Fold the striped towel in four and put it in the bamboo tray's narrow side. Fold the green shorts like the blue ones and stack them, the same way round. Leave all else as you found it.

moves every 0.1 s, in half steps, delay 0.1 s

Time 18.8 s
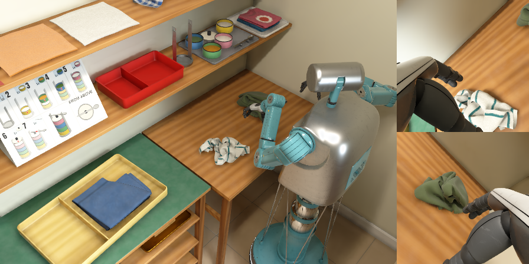C542 R668843703500600500429500570096t515488623i521606624m504606625e745802647 L580839642500600500571500430096t515512623i521394624m504394625e583838571

hold
Re499506498
Re493522495
Re489532494
R497500500t500503501i500497501m500497500e488532495 L497500500t500497501i500503501m500503500
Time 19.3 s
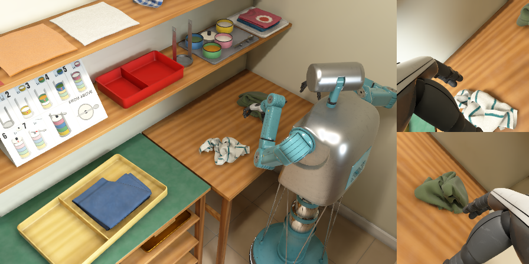C542 R668843703500600500429500570096t515488623i521606624m504606625e745804646 L580839642500600500571500430096t515512623i521394624m504394625e583838571

R488502492t500508501i500491501m500491500e486530499 L490504501500502500500t500492501i500508501m500509500
R477504486500498500500t500512501i500489501m500488500 L482508500500504500500t500496501i500505501m500501500e475500493
R469506482t500512500i500488500m500488500 L476510500500506500500t500487503i500508502m500505501e467498489
R464506481500498500500t500505501i500498500m500499500 L474508501t500498500i500502500m500503500e465496488
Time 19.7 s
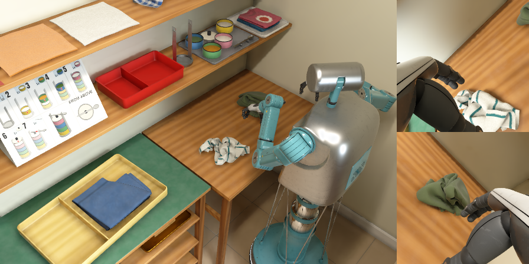C542 R665844702500600500428500570082t515498625i521595626m504596625e742809646 L577840642500600500570500428092t515506624i521401626m504398625e581838571

R462506478500498500500t501519501i500488501m500493500 L473508500500506500500t500498499i500503499e460494487
R459506475t500501500i500501500m500499500 L469512501500506500500i500500499m500504500e451494484
R452508473500498500500t500513499i500492500m500495500 L463514500500508500500t500499500m500501500e449492481
R444510469500496500500t499494499i500502499m500499500 L459516501500508500500t500484501i500510501m500507500e448488477
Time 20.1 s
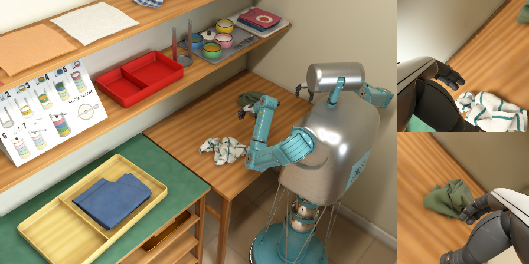C542 R655846696500600500427500569065t515509625i521588626m504590625e739807653 L570843642500600500566500425083t515502624i521404626m504404626e569837567

R437510465t500507500i500495500m500495500 L453516501502510499500t500499500i500502500m500502500e445486474
R433510460498496501500t500493500i500503500m500500499 L450518501502510499500t500493500i500504500m500502500e442484471
R433512460498496501500i500503500m500501500e458486555 L449518499500510500500t500507499i500496499m500498500e448484471
R435512462500496503500t500493499e449514545 L450518501500510500500e461488473
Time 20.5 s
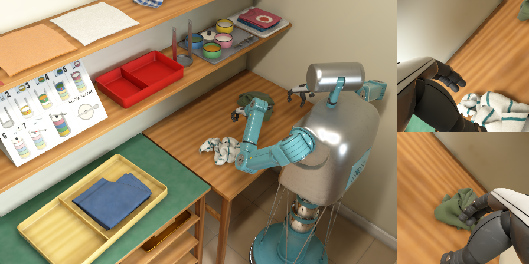C542 R643848689501600500426500567063t515509625i521587626m504588625e735803662 L561846642500600500561500421072t515495625i521409626m504407626e560834562

R429514458500496500500e433562527 L446520502500512500500
R417516450498494501500 L438522501502514499500
R406514447498494501500 L432524501502514499500i500499500
R403516444500494500500 L429526501500514500500
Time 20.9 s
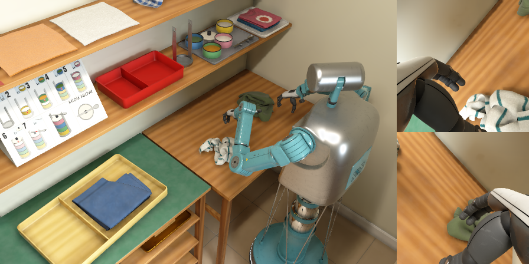C542 R627851680500600500424500565070t515504624i521589626m504590625e720814668 L549850643500600500553500415080t515500624i521406625m504406626e553832557

R403516444500494500500 L429526501500514500500
R406516444501494502500 L429526501501514502500
R407514446501494502500 L432526501501514502500
R409514447500494500500 L435528501500514500500
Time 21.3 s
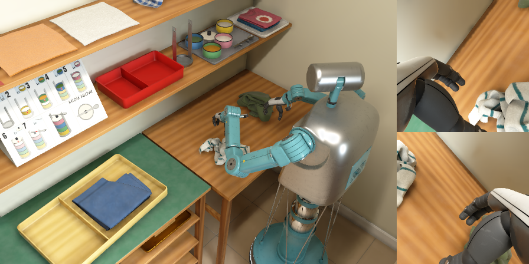C542 R607854668500600500421500562070t515504624i521589626m504590625e696831666 L534856643500600500544500410080t515501624i521406625m504405626e548830552

R414522450 L440534502502516499500
R422530454500496500500 L447538504503516500500
R429532456 L454540503501514502500
R435532462500498503500 L460538503500512500500
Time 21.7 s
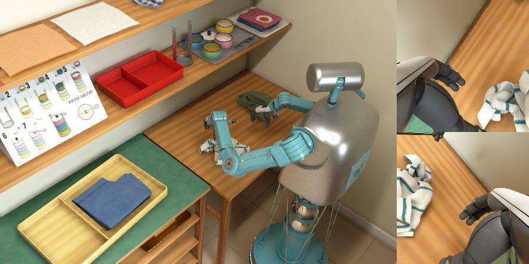C542 R589859658501600500419501559070t515504624i521589626m504590625e676837660 L522863644500600500534500406080t515501624i521406625m504405626e544827551

R441532466500498503500 L464536505500512500500
R445528468 L467532505500512500500
R452524470500498500500 L471528504500510500500
R456520474 L473524502501508502500
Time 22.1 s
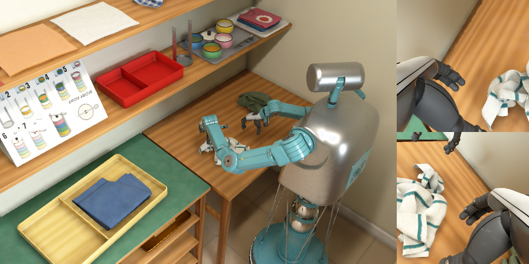C542 R577865650500600500419500558070t515504624i521589626m504590625e665840654 L515871644500600500525500403080t515501624i521406625m504405626e544825553

R463518479e471498488 L477522501501506502500
R467518481500498503500 L480520501500506500500
R471516482 L483518502500506500500
R474514483 L483516502500506500500
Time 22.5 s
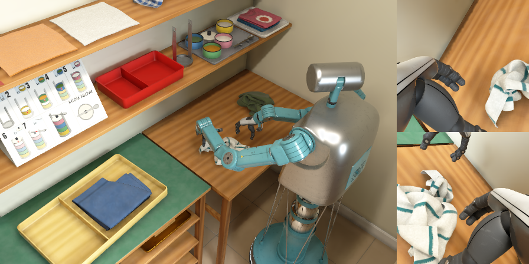C542 R568870646500600500418500557070t515504624i521589626m504590625e657840650 L510876645500600500520500402080t515501624i521406625m504405626e543823557

R482508489 L487510501
R492504497
L500500500
hold
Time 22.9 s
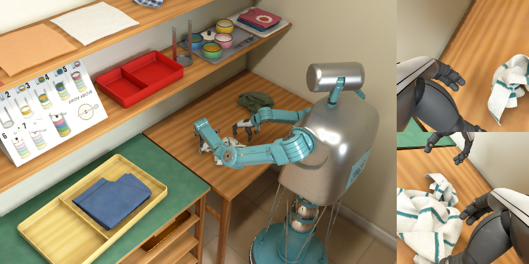C542 R566871644500600500418500557070t515504624i521589626m504590625e655840648 L508877645500600500518500402080t515501624i521406625m504405626e543822558

hold
hold
R500502500499502498500t500505500i500498500m500496500
R498504501497506497500t500511500i500492500m500491500
R497506503497510497500t500513500i500490500m500488500
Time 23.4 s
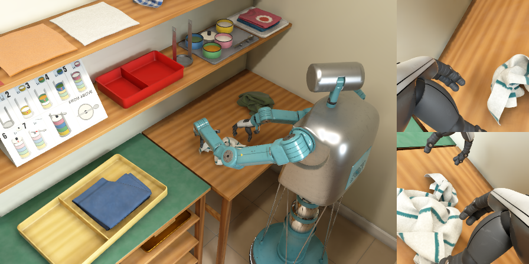C542 R566871644500600500418500558069t515505624i521589626m504589625e655840648 L508877645500600500518500402080t515501624i521406625m504405626e543822558

R497506503496512498500t500505500i500490500m500489500
R500508503496512498500t500503500i500496500m500495500
R498508504495514497500t500503500i500496500m500497500
R495510504495516497500m500499500
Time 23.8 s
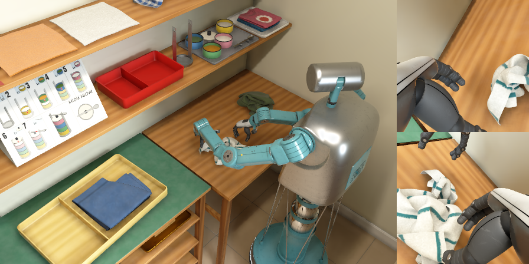C542 R565872645501600497423503564047t515515624i521578626m504576625e654840646 L508877645500600500518500402080t515501624i521406625m504405626e543822558

R495512504493518495500t500501500i500497500m500498500
R495512504493522495500t500508499i500493499m500497499
R497514505492524494500t500501500i500499500m500501500
R495514507492524494500m500501500
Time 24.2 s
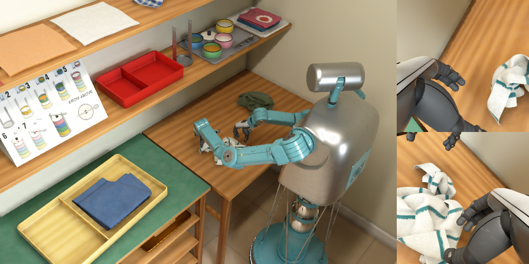C542 R564875645504599490434510575037t515521624i521572625m504573625e649840643 L508877645500600500518500402080t515501624i521406625m504405626e543822558

R495516507492526494500i500503500
R494516505492528494500
R494516505490528495500e477488498
R495516507490526495500e477482510
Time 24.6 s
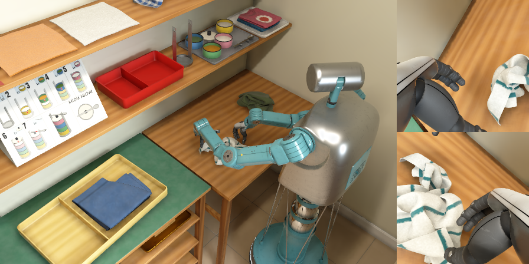C542 R564878646506598484449517584040t515519624i521574625m504575625e646839640 L508877645500600500518500402080t515501624i521406625m504405626e543822558

R497516508491526492500e476480513
R495516507491526492500e477480510
R494514505492524494500e479482510
R497512505493522495500e482482510
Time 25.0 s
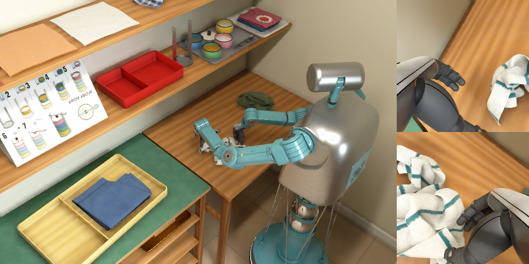C542 R563882647507597476467525591041t515519624i521575625m504575625e641835642 L508877645500600500518500402080t515501624i521406625m504405626e543822558

R497512505495520497500e485482510
R498518501495514497500e490486506
R499524498496508498500e493492504
R500530497e497496505
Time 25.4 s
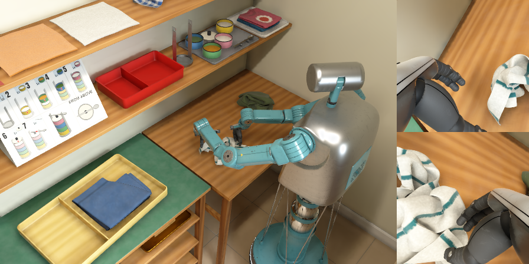C542 R562885648506595470481530593041t515519624i521575625m504575625e638831644 L508877645500600500518500402080t515501624i521406625m504405626e543822558

R500532497500502500500e498496507
R500530497e498496504
R500526497e498498501
R502516499e500498500
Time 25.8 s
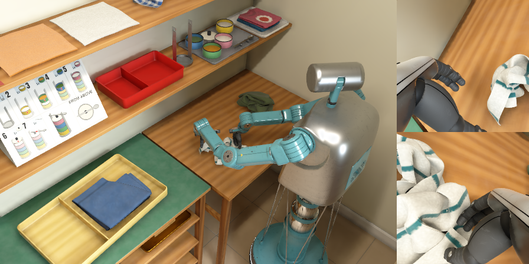C542 R562891647506595469483531593041t515519624i521575625m504575625e637831645 L508877645500600500518500402080t515501624i521406625m504405626e543822558

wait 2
R500500500
Rt500502500i500498500m500498500
Rt500505500i500497500
Rt500502500i500498500e498496507
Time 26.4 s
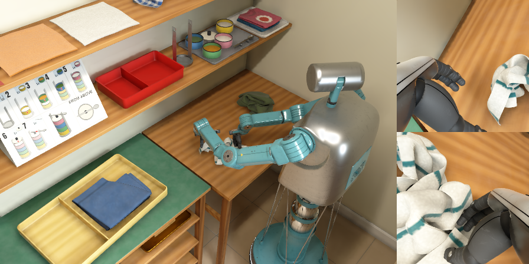C542 R562893647506595469483531593040t515519624i521574625m504574625e637830644 L508877645500600500518500402080t515501624i521406625m504405626e543822558

Rt500505500i500497500m500498500
Rt501509498i500493499m500496499
Ri500494499
Rt501511497i500492498m500495499
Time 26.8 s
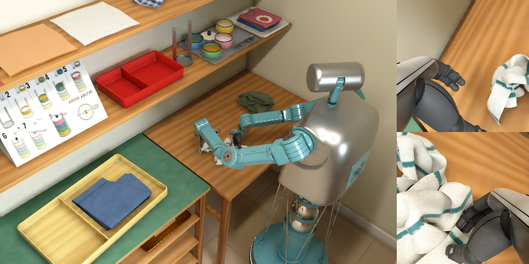C542 R562893647506595470482531593030t515526624i521570625m504571625e636830645 L508877645500600500518500402080t515501624i521406625m504405626e543822558

Rt500506499i500496499m500497500
R500502497t500510497i500493498m500495499e499494508
Rt501512497i500492498m500495499e498490513
Rt502518494i499488497m500492498
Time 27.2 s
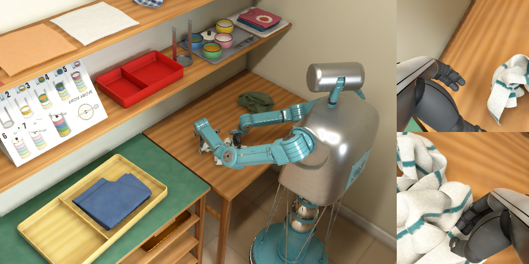C542 R562893647506595469483531593013t516536621i521562623m504566624e636829646 L508877645500600500518500402080t515501624i521406625m504405626e543822558

R500500500t501513496
R502502499t501514494i499488496m500493498
R500502497t501512495i500489496m500495499
Rt502514494i500487495m500495499
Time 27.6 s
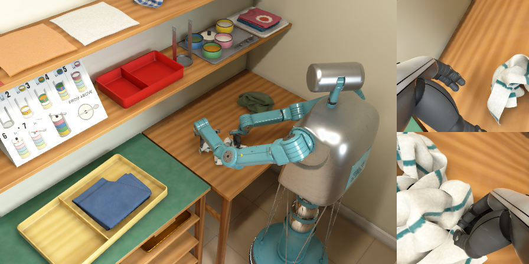C542 R562893647506595469483531593000t516546620i520557623m504558622e636829647 L508877645500600500518500402080t515501624i521406625m504405626e543822558

R500500497t502512495i500488496m500496500
Rt502515493i499485495m500495499
Rt502517492i499484494m500494498
R500502500t503522489i498481492m501492497
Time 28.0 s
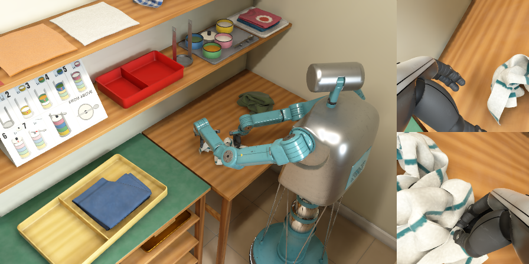C542 R562893646506595469482531593000t516546620i522555624m504555623e636829647 L508877645500600500518500402080t515501624i521406625m504405626e543822558

Rt504525486i498480490m501491496
Rt503525486i496479490m501490496
Rt504525485i497478489
Rt504526485
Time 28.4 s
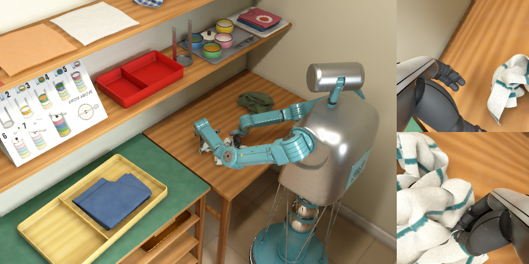C542 R562894646506595469482531593000t516548620i522554624m505554623e636829647 L508877645500600500518500402080t515501624i521406625m504405626e543822558

Rm500490495
Ri497477488
Rt504527484m500489495
hold
R502500499500502500500
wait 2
R500500500501500502500
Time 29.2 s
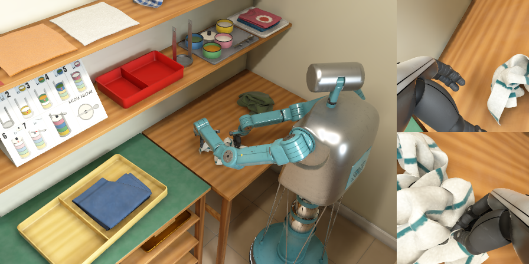C542 R562894646506595469483531594000t516548620i522554625m503553623e636829647 L508877645500600500518500402080t515501624i521406625m504405626e543822558

hold
hold
R503494500503498500500
R504486499504494502500
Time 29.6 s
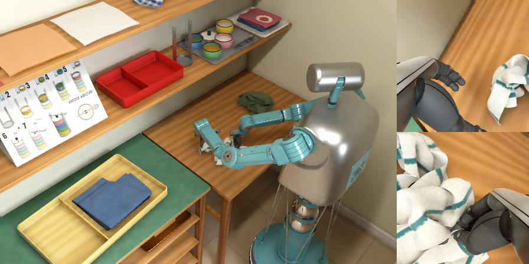C542 R562894646505595470483531594000t516548620i522554625m503553623e637829647 L508877645500600500518500402080t515501624i521406625m504405626e543822558

R506482500506492500500
R507482502506492500500
R508478501508490501500
R511474501510488502500t504527484
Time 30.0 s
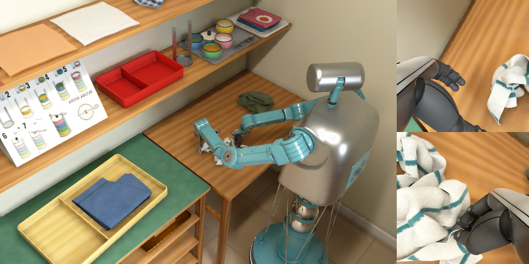C542 R564890646506596474478527594000t516548620i522554625m503553623e638829649 L508877645500600500518500402080t515501624i521406625m504405626e543822558

R513474502511484504500
R517478504511482504500i497476488
R518484505511480506500i497476487
R522486507511478506500t504527483i497475487m501489495
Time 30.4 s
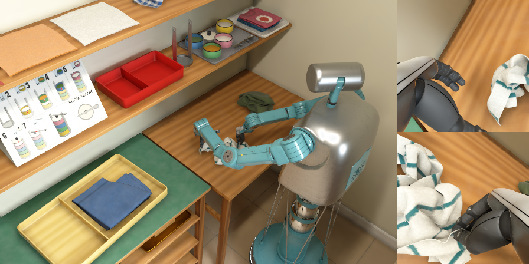C542 R566885647506598482467519593000t516549621i522554625m503553624e642830653 L508877645500600500518500402080t515501624i521406625m504405626e543822558

R522486507511478506500
R524486509512478508500m502489495e535494534
R524486509512478508500t505528483
R524486509511478506500
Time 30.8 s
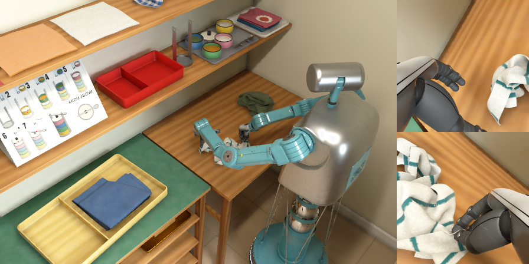C542 R571882649503600491452509587000t515549620i522554625m503551624e650830659 L508877645500600500518500402080t515501624i521406625m504405626e543822558

R521486506511478506500i497474486
R519488507510480505500m501490494
R517490507510484505500
R514492507507486505500
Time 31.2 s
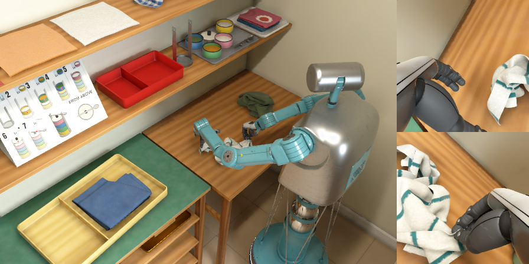C542 R575879650498600500439499579000t516549620i522554625m504551624e657829664 L508877645500600500518500402080t515501624i521406625m504405626e543822558

R514494504505486503500
R513494502505488503500
R508494503505492503500
R507496502504494502500
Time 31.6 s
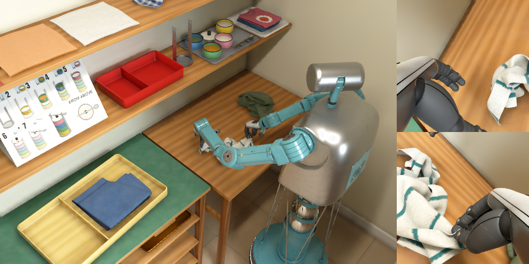C542 R578878652495600504431494573000t516549620i522554625m504551624e662828668 L508877645500600500518500402080t515501624i521406625m504405626e543822558

R504498502501496502500
hold
hold
hold
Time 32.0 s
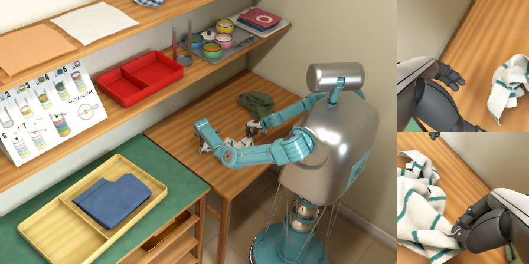C542 R579877652494600506429492570000t516549620i522554625m504551624e664827668 L508877645500600500518500402080t515501624i521406625m504405626e543822558

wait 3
L501502502501498502500t500497500i500504500m500503500
L501502502503494503500t500495500i500506500m500505500
L502504499503490503500i500506500
L503504497504488502500t500495500i500506500m500505500
L503506497505486503500t500495500m500505500
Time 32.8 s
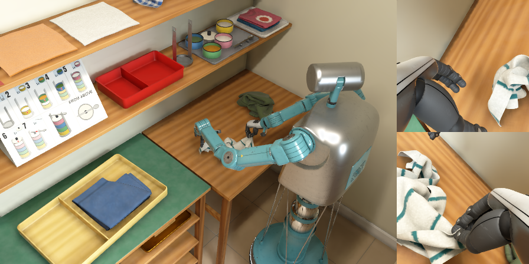C542 R579877652494600506429492570000t516549620i522554625m504551624e664827668 L508877645499600501522502403071t515497624i521411625m504410626e544824557

L503506497507486505500m500501499
L503506497507484505500t500487500i500509500m500504499
L504506499507480505500t500498500i500502500m500501500
L506506498507478505500t500502500i500498500
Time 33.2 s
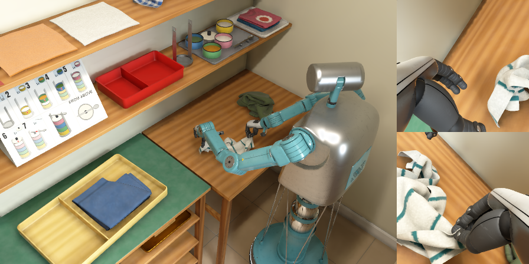C542 R579877652494600506429492570000t516549620i522554625m504551624e663827668 L509879645496600505532507406060t516490625i521417625m504414625e546827553

L507508496508476506500
L506510498509474508500
L507512499509474508500
L507512496509472508500
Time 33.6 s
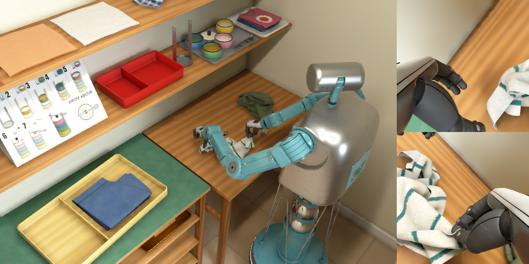C542 R579877652494600506429492570000t516549620i522554625m504551624e664827668 L510880644490599510548514413061t515491625i521415625m504414625e550833550

L509510498509470508500
L507510496511470509500
L509510498511470509500
L507512496508470509500e538520507
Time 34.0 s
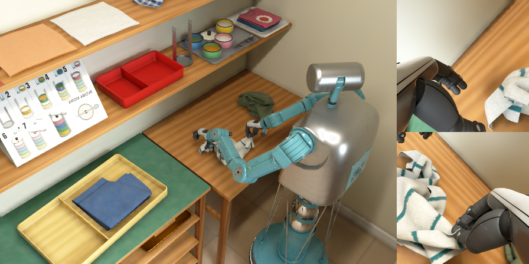C542 R579877652494600506429492570000t516549620i522554625m504551624e664827668 L511882644482597514564523427062t515491625i521415625m504414625e558839550

L507510499508470509500e526512509
L506510498509474508500e519506507
L507508499509476508500e522506510
L506508498508478506500
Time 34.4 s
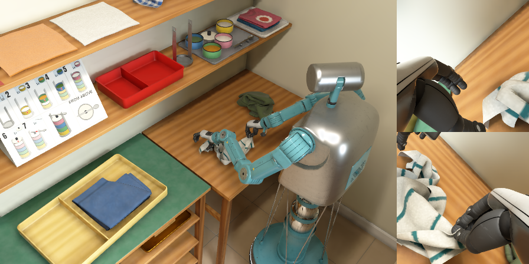C542 R579877652494600506429492570000t516549620i522554625m504551624e663827668 L512884644473595516576531443062t515491625i521415625m504414625e564842551

L506510500505480506500
L500518500504484505500
L495526504503490503500
L491530505
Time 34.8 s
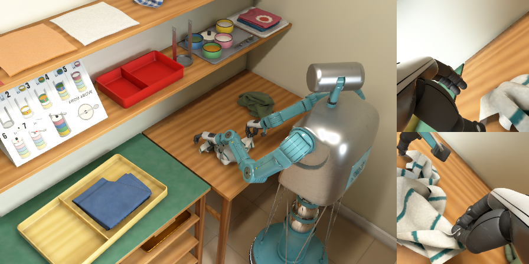C542 R579877652494600506429492570000t516549620i522554625m504551624e664827668 L513887643467593517582537457062t515491625i521415625m504414625e569843554

L491530508
L492532507
L492526507
L495516504
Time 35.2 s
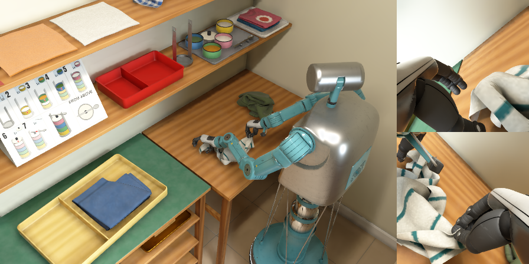C542 R579877652494600506429492570000t516549620i522554625m504551624e663827668 L511893645466593516583538458062t515491625i521415625m504414625e570841558

hold
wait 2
Lt500499500i500501500
Lt500492500i500505500m500503500
Lt500498500i500502500m500502500
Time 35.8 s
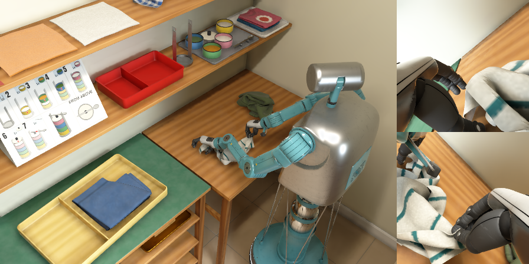C542 R579877652494600506429492570000t516549620i522554625m504551624e664827668 L510895645466593516583538458061t515491625i521416625m504414625e570841560

Lt500494500i500504500m500503500
Lt500487498i500509499m500506499
Lt500501500i500501500m500501500
Lt500503500i500499500m500502500
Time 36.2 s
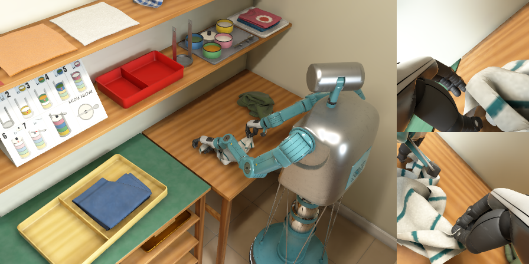C542 R579877652494600506429492570000t516549620i522554625m504551624e664827668 L510895645466593516583538458044t516480624i521424625m504420625e570841560

hold
Lt500499500i500501500m499500500
Lt500493500i500505500m500501500
Lt500498500i500502500m500502500
Lt500495500i500503500
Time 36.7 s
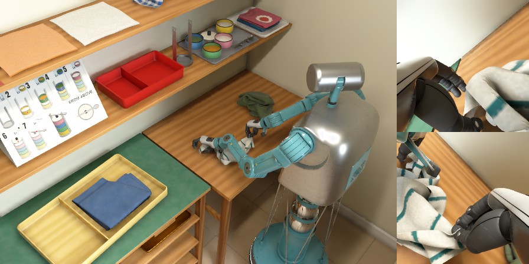C542 R579877652494600506429492570000t516549620i522554625m504551624e664827668 L510895645466593516583538458047t515483624i521423625m504420625e570841560

Lt500489498i500507499m500505499
Lt499500500i500501500m500504500
L497502500t500496499i500503500
Lt500506501i500497501
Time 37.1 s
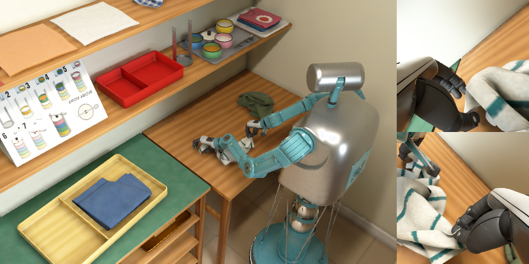C542 R579877652494600506429492570000t516549620i522554625m504551624e664827668 L510895645466593516583538458034t515475624i521428625m504425625e570841560

L500500500t500502500i500499500m500499500
Lt500498500i500502500m500501500
L500500500t500498500m500502500
Lt500498500i500504500m500505500
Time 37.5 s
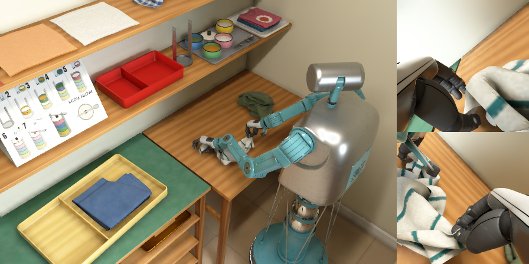C542 R579877652494600506429492570000t516549620i522554625m504551624e664827668 L510895645466593516583538458036t515477624i521428625m504426625e569841560

L498500501502500499500t500497500i500504500
L498500501m500505500
Lt500497500i500504500m500504500
L497500500t500497500i500504500m500504500
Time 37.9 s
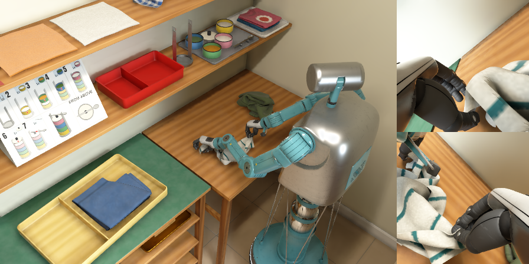C542 R579877652494600506429492570000t516549620i522554625m504551624e664827668 L510895645467593517583537458028t515474624i521432625m504431625e569841560

Lt500497500i500504500m500505500
Lt500497500i500504500
L500502500t500497500m500504500
Lt500499500i500501500m500501500
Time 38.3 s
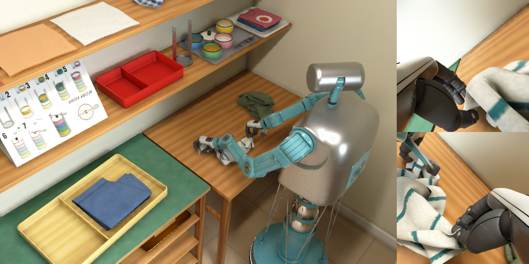C542 R579877652494600506429492570000t516549620i522554625m504551624e664827668 L509896645467593517583537458020t516471624i521437625m504437625e569840560

Lt501489497i500507498m500504499
Lt502479493i499514495m500507497
Lt502475490i499517493m500509496
Lt502478490i499514494m500508497
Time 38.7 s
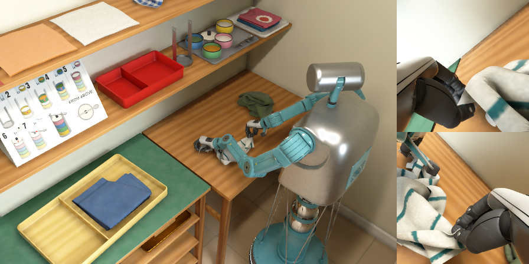C542 R579877652494600506429492570000t516549620i522554625m504551624e664827668 L509896645467593517583537458000t516459621i520446623m504443623e569840560

Lt503478489i499516493m500507498
Lt504476487i499519491m501506498
L500502500t504475486i501521490m501507497
Lt504474486i501522490m501507497
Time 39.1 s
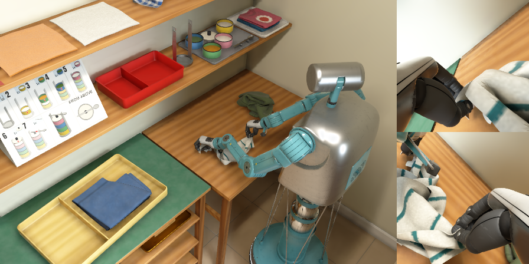C542 R579877652494600506429492570000t516549620i522554625m504551624e664827668 L510896645467593517583537458000t517455620i520445623m505448622e569840560

Li498522489m500507497
Lt503474485i497522489m500507497
Lt503473484i497523488m500507497
Lm500507497
Li497524488
Lt503472484m501506497
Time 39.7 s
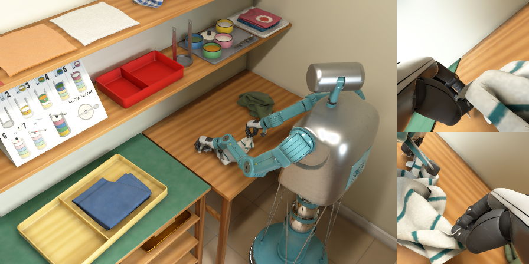C542 R579877652494600506429492570000t516549620i522554625m504551624e664827668 L509896646467593517583537458000t517455620i522447624m504451621e569840560

Lm501506498
L497500500i497524487m501506497
Lt503471483i497525487
Lm500507496
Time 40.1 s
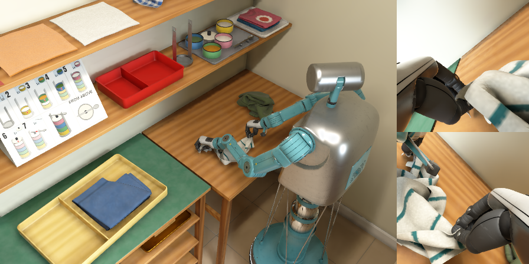C542 R579877652494600506429492570000t516549620i522554625m504551624e664827668 L509896646467593517583537458000t517454621i522447625m505452622e569840560

hold
hold
Lt504470483i498526486
L500496500
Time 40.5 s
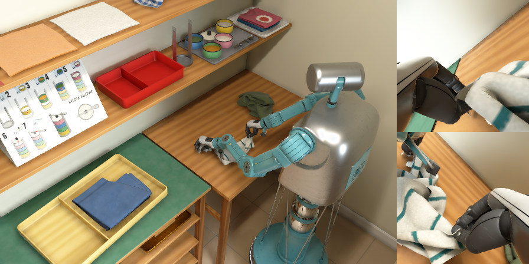C542 R579877652494600506429492570000t516549620i522554625m504551624e664827668 L509896646467593517583537458000t516454621i521447625m504452622e569840560

L500486497500504500500m501508496
L499476490500508500500t504470482i498527486
L499466487500510500500
L500456482500514500500
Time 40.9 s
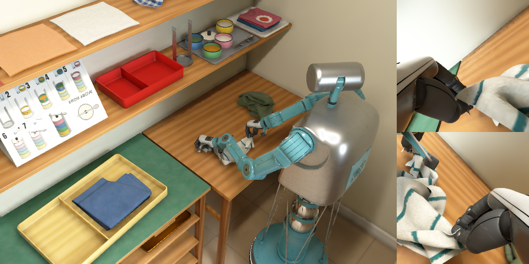C542 R579877652494600506429492570000t516549620i522554625m504551624e664827668 L509892644467593518581537455000t516454622i521447625m505452623e568841557

L503450476499518498500m500509495
L505448466499520498500t504469482
L508448461499520498500
L510454460497520497500i497527485e463494434
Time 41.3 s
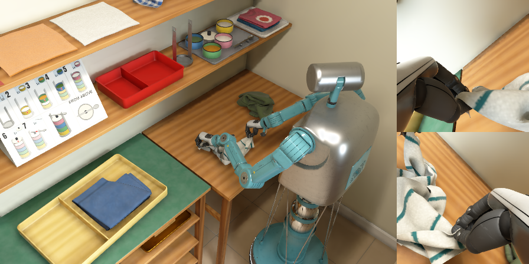C542 R579877652494600506429492570000t516549620i522554625m504551624e664827668 L510882639470593522575537445000t516454622i521447626m504453622e564843546

L508460467497518497500
L505468472499514498500
L506476479499512498500
L504484486499508498500
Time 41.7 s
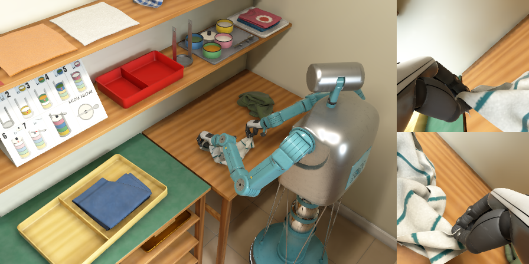C542 R579877652494600506429492570000t516549620i522554625m504551624e664827668 L512874632474594524568535436000t516454622i522447626m504452622e558842534

L500492494
hold
hold
L500500500
R500498500
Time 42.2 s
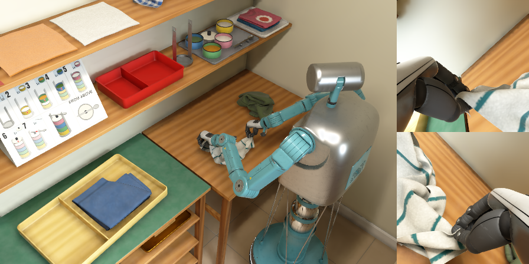C542 R579877652494600506429492570000t516549620i522554625m504551624e664827668 L512872631475594524567534434000t516454622i522447626m504452622e556841531

R501492504501498502500 L500492497
R504482510503498503500 L498484494501502502500
R503476513504498505500 L496478490
R503474516505498503500 L496478490504502502500
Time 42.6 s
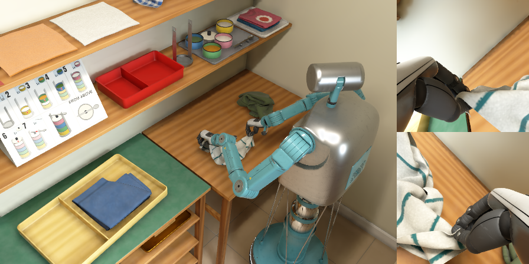C542 R579875653492599507429490570000t516549620i522554625m504551624e664827669 L512870630475594524566535434000t516454622i522447626m504452622e556841531

R503472516505498503500 L496474490504502502500
R503468519505498506500e510482518 L495470488503502503500
R504464520507498508500 L492466485503502503500
R506458522507498508500 L494462484504504502500
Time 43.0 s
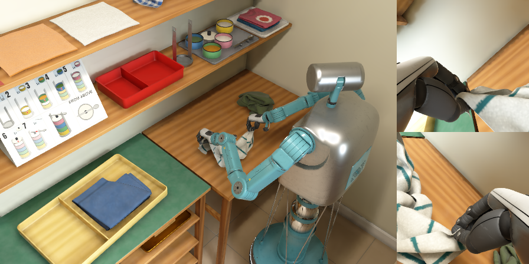C542 R580868657488599511428484568000t516549620i522554625m504551624e666824672 L511864627474593527565538434000t516454622i522447626m504452622e554840527

R507452526507496508500 L494456481503504503500
R507448529508496509500 L493452480504504505500
R506444532509496511500 L490446479507504505500
R506440534511496509500e524468524 L490444477505506503500
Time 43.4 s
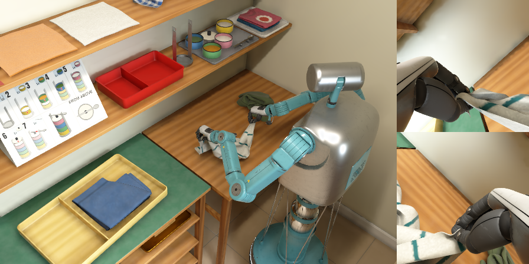C542 R581858663482597516428476565000t516549621i522554625m504551624e670820676 L509854624472591530562541433000t516454622i522447626m504453622e551837523

R508434536511496509500e525462526 L492440475505506503500
R509432537511496512500e528464523 L492436475507504505500
R507430539512494514500 L489434475508504506500e474470470
R507430539511494512500 L487434479508506506500
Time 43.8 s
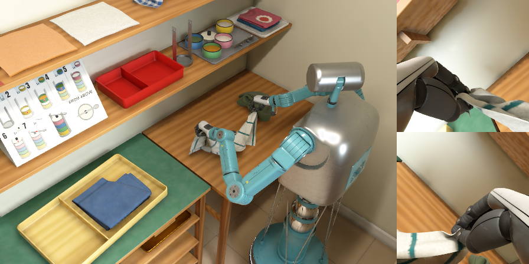C542 R582844671474594522428465561000t515550620i522554625m504551624e676813681 L507841619470589536558546433000t516454622i522447626m504453622e547832516

R505430539511496512500 L486432481508506506500
R505430539510496515500 L486434481508504506500
R503432537510496515500 L487436482508504506500
R503434534511496512500 L488440484508504506500
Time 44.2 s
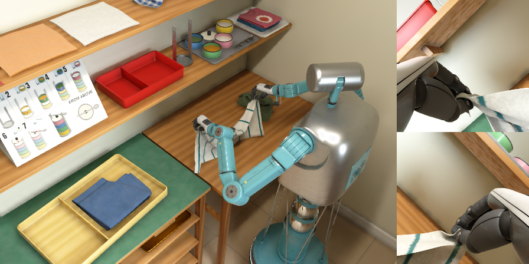C542 R583829679464589529430454555000t515550620i522554625m504552624e683806685 L504827615467585542553553434000t516454622i522447626m504453622e542826511

R504440531509496511500e525468510 L488444484508504506500
R502446533508496512500e525468507 L487446485507504505500
R501450528508496512500 L488452486507504505500
R503454524506496510500 L491456487507502505500
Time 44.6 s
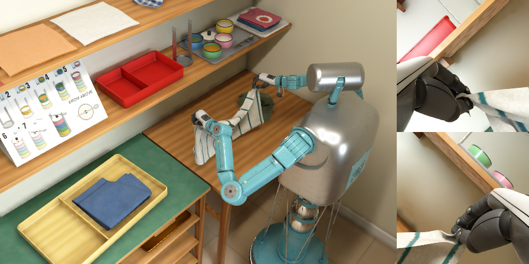C542 R583816686456583533433445549000t515550620i522554625m504552624e688800686 L502815611465581547549558435000t516454622i522447625m504453622e539820507

R503460521507498508500 L494464490504502505500
R501464520505498506500 L493466492504502505500
R502470517505498506500 L493470492504502502500
R502472514504498507500 L495474491504502502500
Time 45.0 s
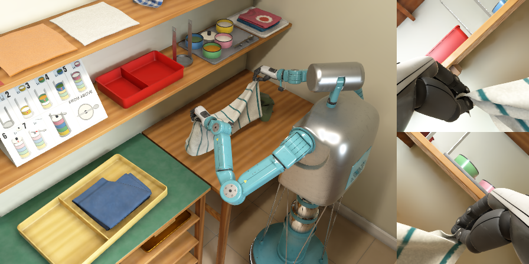C542 R583807691451579536435439546000t515550620i522554625m504552624e691796687 L500807609464578550546562437000t516454622i522447625m504453622e537816504

R501476513502498506500 L495476491503502503500
R502478511504500505500 L495480494503502503500
R501486507503500503500 L496486498
hold
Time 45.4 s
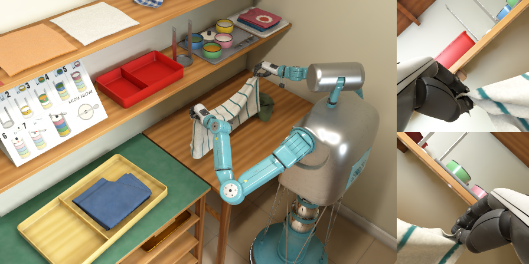C542 R584802693447576537437436543000t515550620i522554625m504552624e693794687 L499803608463577552544564437000t516454622i522447625m504453622e536813502

hold
hold
R500500500
hold
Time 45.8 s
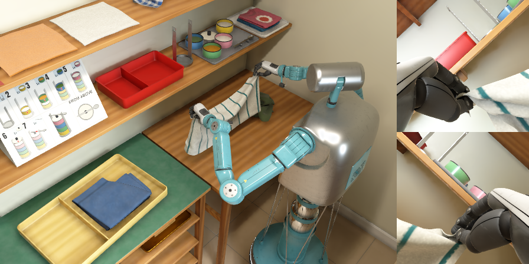C542 R584802693447576537437435543000t515550620i522554625m504552624e694794687 L499802608463577552544564437000t516454622i522447625m504453622e536813502

hold
hold
hold
hold
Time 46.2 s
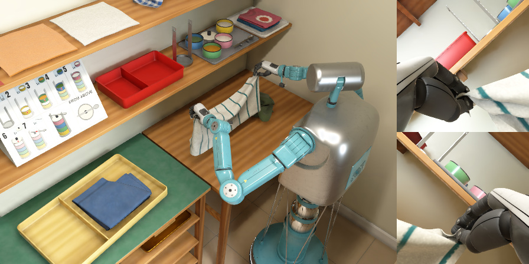C542 R584802693447576537437435543000t515550620i522554625m504552624e694794687 L499802608463577552544564437000t516454622i522447625m504453622e536813502

hold
hold
hold
hold
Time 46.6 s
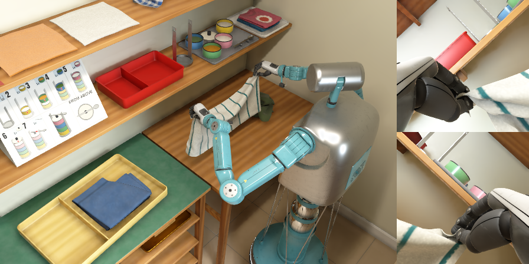C542 R584802693447576537437435543000t515550620i522554625m504552624e694794687 L499802608463577552544564437000t516454622i522447625m504453622e536813502

hold
hold
hold
hold
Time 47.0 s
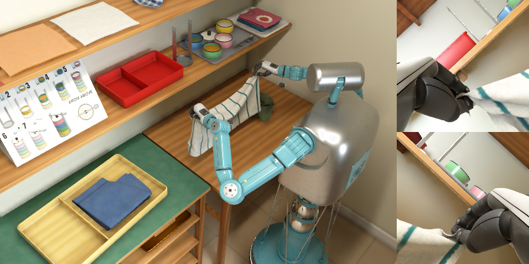C542 R584802693447576537437435543000t515550620i522554625m504552624e694794687 L499802608463577552544564437000t516454622i522447625m504453622e536813502

hold
hold
hold
hold
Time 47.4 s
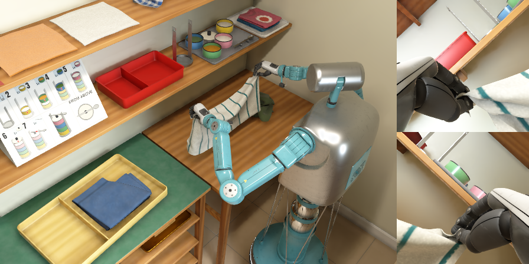C542 R583802693447576537437435543000t515550620i522554625m504552624e694794687 L499802608463577552544564437000t516454622i522447625m504453622e536813502

hold
hold
hold
hold
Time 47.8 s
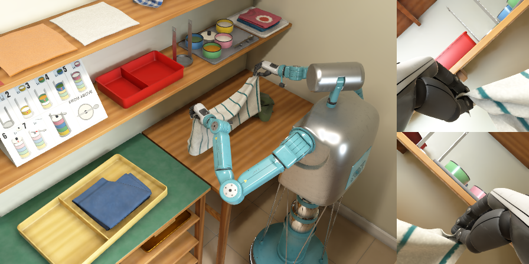C542 R583802693447576537437435543000t515550620i522554625m504552624e694794687 L499802608463577552544564437000t516454622i522447625m504453622e536813502

hold
hold
hold
hold
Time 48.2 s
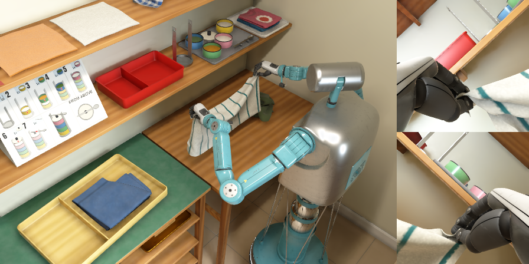C542 R583802693447576537437435543000t515550620i522554625m504552624e694794687 L499802608463577552544564437000t516454622i522447625m504453622e536813502

hold
hold
hold
hold
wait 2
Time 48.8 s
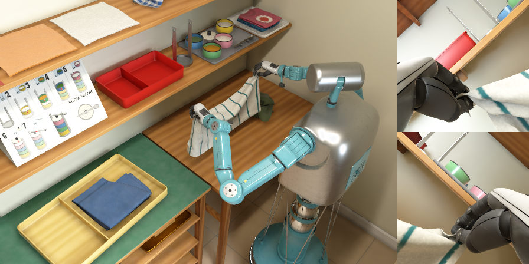C542 R583802693447576537437435543000t515550620i522554625m504552624e694794687 L499802608463577552544564437000t516454622i522447625m504453622e536813502

hold
hold
hold
hold
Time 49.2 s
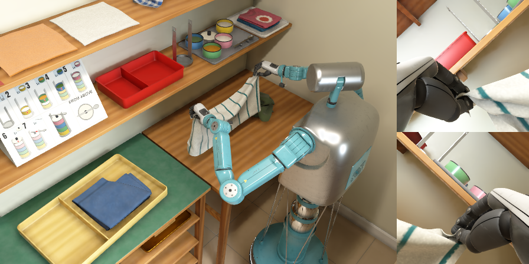C542 R583802693447576537437435543000t515550620i522554625m504552624e694794687 L499802608463577552544564437000t516454622i522447625m504453622e536813502

hold
hold
hold
hold
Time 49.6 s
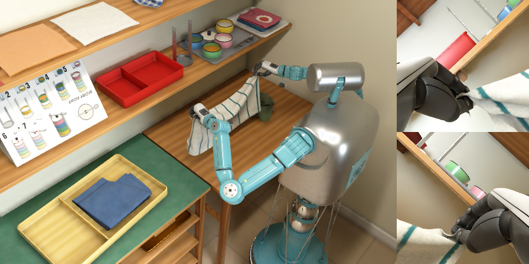C542 R583802693447576537437435543000t515550620i522554625m504552624e694794687 L499802608463577552544564437000t516454622i522447625m504453622e536813502

hold
hold
hold
hold
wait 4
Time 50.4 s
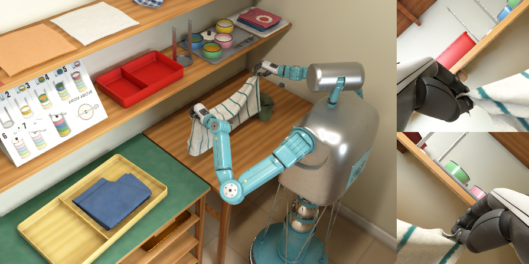C542 R583802693447576537437435543000t515550620i522554625m504552624e694794687 L499802608463577552544564437000t516454622i522447625m504453622e536813502

hold
hold
hold
hold
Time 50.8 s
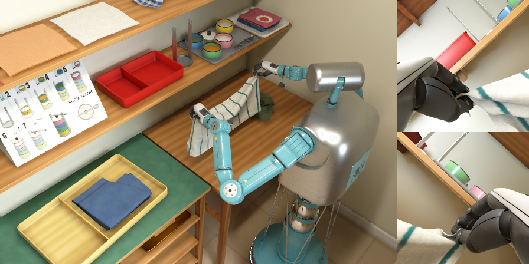C542 R583802693447576537437435543000t515550620i522554625m504552624e694794687 L499802608463577552544564437000t516454622i522447625m504453622e536813502

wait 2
R498504504 L497504503
R496508511499500498500 L495508507499500498500
R495512515497500497500 L494512511
R493512517497500497500 L491514514497500497500
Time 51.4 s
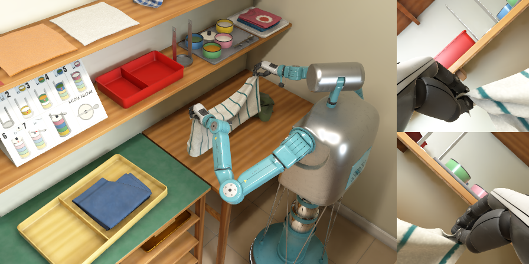C542 R583803695448577537437436544000t515551620i522554625m504552624e694794687 L498803609463577552545564437000t516454622i522447625m504453622e536813503

R493516519497500497500 L488516516497500497500
R492518521497500497500 L486518517496500498500
R491522526496500495500 L486522520496500498500
R488526529496500495500 L483524523495500497500
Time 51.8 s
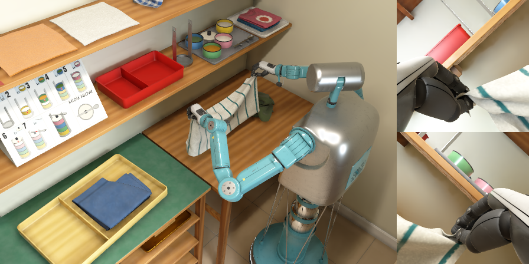C542 R581807699450579535435439545000t515551620i522554625m504552624e693795687 L496807612465579550546561435000t516454622i522447625m504453622e535815507

R486528533496500495500 L481528527495500497500
R488530535496500495500 L480528528496500495500
R488530535498500494500e489496502 L480528528496500495500
R486528536496500493500 L481528527495500497500
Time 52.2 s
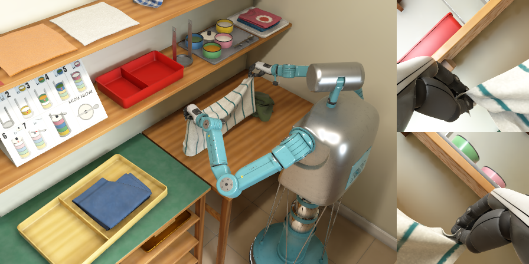C542 R579813706453582533433443546000t515551620i522554625m504552624e691796687 L492813618467582547547557433000t516454622i522447625m504453622e534816513

R486526533495500494500 L481528527495500497500
R488526532496500495500 L481526524495500497500
R490524528497500497500 L484524522495500497500
R491520524497500497500 L486520520
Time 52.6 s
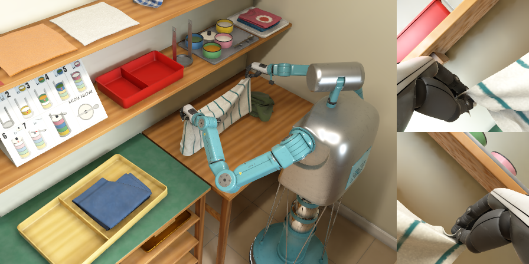C542 R576819713456585530430447548000t515551620i522554625m504552624e688796688 L488819623469585543549553431000t516454622i522447626m504453622e533817520

R493516519497502497500 L488516516497500497500
R495512518497502497500 L489514512
R495510515 L492512509499500498500
R495510512499500498500 L495510510497500500500
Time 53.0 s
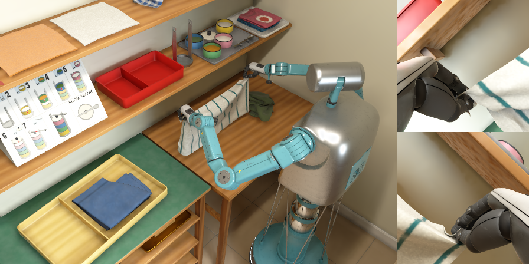C542 R575823717458586529429449549000t515551620i522554625m504552624e686796688 L486823627471586542550551430000t516454622i522447626m504453622e533818524

L497506505
hold
hold
hold
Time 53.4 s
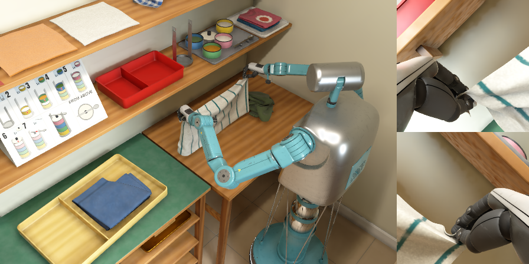C542 R574824718459587528429450549000t515551620i522554625m504552624e685796688 L485824628471587541550550429000t516454622i522447626m504453622e533818525

hold
hold
hold
hold
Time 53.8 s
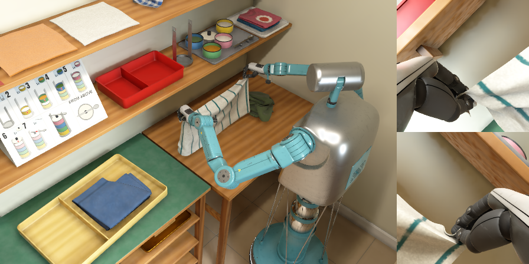C542 R574824718459587528429450549000t515551620i522554625m504552624e685796688 L485824628471587541550550429000t516454622i522447626m504453622e533818525

hold
hold
hold
hold
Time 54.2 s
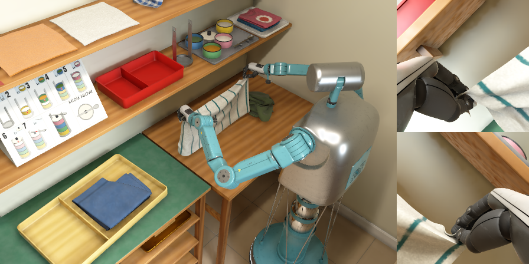C542 R574824718459587528429450549000t515551620i522554625m504552624e685796688 L485824628471587541550550429000t516454622i522447626m504453622e533818525

hold
R503506497 L502504496
R505512493499500498500 L503510492
R506514492 L505514490499500498500
R508516491 L505516490
R508518491500500497500 L505518490499500498500
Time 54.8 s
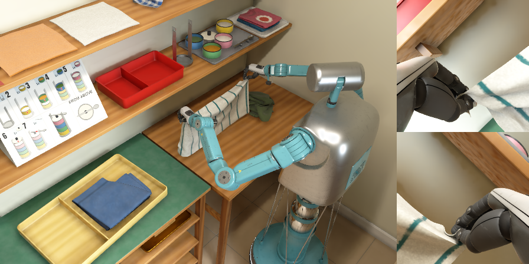C542 R575825717459587528429451550000t515551620i522554625m504552624e685797687 L486826626471587541550550429000t516454622i522447626m504453622e534818524

R508518491 L505518488
R509520489499500498500 L505518485499500498500
R509522486 L508522485
R511524485499500498500 L508524485499500498500
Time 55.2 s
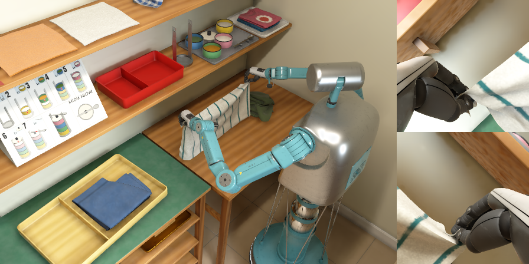C542 R577829715460588528428452550000t515551620i522554625m504552624e687799687 L487829624472587540550549429000t516454622i522447626m504453622e535820521

R511526485 L508526482
R512528484497500497500 L510526481497500497500
R517528483 L514528480496500498500
R521528482499500496500 L518528479496500498500
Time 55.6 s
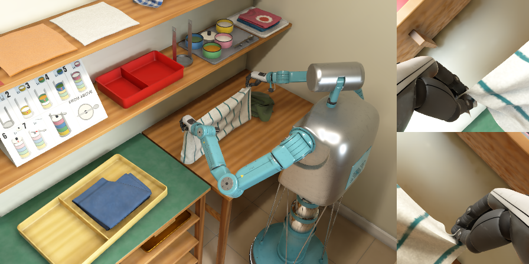C542 R579835712461588527427453550000t515551620i522554625m504552624e689801686 L489835620473588539551547428000t516454622i522447626m504453622e537821517

R523530477498500494500 L523530477495500497500
R524532476495500494500 L524532476493500495500
R526534475495500494500e519502497 L524534473493500495500
R527534473496500495500e519502497 L526536472496500495500
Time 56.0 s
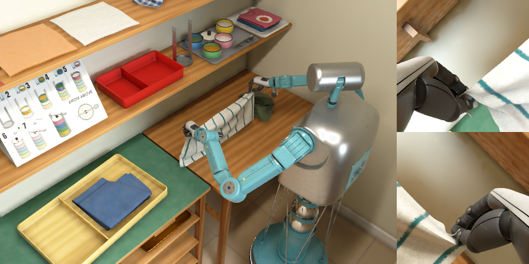C542 R584841707464590525426456551000t515551620i522554625m504552624e693803685 L493841615475590536552544427000t516454622i522447626m504453622e539823512

R527536471496500493500 L527536473496500495500
R527538471496500493500 L529536472493500495500e512498471
R529540472495500494500 L530538471493500495500e512496471
R530542471495500494500 L529540469493500495500
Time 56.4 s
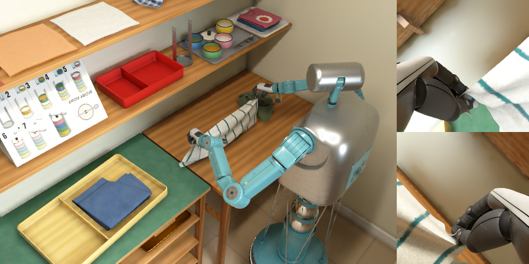C542 R590849701468592523424461552000t515551620i522554625m504552624e697804684 L499849609478592532553539425000t516453622i522447626m504453622e542824506

R532540470496500493500 L529542469493500495500
R532540470496500493500 L529540469493500495500
R530540468495500494500 L530540468493500495500
R530538468493500492500 L532536470492500494500
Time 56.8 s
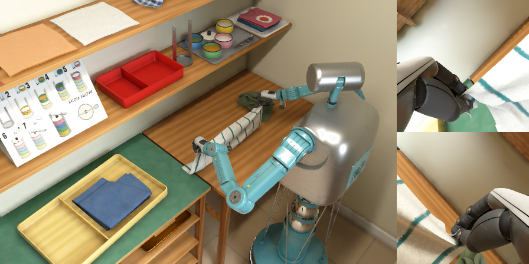C542 R597858695472594520422466553000t515551620i522554625m504552624e701806682 L505858602481594528555534423000t516453622i522447626m504453622e545824499

R532534470495500491500 L533534468492500494500
R532532470495500491500 L533532468492500494500
R533530468495500491500 L530530468490500495500
R530528468495500491500 L529528469490500495500
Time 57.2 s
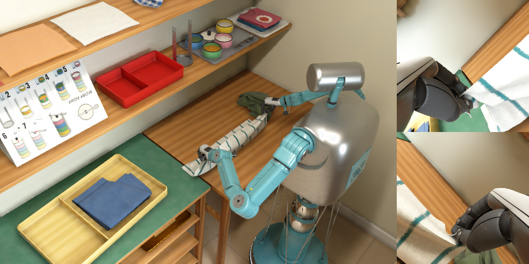C542 R604865688477596516421472554000t515551620i522554625m504552624e704808680 L513865596485596523556528422000t516453622i522447626m504452622e549824494

R529528469493500492500t505525484 L530528471492500494500
R529528472493502492500 L529526472493500495500
R526524475496502493500e509500498 L527524473493500495500
R524522476496500493500e507498499 L524524476493500495500
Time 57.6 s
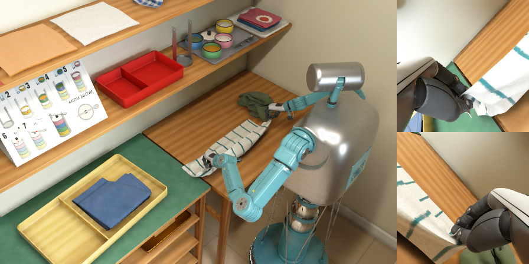C542 R610871681483598512420479556000t515551620i523554625m504553624e707808678 L519871589488598517557521420000t516453622i522447626m504452622e551823489

R523522477496500493500e509500498 L523522477493500495500
R521520479495500494500 L521520479495500497500
R520518480496500495500 L520518480495500497500
R518516481497500497500 L518516481496500495500
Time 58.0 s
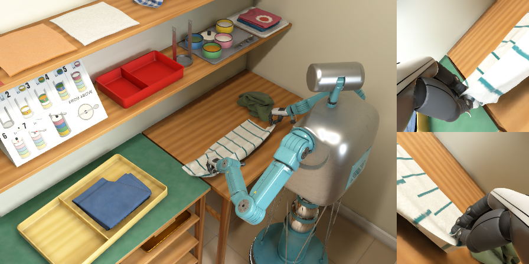C542 R615876676487599509419485556000t515551620i523554625m504553624e708809678 L524876584491599513557516420000t516453622i522447626m504452622e553822486

R517516483499500496500 L517514486496500495500
R514514485498500494500 L515514487
R512512487 L514512488496500498500
R514512488497500497500 L512512487496500498500
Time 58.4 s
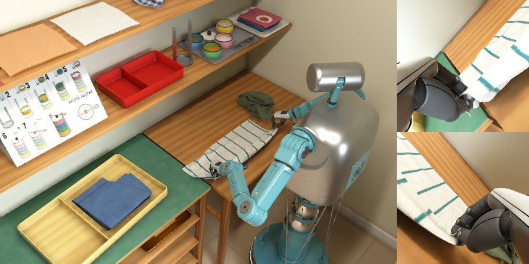C542 R619879673490599507418488556000t515552620i523554625m504553624e710809677 L528879580493599510558512419000t516453622i522447626m504452622e555822484

R512512489497500497500 L511510488496500498500
R511510491497500497500 L511510488497500497500
R509508489 L511510491497500497500
R508506493499500498500 L506506495
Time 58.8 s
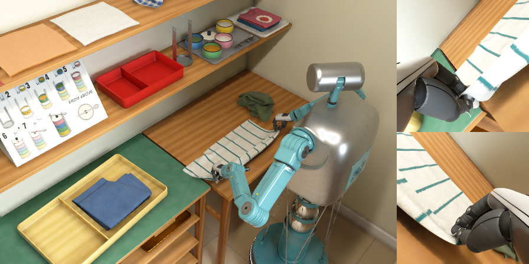C542 R621881670492600506418491557000t515552620i523554625m504554625e710810676 L530881578495600508558510419000t516453622i522447626m504452622e556821483

R503502497
hold
hold
hold
hold
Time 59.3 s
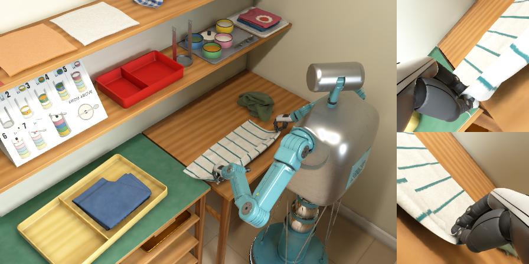C542 R622882669493600505418492557000t515552619i523554625m504554625e711810676 L531882577495600507558509419000t516453622i522447626m504452622e556821483

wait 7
R497498503500502500500 L498498501500504500500
R494496505500504500500 L495498504498506501500
R491494508500506500500 L491496505498508501500
R491494508500508500500 L492496507498510501500
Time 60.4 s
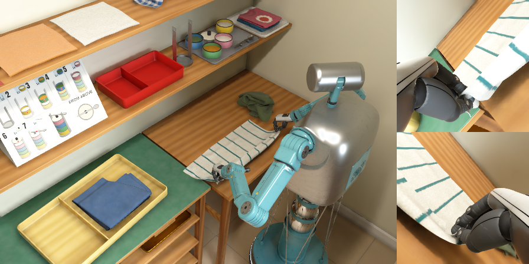C542 R622882670493600505419492558000t515552619i523554625m504554625e710810676 L530882578495600507556509417000t516453622i522447626m504452622e555820483

R489494509500508500500 L492494507501512502500
R488494511500508500500 L491494508500512503500
R485492513501510502500 L488494511498514501500
R483490514501512502500 L486492512498516501500
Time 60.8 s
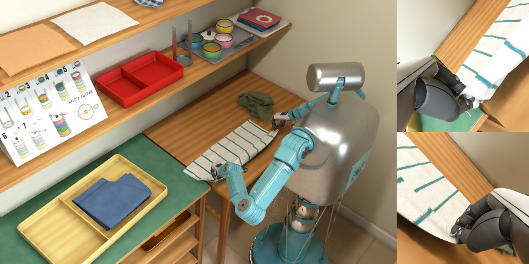C542 R619880672493600505423491563000t515552619i523554625m504554625e708811676 L529880579494600507548509413000t516453622i522447626m504452622e552818484

R482488516500514500500 L485490513500518503500
R480488517500516500500 L483490514500520503500
R479488518500516500500e473506508 L482490516498522504500
R477488520500516500500 L480488517498524504500
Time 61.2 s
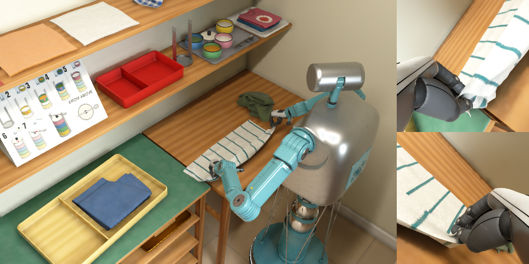C542 R615878675493600506430491570000t515552619i523554625m504554625e704813677 L525879582493600507536509407000t516453622i522447626m504452622e547815486

R474490522500518500500 L480488517500524503500
R474492522500518500500 L478488517500526503500
R474498522502518499500 L476494521498526504500
R474500525502518499500 L473498524501524504500
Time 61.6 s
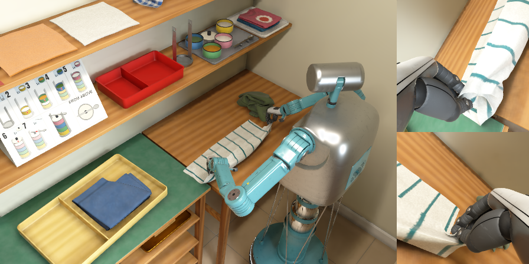C542 R610876680495600507439491579000t515552619i523554625m504554625e698815678 L521876586491599507518509402000t516453622i522447626m504452622e542811490

R474502525500518500500 L471500525502524506500
R476502524501518502500 L471502525504524507500
R476502521501516502500 L471502525504522507500
R477502520500514500500 L474502522504520505500
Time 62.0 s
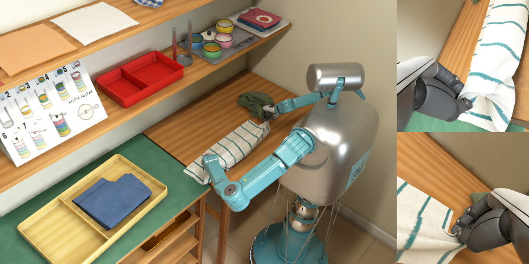C542 R605876685495600508450491586000t515552619i523554625m504554625e691818677 L515877591489599511500511401000t515453622i522447625m504452622e538811495

R479502518500514500500 L477502520503520503500
R483500517500514500500 L479502518501518504500
R485500513501510502500 L482502516502514506500
R488502513502510499500 L483502514502512506500
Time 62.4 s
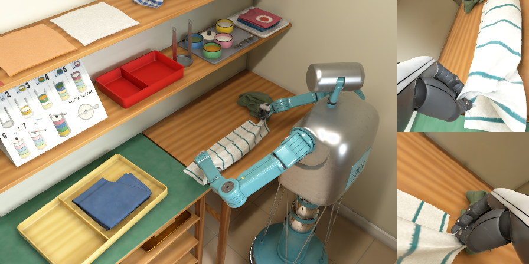C542 R601877689496600508458491591000t515552619i523554625m504554625e685820677 L510877596487598514487512402000t515453622i522447625m504452622e536813501

R488502511502508499500 L486502512503512503500
R489500509500508500500 L488500511501510502500
R491500508500506500500e486496502 L489500509500508503500
R494500508500506500500 L491500508500508503500
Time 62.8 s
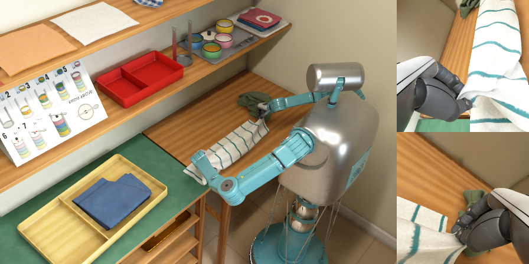C542 R598877691497600508464491593000t515552619i523554625m504554625e681822676 L507877598486598517479514403000t515453622i522447625m504452622e536815505

R494500505 L494500505501506502500
hold
R500500500
hold
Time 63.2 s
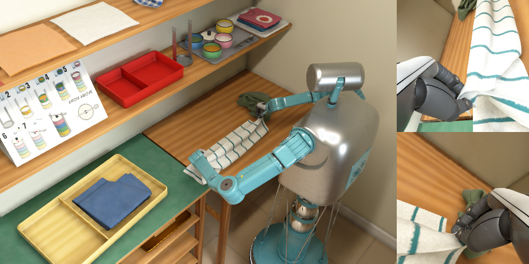C542 R597877692497600508465491593000t515552619i523554625m504554625e680821676 L506877599486597518476514404000t515453622i522447625m504452622e535816507

hold
hold
hold
hold
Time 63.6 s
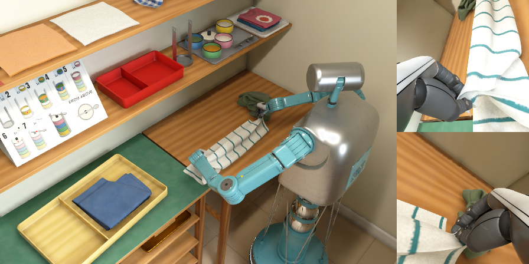C542 R597877692497600508465491593000t515552619i523554625m504554625e680821676 L506877599486597518476514404000t515453622i522447625m504452622e535816507

hold
hold
hold
hold
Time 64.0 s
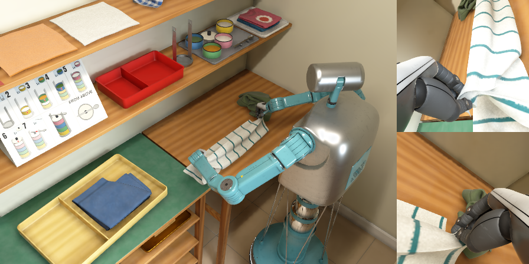C542 R597877692497600508465491593000t515552619i523554625m504554625e680821676 L506877599486597518476514404000t515453622i522447625m504452622e535816507

hold
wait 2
R495504504500502500500 L497504503
R492508509 L492510507
R488512513497504500500 L489514509500502500500
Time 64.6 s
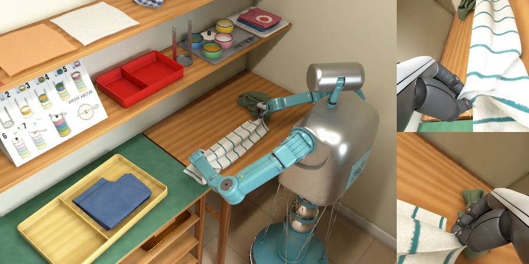C542 R597877692497600508466491594000t515552619i523554625m504554625e679821676 L506877599486597518476514404000t515453622i522447625m504452622e535816507

R488516516497506500500 L489516512
R485520519497508500500 L485520516500502503500
R480522523497508500500 L482522519
R477526528497508500500 L477526520500502503500
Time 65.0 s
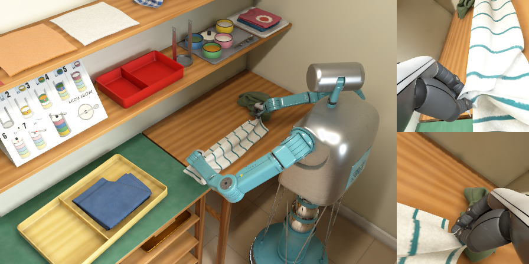C542 R594881696498600506470493595000t515552619i523554625m504554625e674823675 L502882603485597518474514404000t515453622i522447625m504452622e536819514

R475528530497510500500 L474530522501502504500
R475532530496510498500 L477534523501504504500
R478534527496510498500 L477532520
R483534523497508500500 L482534516500500503500
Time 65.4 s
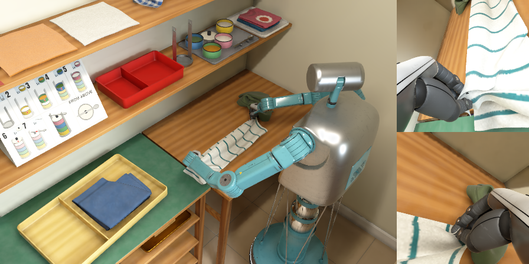C542 R589888702499600503476497597000t515552619i523554625m504554625e666824672 L497888607484597519472514405000t515453622i522447625m504452622e537823523

R486532520497506500500 L486532512501500504500
R489528518497504500500 L489528509501500504500
R491524514499504498500 L488522508
R494518511500504500500 L491518505500500503500
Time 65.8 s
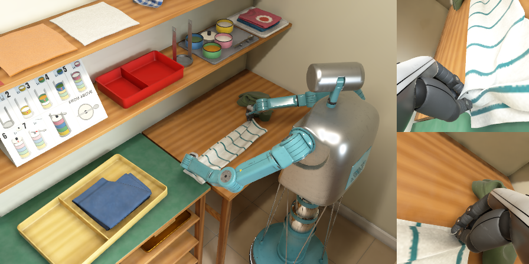C542 R586894706500600501480499598000t515552619i523554625m504554625e661825670 L495894610482596519472514405000t515453622i522447625m504452622e538825529

R497514508500504500500 L495514504
R500508506 L497508503
L498502501
hold
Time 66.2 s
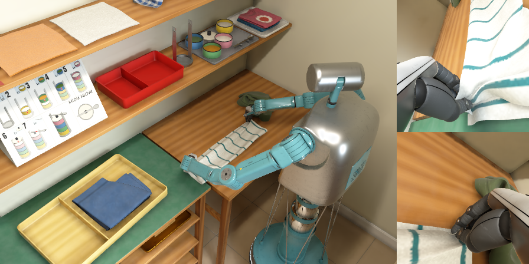C542 R585897707500600500482500598000t515552619i523554625m504554625e658825668 L494897611481596519472513405000t515453622i522447625m504452622e539826533

hold
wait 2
R497502503 L497500503
R494502505 L492502507
R491502508 L491502508
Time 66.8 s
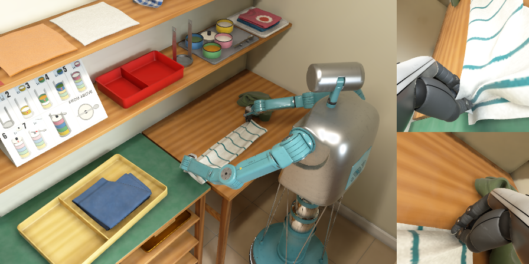C542 R584897707500600500482500598000t515552619i523554625m504554625e657825668 L493897611481596519472513405000t515453622i522447625m504452622e539826533

R494502508 L492502507
R497500505 L495500504
hold
hold
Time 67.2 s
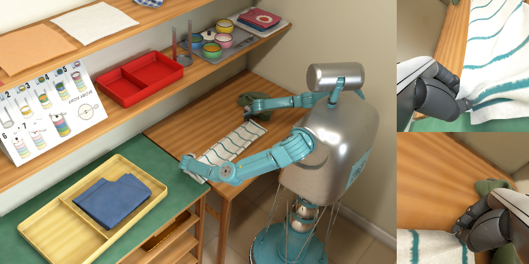C542 R583897709500600500482500598000t515552619i523554625m504554625e655825667 L492897612481596519472513405000t515453622i522447625m504452622e539825537

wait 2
Rt504521487i496478488m501489494 Lt504474485i497524488m500506497
Rt502503498i498491495m500500498 L499500498t502492495i498509494m500495500
Rt500479505i499509500m500513500 Lt500516502i500489500m500481503
Rt500469505i498517500m500518500 Lt500527504i500482501m500481503
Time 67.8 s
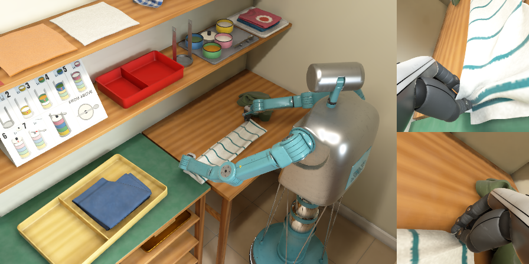C542 R583897709500600500482500598000t515552619i523554625m504554625e655825667 L492897612481596519472513405000t515453621i522446625m504452622e539825537

Rt501465505i498519500m501518500 Lt500530504i499481500m500483503
Rt500481501i499512500m500509500 Lt500517501i499489500m501488501
Rt500495500i500504500m500502500 Lt500505500i500497500m501494501
Ri500499500 Lt500499500i500501500m500497500
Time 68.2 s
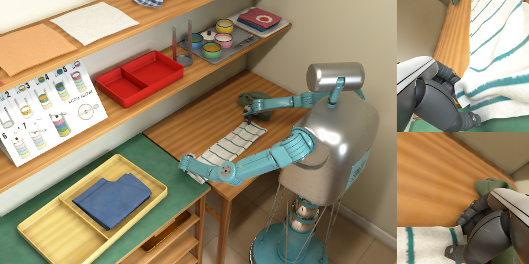C542 R583897709500600500482500598038t515520624i521573625m504574625e655825667 L492897612481596519472513405037t515480625i521427625m504430625e539825537

Rt500502500
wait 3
R500500503 L498500501
hold
hold
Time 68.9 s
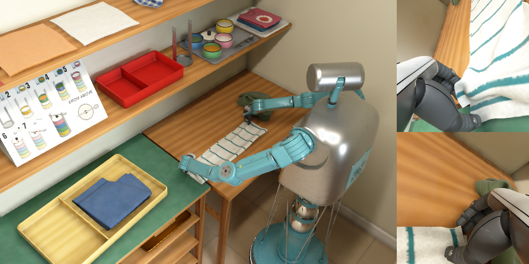C542 R583897709500600500482500598037t515521624i521572625m504573625e655825667 L492897612481596519472513405037t515479625i521428625m504427625e539825537

L499500498
R501500502
hold
R500500503
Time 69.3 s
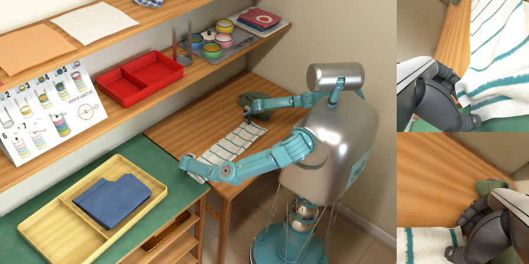C542 R583897709500600500482500598037t515521624i521572625m504573625e655825667 L491897612481596519472513405037t515479625i521428625m504427625e539825537

hold
hold
hold
R500492503t500494500i500507500m500506500 L494492500t500505500i500495500m500496500
R500484506t500493500 L490484501t500507500i500493500m500493500
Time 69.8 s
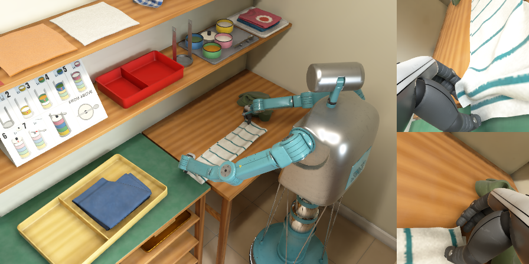C542 R583897709500600500482500598037t515521624i521572625m504573625e655825667 L491897612481596519472513405037t515479625i521428625m504427625e539825537

R499476508e505486514 L486476502
R498470510 L483472502
R502462509500496500500 L483464499500498500500
R504456502498492501500 L488458495
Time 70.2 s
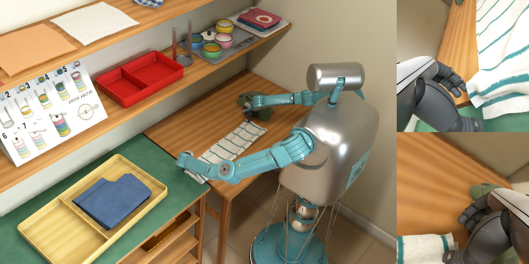C542 R583892711500600500482500598049t515514624i521579625m504579625e656822670 L488892612481596519472513405050t515486625i521421625m504421625e537823537

R509450495500488500500 L496450490500496497500e483478462
R511446485500486500500 L504444486499496493500e480474453
R513444481499484498500 L507442483499494493500
R513444481499482498500 L508442482499494493500
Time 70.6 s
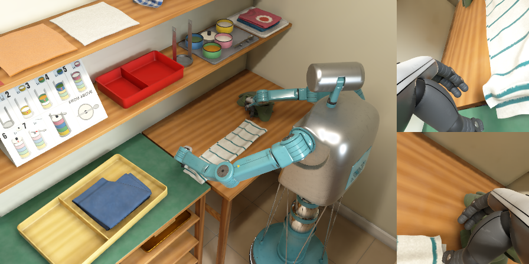C542 R585881709499600501473499596050t515514624i521579625m504579625e663820674 L488881610483597518475513404050t515486625i521421625m504420625e534819530

R512446484500484500500 L507446481499494493500
R511452485498486501500 L505452485499496493500
R508460488497488500500 L505460488500498494500
R505468490499490498500 L505466490499498496500
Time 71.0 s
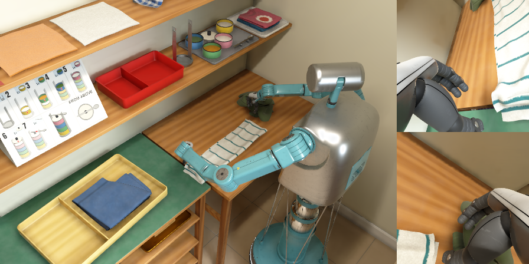C542 R587870706499600500462500593050t515514624i521579625m504579625e670816678 L489870606486598517480514403050t515486625i521421625m504420625e531814521

R506476492500492500500e512482511 L503474492499496496500
R505480493500494500500e511484509 L502480493
R503488497 L502488496
hold
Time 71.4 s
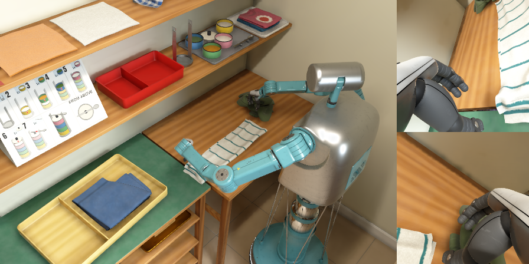C542 R588865704500600500457500590050t515514624i521579625m504579625e673813681 L490865605488598516482514403050t515486625i521421625m504420625e530812518

hold
hold
L509504508499504498500t500502500i500498500m500498500
L520506517497506500500t500504500i500496500m500496500
L530510525497508500500
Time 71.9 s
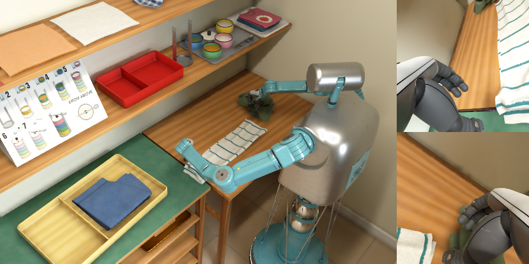C542 R588865704500600500457500591050t515514624i521579625m504579625e673813681 L491865605489598516481514403051t515486625i521420625m504420625e530812518

L534510526496510498500
L540512531495512497500
L546514537495514497500
L555518545495518497500
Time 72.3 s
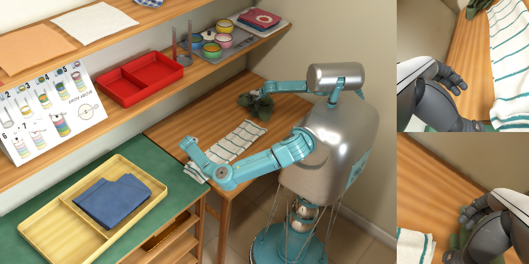C542 R588865704500600500457500591050t515514624i521579625m504579625e673813681 L498867611491599514474511404058t515489625i521417625m504417625e531813522

L562522550493520498500
L570524556492522497500
L574522560492524497500
L579524563492524497500e511506570
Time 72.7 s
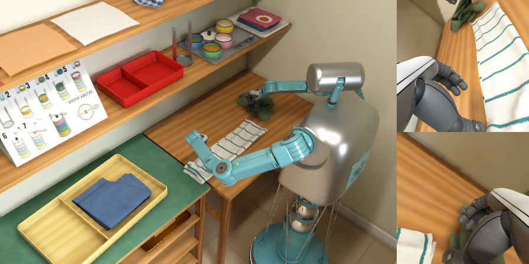C542 R588865704500600500457500591050t515514624i521579625m504579625e673813681 L511871621495599510461507408058t515489625i521417625m504417625e532816532

L581526565490524498500
L579526563492524497500
L577526560492524497500
L570532553493520498500
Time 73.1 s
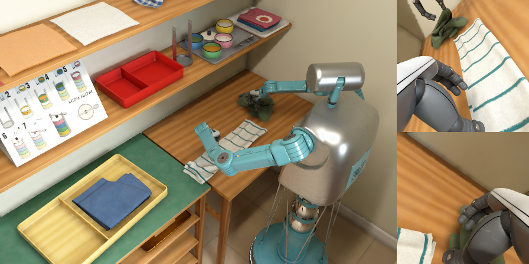C542 R588865704500600500457500591050t515514624i521579625m504579625e673813681 L528877634498600504445502416058t515489625i521417625m504417625e536818548

L558540545496518498500
L546548534499514498500
L536548527499510498500
L530544522500508500500
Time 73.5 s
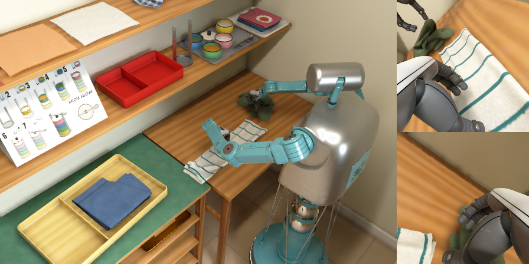C542 R588865704500600500457500591050t515514624i521579625m504579625e673813681 L540885644500600500434500425058t515489625i521417625m504417625e544819563

L524536519501506502500
L520532514501506502500
L518526511500506500500
L511514509
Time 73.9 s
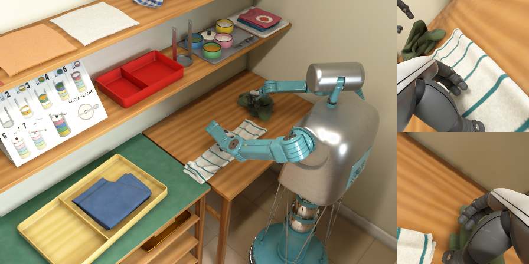C542 R588865704500600500457500591050t515514624i521579625m504579625e673813681 L546893648500600500430500428058t515489625i521417625m504417625e551820571

L504504505
L500500500
hold
hold
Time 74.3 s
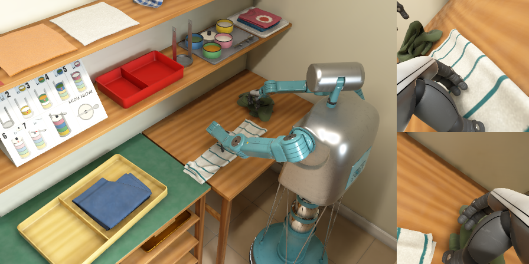C542 R588865704500600500457500591050t515514624i521579625m504579625e673813681 L547895649500600500429500429058t515489625i521417625m504417625e554820574

hold
Le493492501
hold
Le490486504
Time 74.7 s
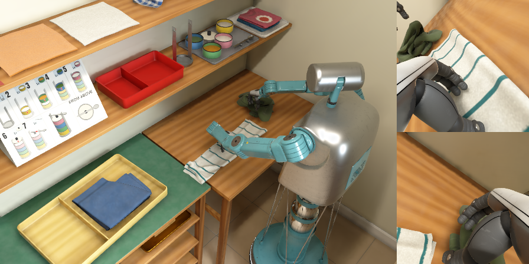C542 R588865704500600500457500591050t515514624i521579625m504579625e673813681 L548895649500600500429500429058t515489625i521417625m504417625e553819574

L500500500
Le490484504
hold
Le491484505
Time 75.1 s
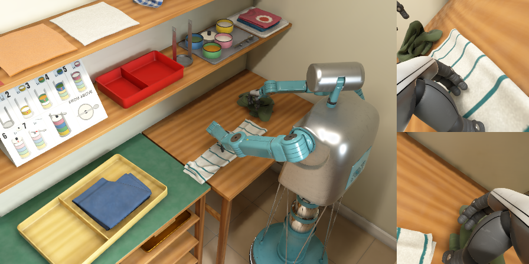C542 R588865704500600500457500591050t515514624i521579625m504579625e673813681 L548895649500600500429500429058t515489625i521417625m504417625e551817575

L501504502
L498506501
L502510499
L502510499
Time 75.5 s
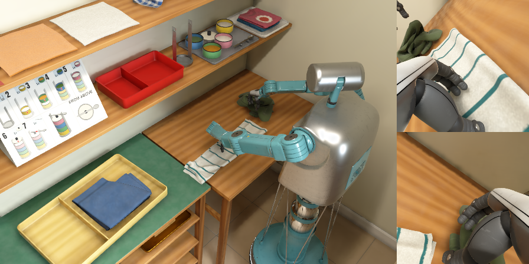C542 R588865704500600500457500591050t515514624i521579625m504579625e673813681 L547896649500600500429500429058t515489625i521417625m504417625e551815576

L502508499
L500508500
L498508501
L501508502498498501500
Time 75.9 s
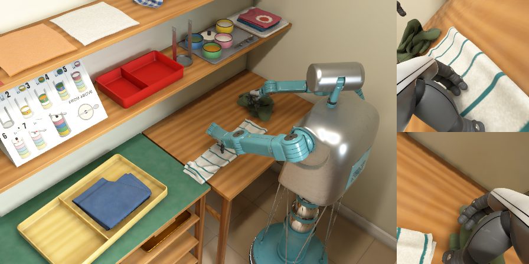C542 R588865704500600500457500591050t515514624i521579625m504579625e673813681 L547898649500600500429500429058t515489625i521417625m504417625e554816578

L500508500
L499510498
L500510500e536498529
L500500500e496500495
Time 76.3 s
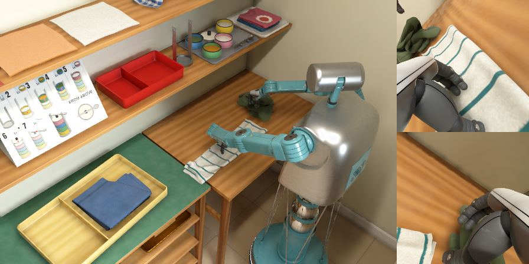C542 R588865704500600500457500591050t515514624i521579625m504579625e673813681 L547899649500600500430500429058t515490625i521417625m504417625e557816581

Le479502482
Li500499500
hold
hold
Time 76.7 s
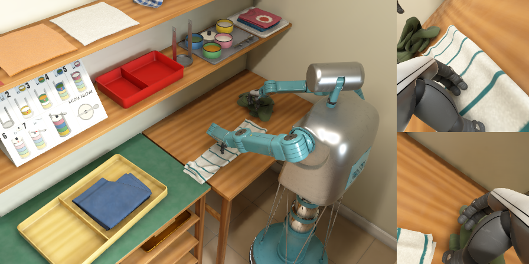C542 R588865704500600500457500590050t515514624i521579625m504579625e673813681 L547899649500600500430500429059t515490625i521417625m504416625e557816580

hold
L499502498
hold
L500504500
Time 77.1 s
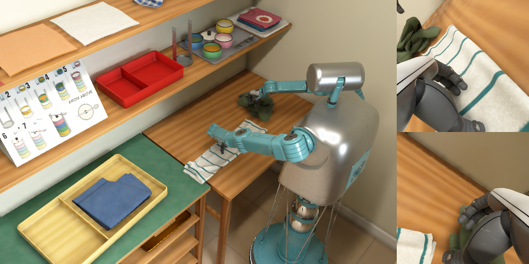C542 R588865704500600500457500591050t515514624i521579625m504579625e673813681 L547899649500600500430500429059t515490625i521417625m504416625e557816580

L500506500
hold
L499506498m500501501
Li499500500
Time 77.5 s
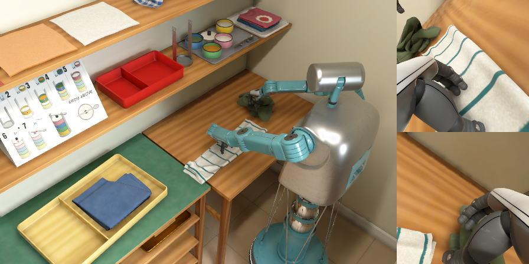C542 R589865704500600500457500591050t515514624i521579625m504579625e673813681 L547899649500600500430500429059t515490625i521417625m504416625e559815582

hold
Lt500498500i500502500m500502500
Lt500493500i500505500
Lt501485498i500509499m500505499
Lt501479497i500513499m500507499
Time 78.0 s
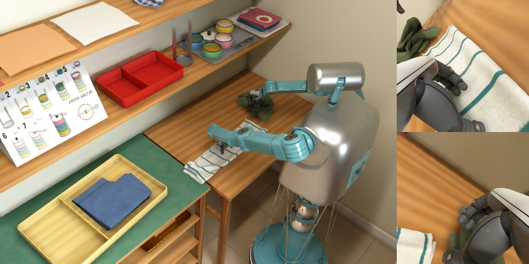C542 R588865704500600500457500591050t515514624i521579625m504579625e673813681 L547899649500600500430500429057t515489625i521418625m504417625e559815582

L500504497t501482497i500512498m500508499
Lt500491499i500508499m500506500
L499504498t500499500m500504500
L500504500t499504501i500500501m500501501
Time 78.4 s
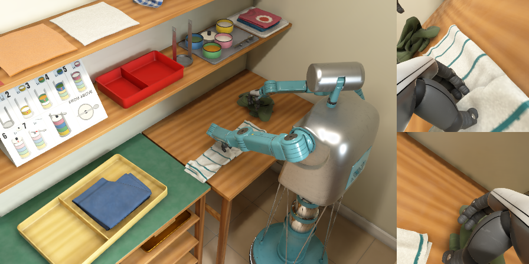C542 R588865704500600500457500591050t515514624i521579625m504579625e673813681 L547899649500600500430500429026t516469622i521430624m504426624e559816582

Lt499510502i500495501m500497501
Lt499512502i500492501m500495501
Lt500511501i500491501
Lt500510501i500492501m500496501
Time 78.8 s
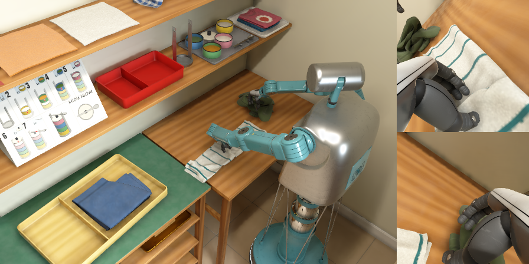C542 R588865704500600500457500591050t515514624i521579625m504579625e673813681 L547899649500600500430500428034t515476624i521429624m504426624e559815582

L502506499t500508501m500497501
Li501495501m500497501
Lt500500501i500499501m500500501
Lt500493499i500503500m500501500
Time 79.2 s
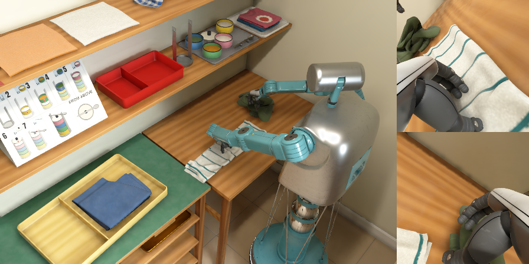C542 R588865704500600500457500591050t515514624i521579625m504579625e673813681 L547899649500600500430500428047t515485625i521423625m504423625e560815583

L500504497t501485498i500507499m500503499
Lt501480496i500511498m500506499
L500504497t501482496i500512498m500507499
L502504499
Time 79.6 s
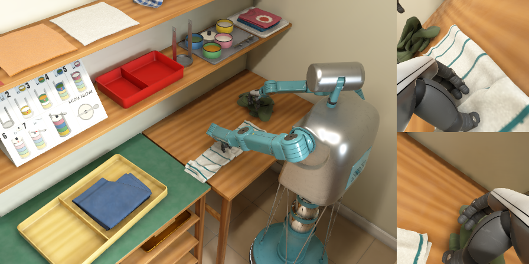C542 R588865704500600500457500591050t515514624i521579625m504579625e673813681 L547899649500600500430500429030t516472623i521429624m504426624e559815582

L502504499t500498500i500504500m500503500
L502504499t500503502i500500501
Lt500505502i500499501m500501501
L500506497t500505502m500501501
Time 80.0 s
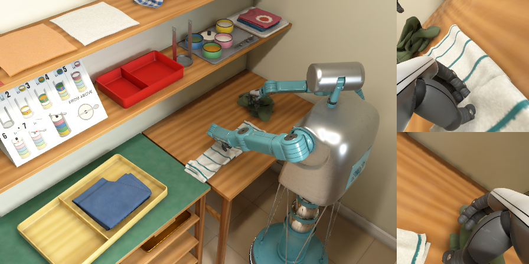C542 R588865704500600500457500591050t515514624i521579625m504579625e673813681 L547899649500600500430500428015t516464621i521436624m504432624e559815582

hold
Lt499505502i500497501m500500501
Lt499508502i500495501m500498501
Lt499510501i500493501m500497501
L500506497t500511501i500493501m500496501
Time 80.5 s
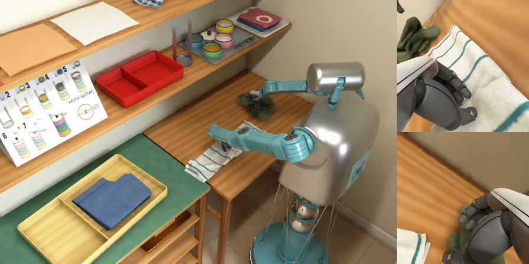C542 R589865704500600500457500591050t515514624i521579625m504579625e673813681 L547899649500600500430500429019t516468623i521435624m504432625e560815582

Lt500511501i500493501
L500506497t500509501m500496501
L500504497t500507501i501494501
L502504499t500500501i500498501m500500501
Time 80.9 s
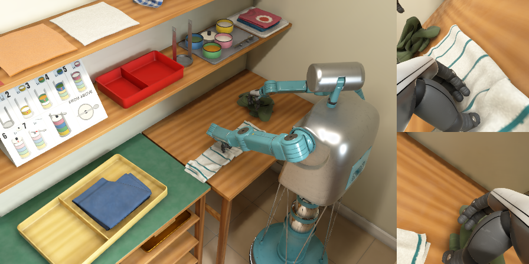C542 R588865704500600500457500591050t515514624i521579625m504579625e673813681 L547899649500600500430500429032t515477624i521431625m504430625e559815582

Lt501492499i500502500m500501500
Lt501483497i500508499m500504499
Lt502478494i500513497m500507498
Lt502481494i500513496m500507498
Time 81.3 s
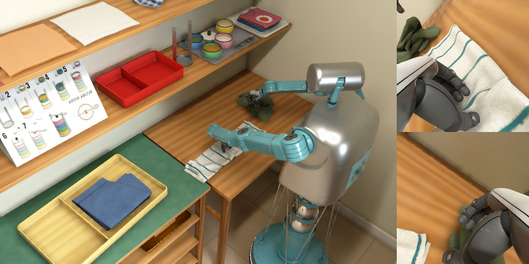C542 R588865704500600500457500591050t515514624i521579625m504579625e673813681 L547899649500600500430500429025t515472624i521432625m504431625e559815582

Lt501488497m500506499
L500504500t500498500i500503500m500503500
L502504499t499503502i500500501m500500501
Lt499505502i500500501
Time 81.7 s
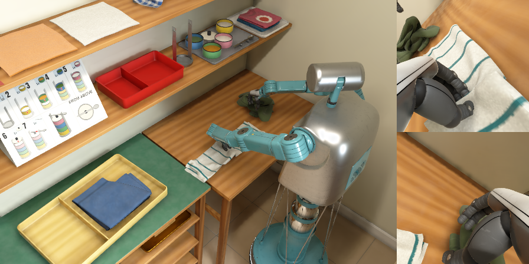C542 R588865704500600500457500590050t515514624i521579625m504579625e673813681 L547899649500600500430500428003t517458620i521441623m504438623e559815582

L502506499t499505502i500499501
Lt499504502i500498501m500500501
Lt500505501i500497501m500499501
Lt499507503i500495502m500499502
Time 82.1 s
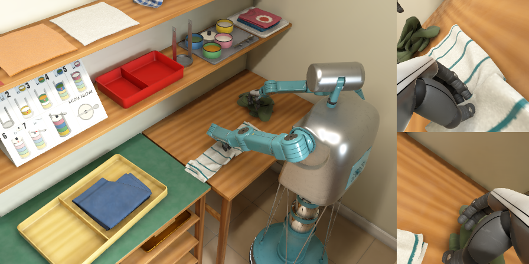C542 R588865704500600500457500591050t515514624i521579625m504579625e673813681 L547899649500600500430500428006t516462622i521442623m504439624e560815582

L500506497t499509503m500498502
Lt499505502i500497502m500500501
Lt500499500i500500501
L500506497t501491497i500505498m500503499
Lt502482493i499510496m500506498
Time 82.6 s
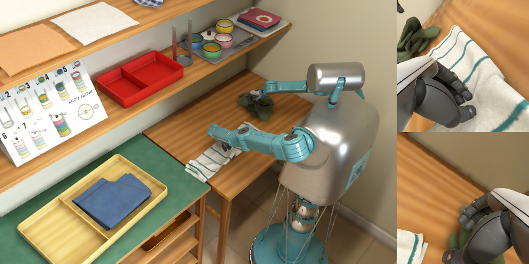C542 R589865704500600500457500591050t515514624i521579625m504579625e673813681 L547899649500600500430500429009t515464623i521441625m504439625e560815583

L499504498t503476490i499515494m500508497
L499504498t504473486i499518492m500509496
Lt505471484i499520491m500510496
Lt505470483i499521490m500511495
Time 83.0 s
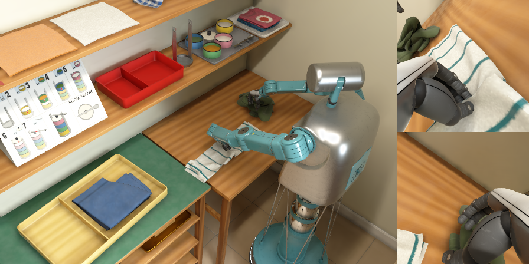C542 R588865704500600500457500591050t515514624i521579625m504579625e673813681 L547899649500600500430500429000t515458622i521444624m504442624e560815583

L500506497i498522490m501511495
Lt504469482m501511495
Li498523489
Lt504468482m501511495
hold
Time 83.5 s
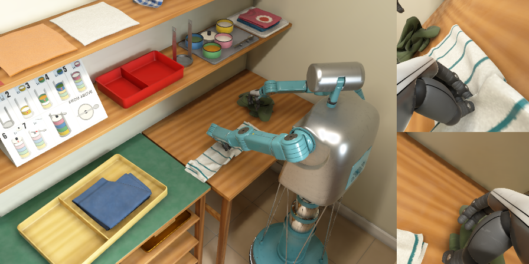C542 R588865704500600500457500591050t515514624i521579625m504579625e673813681 L547899649500600500430500428000t516458622i521444624m504444624e560815583

Lm501511495
hold
Lt505467481
Li499524488
hold
L500504500e492504491
L500498500e476504479
L500490500e462502469
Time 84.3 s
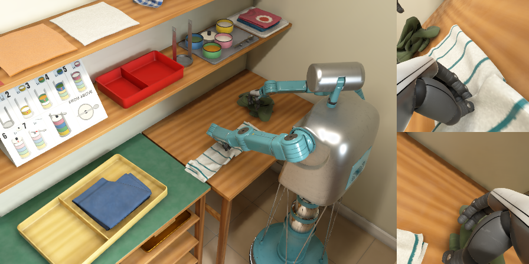C542 R588865704500600500457500591050t515514624i521579625m504579625e673813681 L547899649500600500430500429000t516458622i521444624m504445624e559815582

L500480500
L500474500
L500468500
L500464500
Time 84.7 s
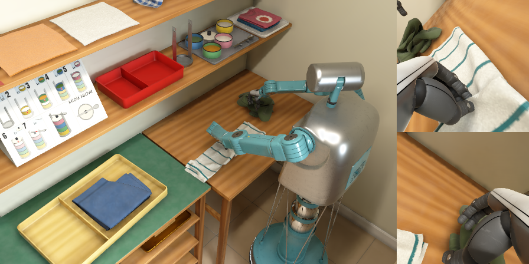C542 R588865704500600500457500590050t515514624i521579625m504579625e673813681 L547896649500600499430499428000t516458622i521444624m504445624e551815576

L500458500
L500452500
L500446500
L500444500500502500500
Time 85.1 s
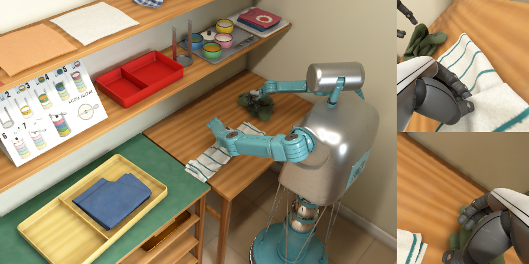C542 R588865704500600500457500590050t515514624i521579625m504579625e673813681 L547887649499600500430499428000t516458622i521444624m504445624e544811571

L502440499e470464484
L500438500e471462485
L500440500e477464486
L500442500e481468490
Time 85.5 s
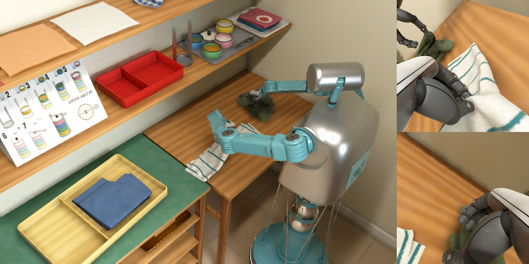C542 R588865704500600500457500590050t515514624i521579625m504579625e673813681 L547874649499600500430499429000t516458622i521444624m504445624e537804567

L500444500e484470490
L502450499e486474493
L500456500e489476494
L500462500e492480497
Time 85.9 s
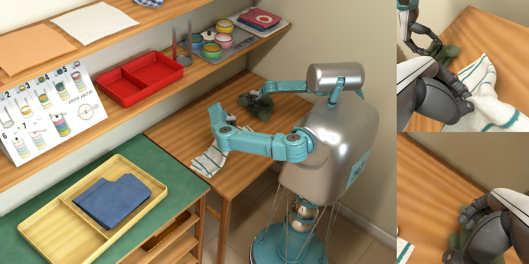C542 R588865704500600500457500591050t515514624i521579625m504579625e673813681 L547863649499600500430499429000t516458622i521444624m504445624e534798565

L500468500e495484497
L500472500e495484497
L500476500
L500482500
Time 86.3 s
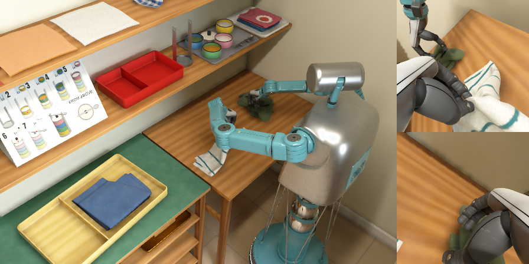C542 R588865704500600500457500591050t515514624i521579625m504579625e673813681 L547856649499600500430499429000t516458622i521444624m504445624e532794564

L500488500
L500496500
hold
hold
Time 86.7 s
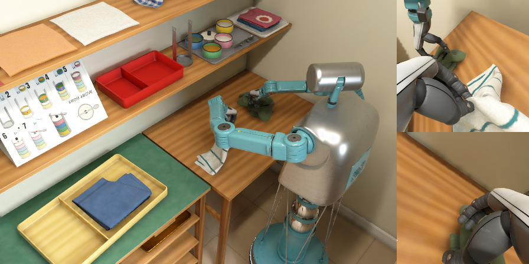C542 R588865704500600500457500591050t515514624i521579625m504579625e673813681 L547853649499600500430499429000t516458622i521444624m504445624e532793564

hold
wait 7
R502496499 L499490498501500502500
R502494499501498502500 L499480498504500502500
R502492499501496502500 L499472498505500503500
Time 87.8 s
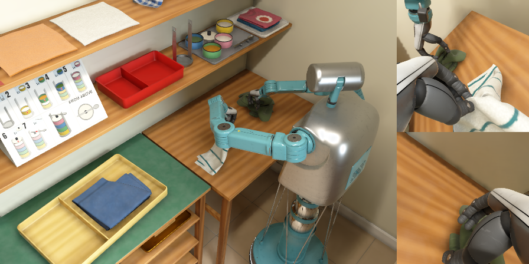C542 R589864704500600500457500590050t515514624i521579625m504579625e673813681 L547852648499600500430499429000t516458622i521444624m504445624e531792564

R503494497 L500472497504498505500
R503492497503496500500 L497470497504498505500
R503492497 L497470497504500505500
R503490497501496502500 L497468497504500505500
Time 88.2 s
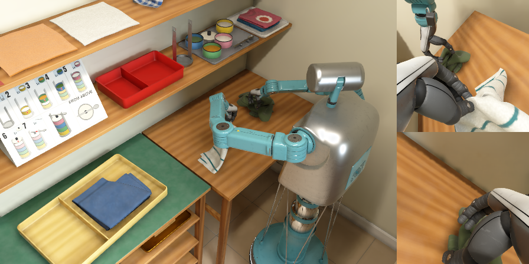C542 R589863704499600502455498589050t515514624i521579625m504579625e674812681 L547846648496600504430500428000t516458622i521444624m504445624e529789561

R503490497501496502500 L499464496504498505500
R503490497501496502500 L499462496507498505500
R505488496501496502500 L497458497507498505500e491472484
R505486496503494500500 L499456496505498506500
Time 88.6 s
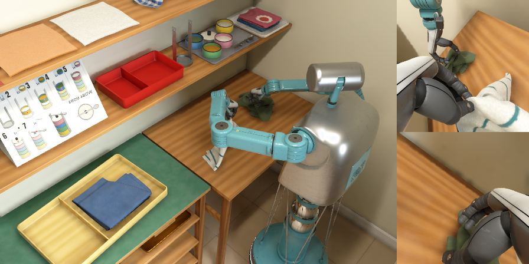C542 R590861703498600503452497588050t515514624i521579625m504579625e676812682 L546838647492599508431500428000t516458622i521444624m504445624e527785558

R505486496503494500500 L498454494505498506500
R505486496501494502500 L492460491507494505500
R503484495501494502500 L488466489507490502500
R506484495503494500500 L485476486507484499500
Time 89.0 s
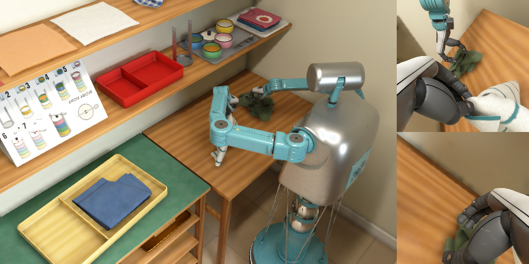C542 R591857702497600504449495586050t515514624i521579625m504579625e678810682 L545829646488599512434501425000t516458622i521444624m504445624e526780554

R505482493504492502500 L483482483507480496500
R506480495504492502500 L479486482507478496500
R506480495503492500500 L479484482507478496500
R505480493501492502500 L477484480507476496500e491486460
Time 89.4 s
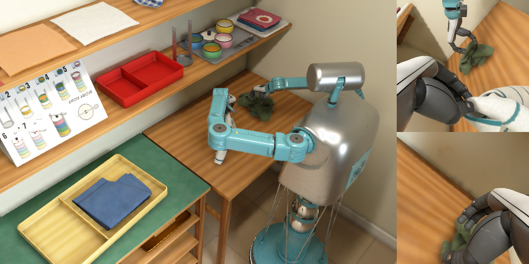C542 R592853701496600507444492582050t515514624i521579625m504579625e681809683 L541825643488598515445506417000t516458622i521444624m504445624e523778547

R504478489503490503500 L476484479509476495500e493486461
R504478489503490503500 L476482479509474495500
R502476487501490502500 L476482479509474495500
R502476487501490502500 L473482478509474495500
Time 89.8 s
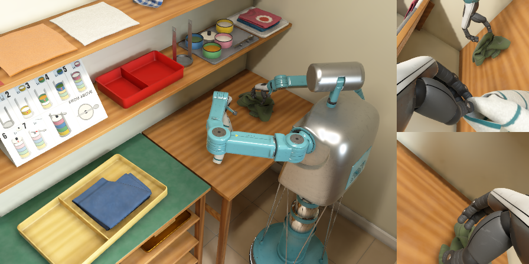C542 R592849699494599508439490578050t515514624i521579625m504579625e684807684 L536822639488597519462513409000t515458622i521444624m504445624e522775538

R502476487501490502500 L473482478509472495500t505467481
R504476489501490502500 L475480477509472495500m500512494
R502474487501490502500 L475480477509472495500
R502474487503490503500 L473482478509472495500
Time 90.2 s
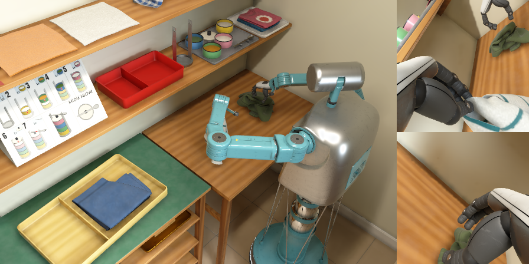C542 R593844697492599509433488573050t515514624i521579625m504579625e686805685 L530818634488596523481521404000t515457622i521444624m503445624e521775530

R502476487503490503500 L473482478509472495500t505467481
R504476489501490502500 L476486476507474496500i499525488
R504476489501490502500 L478492474509474498500
R502476487501490502500 L476494476509474498500
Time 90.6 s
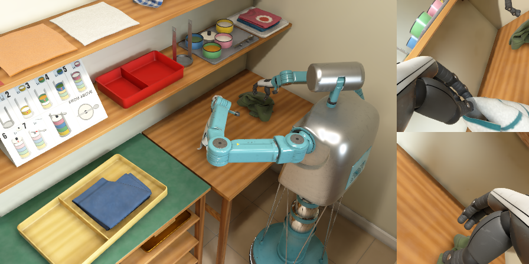C542 R593838694489599510428486568050t515514624i521579625m504579625e688803685 L525814629486595527501527404000t515457622i520444625m502447624e521775522

R502478487501490502500 L476494476509474498500t506467481i499525487
R504478489501490502500 L477494477507474496500
R502480490501490502500 L480494477507476496500
R502480490500492503500e510484505 L482494479507478499500t505467481m503510495
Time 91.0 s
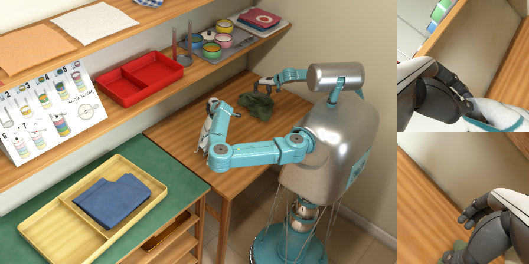C542 R594834692487599510423484562050t515514624i521579625m504579625e690801686 L520813624482594530520533408000t515456622i521444625m502447624e522777516

R502480490500492503500 L482496479507478499500e504498483
R502482490501492502500 L484496482506480498500
R502484493501494502500 L483494483506480498500m500511494
R501484492501494502500 L484496485504482499500
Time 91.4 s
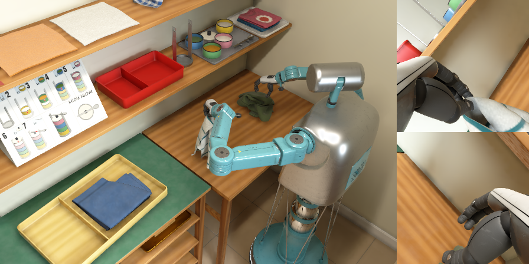C542 R594830690485598510420482558050t515514624i521579625m504579625e692798686 L516812620479593531535537414000t516456622i522444625m505446624e523777512

R501484492501494502500 L486496483504484499500
R502486493501494502500 L487496485504486499500
R503488495501494502500 L488496486504486499500
R503488495500494500500 L489496488504486499500
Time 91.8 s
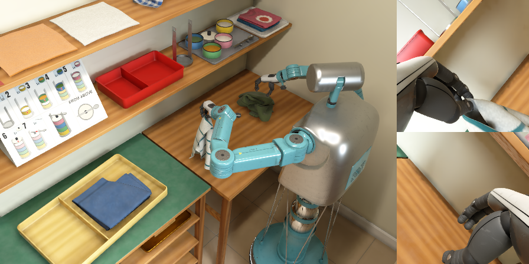C542 R594826688484598510418481554050t515514624i521579625m504579625e693797687 L513811617476592532545539420000t515456622i522444625m504447624e524778509

R500490494500496500500 L491498489504486499500
R500490494501496502500 L489498491504488499500
R500492494501496502500 L489498491503490500500
R502492496 L492498491502492499500
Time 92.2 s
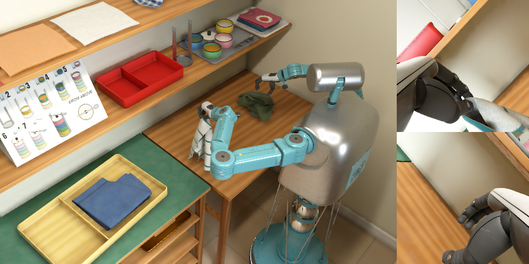C542 R595824687483598510416480551050t515514624i521579625m504579625e693796687 L511810615474591533552542426000t515456622i522444625m504447624e524779508

R500492497500496500500 L493498492502492499500
R500492497 L493498492503490500500
R500492497500498500500 L493498492503492500500
R500496497500498500500 L496498495502496499500
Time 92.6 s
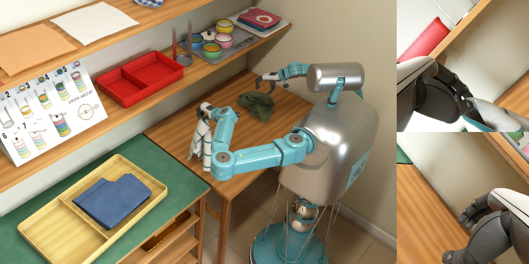C542 R595823686482598510415480549050t515514624i521579625m504579625e694795687 L509810613472591532557542430000t515456622i522444625m504447624e524779508

hold
hold
hold
hold
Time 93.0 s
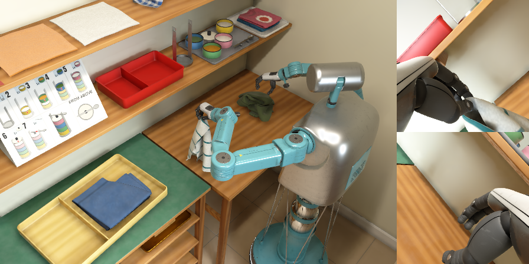C542 R595822686482598510415480548050t515514624i521579625m504579625e694795687 L509810613473591532558542431000t515456622i522444625m504447624e524779507

hold
hold
hold
hold
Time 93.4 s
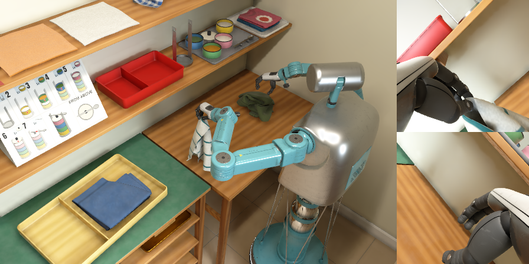C542 R595822686482598510415480548050t515514624i521579625m504579625e694795687 L509810613473591532558542431000t515456622i522444625m504447624e524779507

hold
hold
hold
hold
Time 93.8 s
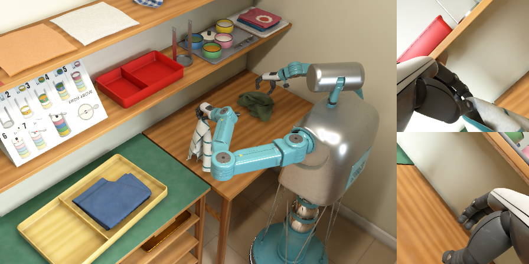C542 R595822686482598510415480548050t515514624i521579625m504579625e694795687 L509810613473591532558542431000t515456622i522444625m504447624e524779507

hold
hold
hold
hold
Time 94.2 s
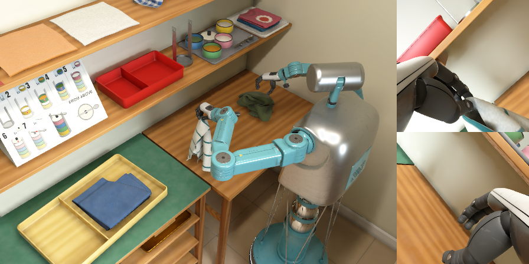C542 R595822686482598510415480548050t515514624i521579625m504579625e694795687 L509810613473591532558542431000t515456622i522444625m504447624e524779507

hold
hold
hold
hold
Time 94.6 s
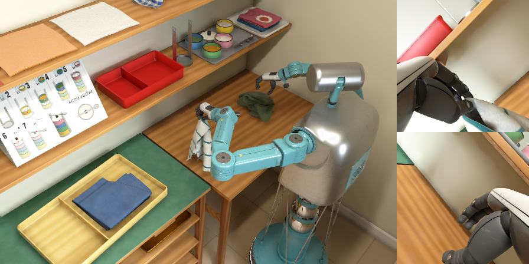C542 R595822686482598510415480548050t515514624i521579625m504579625e694795687 L509810613473591532558542431000t515456622i522444625m504447624e524779507

hold
hold
hold
hold
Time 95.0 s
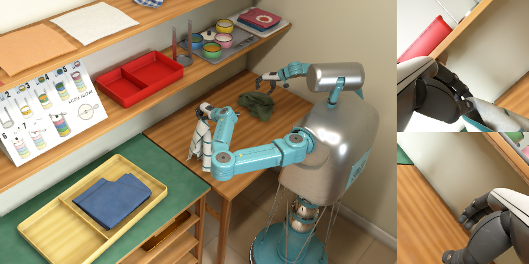C542 R595822686482598510415480548050t515514624i521579625m504579625e694795687 L509810613473591532558542431000t515456622i522444625m504447624e524779507

hold
hold
hold
hold
hold
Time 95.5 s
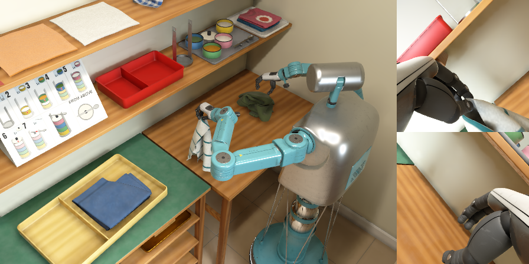C542 R595822686482598510415480548050t515514624i521579625m504579625e694795687 L509810613473591532558542431000t515456622i522444625m504447624e524779507

hold
hold
hold
hold
hold
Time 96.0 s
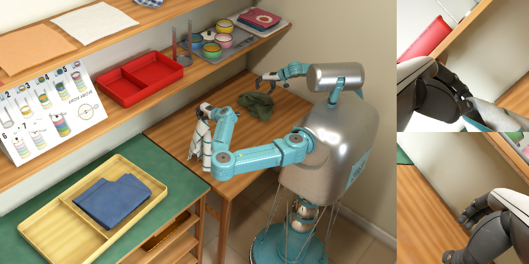C542 R595822686482598510415480548050t515514624i521579625m504579625e694795687 L509810613473591532558542431000t515456622i522444625m504447624e524779507

hold
hold
hold
hold
hold
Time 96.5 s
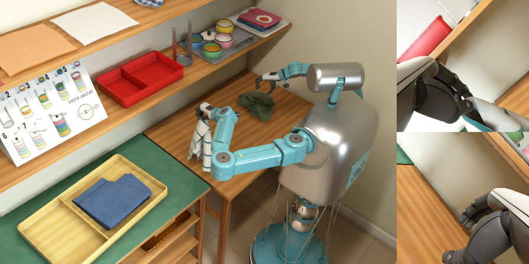C542 R595822686482598510415480548050t515514624i521579625m504579625e694795687 L509810613473591532558542431000t515456622i522444625m504447624e524779507

hold
hold
hold
hold
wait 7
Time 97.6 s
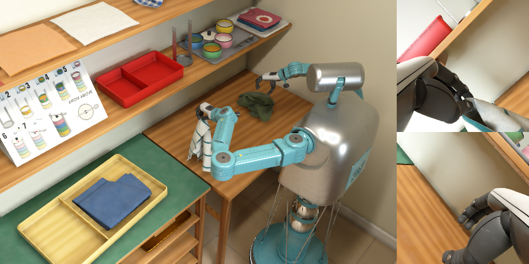C542 R595822686482598510415480548050t515514624i521579625m504579625e694795687 L509810613473591532558542431000t515456622i522444625m504447624e524779507

hold
hold
hold
hold
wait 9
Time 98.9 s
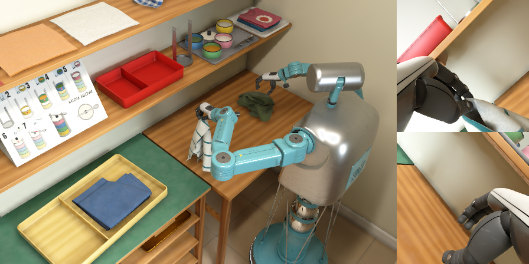C542 R595822686482598510415480548050t515514624i521579625m504579625e694795687 L509810613473591532558542431000t515456622i522444625m504447624e524779507

hold
hold
hold
hold
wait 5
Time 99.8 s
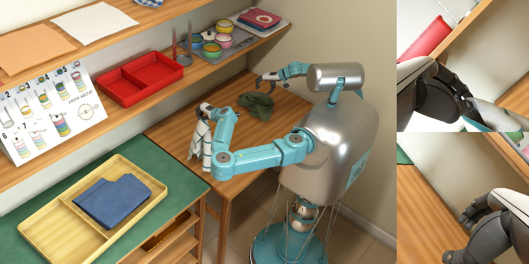C542 R595822686482598510415480548050t515514624i521579625m504579625e694795687 L509810613473591532558542431000t515456622i522444625m504447624e524779507

hold
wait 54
Rt500501500
R498504494504498499500t500503500i500499500 L501498502500498500500
R496508490507494499500t500510499i500494500m500497500 L502494506
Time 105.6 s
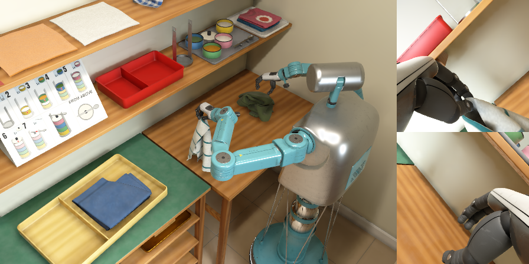C542 R595822686482598510415480548049t515515624i521579625m504579625e694795687 L509810613473591532558542431000t515456622i522444625m504447624e524779507

R495512486509494498500t500502500i500499500m500500501 L505492509
R495512486510494496500t500509499i500494500m500497500 L505492509500498500500
R494514484512492495500t500497500i500501500m500499500 L505492509
R493516483512492495500t500497501 L505492509500498500500
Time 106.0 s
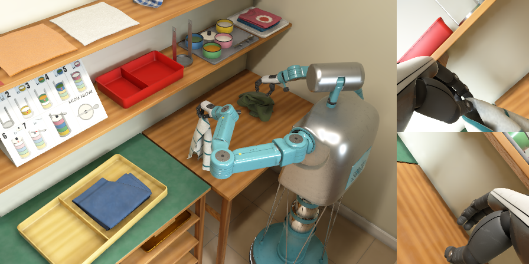C542 R594825683484597516412478543038t515522624i521574625m504577625e692797687 L510808614472591532559542432000t515456622i522444625m504447624e524779509

R493516480512490495500t500495501 L506490510501498502500
R492518478513490494500 L508488512501496502500
R490520477516490494500 L509488513
R490522474517488495500 L508488515500496500500
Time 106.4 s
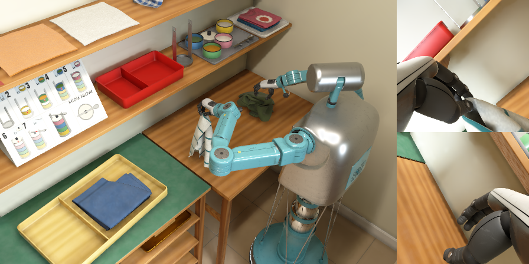C542 R592828679486596525409478534044t515518624i521577625m504576625e689799687 L511806617471590532560543433000t515456622i522444625m504447624e523778512

R491524471519486494500 L508486515
R489526470520486493500 L510484518500496500500
R487528467522484492500 L511484519500496500500
R487532464523484490500 L511482519500496500500
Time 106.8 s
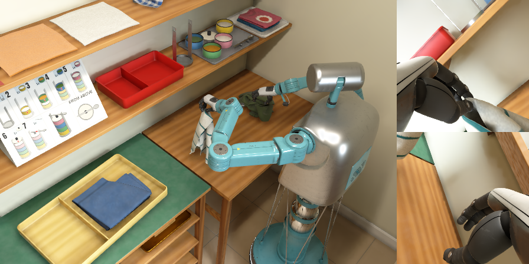C542 R590833673488592537405478522044t515518624i521577625m504576625e684802686 L513803620470590531562543435000t515456622i522444625m504447624e522777517

R486534462523482490500 L513480521501496502500
R486534459526482490500e462516490 L513480521501494502500
R486536459526482490500 L513480524500494500500
R484538458528480489500 L514480525500494500500
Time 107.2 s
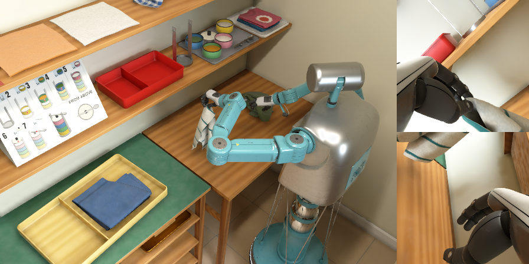C542 R587840666488585552402483506044t515518624i521577625m504576625e676806684 L516799625469590531564544437000t515456622i522444625m504447624e521776524

R484540458528480489500 L514480525
R483538456529480491500 L515476524501496502500e502480536
R482538455530482492500 L515476524501494502500
R476540454531484496500 L515478524500494500500
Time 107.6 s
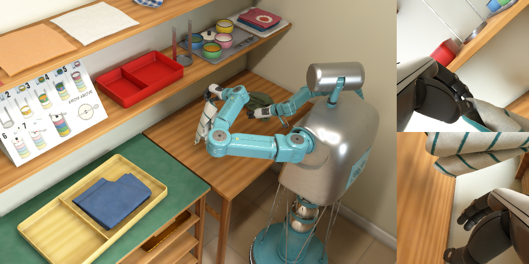C542 R583848657486573567401491489044t515518624i521577625m504576625e667811680 L518795630467590530566544440000t515456622i522444625m504447624e521773532

R472538456533486501500 L514478525500494500500
R467538457534488502500e449526463 L513478524501494502500
R467536460534488505500e450524461 L513480524501494502500
R467534460532488506500e456524459 L514480522
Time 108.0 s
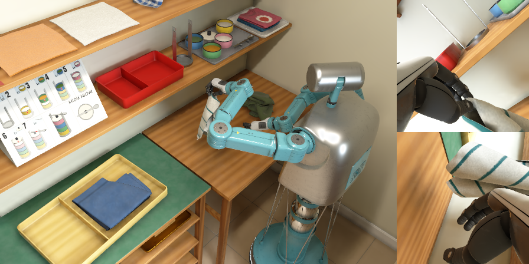C542 R577855649478555581403495478044t515518624i521577625m504576625e656818673 L521790635466589528569545443000t515456622i522444625m504447624e522769540

R471534461529490506500e460524458 L513482521500496500500
R471530464528490505500 L513480521500496500500
R473530466527490503500 L511484519500494500500
R475528469525492505500 L511484519
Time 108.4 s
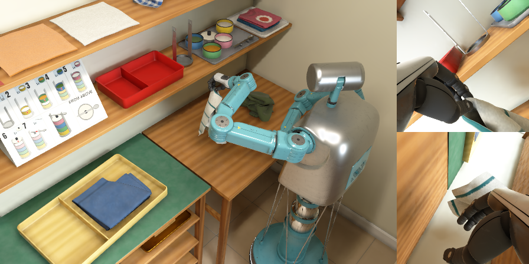C542 R570861641470535589405497469044t515518624i521577625m504576625e648823664 L524786639465590527571545445000t515456622i522444625m504447624e524767547

R478524472522492504500 L509486516501496502500
R478522474520492504500 L509486513
R473514476517492504500 L509488513501496502500
R468508475514494504500 L506488513
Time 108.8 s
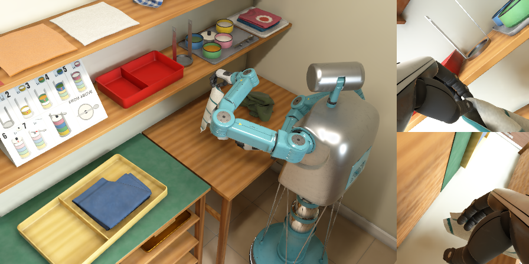C542 R565866635465519592407499464044t515518624i521577625m504576625e642827656 L526783642463589527572545447000t515456622i522444625m504447624e526765552

R465502475511494504500 L505490512500498500500
R465498478511494504500 L505490509
R467498481510494505500 L507492508500498500500
R469498482508494503500e492510475 L505492509
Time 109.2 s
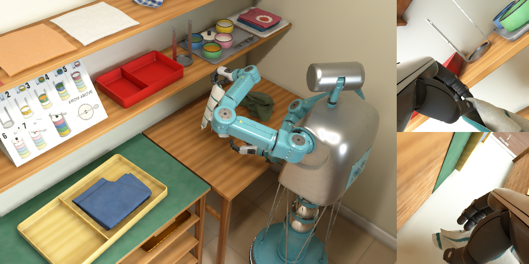C542 R557866630460510591408500460044t515518624i521577625m504576625e637828649 L527781645463589526573545448000t515456622i522444625m504447624e527764556

R471498482508494503500e500518476 L505492509500498500500
R474498486507496502500e503518476 L504494507
R485498492504498502500e502510485 L504496505
R495500497
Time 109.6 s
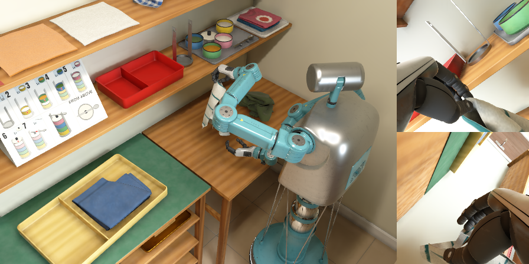C542 R551865627458504590409500457044t515518624i521577625m504576625e637831644 L528780646463589526573545449000t515456622i522444625m504447624e528763558

hold
hold
hold
hold
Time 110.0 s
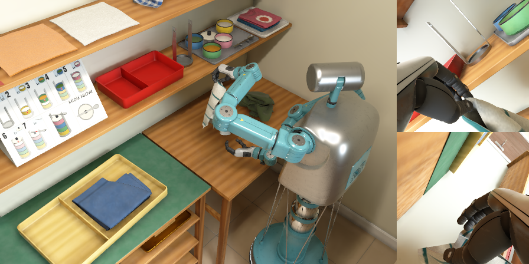C542 R551865627457503590410500457044t515518624i521577625m504576625e637831643 L528780647463589526573545449000t515456622i522444625m504447624e529762558

hold
hold
hold
hold
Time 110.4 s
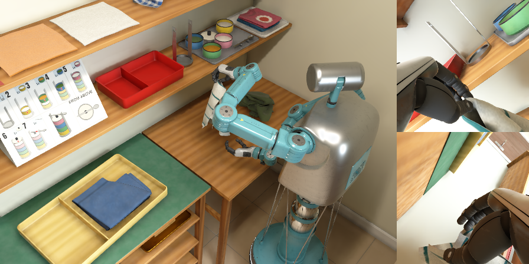C542 R551865627457503590410500457044t515518624i521577625m504576625e637831643 L528780647463589526573545449000t515456622i522444625m504447624e529763558

hold
hold
hold
hold
hold
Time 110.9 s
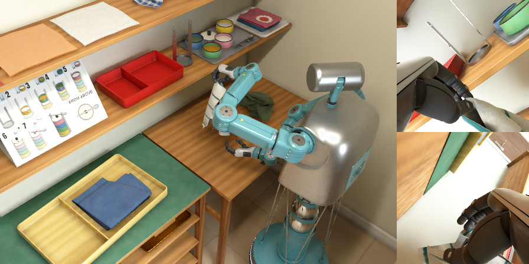C542 R551865627457503590410500457044t515518624i521577625m504576625e637831643 L528780646463589526573545449000t515456622i522444625m504447624e529763558

hold
hold
hold
hold
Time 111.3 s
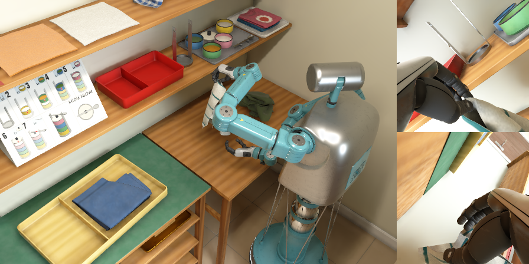C542 R551865627457503590410500457044t515518624i521577625m504576625e637831643 L528780646463589526573545449000t515456622i522444625m504447624e529763558

R498500507501500502500
R495500515504500502500e508506501
R491502524508500503500e514512501
R488504529510500505500e514514498
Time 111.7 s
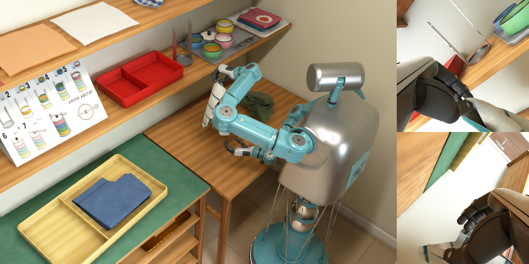C542 R550865629457501590410500457044t515518624i521577625m504576625e637831643 L528780646463589526573545449000t515456622i522444625m504447624e529762558

R485502537512500505500e513510499
R482502543514498507500
R482502543514498507500
R482496543512500505500
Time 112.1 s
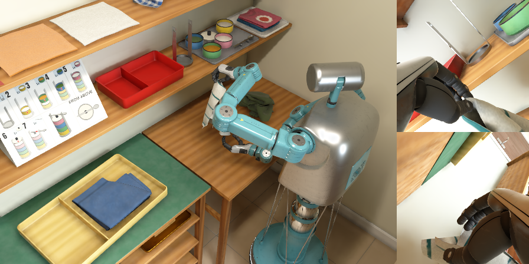C542 R547865637457491590410500457044t515518624i521577625m504576625e640833643 L528780646463589526573545449000t515456622i522444625m504447624e529762558

R485492537
R487488530501500502500
R490488522
R493490517
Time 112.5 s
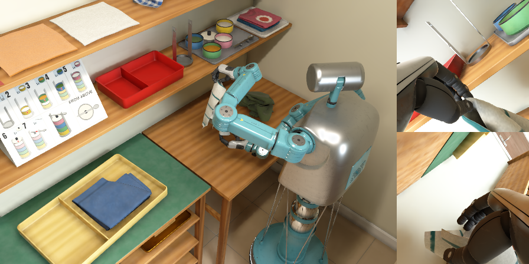C542 R544863644458486590410500457044t515518624i521577625m504576625e639831645 L528780647463589526573545449000t515456622i522444625m504447624e529763558

R495494510
R498498504
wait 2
Rt500504500i500496500m500496500
Rt500509499m500497500
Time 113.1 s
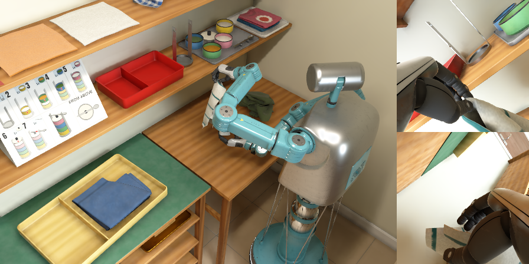C542 R543862646457487590410500457044t515518624i521577625m504576625e638830647 L528780646463589526573545449000t515456622i522444625m504447624e529763558

Rt500502500i500499500
Rt500503500i500498500m500499500
Rt501511498i500492499m500495499
Rt500502500i500496500m500496500
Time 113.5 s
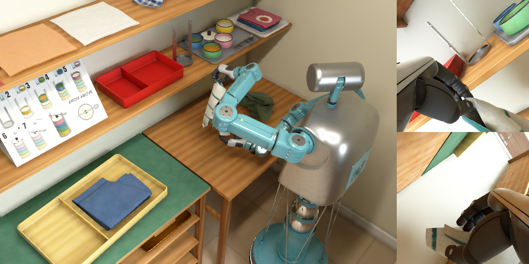C542 R543862646457487590410500457036t515523624i521573625m504573625e638830647 L528780646463589526573545449000t515456622i522444625m504447624e529763558

Rt500507499i500496500m500497500
Rt501515496i500491498m500494499
Rt499499501i500498501m500497501
Rt500501500i500498500m500498500
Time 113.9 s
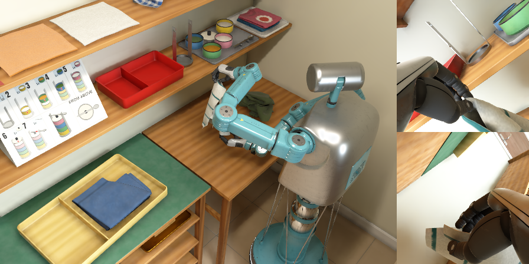C542 R543862646457487590410500457019t516533623i521565624m504568625e638831647 L528780646463589526573545449000t515456622i522444625m504447624e529763558

Rt499493502i500503501
Rt500501500i500498500m500498500
Rt501510497i500493498m500496499
Rt500499500i500501500m500501500
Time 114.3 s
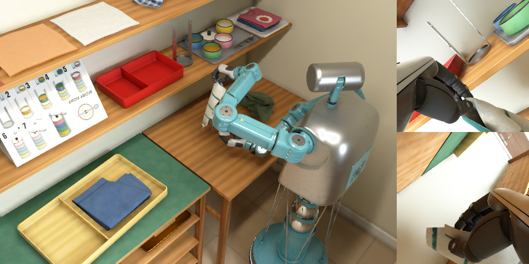C542 R543862646457487590410500457019t515532624i521565625m504566625e638830647 L528780647463589526573545449000t515456622i522444625m504447624e529763558

Rt500505499i500497499m500498499
Rt499493503i500502502m500500501
Rt500498502i500499501m500497501
Rt500497501i500502501m500501501
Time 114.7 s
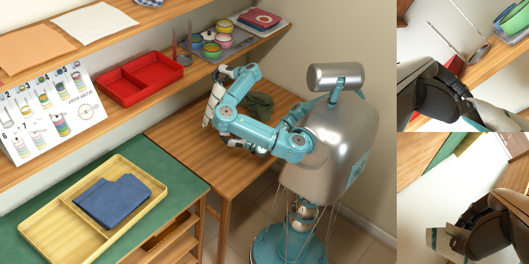C542 R543862646457487590410500457012t515536623i521561625m504564625e638830647 L528780647463589526573545449000t515456622i522444625m504447624e529763558

Rt501507498i500496499m500497499
Rt500501500i500498500m500497500
Rt500502500i500496500m500495500
R500500500501500502500t499498500i500501500m500501500
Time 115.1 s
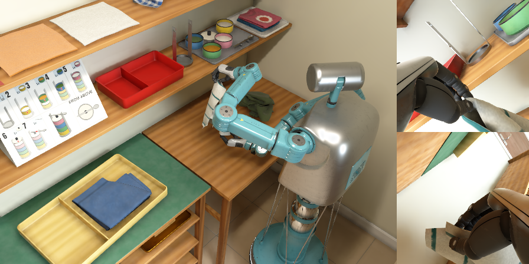C542 R543862646457487590410500457009t516536624i521560625m504561625e638830647 L528780647463589526573545449000t515456622i522444625m504447624e529763558

Rt500508498i500495498m500498499
Rt500500501i500498500m500498500
Rt500504499i500497499m500498499
Rt501511495i499492497m500495498
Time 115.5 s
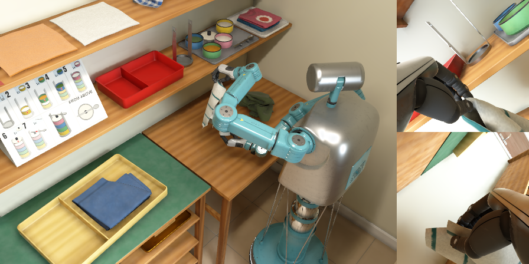C542 R543862646458486589410500457004t515539623i521557624m504559625e638831646 L528780646463589526573545449000t515456622i522444625m504447624e529763558

Rt500502501i500498501m500496501
Rm500498501
Rt500493502i500505501m500497501
Rm500495500
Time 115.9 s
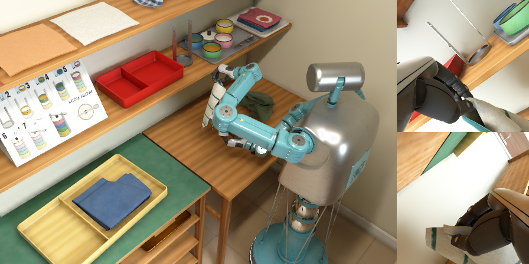C542 R543862646458486589410500457000t515540624i521555625m504555625e638831646 L528780647463589526573545449000t515456622i522444625m504447624e529763558

hold
Rm500495500
Rt501507498i500497499m500499499
Rt502522492i499487495m500495496
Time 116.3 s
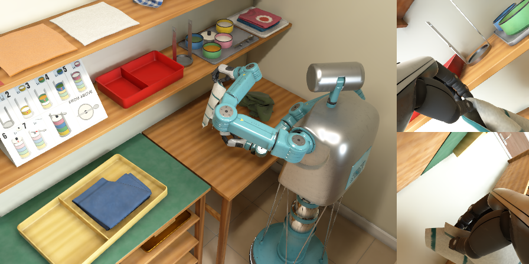C542 R543862646458486589410500457005t515535625i521559625m504550625e638831646 L528780647463589526573545449000t515456622i522444625m504447624e529763558

Rt500505500i500496500m500498500
Rt499496502m500499501
Rt501510496i500495498m501496498
Rt503527487i499484492m501490494
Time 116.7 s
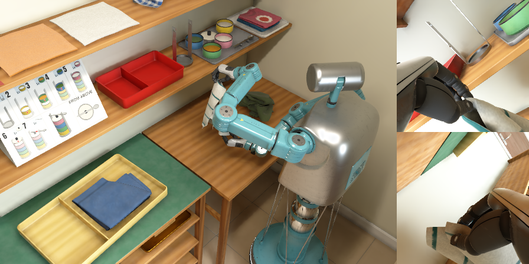C542 R543862646458486589410500457000t516540624i521555625m504549626e638831646 L528780646463589526573545449000t515456622i522444625m504447624e529763558

Rt505538478i499477488m501486492
Rt505536479
hold
hold
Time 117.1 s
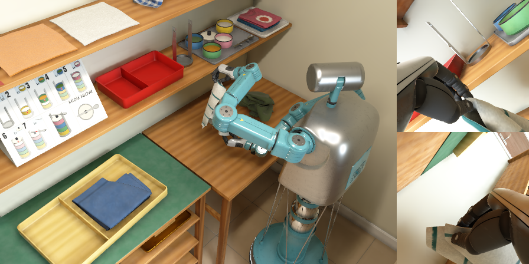C542 R543862646458486589410500457000t516543623i520554624m504547625e638831646 L528780647463589526573545449000t515456622i522444625m504447624e529763558

hold
hold
hold
hold
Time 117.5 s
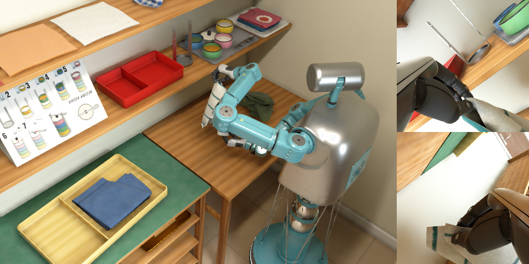C542 R543862646458486589410500457000t516543623i520554624m504547625e638831646 L528780647463589526573545449000t515456622i522444625m504447624e529763558

hold
hold
hold
hold
hold
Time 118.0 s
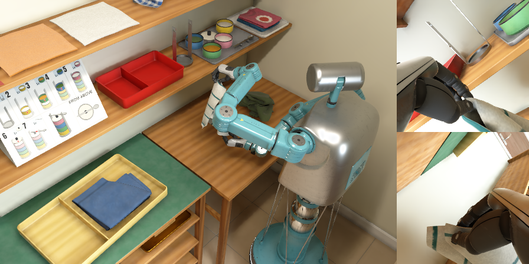C542 R543862646458486589410500457000t516543623i520554624m504547625e638831646 L528780647463589526573545449000t515456622i522444625m504447624e529763558

hold
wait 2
R504498502497500497500 L497504497
R508496503495500497500 L496508495
R510494505492500497500 L496510495
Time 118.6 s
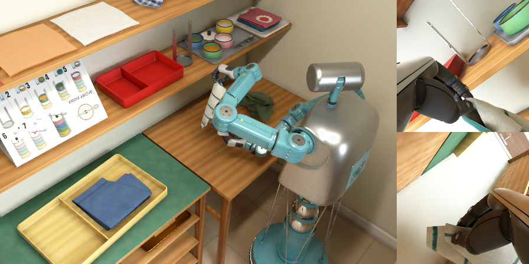C542 R543862646457487590410500457000t516543623i520554624m504547625e639831647 L528780646463589526573545449000t515456622i522444625m504447624e528763558

R510494505492500497500 L496510495499502498500
R512494505492500497500 L496512495
R514494507489500496500 L495514494500502500500
R514492507489500496500 L495514494500502500500
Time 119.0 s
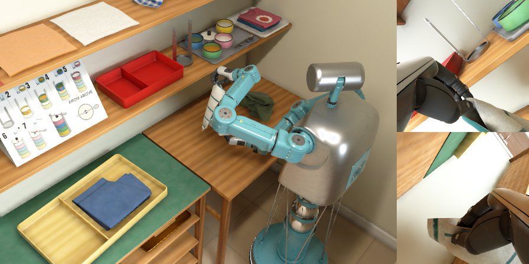C542 R546861647457493590410500457000t516543623i520554624m504547625e641830651 L527782645464590526573545448000t515456622i522444625m504447624e528764557

R514492507489500496500 L493514492499502498500
R515492508488500495500 L493516492499504498500
R516490510486500493500 L493518492499504498500
R518490508486500493500 L492520491e493506483
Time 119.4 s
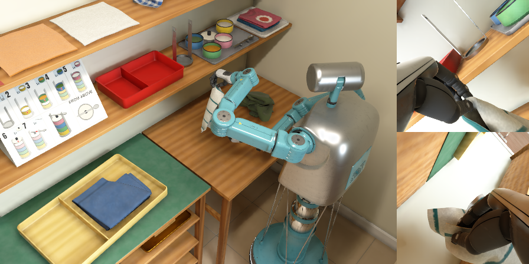C542 R549860649457503590410499457000t516543623i520554624m504547625e645829655 L526785644465590526572544446000t515456622i522444625m504447624e526766554

R519488510485500495500 L492520491499502498500e494504484
R523488511482500495500 L491520489499504498500
R523486511481500493500e522484531 L491524489499504498500
R525486513481500493500e520480533 L489526488499504498500
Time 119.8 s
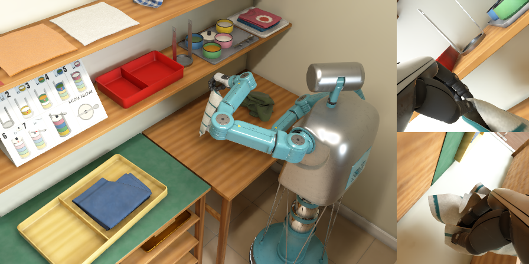C542 R553858651457515589410498457000t516543623i520554624m504547625e649827661 L524790642466590526571543445000t515456622i522444625m504447624e525768551

R526486514479500492500 L488526486499504498500
R527486516478500490500 L488528486499506498500
R529484515476500491500 L488530486497506497500
R529482515476502491500 L488532486497506497500
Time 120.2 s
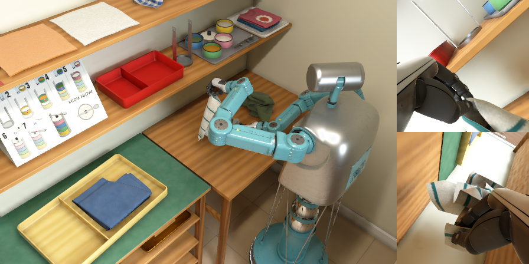C542 R558856653459531585410497457000t516543623i520554624m504547625e654823668 L522796639468591526570542442000t515456622i522444625m504447624e523771546

R530482516475502490500 L488532486
R531484518475500490500 L487532485499504498500
R533484519474500491500 L487534485500506497500
R531482521472500490500 L486534483497506497500
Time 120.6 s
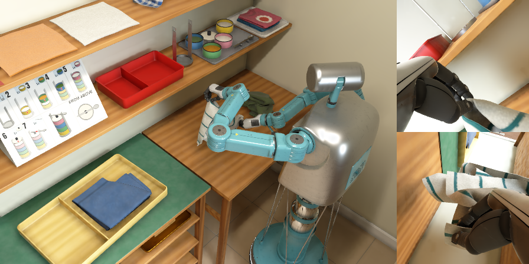C542 R565853656462549578409496458000t516543623i520554624m504547625e661819674 L519802636470592526568540439000t515456622i522444625m504447624e522775541

R529480518472500490500 L486536483497506497500
R520468514472500495500 L491536487499508498500e498510473
R512456508472500501500 L495538491499508498500
R505450506470500502500 L500538494499508498500
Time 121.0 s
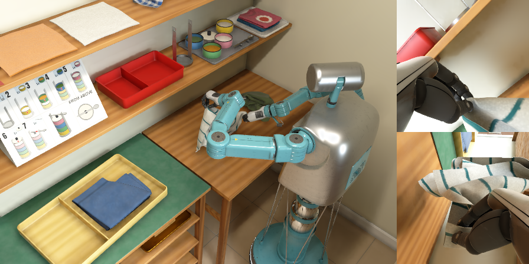C542 R571848660465566567409493459000t516544623i520554624m504547625e668813680 L517810633473593526566538435000t515456622i522444625m504447624e521778535

R505450506470500502500e518462521 L500540494499508498500
R502450506471500504500e519462518 L502538496500510500500
R504452507474500504500 L502538496500510500500
R505454506474500504500 L502538496500508500500
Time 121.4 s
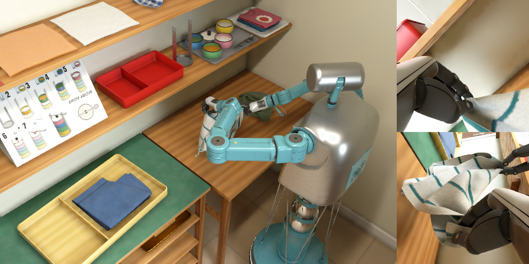C542 R572838660463577551409482462000t516544623i520554624m504547625e673805684 L517818632475593527562537430000t515456622i522444625m504447624e521782531

R504456505474500504500 L502536496499508498500
R504458505476500503500 L502532496499508498500
R502460506477500501500 L500532494499508498500
R502464506479500503500t505534480 L502530496500506500500
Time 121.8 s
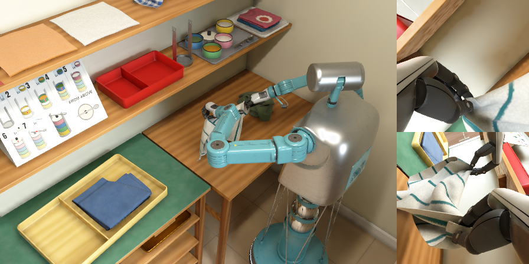C542 R573829661461585537410473466000t516544623i520554624m504547625e677800687 L517826631478593528558536426000t515456622i522444625m504447624e522785529

R502464506479500503500 L500528497500506500500
R504468505480500501500 L502528499500506500500
R504470505481500503500 L500524497500506500500
R503474503483500502500 L502522496499506498500
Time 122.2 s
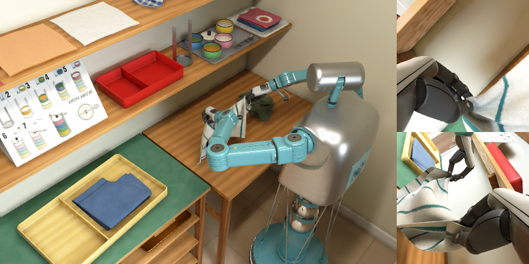C542 R574822661460589523410467470000t516544623i520554624m504547625e680795688 L518832631479593529554536424000t515456622i522444625m504447624e522788527

R503476503484500500500 L500520497499506498500
R501476504486500502500 L500520497e500500497
R503476503487500503500 L500520497500504500500
R503480503489500502500 L502516499500504500500
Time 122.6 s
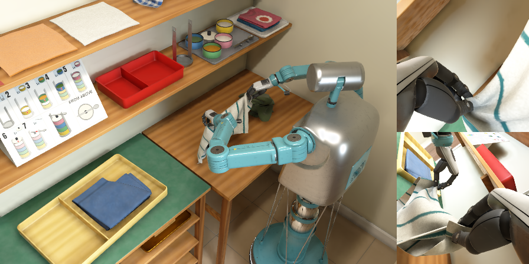C542 R574816661459590513411463474000t516544623i520554624m504547625e682793688 L518837630481594529552535422000t515456622i522444625m504447624e522789526

R503482503489500502500 L502514499500504500500
R501484502489500502500 L502514499500504500500
R501484502490500501500 L499514498
R501484502492500499500 L499512498500502500500
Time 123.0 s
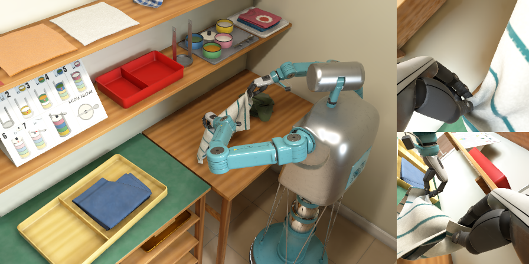C542 R574812662457590505411459478000t516544623i520554624m504547625e683792689 L518840630482594530549535420000t515456622i522444625m504447624e522790525

R501486502493500501500 L502510499500504500500
R501492502
L500502500
R498500501498500501500
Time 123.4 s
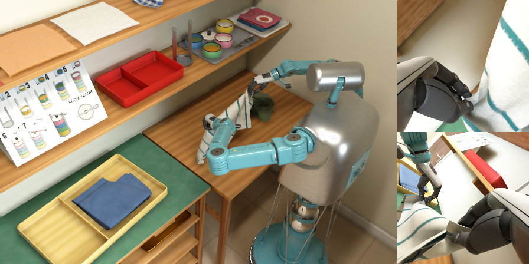C542 R575810662457590501411458480000t516544623i520554624m504547625e684791689 L518842629482594530547535419000t515456622i522444625m504447624e523791525

R498500501
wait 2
Lt505469482i498524488m501510495
Lt503485492i499510495m501499498
Lt501513501i500489500m500484501
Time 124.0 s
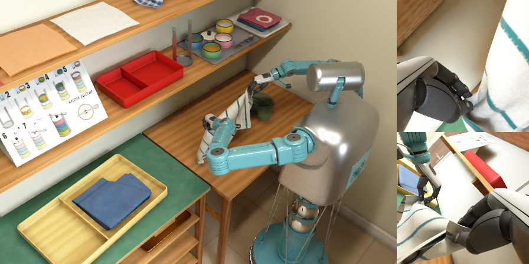C542 R575810662457590500412458480000t516544623i520554624m504547625e684791689 L518842630482594530547535419000t515456622i521444625m504447624e523791525

Lt500529502i500478500m500475501
Lt500533503i499475501
Lt500520501i500485500
Lt500507500i500496500
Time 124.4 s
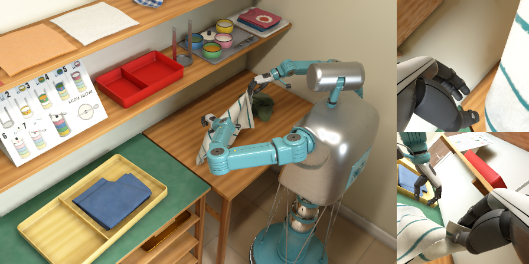C542 R575810662457590500412458480000t516544623i520554624m504547625e684791689 L518842630482594530547535419040t515479624i521425625m504424625e523791525

hold
hold
Lt500499500
hold
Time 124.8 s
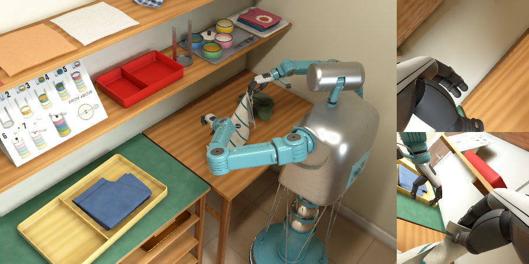C542 R575810662457590500412458480000t516544623i520554624m504547625e684791689 L518842630482594530547535419051t515486624i521421625m504421625e523791525

hold
hold
hold
hold
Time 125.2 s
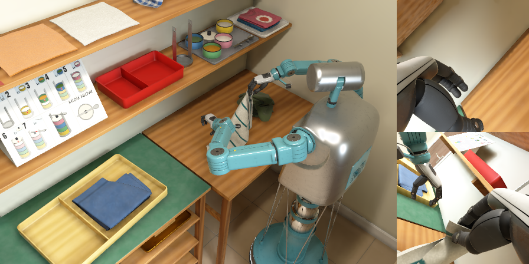C542 R575810662457590500412458480000t516544623i520554624m504547625e684791689 L518842630482594530547535419050t515486624i521421625m504421625e523791525

hold
hold
hold
hold
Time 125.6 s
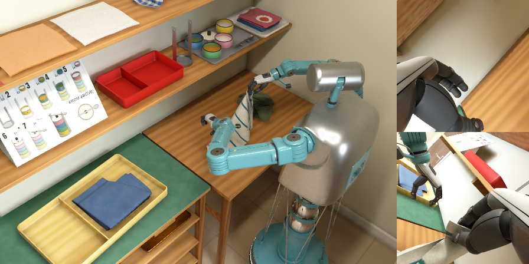C542 R575810662457590500412458480000t516544623i520554624m504547625e684791689 L518842630482594530547535419050t515486624i521421625m504421625e523791525

hold
hold
R500492500498500501500 L501500492500502500500
R498482501498502504500 L501498483500506500500
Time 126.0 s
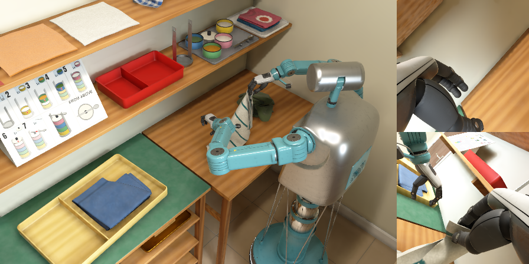C542 R575810662457590500412458480000t516544623i520554624m504547625e684791689 L518842630482594530547535419050t515486624i521421625m504421625e523791525

R496472501497502508500 L503496476503508500500
R494466500496502511500e504490502 L503494470503510500500
R494458502493502514500 L504494462503514500500
R493452501493504517500 L504492456504518502500
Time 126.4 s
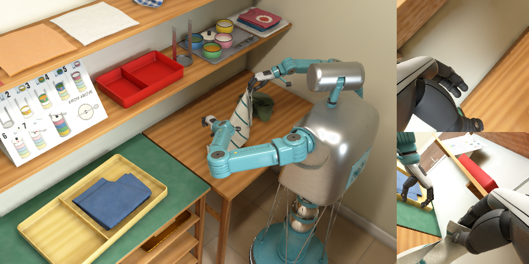C542 R574804662452588499414453482000t516544623i520554624m504547625e685789689 L519841625484593532543536417050t515485624i521421625m504421625e523790519

R491444502493504519500 L503492449504520502500
R490442501493504519500 L504492446504520502500
R491442502492504518500 L503490449506520500500
R491448502492504518500 L505492454504518502500
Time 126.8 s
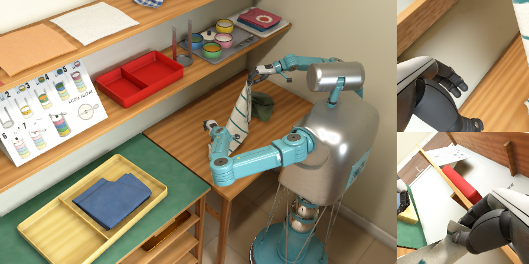C542 R571793662441581496420441487000t516544623i520554624m504547625e685789689 L520839615487592537531539413050t515485624i521421625m504421625e525787506

R491454502493504517500 L504492459503516500500
R493464501495504512500 L504494468503514500500
R496472501496502511500 L502496475503510500500
R497478503497502508500 L501498480500508500500
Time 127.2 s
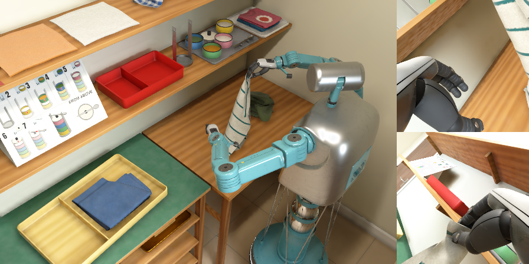C542 R569783663433574494427432492000t516544623i520554624m504547625e684789689 L521838606491591541520542411050t515485624i521421625m504421625e529783496

R498488501 L501498489
hold
hold
hold
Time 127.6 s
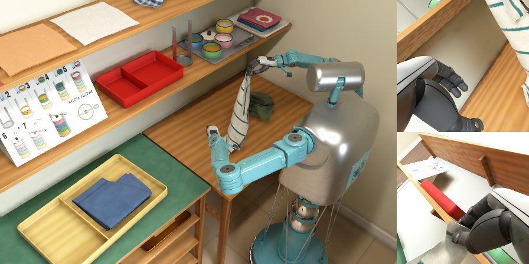C542 R569780663430571493429430494000t516544623i520554624m504547625e684789689 L521837604492591541517542411050t515485624i521421625m504421625e530782493

hold
hold
hold
hold
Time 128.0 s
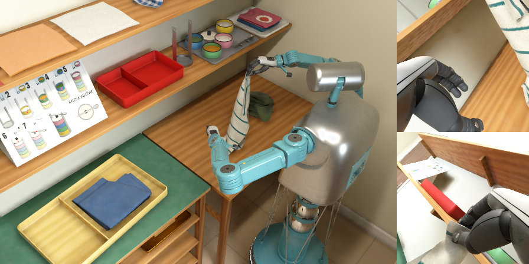C542 R569780663430571494429430494000t516544623i520554624m504547625e684789689 L521837604492591541517542411050t515485624i521421625m504421625e530782493

hold
hold
hold
hold
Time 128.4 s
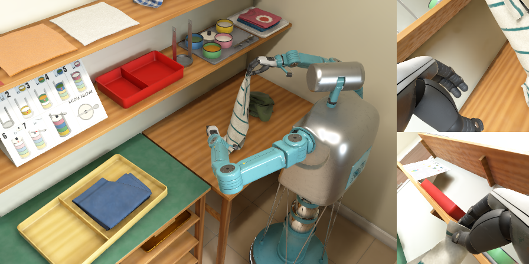C542 R569780663430571494429430494000t516544623i520554624m504547625e684789689 L521837604492591541517542411050t515485624i521421625m504421625e530782494

hold
hold
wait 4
L503500503502500496500t500495500i500504500m500504500
L504498507502500490500t500490500i500510500m500510500
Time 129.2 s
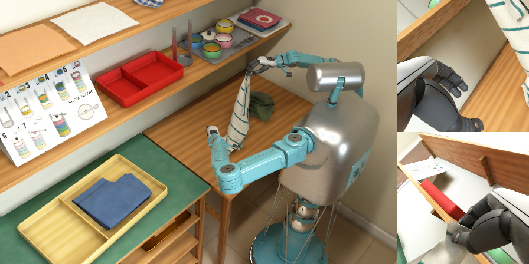C542 R569780663430571494429430494000t516544623i520554624m504547625e684789689 L521837604493591541517542411050t515485624i521421625m504421625e530782494

L505498509501500489500t500495500i500503500m500502500
L504498507501500489500t501483496i500510498m501505498
L507498508502498487500t500498500i500503500m500504500
L508498509501498486500t500499501i500503501
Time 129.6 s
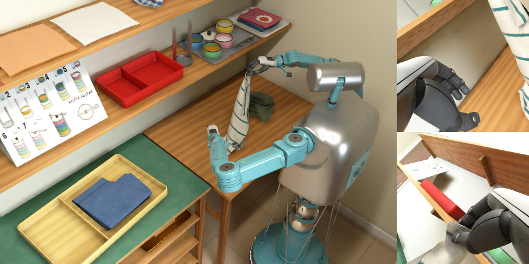C542 R569780663430571494429430494000t516544623i520554624m504547625e684789689 L522837605500591542520541411028t516472623i521431624m504428624e529781495

L508498512501500483500t500503501i500498501m500499501
L506498513503500482500t501485497i500510498m500504499
L509498513501500480500t500501500i500501500m500501500
L512498514502500477500
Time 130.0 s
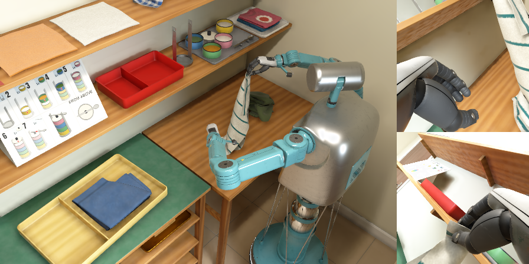C542 R569780663430571494429430494000t516544623i520554624m504547625e684789689 L524837608511590543526539412019t516467623i521435624m504432625e528780497

L513496518503500476500t499508502
L514498519503500473500e485462537
Re500502500 L513498521502498472500t500501500e485438553
L510496521502498472500e487430562
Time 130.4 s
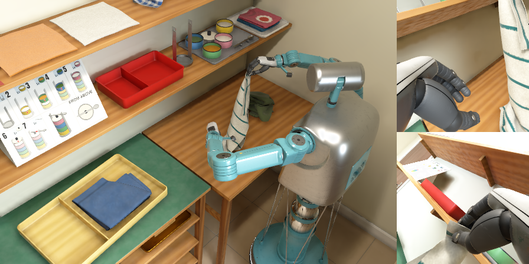C542 R569780663430571494429430494000t516544623i520554624m504547625e684789689 L528836612527585545533535412029t515475625i521432625m504432625e526775503

L513496521502498469500e491452556
L516498521502498466500e493478546
L517500520502498466500e495490539
Re501496502 L518500521502500466500e495500536
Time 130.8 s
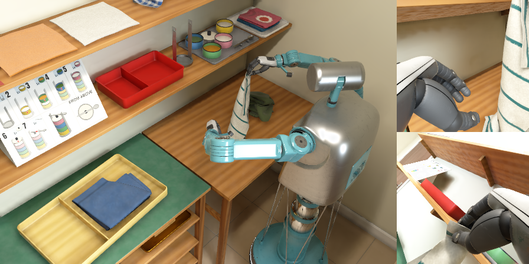C542 R569780663430571494429430494000t516544623i520554624m504547625e684789689 L531835616545576547542528414029t515475624i521432625m504432625e523765514

L518498524501500465500e495504534
L517498525504498465500e494512529
L517502522504498465500e494520527
Re499500498 L517498522502498466500e496522522
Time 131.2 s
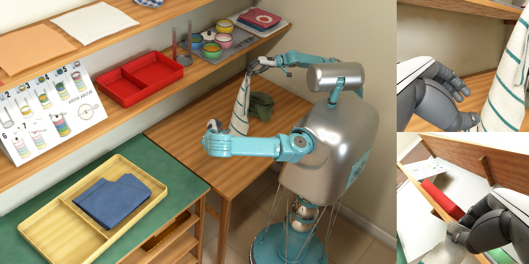C542 R569780663430571494429430494000t516544623i520554624m504547625e684789689 L536834621563561549548519414029t515475624i521432625m504432625e522766522

L517500522504498468500e496528520
L516498521503498470500e496530514
L516500518503500470500e498528513
L514498519503500473500e498532513
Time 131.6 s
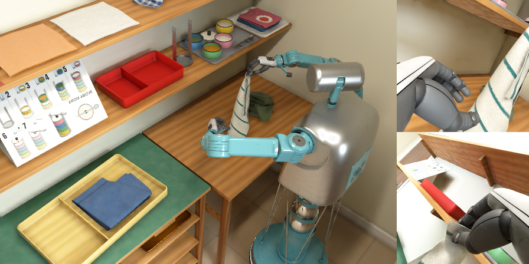C542 R569780663430571494429430494000t516544623i520554624m504547625e684789689 L540833626574544550552508415029t515475624i521432625m504432625e521771526

L518498524505500475500e499534514
L522500526506500476500e499538511
L522494528507500481500e501536513
L524496527507502483500
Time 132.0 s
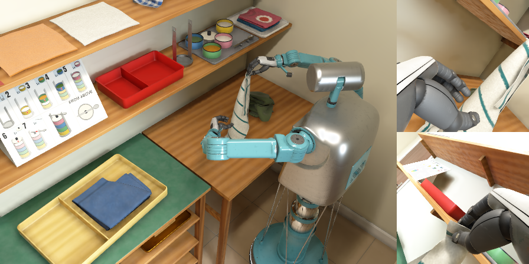C542 R569780663430571494429430494000t516544623i520554624m504547625e684789689 L544832631581528551553502415029t515475624i521432625m504432625e521778529

L522494526508502485500
L518494524507502486500
L517496522505502488500
L516498518506500489500
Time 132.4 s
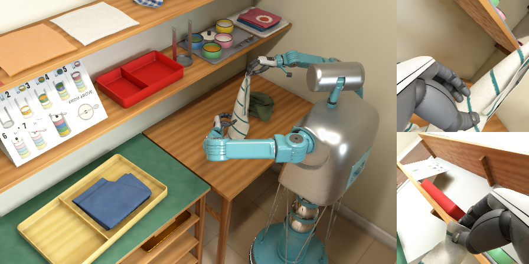C542 R569780663430571494429430494000t516544623i520554624m504547625e684789689 L549830636585517551551500414029t515475624i521432625m504432625e521783533

L514498517505500490500
L513498515505500490500
L508498509
L503500503
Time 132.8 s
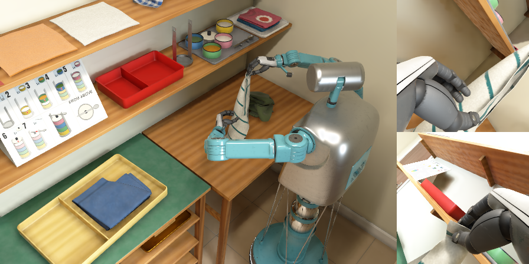C542 R569780663430571494429430494000t516544623i520554624m504547625e684789689 L552830640586509551551500414029t515475624i521432625m504432625e522786537

hold
hold
L505500503
L512502505
L521502506500502500500
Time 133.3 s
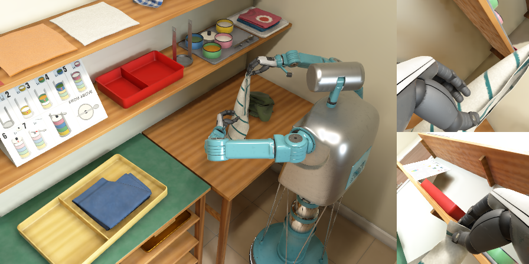C542 R569780663430571494429430494000t516544623i520554624m504547625e684789689 L553830640586509551551500414029t515475624i521432625m504432625e522787537

L525504507
L530504511
L535504512
L533502514
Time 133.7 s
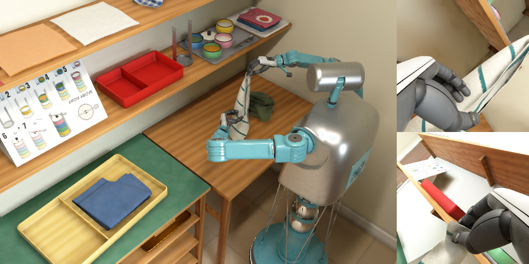C542 R569780663430571494429430494000t516544623i520554624m504547625e684789689 L558830642586509550550500414029t515475624i521432625m504432625e523789538

L527502513
L522500510
L514500507
L507500505
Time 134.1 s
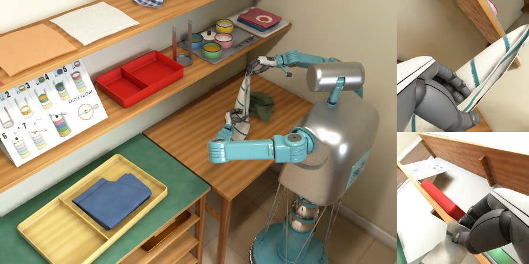C542 R569780663430571494429430494000t516544623i520554624m504547625e684789689 L564831645586509550550500414029t515475624i521432625m504432625e523792540

hold
hold
hold
hold
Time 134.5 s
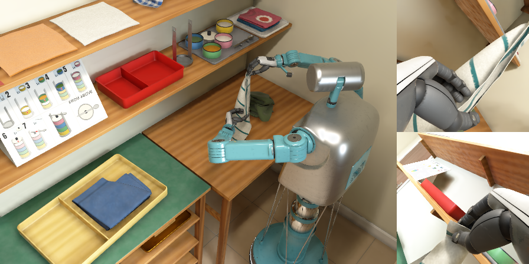C542 R569780663430571494429430494000t516544623i520554624m504547625e684789689 L564831645586509550550500414029t515475624i521432625m504432625e524793540

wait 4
Lt500499500i500501500
L498500501t501493499i500505499m500502500
L498500504t500498500i500503500
Lt500496500i500505500m500505500
L500500503t500497500m500505500
L498500501t500496500i500505500m500505500
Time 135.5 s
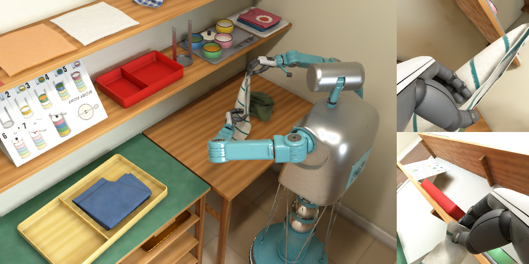C542 R569780663430571494429430494000t516544623i520554624m504547625e684789689 L564831646586509550550500414022t515471624i521436625m504434625e524793541

L497500503t500497500m500505500
Lt500497500i500505500m500505500
L500500503t500496500m500504500
L500500503i500505500m500505500
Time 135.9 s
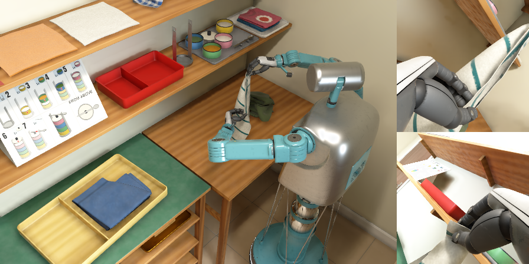C542 R569780663430571494429430494000t516544623i520554624m504547625e684789689 L564831646586509550550500414012t516467624i521441625m504441625e524793541

L498498504t499496500i500505500m500505500
Lt499496500i500506500m500505500
L498500501t500496500i500506499m500505500
Lt500496500i500506499m500505500
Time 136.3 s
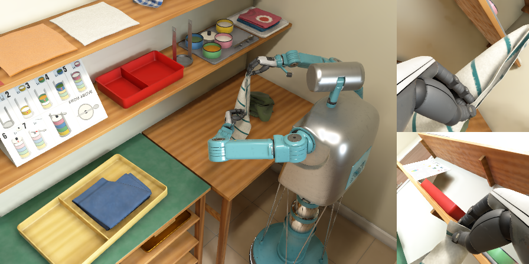C542 R569780663430571494429430494000t516544623i520554624m504547625e684789689 L563831647586509550550500414001t515463624i521447626m504447626e524792542

Lt500495500m500506500
Lt500494500i500505499
Lt500493499
Lt502481493i498513495m501507496
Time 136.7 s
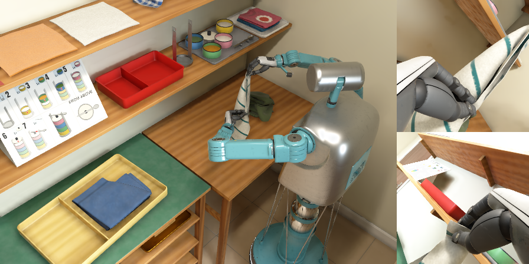C542 R569780663430571494429430494000t516544623i520554624m504547625e684789689 L563831647586509550550500414000t515462626i522449626m504452626e524792542

Lt504466483i496522489m502512492
Lt507456475i495527485m502514491
Lt507459476i496525485
Lt508462477
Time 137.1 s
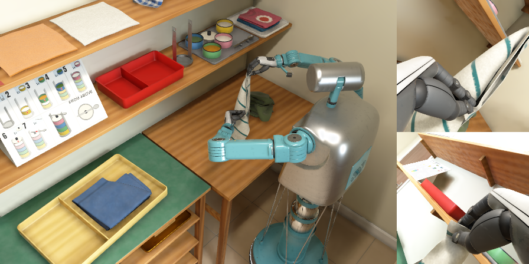C542 R569780663430571494429430494000t516544623i520554624m504547625e684789689 L563831647586509550550500414000t513456624i522454624m503454625e524792542

Lt508464478
Lt508468480
Li497520487m503517490
hold
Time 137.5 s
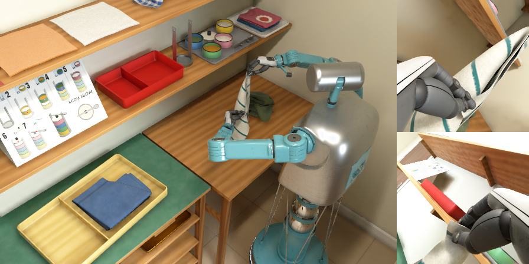C542 R569780663430571494429430494000t516544623i520554624m504547625e684789689 L563831647586509550550500413000t512451622i521458623m503450627e524792542

hold
hold
hold
hold
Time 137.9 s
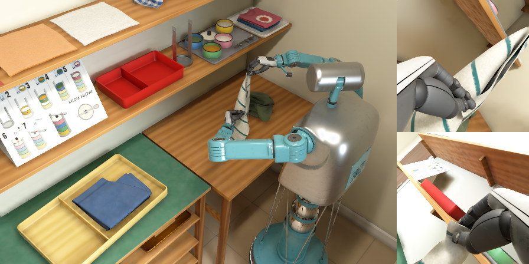C542 R569780663430571494429430494000t516544623i520554624m504547625e684789689 L563831647586509550550500414000t512451622i521458623m503450627e524792542

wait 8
L499500498t507473483i497516490m502514491
L496500495t505492495i500499499m501501496
L495500494t503517502i501482503m501491498
L493498492t503526503i500476502m500483499
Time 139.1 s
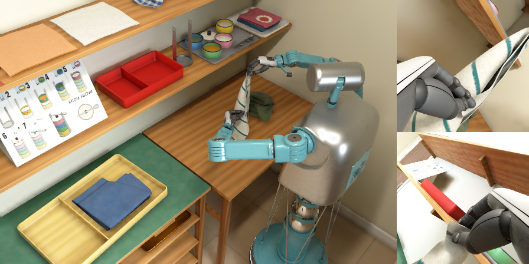C542 R569780663430571494429430494000t516544623i520554624m504547625e684789689 L563831646586509550550500414000t512450621i521455623m504447626e524792541

L492498491t503531504i501480502m500484499
L492500491i500486502m500487500
L492500491498500501500t500506500m500496500
L493500492t500499500i499497500
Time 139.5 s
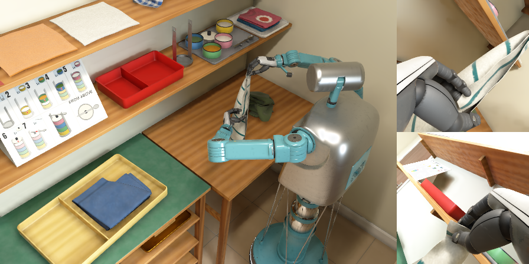C542 R569780663430571494429430494000t516544623i520554624m504547625e684789689 L561831644586509550550500414033t515479624i522432626m504429625e523791540

L495500494t500497500
L496500495m500501500
hold
hold
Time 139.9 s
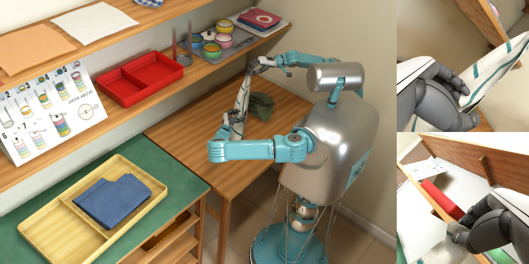C542 R569780663430571494429430494000t516544623i520554624m504547625e684789689 L560831643586510550550500414031t515476624i521431625m504430625e523791539

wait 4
L497500497t500502500i500498500m500498500
L492500494
L489498491
L487498488502500499500
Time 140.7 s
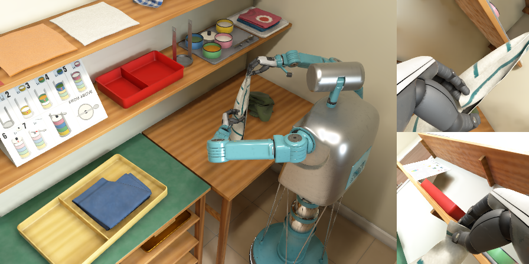C542 R569780663430571494429430494000t516544623i520554624m504547625e684789689 L559830642586509550550500414034t515478624i521429625m504429625e523790538

L484498485
L483498483e496488490
L483498483e496486490
L485498486e498490491
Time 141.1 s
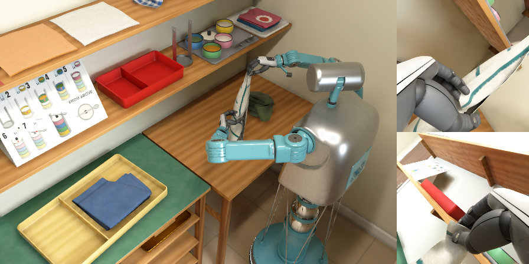C542 R569780663430571494429430494000t516544623i520554624m504547625e684789689 L556830639586509550550500414035t515478624i521429625m504428625e522789536

L488498489e499494493
L491500492e499494493
Le500500497
hold
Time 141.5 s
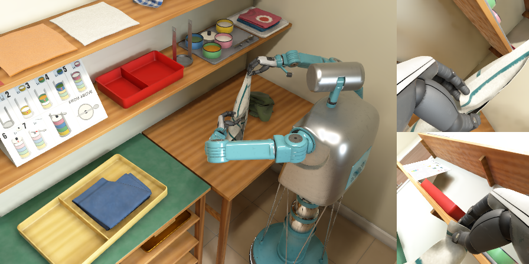C542 R569780663430571494429430494000t516544623i520554624m504547625e684789689 L553830637586509550550500414035t515478624i521429625m504428625e522787534

hold
hold
hold
hold
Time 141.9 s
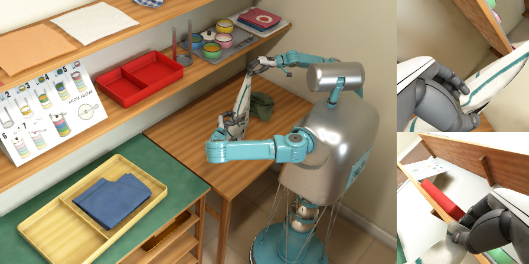C542 R569780663430571494429430494000t516544623i520554624m504547625e684789689 L553830637586509550550500414035t515478624i521429625m504428625e522787534

hold
hold
hold
hold
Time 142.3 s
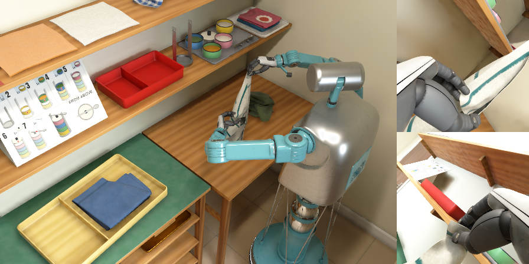C542 R569780663430571494429430494000t516544623i520554624m504547625e684789689 L553830637586509550550500414035t515478624i521429625m504428625e522787534

hold
hold
hold
hold
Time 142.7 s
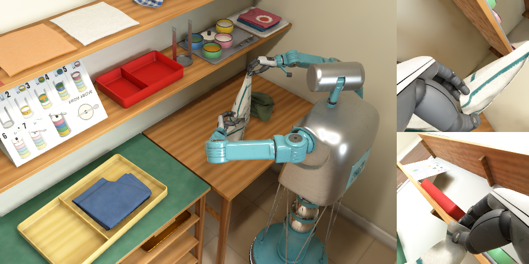C542 R569780663430571494429430494000t516544623i520554624m504547625e684789689 L553830637586509550550500414035t515478624i521429625m504428625e522787534

hold
hold
hold
hold
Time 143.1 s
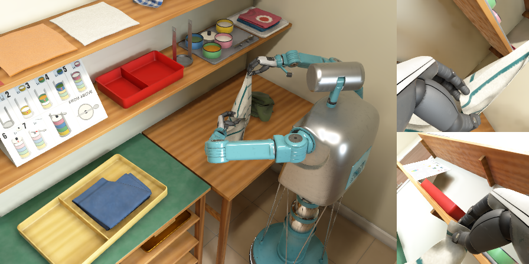C542 R569780663430571494429430494000t516544623i520554624m504547625e684789689 L553830637586509550550500414035t515478624i521429625m504428625e522787534

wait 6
Li501500500
Li501500500
R500496500
R500492500 Li499500500
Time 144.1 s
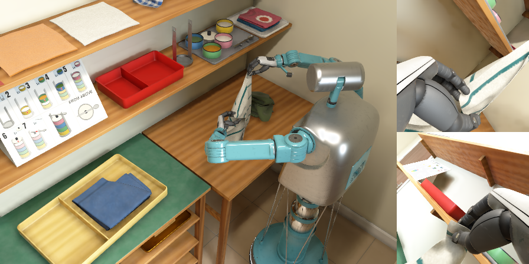C542 R569780663430571494429430494000t516544623i520554624m504547625e684789689 L553830637586509550550500414035t515478624i522429625m504428625e522787534

R500486500500500503500 Li499500500
R500484500
R500480500500500503500
R500476500500500503500
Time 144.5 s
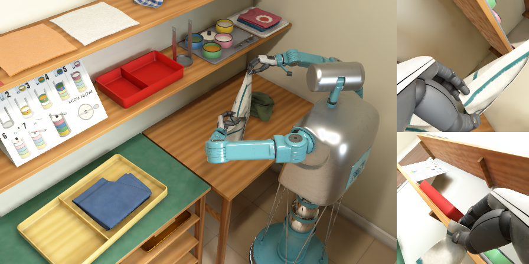C542 R569778663429570493430429494000t516544623i520554624m504547625e683788689 L553830637586509550550500414035t515478624i521429625m504428625e522787534

R500474500500500503500
R500472500500500503500
R500474500500500503500
R500476500501500504500
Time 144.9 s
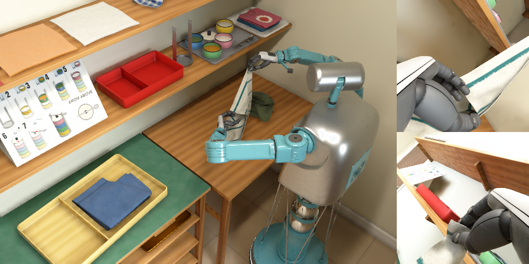C542 R569772663428569493431428494000t516544623i520554624m504547625e683786690 L553830637586509550550500414035t515478624i521429625m504428625e522787534

R501480502
R501482502500500503500
R500486500
R500488500498500501500
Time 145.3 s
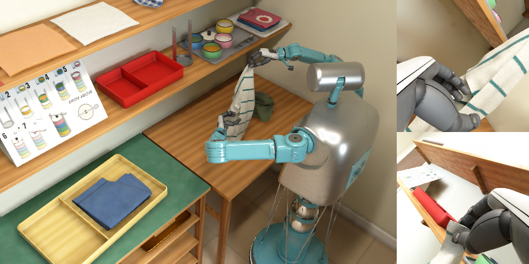C542 R569768663426567494433426493000t516544623i520554624m504547625e682785690 L553830637586509550550500414035t515478624i521429625m504428625e522787534

hold
R500498500
hold
hold
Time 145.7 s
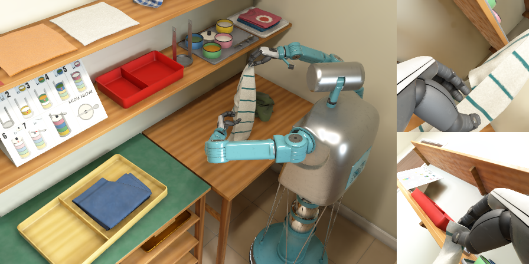C542 R569766663426567493433426494000t516544623i520554624m504547625e682784690 L553830637586509550550500414035t515478624i521429625m504428625e522787534

hold
hold
hold
hold
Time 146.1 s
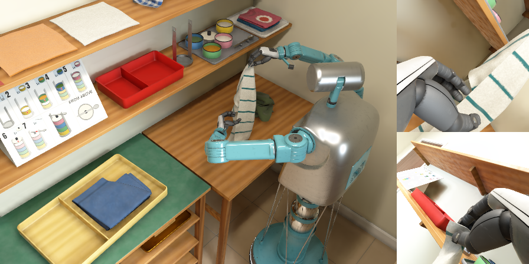C542 R569766663426567493433426494000t516544623i520554624m504547625e682784690 L553830637586509550550500414035t515478624i521429625m504428625e522787534

hold
hold
hold
hold
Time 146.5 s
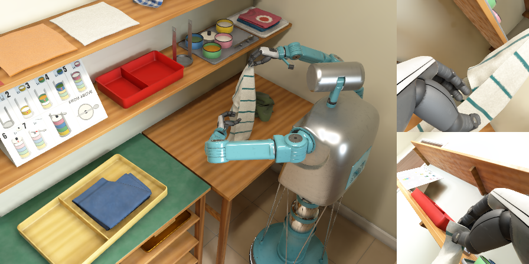C542 R569766663426567493433426494000t516544623i520554624m504547625e682784690 L553830637586509550550500414035t515478624i521429625m504428625e522787534

hold
hold
hold
hold
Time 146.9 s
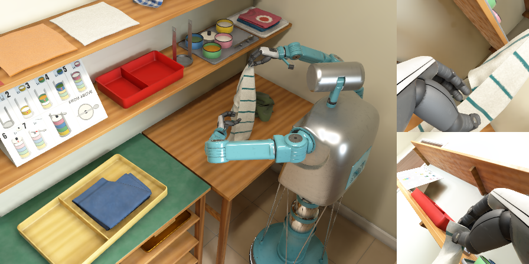C542 R569766663426567493433426494000t516544623i520554624m504547625e682784690 L553830637586509550550500414035t515478624i521429625m504428625e522787534

hold
hold
hold
hold
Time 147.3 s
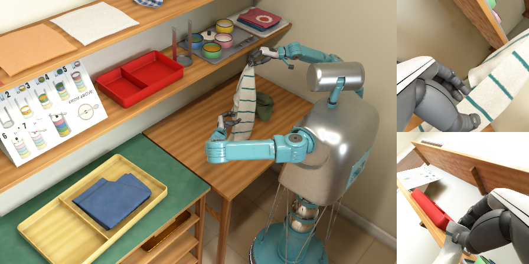C542 R569766663426567493433426494000t516544623i520554624m504547625e682784690 L553830637586509550550500414035t515478624i521429625m504428625e522787534

hold
hold
hold
hold
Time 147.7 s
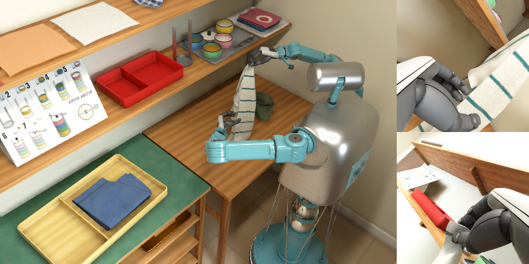C542 R569766663426567493433426494000t516544623i520554624m504547625e682784690 L553830637586509550550500414035t515478624i521429625m504428625e522787534

hold
hold
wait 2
R502494499498496501500 L497498497t500505500i500495500m500495500
R503486497500492503500 L493496495
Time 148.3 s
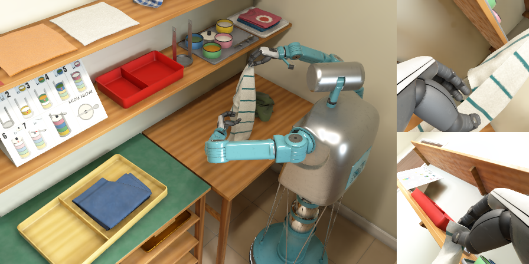C542 R569766663426567493433426494000t516544623i520554624m504547625e682784690 L553830637586509550550500414035t515478624i521429625m504428625e522787534

R505482496500492503500 L490494495500502500500
R505482496500492503500 L492494497
R506480498498490501500 L492494497500504500500
R506478498498488501500e507482502 L489496494
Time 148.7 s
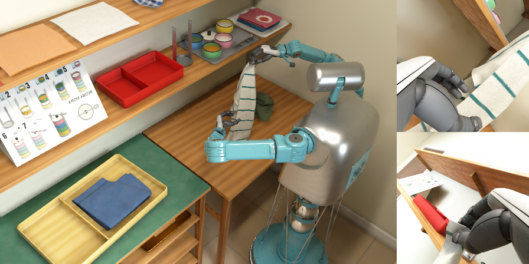C542 R570763662425566489435425490000t516544623i520554624m504547625e682783690 L552829636586509550550500413044t515482624i521424625m504424625e522786534

R506474495500488503500 L488494492500504500500
R508472493500486503500 L488492492500504500500
R509470492498484504500 L486492491500504500500
R508468493498484504500 L485492492500504500500e500498494
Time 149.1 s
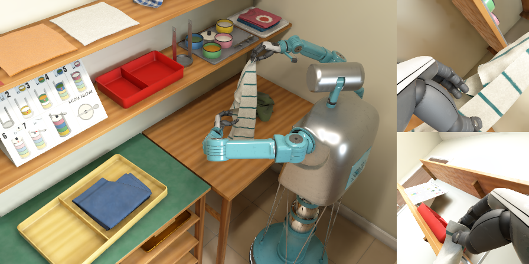C542 R571758661426565482437424485000t516544623i520554624m504547625e683780690 L549827635588509547547500412044t515483624i521424625m504423625e522784534

R508466493498482504500 L482490492500506500500e501500492
R509462492498480504500 L479490489500506500500
R511466491500478503500 L478490487500506500500
R511468491500478503500 L478488487500506500500e499494496
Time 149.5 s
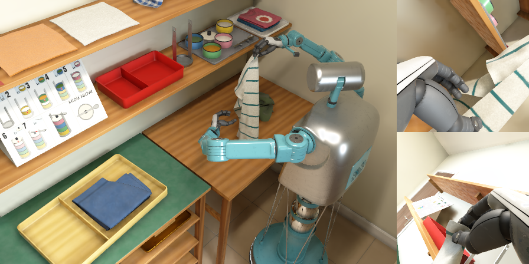C542 R573750659427562472442422478000t516544623i520554624m504547625e679780690 L546826633589509544544500410044t515483624i521424625m504423625e521783533

R508480491498476501500 L477488489500506500500e499502493
R508492491497474503500 L475486487500506500500e499504493
R508498491498472501500 L475486487500508500500
R508498491498472501500 L475486487500508500500
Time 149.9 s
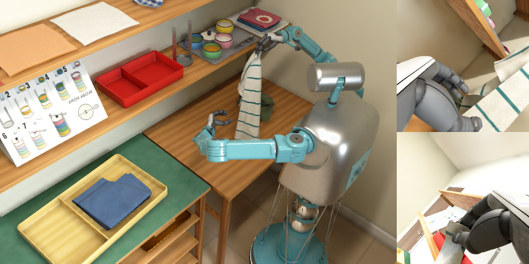C542 R575746656432561459448421469000t516545623i520554624m504547625e673782689 L541823630591509540540500408044t515483624i521424625m504423625e521782531

R506498489498472501500 L478484490500508500500
R506498489498472501500 L482480495500508500500
R506498489498472501500 L490478501500510500500
R506498489498472501500 L495476507500512500500
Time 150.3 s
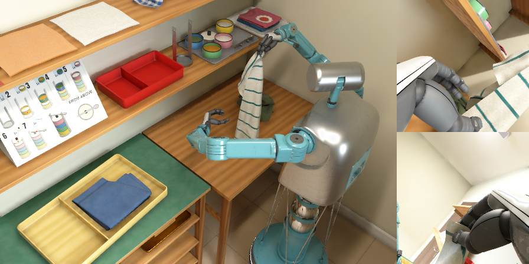C542 R577745654441560445456420460000t516545623i520554624m504547625e665785688 L536819627593509534535500406044t515483624i521424625m504423625e521780532

R506498492500474500500 L496474511500512500500
R505498490500474500500 L498474510500510500500
R506496489498474501500 L497476508500510500500
R506496489498476501500 L497476508502510499500
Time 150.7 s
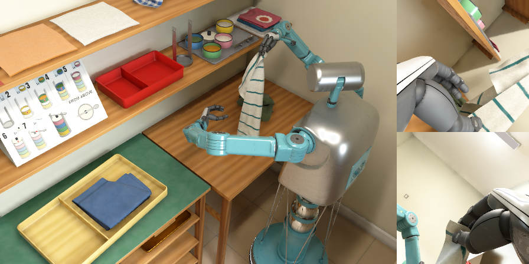C542 R579745651453559434465419452000t516545623i520554624m504547625e658785686 L536814629596509527527500404044t515483624i521424625m504423625e522778536

R505498490500478500500 L497478508502510499500
R503498492500480500500 L499480508500508500500
R503498492499480498500 L498482507500508500500
R505498493500482500500 L498482507500508500500
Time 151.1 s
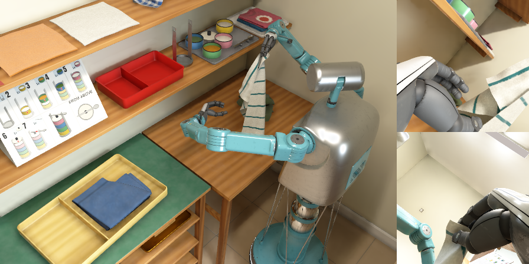C542 R580744649464558427474419448000t516545623i520554624m504547625e651784684 L535809630598508520520500402044t515483624i521424625m504423625e522776541

R505498493500484500500 L498484507500506500500
R503498495498486501500 L500484506500506500500
R502500493498486501500 L498486504500506500500
R502500493500488500500e478502487 L498488504500506500500
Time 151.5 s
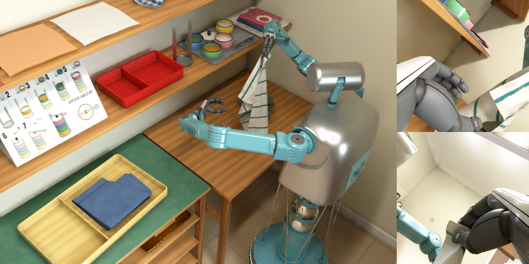C542 R582744647473558423481418446000t516545623i520554624m504547625e647782682 L535806631599509515515500401044t515483624i521424625m504423625e523775544

R502498496500490500500 L498492504
R502498496500490500500 L500492503500504500500
R502498496500490500500 L500490503
R502500496500492500500 L500492503500504500500
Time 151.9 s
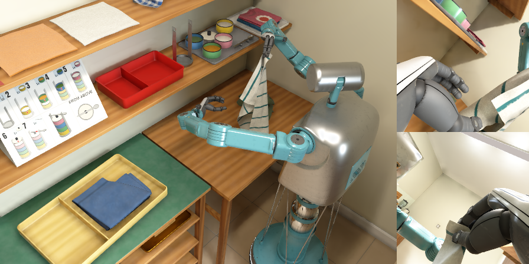C542 R582744646479557421485418445000t516545623i520554624m504547625e643782679 L534804632599509511511500401044t515483624i521424625m504423625e523775547

L498496501
R500500500500498500500
hold
hold
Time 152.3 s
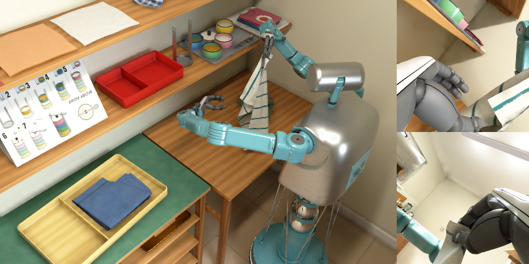C542 R583744646482557420487418444000t516545623i520553624m504547625e641781679 L534803632599509510510500400044t515483624i521424625m504423625e524775548

hold
hold
hold
hold
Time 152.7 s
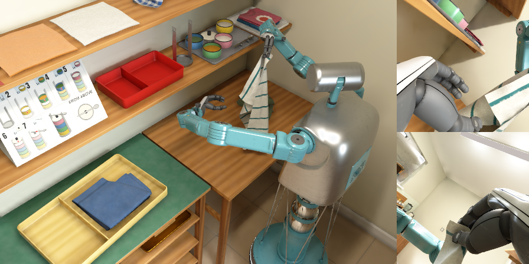C542 R582744646482557420487418444000t516545623i520553624m504547625e641781678 L534803632599509510510500400044t515483624i521424625m504423625e524775548

hold
hold
hold
hold
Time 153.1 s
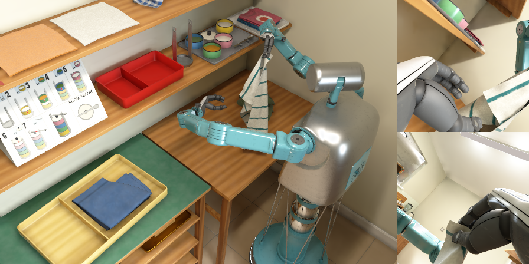C542 R582744646482557420487418444000t516545623i520553624m504547625e641781678 L534803632599509510510500400044t515483624i521424625m504423625e524775548

hold
hold
hold
hold
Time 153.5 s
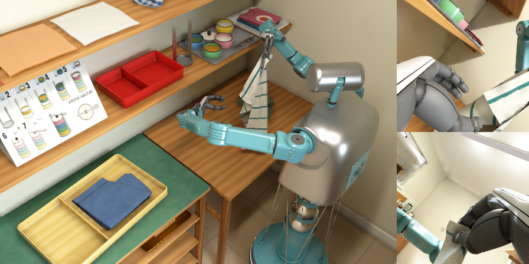C542 R582744646482557420487418444000t516545623i520553624m504547625e641781678 L534803632599509510510500400044t515483624i521424625m504423625e524775548

hold
hold
hold
hold
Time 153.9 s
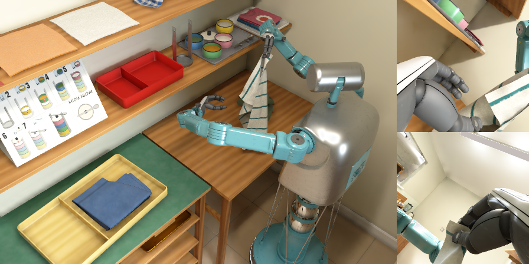C542 R582744646482557420487418444000t516545623i520553624m504547625e641781678 L534803632599509510510500400044t515483624i521424625m504423625e524775548

hold
hold
hold
hold
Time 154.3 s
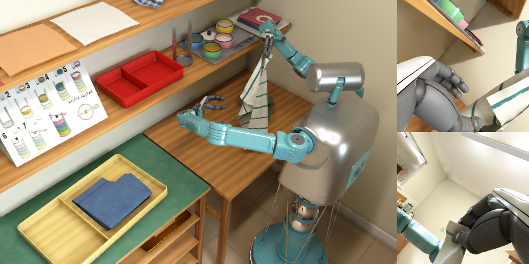C542 R582744646482557420487418444000t516545623i520553624m504547625e641781678 L534803632599509510510500400044t515483624i521424625m504423625e524775548

hold
hold
hold
hold
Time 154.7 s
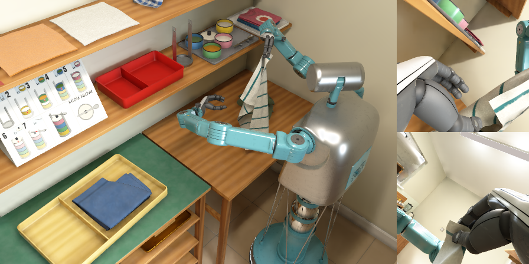C542 R582744646482557420487418444000t516545623i520553624m504547625e641781678 L534803632599509510510500400044t515483624i521424625m504423625e524775548

hold
hold
hold
hold
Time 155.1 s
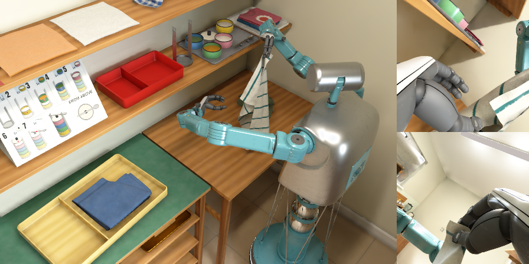C542 R582744646482557420487418444000t516545623i520553624m504547625e641781678 L534803632599509510510500400044t515483624i521424625m504423625e524775548

hold
hold
hold
hold
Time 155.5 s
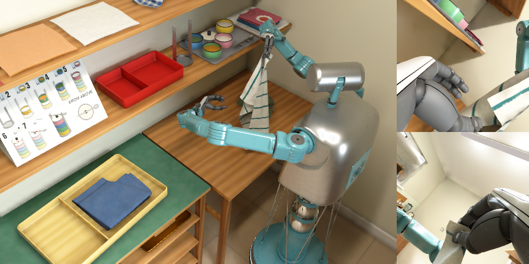C542 R582744646482557420487418444000t516545623i520553624m504547625e641781678 L534803632599509510510500400044t515483624i521424625m504423625e524775548

hold
hold
hold
hold
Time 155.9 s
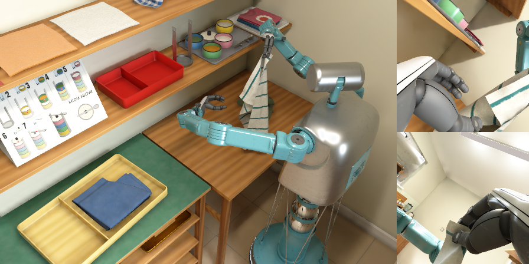C542 R582744646482557420487418444000t516545623i520553624m504547625e641781678 L534803632599509510510500400044t515483624i521424625m504423625e524775548

hold
hold
hold
hold
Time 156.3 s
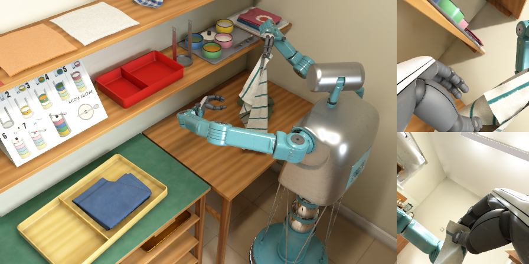C542 R582744646482557420487418444000t516545623i520553624m504547625e641781678 L534803632599509510510500400044t515483624i521424625m504423625e524775548

hold
hold
hold
hold
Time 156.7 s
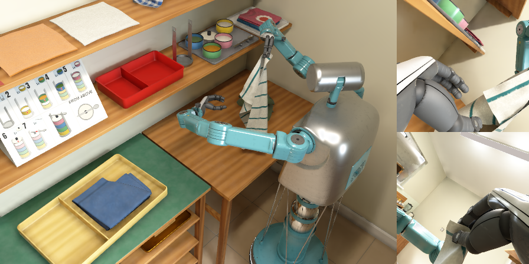C542 R582744646482557420487418444000t516545623i520553624m504547625e641781678 L534803632599509510510500400044t515483624i521424625m504423625e524775548

hold
hold
hold
hold
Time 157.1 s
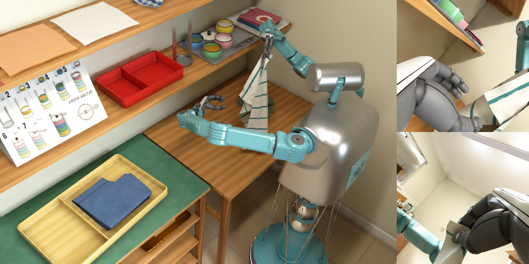C542 R582744646482557420487418444000t516545623i520553624m504547625e641781678 L534803632599509510510500400044t515483624i521424625m504423625e524775548

hold
hold
hold
hold
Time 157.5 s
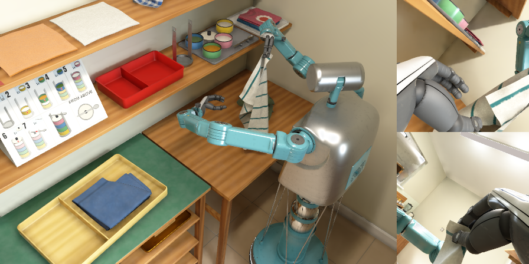C542 R582744646482557420487418444000t516545623i520553624m504547625e641781678 L534803632599509510510500400044t515483624i521424625m504423625e524775548

hold
hold
hold
hold
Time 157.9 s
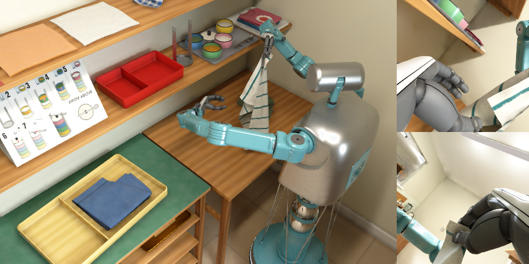C542 R582744646482557420487418444000t516545623i520553624m504547625e641781678 L534803632599509510510500400044t515483624i521424625m504423625e524775548

hold
hold
hold
hold
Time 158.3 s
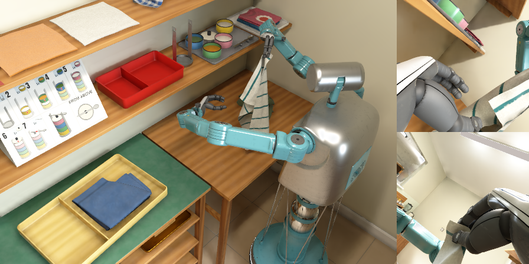C542 R582744646482557420487418444000t516545623i520553624m504547625e641781678 L534803632599509510510500400044t515483624i521424625m504423625e524775548

L505496506500502500500t500506500i500494500m500494500
L509494511500506500500t500508500i500492500m500492500
L514492517501510502500
L518490521500514503500
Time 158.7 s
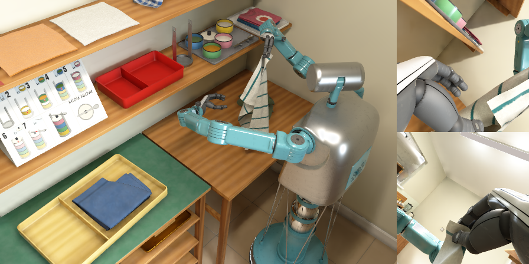C542 R582744646482557420487418444000t516545623i520553624m504547625e641781678 L536802634599509507507500400056t515488624i521418625m504417625e524775549

L524486527500518503500
L528482532500520503500
L529482533500520503500
L528484532500520503500
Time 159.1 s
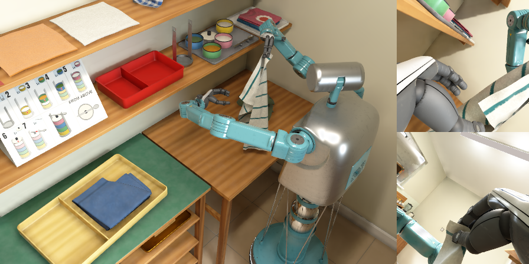C542 R582744646482557420487418444000t516545623i520553624m504547625e641781678 L541799639599511494494500400060t515490624i521416625m504416625e528776560

L525486529500518503500
L522486526500516503500
L517490520501512502500
L513492512501510502500
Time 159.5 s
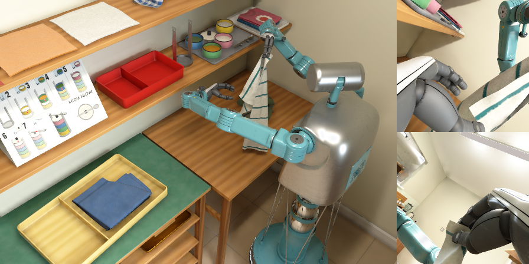C542 R582744646482557420487418444000t516545623i520553624m504547625e641781678 L546796644597513481481500402060t515490624i521416625m504416625e536780573

hold
hold
L500500500
L500500500
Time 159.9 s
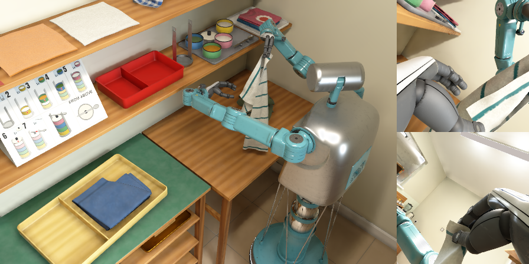C542 R583744646482557420487418444000t516545623i520553624m504547625e641781678 L547795645597514478478500402060t515490624i521416625m504416625e542784580

hold
hold
hold
hold
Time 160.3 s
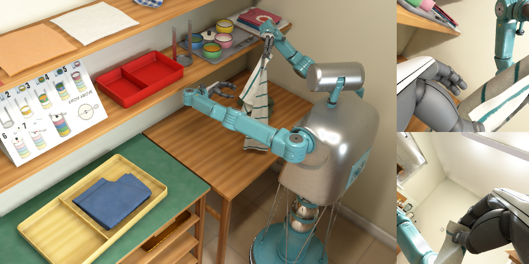C542 R583744646482557420487418444000t516545623i520553624m504547625e641781678 L547795645597514478478500402060t515490624i521416625m504416625e542784581

hold
hold
hold
hold
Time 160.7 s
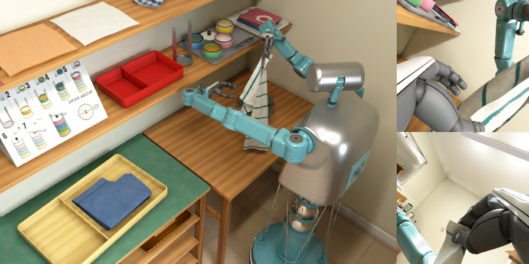C542 R583744646482557420487418444000t516545623i520553624m504547625e641781678 L547795645597514478478500402060t515490624i521416625m504416625e542784581

hold
hold
hold
hold
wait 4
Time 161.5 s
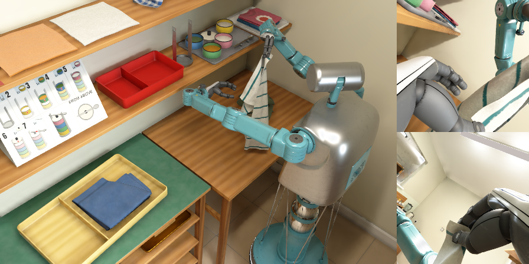C542 R582744646482557420487418444000t516545623i520553624m504547625e641781678 L547795645597514478478500402060t515490624i521416625m504416625e542784581

hold
hold
hold
hold
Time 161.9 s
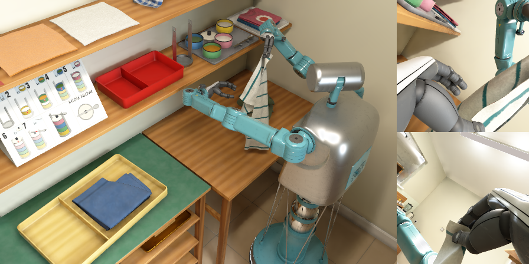C542 R582744646482557420487418444000t516545623i520553624m504547625e641781678 L547795645597514478478500402060t515490624i521416625m504416625e542784581

hold
hold
hold
hold
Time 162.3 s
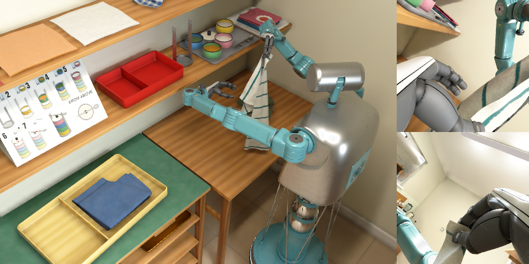C542 R582744646482557420487418444000t516545623i520553624m504547625e641781678 L547795645597514478478500402060t515490624i521416625m504416625e542784581

hold
hold
hold
hold
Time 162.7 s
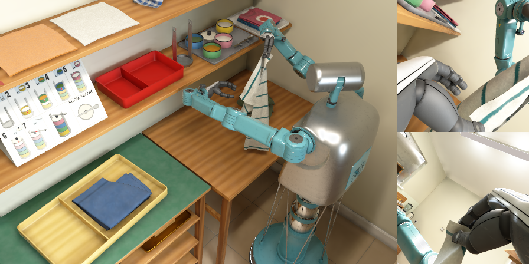C542 R582744646482557420487418444000t516545623i520553624m504547625e641781678 L547795645597514478478500402060t515490624i521416625m504416625e542784581

hold
hold
hold
hold
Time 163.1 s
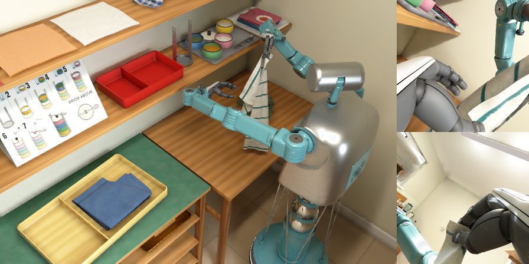C542 R582744646482557420487418444000t516545623i520553624m504547625e641781678 L547795645597514478478500402060t515490624i521416625m504416625e542784581

hold
hold
hold
hold
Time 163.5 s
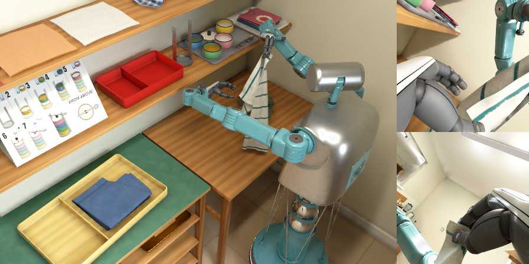C542 R582744646482557420487418444000t516545623i520553624m504547625e641781678 L547795645597514478478500402060t515490624i521416625m504416625e542784581

hold
hold
hold
hold
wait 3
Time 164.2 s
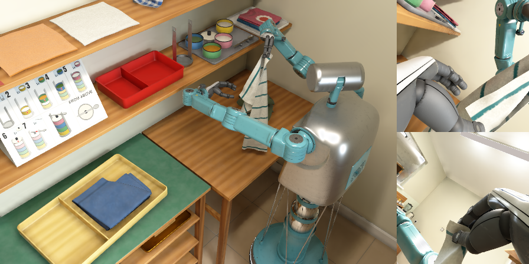C542 R582744646482557420487418444000t516545623i520553624m504547625e641781678 L547795645597514478478500402060t515490624i521416625m504416625e542784581

hold
hold
hold
hold
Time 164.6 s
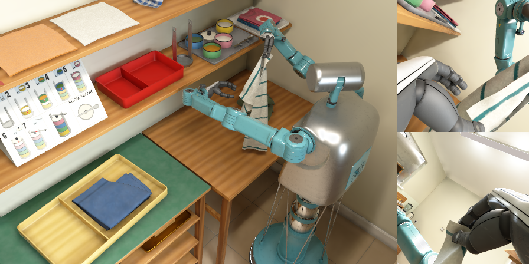C542 R582744646482557420487418444000t516545623i520553624m504547625e641781678 L547795645597514478478500402060t515490624i521416625m504416625e542784581

hold
hold
hold
hold
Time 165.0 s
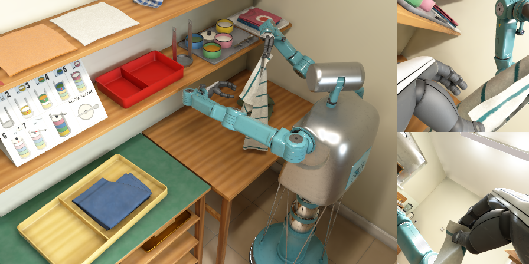C542 R582744646482557420487418444000t516545623i520553624m504547625e641781678 L547795645597514478478500402060t515490624i521416625m504416625e542784581

hold
hold
hold
hold
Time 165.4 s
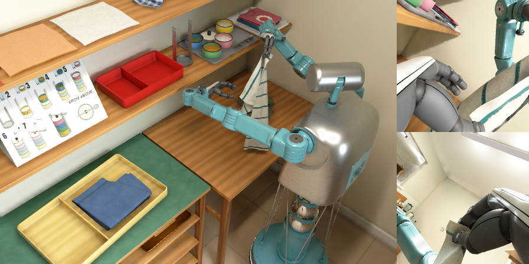C542 R582744646482557420487418444000t516545623i520553624m504547625e641781678 L547795645597514478478500402060t515490624i521416625m504416625e542784581

hold
hold
hold
hold
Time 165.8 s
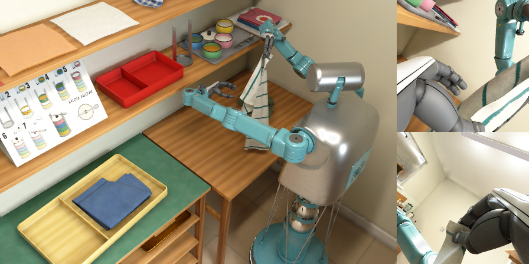C542 R582744646482557420487418444000t516545623i520553624m504547625e641781678 L547795645597514478478500402060t515490624i521416625m504416625e542784581

hold
R502504499 L500506500
R502510499 L502512499
R500516500 L502518499
R498522501 L502522499
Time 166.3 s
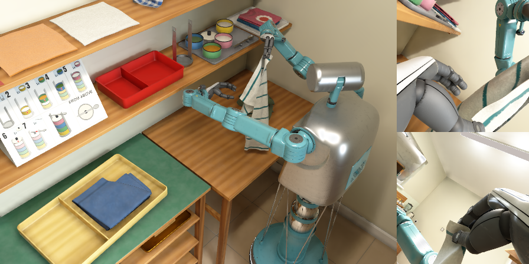C542 R583745645482557420487418444000t516545623i520553624m504547625e641782679 L547797645597514478478500402060t515490624i521416625m504416625e542785581

R500524500 L502516499
R501522502
R501514502 L500500500
hold
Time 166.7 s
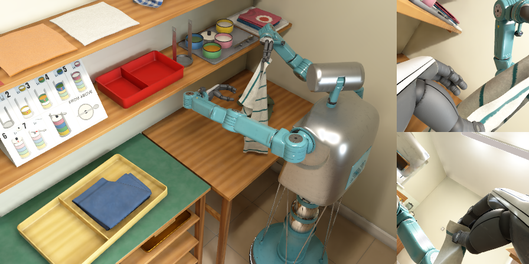C542 R583750646482557420487418444000t516545623i520553624m504547625e642785679 L547799645597514478478500402060t515490624i521416625m504416625e543787581

hold
hold
hold
hold
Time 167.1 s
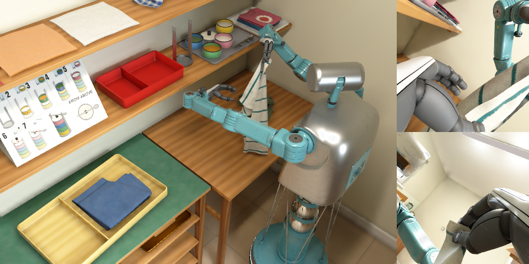C542 R583750646482557420487418444000t516545623i520553624m504547625e643786679 L547799645597514478478500402060t515490624i521416625m504416625e543787581

hold
hold
hold
hold
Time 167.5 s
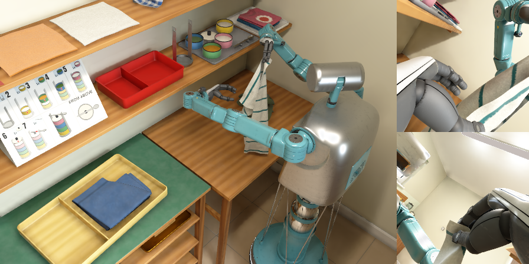C542 R583750646482557420487418444000t516545623i520553624m504547625e643786679 L547799645597514478478500402060t515490624i521416625m504416625e543787581

hold
hold
hold
hold
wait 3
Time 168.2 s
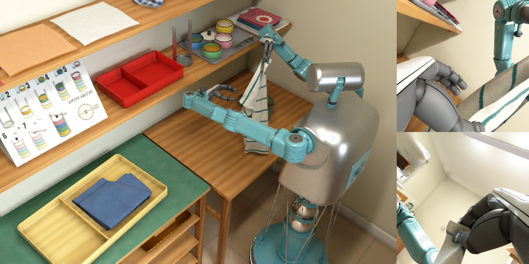C542 R583750646482557420487418444000t516545623i520553624m504547625e643786679 L547799645597514478478500402060t515490624i521416625m504416625e543787581

hold
hold
hold
hold
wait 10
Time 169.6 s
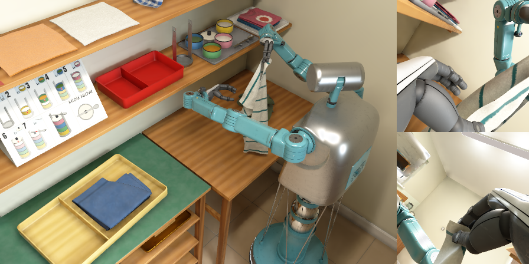C542 R583750646482557420487418444000t516545623i520553624m504547625e643786679 L547799645597514478478500402060t515490624i521416625m504416625e543787581

hold
Lt500499500i500501500m500501500
L504504502e486486483
L514508501e467470465
L521510497e463466458
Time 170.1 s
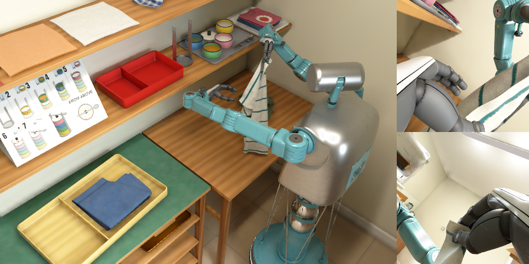C542 R583750646482557420487418444000t516545623i520553624m504547625e642786679 L548800645597514478478500402058t515490624i521417625m504416625e542786580

L529512496e470472460
L537516497
R500500500 L540516497
L537514491
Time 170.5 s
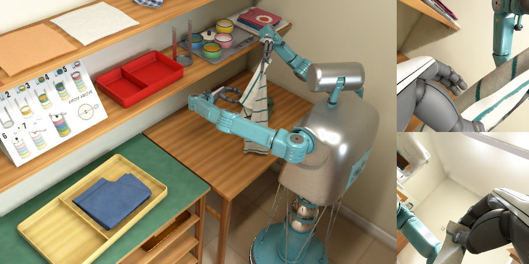C542 R583750646482557420487418444000t516545623i520553624m504547625e643786679 L555803644597514478478500402058t515489624i521417625m504416625e535780572

L533508487
L526504488
L519502491
hold
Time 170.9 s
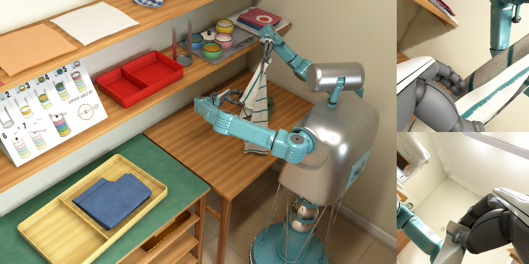C542 R583750646482557420487418444000t516545623i520553624m504547625e642786679 L561805642597514478478500402058t515489624i521417625m504416625e531777567

hold
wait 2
Lt500499500
Lt500491500i500505500m500503500
Lt500497500i500502500m500502500
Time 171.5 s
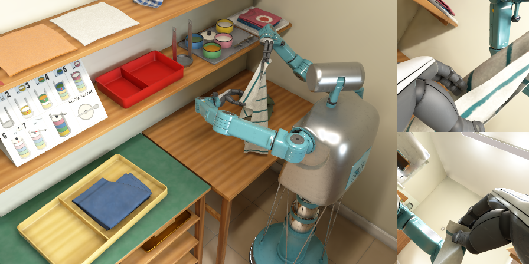C542 R583750646482557420487418444000t516545623i520553624m504547625e642786679 L562805642597514478478500402058t515489624i521417625m504416625e531776566

Lt500495500i500504500m500502500
Lt501486498i500510499m500506499
Lt500499500i500502500m500501500
Lt500493500i500505500m500504500
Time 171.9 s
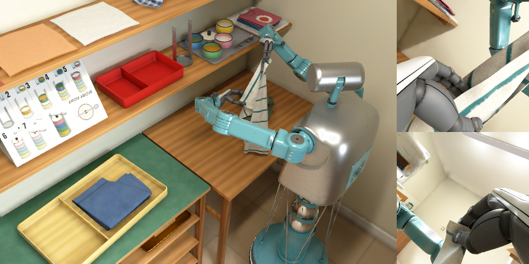C542 R583750646482557420487418444000t516545623i520553624m504547625e642786679 L562805642597514478478500402044t515481624i521423625m504420625e531776566

Lt499506501i500498500
Lt500501500i500501500m500504500
Lt500499500i500502500m501500500
Lt501488498i500508499m500502500
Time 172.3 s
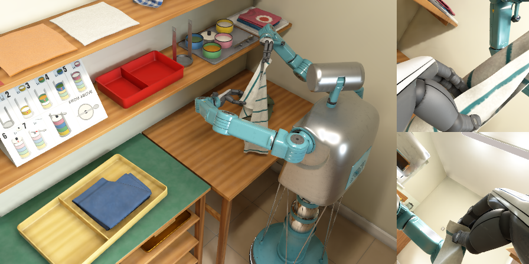C542 R583750646482557420487418444000t516545623i520553624m504547625e642786679 L562805642597514478478500402041t515480624i521425625m504424625e531776566

Lt500498500i500503500m500504500
hold
Lt500498500i500502500m500501500
Lt501485497i500510498m500503499
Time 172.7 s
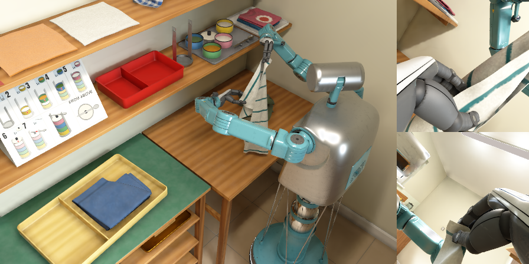C542 R583750646482557420487418444000t516545623i520553624m504547625e642786679 L562805642597514478478500402032t515475624i521430625m504428625e531776566

Lt500499501i500502501m500504501
L500498500t500495499i500504499m500504499
Lt499507502i500496501m500500501
Lt500503501i500499500m500501500
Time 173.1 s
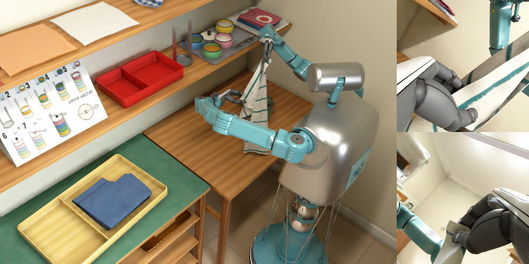C542 R583750646482557420487418444000t516545623i520553624m504547625e642786679 L562805642597514478478500402022t515469623i521435625m504431625e531776566

Lt500498500i500502500m500501500
Lt500500501i500501500m500502500
Lt500497499i500501500
Lt501488497i500506499m500504499
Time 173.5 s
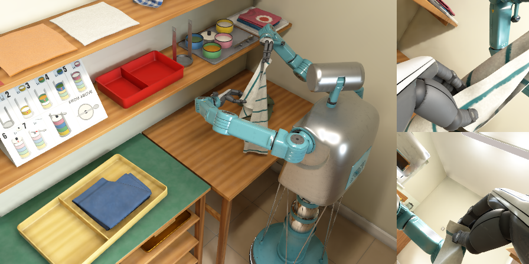C542 R583750646482557420487418444000t516545623i520553624m504547625e642786679 L562804642597514478478500402022t515470624i521435625m504433625e531776566

L500500500498500501500t500499500i500502500m500504500
Lt500495499i500502499m500502499
Lt501488496i500507498m500504499
L500500500t500503501i500497501m500499501
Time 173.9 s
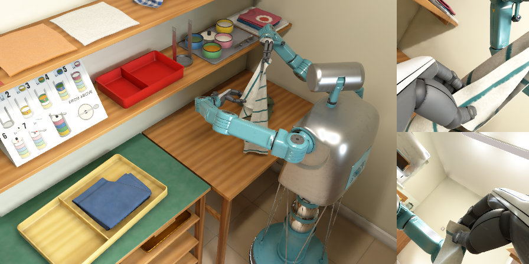C542 R583750646482557420487418444000t516545623i520553624m504547625e642786679 L562804642597514478478499402011t516464623i521439624m504436624e531776566

Lt500497499i500503500m500502500
Lt501485494i499511496m500507498
Lt504470484i499522491m501512495
L500498500t504473485i499519491m501511495
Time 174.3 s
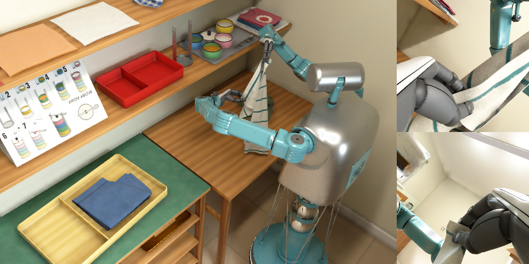C542 R583750646482557420487418444000t516545623i520553624m504547625e642786679 L562804642597514478478499402000t516456621i521444623m504442623e531776566

Lt504475486i498519491m500508497
hold
Li500521490m500508497
Lt507476486
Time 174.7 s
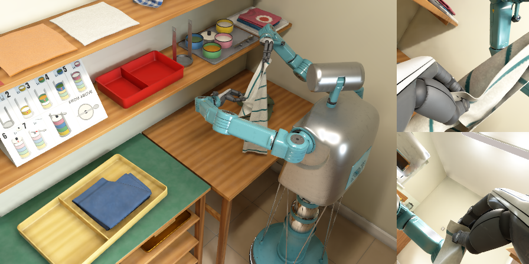C542 R583750646482557420487418444000t516545623i520553624m504547625e642786679 L562804642597514478478499402000t512452619i516444623m504444623e531776566

Lm501509496
Li502522490
Lm501510496
Lt506475486
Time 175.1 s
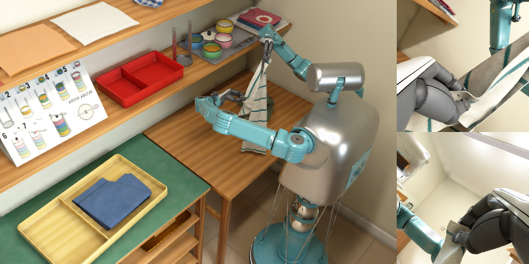C542 R583750646482557420487418444000t516545623i520553624m504547625e642786679 L562804642597514478478499402000t514452619i519444624m504445623e531776566

Li500523489
Lt506474485m500510495
hold
Lt505473484i498523488
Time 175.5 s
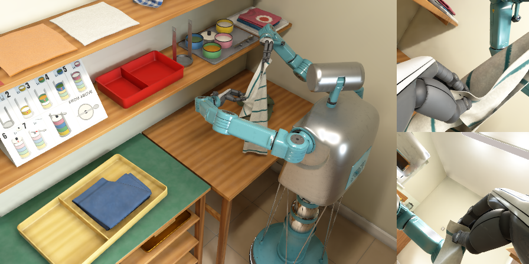C542 R583750646482557420487418444000t516545623i520553624m504547625e642786679 L562804642597514478478499402000t516452620i522445624m504446624e531776566

Lm501509495
Li498524488
Li498524488m501510495
hold
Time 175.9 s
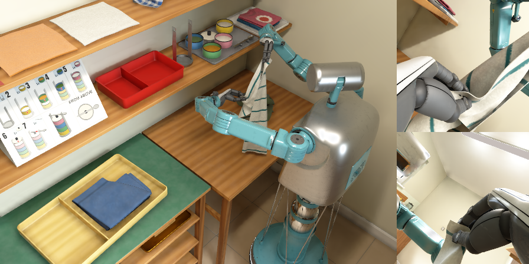C542 R583750646482557420487418444000t516545623i520553624m504547625e642786679 L562804642597514478478499402000t515451620i521444625m504447623e531776566

hold
Lt505472483
hold
Li498525487
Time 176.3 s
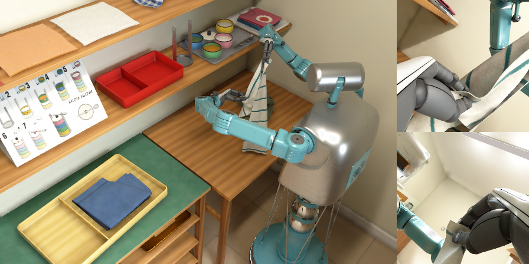C542 R583750646482557420487418444000t516545623i520553624m504547625e642786679 L562804642597514478478499402000t516452621i522445625m503447624e531776566

hold
hold
hold
hold
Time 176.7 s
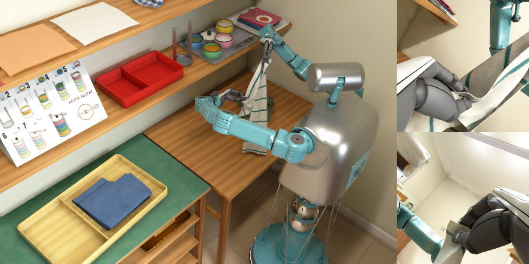C542 R583750646482557420487418444000t516545623i520553624m504547625e642786679 L562804642597514478478499402000t515452621i521444625m503447624e531776566

hold
hold
hold
hold
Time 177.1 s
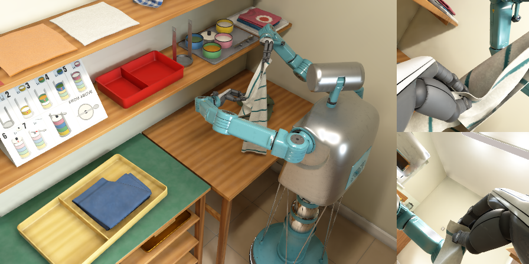C542 R583750646482557420487418444000t516545623i520553624m504547625e642786679 L562804642597514478478499402000t515452621i521444625m503447624e531776566

hold
hold
hold
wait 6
R502500499 L498496501501500502500
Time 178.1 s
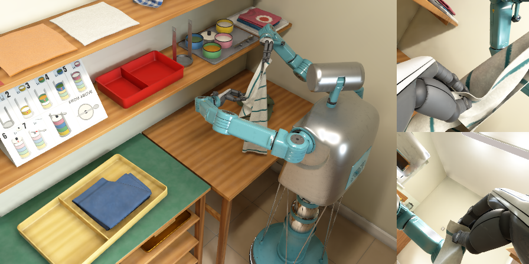C542 R583750646482557420487418444000t516545623i520553624m504547625e642786679 L562804642597514478478499402000t515452621i521444625m503447624e531776566

R503500497499502498500 L497492505504500505500
R503500497500502497500 L497490505504500507500
R503500497500502497500 L498492507504500507500
R505500496502502499500 L497492505504500507500
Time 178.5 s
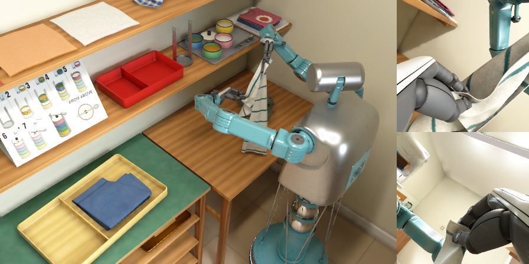C542 R583750645482557420486418444000t516545623i520553624m504547625e643786679 L561803643596518479478501402000t515452621i521444625m503447624e531775566

R505500496502504499500 L497490505504500507500
R505500496500504497500 L498488507505500509500
R505500496 L497488508505500509500
R505500496500502497500 L495486510505498509500
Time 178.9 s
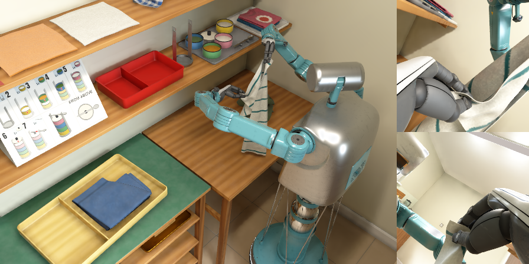C542 R584750644481558421483419444000t516545623i520554624m504547625e645787680 L561801644595524479478503402000t515452621i521444625m503447623e531772567

R506498495500504497500 L494486508506498510500
R506498495500504497500 L497486508506500510500
R508500493500504497500 L497484508506500510500
R508500493502504496500 L496484511506500513500
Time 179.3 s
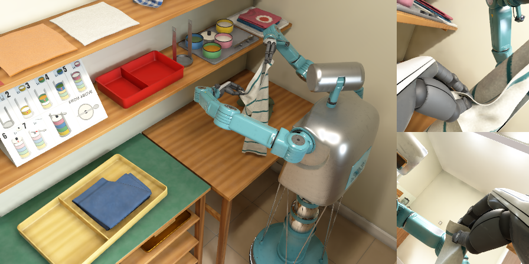C542 R585750643480559422480419445000t516545623i520554624m504547625e647788681 L560798646593532481478505403000t515451621i521444625m503447623e532770567

R508500493502506496500 L495482512508500515500
R506500492500506497500 L495482512508500515500
R508500493500506497500e518500508 L495480512509498516500
R509498492500506494500 L493480514509498516500
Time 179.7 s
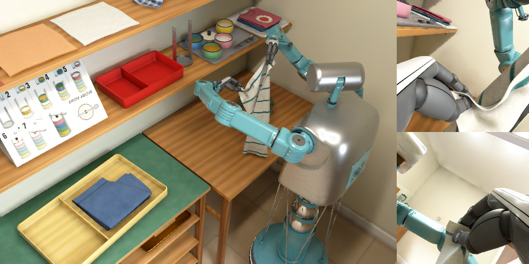C542 R586750642478560423476420445000t516545623i520554624m504547625e649789682 L558795649589542483478508403000t515451621i521444625m503447623e533766569

R511498491500506494500 L493476514509500516500
R509500492500506494500 L493478514510500518500
R509500492502506496500 L495476515511500519500
R509500489503508495500 L493474517511498519500
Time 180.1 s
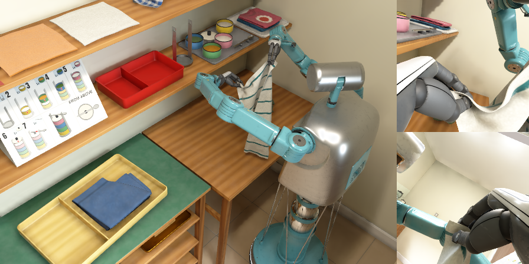C542 R588750640477561424470422445000t516545623i520554624m504547625e653789684 L557791652583555487477512403000t515451620i521444625m503447623e535762570

R511500488500508494500 L493474517511498519500
R512500489500508494500 L493474517510498521500
R511500491500508494500 L493474517511500522500
R511498491502508493500 L493472517511500522500
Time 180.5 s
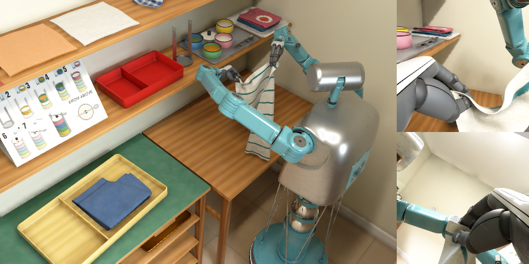C542 R591750638475563427464424447000t516545623i520554624m504547625e657790685 L555786656574567493476516404000t515451620i521444625m503447623e537757571

R512500489502508493500 L493472517513500521500
R511498488500508494500 L496472517513500521500
R511500488500508494500 L498472515514500519500
R512500489502508493500 L504470510517502517500
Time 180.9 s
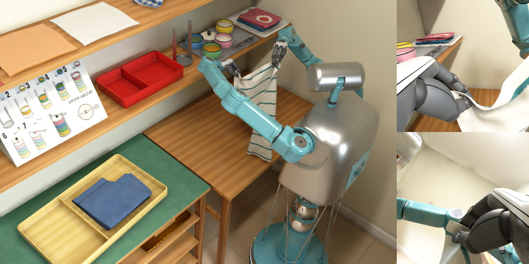C542 R593750636474565429457426448000t516545623i520554624m504547625e661789686 L553780660563578499473521406000t516451620i521444625m503447623e540752572

R512502489502508493500 L508468506520504514500
R511502488499506493500 L510468502522504513500
R511502488499506493500 L510470502522504513500
R511502488499508493500 L510472505521504511500
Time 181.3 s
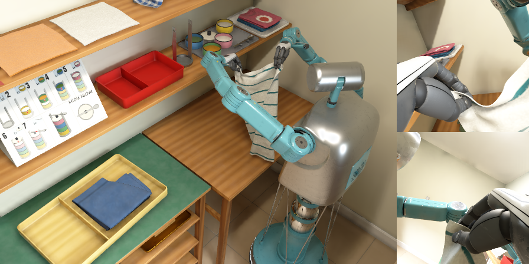C542 R595750633473567430451428450000t516545623i520554624m504547625e665788687 L555774661554583510468531411000t515451620i521444625m503447623e540747569

R512502489500508494500 L510470505521504511500
R512502489500506494500 L510472505518506511500
R511502491499506493500 L508474503518506511500
R509502492499506493500e524486506 L508476503518504511500
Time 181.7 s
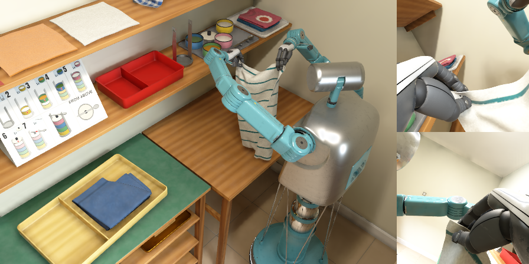C542 R598751631473568432445431453000t516545623i520554624m504547625e669787688 L556768663548586520462541417000t515451620i521444625m503447623e540744567

R509502492500506494500e520486504 L508476503516504510500
R509502489500506494500 L508476503516504510500
R508502491500506494500 L508478503516504510500
R508502493500504494500 L507480502515502508500
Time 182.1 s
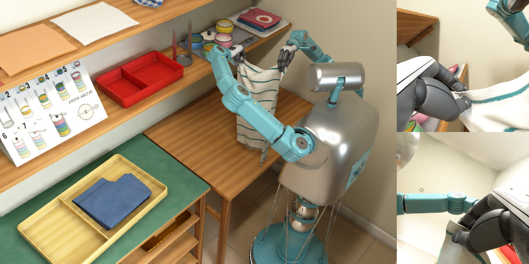C542 R599751629473569433440433455000t516545623i520554624m504547625e673785689 L558763664542586529456547424000t515451620i521444625m503447623e540742565

R508500493500504494500 L507480502512502508500
R508500491502504496500 L504482502512504508500
R508502493500504497500 L505484503511504506500
R506502495499504496500 L505486503511502506500
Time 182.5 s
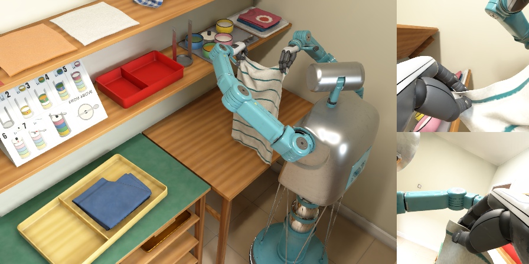C542 R601752627473571434437436457000t516545623i520554624m504547625e675784690 L559759664538585536451552429000t516451620i521444625m503447623e539741563

R505502496499504496500 L504486502511502506500
R505500493500504497500 L504486502510502505500
R505500493500504497500 L504486502510502505500
R505500496500502497500 L504488502508502506500
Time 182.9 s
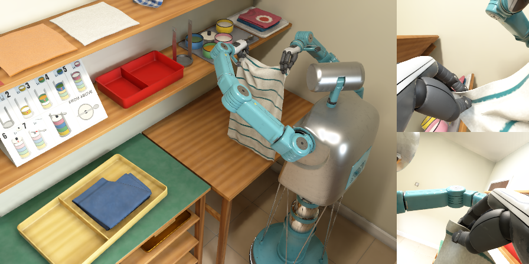C542 R602752626473571435434437459000t516545623i520554624m504547625e677783690 L560756665535584542448554434000t516451620i521444625m503447623e539741562

R506500498500502497500 L504490502507502505500
R505502496500502497500 L504490502507502505500
R505502496500504497500 L504490502508502503500
L503490500507502502500
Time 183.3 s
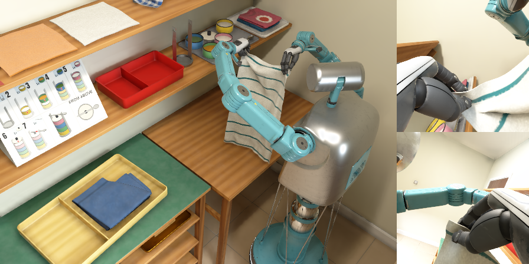C542 R603752626474572435432439460000t516545623i520554624m504547625e679782690 L561754666532583546445556438000t515451620i521444625m503447623e539740562

R503500497500502497500 L503492500505502503500
hold
hold
R500500500
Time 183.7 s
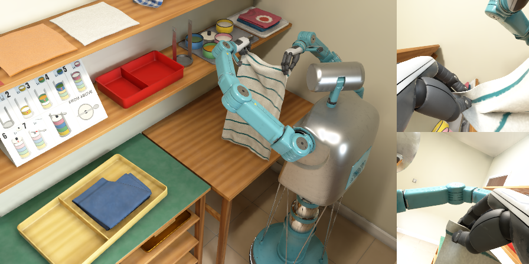C542 R604752625474572436430440461000t516545623i520554624m504547625e680781690 L561752666531582548444557440000t515451620i521444625m503447623e539740561

hold
hold
hold
hold
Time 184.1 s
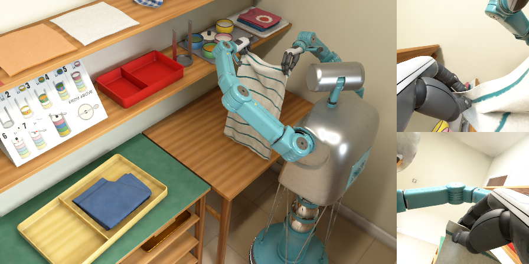C542 R604752625474572436430440461000t516545623i520554624m504547625e680781690 L561752666531582548444557440000t515451620i521444625m503447623e539740561

hold
hold
hold
hold
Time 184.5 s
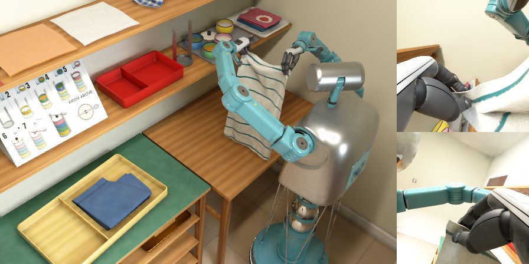C542 R604752625474572436430440461000t516545623i520554624m504547625e680781690 L561752666531582548444557440000t515451620i521444625m503447623e539740561

hold
hold
hold
hold
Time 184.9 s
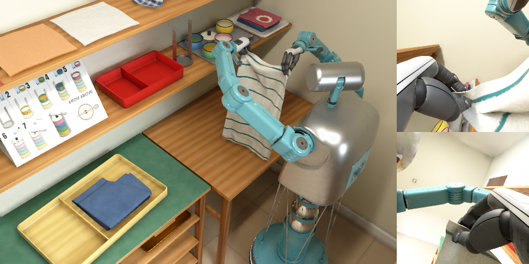C542 R604752625474572436430440461000t516545623i520554624m504547625e680781690 L561752666531582548444557440000t515451620i521444625m503447623e539740561

hold
hold
R498504494 L497504497
R495510488 L493510492
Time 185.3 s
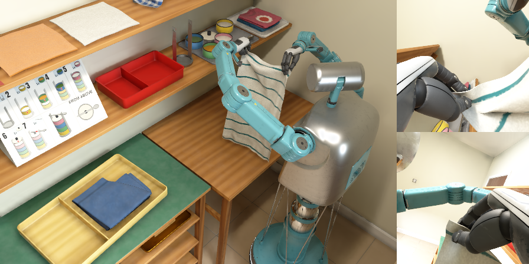C542 R604752625474572436430440461000t516545623i520554624m504547625e680781690 L561752666531582548444557440000t515451620i521444625m503447623e539740561

R494512487 L491514489498500501500
R494512487502500499500 L491516489
R494512487 L492514491
R495512486502500499500 L492516491500500503500
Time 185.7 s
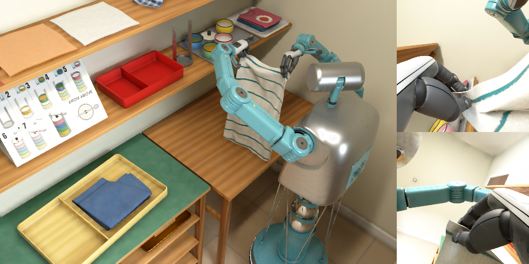C542 R602755622474573436430440460000t516545623i520554624m504547625e679782690 L559755664531582548444556439000t515451620i521444625m503447623e538741559

R494514484502498499500 L491516489
R493514483 L491516489498500501500
R491516484502500499500 L489518488
R491516484502500499500 L488520486498500501500
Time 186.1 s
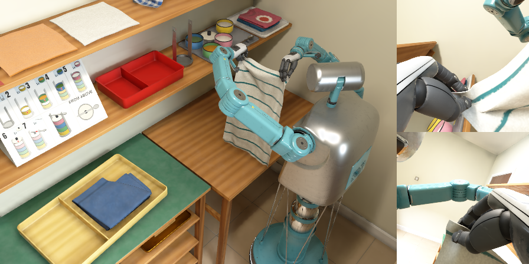C542 R601758619475573437430441459000t516545623i520554624m504547625e677782690 L557759662530583547443555439000t515450620i521444625m503447623e536742557

R488518484502500499500 L487520485
R486520481503500497500 L484518485497500503500
R483520480 L483520483497500503500
R481522482503498497500 L484522482497500503500
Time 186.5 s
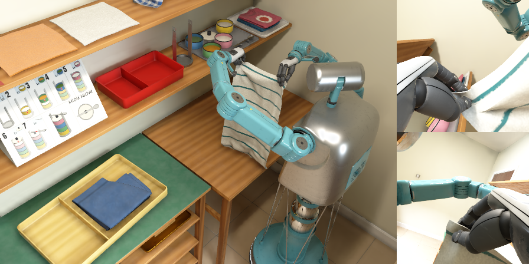C542 R598762615476575438429443458000t516545623i520554624m504547625e674782690 L554763658529584546442554438000t516451620i521444625m503447623e534743554

R481524482 L480524480497500503500
R479524479503500497500e479498497 L479524479497500503500
R477526477503500497500e479496497 L479526479497500503500
R477526477503498497500e475498495 L477528477498500504500
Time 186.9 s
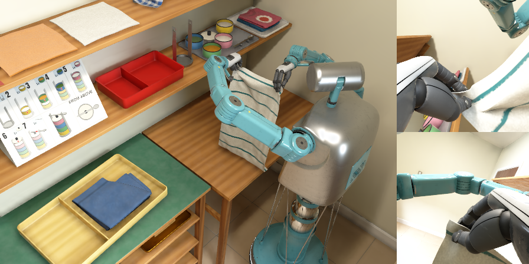C542 R594767611478576439429445456000t516545623i520554624m504547625e670783689 L550768654527585545442551437000t516450620i521444625m503447623e532745550

R476528476e473502494 L476530476498500504500
R475530474503500497500 L475530474497500503500
R475532471503498497500 L473532473495500504500
R473532473503498497500 L473532473495500504500
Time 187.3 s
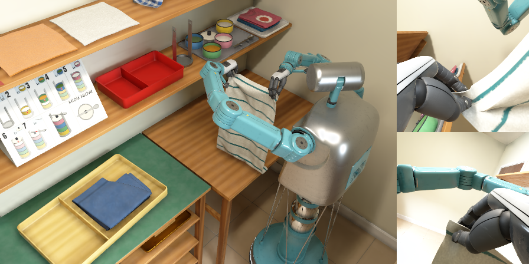C542 R589773606480578440428447455000t516545623i520554624m504547625e664783688 L545774649525587543441549436000t516450620i521444625m503447623e529747546

R472534471505500496500 L472534471495498504500
R471536470505500496500 L472534471495500504500
R470536468503498497500 L471536470495500504500
R470536468503498497500 L468536470495500504500
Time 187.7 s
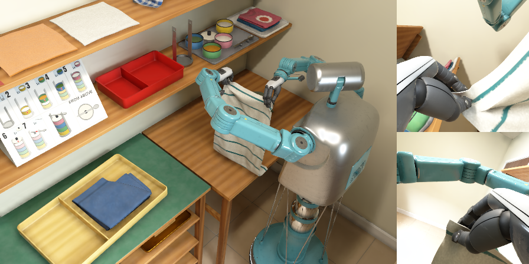C542 R583781599483580442427450452000t516545623i520554624m504547625e656784686 L539782643522589541439545435000t516450620i521444625m503447623e527750541

R470538468505498496500 L469538471495500504500
R470540468505498496500 L471540470497498505500
R471542470505500496500 L471542470497498505500
R472542471505500496500 L471544470495500504500
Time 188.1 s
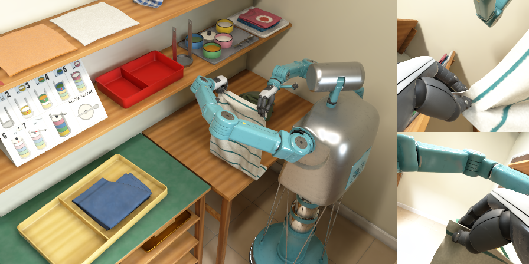C542 R577789593487582444427454450000t516545623i520554624m504547625e648786682 L532790636519590539439542433000t516450620i521444625m503447623e525753536

R471544473505498496500e467506481 L472544471494500505500
R471544473503498495500 L473544473494500505500
R472544471505498496500 L473544473495500504500
R471542470505498496500 L471544473497498505500
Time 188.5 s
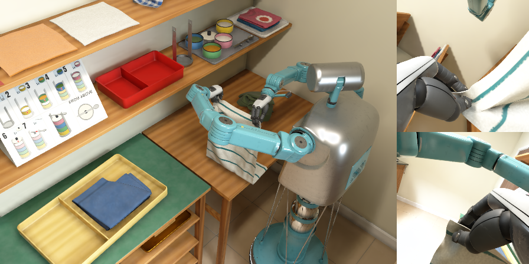C542 R571799587490584446426458448000t516545623i520554624m504547625e641788678 L526800630516592535438537431000t516450620i521444625m503447623e524757533

R471542470503498497500 L471542473495498507500
R472542471503498497500 L473542473494500505500
R472542474505498496500 L475542474495500504500
R473542476505500496500 L475542474495500504500
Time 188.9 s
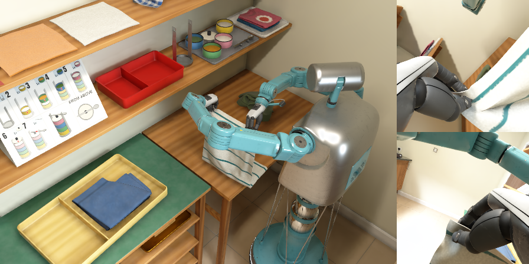C542 R565808581493585449426461445000t516545623i520554625m504547625e634791672 L520809624513594532437533430000t516450620i521444625m503447623e523760530

R475540474505500496500 L475540474495498504500
R476538476505498496500 L476538476497498505500
R476536476 L477536477497500505500
R476534476503498497500 L477536477495500504500
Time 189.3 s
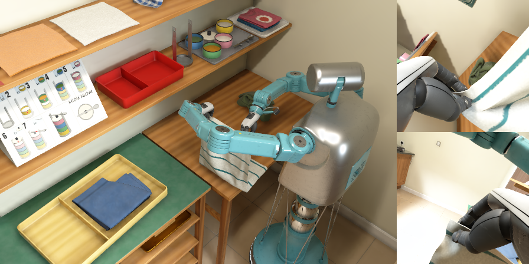C542 R559816575497587451426465443000t516545623i520554625m504547625e628794666 L515817619509595530436529429000t516450620i521444625m503447623e522764527

R477534477503498497500 L479534479495500504500
R479532479503500497500m501487492e480500475 L480532480
R480530480503500497500e480490477 L481530482497500503500
R481528482503500497500e479484479 L481528482495498504500
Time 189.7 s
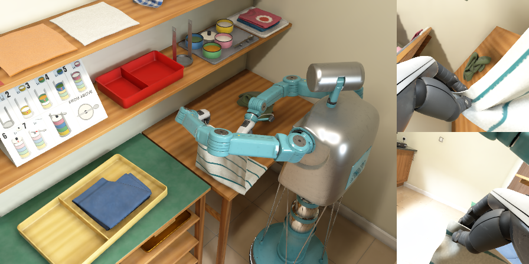C542 R555823571499588453426468442000t516545623i520554625m504547625e624796659 L510824614508596528436526428000t516450620i521444625m503447623e522767526

R483528483503498497500e480492477 L484528482495498504500
R483526483503498497500e485504476 L483526483498500504500
R484524485 L484524485498500504500
R484522485503500497500 L485522486
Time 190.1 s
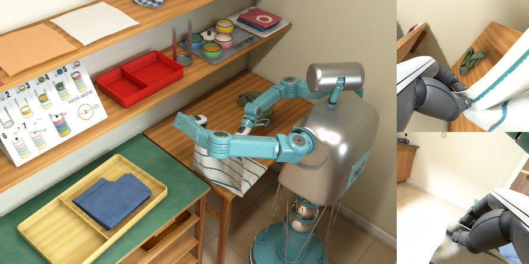C542 R551829567501589455426471440000t516545622i520554625m504547625e620795655 L507830610505596526435523427000t516450620i521444625m503447623e522769525

R485520486 L488522486497500503500
R488518486503500500500 L488520486
R489518488503500500500 L488518489497500503500
R488518489502498499500 L489516491
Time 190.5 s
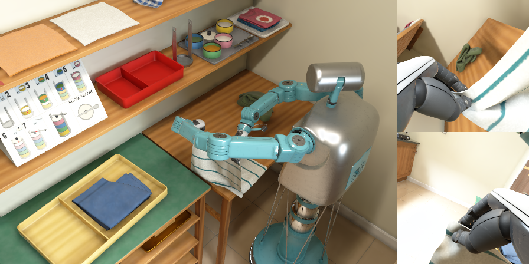C542 R548833564502590456426472439000t516545622i520554625m504547625e617797650 L504835607503597525435521427000t516450620i521444625m503447623e521771525

R488516489502498499500 L491516489
R491514489502500499500 L491516489498498501500
R491514489502500499500 L492514491
R492514491502500499500 L492514491497500503500
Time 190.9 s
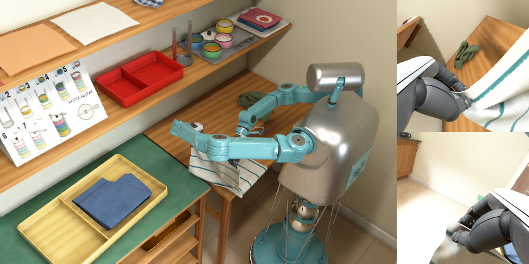C542 R546837562504590457426474438000t516545622i520554625m504547625e616799646 L502838605502597524435519426000t516450620i521444625m503447623e521772525

R491514492502500499500 L491514492
R491512492502500499500 L491512492
R495508494 L496508495
L499502498
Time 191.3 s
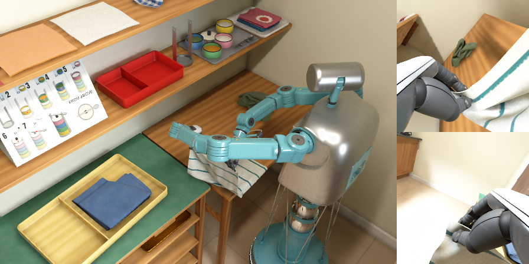C542 R544840560505591458426475438000t516545622i520555625m504547625e615800642 L500841604501597522435518426000t516450620i521444625m503447623e521774525

L500500500500500503500
hold
hold
hold
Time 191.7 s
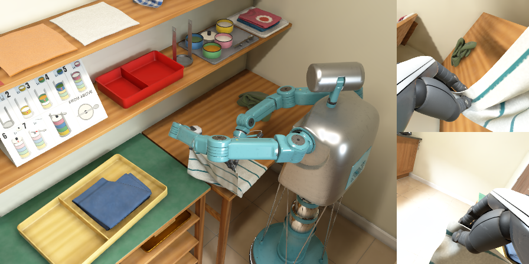C542 R544840560505591458426475438000t516545622i520555625m504547625e614800642 L500841604500597522435517426000t516450620i521444625m503447623e521774525

hold
hold
hold
hold
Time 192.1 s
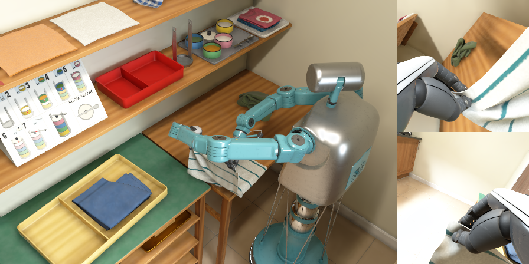C542 R544840560505591458426475438000t516545622i520555625m504547625e614800642 L500841603500597522435517426000t516450620i521444625m503447623e521774525

hold
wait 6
R504494505 L504494505502500499500
R508486509 L508488509
R511482512498500501500 L509482511502500499500
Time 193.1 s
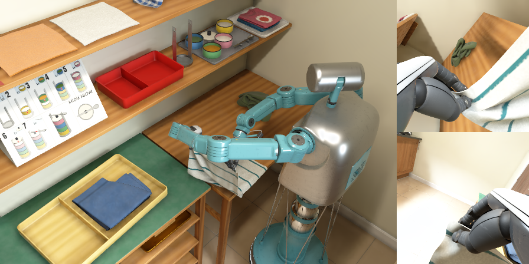C542 R545839560505591458426475438000t516545622i520555625m504547625e615800642 L500841604501597523435518426000t516450620i521444625m503447623e521774525

R511484512 L509482511
R511484512498500501500 L511482512502500499500
R511482512498500501500 L511482512503500497500
R512480514497500503500 L512480514
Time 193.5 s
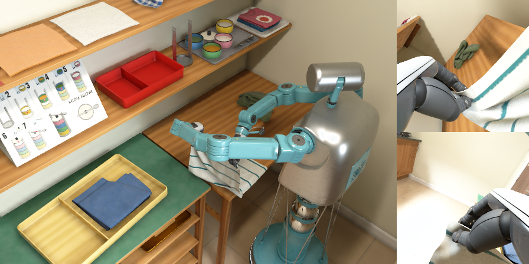C542 R547836563504590457426474438000t516545622i520555625m504547625e616798646 L502837606502597524435519426000t516450620i521444625m503447623e521772524

R513478515 L512478514502500499500e501482504
R515476514498502501500 L513478515503502497500
R516476515498502501500e511482528 L514476517
R516476518496502501500e512484529 L516474515503500497500
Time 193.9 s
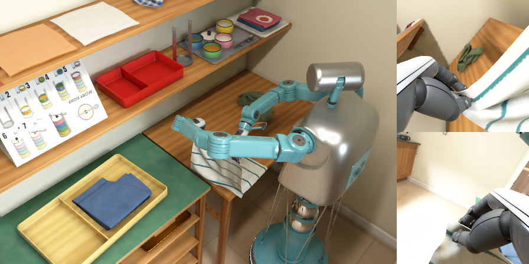C542 R549831566502590456426472439000t516545622i520555625m504547625e618797651 L505832609503597526435522427000t516450620i521444625m503447623e522769525

R517472520 L516470518503500497500
R520468520497500503500 L517468520503500497500
R521468521497500503500 L520468520503502497500
R521466524495502504500 L521466521505502496500
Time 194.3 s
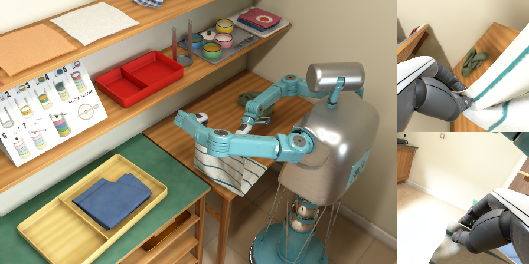C542 R553825570500589454426469441000t516545622i520554625m504547625e621793657 L509826613505596528436524427000t516450620i521444625m503447623e522767526

R522464526 L521464524505500496500
R524460527497502503500 L522460526505500496500
R527458527495502504500 L525458526505500496500
R527456527495502504500 L527456527505502496500
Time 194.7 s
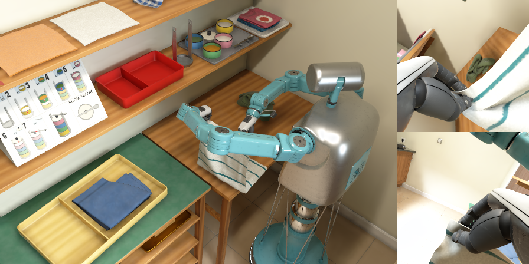C542 R558817575497588452426466443000t516545622i520554625m504547625e626790664 L513819618508595530436528429000t516450620i521444625m503447623e522764527

R526456530495502504500 L526456530506502495500
R528454532495502504500 L526452530506502495500
R530452532495502504500 L528452532506500495500
R532450533495502504500e535478531 L530450532506500495500
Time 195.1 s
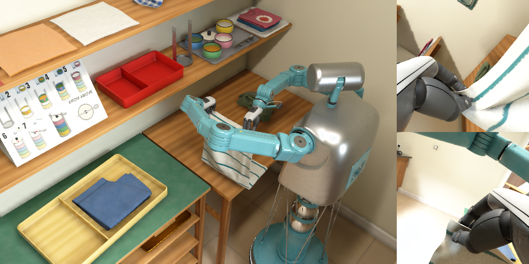C542 R563808581493586449426461445000t516545623i520554625m504546625e633788671 L519809624511593534436533430000t516450620i521444625m503447623e523761529

R532450533494500505500e538478531 L530448532506502495500
R530450535494502505500e542484530 L530448532506502495500
R532448536493502504500 L529448533506500495500
R533448535494502502500 L530448535506500495500
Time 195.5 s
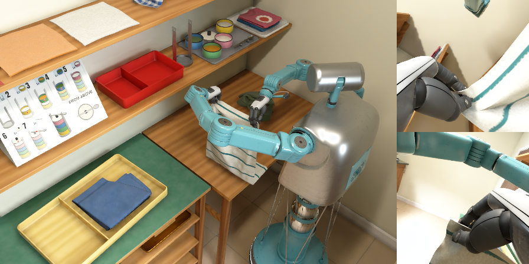C542 R570797588489583446427456448000t516545623i520554625m504546625e641784678 L525798631515592537437538432000t516450620i521444625m503447623e524757532

R533450535495502504500 L532448536506500495500
R533450538495502504500 L533450538505502496500
R534450539495502504500 L532450536506502498500
R534452539495500504500 L532452536506500498500
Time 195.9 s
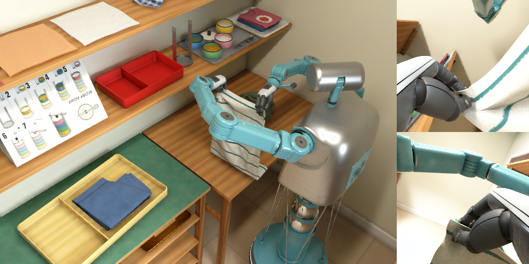C542 R577786596485581443427452451000t516545623i520554625m504546625e650781683 L532787639518589541438543434000t516450620i521444625m503448623e525753538

R533452538497500503500 L532452536505500496500
R532454536497502503500 L530452537505500496500
R530454535495502504500 L530454537505500496500
R530458535 L530458535505502496500
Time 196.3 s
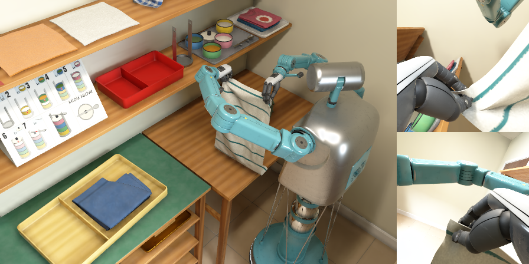C542 R584776604482579441428449453000t516545623i520555625m504546625e659780687 L539777647521588544439546436000t516450620i521444625m503448623e528749544

R529458533497502503500e539488511 L529458533505502496500
R526460533497502503500 L528460532505500496500
R528460532495500504500 L526462530505500496500
R526462530495500504500 L525462529
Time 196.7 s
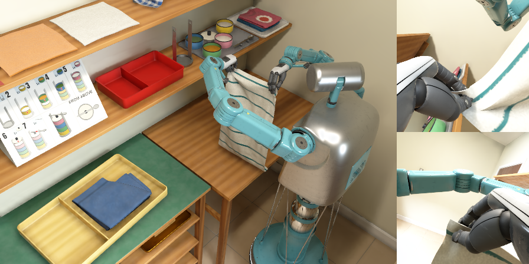C542 R590767611480577440428446455000t516545623i520555625m504546625e667778689 L545768654523586546440550438000t516450620i521444625m503448623e531747550

R524466527497502503500 L524464527504500499500
R521468527498502501500 L522466526504500499500
R521470524497500503500 L521470524505500496500
R521474524 L520474525
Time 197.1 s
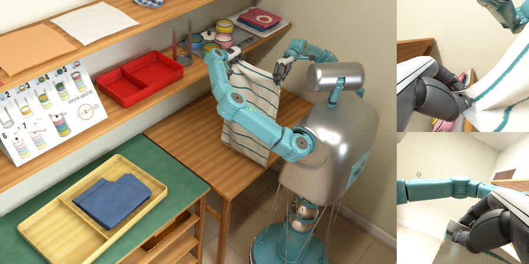C542 R595759617477575438429444457000t516545623i520555625m504546625e672777690 L550760660525584548440552439000t516450620i521444625m503448623e534744556

R521478524498502501500 L520480525503500497500
R522486526498502501500 L521486524
R521490524 L521490521e516492521
R520494523498500501500 L521492521502500499500e514492519
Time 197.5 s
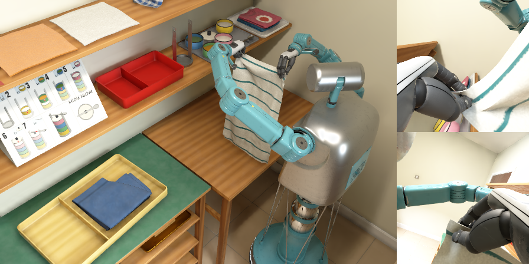C542 R599755622476574438430442459000t516545623i520555625m504546625e677778690 L555756665526583549441554440000t516450620i521444625m503448623e537743561

R520494520498500501500 L518494521e513496518
R519494518 L517496520503500497500e510500518
R517496520498500501500 L516496518
R516494518 L516494518
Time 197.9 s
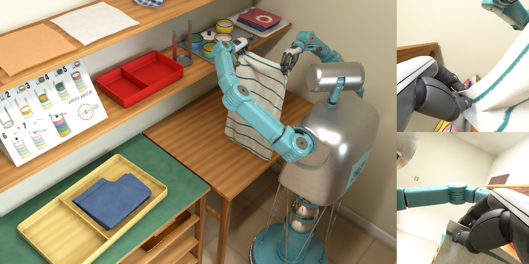C542 R604753627475573437430441459000t516545623i520555625m504546625e681779690 L559754670527582550442555441000t516450620i521444625m503448623e540742565

R514496517498502501500e523500499 L516494515503500500500
R515496514e523496499 L516494515
R513496512 L513496512
R508498509 L508498509
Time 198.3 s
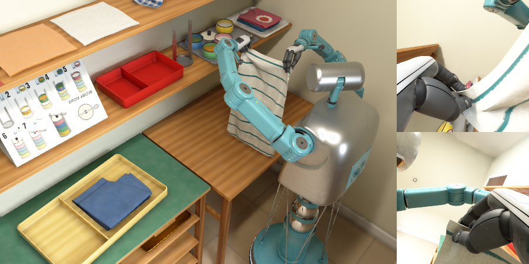C542 R607752630474573436430440460000t516545623i520555625m504546625e686779690 L562753673527581551442556442000t516450620i521444625m503448623e542741568

hold
hold
hold
R500500500498500501500
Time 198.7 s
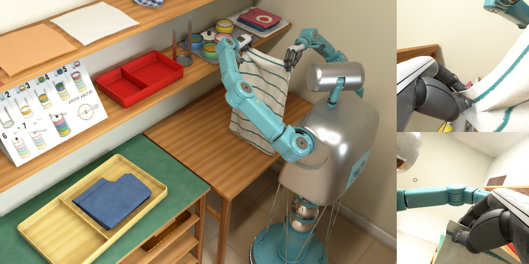C542 R608752631474573436430440460000t516545623i520555625m504546625e687780690 L563753674527581551442556442000t516450620i521444625m503448623e543741569

hold
hold
R496504495 L496506495
R493510492502500499500 L491510492
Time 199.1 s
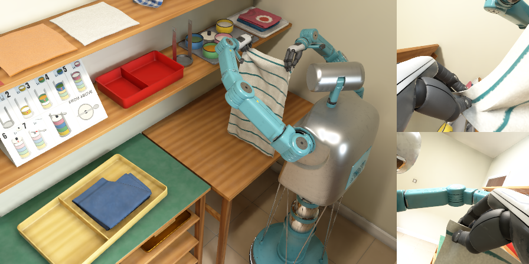C542 R608752631474572436431440461000t516545623i520555625m504546625e687780690 L563753674527581551442557442000t516450620i521444625m503448623e543741569

R489512491 L489512491
R489512491 L489512491498502501500
R491514489 L489514491
R491514489 L491516489498500501500
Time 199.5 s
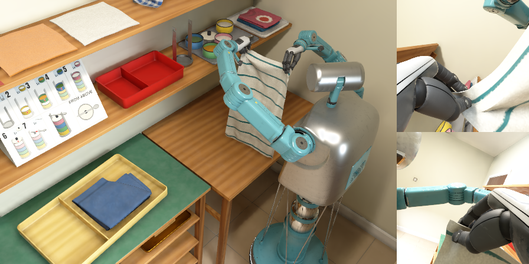C542 R606754630474573436430440460000t516545623i520555625m504546625e685780690 L561755672527582551441556442000t516450620i521444625m503448623e541742567

R489516488502498499500 L491516489
R487516488 L487514488498500501500
R487518488 L487516488
R487518488500500497500 L487518488498500501500
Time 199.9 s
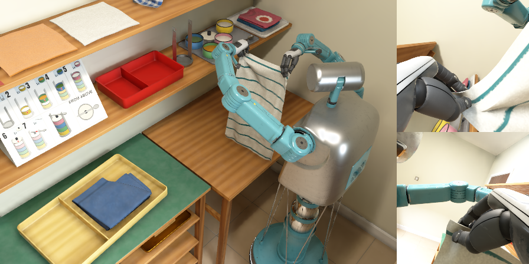C542 R604758627475573437430441459000t516545623i520555625m504546625e683781690 L559758670527582550441555441000t516450620i521444625m503448623e539743565

R487518485 L485518486
R483518483502500499500 L484520485498500501500
R481520482 L481520482497500503500
R481522482502498499500 L481522482
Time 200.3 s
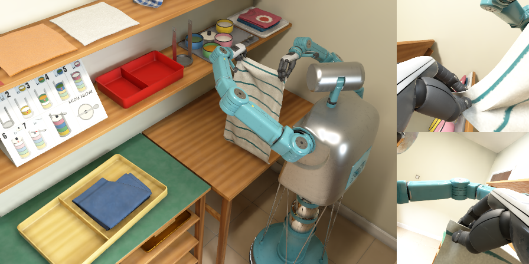C542 R601762624476574437430442459000t516545623i520555625m504546625e681782690 L556762667526583550440554441000t516450620i521444625m503448623e537745562

R480524480503498497500 L480524480496500501500
R479524479 L479526479
R477524477503500497500 L477526477497500503500
R476528476503500497500 L477526477497498503500
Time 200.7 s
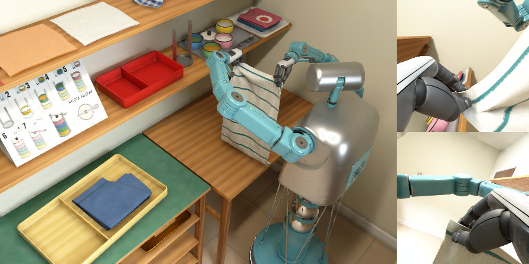C542 R596766620478575438429444457000t516545623i520555625m504546625e676783690 L552767663525584547440552439000t516450620i521444625m503448623e534746558

R475528474503498497500e475498498 L476528476497500503500
R475530474503498497500 L475530474497500503500
R472530474 L473532473495500504500
R472530471503500497500 L473532473495500504500
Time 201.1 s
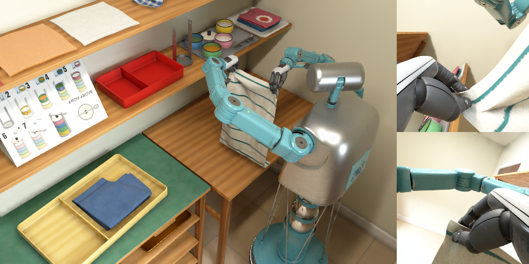C542 R591773615481577439428447455000t516545623i520555625m504546625e670783689 L547773658523586546439550438000t516450620i521444625m503448623e531749553

R472534471503498497500 L472532471495500504500
R469536471503498497500 L469534471497498503500
R468536470505498496500 L468536470497498503500
R467536468 L468538470495500504500
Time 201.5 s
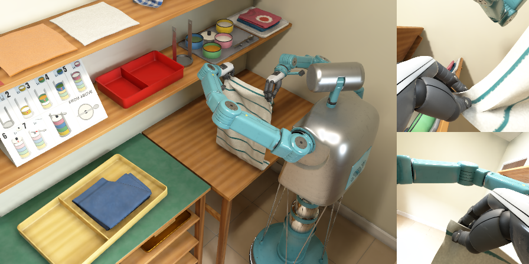C542 R585780609483579441428449453000t516545623i520555625m504546625e663785687 L541780652521588544438546436000t516450620i521444625m503448623e529751548

R468536467503500497500 L468536470495500504500
R470538468505500496500 L470538468495500504500
R468540470505498496500e463498485 L470540468495498504500
R468542470505498496500e460502482 L469542471494498505500
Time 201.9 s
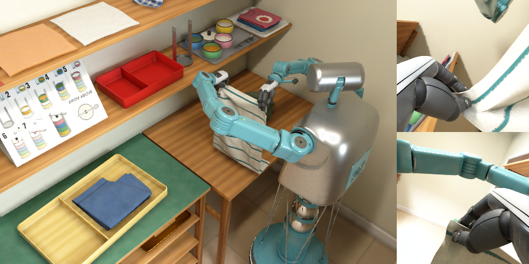C542 R578788602486581443427452451000t516545623i520555625m504546625e654786685 L534788645518589541437543435000t516450620i521444625m503448623e526754543

R469542471505498496500e463508482 L471542473494500505500
R471544470505498496500e464512481 L472544471494500505500
R469544471505498496500e463508479 L471544473495498504500
R471544470505498496500 L472544471495498504500
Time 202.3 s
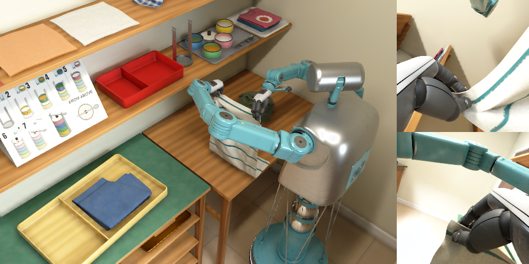C542 R572797596489583445427456448000t516545623i520555625m504546625e646787681 L527798639515591538437538433000t516450620i521444625m503448623e525757539

R472542471505498496500 L472544471495500504500
R472540471505498496500 L473542473495500507500
R471540473505498496500 L473540473495498507500
R471540473505500496500 L473538473495498504500
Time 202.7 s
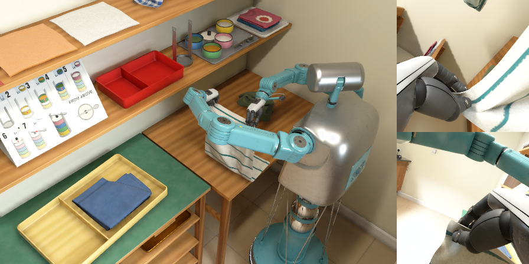C542 R566806589493585448426460445000t516545622i520555625m504546625e639790676 L521807633511593535436534431000t516450620i521444625m503447623e523761536

R473540473505500496500 L475540474495500504500
R475538474503498497500 L475538477495500504500
R476536476503498497500 L475536477495498504500
R477536477505498496500 L477536477495498504500
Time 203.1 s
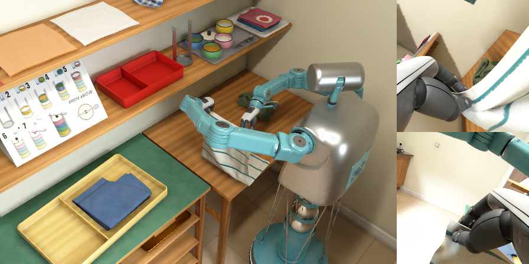C542 R560814584496586450426464443000t516545622i520555625m504546625e632793670 L516815627508594533435530430000t516450620i521444625m503447623e522764534

R477534477 L479534479497500505500
R476530479504500499500 L479532479497500505500
R477530480504500499500 L480530480
R480528480503498497500 L480528480497500503500
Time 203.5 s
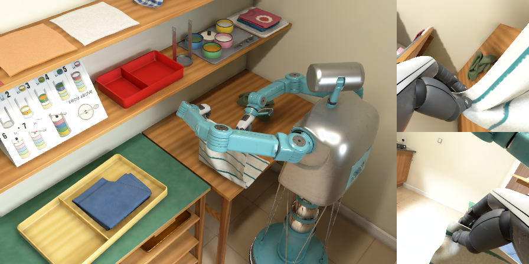C542 R555822579498588452426467442000t516545622i520555625m504546625e627795664 L511823622505595530435526429000t516450620i521444625m503447623e522767532

R481526482503498497500 L481526482497500503500
R483524483503500497500 L483526483495498504500
R484524485503500497500 L484524485e500500500
R484524485 L485522486497500503500e501500502
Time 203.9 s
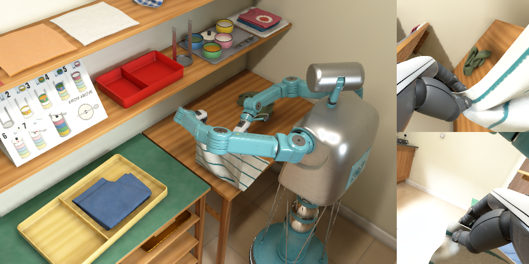C542 R551828575501589454426470440000t516545622i520555625m504546625e623797658 L507828618503596528435523428000t516450620i521444625m503447623e522769531

R485522486502498499500 L487520488498500504500
R488520486502498499500 L489520488
R488516486503500497500 L489518488498500501500
R489516488 L488516489497500503500
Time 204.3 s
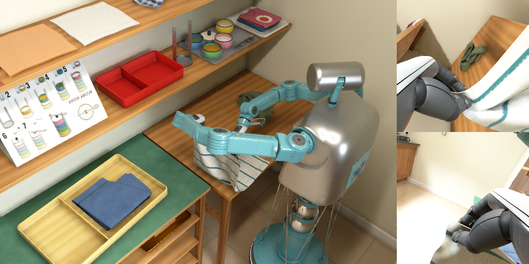C542 R548832572503589455426472439000t516545622i520555625m504546625e620799653 L504833615501596527435521427000t516450620i521444625m503447623e521770531

R488516489502500499500 L488516489
R489516491502498499500 L491516489
R489514491 L491514489498498501500
R491514489502500499500 L491514492
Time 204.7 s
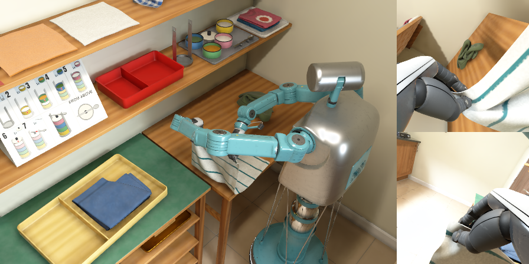C542 R546836570504590457426474438000t516546622i520555625m504546625e618800649 L502837613500597526434520427000t516450620i521444625m503447623e521772531

R492512491 L491514492497500503500
R492512491503500500500 L492512494
R493508495 L495508494
hold
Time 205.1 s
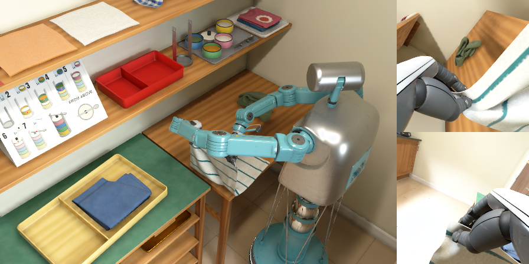C542 R544839568505590458426475438000t516546622i520555625m504546625e617801646 L500839611499597524435518426000t516450620i521444625m503447623e521773531

hold
hold
hold
hold
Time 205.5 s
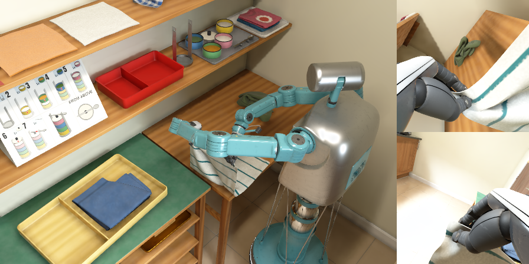C542 R544839568505591458426475438000t516546622i520555625m504546625e617801645 L499840611499597524435518426000t516450620i521444625m503447623e521773531

hold
hold
hold
hold
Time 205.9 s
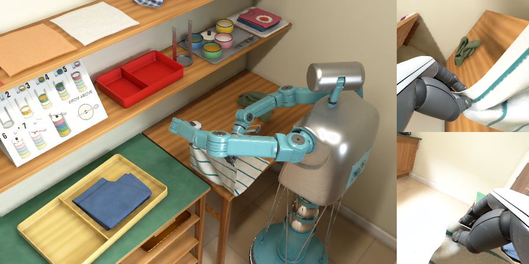C542 R544839568505591458426475438000t516546622i520555625m504546625e617801645 L499840611499597524435518426000t516450620i521444625m503447623e521773531

hold
R505502506502498499500 L505502506
R509504511e503494513 L511504512498498501500
R513506512503498497500i499476487 L515508514498498504500
R516508515 L516508515
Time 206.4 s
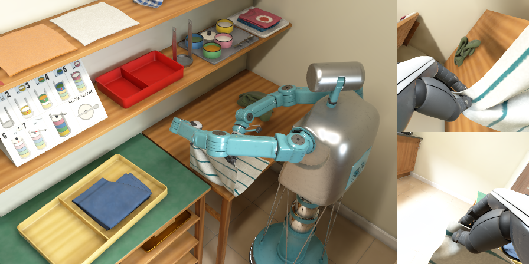C542 R545839569505591459426476437000t516546622i520555625m504546625e617801646 L500840612498597524435517426000t516450620i521444625m503447623e521773531

R517508517503498497500 L517508517498500501500
R519510518505498496500 L520510520497498503500
R523512523506498495500 L525514523497498505500
R527512524507498496500 L527514524497498505500
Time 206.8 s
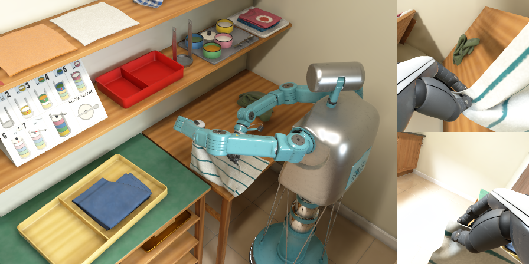C542 R548841572508592461426479436000t518546623i522555625m504546625e619801650 L504842616496597522435515425000t516450620i521444625m503447623e521773533

R529514527507498496500 L529514527498498504500
R531514529507496496500 L533516532497498505500
R533518532506496495500 L536520535495498504500
R536522535506498495500 L537522537497498505500
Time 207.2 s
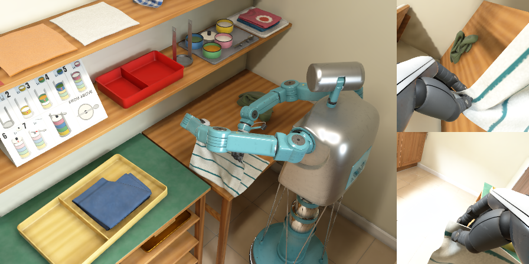C542 R554844578511593466427484433000t518546622i522555625m504546625e622800655 L510846621492598520436511424000t516450620i520443625m503447623e522772536

R536528535506498495500e525500531 L537528537497498505500
R536530535506498495500e525502529 L537532537498496504500
R536532535505496496500e527506527 L539534535498496504500
R537534534503496495500 L537534534498498504500
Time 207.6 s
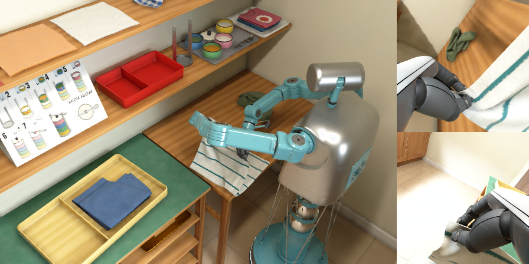C542 R562849586514594470428489432000t518546622i522555625m504546625e627801662 L518851629489598518437507422000t516450620i520443625m503447623e523772544

R535532534505498493500 L536532535498498504500
R533532532506498495500 L535532534498498504500
R531530529505498496500 L532530530
R529528527503498497500 L531526529498498501500
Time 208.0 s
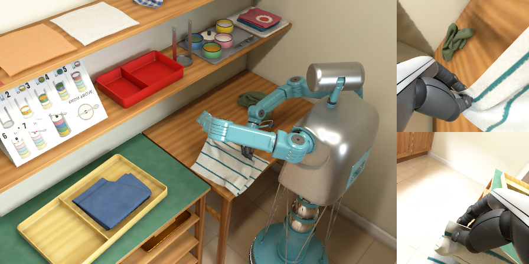C542 R570856593518595474429494430000t518546622i522555625m504545625e633803667 L526858636486598516438504421000t516450620i521443625m503447623e525773552

R525524526503498497500 L527524527498498504500
R524522524505498496500 L527522524498498504500
R521520518 L523520520
R520518517502500496500 L519518518498498501500
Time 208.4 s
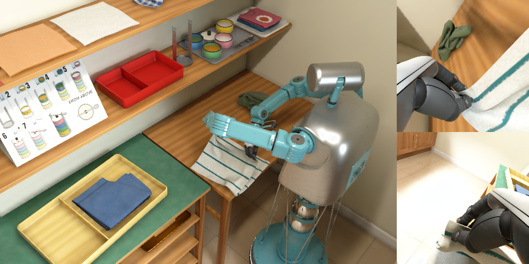C542 R575862599520595476430497429000t518546622i522555625m504545625e638805670 L531864642483598515439502421000t516450620i521443625m503447623e528775560

R516516515 L516516515
R513512515503500497500 L515512514500498503500
R512510511 L513512512
R511510509502498499500 L511508512
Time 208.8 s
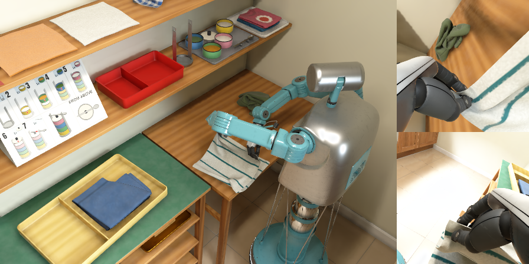C542 R579865602522595477429500429000t518546622i522555625m504545625e641806672 L535867645482597514440500420000t516450620i521443625m503447623e530776565

L507506508
R501502504
hold
hold
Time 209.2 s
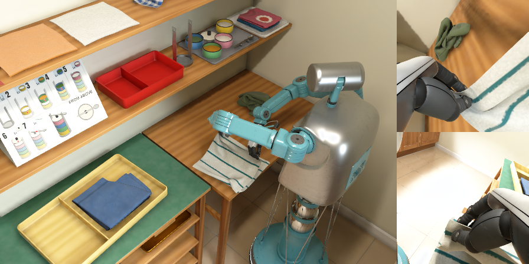C542 R581867603523595478430500428000t518546622i522555625m504545625e642807672 L537868647482597514440500420000t516450620i521443625m503447623e531777567

hold
hold
R503504503 L503504503
R507508508 L505508506
R511510509502498499500 L508512509500498503500
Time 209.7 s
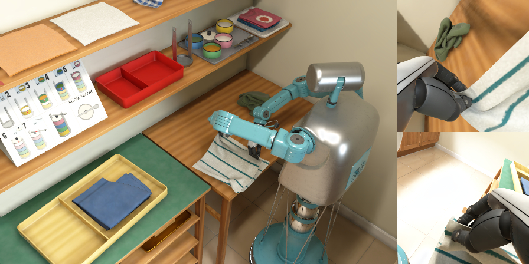C542 R581867604523595478430500428000t518546622i522555625m504545625e643807672 L537869647482597514440500420000t516450620i521443625m503447623e531777567

R512512511e505496506 L508512509
R512514514502498499500 L508514512501498502500
R512516516503498500500 L509516513501498502500
R516520518503496500500 L512518516503496503500
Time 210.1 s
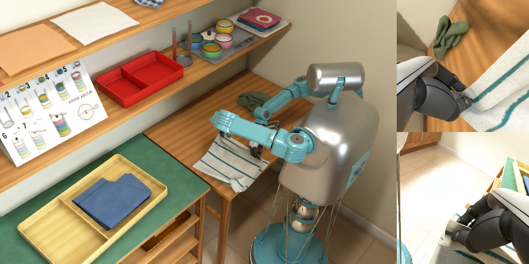C542 R583870606524595479431501427000t518546622i522555625m504546625e644807674 L538872649481597514441500419000t516450620i521443625m503448623e533779569

R518522521502496499500 L513522518503496503500
R521524524502496499500 L514526519501496504500
R522526526502496499500 L514526522501496504500
R524528527503496497500 L518528524503496503500
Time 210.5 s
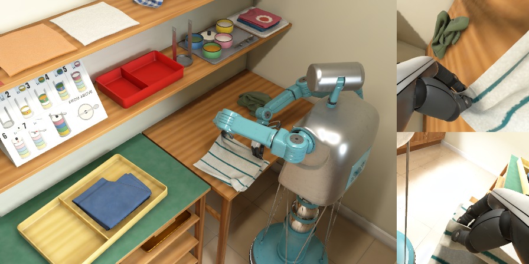C542 R587875611525595481433503426000t518546622i522555625m504546625e648808675 L541876653478596514444499417000t516450620i521443625m503448623e536782574

R525530529503496497500 L518530524503496503500
R524532527503496500500 L516534521503496503500
R522534526503496500500 L513536518501496504500
R518536521504496499500 L512536514501498504500
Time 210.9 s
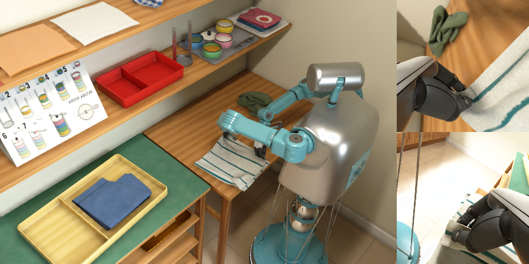C542 R592881617526595484435504424000t518546622i522555625m504546625e653811676 L545883658476596515446500416000t516450620i521443625m503448623e541787579

R514538517504498499500 L510534515503498503500
R513538512 L508532512503498503500
R511534509503500500500 L508530512
R509530511e500504497 L508526509501498502500
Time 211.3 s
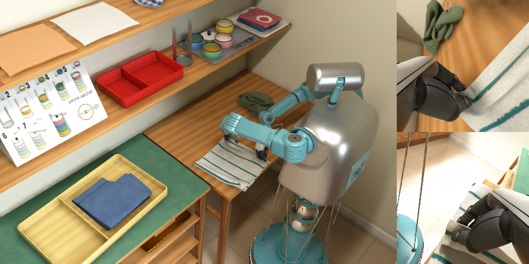C542 R595889621527595486436506423000t518546622i522555625m504546625e655814675 L546890661473595516447499415000t516450620i521443625m503448623e545794582

R509526508503498500500e500504497 L507524508501498502500
R507522508 L504520507501498502500
R507520505503500500500 L504518507501498502500
R504516505 L502514506
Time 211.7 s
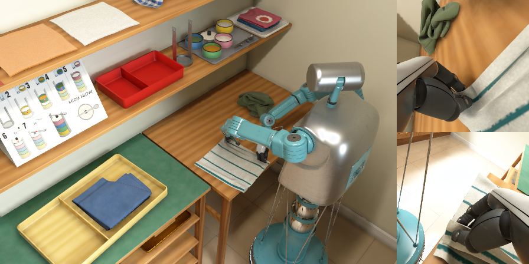C542 R597894622526596488437507423000t518546622i522555625m504546625e656815674 L548895663472595516449499414000t516450620i521443625m503448623e549800583

R504514505503500500500 L503512503
R504508502
L501502502
hold
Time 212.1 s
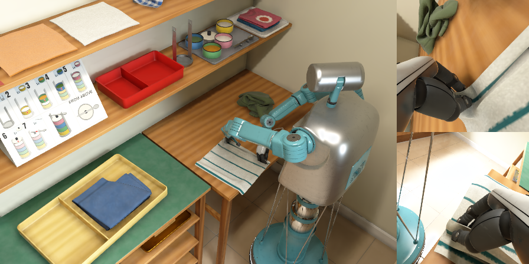C542 R598897623526596489437508423000t518546622i522555625m504546625e656816674 L548897663472595516449499414000t516450620i521443625m503448623e551802583

hold
hold
R497492497 L496492498
R495484494 L493482495
R492478491 L491478492
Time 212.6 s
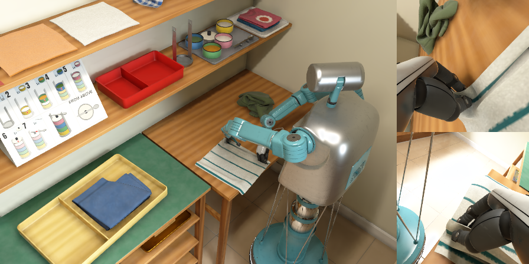C542 R598896623526596489437508423000t518546622i522555625m504546625e656816674 L548897663472595516449500414000t516450620i521443625m503448623e551802583

R492476491497500500500 L491478489
R491474489 L489474491500502500500
R491472489 L489472491499502498500
R489468488 L489468488499502498500
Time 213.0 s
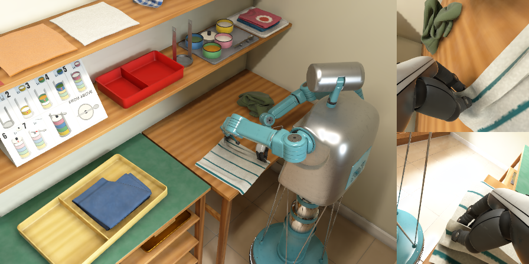C542 R596891621526596488437507423000t518546622i522555625m504546625e655814675 L547891661472595516449500414000t516450620i521443625m503448623e547796583

R488464486498502501500 L488464486
R487460485 L485460486499502498500
R486458483497500500500e486478505 L484456485
R484454482497500500500e483476505 L484452482499502498500
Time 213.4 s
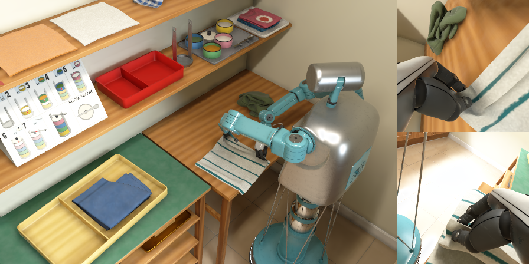C542 R594884618526596487436507423000t518546622i522555625m504546625e654812676 L544884659473595516448500415000t516450620i521443625m503448623e542788580

R483450480497500500500e483476505 L483450480500502497500
R478448474497502500500 L478448474500502497500
R474448470496502501500 L472448471499504496500
R470450465 L467450465
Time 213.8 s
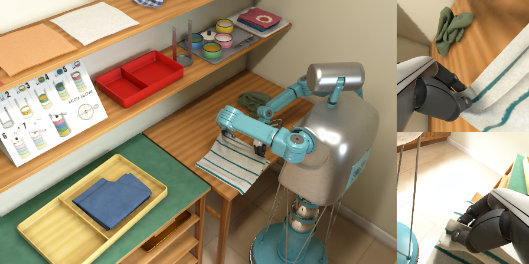C542 R590873614525595485436505423000t518546622i522555625m504546625e649807676 L541874654475595516447500415000t516450620i521443625m503448623e537778575

R467448462494500502500 L466450461500504497500
R464448459494502502500 L465448457502504496500
R464448459495502504500 L463448458500502494500
R464448459495502504500 L463448458499502496500
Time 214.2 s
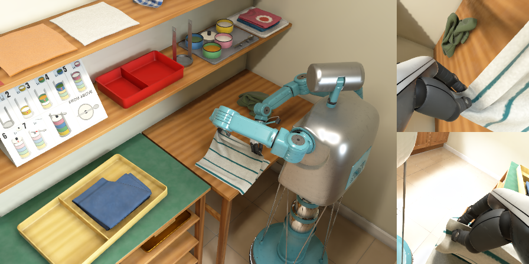C542 R583862606524595481435501424000t518546622i522555625m504546625e643804674 L534863646478596517444502417000t516450620i521443625m503448623e530771565

R464448459494502502500e464478483 L463448458499504496500
R464448459494502502500e466476482 L463448458500504494500
R464450459495502504500e466478479 L463450458
R464458459e466484476 L462458456500502497500
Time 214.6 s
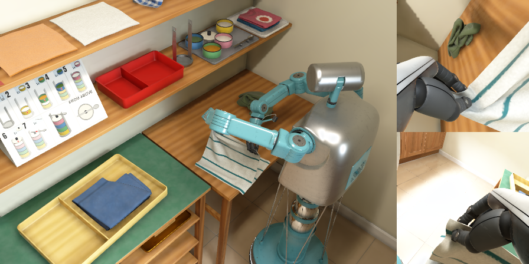C542 R575851597522595477434497425000t518546622i522555625m504545625e635799670 L526852638481597518443504418000t516450620i521443625m503448623e526765553

R463466458497502503500e464488471 L462468456499504496500
R462474456e464490468 L460474458e487510445
R462478459e467492465 L460478458500502497500
R466482461498500501500e470494465 L464482459500502497500
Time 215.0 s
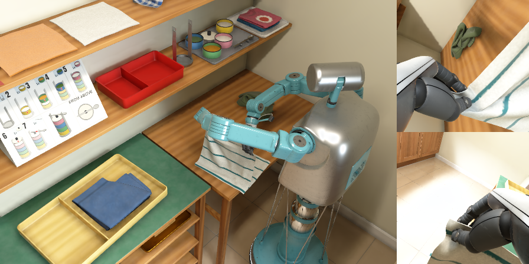C542 R567844588520595476433495426000t518546622i522555625m504545625e628796664 L518844629484597518442506419000t516450620i521443625m503448623e523764542

R468482464497500503500e472490468 L470482465500502497500e494514460
R472484468 L472484468500502497500e494516466
R475486471 L472486471500502497500e495510473
R478486474498502501500 L475488474e497504479
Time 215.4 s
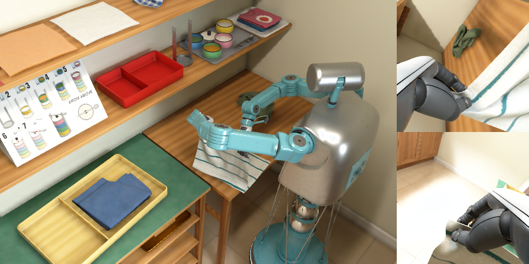C542 R560840581519595474434493426000t518546622i522555625m504545625e621794657 L512841621486597519441507420000t516450620i521443625m503448623e522767533

R480488477 L479488479500502500500
R482490479 L481490482500502500500
R483490480 L483490480
R484490482 L484492482500500497500
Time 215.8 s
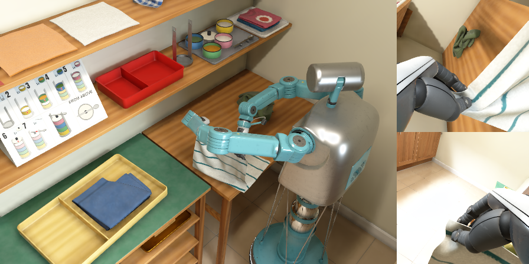C542 R556837575519595474433493426000t518546622i522555625m504545625e617793652 L507838616487597519440508421000t516450620i521443625m503448623e522767529

R487492485 L487492485
R492496491 L492496491
L496498498500502500500
R500500500498500501500
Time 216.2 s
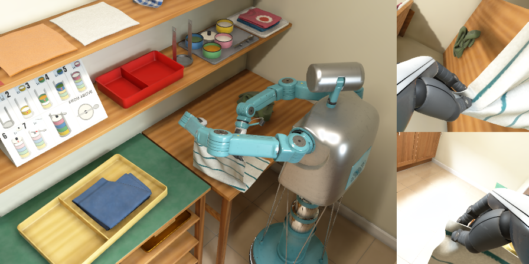C542 R553836572519595474433493426000t518546622i522555625m504545625e615792648 L504837613488597519440509421000t516450620i521443625m503448623e522768526

hold
hold
hold
R501508502 L503508500
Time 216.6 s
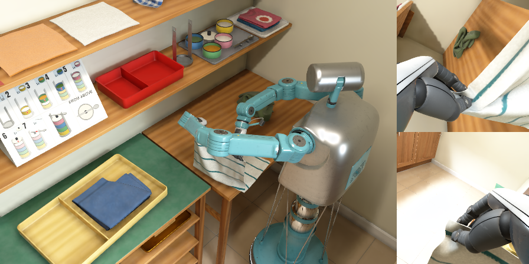C542 R553836572518595473433492426000t518546622i522555625m504545625e615793648 L504837613488597520439509421000t516450620i521443625m503448623e522768527

R504516505 L503514503
R504518505 L504518505
R504518505 L504518505
R504520505501500502500 L504522505
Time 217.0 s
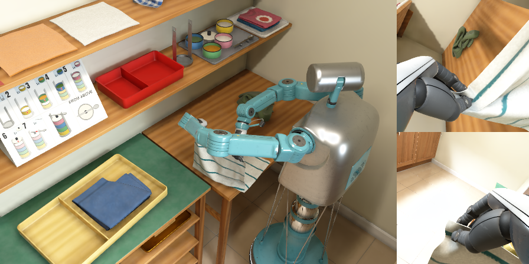C542 R553838573518595473433492426000t518546622i522555625m504545625e616794649 L505839613488597519439508421000t516450620i521443625m503448623e522769527

R505524506 L505524506
R505526506 L505524506
R505526506 L505526506
R507530508 L507530505
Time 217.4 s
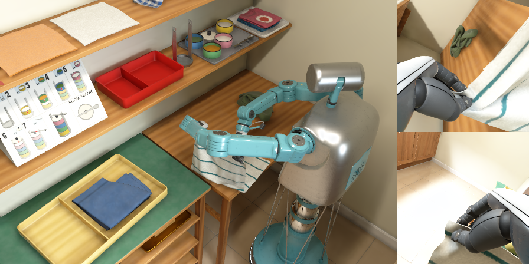C542 R554843574518595474433492426000t518546622i522555625m504545625e617797650 L506844615488597520439509421000t516450620i521443625m503448623e521771529

R507534508 L508532506
R508536509e510514505 L508536509
R508538509 L509538511
R512538514 L512540514
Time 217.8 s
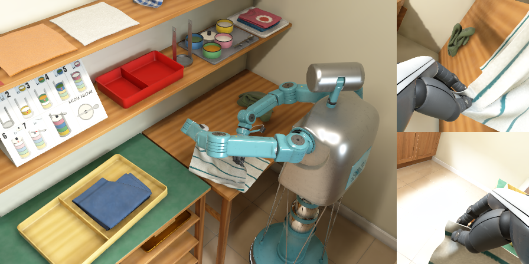C542 R556850576518595474433492426000t518546622i522555625m504545625e619801650 L507851616488597519439508421000t516450620i521443625m503448623e521775531

R516540518502500499500 L516540518498498501500
R518540521 L518540521
R520542523503500497500e521534508 L521542524500498503500
R522544526505498496500 L522544526501498504500
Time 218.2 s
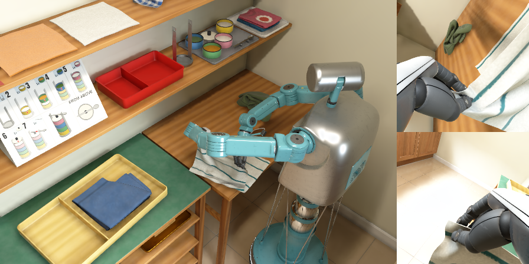C542 R559858579518595474433493426000t518546622i522555625m504545624e622805652 L510859619488597519440507421000t516450620i521443625m503448623e521779536

R522544526505498496500 L524544527500498503500
R522546528505498496500 L524546527500498503500
R524548527503498497500 L525546529500496503500
R525550529503498497500 L525548529500496503500
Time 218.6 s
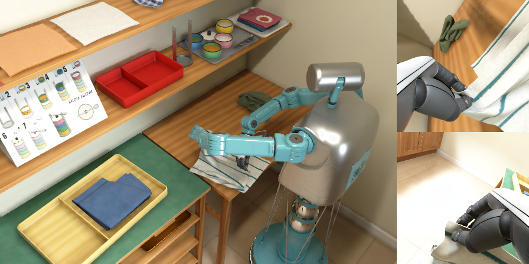C542 R564868585521595477434497425000t518546622i522555625m504545625e626811654 L515869625485597518441506420000t516450620i521443625m503448623e523784542

R525548529505498496500 L526546530501498504500
R529542533506500498500 L529540533500498506500
R532534536504500499500 L533534538500496506500
R533532538504498499500 L536532538500496506500
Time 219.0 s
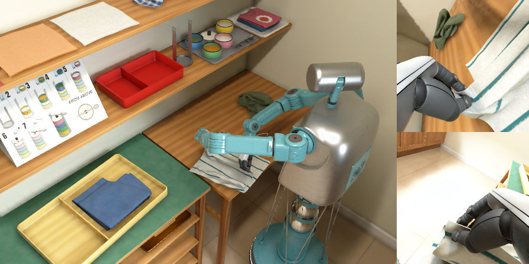C542 R569878591523595480435500424000t518546622i522555625m504545625e631815657 L521878631482597518442504418000t516450620i521443625m503448623e525789549

R533530535 L534530536500496506500
R532530533503498497500 L532528536500496506500
R530528535e523502520 L532526536500496506500
R529526533504500499500 L529526533500498506500
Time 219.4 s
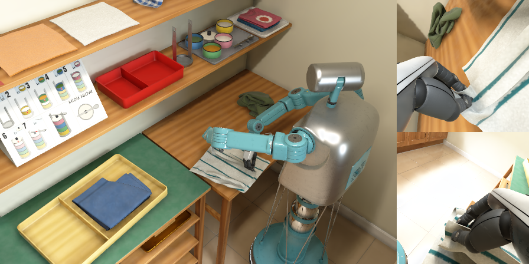C542 R576884599524596483436502424000t518546622i522555625m504545625e637817661 L528885639478596517445502417000t516450620i521443625m503448623e529792559

R528524532504500499500 L528524532498498504500
R527520527 L526520530500496503500
R527516527502498499500 L526514530
R524514527504498499500 L525512529503498503500
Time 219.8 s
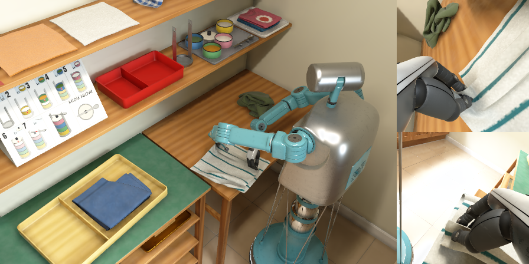C542 R582889606525596485436505424000t518546622i522555625m504545625e642818665 L534890646475596515447500416000t516450620i521443625m503448623e534794568

R522512526 L521512527
R521510524 L520510523501498502500
R520508520502500499500 L518508521501498502500
R516508518 L517508520
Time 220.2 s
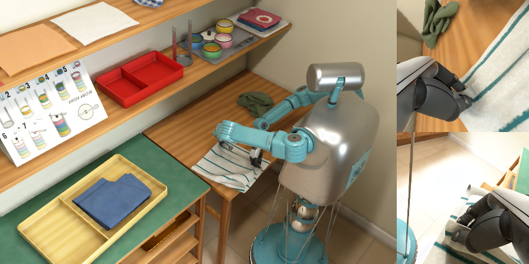C542 R587892611525596487436506423000t518546622i522555625m504545625e647818668 L538892652474595516448500415000t516450620i521443625m503448623e539796573

R514508517 L514508517500498503500
R514508517502500499500 L514506517
R513506515 L512506516501498502500
R512506514 L512508514
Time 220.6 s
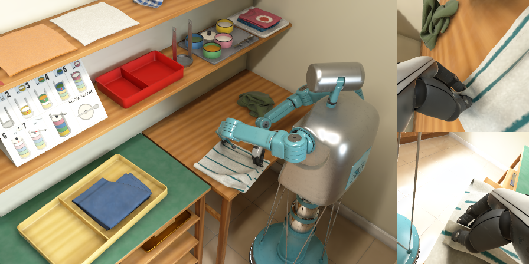C542 R590894615526596488436507423000t518546622i522555625m504545625e650818670 L542894656473595516449500414000t516450620i521443625m503448623e542797578

R511506512 L511506512
R508504506 L507502508
L503502503
R500500500503500500500 L500500500501500502500
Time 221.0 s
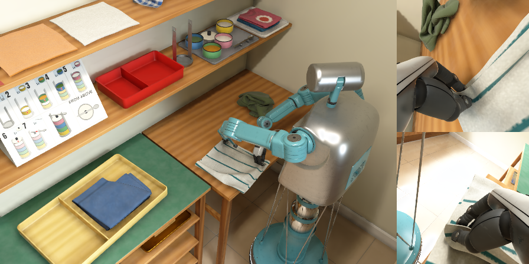C542 R593895618526596488436508423000t518546622i522555625m504545625e652819671 L544895658472595516449500414000t516450620i521443625m503448623e545799580

L500500500
hold
hold
hold
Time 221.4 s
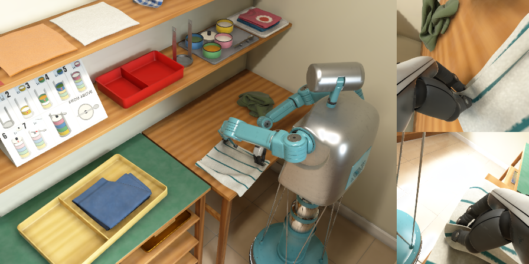C542 R593895618526596489436508423000t518546622i522555625m504545625e652818671 L544895658472595517449500414000t516450620i521443625m503448623e545798580

hold
hold
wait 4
R503502503 L501502504
R505504506 L504504507
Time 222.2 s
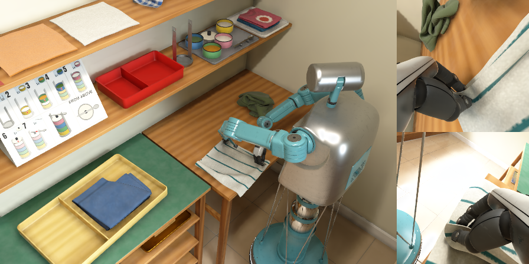C542 R593895618526596489437508423000t518546622i522555625m504545625e652818671 L544895658472595517449500414000t516450620i521443625m503448623e545798580

R508506509 L506506510501498502500
R509506513499498498500 L506506513
R510506515 L508506515
R511506512 L506506516501498502500
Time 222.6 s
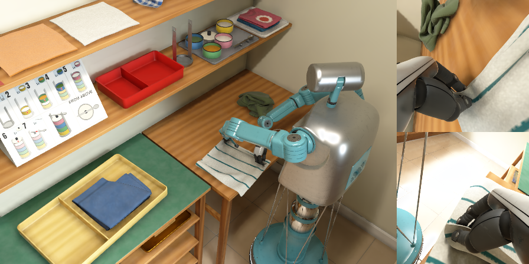C542 R594896620527596489437508423000t518546622i522555625m504546625e654819671 L545896660471594517450500414000t516450620i521443625m503448623e547800581

R509506511 L506506513
R507504508 L504504510
R504504505
hold
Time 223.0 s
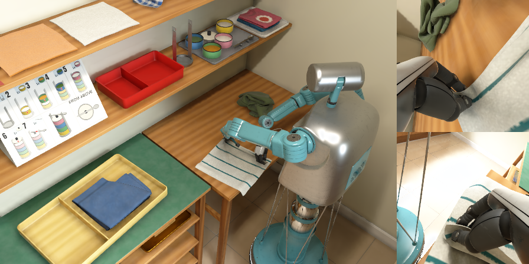C542 R596897622527596489437508423000t518546622i522555625m504546625e656819672 L547897663471594517450500413000t516450620i521443625m503448623e550802583

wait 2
Rt502528483i498479489m501492494 Lt503478487i499523488m502507496
Rt500509495i499494496m500506499 Lt501497498i500509496m501496500
Rt498484501i500511500m500517501 Lt499521504i500491500m501485502
Rt498475502i500516500m500521501 Lt498529505i500485500m500483502
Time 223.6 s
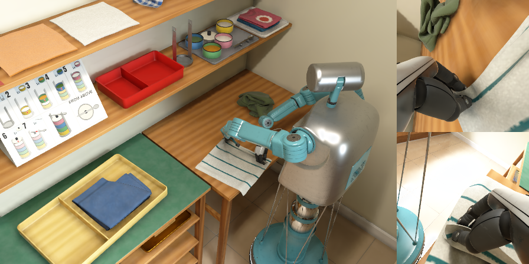C542 R596897622527596489437508423000t517546622i521556625m504547624e656819672 L547897663471594517450500413000t517450620i521442625m504446624e550802583

Rt498472503i500516501m501519500 Lt499530504i500484500m500484501
Rt499485501i500509500m500513500 Lt500515501i500491500m500492500
Rt500496500i500502500m500506500 Lt500504500i500498500m500497500
Rt500501500
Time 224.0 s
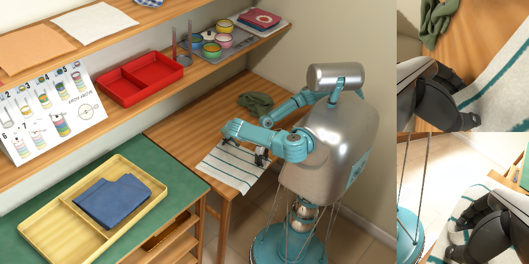C542 R596897622527596489437508423037t515520624i521573625m504571625e656819672 L546897663470594517450500413038t515480625i521427625m504427625e550802583

R501498502 Lm500501500
L501500502t500499500
hold
R501500502 L501500502
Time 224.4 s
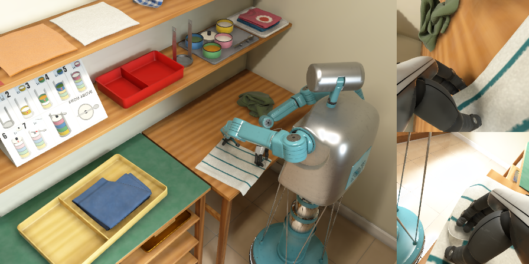C542 R596897622527596489437509423037t515521624i521573625m504573625e656819672 L546897663470594517450500413037t515479625i521427625m504428625e550802583

Re500494503 L501500502
R503498500
R503498500 L500500503
L500500503
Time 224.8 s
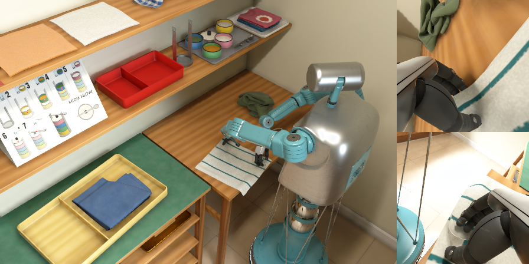C542 R596897622527596489437508423037t515521624i521573625m504573625e656818673 L547897663471594517450500413037t515479625i521427625m504428625e551802583

hold
hold
R501500502
hold
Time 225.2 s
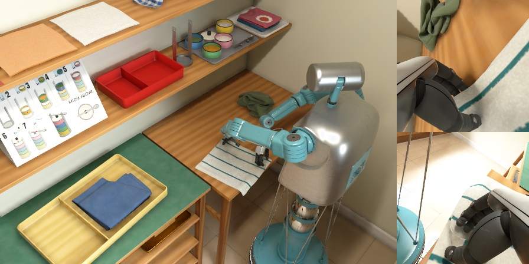C542 R597897623527596489437508423037t515521624i521573625m504573625e656818673 L547897664471594517450500413037t515479625i521427625m504428625e551803583

hold
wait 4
Le506490510
hold
hold
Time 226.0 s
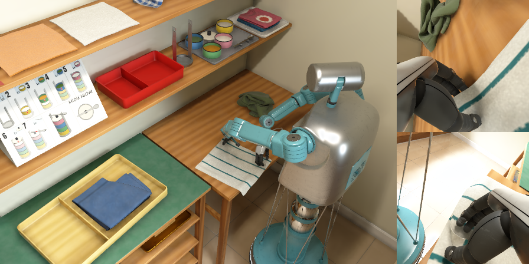C542 R597897623527596489437508423037t515521624i521573625m504573625e656818673 L547897664471594517450500413037t515479625i521427625m504428625e551802584

hold
L500500500
hold
Rt500498500i500502500m500502500 Lt500501500i500499500m500498500e508492509
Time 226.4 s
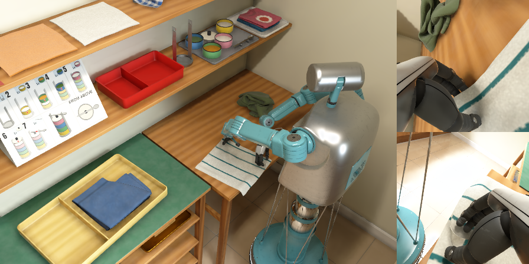C542 R597897623527596489437508423037t515521624i521573625m504573625e656818673 L547897664471594517450500413037t515479625i521427625m504428625e552801585

R504494502t500493500i500507500m500507500 L503494503498498501500t500507500i500493500m500493500
R508486506 L505486509500496503500
R512480511 L508484509501496502500
R514478509 L509482511501496502500
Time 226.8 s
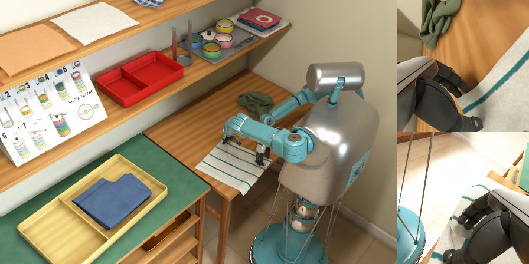C542 R598895624527596489437508423049t515515624i521579625m504579625e657817674 L547895665469594516452499412048t515485625i521421625m504422625e553799587

R515474511 L509478513501494504500
R515472514500502500500 L512474514501494504500
R510472515500508503500 L508470503500492500500
R506470513501516504500 L501470492500488497500
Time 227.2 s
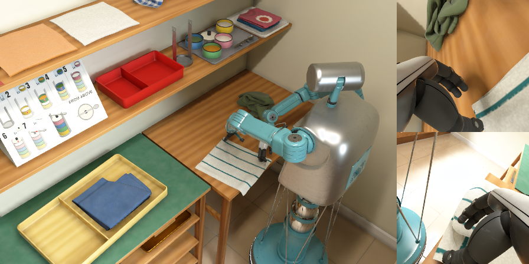C542 R601889626526596489436508423050t515514624i521579625m504579625e661814677 L550890667467593516455499411050t515486625i521421625m504421625e553795588

R505468514501520504500 L493468480500486494500e463472476
R505466514502522506500 L492466473499484493500e457472469
R505464514502522506500 L491462468498482491500e456472464
R505464517502524506500 L491460468496480490500e457476463
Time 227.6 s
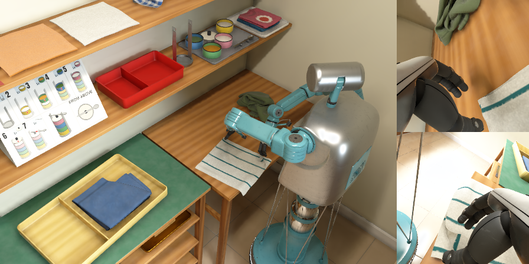C542 R602882629520597487425507434050t515514624i521579625m504579625e668810681 L548883662469594512466501406050t515486625i521421625m504421625e546789584

R505462517502524506500e533472516 L489458470498480491500e460478460
R506462516502524506500 L491462468498482491500e463482458
R505462517502524506500 L492460470498482491500e467486460
R506466516502524506500 L492464470498482491500
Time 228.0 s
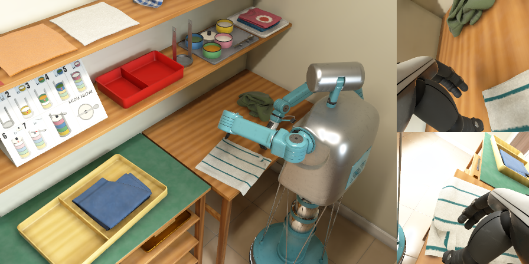C542 R602874633513598486415504448050t515514624i521579625m504579625e675805685 L546875656474596506479501402050t515486625i521421625m504421625e538784575

R505468514504520505500 L492466473498482491500
R503470513503518503500 L492470475498484494500
R503472513501518504500 L492472478498486494500
R504478510501516504500 L493476480498488494500
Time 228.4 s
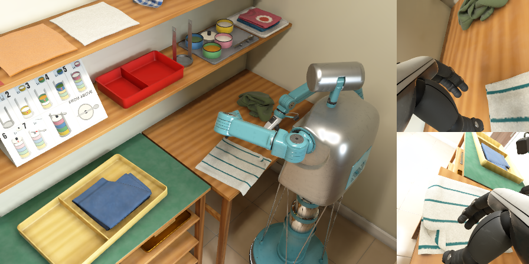C542 R603867636508599486408502462050t515514624i521579625m504579625e682802686 L545868650478598502491500400050t515486625i521421625m504421625e532781569

R502482509503512503500 L495480483499490496500
R502484509501510502500 L495482486499492496500
R502486506501508502500 L498486489499494496500
R501488504501508502500 L496488490499494498500
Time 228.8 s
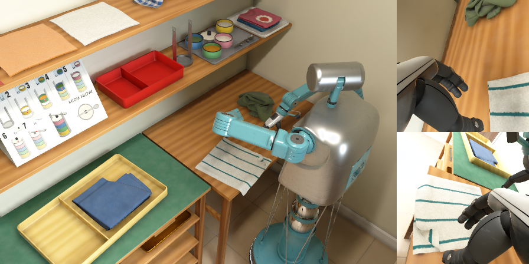C542 R604864638505599486404500470050t515514624i521579625m504579625e686801686 L544863646482598500498500400050t515486625i521421625m504421625e530777565

R501492504 L498492494499496498500
hold
hold
hold
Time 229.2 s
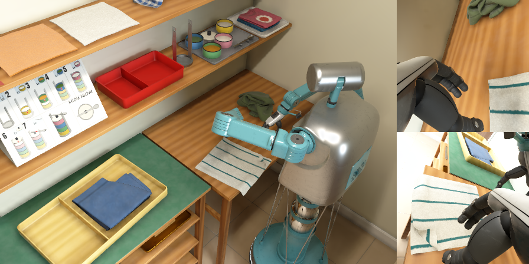C542 R604862638504599487404500473050t515514624i521579625m504579625e688801686 L544862645483598499501499400050t515486625i521421625m504421625e529776563

R496506495502502499500t500505500i500496500m500496500
R491514492502504496500
R486520491503504492500i500496500m500496500
R484522490505506490500t500507499i500496500m500499500
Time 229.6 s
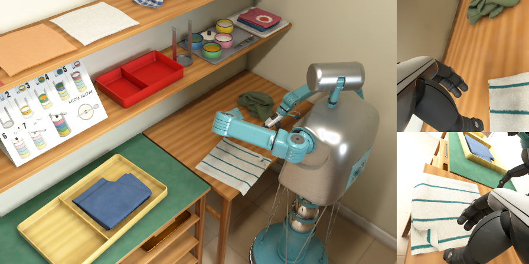C542 R603864637505599488403502475043t515518624i521576625m504576625e686802686 L544862645483598499501499400050t515486625i521421625m504421625e529776563

R481528487506508489500t500501500i500499500m500499500
R477534483508508488500t500505499i500497500m500498500
R473540481509510486500t500497500i500501500m500499500
R469544479510510484500
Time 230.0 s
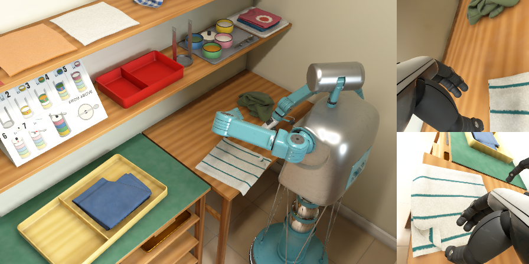C542 R598870634514599492403512480036t515523624i521573625m504574625e677807684 L544862645483598499501499400050t515486625i521421625m504421625e529776563

R467548478511510482500t500497501
R467548478511512482500
R467548478511512482500e427522465
R469546479510510484500
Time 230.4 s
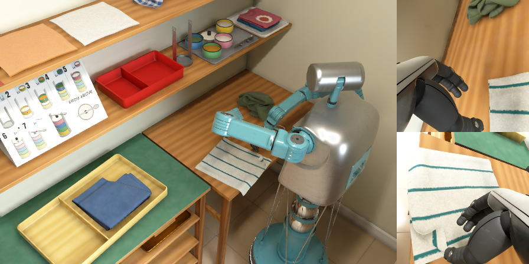C542 R592880630526597497404526490040t515519624i521575625m504574625e662813678 L544862645483598499501499400050t515486625i521421625m504421625e530776563

R474544483508508488500
R483542486506506492500
R489540491
R493534492
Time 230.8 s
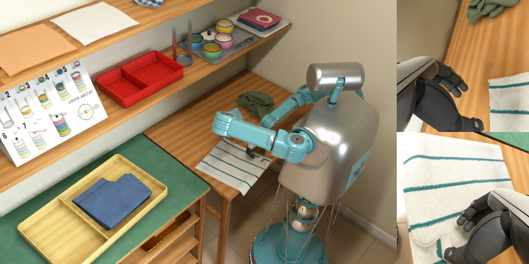C542 R588890627535594501406535497040t515519625i521575625m504574625e651817671 L544862645483598499501499400050t515486625i521421625m504421625e529776563

R496528495
R496522495
R497514497
hold
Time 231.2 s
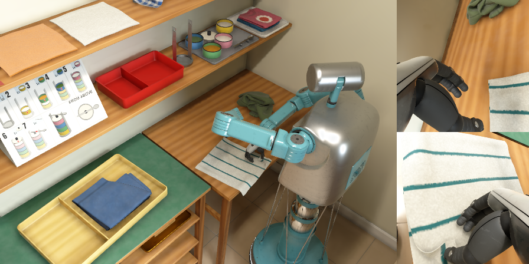C542 R587895626534594501406534496040t515519625i521575625m504574625e650820668 L544862645483598499501499400050t515486625i521421625m504421625e529776563

hold
hold
R504500502
R510500502
R513500502
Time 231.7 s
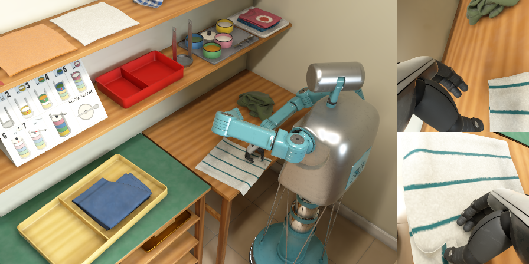C542 R587896626534594501406534496040t515519625i521575625m504574625e650821668 L544862645483598499501499400050t515486625i521421625m504421625e529776563

R513500499
R516500500
R517500501
R520500501
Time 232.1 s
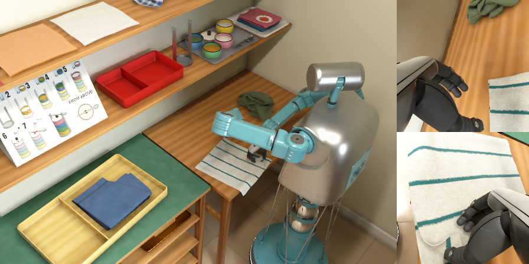C542 R590896626534594501406534497040t515519625i521575625m504574625e652821669 L544862645483598499501499400050t515486625i521421625m504421625e529776563

R523500502
R525500502
R527500500
R530500501
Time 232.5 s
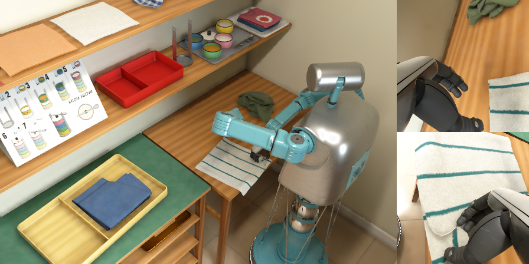C542 R595896626534594501406534496040t515519625i521575625m504574625e656821670 L544862645483598499501499400050t515486625i521421625m504421625e529776563

R531500502
R534500502e523494514
R534500502
R535500504
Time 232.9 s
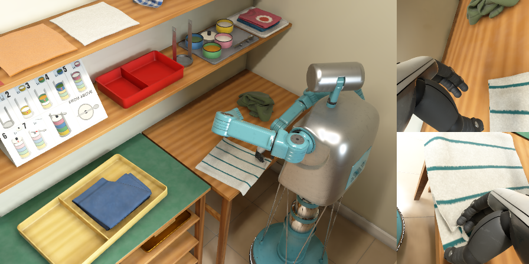C542 R602896627534594501406534496040t515519625i521575625m504574625e661821673 L544862645483598499501499400050t515486625i521421625m504421625e529776563

R535500501
R534500502
R531498502
R528496502500498500500
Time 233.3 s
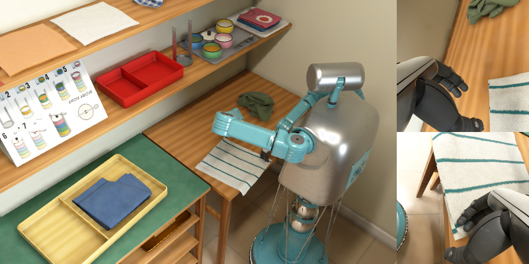C542 R609895627534594501406534496040t515519625i521575625m504574625e667821675 L544862645483598499501499400050t515486625i521421625m504421625e529776563

R524492503
R518486503
R513482502
R510482502
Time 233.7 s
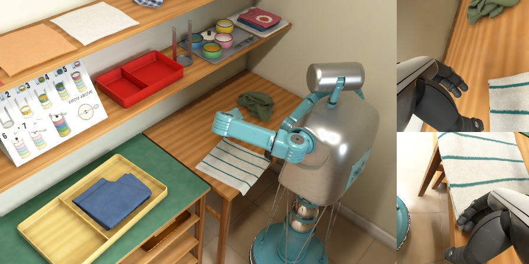C542 R614893628534594501406534496040t515519625i521575625m504574625e672819677 L544862645483598499501499400050t515486625i521421625m504421625e529776563

R508486503
R507488502
R507488502
R507488502
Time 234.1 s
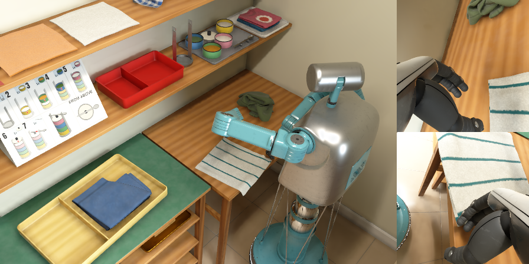C542 R616890628534594501406534496040t515519625i521575625m504574625e673818678 L544862645483598499501499400050t515486625i521421625m504421625e529776563

R505490503
hold
hold
hold
R496500498500504500500
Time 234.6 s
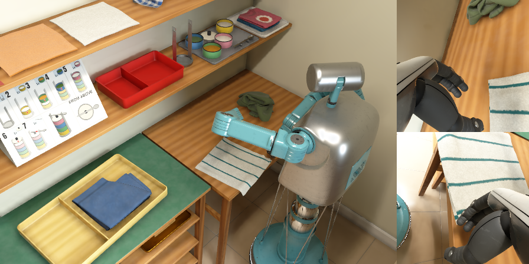C542 R616889629534594501406534496040t515519625i521575625m504574625e674817679 L544862645483598499501499400050t515486625i521421625m504421625e529776563

R492500499501506502500
R486502499500510503500
R482502500500512503500
R477502501501516504500
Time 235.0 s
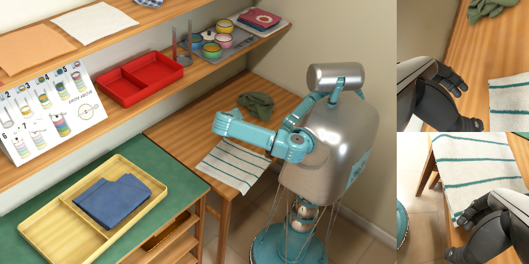C542 R614889628533594499406533501040t515519625i521575625m504574625e674818678 L544862645483598499501499400050t515486625i521421625m504421625e529776563

R474502501501518504500
R472502501501520507500
R469502501501520507500
R470502499501520507500e482508489
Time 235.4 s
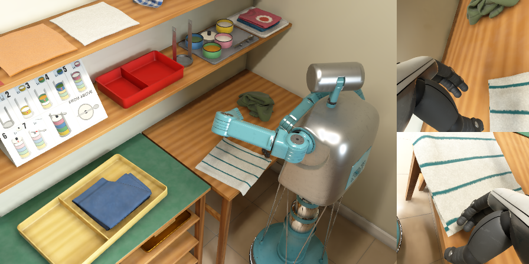C542 R609889628529596496405529514040t515519625i521575625m504574625e672820676 L544862645483598499501499400050t515486625i521421625m504421625e529776563

R472504501501518504500
R473512502500512503500
R476520500
R480522501
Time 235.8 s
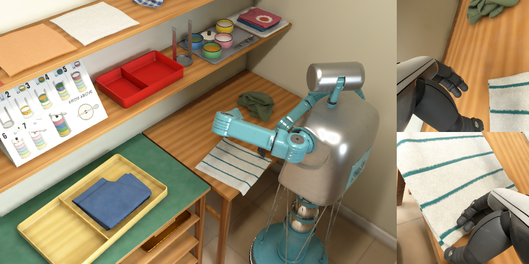C542 R602891629526596493407527524040t515519625i521575625m504574625e668822674 L544862645483598499501499400050t515486625i521421625m504421625e529776563

R486518502
R493510501
hold
hold
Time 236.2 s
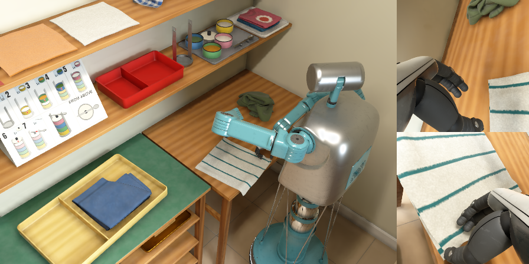C542 R600894629526596493407526524040t515519625i521575625m504574625e666824672 L544862645483598499501499400050t515486625i521421625m504421625e529776563

hold
R500502500
R500506500
R500506500
R500506500501500502500
R498506501
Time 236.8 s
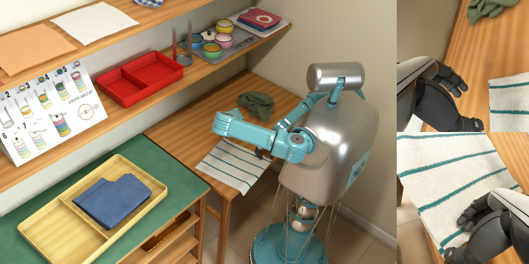C542 R600895629526596493407526524040t515519625i521575625m504574625e666824672 L544862645483598499501499400050t515486625i521421625m504421625e529776563

R500508500
R500508500
R500508500
R500506500
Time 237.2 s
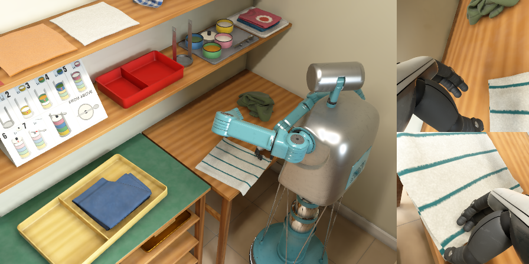C542 R600896629525597494406526524040t515519625i521575625m504574625e666825671 L544862645483598499501499400050t515486625i521421625m504421625e529776563

R500506500
R500506500
R500508500m500501501
R500500500
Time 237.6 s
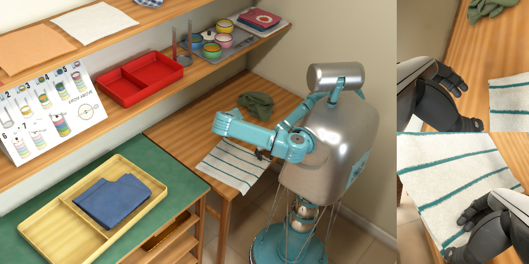C542 R599897629525597494406525524039t515519625i521574625m504573625e666825671 L544862645483598499501499400050t515486625i521421625m504421625e529776563

R503498500i500501501
Rm500502501
hold
hold
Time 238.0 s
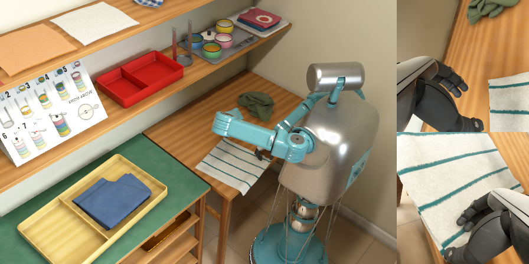C542 R600897629525597494406525524040t515519625i521574626m504574626e666825671 L544862645483598499501499400050t515486625i521421625m504421625e529776563

R500502500
hold
Rm500502500
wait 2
R503504497i501501500
R505504493
R506502492
R508502491
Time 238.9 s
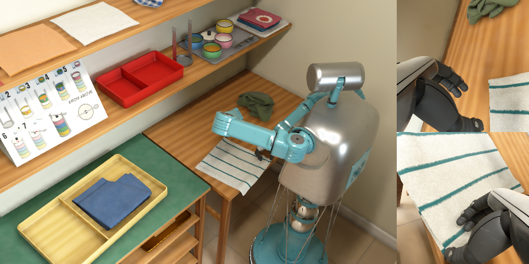C542 R600897628524597494406525525040t515519625i521574625m504575625e666825671 L544862645483598499501499400050t515486625i521421625m504421625e529776563

R508502491
R506502489
R505502490
R505502490i500499500
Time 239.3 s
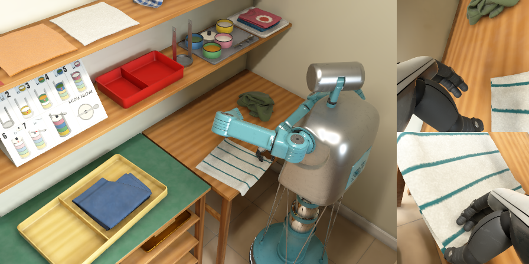C542 R601897626525597494406525524041t515519625i522575625m504575625e667826670 L544862645483598499501499400050t515486625i521421625m504421625e529776563

R506502489m500500501
R506500489
R508500491
R506502492
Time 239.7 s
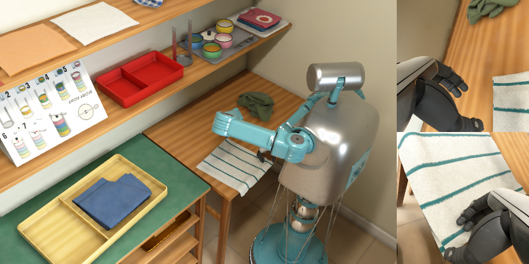C542 R602897625525597494406525524040t515519625i522574625m504575626e667827669 L544862645483598499501499400050t515486625i521421625m504421625e529776563

R506502492
R506502489m500500499
hold
hold
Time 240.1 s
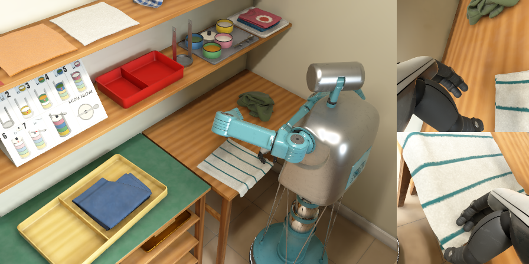C542 R603897623525597494406526524040t515519625i522574625m504574625e667828669 L544862645483598499501499400050t515486625i521421625m504421625e529776563

R502500499
Ri499500500
hold
hold
R498494501i500501500
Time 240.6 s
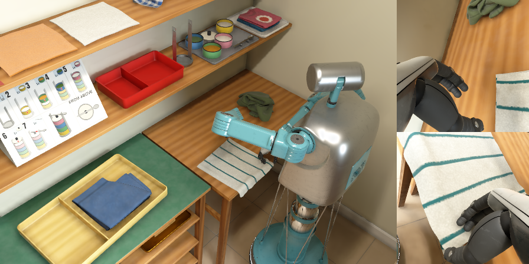C542 R604897622525597494406526524040t515519625i521574625m504575625e667828669 L544862645483598499501499400050t515486625i521421625m504421625e529776563

R498486501
R501472502
R501460502
R504454505i500499500
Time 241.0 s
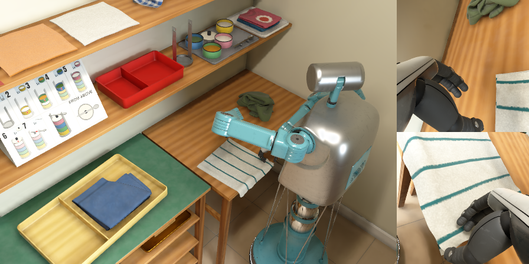C542 R604893623525597494406526524041t515519625i521575625m504575625e667827670 L544862645483598499501499400050t515486625i521421625m504421625e529776563

R507452508
R507458508
R505470506
R504482502
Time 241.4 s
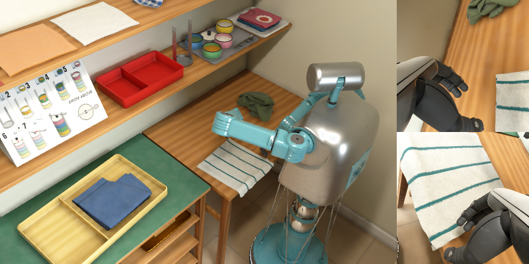C542 R605884624525597494406525524040t515519625i521574625m504575625e668824673 L544862645483598499501499400050t515486625i521421625m504421625e529776563

hold
hold
hold
L495506491502496499500t500499500i500501500m500501500
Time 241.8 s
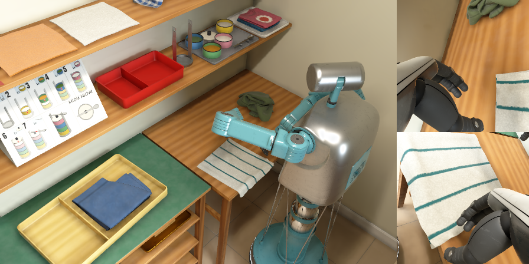C542 R605882624525597494406526524040t515519625i521574625m504575625e669823673 L544862645483598499501499400050t515486625i521421625m504421625e529776563

L490512482500492497500
L486518475502488496500
L483522472502486496500
L480528462500482494500
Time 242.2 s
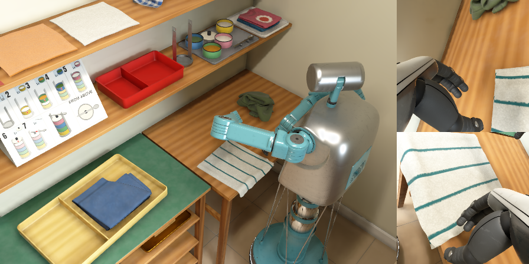C542 R605882624525597494406526524040t515519625i521574625m504575625e668823673 L542865641485599499507500400049t515485625i521421625m504422625e528778560

L475530456502478493500
L471536448503476492500
L468542443503474492500e489536451
L466546440502470490500e491532447
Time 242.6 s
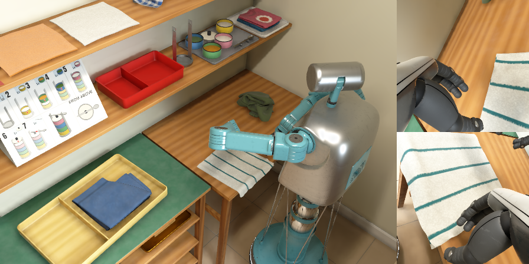C542 R605882624525597494406526524040t515519625i521574625m504575625e669823673 L536872631490600498523501403049t515485625i521421625m504422625e525785551

L466546437502470490500e494534444
L466544437503470492500e495534443
L467544441503472492500
L473546451502480493500
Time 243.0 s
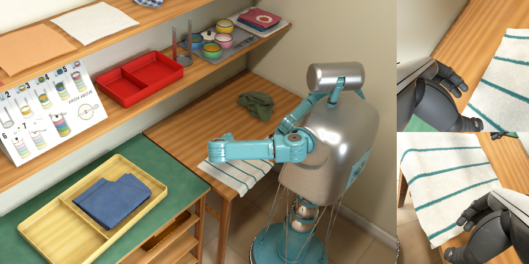C542 R605882624525597494406526524040t515519625i521574625m504575625e669823673 L529883617498600500546500411049t515485625i521421625m504422625e523794537

L483548462502488496500
L489546472
L493542477
L494534484
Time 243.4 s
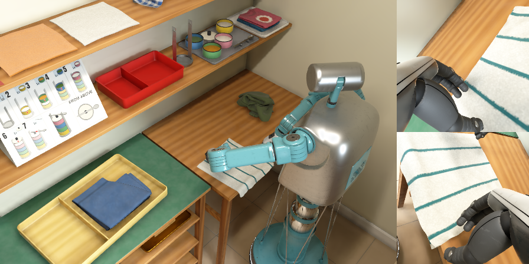C542 R605882624525597494406526524040t515519625i521574625m504575625e668823673 L526891611500600500551500414048t515485625i521421625m504422625e524799533

L497528487
L496516493
hold
L500500500
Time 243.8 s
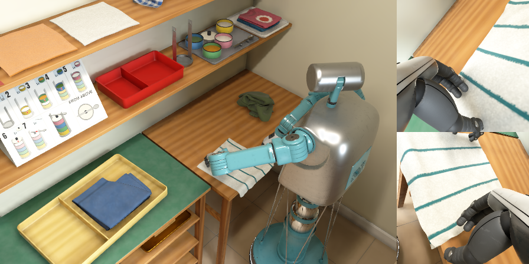C542 R605882624525597494406526524040t515519625i521574625m504575625e668823673 L525896609500600500551500414048t515485625i521421625m504422625e525802531

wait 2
L500504500
L500508500
L501508502
L500508500
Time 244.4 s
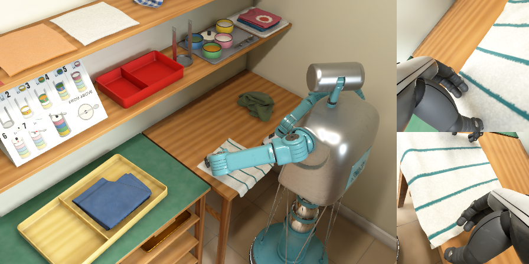C542 R605882624525597494406526524040t515519625i521574625m504575625e668823673 L525897609500600500551500414048t515485625i521421625m504422625e526803531

L500506500
L500506500
L500508500498500501500
L500508500
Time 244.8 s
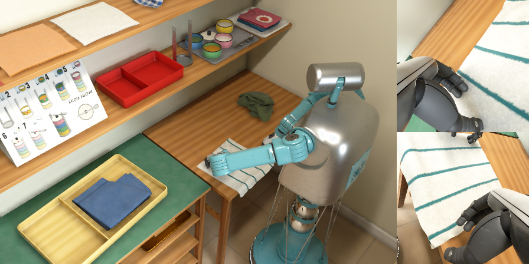C542 R605882624525597494406526524040t515519625i521574625m504575625e668823673 L525898609500600500551500414048t515485625i521421625m504422625e526804532

L500508500
L502508499
L500500500
Lm500499500
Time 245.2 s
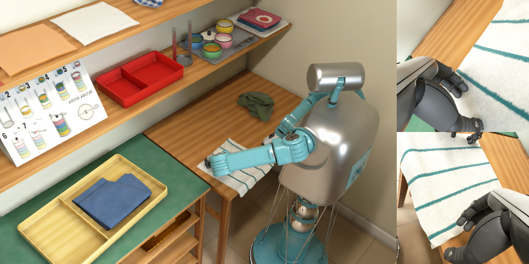C542 R605882624525597494406526524040t515519625i521574625m504575625e668823673 L525899609499600500551500414048t515485625i521422625m504422625e526805532

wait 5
L502502499
hold
hold
L498502501t500500499
L497502503
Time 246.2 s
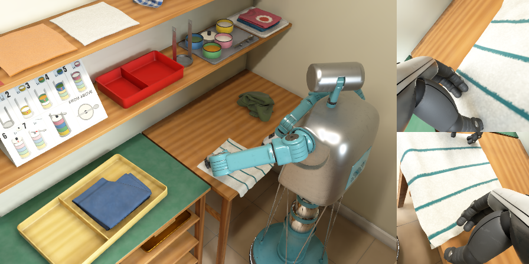C542 R605882624525597494406526524040t515519625i521574625m504575625e668823673 L525899609499600500551500414048t515485625i521422625m504422625e526804532

L494504505
L492502507
L492502509t500500501
L492502509m500499501
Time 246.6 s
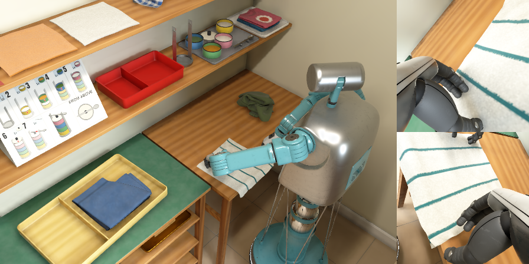C542 R605882624525597494406526524040t515519625i521574625m504575625e668823673 L525899609500600500550500414048t515485624i521423625m504422625e526804533

L491502508
L491502508
L491502508i500498501
L491502508
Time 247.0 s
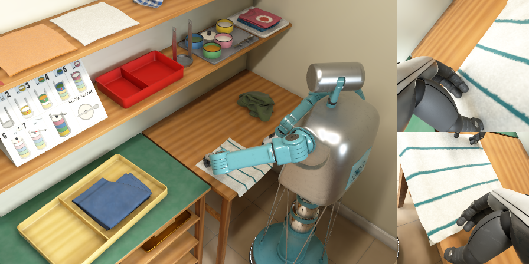C542 R605882624525597494406526524040t515519625i521574625m504575625e668823673 L523899611500600500550500414048t515485625i521423625m504423625e526804535

L491502508
L492502509
L492502509i500498500
L492502507
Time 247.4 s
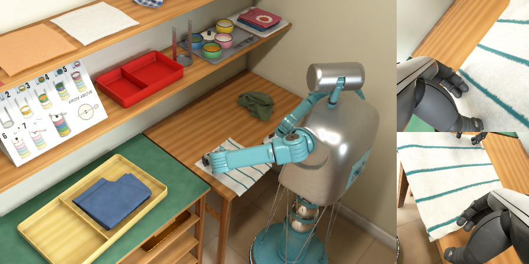C542 R605882624525597494406526524040t515519625i521574625m504575625e668823673 L522899613500600500550500414048t515485625i521422626m504422626e526804536

L492502507m500498500
L492502507i500498499
L492502507
hold
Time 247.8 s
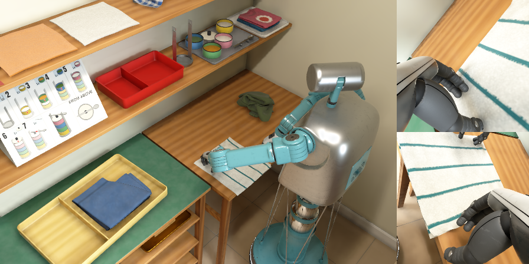C542 R605882624525597494406526524040t515519625i521574625m504575625e668823673 L520899614500600500550500414049t515485625i521422626m504421625e527804538

hold
L498502501i500501500
Lt500500499
hold
L500502500
L500500500
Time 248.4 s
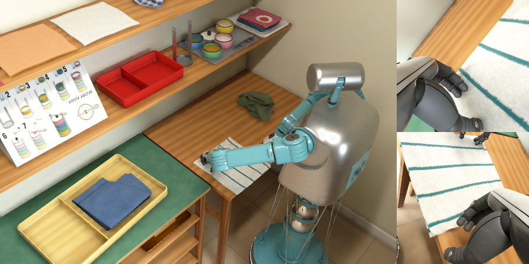C542 R605882624525597494406526524040t515519625i521574625m504575625e668823673 L520899615499600500550500414049t515485624i521421625m504421625e527804538

L500490500i500501501
L500476500t500500501
L502464499m500501500
L506458495503498500500
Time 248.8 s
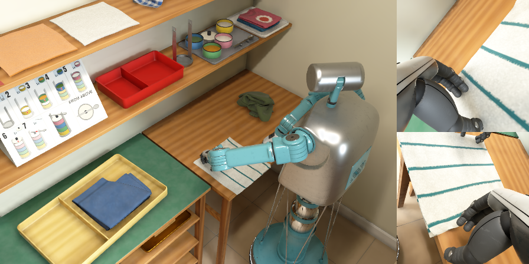C542 R605882624525597494406526524040t515519625i521574625m504575625e668823673 L520896615499600500551500414049t515485624i521422626m504420625e526803537

L514456483510494505500
L524456473516492510500
L528458468519490513500
L529460469519490513500e505506445
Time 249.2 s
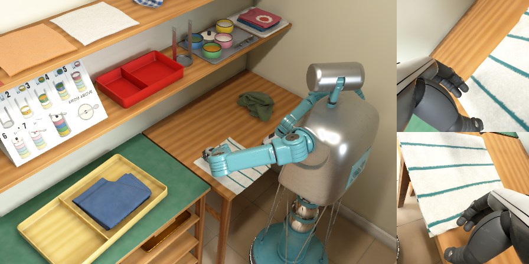C542 R605882624525597494406526524040t515519625i521574625m504575625e668823673 L523886611495600507554509416048t515485625i521422626m504421625e525801529

L526464472518492511500e504502456
L523470477515492508500e505504464
L517478483511494506500
L512484487507496505500
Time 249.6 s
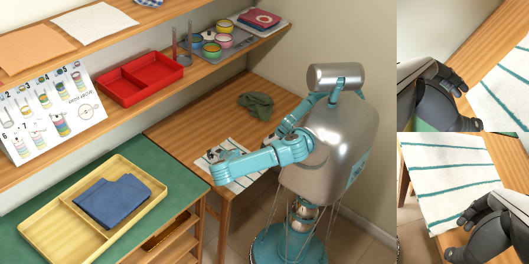C542 R605882624525597494406526524040t515519625i521574625m504575625e668823673 L528879606487597519558523422048t515485625i521422626m504421625e526802519

hold
L502498499
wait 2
B499501500
B493507500
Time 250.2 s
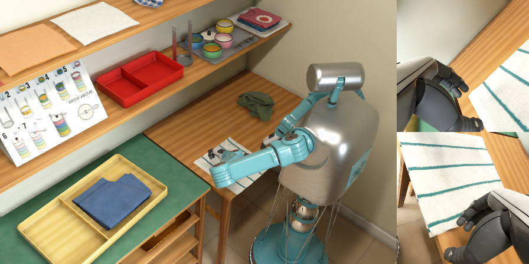C542 R605882624525597494406526524040t515519625i521574625m504575625e668823673 L529877605485597520559525423048t515485625i521422626m504421625e526802516

B483517500
B472528500
B465535500
B461539501
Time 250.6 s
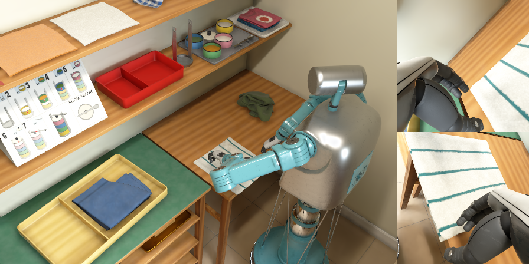C542 R605882615525597493406526524040t515519625i521574625m504575625e669823664 L529878596485597520559525423048t515485625i521422626m504421625e526802507

B462538501
B467533500
B475525500
B486514500
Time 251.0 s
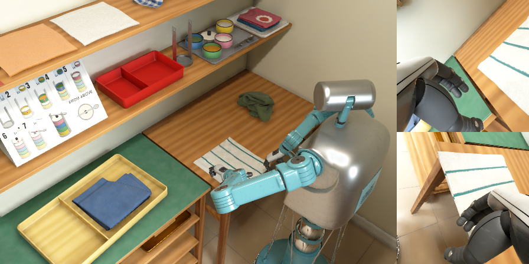C542 R605882591525597494406526524040t515519625i521574625m504575625e668823641 L529877572485597521559526423048t515485625i521422626m504421625e527802484

hold
hold
hold
hold
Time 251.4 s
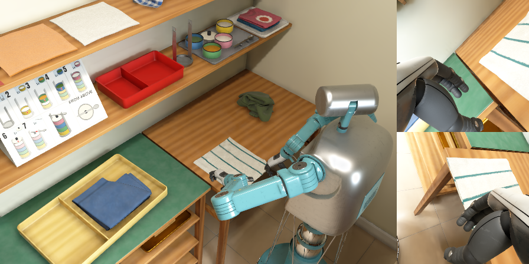C542 R605882587525597494406526524040t515519625i521574625m504575625e668823636 L529877568485597520559525423048t515485625i521422626m504421625e527802479

hold
hold
hold
R500500503500502503500 L506502500501500502500t500499500i500501500m500501500
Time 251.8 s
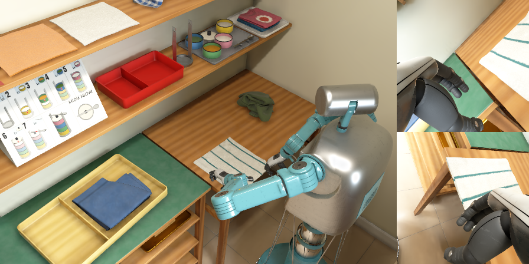C542 R605882587525597494406526524040t515519625i521574625m504575625e668823636 L529877568485597520559525423048t515485625i521422626m504421625e527802479

R501502504502502506500 L510504499t500492499i500506499m500503499
R501504507504502507500 L513506499504500502500t500497500i500503500m500502500
R502504509504502507500 L511506501505500503500t500494499i500505499m500502500
R501502507502504509500 L513508499t501486497i500510498m500506499
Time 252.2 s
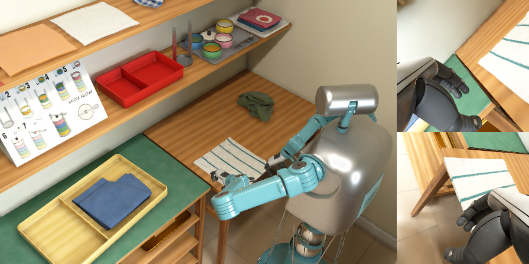C542 R605883588522598495406522526040t515519625i521574625m504575625e670823636 L531878568484596522558527423041t515480624i521426625m504424625e527803479

R501504507504504510500 L516506500504502505500t500501500i500499500m500502500
R502506511505504512500 L517508501504502505500
R502506511505506512500 L518510500505500503500
R502506511506506513500 L521510500507500505500
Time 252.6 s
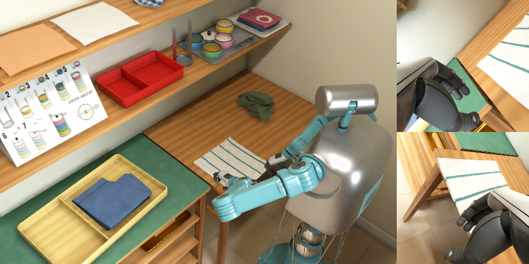C542 R605883590514599497405515529040t515519625i521574625m504575625e674824636 L534880568481595525557531424036t515478624i521428625m504426625e528806479

R502506514508506515500 L523512499507502505500t500501500
R503506516507506517500 L526512499508502506500
R503506516506506519500 L527514500508500506500
R503508519506506519500 L530516501508502506500
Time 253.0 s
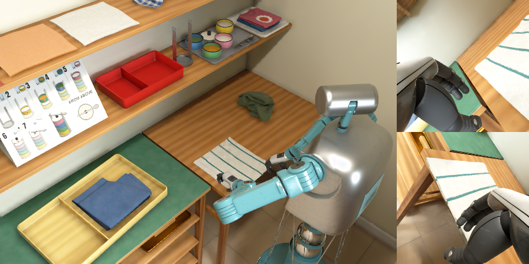C542 R605885593504600501406503533040t515519625i521574625m504575625e679826636 L538882568478593530555537425040t515481624i521426625m504426625e530810479

R503508519507508520500 L531516499509502508500
R501510520510510521500 L534518499509502508500
R501510520510510523500 L535518501511502506500e515528514
R503510521510510523500 L531518499511500506500
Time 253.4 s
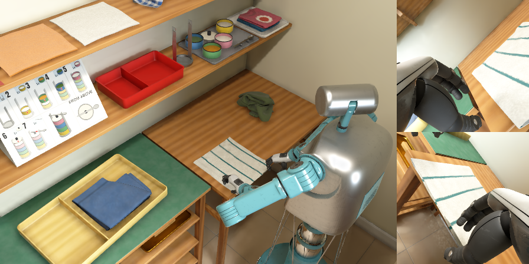C542 R605886597489599507409488538040t515519625i521574625m504575625e686827634 L545885568474590536552545427040t515481624i521426625m504426625e534817481

R503512521510508523500e525506492 L528518499511500509500
R503512521510508523500 L523520499511500509500
R503512521510510523500 L517522498511500509500
R503512521510510523500 L517522498511500506500
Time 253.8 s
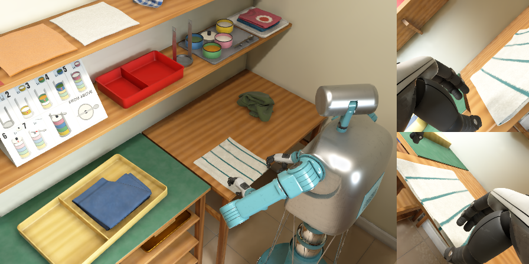C542 R605888602473595515415470543040t515519625i521574625m504575625e692829632 L551889568469585543549553431040t515481624i521426625m504426625e537823483

R503514519510508523500 L517520495511500506500
R503516519511506522500 L516520497509500508500
R502518517511506519500 L516520497509500508500
R502520514513506518500 L517518498509500508500
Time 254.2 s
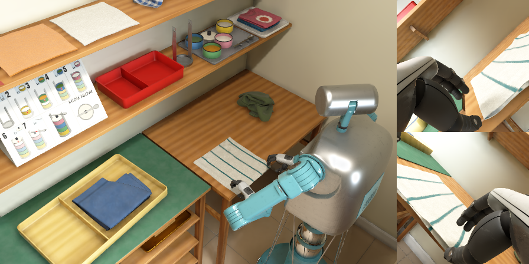C542 R605891607459588524424453545040t515519625i521574625m504575625e695832628 L554893568464579550546561436040t515481624i521426625m504426625e542828484

R503520513512506516500 L514516498508500506500
R503518513509504516500 L511514498507500505500
R501516513509504516500 L511514498508500503500
R502516511509504513500 L510514499507500505500
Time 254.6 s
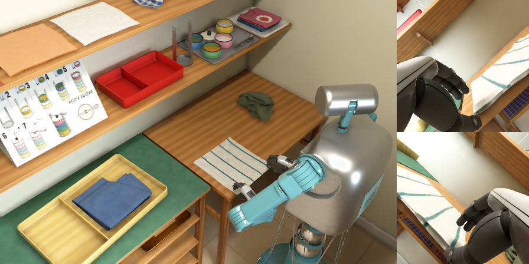C542 R605895610450580532432440543040t515519625i521574625m504575625e696835624 L557896568461574554543567440040t515481624i521426625m504426625e546833486

R501514510508504512500 L508512501507500505500
R501512510506504510500 L504512505
R501512507505504509500e488508492 L498514507
R497514505505502506500 L495512507
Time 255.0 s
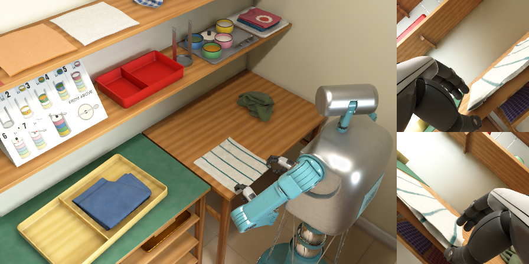C542 R605897613443573538440432541040t515519625i521574625m504575625e695838621 L558899568459571558541571443040t515481624i521426625m504426625e549836487

R491516508 L495510507
R490518506 L497510505
R490516506 L497510505
R493510504
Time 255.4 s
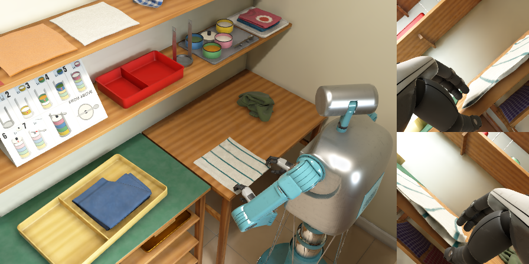C542 R604901614442571540442429540040t515519625i521574625m504575625e692839619 L557901569459571558541571443040t515481624i521426625m504426625e550837488

hold
R500500500 L500500500
hold
hold
hold
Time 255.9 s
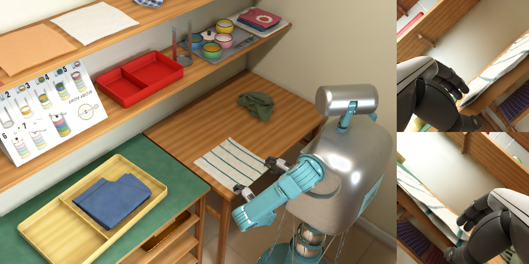C542 R603902615442571540442429540040t515519625i521574625m504575625e691840619 L557902570459571558541571443040t515481624i521426625m504426625e550837489

R498500501 L500500503
R495500504 L498498507
R492500507 L495498510
R492500507498500501500 L494498511
R492498507 L494498511498502501500
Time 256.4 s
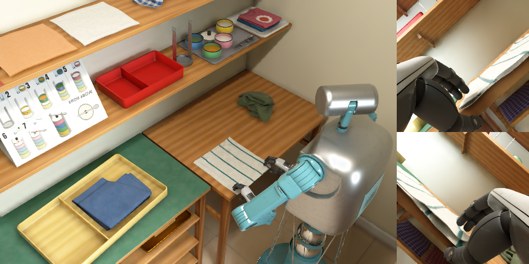C542 R602902615442571540442429540040t515519625i521574625m504575625e690840619 L557902571459571558541571443040t515481624i521426625m504426625e550837489

R494498508 L494498511
R492500509 L495498510e495496512
R494500508 L496498511
R492500507 L496498511
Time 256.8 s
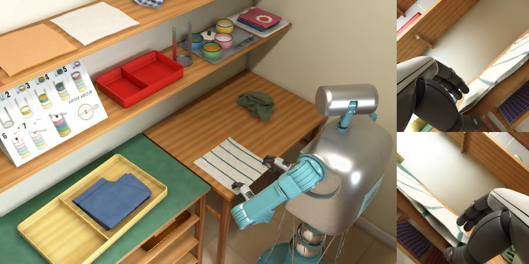C542 R600902617441571540442429541040t515519625i521574625m504575625e690839620 L556901574459571558540571442040t515481624i521426625m504426625e550836491

R492498507 L495498510
R492498507 L495498510
R495494504 L495494507
R498490501 L500492503
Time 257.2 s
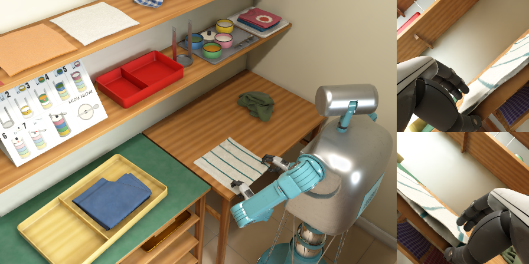C542 R599901618442571540442429541040t515519625i521574625m504575625e689839620 L554901576459571558540571442040t515481624i521426625m504426625e549836493

R498488501 L501490502
R498488501 L498490501
R498488501 L498490501
R498488501 L498488501
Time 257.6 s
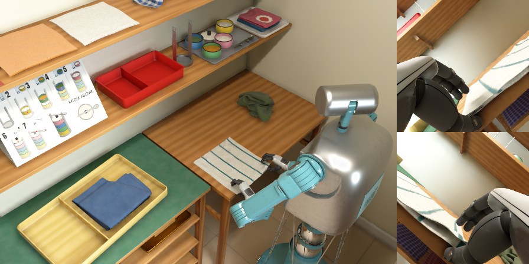C542 R599899619442571540442429541040t515519625i521574625m504575625e689839621 L554899576459571558540571442041t515482624i521426625m504426625e548835492

R498488501 L497488503t500499500
R498488501 L497488503
R500490503 L498488504t500498500
R497488503 L497488503t500497500
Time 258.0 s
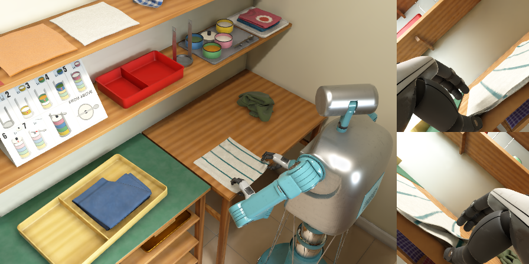C542 R599896619442571540442429541041t515519625i521574625m504575625e690838622 L554896576459571558540571442042t515483624i521426625m504426625e547834491

R497488503 L497488503
R497490503 L497490503t500497500
R495494504 L494494505t500496500
R492498507 L494500508t500499500
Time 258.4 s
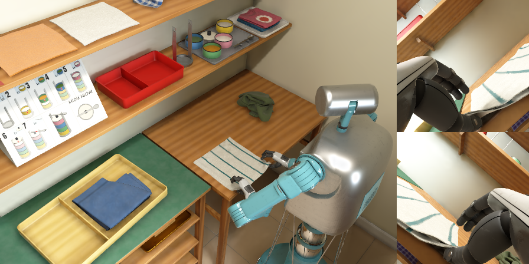C542 R598894619441571540442429541040t515519625i521574625m504575625e691837623 L554894577459571558540571442040t515480625i521426625m504426625e546833491

R491500508 L494500508
R491500508 L494500508t500501500
R492500507 L491500508t500501500
R494498505
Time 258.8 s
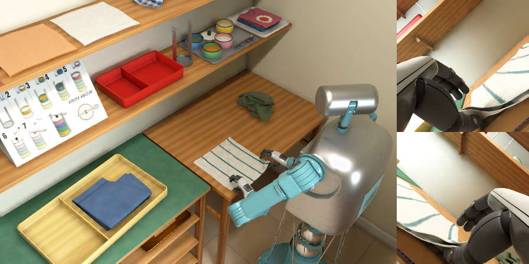C542 R596894621442571540442429541040t515519625i521574625m504575625e690837623 L552894579459571558540571442039t515480625i521426625m504426625e546833492

L498500504
hold
L500498500
hold
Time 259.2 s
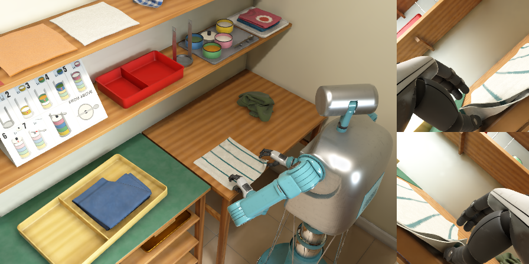C542 R596894621442571540442429541040t515519625i521574625m504575625e690837624 L552894579459571558540571442040t515480625i521426625m504426625e546833492

hold
hold
R499502498499500496500t500502500e494496505 L500502500497498497500t500498500i500501500
R499504498496500493500t500508499i500496500m500499500 L502504499495498494500t500492498i500505499m500502499
R500504500496500493500t500503500i500498500 L502504499492498494500t500496500i500504500m500504500
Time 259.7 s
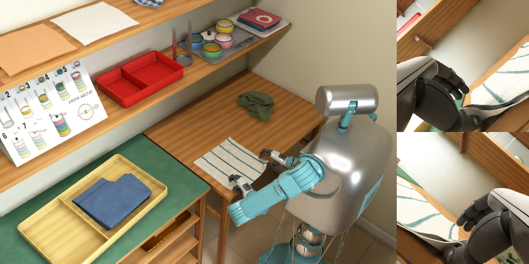C542 R596894621443572539441431541039t515520625i521574625m504575625e689836624 L552894579460572557542569441039t515479625i521426625m504426625e546833492

R501504502496500493500t500504500i500495500m500496500 L499504498493500495500t501491498i500506499m500503499
R500504500496500493500t500502500m500496500 L500504500493500495500t500501501i500500501m500501501
R500504500493500492500t500504500i500495500m500496500 L502504499493500495500t500498501i500504501m500504501e491492505
R500504500493500492500m500496500 L502502499492500494500
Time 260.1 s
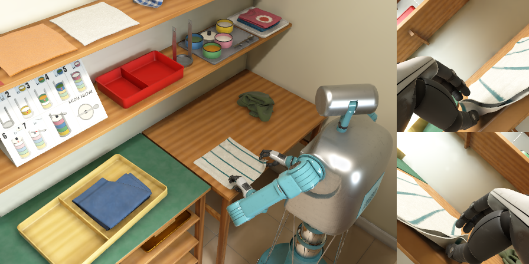C542 R596895621447576537437435543030t515525624i521568625m504571625e689835625 L552895579462576552545565438029t516474624i521431625m504429625e545832492

R501504502493500492500t500504500i500495500m500496500 L502502499492500494500t500496500i500506500m500505500
R500504500496500493500t500504500m500496500 L500504500493500495500t500497499i500504499m500502499
R502502499496500493500t500504500i500496500m500496500 L502504499493500495500t500489497i500508497m500504498
R502502499495500494500t500504500m500496500 L502504499492500494500t499496500i500503500m500505500
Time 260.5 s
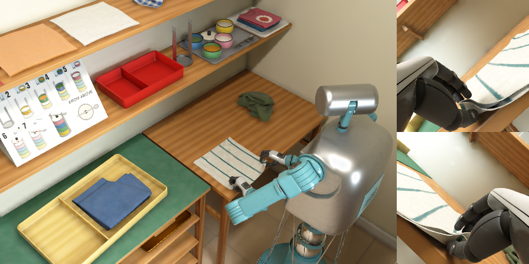C542 R596896621451580534434440545020t516530624i521563625m504566625e689835626 L552896578465580548547559435020t516470624i521437625m504434625e543830492

R500504500493500492500t500504500i500496500m500496500 L500502497492500494500t500494499i500505499m500502500
R500504500495500491500m500496500 L500502497493500495500t500504501i500498501m500500501
R502502499496500493500t499504500i500495500m500496500 L502502499493500495500t500499501i500503501m500504501
R502502499495500494500m500496500 L502502499493500495500i500502501m500504500
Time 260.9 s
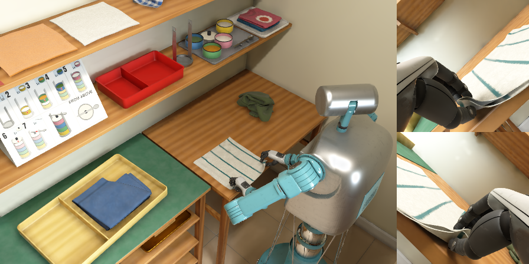C542 R596897621456584531431446548011t516534624i521559626m504561625e689834627 L553897578469584544549554432013t515466624i521440625m504437625e542829492

R501502502493500492500t500505499i500497499m500499500 L500502500493500495500t500497501i500505500m500506500
R501502502495500491500t502519493i500487495m500494498 L500502500493500495500t500495500i500506500m500506500
R500500500496500493500t504532484i499479490m500490495 L500502500493500495500t500495500i500506500m500505500
Rt505535480i498476488m501488494 L502502499495500497500t500494500i500506500m500506500
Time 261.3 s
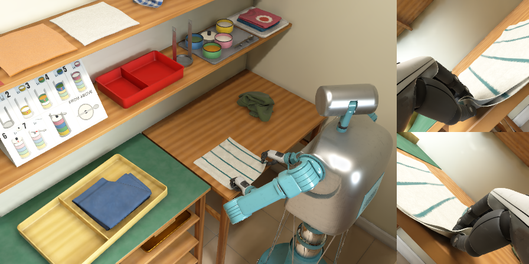C542 R597898621460588528428452550000t515541623i521554625m504556624e689833628 L553897577472587539551549429003t515463625i521446626m504444626e541828492

R500500500499500498500 Lt500494499i500507498m500506499
L500500500t500491499m500506499
Ri498475487m500492496 Lt500489496i499508497m500503498
Rt505533481m500491496 Lt502472489i497518493m500508496
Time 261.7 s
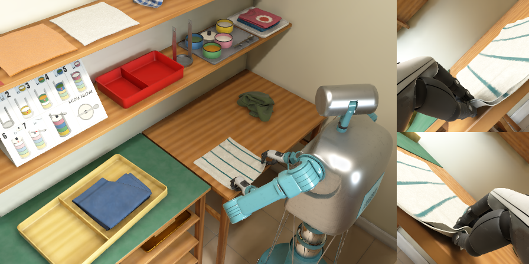C542 R597897621461588527427453550000t515543622i522554625m505553623e689832628 L553897577473588538552547428000t515464626i522449626m504449626e541828492

Lt505458478i496526486m501513492
Lt506454475i495529484m501514492
Ri498474487 Lt507455475
hold
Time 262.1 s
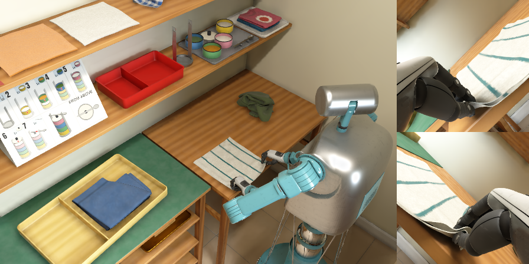C542 R597897621461588527427453550000t515543622i521555625m505553623e689832629 L553897577472588538551547428000t513462625i522450625m504450625e541828492

Ri498474486m500491495
Rt506534480m500490495
hold
R497496503499500498500 L497494503499500498500
R495488504497500497500 L495488504497500497500
R494478508496500495500 L492480507495500497500
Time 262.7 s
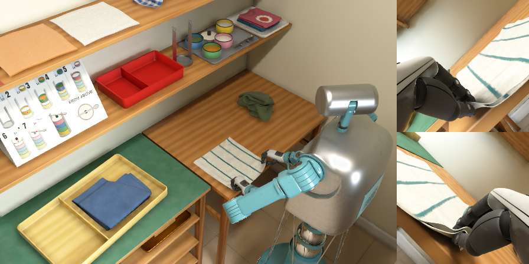C542 R597897621462589526427454550000t515543622i521554625m505553623e689832629 L553897578473589537552546428000t513462625i522450625m505450625e541828492

R492472509496500495500 L489474509495500497500
R491466514496500493500e491476524 L488466513493500495500
R488462516494500490500 L485460516492500494500
R483460520492500488500 L480458520489500491500e472462514
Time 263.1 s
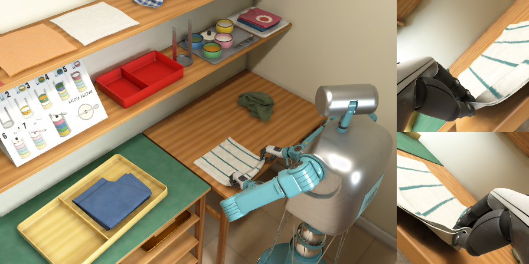C542 R595891623466591524425459552000t515543622i521554625m505553623e689829632 L551891580476591533553541426000t513462625i522450625m505450625e538824492

R480460523491500487500 L477462523486500491500
R478464527491500487500 L476464527486502491500
R477468525491500487500 L477468525486500491500
R480474523491500487500 L477472523488500492500
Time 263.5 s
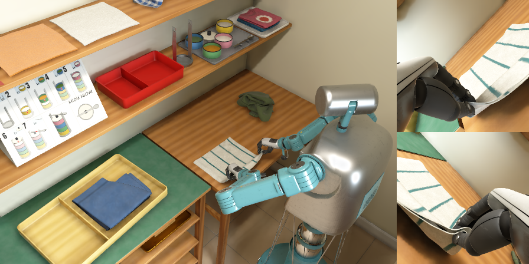C542 R591883628475595517422469554000t515543622i521554625m505553623e685823638 L546883584482595525555531422000t513462625i522450625m505450625e532817495

R483476517492500488500 L482478519491500492500m500514492
R488482513493500492500 L485482516492500494500
R491486511496500495500 L489486512493500495500
R494492508497500497500 L495490507
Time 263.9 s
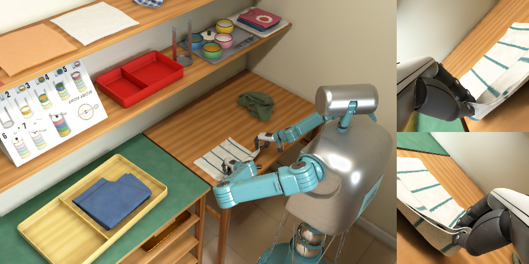C542 R588879631482598512420478555000t515543622i521554625m505553623e682818641 L543879588487598518556522420000t513461625i522451625m504450625e530811498

L497496503499500498500
L500500500
hold
hold
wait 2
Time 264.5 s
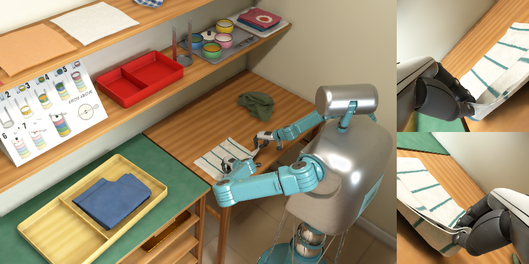C542 R587878632483598512419479555000t515543622i521554625m505553623e681817642 L542878588488598517556521420000t512461625i522451625m504450625e529810499

R501500502
hold
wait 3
B503500500
B514500500
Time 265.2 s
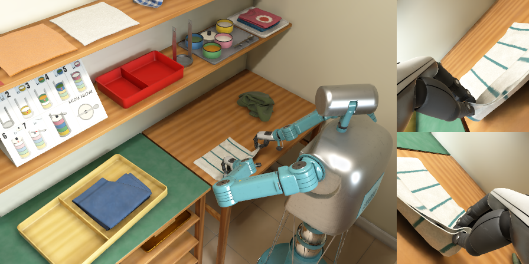C542 R588878632483598512419479555000t515543622i521554625m505553623e681817642 L542878588488598517556521420000t512461625i522451625m504450625e529810499

B529500501
B543500501
B549500501
B546500500
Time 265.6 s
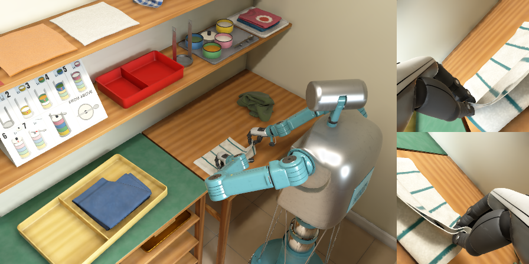C542 R578878641482598512419479555000t515543622i521554625m505553623e673817649 L532878598488598517557521420000t512461625i522451625m504450625e522810507

R502500499 B535500500
B518500500
hold
hold
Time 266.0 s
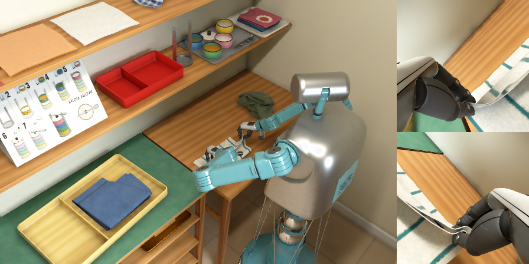C542 R568879651483598511419479555000t515543622i521554625m505553623e662817660 L523878607489598517557520420000t512461625i522451625m504450625e510810518

hold
hold
hold
hold
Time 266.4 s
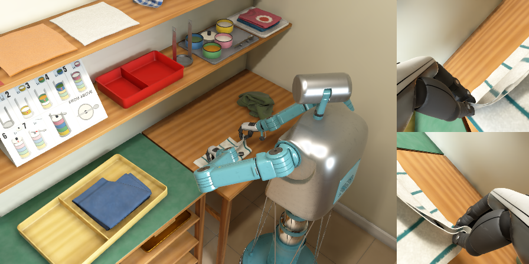C542 R569878650483598511419479555000t515543622i521554625m505553623e662817660 L524878606488598517557521420000t512461625i522451625m504450625e511810517

hold
hold
R495504504499500498500 L495504504499500498500
R494508508497502497500 L492508509496498498500
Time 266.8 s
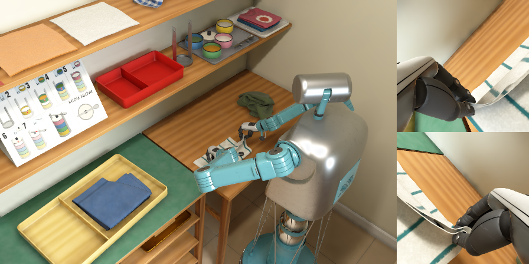C542 R569878650483598511419479555000t515543622i521554625m505553623e662817660 L524878606488598517557520420000t512461625i522451625m504450625e511810517

R492512512496502495500 L489512512495498497500
R489516515496502493500 L488514516495498497500
R486520517495502491500 L485518519493498495500
R483522520495502491500 L479524521492498494500
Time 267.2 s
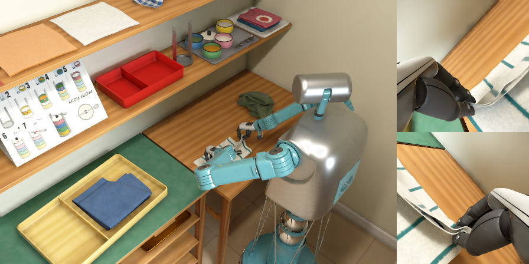C542 R567881652487599509419484557000t515543622i521554625m505553623e660817660 L521881609491599513558516420000t512461625i522451625m504450625e511810520

R481524524492504491500 L477526525491498492500
R480528526492504488500 L474528528488496492500
R477528528492504488500 L474528531488496492500
R477526528494504490500 L473528529491496492500e511496543
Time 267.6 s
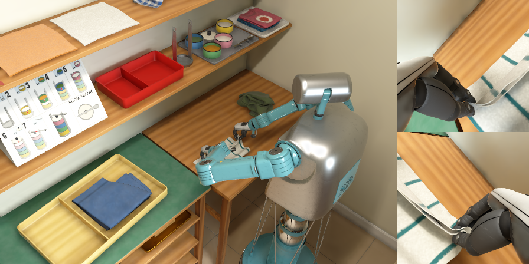C542 R563887657495600504420494559000t515543622i521554625m505553623e654817659 L517887614496600505561506421000t512461625i522451625m504450625e513810527

R478522527493504492500 L476524527492496494500
R480520523493502492500 L476518524493496495500
R482518521495502494500 L480518520493498495500
R486514517498502494500 L483514517495498497500
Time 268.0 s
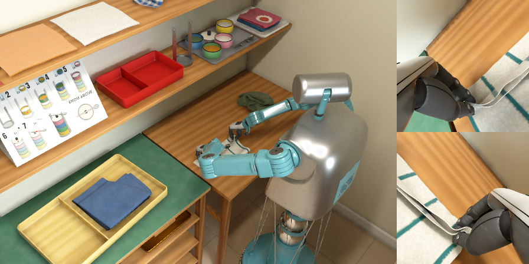C542 R558892662501600499421502561000t515543622i521554625m505553623e646817658 L512892620501600499563499422000t512461625i522451625m504450625e515810535

R488510513499502496500 L488512513495498497500
R492508512497502497500 L491508511
L494504505
hold
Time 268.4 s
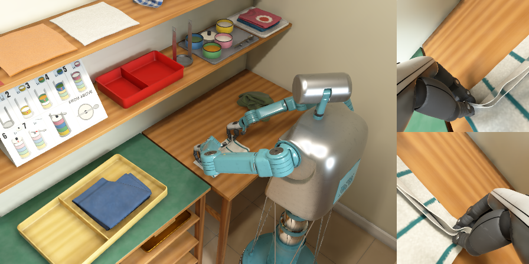C542 R556894665504600496422505562000t515543622i521554625m505553623e642817656 L509894622503600496563495423000t512461625i522451625m504450625e518811540

hold
hold
hold
hold
R500500500
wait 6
R500502503497500497500 L497502503497500497500
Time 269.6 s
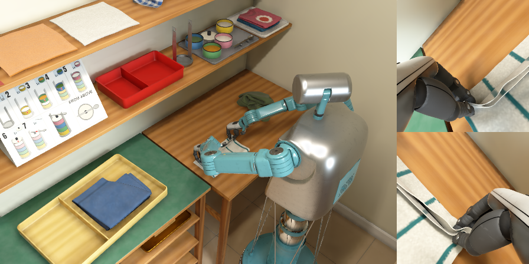C542 R556894665504600497422505562000t515543622i521554625m505553623e642817656 L509894622503600496563495423000t512461625i522451625m504450625e518811540

R497502505498500494500e486490502 L495504504493500495500
R494504508495500491500 L494504505492498494500
R492504509492502488500 L491504505491498492500
R491506511491502487500 L488506508486498491500
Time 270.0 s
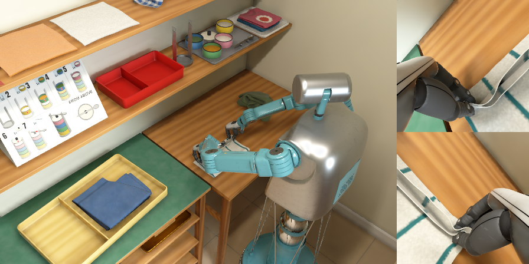C542 R556895666508599493422511562000t515544622i521554625m505553623e639816656 L509895623507599492564489424000t512461625i522451625m504450625e519810543

R491506511488502486500i497473486 L488506511485500489500
R492506512488502486500 L491506511488500489500
R492504509492502488500 L491504508489498491500
R494504505495500491500 L494504505491498492500
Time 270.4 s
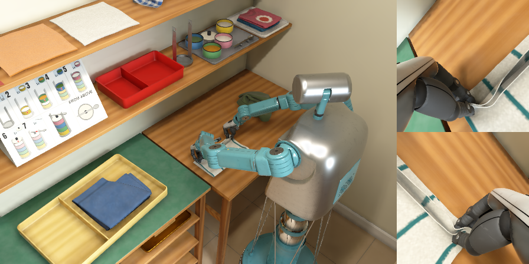C542 R554896668518597485425523562000t515543622i522554626m505553624e632814654 L507896625515597483563477425000t512461625i522451625m504450626e523810549

R497504505495500494500 L495504504493500495500
L498502501496500498500
hold
hold
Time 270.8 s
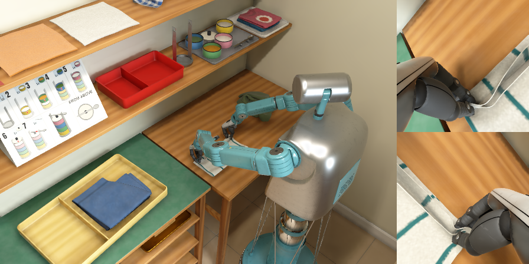C542 R553896668521596482426527561000t515543622i522554626m505553624e628814652 L506896625518596479562472427000t512461625i522451625m504450626e527811554

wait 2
R500500500t505530484i497477488m499492496 L498500501t508461479i496524487m501511493
Rt502512494i498491495m499502499 Lt505481491i498507495m501499497
Rt500489501i499509499m499512501 Lt503505498i499487501m500486500
Rt500481502i499514500m500516502 Lt503515500i499482501m501484500
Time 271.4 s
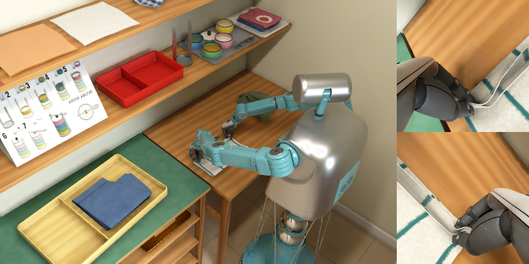C542 R553896668521596483426527561000t515543622i522555626m504554623e628814652 L506896626518596479562472427000t512461625i522450626m502449625e527811554

Rt501478503i500515500m500514502 Lt504518501i500481500m501484501
Rt500487502i500509501m500506501 Lt501513501i500489499m501492500
Rt500496500i500502500 Lt500504500i500497499m501497500
hold
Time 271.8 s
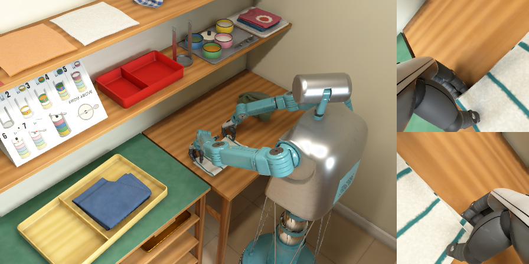C542 R553896669521596483426527562031t515524625i521570625m504570625e628814652 L506896625518596479562472427030t516476624i521430625m504431625e527811554

Rt500501500
R500500500
R498500501
L498500501
R498498501 L497500503
R500498503
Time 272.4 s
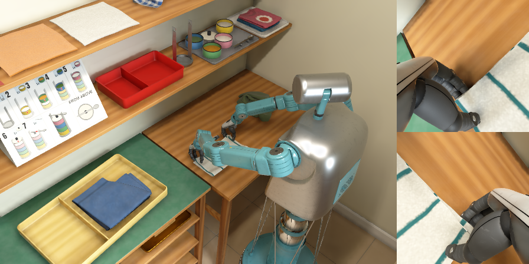C542 R553896669521596483426527561031t515524625i521570625m504570626e627814652 L506896626518596479562472427031t515476624i521431625m504431625e527811554

R498500504500500497500 L498498501
L497498503
R497498500
hold
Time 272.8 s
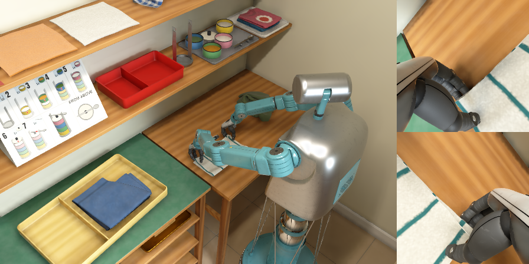C542 R553896669522596483426528561031t515524625i521570625m504570626e626814651 L506896626518596479562472427031t515476624i521431625m504431625e528811555

hold
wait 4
R499500498
hold
hold
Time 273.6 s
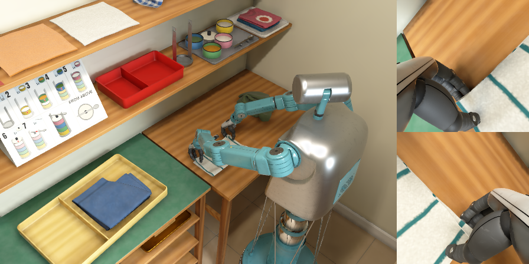C542 R553896669522596483426528561031t515524625i521570625m504570626e626814651 L506896626518596479562472427031t515476624i521431625m504431625e528811555

hold
R500500503501500502500 L497500503503502500500
R497500505502500506500 L494500505504502502500
R494500508504500507500 L492500507505500503500
R489500509505500506500 L492500509505500506500
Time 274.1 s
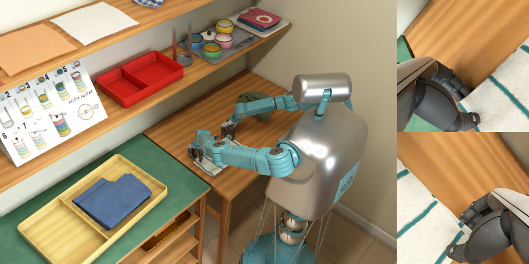C542 R552896670521596484426526562031t515524625i521570625m504570626e627814651 L505896627517596480562474426031t515476624i521431625m504431625e528811555

R488500513507500508500 L489500512509500508500
R486500515508500509500 L488500513509500508500
R488498516508500512500 L485496513511500509500
R488494516508500512500 L486490512511500509500e492490497
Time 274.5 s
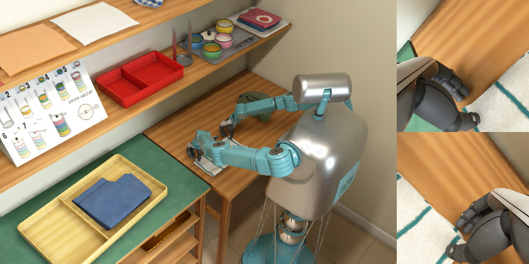C542 R550896672515598488425519563031t515524625i521570625m504570626e627814651 L502896629513598486563481425031t515476624i521431625m504431625e528811555

R494482511508500509500 L490480506509500508500e478482487
R497470505508500509500 L494470502508500506500
R501468504507500508500e524484524 L499470498508500506500
R503472503505500506500 L500472500507500505500
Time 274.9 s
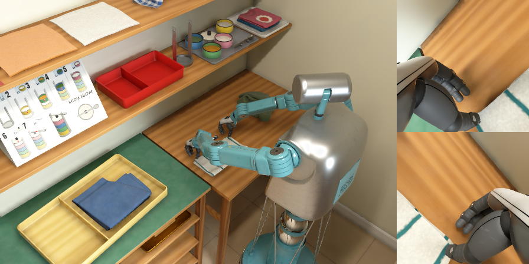C542 R548892675508599494423510564031t515524625i521570625m504570626e630814653 L500892631507599492564490424031t515476624i521431625m504431625e524808552

R501478502504500505500 L500480500504500505500
R500484500 L497484500503500503500
hold
R500498500 L499498498
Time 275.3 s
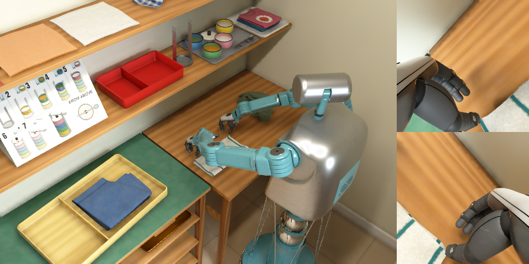C542 R548887675504600497423505564031t515524625i521570625m504570626e633811656 L500887631503600496564495423031t515476624i521431625m504431625e520806549

L500500500
hold
R501498502t500498500i500502500m500502500 L500498500t500502500i500497500m500497500
R506494500501498502500t500492500i500508500m500508500 L500496494500504500500t500508500i500492500m500492500
R513488499t500490500i500509500m500509500 L499492490503508500500t500509500i500491500m500491500
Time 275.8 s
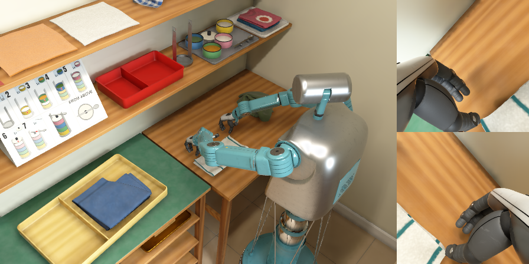C542 R548887676504600497423505564033t515523625i521571625m504571626e633811656 L500887631503600496564495423033t515477624i521429625m504429625e520806549

R520482499501496504500i500507500m500507500 L499488487504512502500t500507500
R524476500501494504500 L500486484504516502500m500497500
R531472499503494503500 L500482479504520502500
R534468499503494503500 L498478473504524502500
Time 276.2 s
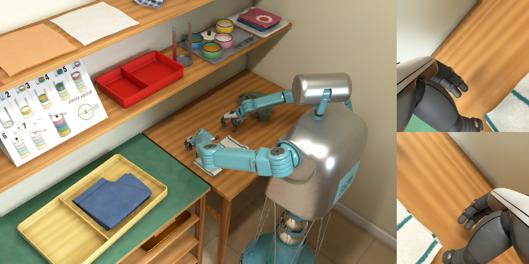C542 R552883675502600498421502561050t515514625i521579625m504579626e639810660 L500884628502600499556498417049t515485624i521421625m504421625e516804544

R540462500504492505500 L496474469504528502500
R544458499502492506500 L496472469507530502500
R547456499502492506500 L496470469507530502500
R547456499502490506500 L498472467507530502500e477466459
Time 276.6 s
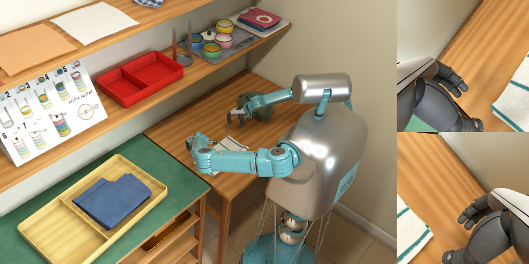C542 R561874675498600501418498557050t515514625i521579625m504579626e651807665 L499879622500600503538503408050t515485624i521421625m504421625e510800534

R543460500504490505500 L496474469504528502500
R540466500504492505500 L496478471504524502500
R531472499503494503500 L499482477504522502500
R526476499500496503500e532478506 L499484480503518500500
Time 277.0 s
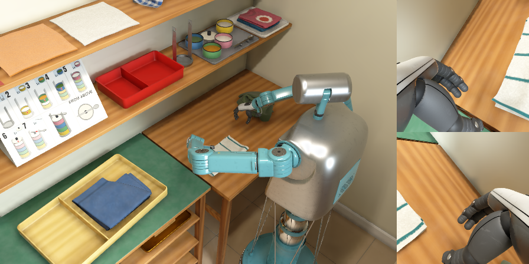C542 R570866675494600504415493551050t515514625i521579625m504579626e663802667 L498874616499600507519507402050t515485624i521421625m504421625e506793526

R521480500500496503500 L500486484503514500500
R518484500 L499490487503510500500
hold
R503498500500500500500 L499498498
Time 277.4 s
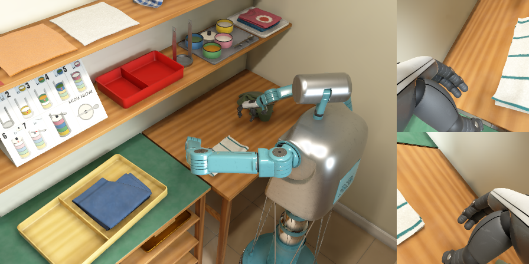C542 R574862675492600504413491549050t515514625i521579625m504579626e669798668 L498871613499600509510509401050t515485624i521421625m504421625e505790522

hold
hold
hold
hold
L502500499
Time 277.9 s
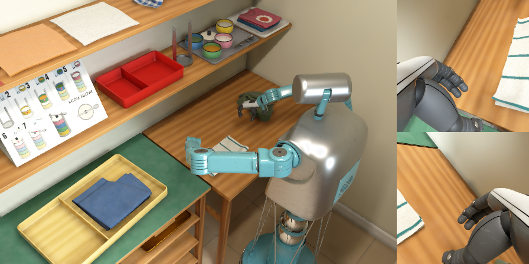C542 R574862675492600504413491549050t515514625i521579625m504579626e669798668 L498871613499600509510509401050t515485624i521421625m504421625e505790522

hold
L502502499500502500500
hold
hold
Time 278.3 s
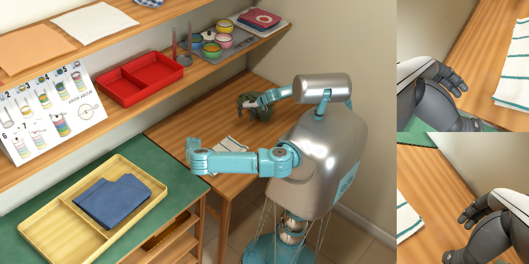C542 R574862675492600504413491549050t515514625i521579625m504579626e669798668 L498871613499600509509509401050t515485624i521421625m504421625e505790522

hold
R504498502 L505502503500504500500t500505500i500495500m500495500
R507498502 L512504508498508501500t500511500i500489500m500489500
R511496504501500502500 L518506511497512500500t500515500i500485500m500485500
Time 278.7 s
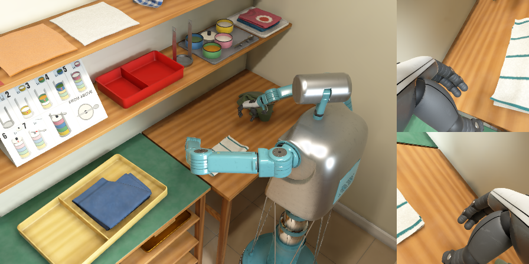C542 R574862675492600504414491549050t515514625i521579625m504579626e670798668 L499871613499600509507509401055t515488624i521418625m504418625e505790522

R513498502 L521508511497514500500t500517500i500484500m500483500
R515496502 L525510513498516501500t500514499i500490501m500486500
R517496504 L527512516498520501500i500494500
R521496506501500502500 L531514518497524500500i500496500
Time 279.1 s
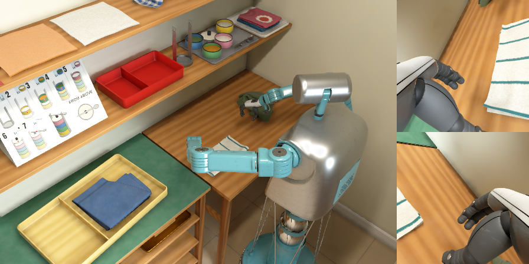C542 R577861676491600505414490549050t515514625i521579625m504579626e673798668 L504873616499600507496507400094t515507624i521399626m504398625e506791526

R524496506 L538516520497526500500
R527494506 L541516523496528501500
R528494508501500502500 L544518526496532501500
R529494506 L548520527496534501500
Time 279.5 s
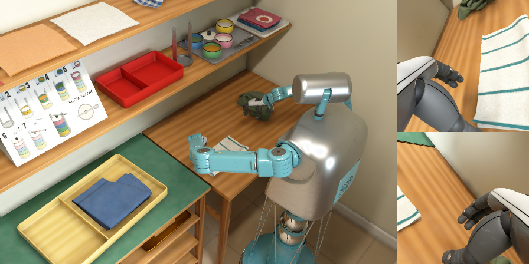C542 R582860677491599505414489549050t515514625i521579625m504579626e678796668 L512876620501600504477504403096t515509624i521397625m504397625e508797531

R529494506 L549522526497534503500e524524543
R529494506501500502500 L546520526497534503500
R529494506 L545518527496532501500
R527494506 L545520524496530501500
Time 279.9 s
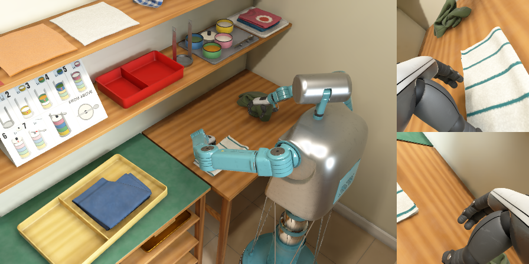C542 R588859679489599507414487549050t515514625i521579625m504579626e684794666 L522881626500600502453502412096t515509624i521397625m504397625e513802539

R525494507 L541520523498528501500
R522496504500500503500 L537530521498522501500
R518496503 L534538521500518500500
R517498504 L530538519500514500500
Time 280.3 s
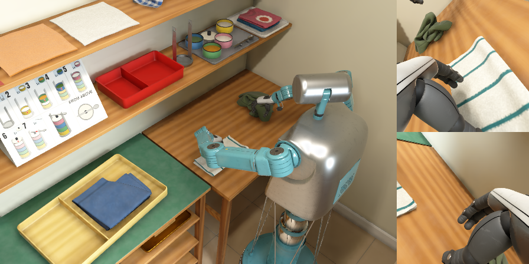C542 R594858680488599507414486549050t515514625i521579625m504579626e690792665 L531887631500600500436500423096t515509624i521397625m504397625e524810551

R514498504 L524534516500512500500
R511498504 L520528514500510500500
R510498502 L518524511500508500500
L511512506
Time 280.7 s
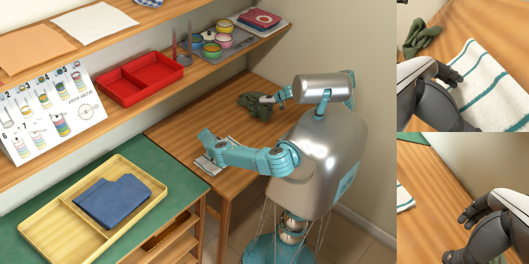C542 R596857681488599507414486549050t515514625i521579625m504579626e692791664 L535893634501600500431500428096t515509624i521397625m504397625e531813556

hold
hold
hold
L500500500
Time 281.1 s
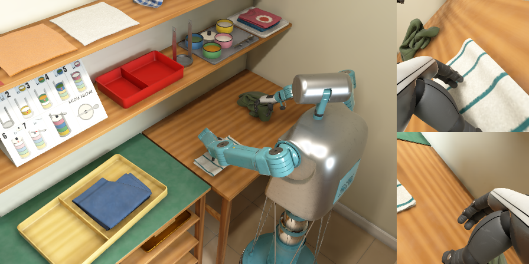C542 R596857681488599507414486549050t515514625i521579625m504579626e693791664 L536894634500600500430500428096t515509624i521397625m504397625e533814558

hold
L498500501
hold
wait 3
L499504498
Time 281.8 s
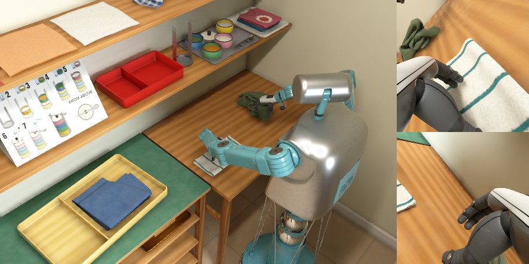C542 R596857681488599507414486549050t515514625i521579625m504579626e693791664 L536894634500600500430500428096t515509624i521397625m504397625e534814558

L499508498
L500510500
L501508502
L501508502
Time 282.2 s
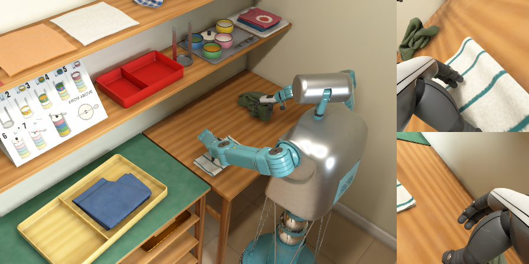C542 R596857681488599507414486549050t515514625i521579625m504579626e693791664 L536895634500600500430500428096t515509624i521397625m504397625e535815559

L500508500500502503500
L499510498
L500510500500500500500
L500508500
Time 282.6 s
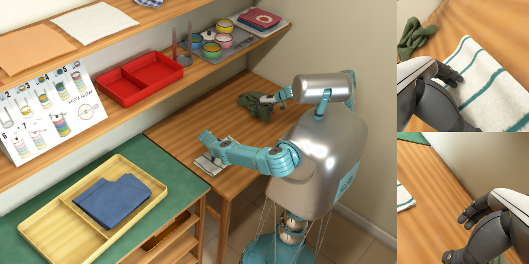C542 R596857681488599507414486549050t515514625i521579625m504579626e693791664 L536897634499600500430499429096t515509624i521397625m504397625e537815560

L500508500500500500500
L500508500
L501508502
L502510499
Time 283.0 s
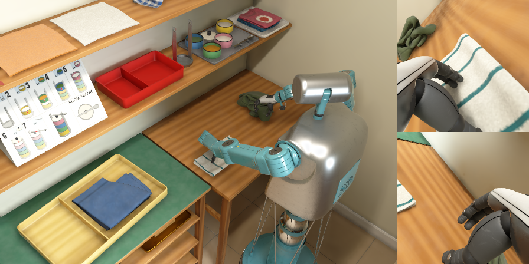C542 R596857681488599507414486549050t515514625i521579625m504579626e693791664 L536899634500600500430500429096t515509624i521397625m504397625e540816562

L500500500
hold
hold
L502500499
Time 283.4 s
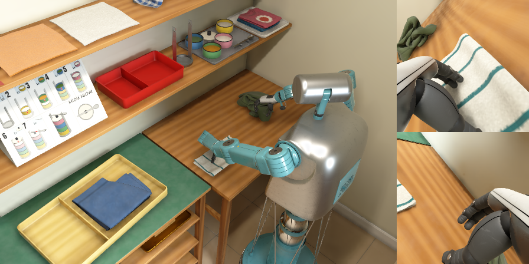C542 R596857681488599507414486549050t515514625i521579625m504579626e693791664 L536899634500600500430500429096t515510623i521397625m504397625e541816563

hold
hold
hold
L502502499
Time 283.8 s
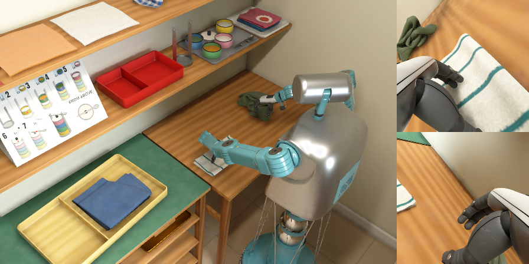C542 R596857681488599507414486549050t515514625i521579625m504579626e693791664 L536898634500600500430500429096t515510624i521397625m504397625e540816562

L502504499
hold
Lm501500500
L503504497498496501500
L503504495498492501500
L505504493500490500500
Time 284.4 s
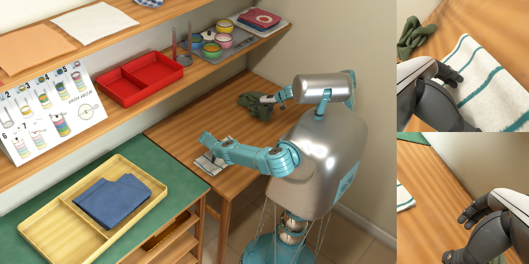C542 R597857681488599507414486549050t515514625i521579625m504579626e693791664 L536899634500600500431500428096t515509624i521397625m504397625e539816561

L508504493499488498500
L508504493497486500500
L508504491498486501500m501500501
L508506491498486501500t501500500
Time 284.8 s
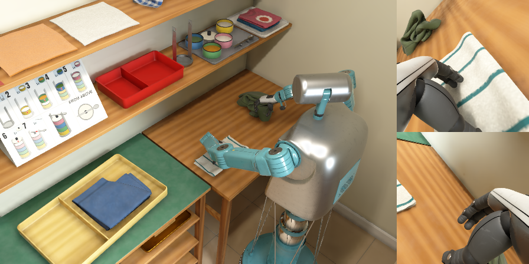C542 R596857681488599507414486549050t515514625i521579625m504579626e693791664 L537899633500600500437500422096t515509624i521397625m504396625e533817555

L508504491500484500500m501501501
L509504489499482498500
L511504488497482500500m500503501
L511504488497480500500
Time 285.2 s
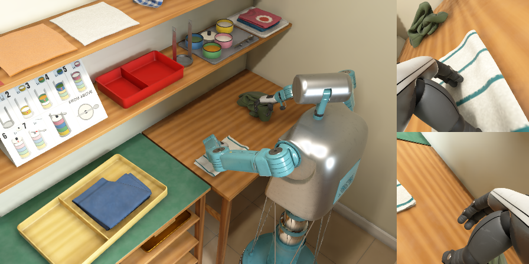C542 R596857681488599507414486549050t515514625i521579625m504579626e693791664 L539899632500600501447501415096t515509624i521397625m504394625e528816550

L512506487498478501500m500504501
L512506487498476501500
L514506485497474500500m501505500
L512506484496472498500m501506500
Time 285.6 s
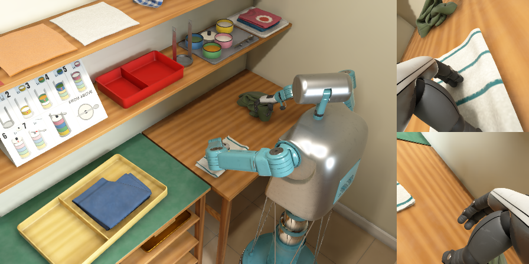C542 R597857681488599507414486549050t515514625i521579625m504579626e693791664 L541899630499600501461500408096t515509624i521397625m504394625e523812548

L514506483497472500500
L515506481497470500500m500505501
L517504483499470498500
L514506483499468498500
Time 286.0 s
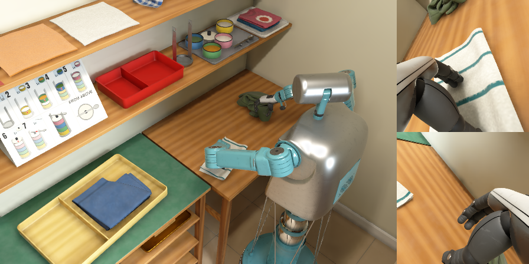C542 R597857681488599507414486549050t515514625i521579625m504579626e693791664 L544899627499600500480500402096t515509623i521397625m505396625e521811546

L514506483497468500500t501500499
L514506483497468500500
L514506483498466501500t501499499
L514506483498466501500t500500501m499504501
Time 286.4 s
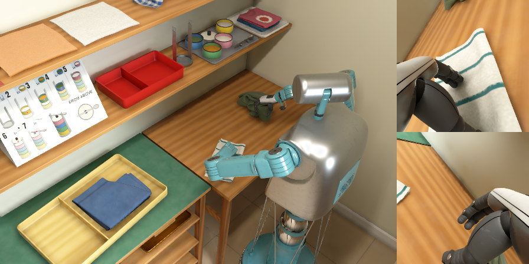C542 R597857681488599507414486549050t515514625i521579625m504579626e693791664 L547899624500600500502500400096t516509623i521397625m505397625e522819539

L514506483497468500500
L512506484497470500500
L514506485497470500500
L514506485497472500500
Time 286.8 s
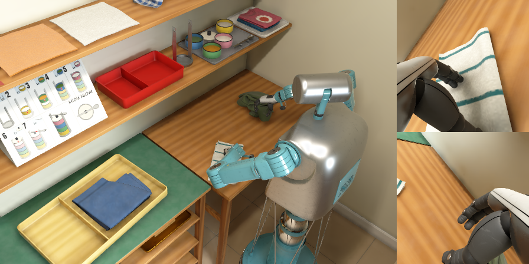C542 R597857681488599507414486549050t515514625i521579625m504579626e693791664 L550899621500600501525501403096t515509624i521397625m504397625e526826535

L514506485497472500500
L514506485497474500500
L512506487499476498500
L509506486499478498500
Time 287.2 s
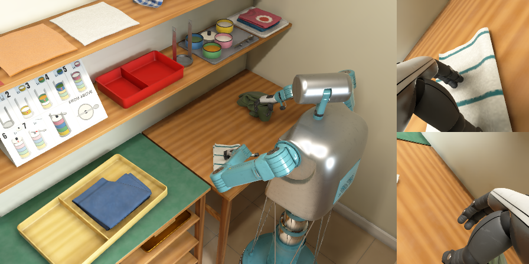C542 R597857681488599507414486549050t515514625i521579625m504579626e693791664 L553899619499600500543501410096t515509624i521397625m504397625e530830534

L511506488497478500500t500501499
L509506489497480500500m500503501
L509506489499482498500
L508506491499484498500t501500500
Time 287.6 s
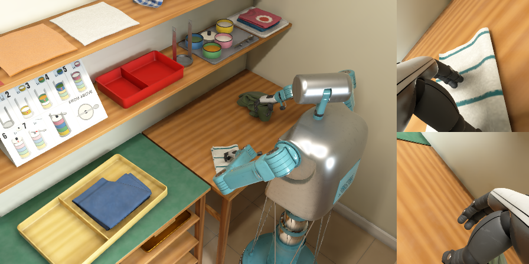C542 R597857681488599507414486549050t515514625i521579625m504579626e693791664 L555899617499600501556501417096t515509623i521397625m504397625e533833533

L508506491496484498500t501499500
L508506491496486498500t501498500
L506506492499488498500t501498501m499504501
L506506492499488498500t500500501
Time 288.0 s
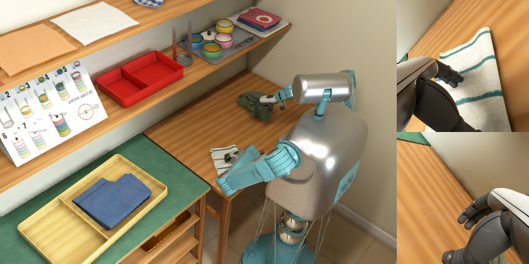C542 R597857681488599507414486549050t515514625i521579625m504579626e693791664 L556899615499600500564501423096t516509623i521397625m504396625e536835533

L506506492497488497500t500501501
Lt500501500
hold
hold
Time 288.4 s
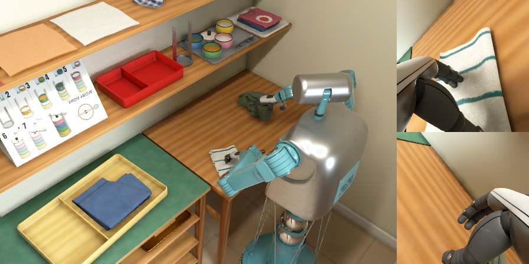C542 R597857681488599507414486549050t515514625i521579625m504579626e693791664 L557899615500600501569501428096t515510624i521397625m504396626e538837533

L500506497497498500500
Lm499505500
L500508497500498500500
hold
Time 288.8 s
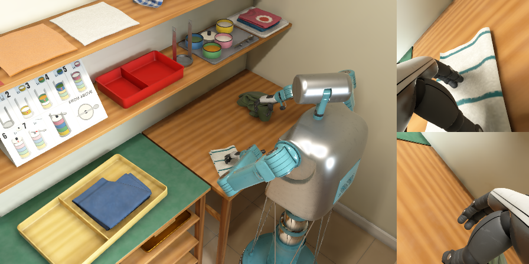C542 R597857681488599507414486549050t515514625i521579625m504579626e693791664 L557899615499600500569501428096t515509624i521397625m504397626e538837534

L502506496500500500500
Lt501500500m500502500
L500506497500498500500
L502506499500494500500m500501500
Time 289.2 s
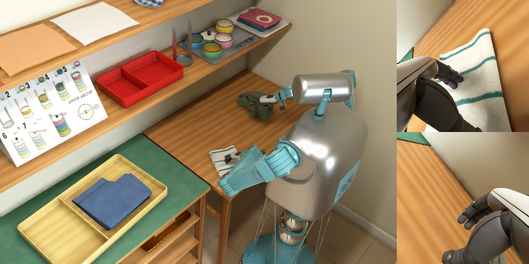C542 R596857681488599507414486549050t515514625i521579625m504579626e693791664 L557899614498600501569502428096t515510624i521397625m503399625e538837533

L506506500500490500500m500500501
L507506502500486500500t501499500
L507506505500484500500m500500501
L507506505500482500500
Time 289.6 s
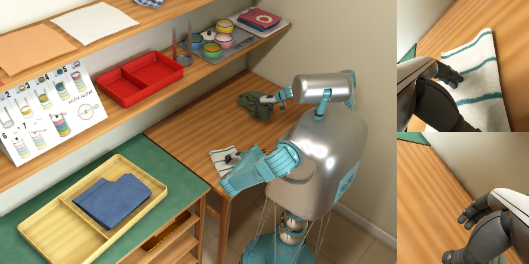C542 R596857680488599507414486549050t515514625i521579625m504579626e693791664 L558899615498600501574502432096t514511623i521397625m504398625e540838534

L505506506499482498500t503498500m501501500
L505506506499482498500
L505506506500482500500
L507506505500482500500t502498501m500501501
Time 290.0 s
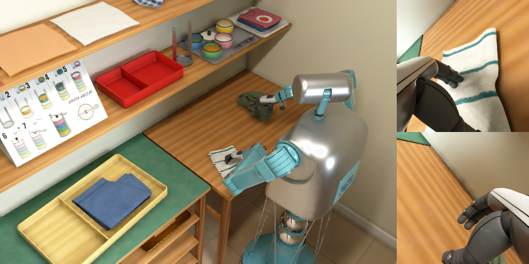C542 R596857680488599507414486549050t515514625i521579625m504579626e693791664 L559899616498600501581502442096t515509623i521397625m504397625e545839537

L507506505499482498500t502497501
L505506506499482498500t503496501
L505506506500482500500
L505506506500482500500
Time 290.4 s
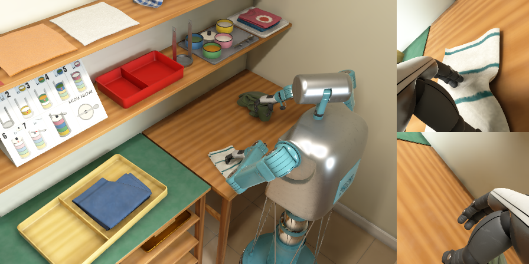C542 R597857680488599507414486549050t515514625i521579625m504579626e693791664 L560899617498600501588502453096t515507624i521397625m505396626e549840540

L505506506500482500500m499502500
L502506506499482498500t503499500
L504506507499482498500m499502500
L504506507500482500500
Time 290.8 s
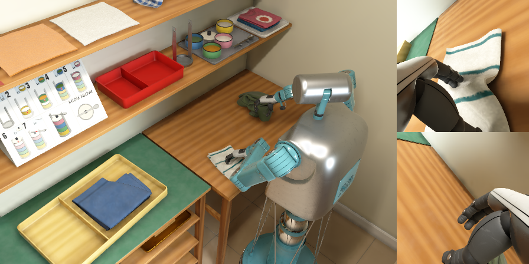C542 R596857680488599507414486549050t515514625i521579625m504579626e693791664 L560899619498600500593502464094t516506624i521397625m504396625e553840544

L504506505500482500500
hold
hold
hold
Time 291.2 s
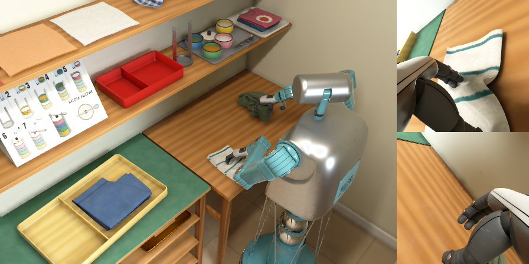C542 R597857681488599507414486549050t515514625i521579625m504579626e693791664 L561899620498600500596502474094t516505624i521397625m504396625e557840547

hold
Lm500502500
hold
Lt501500500
hold
hold
hold
hold
Lm500502501
hold
hold
hold
Lm499502501
hold
L500506500
hold
hold
Lt501500500m500502500
hold
hold
hold
hold
Lm500501500
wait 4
Lt502500500
Lm500501501
L503504497
L505504496
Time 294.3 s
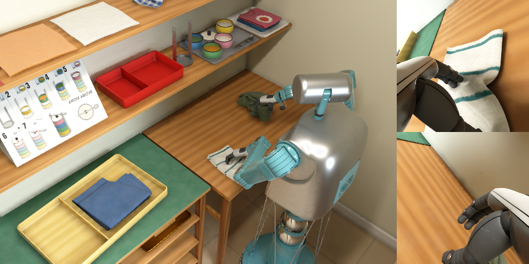C542 R596857680488599507414486549050t515514625i521579625m504579626e693791664 L561899620498600500596502474094t516506623i521397625m504397625e557840547

L505506493
L506506492
hold
hold
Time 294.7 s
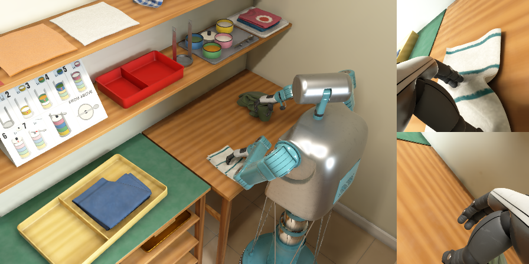C542 R596857681488599507414486549050t515514625i521579625m504579626e693791664 L562899620498600501597502474094t517505623i521397625m504396625e557840546

L503506497m500503500
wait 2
R496502493t500503500i500498500m500498500 L502492499t499497502i500503500m500503500
R494506484501500502500t500505500 L502480499t498488502i500509501m500507500e487492506
R490508477t501510498i500494499m500497499 L500468500t498486501i500514501m500512500e477486510
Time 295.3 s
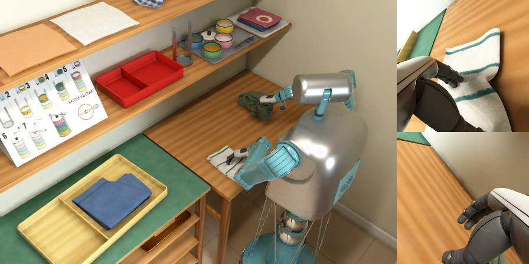C542 R596857680488599507414486549049t515515625i521579625m504579626e693791664 L562898619498600500597502474092t517505624i521398625m504398625e557840546

R488510474501498504500t500503500i500498500 L499464498t498491499i500513500m500512500e478486508
R485510471501498504500t500498500m500499500 L495468494500504503500t499494499i500510500m500512500
R485512465501500504500 L492476491502510506500t500491499i500510499m500512500
R483514459504500505500 L485482486504518507500t500496500i500510500m500512500
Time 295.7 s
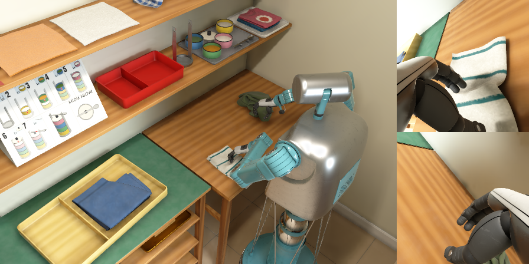C542 R594859675485599508414484548041t515520624i521576625m504576625e691793664 L562891619498600501596502473064t515491625i521414626m504412625e553838547

R479516452504498505500 L481484482507522508500t500497500i500505500m500505500
R478520448502498506500 L479486479508526509500t500497500i500503500m500504500e462504456
R476522442504498507500 L477486477508526512500
R474522440504498507500 L478484474508528512500t500494500i500505500m500503500
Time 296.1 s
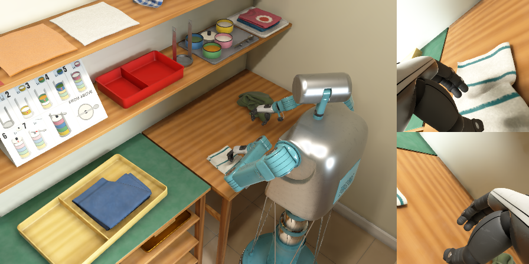C542 R589863665482598510414480547044t515518624i521576625m504576625e688799664 L558888615492600506591510459049t515486624i521422625m504422625e545838540

R474520440504498507500 L476482473508530512500t501481497i500514498m500507499
R474520440504498507500 L475484474508530512500t500497500i500502500m500501500
R476520442504498507500e468540491 L476486476508528512500t500505500i500495500m500498500
R477520446502498506500 L479486476506526510500i500492501
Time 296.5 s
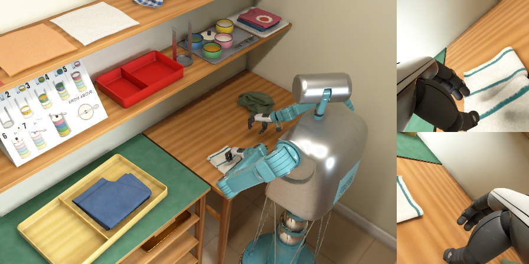C542 R584867652476596512415474545044t515517624i521576625m504576625e682808662 L553884610485598514579520442029t516473623i521432624m504428625e536836530

R478518450504498505500 L480486477505522509500
R480516456504498505500 L481488482507520508500e465476466
R484514461502498506500 L486492483505518506500
R487512467 L487492488505516506500
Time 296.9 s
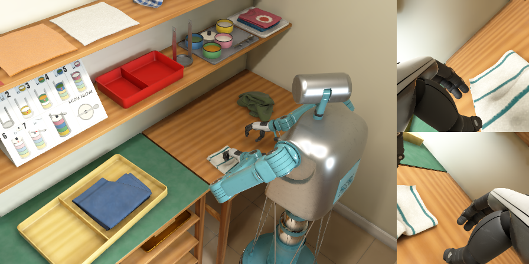C542 R579871642472595514415469543044t515517624i521576625m504576625e676816659 L548881606482596521566528430044t515482624i521424625m504424625e528832521

R489512472503500503500 L489494488502514506500
R490510477 L491494489502510506500
R491508481501500502500 L492494491503508503500
R496504490 L493498495501506502500
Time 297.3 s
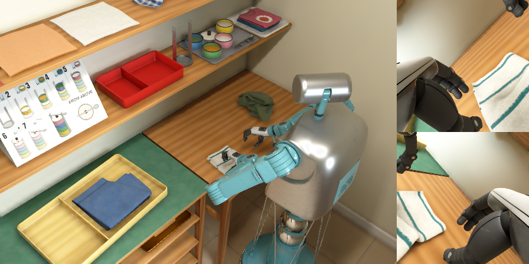C542 R576873636470594515416466543044t515517624i521576625m504576625e673821657 L546879603480594526557533425044t515482624i521424625m504424625e524829516

R499502496 L497498500
hold
hold
B499500500
B490500500
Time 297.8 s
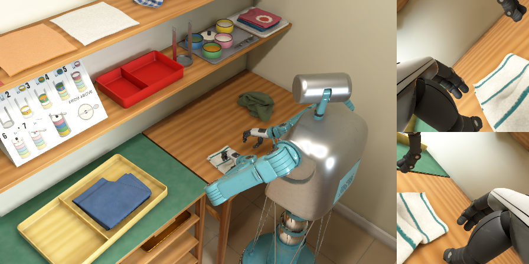C542 R576874634470594516416466542044t515517624i521576625m504576625e672822656 L545879603480594527555534423044t515482624i521424625m504424625e523828515

B475500500
L505498496 B461500500
B452500500
B452500501
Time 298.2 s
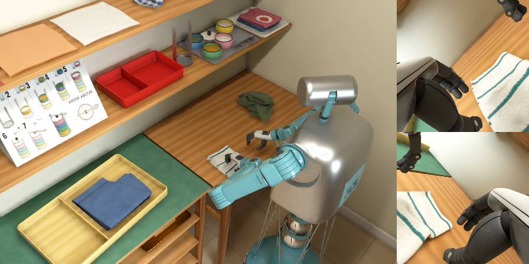C542 R584874626470594516416466542044t515517624i521576625m504576625e683822645 L554879594480594527555534423044t515482624i521424625m504424625e533828504

B461500501
B476500500
hold
hold
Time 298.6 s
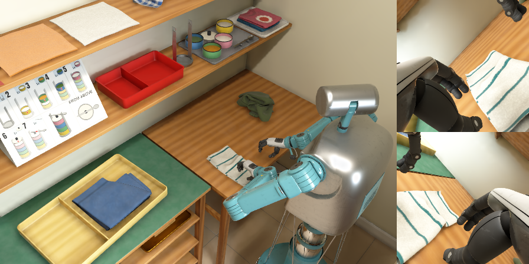C542 R595873615469594516416466542044t515517624i521576625m504576625e691822637 L565879584480594527555534424044t515482624i521424625m504424625e542828496

hold
hold
hold
hold
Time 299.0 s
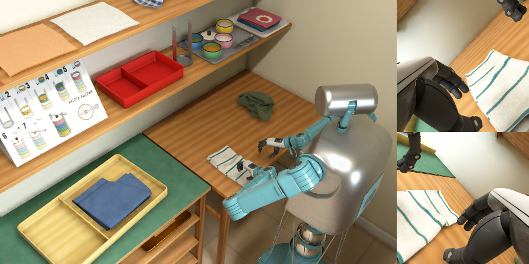C542 R594874616470594516416466542044t515517624i521576625m504576625e690822638 L564879584480594527555534423044t515482624i521424625m504424625e541828496

hold
hold
hold
R502506496501500502500 L503504497501502502500
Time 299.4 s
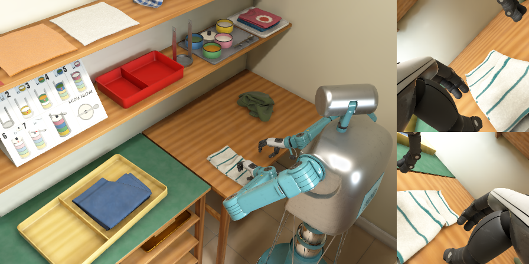C542 R594874616470594516416466542044t515517624i521576625m504576625e690822637 L564879584480594527555534423044t515482624i521424625m504424625e541828496

R503512492502498506500 L505508496505504503500
R504518486504498507500 L506512492508504503500
R505520485504498510500 L508516491510504505500
R505526482505498512500 L511520491511506506500
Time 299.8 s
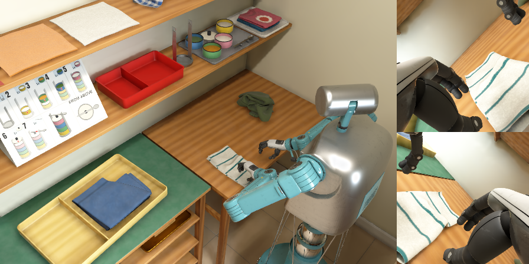C542 R595876614467593517417463541044t515517624i521576625m504576625e692824636 L565880584479593531553537424044t515482624i521424625m504424625e542829494

R507532478506498513500 L512522489512508508500
R506536473509496516500 L515526487515510508500
R508540469509496519500 L515528484516512510500
R506544468509496519500 L517530483518512511500
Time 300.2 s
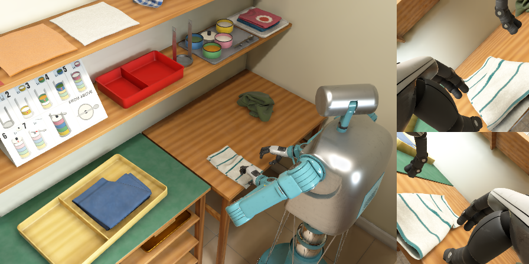C542 R596882610457588520420453538044t515517624i521576625m504576625e694830631 L567885582476588540546547425044t515482624i521424625m504424625e544831491

R503546470509496519500e498530467 L517534486518512511500
R495546476508496522500 L514538495519510510500e520518501
R486544481507496520500 L511542504519508510500e523520511
R484542482507498517500 L509540508518508508500
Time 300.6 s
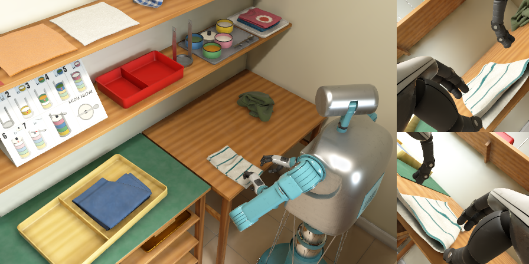C542 R596891604444579524427439532044t515517624i521576625m504576625e694836623 L570891580473580553536560428044t515483624i521424625m504424625e548835488

R485536486508498515500 L508536506515508505500
R486530491505498512500 L505530506511506504500
R486524496 L501526507508504503500
R487522501501500502500 L496520511
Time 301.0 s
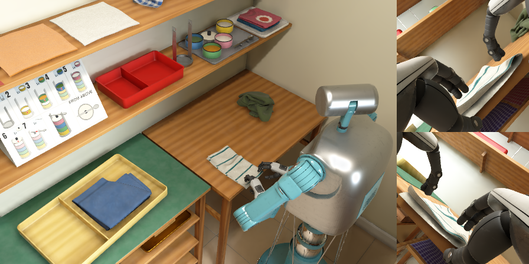C542 R592898601435571527434430528044t515517624i521576625m504576625e689841617 L572899581473572564529569434044t515483624i521424625m504424625e553839491

R490518504 L495518512
R493510504
hold
L500500500
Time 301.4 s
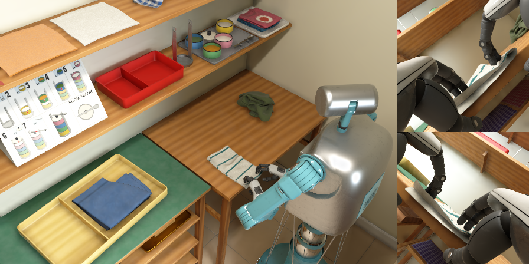C542 R590902602435571527435429527044t515517624i521576625m504576625e686843615 L571902584472571565528571435044t515483624i521424625m504424625e555840493

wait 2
L498500501
R497500503 L497500505
R492498507 L494500508
R491498508 L492500509
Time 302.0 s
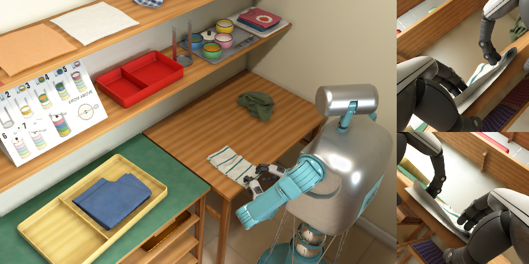C542 R590902602435571527434429527044t515517624i521576625m504576625e686843615 L571903584472571565528571435044t515483624i521424625m504424625e555840493

R491500508 L492500509498498501500
R491500505 L494500508
R491498505 L494498508
R492498507 L492498509
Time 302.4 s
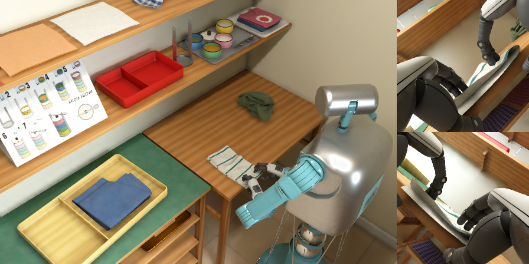C542 R588902603435571527435429527044t515517624i521576625m504576625e685843615 L570903586471571564528571435044t515483624i521424625m504424625e555840495

R491498508 L492498509
R491496508 L492496509
R492496507 L494496508
R495494504 L495494504
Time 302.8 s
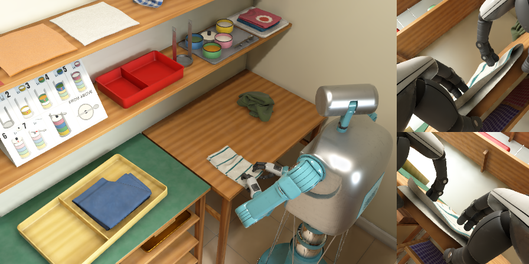C542 R586901605435571527434429527044t515517624i521576625m504576625e684843615 L568902588471571564528570435044t515483624i521424625m504424625e555840495

R498492504 L497490503
R500490503 L498488501
R498490501 L498488501
R499490498 L498488501e489492502
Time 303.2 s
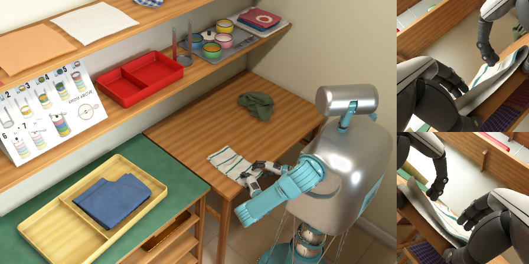C542 R585900606435571527434430527044t515517624i521576625m504576625e684842616 L567900589471571564528570435044t515483624i521424625m504424625e554839495

R500488500 L498488501
R498488501 L498488501t499499501
R498488501 L498488501
R498488501 L498488501
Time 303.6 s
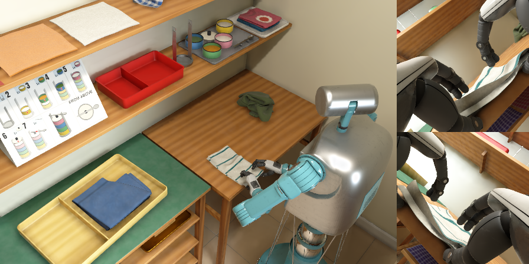C542 R585897606435571527434430527044t515517624i521576625m504576625e685842617 L567898589471571564528570435045t515484624i521424625m504424625e552838495

R498488501 L497488503
R497490503 L497488503t499497499
R498490501 L497488503
R497490503 L495490504t499496499
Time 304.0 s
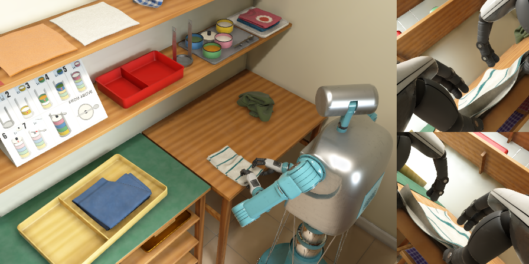C542 R585895606435571527434430527045t516516624i521576625m504576625e686841618 L567895589472571564528570435046t515484625i521424625m504424625e551837494

R495494507t499501500 L494492508
R494498508e491496505 L491496511
R492500507e490496506 L488498511t499493500
R491500508 L486500512t499491499
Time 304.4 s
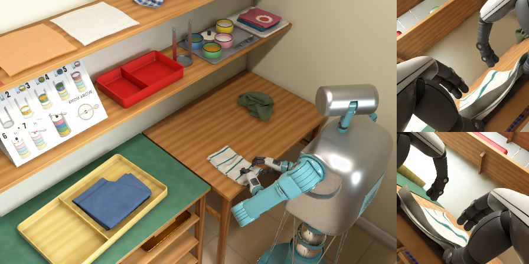C542 R584893607435571527434429527044t515517624i521576625m504576625e686840619 L567894589472571564528570434049t515488624i521424625m504424625e550836494

R491500508 L483502514t499489499
R502500499 L500502500501500502500t499487499
Lt499484499
Lt499493500
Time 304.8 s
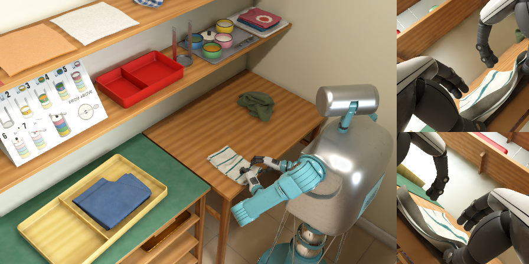C542 R583893607435571527435429527044t515517624i521576625m504576625e685840620 L566893590472572563529569434046t515485624i521424625m504424625e550836494

R500500500 Lt500503500
L502500499t500506501
hold
hold
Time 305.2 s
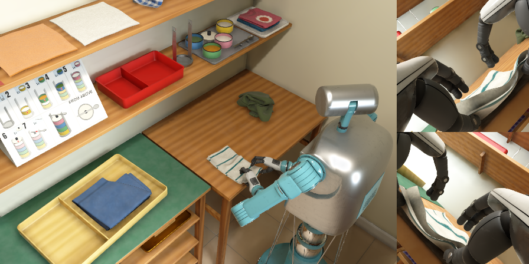C542 R583893607435571527434429527044t515517624i521576625m504576625e685840620 L566894590472571564528570435042t515480624i521424625m504424625e550836494

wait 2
R500502500499500498500t500501500 L498500501499502498500t501498500i500501500
R500504500496500495500t501507499i500496499m500498499 L497500503497502497500t501492499i500504500m500502500
R501504502496500493500t500502500i500498500m500498500 L498502501495500497500t500497500i500502500
R501504502496500493500t500504500i500496500m500495500 L500504500492500497500t500495500i500505500m500505500
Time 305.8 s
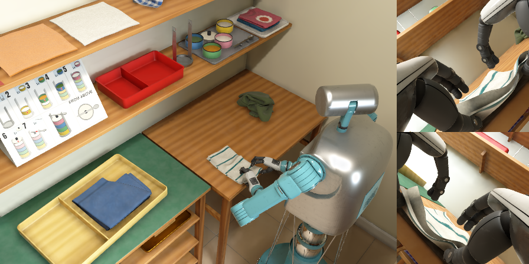C542 R583894607436572526433431528041t515519624i521575625m504576625e685840620 L566894590473572564528569434041t515480625i521425625m504424625e550836494

R500504500498500491500t500503500i500496500 L500504500492500497500i500505500m500505500
R500504500496500490500t500504500i500496500m500495500 L498504501492500497500t500495500i500505500m500505500
R498504501495500491500t500504500i500496500m500495500 L497502500492500497500i500504500m500505500
R500504503496500493500t500503500i500496500m500495500 L499502498492500497500t500493498i500505499m500502499
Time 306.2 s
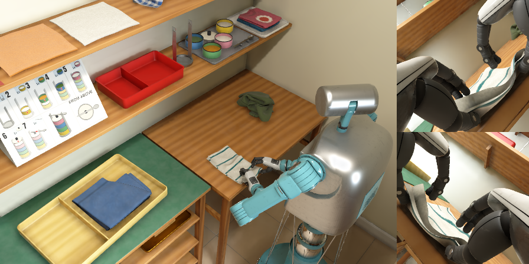C542 R583895607441577525429436530032t515523624i521570625m504571625e685839621 L566895590475576559530565430030t515475625i521431625m505430625e549835494

R500502500498500491500t500504500i500496500m500495500 L500504500492500497500t500498500i500502500m500501500
R500502500498500491500t500504500i500496500m500495500 L500504500492500497500t500497500i500504500m500504500
R500504500496500493500t500504500i500496500m500496500 L500504500492500497500
R501504502496500493500t500504500i500496500m500495500 L502504499492500497500t500497500i500504500m500504500
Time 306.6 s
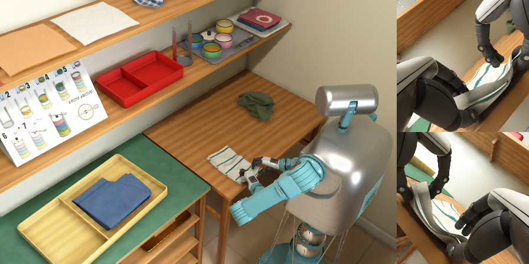C542 R584896607446581523426441531022t516528624i521565625m504564625e685839622 L566896590477580555532559426022t515471624i521435625m505433625e548834494

R501502502496500493500t500504500i500496500 L502504499492500497500t500496500i500504500m500504500
R500502500496500490500t499504500i500496500m500495500 L500502497492500497500i500504500m500504500
R502504499496500490500t499504500i500496500 L499502498492500497500t500496500i500504500m500504500
R502502499496500493500t500504500i500496500m500495500 L499502498492500497500t500496500i500505500m500504500
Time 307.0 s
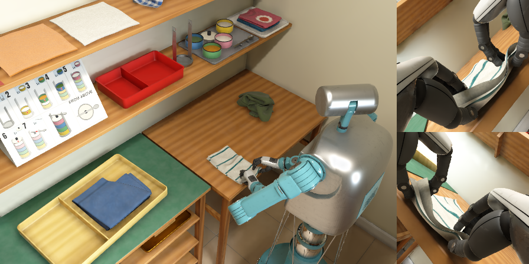C542 R584897607450584520422446533012t515532624i521560625m504559625e684838623 L566896589479584550533554423013t516467624i521440625m505439625e547834495

R500502500496500493500t500504500i500495500m500495500 L500502500492500497500t500496500i500505500m500504500
R500502500496500493500t500504500i500495500m500495500 L502502499493500495500t499496500i500505500m500504500
R500502500498500494500t500505500i500495500m500495500 L502502499495500497500t499496500i500505500m500505500
Rt500505500i500494500m500494500 Lt500495500i500506499m500505500
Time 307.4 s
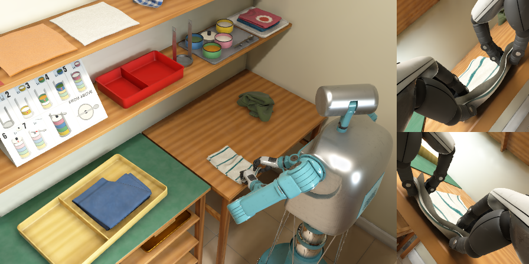C542 R584897607455588518419452534003t515536625i521555626m504553626e684837624 L566897589481587545535549420004t515463625i521445626m505444625e546833495

Rt500507499i500494499m500494499 Lt500494500i500507499m500505500
Rt500506498i500493498m500496498 Lt500497499i500507498m500506499
Rt501523492i499486494m501492495 Li500503499m500507499
Rt504537483i497477489m502487493 Lt501485495i499509497m500505497
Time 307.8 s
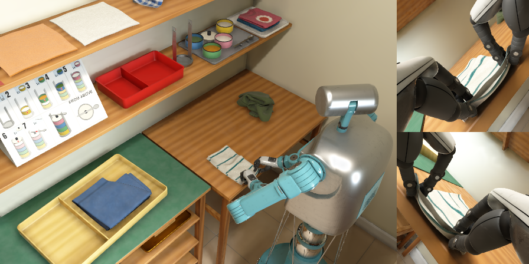C542 R584897607456588518419453534001t515535626i521553626m503551627e684837624 L566897589481588544535547419002t515464626i522448626m504447627e545832495

Rt505545475i496472484m502484490 Lt503469487i497517492m500508494
Lt505456478i496526486m501513492
Rm504485491 Lt505455475i495527485m501515491
Rm502484491 Li494526486m502513493
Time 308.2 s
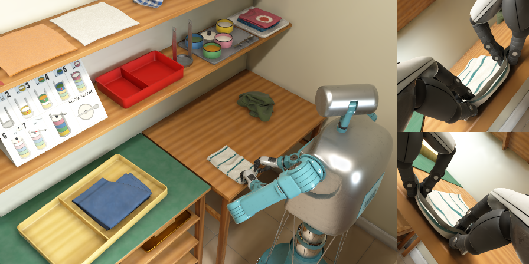C542 R584897607456588518419453534000t516537625i522552626m503550626e684837624 L566897589481588544535547419000t517462625i524450626m503450625e546832495

Rt505544475 Lt506458476i495528484
Li496529484
Ri496471484
hold
R498494501 L498496501
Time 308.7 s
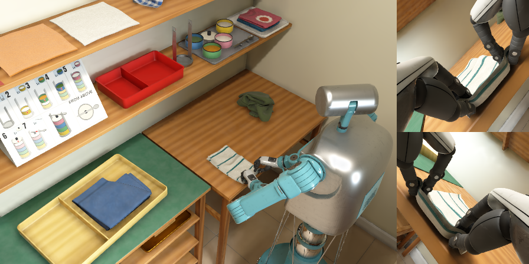C542 R584897607456588518419453534000t516537625i522552626m504550626e684837624 L566897589481588544535547419000t516460625i522448626m506449625e546832495

R498488501 L497488503e491490505
R498482504 L495482504
R497480505502500499500 L495480504499500498500
R495480504500500497500 L495480504
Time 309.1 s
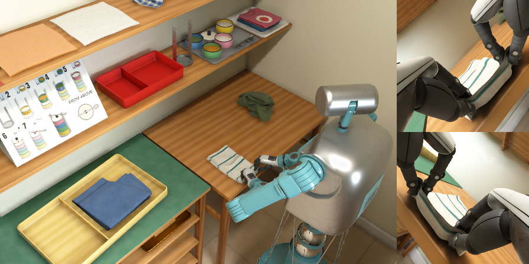C542 R584895608457588518419453534000t516537625i522552626m504550626e684836625 L566895589482588544535547419000t516460625i522448626m506449625e544831496

R495478504 L495478504497500500500
R497476505 L495476504
R497474505500500497500e496486517 L497474503
R495470504e492484518 L495472504499500498500
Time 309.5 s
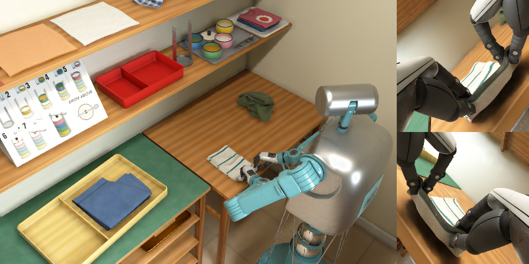C542 R583890609458589518418454534000t516537625i522552626m504550626e684835627 L565890590482589542535546418000t516460625i522448626m506449625e542829496

R494468505500500497500 L494468505
R494466505 L492464507497500500500
R494464508499500498500 L492462509496500498500
R492460509499500496500 L489460509e481476509
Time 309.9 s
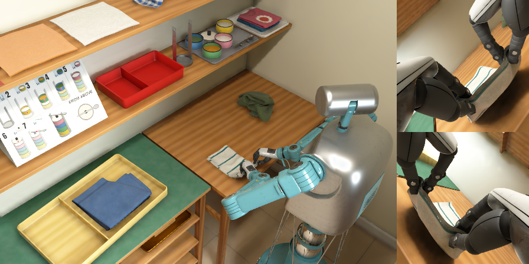C542 R582883610459590518417456534000t516537625i522552626m504550626e682831630 L564883591483590541535544418000t516460625i522448626m506449625e540826496

R489456512 L489458509497500500500m499513492e479474510
R489454512499500496500 L488456511497500500500
R489452512 L486452512496500498500
R488450513497500497500 L486450512496500498500
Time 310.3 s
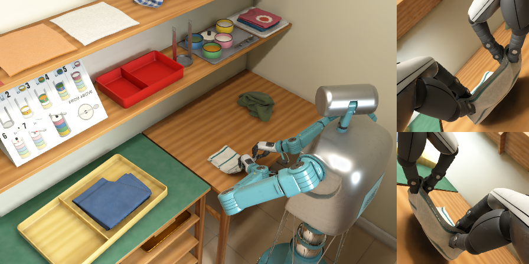C542 R580874612462591517416458535000t516537625i522552626m504550626e681828634 L562874593484591539536542417000t515460625i522448626m504450625e536821497

R486448515499500496500e483470523 L485448513496500498500
R486448515499500496500e481466524 L485448513496500498500
R486446515499500496500 L483446514496500498500
R485444516499500496500 L483444514496500498500e481462514
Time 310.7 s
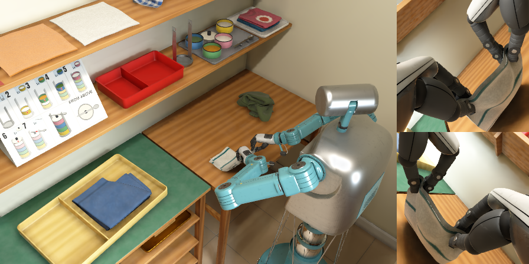C542 R577863615464592516415461535000t516537625i522552626m504549626e678822638 L559863596485592536536539416000t515460625i522448626m504450625e532815499

R485444516499500496500 L483444514496500498500e482460516
R485444516499500496500 L485444513496500498500e483460514
R486444515499500496500 L485444513
R486444515497500497500 L485444513497500500500
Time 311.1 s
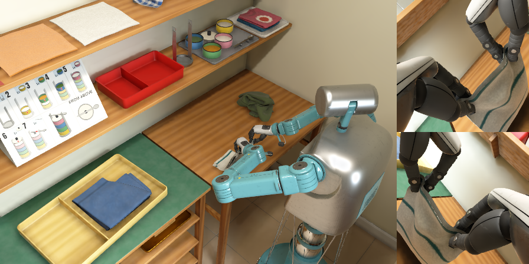C542 R574851618467593515414464536000t516537625i522552626m504549626e674816642 L556851599486593534537537415000t515460625i522448626m504450625e528807502

R486446515497500497500 L488446513494500500500
R489446512 L489446512
R494448508e486466512 L491450508
R495450504 L493450504
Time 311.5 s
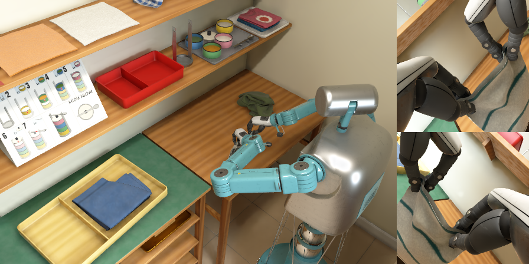C542 R572840620468594513413465536000t516537625i522552626m504549626e670810645 L553840601486594532537535414000t516460625i522447626m504449625e526800505

R495454504 L494452502
R497458505 L495456504e493470504
R495458507 L495460504e494468505
R497462505 L495462504
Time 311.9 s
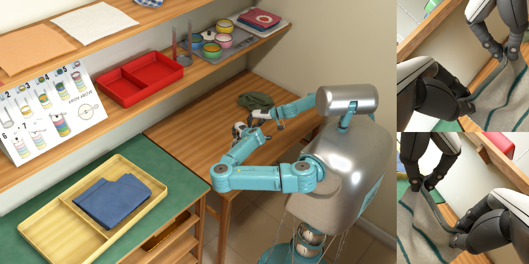C542 R571830621468594513413465536000t516537625i522552626m504549626e668804647 L552830602486594532537535414000t516460625i522447626m504449625e525794505

R498464504 L495464504
R497468503 L497466503
R497470503 L497472503
R498474504 L497474503
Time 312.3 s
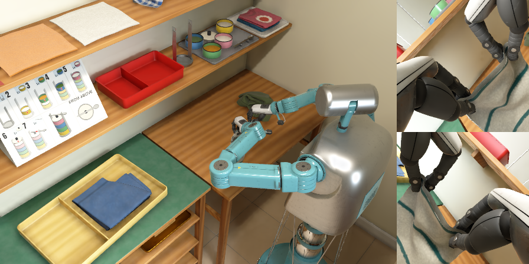C542 R570823622468594513413465536000t516537625i522552626m504549626e667800648 L551823603486594532537535414000t516460625i522447626m504449625e524789506

R498476504 L496476501
R497478503 L496478501499500498500
R498480504 L496480501
R498482504 L496482501
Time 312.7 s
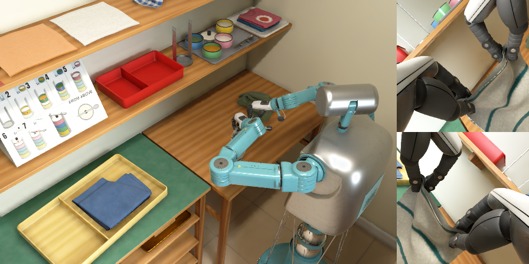C542 R570818622468594513413465536000t516537625i522552626m504549626e665798648 L551818604487594532537534414000t515460625i522447626m504449625e524786507

R500484503 L497484500
R501490502 L497488500
R501496502
hold
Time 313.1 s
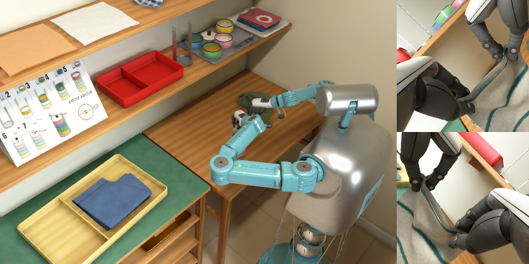C542 R569815622468594513413465536000t516537625i522552626m504549626e665796649 L551815604487594532537534414000t515460625i522447626m504449625e524785507

R500500503
hold
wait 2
B500504500
B500511500
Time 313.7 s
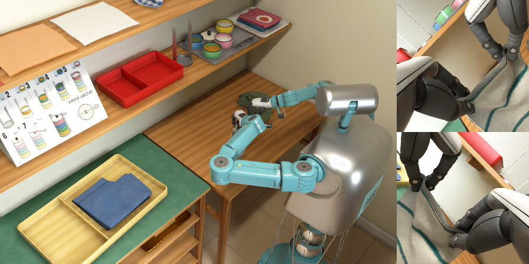C542 R569815623468594513413465536000t516537625i522552626m504549626e664796649 L551815604487594532537534414000t515459625i522447626m504449625e524784507

R499500498502500499500 B500520500
B500529500
B500538500
B500545500
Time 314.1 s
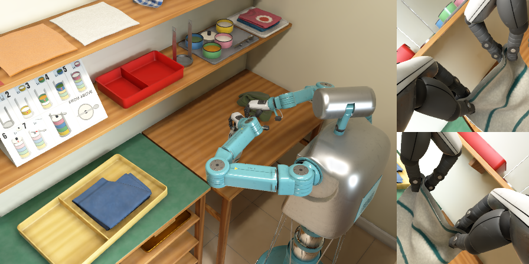C542 R564815617468594513413465536000t516537625i522552626m504549626e659796643 L545815598487594532537534414000t515459625i522447626m504449625e518784501

B500551500
B500556500
B500561500
B500565500
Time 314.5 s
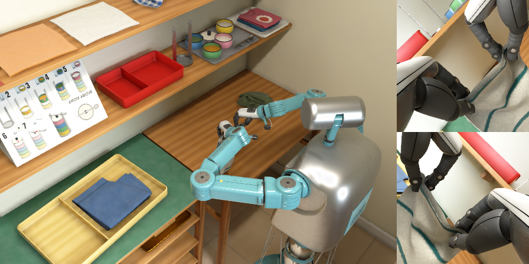C542 R549815601468594514413465536000t516537625i522552626m504549626e643796628 L530815583487594532537534414000t515459625i522447626m504449625e503784486

B500567500
B500569500
R501502502 B500570500
B500569500
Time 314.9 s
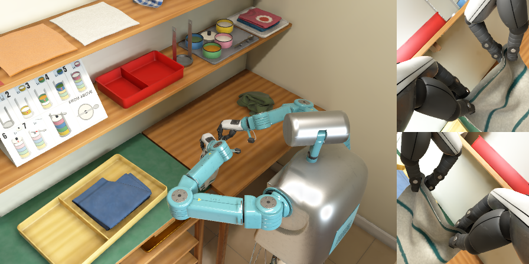C542 R528815580468594514413465536000t516537625i522552626m504549626e623796607 L509815562487594532537534414000t515459625i522447626m504449625e482784465

L499502498 B500567500
B500564500
B500560500
B500555500
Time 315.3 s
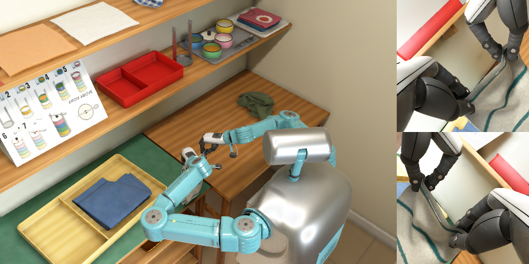C542 R507815559468594514413466536000t516537625i522552626m504549626e602796585 L489815540487594532537534414000t515459625i522447626m504449625e462785444

B500550500
B500543500
B500536500
B500528500
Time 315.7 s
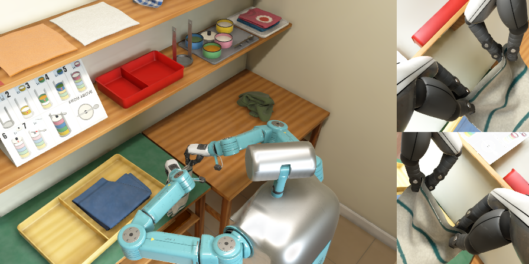C542 R492815543468594514413466536000t516537625i522552626m504549626e587796570 L473815524487594532537534414000t515459625i522447626m504449625e446785428

B500519500
B500510500
hold
hold
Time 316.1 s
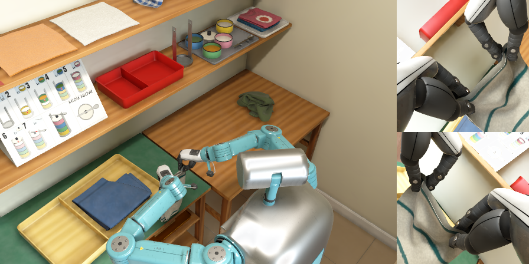C542 R485815537469594514413466536000t516537625i522552626m504549626e580796563 L467815518487594532537534414000t515459625i522447626m504449625e440785421

hold
hold
hold
R500500500 L500500500
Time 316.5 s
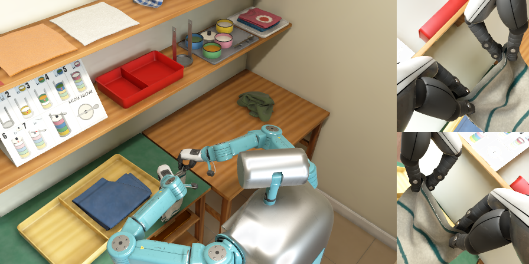C542 R486815537468594514413466536000t516537625i522552626m504549626e581796563 L467815518487594532537534414000t515459625i522447626m504449625e440785422

hold
hold
hold
hold
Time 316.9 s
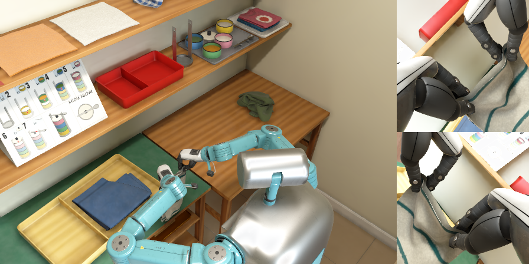C542 R486815537468594514413466536000t516537625i522552626m504549626e580796563 L467815518487594532537534414000t515459625i522447626m504449625e440785422

hold
hold
hold
hold
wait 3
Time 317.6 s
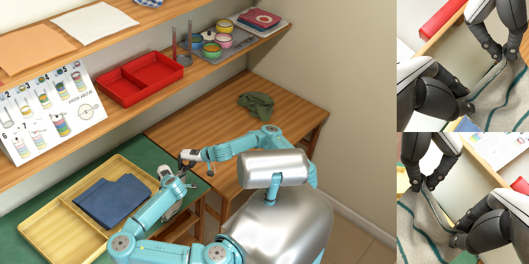C542 R486815537468594514413466536000t516537625i522552626m504549626e580796563 L467815518487594532537534414000t515459625i522447626m504449625e440785422

hold
hold
hold
hold
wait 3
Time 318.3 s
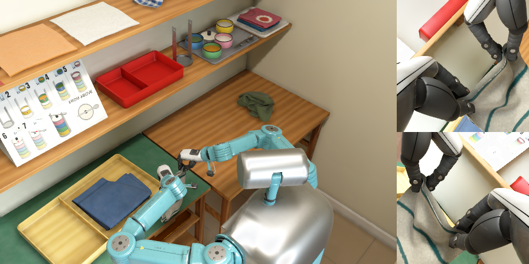C542 R486815537468594514413466536000t516537625i522552626m504549626e580796563 L467815518487594532537534414000t515459625i522447626m504449625e440785422

hold
hold
hold
hold
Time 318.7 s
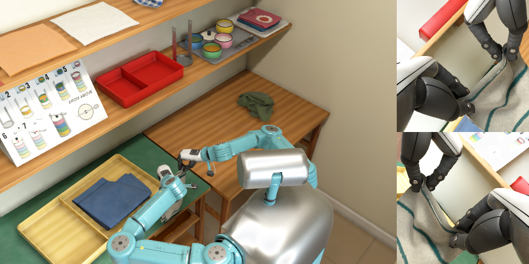C542 R486815537468594514413466536000t516537625i522552626m504549626e580796563 L467815518487594532537534414000t515459625i522447626m504449625e440785422

hold
hold
hold
hold
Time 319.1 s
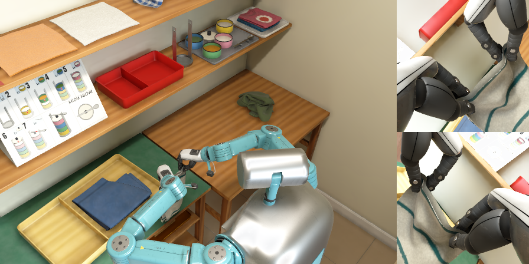C542 R486815537468594514413466536000t516537625i522552626m504549626e580796563 L467815518487594532537534414000t515459625i522447626m504449625e440785422

hold
hold
hold
hold
hold
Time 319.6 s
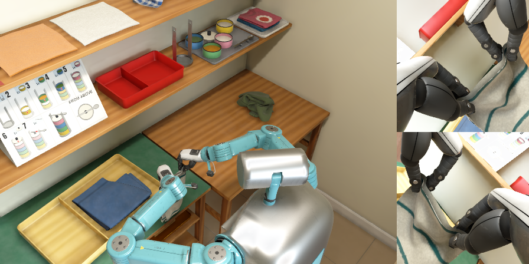C542 R486815537468594514413466536000t516537625i522552626m504549626e580796563 L467815518487594532537534414000t515459625i522447626m504449625e440785422

hold
hold
hold
hold
hold
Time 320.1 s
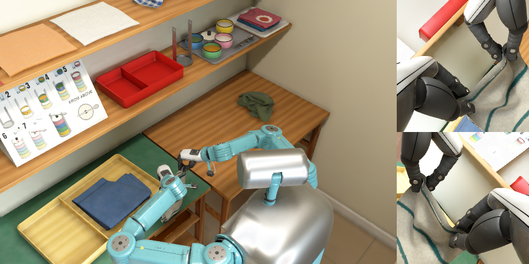C542 R486815537468594514413466536000t516537625i522552626m504549626e580796563 L467815518487594532537534414000t515459625i522447626m504449625e440785422

hold
hold
hold
hold
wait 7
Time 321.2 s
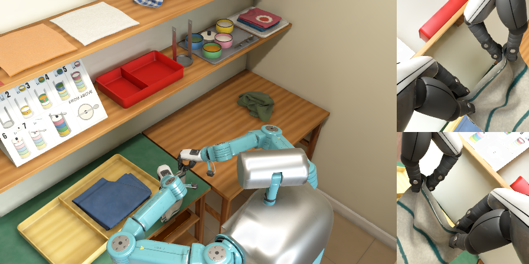C542 R486815537468594514413466536000t516537625i522552626m504549626e580796563 L467815518487594532537534414000t515459625i522447626m504449625e440785422

hold
hold
hold
hold
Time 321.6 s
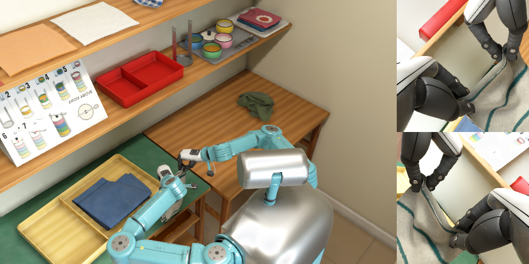C542 R486815537468594514413466536000t516537625i522552626m504549626e580796563 L467815518487594532537534414000t515459625i522447626m504449625e440785422

hold
hold
hold
hold
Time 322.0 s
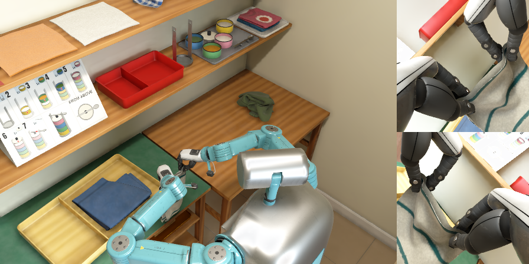C542 R486815537468594514413466536000t516537625i522552626m504549626e580796563 L467815518487594532537534414000t515459625i522447626m504449625e440785422

hold
hold
hold
hold
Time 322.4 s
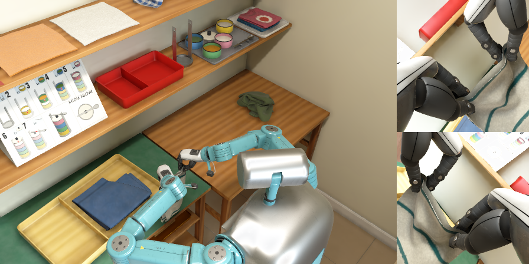C542 R486815537468594514413466536000t516537625i522552626m504549626e580796563 L467815518487594532537534414000t515459625i522447626m504449625e440785422

hold
hold
hold
hold
hold
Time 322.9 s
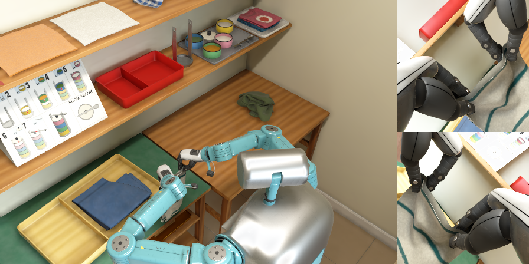C542 R486815537468594514413466536000t516537625i522552626m504549626e580796563 L467815518487594532537534414000t515459625i522447626m504449625e440785422

hold
hold
hold
hold
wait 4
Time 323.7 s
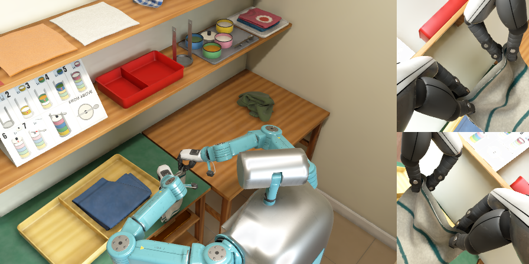C542 R486815537468594514413466536000t516537625i522552626m504549626e580796563 L467815518487594532537534414000t515459625i522447626m504449625e440785422

hold
hold
hold
hold
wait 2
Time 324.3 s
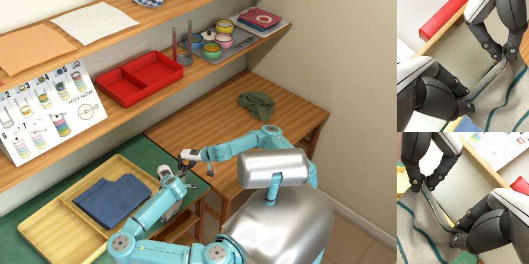C542 R486815537468594514413466536000t516537625i522552626m504549626e580796563 L467815518487594532537534414000t515459625i522447626m504449625e440785422

hold
B501501500
B503506501
B506515502
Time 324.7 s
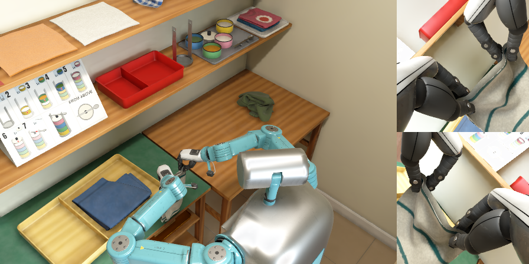C542 R485815537468594514413465536000t516537625i522552626m504549626e580796563 L467815518487594532537534414000t515459625i522447626m504449625e440785422

B510525503
B515533504
B518541504
B521548505
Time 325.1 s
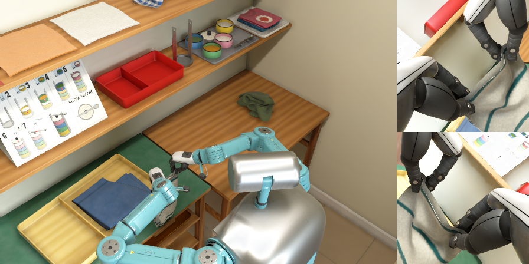C542 R475815532468594513413465535000t516537625i522552626m504549626e569796559 L457815513486594532538534414000t515459625i522447626m504449625e430785417

B523553506
B524557507
B526560507
B527562507
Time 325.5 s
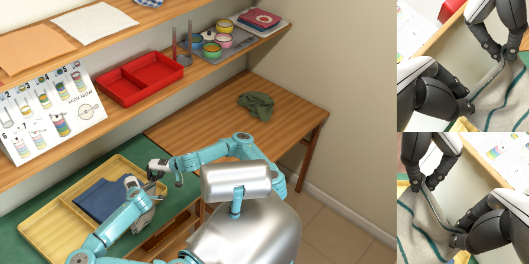C542 R450815521468594513412465534000t516537625i522552626m504549626e545796550 L433815502486594531539534415000t515459625i522447626m504449625e408785405

B527563507
B526562507
B525559506
B524555506
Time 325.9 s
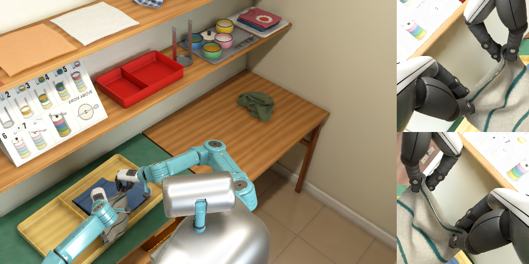C542 R421815507468594512412466532000t516537625i522552626m504549626e515796538 L403815488485594531541534416000t515459625i522447626m504449625e381785390

B522550506
B519544505
B516537504
B512529503
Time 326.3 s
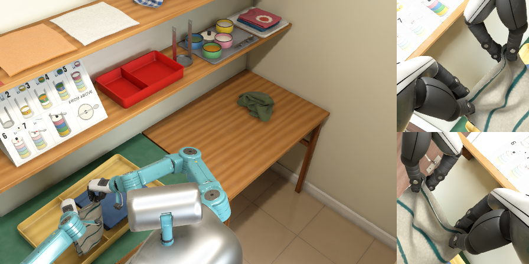C542 R397815495468594512411466530000t516537625i522552626m504549626e491796528 L380815476485594531543534416000t515459625i522447626m504449625e360785378

B509521503
B505512502
hold
hold
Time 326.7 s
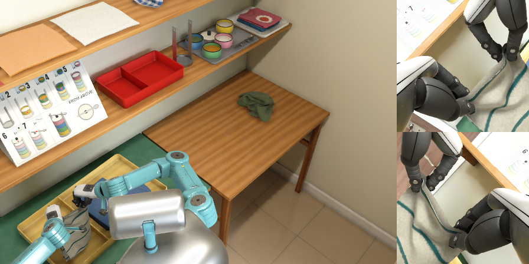C542 R387815490468594511411466530000t516537625i522552626m504549626e480796523 L370815470485594531543534417000t515459625i522447626m504449625e350785372

B500500500
R500500500
hold
hold
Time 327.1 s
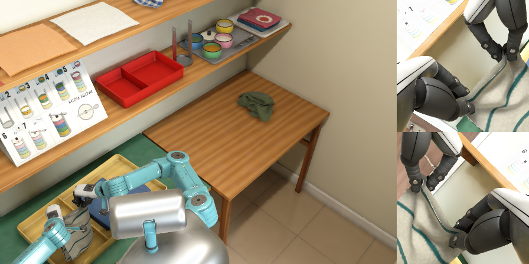C542 R387815490467594511411465530000t516537625i522552626m504549626e480796523 L370815470485594531543534417000t515459625i522447626m504449625e350785372

hold
R501498502e497504503 Le498504501
Re494506502 L500498500
Re493508504 Le497508503
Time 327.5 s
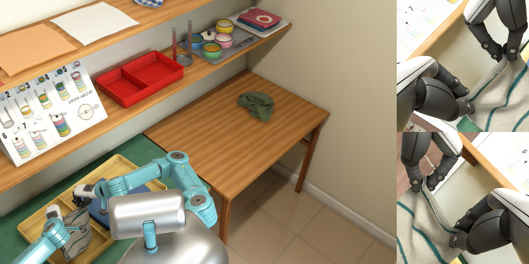C542 R387815490467594511411465530000t516537625i522552626m504549626e480796523 L370815470484594531543534417000t515459625i522447626m504449625e350785372

Re493508504 L500496500e497508503
Re493510504 Le495510504
Re491512505 Le495510504
R500498500e488514505 Le494512505
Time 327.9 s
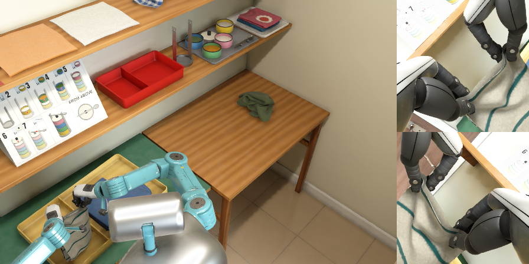C542 R387814490467594511411465530000t516537625i522552626m504549626e478798524 L370815470485594531543534417000t515460625i522447626m504449625e349787373

Re487514506 Le494514505
Re487514506 L500498500e494516505
Re487516506 Le494516508
Re484518506 Le494518508
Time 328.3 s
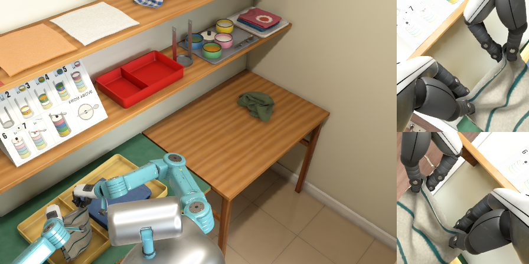C542 R387814490467594511411466530000t516537625i522552626m504549626e476801525 L370815470485594531543534417000t515460625i522447626m504449625e348790374

Re483518507 Le492518509
Re481518506 Le492520509
Re481518506 Le492518509
Re481516506 Le494518511
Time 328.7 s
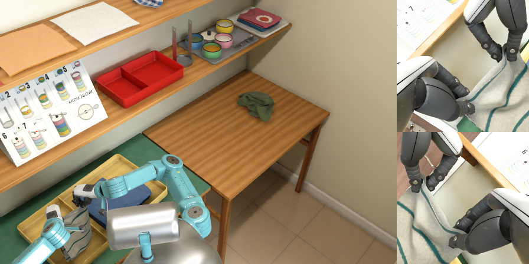C542 R387814490467594511411466530000t516537625i522552626m504549626e472805527 L370815470485594531543534417000t515460625i522447626m504449625e347794376

Re481518506 Le494520511
Re481516506 L500498500e494518511
Re480516504 Le494518511
Re480516504 Le494520511
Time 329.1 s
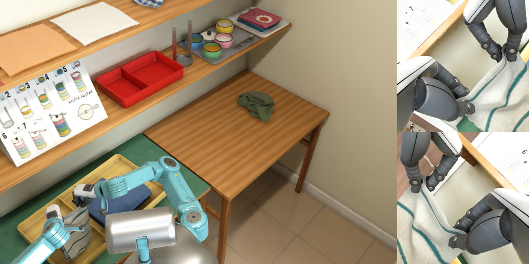C542 R387814490467594511411466530000t516537625i522552626m504549626e468809528 L370814470485594531543534417000t515460625i522447626m504449625e345798378

Re480516504 Le494520511
Re480516504 Le495518512
Re480516504 Le495518512
Re479514503 Le495518512
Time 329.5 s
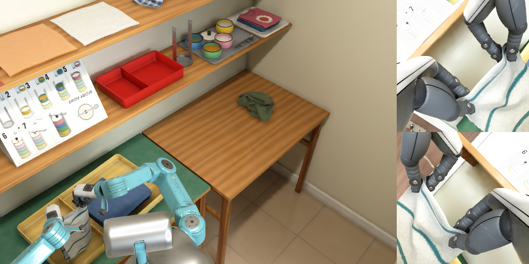C542 R387814490467594511411466530000t516537625i522552626m504549626e464812529 L370814470485594531543534417000t515460625i522447626m504449625e344802381

Re479514503 Le495520515
Re479516503 Le495520515
Re479514503 Le495520515
R502500499e479514503 L500500500e495520515
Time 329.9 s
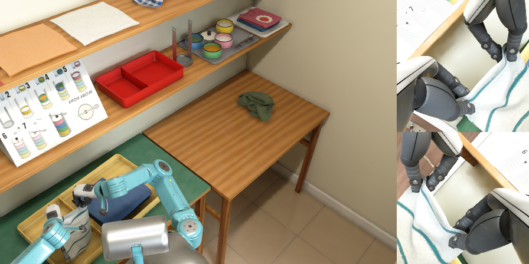C542 R387814490467594511411466530000t516537625i522552626m504549626e460816529 L370814470485594531543534417000t515459625i522447626m504449625e343806384

Re477516501 Le496520517
Re479514500 Le495520515
R500500500e482512500 Le496516514
Re487508501 Le498512513
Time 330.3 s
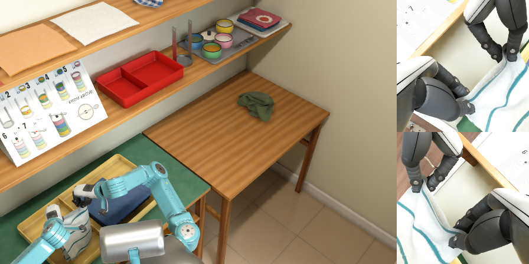C542 R387814490467594511411466530000t516537625i522552626m504549626e455819530 L370815470485594531543534417000t515460625i522447626m504449625e342810388

Re489508499 L500502500e498512510
Re489508499 Le498512507
R500502500
R498504501e493508501 Le498510507
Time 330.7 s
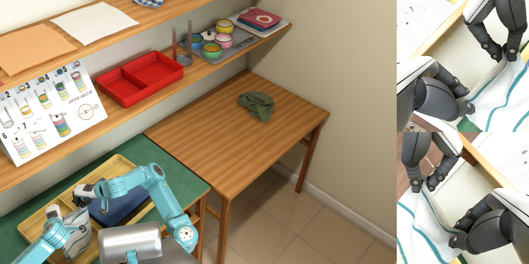C542 R387814490467594511411465530000t516537625i522552626m504549626e452821529 L370814470484594531543535417000t515459625i522447626m504449625e342812390

Re493504498 L500500500e500508506
hold
R498502501
hold
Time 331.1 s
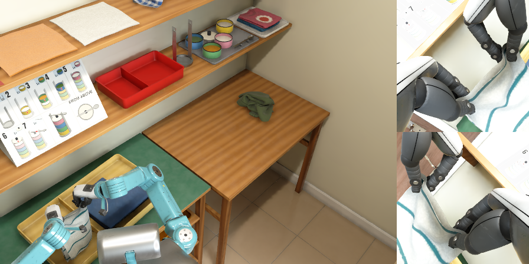C542 R387815490468594511411466530000t516537625i522552626m504549626e451822529 L370815470484594531543534417000t515459625i522447626m504449625e341814391

hold
hold
L497502500
hold
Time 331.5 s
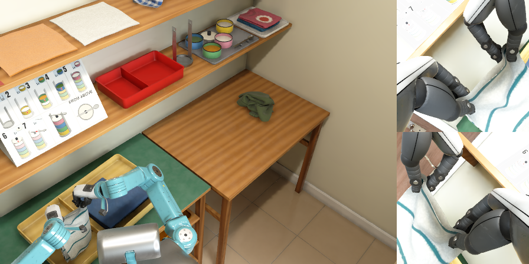C542 R387815490467594511411466530000t516537625i522552626m504549626e451822529 L370815470484594531543534417000t515460625i522447626m504449625e341814391

hold
hold
L500500500
hold
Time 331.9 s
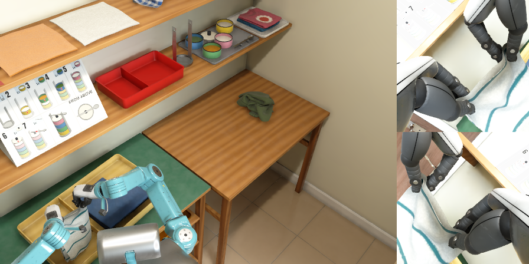C542 R387815490467594511411466530000t516537625i522552626m504549626e451822529 L370815470484594531543534417000t515460625i522447626m504449625e341814391

hold
hold
hold
hold
hold
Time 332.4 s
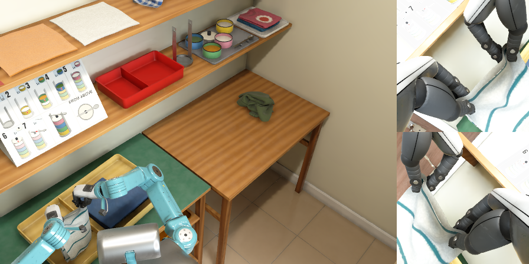C542 R387815490467594511411466530000t516537625i522552626m504549626e451822529 L370815470484594531543534417000t515460625i522447626m504449625e341814391

hold
hold
hold
hold
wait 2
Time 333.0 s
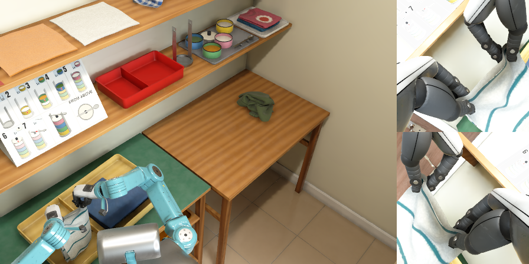C542 R387815490467594511411466530000t516537625i522552626m504549626e451822529 L370815470484594531543534417000t515460625i522447626m504449625e341814391

hold
hold
hold
hold
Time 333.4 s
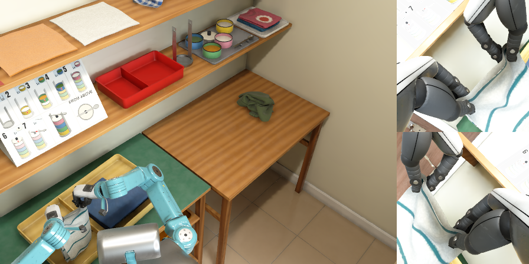C542 R387815490467594511411466530000t516537625i522552626m504549626e451822529 L370815470484594531543534417000t515460625i522447626m504449625e341814391

hold
hold
hold
hold
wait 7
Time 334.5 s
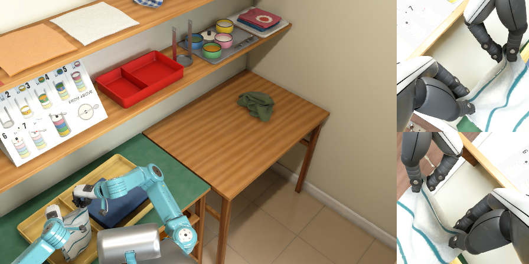C542 R387815490467594511411466530000t516537625i522552626m504549626e451822529 L370815470484594531543534417000t515460625i522447626m504449625e341814391

hold
hold
hold
hold
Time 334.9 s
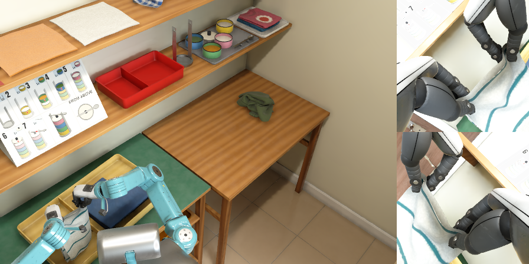C542 R387815490467594511411466530000t516537625i522552626m504549626e451822529 L370815470484594531543534417000t515460625i522447626m504449625e341814391

hold
R501504502 L498506501
R500510503e512500508 L498512501
R498516504e514498507 L497516503
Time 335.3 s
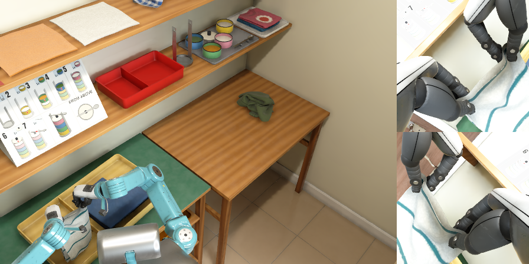C542 R387815490467594511411465530000t516537625i522552626m504549626e451822530 L370816470485594531543534417000t515460625i522447626m504449625e341814391

R498516504e515500508 L497514503
R500516503499500498500e515500508 L497514503
R500518503e514500507 L498518501499500498500
R497522505e514502507 L497522503
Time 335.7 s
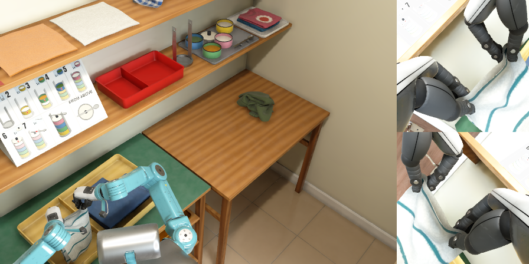C542 R387819491468594511411466530000t516537625i522552626m504549626e454822531 L370819471485594531543534417000t515460625i522447626m504449625e340816391

R497524505e515504508 L497524503
R498526504499500498500e512508508 L495526504498500501500
R497528505 L494528505
R494528508500500497500 L492528507497500500500
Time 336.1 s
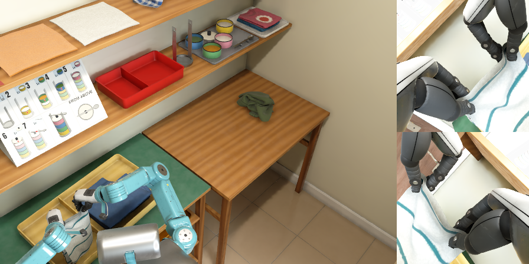C542 R386824491469594510411467530000t516537625i522552626m504549626e457823533 L369824472485594530543533416000t515460625i522447626m504449625e339819391

R492530509 L491530508
R486532515499500496500 L485530510496500498500
R483532517 L481530514
R480532520499500496500 L478530517497500497500
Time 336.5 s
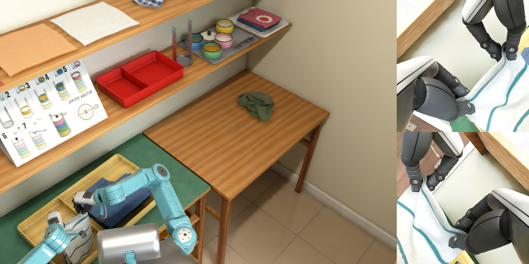C542 R384830494471595510410469530000t516537625i522552626m504549626e457827534 L367831474486595528544531416000t515459625i522447626m504449625e338823391

R479532521499500496500 L476532518496500498500
R474530522498500494500 L473530521496500498500
R471528525499500496500 L470528524496500498500
R471528528499500496500 L469528525496500498500
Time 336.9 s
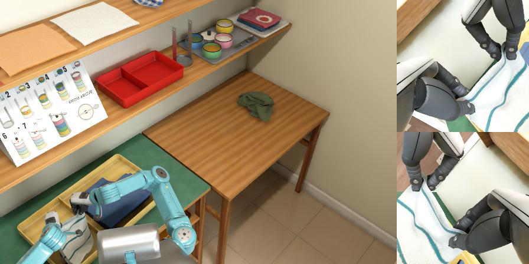C542 R379837498474596509409472531000t516537625i522552626m504549626e457831535 L362837478487596525544528415000t515459625i522447626m504449625e337827392

R471530528499500496500 L470528526496500498500
R471530528499500496500 L470528526496500498500
R470530526499500496500 L469530525496500498500
R470530526500500494500 L467530523496498498500
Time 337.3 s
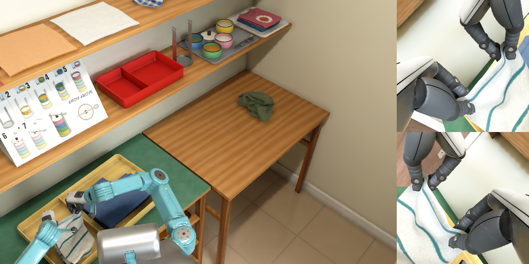C542 R373843503477597507408475531000t516537625i522552626m504549626e456836535 L356843483489597522544525414000t515459625i522447626m504449625e337831394

R471530525500500494500 L469530522496498498500e500510506
R474530525499500496500 L472530522496500498500
R476532524499500496500 L473530521496500498500
R477530523499500496500 L473528521496500498500
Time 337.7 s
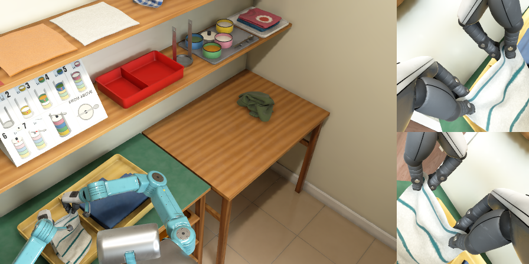C542 R367849508480598507407479531000t516537625i522552626m504549626e454839535 L350850488491598519545521413000t515459625i522447626m504449625e337834395

R476526521499500496500 L475526520496500498500
R479524521 L476524518497500500500
R480524520500500497500 L478524517497500500500
R482522519500500497500 L481522514497500500500
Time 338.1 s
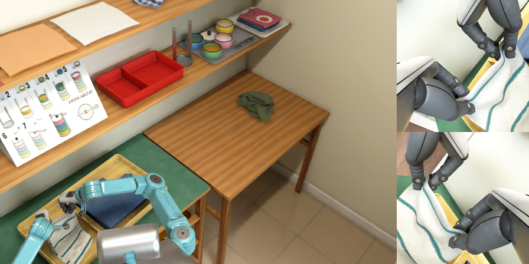C542 R362855512483598506407482531000t516537625i522552626m504549626e452842534 L346855492492598516545518413000t515459625i522447626m504449625e337837398

R483520517500500497500 L481518514497500500500
R486518515500500497500 L482516513497500500500
R488518513500500497500 L484516512
R488516513500500497500 L484516509499500498500
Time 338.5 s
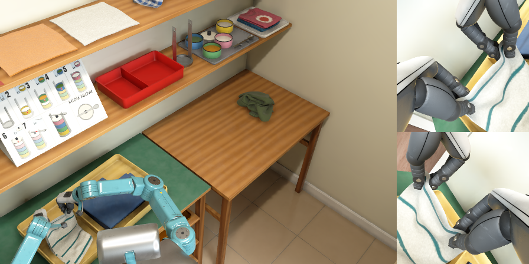C542 R359859515485599505406484531000t516537625i522552626m504549626e451844533 L342859495493599514545516412000t515459625i522447626m504449625e338839400

R488514513 L485514508
R489512512499500498500 L488510508497498500500
R491510511 L488510508
R492510509500500497500 L488508508
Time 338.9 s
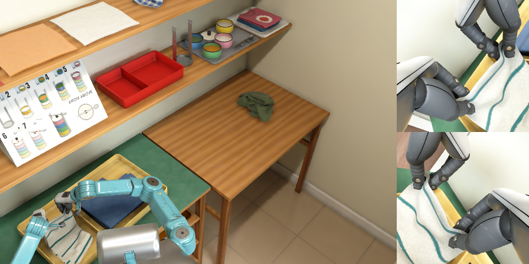C542 R357862517486599504406485532000t516537625i522552626m504549626e450845532 L340862497493599513546515412000t515459625i522447626m504449625e338841401

R494510508 L490508506499500498500
R495506507
L497502500
hold
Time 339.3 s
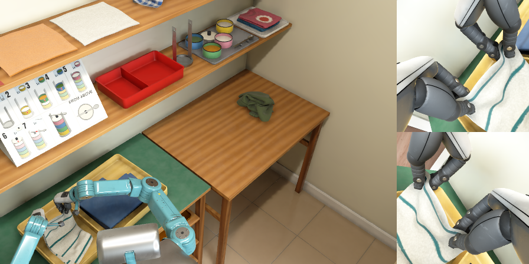C542 R355864518487599504406486531000t516537625i522552626m504549626e449846532 L339864498494599512546514412000t515459625i522447626m504449625e339841402

hold
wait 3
R503500500 L500498497 B501500500
R506500498 L502498496 B503500500
R510500496 L505500493 B505500500
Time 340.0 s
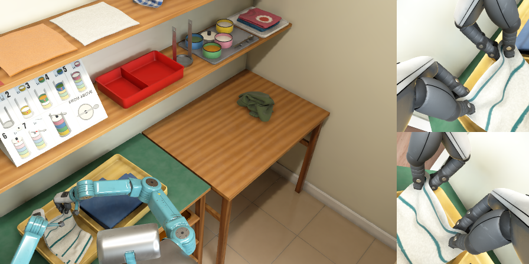C542 R355863518487599504406486531000t516537625i522552626m504549626e449846532 L339864498494599513546514412000t515459625i522447626m504449625e339841402

R513500494 L509500489 B507500500
R515500490 L512498487 B509500500
R516500488 L515498484 B510500500
R519500486 L517500483e495494486 B512500500
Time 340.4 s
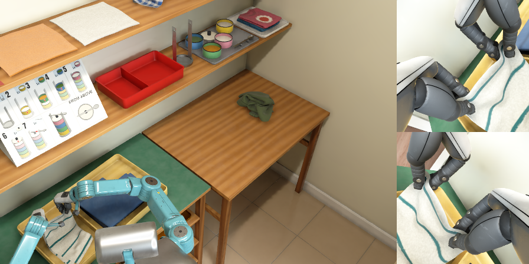C542 R356863518487599504406486531000t516537625i522552626m504549626e448846534 L339864498494599513546514412000t515459625i522447626m504449625e336842403

R524500485 L520500480 B513500500
R525500483 L521498479 B514500500
R525500480 L523500477 B515500500
R525500480 L523498477 B516500500
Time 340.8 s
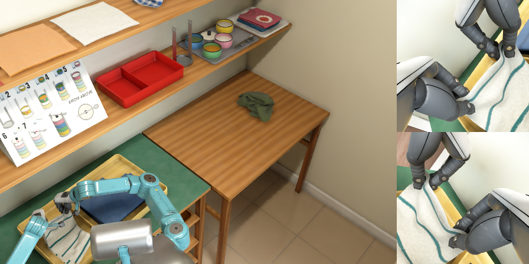C542 R356864518487599504406486531000t516537625i522552626m504549626e446847539 L339864498494599513546514412000t515459625i522447626m504449625e331841404

R525500480 L523500477 B516500500
R527500482 L523498477 B516500500
R527498482 L523498477 B515500500
R524500482 L521498479 B514500500
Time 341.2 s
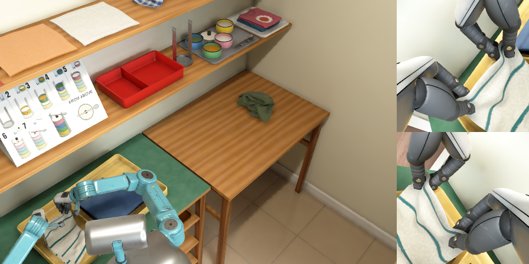C542 R355864518486599505406486531000t516537625i522552626m504549626e442847545 L339864498494599513546514412000t515459625i522447626m504449625e325841406

R522500483 L520498480 B513500500
R522500486 L517498483 B512500500
R519500489 L514500485 B510500500
R515500490 L512500487 B508500500
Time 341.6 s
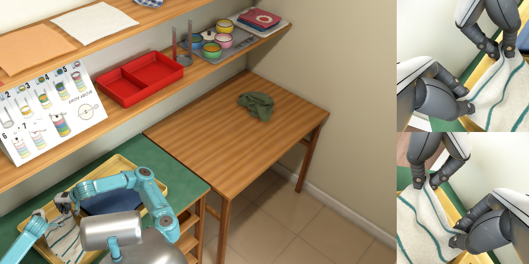C542 R355864518486599504406486531000t516537625i522552626m504549626e439848549 L339864498494599513546514412000t515459625i522447626m504449625e320841408

R512500492 L509498489498500501500 B507500500
R509500495 L506498492 B505500500
R506500498
hold
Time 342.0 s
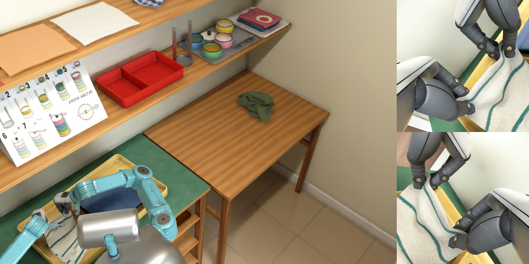C542 R355864518487599504406486531000t516537625i522552626m504549626e437848551 L339864498494599512546514412000t515459625i522447626m504449625e317841410

L500498497
hold
hold
hold
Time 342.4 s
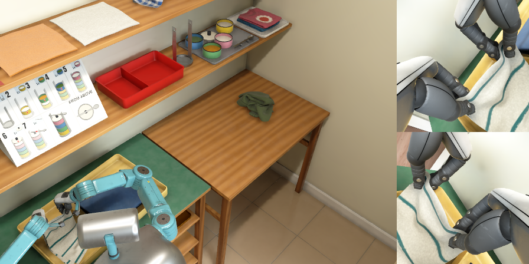C542 R356864517487599504406486532000t516537625i522552626m504549626e437848551 L339864498494599512546514412000t515459625i522447626m504449625e317841410

R500500500 L500500500
hold
hold
R497504503 L496502501
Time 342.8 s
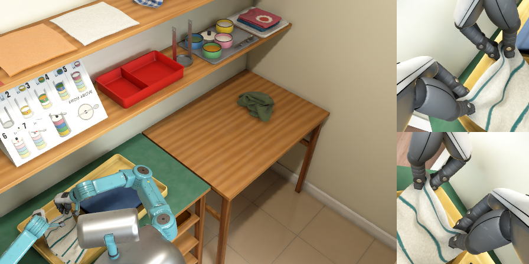C542 R356864517487599504406486532000t516537625i522552626m504549626e437848551 L339864498494599512546514412000t515459625i522447626m504449625e317841410

R494508505499500498500 L493506504499500498500
R491510508 L491510508
R491512511499500496500 L489512509496500498500
R491514511 L489514509
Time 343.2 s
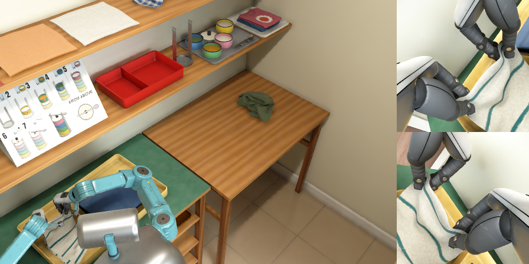C542 R354865518488599504406487532000t516537625i522552626m504549626e437848551 L338866499495599511546513412000t515459625i522447626m504449625e317842410

R488514511499500496500 L487514509496500498500
R486516512499500496500 L484516512496500498500
R483520514499500496500 L482518513496500498500
R483524517499500493500 L482522516496500498500
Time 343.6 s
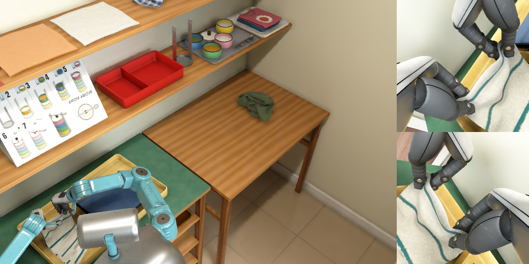C542 R352869521491600503406490532000t516537625i522552626m504549626e436850550 L335869501496600508546509412000t515459625i522447626m504449625e318843411

R482526519499500493500 L480526517493500498500
R479526518499500493500 L476528518493500498500
R477528520499500493500 L475528520495500497500
R477530523499500493500 L475528520495500497500
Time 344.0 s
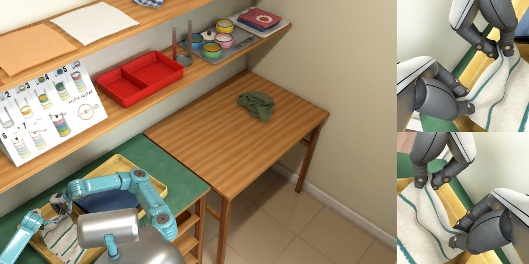C542 R348874524496600501405495532000t516537625i522552626m504549626e434851549 L331874505498600504546505411000t515459625i522447626m504449625e319845414

R476532524496500493500 L475532520492500497500
R476534524496500493500 L473532521492500497500
R476534524498500491500 L473532521493500498500
R474530522499500490500 L473530518492500497500
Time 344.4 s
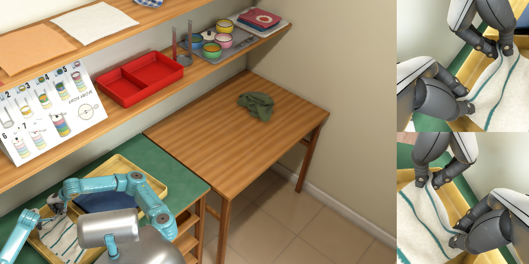C542 R343881528501600499405501532000t516537625i522552626m504549626e431853547 L326881509501600499546498411000t515459625i522447626m504449625e320848418

R476530521498500489500 L476530518490500495500
R480528520498500489500 L476528518489500496500
R482528519498500489500 L478528517489500496500
R482524519496500490500 L479524516490500495500
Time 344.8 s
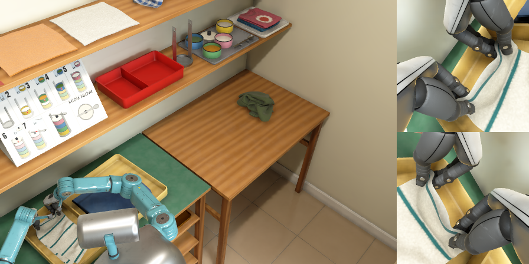C542 R338887532509600497406510532000t516537625i522552626m504549626e426854544 L322887513504600492546491411000t515459625i522447626m504449625e322849423

R483522517496500490500 L481522511490498495500
R486518515498500491500 L484518512492498497500
R489516512499500493500t505545475 L485516510493500498500
R489514512500498494500 L485514508493500498500
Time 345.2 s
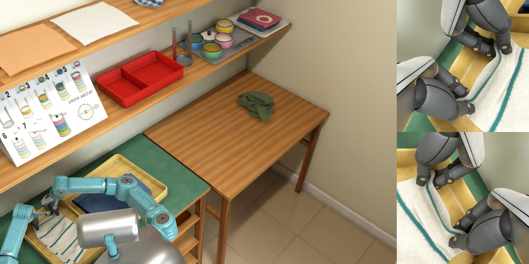C542 R335891535516599494407517531000t516537625i522552626m504549626e421854541 L319891516508599486546483413000t515459625i522447626m504449625e325850428

R489512512500500494500 L487512506
R491510511 L487510506497500500500
R494510511500500497500 L490508506497500500500
L493504504497500500500
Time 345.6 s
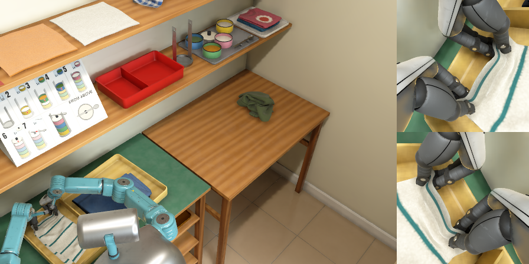C542 R333893536519598493407520531000t516537626i522552626m504549626e418854538 L317894517510598483545480413000t515459625i522447626m504449625e328850432

hold
hold
hold
hold
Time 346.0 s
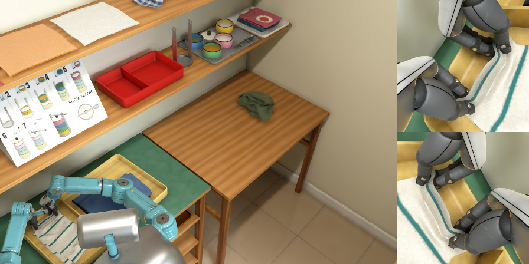C542 R333894537519598493407520531000t516537626i522552626m504549626e417854538 L316894518510598482545479413000t515459625i522447626m504449625e328850433

hold
hold
R501502502t505544476 L494502502501500502500
R500504500503498500500t503536483i497478489m501489493 L492502507503500503500t504468484i497523489m501510495
R498504501505498506500t500515494i499494496m500501497 L492500507505500506500t502489495i499505497m500499498
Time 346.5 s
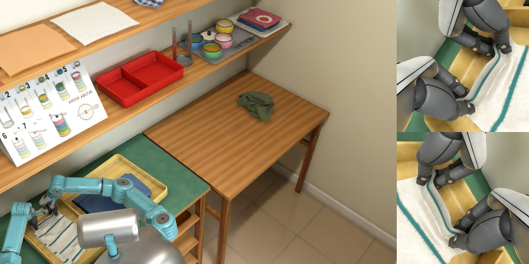C542 R333894537519598493407520531000t516537626i522552626m504549626e417854538 L316894518510598482545480413000t515459625i522447626m504449625e328850433

R497502503505500512500t499506498i499499499m501503499 L494500505509500508500t500499499i499501499m500498500e490498482
R497500503505500517500t499498499i499506499m502508500e524506519 L497498503516500510500t500506500i499494499m500493500
R497498503507500520500t499500499i499502499m501505500 L497498503519500510500t500503500i499498498m501496500
R500496500510500526500t499494499i500508499m501510500 L498498501523500511500t500508500i499493498m501490500
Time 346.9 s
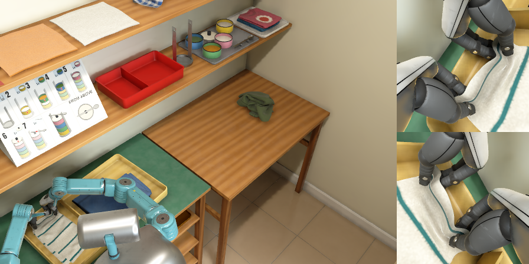C542 R332894537512599497406512531002t516538625i521555626m504554625e421855540 L315894519504599489546489412002t515462624i521444626m504446625e327850430

R502496499511500530500t499497500i500503500m500503500 L500496500529500515500t500503500i500497500m500493501
R502496499511500533500t500493500i500507500m500506500 L500496497532500515500t500507500i500493501m500488501
R502496499509500535500t500496500i500503500m500502500 L500494497533500516500t500503500i500497501
R504496499510500536500t500493500i500507500m500507500 L502494499534500518500t500507500i500494500m500489500
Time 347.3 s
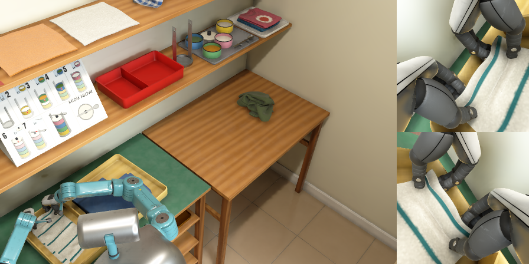C542 R331893538490599505406489532013t515533624i521561625m504561625e429860545 L314893520494599509546511412015t515468624i521438625m504437625e322854421

R503494500512500535500t500497500i500502500m500503500 L502494499534500518500t500503500i500498500m500493500
R501494502512500535500t500494500i500505500m500506500 L499496498532500515500t500506500i500495500m500491500
R500496500511500533500t500497500i500502500m500502500 L499496498529500515500t500503500m500499500
R500498503509498529500t500494500i500505500m500505500 L498496501529500515500t500505500i500495500
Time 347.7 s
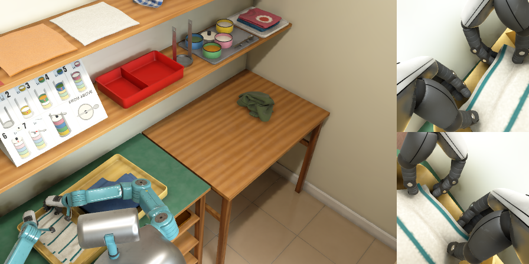C542 R331892538465593513412463530025t515527624i521567625m504567625e438867547 L314892520482593533543537418028t515473624i521433625m505427625e320862412

R498498504510498526500t500497500m500502500 L496498501527500513500i500496500
R495498504508500525500t500496500i500504500m500504500 L494500502522500510500t500504500i500496500m499500500
R494498505507500520500 L494498505516500510500m500499500
R492498507505500514500t500497500i500503500m500503500e506514498 L492498507512500508500t501503500i500498500m500498500e503514495
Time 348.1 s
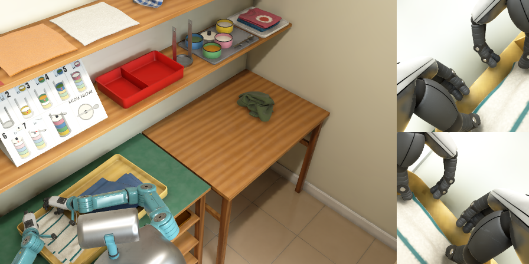C542 R330891539447583518421444526034t515522624i521572625m504571625e443875546 L313891521474583549539556427036t515478624i521428625m504427625e322870407

R492498509504500510500 L490498506511500506500
R492504509501500507500 L489498509507500505500t500501500
R492504509501500504500 L492496509504500502500
R501500502500500500500 L501500502500500500500
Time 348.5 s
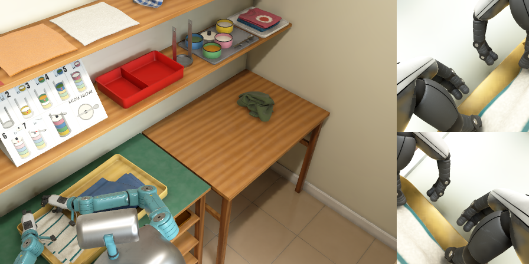C542 R327889541440577521426437524040t515520624i521574625m504574625e444876546 L311890523470578556536563431040t515481624i521426625m504426625e323872407

R506502495 L505500496
hold
L501496502
hold
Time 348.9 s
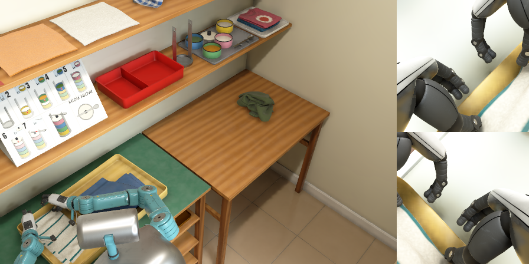C542 R327888541440577522427436524040t515520624i521575625m504574625e444876546 L311890523470578556536563431040t515481624i521426625m504426625e323872407

R501500502500500500500
Re500494503
hold
Re501484507
hold
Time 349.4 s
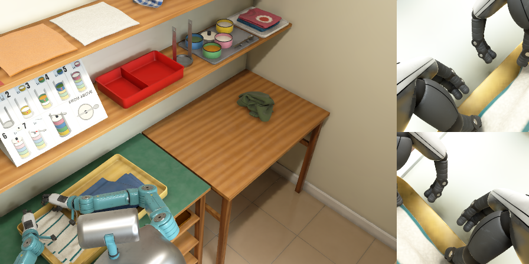C542 R328888542440577522427436524040t515520624i521575625m504574625e444876546 L311890523470578556536563431040t515481624i521426625m504426625e322873407

hold
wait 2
R500500500
R500494500e500504494 L500496500e506506500
R502482499e502510485 L502484499e516512500
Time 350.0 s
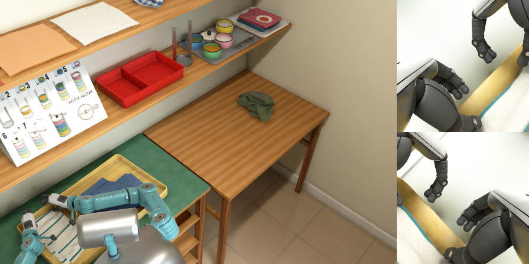C542 R327888541440577522427436524040t515520624i521575625m504574625e444874547 L311890523470578556536563431040t515481624i521426625m504426625e322872407

R502470499501500502500e503504473 L502470499501500502500e527508500
R502456499e502492469 L502456499e533494501
R502446499e501482467 L502446499e532484504
R500448500e499476472 L502448499e531478505
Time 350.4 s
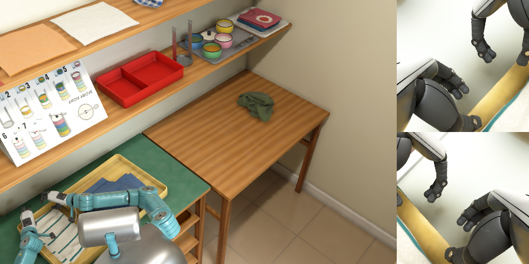C542 R328881541439576522427435523040t515520624i521575625m504574625e444874543 L311883523470577556535564432040t515481624i521426625m504426625e327873407

R500454500e499472474 L500456500e527474503
R500458500e502470477 L500458500e524470503
R500460500e502468477 L500458500e524468503
R500460500e502466477 L501458502e524466503
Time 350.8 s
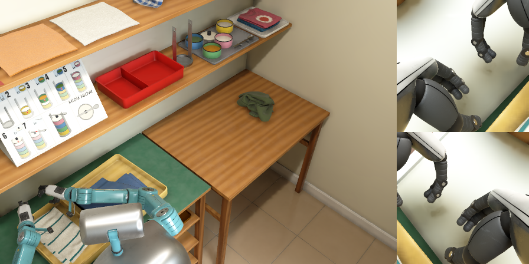C542 R328870541439576522427435523040t515520624i521575625m504574625e444868537 L311873522470577556535564431040t515481624i521426625m504426625e333867407

R500458500e500464479 L500460500e524466503
R500462500e500464479 L500462500e521466503
R500460500e500464479 L500462500e521466503
R500460500e500464479 L498460501e522464504
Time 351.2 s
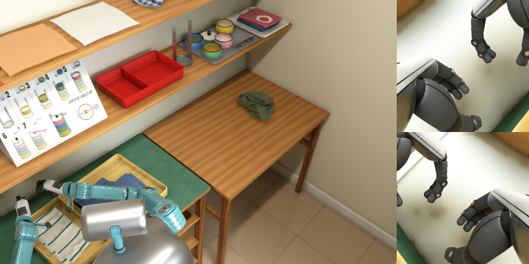C542 R328861541439576522427435523040t515520624i521575625m504574625e445860533 L311864523470577556535564431040t515481624i521426625m504426625e337860408

R498458501e499464477 L500458500e524464506
R498462501e497464476 L499462498e524466506
R498468501e499468474 L498466501e527468506
R500476500499500498500e499472474 L498478501499500498500e527472506
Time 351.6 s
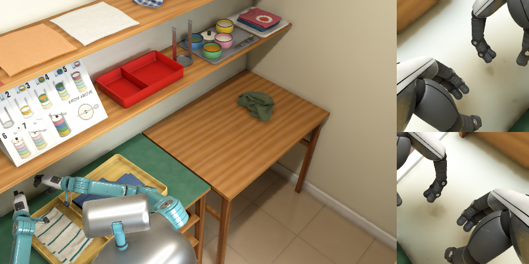C542 R328853541439576522427436523040t515520624i521575625m504574625e444852528 L311855523470577556535564432040t515481624i521426625m504426625e342852409

R500490500e497488479 Le522488507
Re497502487
R498504501
hold
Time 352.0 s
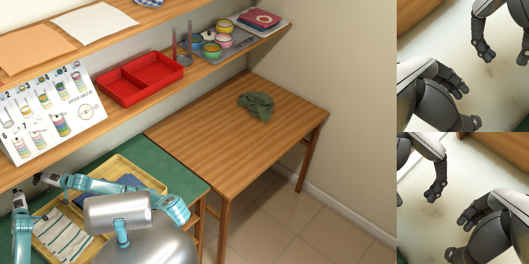C542 R328850541440577521427436523040t515520624i521575625m504574625e444849524 L311853523471578555536563431040t515481624i521426625m504426625e347849410

hold
R502496499t501499500m500501500 Lt500501500i500499500
R513498502499502498500t501493500i500506500m500506500 L505498493499498498500t500506500i500494500m500494500
R525500505497504497500t500490500i500510500m500510500 L510498484496498498500t500510500i500490500m500490500
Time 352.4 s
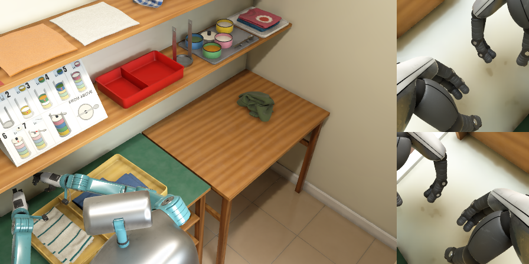C542 R328850541440577522427436523040t515520624i521575625m504575625e444850524 L311852523470578556536563431040t515481624i521426625m504425625e346849410

R535500504498504494500 L513500478495498497500
R538500504498504494500 L514500477495498497500
R539500505498506494500 L516500476493496495500
R545500506496506493500 L518498471493496495500
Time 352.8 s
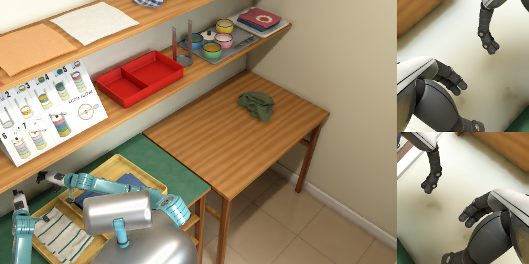C542 R334850542443579522425439527059t515510624i521584625m504584625e448851525 L314852519471580553538560430059t515490624i521416625m504416625e346851407

R552500505496508493500 L522496467490496495500
R558498508495508491500 L524498463490496495500
R565500510494508490500 L525498459489494494500
R572500509494510490500 L527498455488494492500
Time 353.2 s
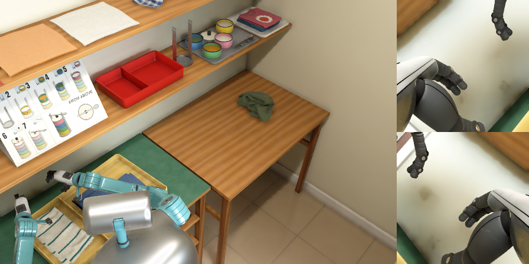C542 R345850544448583523424444532060t515510624i521584625m504584625e456853528 L318852512472584547542555428060t515491624i521416625m504416625e346852403

R580500510494512487500 L532498451488494492500
R584498511494512487500 L533498447486492491500
R590500512492512485500 L536498444486492491500
R597502514491512484500e568482523 L538498443484492490500
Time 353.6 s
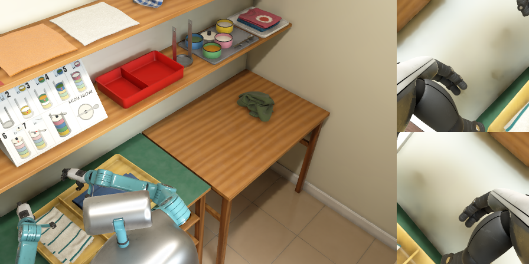C542 R362850546457588522423452541060t515510624i521584625m504584625e467853531 L324852501475589538549546426060t515491624i521416625m504416625e346854399

R600500517491512484500 L532498445481492487500
R601498521488512484500 L524494452481494485500
R600498527484512479500 L521494457480494483500
R599496531482510476500 L520496459479492482500
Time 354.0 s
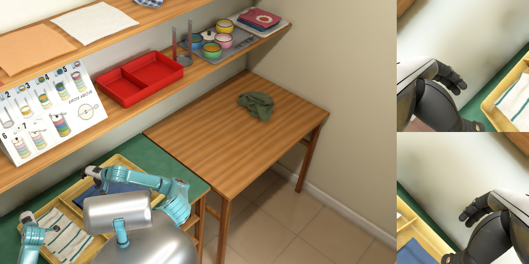C542 R383850549469593520422463550060t515510624i521584625m504584625e482849535 L331852489481595526556532424060t515491624i521416625m504416625e345854397

R596496533482510476500 L520494459479492482500
R593496533482510476500 L520494459480492483500
R590498530483510478500 L520496462481494485500
R584498530484508479500 L517496464481494485500e483476505
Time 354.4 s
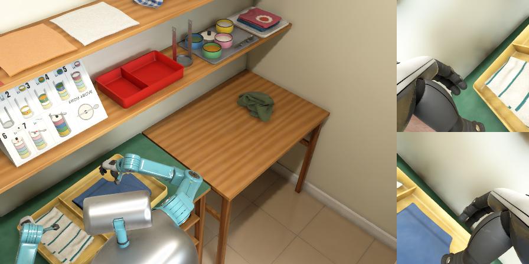C542 R407850556488599508422486561060t515510624i521584625m504584625e498838539 L337851478494599510564511424060t515491624i521416625m504416625e343851399

R578498528486508481500 L514496467483494486500e476468497
R573498526486508483500 L512496468484494488500e476468494
R567498521487508485500 L513498473485496489500e478470493
R560498520490506485500 L513498475488496489500e479470492
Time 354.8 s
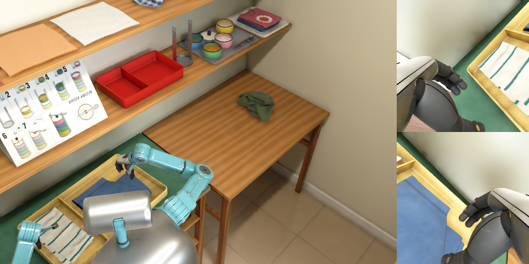C542 R422850560499600499424500565060t515510624i521584625m504584625e507832539 L340850472502600499567498426060t515491624i521416625m504416625e340846398

R551498519491504487500 L509498476488496489500e483476493
R546498516491504489500 L507498478489496491500e488480495
R542500514491504489500 L508498482491496492500e488478492
R537500512494504490500 L508498485492498494500e486476491
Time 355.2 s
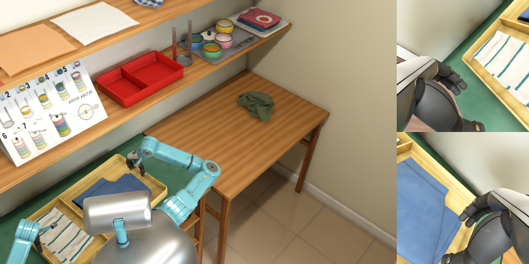C542 R433849564508599491427512567060t515510624i521584625m504584625e513825538 L342850466510599491569487429060t515491624i521416625m504416625e336841397

R532500512495504491500 L507498486493498492500e486478491
R528500510495504494500 L505500488495498494500e488482492
R519500507496502495500 Le493488495
R507500502
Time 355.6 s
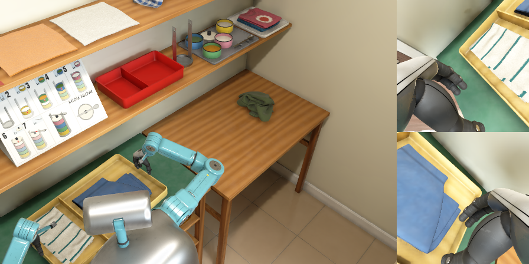C542 R441849566514598486430519569060t515510624i521584625m504584625e517821537 L344849463514598486570480431060t515491624i521416625m504416625e333837395

hold
hold
R500500500 L500500500 B500499500
B496494498
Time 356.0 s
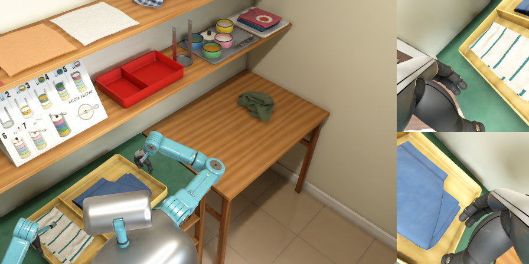C542 R441849566515598486430521569060t515510624i521584625m504584625e517821537 L344849463514598486570480431060t515491624i521416625m504416625e333836394

B489483495
B482471493
B476461490
B472453488
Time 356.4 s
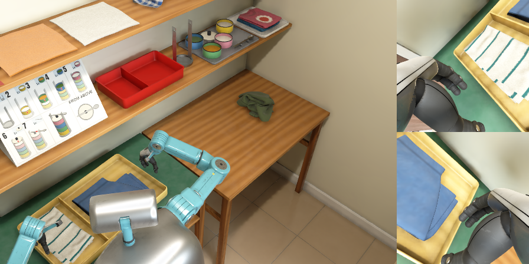C542 R450849569515598486431521570060t515510624i521584625m504584625e526821538 L352850466515598486569480430060t515491624i521416625m504416625e340836398

B469449487
B468449487
B470451488
B473456489
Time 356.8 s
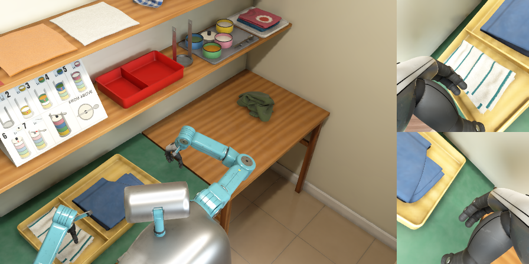C542 R481849577514598485434521572060t515510624i521584625m504584625e554821543 L378849478514598485566480428060t515491624i521416625m504416625e364836410

B478464491
B485475493
B492487496
hold
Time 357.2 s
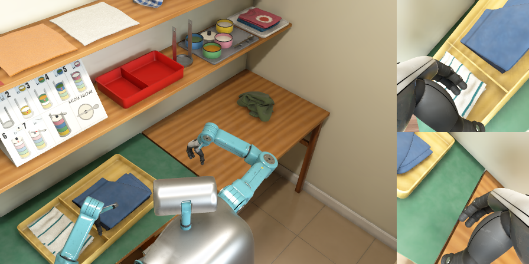C542 R504849582513598484436520574060t515510624i521584625m504584625e576821546 L398849486513598484564480426060t515491624i521416625m504416625e382836419

hold
hold
hold
hold
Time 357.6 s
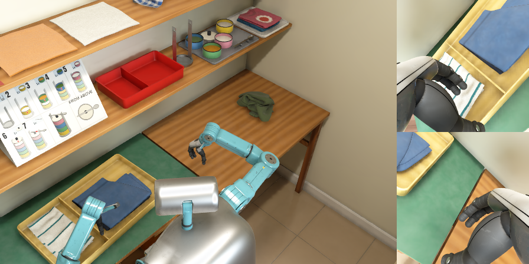C542 R504849582514598484436521574060t515510624i521584625m504584625e577821546 L398849486513598485564480426060t515491624i521416625m504416625e382836419

hold
hold
B498498500
B492491500
B483480500
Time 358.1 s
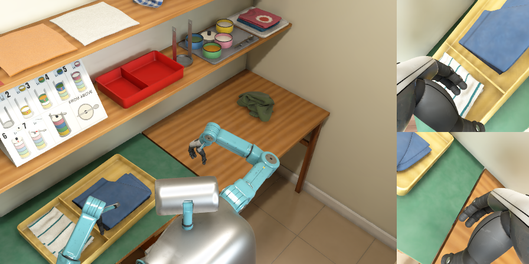C542 R505849582514598484436521574060t515510624i521584625m504584625e578821546 L399849486513598485564480426060t515491624i521416625m504416625e383836419

B474470501
B467462501
B462457501
B460454501
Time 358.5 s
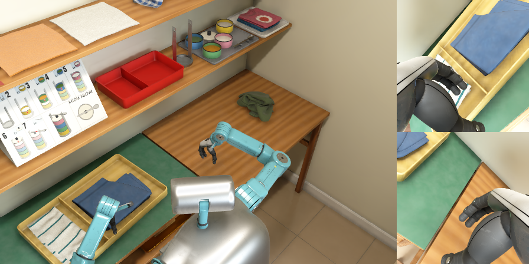C542 R520849583514598485436521574060t515510624i521584625m504584625e593821547 L414849487513598485564480426060t515491624i521416625m504416625e398836420

B460454501
B462456500
B466461500
B472469501
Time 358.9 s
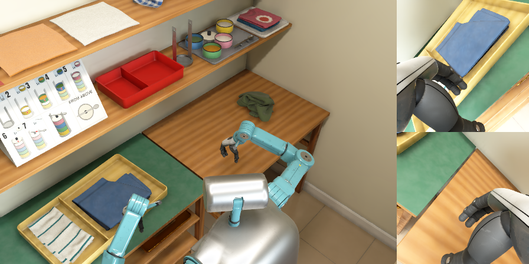C542 R546849585514598485436521574060t515510624i521584625m504584625e619821550 L441849489513598485564480426060t515491624i521416625m504416625e425836422

B480478501
B489487500
hold
hold
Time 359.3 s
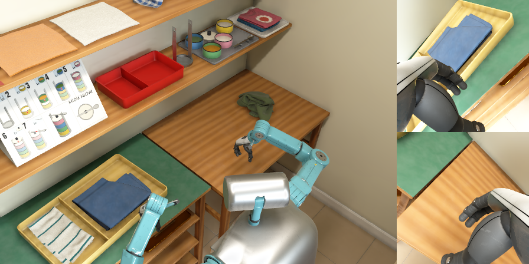C542 R561849586513598485436520574060t515510624i521584625m504584625e633821551 L455849490513598485564480426060t515491624i521416625m504416625e439836423

hold
hold
hold
hold
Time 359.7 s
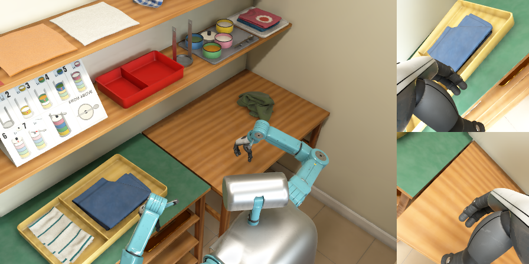C542 R560849586514598485436521574060t515510624i521584625m504584625e633821551 L455849490513598485564480426060t515491624i521416625m504416625e439836423

hold
R487498498500498500500 L510498515e498488513
R472496495501496502500 L520494533501502502500e495474525
R457494493503492503500 L532492555503504503500e497462542
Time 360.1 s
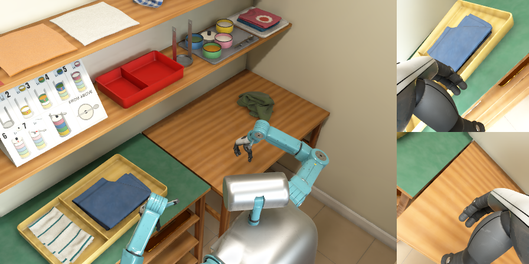C542 R559849586514598485435521574060t515510624i521584625m504584625e632821551 L456849491513598485564480426060t515491624i521416625m504416625e439835424

R443492489503490503500 L541492568504506502500e502452554
R430488487503488503500 L551488583504508502500e508442567
R422486486504488505500 L555486590504508502500e516434573
R424488486504488505500 L552488587505508503500e524440570
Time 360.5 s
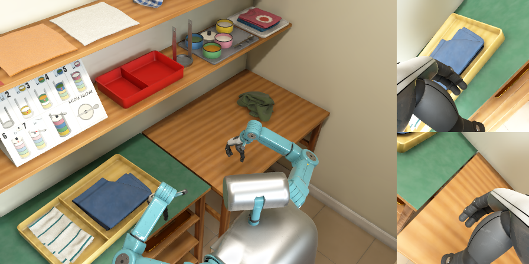C542 R548847584513598487430518569060t515510624i521584625m504584625e621827556 L464847505511598486561482423060t515491624i521416625m504416625e439825435

R436490487504490505500 L546488577505506503500e531462563
R451492490503492503500 L537492561504504502500e529480552
R465494493501494502500 L527494543503504500500e520482535
R480498496 L514496522e509486516
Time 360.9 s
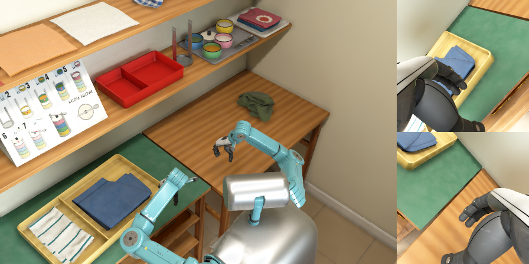C542 R534845581511599491425515564060t515510624i521584625m504584625e608831559 L473845521508599487558485420060t515491624i521416625m504416625e445816449

hold
L500500500
hold
hold
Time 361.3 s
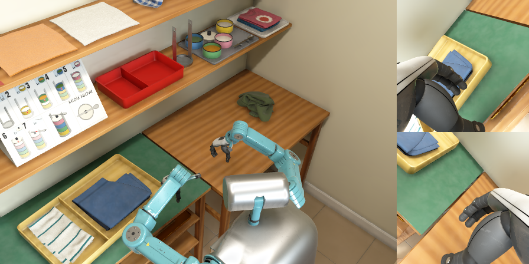C542 R531845581511599491424514563060t515510624i521584625m504584625e605831560 L475845524508599488557486419060t515491624i521416625m504416625e446814451

L500500500
R500498500 B501498500
B502490500
L501500502 B504479500
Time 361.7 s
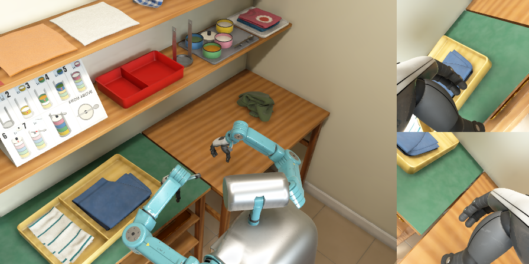C542 R532844581511599491424514563060t515510624i521584625m504584625e606831561 L475845524508599488557486419060t515491624i521416625m504416625e447814452

B506468500
B507459500
B509451500
B510444500
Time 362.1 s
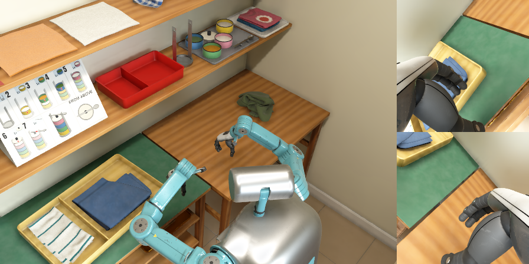C542 R539844592511599491424514563060t515510624i521584625m504584625e613831571 L482845535508599488557486419060t515491624i521416625m504416625e453814462

B511439500
B512436500
B512435500
B511436500
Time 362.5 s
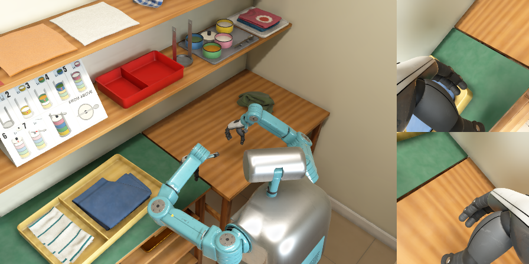C542 R554845614511599491424514563060t515510624i521584625m504584625e627831593 L497845557508599488557486419060t515491624i521416625m504416625e468814484

B511439500
B510443500
B509450500
B508458500
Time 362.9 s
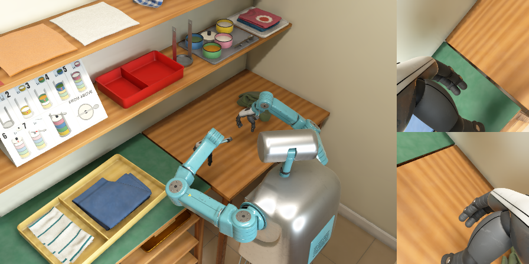C542 R569845636511599491424514563060t515510624i521584625m504584625e643831615 L513845580508599488557486419060t515491624i521416625m504416625e484814506

B506467500
B504477500
B502488500
B501494500
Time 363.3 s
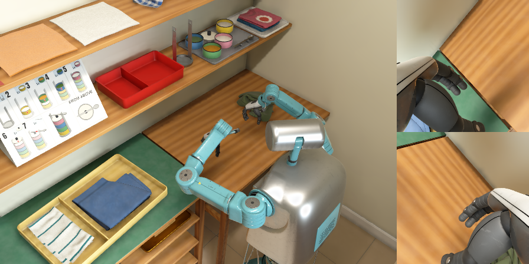C542 R578845649511599491424514563060t515510624i521584625m504584625e652831628 L522845593508599488557486419060t515491624i521416625m504416625e493814519

B501490500
B503480500
B505468500
B506457501
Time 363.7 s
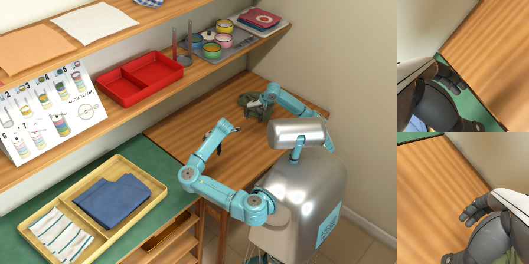C542 R580844653511599491424514563060t515510624i521584625m504584625e655831632 L524845596508599489557486419060t515491624i521416625m504416625e496814523

B507448501
B508442501
B508438501
B509436502
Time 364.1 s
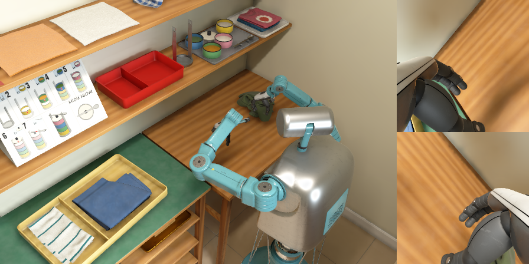C542 R593844670511599491424514563060t515510624i521584625m504584625e667831650 L537845613508599488557486419060t515491624i521416625m504416625e508814540

B509435502
B509436501
B508439501
B508444501
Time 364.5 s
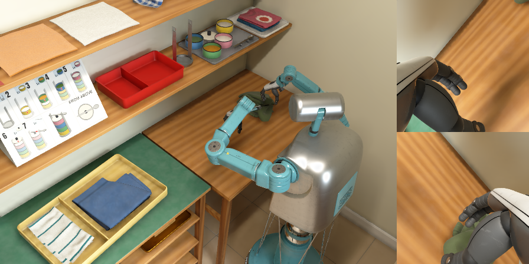C542 R610845693511599491424514563060t515510624i521584625m504584625e684831673 L554845636508599488558486420060t515491624i521416625m504416625e525814563

B507451501
B505460501
R499500498 B504470501
B503480501
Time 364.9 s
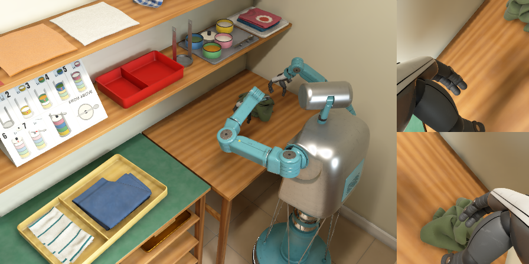C542 R623845711511599491423514563060t515510624i521584625m504584625e696831691 L567845654508599488558486420060t515491624i521416625m504416625e539814580

B501491500
hold
hold
hold
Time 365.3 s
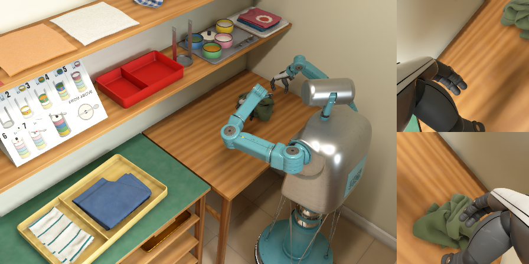C542 R626845716511599491423514563060t515510624i521584625m504584625e700831695 L570845658508599488558486420060t515491624i521416625m504416625e542814584

hold
hold
hold
R492496488503498503500 L489498499502498499500t500497500i500502500m500501500
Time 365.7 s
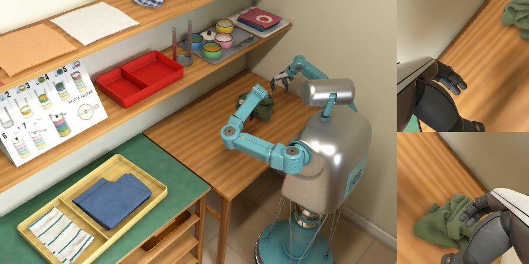C542 R625845715511599491423514563060t515510624i521584625m504584625e700831695 L570845658508599488558486420060t515491624i521416625m504416625e542814584

R483492475505496506500 L477498498503494497500t500494500i500505500m500505500
R473486460506494510500 L465498496506490495500t500494500
R465482448508494512500 L456498496508488493500t500495500i500505500m500505500
R459480435510492515500 L444496496506484492500t500496500i500505500m500505500
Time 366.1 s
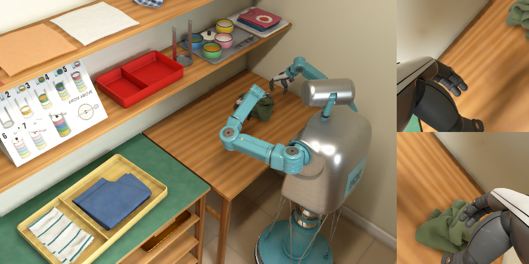C542 R622843711507600494421509561060t515510624i521584625m504584625e698832695 L566844658511599491561486422052t515486624i521420625m504419625e540815582

R454476426513490518500 L436494497508482491500i500503500m500501500
R450474422511488519500 L432494495511482491500t501486498i500509499m500504499
R448476423511488519500 L434494494511482491500t500499500i500502500m500501500
R454478432510490518500 L441496496509482492500t501491499i500507499m500505500
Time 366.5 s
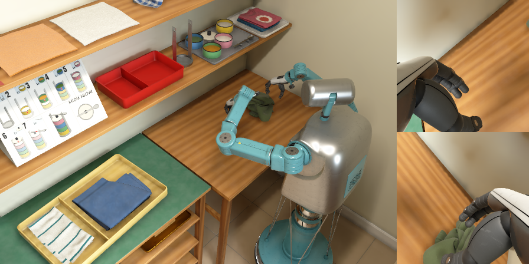C542 R612838696495600503417494556060t515510624i521584625m504584625e692835695 L553843657518598499569487429040t515480624i521426625m504423625e536816575

R463482442508492515500 L451498495508486493500t499506501i500497501m500500501
R472486456506494510500 L463498498506490495500i500496500
R480490467505496509500 L472498498505492496500
R488494484 L484498500
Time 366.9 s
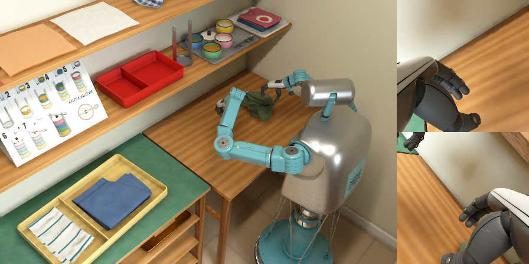C542 R603834684484598509415482550060t515510624i521584625m504584625e682837694 L543842656523597506575486436039t515479624i521426625m504425625e534818570

R495498494501498502500 Lt500501500
R500500500
hold
B500500499
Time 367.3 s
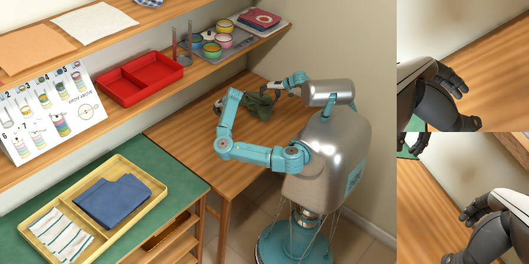C542 R602833681482598511415479548060t515510624i521584625m504584625e680837694 L541842657524597508576486437042t515482625i521424625m504425625e533818570

B501500491
B503499477
B505497462
B507496448
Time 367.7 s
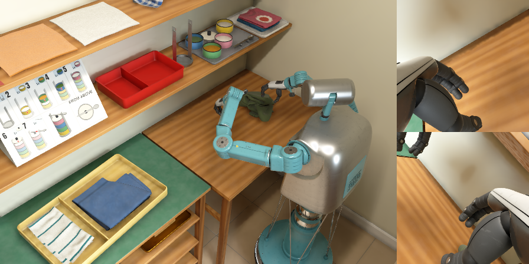C542 R605833683482598511416479551060t515510624i521584625m504584625e684837694 L543842660524597507575486435042t515482624i521424625m504425625e533818574

B509495438
B510495432
B510495431
B509495433
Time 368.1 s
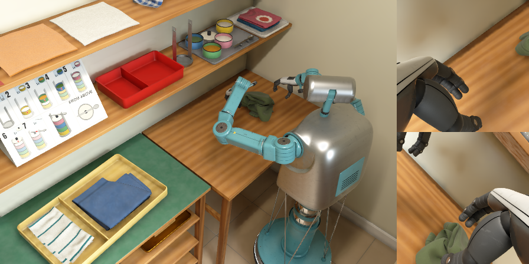C542 R625833695484598514427479565060t515510624i521584625m504584625e704837691 L560842683525597503562486422042t515482624i521424625m504425625e535818600

B508495440
B506496450
L499500498 B504498464
B503499480
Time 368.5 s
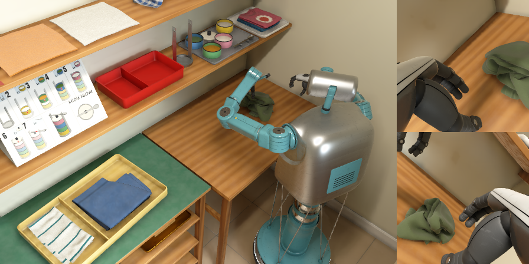C542 R649833703487598517441479578060t515510624i521584625m504584625e727837682 L583842704525597497545486412042t515482624i521424625m504425625e543818628

hold
hold
hold
hold
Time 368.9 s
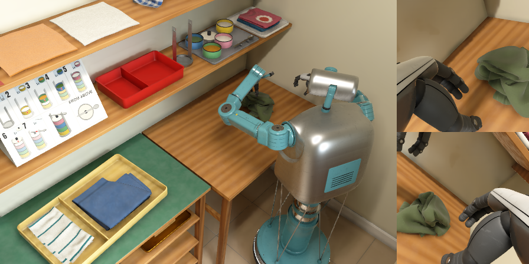C542 R652833703488598517443479579060t515510624i521584625m504584625e728837682 L586842706525597497543486411042t515482624i521424625m504425625e543818630

hold
hold
R500504500 L500504500
R500516500e497518503 L500516500e508536506
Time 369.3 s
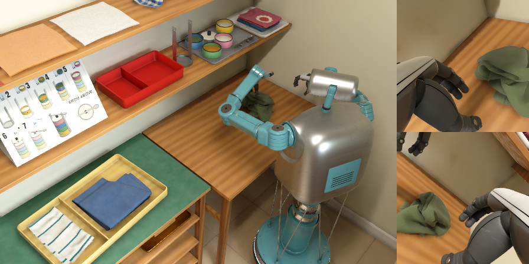C542 R652833703488598517443479579060t515510624i521584625m504584625e728837682 L586842706525597497543486411042t515482624i521424625m504425625e543818630

R500534503e492538507 L498534501e511568512
R498550504e492554509 L500552503e510584515
R500556503499500498500e495558507 L500556503e509584513
R500552500e495554507 L500552500e509576513
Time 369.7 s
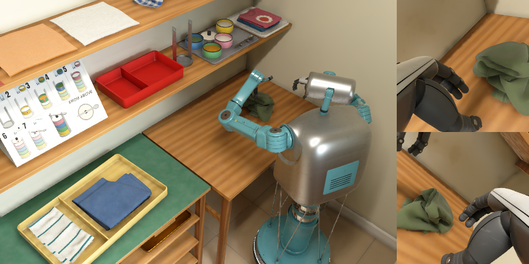C542 R652842704488598517443479579060t515510624i521584625m504584625e728844683 L586851706525597497543486411042t515482624i521424625m504425625e544830632

R499544498e495548510 L500546500e508566512
R500538500e495542512 L500540500e506560513
R500538500e495544512 L500538500e506560516
R502538499e493544514 L502536499e509562516
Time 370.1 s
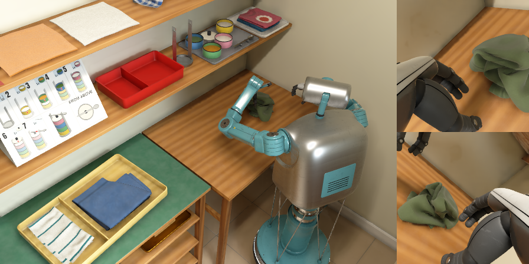C542 R652851704489598517443480579060t515510624i521584625m504584625e727855685 L586860706525597497543486411042t515482624i521424625m504425625e546845634

R500530497e489540518 L502528499e511560519
R500514497501500502500e487526519 Le513544518
L502502499
hold
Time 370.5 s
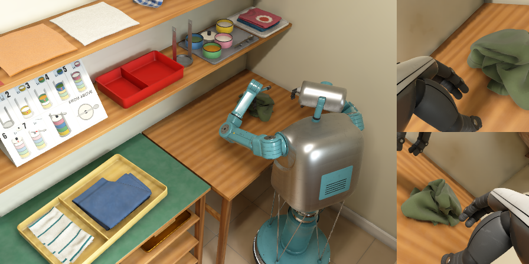C542 R652856703488598517443479579060t515510624i521584625m504584625e725863688 L586865706525597497543486411042t515482624i521424625m504425625e548857637

hold
R500502500
hold
L500506506500498500500
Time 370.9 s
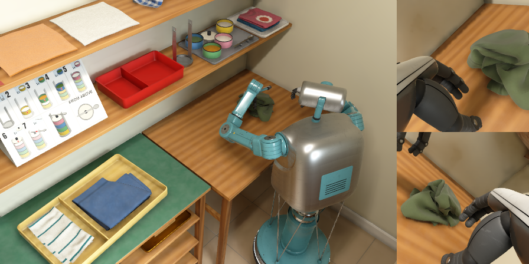C542 R652856703488598517443479579060t515510624i521584625m504584625e724863688 L586865706525597497543486411042t515482624i521424625m504425625e548857638

L498512513499496498500
L498518523497494497500
L498524528497492497500
L498528534499490498500
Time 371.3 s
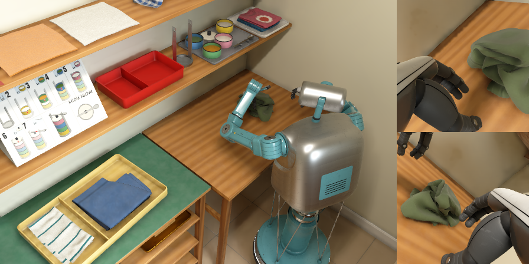C542 R652856703488598517443479579060t515510624i521584625m504584625e724863688 L586867709526596497546485413042t515482624i521424625m504425625e549857638

L496534541497490497500
L497540551497488497500e519494515
L496546556496486495500e517484517
L495546558496484495500
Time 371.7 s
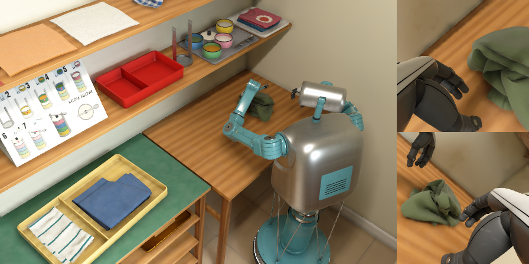C542 R652856703488598517443479579060t515510624i521584625m504584625e724863688 L585875718528596496553481417042t515482624i521424625m504425625e553857641

L495546558497484497500
L504550544499488498500
L512550526499492498500
L516546512
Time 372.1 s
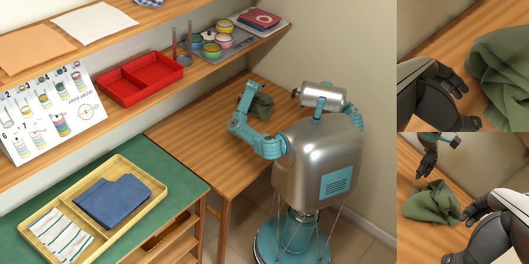C542 R652856703488598517443479579060t515510624i521584625m504584625e724862688 L585885729531595496560477423042t515482624i521424625m504425625e560855645

L517540507
L517534504
L513526502
L507516502
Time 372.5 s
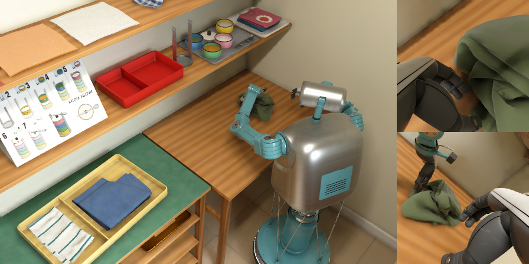C542 R652856703488598517443479579060t515510624i521584625m504584625e724862688 L588893730531595496561477424042t515482624i521424625m504425625e563858645

hold
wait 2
L500502500
L503504500
L503506500
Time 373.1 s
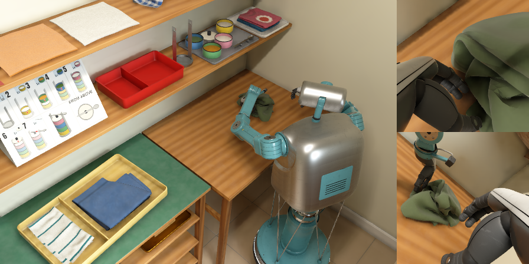C542 R652856703488598517443479579060t515510624i521584625m504584625e724863688 L589895730531595497561477424042t515482624i521424625m504425625e564859645

L503506500
L503506500
L503506500503500500500
L503506500
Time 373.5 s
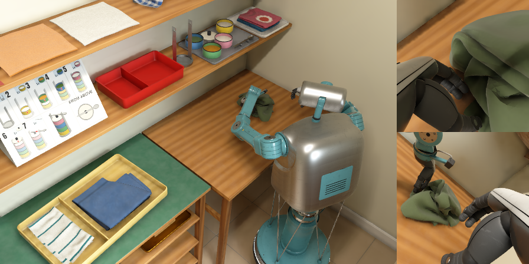C542 R652856703488598517443479579060t515510624i521584625m504584625e724863688 L590896730531595497561477424042t515482624i521424625m504425625e565860645

L502506499
L503506500
L503508500
L504508499
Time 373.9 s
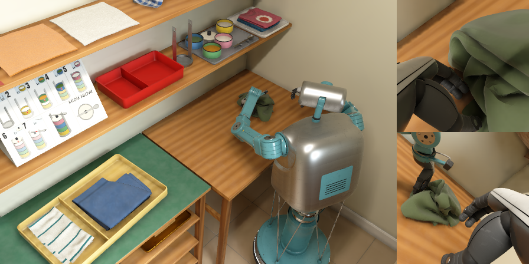C542 R652856703488598517443479579060t515510624i521584625m504584625e724863688 L590897730531595498561478424042t515482624i521424625m504425625e565861645

L504510499
L499500498
hold
Lm500498501
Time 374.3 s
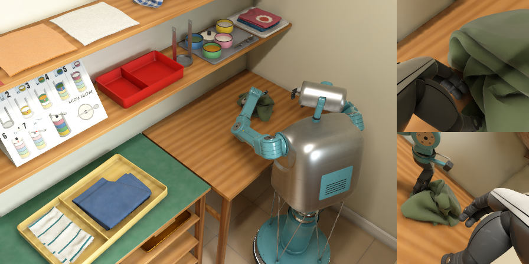C542 R652856703488598517443479579060t515510624i521584625m504584625e724863688 L590897730531595498561479423042t515482624i521424625m504425625e565861645

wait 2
Lm499499500
L500502500
hold
L502504499t501497500i500501500m500501500
L503504497t501491499i500505500m500502500
L503504497t501483497i500510499m500506499
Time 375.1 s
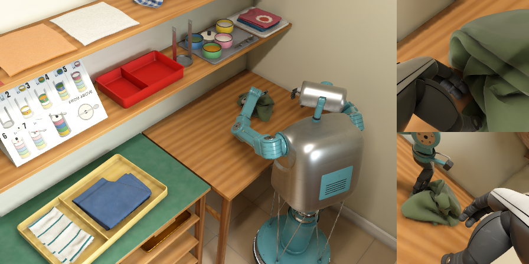C542 R652856703488598517443479579060t515510624i521584625m504584625e724863688 L590897730531595498561479423042t515481624i521425625m504425625e565861645

L503504497t502475493i500516497m500509498
L505502496t502477493i500516496m501510498
L503500497t501489497i500509498
L503500497t499503502i500500501m500503501
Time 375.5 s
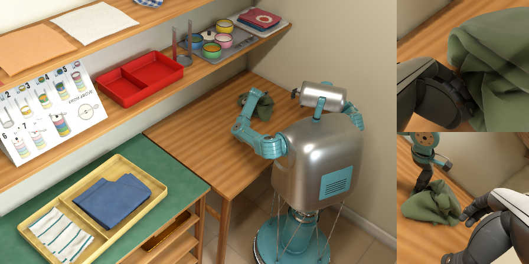C542 R652856703488598517443479579060t515510624i521584625m504584625e724863688 L591898730531595498561478424005t517457619i521441622m504434623e565861644

L503502497t498512505i500494503m500499502
L503504497
L503504497t499510503i500495501m500498501
L505506496t500507502i500498501m500499501
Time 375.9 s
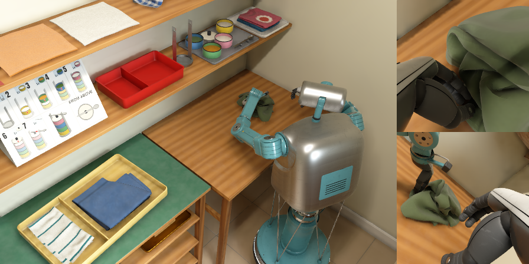C542 R652856703488598517443479579060t515510624i521584625m504584625e724863688 L591898729531595498561478423012t516463622i521438625m505436624e564862644

L505506496t500506501
L505504496t500499500i500499500m500499501
L505504496t500494499i500502499m500500501
L503504495t501486497i500507498m500502500
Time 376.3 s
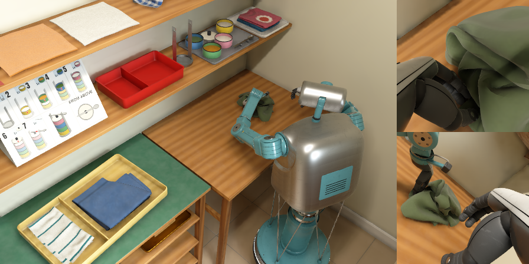C542 R652856703488598517443479579060t515510624i521584625m504584625e724863688 L592898729531595498561479423019t515470624i521436625m505436624e565862644

Lt502479493i499513496m500505498
L502504496t503472487i499519493m500509497
L503502497m500509497
L503500497t502488494i500511496m500505499
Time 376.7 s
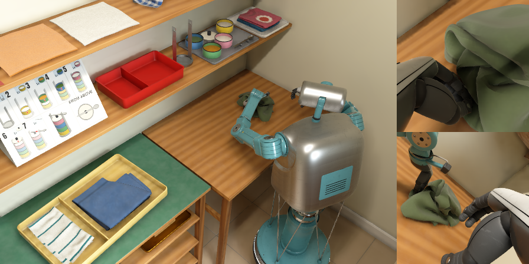C542 R652856703488598517443479579060t515510624i521584625m504584625e724863688 L593899728531595498561478423000t516452619i520444623m505442623e564863643

L505502496t501496499i500507498m500501500
L505504496t501498500i500506498m500499501
L503504497i499506498
L503504497t501494499i499507498m500501501
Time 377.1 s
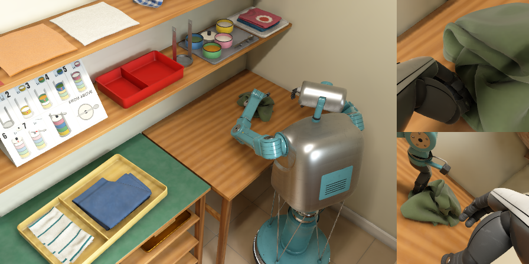C542 R652856703488598517443479579060t515510624i521584625m504584625e724863688 L594899727531595498561478424000t515452620i521444624m504445623e564864643

L505506496t502492497i499509497m500502500
Lt502488494i499511495m500503499
Lt503483492i499515494m500504499
L502504499t504481490i499517493m500505498
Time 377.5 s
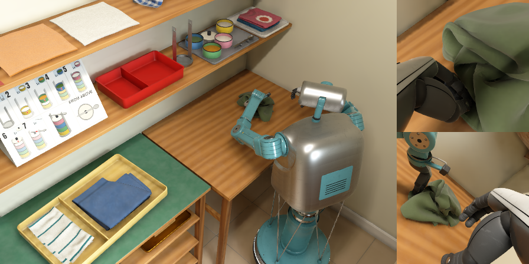C542 R652856703488598517443479579060t515510624i521584625m504584625e724863688 L594899727531595498561479423000t515451620i520444624m504446623e564864643

Lt505478487i500519491m500506497
Lt506474484i500522489m500508496
hold
Li502523489
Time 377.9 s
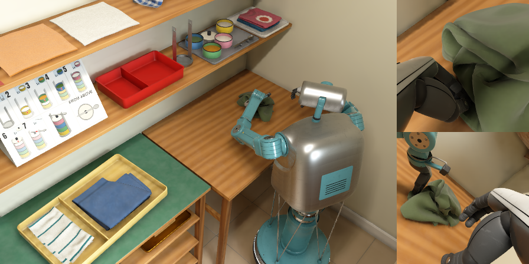C542 R652856703488598517443479579060t515510624i521584625m504584625e724863688 L594899726531595498561479423000t513450620i519445624m503447622e565864643

hold
Lt507474484
L500502500m502508496
L499496498
L496490495
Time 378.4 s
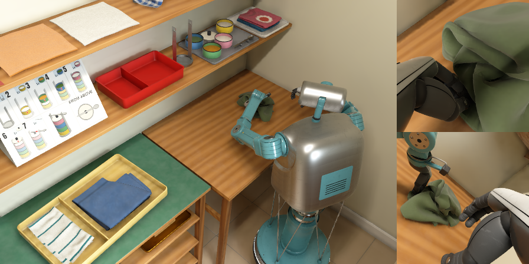C542 R652856703488598517443479579060t515510624i521584625m504584625e724863688 L594899726531595498561478424000t514449620i521446624m504447623e564864643

L493482495t505477486i499520490m500508497
L492476494t504483491i499516493m499506498
L493474492t503489495i499512495m500503499
L495480494t503492497i499509496m500502499
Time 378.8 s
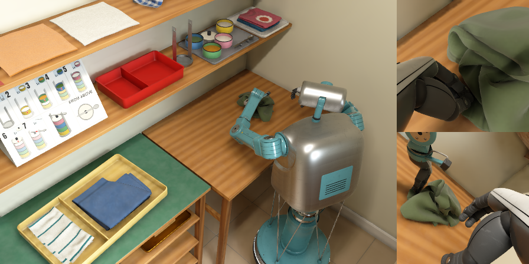C542 R652856703488598517443479579060t515510624i521584625m504584625e724863688 L593895725531595498561478423000t514450620i522446624m504447623e563863643

L496484495
L497490497i499510496
hold
hold
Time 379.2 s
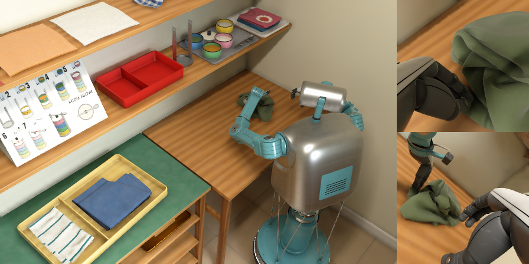C542 R652856703488598517443479579060t515510624i521584625m504584625e724863688 L592892724531595498561478423000t514451621i521445625m504447623e562862642

hold
L499496498
L498492494
L498488491500500503500
L496488490
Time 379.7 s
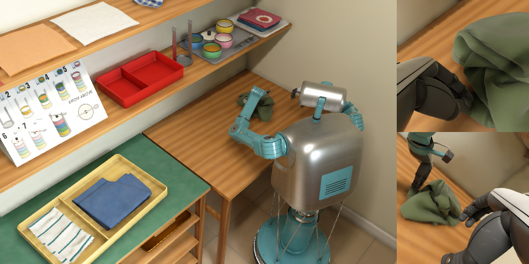C542 R652856703488598517443479579060t515510624i521584625m504584625e724863688 L592891724531595498561478424000t514451621i521445625m504447623e561862642

L498486489501502504500
L498486489
L497484487501502504500e486492496
L495482486e482488497
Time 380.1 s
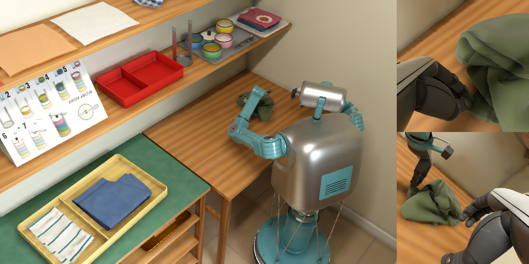C542 R652856703488598517443479579060t515510624i521584625m504584625e724863688 L591888721529596498561480423000t514451621i521445625m504447623e560862642

L494480484501500504500e479486497
L495478483501500504500e479486497
L496476480500502506500e482488497
L496474480500502506500e486490496
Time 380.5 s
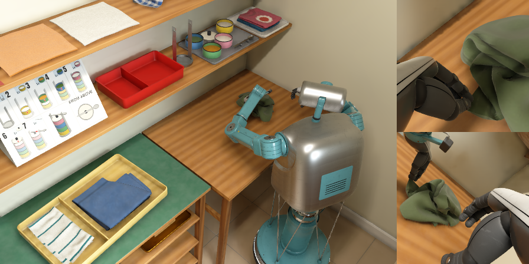C542 R652856703488598517443479579060t515510624i521584625m504584625e724863688 L590884718525597499561483422000t514451621i521445625m504447623e556860641

L494472478502502506500
L497468479502502506500
L503464479502500506500
L506462479502500506500
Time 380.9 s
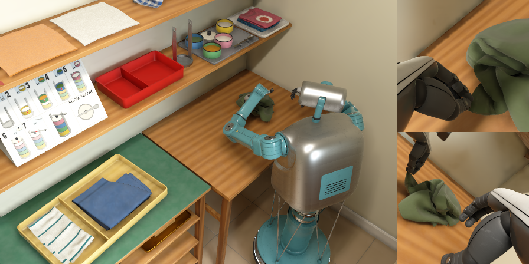C542 R652856703488598517443479579060t515510624i521584625m504584625e724863688 L589878713521598500560487421000t514451621i521445625m504447623e553858640

L506462479502502506500
L506462479502502506500
L506462479502502506500e488472505
L504462480502502506500e481462503
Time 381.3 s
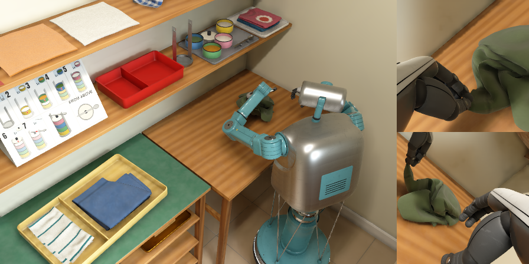C542 R652856703488598517443479579060t515510624i521584625m504584625e724863688 L590870709517599503560492421000t514451621i521445625m504447623e552855641

L504464480502502506500t504487494i499513495m500503499e481458503
L505464482501502504500t504484492i499516493m501505498e483458502
L505466482501502504500t505480489i499518491m501506497e483456502
L504468483501502504500t504486493i500514494m500504498e484458500
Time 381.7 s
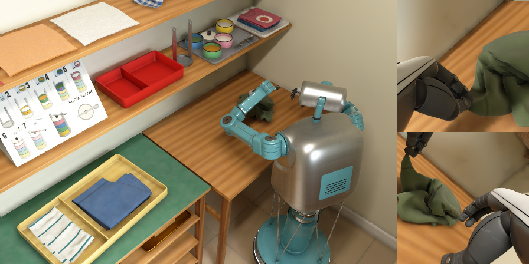C542 R652856703488598517443479579060t515510624i521584625m504584625e724862688 L591862705513599505559496420000t514450621i521445625m504447623e548847642

L504472483503500503500t503491496i499510496m500502499e487464501
L504472486503500503500e492468499
L505476488501502504500t503490495i498510495m500502499e492472499
L504478489501502504500t504486494i498514494m500504499e496474501
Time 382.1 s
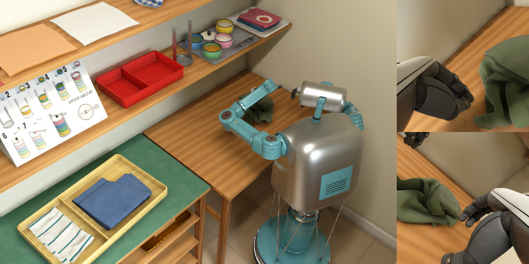C542 R652856703488598517443479579060t515510624i521584625m504584625e724862688 L592856702510599507559499419000t514450621i521445625m504448623e546839642

L501486492t505482490i498517492m500506497e498482501
L502492496501500502500t505479488i498520491m501507497e497490500
Lt506475485i500524488m501509495
Lt507473483i500525487
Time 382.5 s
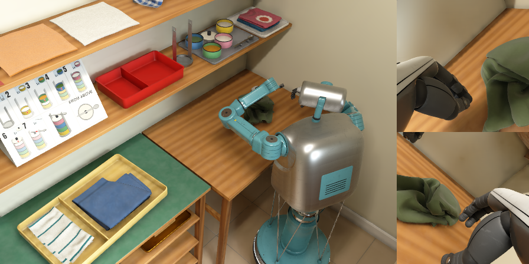C542 R652856703488598517443479579060t515510624i521584625m504584625e724863688 L592853700508599507558501419000t514449620i521445625m504448624e545835642

Lt506477486i498521489m501508496
Lt504485491i498514494m501505498
Lt503492495i499509496m500503499
Lt501499498i500504499m499500500
Lt500507501i500499501m499497502
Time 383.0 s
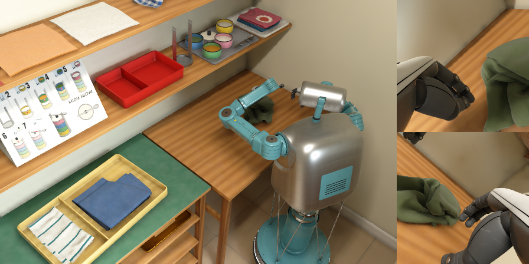C542 R652856703488598517443479579060t515510624i521584625m504584625e724863688 L592853700508599507558501419000t514449620i523447625m504448624e545835642

R500498500 L500502500t500508502i500498501
R500490500e500490497 Le500496494
R502480499e502480493 L500502500e499490490
R500472497e505474490 Lt500507502i500499501m500501501e501486486
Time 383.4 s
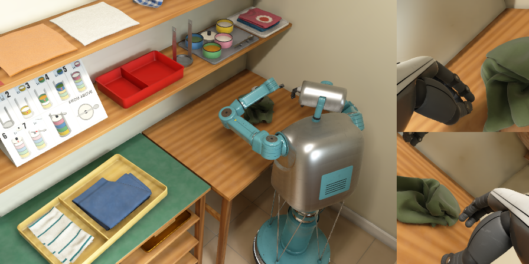C542 R652854703488598517443479579060t515510624i521584625m504584625e724862688 L592854700508599507558501419000t514457622i523445626m503445626e545834642

R502470499e504468489 Lt500504501i499503500m501504500e500486484
R500466500e505464488 Lt500502502i499504500e501482483
R500462500e505460488 Lt501500501e501480480
R500460500e504458486 Lt501499501e501478480
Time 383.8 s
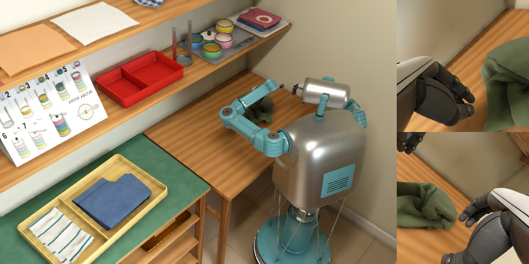C542 R652847703488598517443479579060t515510624i521584625m504584625e725855686 L592854700508599507558501419000t514461624i522447626m504449626e545831639

R500462500e504460486 Lt501497500i500502499e503478482
R498464501e504464489 Lt501496500i499502499e501478483
R498468501e502468490 L500500500t502489496i498509496m501505498e502480485
R500474500e503474492 Lt503477489i497517492m501509495e502484487
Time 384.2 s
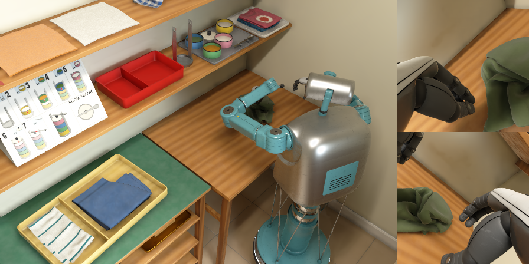C542 R652839703488598517443479579060t515510624i521584625m504584625e726846684 L592854700508599507558501419000t515459624i522449626m504449626e546826635

R500482500e502482493 L500498500t502486494i499512495m500506497
R501490502 L500498500t501496498i499505498m500501499
R498496501 Lt500502500i498500500m500499500
hold
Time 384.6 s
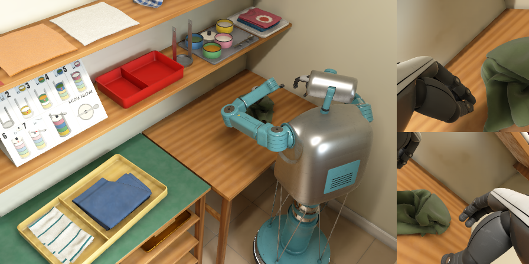C542 R652836703488598517443479579060t515510624i521584625m504584625e726842682 L592854700508599507559501419000t514458623i522450625m504451625e546823633

hold
Lm500501500
hold
L499502498t501501500i500501500m500499500
L495504497503498497500t500512501i501488502m500488502
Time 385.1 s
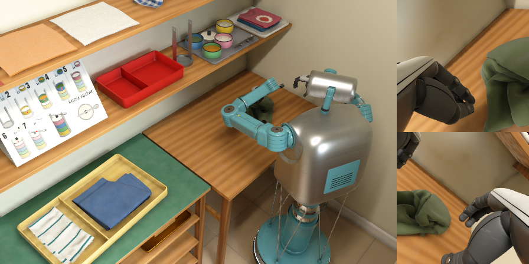C542 R652836703488598517443479579060t515510624i521584625m504584625e726842682 L592854700508599507558501419000t514459623i522449626m504451625e546823633

L492508494505498493500t500526502i501475502m500476503
R500500500 L491510492506498492500t500530500i500467500m500469500
L491512492506496492500i499477499m500478499
L489512491506496492500t501511499i499488497m500487498
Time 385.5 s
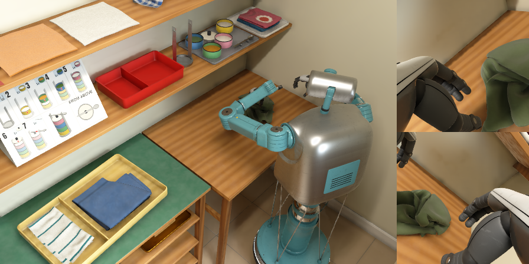C542 R652836703488598517443479579060t515510624i521584625m504584625e726842682 L591855699512599511560501420048t514485625i522422628m504423626e544826630

L488514489508496491500
L487518488509494489500
L484520485511494488500m500499500
L483520483512494487500
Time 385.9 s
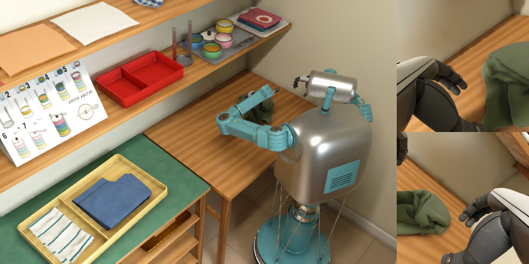C542 R652836703488598517443479579060t515510624i521584625m504584625e726842682 L589859697519597517563502422062t515492624i521415625m504415625e540830625

L481522482512492484500
L480526480512492484500
L479530479514492483500
L476530479515492481500
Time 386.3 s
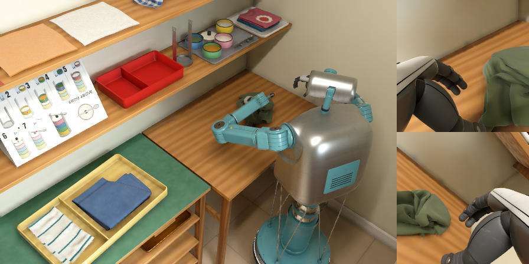C542 R652836703488598517443479579060t515510624i521584625m504584625e726842682 L585863693528592528567502426062t515492624i521415625m504415625e534835616

L477532480517492480500
L478534484518492481500e480520438
L482538489518492481500
L485540492518494481500
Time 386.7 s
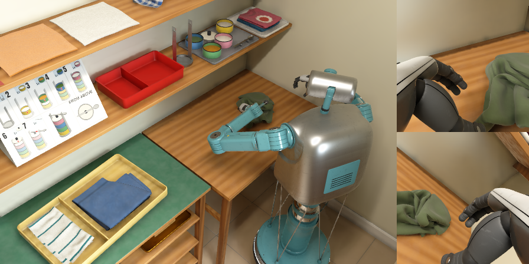C542 R652836703488598517443479579060t515510624i521584625m504584625e726842682 L581870690539583541572501430062t515492624i521415625m504415625e529841603

L488540495521494482500
L488538495520494483500
L489536494518494484500
L490534495517494486500
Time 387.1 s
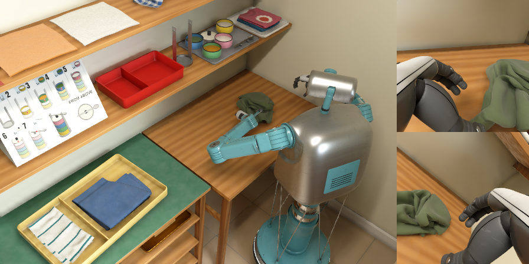C542 R652836703488598517443479579060t515510624i521584625m504584625e726842682 L578878689547571553575501433062t515492624i521415625m504415625e529846591

L492532497515496487500
L490530498515496487500
L494526500512496489500
L504526507506498495500e511516498
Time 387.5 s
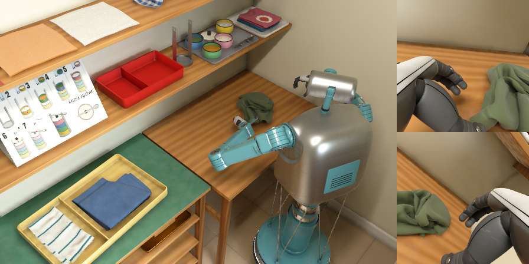C542 R652836703488598517443479579060t515510624i521584625m504584625e726842682 L577884689551560562577500436062t515492624i521415625m504415625e530851584

L513524515
L516522518502500499500
L513520515
L512518514
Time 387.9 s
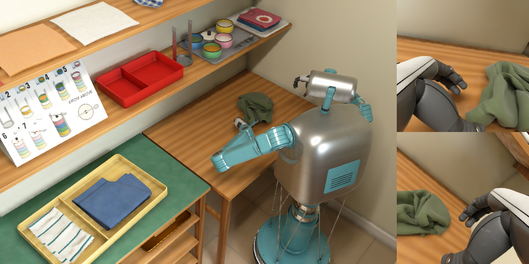C542 R652836703488598517443479579060t515510624i521584625m504584625e726842682 L579889692552557563577500436062t515492624i521415625m504415625e533855585

L509514511
L507508508
hold
L500500500
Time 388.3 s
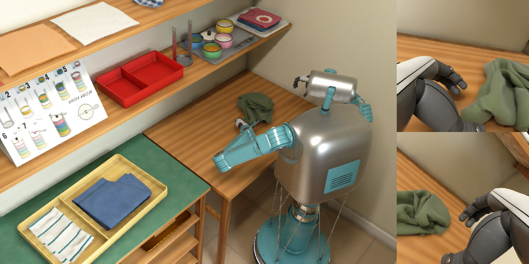C542 R652836703488598517443479579060t515510624i521584625m504584625e726842682 L581891694552557563577500436062t515492624i521415625m504415625e536858587

hold
L501502502t500498500m500501500
L505506506
L508510509497500500500
L511512512
L511512512
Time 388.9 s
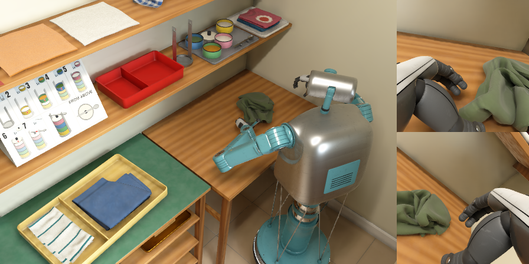C542 R652836703488598517443479579060t515510624i521584625m504584625e726842682 L582892695552558563577500436061t515491624i521415625m504416625e537858588

L511510512
L508510512t500498500i500501500
L505508509t500493500i500504500m500502500
L505506506t500496500m500504500
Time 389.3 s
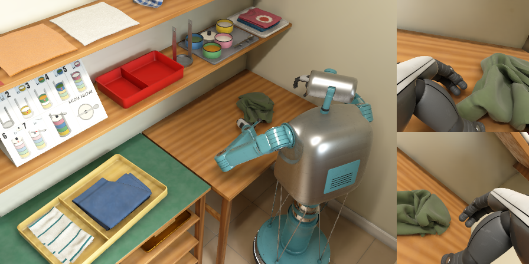C542 R652836703488598517443479579060t515510624i521584625m504584625e726842682 L584895698552558563577500436059t515490624i521416625m504416625e540861591

L504504505t500493500i500504500m500503500
Lt500501500i500501500m500501500
Lm500501500
Lt499500500i500502500m500502500
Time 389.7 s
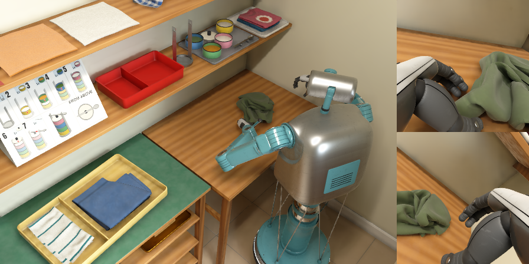C542 R652836703488598517443479579060t515510624i521584625m504584625e726842682 L584896699552558563577500436051t516485624i521420625m504419625e540861591

Lt500498500m500501500
Lt500491500i500506500m500502500
Lt500499500i500501500m500501500
Lt500493499i500505499m500504499
Lt500501500i500501500m500504500
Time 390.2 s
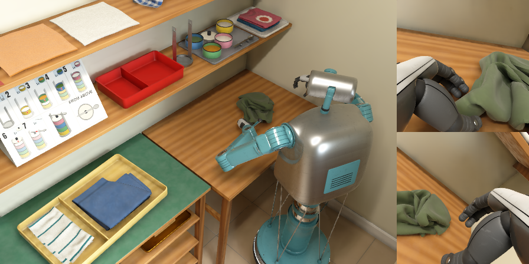C542 R652836703488598517443479579060t515510624i521584625m504584625e726842682 L584896699552558563577500436044t515481624i521424625m504421625e540861591

Lt500496500i500504500m500502500
Lt500502501i500500501
Lt500501500i500501500m500501500
Lt500499500i500501500
Lt500492499i500505499m500503500
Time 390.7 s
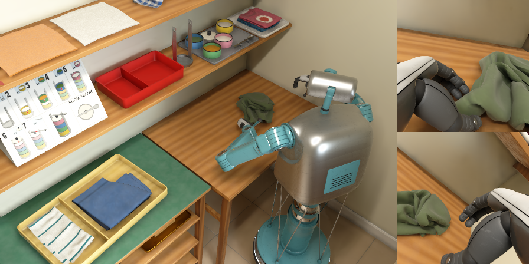C542 R652836703488598517443479579060t515510624i521584625m504584625e726842682 L584896699552558563577500436040t515480624i521426625m504425625e540861591

Lt500498500i500501500m500503500
Lt500495499i500504499
Lt500502500i500500501
Lt500501500i499500500
Lt501490498i499506499m500504499
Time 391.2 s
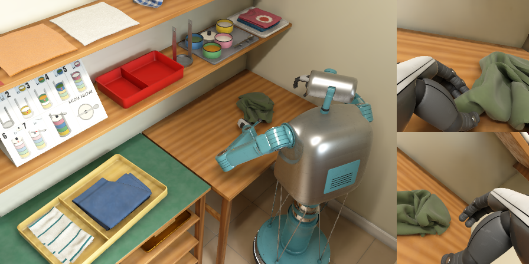C542 R652836703488598517443479579060t515510624i521584625m504584625e726842682 L584896699552558563577500436032t515476624i521430625m504428625e540861591

Lt500499501i500501500m500503500
Lt500494499i500505499
Lt501489497i500509498m500504499
Lt502478493i500516496m500508498
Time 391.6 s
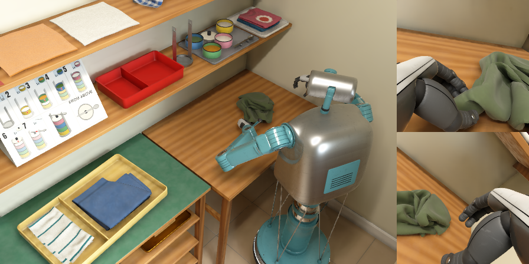C542 R652836703488598517443479579060t515510624i521584625m504584625e726842682 L584896699552558563577500436023t516470623i521434624m504431625e540861591

Lt502478492i500515495m500509497
Lt502478490i499516494m500510497
Lt502478489i499517493m500508497
Lt503477488i499519492m500507498
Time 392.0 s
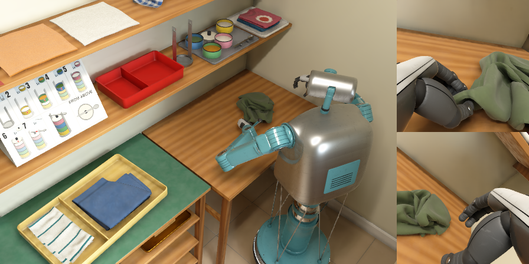C542 R652836703488598517443479579060t515510624i521584625m504584625e726842682 L584896699552558563577500436001t516458620i520442623m504441622e540861591

Lt503475487i500520491m500507498
Lt504474486i500522490m501508498
Lt505473486
Lt505473485i503524490m501508497
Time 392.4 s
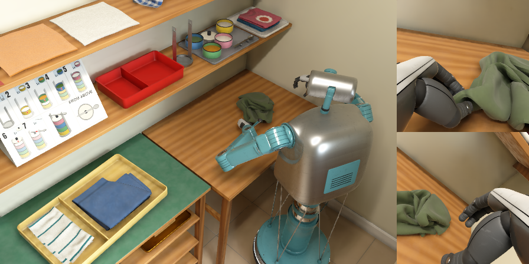C542 R652836703488598517443479579060t515510624i521584625m504584625e726842682 L584896699552558563577500436000t516457621i519442624m504444622e540861591

Lt503472485i498525489m500509497
Lt503471484
Li499525488m500509496
Lt503469483i498526488m500509496
hold
Lt503468482i498526487m500510495
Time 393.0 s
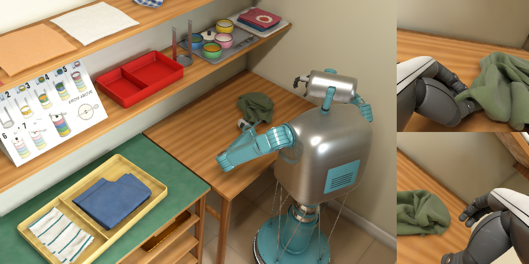C542 R652836703488598517443479579060t515510624i521584625m504584625e726842682 L584896699552558563577500436000t517459622i521444625m504445623e540861591

Lt503467481i498526486
Li498527486
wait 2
L502494499
L500486497501500502500
L500480497503502503500e489488502
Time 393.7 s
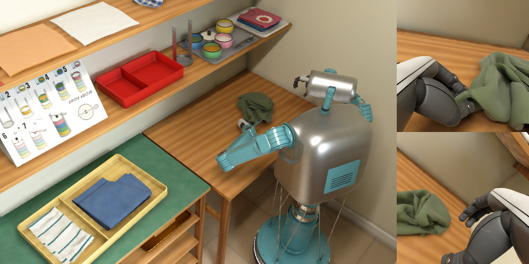C542 R652836703488598517443479579060t515510624i521584625m504584625e726842682 L585895698552558563577500436000t517459622i521444625m503446623e540861591

L500480497
L499480498501502502500
L500478497501502502500
L500476497503502503500
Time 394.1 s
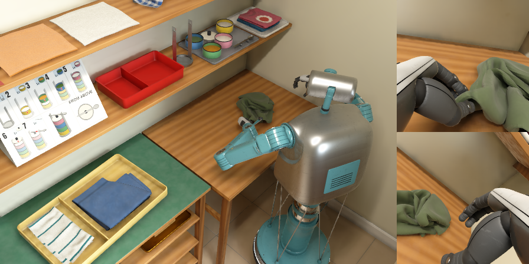C542 R652836703488598517443479579060t515510624i521584625m504584625e726842682 L584891698552558563576502435000t517459622i520444625m503446623e538859591

L502474496501502504500
L500474497501502504500
L500472497503502503500
L502472496503504503500
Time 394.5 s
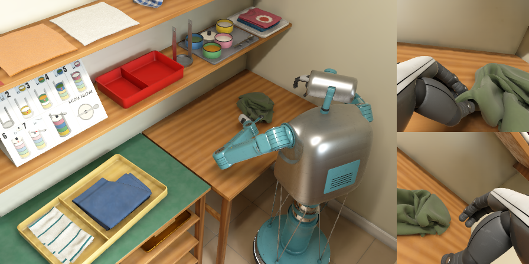C542 R652836703488598517443479579060t515510624i521584625m504584625e726842682 L585885697551559563575505434000t517459622i520444625m503446623e537857592

L502472496504506507500
L502474496505506509500
L502474496505506509500
L503472495506508510500e487482501
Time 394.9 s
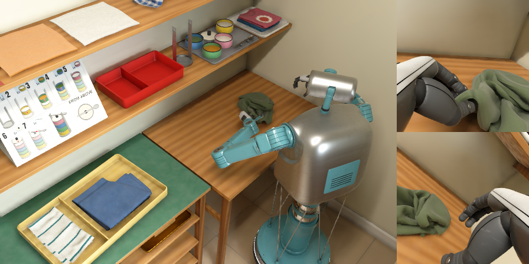C542 R652836703488598517443479579060t515510624i521584625m504584625e726842682 L585879696551559563572511432000t517459622i520444625m503446623e535855591

L503470495506508510500e486480502
L503468495508508512500m502509496
L503468495508508512500
L503466495509510513500
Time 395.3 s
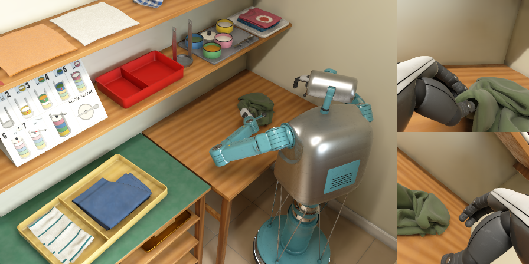C542 R652836703488598517443479579060t515510624i521584625m504584625e726842682 L585873695549560563567520428000t517459622i520444625m504447623e532852591

L503464495508510515500t503466481
L503462495508510515500m500509495
L505462493509510513500
L503462492509512513500
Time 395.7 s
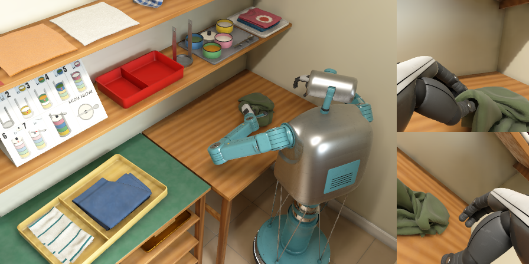C542 R652836703488598517443479579060t515510624i521584625m504584625e726842682 L586866694547562563559531425000t518458622i520443626m505447623e530848591

L503458492509512516500
L503458495509512516500e484470503
L505458493509512516500e484470503
L505458493510512518500e486472499
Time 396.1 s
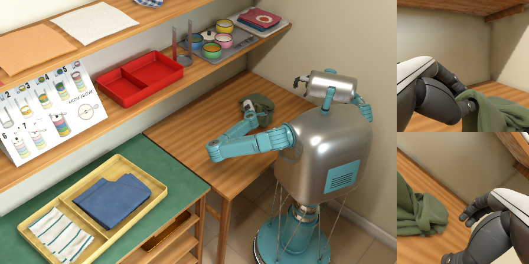C542 R652836703488598517443479579060t515510624i521584625m504584625e726842682 L587857693545563563548542423000t518458622i520443626m504447623e527843591

L503456492510512518500e487474498
L503456492509512516500e487472498
L503456492510512515500e487472498
L505456493510512515500
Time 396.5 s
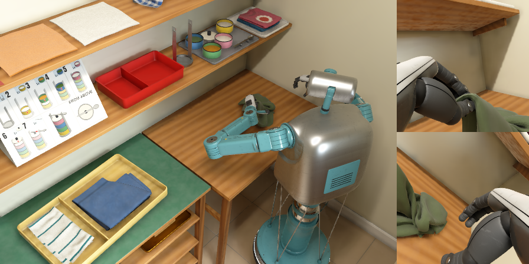C542 R652836703488598517443479579060t515510624i521584625m504584625e726842682 L588848691543564564536553423000t518458622i520443626m504447623e524838591

L505458493509512516500
L505452493510510518500
L508448493509510516500
L512444495509512516500
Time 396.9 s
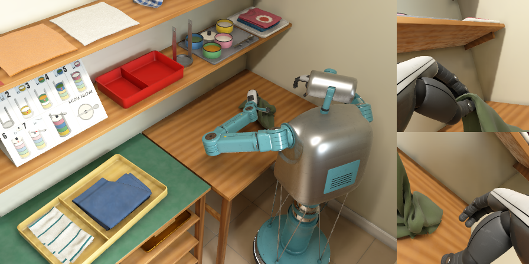C542 R652836703488598517443479579060t515510624i521584625m504584625e726842682 L589839690540565565523562425000t518458622i520443626m504447623e522832591

L513444497510512515500
L513444497509510513500
L512446495509510513500e494460508
L512448495508510515500
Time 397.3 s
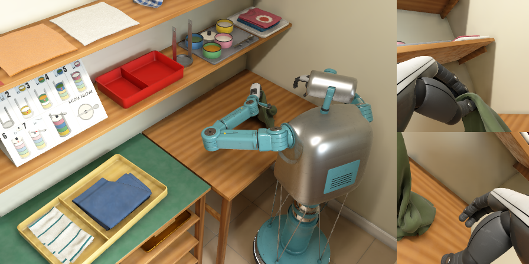C542 R652836703488598517443479579060t515510624i521584625m504584625e726842682 L591827689538565566510568427000t519458622i520443626m504447623e520825592

L510452496506508513500
L510454496508508512500
L510454496508508512500
L509456498506508510500
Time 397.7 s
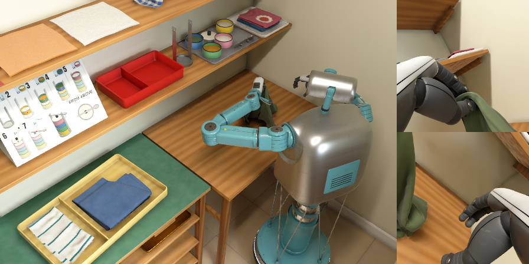C542 R652836703488598517443479579060t515510624i521584625m504584625e726842682 L593817688536565567498572431000t519458622i520443626m504448623e519818594

L509460498506508510500
L509464498505508509500
L507466496505508509500
L507468496505506509500
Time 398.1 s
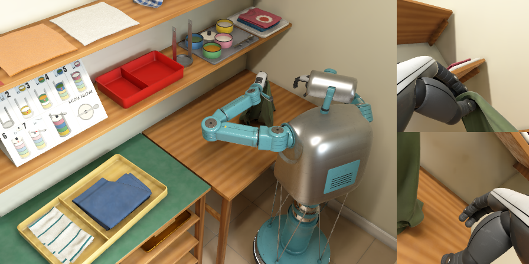C542 R652836703488598517443479579060t515510624i521584625m504584625e726842682 L595809688535565568489575434000t519458622i520443626m504448623e519812595

L506470498504504507500
L506470498505504506500
L506472498505506506500
L504474499505506506500
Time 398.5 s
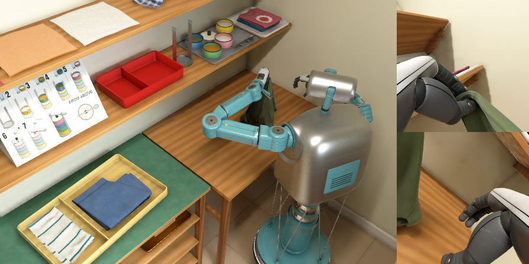C542 R652836703488598517443479579060t515510624i521584625m504584625e726842682 L596803688533564569482576438000t519458622i520443626m504448623e519808596

L504476499502504506500
L504478499502504506500i499529486e502474499
L506480498502504506500
L503480497504504505500t502466481m500508496
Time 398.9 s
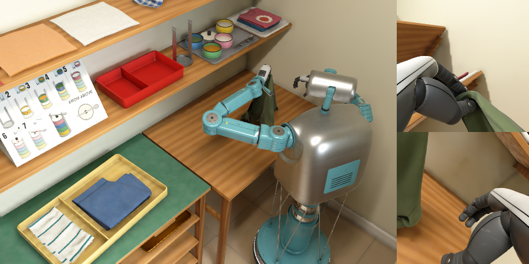C542 R652836703488598517443479579060t515510624i521584625m504584625e726842682 L597798687533564569476576440000t519458623i520443626m504448623e519803596

L503482497504502505500i499529485
L502486499t502465480m501508496
Lm501509496
hold
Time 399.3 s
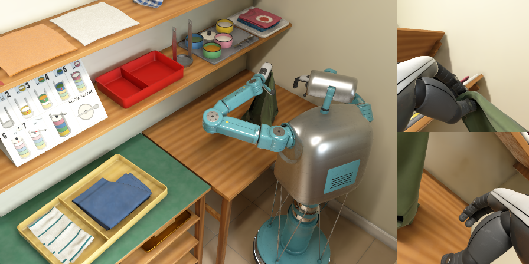C542 R652836703488598517443479579060t515510624i521584625m504584625e726842682 L598795687532564570474577442000t519458623i520443626m504449623e520801596

R500500500 L500500500
Lt502464480i498530485
hold
hold
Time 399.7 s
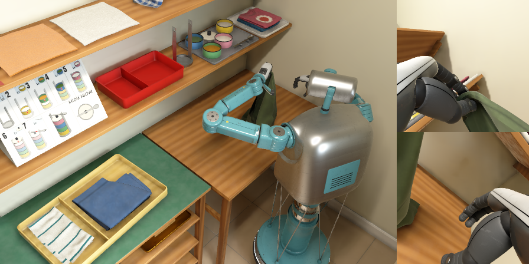C542 R652836703488598517443479579060t515510624i521584625m504584625e726842682 L598795687532564570474577442000t520458623i521443626m503450623e520801596

Lt501464479i497531484m502508496
hold
hold
hold
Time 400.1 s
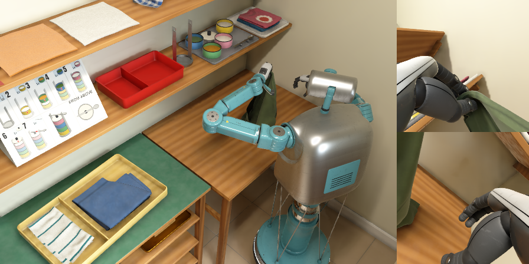C542 R652836703488598517443479579060t515510624i521584625m504584625e726842682 L598795687532564570474577442000t520458624i522443627m505450623e520801596

Lm500508495
hold
hold
hold
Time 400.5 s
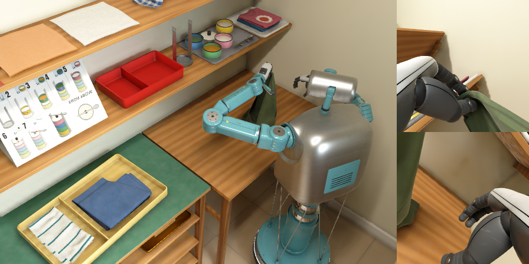C542 R652836703488598517443479579060t515510624i521584625m504584625e726842682 L598795687532564570474577442000t520458624i522443627m503451623e520801596

hold
hold
hold
hold
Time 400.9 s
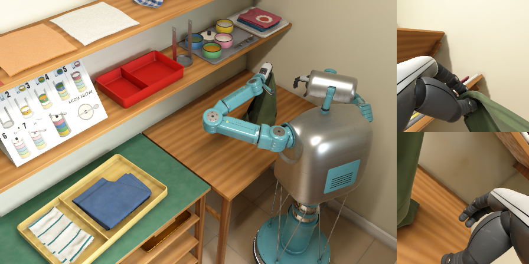C542 R652836703488598517443479579060t515510624i521584625m504584625e726842682 L598795687532564570474577442000t520458623i522443627m503451623e520801596

hold
hold
hold
hold
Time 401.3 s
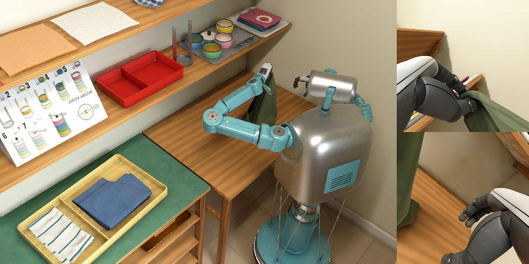C542 R652836703488598517443479579060t515510624i521584625m504584625e726842682 L598795687532564570474577442000t520458623i522443627m503451623e520801596

hold
hold
hold
hold
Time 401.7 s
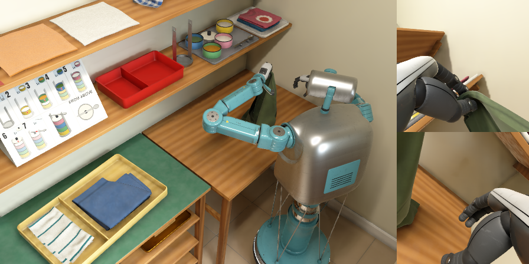C542 R652836703488598517443479579060t515510624i521584625m504584625e726842682 L598795687532564570474577442000t520458623i522443627m503451623e520801596

hold
hold
hold
hold
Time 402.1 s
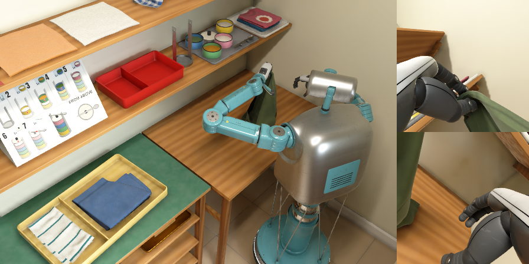C542 R652836703488598517443479579060t515510624i521584625m504584625e726842682 L598795687532564570474577442000t520458623i522443627m503451623e520801596

hold
hold
hold
hold
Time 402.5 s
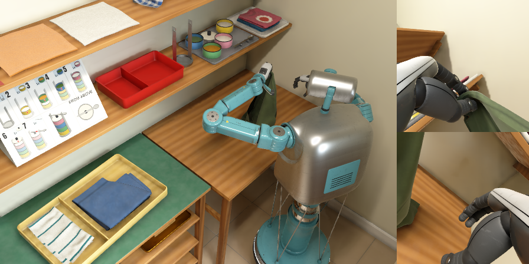C542 R652836703488598517443479579060t515510624i521584625m504584625e726842682 L598795687532564570474577442000t520458623i522443627m503451623e520801596

hold
hold
hold
hold
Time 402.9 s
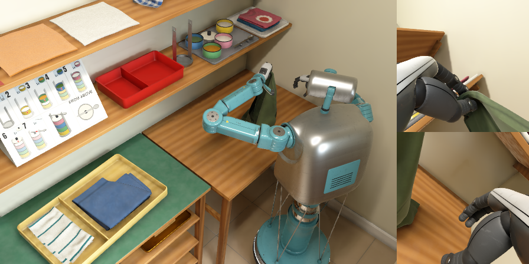C542 R652836703488598517443479579060t515510624i521584625m504584625e726842682 L598795687532564570474577442000t520458623i522443627m503451623e520801596

hold
L500496500
R500502500 L500492500e502508506
L502486499e502508506
Re509494486 L502482499e503500503
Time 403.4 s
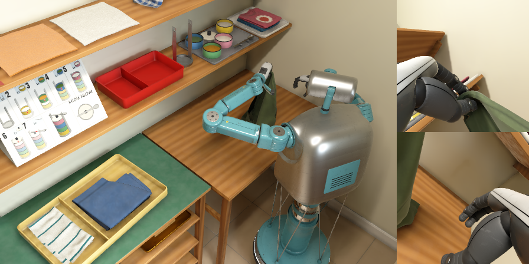C542 R652836703488598517443479579060t515510624i521584625m504584625e726842682 L598794687532564570474577442000t520458623i522443627m503451623e520801597

Re511492482 L502476499e504492502
Re514488480 L499472498e506488500
Re517484477 L499468498e504484499
Re519482476 L500466500e506482500
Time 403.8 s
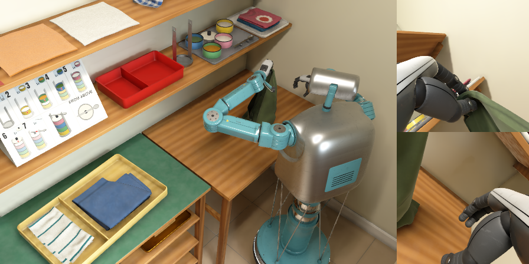C542 R652836703488598517443479579060t515510624i521584625m504584625e728840678 L598789687532564570474577442000t520458623i522443627m503451623e521800597

R500502500e517480474 L502462499e507478499
Re518478471 L502460499e507474499
Re518474471 L500458500e507470499
Re518474471 L500454500e507470499
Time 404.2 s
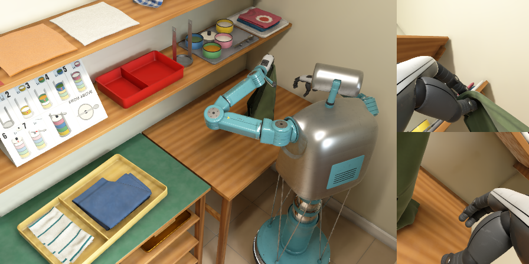C542 R652836703488598517443479579060t515510624i521584625m504584625e733834671 L598780687532564570474577442000t520458624i522443627m503451623e522794597

Re516474473 L500454500e507470499
Re514474474 L500454500e507470499
Re513474475 L500454500e507470499
Re513472475 L500454500e507470499
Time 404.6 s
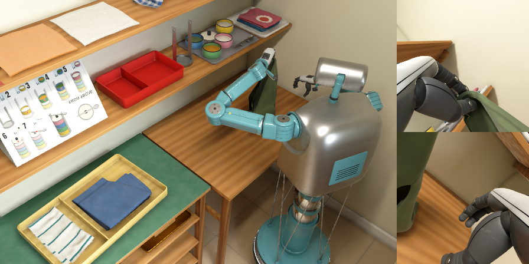C542 R652836703488598517443479579060t515510624i521584625m504584625e735830667 L598772687532564570474577442000t520458624i522443627m503451623e524789597

Re512470474 L500456500e507468499
Re510468475 L500458500e507468499
Re509470476 L500462500e506470498
Re510470478 L499464498e506474498
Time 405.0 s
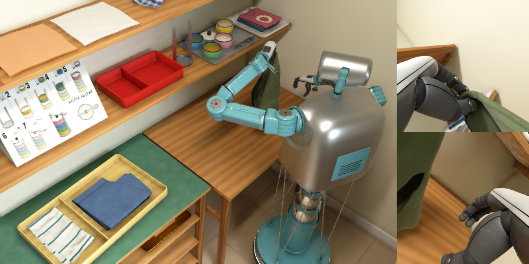C542 R652836703488598517443479579060t515510624i521584625m504584625e737824662 L598763687532564570474577442000t520458624i522443627m503451622e525782597

R500498500e507472481 L500466500e507476499
Re505476485 L500470500e507480502
Re505482488 L500474500e505486503
Re502486490 L498480501e505490503
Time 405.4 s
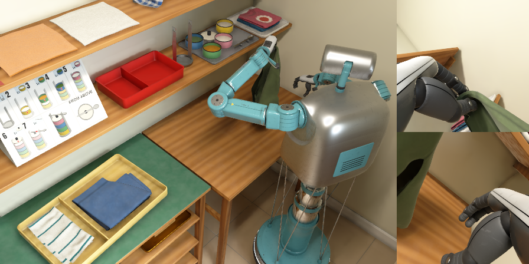C542 R652836703488598517443479579060t515510624i521584625m504584625e739818658 L598756687532564570474577442000t520458624i522443627m503451622e526777597

R500498500 L498484501e505494503
L500488500e504500505
Le504506505
hold
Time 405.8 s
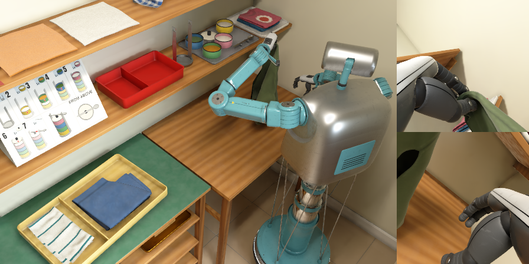C542 R652836703488598517443479579060t515510624i521584625m504584625e739815656 L598753687532564570474577442000t520458624i522443627m503451622e527776598

hold
hold
hold
hold
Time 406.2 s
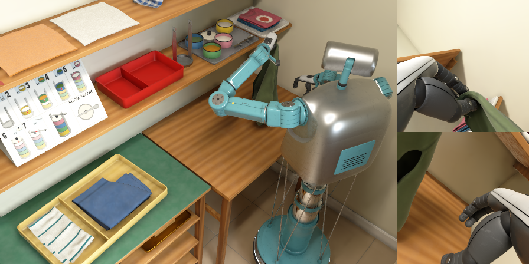C542 R652836703488598517443479579060t515510624i521584625m504584625e739815656 L598753687532564570474577442000t520458624i522443627m503451622e528776598

B499500505
B497500516
B493499532
R500498497 B490499547
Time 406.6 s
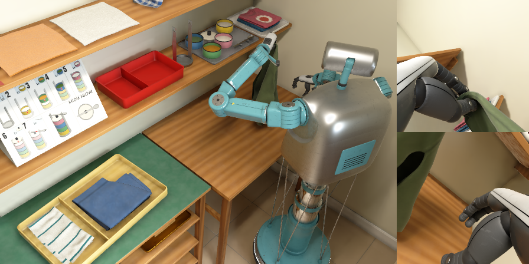C542 R649836703488598517441479578060t515510624i521584625m504584625e738815658 L596753686531564571475577441000t520458624i522443627m503451622e528776595

B488498558
B486498565
B485498569
B486498568
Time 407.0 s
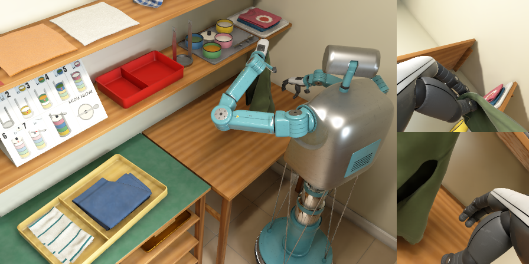C542 R632836696485598515429479567060t515510624i521584625m504584625e726815666 L582752670518564575485577438000t520458624i522443627m503451622e529776570

B487498563
B489498554
B492499542
B495499527
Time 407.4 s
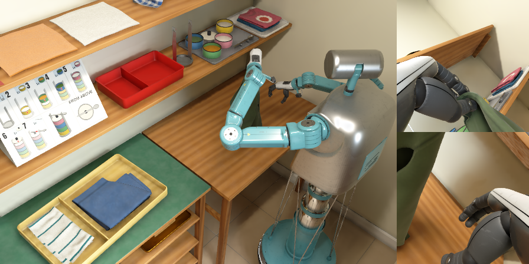C542 R613836684483598512418479553060t515510624i521584625m504584625e712815673 L569752650504564577497577436000t520458624i522443627m503451622e537776541

hold
hold
Lt501464479
Lm501504498
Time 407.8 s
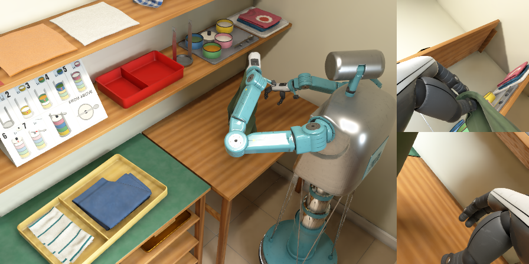C542 R609836681482598511415479549060t515510624i521584625m504584625e708815675 L566752644500564577500577436000t520458623i522443627m504454621e539776534

hold
hold
hold
hold
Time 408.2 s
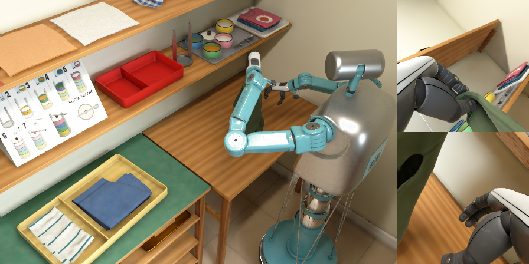C542 R609836681482598511415479549060t515510624i521584625m504584625e708815675 L566752645500564577500577436000t520458623i522443627m504454621e539776535

hold
hold
hold
hold
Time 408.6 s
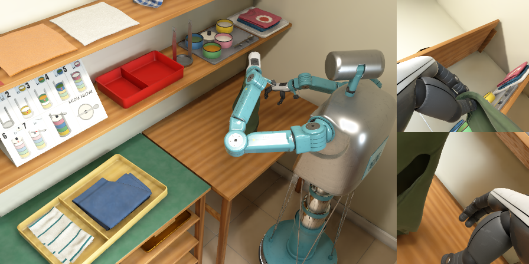C542 R609836681482598511415479549060t515510624i521584625m504584625e708815675 L566752645500564577500577436000t520458623i522443627m504454621e539776534

hold
hold
hold
hold
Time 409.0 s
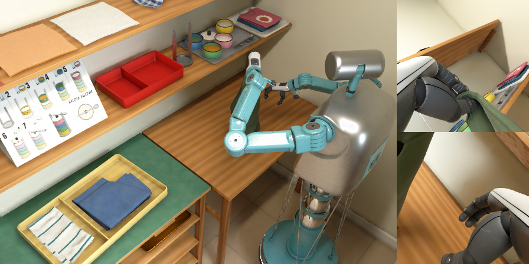C542 R609836681482598511415479549060t515510624i521584625m504584625e708815675 L566752645500564577500577436000t520458623i522443627m504454621e539776534

hold
hold
hold
hold
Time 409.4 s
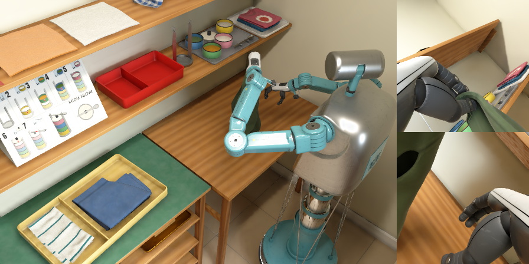C542 R609836681482598511415479549060t515510624i521584625m504584625e708815675 L566752645500564577500577436000t520458623i522443627m504454621e539776534

hold
hold
hold
hold
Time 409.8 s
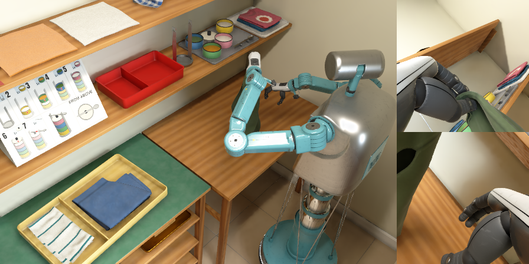C542 R609836681482598511415479549060t515510624i521584625m504584625e708815675 L566752645500564577500577436000t520458623i522443627m504454621e539776534

hold
hold
hold
hold
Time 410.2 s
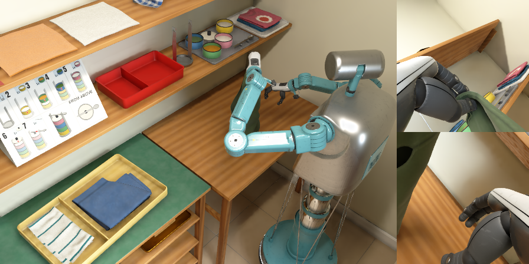C542 R609836681482598511415479549060t515510624i521584625m504584625e708815675 L566752645500564577500577436000t520458623i522443627m504454621e539776534

hold
hold
hold
hold
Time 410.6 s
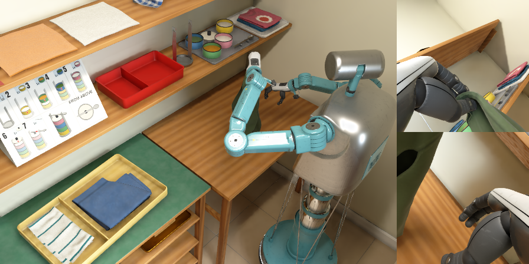C542 R609836681482598511415479549060t515510624i521584625m504584625e708815675 L566752645500564577500577436000t520458623i522443627m504454621e539776534

hold
hold
hold
hold
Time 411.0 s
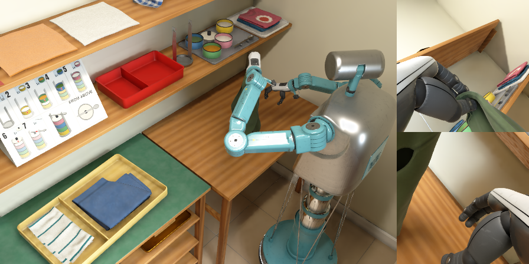C542 R609836681482598511415479549060t515510624i521584625m504584625e708815675 L566752645500564577500577436000t520458623i522443627m504454621e539776534

hold
hold
hold
hold
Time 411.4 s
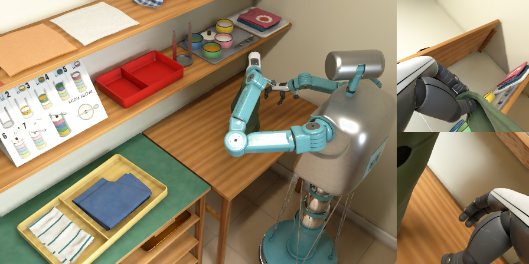C542 R609836681482598511415479549060t515510624i521584625m504584625e708815675 L566752645500564577500577436000t520458623i522443627m504454621e539776534

hold
hold
hold
hold
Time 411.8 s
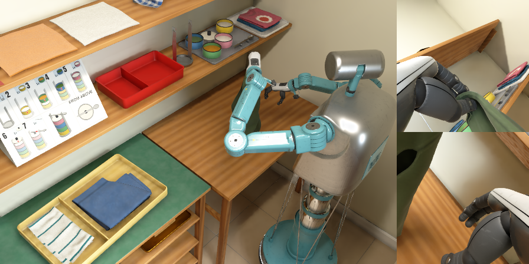C542 R609836681482598511415479549060t515510624i521584625m504584625e708815675 L566752645500564577500577436000t520458623i522443627m504454621e539776534

hold
hold
hold
hold
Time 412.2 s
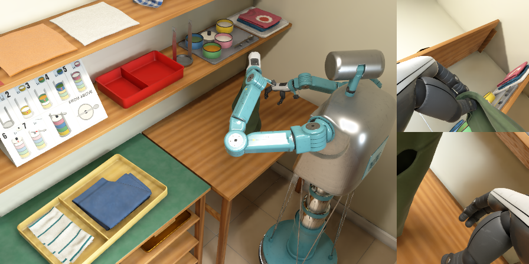C542 R609836681482598511415479549060t515510624i521584625m504584625e708815675 L566752645500564577500577436000t520458623i522443627m504454621e539776534

hold
L502498499501504502500
L502496499503506503500
L502496499502506506500
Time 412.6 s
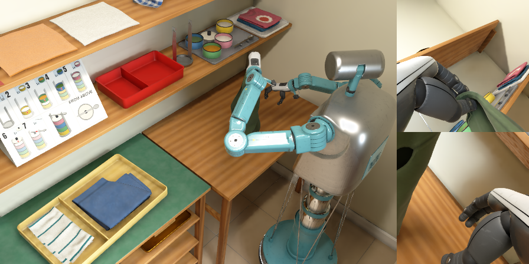C542 R609836681482598511415479549060t515510624i521584625m504584625e708815675 L567752645501564577499577436000t520458623i522443627m504454621e539776534

L502496499502508506500
L504496499502510506500
L504496499502510506500
L502494499504510507500
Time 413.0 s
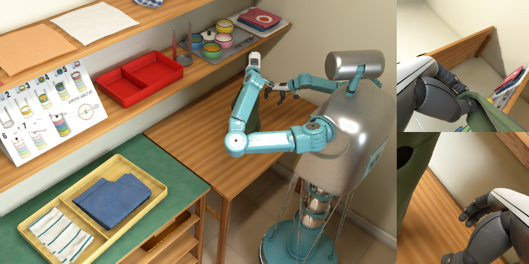C542 R609836681482598511415479549060t515510624i521584625m504584625e708815675 L567752644503562578492578438000t520458623i522443627m504454621e539775533

L502494499505510506500
L503496497504510507500
L504496499504512507500
L504494499505512509500
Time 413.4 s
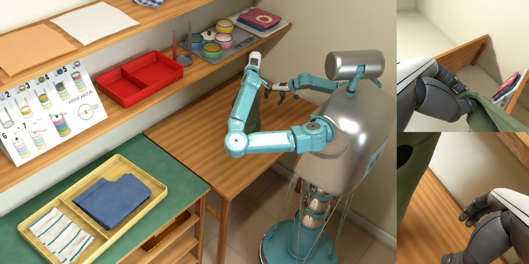C542 R609836681482598511415479549060t515510624i521584625m504584625e708815675 L568751644505560580484579441000t520458623i522443627m504454621e539774531

L504492499505512509500
L503492497505514509500
L503492497506516510500
L504492499506516510500
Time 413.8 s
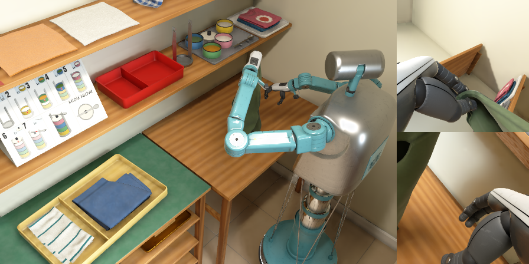C542 R609836681482598511415479549060t515510624i521584625m504584625e708815675 L569750644509558581473580446000t521458623i522443627m504454621e539772530

L503492500505516512500
L504492499506518513500
L504492499508520515500
L506492498508522515500
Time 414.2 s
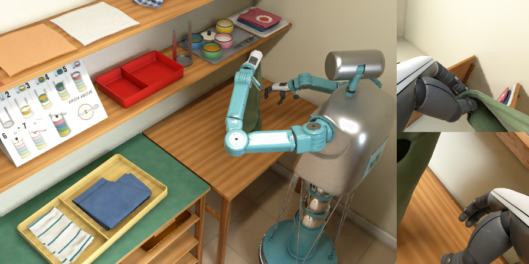C542 R609836681482598511415479549060t515510624i521584625m504584625e708815675 L570748644514555582460579453000t521458623i522443627m504455621e539773532

L506492498508522515500
L504494499508522515500
L504496502509522516500
L504498502509522516500t500464479
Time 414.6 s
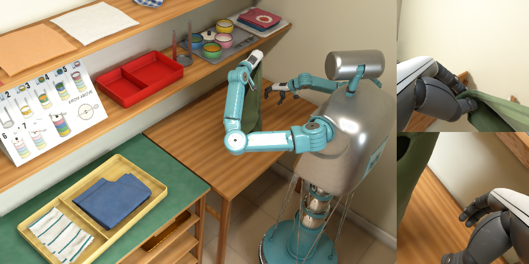C542 R609836681482598511415479549060t515510624i521584625m504584625e708815675 L571746644521553582445576465000t521458623i522443627m504455621e540779539

L504498499509524516500
L504500499509526516500
L504500502509526519500e506496534
L504500502509524519500
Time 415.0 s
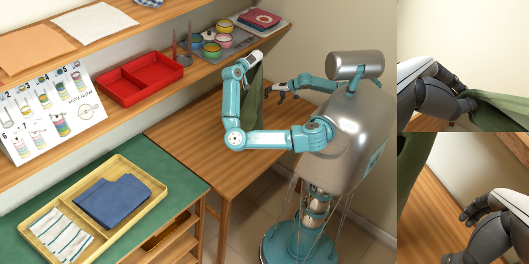C542 R609836681482598511415479549060t515510624i521584625m504584625e708815675 L572746644530550581432571481000t521457623i522443627m504455621e542782547

L506498500507524517500
L504498499509524516500
L503500500510526518500
L504500502509526519500
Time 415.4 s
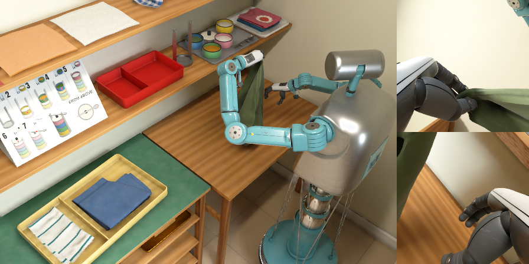C542 R609836681482598511415479549060t515510624i521584625m504584625e708815675 L573746644538549578421562499000t521457623i522443627m504455621e543780554

L504498502507524517500
L504498502507524517500
L504498502509524516500
L504498502509524516500
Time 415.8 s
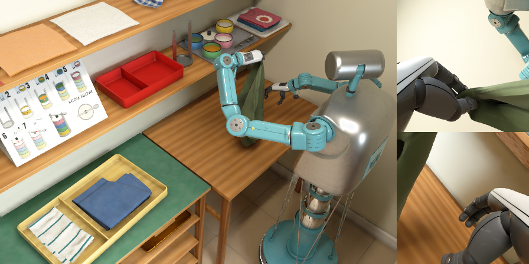C542 R609836681482598511415479549060t515510624i521584625m504584625e708815675 L574746644546550574416550518000t521457623i522443627m505455621e545776562

L504500502507522517500
L504500502507522517500
L504498499508520515500
L503498500508520515500
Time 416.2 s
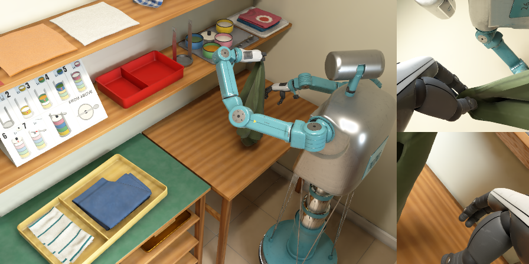C542 R609836681482598511415479549060t515510624i521584625m504584625e708815675 L575746644552551569415538536000t522457623i522442627m505456620e548770569

L503500500508520515500
L504502502506518513500
L504506502506516513500
L503506500505516512500
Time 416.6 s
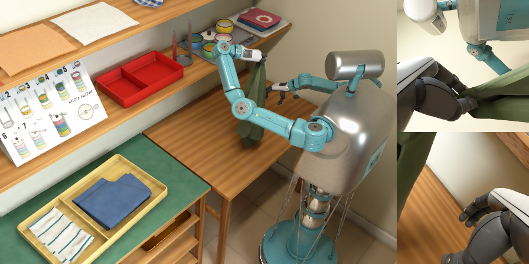C542 R609836681482598511415479549060t515510624i521584625m504584625e708815675 L576747644556553564418528550000t522456623i521442627m505456620e551764575

L503506500505516512500
L503506500505514512500e509472513
L503506500504514510500
L500504500505512509500
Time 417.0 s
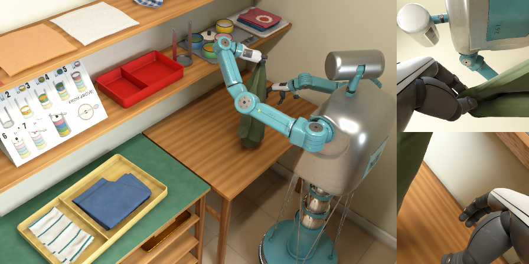C542 R609836681482598511415479549060t515510624i521584625m504584625e708815675 L577748644559555559422519560000t522456623i521442627m505456620e554759578

L501504502505512509500e511476509
Re503498500 L504504502505512509500e507470502
L503504500504510507500e503464497
L502504499504508507500e500466494
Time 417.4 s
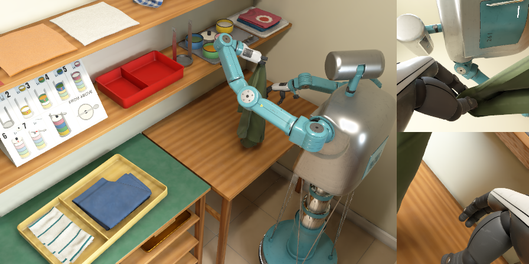C542 R609836681482598511415479549060t515510624i521584625m504584625e708815675 L577749644561557556427512567000t522456623i521442627m505456620e556754580

L502502499504508507500e503464495
L503504500502508506500e507462499
L501502502502508506500e514460501
L500502500502506506500e511468498
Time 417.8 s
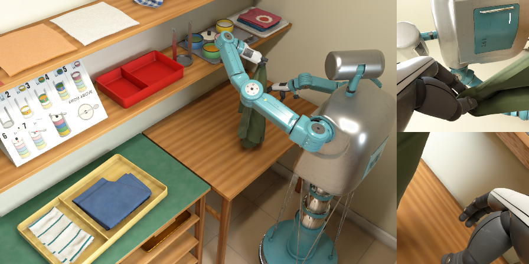C542 R609836681482598511415479549060t515510624i521584625m504584625e708815675 L578751644561558553431507572000t522456623i521442627m505456620e557747579

L502502499502506506500
Le506486498
L502502499501502502500
hold
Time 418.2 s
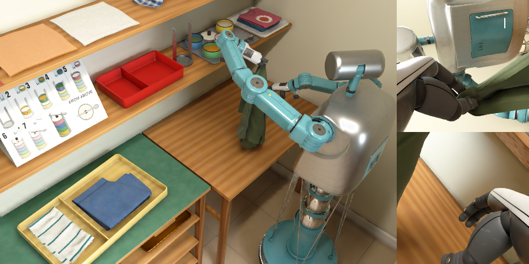C542 R609836681482598511415479549060t515510624i521584625m504584625e708815675 L578751644562560551434504575000t522456623i521442627m505456620e559742579

hold
hold
hold
L500498500
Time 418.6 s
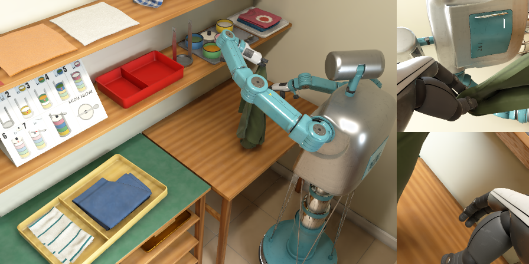C542 R609836681482598511415479549060t515510624i521584625m504584625e708815675 L578751644562560551434503575000t522456623i521442627m505456620e559742579

hold
hold
hold
hold
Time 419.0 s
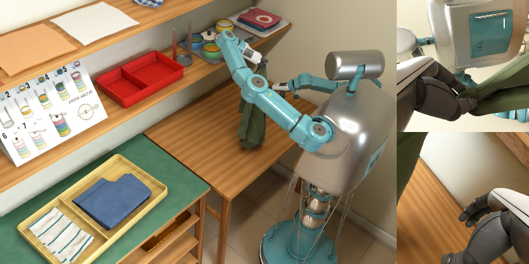C542 R609836681482598511415479549060t515510624i521584625m504584625e708815675 L578751644562560551434503575000t522456623i521442627m505456620e559742579

hold
hold
hold
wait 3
R500498503497498500500t500499500i500501500m500501500 L503498500
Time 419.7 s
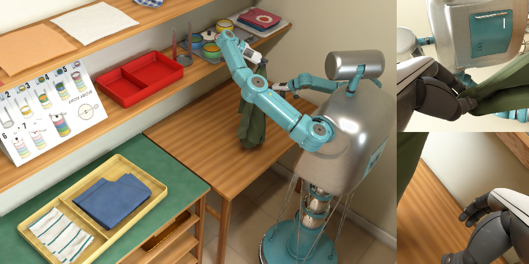C542 R609836681482598511415479549060t515510624i521584625m504584625e708815675 L578751644562560551434503575000t522456623i521442627m505456620e559742579

R498494504496494498500 L506498500
R498492507496492498500 L508498501
R497492508494492500500 L508498501
R497492508494492500500 L510496499
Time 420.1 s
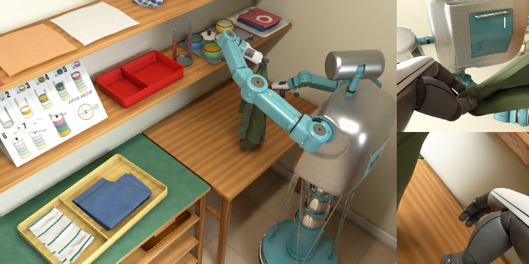C542 R608835682482598507413481546061t515509624i521585625m504585625e708814676 L579751644562560551434503575000t522456623i521442627m505456620e559741578

R497492508493492498500 L511496498e493510498
R498492510493490498500 L511498498
R498492510493490498500 L513500499
R496488511492490497500 L516496500
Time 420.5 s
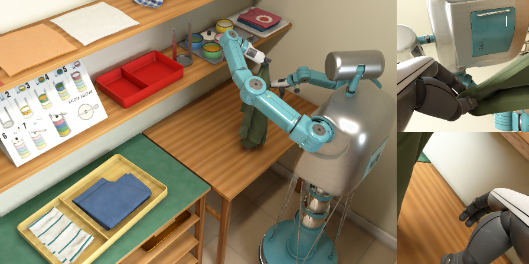C542 R608833684483599501410484541061t515509624i521585625m504585625e708811678 L582751644561560551434503575000t522456623i521442627m505456620e558743578

R496488511490488498500 L517496498e493508498
R496486514490486498500 L517496498e494510500
R495486515489484496500 L520498499e493510498
R495486515487484498500 L523498499e493508498
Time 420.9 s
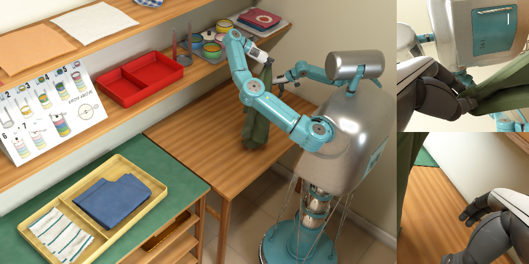C542 R607831686486599493406489533061t515509624i521585625m504585625e707808681 L585750644561560551434503575000t522456623i521442627m505456620e557744577

R495484518487482498500 L523496499e496508501
R495484518486482496500 L523496499499502498500e500508500
R493482519485480495500 L526496499e500506503
R493480519486480496500 L527496500e499508498
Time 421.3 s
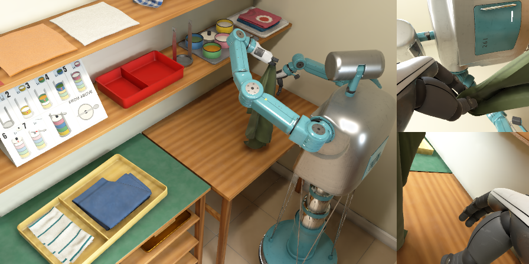C542 R606827689490598482402494521061t515509624i521585625m504585625e703804683 L590750644562560551435504576000t522456623i521442627m505456620e556746577

R493482519486480496500 L527498498e497512500
R492480521483478496500 L528496499
R490480516483478496500 L528496499
R486482502483478496500 L521498500500504500500
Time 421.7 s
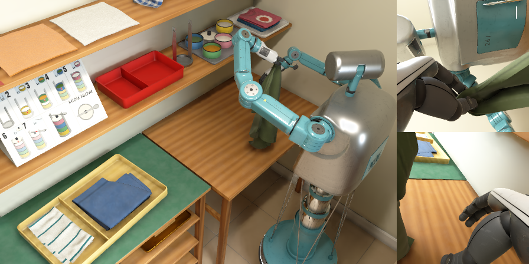C542 R605823693497595469400498506061t515509624i521585625m504585625e696801686 L596749644562560551435504576000t522456623i521442627m505456620e555748577

R478482484485478495500 L516498500500508500500
R473482476485478495500 L511500501502510499500
R475482474486480496500 L511500501502510499500
R476484476486480496500 L511500501500510500500
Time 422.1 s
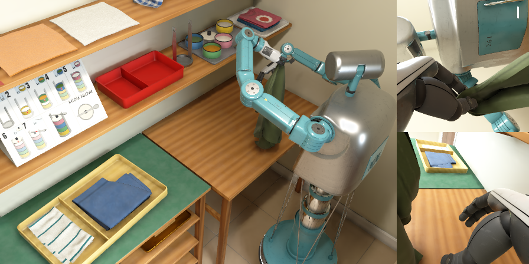C542 R600819690506591458401501489061t515509624i521585625m504585625e684797686 L600749643565560547439504579000t522456623i521442627m505456620e557748579

R477484477486480496500 L511500501500510500500
R477484477486482496500 L511500501501510502500
R479486479488482495500 L510502499500508500500
R480486480488482495500 L508500501500508500500i497533483
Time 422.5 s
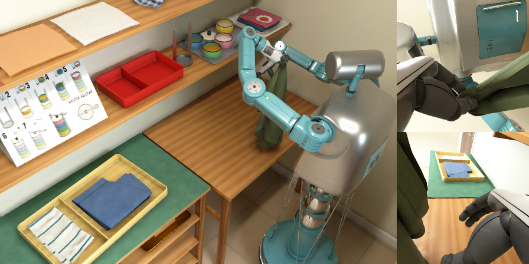C542 R596816684514586451403502475061t515509624i521585625m504585625e674794685 L602750644568560543445503583000t522456623i521442627m505456620e560748582

R481488482489484496500 L508500501500508500500
R483488483490486498500 L508500501500506500500
R484490485490488498500 L508500501500506500500
R485490486492488497500 L506500500500506500500
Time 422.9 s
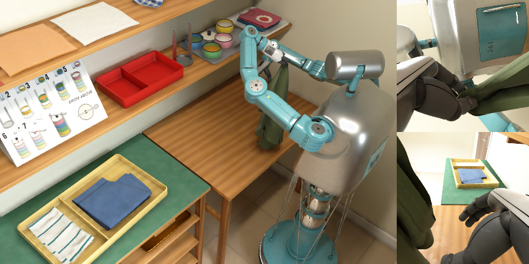C542 R592813681522581446407502464061t515509624i521585625m504585625e663789682 L604750644570560539449504586000t522456623i521442627m505456620e562748584

R487492485493488498500 L506500500
R488492486493490498500 L506500500501504502500
R489492488493492498500 L506498500501504502500
R489492491493492498500 L506498500500504500500
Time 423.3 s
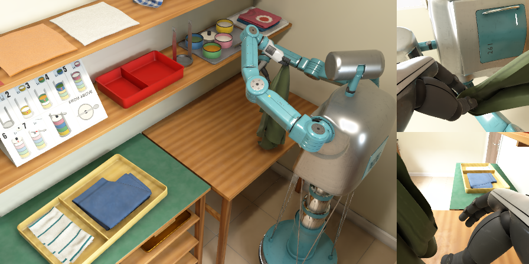C542 R590811678528577443410501457061t515509624i521585625m504585625e656784679 L605750644571560537452503588000t522456623i521442627m505456620e563747586

R491494492496492498500 L504500499500504500500
R492494491496492498500 L503500500500504500500
R493496492496494498500 L503500500
R496498495
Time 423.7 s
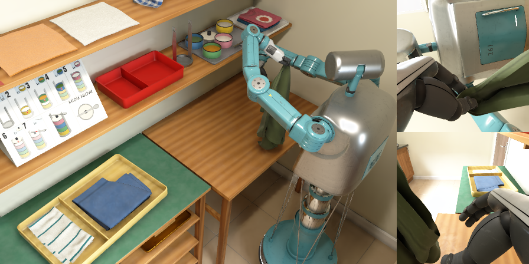C542 R588810676532575442412500452061t515509624i521585625m504585625e649778675 L606750644572560535454503589000t522456623i521442627m505456620e565747587

hold
L500498500
R500500500
hold
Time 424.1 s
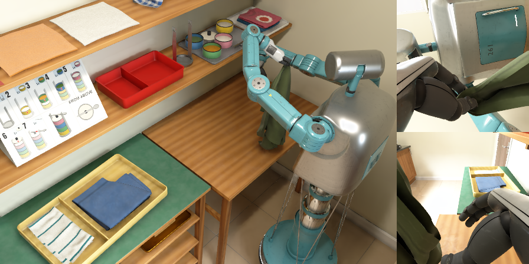C542 R588809675533574442413500451061t515509624i521585625m504585625e646775673 L607750644572560535454503589000t522456623i521442627m505456620e565747587

hold
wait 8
R499500496501498502500t500505500i500495500m500496500
R499500493503496503500t500506500i500494500m500495500
R499502490505496503500m500495500
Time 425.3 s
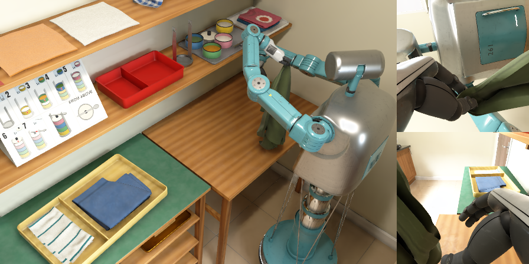C542 R588809675533575442413500451060t515510624i521584625m504584625e647776674 L607750644572560535454503589000t522456623i521442627m505456620e565747587

R498502489505496503500m500499500
R497504487505496503500t501511499i500493499m500496499
R497502487507494505500t500502500i500498500m500499500
R498504486507494505500t501509500i500494500m500495500
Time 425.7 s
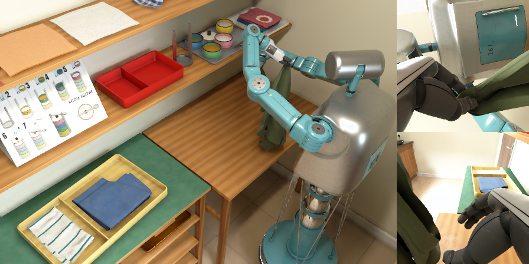C542 R587810673533578446415500448047t515517624i521578625m504580625e649779675 L607750644572560535454503589000t522456623i521442627m505456620e565747587

R497504484508494506500t500495501i500503501m500500501
R495504483509492508500
R496504480509490508500m500502500e510508505
R494504478509490508500i500501500e511502506
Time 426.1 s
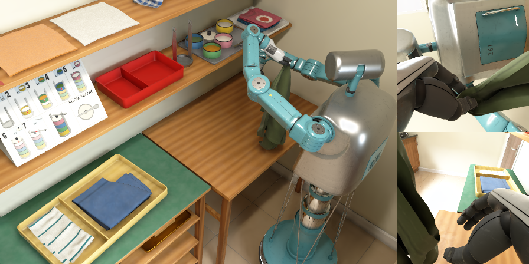C542 R586811670532582453417500444045t515518625i521577625m504578626e651783675 L607750644572560535454503589000t522456623i521442627m505456620e565747587

R495506476511490509500
R497508476509488508500
R500510476508486506500
R501510480507482505500e499500496
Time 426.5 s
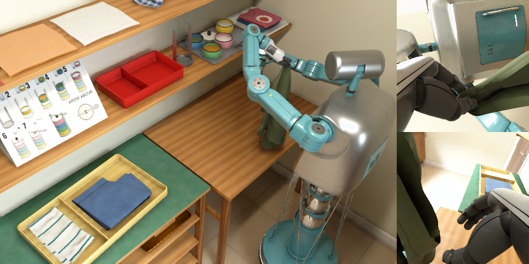C542 R586813665530587462422500437048t515515625i521578625m504579625e652784676 L607750644572560535454503589000t522456623i521442627m505456620e565747587

R504512483504480505500e496492498
R505512485503480503500e493494495
R507514483503480503500e491500492
R507512483503478503500e491500492
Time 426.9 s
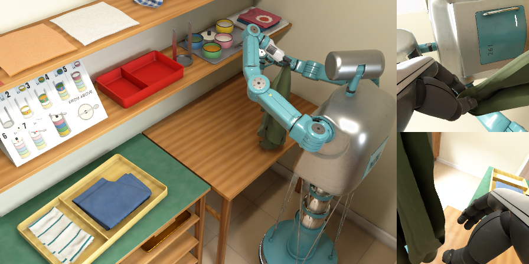C542 R586815662532590469432500427048t515515625i521578625m504579625e651784675 L607750644572560535454503589000t522456623i521442627m505456620e565747587

R507512486503478503500e492496494
R507512486503482503500e495498497
R507510486503482503500e495496497
R508516488501482502500e495500494
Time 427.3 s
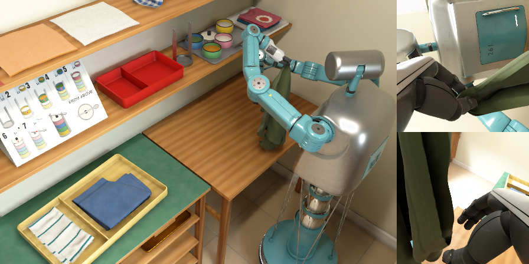C542 R588818659534591476443500418048t515515625i521578625m504579625e650784674 L606750644572560535454503589000t522456623i521442627m505456620e565747587

R508518491500484500500
R510522494499486498500
R512522495499488498500
R510520496499490498500e499498498
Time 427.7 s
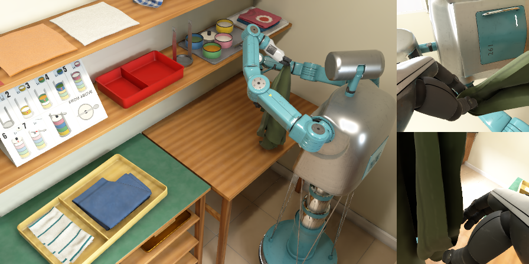C542 R590822657536591481454500411048t515515625i521578625m504579625e648784673 L606750644572560535454503589000t522456623i521442627m505456620e565747587

R509516495499490498500e499494498
R509516498500492500500
R509518495500494500500
R510518496500494500500
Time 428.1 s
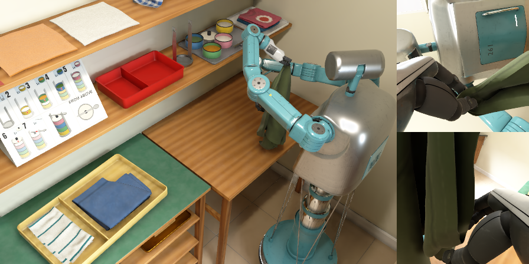C542 R592825656538591483460499408048t515515625i521578625m504579625e648784672 L607750644572560535454503589000t522456623i521442627m505456620e565747587

R509516498
R504510499500498500500
hold
hold
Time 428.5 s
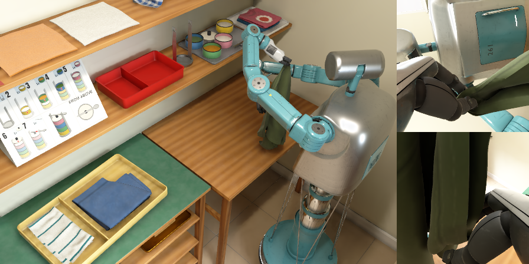C542 R593829656539591484463499407048t515515625i521578625m504579625e649786672 L607750644572560535454503589000t522456623i521442627m505456620e565747587

hold
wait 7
Rt500501500i500499500m500499500
Rt500503500
R500498500t500510498i500494499m500497499
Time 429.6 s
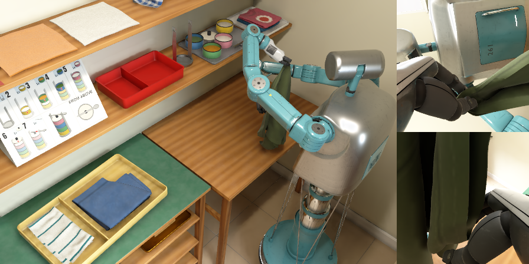C542 R593829656539591484463499407047t515516625i521578625m504578625e649786672 L607750644572560535454503589000t522456623i521442627m505456620e565747587

R501496502t500504500i500495500m500495500
Rt500509498i500494499m500496499
Rt500499500i500499500m500499500
R502498499t500502500i500496500m500496500
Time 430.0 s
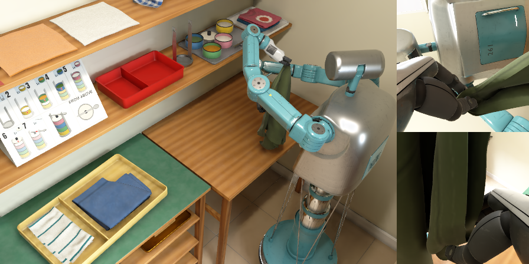C542 R593828656539591484463499407034t515524623i521571625m504574625e649786673 L607750644572560535454503589000t522456623i521442627m505456620e565747587

Rt500501501
Rm500496501
R500500500t500501500m500499500
Rt501513497i500492498m500496499
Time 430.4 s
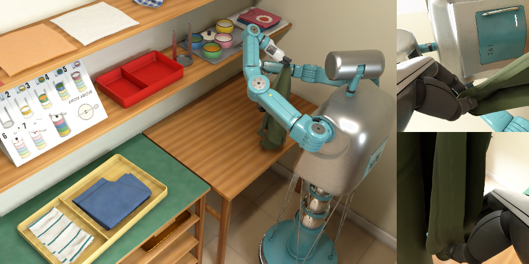C542 R594828656539591484463499407029t515525624i521569625m504570625e649786673 L607750644572560535454503589000t522456623i521442627m505456620e565747587

Rt502523493i500485496m500492497
Rt502526491i499483495m500491497
Rt502521491i499486495m500491497
Rt502517492i499487495m500493498
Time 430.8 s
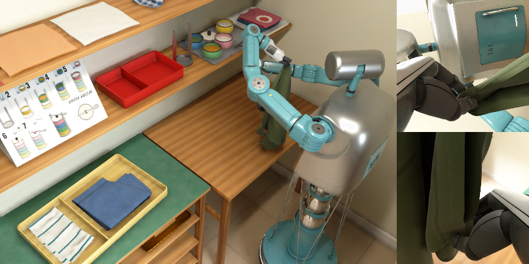C542 R594828656539591484463499407002t516543620i521558622m504562622e649786673 L607750644572560535454503589000t522456623i521442627m505456620e565747587

Rt502516493i500486495m500494499
Rt503520491i500483494m500493499
Rt503522489i500481492m501492498
Rt503525488i499479491m501490497
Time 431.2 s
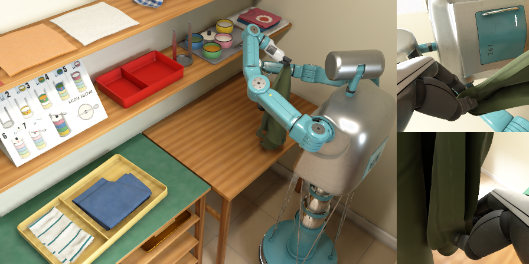C542 R594828656539591484463499407000t517543620i522558624m504559623e649786673 L607750644572560535454503589000t522456623i521442627m505456620e565747587

Rt502525487
Rt504525486i497479490m500490495
Rt507527485i502476489m500490495
hold
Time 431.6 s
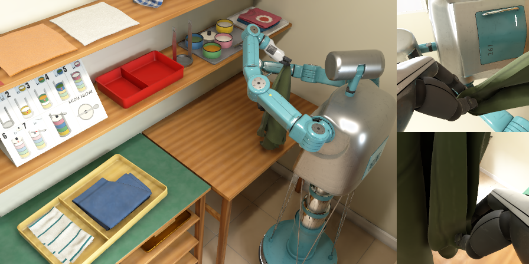C542 R594828656539591484463499407000t513544620i518558624m504557623e649786673 L607750644572560535454503589000t522456623i521442627m505456620e565747587

Ri500476489
Rt506528484i499476488m501489495
hold
Rm501488495
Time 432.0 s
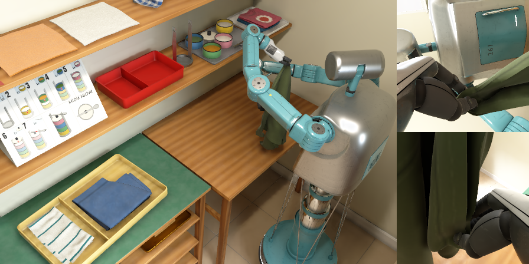C542 R594828656539591484463499407000t514544621i521556624m504557624e649786673 L607750644572560535454503589000t522456623i521442627m505456620e565747587

Ri499476488
hold
Rt507529484
Ri499476488
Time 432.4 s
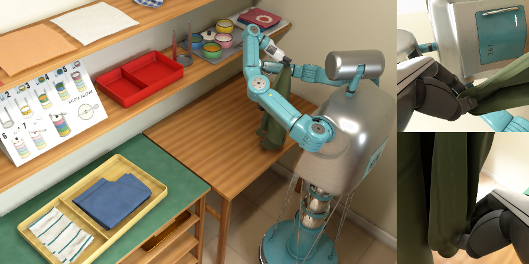C542 R594828656539591484463499407000t513544621i520555625m505556624e649786673 L607750644572560535454503589000t522456623i521442627m505456620e565747587

Rm500488494
Rt506530483i499475487
hold
hold
Rt507530483m501487494
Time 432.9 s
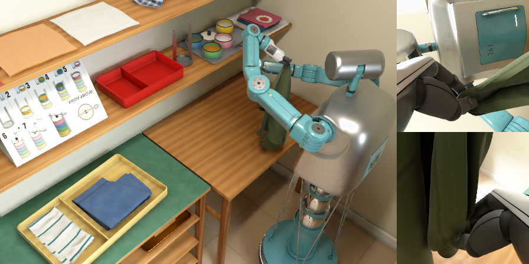C542 R594828656539591484463499407000t513545621i520556625m503557624e649786673 L607750644572560535454503589000t522456623i521442627m505456620e565747587

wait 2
Ri499474487
hold
L499498498
R503498503501502502500t507531482 L496500495497498497500
R505498506501504502500 L493500492496494495500
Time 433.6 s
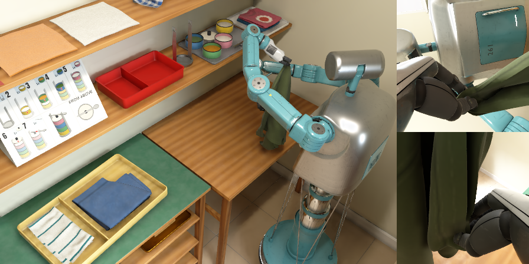C542 R594828656539591484463499407000t513544621i521555625m503556625e650786673 L606750644572560535454503589000t522456623i521442627m505456620e564747587

R507498508501506502500 L492500494496492495500
R505496506501506502500 L491498492496492495500
R507496505503506503500i498474486 L491498492496492495500
R508496506503508503500 L492500491496492495500
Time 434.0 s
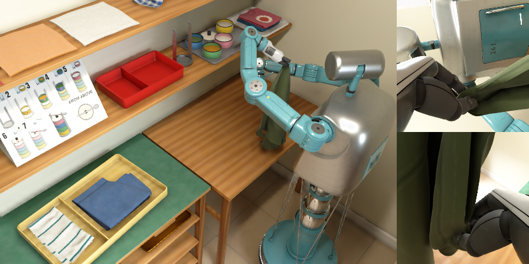C542 R595827657537591484460500409000t513544621i521555625m503556625e652787675 L605750642572559537450507586000t522456623i521442627m505456620e562749584

R508496509503508503500 L492500491498492494500e480504483
R508496509501508502500m502487493 L489500491496492493500
R507496508501508502500 L488500489495490494500
R508498509503508503500 L488500489495490494500
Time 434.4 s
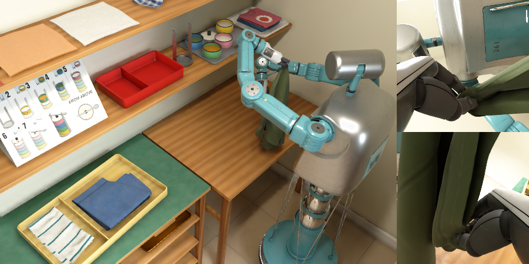C542 R596826659534592483455501411000t514544622i522554625m503556625e656787678 L603750641572557540445512583000t522456623i521442627m505456620e557751581

R508496509503508503500 L488498489493488492500e480524480
R511494509503510503500 L488500489493488492500e481526482
R511492509504510505500 L487502488493488492500e480528475
R512492511504512505500i497475487 L485500486495486491500e479528476
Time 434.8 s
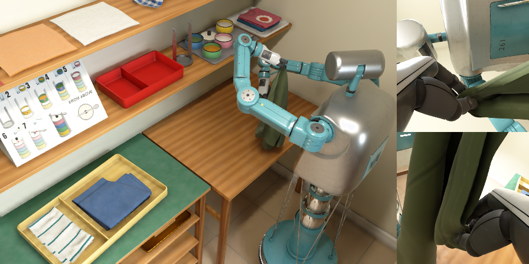C542 R598826660531593483449502414000t514544622i522554625m503556625e661789681 L600750639571555543439518577000t522456623i521442627m505456620e553755576

R512492511504512505500 L484502485494484490500e479536476
R512492511503512503500 L483504486491484489500e482538476
R512488514504514505500 L483502486491484489500e485538476
R515490514504514505500 L481504485491484489500e486542475
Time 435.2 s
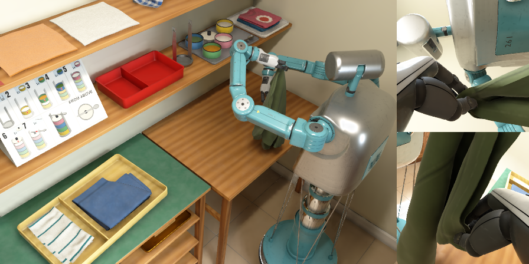C542 R600824663527595483442502419000t513544621i521555625m503556625e668789684 L597751636570553548433526569000t522456623i521442627m505456620e549762571

R515488514504514505500 L481504485492482488500e485540471
R513488512504516505500 L481506485492480488500e486544469
R513486512505516506500 L480506483489480488500e489546467
R516484512505516506500 L480508483489480488500e492546467
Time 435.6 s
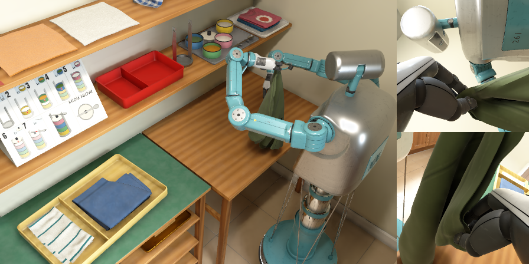C542 R603822666522596484433503426000t513544621i521555625m503556625e675789687 L593752633567550554427536558000t522456623i521442627m505456620e546771565

R517482514505516506500 L478508484491478487500e492544464
R517482514505518506500 L477510483490478485500e490538458
R516482512505518506500 L477510483488478486500e493536458
R516480512505518506500 L480510483488478486500e497538460
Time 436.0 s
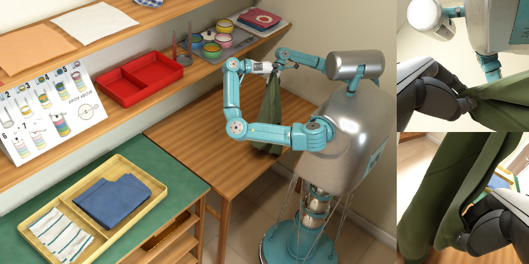C542 R606818669515598486424502435000t513544621i521555625m503556625e683788689 L588754630563549561422547542000t521456623i521442627m505456620e544780557

R516478512505520506500 L480512483490476485500
R516476512505520506500 L478512484490476485500
R515476511507518508500 L478512484488476486500
R515476511507518508500 L478514484487476485500
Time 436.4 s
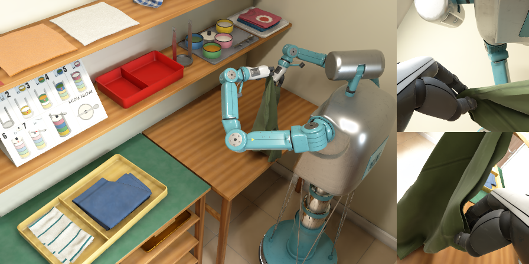C542 R609814671509599488416501446000t513544621i521555625m503556625e691786691 L584756627556548567422558524000t521456623i521442627m505456620e543787547

R515476511505520506500 L478516487488476484500
R515474511505520506500 L479516489490476485500
R515474508507520508500 L481516487488476486500
R514474507507518508500 L481516487488476486500
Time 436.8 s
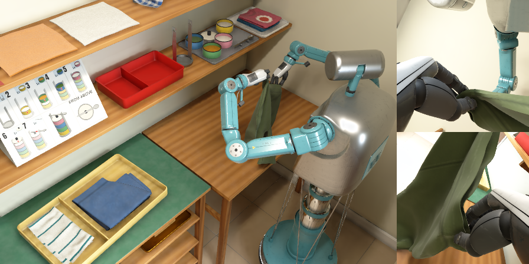C542 R612809674503600492409499459000t513544621i521555625m503556625e699784692 L579760624549548572426567505000t521456623i521442627m505455620e543790535

R514474507505518506500t507531482 L482516489488476486500e502500442
R512472508505518506500 L484516490490476485500e504498444
R511472506505518506500e525480502 L484518490490476485500
R510472505505518506500i498474486 L484518490488478486500
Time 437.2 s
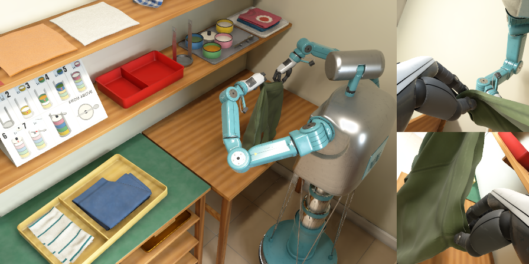C542 R614803676497600496404496472000t513545621i521555625m503556625e705781692 L575763622541550576434574486000t521456623i521442627m504455621e543791524

R511474504505518506500 L485516492489478488500
R511476504505516506500 L486516493489480488500m500504498
R508476503505516506500 L485516495491480487500
R507474502505516506500 L486516496491480489500
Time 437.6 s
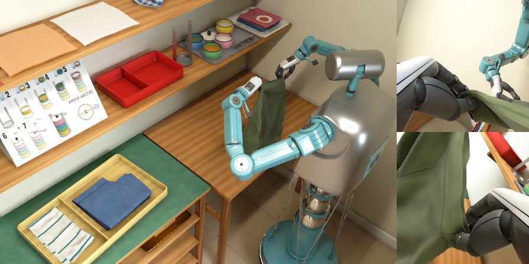C542 R616797677492600501402492484000t513545621i521554625m503556625e709778692 L571767621533553578445578471000t520456623i522442627m504455621e545790514

R507476502505514503500 L489516496491480489500t501465479
R507476502504514505500 L489516496491482489500
R506478500504514505500 L490516495492484491500
R506480500504512505500 L492514497492484491500
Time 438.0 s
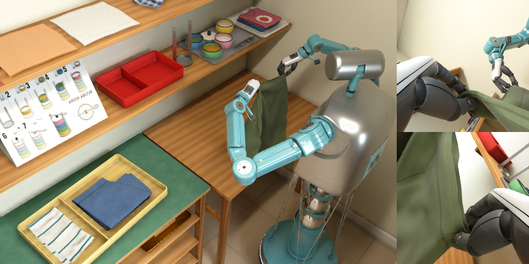C542 R618792677489599506401489494000t512545621i521554625m503556625e711775693 L568771620527556579457580458000t520456623i522442627m504456621e546787507

R504480502504512505500 L490512498492484491500
R506480500504512505500 L492512499493486492500
R504482499503510503500 L494512500493486492500
R504484499504510502500m502486493 L494510500493488492500
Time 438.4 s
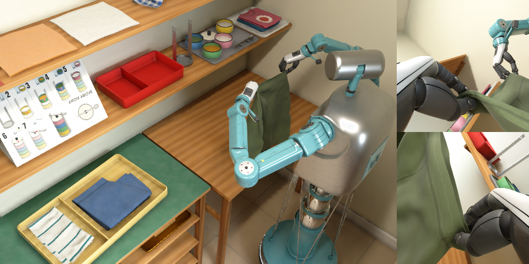C542 R618788677486599510401486503000t512545621i521554625m503556625e712774693 L566774620522558578467580450000t520456623i522442627m503456621e547784502

R502484499504508502500 L494508500496488493500
R502484499503508503500 L494510500495488494500
R502486499503508503500 L496510498495490494500
R503486500503508503500 L496508498495490494500
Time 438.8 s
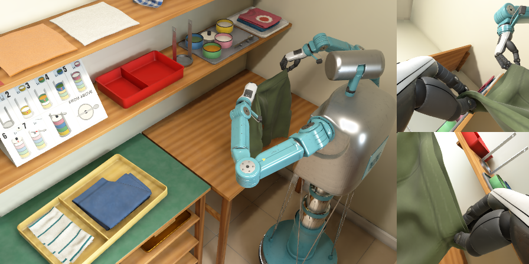C542 R619785677485598513402484509000t513545621i521554625m506556625e711772693 L565776620518560578476579444000t520456623i522442627m503456621e548780500

R502486499503508503500 L496508498495490494500
R502488499503506503500 L494506500496492495500
R502488499501506502500 L496508498496492495500
R503488500501506502500 L497508500496492495500
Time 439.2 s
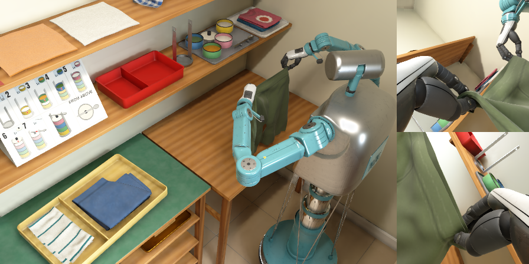C542 R619782677484597516403481514000t513545621i521554625m506556625e710771693 L564778620515562577483578440000t520456623i522442627m503456621e548776498

R502490499501506502500 L496506498496492495500
R502490499501504502500 L496504498497494497500e499468496
R502494499501502502500 L497502500499496498500e499478496
L499500498
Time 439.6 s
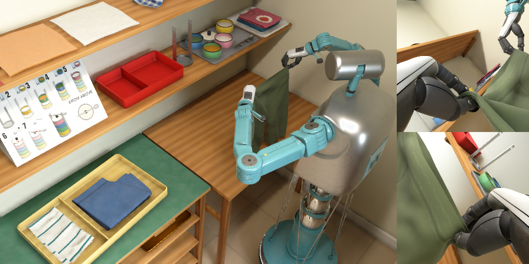C542 R619780677483597518404480518000t513545621i521554625m506556625e709770693 L563780620513564576488577437000t520456623i522442627m503456621e547771497

R501500502
hold
hold
hold
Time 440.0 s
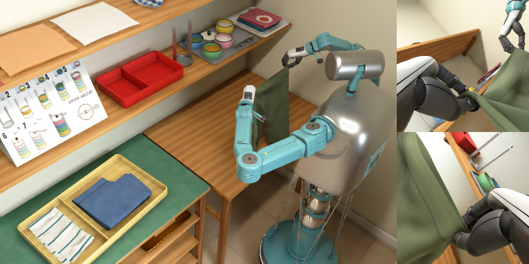C542 R619780677483597518404480518000t513545621i521554625m506556625e709770693 L563780620513564576489577437000t520456623i522442627m503456621e547770497

hold
hold
hold
hold
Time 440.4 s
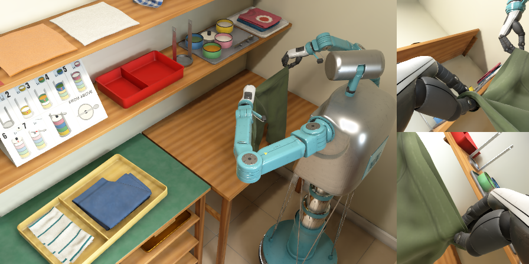C542 R619780677483597518404480518000t513545621i521554625m506556625e709770693 L563780620513564576489577437000t520456623i522442627m503456621e547770497

hold
hold
hold
hold
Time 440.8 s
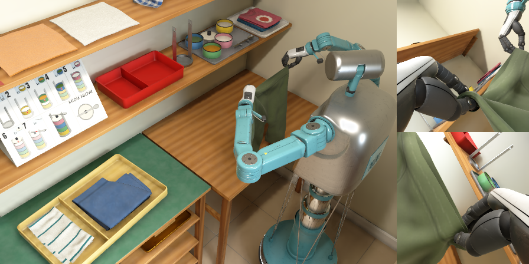C542 R619780677483597518404480518000t513545621i521554625m506556625e709770693 L563780620513564576489577437000t520456623i522442627m503456621e547770497

hold
B495502500
B484507499
B471512499
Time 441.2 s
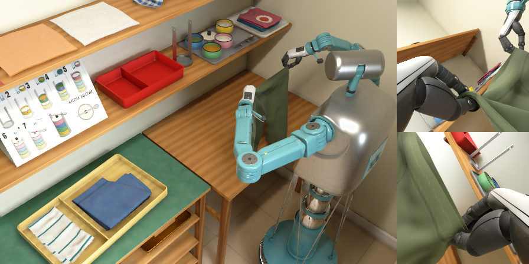C542 R620780677483597518404480518000t513545621i521554625m506556625e710770693 L563780620513564576489577437000t520456623i522442627m503456621e548770496

B459517499
B450520500
B445522499
B444523499
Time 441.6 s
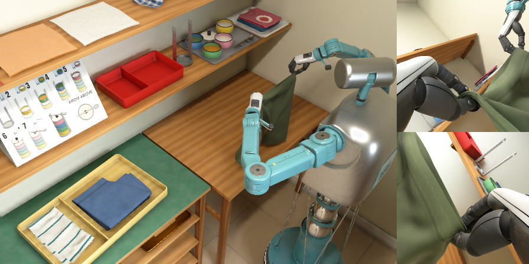C542 R627780660483597518404480518000t513545621i521554625m506556625e717770676 L571780603513564576489577437000t520456623i522442627m503456621e554770480

B446523499
B451520499
B459517499
B470512500
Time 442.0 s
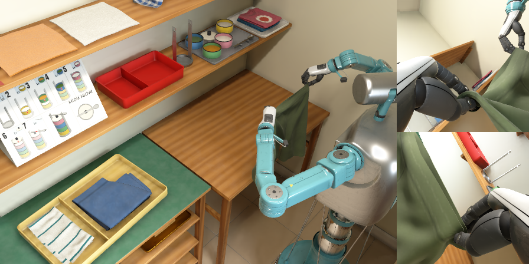C542 R638780636483597518404480519000t513545621i521554625m506557625e728770653 L581780579513564576489577437000t520456623i522442627m503456621e564770457

B483507500
hold
hold
hold
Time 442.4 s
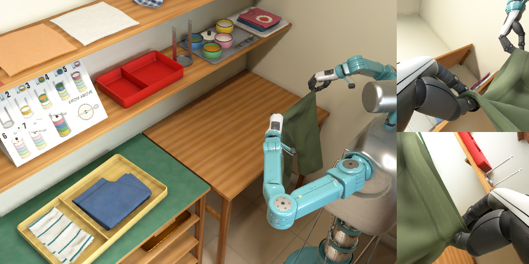C542 R642780628483597518404480519000t513545621i521554625m506557625e732770644 L585780570513564576489577437000t520456623i522442627m503456621e568770448

hold
hold
hold
hold
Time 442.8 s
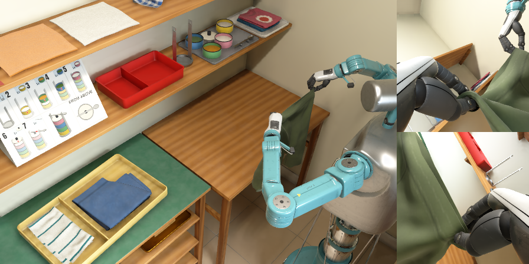C542 R641780629483597518404480519000t513545621i521554625m506557625e731770644 L585780571513564576489577437000t520456623i522442627m503456621e568770449

hold
hold
R502504499 L502504499
R500514500e494522502 L500514500e500524500
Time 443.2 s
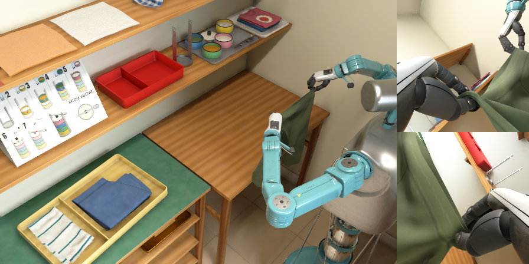C542 R641780629483597518404480519000t513545621i521554625m506557625e731770644 L585780572513564576489577437000t520456623i522442627m503456621e568770449

R498528501e490540504 L498526501e500542500
R498538501e490550504 L497538500e500552500
R498544501e494550502 L497544500e500552500
R500552500e497554503 L500552500e500554500
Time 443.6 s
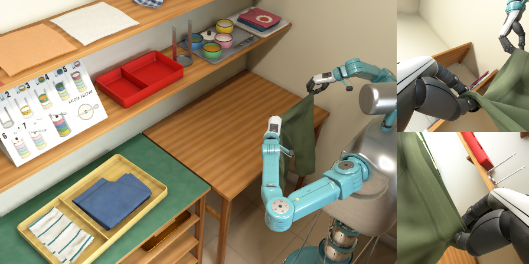C542 R641785629483597518404480519000t513545621i521554625m506557625e730777645 L585785572513564576489577437000t520456623i522442627m503456621e568777449

R500544500e495546504 L500544500e498546501
R500540500e494546505 L500542500e497544500
R500540500e492546507 L499540498e497546500
R500544500499500498500e492548507 L499544498e497548500
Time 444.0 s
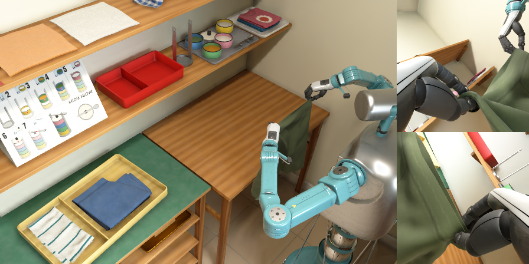C542 R641795629483597518404480519000t513545621i521554625m506557625e729788645 L585795572513564576489577437000t520456623i522442627m503456621e567788449

R500546500e494550505 L500546500e497548500
R501540502e494546505 L500540500499500498500e497542500
R501538502e495544507 L500538500e497540500
R500538500e494544508 L499538498e497542500
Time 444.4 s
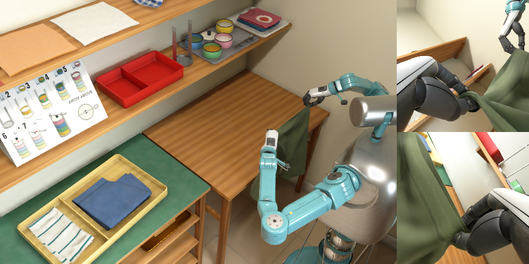C542 R641805629484597518404481519000t513545621i521554625m506557625e728798647 L584805572513564576489577437000t520456623i522442627m503456621e567798449

R500544500e495548507 L500546500e497544500
R500540500e495544507 L500542500e497542500
R500536500e494542508 L500536500e497538500
R500536500e494540508 L499534498e497536500
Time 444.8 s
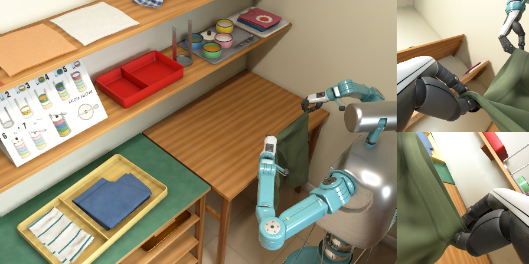C542 R641814629484597518404481519000t513545621i521554625m506557625e727808648 L584814572514564576489577437000t520456623i522442627m503456621e566807450

R500540500e495544507 L499540498e497538500
R501538502e495542507 L502538499e497538500
R502536499e494540508 L502536499e497536500
R502536499e494540508 L502536499e497536500
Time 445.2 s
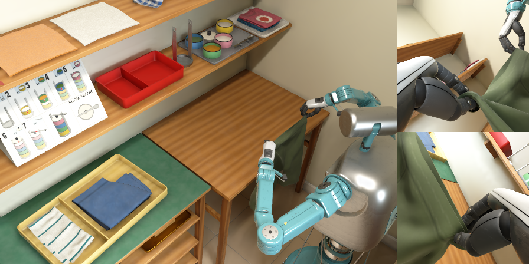C542 R641822629484597518404481519000t513545621i521554625m506557625e725817650 L584822572514564576489577437000t520456623i522442627m503456621e565815450

R502534499e492540509 L502534499e497536500
R502528499e488538511 L502528499e496534498
R502518499e487530509 L502520499501500502500e496528498
R502508499501500502500e492516507 Le499514498
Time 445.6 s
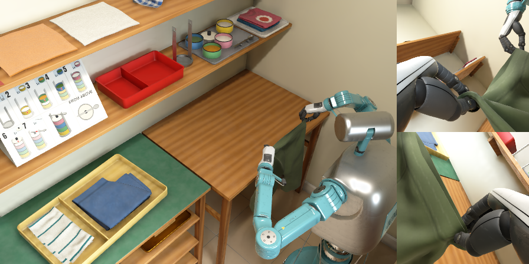C542 R641829629484597518404481519000t513545621i521554625m506557625e723825651 L585829572514564576489577437000t520456623i522442627m503456621e565822450

R502500499 L500500497
hold
hold
hold
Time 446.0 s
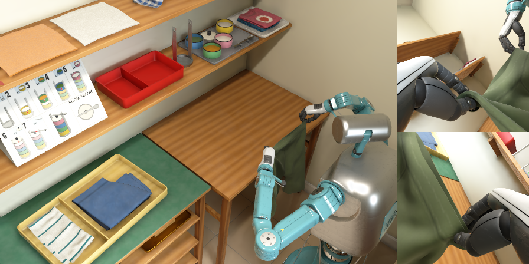C542 R641830628483597518404480519000t513545621i521554625m506557625e722827652 L585829571513563576488577438000t520456623i522442627m503456621e565824449

hold
hold
hold
L500500500
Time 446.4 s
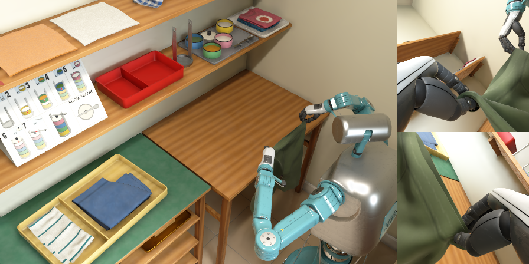C542 R641830628483597518404480519000t513545621i521554625m506557625e722827652 L585830571513564576489577437000t520456623i522442627m503456621e565824449

hold
hold
hold
R500506503499498498500 L500508500
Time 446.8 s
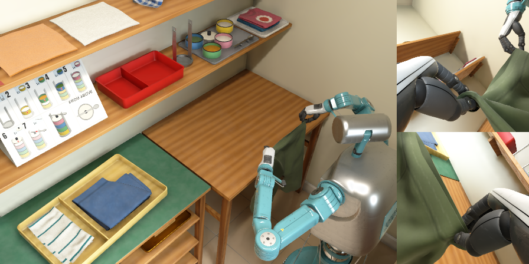C542 R641830628483597518404480519000t513545621i521554625m506557625e722827652 L585830572513564576489577437000t520456623i522442627m503456621e564824449

R498514504497496497500 L498516501
R497520503496496495500 L497520503
R497520503496496495500 L496520501497500500500
R497520503496496495500 L496520501
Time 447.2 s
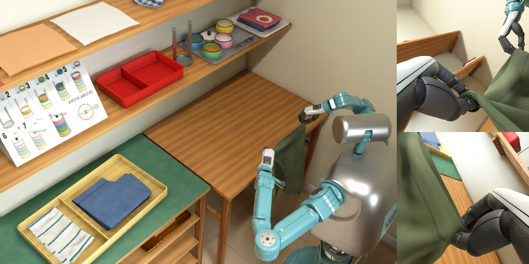C542 R641832629485597516403482517000t513545621i521554625m506557625e723828652 L585832572513563576489577438000t520456623i522442627m503456621e564825450

R498522504496494495500 L498520501
R498524504496494495500 L498524501
R498524504495494494500 L497526503497500500500
R495526504496494493500 L494530502
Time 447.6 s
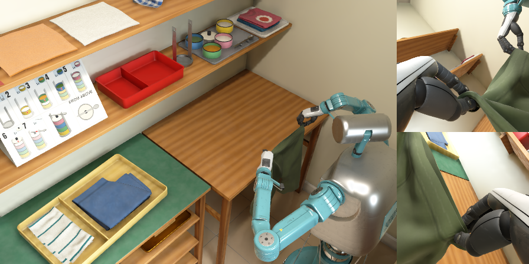C542 R640837629488598513402486514000t513545621i521554625m506557625e724830651 L584837572513564575489577437000t520456623i522442627m503456621e564827450

R494530505496494493500 L494530502
R494532505495494494500 L496532501
R497532505493492492500 L497534503497498500500
R497536505493490492500 L495538504
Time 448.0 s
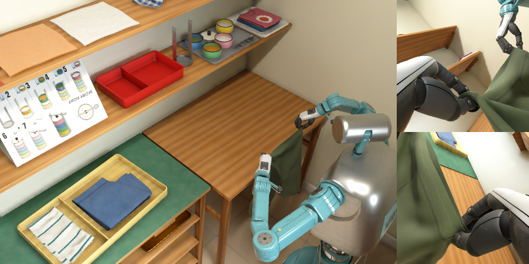C542 R639843630492599509401491510000t513545621i521554625m506557625e725833651 L583844573513565575489576436000t520456623i522442627m503456621e564828451

R494540505495490491500 L493540504497498500500
R494542505495492491500 L494542502496500501500
R495542507495494491500 L494542502
R497544505495494494500 L495544504496500501500
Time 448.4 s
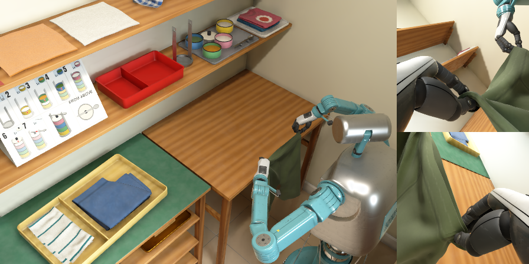C542 R639852631498600505400498503000t513545621i521554625m506557625e725836650 L582852574513567573489574434000t520456623i522442627m503456621e564832452

R495548504496494495500 L495546504496500501500
R495550504498494494500 L495550504496500501500
R494552505498494494500 L494550502496500501500
R495552507498494494500 L494554502494500500500
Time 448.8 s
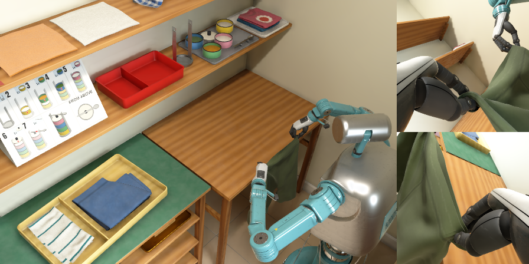C542 R638862632503600502400503499000t513545621i521554625m506557625e725840648 L581862575512569572488573432000t520456623i522442627m503456621e563834454

R495554507498494494500 L494552505494500500500
R492550509499496496500 L491548508493500501500
R488544511 L488544511
R486540515499498498500 L485540513496498501500
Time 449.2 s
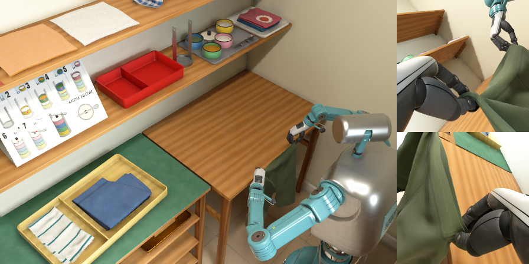C542 R636873633507600500400507495000t513545621i521554625m506557625e725844647 L580873576513571569488570430000t520456623i522442627m503456621e562837458

R485538516 L482536516494498502500
R485536516 L482536516493500501500
R483534517 L482534516494500500500
R482532521 L479532518496500501500
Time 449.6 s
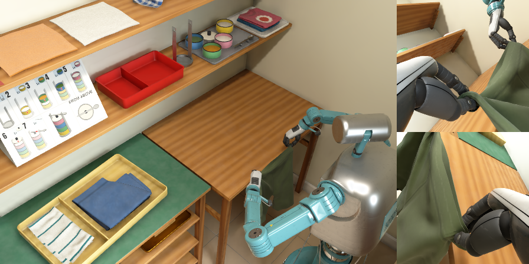C542 R633882636508600499400508494000t513545621i521554625m506557625e723847646 L577882579512574566488567427000t520456623i522442627m503456621e561839463

R477530523 L476528521494500502500
R473522529 L470520526493500501500
R468514533 L467514532493498501500
R466510535 L464510534491498502500
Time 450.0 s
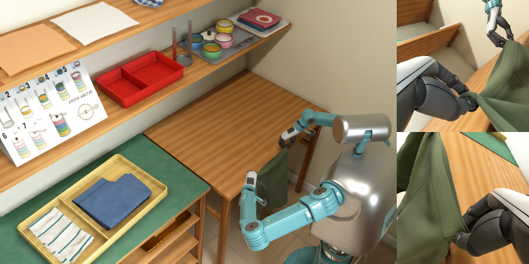C542 R629888641508600499400508494000t513545621i521554625m506557625e719850645 L572888584512576564487565425000t520456623i522442627m503456621e558839470

R466510535 L464510532491500502500
R468510533 L465508530493500501500
R468508533 L467508532493498501500
R470506532 L467508532493498501500
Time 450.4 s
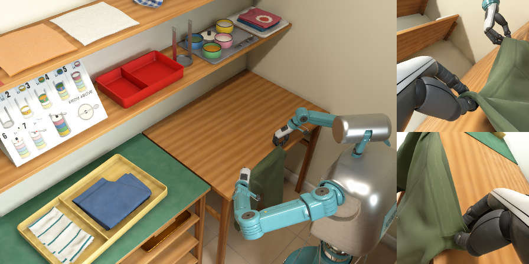C542 R622891648508600499400508494000t513545621i521554625m506557625e712851645 L565891591511580560486561422000t520456623i522442627m503456621e554835480

R470504532 L468506530
R470504532 L467502529496500501500
R470502529 L468502528
R471500528 L468500528496498501500
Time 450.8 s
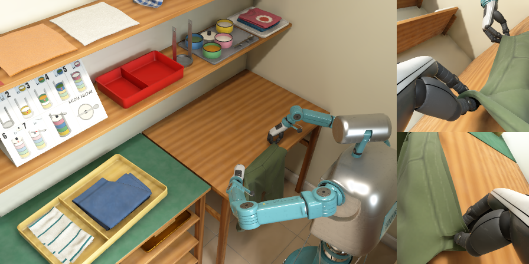C542 R615892654508600499400508494000t513545621i521554625m506557625e705852645 L559893597511582557486558419000t520456623i522442627m503456621e552832489

R474500528 L471500525
R476500527 L473500524
R479500524 L477502523496500501500
R480500523 L477500523
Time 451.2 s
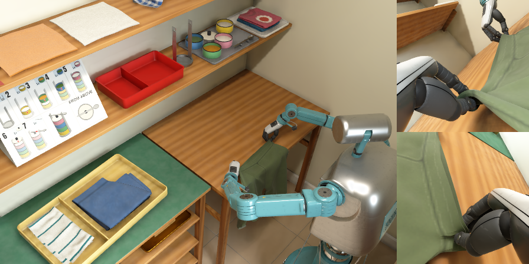C542 R610893660508600499400508494000t513545621i521554625m506557625e698850644 L553893602510583555486556418000t520456623i522442627m503456621e552829497

R480500520 L477500520
R482502519 L479502516498498501500
R483500517 L482502516
R485500516 L483500514497498500500
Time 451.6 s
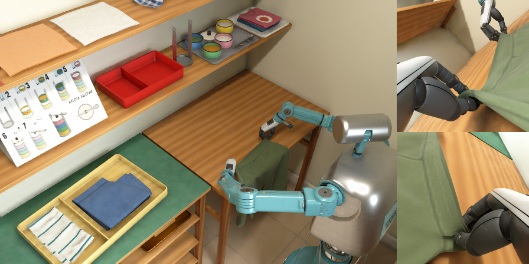C542 R606893664508600499400508494000t513545621i521554625m506557625e692849644 L549893607510584554486555417000t520456623i522442627m503456621e552828504

R486500515 L483500514
R486500515 L483500514498500501500e504490526
R488502513 L485500513498500501500
R492502509
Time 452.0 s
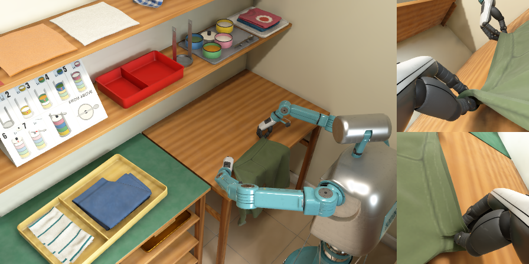C542 R602893667508600500400508494000t513545621i521554625m506557625e688848643 L546893610510584553486554417000t520456623i522442627m503456621e553826509

hold
hold
L497500500
hold
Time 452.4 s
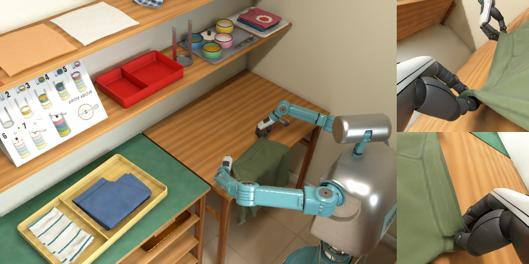C542 R601893668508600500400507494000t513545621i521554625m506557625e686847643 L545893611510585552486553417000t520456623i522442627m503456621e553826510

hold
hold
hold
hold
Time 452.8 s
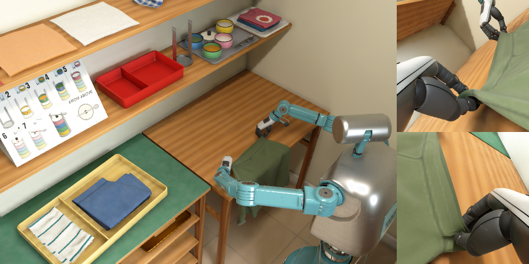C542 R601893668507600500400507494000t513545621i521554625m506557625e686847643 L545893611510585552486553417000t520456623i522442627m503456621e554826511

hold
hold
hold
hold
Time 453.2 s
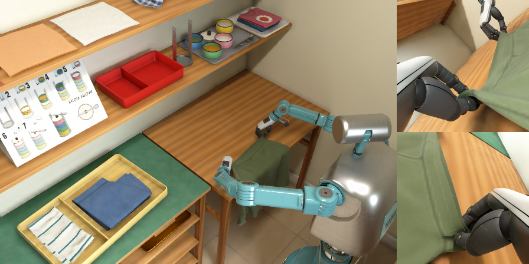C542 R601893668507600500400507494000t513545621i521554625m506557625e686847643 L545893611510585552486553417000t520456623i522442627m503456621e554826511

hold
hold
hold
hold
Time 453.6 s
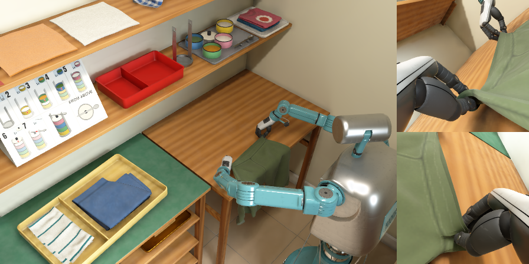C542 R601893668507600500400507494000t513545621i521554625m506557625e686847643 L545893611510585552486553417000t520456623i522442627m503456621e554826511

B501500500
B506500500
B517500500
B530500500
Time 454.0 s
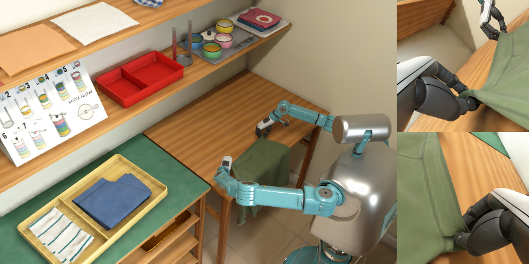C542 R601893668507600500400507494000t513545621i521554625m506557625e686847643 L545893611510585552486553417000t520456623i522442627m503456621e553826511

R498502504500500500500 B543500500
R498502504 B552499501
B559499501
B562500500
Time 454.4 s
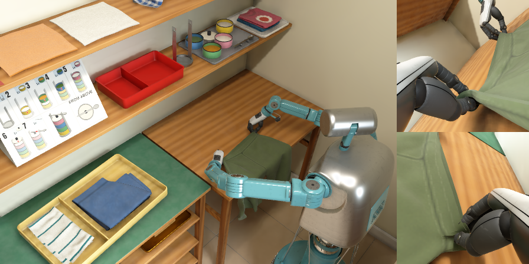C542 R589893680507600500400507494000t513545621i521554625m506557625e674847655 L532893623509585552486553417000t520456623i522442627m503456621e541826523

B563500500
B561500501
B556500501
B548500500
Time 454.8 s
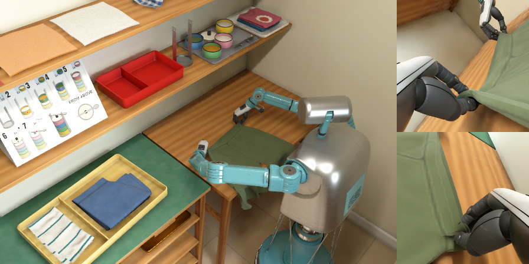C542 R569893700507600500400507494000t513545621i521554625m506557625e654847675 L513893642510585552486553416000t520456623i522442627m503456621e521826542

B537499500
B526499500
B513500500
hold
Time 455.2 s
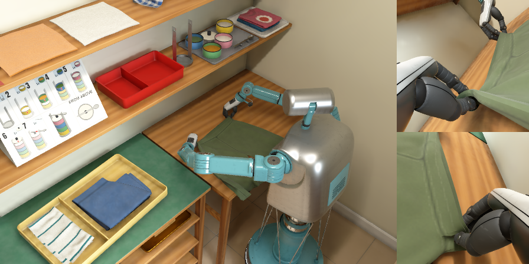C542 R556894712507600500400507494000t513545621i521554625m506557625e641847687 L500893655510585552486553416000t520456623i522442627m503456621e509826554

hold
hold
hold
hold
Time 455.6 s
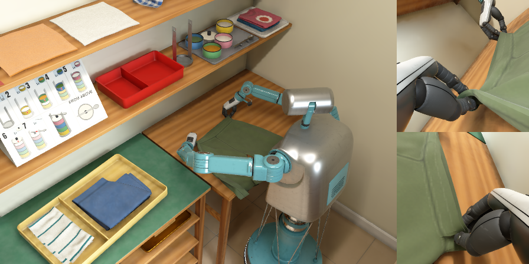C542 R556893712507600500400507494000t513545621i521554625m506557625e641847687 L500893655509585552486553417000t520456623i522442627m503456621e509826555

hold
R500500500 L500498500500500500500
hold
hold
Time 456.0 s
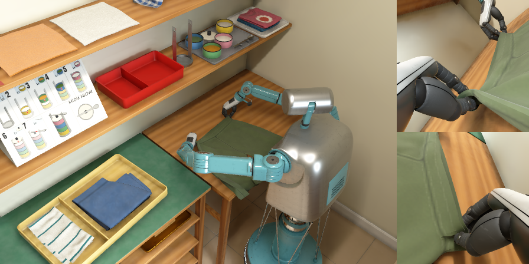C542 R556893712507600500400507494000t513545621i521554625m506557625e641847687 L500893655509585553486553417000t520456623i522442627m503456621e509826555

hold
hold
hold
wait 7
R500500503 L496500501
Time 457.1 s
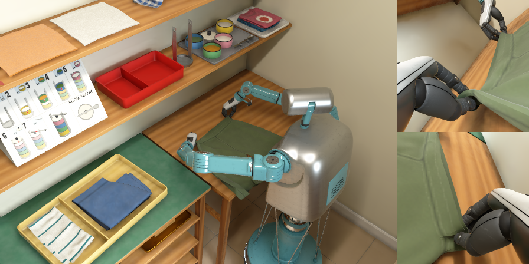C542 R556893712507600500400507494000t513545621i521554625m506557625e641847687 L500893655510585553486553417000t520456623i522442627m503456621e509826555

R495502507500500497500 L493502504
R491506511 L491504508
R489508512502500496500 L488504511
R488510513502500496500 L484504512
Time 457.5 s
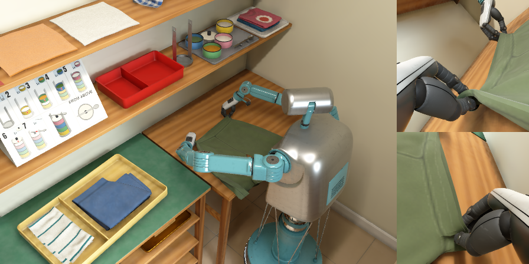C542 R555894714509600500401509494000t513545621i521554625m506557625e638846687 L499894656510585553486553417000t520456623i522442627m503456621e509826556

R488510516500500494500 L482506513
R488512516500500494500 L484506512
R488508513502500496500 L487506509
R492508509502500496500 L490504506
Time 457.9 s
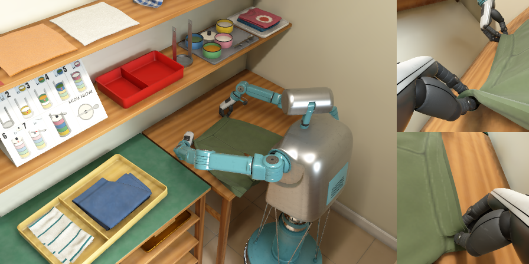C542 R552896717513599500401513494000t513545621i521554625m506557625e631843685 L495895659510585553486553417000t520456623i522442627m503456621e511828561

R497506508 L491504505
R498504504
hold
hold
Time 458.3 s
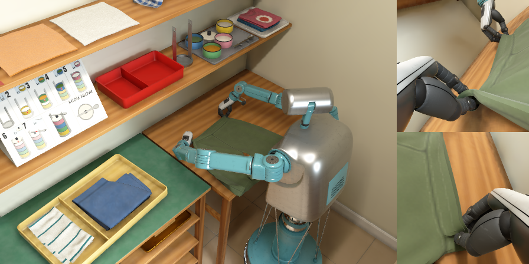C542 R551897718514599501401514494000t513545621i521554625m506557625e627842683 L494895660510585553486553417000t520456623i522442627m503456621e512829563

hold
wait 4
R491498505500504500500t507530483i498475487m499486493
R483496507500510500500t505521490i498482491m499490495
R483496505501516502500t503500499i499497497m499499498
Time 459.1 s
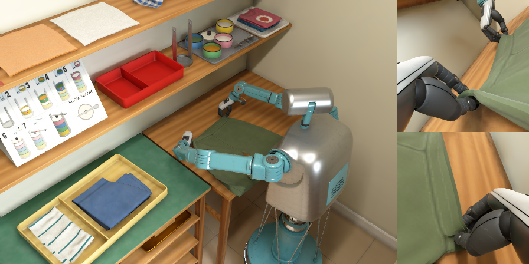C542 R550897718514599501401514495000t513545621i521554625m506557626e626841682 L494895660510585553486553417000t520456623i522442627m503456621e512829563

R490500504501520504500t502492503i499503500m499501500
R494500505501524507500t502484503i498509500m499507500
R495500510501528510500t502487503i499506501m499504500
R495500510502528511500t501487501i499509500m500507500
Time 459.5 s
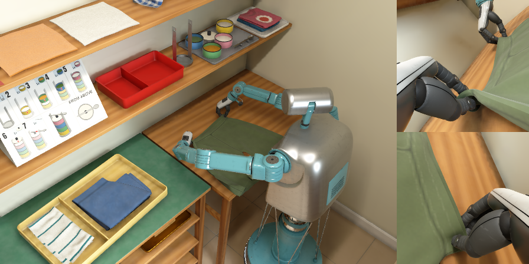C542 R548897719512599499401512509007t515537624i521559625m504559625e627842682 L494895660509585552486553417000t520456623i522442627m504456621e512829563

R496500511502528514500t500497500i500502500m500501500
R498498515503526516500t500495500i500505500m500506500
R499498520505524517500t500499500i500501500m500502500
R498496523507522517500t500494500i500507500m500507500
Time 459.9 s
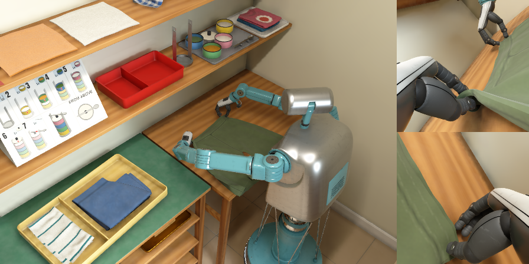C542 R546897722502600500404502529023t516528624i521565625m504565625e633846684 L494895660509585552486553417000t520456623i522442627m504456621e512829563

R501494526507520517500t500499500i500502500m500502500
R503488524506514516500t500495500i500505500m500505500
R506480522506510513500t500498500i500501500m500502500
R509468516505510509500t500496500i500504500m500504500
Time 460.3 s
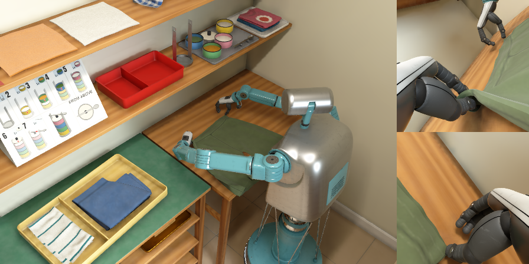C542 R546895727490599505410488542032t515524625i521570625m504570625e638850685 L494895660509585552486553417000t520456623i522442627m504456621e512829563

R512456511504510507500t500498500i500502500m500501500
R521440497503510503500t500497500i500503500m500503500e534486518
R534432484500510500500m500502500e543484521
R546428470497510497500t500497500i500502500m500503500e548484522
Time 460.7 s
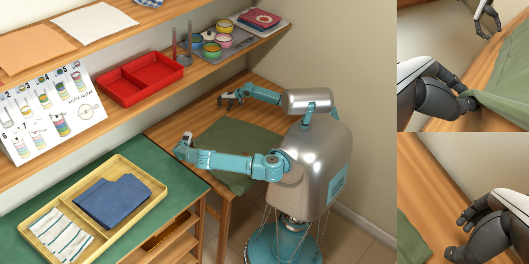C542 R549886729485598509414482548039t515520625i521574625m504574625e644849688 L494895660509585552486553417000t520456623i522442627m504456621e512829563

R557432458495508491500
R566436451492508488500t500497500i500502500m500502500
R567442446490508485500i500502500
R567450446488510484500t500498500i500502500m500502500
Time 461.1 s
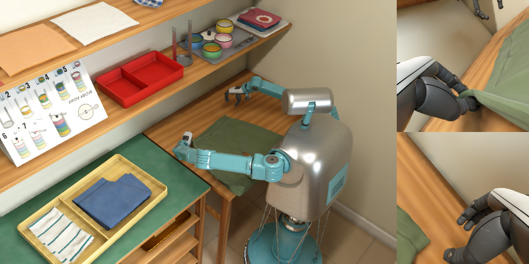C542 R560871721490599507417487554044t515517624i521576625m504577626e655845692 L494895660509585552486553417000t520456623i522442627m504456621e512829563

R563456448487510482500
R553466454488508484500i500501500
R541476462490504485500
R523488477492502491500
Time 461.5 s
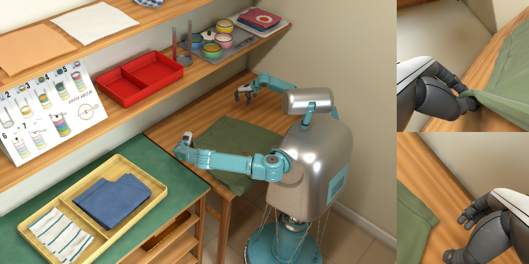C542 R574862710500600500421500561048t515516624i521578625m504578626e660842694 L494895660509585553486553417000t520456623i522442627m504456621e512829563

hold
hold
R500500500
hold
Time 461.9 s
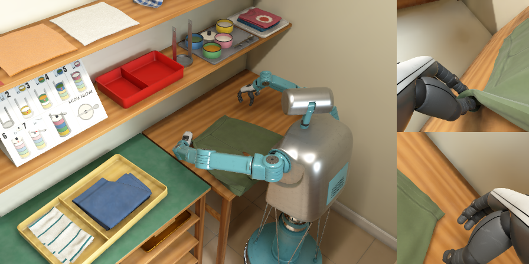C542 R577860707504600497421505561048t515516624i521578625m504578626e661841694 L494895660509585552486553417000t520456623i522442627m504456621e512829563

B499500499
L497500500 B499501498
L497500500498498501500 B499502497
L496500498 B498503497
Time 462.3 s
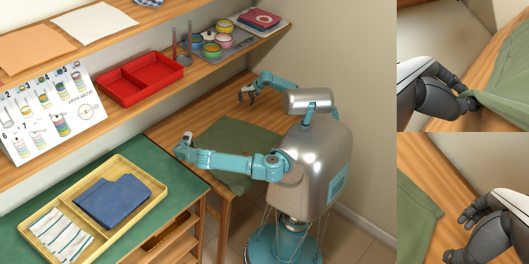C542 R578860707504600497421505562048t515516624i521578625m504578626e661840694 L494895660509585552486553417000t520456623i522442627m504456621e512829563

L493500498500498500500 B497504495
L493500498 B497505494
L493500498500496500500 B497505493
L492500497 B496506492
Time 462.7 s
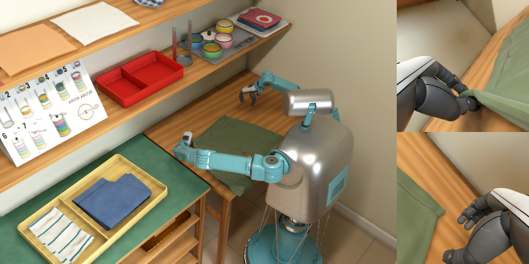C542 R579860706504600497422505563048t515516624i521578625m504578626e663840692 L494895660509585552485553416000t520456623i522442627m504456621e511829563

L492498497500496500500 B496507490
L490498498500496500500 B495508489
L489502496500494500500 B495508489
L489502496500494500500 B494509488
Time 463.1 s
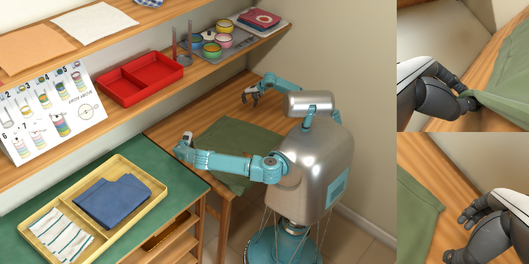C542 R583860704504600497424505565048t515516624i521578625m504578626e665840688 L494895660509585552485553416000t520456623i522442627m504456621e510829562

L488500495500494500500 B494510487
L486500496500494500500 B494510486
L486500496500494500500 B493511485
L486500496500494500500 B493512485
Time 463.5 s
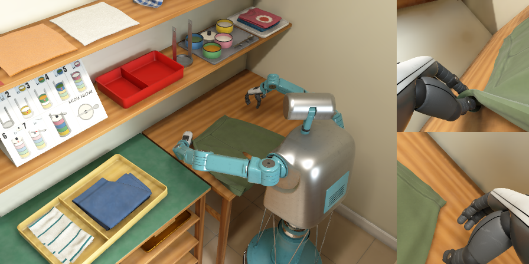C542 R587860701504600497427505568048t515516624i521578625m504578626e669840682 L494895660509585552486553416000t520456623i522442627m504456621e508829561

L485500495500494500500 B493512484
L482502495500492500500 B492512483
L483500496500492500500 B492513482
L483498493500492500500 B492513482
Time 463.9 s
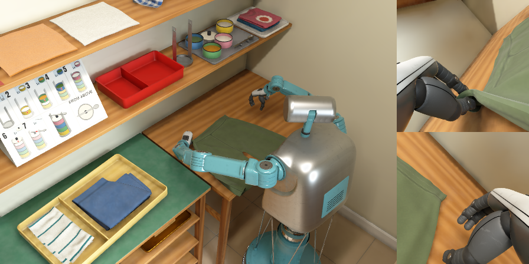C542 R593861698504600496430505572048t515516624i521578625m504578626e673841674 L494896660509585552486553416000t520456623i522442627m504456621e506830560

L482500495500492500500 B492514482
L482502495500492500500 B491514482
L482500495501492502500 B491514481
L481498493501492502500 B491514480
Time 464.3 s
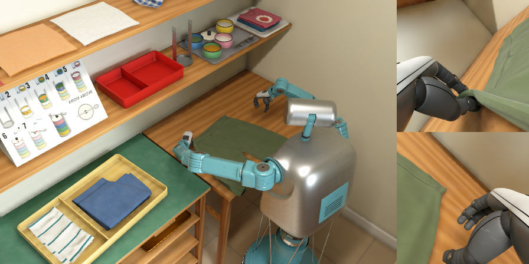C542 R598861693504600496435505575048t515516624i521578625m504578626e678841665 L494895660509585552486553416000t520456623i522442627m504456621e504830559

L482500495500492500500 B491514480
L482502495500492500500 B491515481
L482500495500492500500 B491515481
L481500493500492500500 B491515480
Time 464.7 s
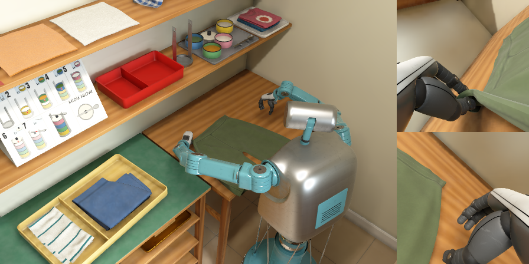C542 R604860688503600496439505579048t515516624i521578625m504578626e682841655 L495895660509585553486553417000t520456623i522442627m504456621e501831557

L482500495500492500500 B491514480
L482500495500492500500 B491514480
L480500496500492500500 B491514481
L482500495500492500500 B491515481
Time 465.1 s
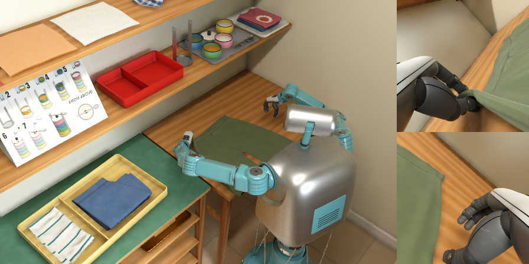C542 R610860682503600496444505583048t515516624i521578625m504578626e686841645 L495895661509585552485553417000t520456623i522442627m504456621e498831556

L482500495500492500500 B492514481
L482500495500492500500 B492514481
L483500496500492500500 B492513482
L485500495500492500500 B492513483
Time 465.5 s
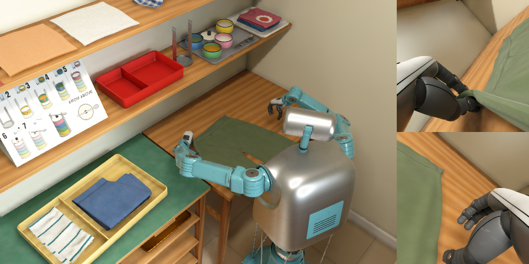C542 R615861677503600496449505586048t515516624i521578625m504578626e688841635 L495895661509585552485553417000t520456623i522442627m504456621e495832555

L483502496498494501500 B492512484
L483502496500494500500 B492512484
L486500496500494500500 B493511484
L485500495500492500500 B493511485
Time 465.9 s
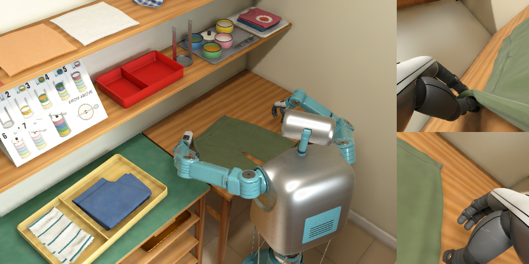C542 R620860671503600495454505589048t515516624i521578625m504578626e691841624 L495896661509585552485553416000t520456623i522442627m504456621e491833554

L487500498500494500500 B494511486
L488500495500494500500 B494510487
L489500496 B494509488
L490500498500496500500 B495508489
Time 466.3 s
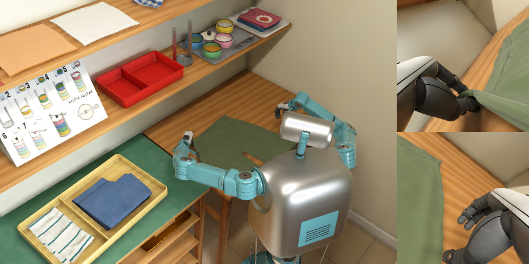C542 R623860667502600495457505590048t515516624i521578625m504578626e692841619 L495896661509585552486553417000t520455623i522442627m504456621e489834554

L490498498500496500500 B495507490
L490502498500496500500 B496507491
L492500497500496500500 B496506491
L493500498500496500500 B497505492
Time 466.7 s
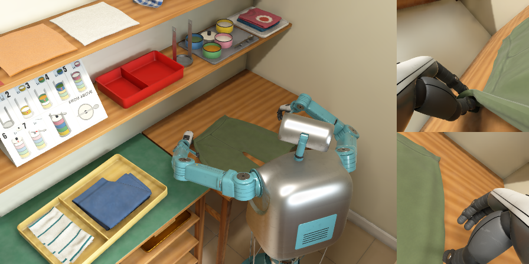C542 R625860664502600495460505591048t515516624i521578625m504578626e693841613 L495895661510585552485553417000t520455623i522442627m504456621e487835553

L494500500 B497505494
L497500500500498500500 B498504495
L496500498 B498503496
hold
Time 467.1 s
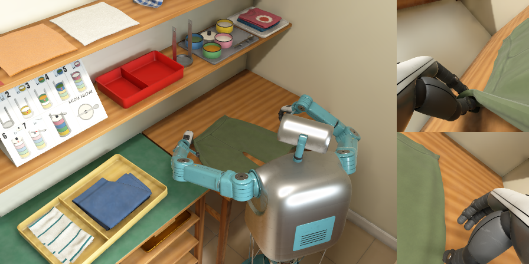C542 R626860662502600495462505592048t515516624i521578625m504578626e693841610 L495895661510585552485553417000t520455623i522442627m504456621e486835553

L498500501 B499501499
L498500501
hold
L500500500500498500500
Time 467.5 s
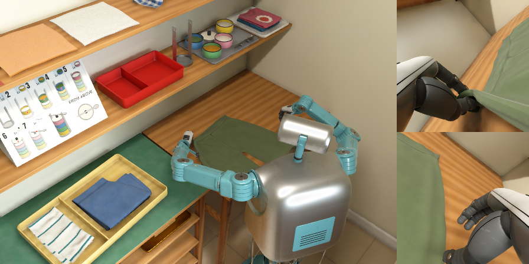C542 R627860662502600495462505592048t515516624i521578625m504578626e693841609 L495895661510585552485553417000t520455623i522442627m504456621e486835553

hold
hold
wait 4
B499501499
L497500500 B499502498
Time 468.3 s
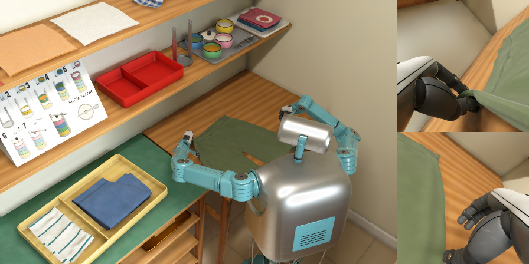C542 R627860662502600495462505592048t515516624i521578625m504578626e693840609 L495895661509585552486553417000t520455623i522442627m504456621e486836552

L496500498500498500500 B499502497
L496500498 B498503496
L496500498500498500500 B497504495
L493500498500498500500 B497504494
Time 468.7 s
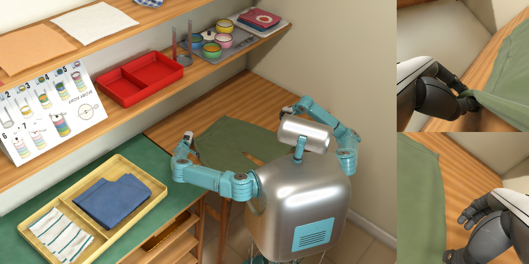C542 R627861661502600495463505593048t515516624i521578625m504578626e693841607 L495896661509585552485553417000t520455623i522442627m504456621e485836552

L493500498500496500500 B497505493
L492500499500496500500 B497505492
L490500498500496500500 B496506492
L490500498500496500500 B495507491
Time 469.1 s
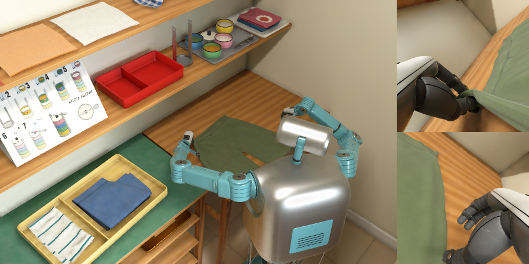C542 R629860658502600495465505593048t515516624i521578625m504578626e694841604 L495895661509585552486553417000t520455623i522442627m504456621e484837552

L492500497500496500500 B495508490
L490500498500496500500 B495508489
L489502496500496500500 B495508488
L489500496500494500500 B494509487
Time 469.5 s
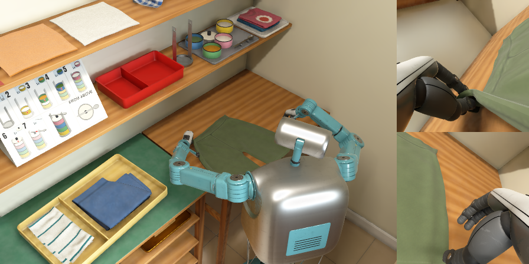C542 R631860654502600495468505595048t515516624i521578625m504578626e694841598 L495896661510585552486553417000t520455623i522442627m504456621e482839551

L487498498500494500500 B493510487
L486500496500494500500 B493511487
L483500496500494500500 B493511486
L485502498500494500500 B493511485
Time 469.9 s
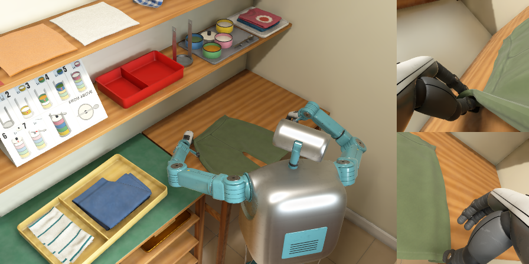C542 R633860649502600495472505596048t515516624i521578625m504578626e694840591 L495895661509585552486553417000t520455623i522442627m504456621e480841550

L485500498500494500500 B493511484
L485500495500492500500 B492512483
L485500495500492500500 B492513483
L485500495500492500500 B492513483
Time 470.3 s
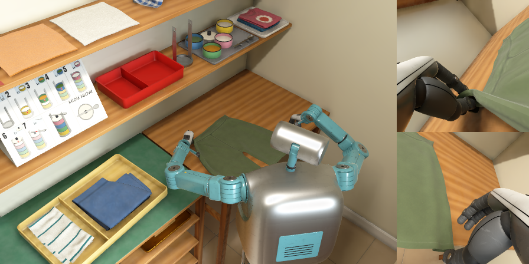C542 R637861643501600495476505597048t515516624i521578625m504578626e694840582 L496896661509585552486553416000t520455623i522442627m504456621e478844549

L482500497500492500500 B492513483
L482500497501494502500 B491513482
L482500495501494502500 B491514481
L482500495500492500500 B491514481
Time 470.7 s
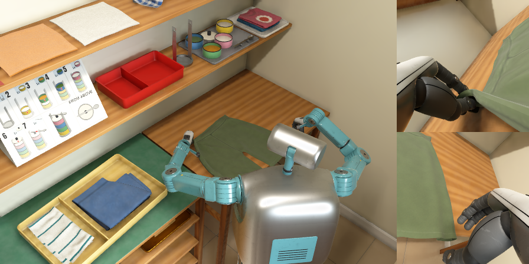C542 R639861637501600495482505598048t515516624i521578625m504578626e693841573 L496895661509585553485553417000t520455623i522442627m504456621e475847548

L480500496500492500500 B491514481
L482500495500492500500 B491514481
L482500495500490500500 B491514481
L480502496500492500500 B491515481
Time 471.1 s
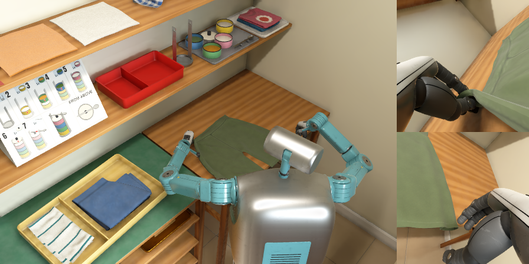C542 R642860629501600495487505599048t515516624i521578625m504578626e692841562 L496895661509585552485553417000t520455623i522442627m504456621e473851548

L480502496500492500500 B490515480
L480500496500492500500 B490515480
L483500493500492500500 B491514480
L482498495500492500500 B491514480
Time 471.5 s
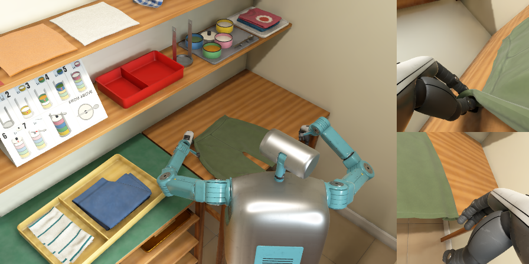C542 R644860621500600495493505600048t515516624i521578625m504578626e690841551 L496895661509585552485553417000t520455623i522442627m504456621e470854548

L482502497500492500500 B491515481
L480500496500492500500 B491515481
L480500496500492500500 B491514481
L482500495500492500500 B491514481
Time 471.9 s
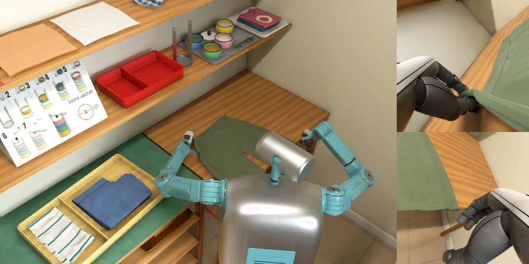C542 R645860614500600495499505600048t515516624i521578625m504578626e687841541 L496896661510585552485553417000t520455623i522442627m504456621e467856548

L485500495500492500500 B491514481
L482502495500492500500 B491514481
L483500496500492500500 B491513482
L483500496500492500500 B491513483
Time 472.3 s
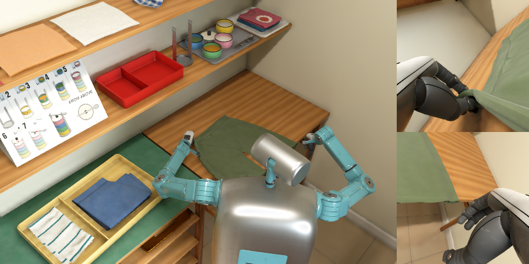C542 R646860606500600495505505600048t515516624i521578625m504578626e684841531 L496896661510585552485553417000t520455623i522442627m504456621e465858548

L483500496500492500500 B492513483
L483500496500492500500 B492512483
L485500498500494500500 B492512484
L488500495500494500500 B492512484
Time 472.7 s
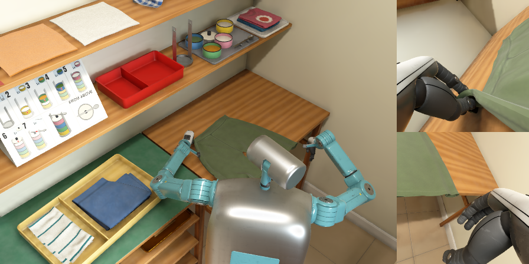C542 R647860599500600495510505599048t515516624i521578625m504578626e681841522 L496896661510585552486553417000t520455623i522442627m504456621e462860549

L483500496500494500500 B493511485
L486502496500494500500 B493510486
L487500498501494502500 B494510486
L489500496500494500500 B494510487
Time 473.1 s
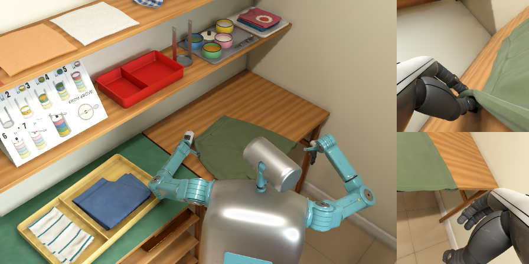C542 R648861593499600495515505599048t515516624i521578625m504578626e678841514 L497896661510585552485553417000t520455623i522442627m504456621e460861549

L487500498500494500500 B494509488
L489502496498496501500 B494509488
L492498497500496500500 B495508489
L490500498500496500500 B495507490
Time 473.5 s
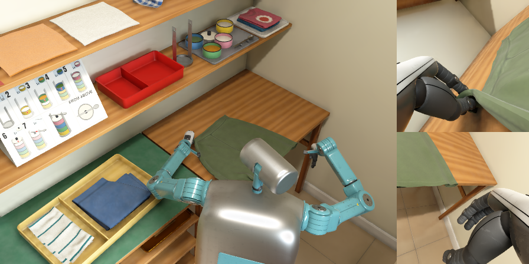C542 R648860588499600495518505598048t515516624i521578625m504578626e675841508 L497895661509585552485553417000t520455623i522442627m504456621e458862550

L492502499500496500500 B496507491
L493500498500496500500 B496507492
L493500498500496500500 B496506493
L493500498 B497504493
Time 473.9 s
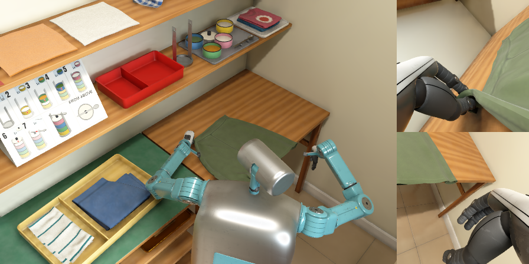C542 R647860585499600495521505598048t515516624i521578625m504578626e672840504 L497896661509585552486553417000t520455623i522442627m504456621e457863551

L496500498500498500500 B497504494
L497500500 B498504495
L496500498500498500500 B498503496
B499502497
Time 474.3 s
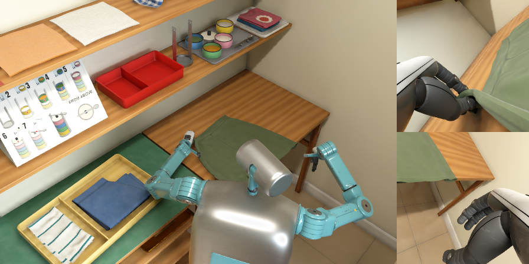C542 R647860582499600495523505597048t515516624i521578625m504578626e671841501 L497895661510585552485553417000t520455623i522442627m504456621e456863551

L500500500 B499501498
hold
hold
hold
R492502497503496500500t500501500m500499500
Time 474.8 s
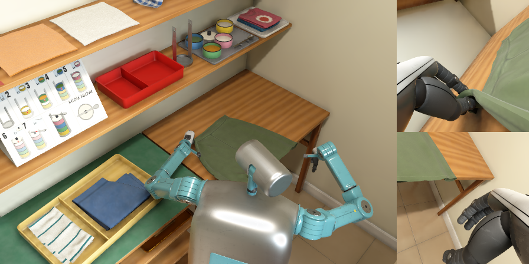C542 R647860582499600495523505597048t515516624i521578625m504578626e670840500 L497895661510585552485553417000t520455623i522442627m504456621e456864551

R482504495503492500500t500505500i500497500m500498500
R478504493506490500500t500502500i500498500
R475504493506490500500t500504500i500497500m500498500
R474506491506490500500t500499500i500500499m500499500
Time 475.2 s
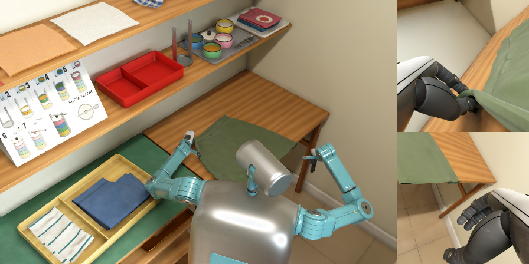C542 R644861581499600497519503598043t515518625i521576625m504577626e670842499 L497895661510585552485553417000t520455623i522442627m504456621e456864551

R471506491507488502500i500501500
R465506491508484501500i500501500
R461508489508484501500
R457510487508482501500
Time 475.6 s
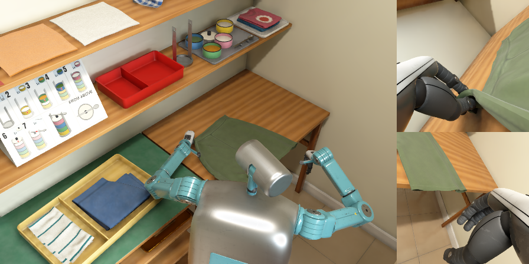C542 R638862579499600502510498600044t515518625i521577625m504576625e671844496 L497895661510585552485553417000t520455623i522442627m504456621e456864551

R454510487510480502500
R450510485513478502500
R446512484513476502500
R442514482514474501500
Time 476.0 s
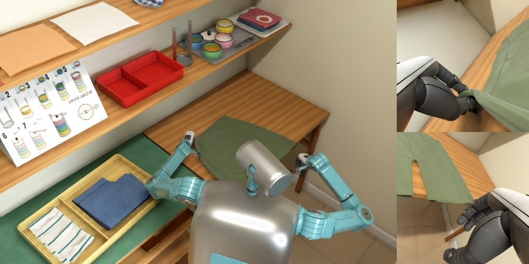C542 R628864577497599510495490599044t515518625i521576625m504576625e670847493 L497895661510585552485553417000t520455623i522442627m504456621e456864551

R438514480514472501500
R435514480514472501500
R433514479515472502500
R435518480515470505500
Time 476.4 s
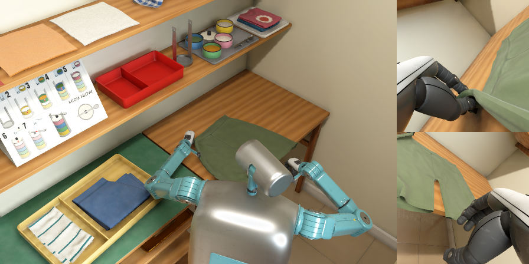C542 R615867573494598519476480595044t515517625i521576625m504576625e669851490 L497895661510585552485553417000t520455623i522442627m504456621e456864551

R439522482515470508500
R442526482514470509500
R445528482512470511500
R447526482512470511500
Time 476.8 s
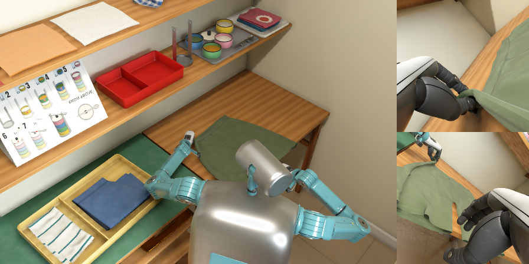C542 R601871569485595528458468585044t515517625i521576625m504576625e668856486 L497895661510585552485553417000t520455623i522442627m504456621e456864551

R449524484512472511500
R451524484512474511500
R453522485511476509500
R457520487509478508500
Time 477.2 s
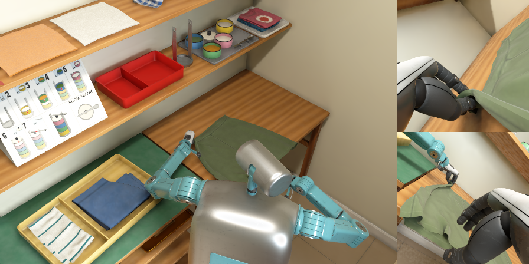C542 R590876566472591532444458571044t515517625i521576625m504576625e666860483 L497895661510585552485553417000t520455623i522442627m504456621e456864551

R461520489509478508500
R465518491507480508500
R468514491507484508500
R471512491507486505500
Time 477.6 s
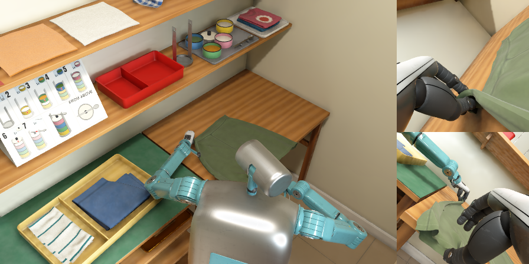C542 R581880563462587532436450559044t515517625i521576625m504576625e665861484 L497895661510585552485553417000t520455623i522442627m504456621e456864551

R474514491507486505500
R478512493504486505500
R479510494504488505500e502492514
R483508496505490503500
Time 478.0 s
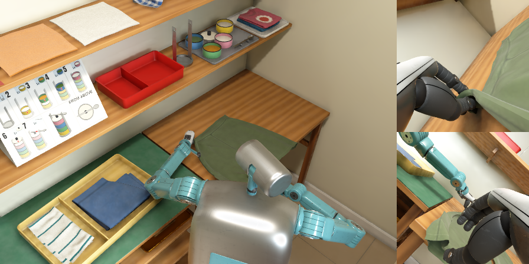C542 R575883561455584531433445550044t515517625i521576625m504576625e664862485 L497895661510585552485553417000t520455623i522442627m504456621e456864551

R485508495503492503500
R490504498501496502500
hold
hold
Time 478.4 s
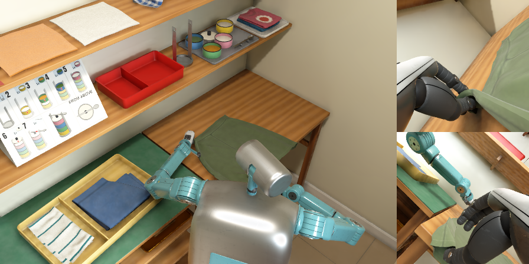C542 R572884561452582531431443544044t515517625i521576625m504576625e664861487 L497895661510585552485553417000t520455623i522442627m504456621e455864551

hold
R498504501503500500500
R494506502506500500500
R493508504508500501500
R492510507508502501500
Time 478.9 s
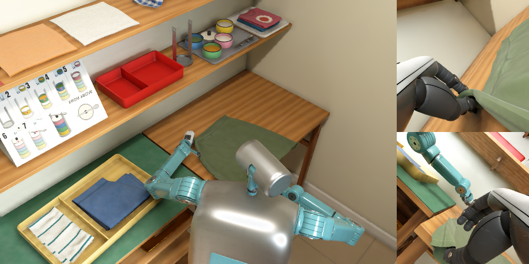C542 R571885561452581533431442543044t515517625i521576625m504576625e664862487 L497895661510585552485553417000t520455623i522442627m504456621e455864551

R492512509511502501500
R489514509513502499500
R486518512516504500500
R485518513517504501500
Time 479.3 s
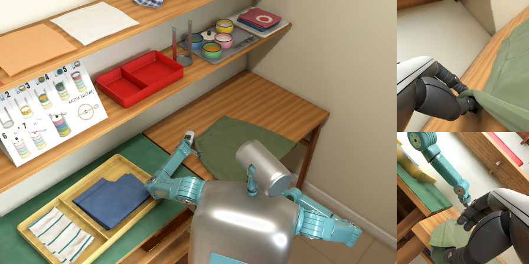C542 R569887563452578540432439539044t515517625i521576625m504576625e662864487 L497895661510585552485553417000t520455623i522442627m504456621e455864551

R486520515518504500500
R483522514520504501500
R484522512520504499500
R487516509520502496500
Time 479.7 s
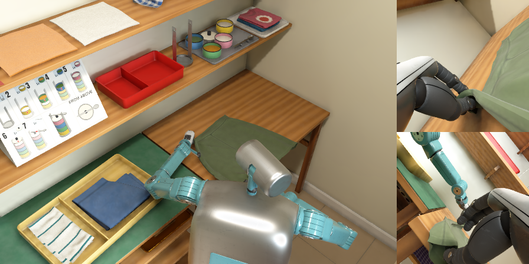C542 R566891566453572551433433533044t515517625i521576625m504576625e658869486 L497895661510585552485553417000t520455623i522442627m504456621e455864551

R490512506520500496500
R490512506519500497500
R490512506516502497500
R490510504513502497500
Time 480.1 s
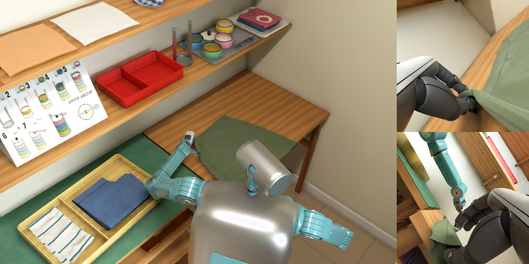C542 R564894568455565561431431523044t515517625i521576625m504576625e655871487 L497895661510585552485553417000t520455623i522442627m504456621e455864551

R493508504510500496500
R494506502510500496500
R495506504509500498500
R496504501507500499500
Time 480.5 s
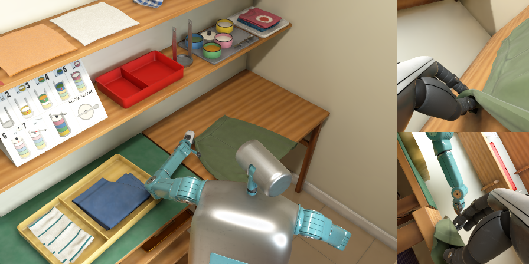C542 R562896569457561567430431518044t515517625i521576625m504576625e653872487 L497895662510585552485553417000t520455623i522442627m504456621e455864551

R498502501
hold
hold
R500500500
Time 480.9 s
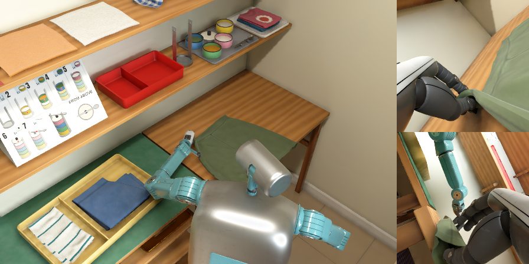C542 R561896570458559569430431516044t515517625i521576625m504576625e653873488 L497895661510585552485553417000t520455623i522442627m504456621e455864551

R498500501
R497500503
R495500504
R492498507
R491498508
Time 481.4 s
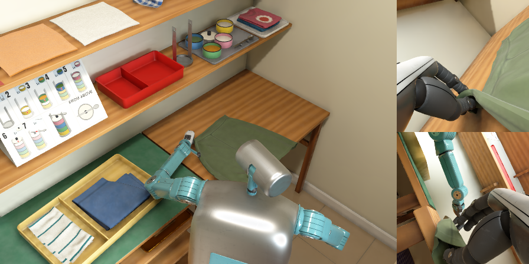C542 R561896570458559569430431516044t515517625i521576625m504576625e652873488 L497895661510585552485553417000t520455623i522442627m504456621e455864551

R491500508500502500500
R494500508
R492500507
R491498508
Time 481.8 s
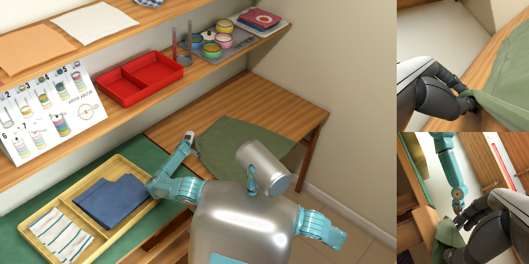C542 R559896572458559569430431516044t515517625i521576625m504576625e650875488 L497895661510585552485553417000t520455623i522442627m504456621e455864551

R490496506
R491496505
R490496504
R491494505
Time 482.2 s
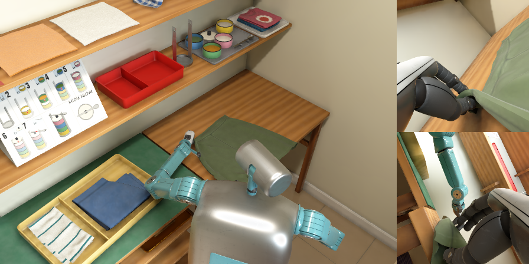C542 R557895573458559569430431516044t515517625i521576625m504576625e648876489 L497895661510585552485553417000t520455623i522442627m504456621e455864551

R491494505
R490496504
R489496502
R490496504
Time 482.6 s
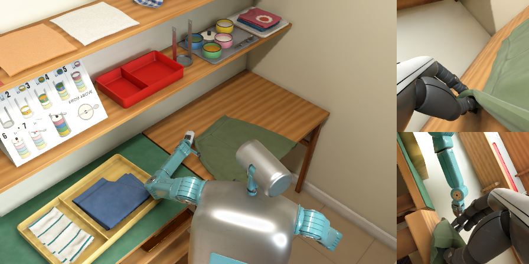C542 R555894574458559569430431516044t515517625i521576625m504576625e645877490 L497895661510585552485553417000t520455623i522442627m504456621e455864551

R490496504
R490498504
R489498502
R491498502
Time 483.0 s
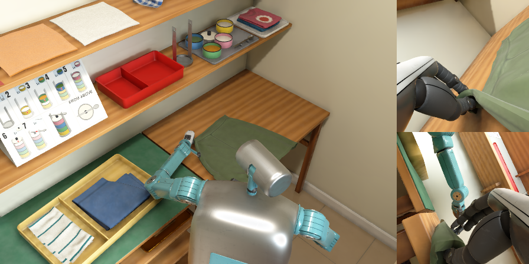C542 R553894575458559569430431516044t515517625i521576625m504576625e643878490 L497895661510585552485553417000t520455623i522442627m504456621e455864551

hold
hold
hold
R502500499501500502500
R504500499
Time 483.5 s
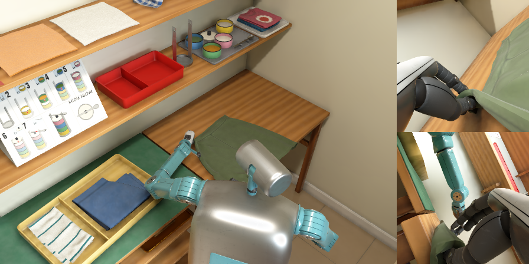C542 R552893575458559569430431516044t515517625i521576625m504576625e642879490 L497895661510585552485553417000t520455623i522442627m504456621e455864551

R506500500503498503500
R504500499503496503500
R506500498504498505500
R506500498504498505500
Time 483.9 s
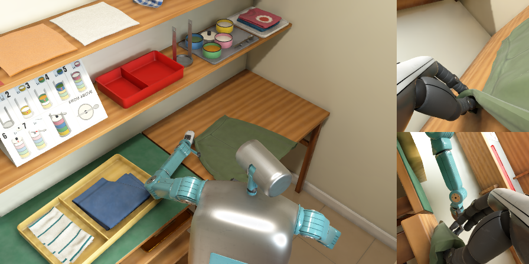C542 R553893575456556570431429514044t515517625i521576625m504576625e644877492 L497895662510585552485553417000t520455623i522442627m504456621e455864551

R507502499502496506500
R510502499502496506500
R510502499504496507500
R510502496504496507500
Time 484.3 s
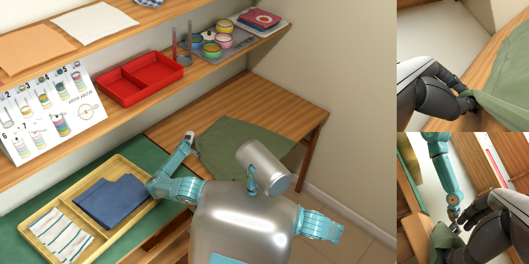C542 R554893575452553570434426511044t515517625i521576625m504576625e648872495 L497895662510585552485553417000t520455623i522442627m504456621e455864551

R511502498507496508500
R509500498507496508500e513476521
R509502498505496509500e509478519
R509502498505496512500e505484514
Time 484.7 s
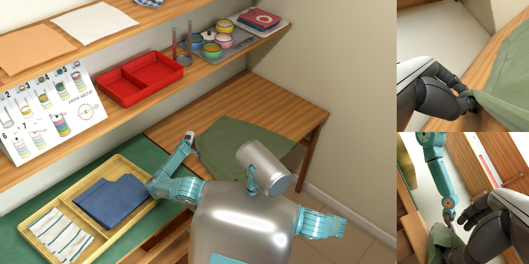C542 R556893574447547571438422506044t515517625i521576625m504576625e652868499 L497895661510585552485553417000t520455623i522442627m504456621e456864551

R509502498505494512500e502490511
R507500496506494510500e502492511
R507500496506494510500e499496508
R506500498506496510500e497498508
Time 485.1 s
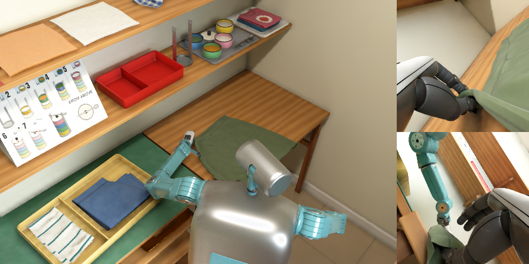C542 R558893573441539570445417500044t515517625i521576625m504576625e652865502 L497895661510585552485553417000t520455623i522442627m504456621e456864551

R506502498506496510500
R507502499505496509500
R501500502502496506500
R497498505
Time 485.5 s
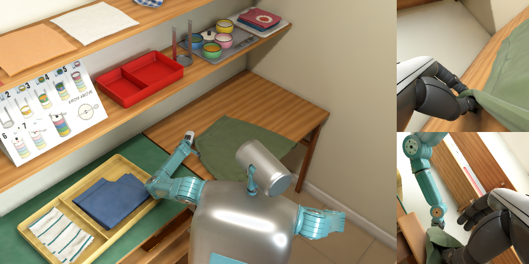C542 R559893573436532570451413495044t515517625i521576625m504576625e652865503 L497895661510585552485553417000t520455623i522442627m504456621e456864551

R494498508
R491498508
R491498508
R491498508
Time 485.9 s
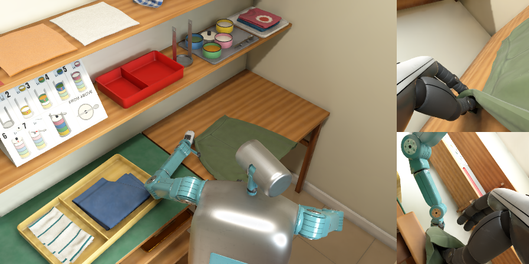C542 R557893574436532570451413495044t515517625i521576625m504576625e650865505 L497895661510585552485553417000t520455623i522442627m504456621e455864551

R491500508
R491500508
R490500506
R490500506
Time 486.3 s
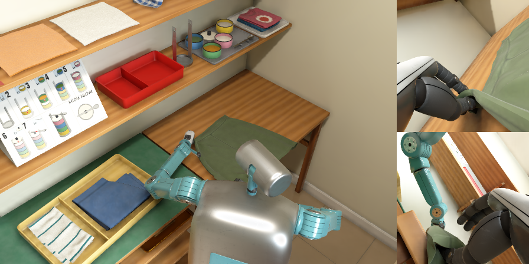C542 R555893576436532570451413495044t515517625i521576625m504576625e649865506 L497895661510585552485553417000t520455623i522442627m504456621e456864551

R490500506
R490500504
R490498501
R490496498
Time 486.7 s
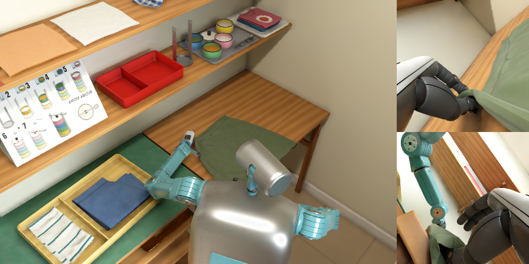C542 R553893577436532570451413495044t515517625i521576625m504576625e647866507 L497895661510585552485553417000t520455623i522442627m504456621e456864551

R490496495
R490496495
R493498495
hold
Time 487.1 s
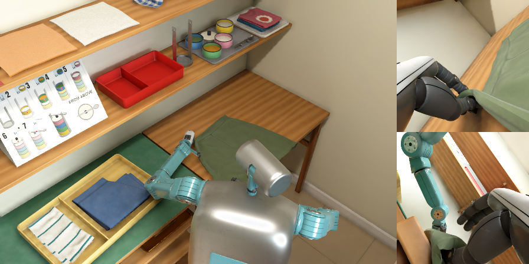C542 R551892576436532570451413495044t515517625i521576625m504576625e646867507 L497895661510585552485553417000t520455623i522442627m504456621e456864551

R500500500
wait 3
R500502500499500498500t500501500
R500504500497502497500t501507499i500496500m500497499
R501504502496502495500t500503500i500498500m500497500
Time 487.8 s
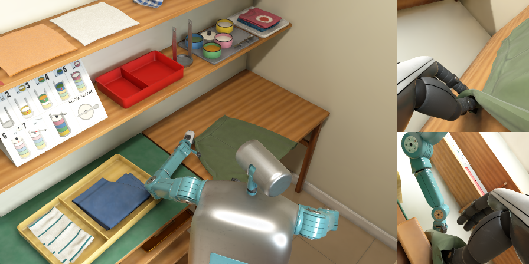C542 R551892576436533569450413495043t515518625i521576625m504576625e646867507 L497895661510585552485553417000t520455623i522442627m504456621e456864551

R501504502496502495500t500505500i500495500m500495500
R501504502496502495500i500495500m500496500
R500504500495502494500t500504500m500495500
R500504500495504494500t500504500i500496500m500495500
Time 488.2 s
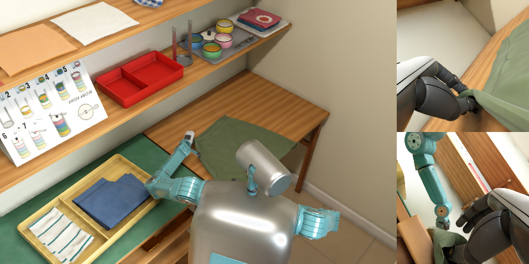C542 R551893576438537569447415499032t515523624i521570625m504570625e647867506 L497895661510585552485553417000t520455623i522442627m504456621e456864551

R501504502495504494500t500508498i500495499m500497499
R501504502498502494500t502521494i499487497m500494498
R501502502498502494500t500502500i500497500m500496500
R501502502496502495500t499497502i500499501
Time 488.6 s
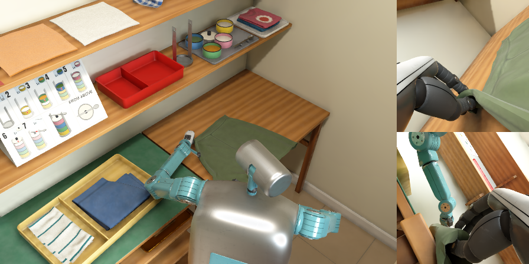C542 R552894577442542570444417502010t516537621i520561624m504564624e647867505 L497895661510585552485553417000t520455623i522442627m504456621e456864551

R503504500495504494500t499495503i501501502m500497501
R501504502495504494500t500500501i500497501m500496501
R500502500496502495500t500504500i500496500m500496500
R500502500496502495500m500499499
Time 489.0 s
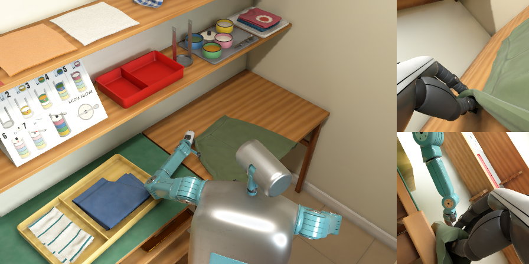C542 R552895577445547569441420507013t515533624i521561626m504560626e648868503 L497895661510585552485553417000t520455623i522442627m504456621e456864551

R503504500496502495500t501517495i499489496m500495498
R503502500496504495500t503529487i499481492m501490496
R503502500496504495500t505534481i499477488m501488494
Rm500490495
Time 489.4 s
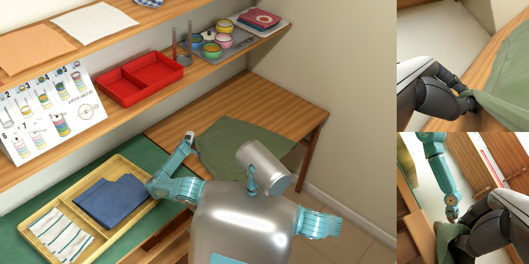C542 R553896577448550569438422510000t516543622i521554624m505554623e648869501 L497895662510585552485553417000t520455623i522442627m504456621e456864551

R500502500499500498500m500491496
Rt504529483i499478489
Rt504530483i499477489m501492497
hold
Ri499476488m501492496
Rt505531482m501491496
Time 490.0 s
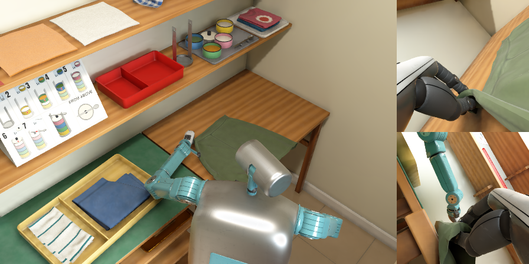C542 R553896577449552569437423511000t516544622i521554624m504551623e648870500 L497895661510585552485553417000t520455623i522442627m504456621e456864551

hold
R500498500i498476487
R500494500t504532481m501491495 L500498500
R501490502498500501500 L500498500497502500500
R501488502497500503500 L498496501496504501500
R501484502495500504500 L497494500
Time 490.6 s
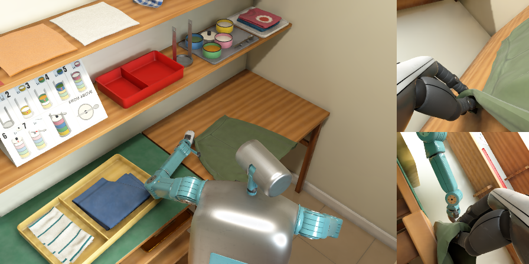C542 R553895577449552569437423511000t517544622i522554624m505551623e648870500 L497895661510585552485553416000t520455623i522442627m504456621e455863552

R502482499495500504500 L498494501496504501500
R502480499494500505500 L500494500496504501500
R501476502494500505500 L498492501496504501500
R501472502495500507500 L498490501493506501500
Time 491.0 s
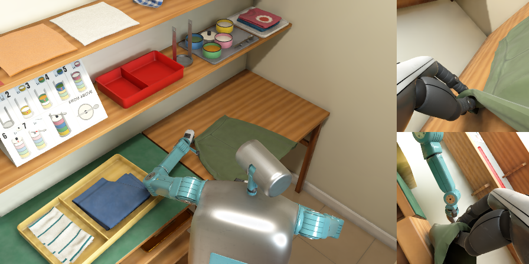C542 R553891577447553567440421514000t517544622i522554624m505551623e649869500 L497894661510587549482550415000t520455623i522442627m504456621e453860553

R503468500494500508500 L498490501493508501500
R504466502491500508500 L497488500493506501500
R503464500491500508500 L497490500491506502500
R505460503491500508500 L498488501490508504500i497534483
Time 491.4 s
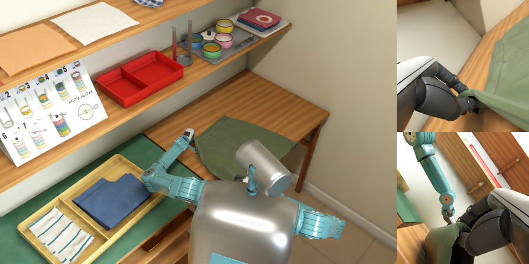C542 R553885577444553564444419518000t517544622i522554624m505551623e650869499 L497892661512589544478546414000t520455623i522442627m504456621e451855556

R517452517488500513500 L501486504488512505500
R529446530482500519500 L502482509486514505500
R534442536480500520500 L504480510484514506500
R536446535482500519500 L504482507484514506500
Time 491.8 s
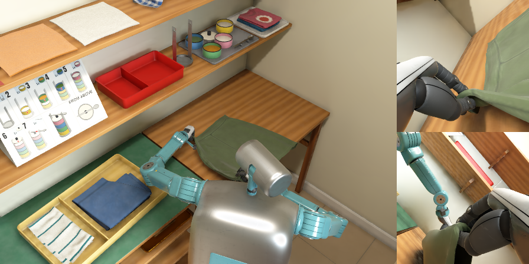C542 R557875580439554559452417526000t517544622i522554624m505551623e653865501 L497890662512593536469538413000t520455623i521442627m504456621e450848560

R533448532483500517500e530436532 L505484506485514508500
R529454530485500516500e525440529 L505484506487512506500
R525460526486500515500e520448523 L504486507488510505500
R523464523488500511500e514454517 L504488505490510504500
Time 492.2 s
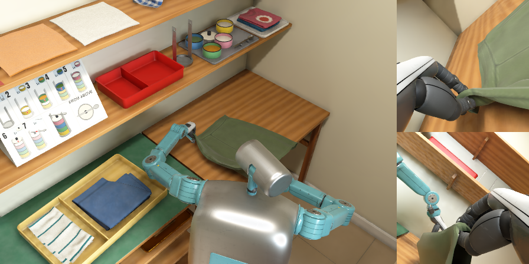C542 R563864587433553552462415537000t517544622i522554624m505551623e659853507 L497886663510596525459527413000t520455623i521442627m504456621e453843565

R519468518489500509500e511462512 L504490505491508502500
R516474515491500508500e509468511 L503492503493506504500
R515480514491502508500e508474509 L503494503494506502500
R513482512494502508500e505478506 L503494503494506502500
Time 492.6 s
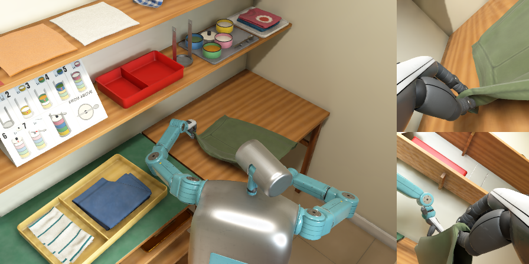C542 R567857591429551548469416544000t517545622i522554624m505551623e661844510 L498884664509598518454520414000t520455623i521442627m504456620e457841568

R507488508e503486503
Re501496502
L500500500
hold
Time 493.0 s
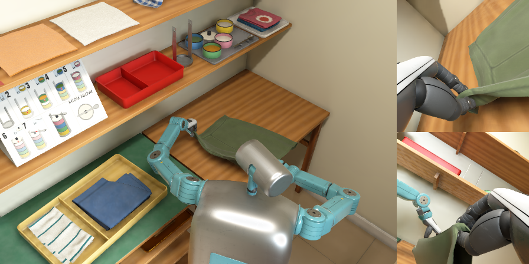C542 R569855592427550547472416546000t517545622i522554624m505551623e662841511 L498883664509598515451517415000t520455623i521442627m504456620e458840569

hold
hold
hold
hold
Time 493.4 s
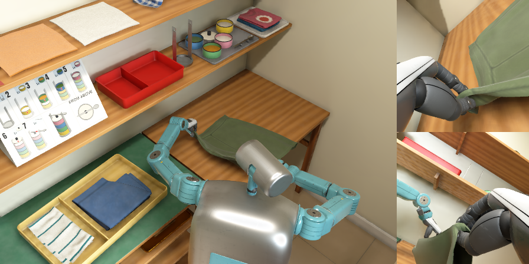C542 R569855592427550547472416546000t517545622i522554624m505551623e662841511 L498883664509598515451517415000t520455623i521442627m504456620e458840569

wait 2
B501499500
B508497500
R502500499 B519492500
B531486500
B541481500
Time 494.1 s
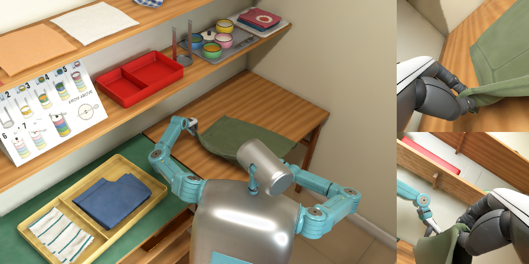C542 R571855595427550547472416546000t517545622i522554624m505551623e665841514 L501883667509598515451518415000t520455623i521442627m504456620e461840572

B549478500
B554476501
B557475501
B557475500
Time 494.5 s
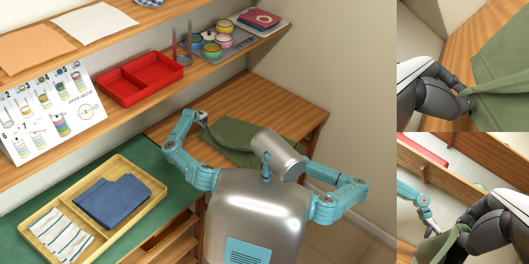C542 R587855611427550547472416546000t517545622i522554624m505551623e680841530 L516883683509598515451517414000t520455623i521442627m504456620e476840588

B555475500
B550477500
B543481500
B534485500
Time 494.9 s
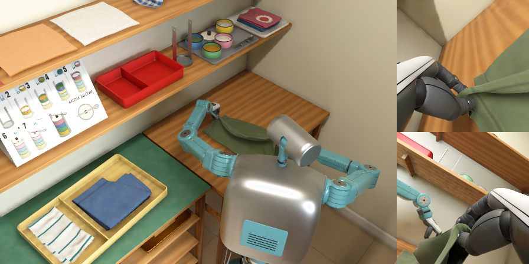C542 R605855630427550547472416546000t517545622i522554624m505551623e699841549 L535883702509599515451517414000t520455623i521442627m504456620e495840607

B524490501
B512495501
hold
hold
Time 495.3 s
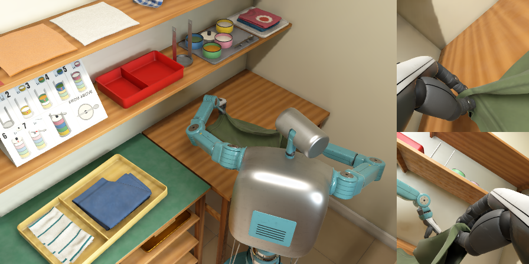C542 R614855640427550546472416546000t517545622i522554624m505551623e707841559 L543883711508599515451517414000t520455623i521442627m504456620e503840616

hold
hold
hold
hold
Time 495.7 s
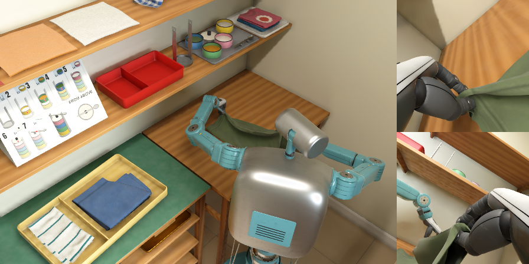C542 R613855639427550547472416546000t517545622i522554624m505551623e707841558 L543883710509598515451517414000t520455623i521442627m504456620e503840615

hold
hold
hold
hold
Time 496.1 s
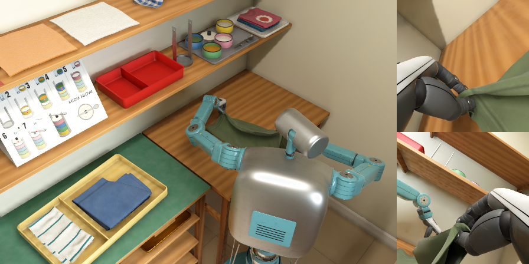C542 R613855639427550547472416546000t517545622i522554624m505551623e707841558 L543883711509598515451517414000t520455623i521442627m504456620e503840616

hold
R500500500
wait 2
R499500498 L499500498
R497500497 L497500497 B501500500
R496500495 L497500497 B502499500
R496500495 L496500495 B503499500
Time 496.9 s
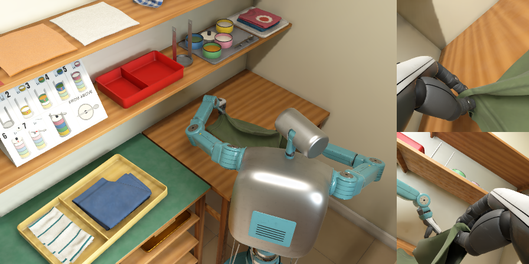C542 R613855639427550547472416546000t517545622i522554624m505551623e707842558 L542883710509598515451517414000t520455623i521442627m504456620e502840615

R498500494 L495500494 B503499500
R495500494 L492500494 B504498500
R493498492 L493500492 B505498500
R493500492 L495500491 B505498500
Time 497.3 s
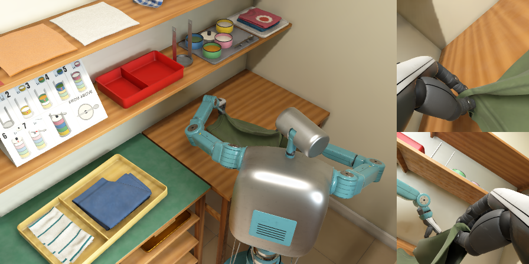C542 R613855639427550547472416546000t517545622i522554624m505551623e708844559 L542883710509598515451517414000t520455623i521442627m504456620e502840616

R492500491 L492500491 B505498500
R489500488 L489500491 B506498500
R489500488 L491500489 B507497500
R491500489 L491500489 B507497500
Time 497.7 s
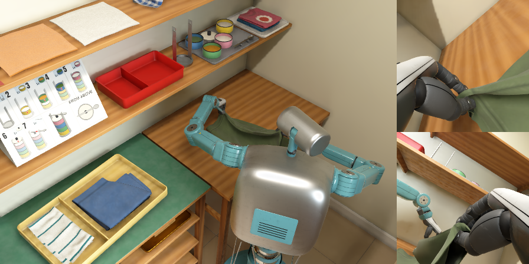C542 R613855639427550547472416546000t517545622i522554624m505551623e708848559 L542883710509598515452517414000t520455623i521442627m504456620e501840616

R491498487e496514493 L489498488 B507497500
R490498485e505488503 L488498486 B507497500
R489498488e509476511 L488502486 B508497500
R489502488e506478510 L489500488 B508497500
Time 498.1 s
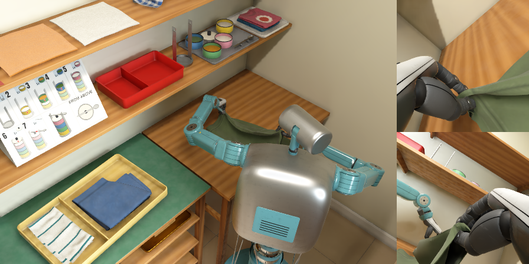C542 R613855639427550547472416546000t517545622i522554624m505551623e710851560 L542883710509598515451517414000t520455623i521442627m504456620e500839616

R488500486 L489500488 B508497500
R488498486 L487498485 B508497500
R488500486 L487500485 B508497500
R488500486 L489500488 B508497500
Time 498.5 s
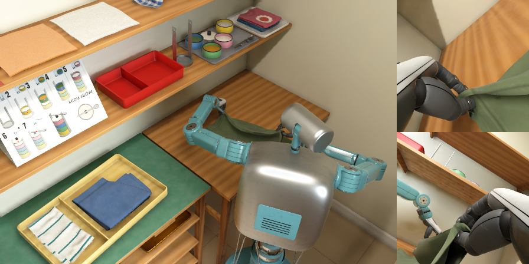C542 R613855639427550547472416546000t517545622i522554624m505551623e713847565 L542883710509598515451517414000t520455623i521442627m504456620e499839617

R488500486 L489500488 B508497500
R488500486 L488500486 B508497500
R488500486 L488500486 B508497500
R489500488 L489500488 B507497500
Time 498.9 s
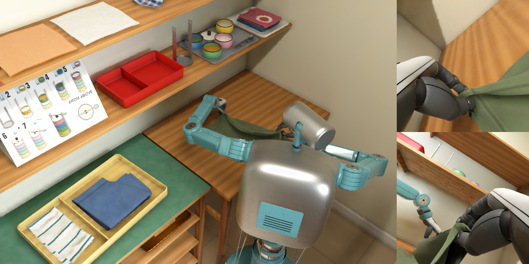C542 R613855639427550547472416546000t517545622i522554624m505551623e716845569 L542883710509598515452517414000t520455623i521442627m504456620e498838617

R491498489 L491500489 B506497500
R491500489 L491500489 B506497500
R492500491 L491500489 B506498500
R493500492 L491500492 B506498500
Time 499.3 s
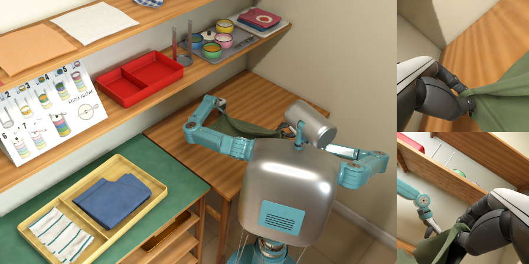C542 R613855639427550547472416546000t517545622i522554624m505551623e718843573 L543883710509598515451517414000t520455623i521442627m504456620e498837617

R492500491 L493500492 B505498500
R495498491 L495500491 B504498500
R495498491 L495498494 B504498500
R495500494 L493498495 B503499500
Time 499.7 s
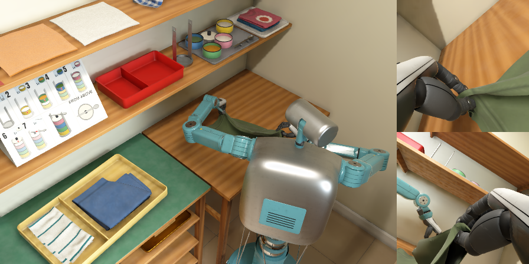C542 R613855639427550547472416546000t517545622i522554624m505551623e719843575 L543883710509598515451517414000t520455623i521442627m504456620e498836617

R497502497 B502499500
R497500497 L497500497 B502499500
hold
hold
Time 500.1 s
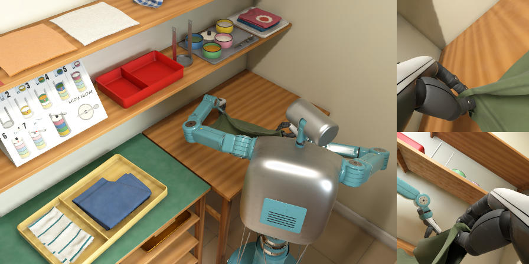C542 R613855639427550547472416546000t517545622i522554624m505551623e720842576 L543883710509598515451517414000t520455623i521442627m504456620e498836617

hold
L499500498
hold
hold
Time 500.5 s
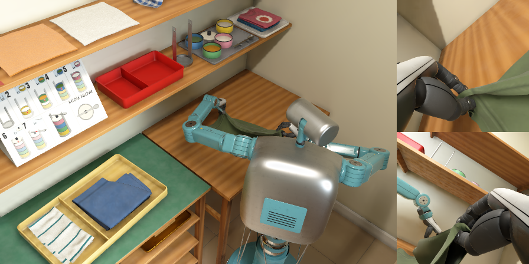C542 R613855639427550547472416546000t517545622i522554624m505551623e720842576 L543883710509598515451517414000t520455623i521442627m504456620e498836617

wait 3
R504504505498500501500 L501502502498502501500
R511508509495500504500 L503502503
R513512512494500505500 L504504502497502503500
R515512514494500505500 L504504502497504503500
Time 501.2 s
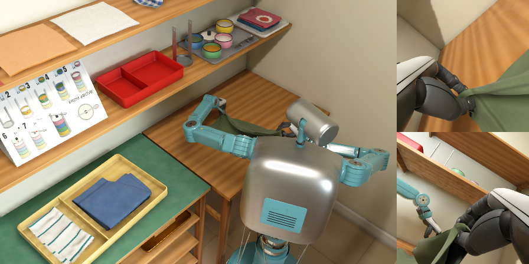C542 R614856640427550546473416547000t517545622i522554624m505551623e720844575 L543884711508599514451517415000t520455623i521442627m504456620e498836618

R515514514494500505500 L503504503496504501500
R519514515492500507500 L504504505496504501500
R521516518491500508500 L505506506495504504500
R524520521491500508500t504531482 L507508505495506504500
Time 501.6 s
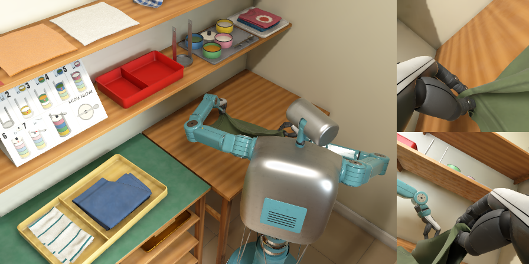C542 R617859643424549543476418551000t517545622i522554624m505551623e720849572 L544884711507599511448513416000t520455623i521442627m504456620e500837620

R527524524489500509500e493532483 L505506506494506505500
R528526526488500511500e504492505 L507508505493506504500
R531526529486500512500m500491495e510460521 L507510508493508504500
R532528530486500512500 L508510506492508507500
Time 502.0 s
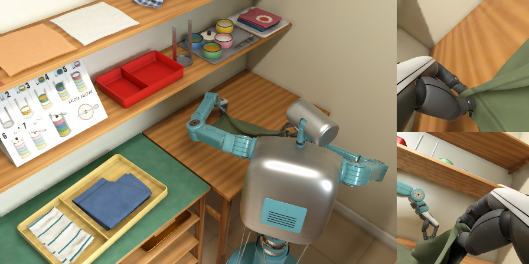C542 R622863648421547539481420558000t517545622i522554624m505551623e719854569 L545886712505600507444508417000t520455623i521442627m504456620e503838623

R533534529485500513500 L508510506492508507500
R533540529483500514500i497475488 L509512508492508507500
R531544529482500516500 L508510509492508507500
R531546529482500516500t504531481i497475487 L508510509491508508500
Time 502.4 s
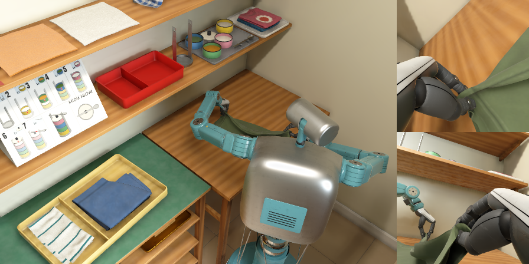C542 R629870654417543534488425566000t516545622i522554625m505551623e719846574 L546888713501600501439501421000t520455623i521442627m504457620e509839627

R531546529483498514500t505532481i498475486m500490495 L508510509491508508500
R531546529483498514500 L509512508492508507500
R529544527483500514500 L509510508492508507500
R527542524483502514500i498474486 L508508506492506507500
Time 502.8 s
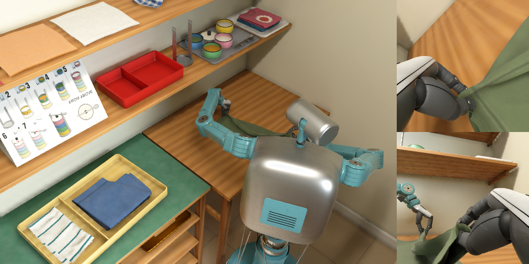C542 R635880659412538528495433574000t515546622i521553625m502549623e715845579 L548891715495600495435493425000t520455623i521442627m504457620e516839632

R521534518486500512500 L507506505494506505500
R516526512489500509500t506532481 L505506503495506504500
R512522511491500505500 L504506502497504503500
R511520509491500505500 L503506503498504504500
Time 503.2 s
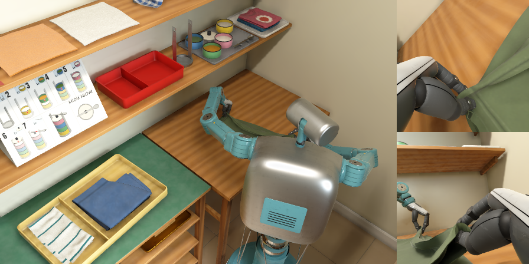C542 R640887663409532525501441580000t515546622i521553625m502549623e711848582 L549892716491599491431487428000t520455623i521442627m504457620e522838635

R511518509494500505500 L503504503498504504500
R509516508494500505500 L503504503497504503500
R508514506494500505500 L501504502
R508512506495500504500 L503504500498502501500
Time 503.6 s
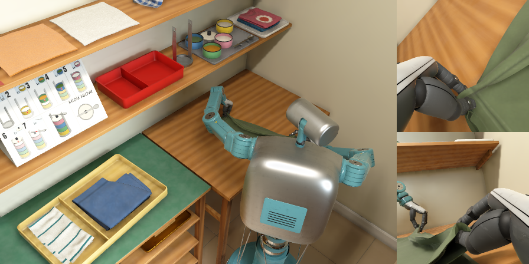C542 R642891665407530523503445583000t515546622i521553625m502549623e707850584 L550893716489599489430485431000t520455623i521442627m504457620e525837637

R507512505495500504500 L503502500498502501500
R505510506 L501502502498502501500
R507510505497500503500 L501502502498502501500
R505508503497500503500 L501502502498502501500
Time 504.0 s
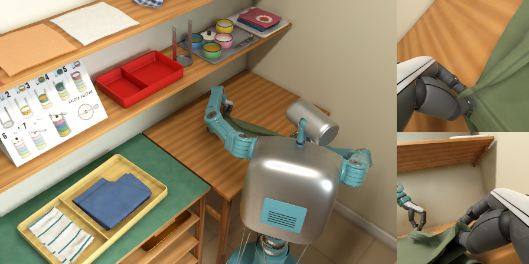C542 R643893666406528521504448585000t515546622i521553625m502549623e705851584 L550894716488599488429483432000t520455623i521442627m504457620e527837638

hold
L501500502
hold
hold
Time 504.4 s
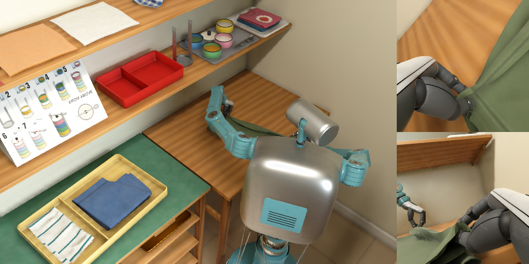C542 R644894667406527521504449586000t515546622i521553625m502549623e704852585 L550894717487598488428483432000t520455623i521442627m504457620e528837638

hold
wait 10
R500500503 L500500503
R501500507t505527485i498477488m503494496 L502502506t500470484i497530486m501501500
R501500507498500501500t502509496i499491496m502502500 L504502507503500497500t497489494i499515493m501493502
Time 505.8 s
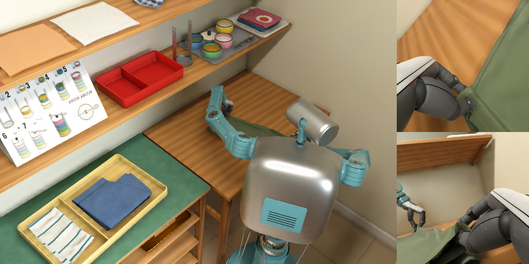C542 R644894667406527521504449586000t515546622i521554625m502549623e704852585 L550894717487598488428483432000t520455623i521442627m504457620e528837638

R501500507t500495501i500500499m501505501 L502502509506500495500t495502500i499506497m500490504
R500498506t500485503i500508500m500512502 L502502509511500491500t495512501i499498498m500484504
R498498504t500488503i499503500m500508502 L505502506512500487500t494509502i499502498m500489504
Rt500487502i499507500m501510501 L504500505514500485500t495514501i500496498m500486502
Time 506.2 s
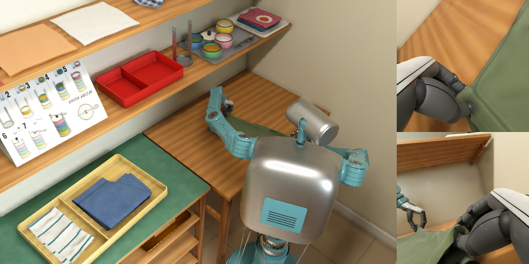C542 R644894668406527521505449586005t515538624i521558625m504558625e702852586 L551895719492599493428490432004t517462624i521441626m504444624e528837638

Rt500496500i500503500m500503500 L504498505517500483500t498506501i500497500m500494501
R505500493t500494500i500507500m500506500 L508498506518500481500t500507500i500492501m500494500
R508498488t500499500i500502500m500501500 L508496509518500479500t501501500i500496501m500499500
R514498483t500494500i500506500m500506500 L511496512518500479500t501506499i500493500m500495499
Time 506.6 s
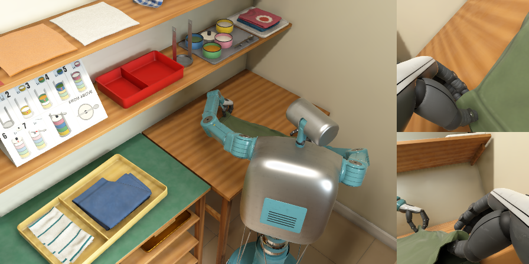C542 R645894668406527521505449586020t515529625i521564625m504564625e703852585 L553894721505600505427507432021t514471625i521436625m504435626e522842634

R521498479e528488489 L512496514520500480500t500501500i500498500m500499500
R526500475 L515494514518500481500t500506500i500494500m500494500
R529500472t500499500m500501500 L515492514517500483500t500502500i500498500m500498500
R530496471t500499500i500502500m500501500 L515488511512500487500t500506500i500494500m500494500
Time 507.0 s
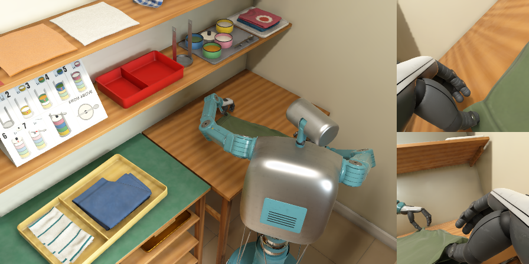C542 R649894663406527521505449586030t515525625i521569625m504569625e708850583 L556893724519596518430527434030t515476624i521431625m504430625e520846631

R532490472500498497500t500498500i500502500m500502500 L514480507508498491500t500502500i500498500m500499500
R527480473506494489500t500497500i500503500m500503500 L514464501505490496500t500505500i500496500m500496500
R520468477511490479500 L515452490502482499500t500502500i500498500m500498500
R511450482514490474500t500496500i500503500m500503500 L523438472495478504500t500504500i500497500m500496500e441466478
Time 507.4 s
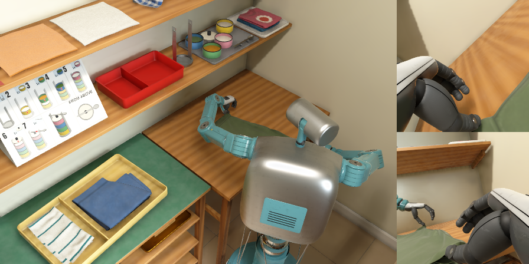C542 R655891657407531520500447585034t515522625i521571625m504572625e716846578 L559887725523594524435534432039t515480624i521426625m504427625e519847630

R504436486515490471500t500498500 L531430454487478509500t500502500m500498500
R495428488515490471500t500496500i500504500m500504500 L535426440481476511500t500503500i500497500m500497500
R488424492515490471500t500498500i500502500m500502500e524422497 L534426430478476514500
R480426496512490471500t500496500i500504500m500504500e516422500 L529432430478476514500t500502500i500498500m500498500
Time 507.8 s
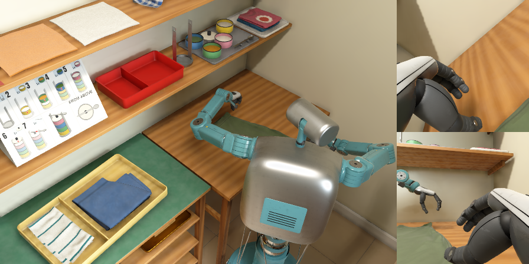C542 R655878654414548518483440578041t515519625i521575625m504575625e724833575 L565873715512598518445522419045t515483624i521423625m504423625e508839626

R477434498510490472500e510432499 L523444438479476510500
R486462499507494483500e504460502 L514468461487484506500
R494486500503498495500 L507488486
hold
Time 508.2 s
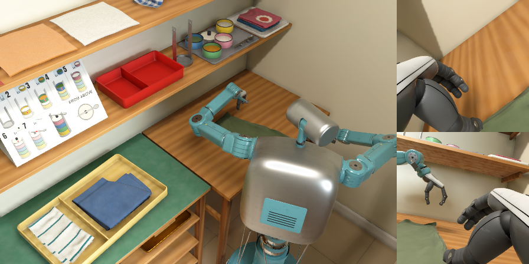C542 R652868654422560517469439573047t515516625i521578625m504578625e727820575 L569863704503600509456509411048t514484624i521422625m504422625e507833627

hold
hold
hold
B500499502
B501497508
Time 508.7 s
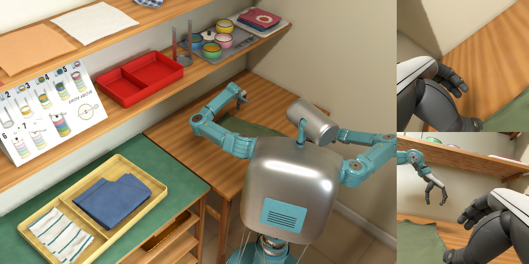C542 R652867654422560517469438572047t515516625i521578625m504578625e727820575 L569863704504600508456509411048t514484624i521422625m504422625e507833627

B502494516
B503491525
B505488534
B506485542
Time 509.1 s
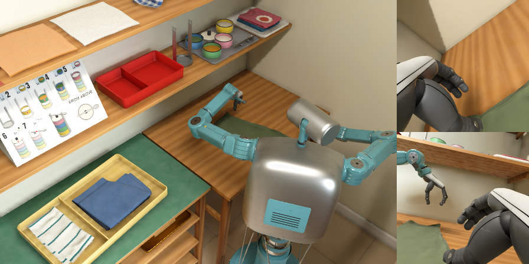C542 R648867656421560513465438571047t515516625i521578625m504578625e727820581 L562863701503600509461509408048t514484624i521422625m504422625e505833623

B507482549
B508480556
R500500500 B509478562
B509476567
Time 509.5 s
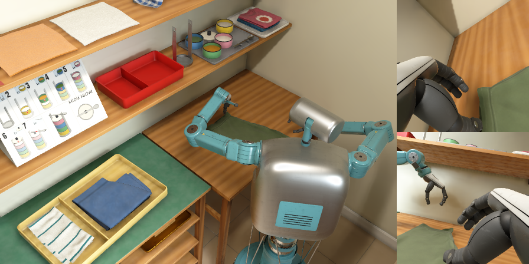C542 R636867663420560500454438564047t515516625i521578625m504578625e726820599 L544863693502600509476509403048t514484624i521422625m504422625e501833608

B510474572
B511473576
B512472579
B512471581
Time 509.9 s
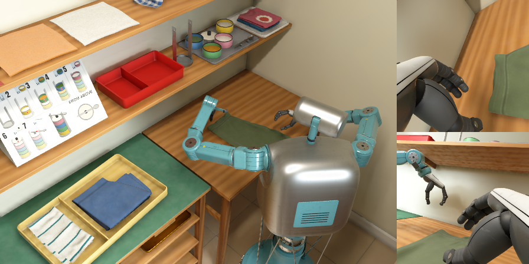C542 R618867668422560482441438552047t515516625i521578625m504578625e720820625 L522863677500600509498509400048t514484624i521422625m504422625e498833585

B512471582
B512471582
B512471581
B512472579
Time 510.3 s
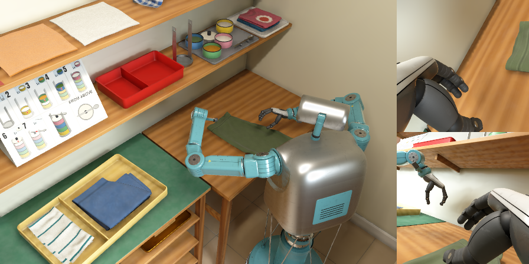C542 R597867669429560463430438536047t515516625i521578625m504578625e707820652 L502863654498600509522509403048t514484624i521422625m504422625e502833559

B511473576
B510474572
B510476567
B509478562
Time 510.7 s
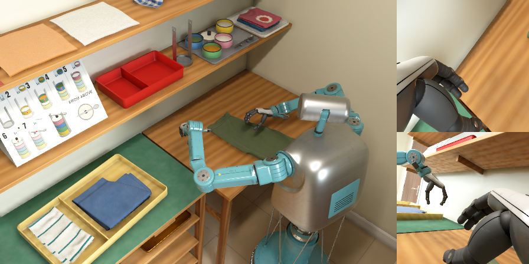C542 R579867665439560448424438519047t515516625i521578625m504578625e689820674 L489863629496600508544509410048t514484624i521422625m504422625e511834536

B508480557
B507482550
B506485542
B504487534
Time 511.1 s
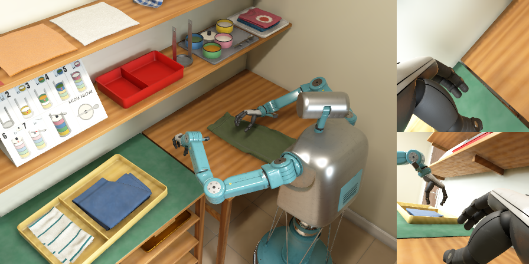C542 R566867660448560439421438507047t515516625i521578625m504578625e672820688 L483863610494600507558509419048t514484624i521422625m504422625e520833520

B503490526
B502494518
B501497509
hold
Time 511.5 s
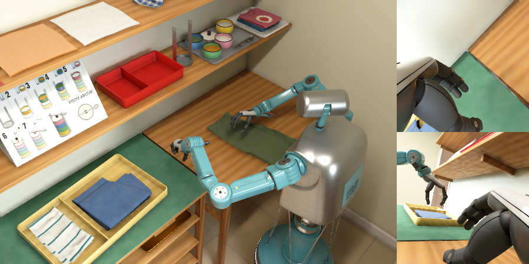C542 R561867657453560435421438501047t515516625i521578625m504578625e663820693 L482863601494600507563509423048t514484624i521422625m504422625e526833513

hold
hold
hold
R507500505504502499500t501497500i500502500m500502500 L510502505500504500500t501503500i500497500m500497500
R515498511507502499500t501494500i500505500m500505500 L519502510503508500500t501505500i500495500m500495500
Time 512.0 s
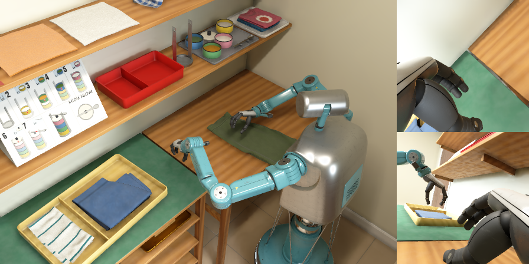C542 R561867657453560435421438501047t515516625i521578625m504578625e663820693 L482863601494600507563509423048t514484624i521422625m504422625e527833513

R520498514509502498500 L525504513503512500500
R523500517510504496500t500497500 L525506513503514500500t500503500
R524500519513504497500 L530506516503514500500i500499500
R527498522514504495500 L536506517506516500500
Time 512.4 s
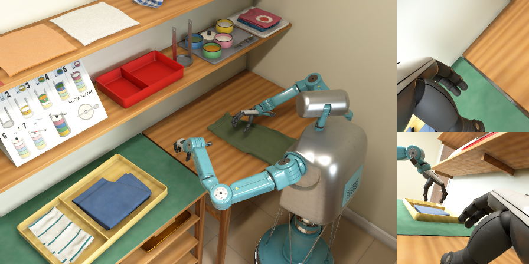C542 R565867660452564440420440499057t515511625i521583625m504583625e667818694 L486864603494599509557510419057t515489624i521417625m504417625e527834513

R532498525517504495500 L541508520506520500500
R536498527519504494500 L545510524506522500500
R540498531522506494500 L552508529506524500500
R544498536523506493500 L558510529506526500500
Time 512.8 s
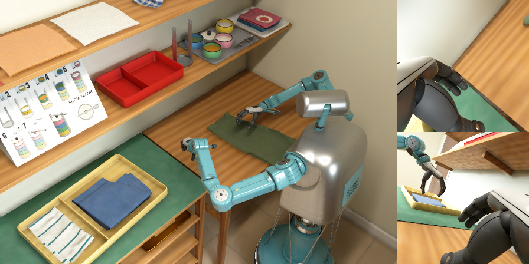C542 R571867665453573450418443494058t515510625i521583625m504583625e675813695 L495866608495599513546514412058t515489624i521417625m504417625e528836512

R550498536526508493500 L562512531507530499500
R553498539526508493500 L564512534507532499500
R554498540527508492500 L568514536508532501500
R555498542529508491500 L570514537508532501500
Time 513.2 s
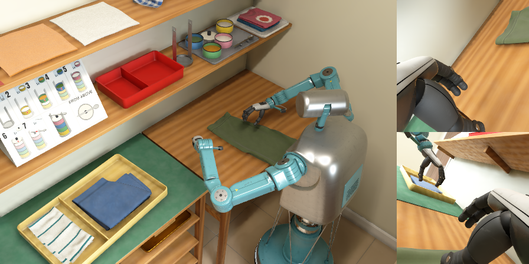C542 R582867673454582467415448489058t515510625i521583625m504583625e686807695 L508868615498598518526518405058t515489624i521417625m504417625e528839513

R557498541529508491500 L571514536508534501500
R555500542527506492500 L570514537507534499500
R550506542519500494500e546494489 L562512534506530500500
R546512537510492496500e537518494 L552510529506526500500
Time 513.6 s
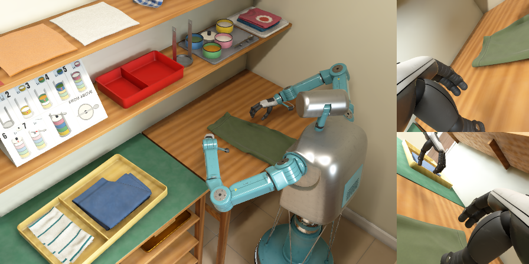C542 R594867683457590488412456484058t515510625i521583625m504583625e697800692 L523871623503597524503524403058t515489624i521417625m504417625e529843518

R546518537505488496500e533522495 L549508526506524500500
R548520540503484495500e527522495 L551510527506524500500e500510524
R550522542502482496500e524526497 L553512528507526499500
R548520540502482496500e521530497 L552508529507524499500e502510514
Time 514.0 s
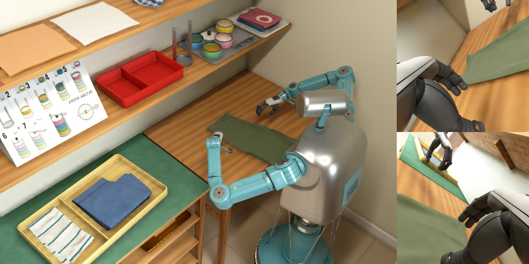C542 R604870691460591489412459475058t515510625i521583625m504583625e704804691 L534873629507596527484528405058t515489624i521417625m504417625e529846523

R543518537500484497500e516530497 L548510524506522500500e507516529
R539514532500486497500e507524499 L541506523504520502500
R535516528500488497500e503520500 L536510519503518500500
R528512526500490497500e504518499 L529506518503516500500
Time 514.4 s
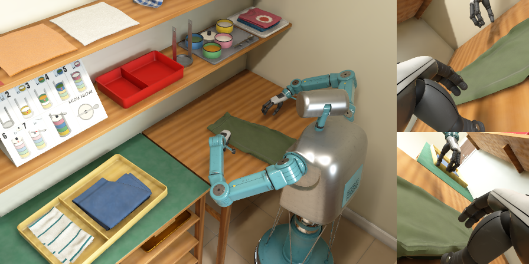C542 R613874699464592485415461464058t515510625i521583625m504583625e708810690 L545875634512595530469532410058t515489624i521417625m504417625e530849529

R524510521502492499500e503516500 L526506514503514500500
R521510518502492499500e498512501 L525504513503512500500
R519508515502494499500e498508501 L519502510503508500500
L511500506502504499500
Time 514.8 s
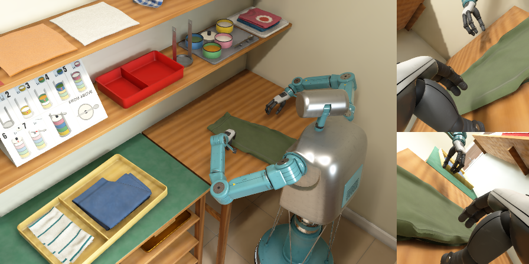C542 R619877704466592483417462458058t515510625i521583625m504583625e709813690 L550876637514594530459533415058t515489624i521417625m504417625e531851533

L504502502
R500500500
hold
R500502500t500501500i500499500 L500502500t500499500
R496506495498500501500t500506500i500496500m500498500 L505506503503500500500t500494500i500504500m500502500
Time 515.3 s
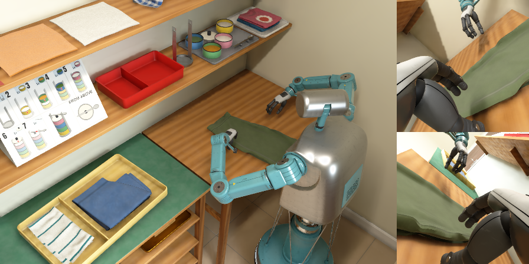C542 R620877705466593483418462457058t515510625i521583625m504583625e709814690 L552876638516594530458534416058t515489624i521417625m504417625e531852534

R492512491497498503500t500501500i500499500m500499500 L509512508506502498500t500499500i500501500m500501500
R489518488497498505500t500507500i500496500m500497500e494518502 L515520511507502496500t500493500i500505500m500503500
R486522483497498508500t500499500i500500501m500499500e494524502 L519526515509502495500t500501500i500500499m500501500
R486528478495498510500i500501500 L526530517512502495500i500499500
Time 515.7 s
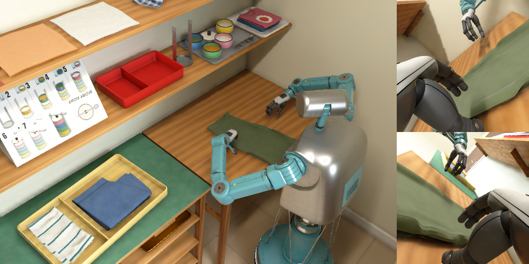C542 R619879703465592481419460457052t515514625i521580625m504582625e708816691 L554878640517593533458538417052t515486624i521420626m504418625e532854534

R483532475494498511500i500501500 L528534520513502494500i500498500
R482534473494498511500 L528536520513502494500
R482532476494498511500 L527534522513502494500
R484528479495498510500 L524530519512502495500
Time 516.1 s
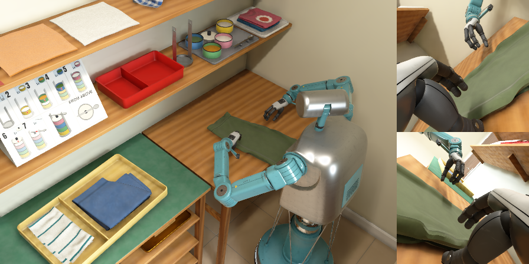C542 R615886698458588477423452458053t515513625i521581625m504581625e705820691 L560885644522589541458546422053t515487624i521419625m504419625e536861536

R487522482497498508500 L520526514509500495500
R491518487497500505500 L516520510507500496500
R492512491498500504500 L509514508506500498500
R496506495 L507506505
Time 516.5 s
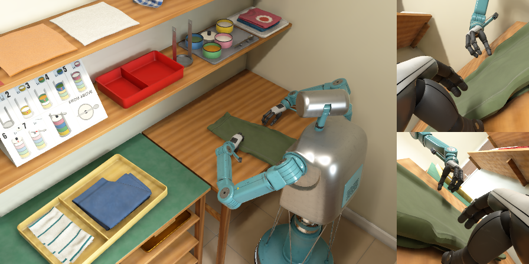C542 R612891694454585474426447459053t515513625i521581625m504581625e703824692 L564891648525585547460553426053t515487624i521419625m504419625e541866537

R499502498498500501500
L500500500
hold
hold
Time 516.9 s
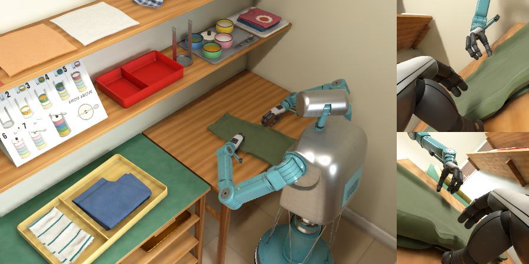C542 R612891693453584473427445459053t515513625i521581625m504581625e702825692 L565891648526584548460554426053t515487624i521419625m504419625e542867538

R500502500
R500504500
R502506499
R502506499
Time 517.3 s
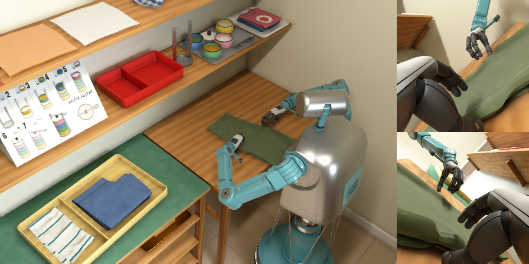C542 R612892693453584473427445459053t515513625i521581625m504581625e702826692 L565891648526584548460554426053t515487624i521419625m504419625e542867538

R500506500
R498504501
R500504500
R500506500
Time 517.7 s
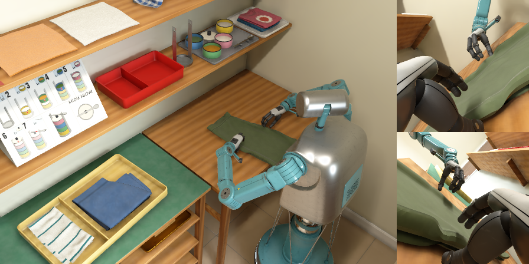C542 R612893693453584473427445459053t515513625i521581625m504581625e702826692 L565891648526584548460554426053t515487624i521419625m504419625e542867538

R500506500
R499506498
R499506498
R500506500
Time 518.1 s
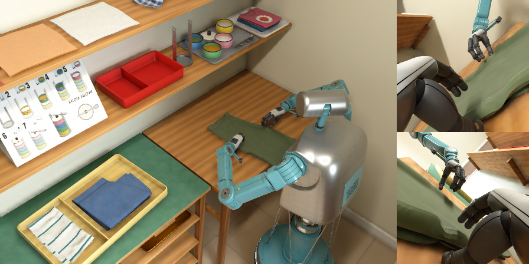C542 R612894693453584473427445459053t515513625i521581625m504581625e701827692 L565891648526584548460554426053t515487624i521419625m504419625e542867538

R500506500
R500506500
R500500500
Rt499498500
hold
Rt499498500
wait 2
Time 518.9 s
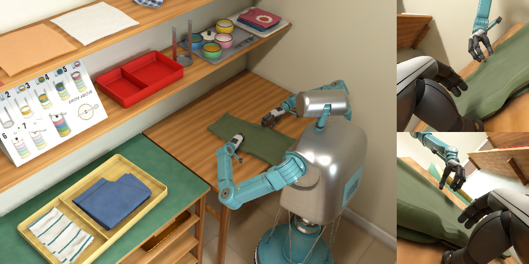C542 R612895693453584473427446459053t515513624i521581625m504581625e701827692 L565891648526584548460554426053t515487624i521419625m504419625e542867538

Rt499498500
L500502500
L500506500
L500506500
Rt499497500 L500506500
L500506500
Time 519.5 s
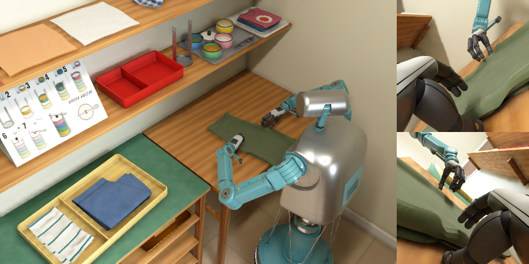C542 R612895693453584473427446459053t515513624i521581625m504581625e701827692 L565892648526584548460554426053t515487624i521419625m504419625e542867538

L501506502
L501506502
L500506500
L500506500
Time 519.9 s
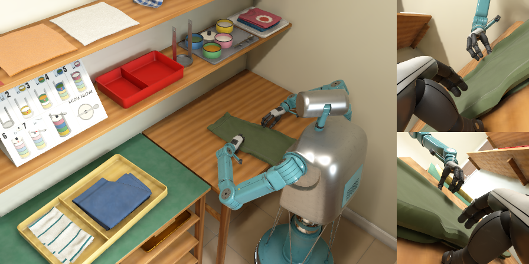C542 R612895693453584473427446459053t515513624i521581625m504581625e701827692 L565894648526584548460554426053t515487624i521419625m504419625e543868538

L500506500
L500506500
L500506500
L500506500
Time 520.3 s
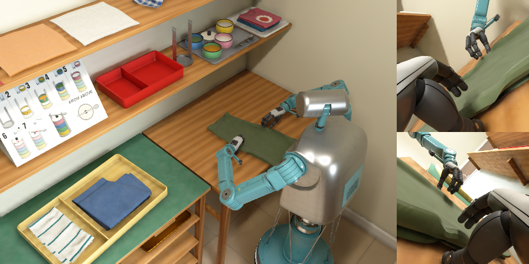C542 R612895693453584473427446459053t515513624i521581625m504581625e701827692 L565895648526584548460554426053t515487624i521419625m504419625e543868538

L500500500
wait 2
R500500500
Rt500497500
Lt500501500
L501500502
R496500498 L502500506
R493500495 L505500509t500501500
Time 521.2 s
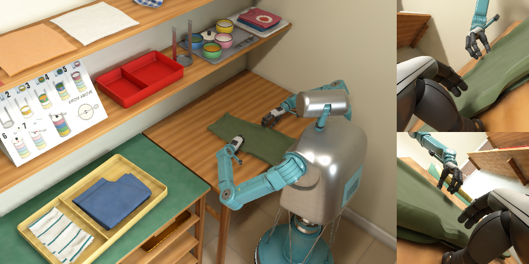C542 R612894693453584473427446459054t515512624i521581625m504581625e701827692 L565895648526584548460554426053t515487624i521419625m504419625e543868538

R490502495 L506500510
R490502495t500499500 L505500509
R490502495t501500500 L505500509
R489502494 L506500510
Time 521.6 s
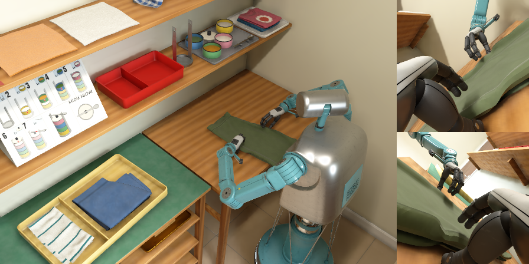C542 R610894692453584473427446459055t515511624i521581625m504581625e700827692 L566894650526584548460554426054t515487624i521419625m504419625e543868539

R489502494 L506500510
R491502492t500501500 L506500510
R491500492 L506500510499502498500
R489500494 L506500510
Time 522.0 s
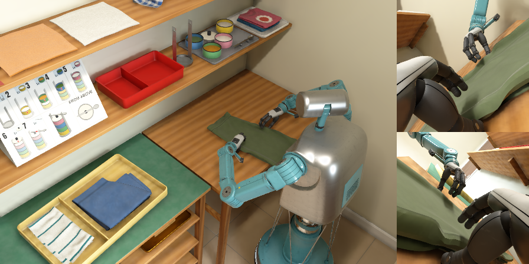C542 R608894691453584473427446459054t515512624i521581625m504581625e699827692 L567894652526584548460554426054t515488624i521419625m504419625e544869541

R490500495 L505500509500500500500
R490500495 L505500509
R490500495 L506500510t500499500
R489500494t500501500 L506500510
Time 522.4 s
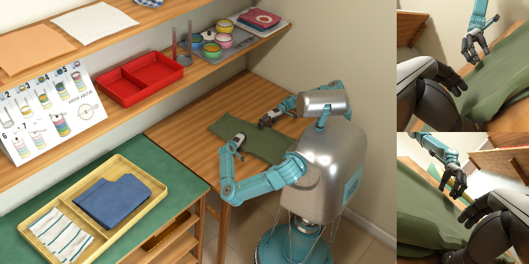C542 R606894690453584473427446459054t515512624i521581625m504581625e698828693 L569894654526584547460554426054t515488624i521419625m504419625e544869544

R492500494 L506500510
R492500494 L506500510
R490500495 L506500510
R489500494 L507500508
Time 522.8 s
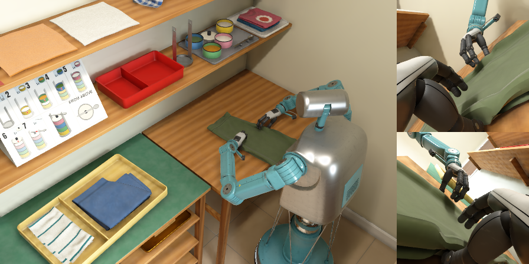C542 R604894688453584473427446459053t515513624i521581625m504581625e697828693 L570894656526584548460554426054t515487624i521419625m504419625e545869546

L505500506
hold
hold
Rt499500500
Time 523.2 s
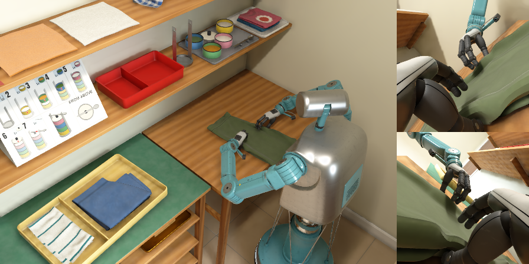C542 R603894687453584473427445459053t515513624i521581625m504581625e696828693 L571894658526584548460554426054t515487624i521419625m504419625e545869547

Rt499502500i500498500m500498500 Lt500498500i500502500m500502500
R498502501505500496500t500503500m500499500 L499502498496500501500t500497500m500501500
R498504501508500491500t501511499i500493499m500496499 L497506497491500505500t500489499i500507499m500504499
R499504498508500488500t500503500i500496500m500496500 L499506498488500508500t500497500i500503500m500504500
R499506498508500485500t500506500i500496500m500497500 L501504502485500508500t500493499i500505499m500504499
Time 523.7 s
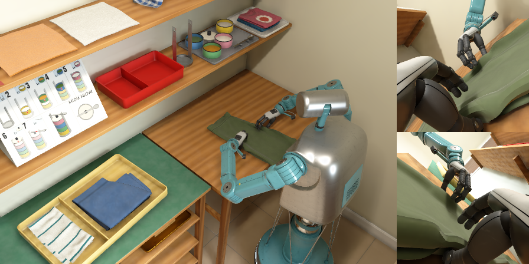C542 R603895688455586475425449458047t515516624i521577625m504579625e696827693 L571895657525586545459551425047t515483624i521422625m504421625e545868548

R500506500510500484500t501516497i500489498m500493499 L501504502484500509500t500501500i500500501m500501500
R500504500510500484500t500502500i500497500m500497500 L500504503484500509500t500497500i500504500m500505500
R499504498510500484500t499500500i500498500m500496500 L501506502482500510500t500497501
R499504498508500482500t499499501m500500501 L501506502482500510500i500505500m500504500
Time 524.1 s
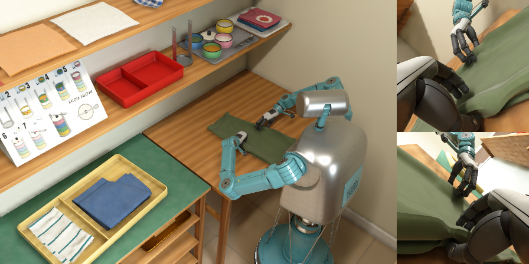C542 R603896688465592481420460455028t516527623i521568624m504573625e694823694 L571896657519592535456540420040t515480624i521426625m504425625e543865551

R499504498508500485500t500498501i500501501 L500504500485500508500t500496500i500504500m500504500
R500504500507500486500t500503500i500497500m500495500 L502504499487500506500t500495499i500504500m500504500
R500504500506500489500t500504500i500496500 L502504499490500506500t500495500i500504500m500504500
R501502502505500493500i500495500m500494500e493494501 Li500504500m500504500
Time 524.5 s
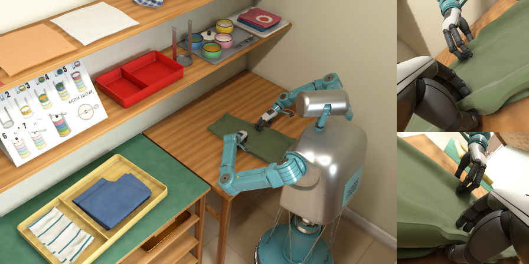C542 R603897688476596487416472453032t515524624i521570625m504571626e690817695 L571898657514596524454528416029t515475624i521431625m504431625e542862555

R501502502502500499500t500504500i500496500m500495500e503508500 Lt500497500i500504500m500504500
R500502500498500501500t500504500i500495500m500495500 L502502499502500499500t500496499m500501500
R498500501497500505500i500495500m500495500 L502502499503500497500t502480494i500512497m500506498e496500493
R497500500497500508500t500504500i500495500m500495500 L500502497507500496500t504467486i499521492m500511496
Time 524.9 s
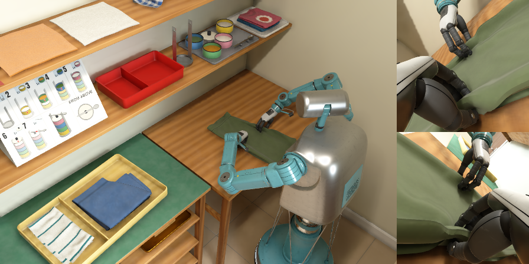C542 R604898688478597488416475452020t515529624i521564625m504564625e690817695 L571898657512597523454526415022t515471624i521435625m504434625e541861556

R500502500494500511500t500504500i500495500m500495500 L500502497512500495500t504465483i499523490m500513495
R503502500491500514500t500504500i500495500m500495500 L502504496515500492500i499521491m501511496
R503502500490500516500t500505500 L500502497516500491500m501510496
R503502500490500516500t500505500i500496500m500496500 L500502497515500490500t503473486m501511496
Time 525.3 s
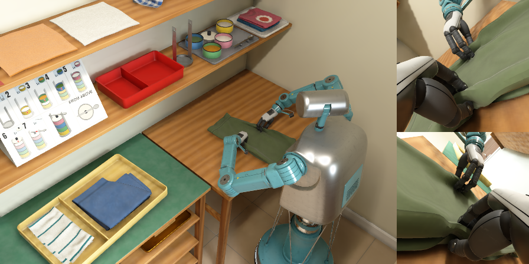C542 R603898688471594484418467454011t515532624i521558626m504558626e692822694 L571898656516594530455534417002t516457620i524441624m504439624e542863552

R503504503492500515500t500505500i500494500m500494500 L499504496515500490500t503472485i492520491m500513495
R503504503493500514500t500505500i500494500m500494500 L499504496515500492500
R501502502495500510500t499506500i500493499m500494500 Lt503471484i491520490m500514494
Rt500507498i499493498m500496498 L500502500503500497500t503470484m500514494
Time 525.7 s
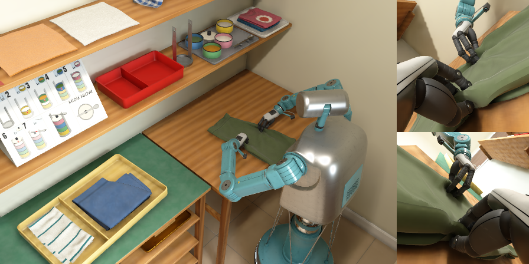C542 R603898688461589478422455456002t516536625i521554627m504553626e695827693 L571898656522589540458546422001t517457621i529444624m505440625e543867548

Rt502524491i498482493m501490495 L498500501502500499500i493522489
Rt504538481i497473486m501484491 Li496524489
Rt505543476i497469483m502482490 Li498525488m500515493
Lt506470483
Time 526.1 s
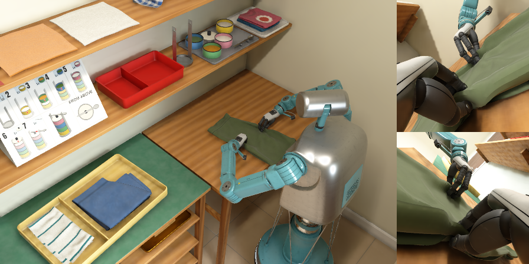C542 R604898688459588477423453457000t515537625i521552626m505552627e696828693 L571898656523588542458547423001t514456621i522441625m504440625e544867547

L500500500i497526487m501515493
Rm502483490
Rt506543476
hold
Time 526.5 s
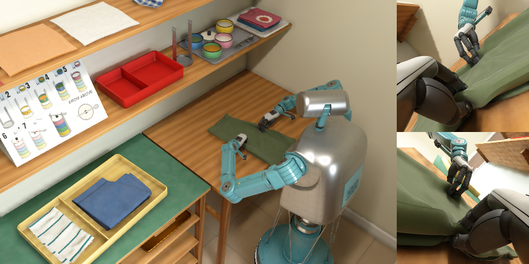C542 R603898688459588477423453456000t515537625i521552626m503552627e696828693 L571898656523588542458547423001t514457621i523442625m504440626e544867547

Rm502482490
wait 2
R500498500 L500498500
R500494500 L500492500
R500488500 L500488500
R500484500 L500484500
R501480502 L499478498
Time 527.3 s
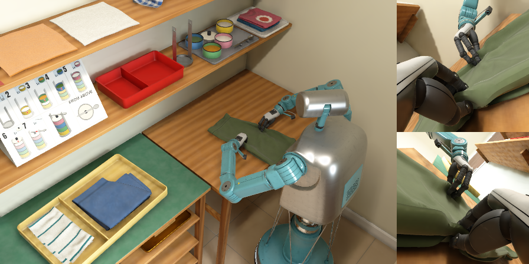C542 R604897688459588477423453456000t515537625i521552626m503551627e696827693 L571897656523588541458547423001t515457621i523442625m504440626e543867547

R501476502 L499474498
R500474500 L499474498
R500474500 L499476498
R501478502 L497478500
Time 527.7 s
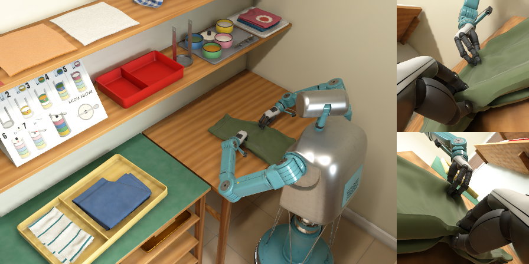C542 R604892688459588477423453456000t515537625i521551626m503551627e698825693 L571892656523588542458547423001t515457621i523442625m504440626e542865547

R501480502 L500480500
R500486500 L500484500
R500488500 L500488500
hold
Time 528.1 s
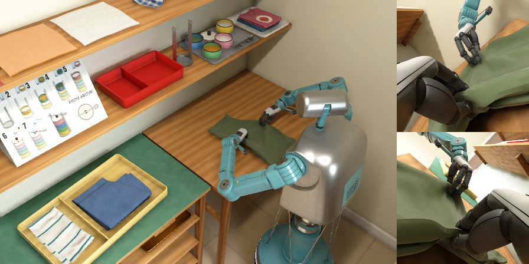C542 R604888688459588477423453456000t515537625i521551626m503551627e699823693 L571888656523588542458547423001t515457621i523442625m504440626e540864547

hold
hold
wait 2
R500494500 L500494500
R500490500498500501500 L499490498
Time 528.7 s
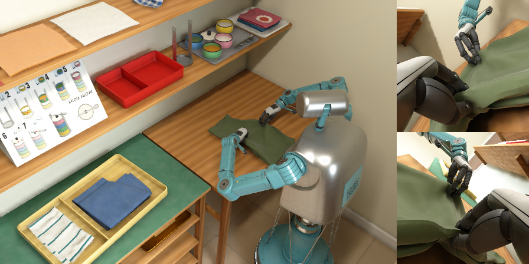C542 R604887688459588477423453456000t515537625i521551626m503551627e699822693 L571887656523588542458547423001t515457621i523442625m504440626e540863547

R501488502 L499486498502500499500
R501488502500500503500 L500486500
R500486500500502503500 L500486500503500500500
R500484500 L500484500504500499500
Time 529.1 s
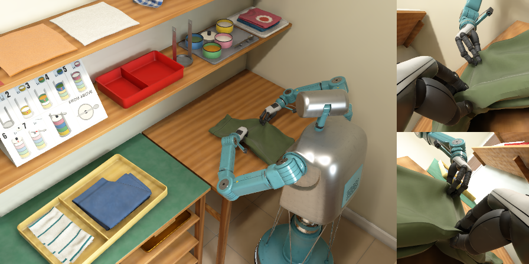C542 R604885689458588477424452457000t515537625i521551626m503551627e700822693 L571885655523588542458548423001t515457621i523442625m504440626e540863547

R500482500497500503500 L499484498
R500482500 L499484498502500499500
R501482502498500504500 L499480498503498497500
R501480502498502504500 L502478499
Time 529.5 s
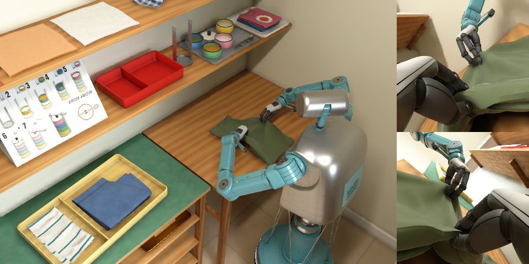C542 R604881689457587476424450458000t515537625i521551626m503551627e701821692 L571881655524587544459550424001t515457621i523442625m504440626e539862547

R503476500498502504500 L502476499504500499500
R500474500498500504500 L499474498504500499500
R500472500495500504500 L499472498504500499500
R501470502495500504500 L499470498505500496500
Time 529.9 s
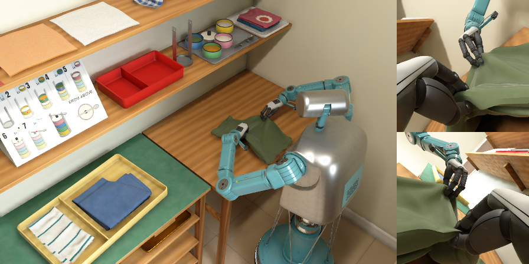C542 R604876689454585475426447459000t515537625i521551626m503551627e704820692 L571876655525585547460553425001t515457621i523442625m504440626e538861546

R501468502497502505500 L500466500505500496500
R501466502497502505500 L500464500506498498500
R501462502497500505500 L499462498506498498500e490486495
R503460500497500508500 L499460498507500496500
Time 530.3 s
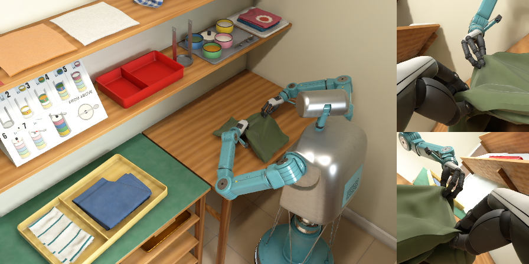C542 R604870689451583473427444461000t515537625i521551626m503551627e706819691 L571870655526583550461556427001t515457621i523442625m504440626e538860546

R502458499497502508500 L500458497507500496500
R500458500495502507500 L500458497509498495500
R501456502495500507500 L499456498509498495500
R501456502497500508500 L499456498507500496500
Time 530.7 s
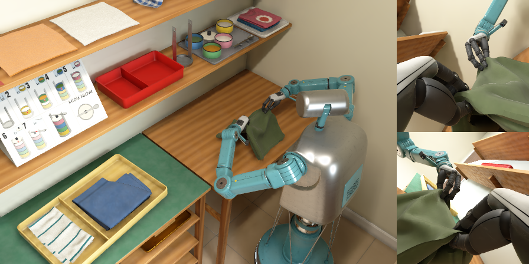C542 R604861689446579472430439463000t515537625i521551626m503551627e709817690 L571861655528579554464561430001t515457621i523442625m504440626e536858545

R500458500495502510500 L499456498507500496500
R502460499495502507500 L499458498507498496500
R503460500495502507500 L499460498507498496500
R501460502498500507500 L500460497507498496500
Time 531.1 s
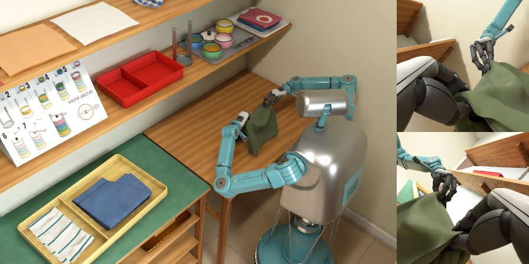C542 R604852689442575470433434466000t515537625i521551626m503551627e711816689 L570852655530575559466566433001t515457621i523442625m505440626e535856546

R500462500497502505500 L502462499506498498500
R500464500497502505500 L500464500504498499500
R500466500497502505500 L500466500504500499500
R503470500498502504500 L502468499506500498500
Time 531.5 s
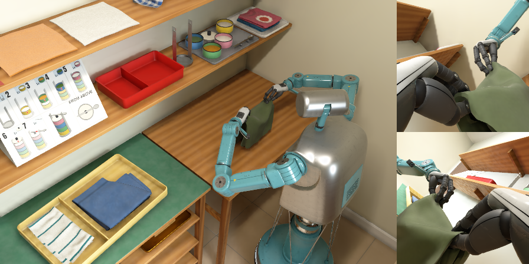C542 R604844689438572469436431468000t515537625i521551626m503551627e713816688 L570844655530572562468569435001t515457621i523442625m505440626e534855546

R500472500498502504500 L500472497506498498500
R500472500 L499474498
R500474500498500504500 L499476498503498497500
R503478500 L500478500m500516492
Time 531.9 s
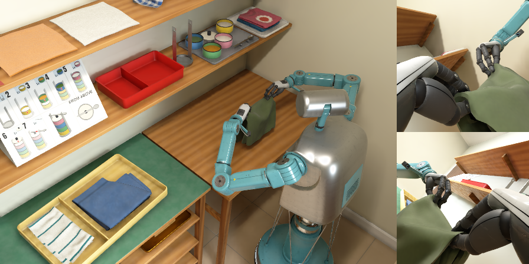C542 R604837689436570469437429469000t515537625i521551626m503551627e714815688 L570838655531570565470572437001t515457621i523442625m505440626e533853547

R503482500498502504500 L500480500
R500482500 L500480500503500500500
R500484500 L500482500504500499500t506469483
R500484500498500501500 L500484500
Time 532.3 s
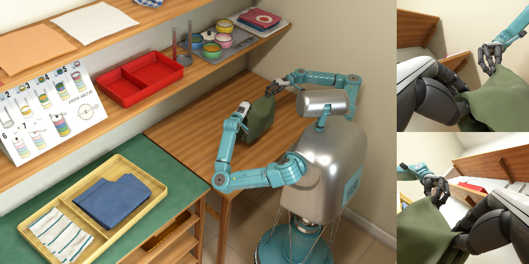C542 R604833689434568468439427471000t515537625i521551626m503551627e715814687 L570833655531569566471573438001t514457621i523442625m503440626e533852548

R500484500 L499486498502498499500
R500486500 L499488498
R500492500500500503500 L500492500
L500496500t506469482
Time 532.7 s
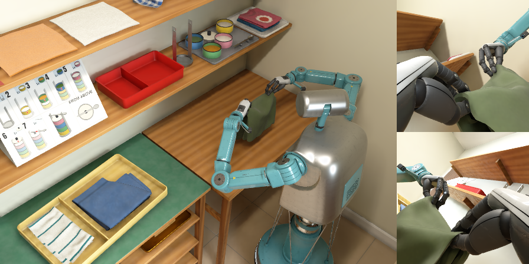C542 R604830689433567468439426471000t515537625i521551626m503551627e715814687 L570830655531567567472574439000t514456622i523441625m503440626e533851548

hold
hold
hold
hold
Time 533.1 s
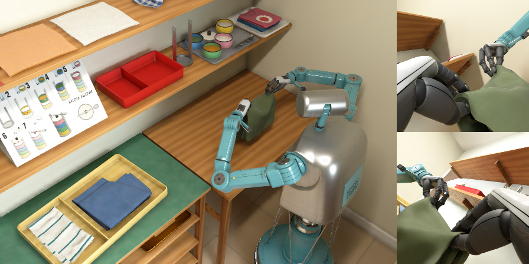C542 R604830689433567468440425471000t515537625i521551626m503551627e715814687 L570830655531567567472574439000t514456622i523441625m503440626e533851548

hold
hold
hold
hold
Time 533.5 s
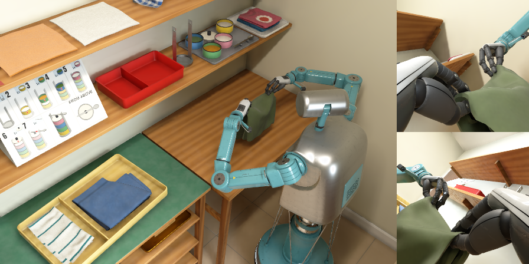C542 R604830689433567468440425471000t515537625i521551626m503551627e715814687 L570830655531567567472574439000t514456622i523441625m503440626e533851548

hold
hold
hold
hold
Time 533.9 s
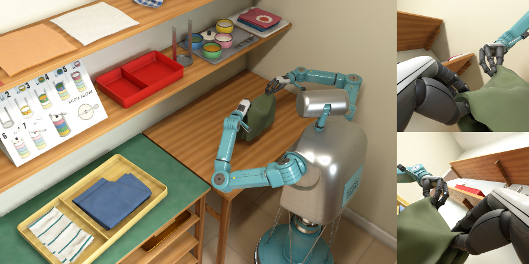C542 R604830689433567468440425471000t515537625i521551626m503551627e715814687 L570830655531567567472574439000t514456622i523441625m503440626e533851548

hold
hold
R503496500 L500496497503500500500
R503494500500502500500 L500494497
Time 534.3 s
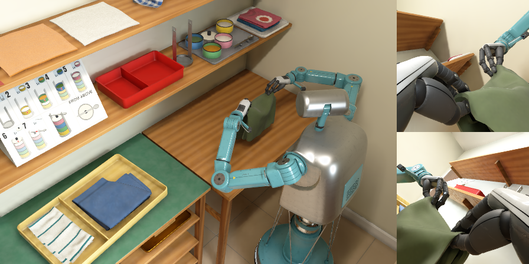C542 R604830689433567468440425471000t515537625i521551626m503551627e715814687 L570830655531567567472574439000t514456622i523441625m503440626e533851548

R501490502498502501500 L499492498502500499500
R503488503 L497488497503500497500
R503486503498500504500 L496486495504498499500
R504484502498502504500 L496484495504498499500
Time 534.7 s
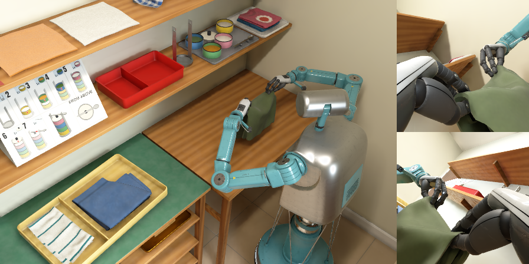C542 R604828689432566468440425472000t515537625i521551626m503551627e715814687 L570828655532566568473575440000t514456622i523441625m503440626e533851548

R505484503498502504500 L496482495504498499500
R504482505498502504500 L498482494506500498500
R504486505 L498484494
R504488505500502503500t506543476 L497488497503498497500
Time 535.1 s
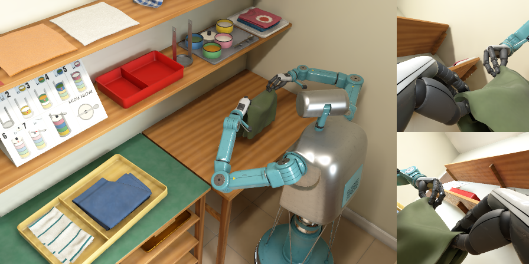C542 R605825690430563468442423474000t515538625i521551626m503551627e716814687 L570825654532563571474578443000t514456622i523441625m503440626e532851547

R504490505 L497488497
R503492503498500501500 L497492497503500500500
hold
hold
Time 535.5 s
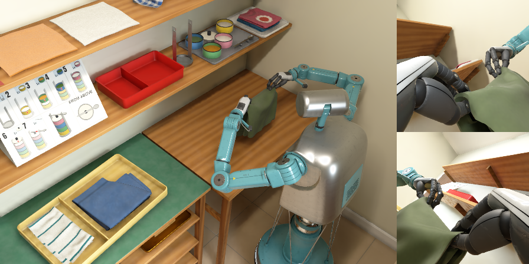C542 R605823690429562468443422474000t515538625i521551626m503551627e717814686 L569823654532561572475579444000t514456622i523441625m503440626e532851547

R503500503500502500500 L499498498
hold
hold
hold
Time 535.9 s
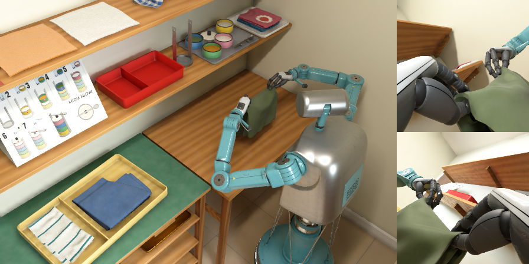C542 R605822690428562468443421475000t515538625i521551626m503551627e717814686 L569822654532561572475579444000t514456622i523441625m503440626e532851547

R501498502 L499498498500498500500
R501496502 L499494498
R500492500500500503500 L498492501
R500492500 L498490501502500499500
R500494500 L500492500
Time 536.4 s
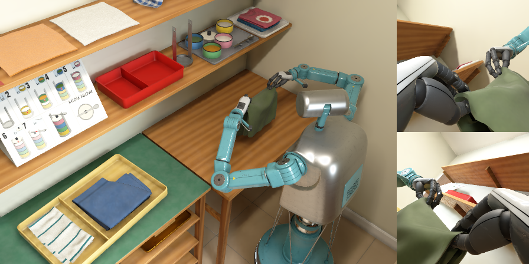C542 R605822690428561467444421475000t515538625i521551626m503551627e717814686 L569822654532561573475579444000t514456622i523441625m503440626e532850548

R500494500 L500494500
R500496500500500503500
R500498500
R500500500500500500500 L499498498
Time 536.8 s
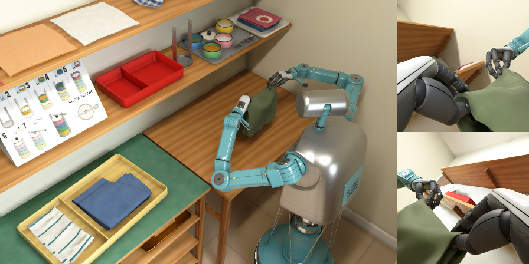C542 R605820690427560467445420475000t515538625i521551626m503550627e717814686 L569820654532560573476580445000t514456622i523441625m503440626e532850548

hold
hold
hold
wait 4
B500505500
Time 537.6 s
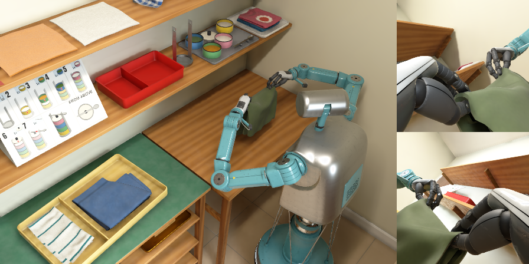C542 R605821690427560467445420475000t515538625i521551626m503550627e716814686 L569820654532560573476580445000t514456622i523441625m503440626e532850548

B501514500
B502524500
B503533500
B503542500
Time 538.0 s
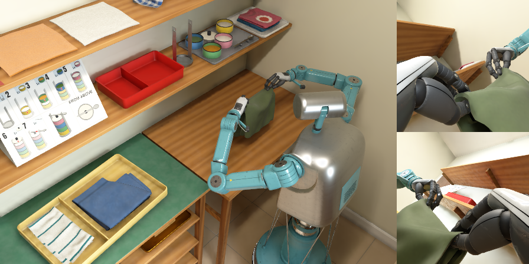C542 R600821685427560467445420475000t515538625i521551626m503550627e712814683 L564820649532560573476580445000t514456622i523441625m503440626e528850545

B504549500
B504556500
B505561499
B505564499
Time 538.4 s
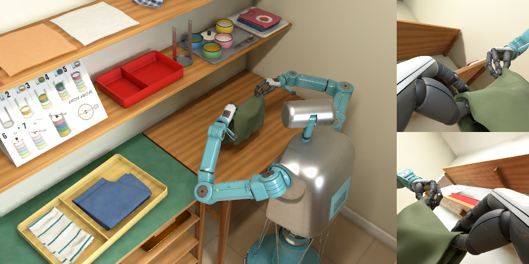C542 R583821670427560467445420475000t515538625i521551626m503550627e697814669 L547820634532560573476580445000t514456622i523441625m503440626e512850531

B505567500
B505568500
B506568500
B505566500
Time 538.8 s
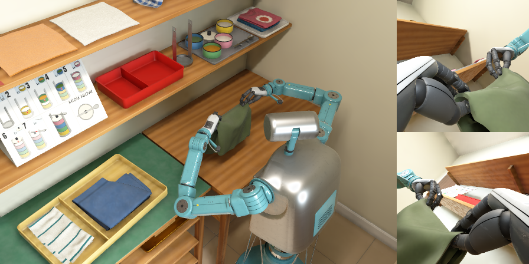C542 R561820650427560467445420475000t515538625i521551626m503550627e675814649 L525820614532560573476580445000t514456622i523441625m503440626e491850511

B505562500
B504557499
B504552499
B504545500
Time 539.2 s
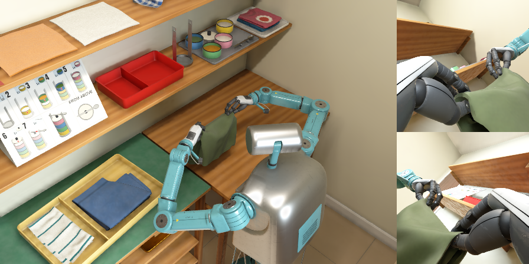C542 R541820632427560467445420475000t515538625i521551626m503550627e655814631 L506820597532560573476580445000t514456622i523441625m503440626e470850493

B503537500
B502528500
L504500502500498500500 B501518500
B501509500
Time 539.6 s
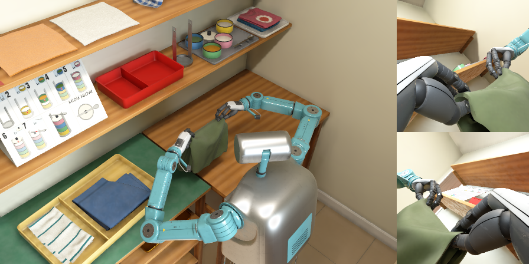C542 R530820622427560468445420475000t515538625i521551626m503550627e642814619 L494820587532560573476580445000t514456622i523441625m503440626e458850482

B502505501
B506510502
B511521503
B516532505
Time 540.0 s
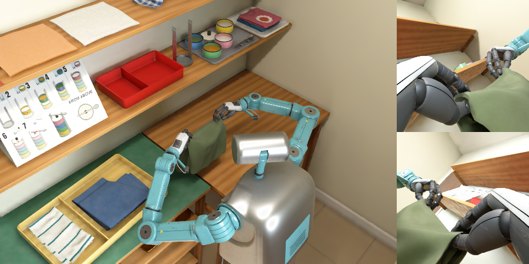C542 R526821621427560467445420475000t515538625i521551626m503550627e639814618 L491820585531560573476580444000t514456622i523441625m503440626e454850479

B520540507
B524547508
L499498498 B527552508
B529556509
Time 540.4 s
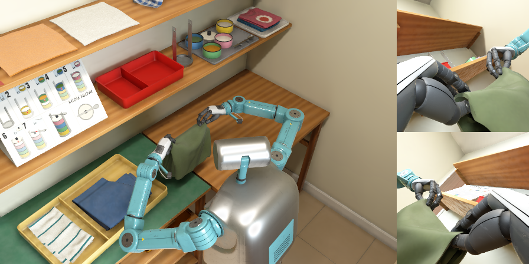C542 R504821613428560466446420474000t515538625i521551626m503550627e619814613 L469820576530560574477580444000t514456622i523441625m503440626e437850471

B530559509
B530559509
B529557509
B528554509
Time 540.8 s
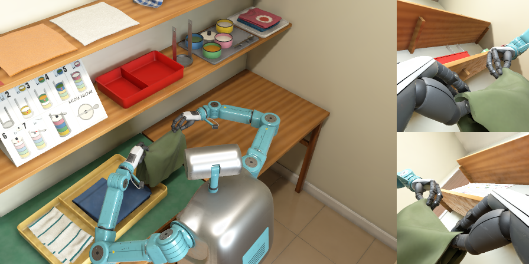C542 R473821601429560464446420472000t515538625i521551626m503550627e589814604 L440820563528560575479580443000t514456622i523441625m503440626e411850458

B526549508
B522542507
B517534506
B513526505
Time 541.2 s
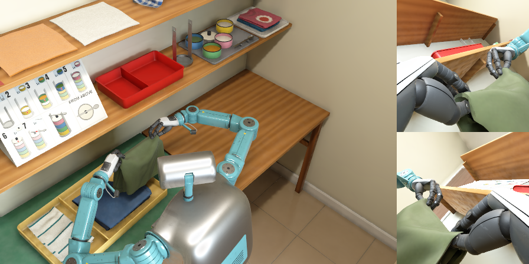C542 R449821591430560462447420471000t515538625i521551626m503550627e563814596 L416821552526560575481580443000t514456622i523441625m503440626e389850445

B509516503
B504506501
hold
hold
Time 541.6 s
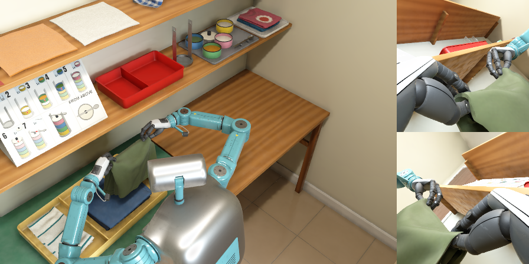C542 R442821588430560461447420471000t515538625i521551626m503550627e553814593 L409821549526560576481580443000t514456622i523441625m503440626e381850441

hold
L496500498
hold
hold
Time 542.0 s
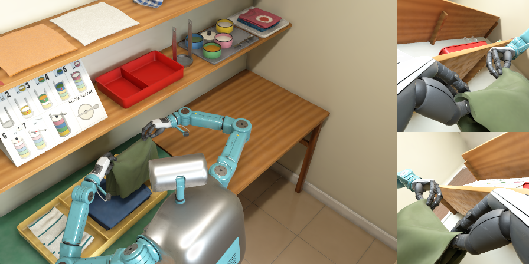C542 R442821588430560461447420471000t515538625i521551626m503550627e554814594 L410820550526560576481580443000t514456622i523441625m503440626e381850441

hold
hold
R500500500 L500500500
hold
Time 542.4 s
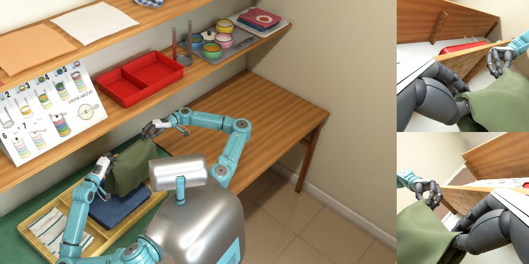C542 R442821588430560461447420471000t515538625i521551626m503550627e554814594 L410820550526560576481580443000t514456622i523441625m503440626e381850441

hold
hold
hold
hold
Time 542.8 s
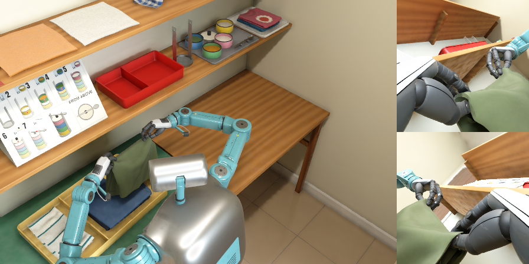C542 R442821588430560462447420471000t515538625i521551626m503550627e554814594 L410821550526560576481580443000t514456622i523441625m503440626e381850441

hold
hold
hold
hold
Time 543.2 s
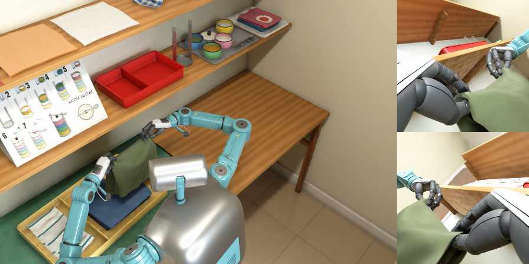C542 R442821588430560461447420471000t515538625i521551626m503550627e554814594 L410821550526560576481580443000t514456622i523441625m503440626e381850441

hold
hold
hold
hold
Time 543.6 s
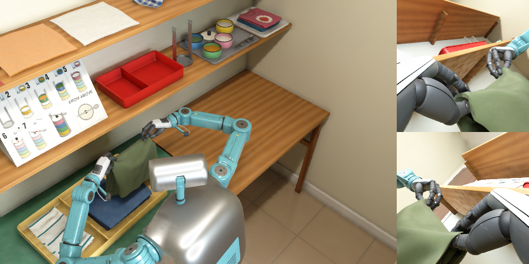C542 R442821588430560462447420471000t515538625i521551626m503550627e554814594 L410821550526560576481580443000t514456622i523441625m503440626e381850441

hold
hold
hold
hold
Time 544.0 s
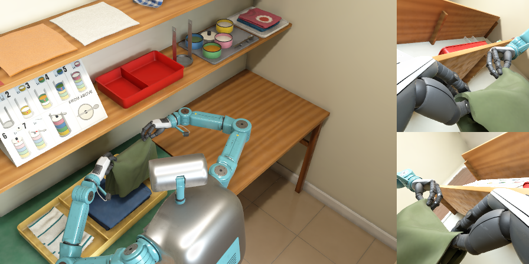C542 R442821588430560462447420471000t515538625i521551626m503550627e554814594 L410821550526560576481580443000t514456622i523441625m503440626e381850441

hold
R493500498 L493500498
R485502498 L483500496
R479502497 L478502496500498500500
R476502497500502500500 L478502496
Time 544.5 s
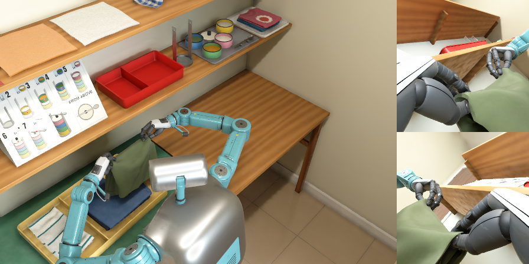C542 R441821588430560461447420471000t515538625i521551626m503550627e552814594 L408821549525560576481580443000t514456622i523441625m503440626e381850440

R473502497 L475504495500498500500
R469502495 L471504494
R464504495 L464504492500498500500
R459504493500502500500 L459504493
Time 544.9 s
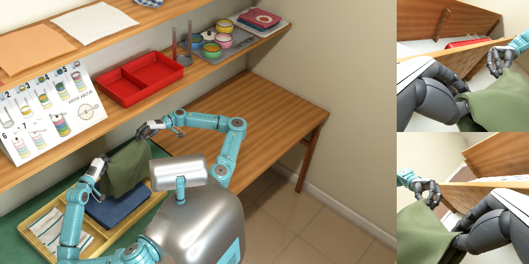C542 R435821587430560462447420471000t515538625i521551626m503550627e548813596 L403822548525560576482580443000t514456622i523441625m503440626e381850438

R457506493 L457504493500498500500
R451506492 L452506491500496500500
R445506492500502500500 L447506491
R441506490500504500500 L443508489500496500500
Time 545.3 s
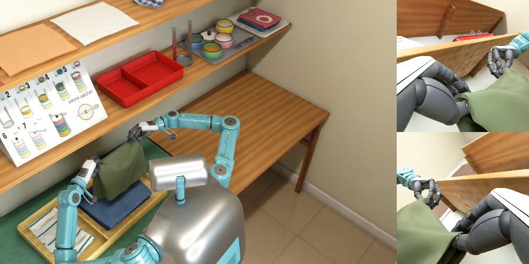C542 R425823585430560462447420472000t515538625i521551626m503550627e540813598 L394823547523560576483580442000t514456622i523441625m503440626e381850436

R441506490 L440508489500496500500
R441506493500504500500 L441508493500496500500
R444508509 L445506511500496500500
R450508528501504502500 L451506527500496500500
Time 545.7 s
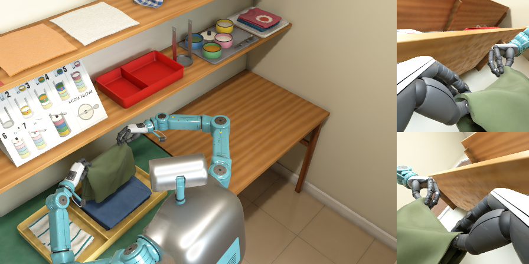C542 R413824584429560464446420473000t515538625i521551626m503550627e528814600 L381824545522560577484580442000t514456622i523441625m503440626e381851436

R457506535501506502500 L457506535500496500500
R459506536 L457506535501494502500
R460504533500504500500 L460504533
R463504530500504500500 L463506530500496500500
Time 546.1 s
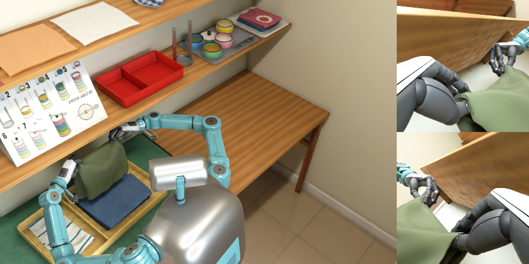C542 R403826590428560466446420474000t515538625i521551626m503550627e518815600 L371826552520560578486580442000t514456622i523441625m503440626e381850444

R467504529500504500500 L467504526500496500500
R471504525500504500500 L470504524498496501500
R474504522500504500500 L473502521498496501500
R477504520500504500500 L476502518500496500500
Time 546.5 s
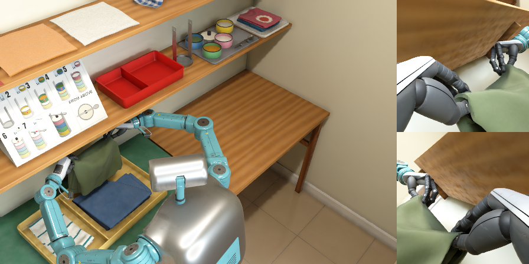C542 R395827596427560467445420475000t515538625i521551626m503550627e509816599 L364827558518560578487580441000t514456622i523441625m503440626e382847451

R480502517 L479502516
R483502514 L481502514
R485502513500502500500 L484500512500498500500
R486502512 L488500511
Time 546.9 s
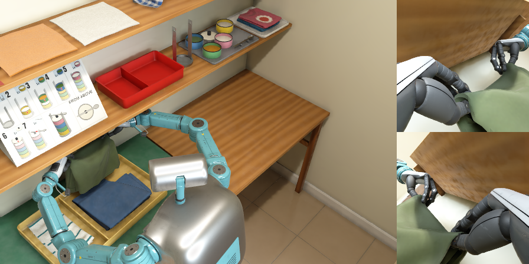C542 R391828600427560468445420476000t515538625i521551626m503550627e503816597 L359828561517560578488580441000t514456622i523441625m503440626e382845456

R492500507 L491502505500498500500
R497498503500502500500
hold
hold
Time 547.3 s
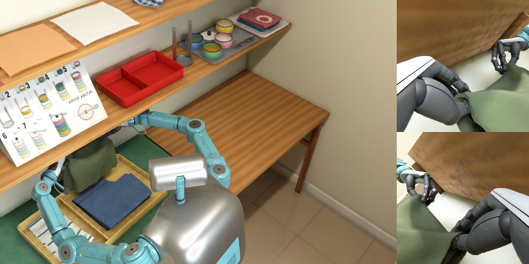C542 R388828601427560469444420477000t515538625i521551626m503550627e501816596 L357828563516560578489580441000t514456622i523441625m503440626e383844458

hold
hold
hold
hold
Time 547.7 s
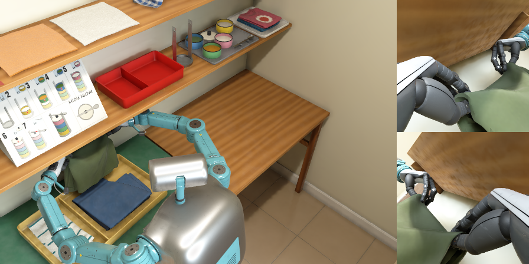C542 R389828601427560469444420477000t515538625i521551626m503550627e501816596 L357828563516560578489580441000t514456622i523441625m503440626e383844458

L500498500
hold
hold
hold
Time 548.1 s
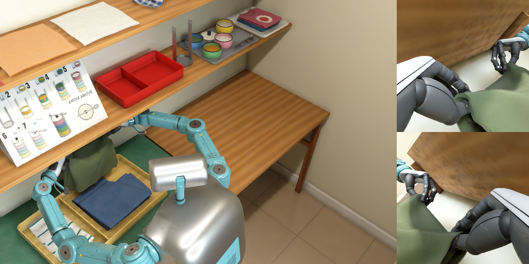C542 R389828601427560469444420477000t515538625i521551626m503550627e501816596 L357828563516560578489580441000t514456622i523441625m503440626e383844458

R502500499
hold
hold
hold
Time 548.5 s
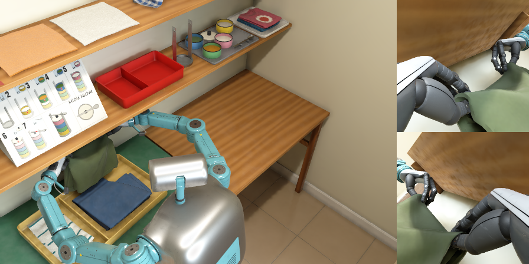C542 R389828601426560469444420477000t515538625i521551626m503550627e501816596 L357828563516560578489580441000t514456622i523441625m503440626e383844458

hold
hold
hold
hold
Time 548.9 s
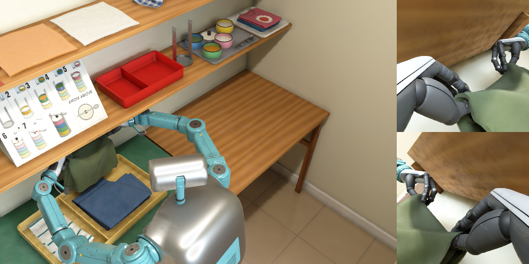C542 R389828601426560469444420477000t515538625i521551626m503550627e501816596 L357828563516560578489580441000t514456622i523441625m503440626e383844458

hold
hold
hold
R501504502 L499504498
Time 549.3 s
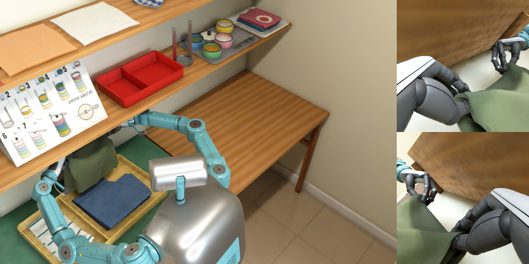C542 R389828601427560469444420477000t515538625i521551626m503550627e501816596 L357828563516560578489580441000t514456622i523441625m503440626e383844458

R501508502 L499508498
R501512502 L500512500
R501512502 L500512500
R501516502 L500514500498498501500
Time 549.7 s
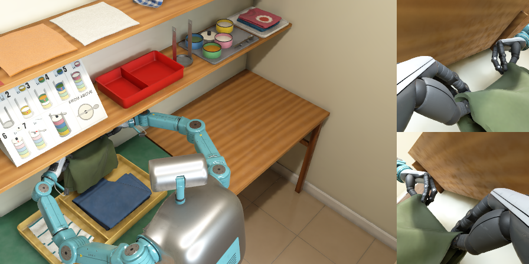C542 R389830601427560469444420477000t515538625i521551626m503550627e501817596 L357830563516560578488580441000t514456622i523441625m503440626e383844458

R500518500501500502500 L499516498
R500520500 L499518498
R501520502 L499520498e500506494
R503524503 L502524499
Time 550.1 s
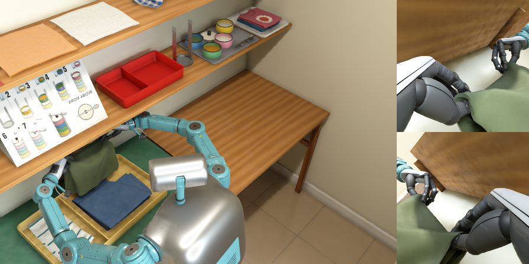C542 R389834601426560469445420476000t515538625i521551626m503550627e501820596 L357834563515561578488580441000t514456622i523441625m503440626e384846457

R501526502 L500526497
R502528499 L502528499
R502530499 L502530499
R503532500 L502532499
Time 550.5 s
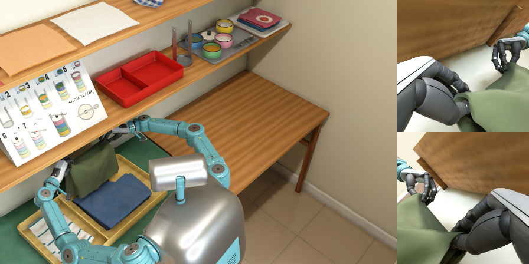C542 R389840601426560469445420476000t515538625i521551626m503550627e500823596 L357840563515560578488580441000t514456622i523441625m503440626e385848457

R506532498 L503532495
R515522490e518502505 L514522488
R525514480502498499500e533496511 L524514479498502501500
R531506475 L529508475
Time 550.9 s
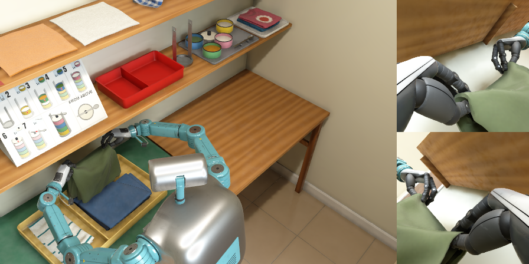C542 R391845600426560469445420476000t515538625i521551626m503550627e502826596 L359845561515561578488580441000t514456622i523441625m503440626e386853455

R531510475502498496500 L529508475497502500500
R530508476502498496500 L529506475496504501500
R530506476502496496500 L529506475496506501500
R528506478502494496500 L528506478496504501500
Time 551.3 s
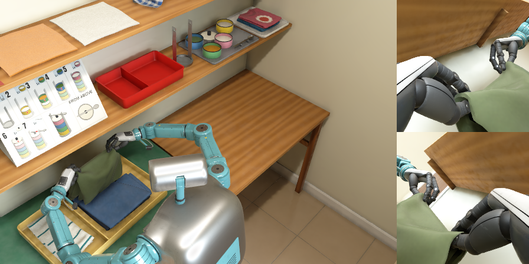C542 R397847595428562469444422474000t515538625i521551626m503550627e510825598 L366847556516563576486578439000t514456622i523441625m503440626e386857448

R525506480 L527508479496504501500e498504470
R524508482500496497500 L524508479e498502470
R524508482502496496500 L523508480497504500500e500504476
R522510483 L521510482
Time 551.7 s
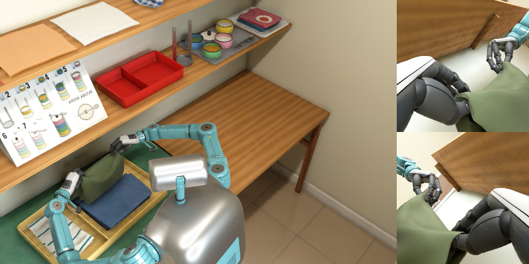C542 R403849590431564467443423472000t515538625i521551626m503550627e515824599 L371849552518565574484576437000t514456622i523441625m503440626e386858442

R519512486500498497500 L518510484497502500500
R518512487 L517510486
R515508487500500497500 L514508488498502501500
R513506491502500499500 L512508489498502501500
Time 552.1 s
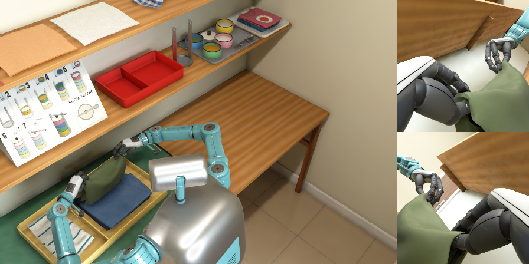C542 R407851587432565467441424471000t515538625i521551626m503550627e519824599 L375851549519566573483575436000t514456622i523441625m503440626e387860437

R512506492502498499500 L512508489
R511508491 L511508491497500500500
R511506491500500497500 L509504492
L506502495
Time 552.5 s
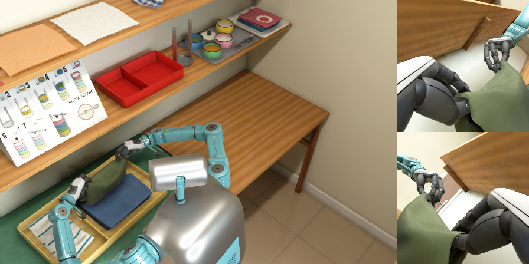C542 R409853585433566467441425470000t515538625i521551626m503550627e522825599 L377853547519567572483574435000t514456622i523441625m503440626e387861435

hold
Ri496470483
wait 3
R504502499 L503502497
R507506496502498499500 L506506495498502501500
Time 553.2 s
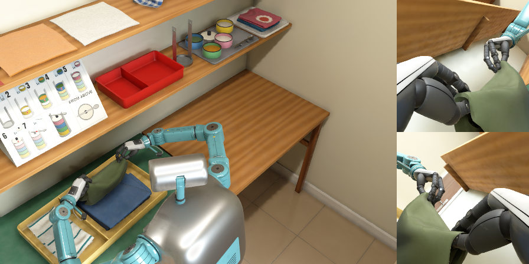C542 R409853585433567467440426470000t515538625i522551626m503550627e523824599 L378853546519567572483574435000t514456622i523441625m503440626e387861434

R510508494 L509508492
R509508492 L509508492
R511508491502500499500 L509508492
R512510492500498497500 L509510489497502500500
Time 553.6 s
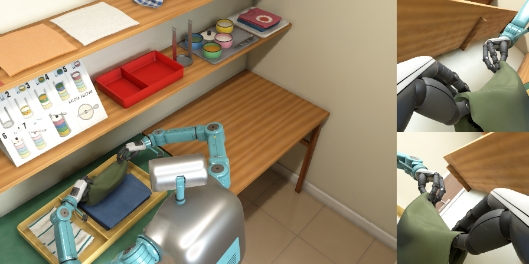C542 R411855583434567467440426469000t515538625i522551626m503550627e524825599 L380855545519568571482574435000t514456622i523441625m503440626e388862433

R513512491500498497500 L514512488
R514514488500498497500 L515512487497502500500
R517514486502498496500 L515514487
R519516486 L517516486496502501500
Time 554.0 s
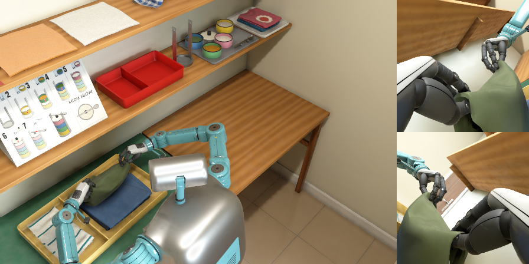C542 R414857581436569466439427468000t515538625i522551626m503550627e526825599 L382857543520569570481573434000t514456622i523441625m503440626e388863430

R521518484503498497500 L520520483494502502500
R521522484503498495500 L522520483494502502500
R521524482503498495500 L522522483496502501500
R524524482503498495500 L523524480494502502500
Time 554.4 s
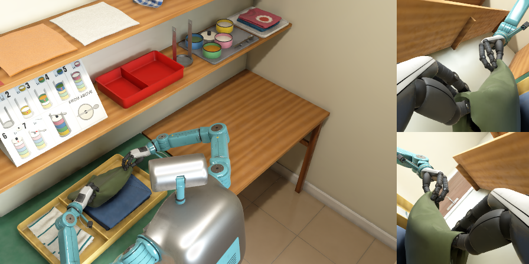C542 R418862578438571467438430466000t515538625i522551626m503550627e529825599 L386861539520571567479570432000t514456622i523441625m503440626e389864426

R525528480503498495500 L525528480494502502500
R524530479503500492500 L525530480493500501500
R525530480503500492500 L524532479493500501500e503498473
R525530480503500495500 L525532480494500502500
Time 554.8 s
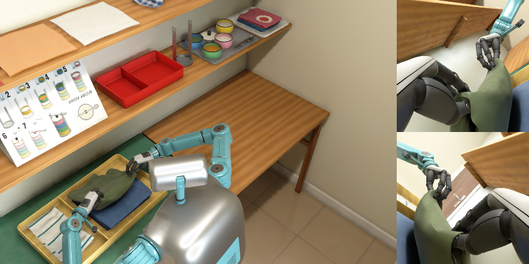C542 R423868574442574468435433464000t515538625i522551626m503550627e532826599 L391867535519574564478567429000t514456622i523441625m503440626e391865421

R525532480503500495500 L524532482494500502500
R522532483503500495500 L522532483493500501500
R520532483503500495500 L521530482493502501500
R520530483503500495500 L520530483494502502500
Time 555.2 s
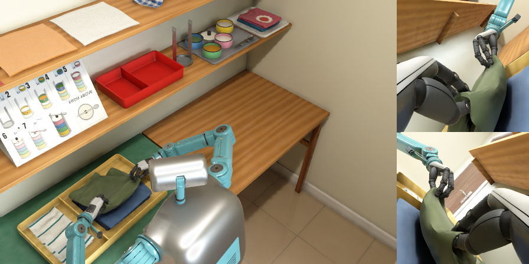C542 R428874570445577470432437462000t515538625i522551626m503550627e536827598 L396874531518577561477563426001t514456622i523442625m503440626e392865416

R518526487503500495500 L517526486494500502500
R516524488502500496500 L515524487
R512522489502500496500 L512520489497500500500
R511518491 L511518491497500500500
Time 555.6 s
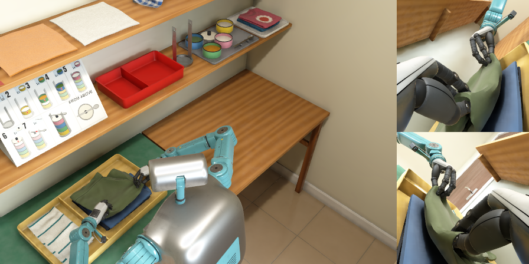C542 R431880567447580471430440461000t515538625i522551626m503550627e537829598 L400880528518580558476560424001t514456622i523442625m503440626e394866413

R510514494500500497500 L509516492496500501500
R510514494500500497500 L509514492
R509512495 L508510493
R506510495502500499500 L506510495498500501500
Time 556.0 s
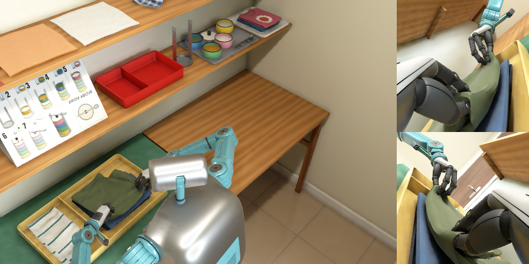C542 R434884565449581471429441461000t515538625i522551626m503550627e538830597 L402884527517581556476559423001t514456622i523442625m503440626e395866411

R505508496 L506510495
R505510496502500499500 L505510496
R506506498 L503506497
hold
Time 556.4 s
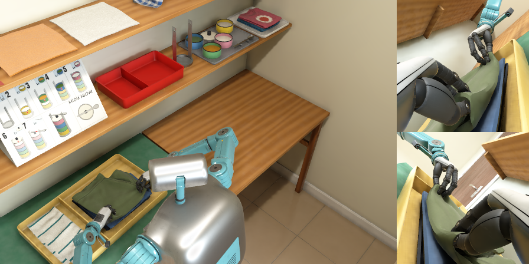C542 R434886564449581472429442460000t515538625i522551626m503550627e538831597 L403886526517581556475558422001t514456622i523442625m503440626e396867411

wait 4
R500500500
hold
hold
Rt505537480i496475487m502488492 L502500499497500500500t505474486i497522490m502513494
R503498500t502516492i499494496m501503497 L502498499t503494496i498507496m502502497
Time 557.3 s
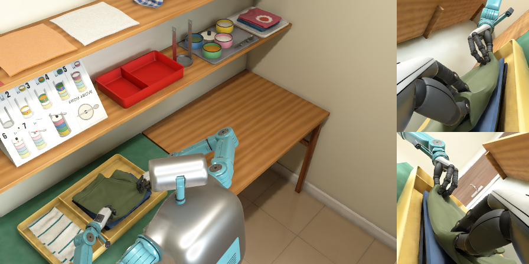C542 R435886564449582472429442460000t515538625i522551626m503550627e539831597 L404886526517582555475558422001t514456622i523442625m503440626e396867410

Rt500491499i499515500m501517500 L502496499t502515502i499491500m501491499
R502496499t500483500i499520500m501519500 Lt501522502i499486500m501488499
R502494499t500479501i499521499m501518500 L500496497t501524503i499485501m500488501
Rt500488500i500511499m500508499 L502496499t501518501i500493500m500494500
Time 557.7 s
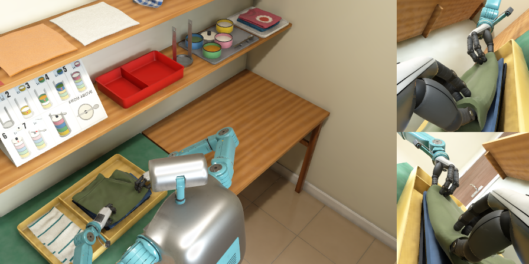C542 R435886564449582472429442460024t515528624i521566626m504568626e539830597 L404886525517582554475557422026t515472623i521431625m504430625e395867410

R502496499t500496500i500503500 L502496499t501512500m500499500
R502496499 Lt500501500
R502496499 L500498500t500497500
R502496499t500501500 L502498499t500495500
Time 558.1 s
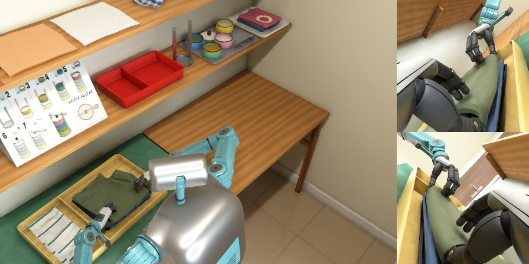C542 R435885564449582472429442460037t515521624i521573626m504573625e539830597 L404885525517582554475557422042t515484624i521427625m504427625e395866410

R502496499 L502496499t500496500
R500496500t500499500 L502496499t500499500i500498500m500498500
R501496502t500498500i500502500m500502500 L499496498
R503498503 L497498497
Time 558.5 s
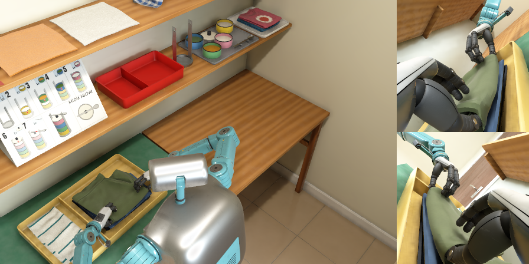C542 R436884563449582472429442460037t515521624i521573626m504573625e540829597 L404884525517582554475557422039t515480624i521426625m504426625e395866410

R504498505i500501500 L496498495
R505498506 L496498493
R505498506 L495498491
R507498508 L492498491
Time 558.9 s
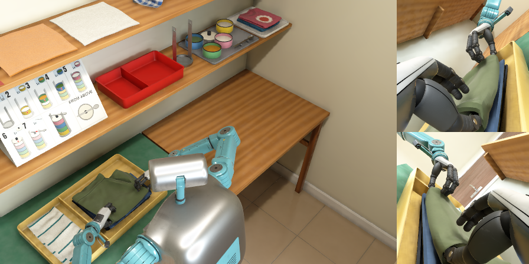C542 R437883565449582472429442460040t515520624i521574626m504575625e541828597 L403884524517582554475557422040t515480624i521425625m504426625e395865409

R508496509 L491496489
R509496511 L488496486
R511494512 L490494485
R509494513 L488494486
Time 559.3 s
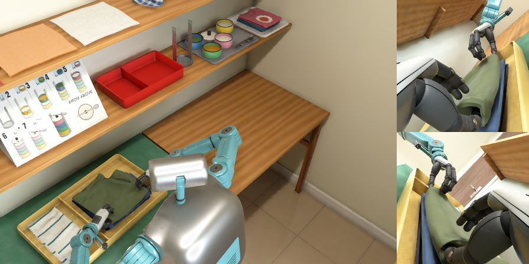C542 R438883566449582472429442460040t515520624i521574626m504575625e542828597 L401883521517582555475557422040t515480624i521425625m504426625e394864407

R509494513 L488492486
R511492512 L488492486
R509490511 L491492487
R508490509 L492492488
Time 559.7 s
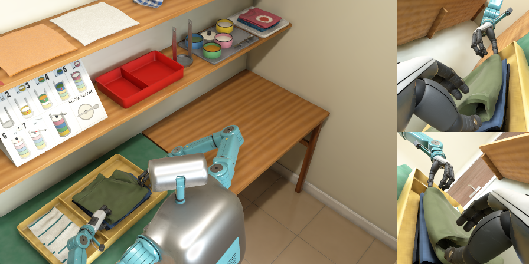C542 R441881569449582472429442460040t515519624i521574626m504575625e545826596 L399881518517582555475557422040t515480624i521425625m504426625e394862404

R505492509 L492492491
R507492508 L492492494
R507492508 L493492492
R505492506 L495492494
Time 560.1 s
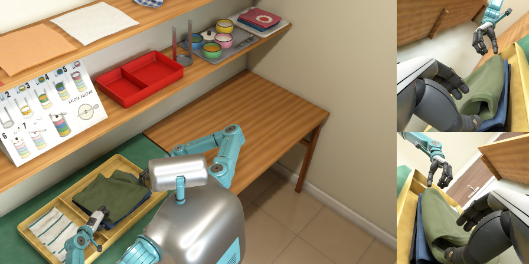C542 R442879571449582472429442460040t515519624i521574626m504575625e546825596 L397880516517582554475557422040t515480624i521425625m504426625e394861402

L496496495
hold
hold
R500500500500500497500 Lt500502500i500499500m500499500
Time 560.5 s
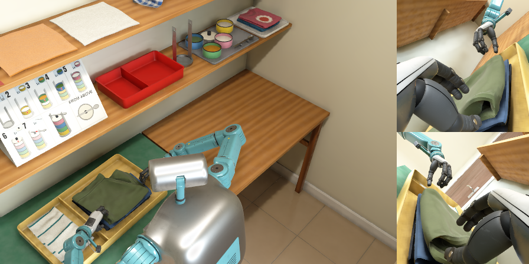C542 R442878571449582472429442460040t515519624i521574626m504575625e547824596 L397879516517582554475557422040t515480624i521425625m504426625e394860402

R499498498502498496500t500494500i500506500m500506500 L503498503498500501500t500506500i500494500m500494500
R495496497503498495500 L502494506494502502500
R493494495505498493500 L505492509491504502500
R493492495505496490500 L506492510490504504500
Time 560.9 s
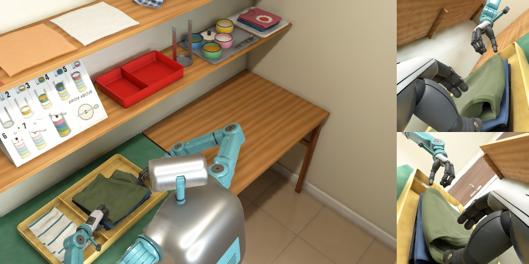C542 R442878571452584473427445459050t515515624i521579626m504580625e546823596 L397878516516584552474555420050t515485624i521420625m504420625e393860403

R492490491506494489500 L508492512488506505500
R491490489509494486500 L509490513486506505500
R489488491510494484500 L509486516483506505500
R488488489510494481500 L510484518480506507500
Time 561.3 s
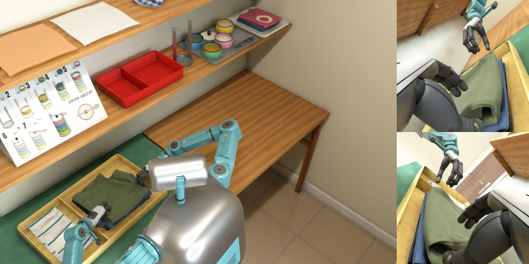C542 R440876569461589476425454453052t515514624i521580626m504581625e542818598 L399877519516589543469546417052t515486624i521420625m504420625e389858408

R485490486511492479500 L513488521478508508500
R480492483514492480500 L515492524477508510500
R477494480516492478500 L518496530477508510500
R475498477517492480500e429446495 L522498531478508511500
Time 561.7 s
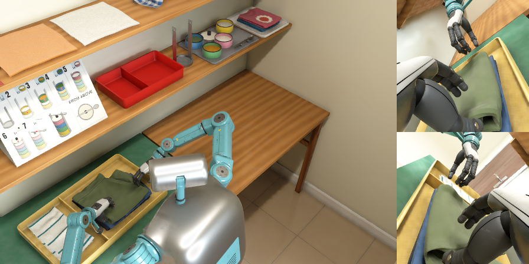C542 R437875566476595483422470445052t515514624i521580626m504581625e532808599 L401875523512595527462530412052t515486624i521420625m504420625e384855419

R475502477515492481500e434454491 L522500531479508510500
R477502477514492483500e438464490 L519500528481508509500
R480500480512494484500e443466486 L518500524483506507500
R483500480511494485500e451472487 L517500522485506508500
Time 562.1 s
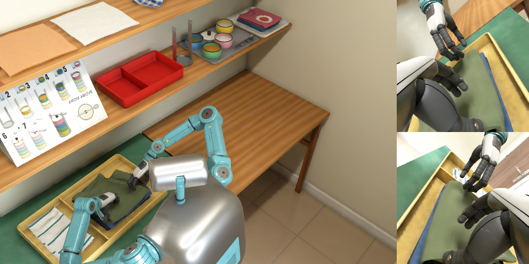C542 R433875562490599492422487438052t515514624i521580626m504581625e518798597 L405875528506599512455514412052t515486624i521420625m504420625e382853433

R487502485509496489500e456478486 L514502519488504508500
R487500488508496491500 L512500516490504506500
R491500489506498492500 L511500512491504505500
R492500491505498493500 L506500510493502504500
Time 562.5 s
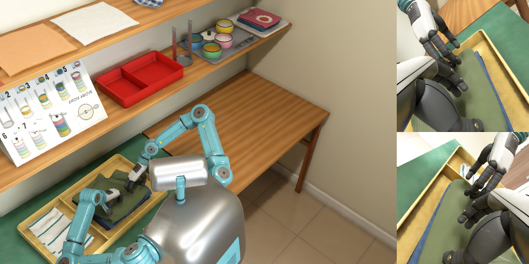C542 R430875559498600499424498435052t515514624i521580626m504581625e508792594 L408875532501600503452503412052t515486624i521420625m504420625e382850443

R493500495
L501500502
hold
L500500500500502500500
hold
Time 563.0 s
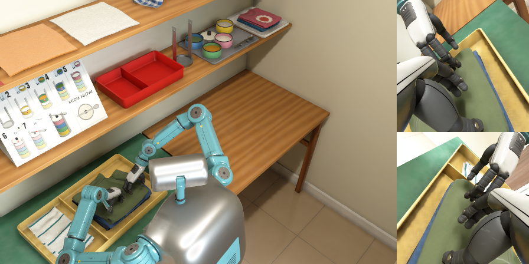C542 R429875559501600500424501435052t515514624i521580626m504581625e505790593 L409875533500600501452501412052t515486624i521420625m504420625e382849446

L500500500500500500500
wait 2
R500502500
R500506500 L500504500
R500510500 L500510500
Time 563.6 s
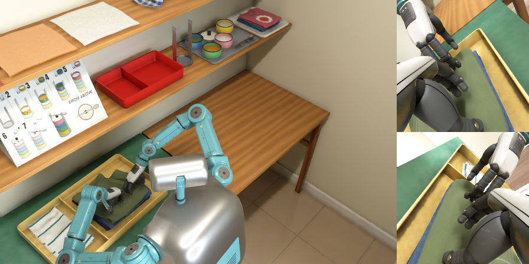C542 R429875558500600500424500435052t515514624i521580626m504581625e505790593 L409875533500600500451500413052t515486624i521420625m504420625e382849446

R500512500 L500512500
R502512499 L500512500
R502512499 L500512500
R500512500 L500512500
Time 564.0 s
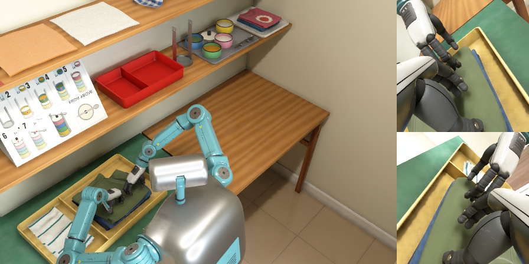C542 R430877558501600500424500435052t515514624i521580626m504581625e504791593 L409877533500600500451500413052t515486624i521420625m504420625e382850446

R500512500 L500512500
R501512502 L500512500
R501512502 L502512499
R500512500 L502512499
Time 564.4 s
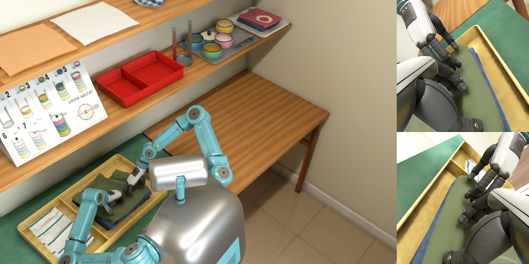C542 R430880558500600500424500435052t515514624i521580626m504581625e503793593 L409880533500600500451501413052t515486624i521420625m504420625e383851445

R500512500 L500512500
R500512500 L500512500
R500512500 L500512500
R500512500 L500512500
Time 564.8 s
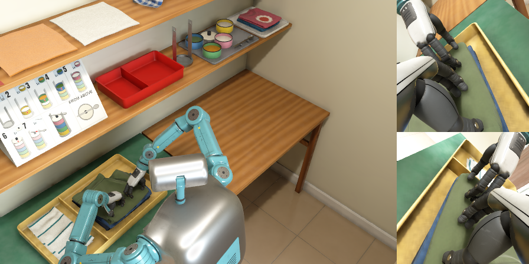C542 R430883558500600500424500435052t515514624i521580626m504581625e502794594 L409882532500600500451500413052t515486624i521420625m504420625e383853445

R500512500 L500512500
R500512500 L502512499
R500510500 L500512500t500501500
R500510500 L500512500
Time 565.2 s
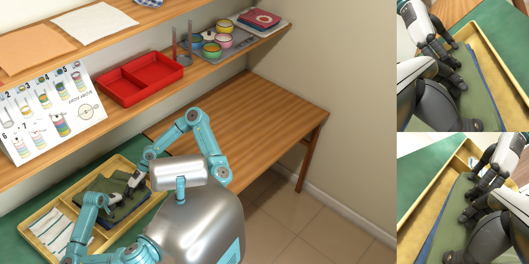C542 R430885558501600500424500435052t515514624i521580626m504581625e502795594 L409885532500600500451500413052t515486624i521420625m504420625e384854444

R500512500 L500512500t500501501
R500514500 L500512500
R500514500 L500514500
R500512500 L502514499
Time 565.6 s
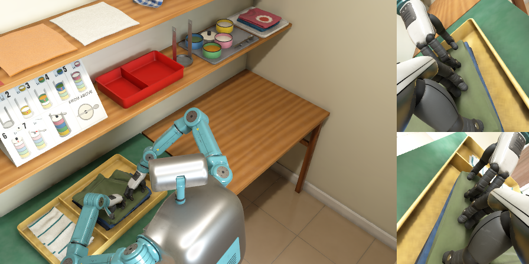C542 R430887558500600500424500435052t515514624i521580626m504581625e501797594 L409887532500600500451500413053t515487625i521420625m504420625e384855444

R502508499
R500500500m500500501 L500500500
hold
Rt501499501 Lt501501500i500500501
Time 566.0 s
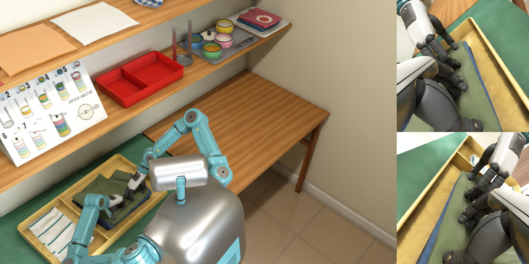C542 R430888558500600500424500435051t515514624i521580626m504580625e500797594 L409888532500600501451500413052t514487625i521420625m504420625e384855444

Lm500500501
hold
Rt500499500i500501500
hold
Rt500497499i500502499m500502500 Lt501502500i500498500m500498500
R503498500t500493499i500507499m500506500 L499498498t501507500i500494500m500494500
R503492500t500492500i500508500m500507500 L499494498t501507499i500493499m500493499
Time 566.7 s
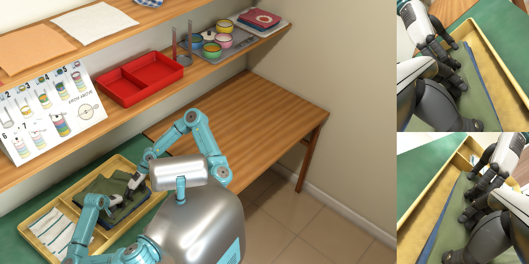C542 R430888558500600500424500435052t515513625i521580625m504580626e500797594 L409888532500600501451500413052t515487625i521420626m504420626e384855444

R500488500t500493500i500507500m500507500 L500488500t501508499i500493499m500493499
R500486500t500495500 L500484500i500497499
R500482500t500499500i500499500m500501500 L500482500i500501500m500499500
R500478500t500504500i500497501m500499500 L500478500m500502500
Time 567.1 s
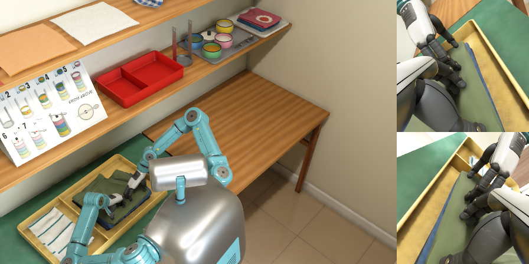C542 R430886558500600500424500435068t515505624i521589625m504588625e501796594 L409885532500600500451500413067t516494624i521412625m504412625e384854444

R499474498t500510500i500493501m500497500 L500474500t499496501i500503501m500501501
R500472500t500515499i500490500m500495499 L500470500t499497500i500501500m500502500
R501468507t500499500i500501500m500499500 L499466496502498499500t499497500
R500466516497504503500i500504500 L495460491503498497500m500501500
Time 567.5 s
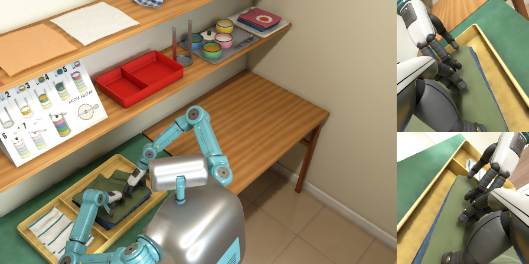C542 R430880558500600500424500435054t515514624i521581626m504585625e503793593 L409880532500600501451501413064t515493624i521415626m504413625e383852445

R501466531495510507500 L489450481506494498500
R502466548494516511500 L483442472509490495500
R505466557492518512500e564526518 L480436465512488492500
R503468558492518512500e560532517 L480436465512490492500
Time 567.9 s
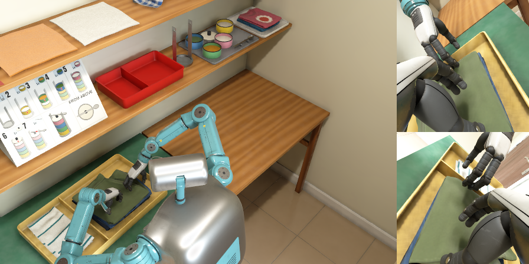C542 R430873565496600497420495440062t515509624i521585626m504585625e511792595 L407870529502600505455505411062t515492624i521415625m504414625e380849441

R502474560494518511500e549524510 L481442469513490494500
R499480557494520511500e541520507 L482446470516488494500
R497488551495520510500e531518505 L485454473516488494500
R494492548497518508500e521512503 L487458479514488495500
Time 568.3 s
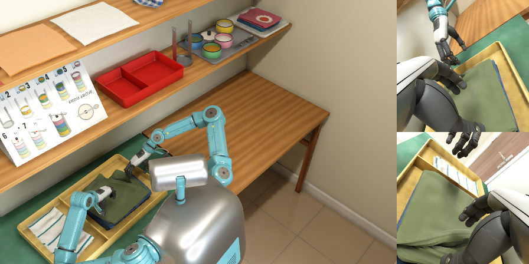C542 R430867577487599493413485452062t515508624i521585626m504585625e522798598 L403857522506599516463517408062t515492624i521415625m504414625e378846430

R494494542497516508500e515512502 L488464484513490494500
R495496536497514508500e514508501 L490468485512492495500
R495496531497512505500e513508502 L491474487510494496500
R497496527498510504500e508506501 L492476488510494496500
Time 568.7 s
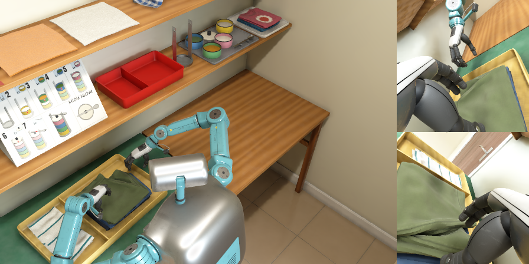C542 R429866586480598492410478463062t515508624i521585626m504585625e526800598 L401849519508596526471527408062t515492624i521415625m504414625e378845423

R497498524498508504500 L494480490507494496500
R499498520498508504500 L495484491506494498500
R498498513 L496490495
hold
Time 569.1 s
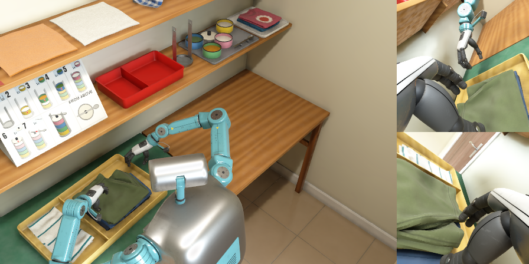C542 R428865591476597492408475470062t515508624i521585626m504585625e528802598 L400844517509594532476534409062t515492624i521415625m504414625e378844419

hold
hold
R496500498 L498504504500496500500t500497500i500502500m500502500
R492502499502500499500 L494508508499494498500t500494500i500506500m500507500
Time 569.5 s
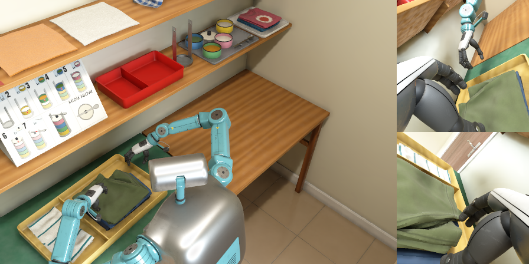C542 R428865591476597492408475470062t515508624i521585626m504585625e528802598 L399844516509594533477534409062t515492624i521415625m504414625e378844418

R489502499 L492510509497492500500m500505500
R486502499500500497500 L491508511497490500500t500495500i500505500m500505500
R485502498500500497500 L491510511497488500500t500496500i500505500m500505500
R485502498502500496500 L489512512497488500500i500502500m500501500
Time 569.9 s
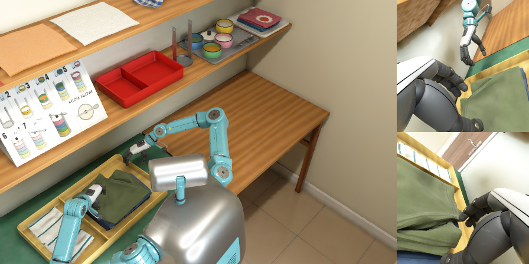C542 R425865591477597493408476470062t515508624i521585626m504585625e525801598 L397846519507595532483532407050t515485624i521421625m504421625e378844420

R485504498 L488512513496486501500t501486498i500509499m500504499
R482502497502498496500 L485514516496484501500t500500501i500501500m500501500
R477504498 L483516517494484500500t500491499i500506499m500505499
R476504497502500496500 L482518519494482500500t499505501i500497501m500500501
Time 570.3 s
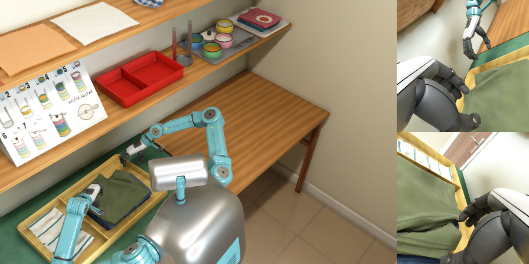C542 R422866591480598494407479469062t515508624i521585626m504585625e520800598 L394849522504596529493529405039t516479624i521427625m504424625e378845422

R475506498503500495500 L482518521494480500500
R473504497503500495500 L480520523494478500500
R470504497502498493500 L479522524493476501500
R468506496502498493500 L477524525493474501500
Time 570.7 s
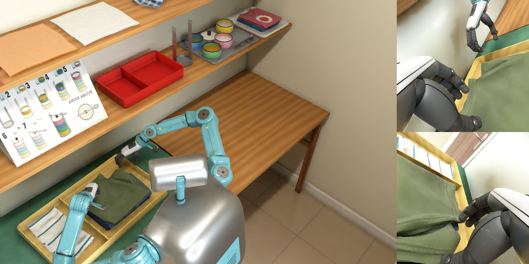C542 R416867590484599495406483469062t515508624i521585626m504585625e513799597 L390853526500597525507525403042t515482624i521425626m504424626e378846427

R465506496503498495500 L476524527492474499500
R465506496503500495500 L474526528492472499500
R466510495502500493500 L473526529493472501500
R468514496502498493500 L473528529492472499500
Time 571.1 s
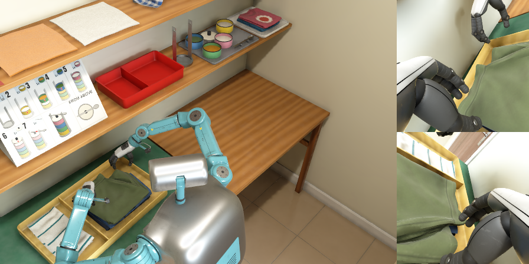C542 R409868589489599497406488468062t515508624i521585626m504585625e504798595 L385858531496598519527519405043t515482624i521425626m504424626e379847434

R468514496503498495500 L473530529490470498500
R466516495503498495500 L472528532492470497500
R466516495502498493500 L471528531495472497500
R469518495502498493500 L471528531495472497500
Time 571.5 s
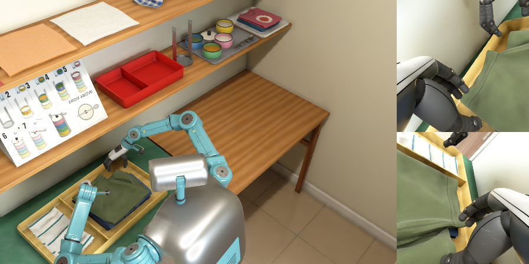C542 R402872588494600498406494466062t515508624i521585626m504585625e495800592 L379864538495599511546512412043t515482624i521425626m504424626e381848443

R470518497503500495500 L473528529493472495500
R472516495503500495500 L474526528493474495500
R476516497 L476524524495476497500
R480518496502498496500 L477522523496478498500
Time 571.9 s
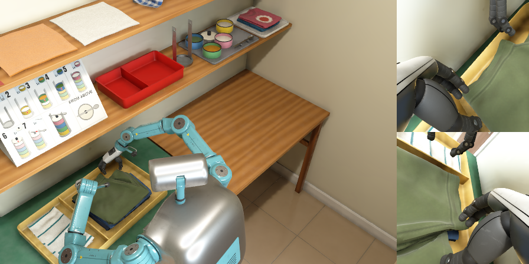C542 R396875588499600499406498465062t515508624i521585626m504585625e486803589 L373870543497600506563506423043t515482624i521425626m504424626e383849452

R490520498 L480520523496480498500
R496522498 L482520521495480497500
R501522502 L482518519495482497500
R501520502 L483518517496486498500
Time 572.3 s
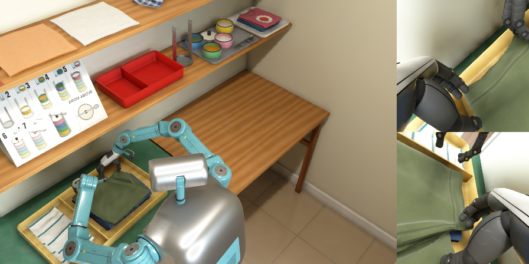C542 R395880587500600500406500465062t515508624i521585626m504585625e482807587 L369875548499600501574502433043t515482624i521425626m504424626e386848459

R500518500 L491522511499490498500
R500516500 L495530504e504506499
R498512501 L500534500
R500512500 L499530498
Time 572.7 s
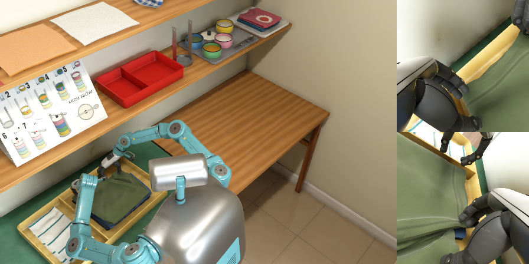C542 R395883588500600500406500465062t515508624i521585626m504585625e482809587 L367880550500600500578500438043t515482624i521425626m504424626e388848463

R499514498 L500528500
R500512500 L500526500
L501516502
L500506500
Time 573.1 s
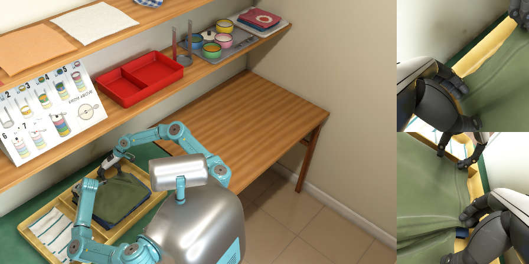C542 R394886587500600500406500465062t515508624i521585626m504585625e481811587 L367886550500600500578500437043t515482624i521425626m504424626e389851462

R500500500
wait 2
R500502500 L500502500
R500504500
R500504500 L500504500
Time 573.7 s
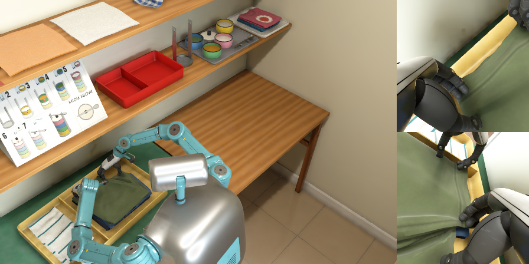C542 R394886587500600500406500465062t515508624i521585626m504585625e481811587 L367886550500600500578500437043t515482624i521425626m504424626e389851462

R500504500
R500504500
R500506500 L500502500
hold
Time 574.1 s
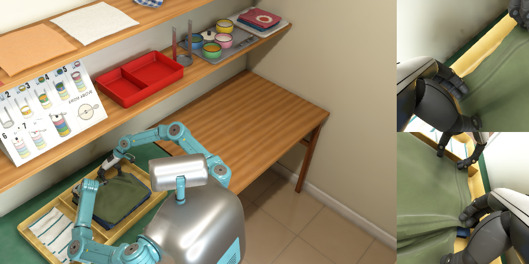C542 R394887587500600500406500465062t515508624i521585626m504585625e481812587 L367886550500600500578500437043t515482624i521425626m504424626e389851462

R500504500 L500504500
R500504500 L500504500
R500506500 L500504500
R500506500 L500504500
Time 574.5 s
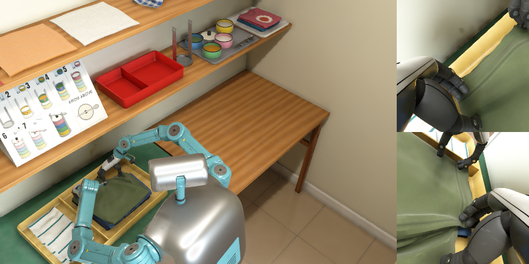C542 R394888587500600500406500465062t515508624i521585626m504585625e481812587 L367887550500600500578500437043t515482624i521425626m504424626e389852462

R500506500 L500504500
R500504500 L500504500m500500499
R500504500
R500504500 L500504500
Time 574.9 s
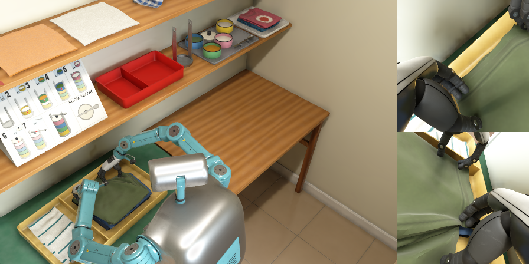C542 R394889587500600500406500465062t515508624i521585626m504585625e481813586 L367888550500600500578500437043t515482624i521425626m504424625e389852462

hold
Ri500500499 Lt501500500
hold
Lm500500501
Ri500501500
Rt499500500
R500504500 L500502500
R500506500 L500504500
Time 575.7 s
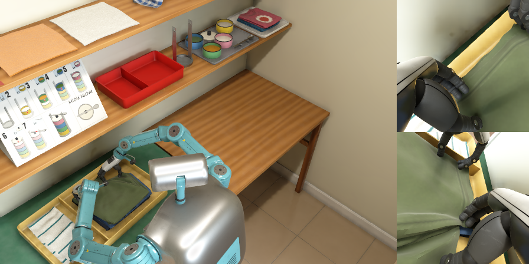C542 R395889587500600500406500465062t515508624i521586625m504585625e481813586 L367888550500600500578500437043t515482624i521425626m504424626e389852462

Ri500500501 L500506500
L500506500
R500506500
R500508500m501501500 L500506500
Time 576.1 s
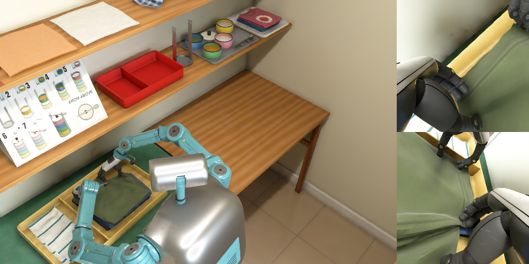C542 R394889587499600500406499465062t515508624i521585626m504585625e481813586 L367888550500600500578500437043t515482624i521424626m504424626e389852461

hold
Li500500499m500499499
L500508500
Rm500501500
hold
Rm499501500
Rt501500500i501501500 Lm500500501
hold
Li500500501
hold
R500508500i500501499
Lt500501500
R500506500t500503500i500498500m500498500 Lm500501500
R500500500t500505500i500494501m500495500 L500502500
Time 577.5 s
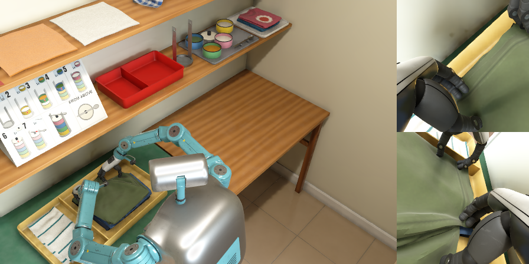C542 R394889587499600500406499465063t515508624i521586625m504585625e481814587 L367889550500600500578500437043t515482624i521424626m504424625e389852462

R500494500t500505500 L500496500
R500490500t500505500i500495500m500495500 L500490500
R500484500t500504500i500495500m500496500 L500484500i500501500
R500478500t500507500i500495500m500498500 L500480500
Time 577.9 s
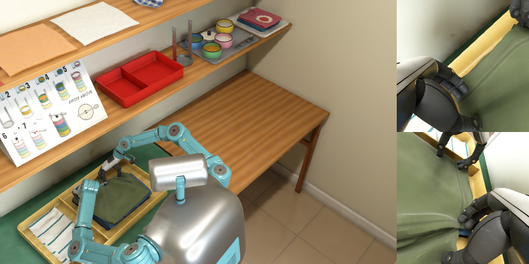C542 R394888587500600500406500465052t515513624i521580625m504580625e481813587 L367887550500600500578500437043t515482624i521424626m504425625e389852462

R500476500t501522497i499486498m500493499 L498478501i500500499
R500472500t502532491i499479495m500488497 L498474501m500499500
R502470499t499495500i500504500m500501500 L502472499i500499500
R506478498500504500500m500505501 L508480493500498500500
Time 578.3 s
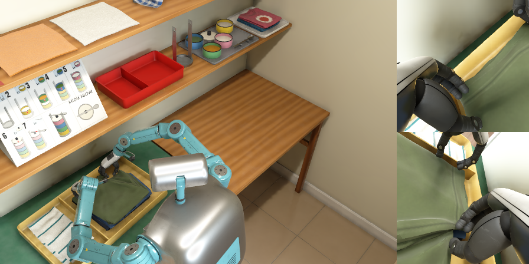C542 R395882587500600500406500465013t517538620i520562623m504570623e482809587 L367882550500600500578500437043t515483624i521424625m504424625e388850462

R506490498t499480504 L506492495
hold
hold
R503498497500502500500 L505498496
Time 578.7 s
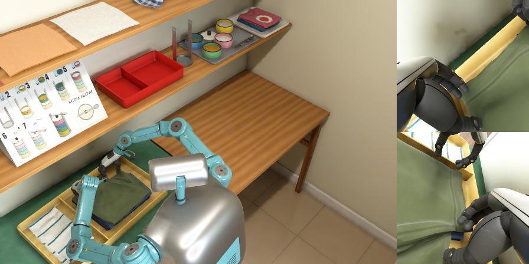C542 R395880587500600500406500466045t515517624i521577625m504577625e483806587 L368880549500600500579500438044t515483624i521424625m504424625e388850462

R509494495500504500500 L509496492500498500500
R513492494500504500500 L511494491500496500500
R515492492500504500500 L513494491500496500500
R518490490500506500500 L516492488500494500500
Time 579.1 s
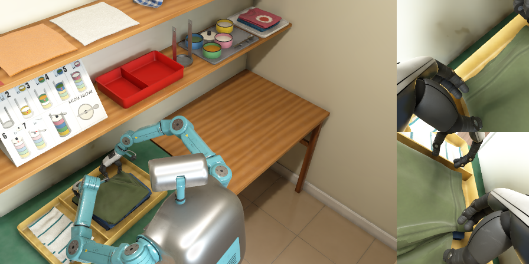C542 R397879586500600500405500469046t515517624i521577625m504577625e484804588 L369879548500600500580500439044t515483624i521424625m504424625e388850461

R519488489500508500500 L518492484500494500500
R527488485499508498500 L525492480500494500500
R534490481499506498500 L533492477
R543494476 L543494467499498498500
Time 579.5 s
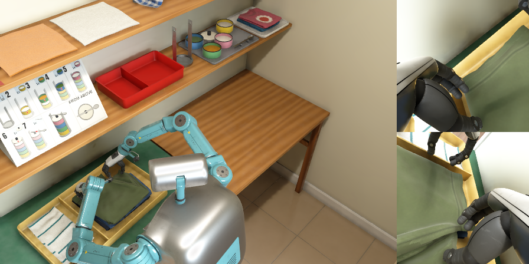C542 R402877583500600500403500474046t515517624i521577625m504577625e488797588 L374878544500600501582501443044t515483624i521424625m504424625e388851460

R549498473 L551496464
R549502473 L551502464
R544508477 L545508466
R534514481 L534514473
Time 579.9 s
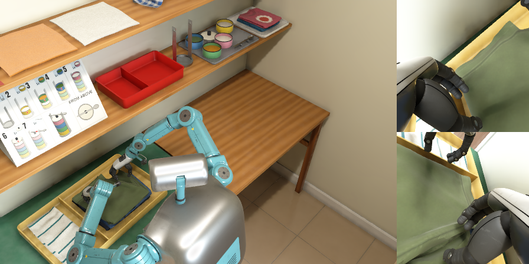C542 R412876578500600500403500475046t515517624i521577625m504577625e493789588 L384877537500600501582500443044t515483624i521424625m504424625e388855456

R525518486 L527516479e501510486
R518522490e504506505 L518520487
R510524494e500512506 L512522492
R505524496e498518507 L506520498
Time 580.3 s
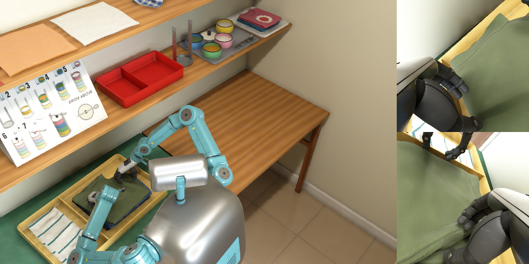C542 R417880575500600500403500475046t515517624i521577625m504577625e495787588 L389881532500600500582500443044t515483624i521424625m504424625e389858453

R502522499e495514504 L502520499
R500520500e493510501 L500518500
R498518501e496508501 L500514500
R500514500e497510503 L500514500
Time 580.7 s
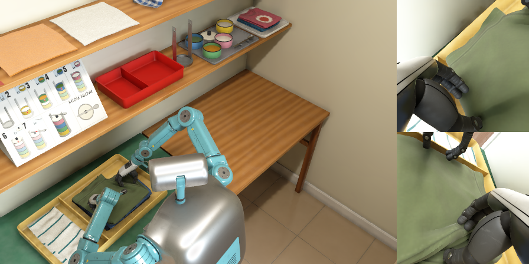C542 R417885575500600500403500474046t515517624i521577625m504577625e494790589 L390885532500600500582500443044t515483624i521424625m504424625e390859451

R500512500 L500512500t500499500
hold
hold
hold
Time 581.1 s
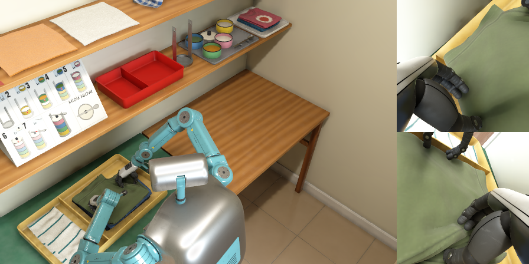C542 R417887575500600500403500475046t515517624i521577625m504577625e494792589 L390886532500600500582500443043t515482624i521424625m504424625e390860451

L500502500
R500502500 L500504500
R500504500 Lt500501500
R500506500 L500504500
R500506500 L500504500
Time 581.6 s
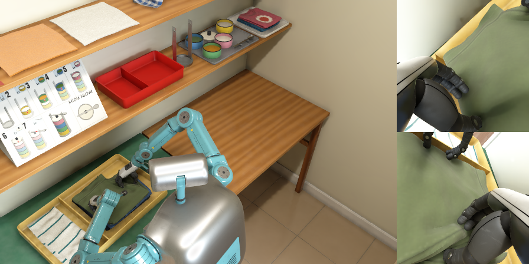C542 R417887575500600500403500474046t515517624i521577625m504577625e493792589 L390887532500600500582500443043t515482624i521424625m504424625e390860451

L500504500
L500504500
R500504500 L500506500
R500506500 Lm500501500
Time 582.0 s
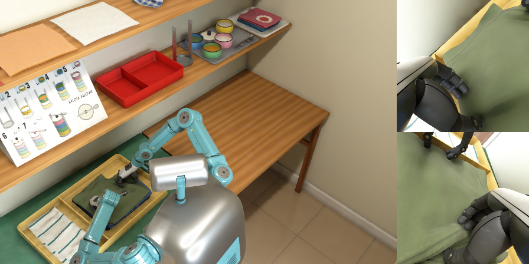C542 R417888575500600500403500474046t515517624i521577625m504577625e493792589 L390887532500600500582500443043t515482624i521424625m504424625e391860450

Li501500500
R500504500 L500504500
R500506500m500501501
L500506500
Ri500500501
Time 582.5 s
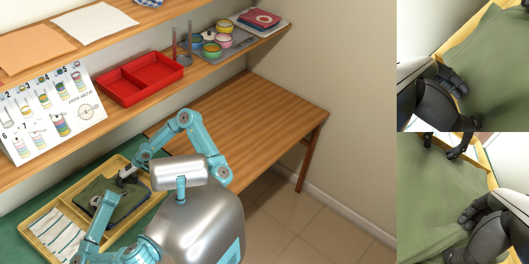C542 R417888575500600500403500474045t515517624i521577625m504577625e493792589 L390888532500600500582500443043t515482624i522424625m504425625e391861450

R501506502m500502501 Lt500502500
L497504500i499500500
Lm499499500
R500508500 L500506500t500501501
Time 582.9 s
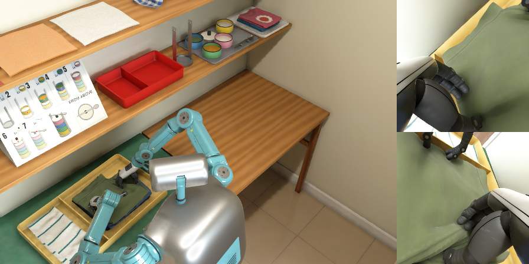C542 R417888575500600500403500474045t515517624i521577626m504577625e493793589 L390888532500600501582500443043t515482624i521425625m504425625e391861450

Lm500499500
hold
Ri500501499
Rm500503500
hold
Lt500502499i500499500
hold
Rm500503501
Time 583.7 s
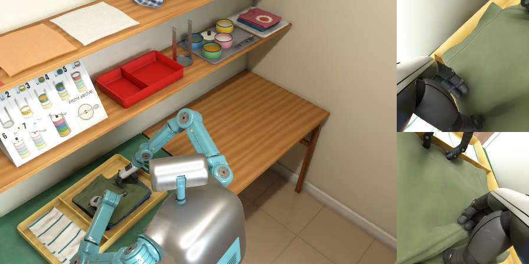C542 R417888575499600500403499474046t515517624i521577625m504577625e493793589 L390888532500600501582500443043t515482625i521425625m504424625e391861450

hold
R500504500 L497502500
R500498500i500501501m500503502 L497496500
R500492500 L500490500
R500488500 L500486500t500501501
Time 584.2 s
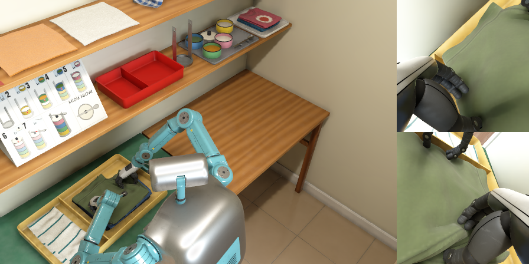C542 R417888575500600500403500474046t515517624i521578625m504578625e493792589 L390888532500600500582500443044t515483624i521424625m504424625e391861450

R500484500 L500484500t500500501
R498482501i500499500m500501500 L500482500
R498480501m500498499 L501480502t500499500
R500478500e513492502 L501478502
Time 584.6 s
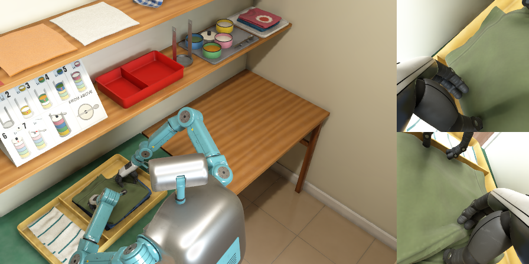C542 R417885575500600500403500474048t515517624i521578626m504580627e494790589 L390884532500600500582500443045t515483625i521424625m504424625e390860451

R500476500e511490501 L500476500
R500476500e511490501 L498474501
R502474499e514488501 L500474500
R507476499500500503500 L502474496500504503500
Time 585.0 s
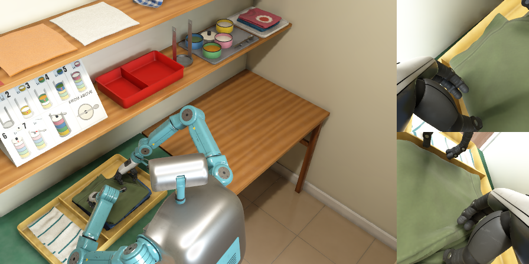C542 R417880575500600500403500474046t515516624i521578626m504578626e496788589 L390879532500600500582500443044t515483625i521424625m504424625e389858453

R511476501498498504500t500497500i500503500m500503500 L503472492503510503500t500503500i500497500m500497500
R520478499497498505500t500491500i500509500m500508500 L505472485504518505500t500509500i500491500m500491500
R526480499497496508500t500486500i500514500m500513500 L508474479505522506500t500514500i500486500m500486500
R530480498498496510500t500483500i500516500m500516500 L509472476505524506500t500517500i500484500m500484500
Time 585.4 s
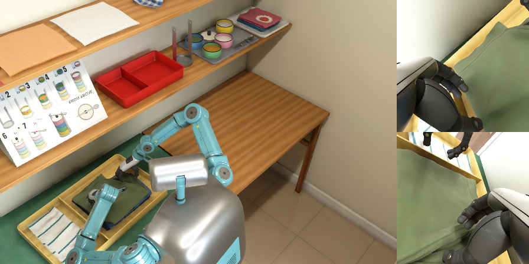C542 R420875575497600499404497474053t515513624i521581626m504581626e502786590 L391874531498600502578502437051t515486625i521420625m504420625e387856451

R531480499498496510500t500482500i500513500m500517500 L509472476507526505500t500518499i500483500m500483500
R531478499497496508500t500485498i500513498m500515499 L509470476507526505500t500516498i500485499m500484500
R533478498497496508500i500509498 L510472475505526506500
R533478498495496510500t500497499 L510470475505528506500
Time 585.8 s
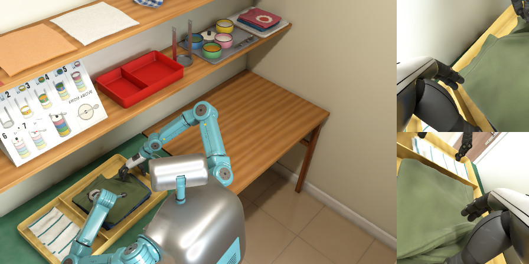C542 R426871574490599497405490471095t515491624i521600626m504602626e512786593 L392867526495600508565509425095t515508624i521398625m504399626e384854443

R533480498496496511500 L510470475507528505500
R533478498498496510500 L510470475507528505500
R533478498497496508500 L509470476507526505500
R534480499495496510500 L507472475508526503500
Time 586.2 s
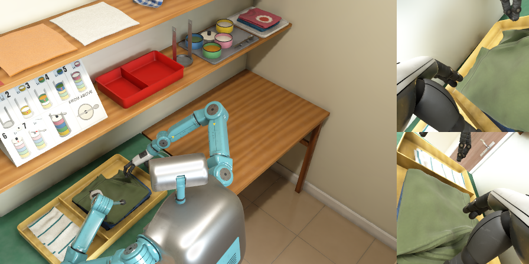C542 R432866574483598494407482469096t515488623i521606624m504606625e525789595 L394861521492599513548515414096t515512623i521394624m504394625e382852435

R534482499495498510500 L509474474507524502500
R533482498497498508500 L509476474507522502500
R530484498497498508500e557538498 L509476476508522501500
R528484499497498508500e557546498 L506478479508522501500e495484454
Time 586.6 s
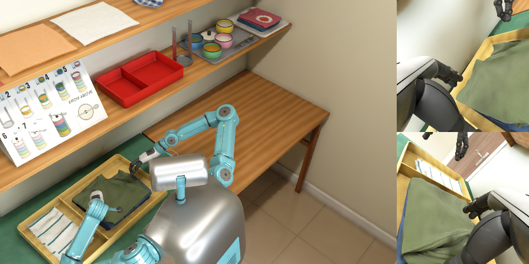C542 R439862573476597491409475467096t515488623i521606624m504606625e538795595 L396855516493598520531521407096t515512623i521394624m504394625e381849425

R528486499495498507500e551544495 L506480479507520502500
R526484499498498507500e547540493 L506480479507518502500
R524488500498498507500 L507484481506518500500
R523488502497500505500 L505484485504516499500
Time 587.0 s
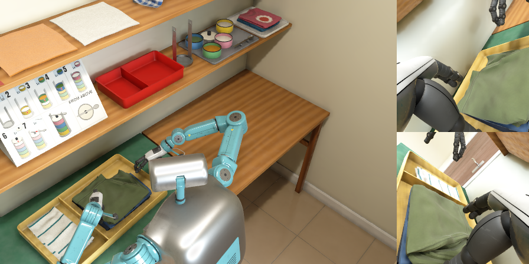C542 R445858573471595489411469467096t515488623i521606624m504606625e549804594 L398851511495596527517527405096t515512623i521394624m504394625e380846416

R520488499497500505500 L504484486506514500500
R517490498497500505500 L504486486506514500500
R518492500498498504500 L504486486504512502500
R517492501498498504500 L504488486503512500500
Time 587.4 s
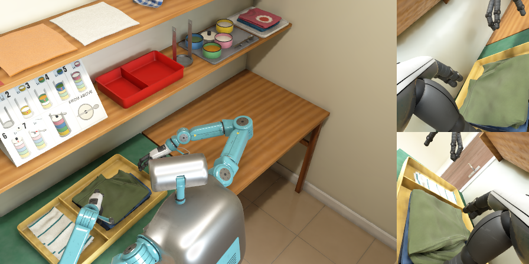C542 R449855573466593487413464467096t515488623i521606624m504606625e556809592 L399847508498595531506531405096t515512623i521394624m504394625e381844410

R514490501498500504500 L504488489503512500500
R513492499498500504500 L504490489503510500500
R513494499498498504500 L503490492503508500500
L502496493503506500500
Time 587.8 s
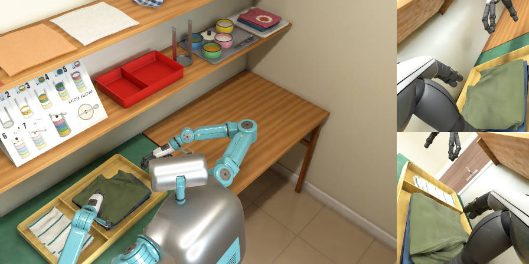C542 R452854573463592486414461467096t515488623i521606624m504606625e561812590 L400845506500594533498533406096t515512623i521394624m504394625e381842406

R503498500
L500500500
hold
hold
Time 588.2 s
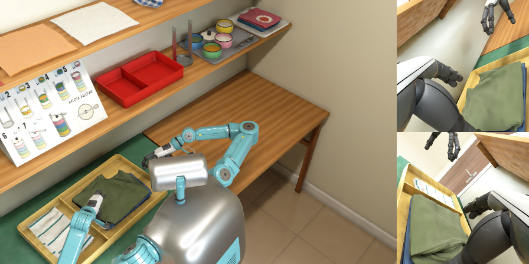C542 R453853573463592485415460467096t515488623i521606624m504606625e562813589 L400844505501594535495535406096t515512623i521394624m504394625e382842404

hold
hold
hold
hold
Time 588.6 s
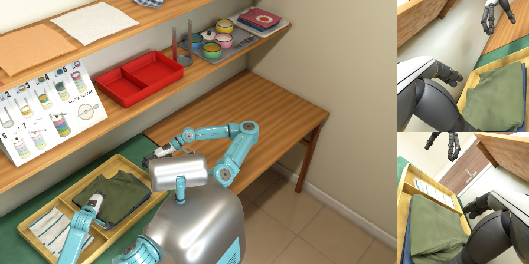C542 R453853573463592485415460467096t515488623i521606624m504606625e562813589 L400844505501594534495534406096t515512623i521394624m504394625e382842404

hold
hold
hold
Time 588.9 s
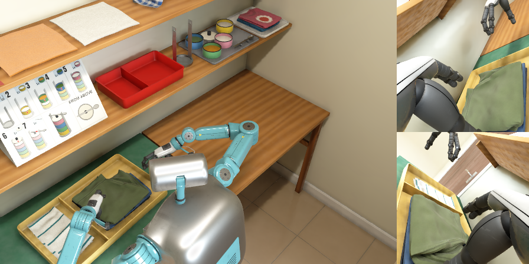C542 R453853573463592485415460467096t515488623i521606624m504606625e562813589 L400844505501594534496534406096t515512623i521394624m504394625e382842404

hold
hold
hold
hold
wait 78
done
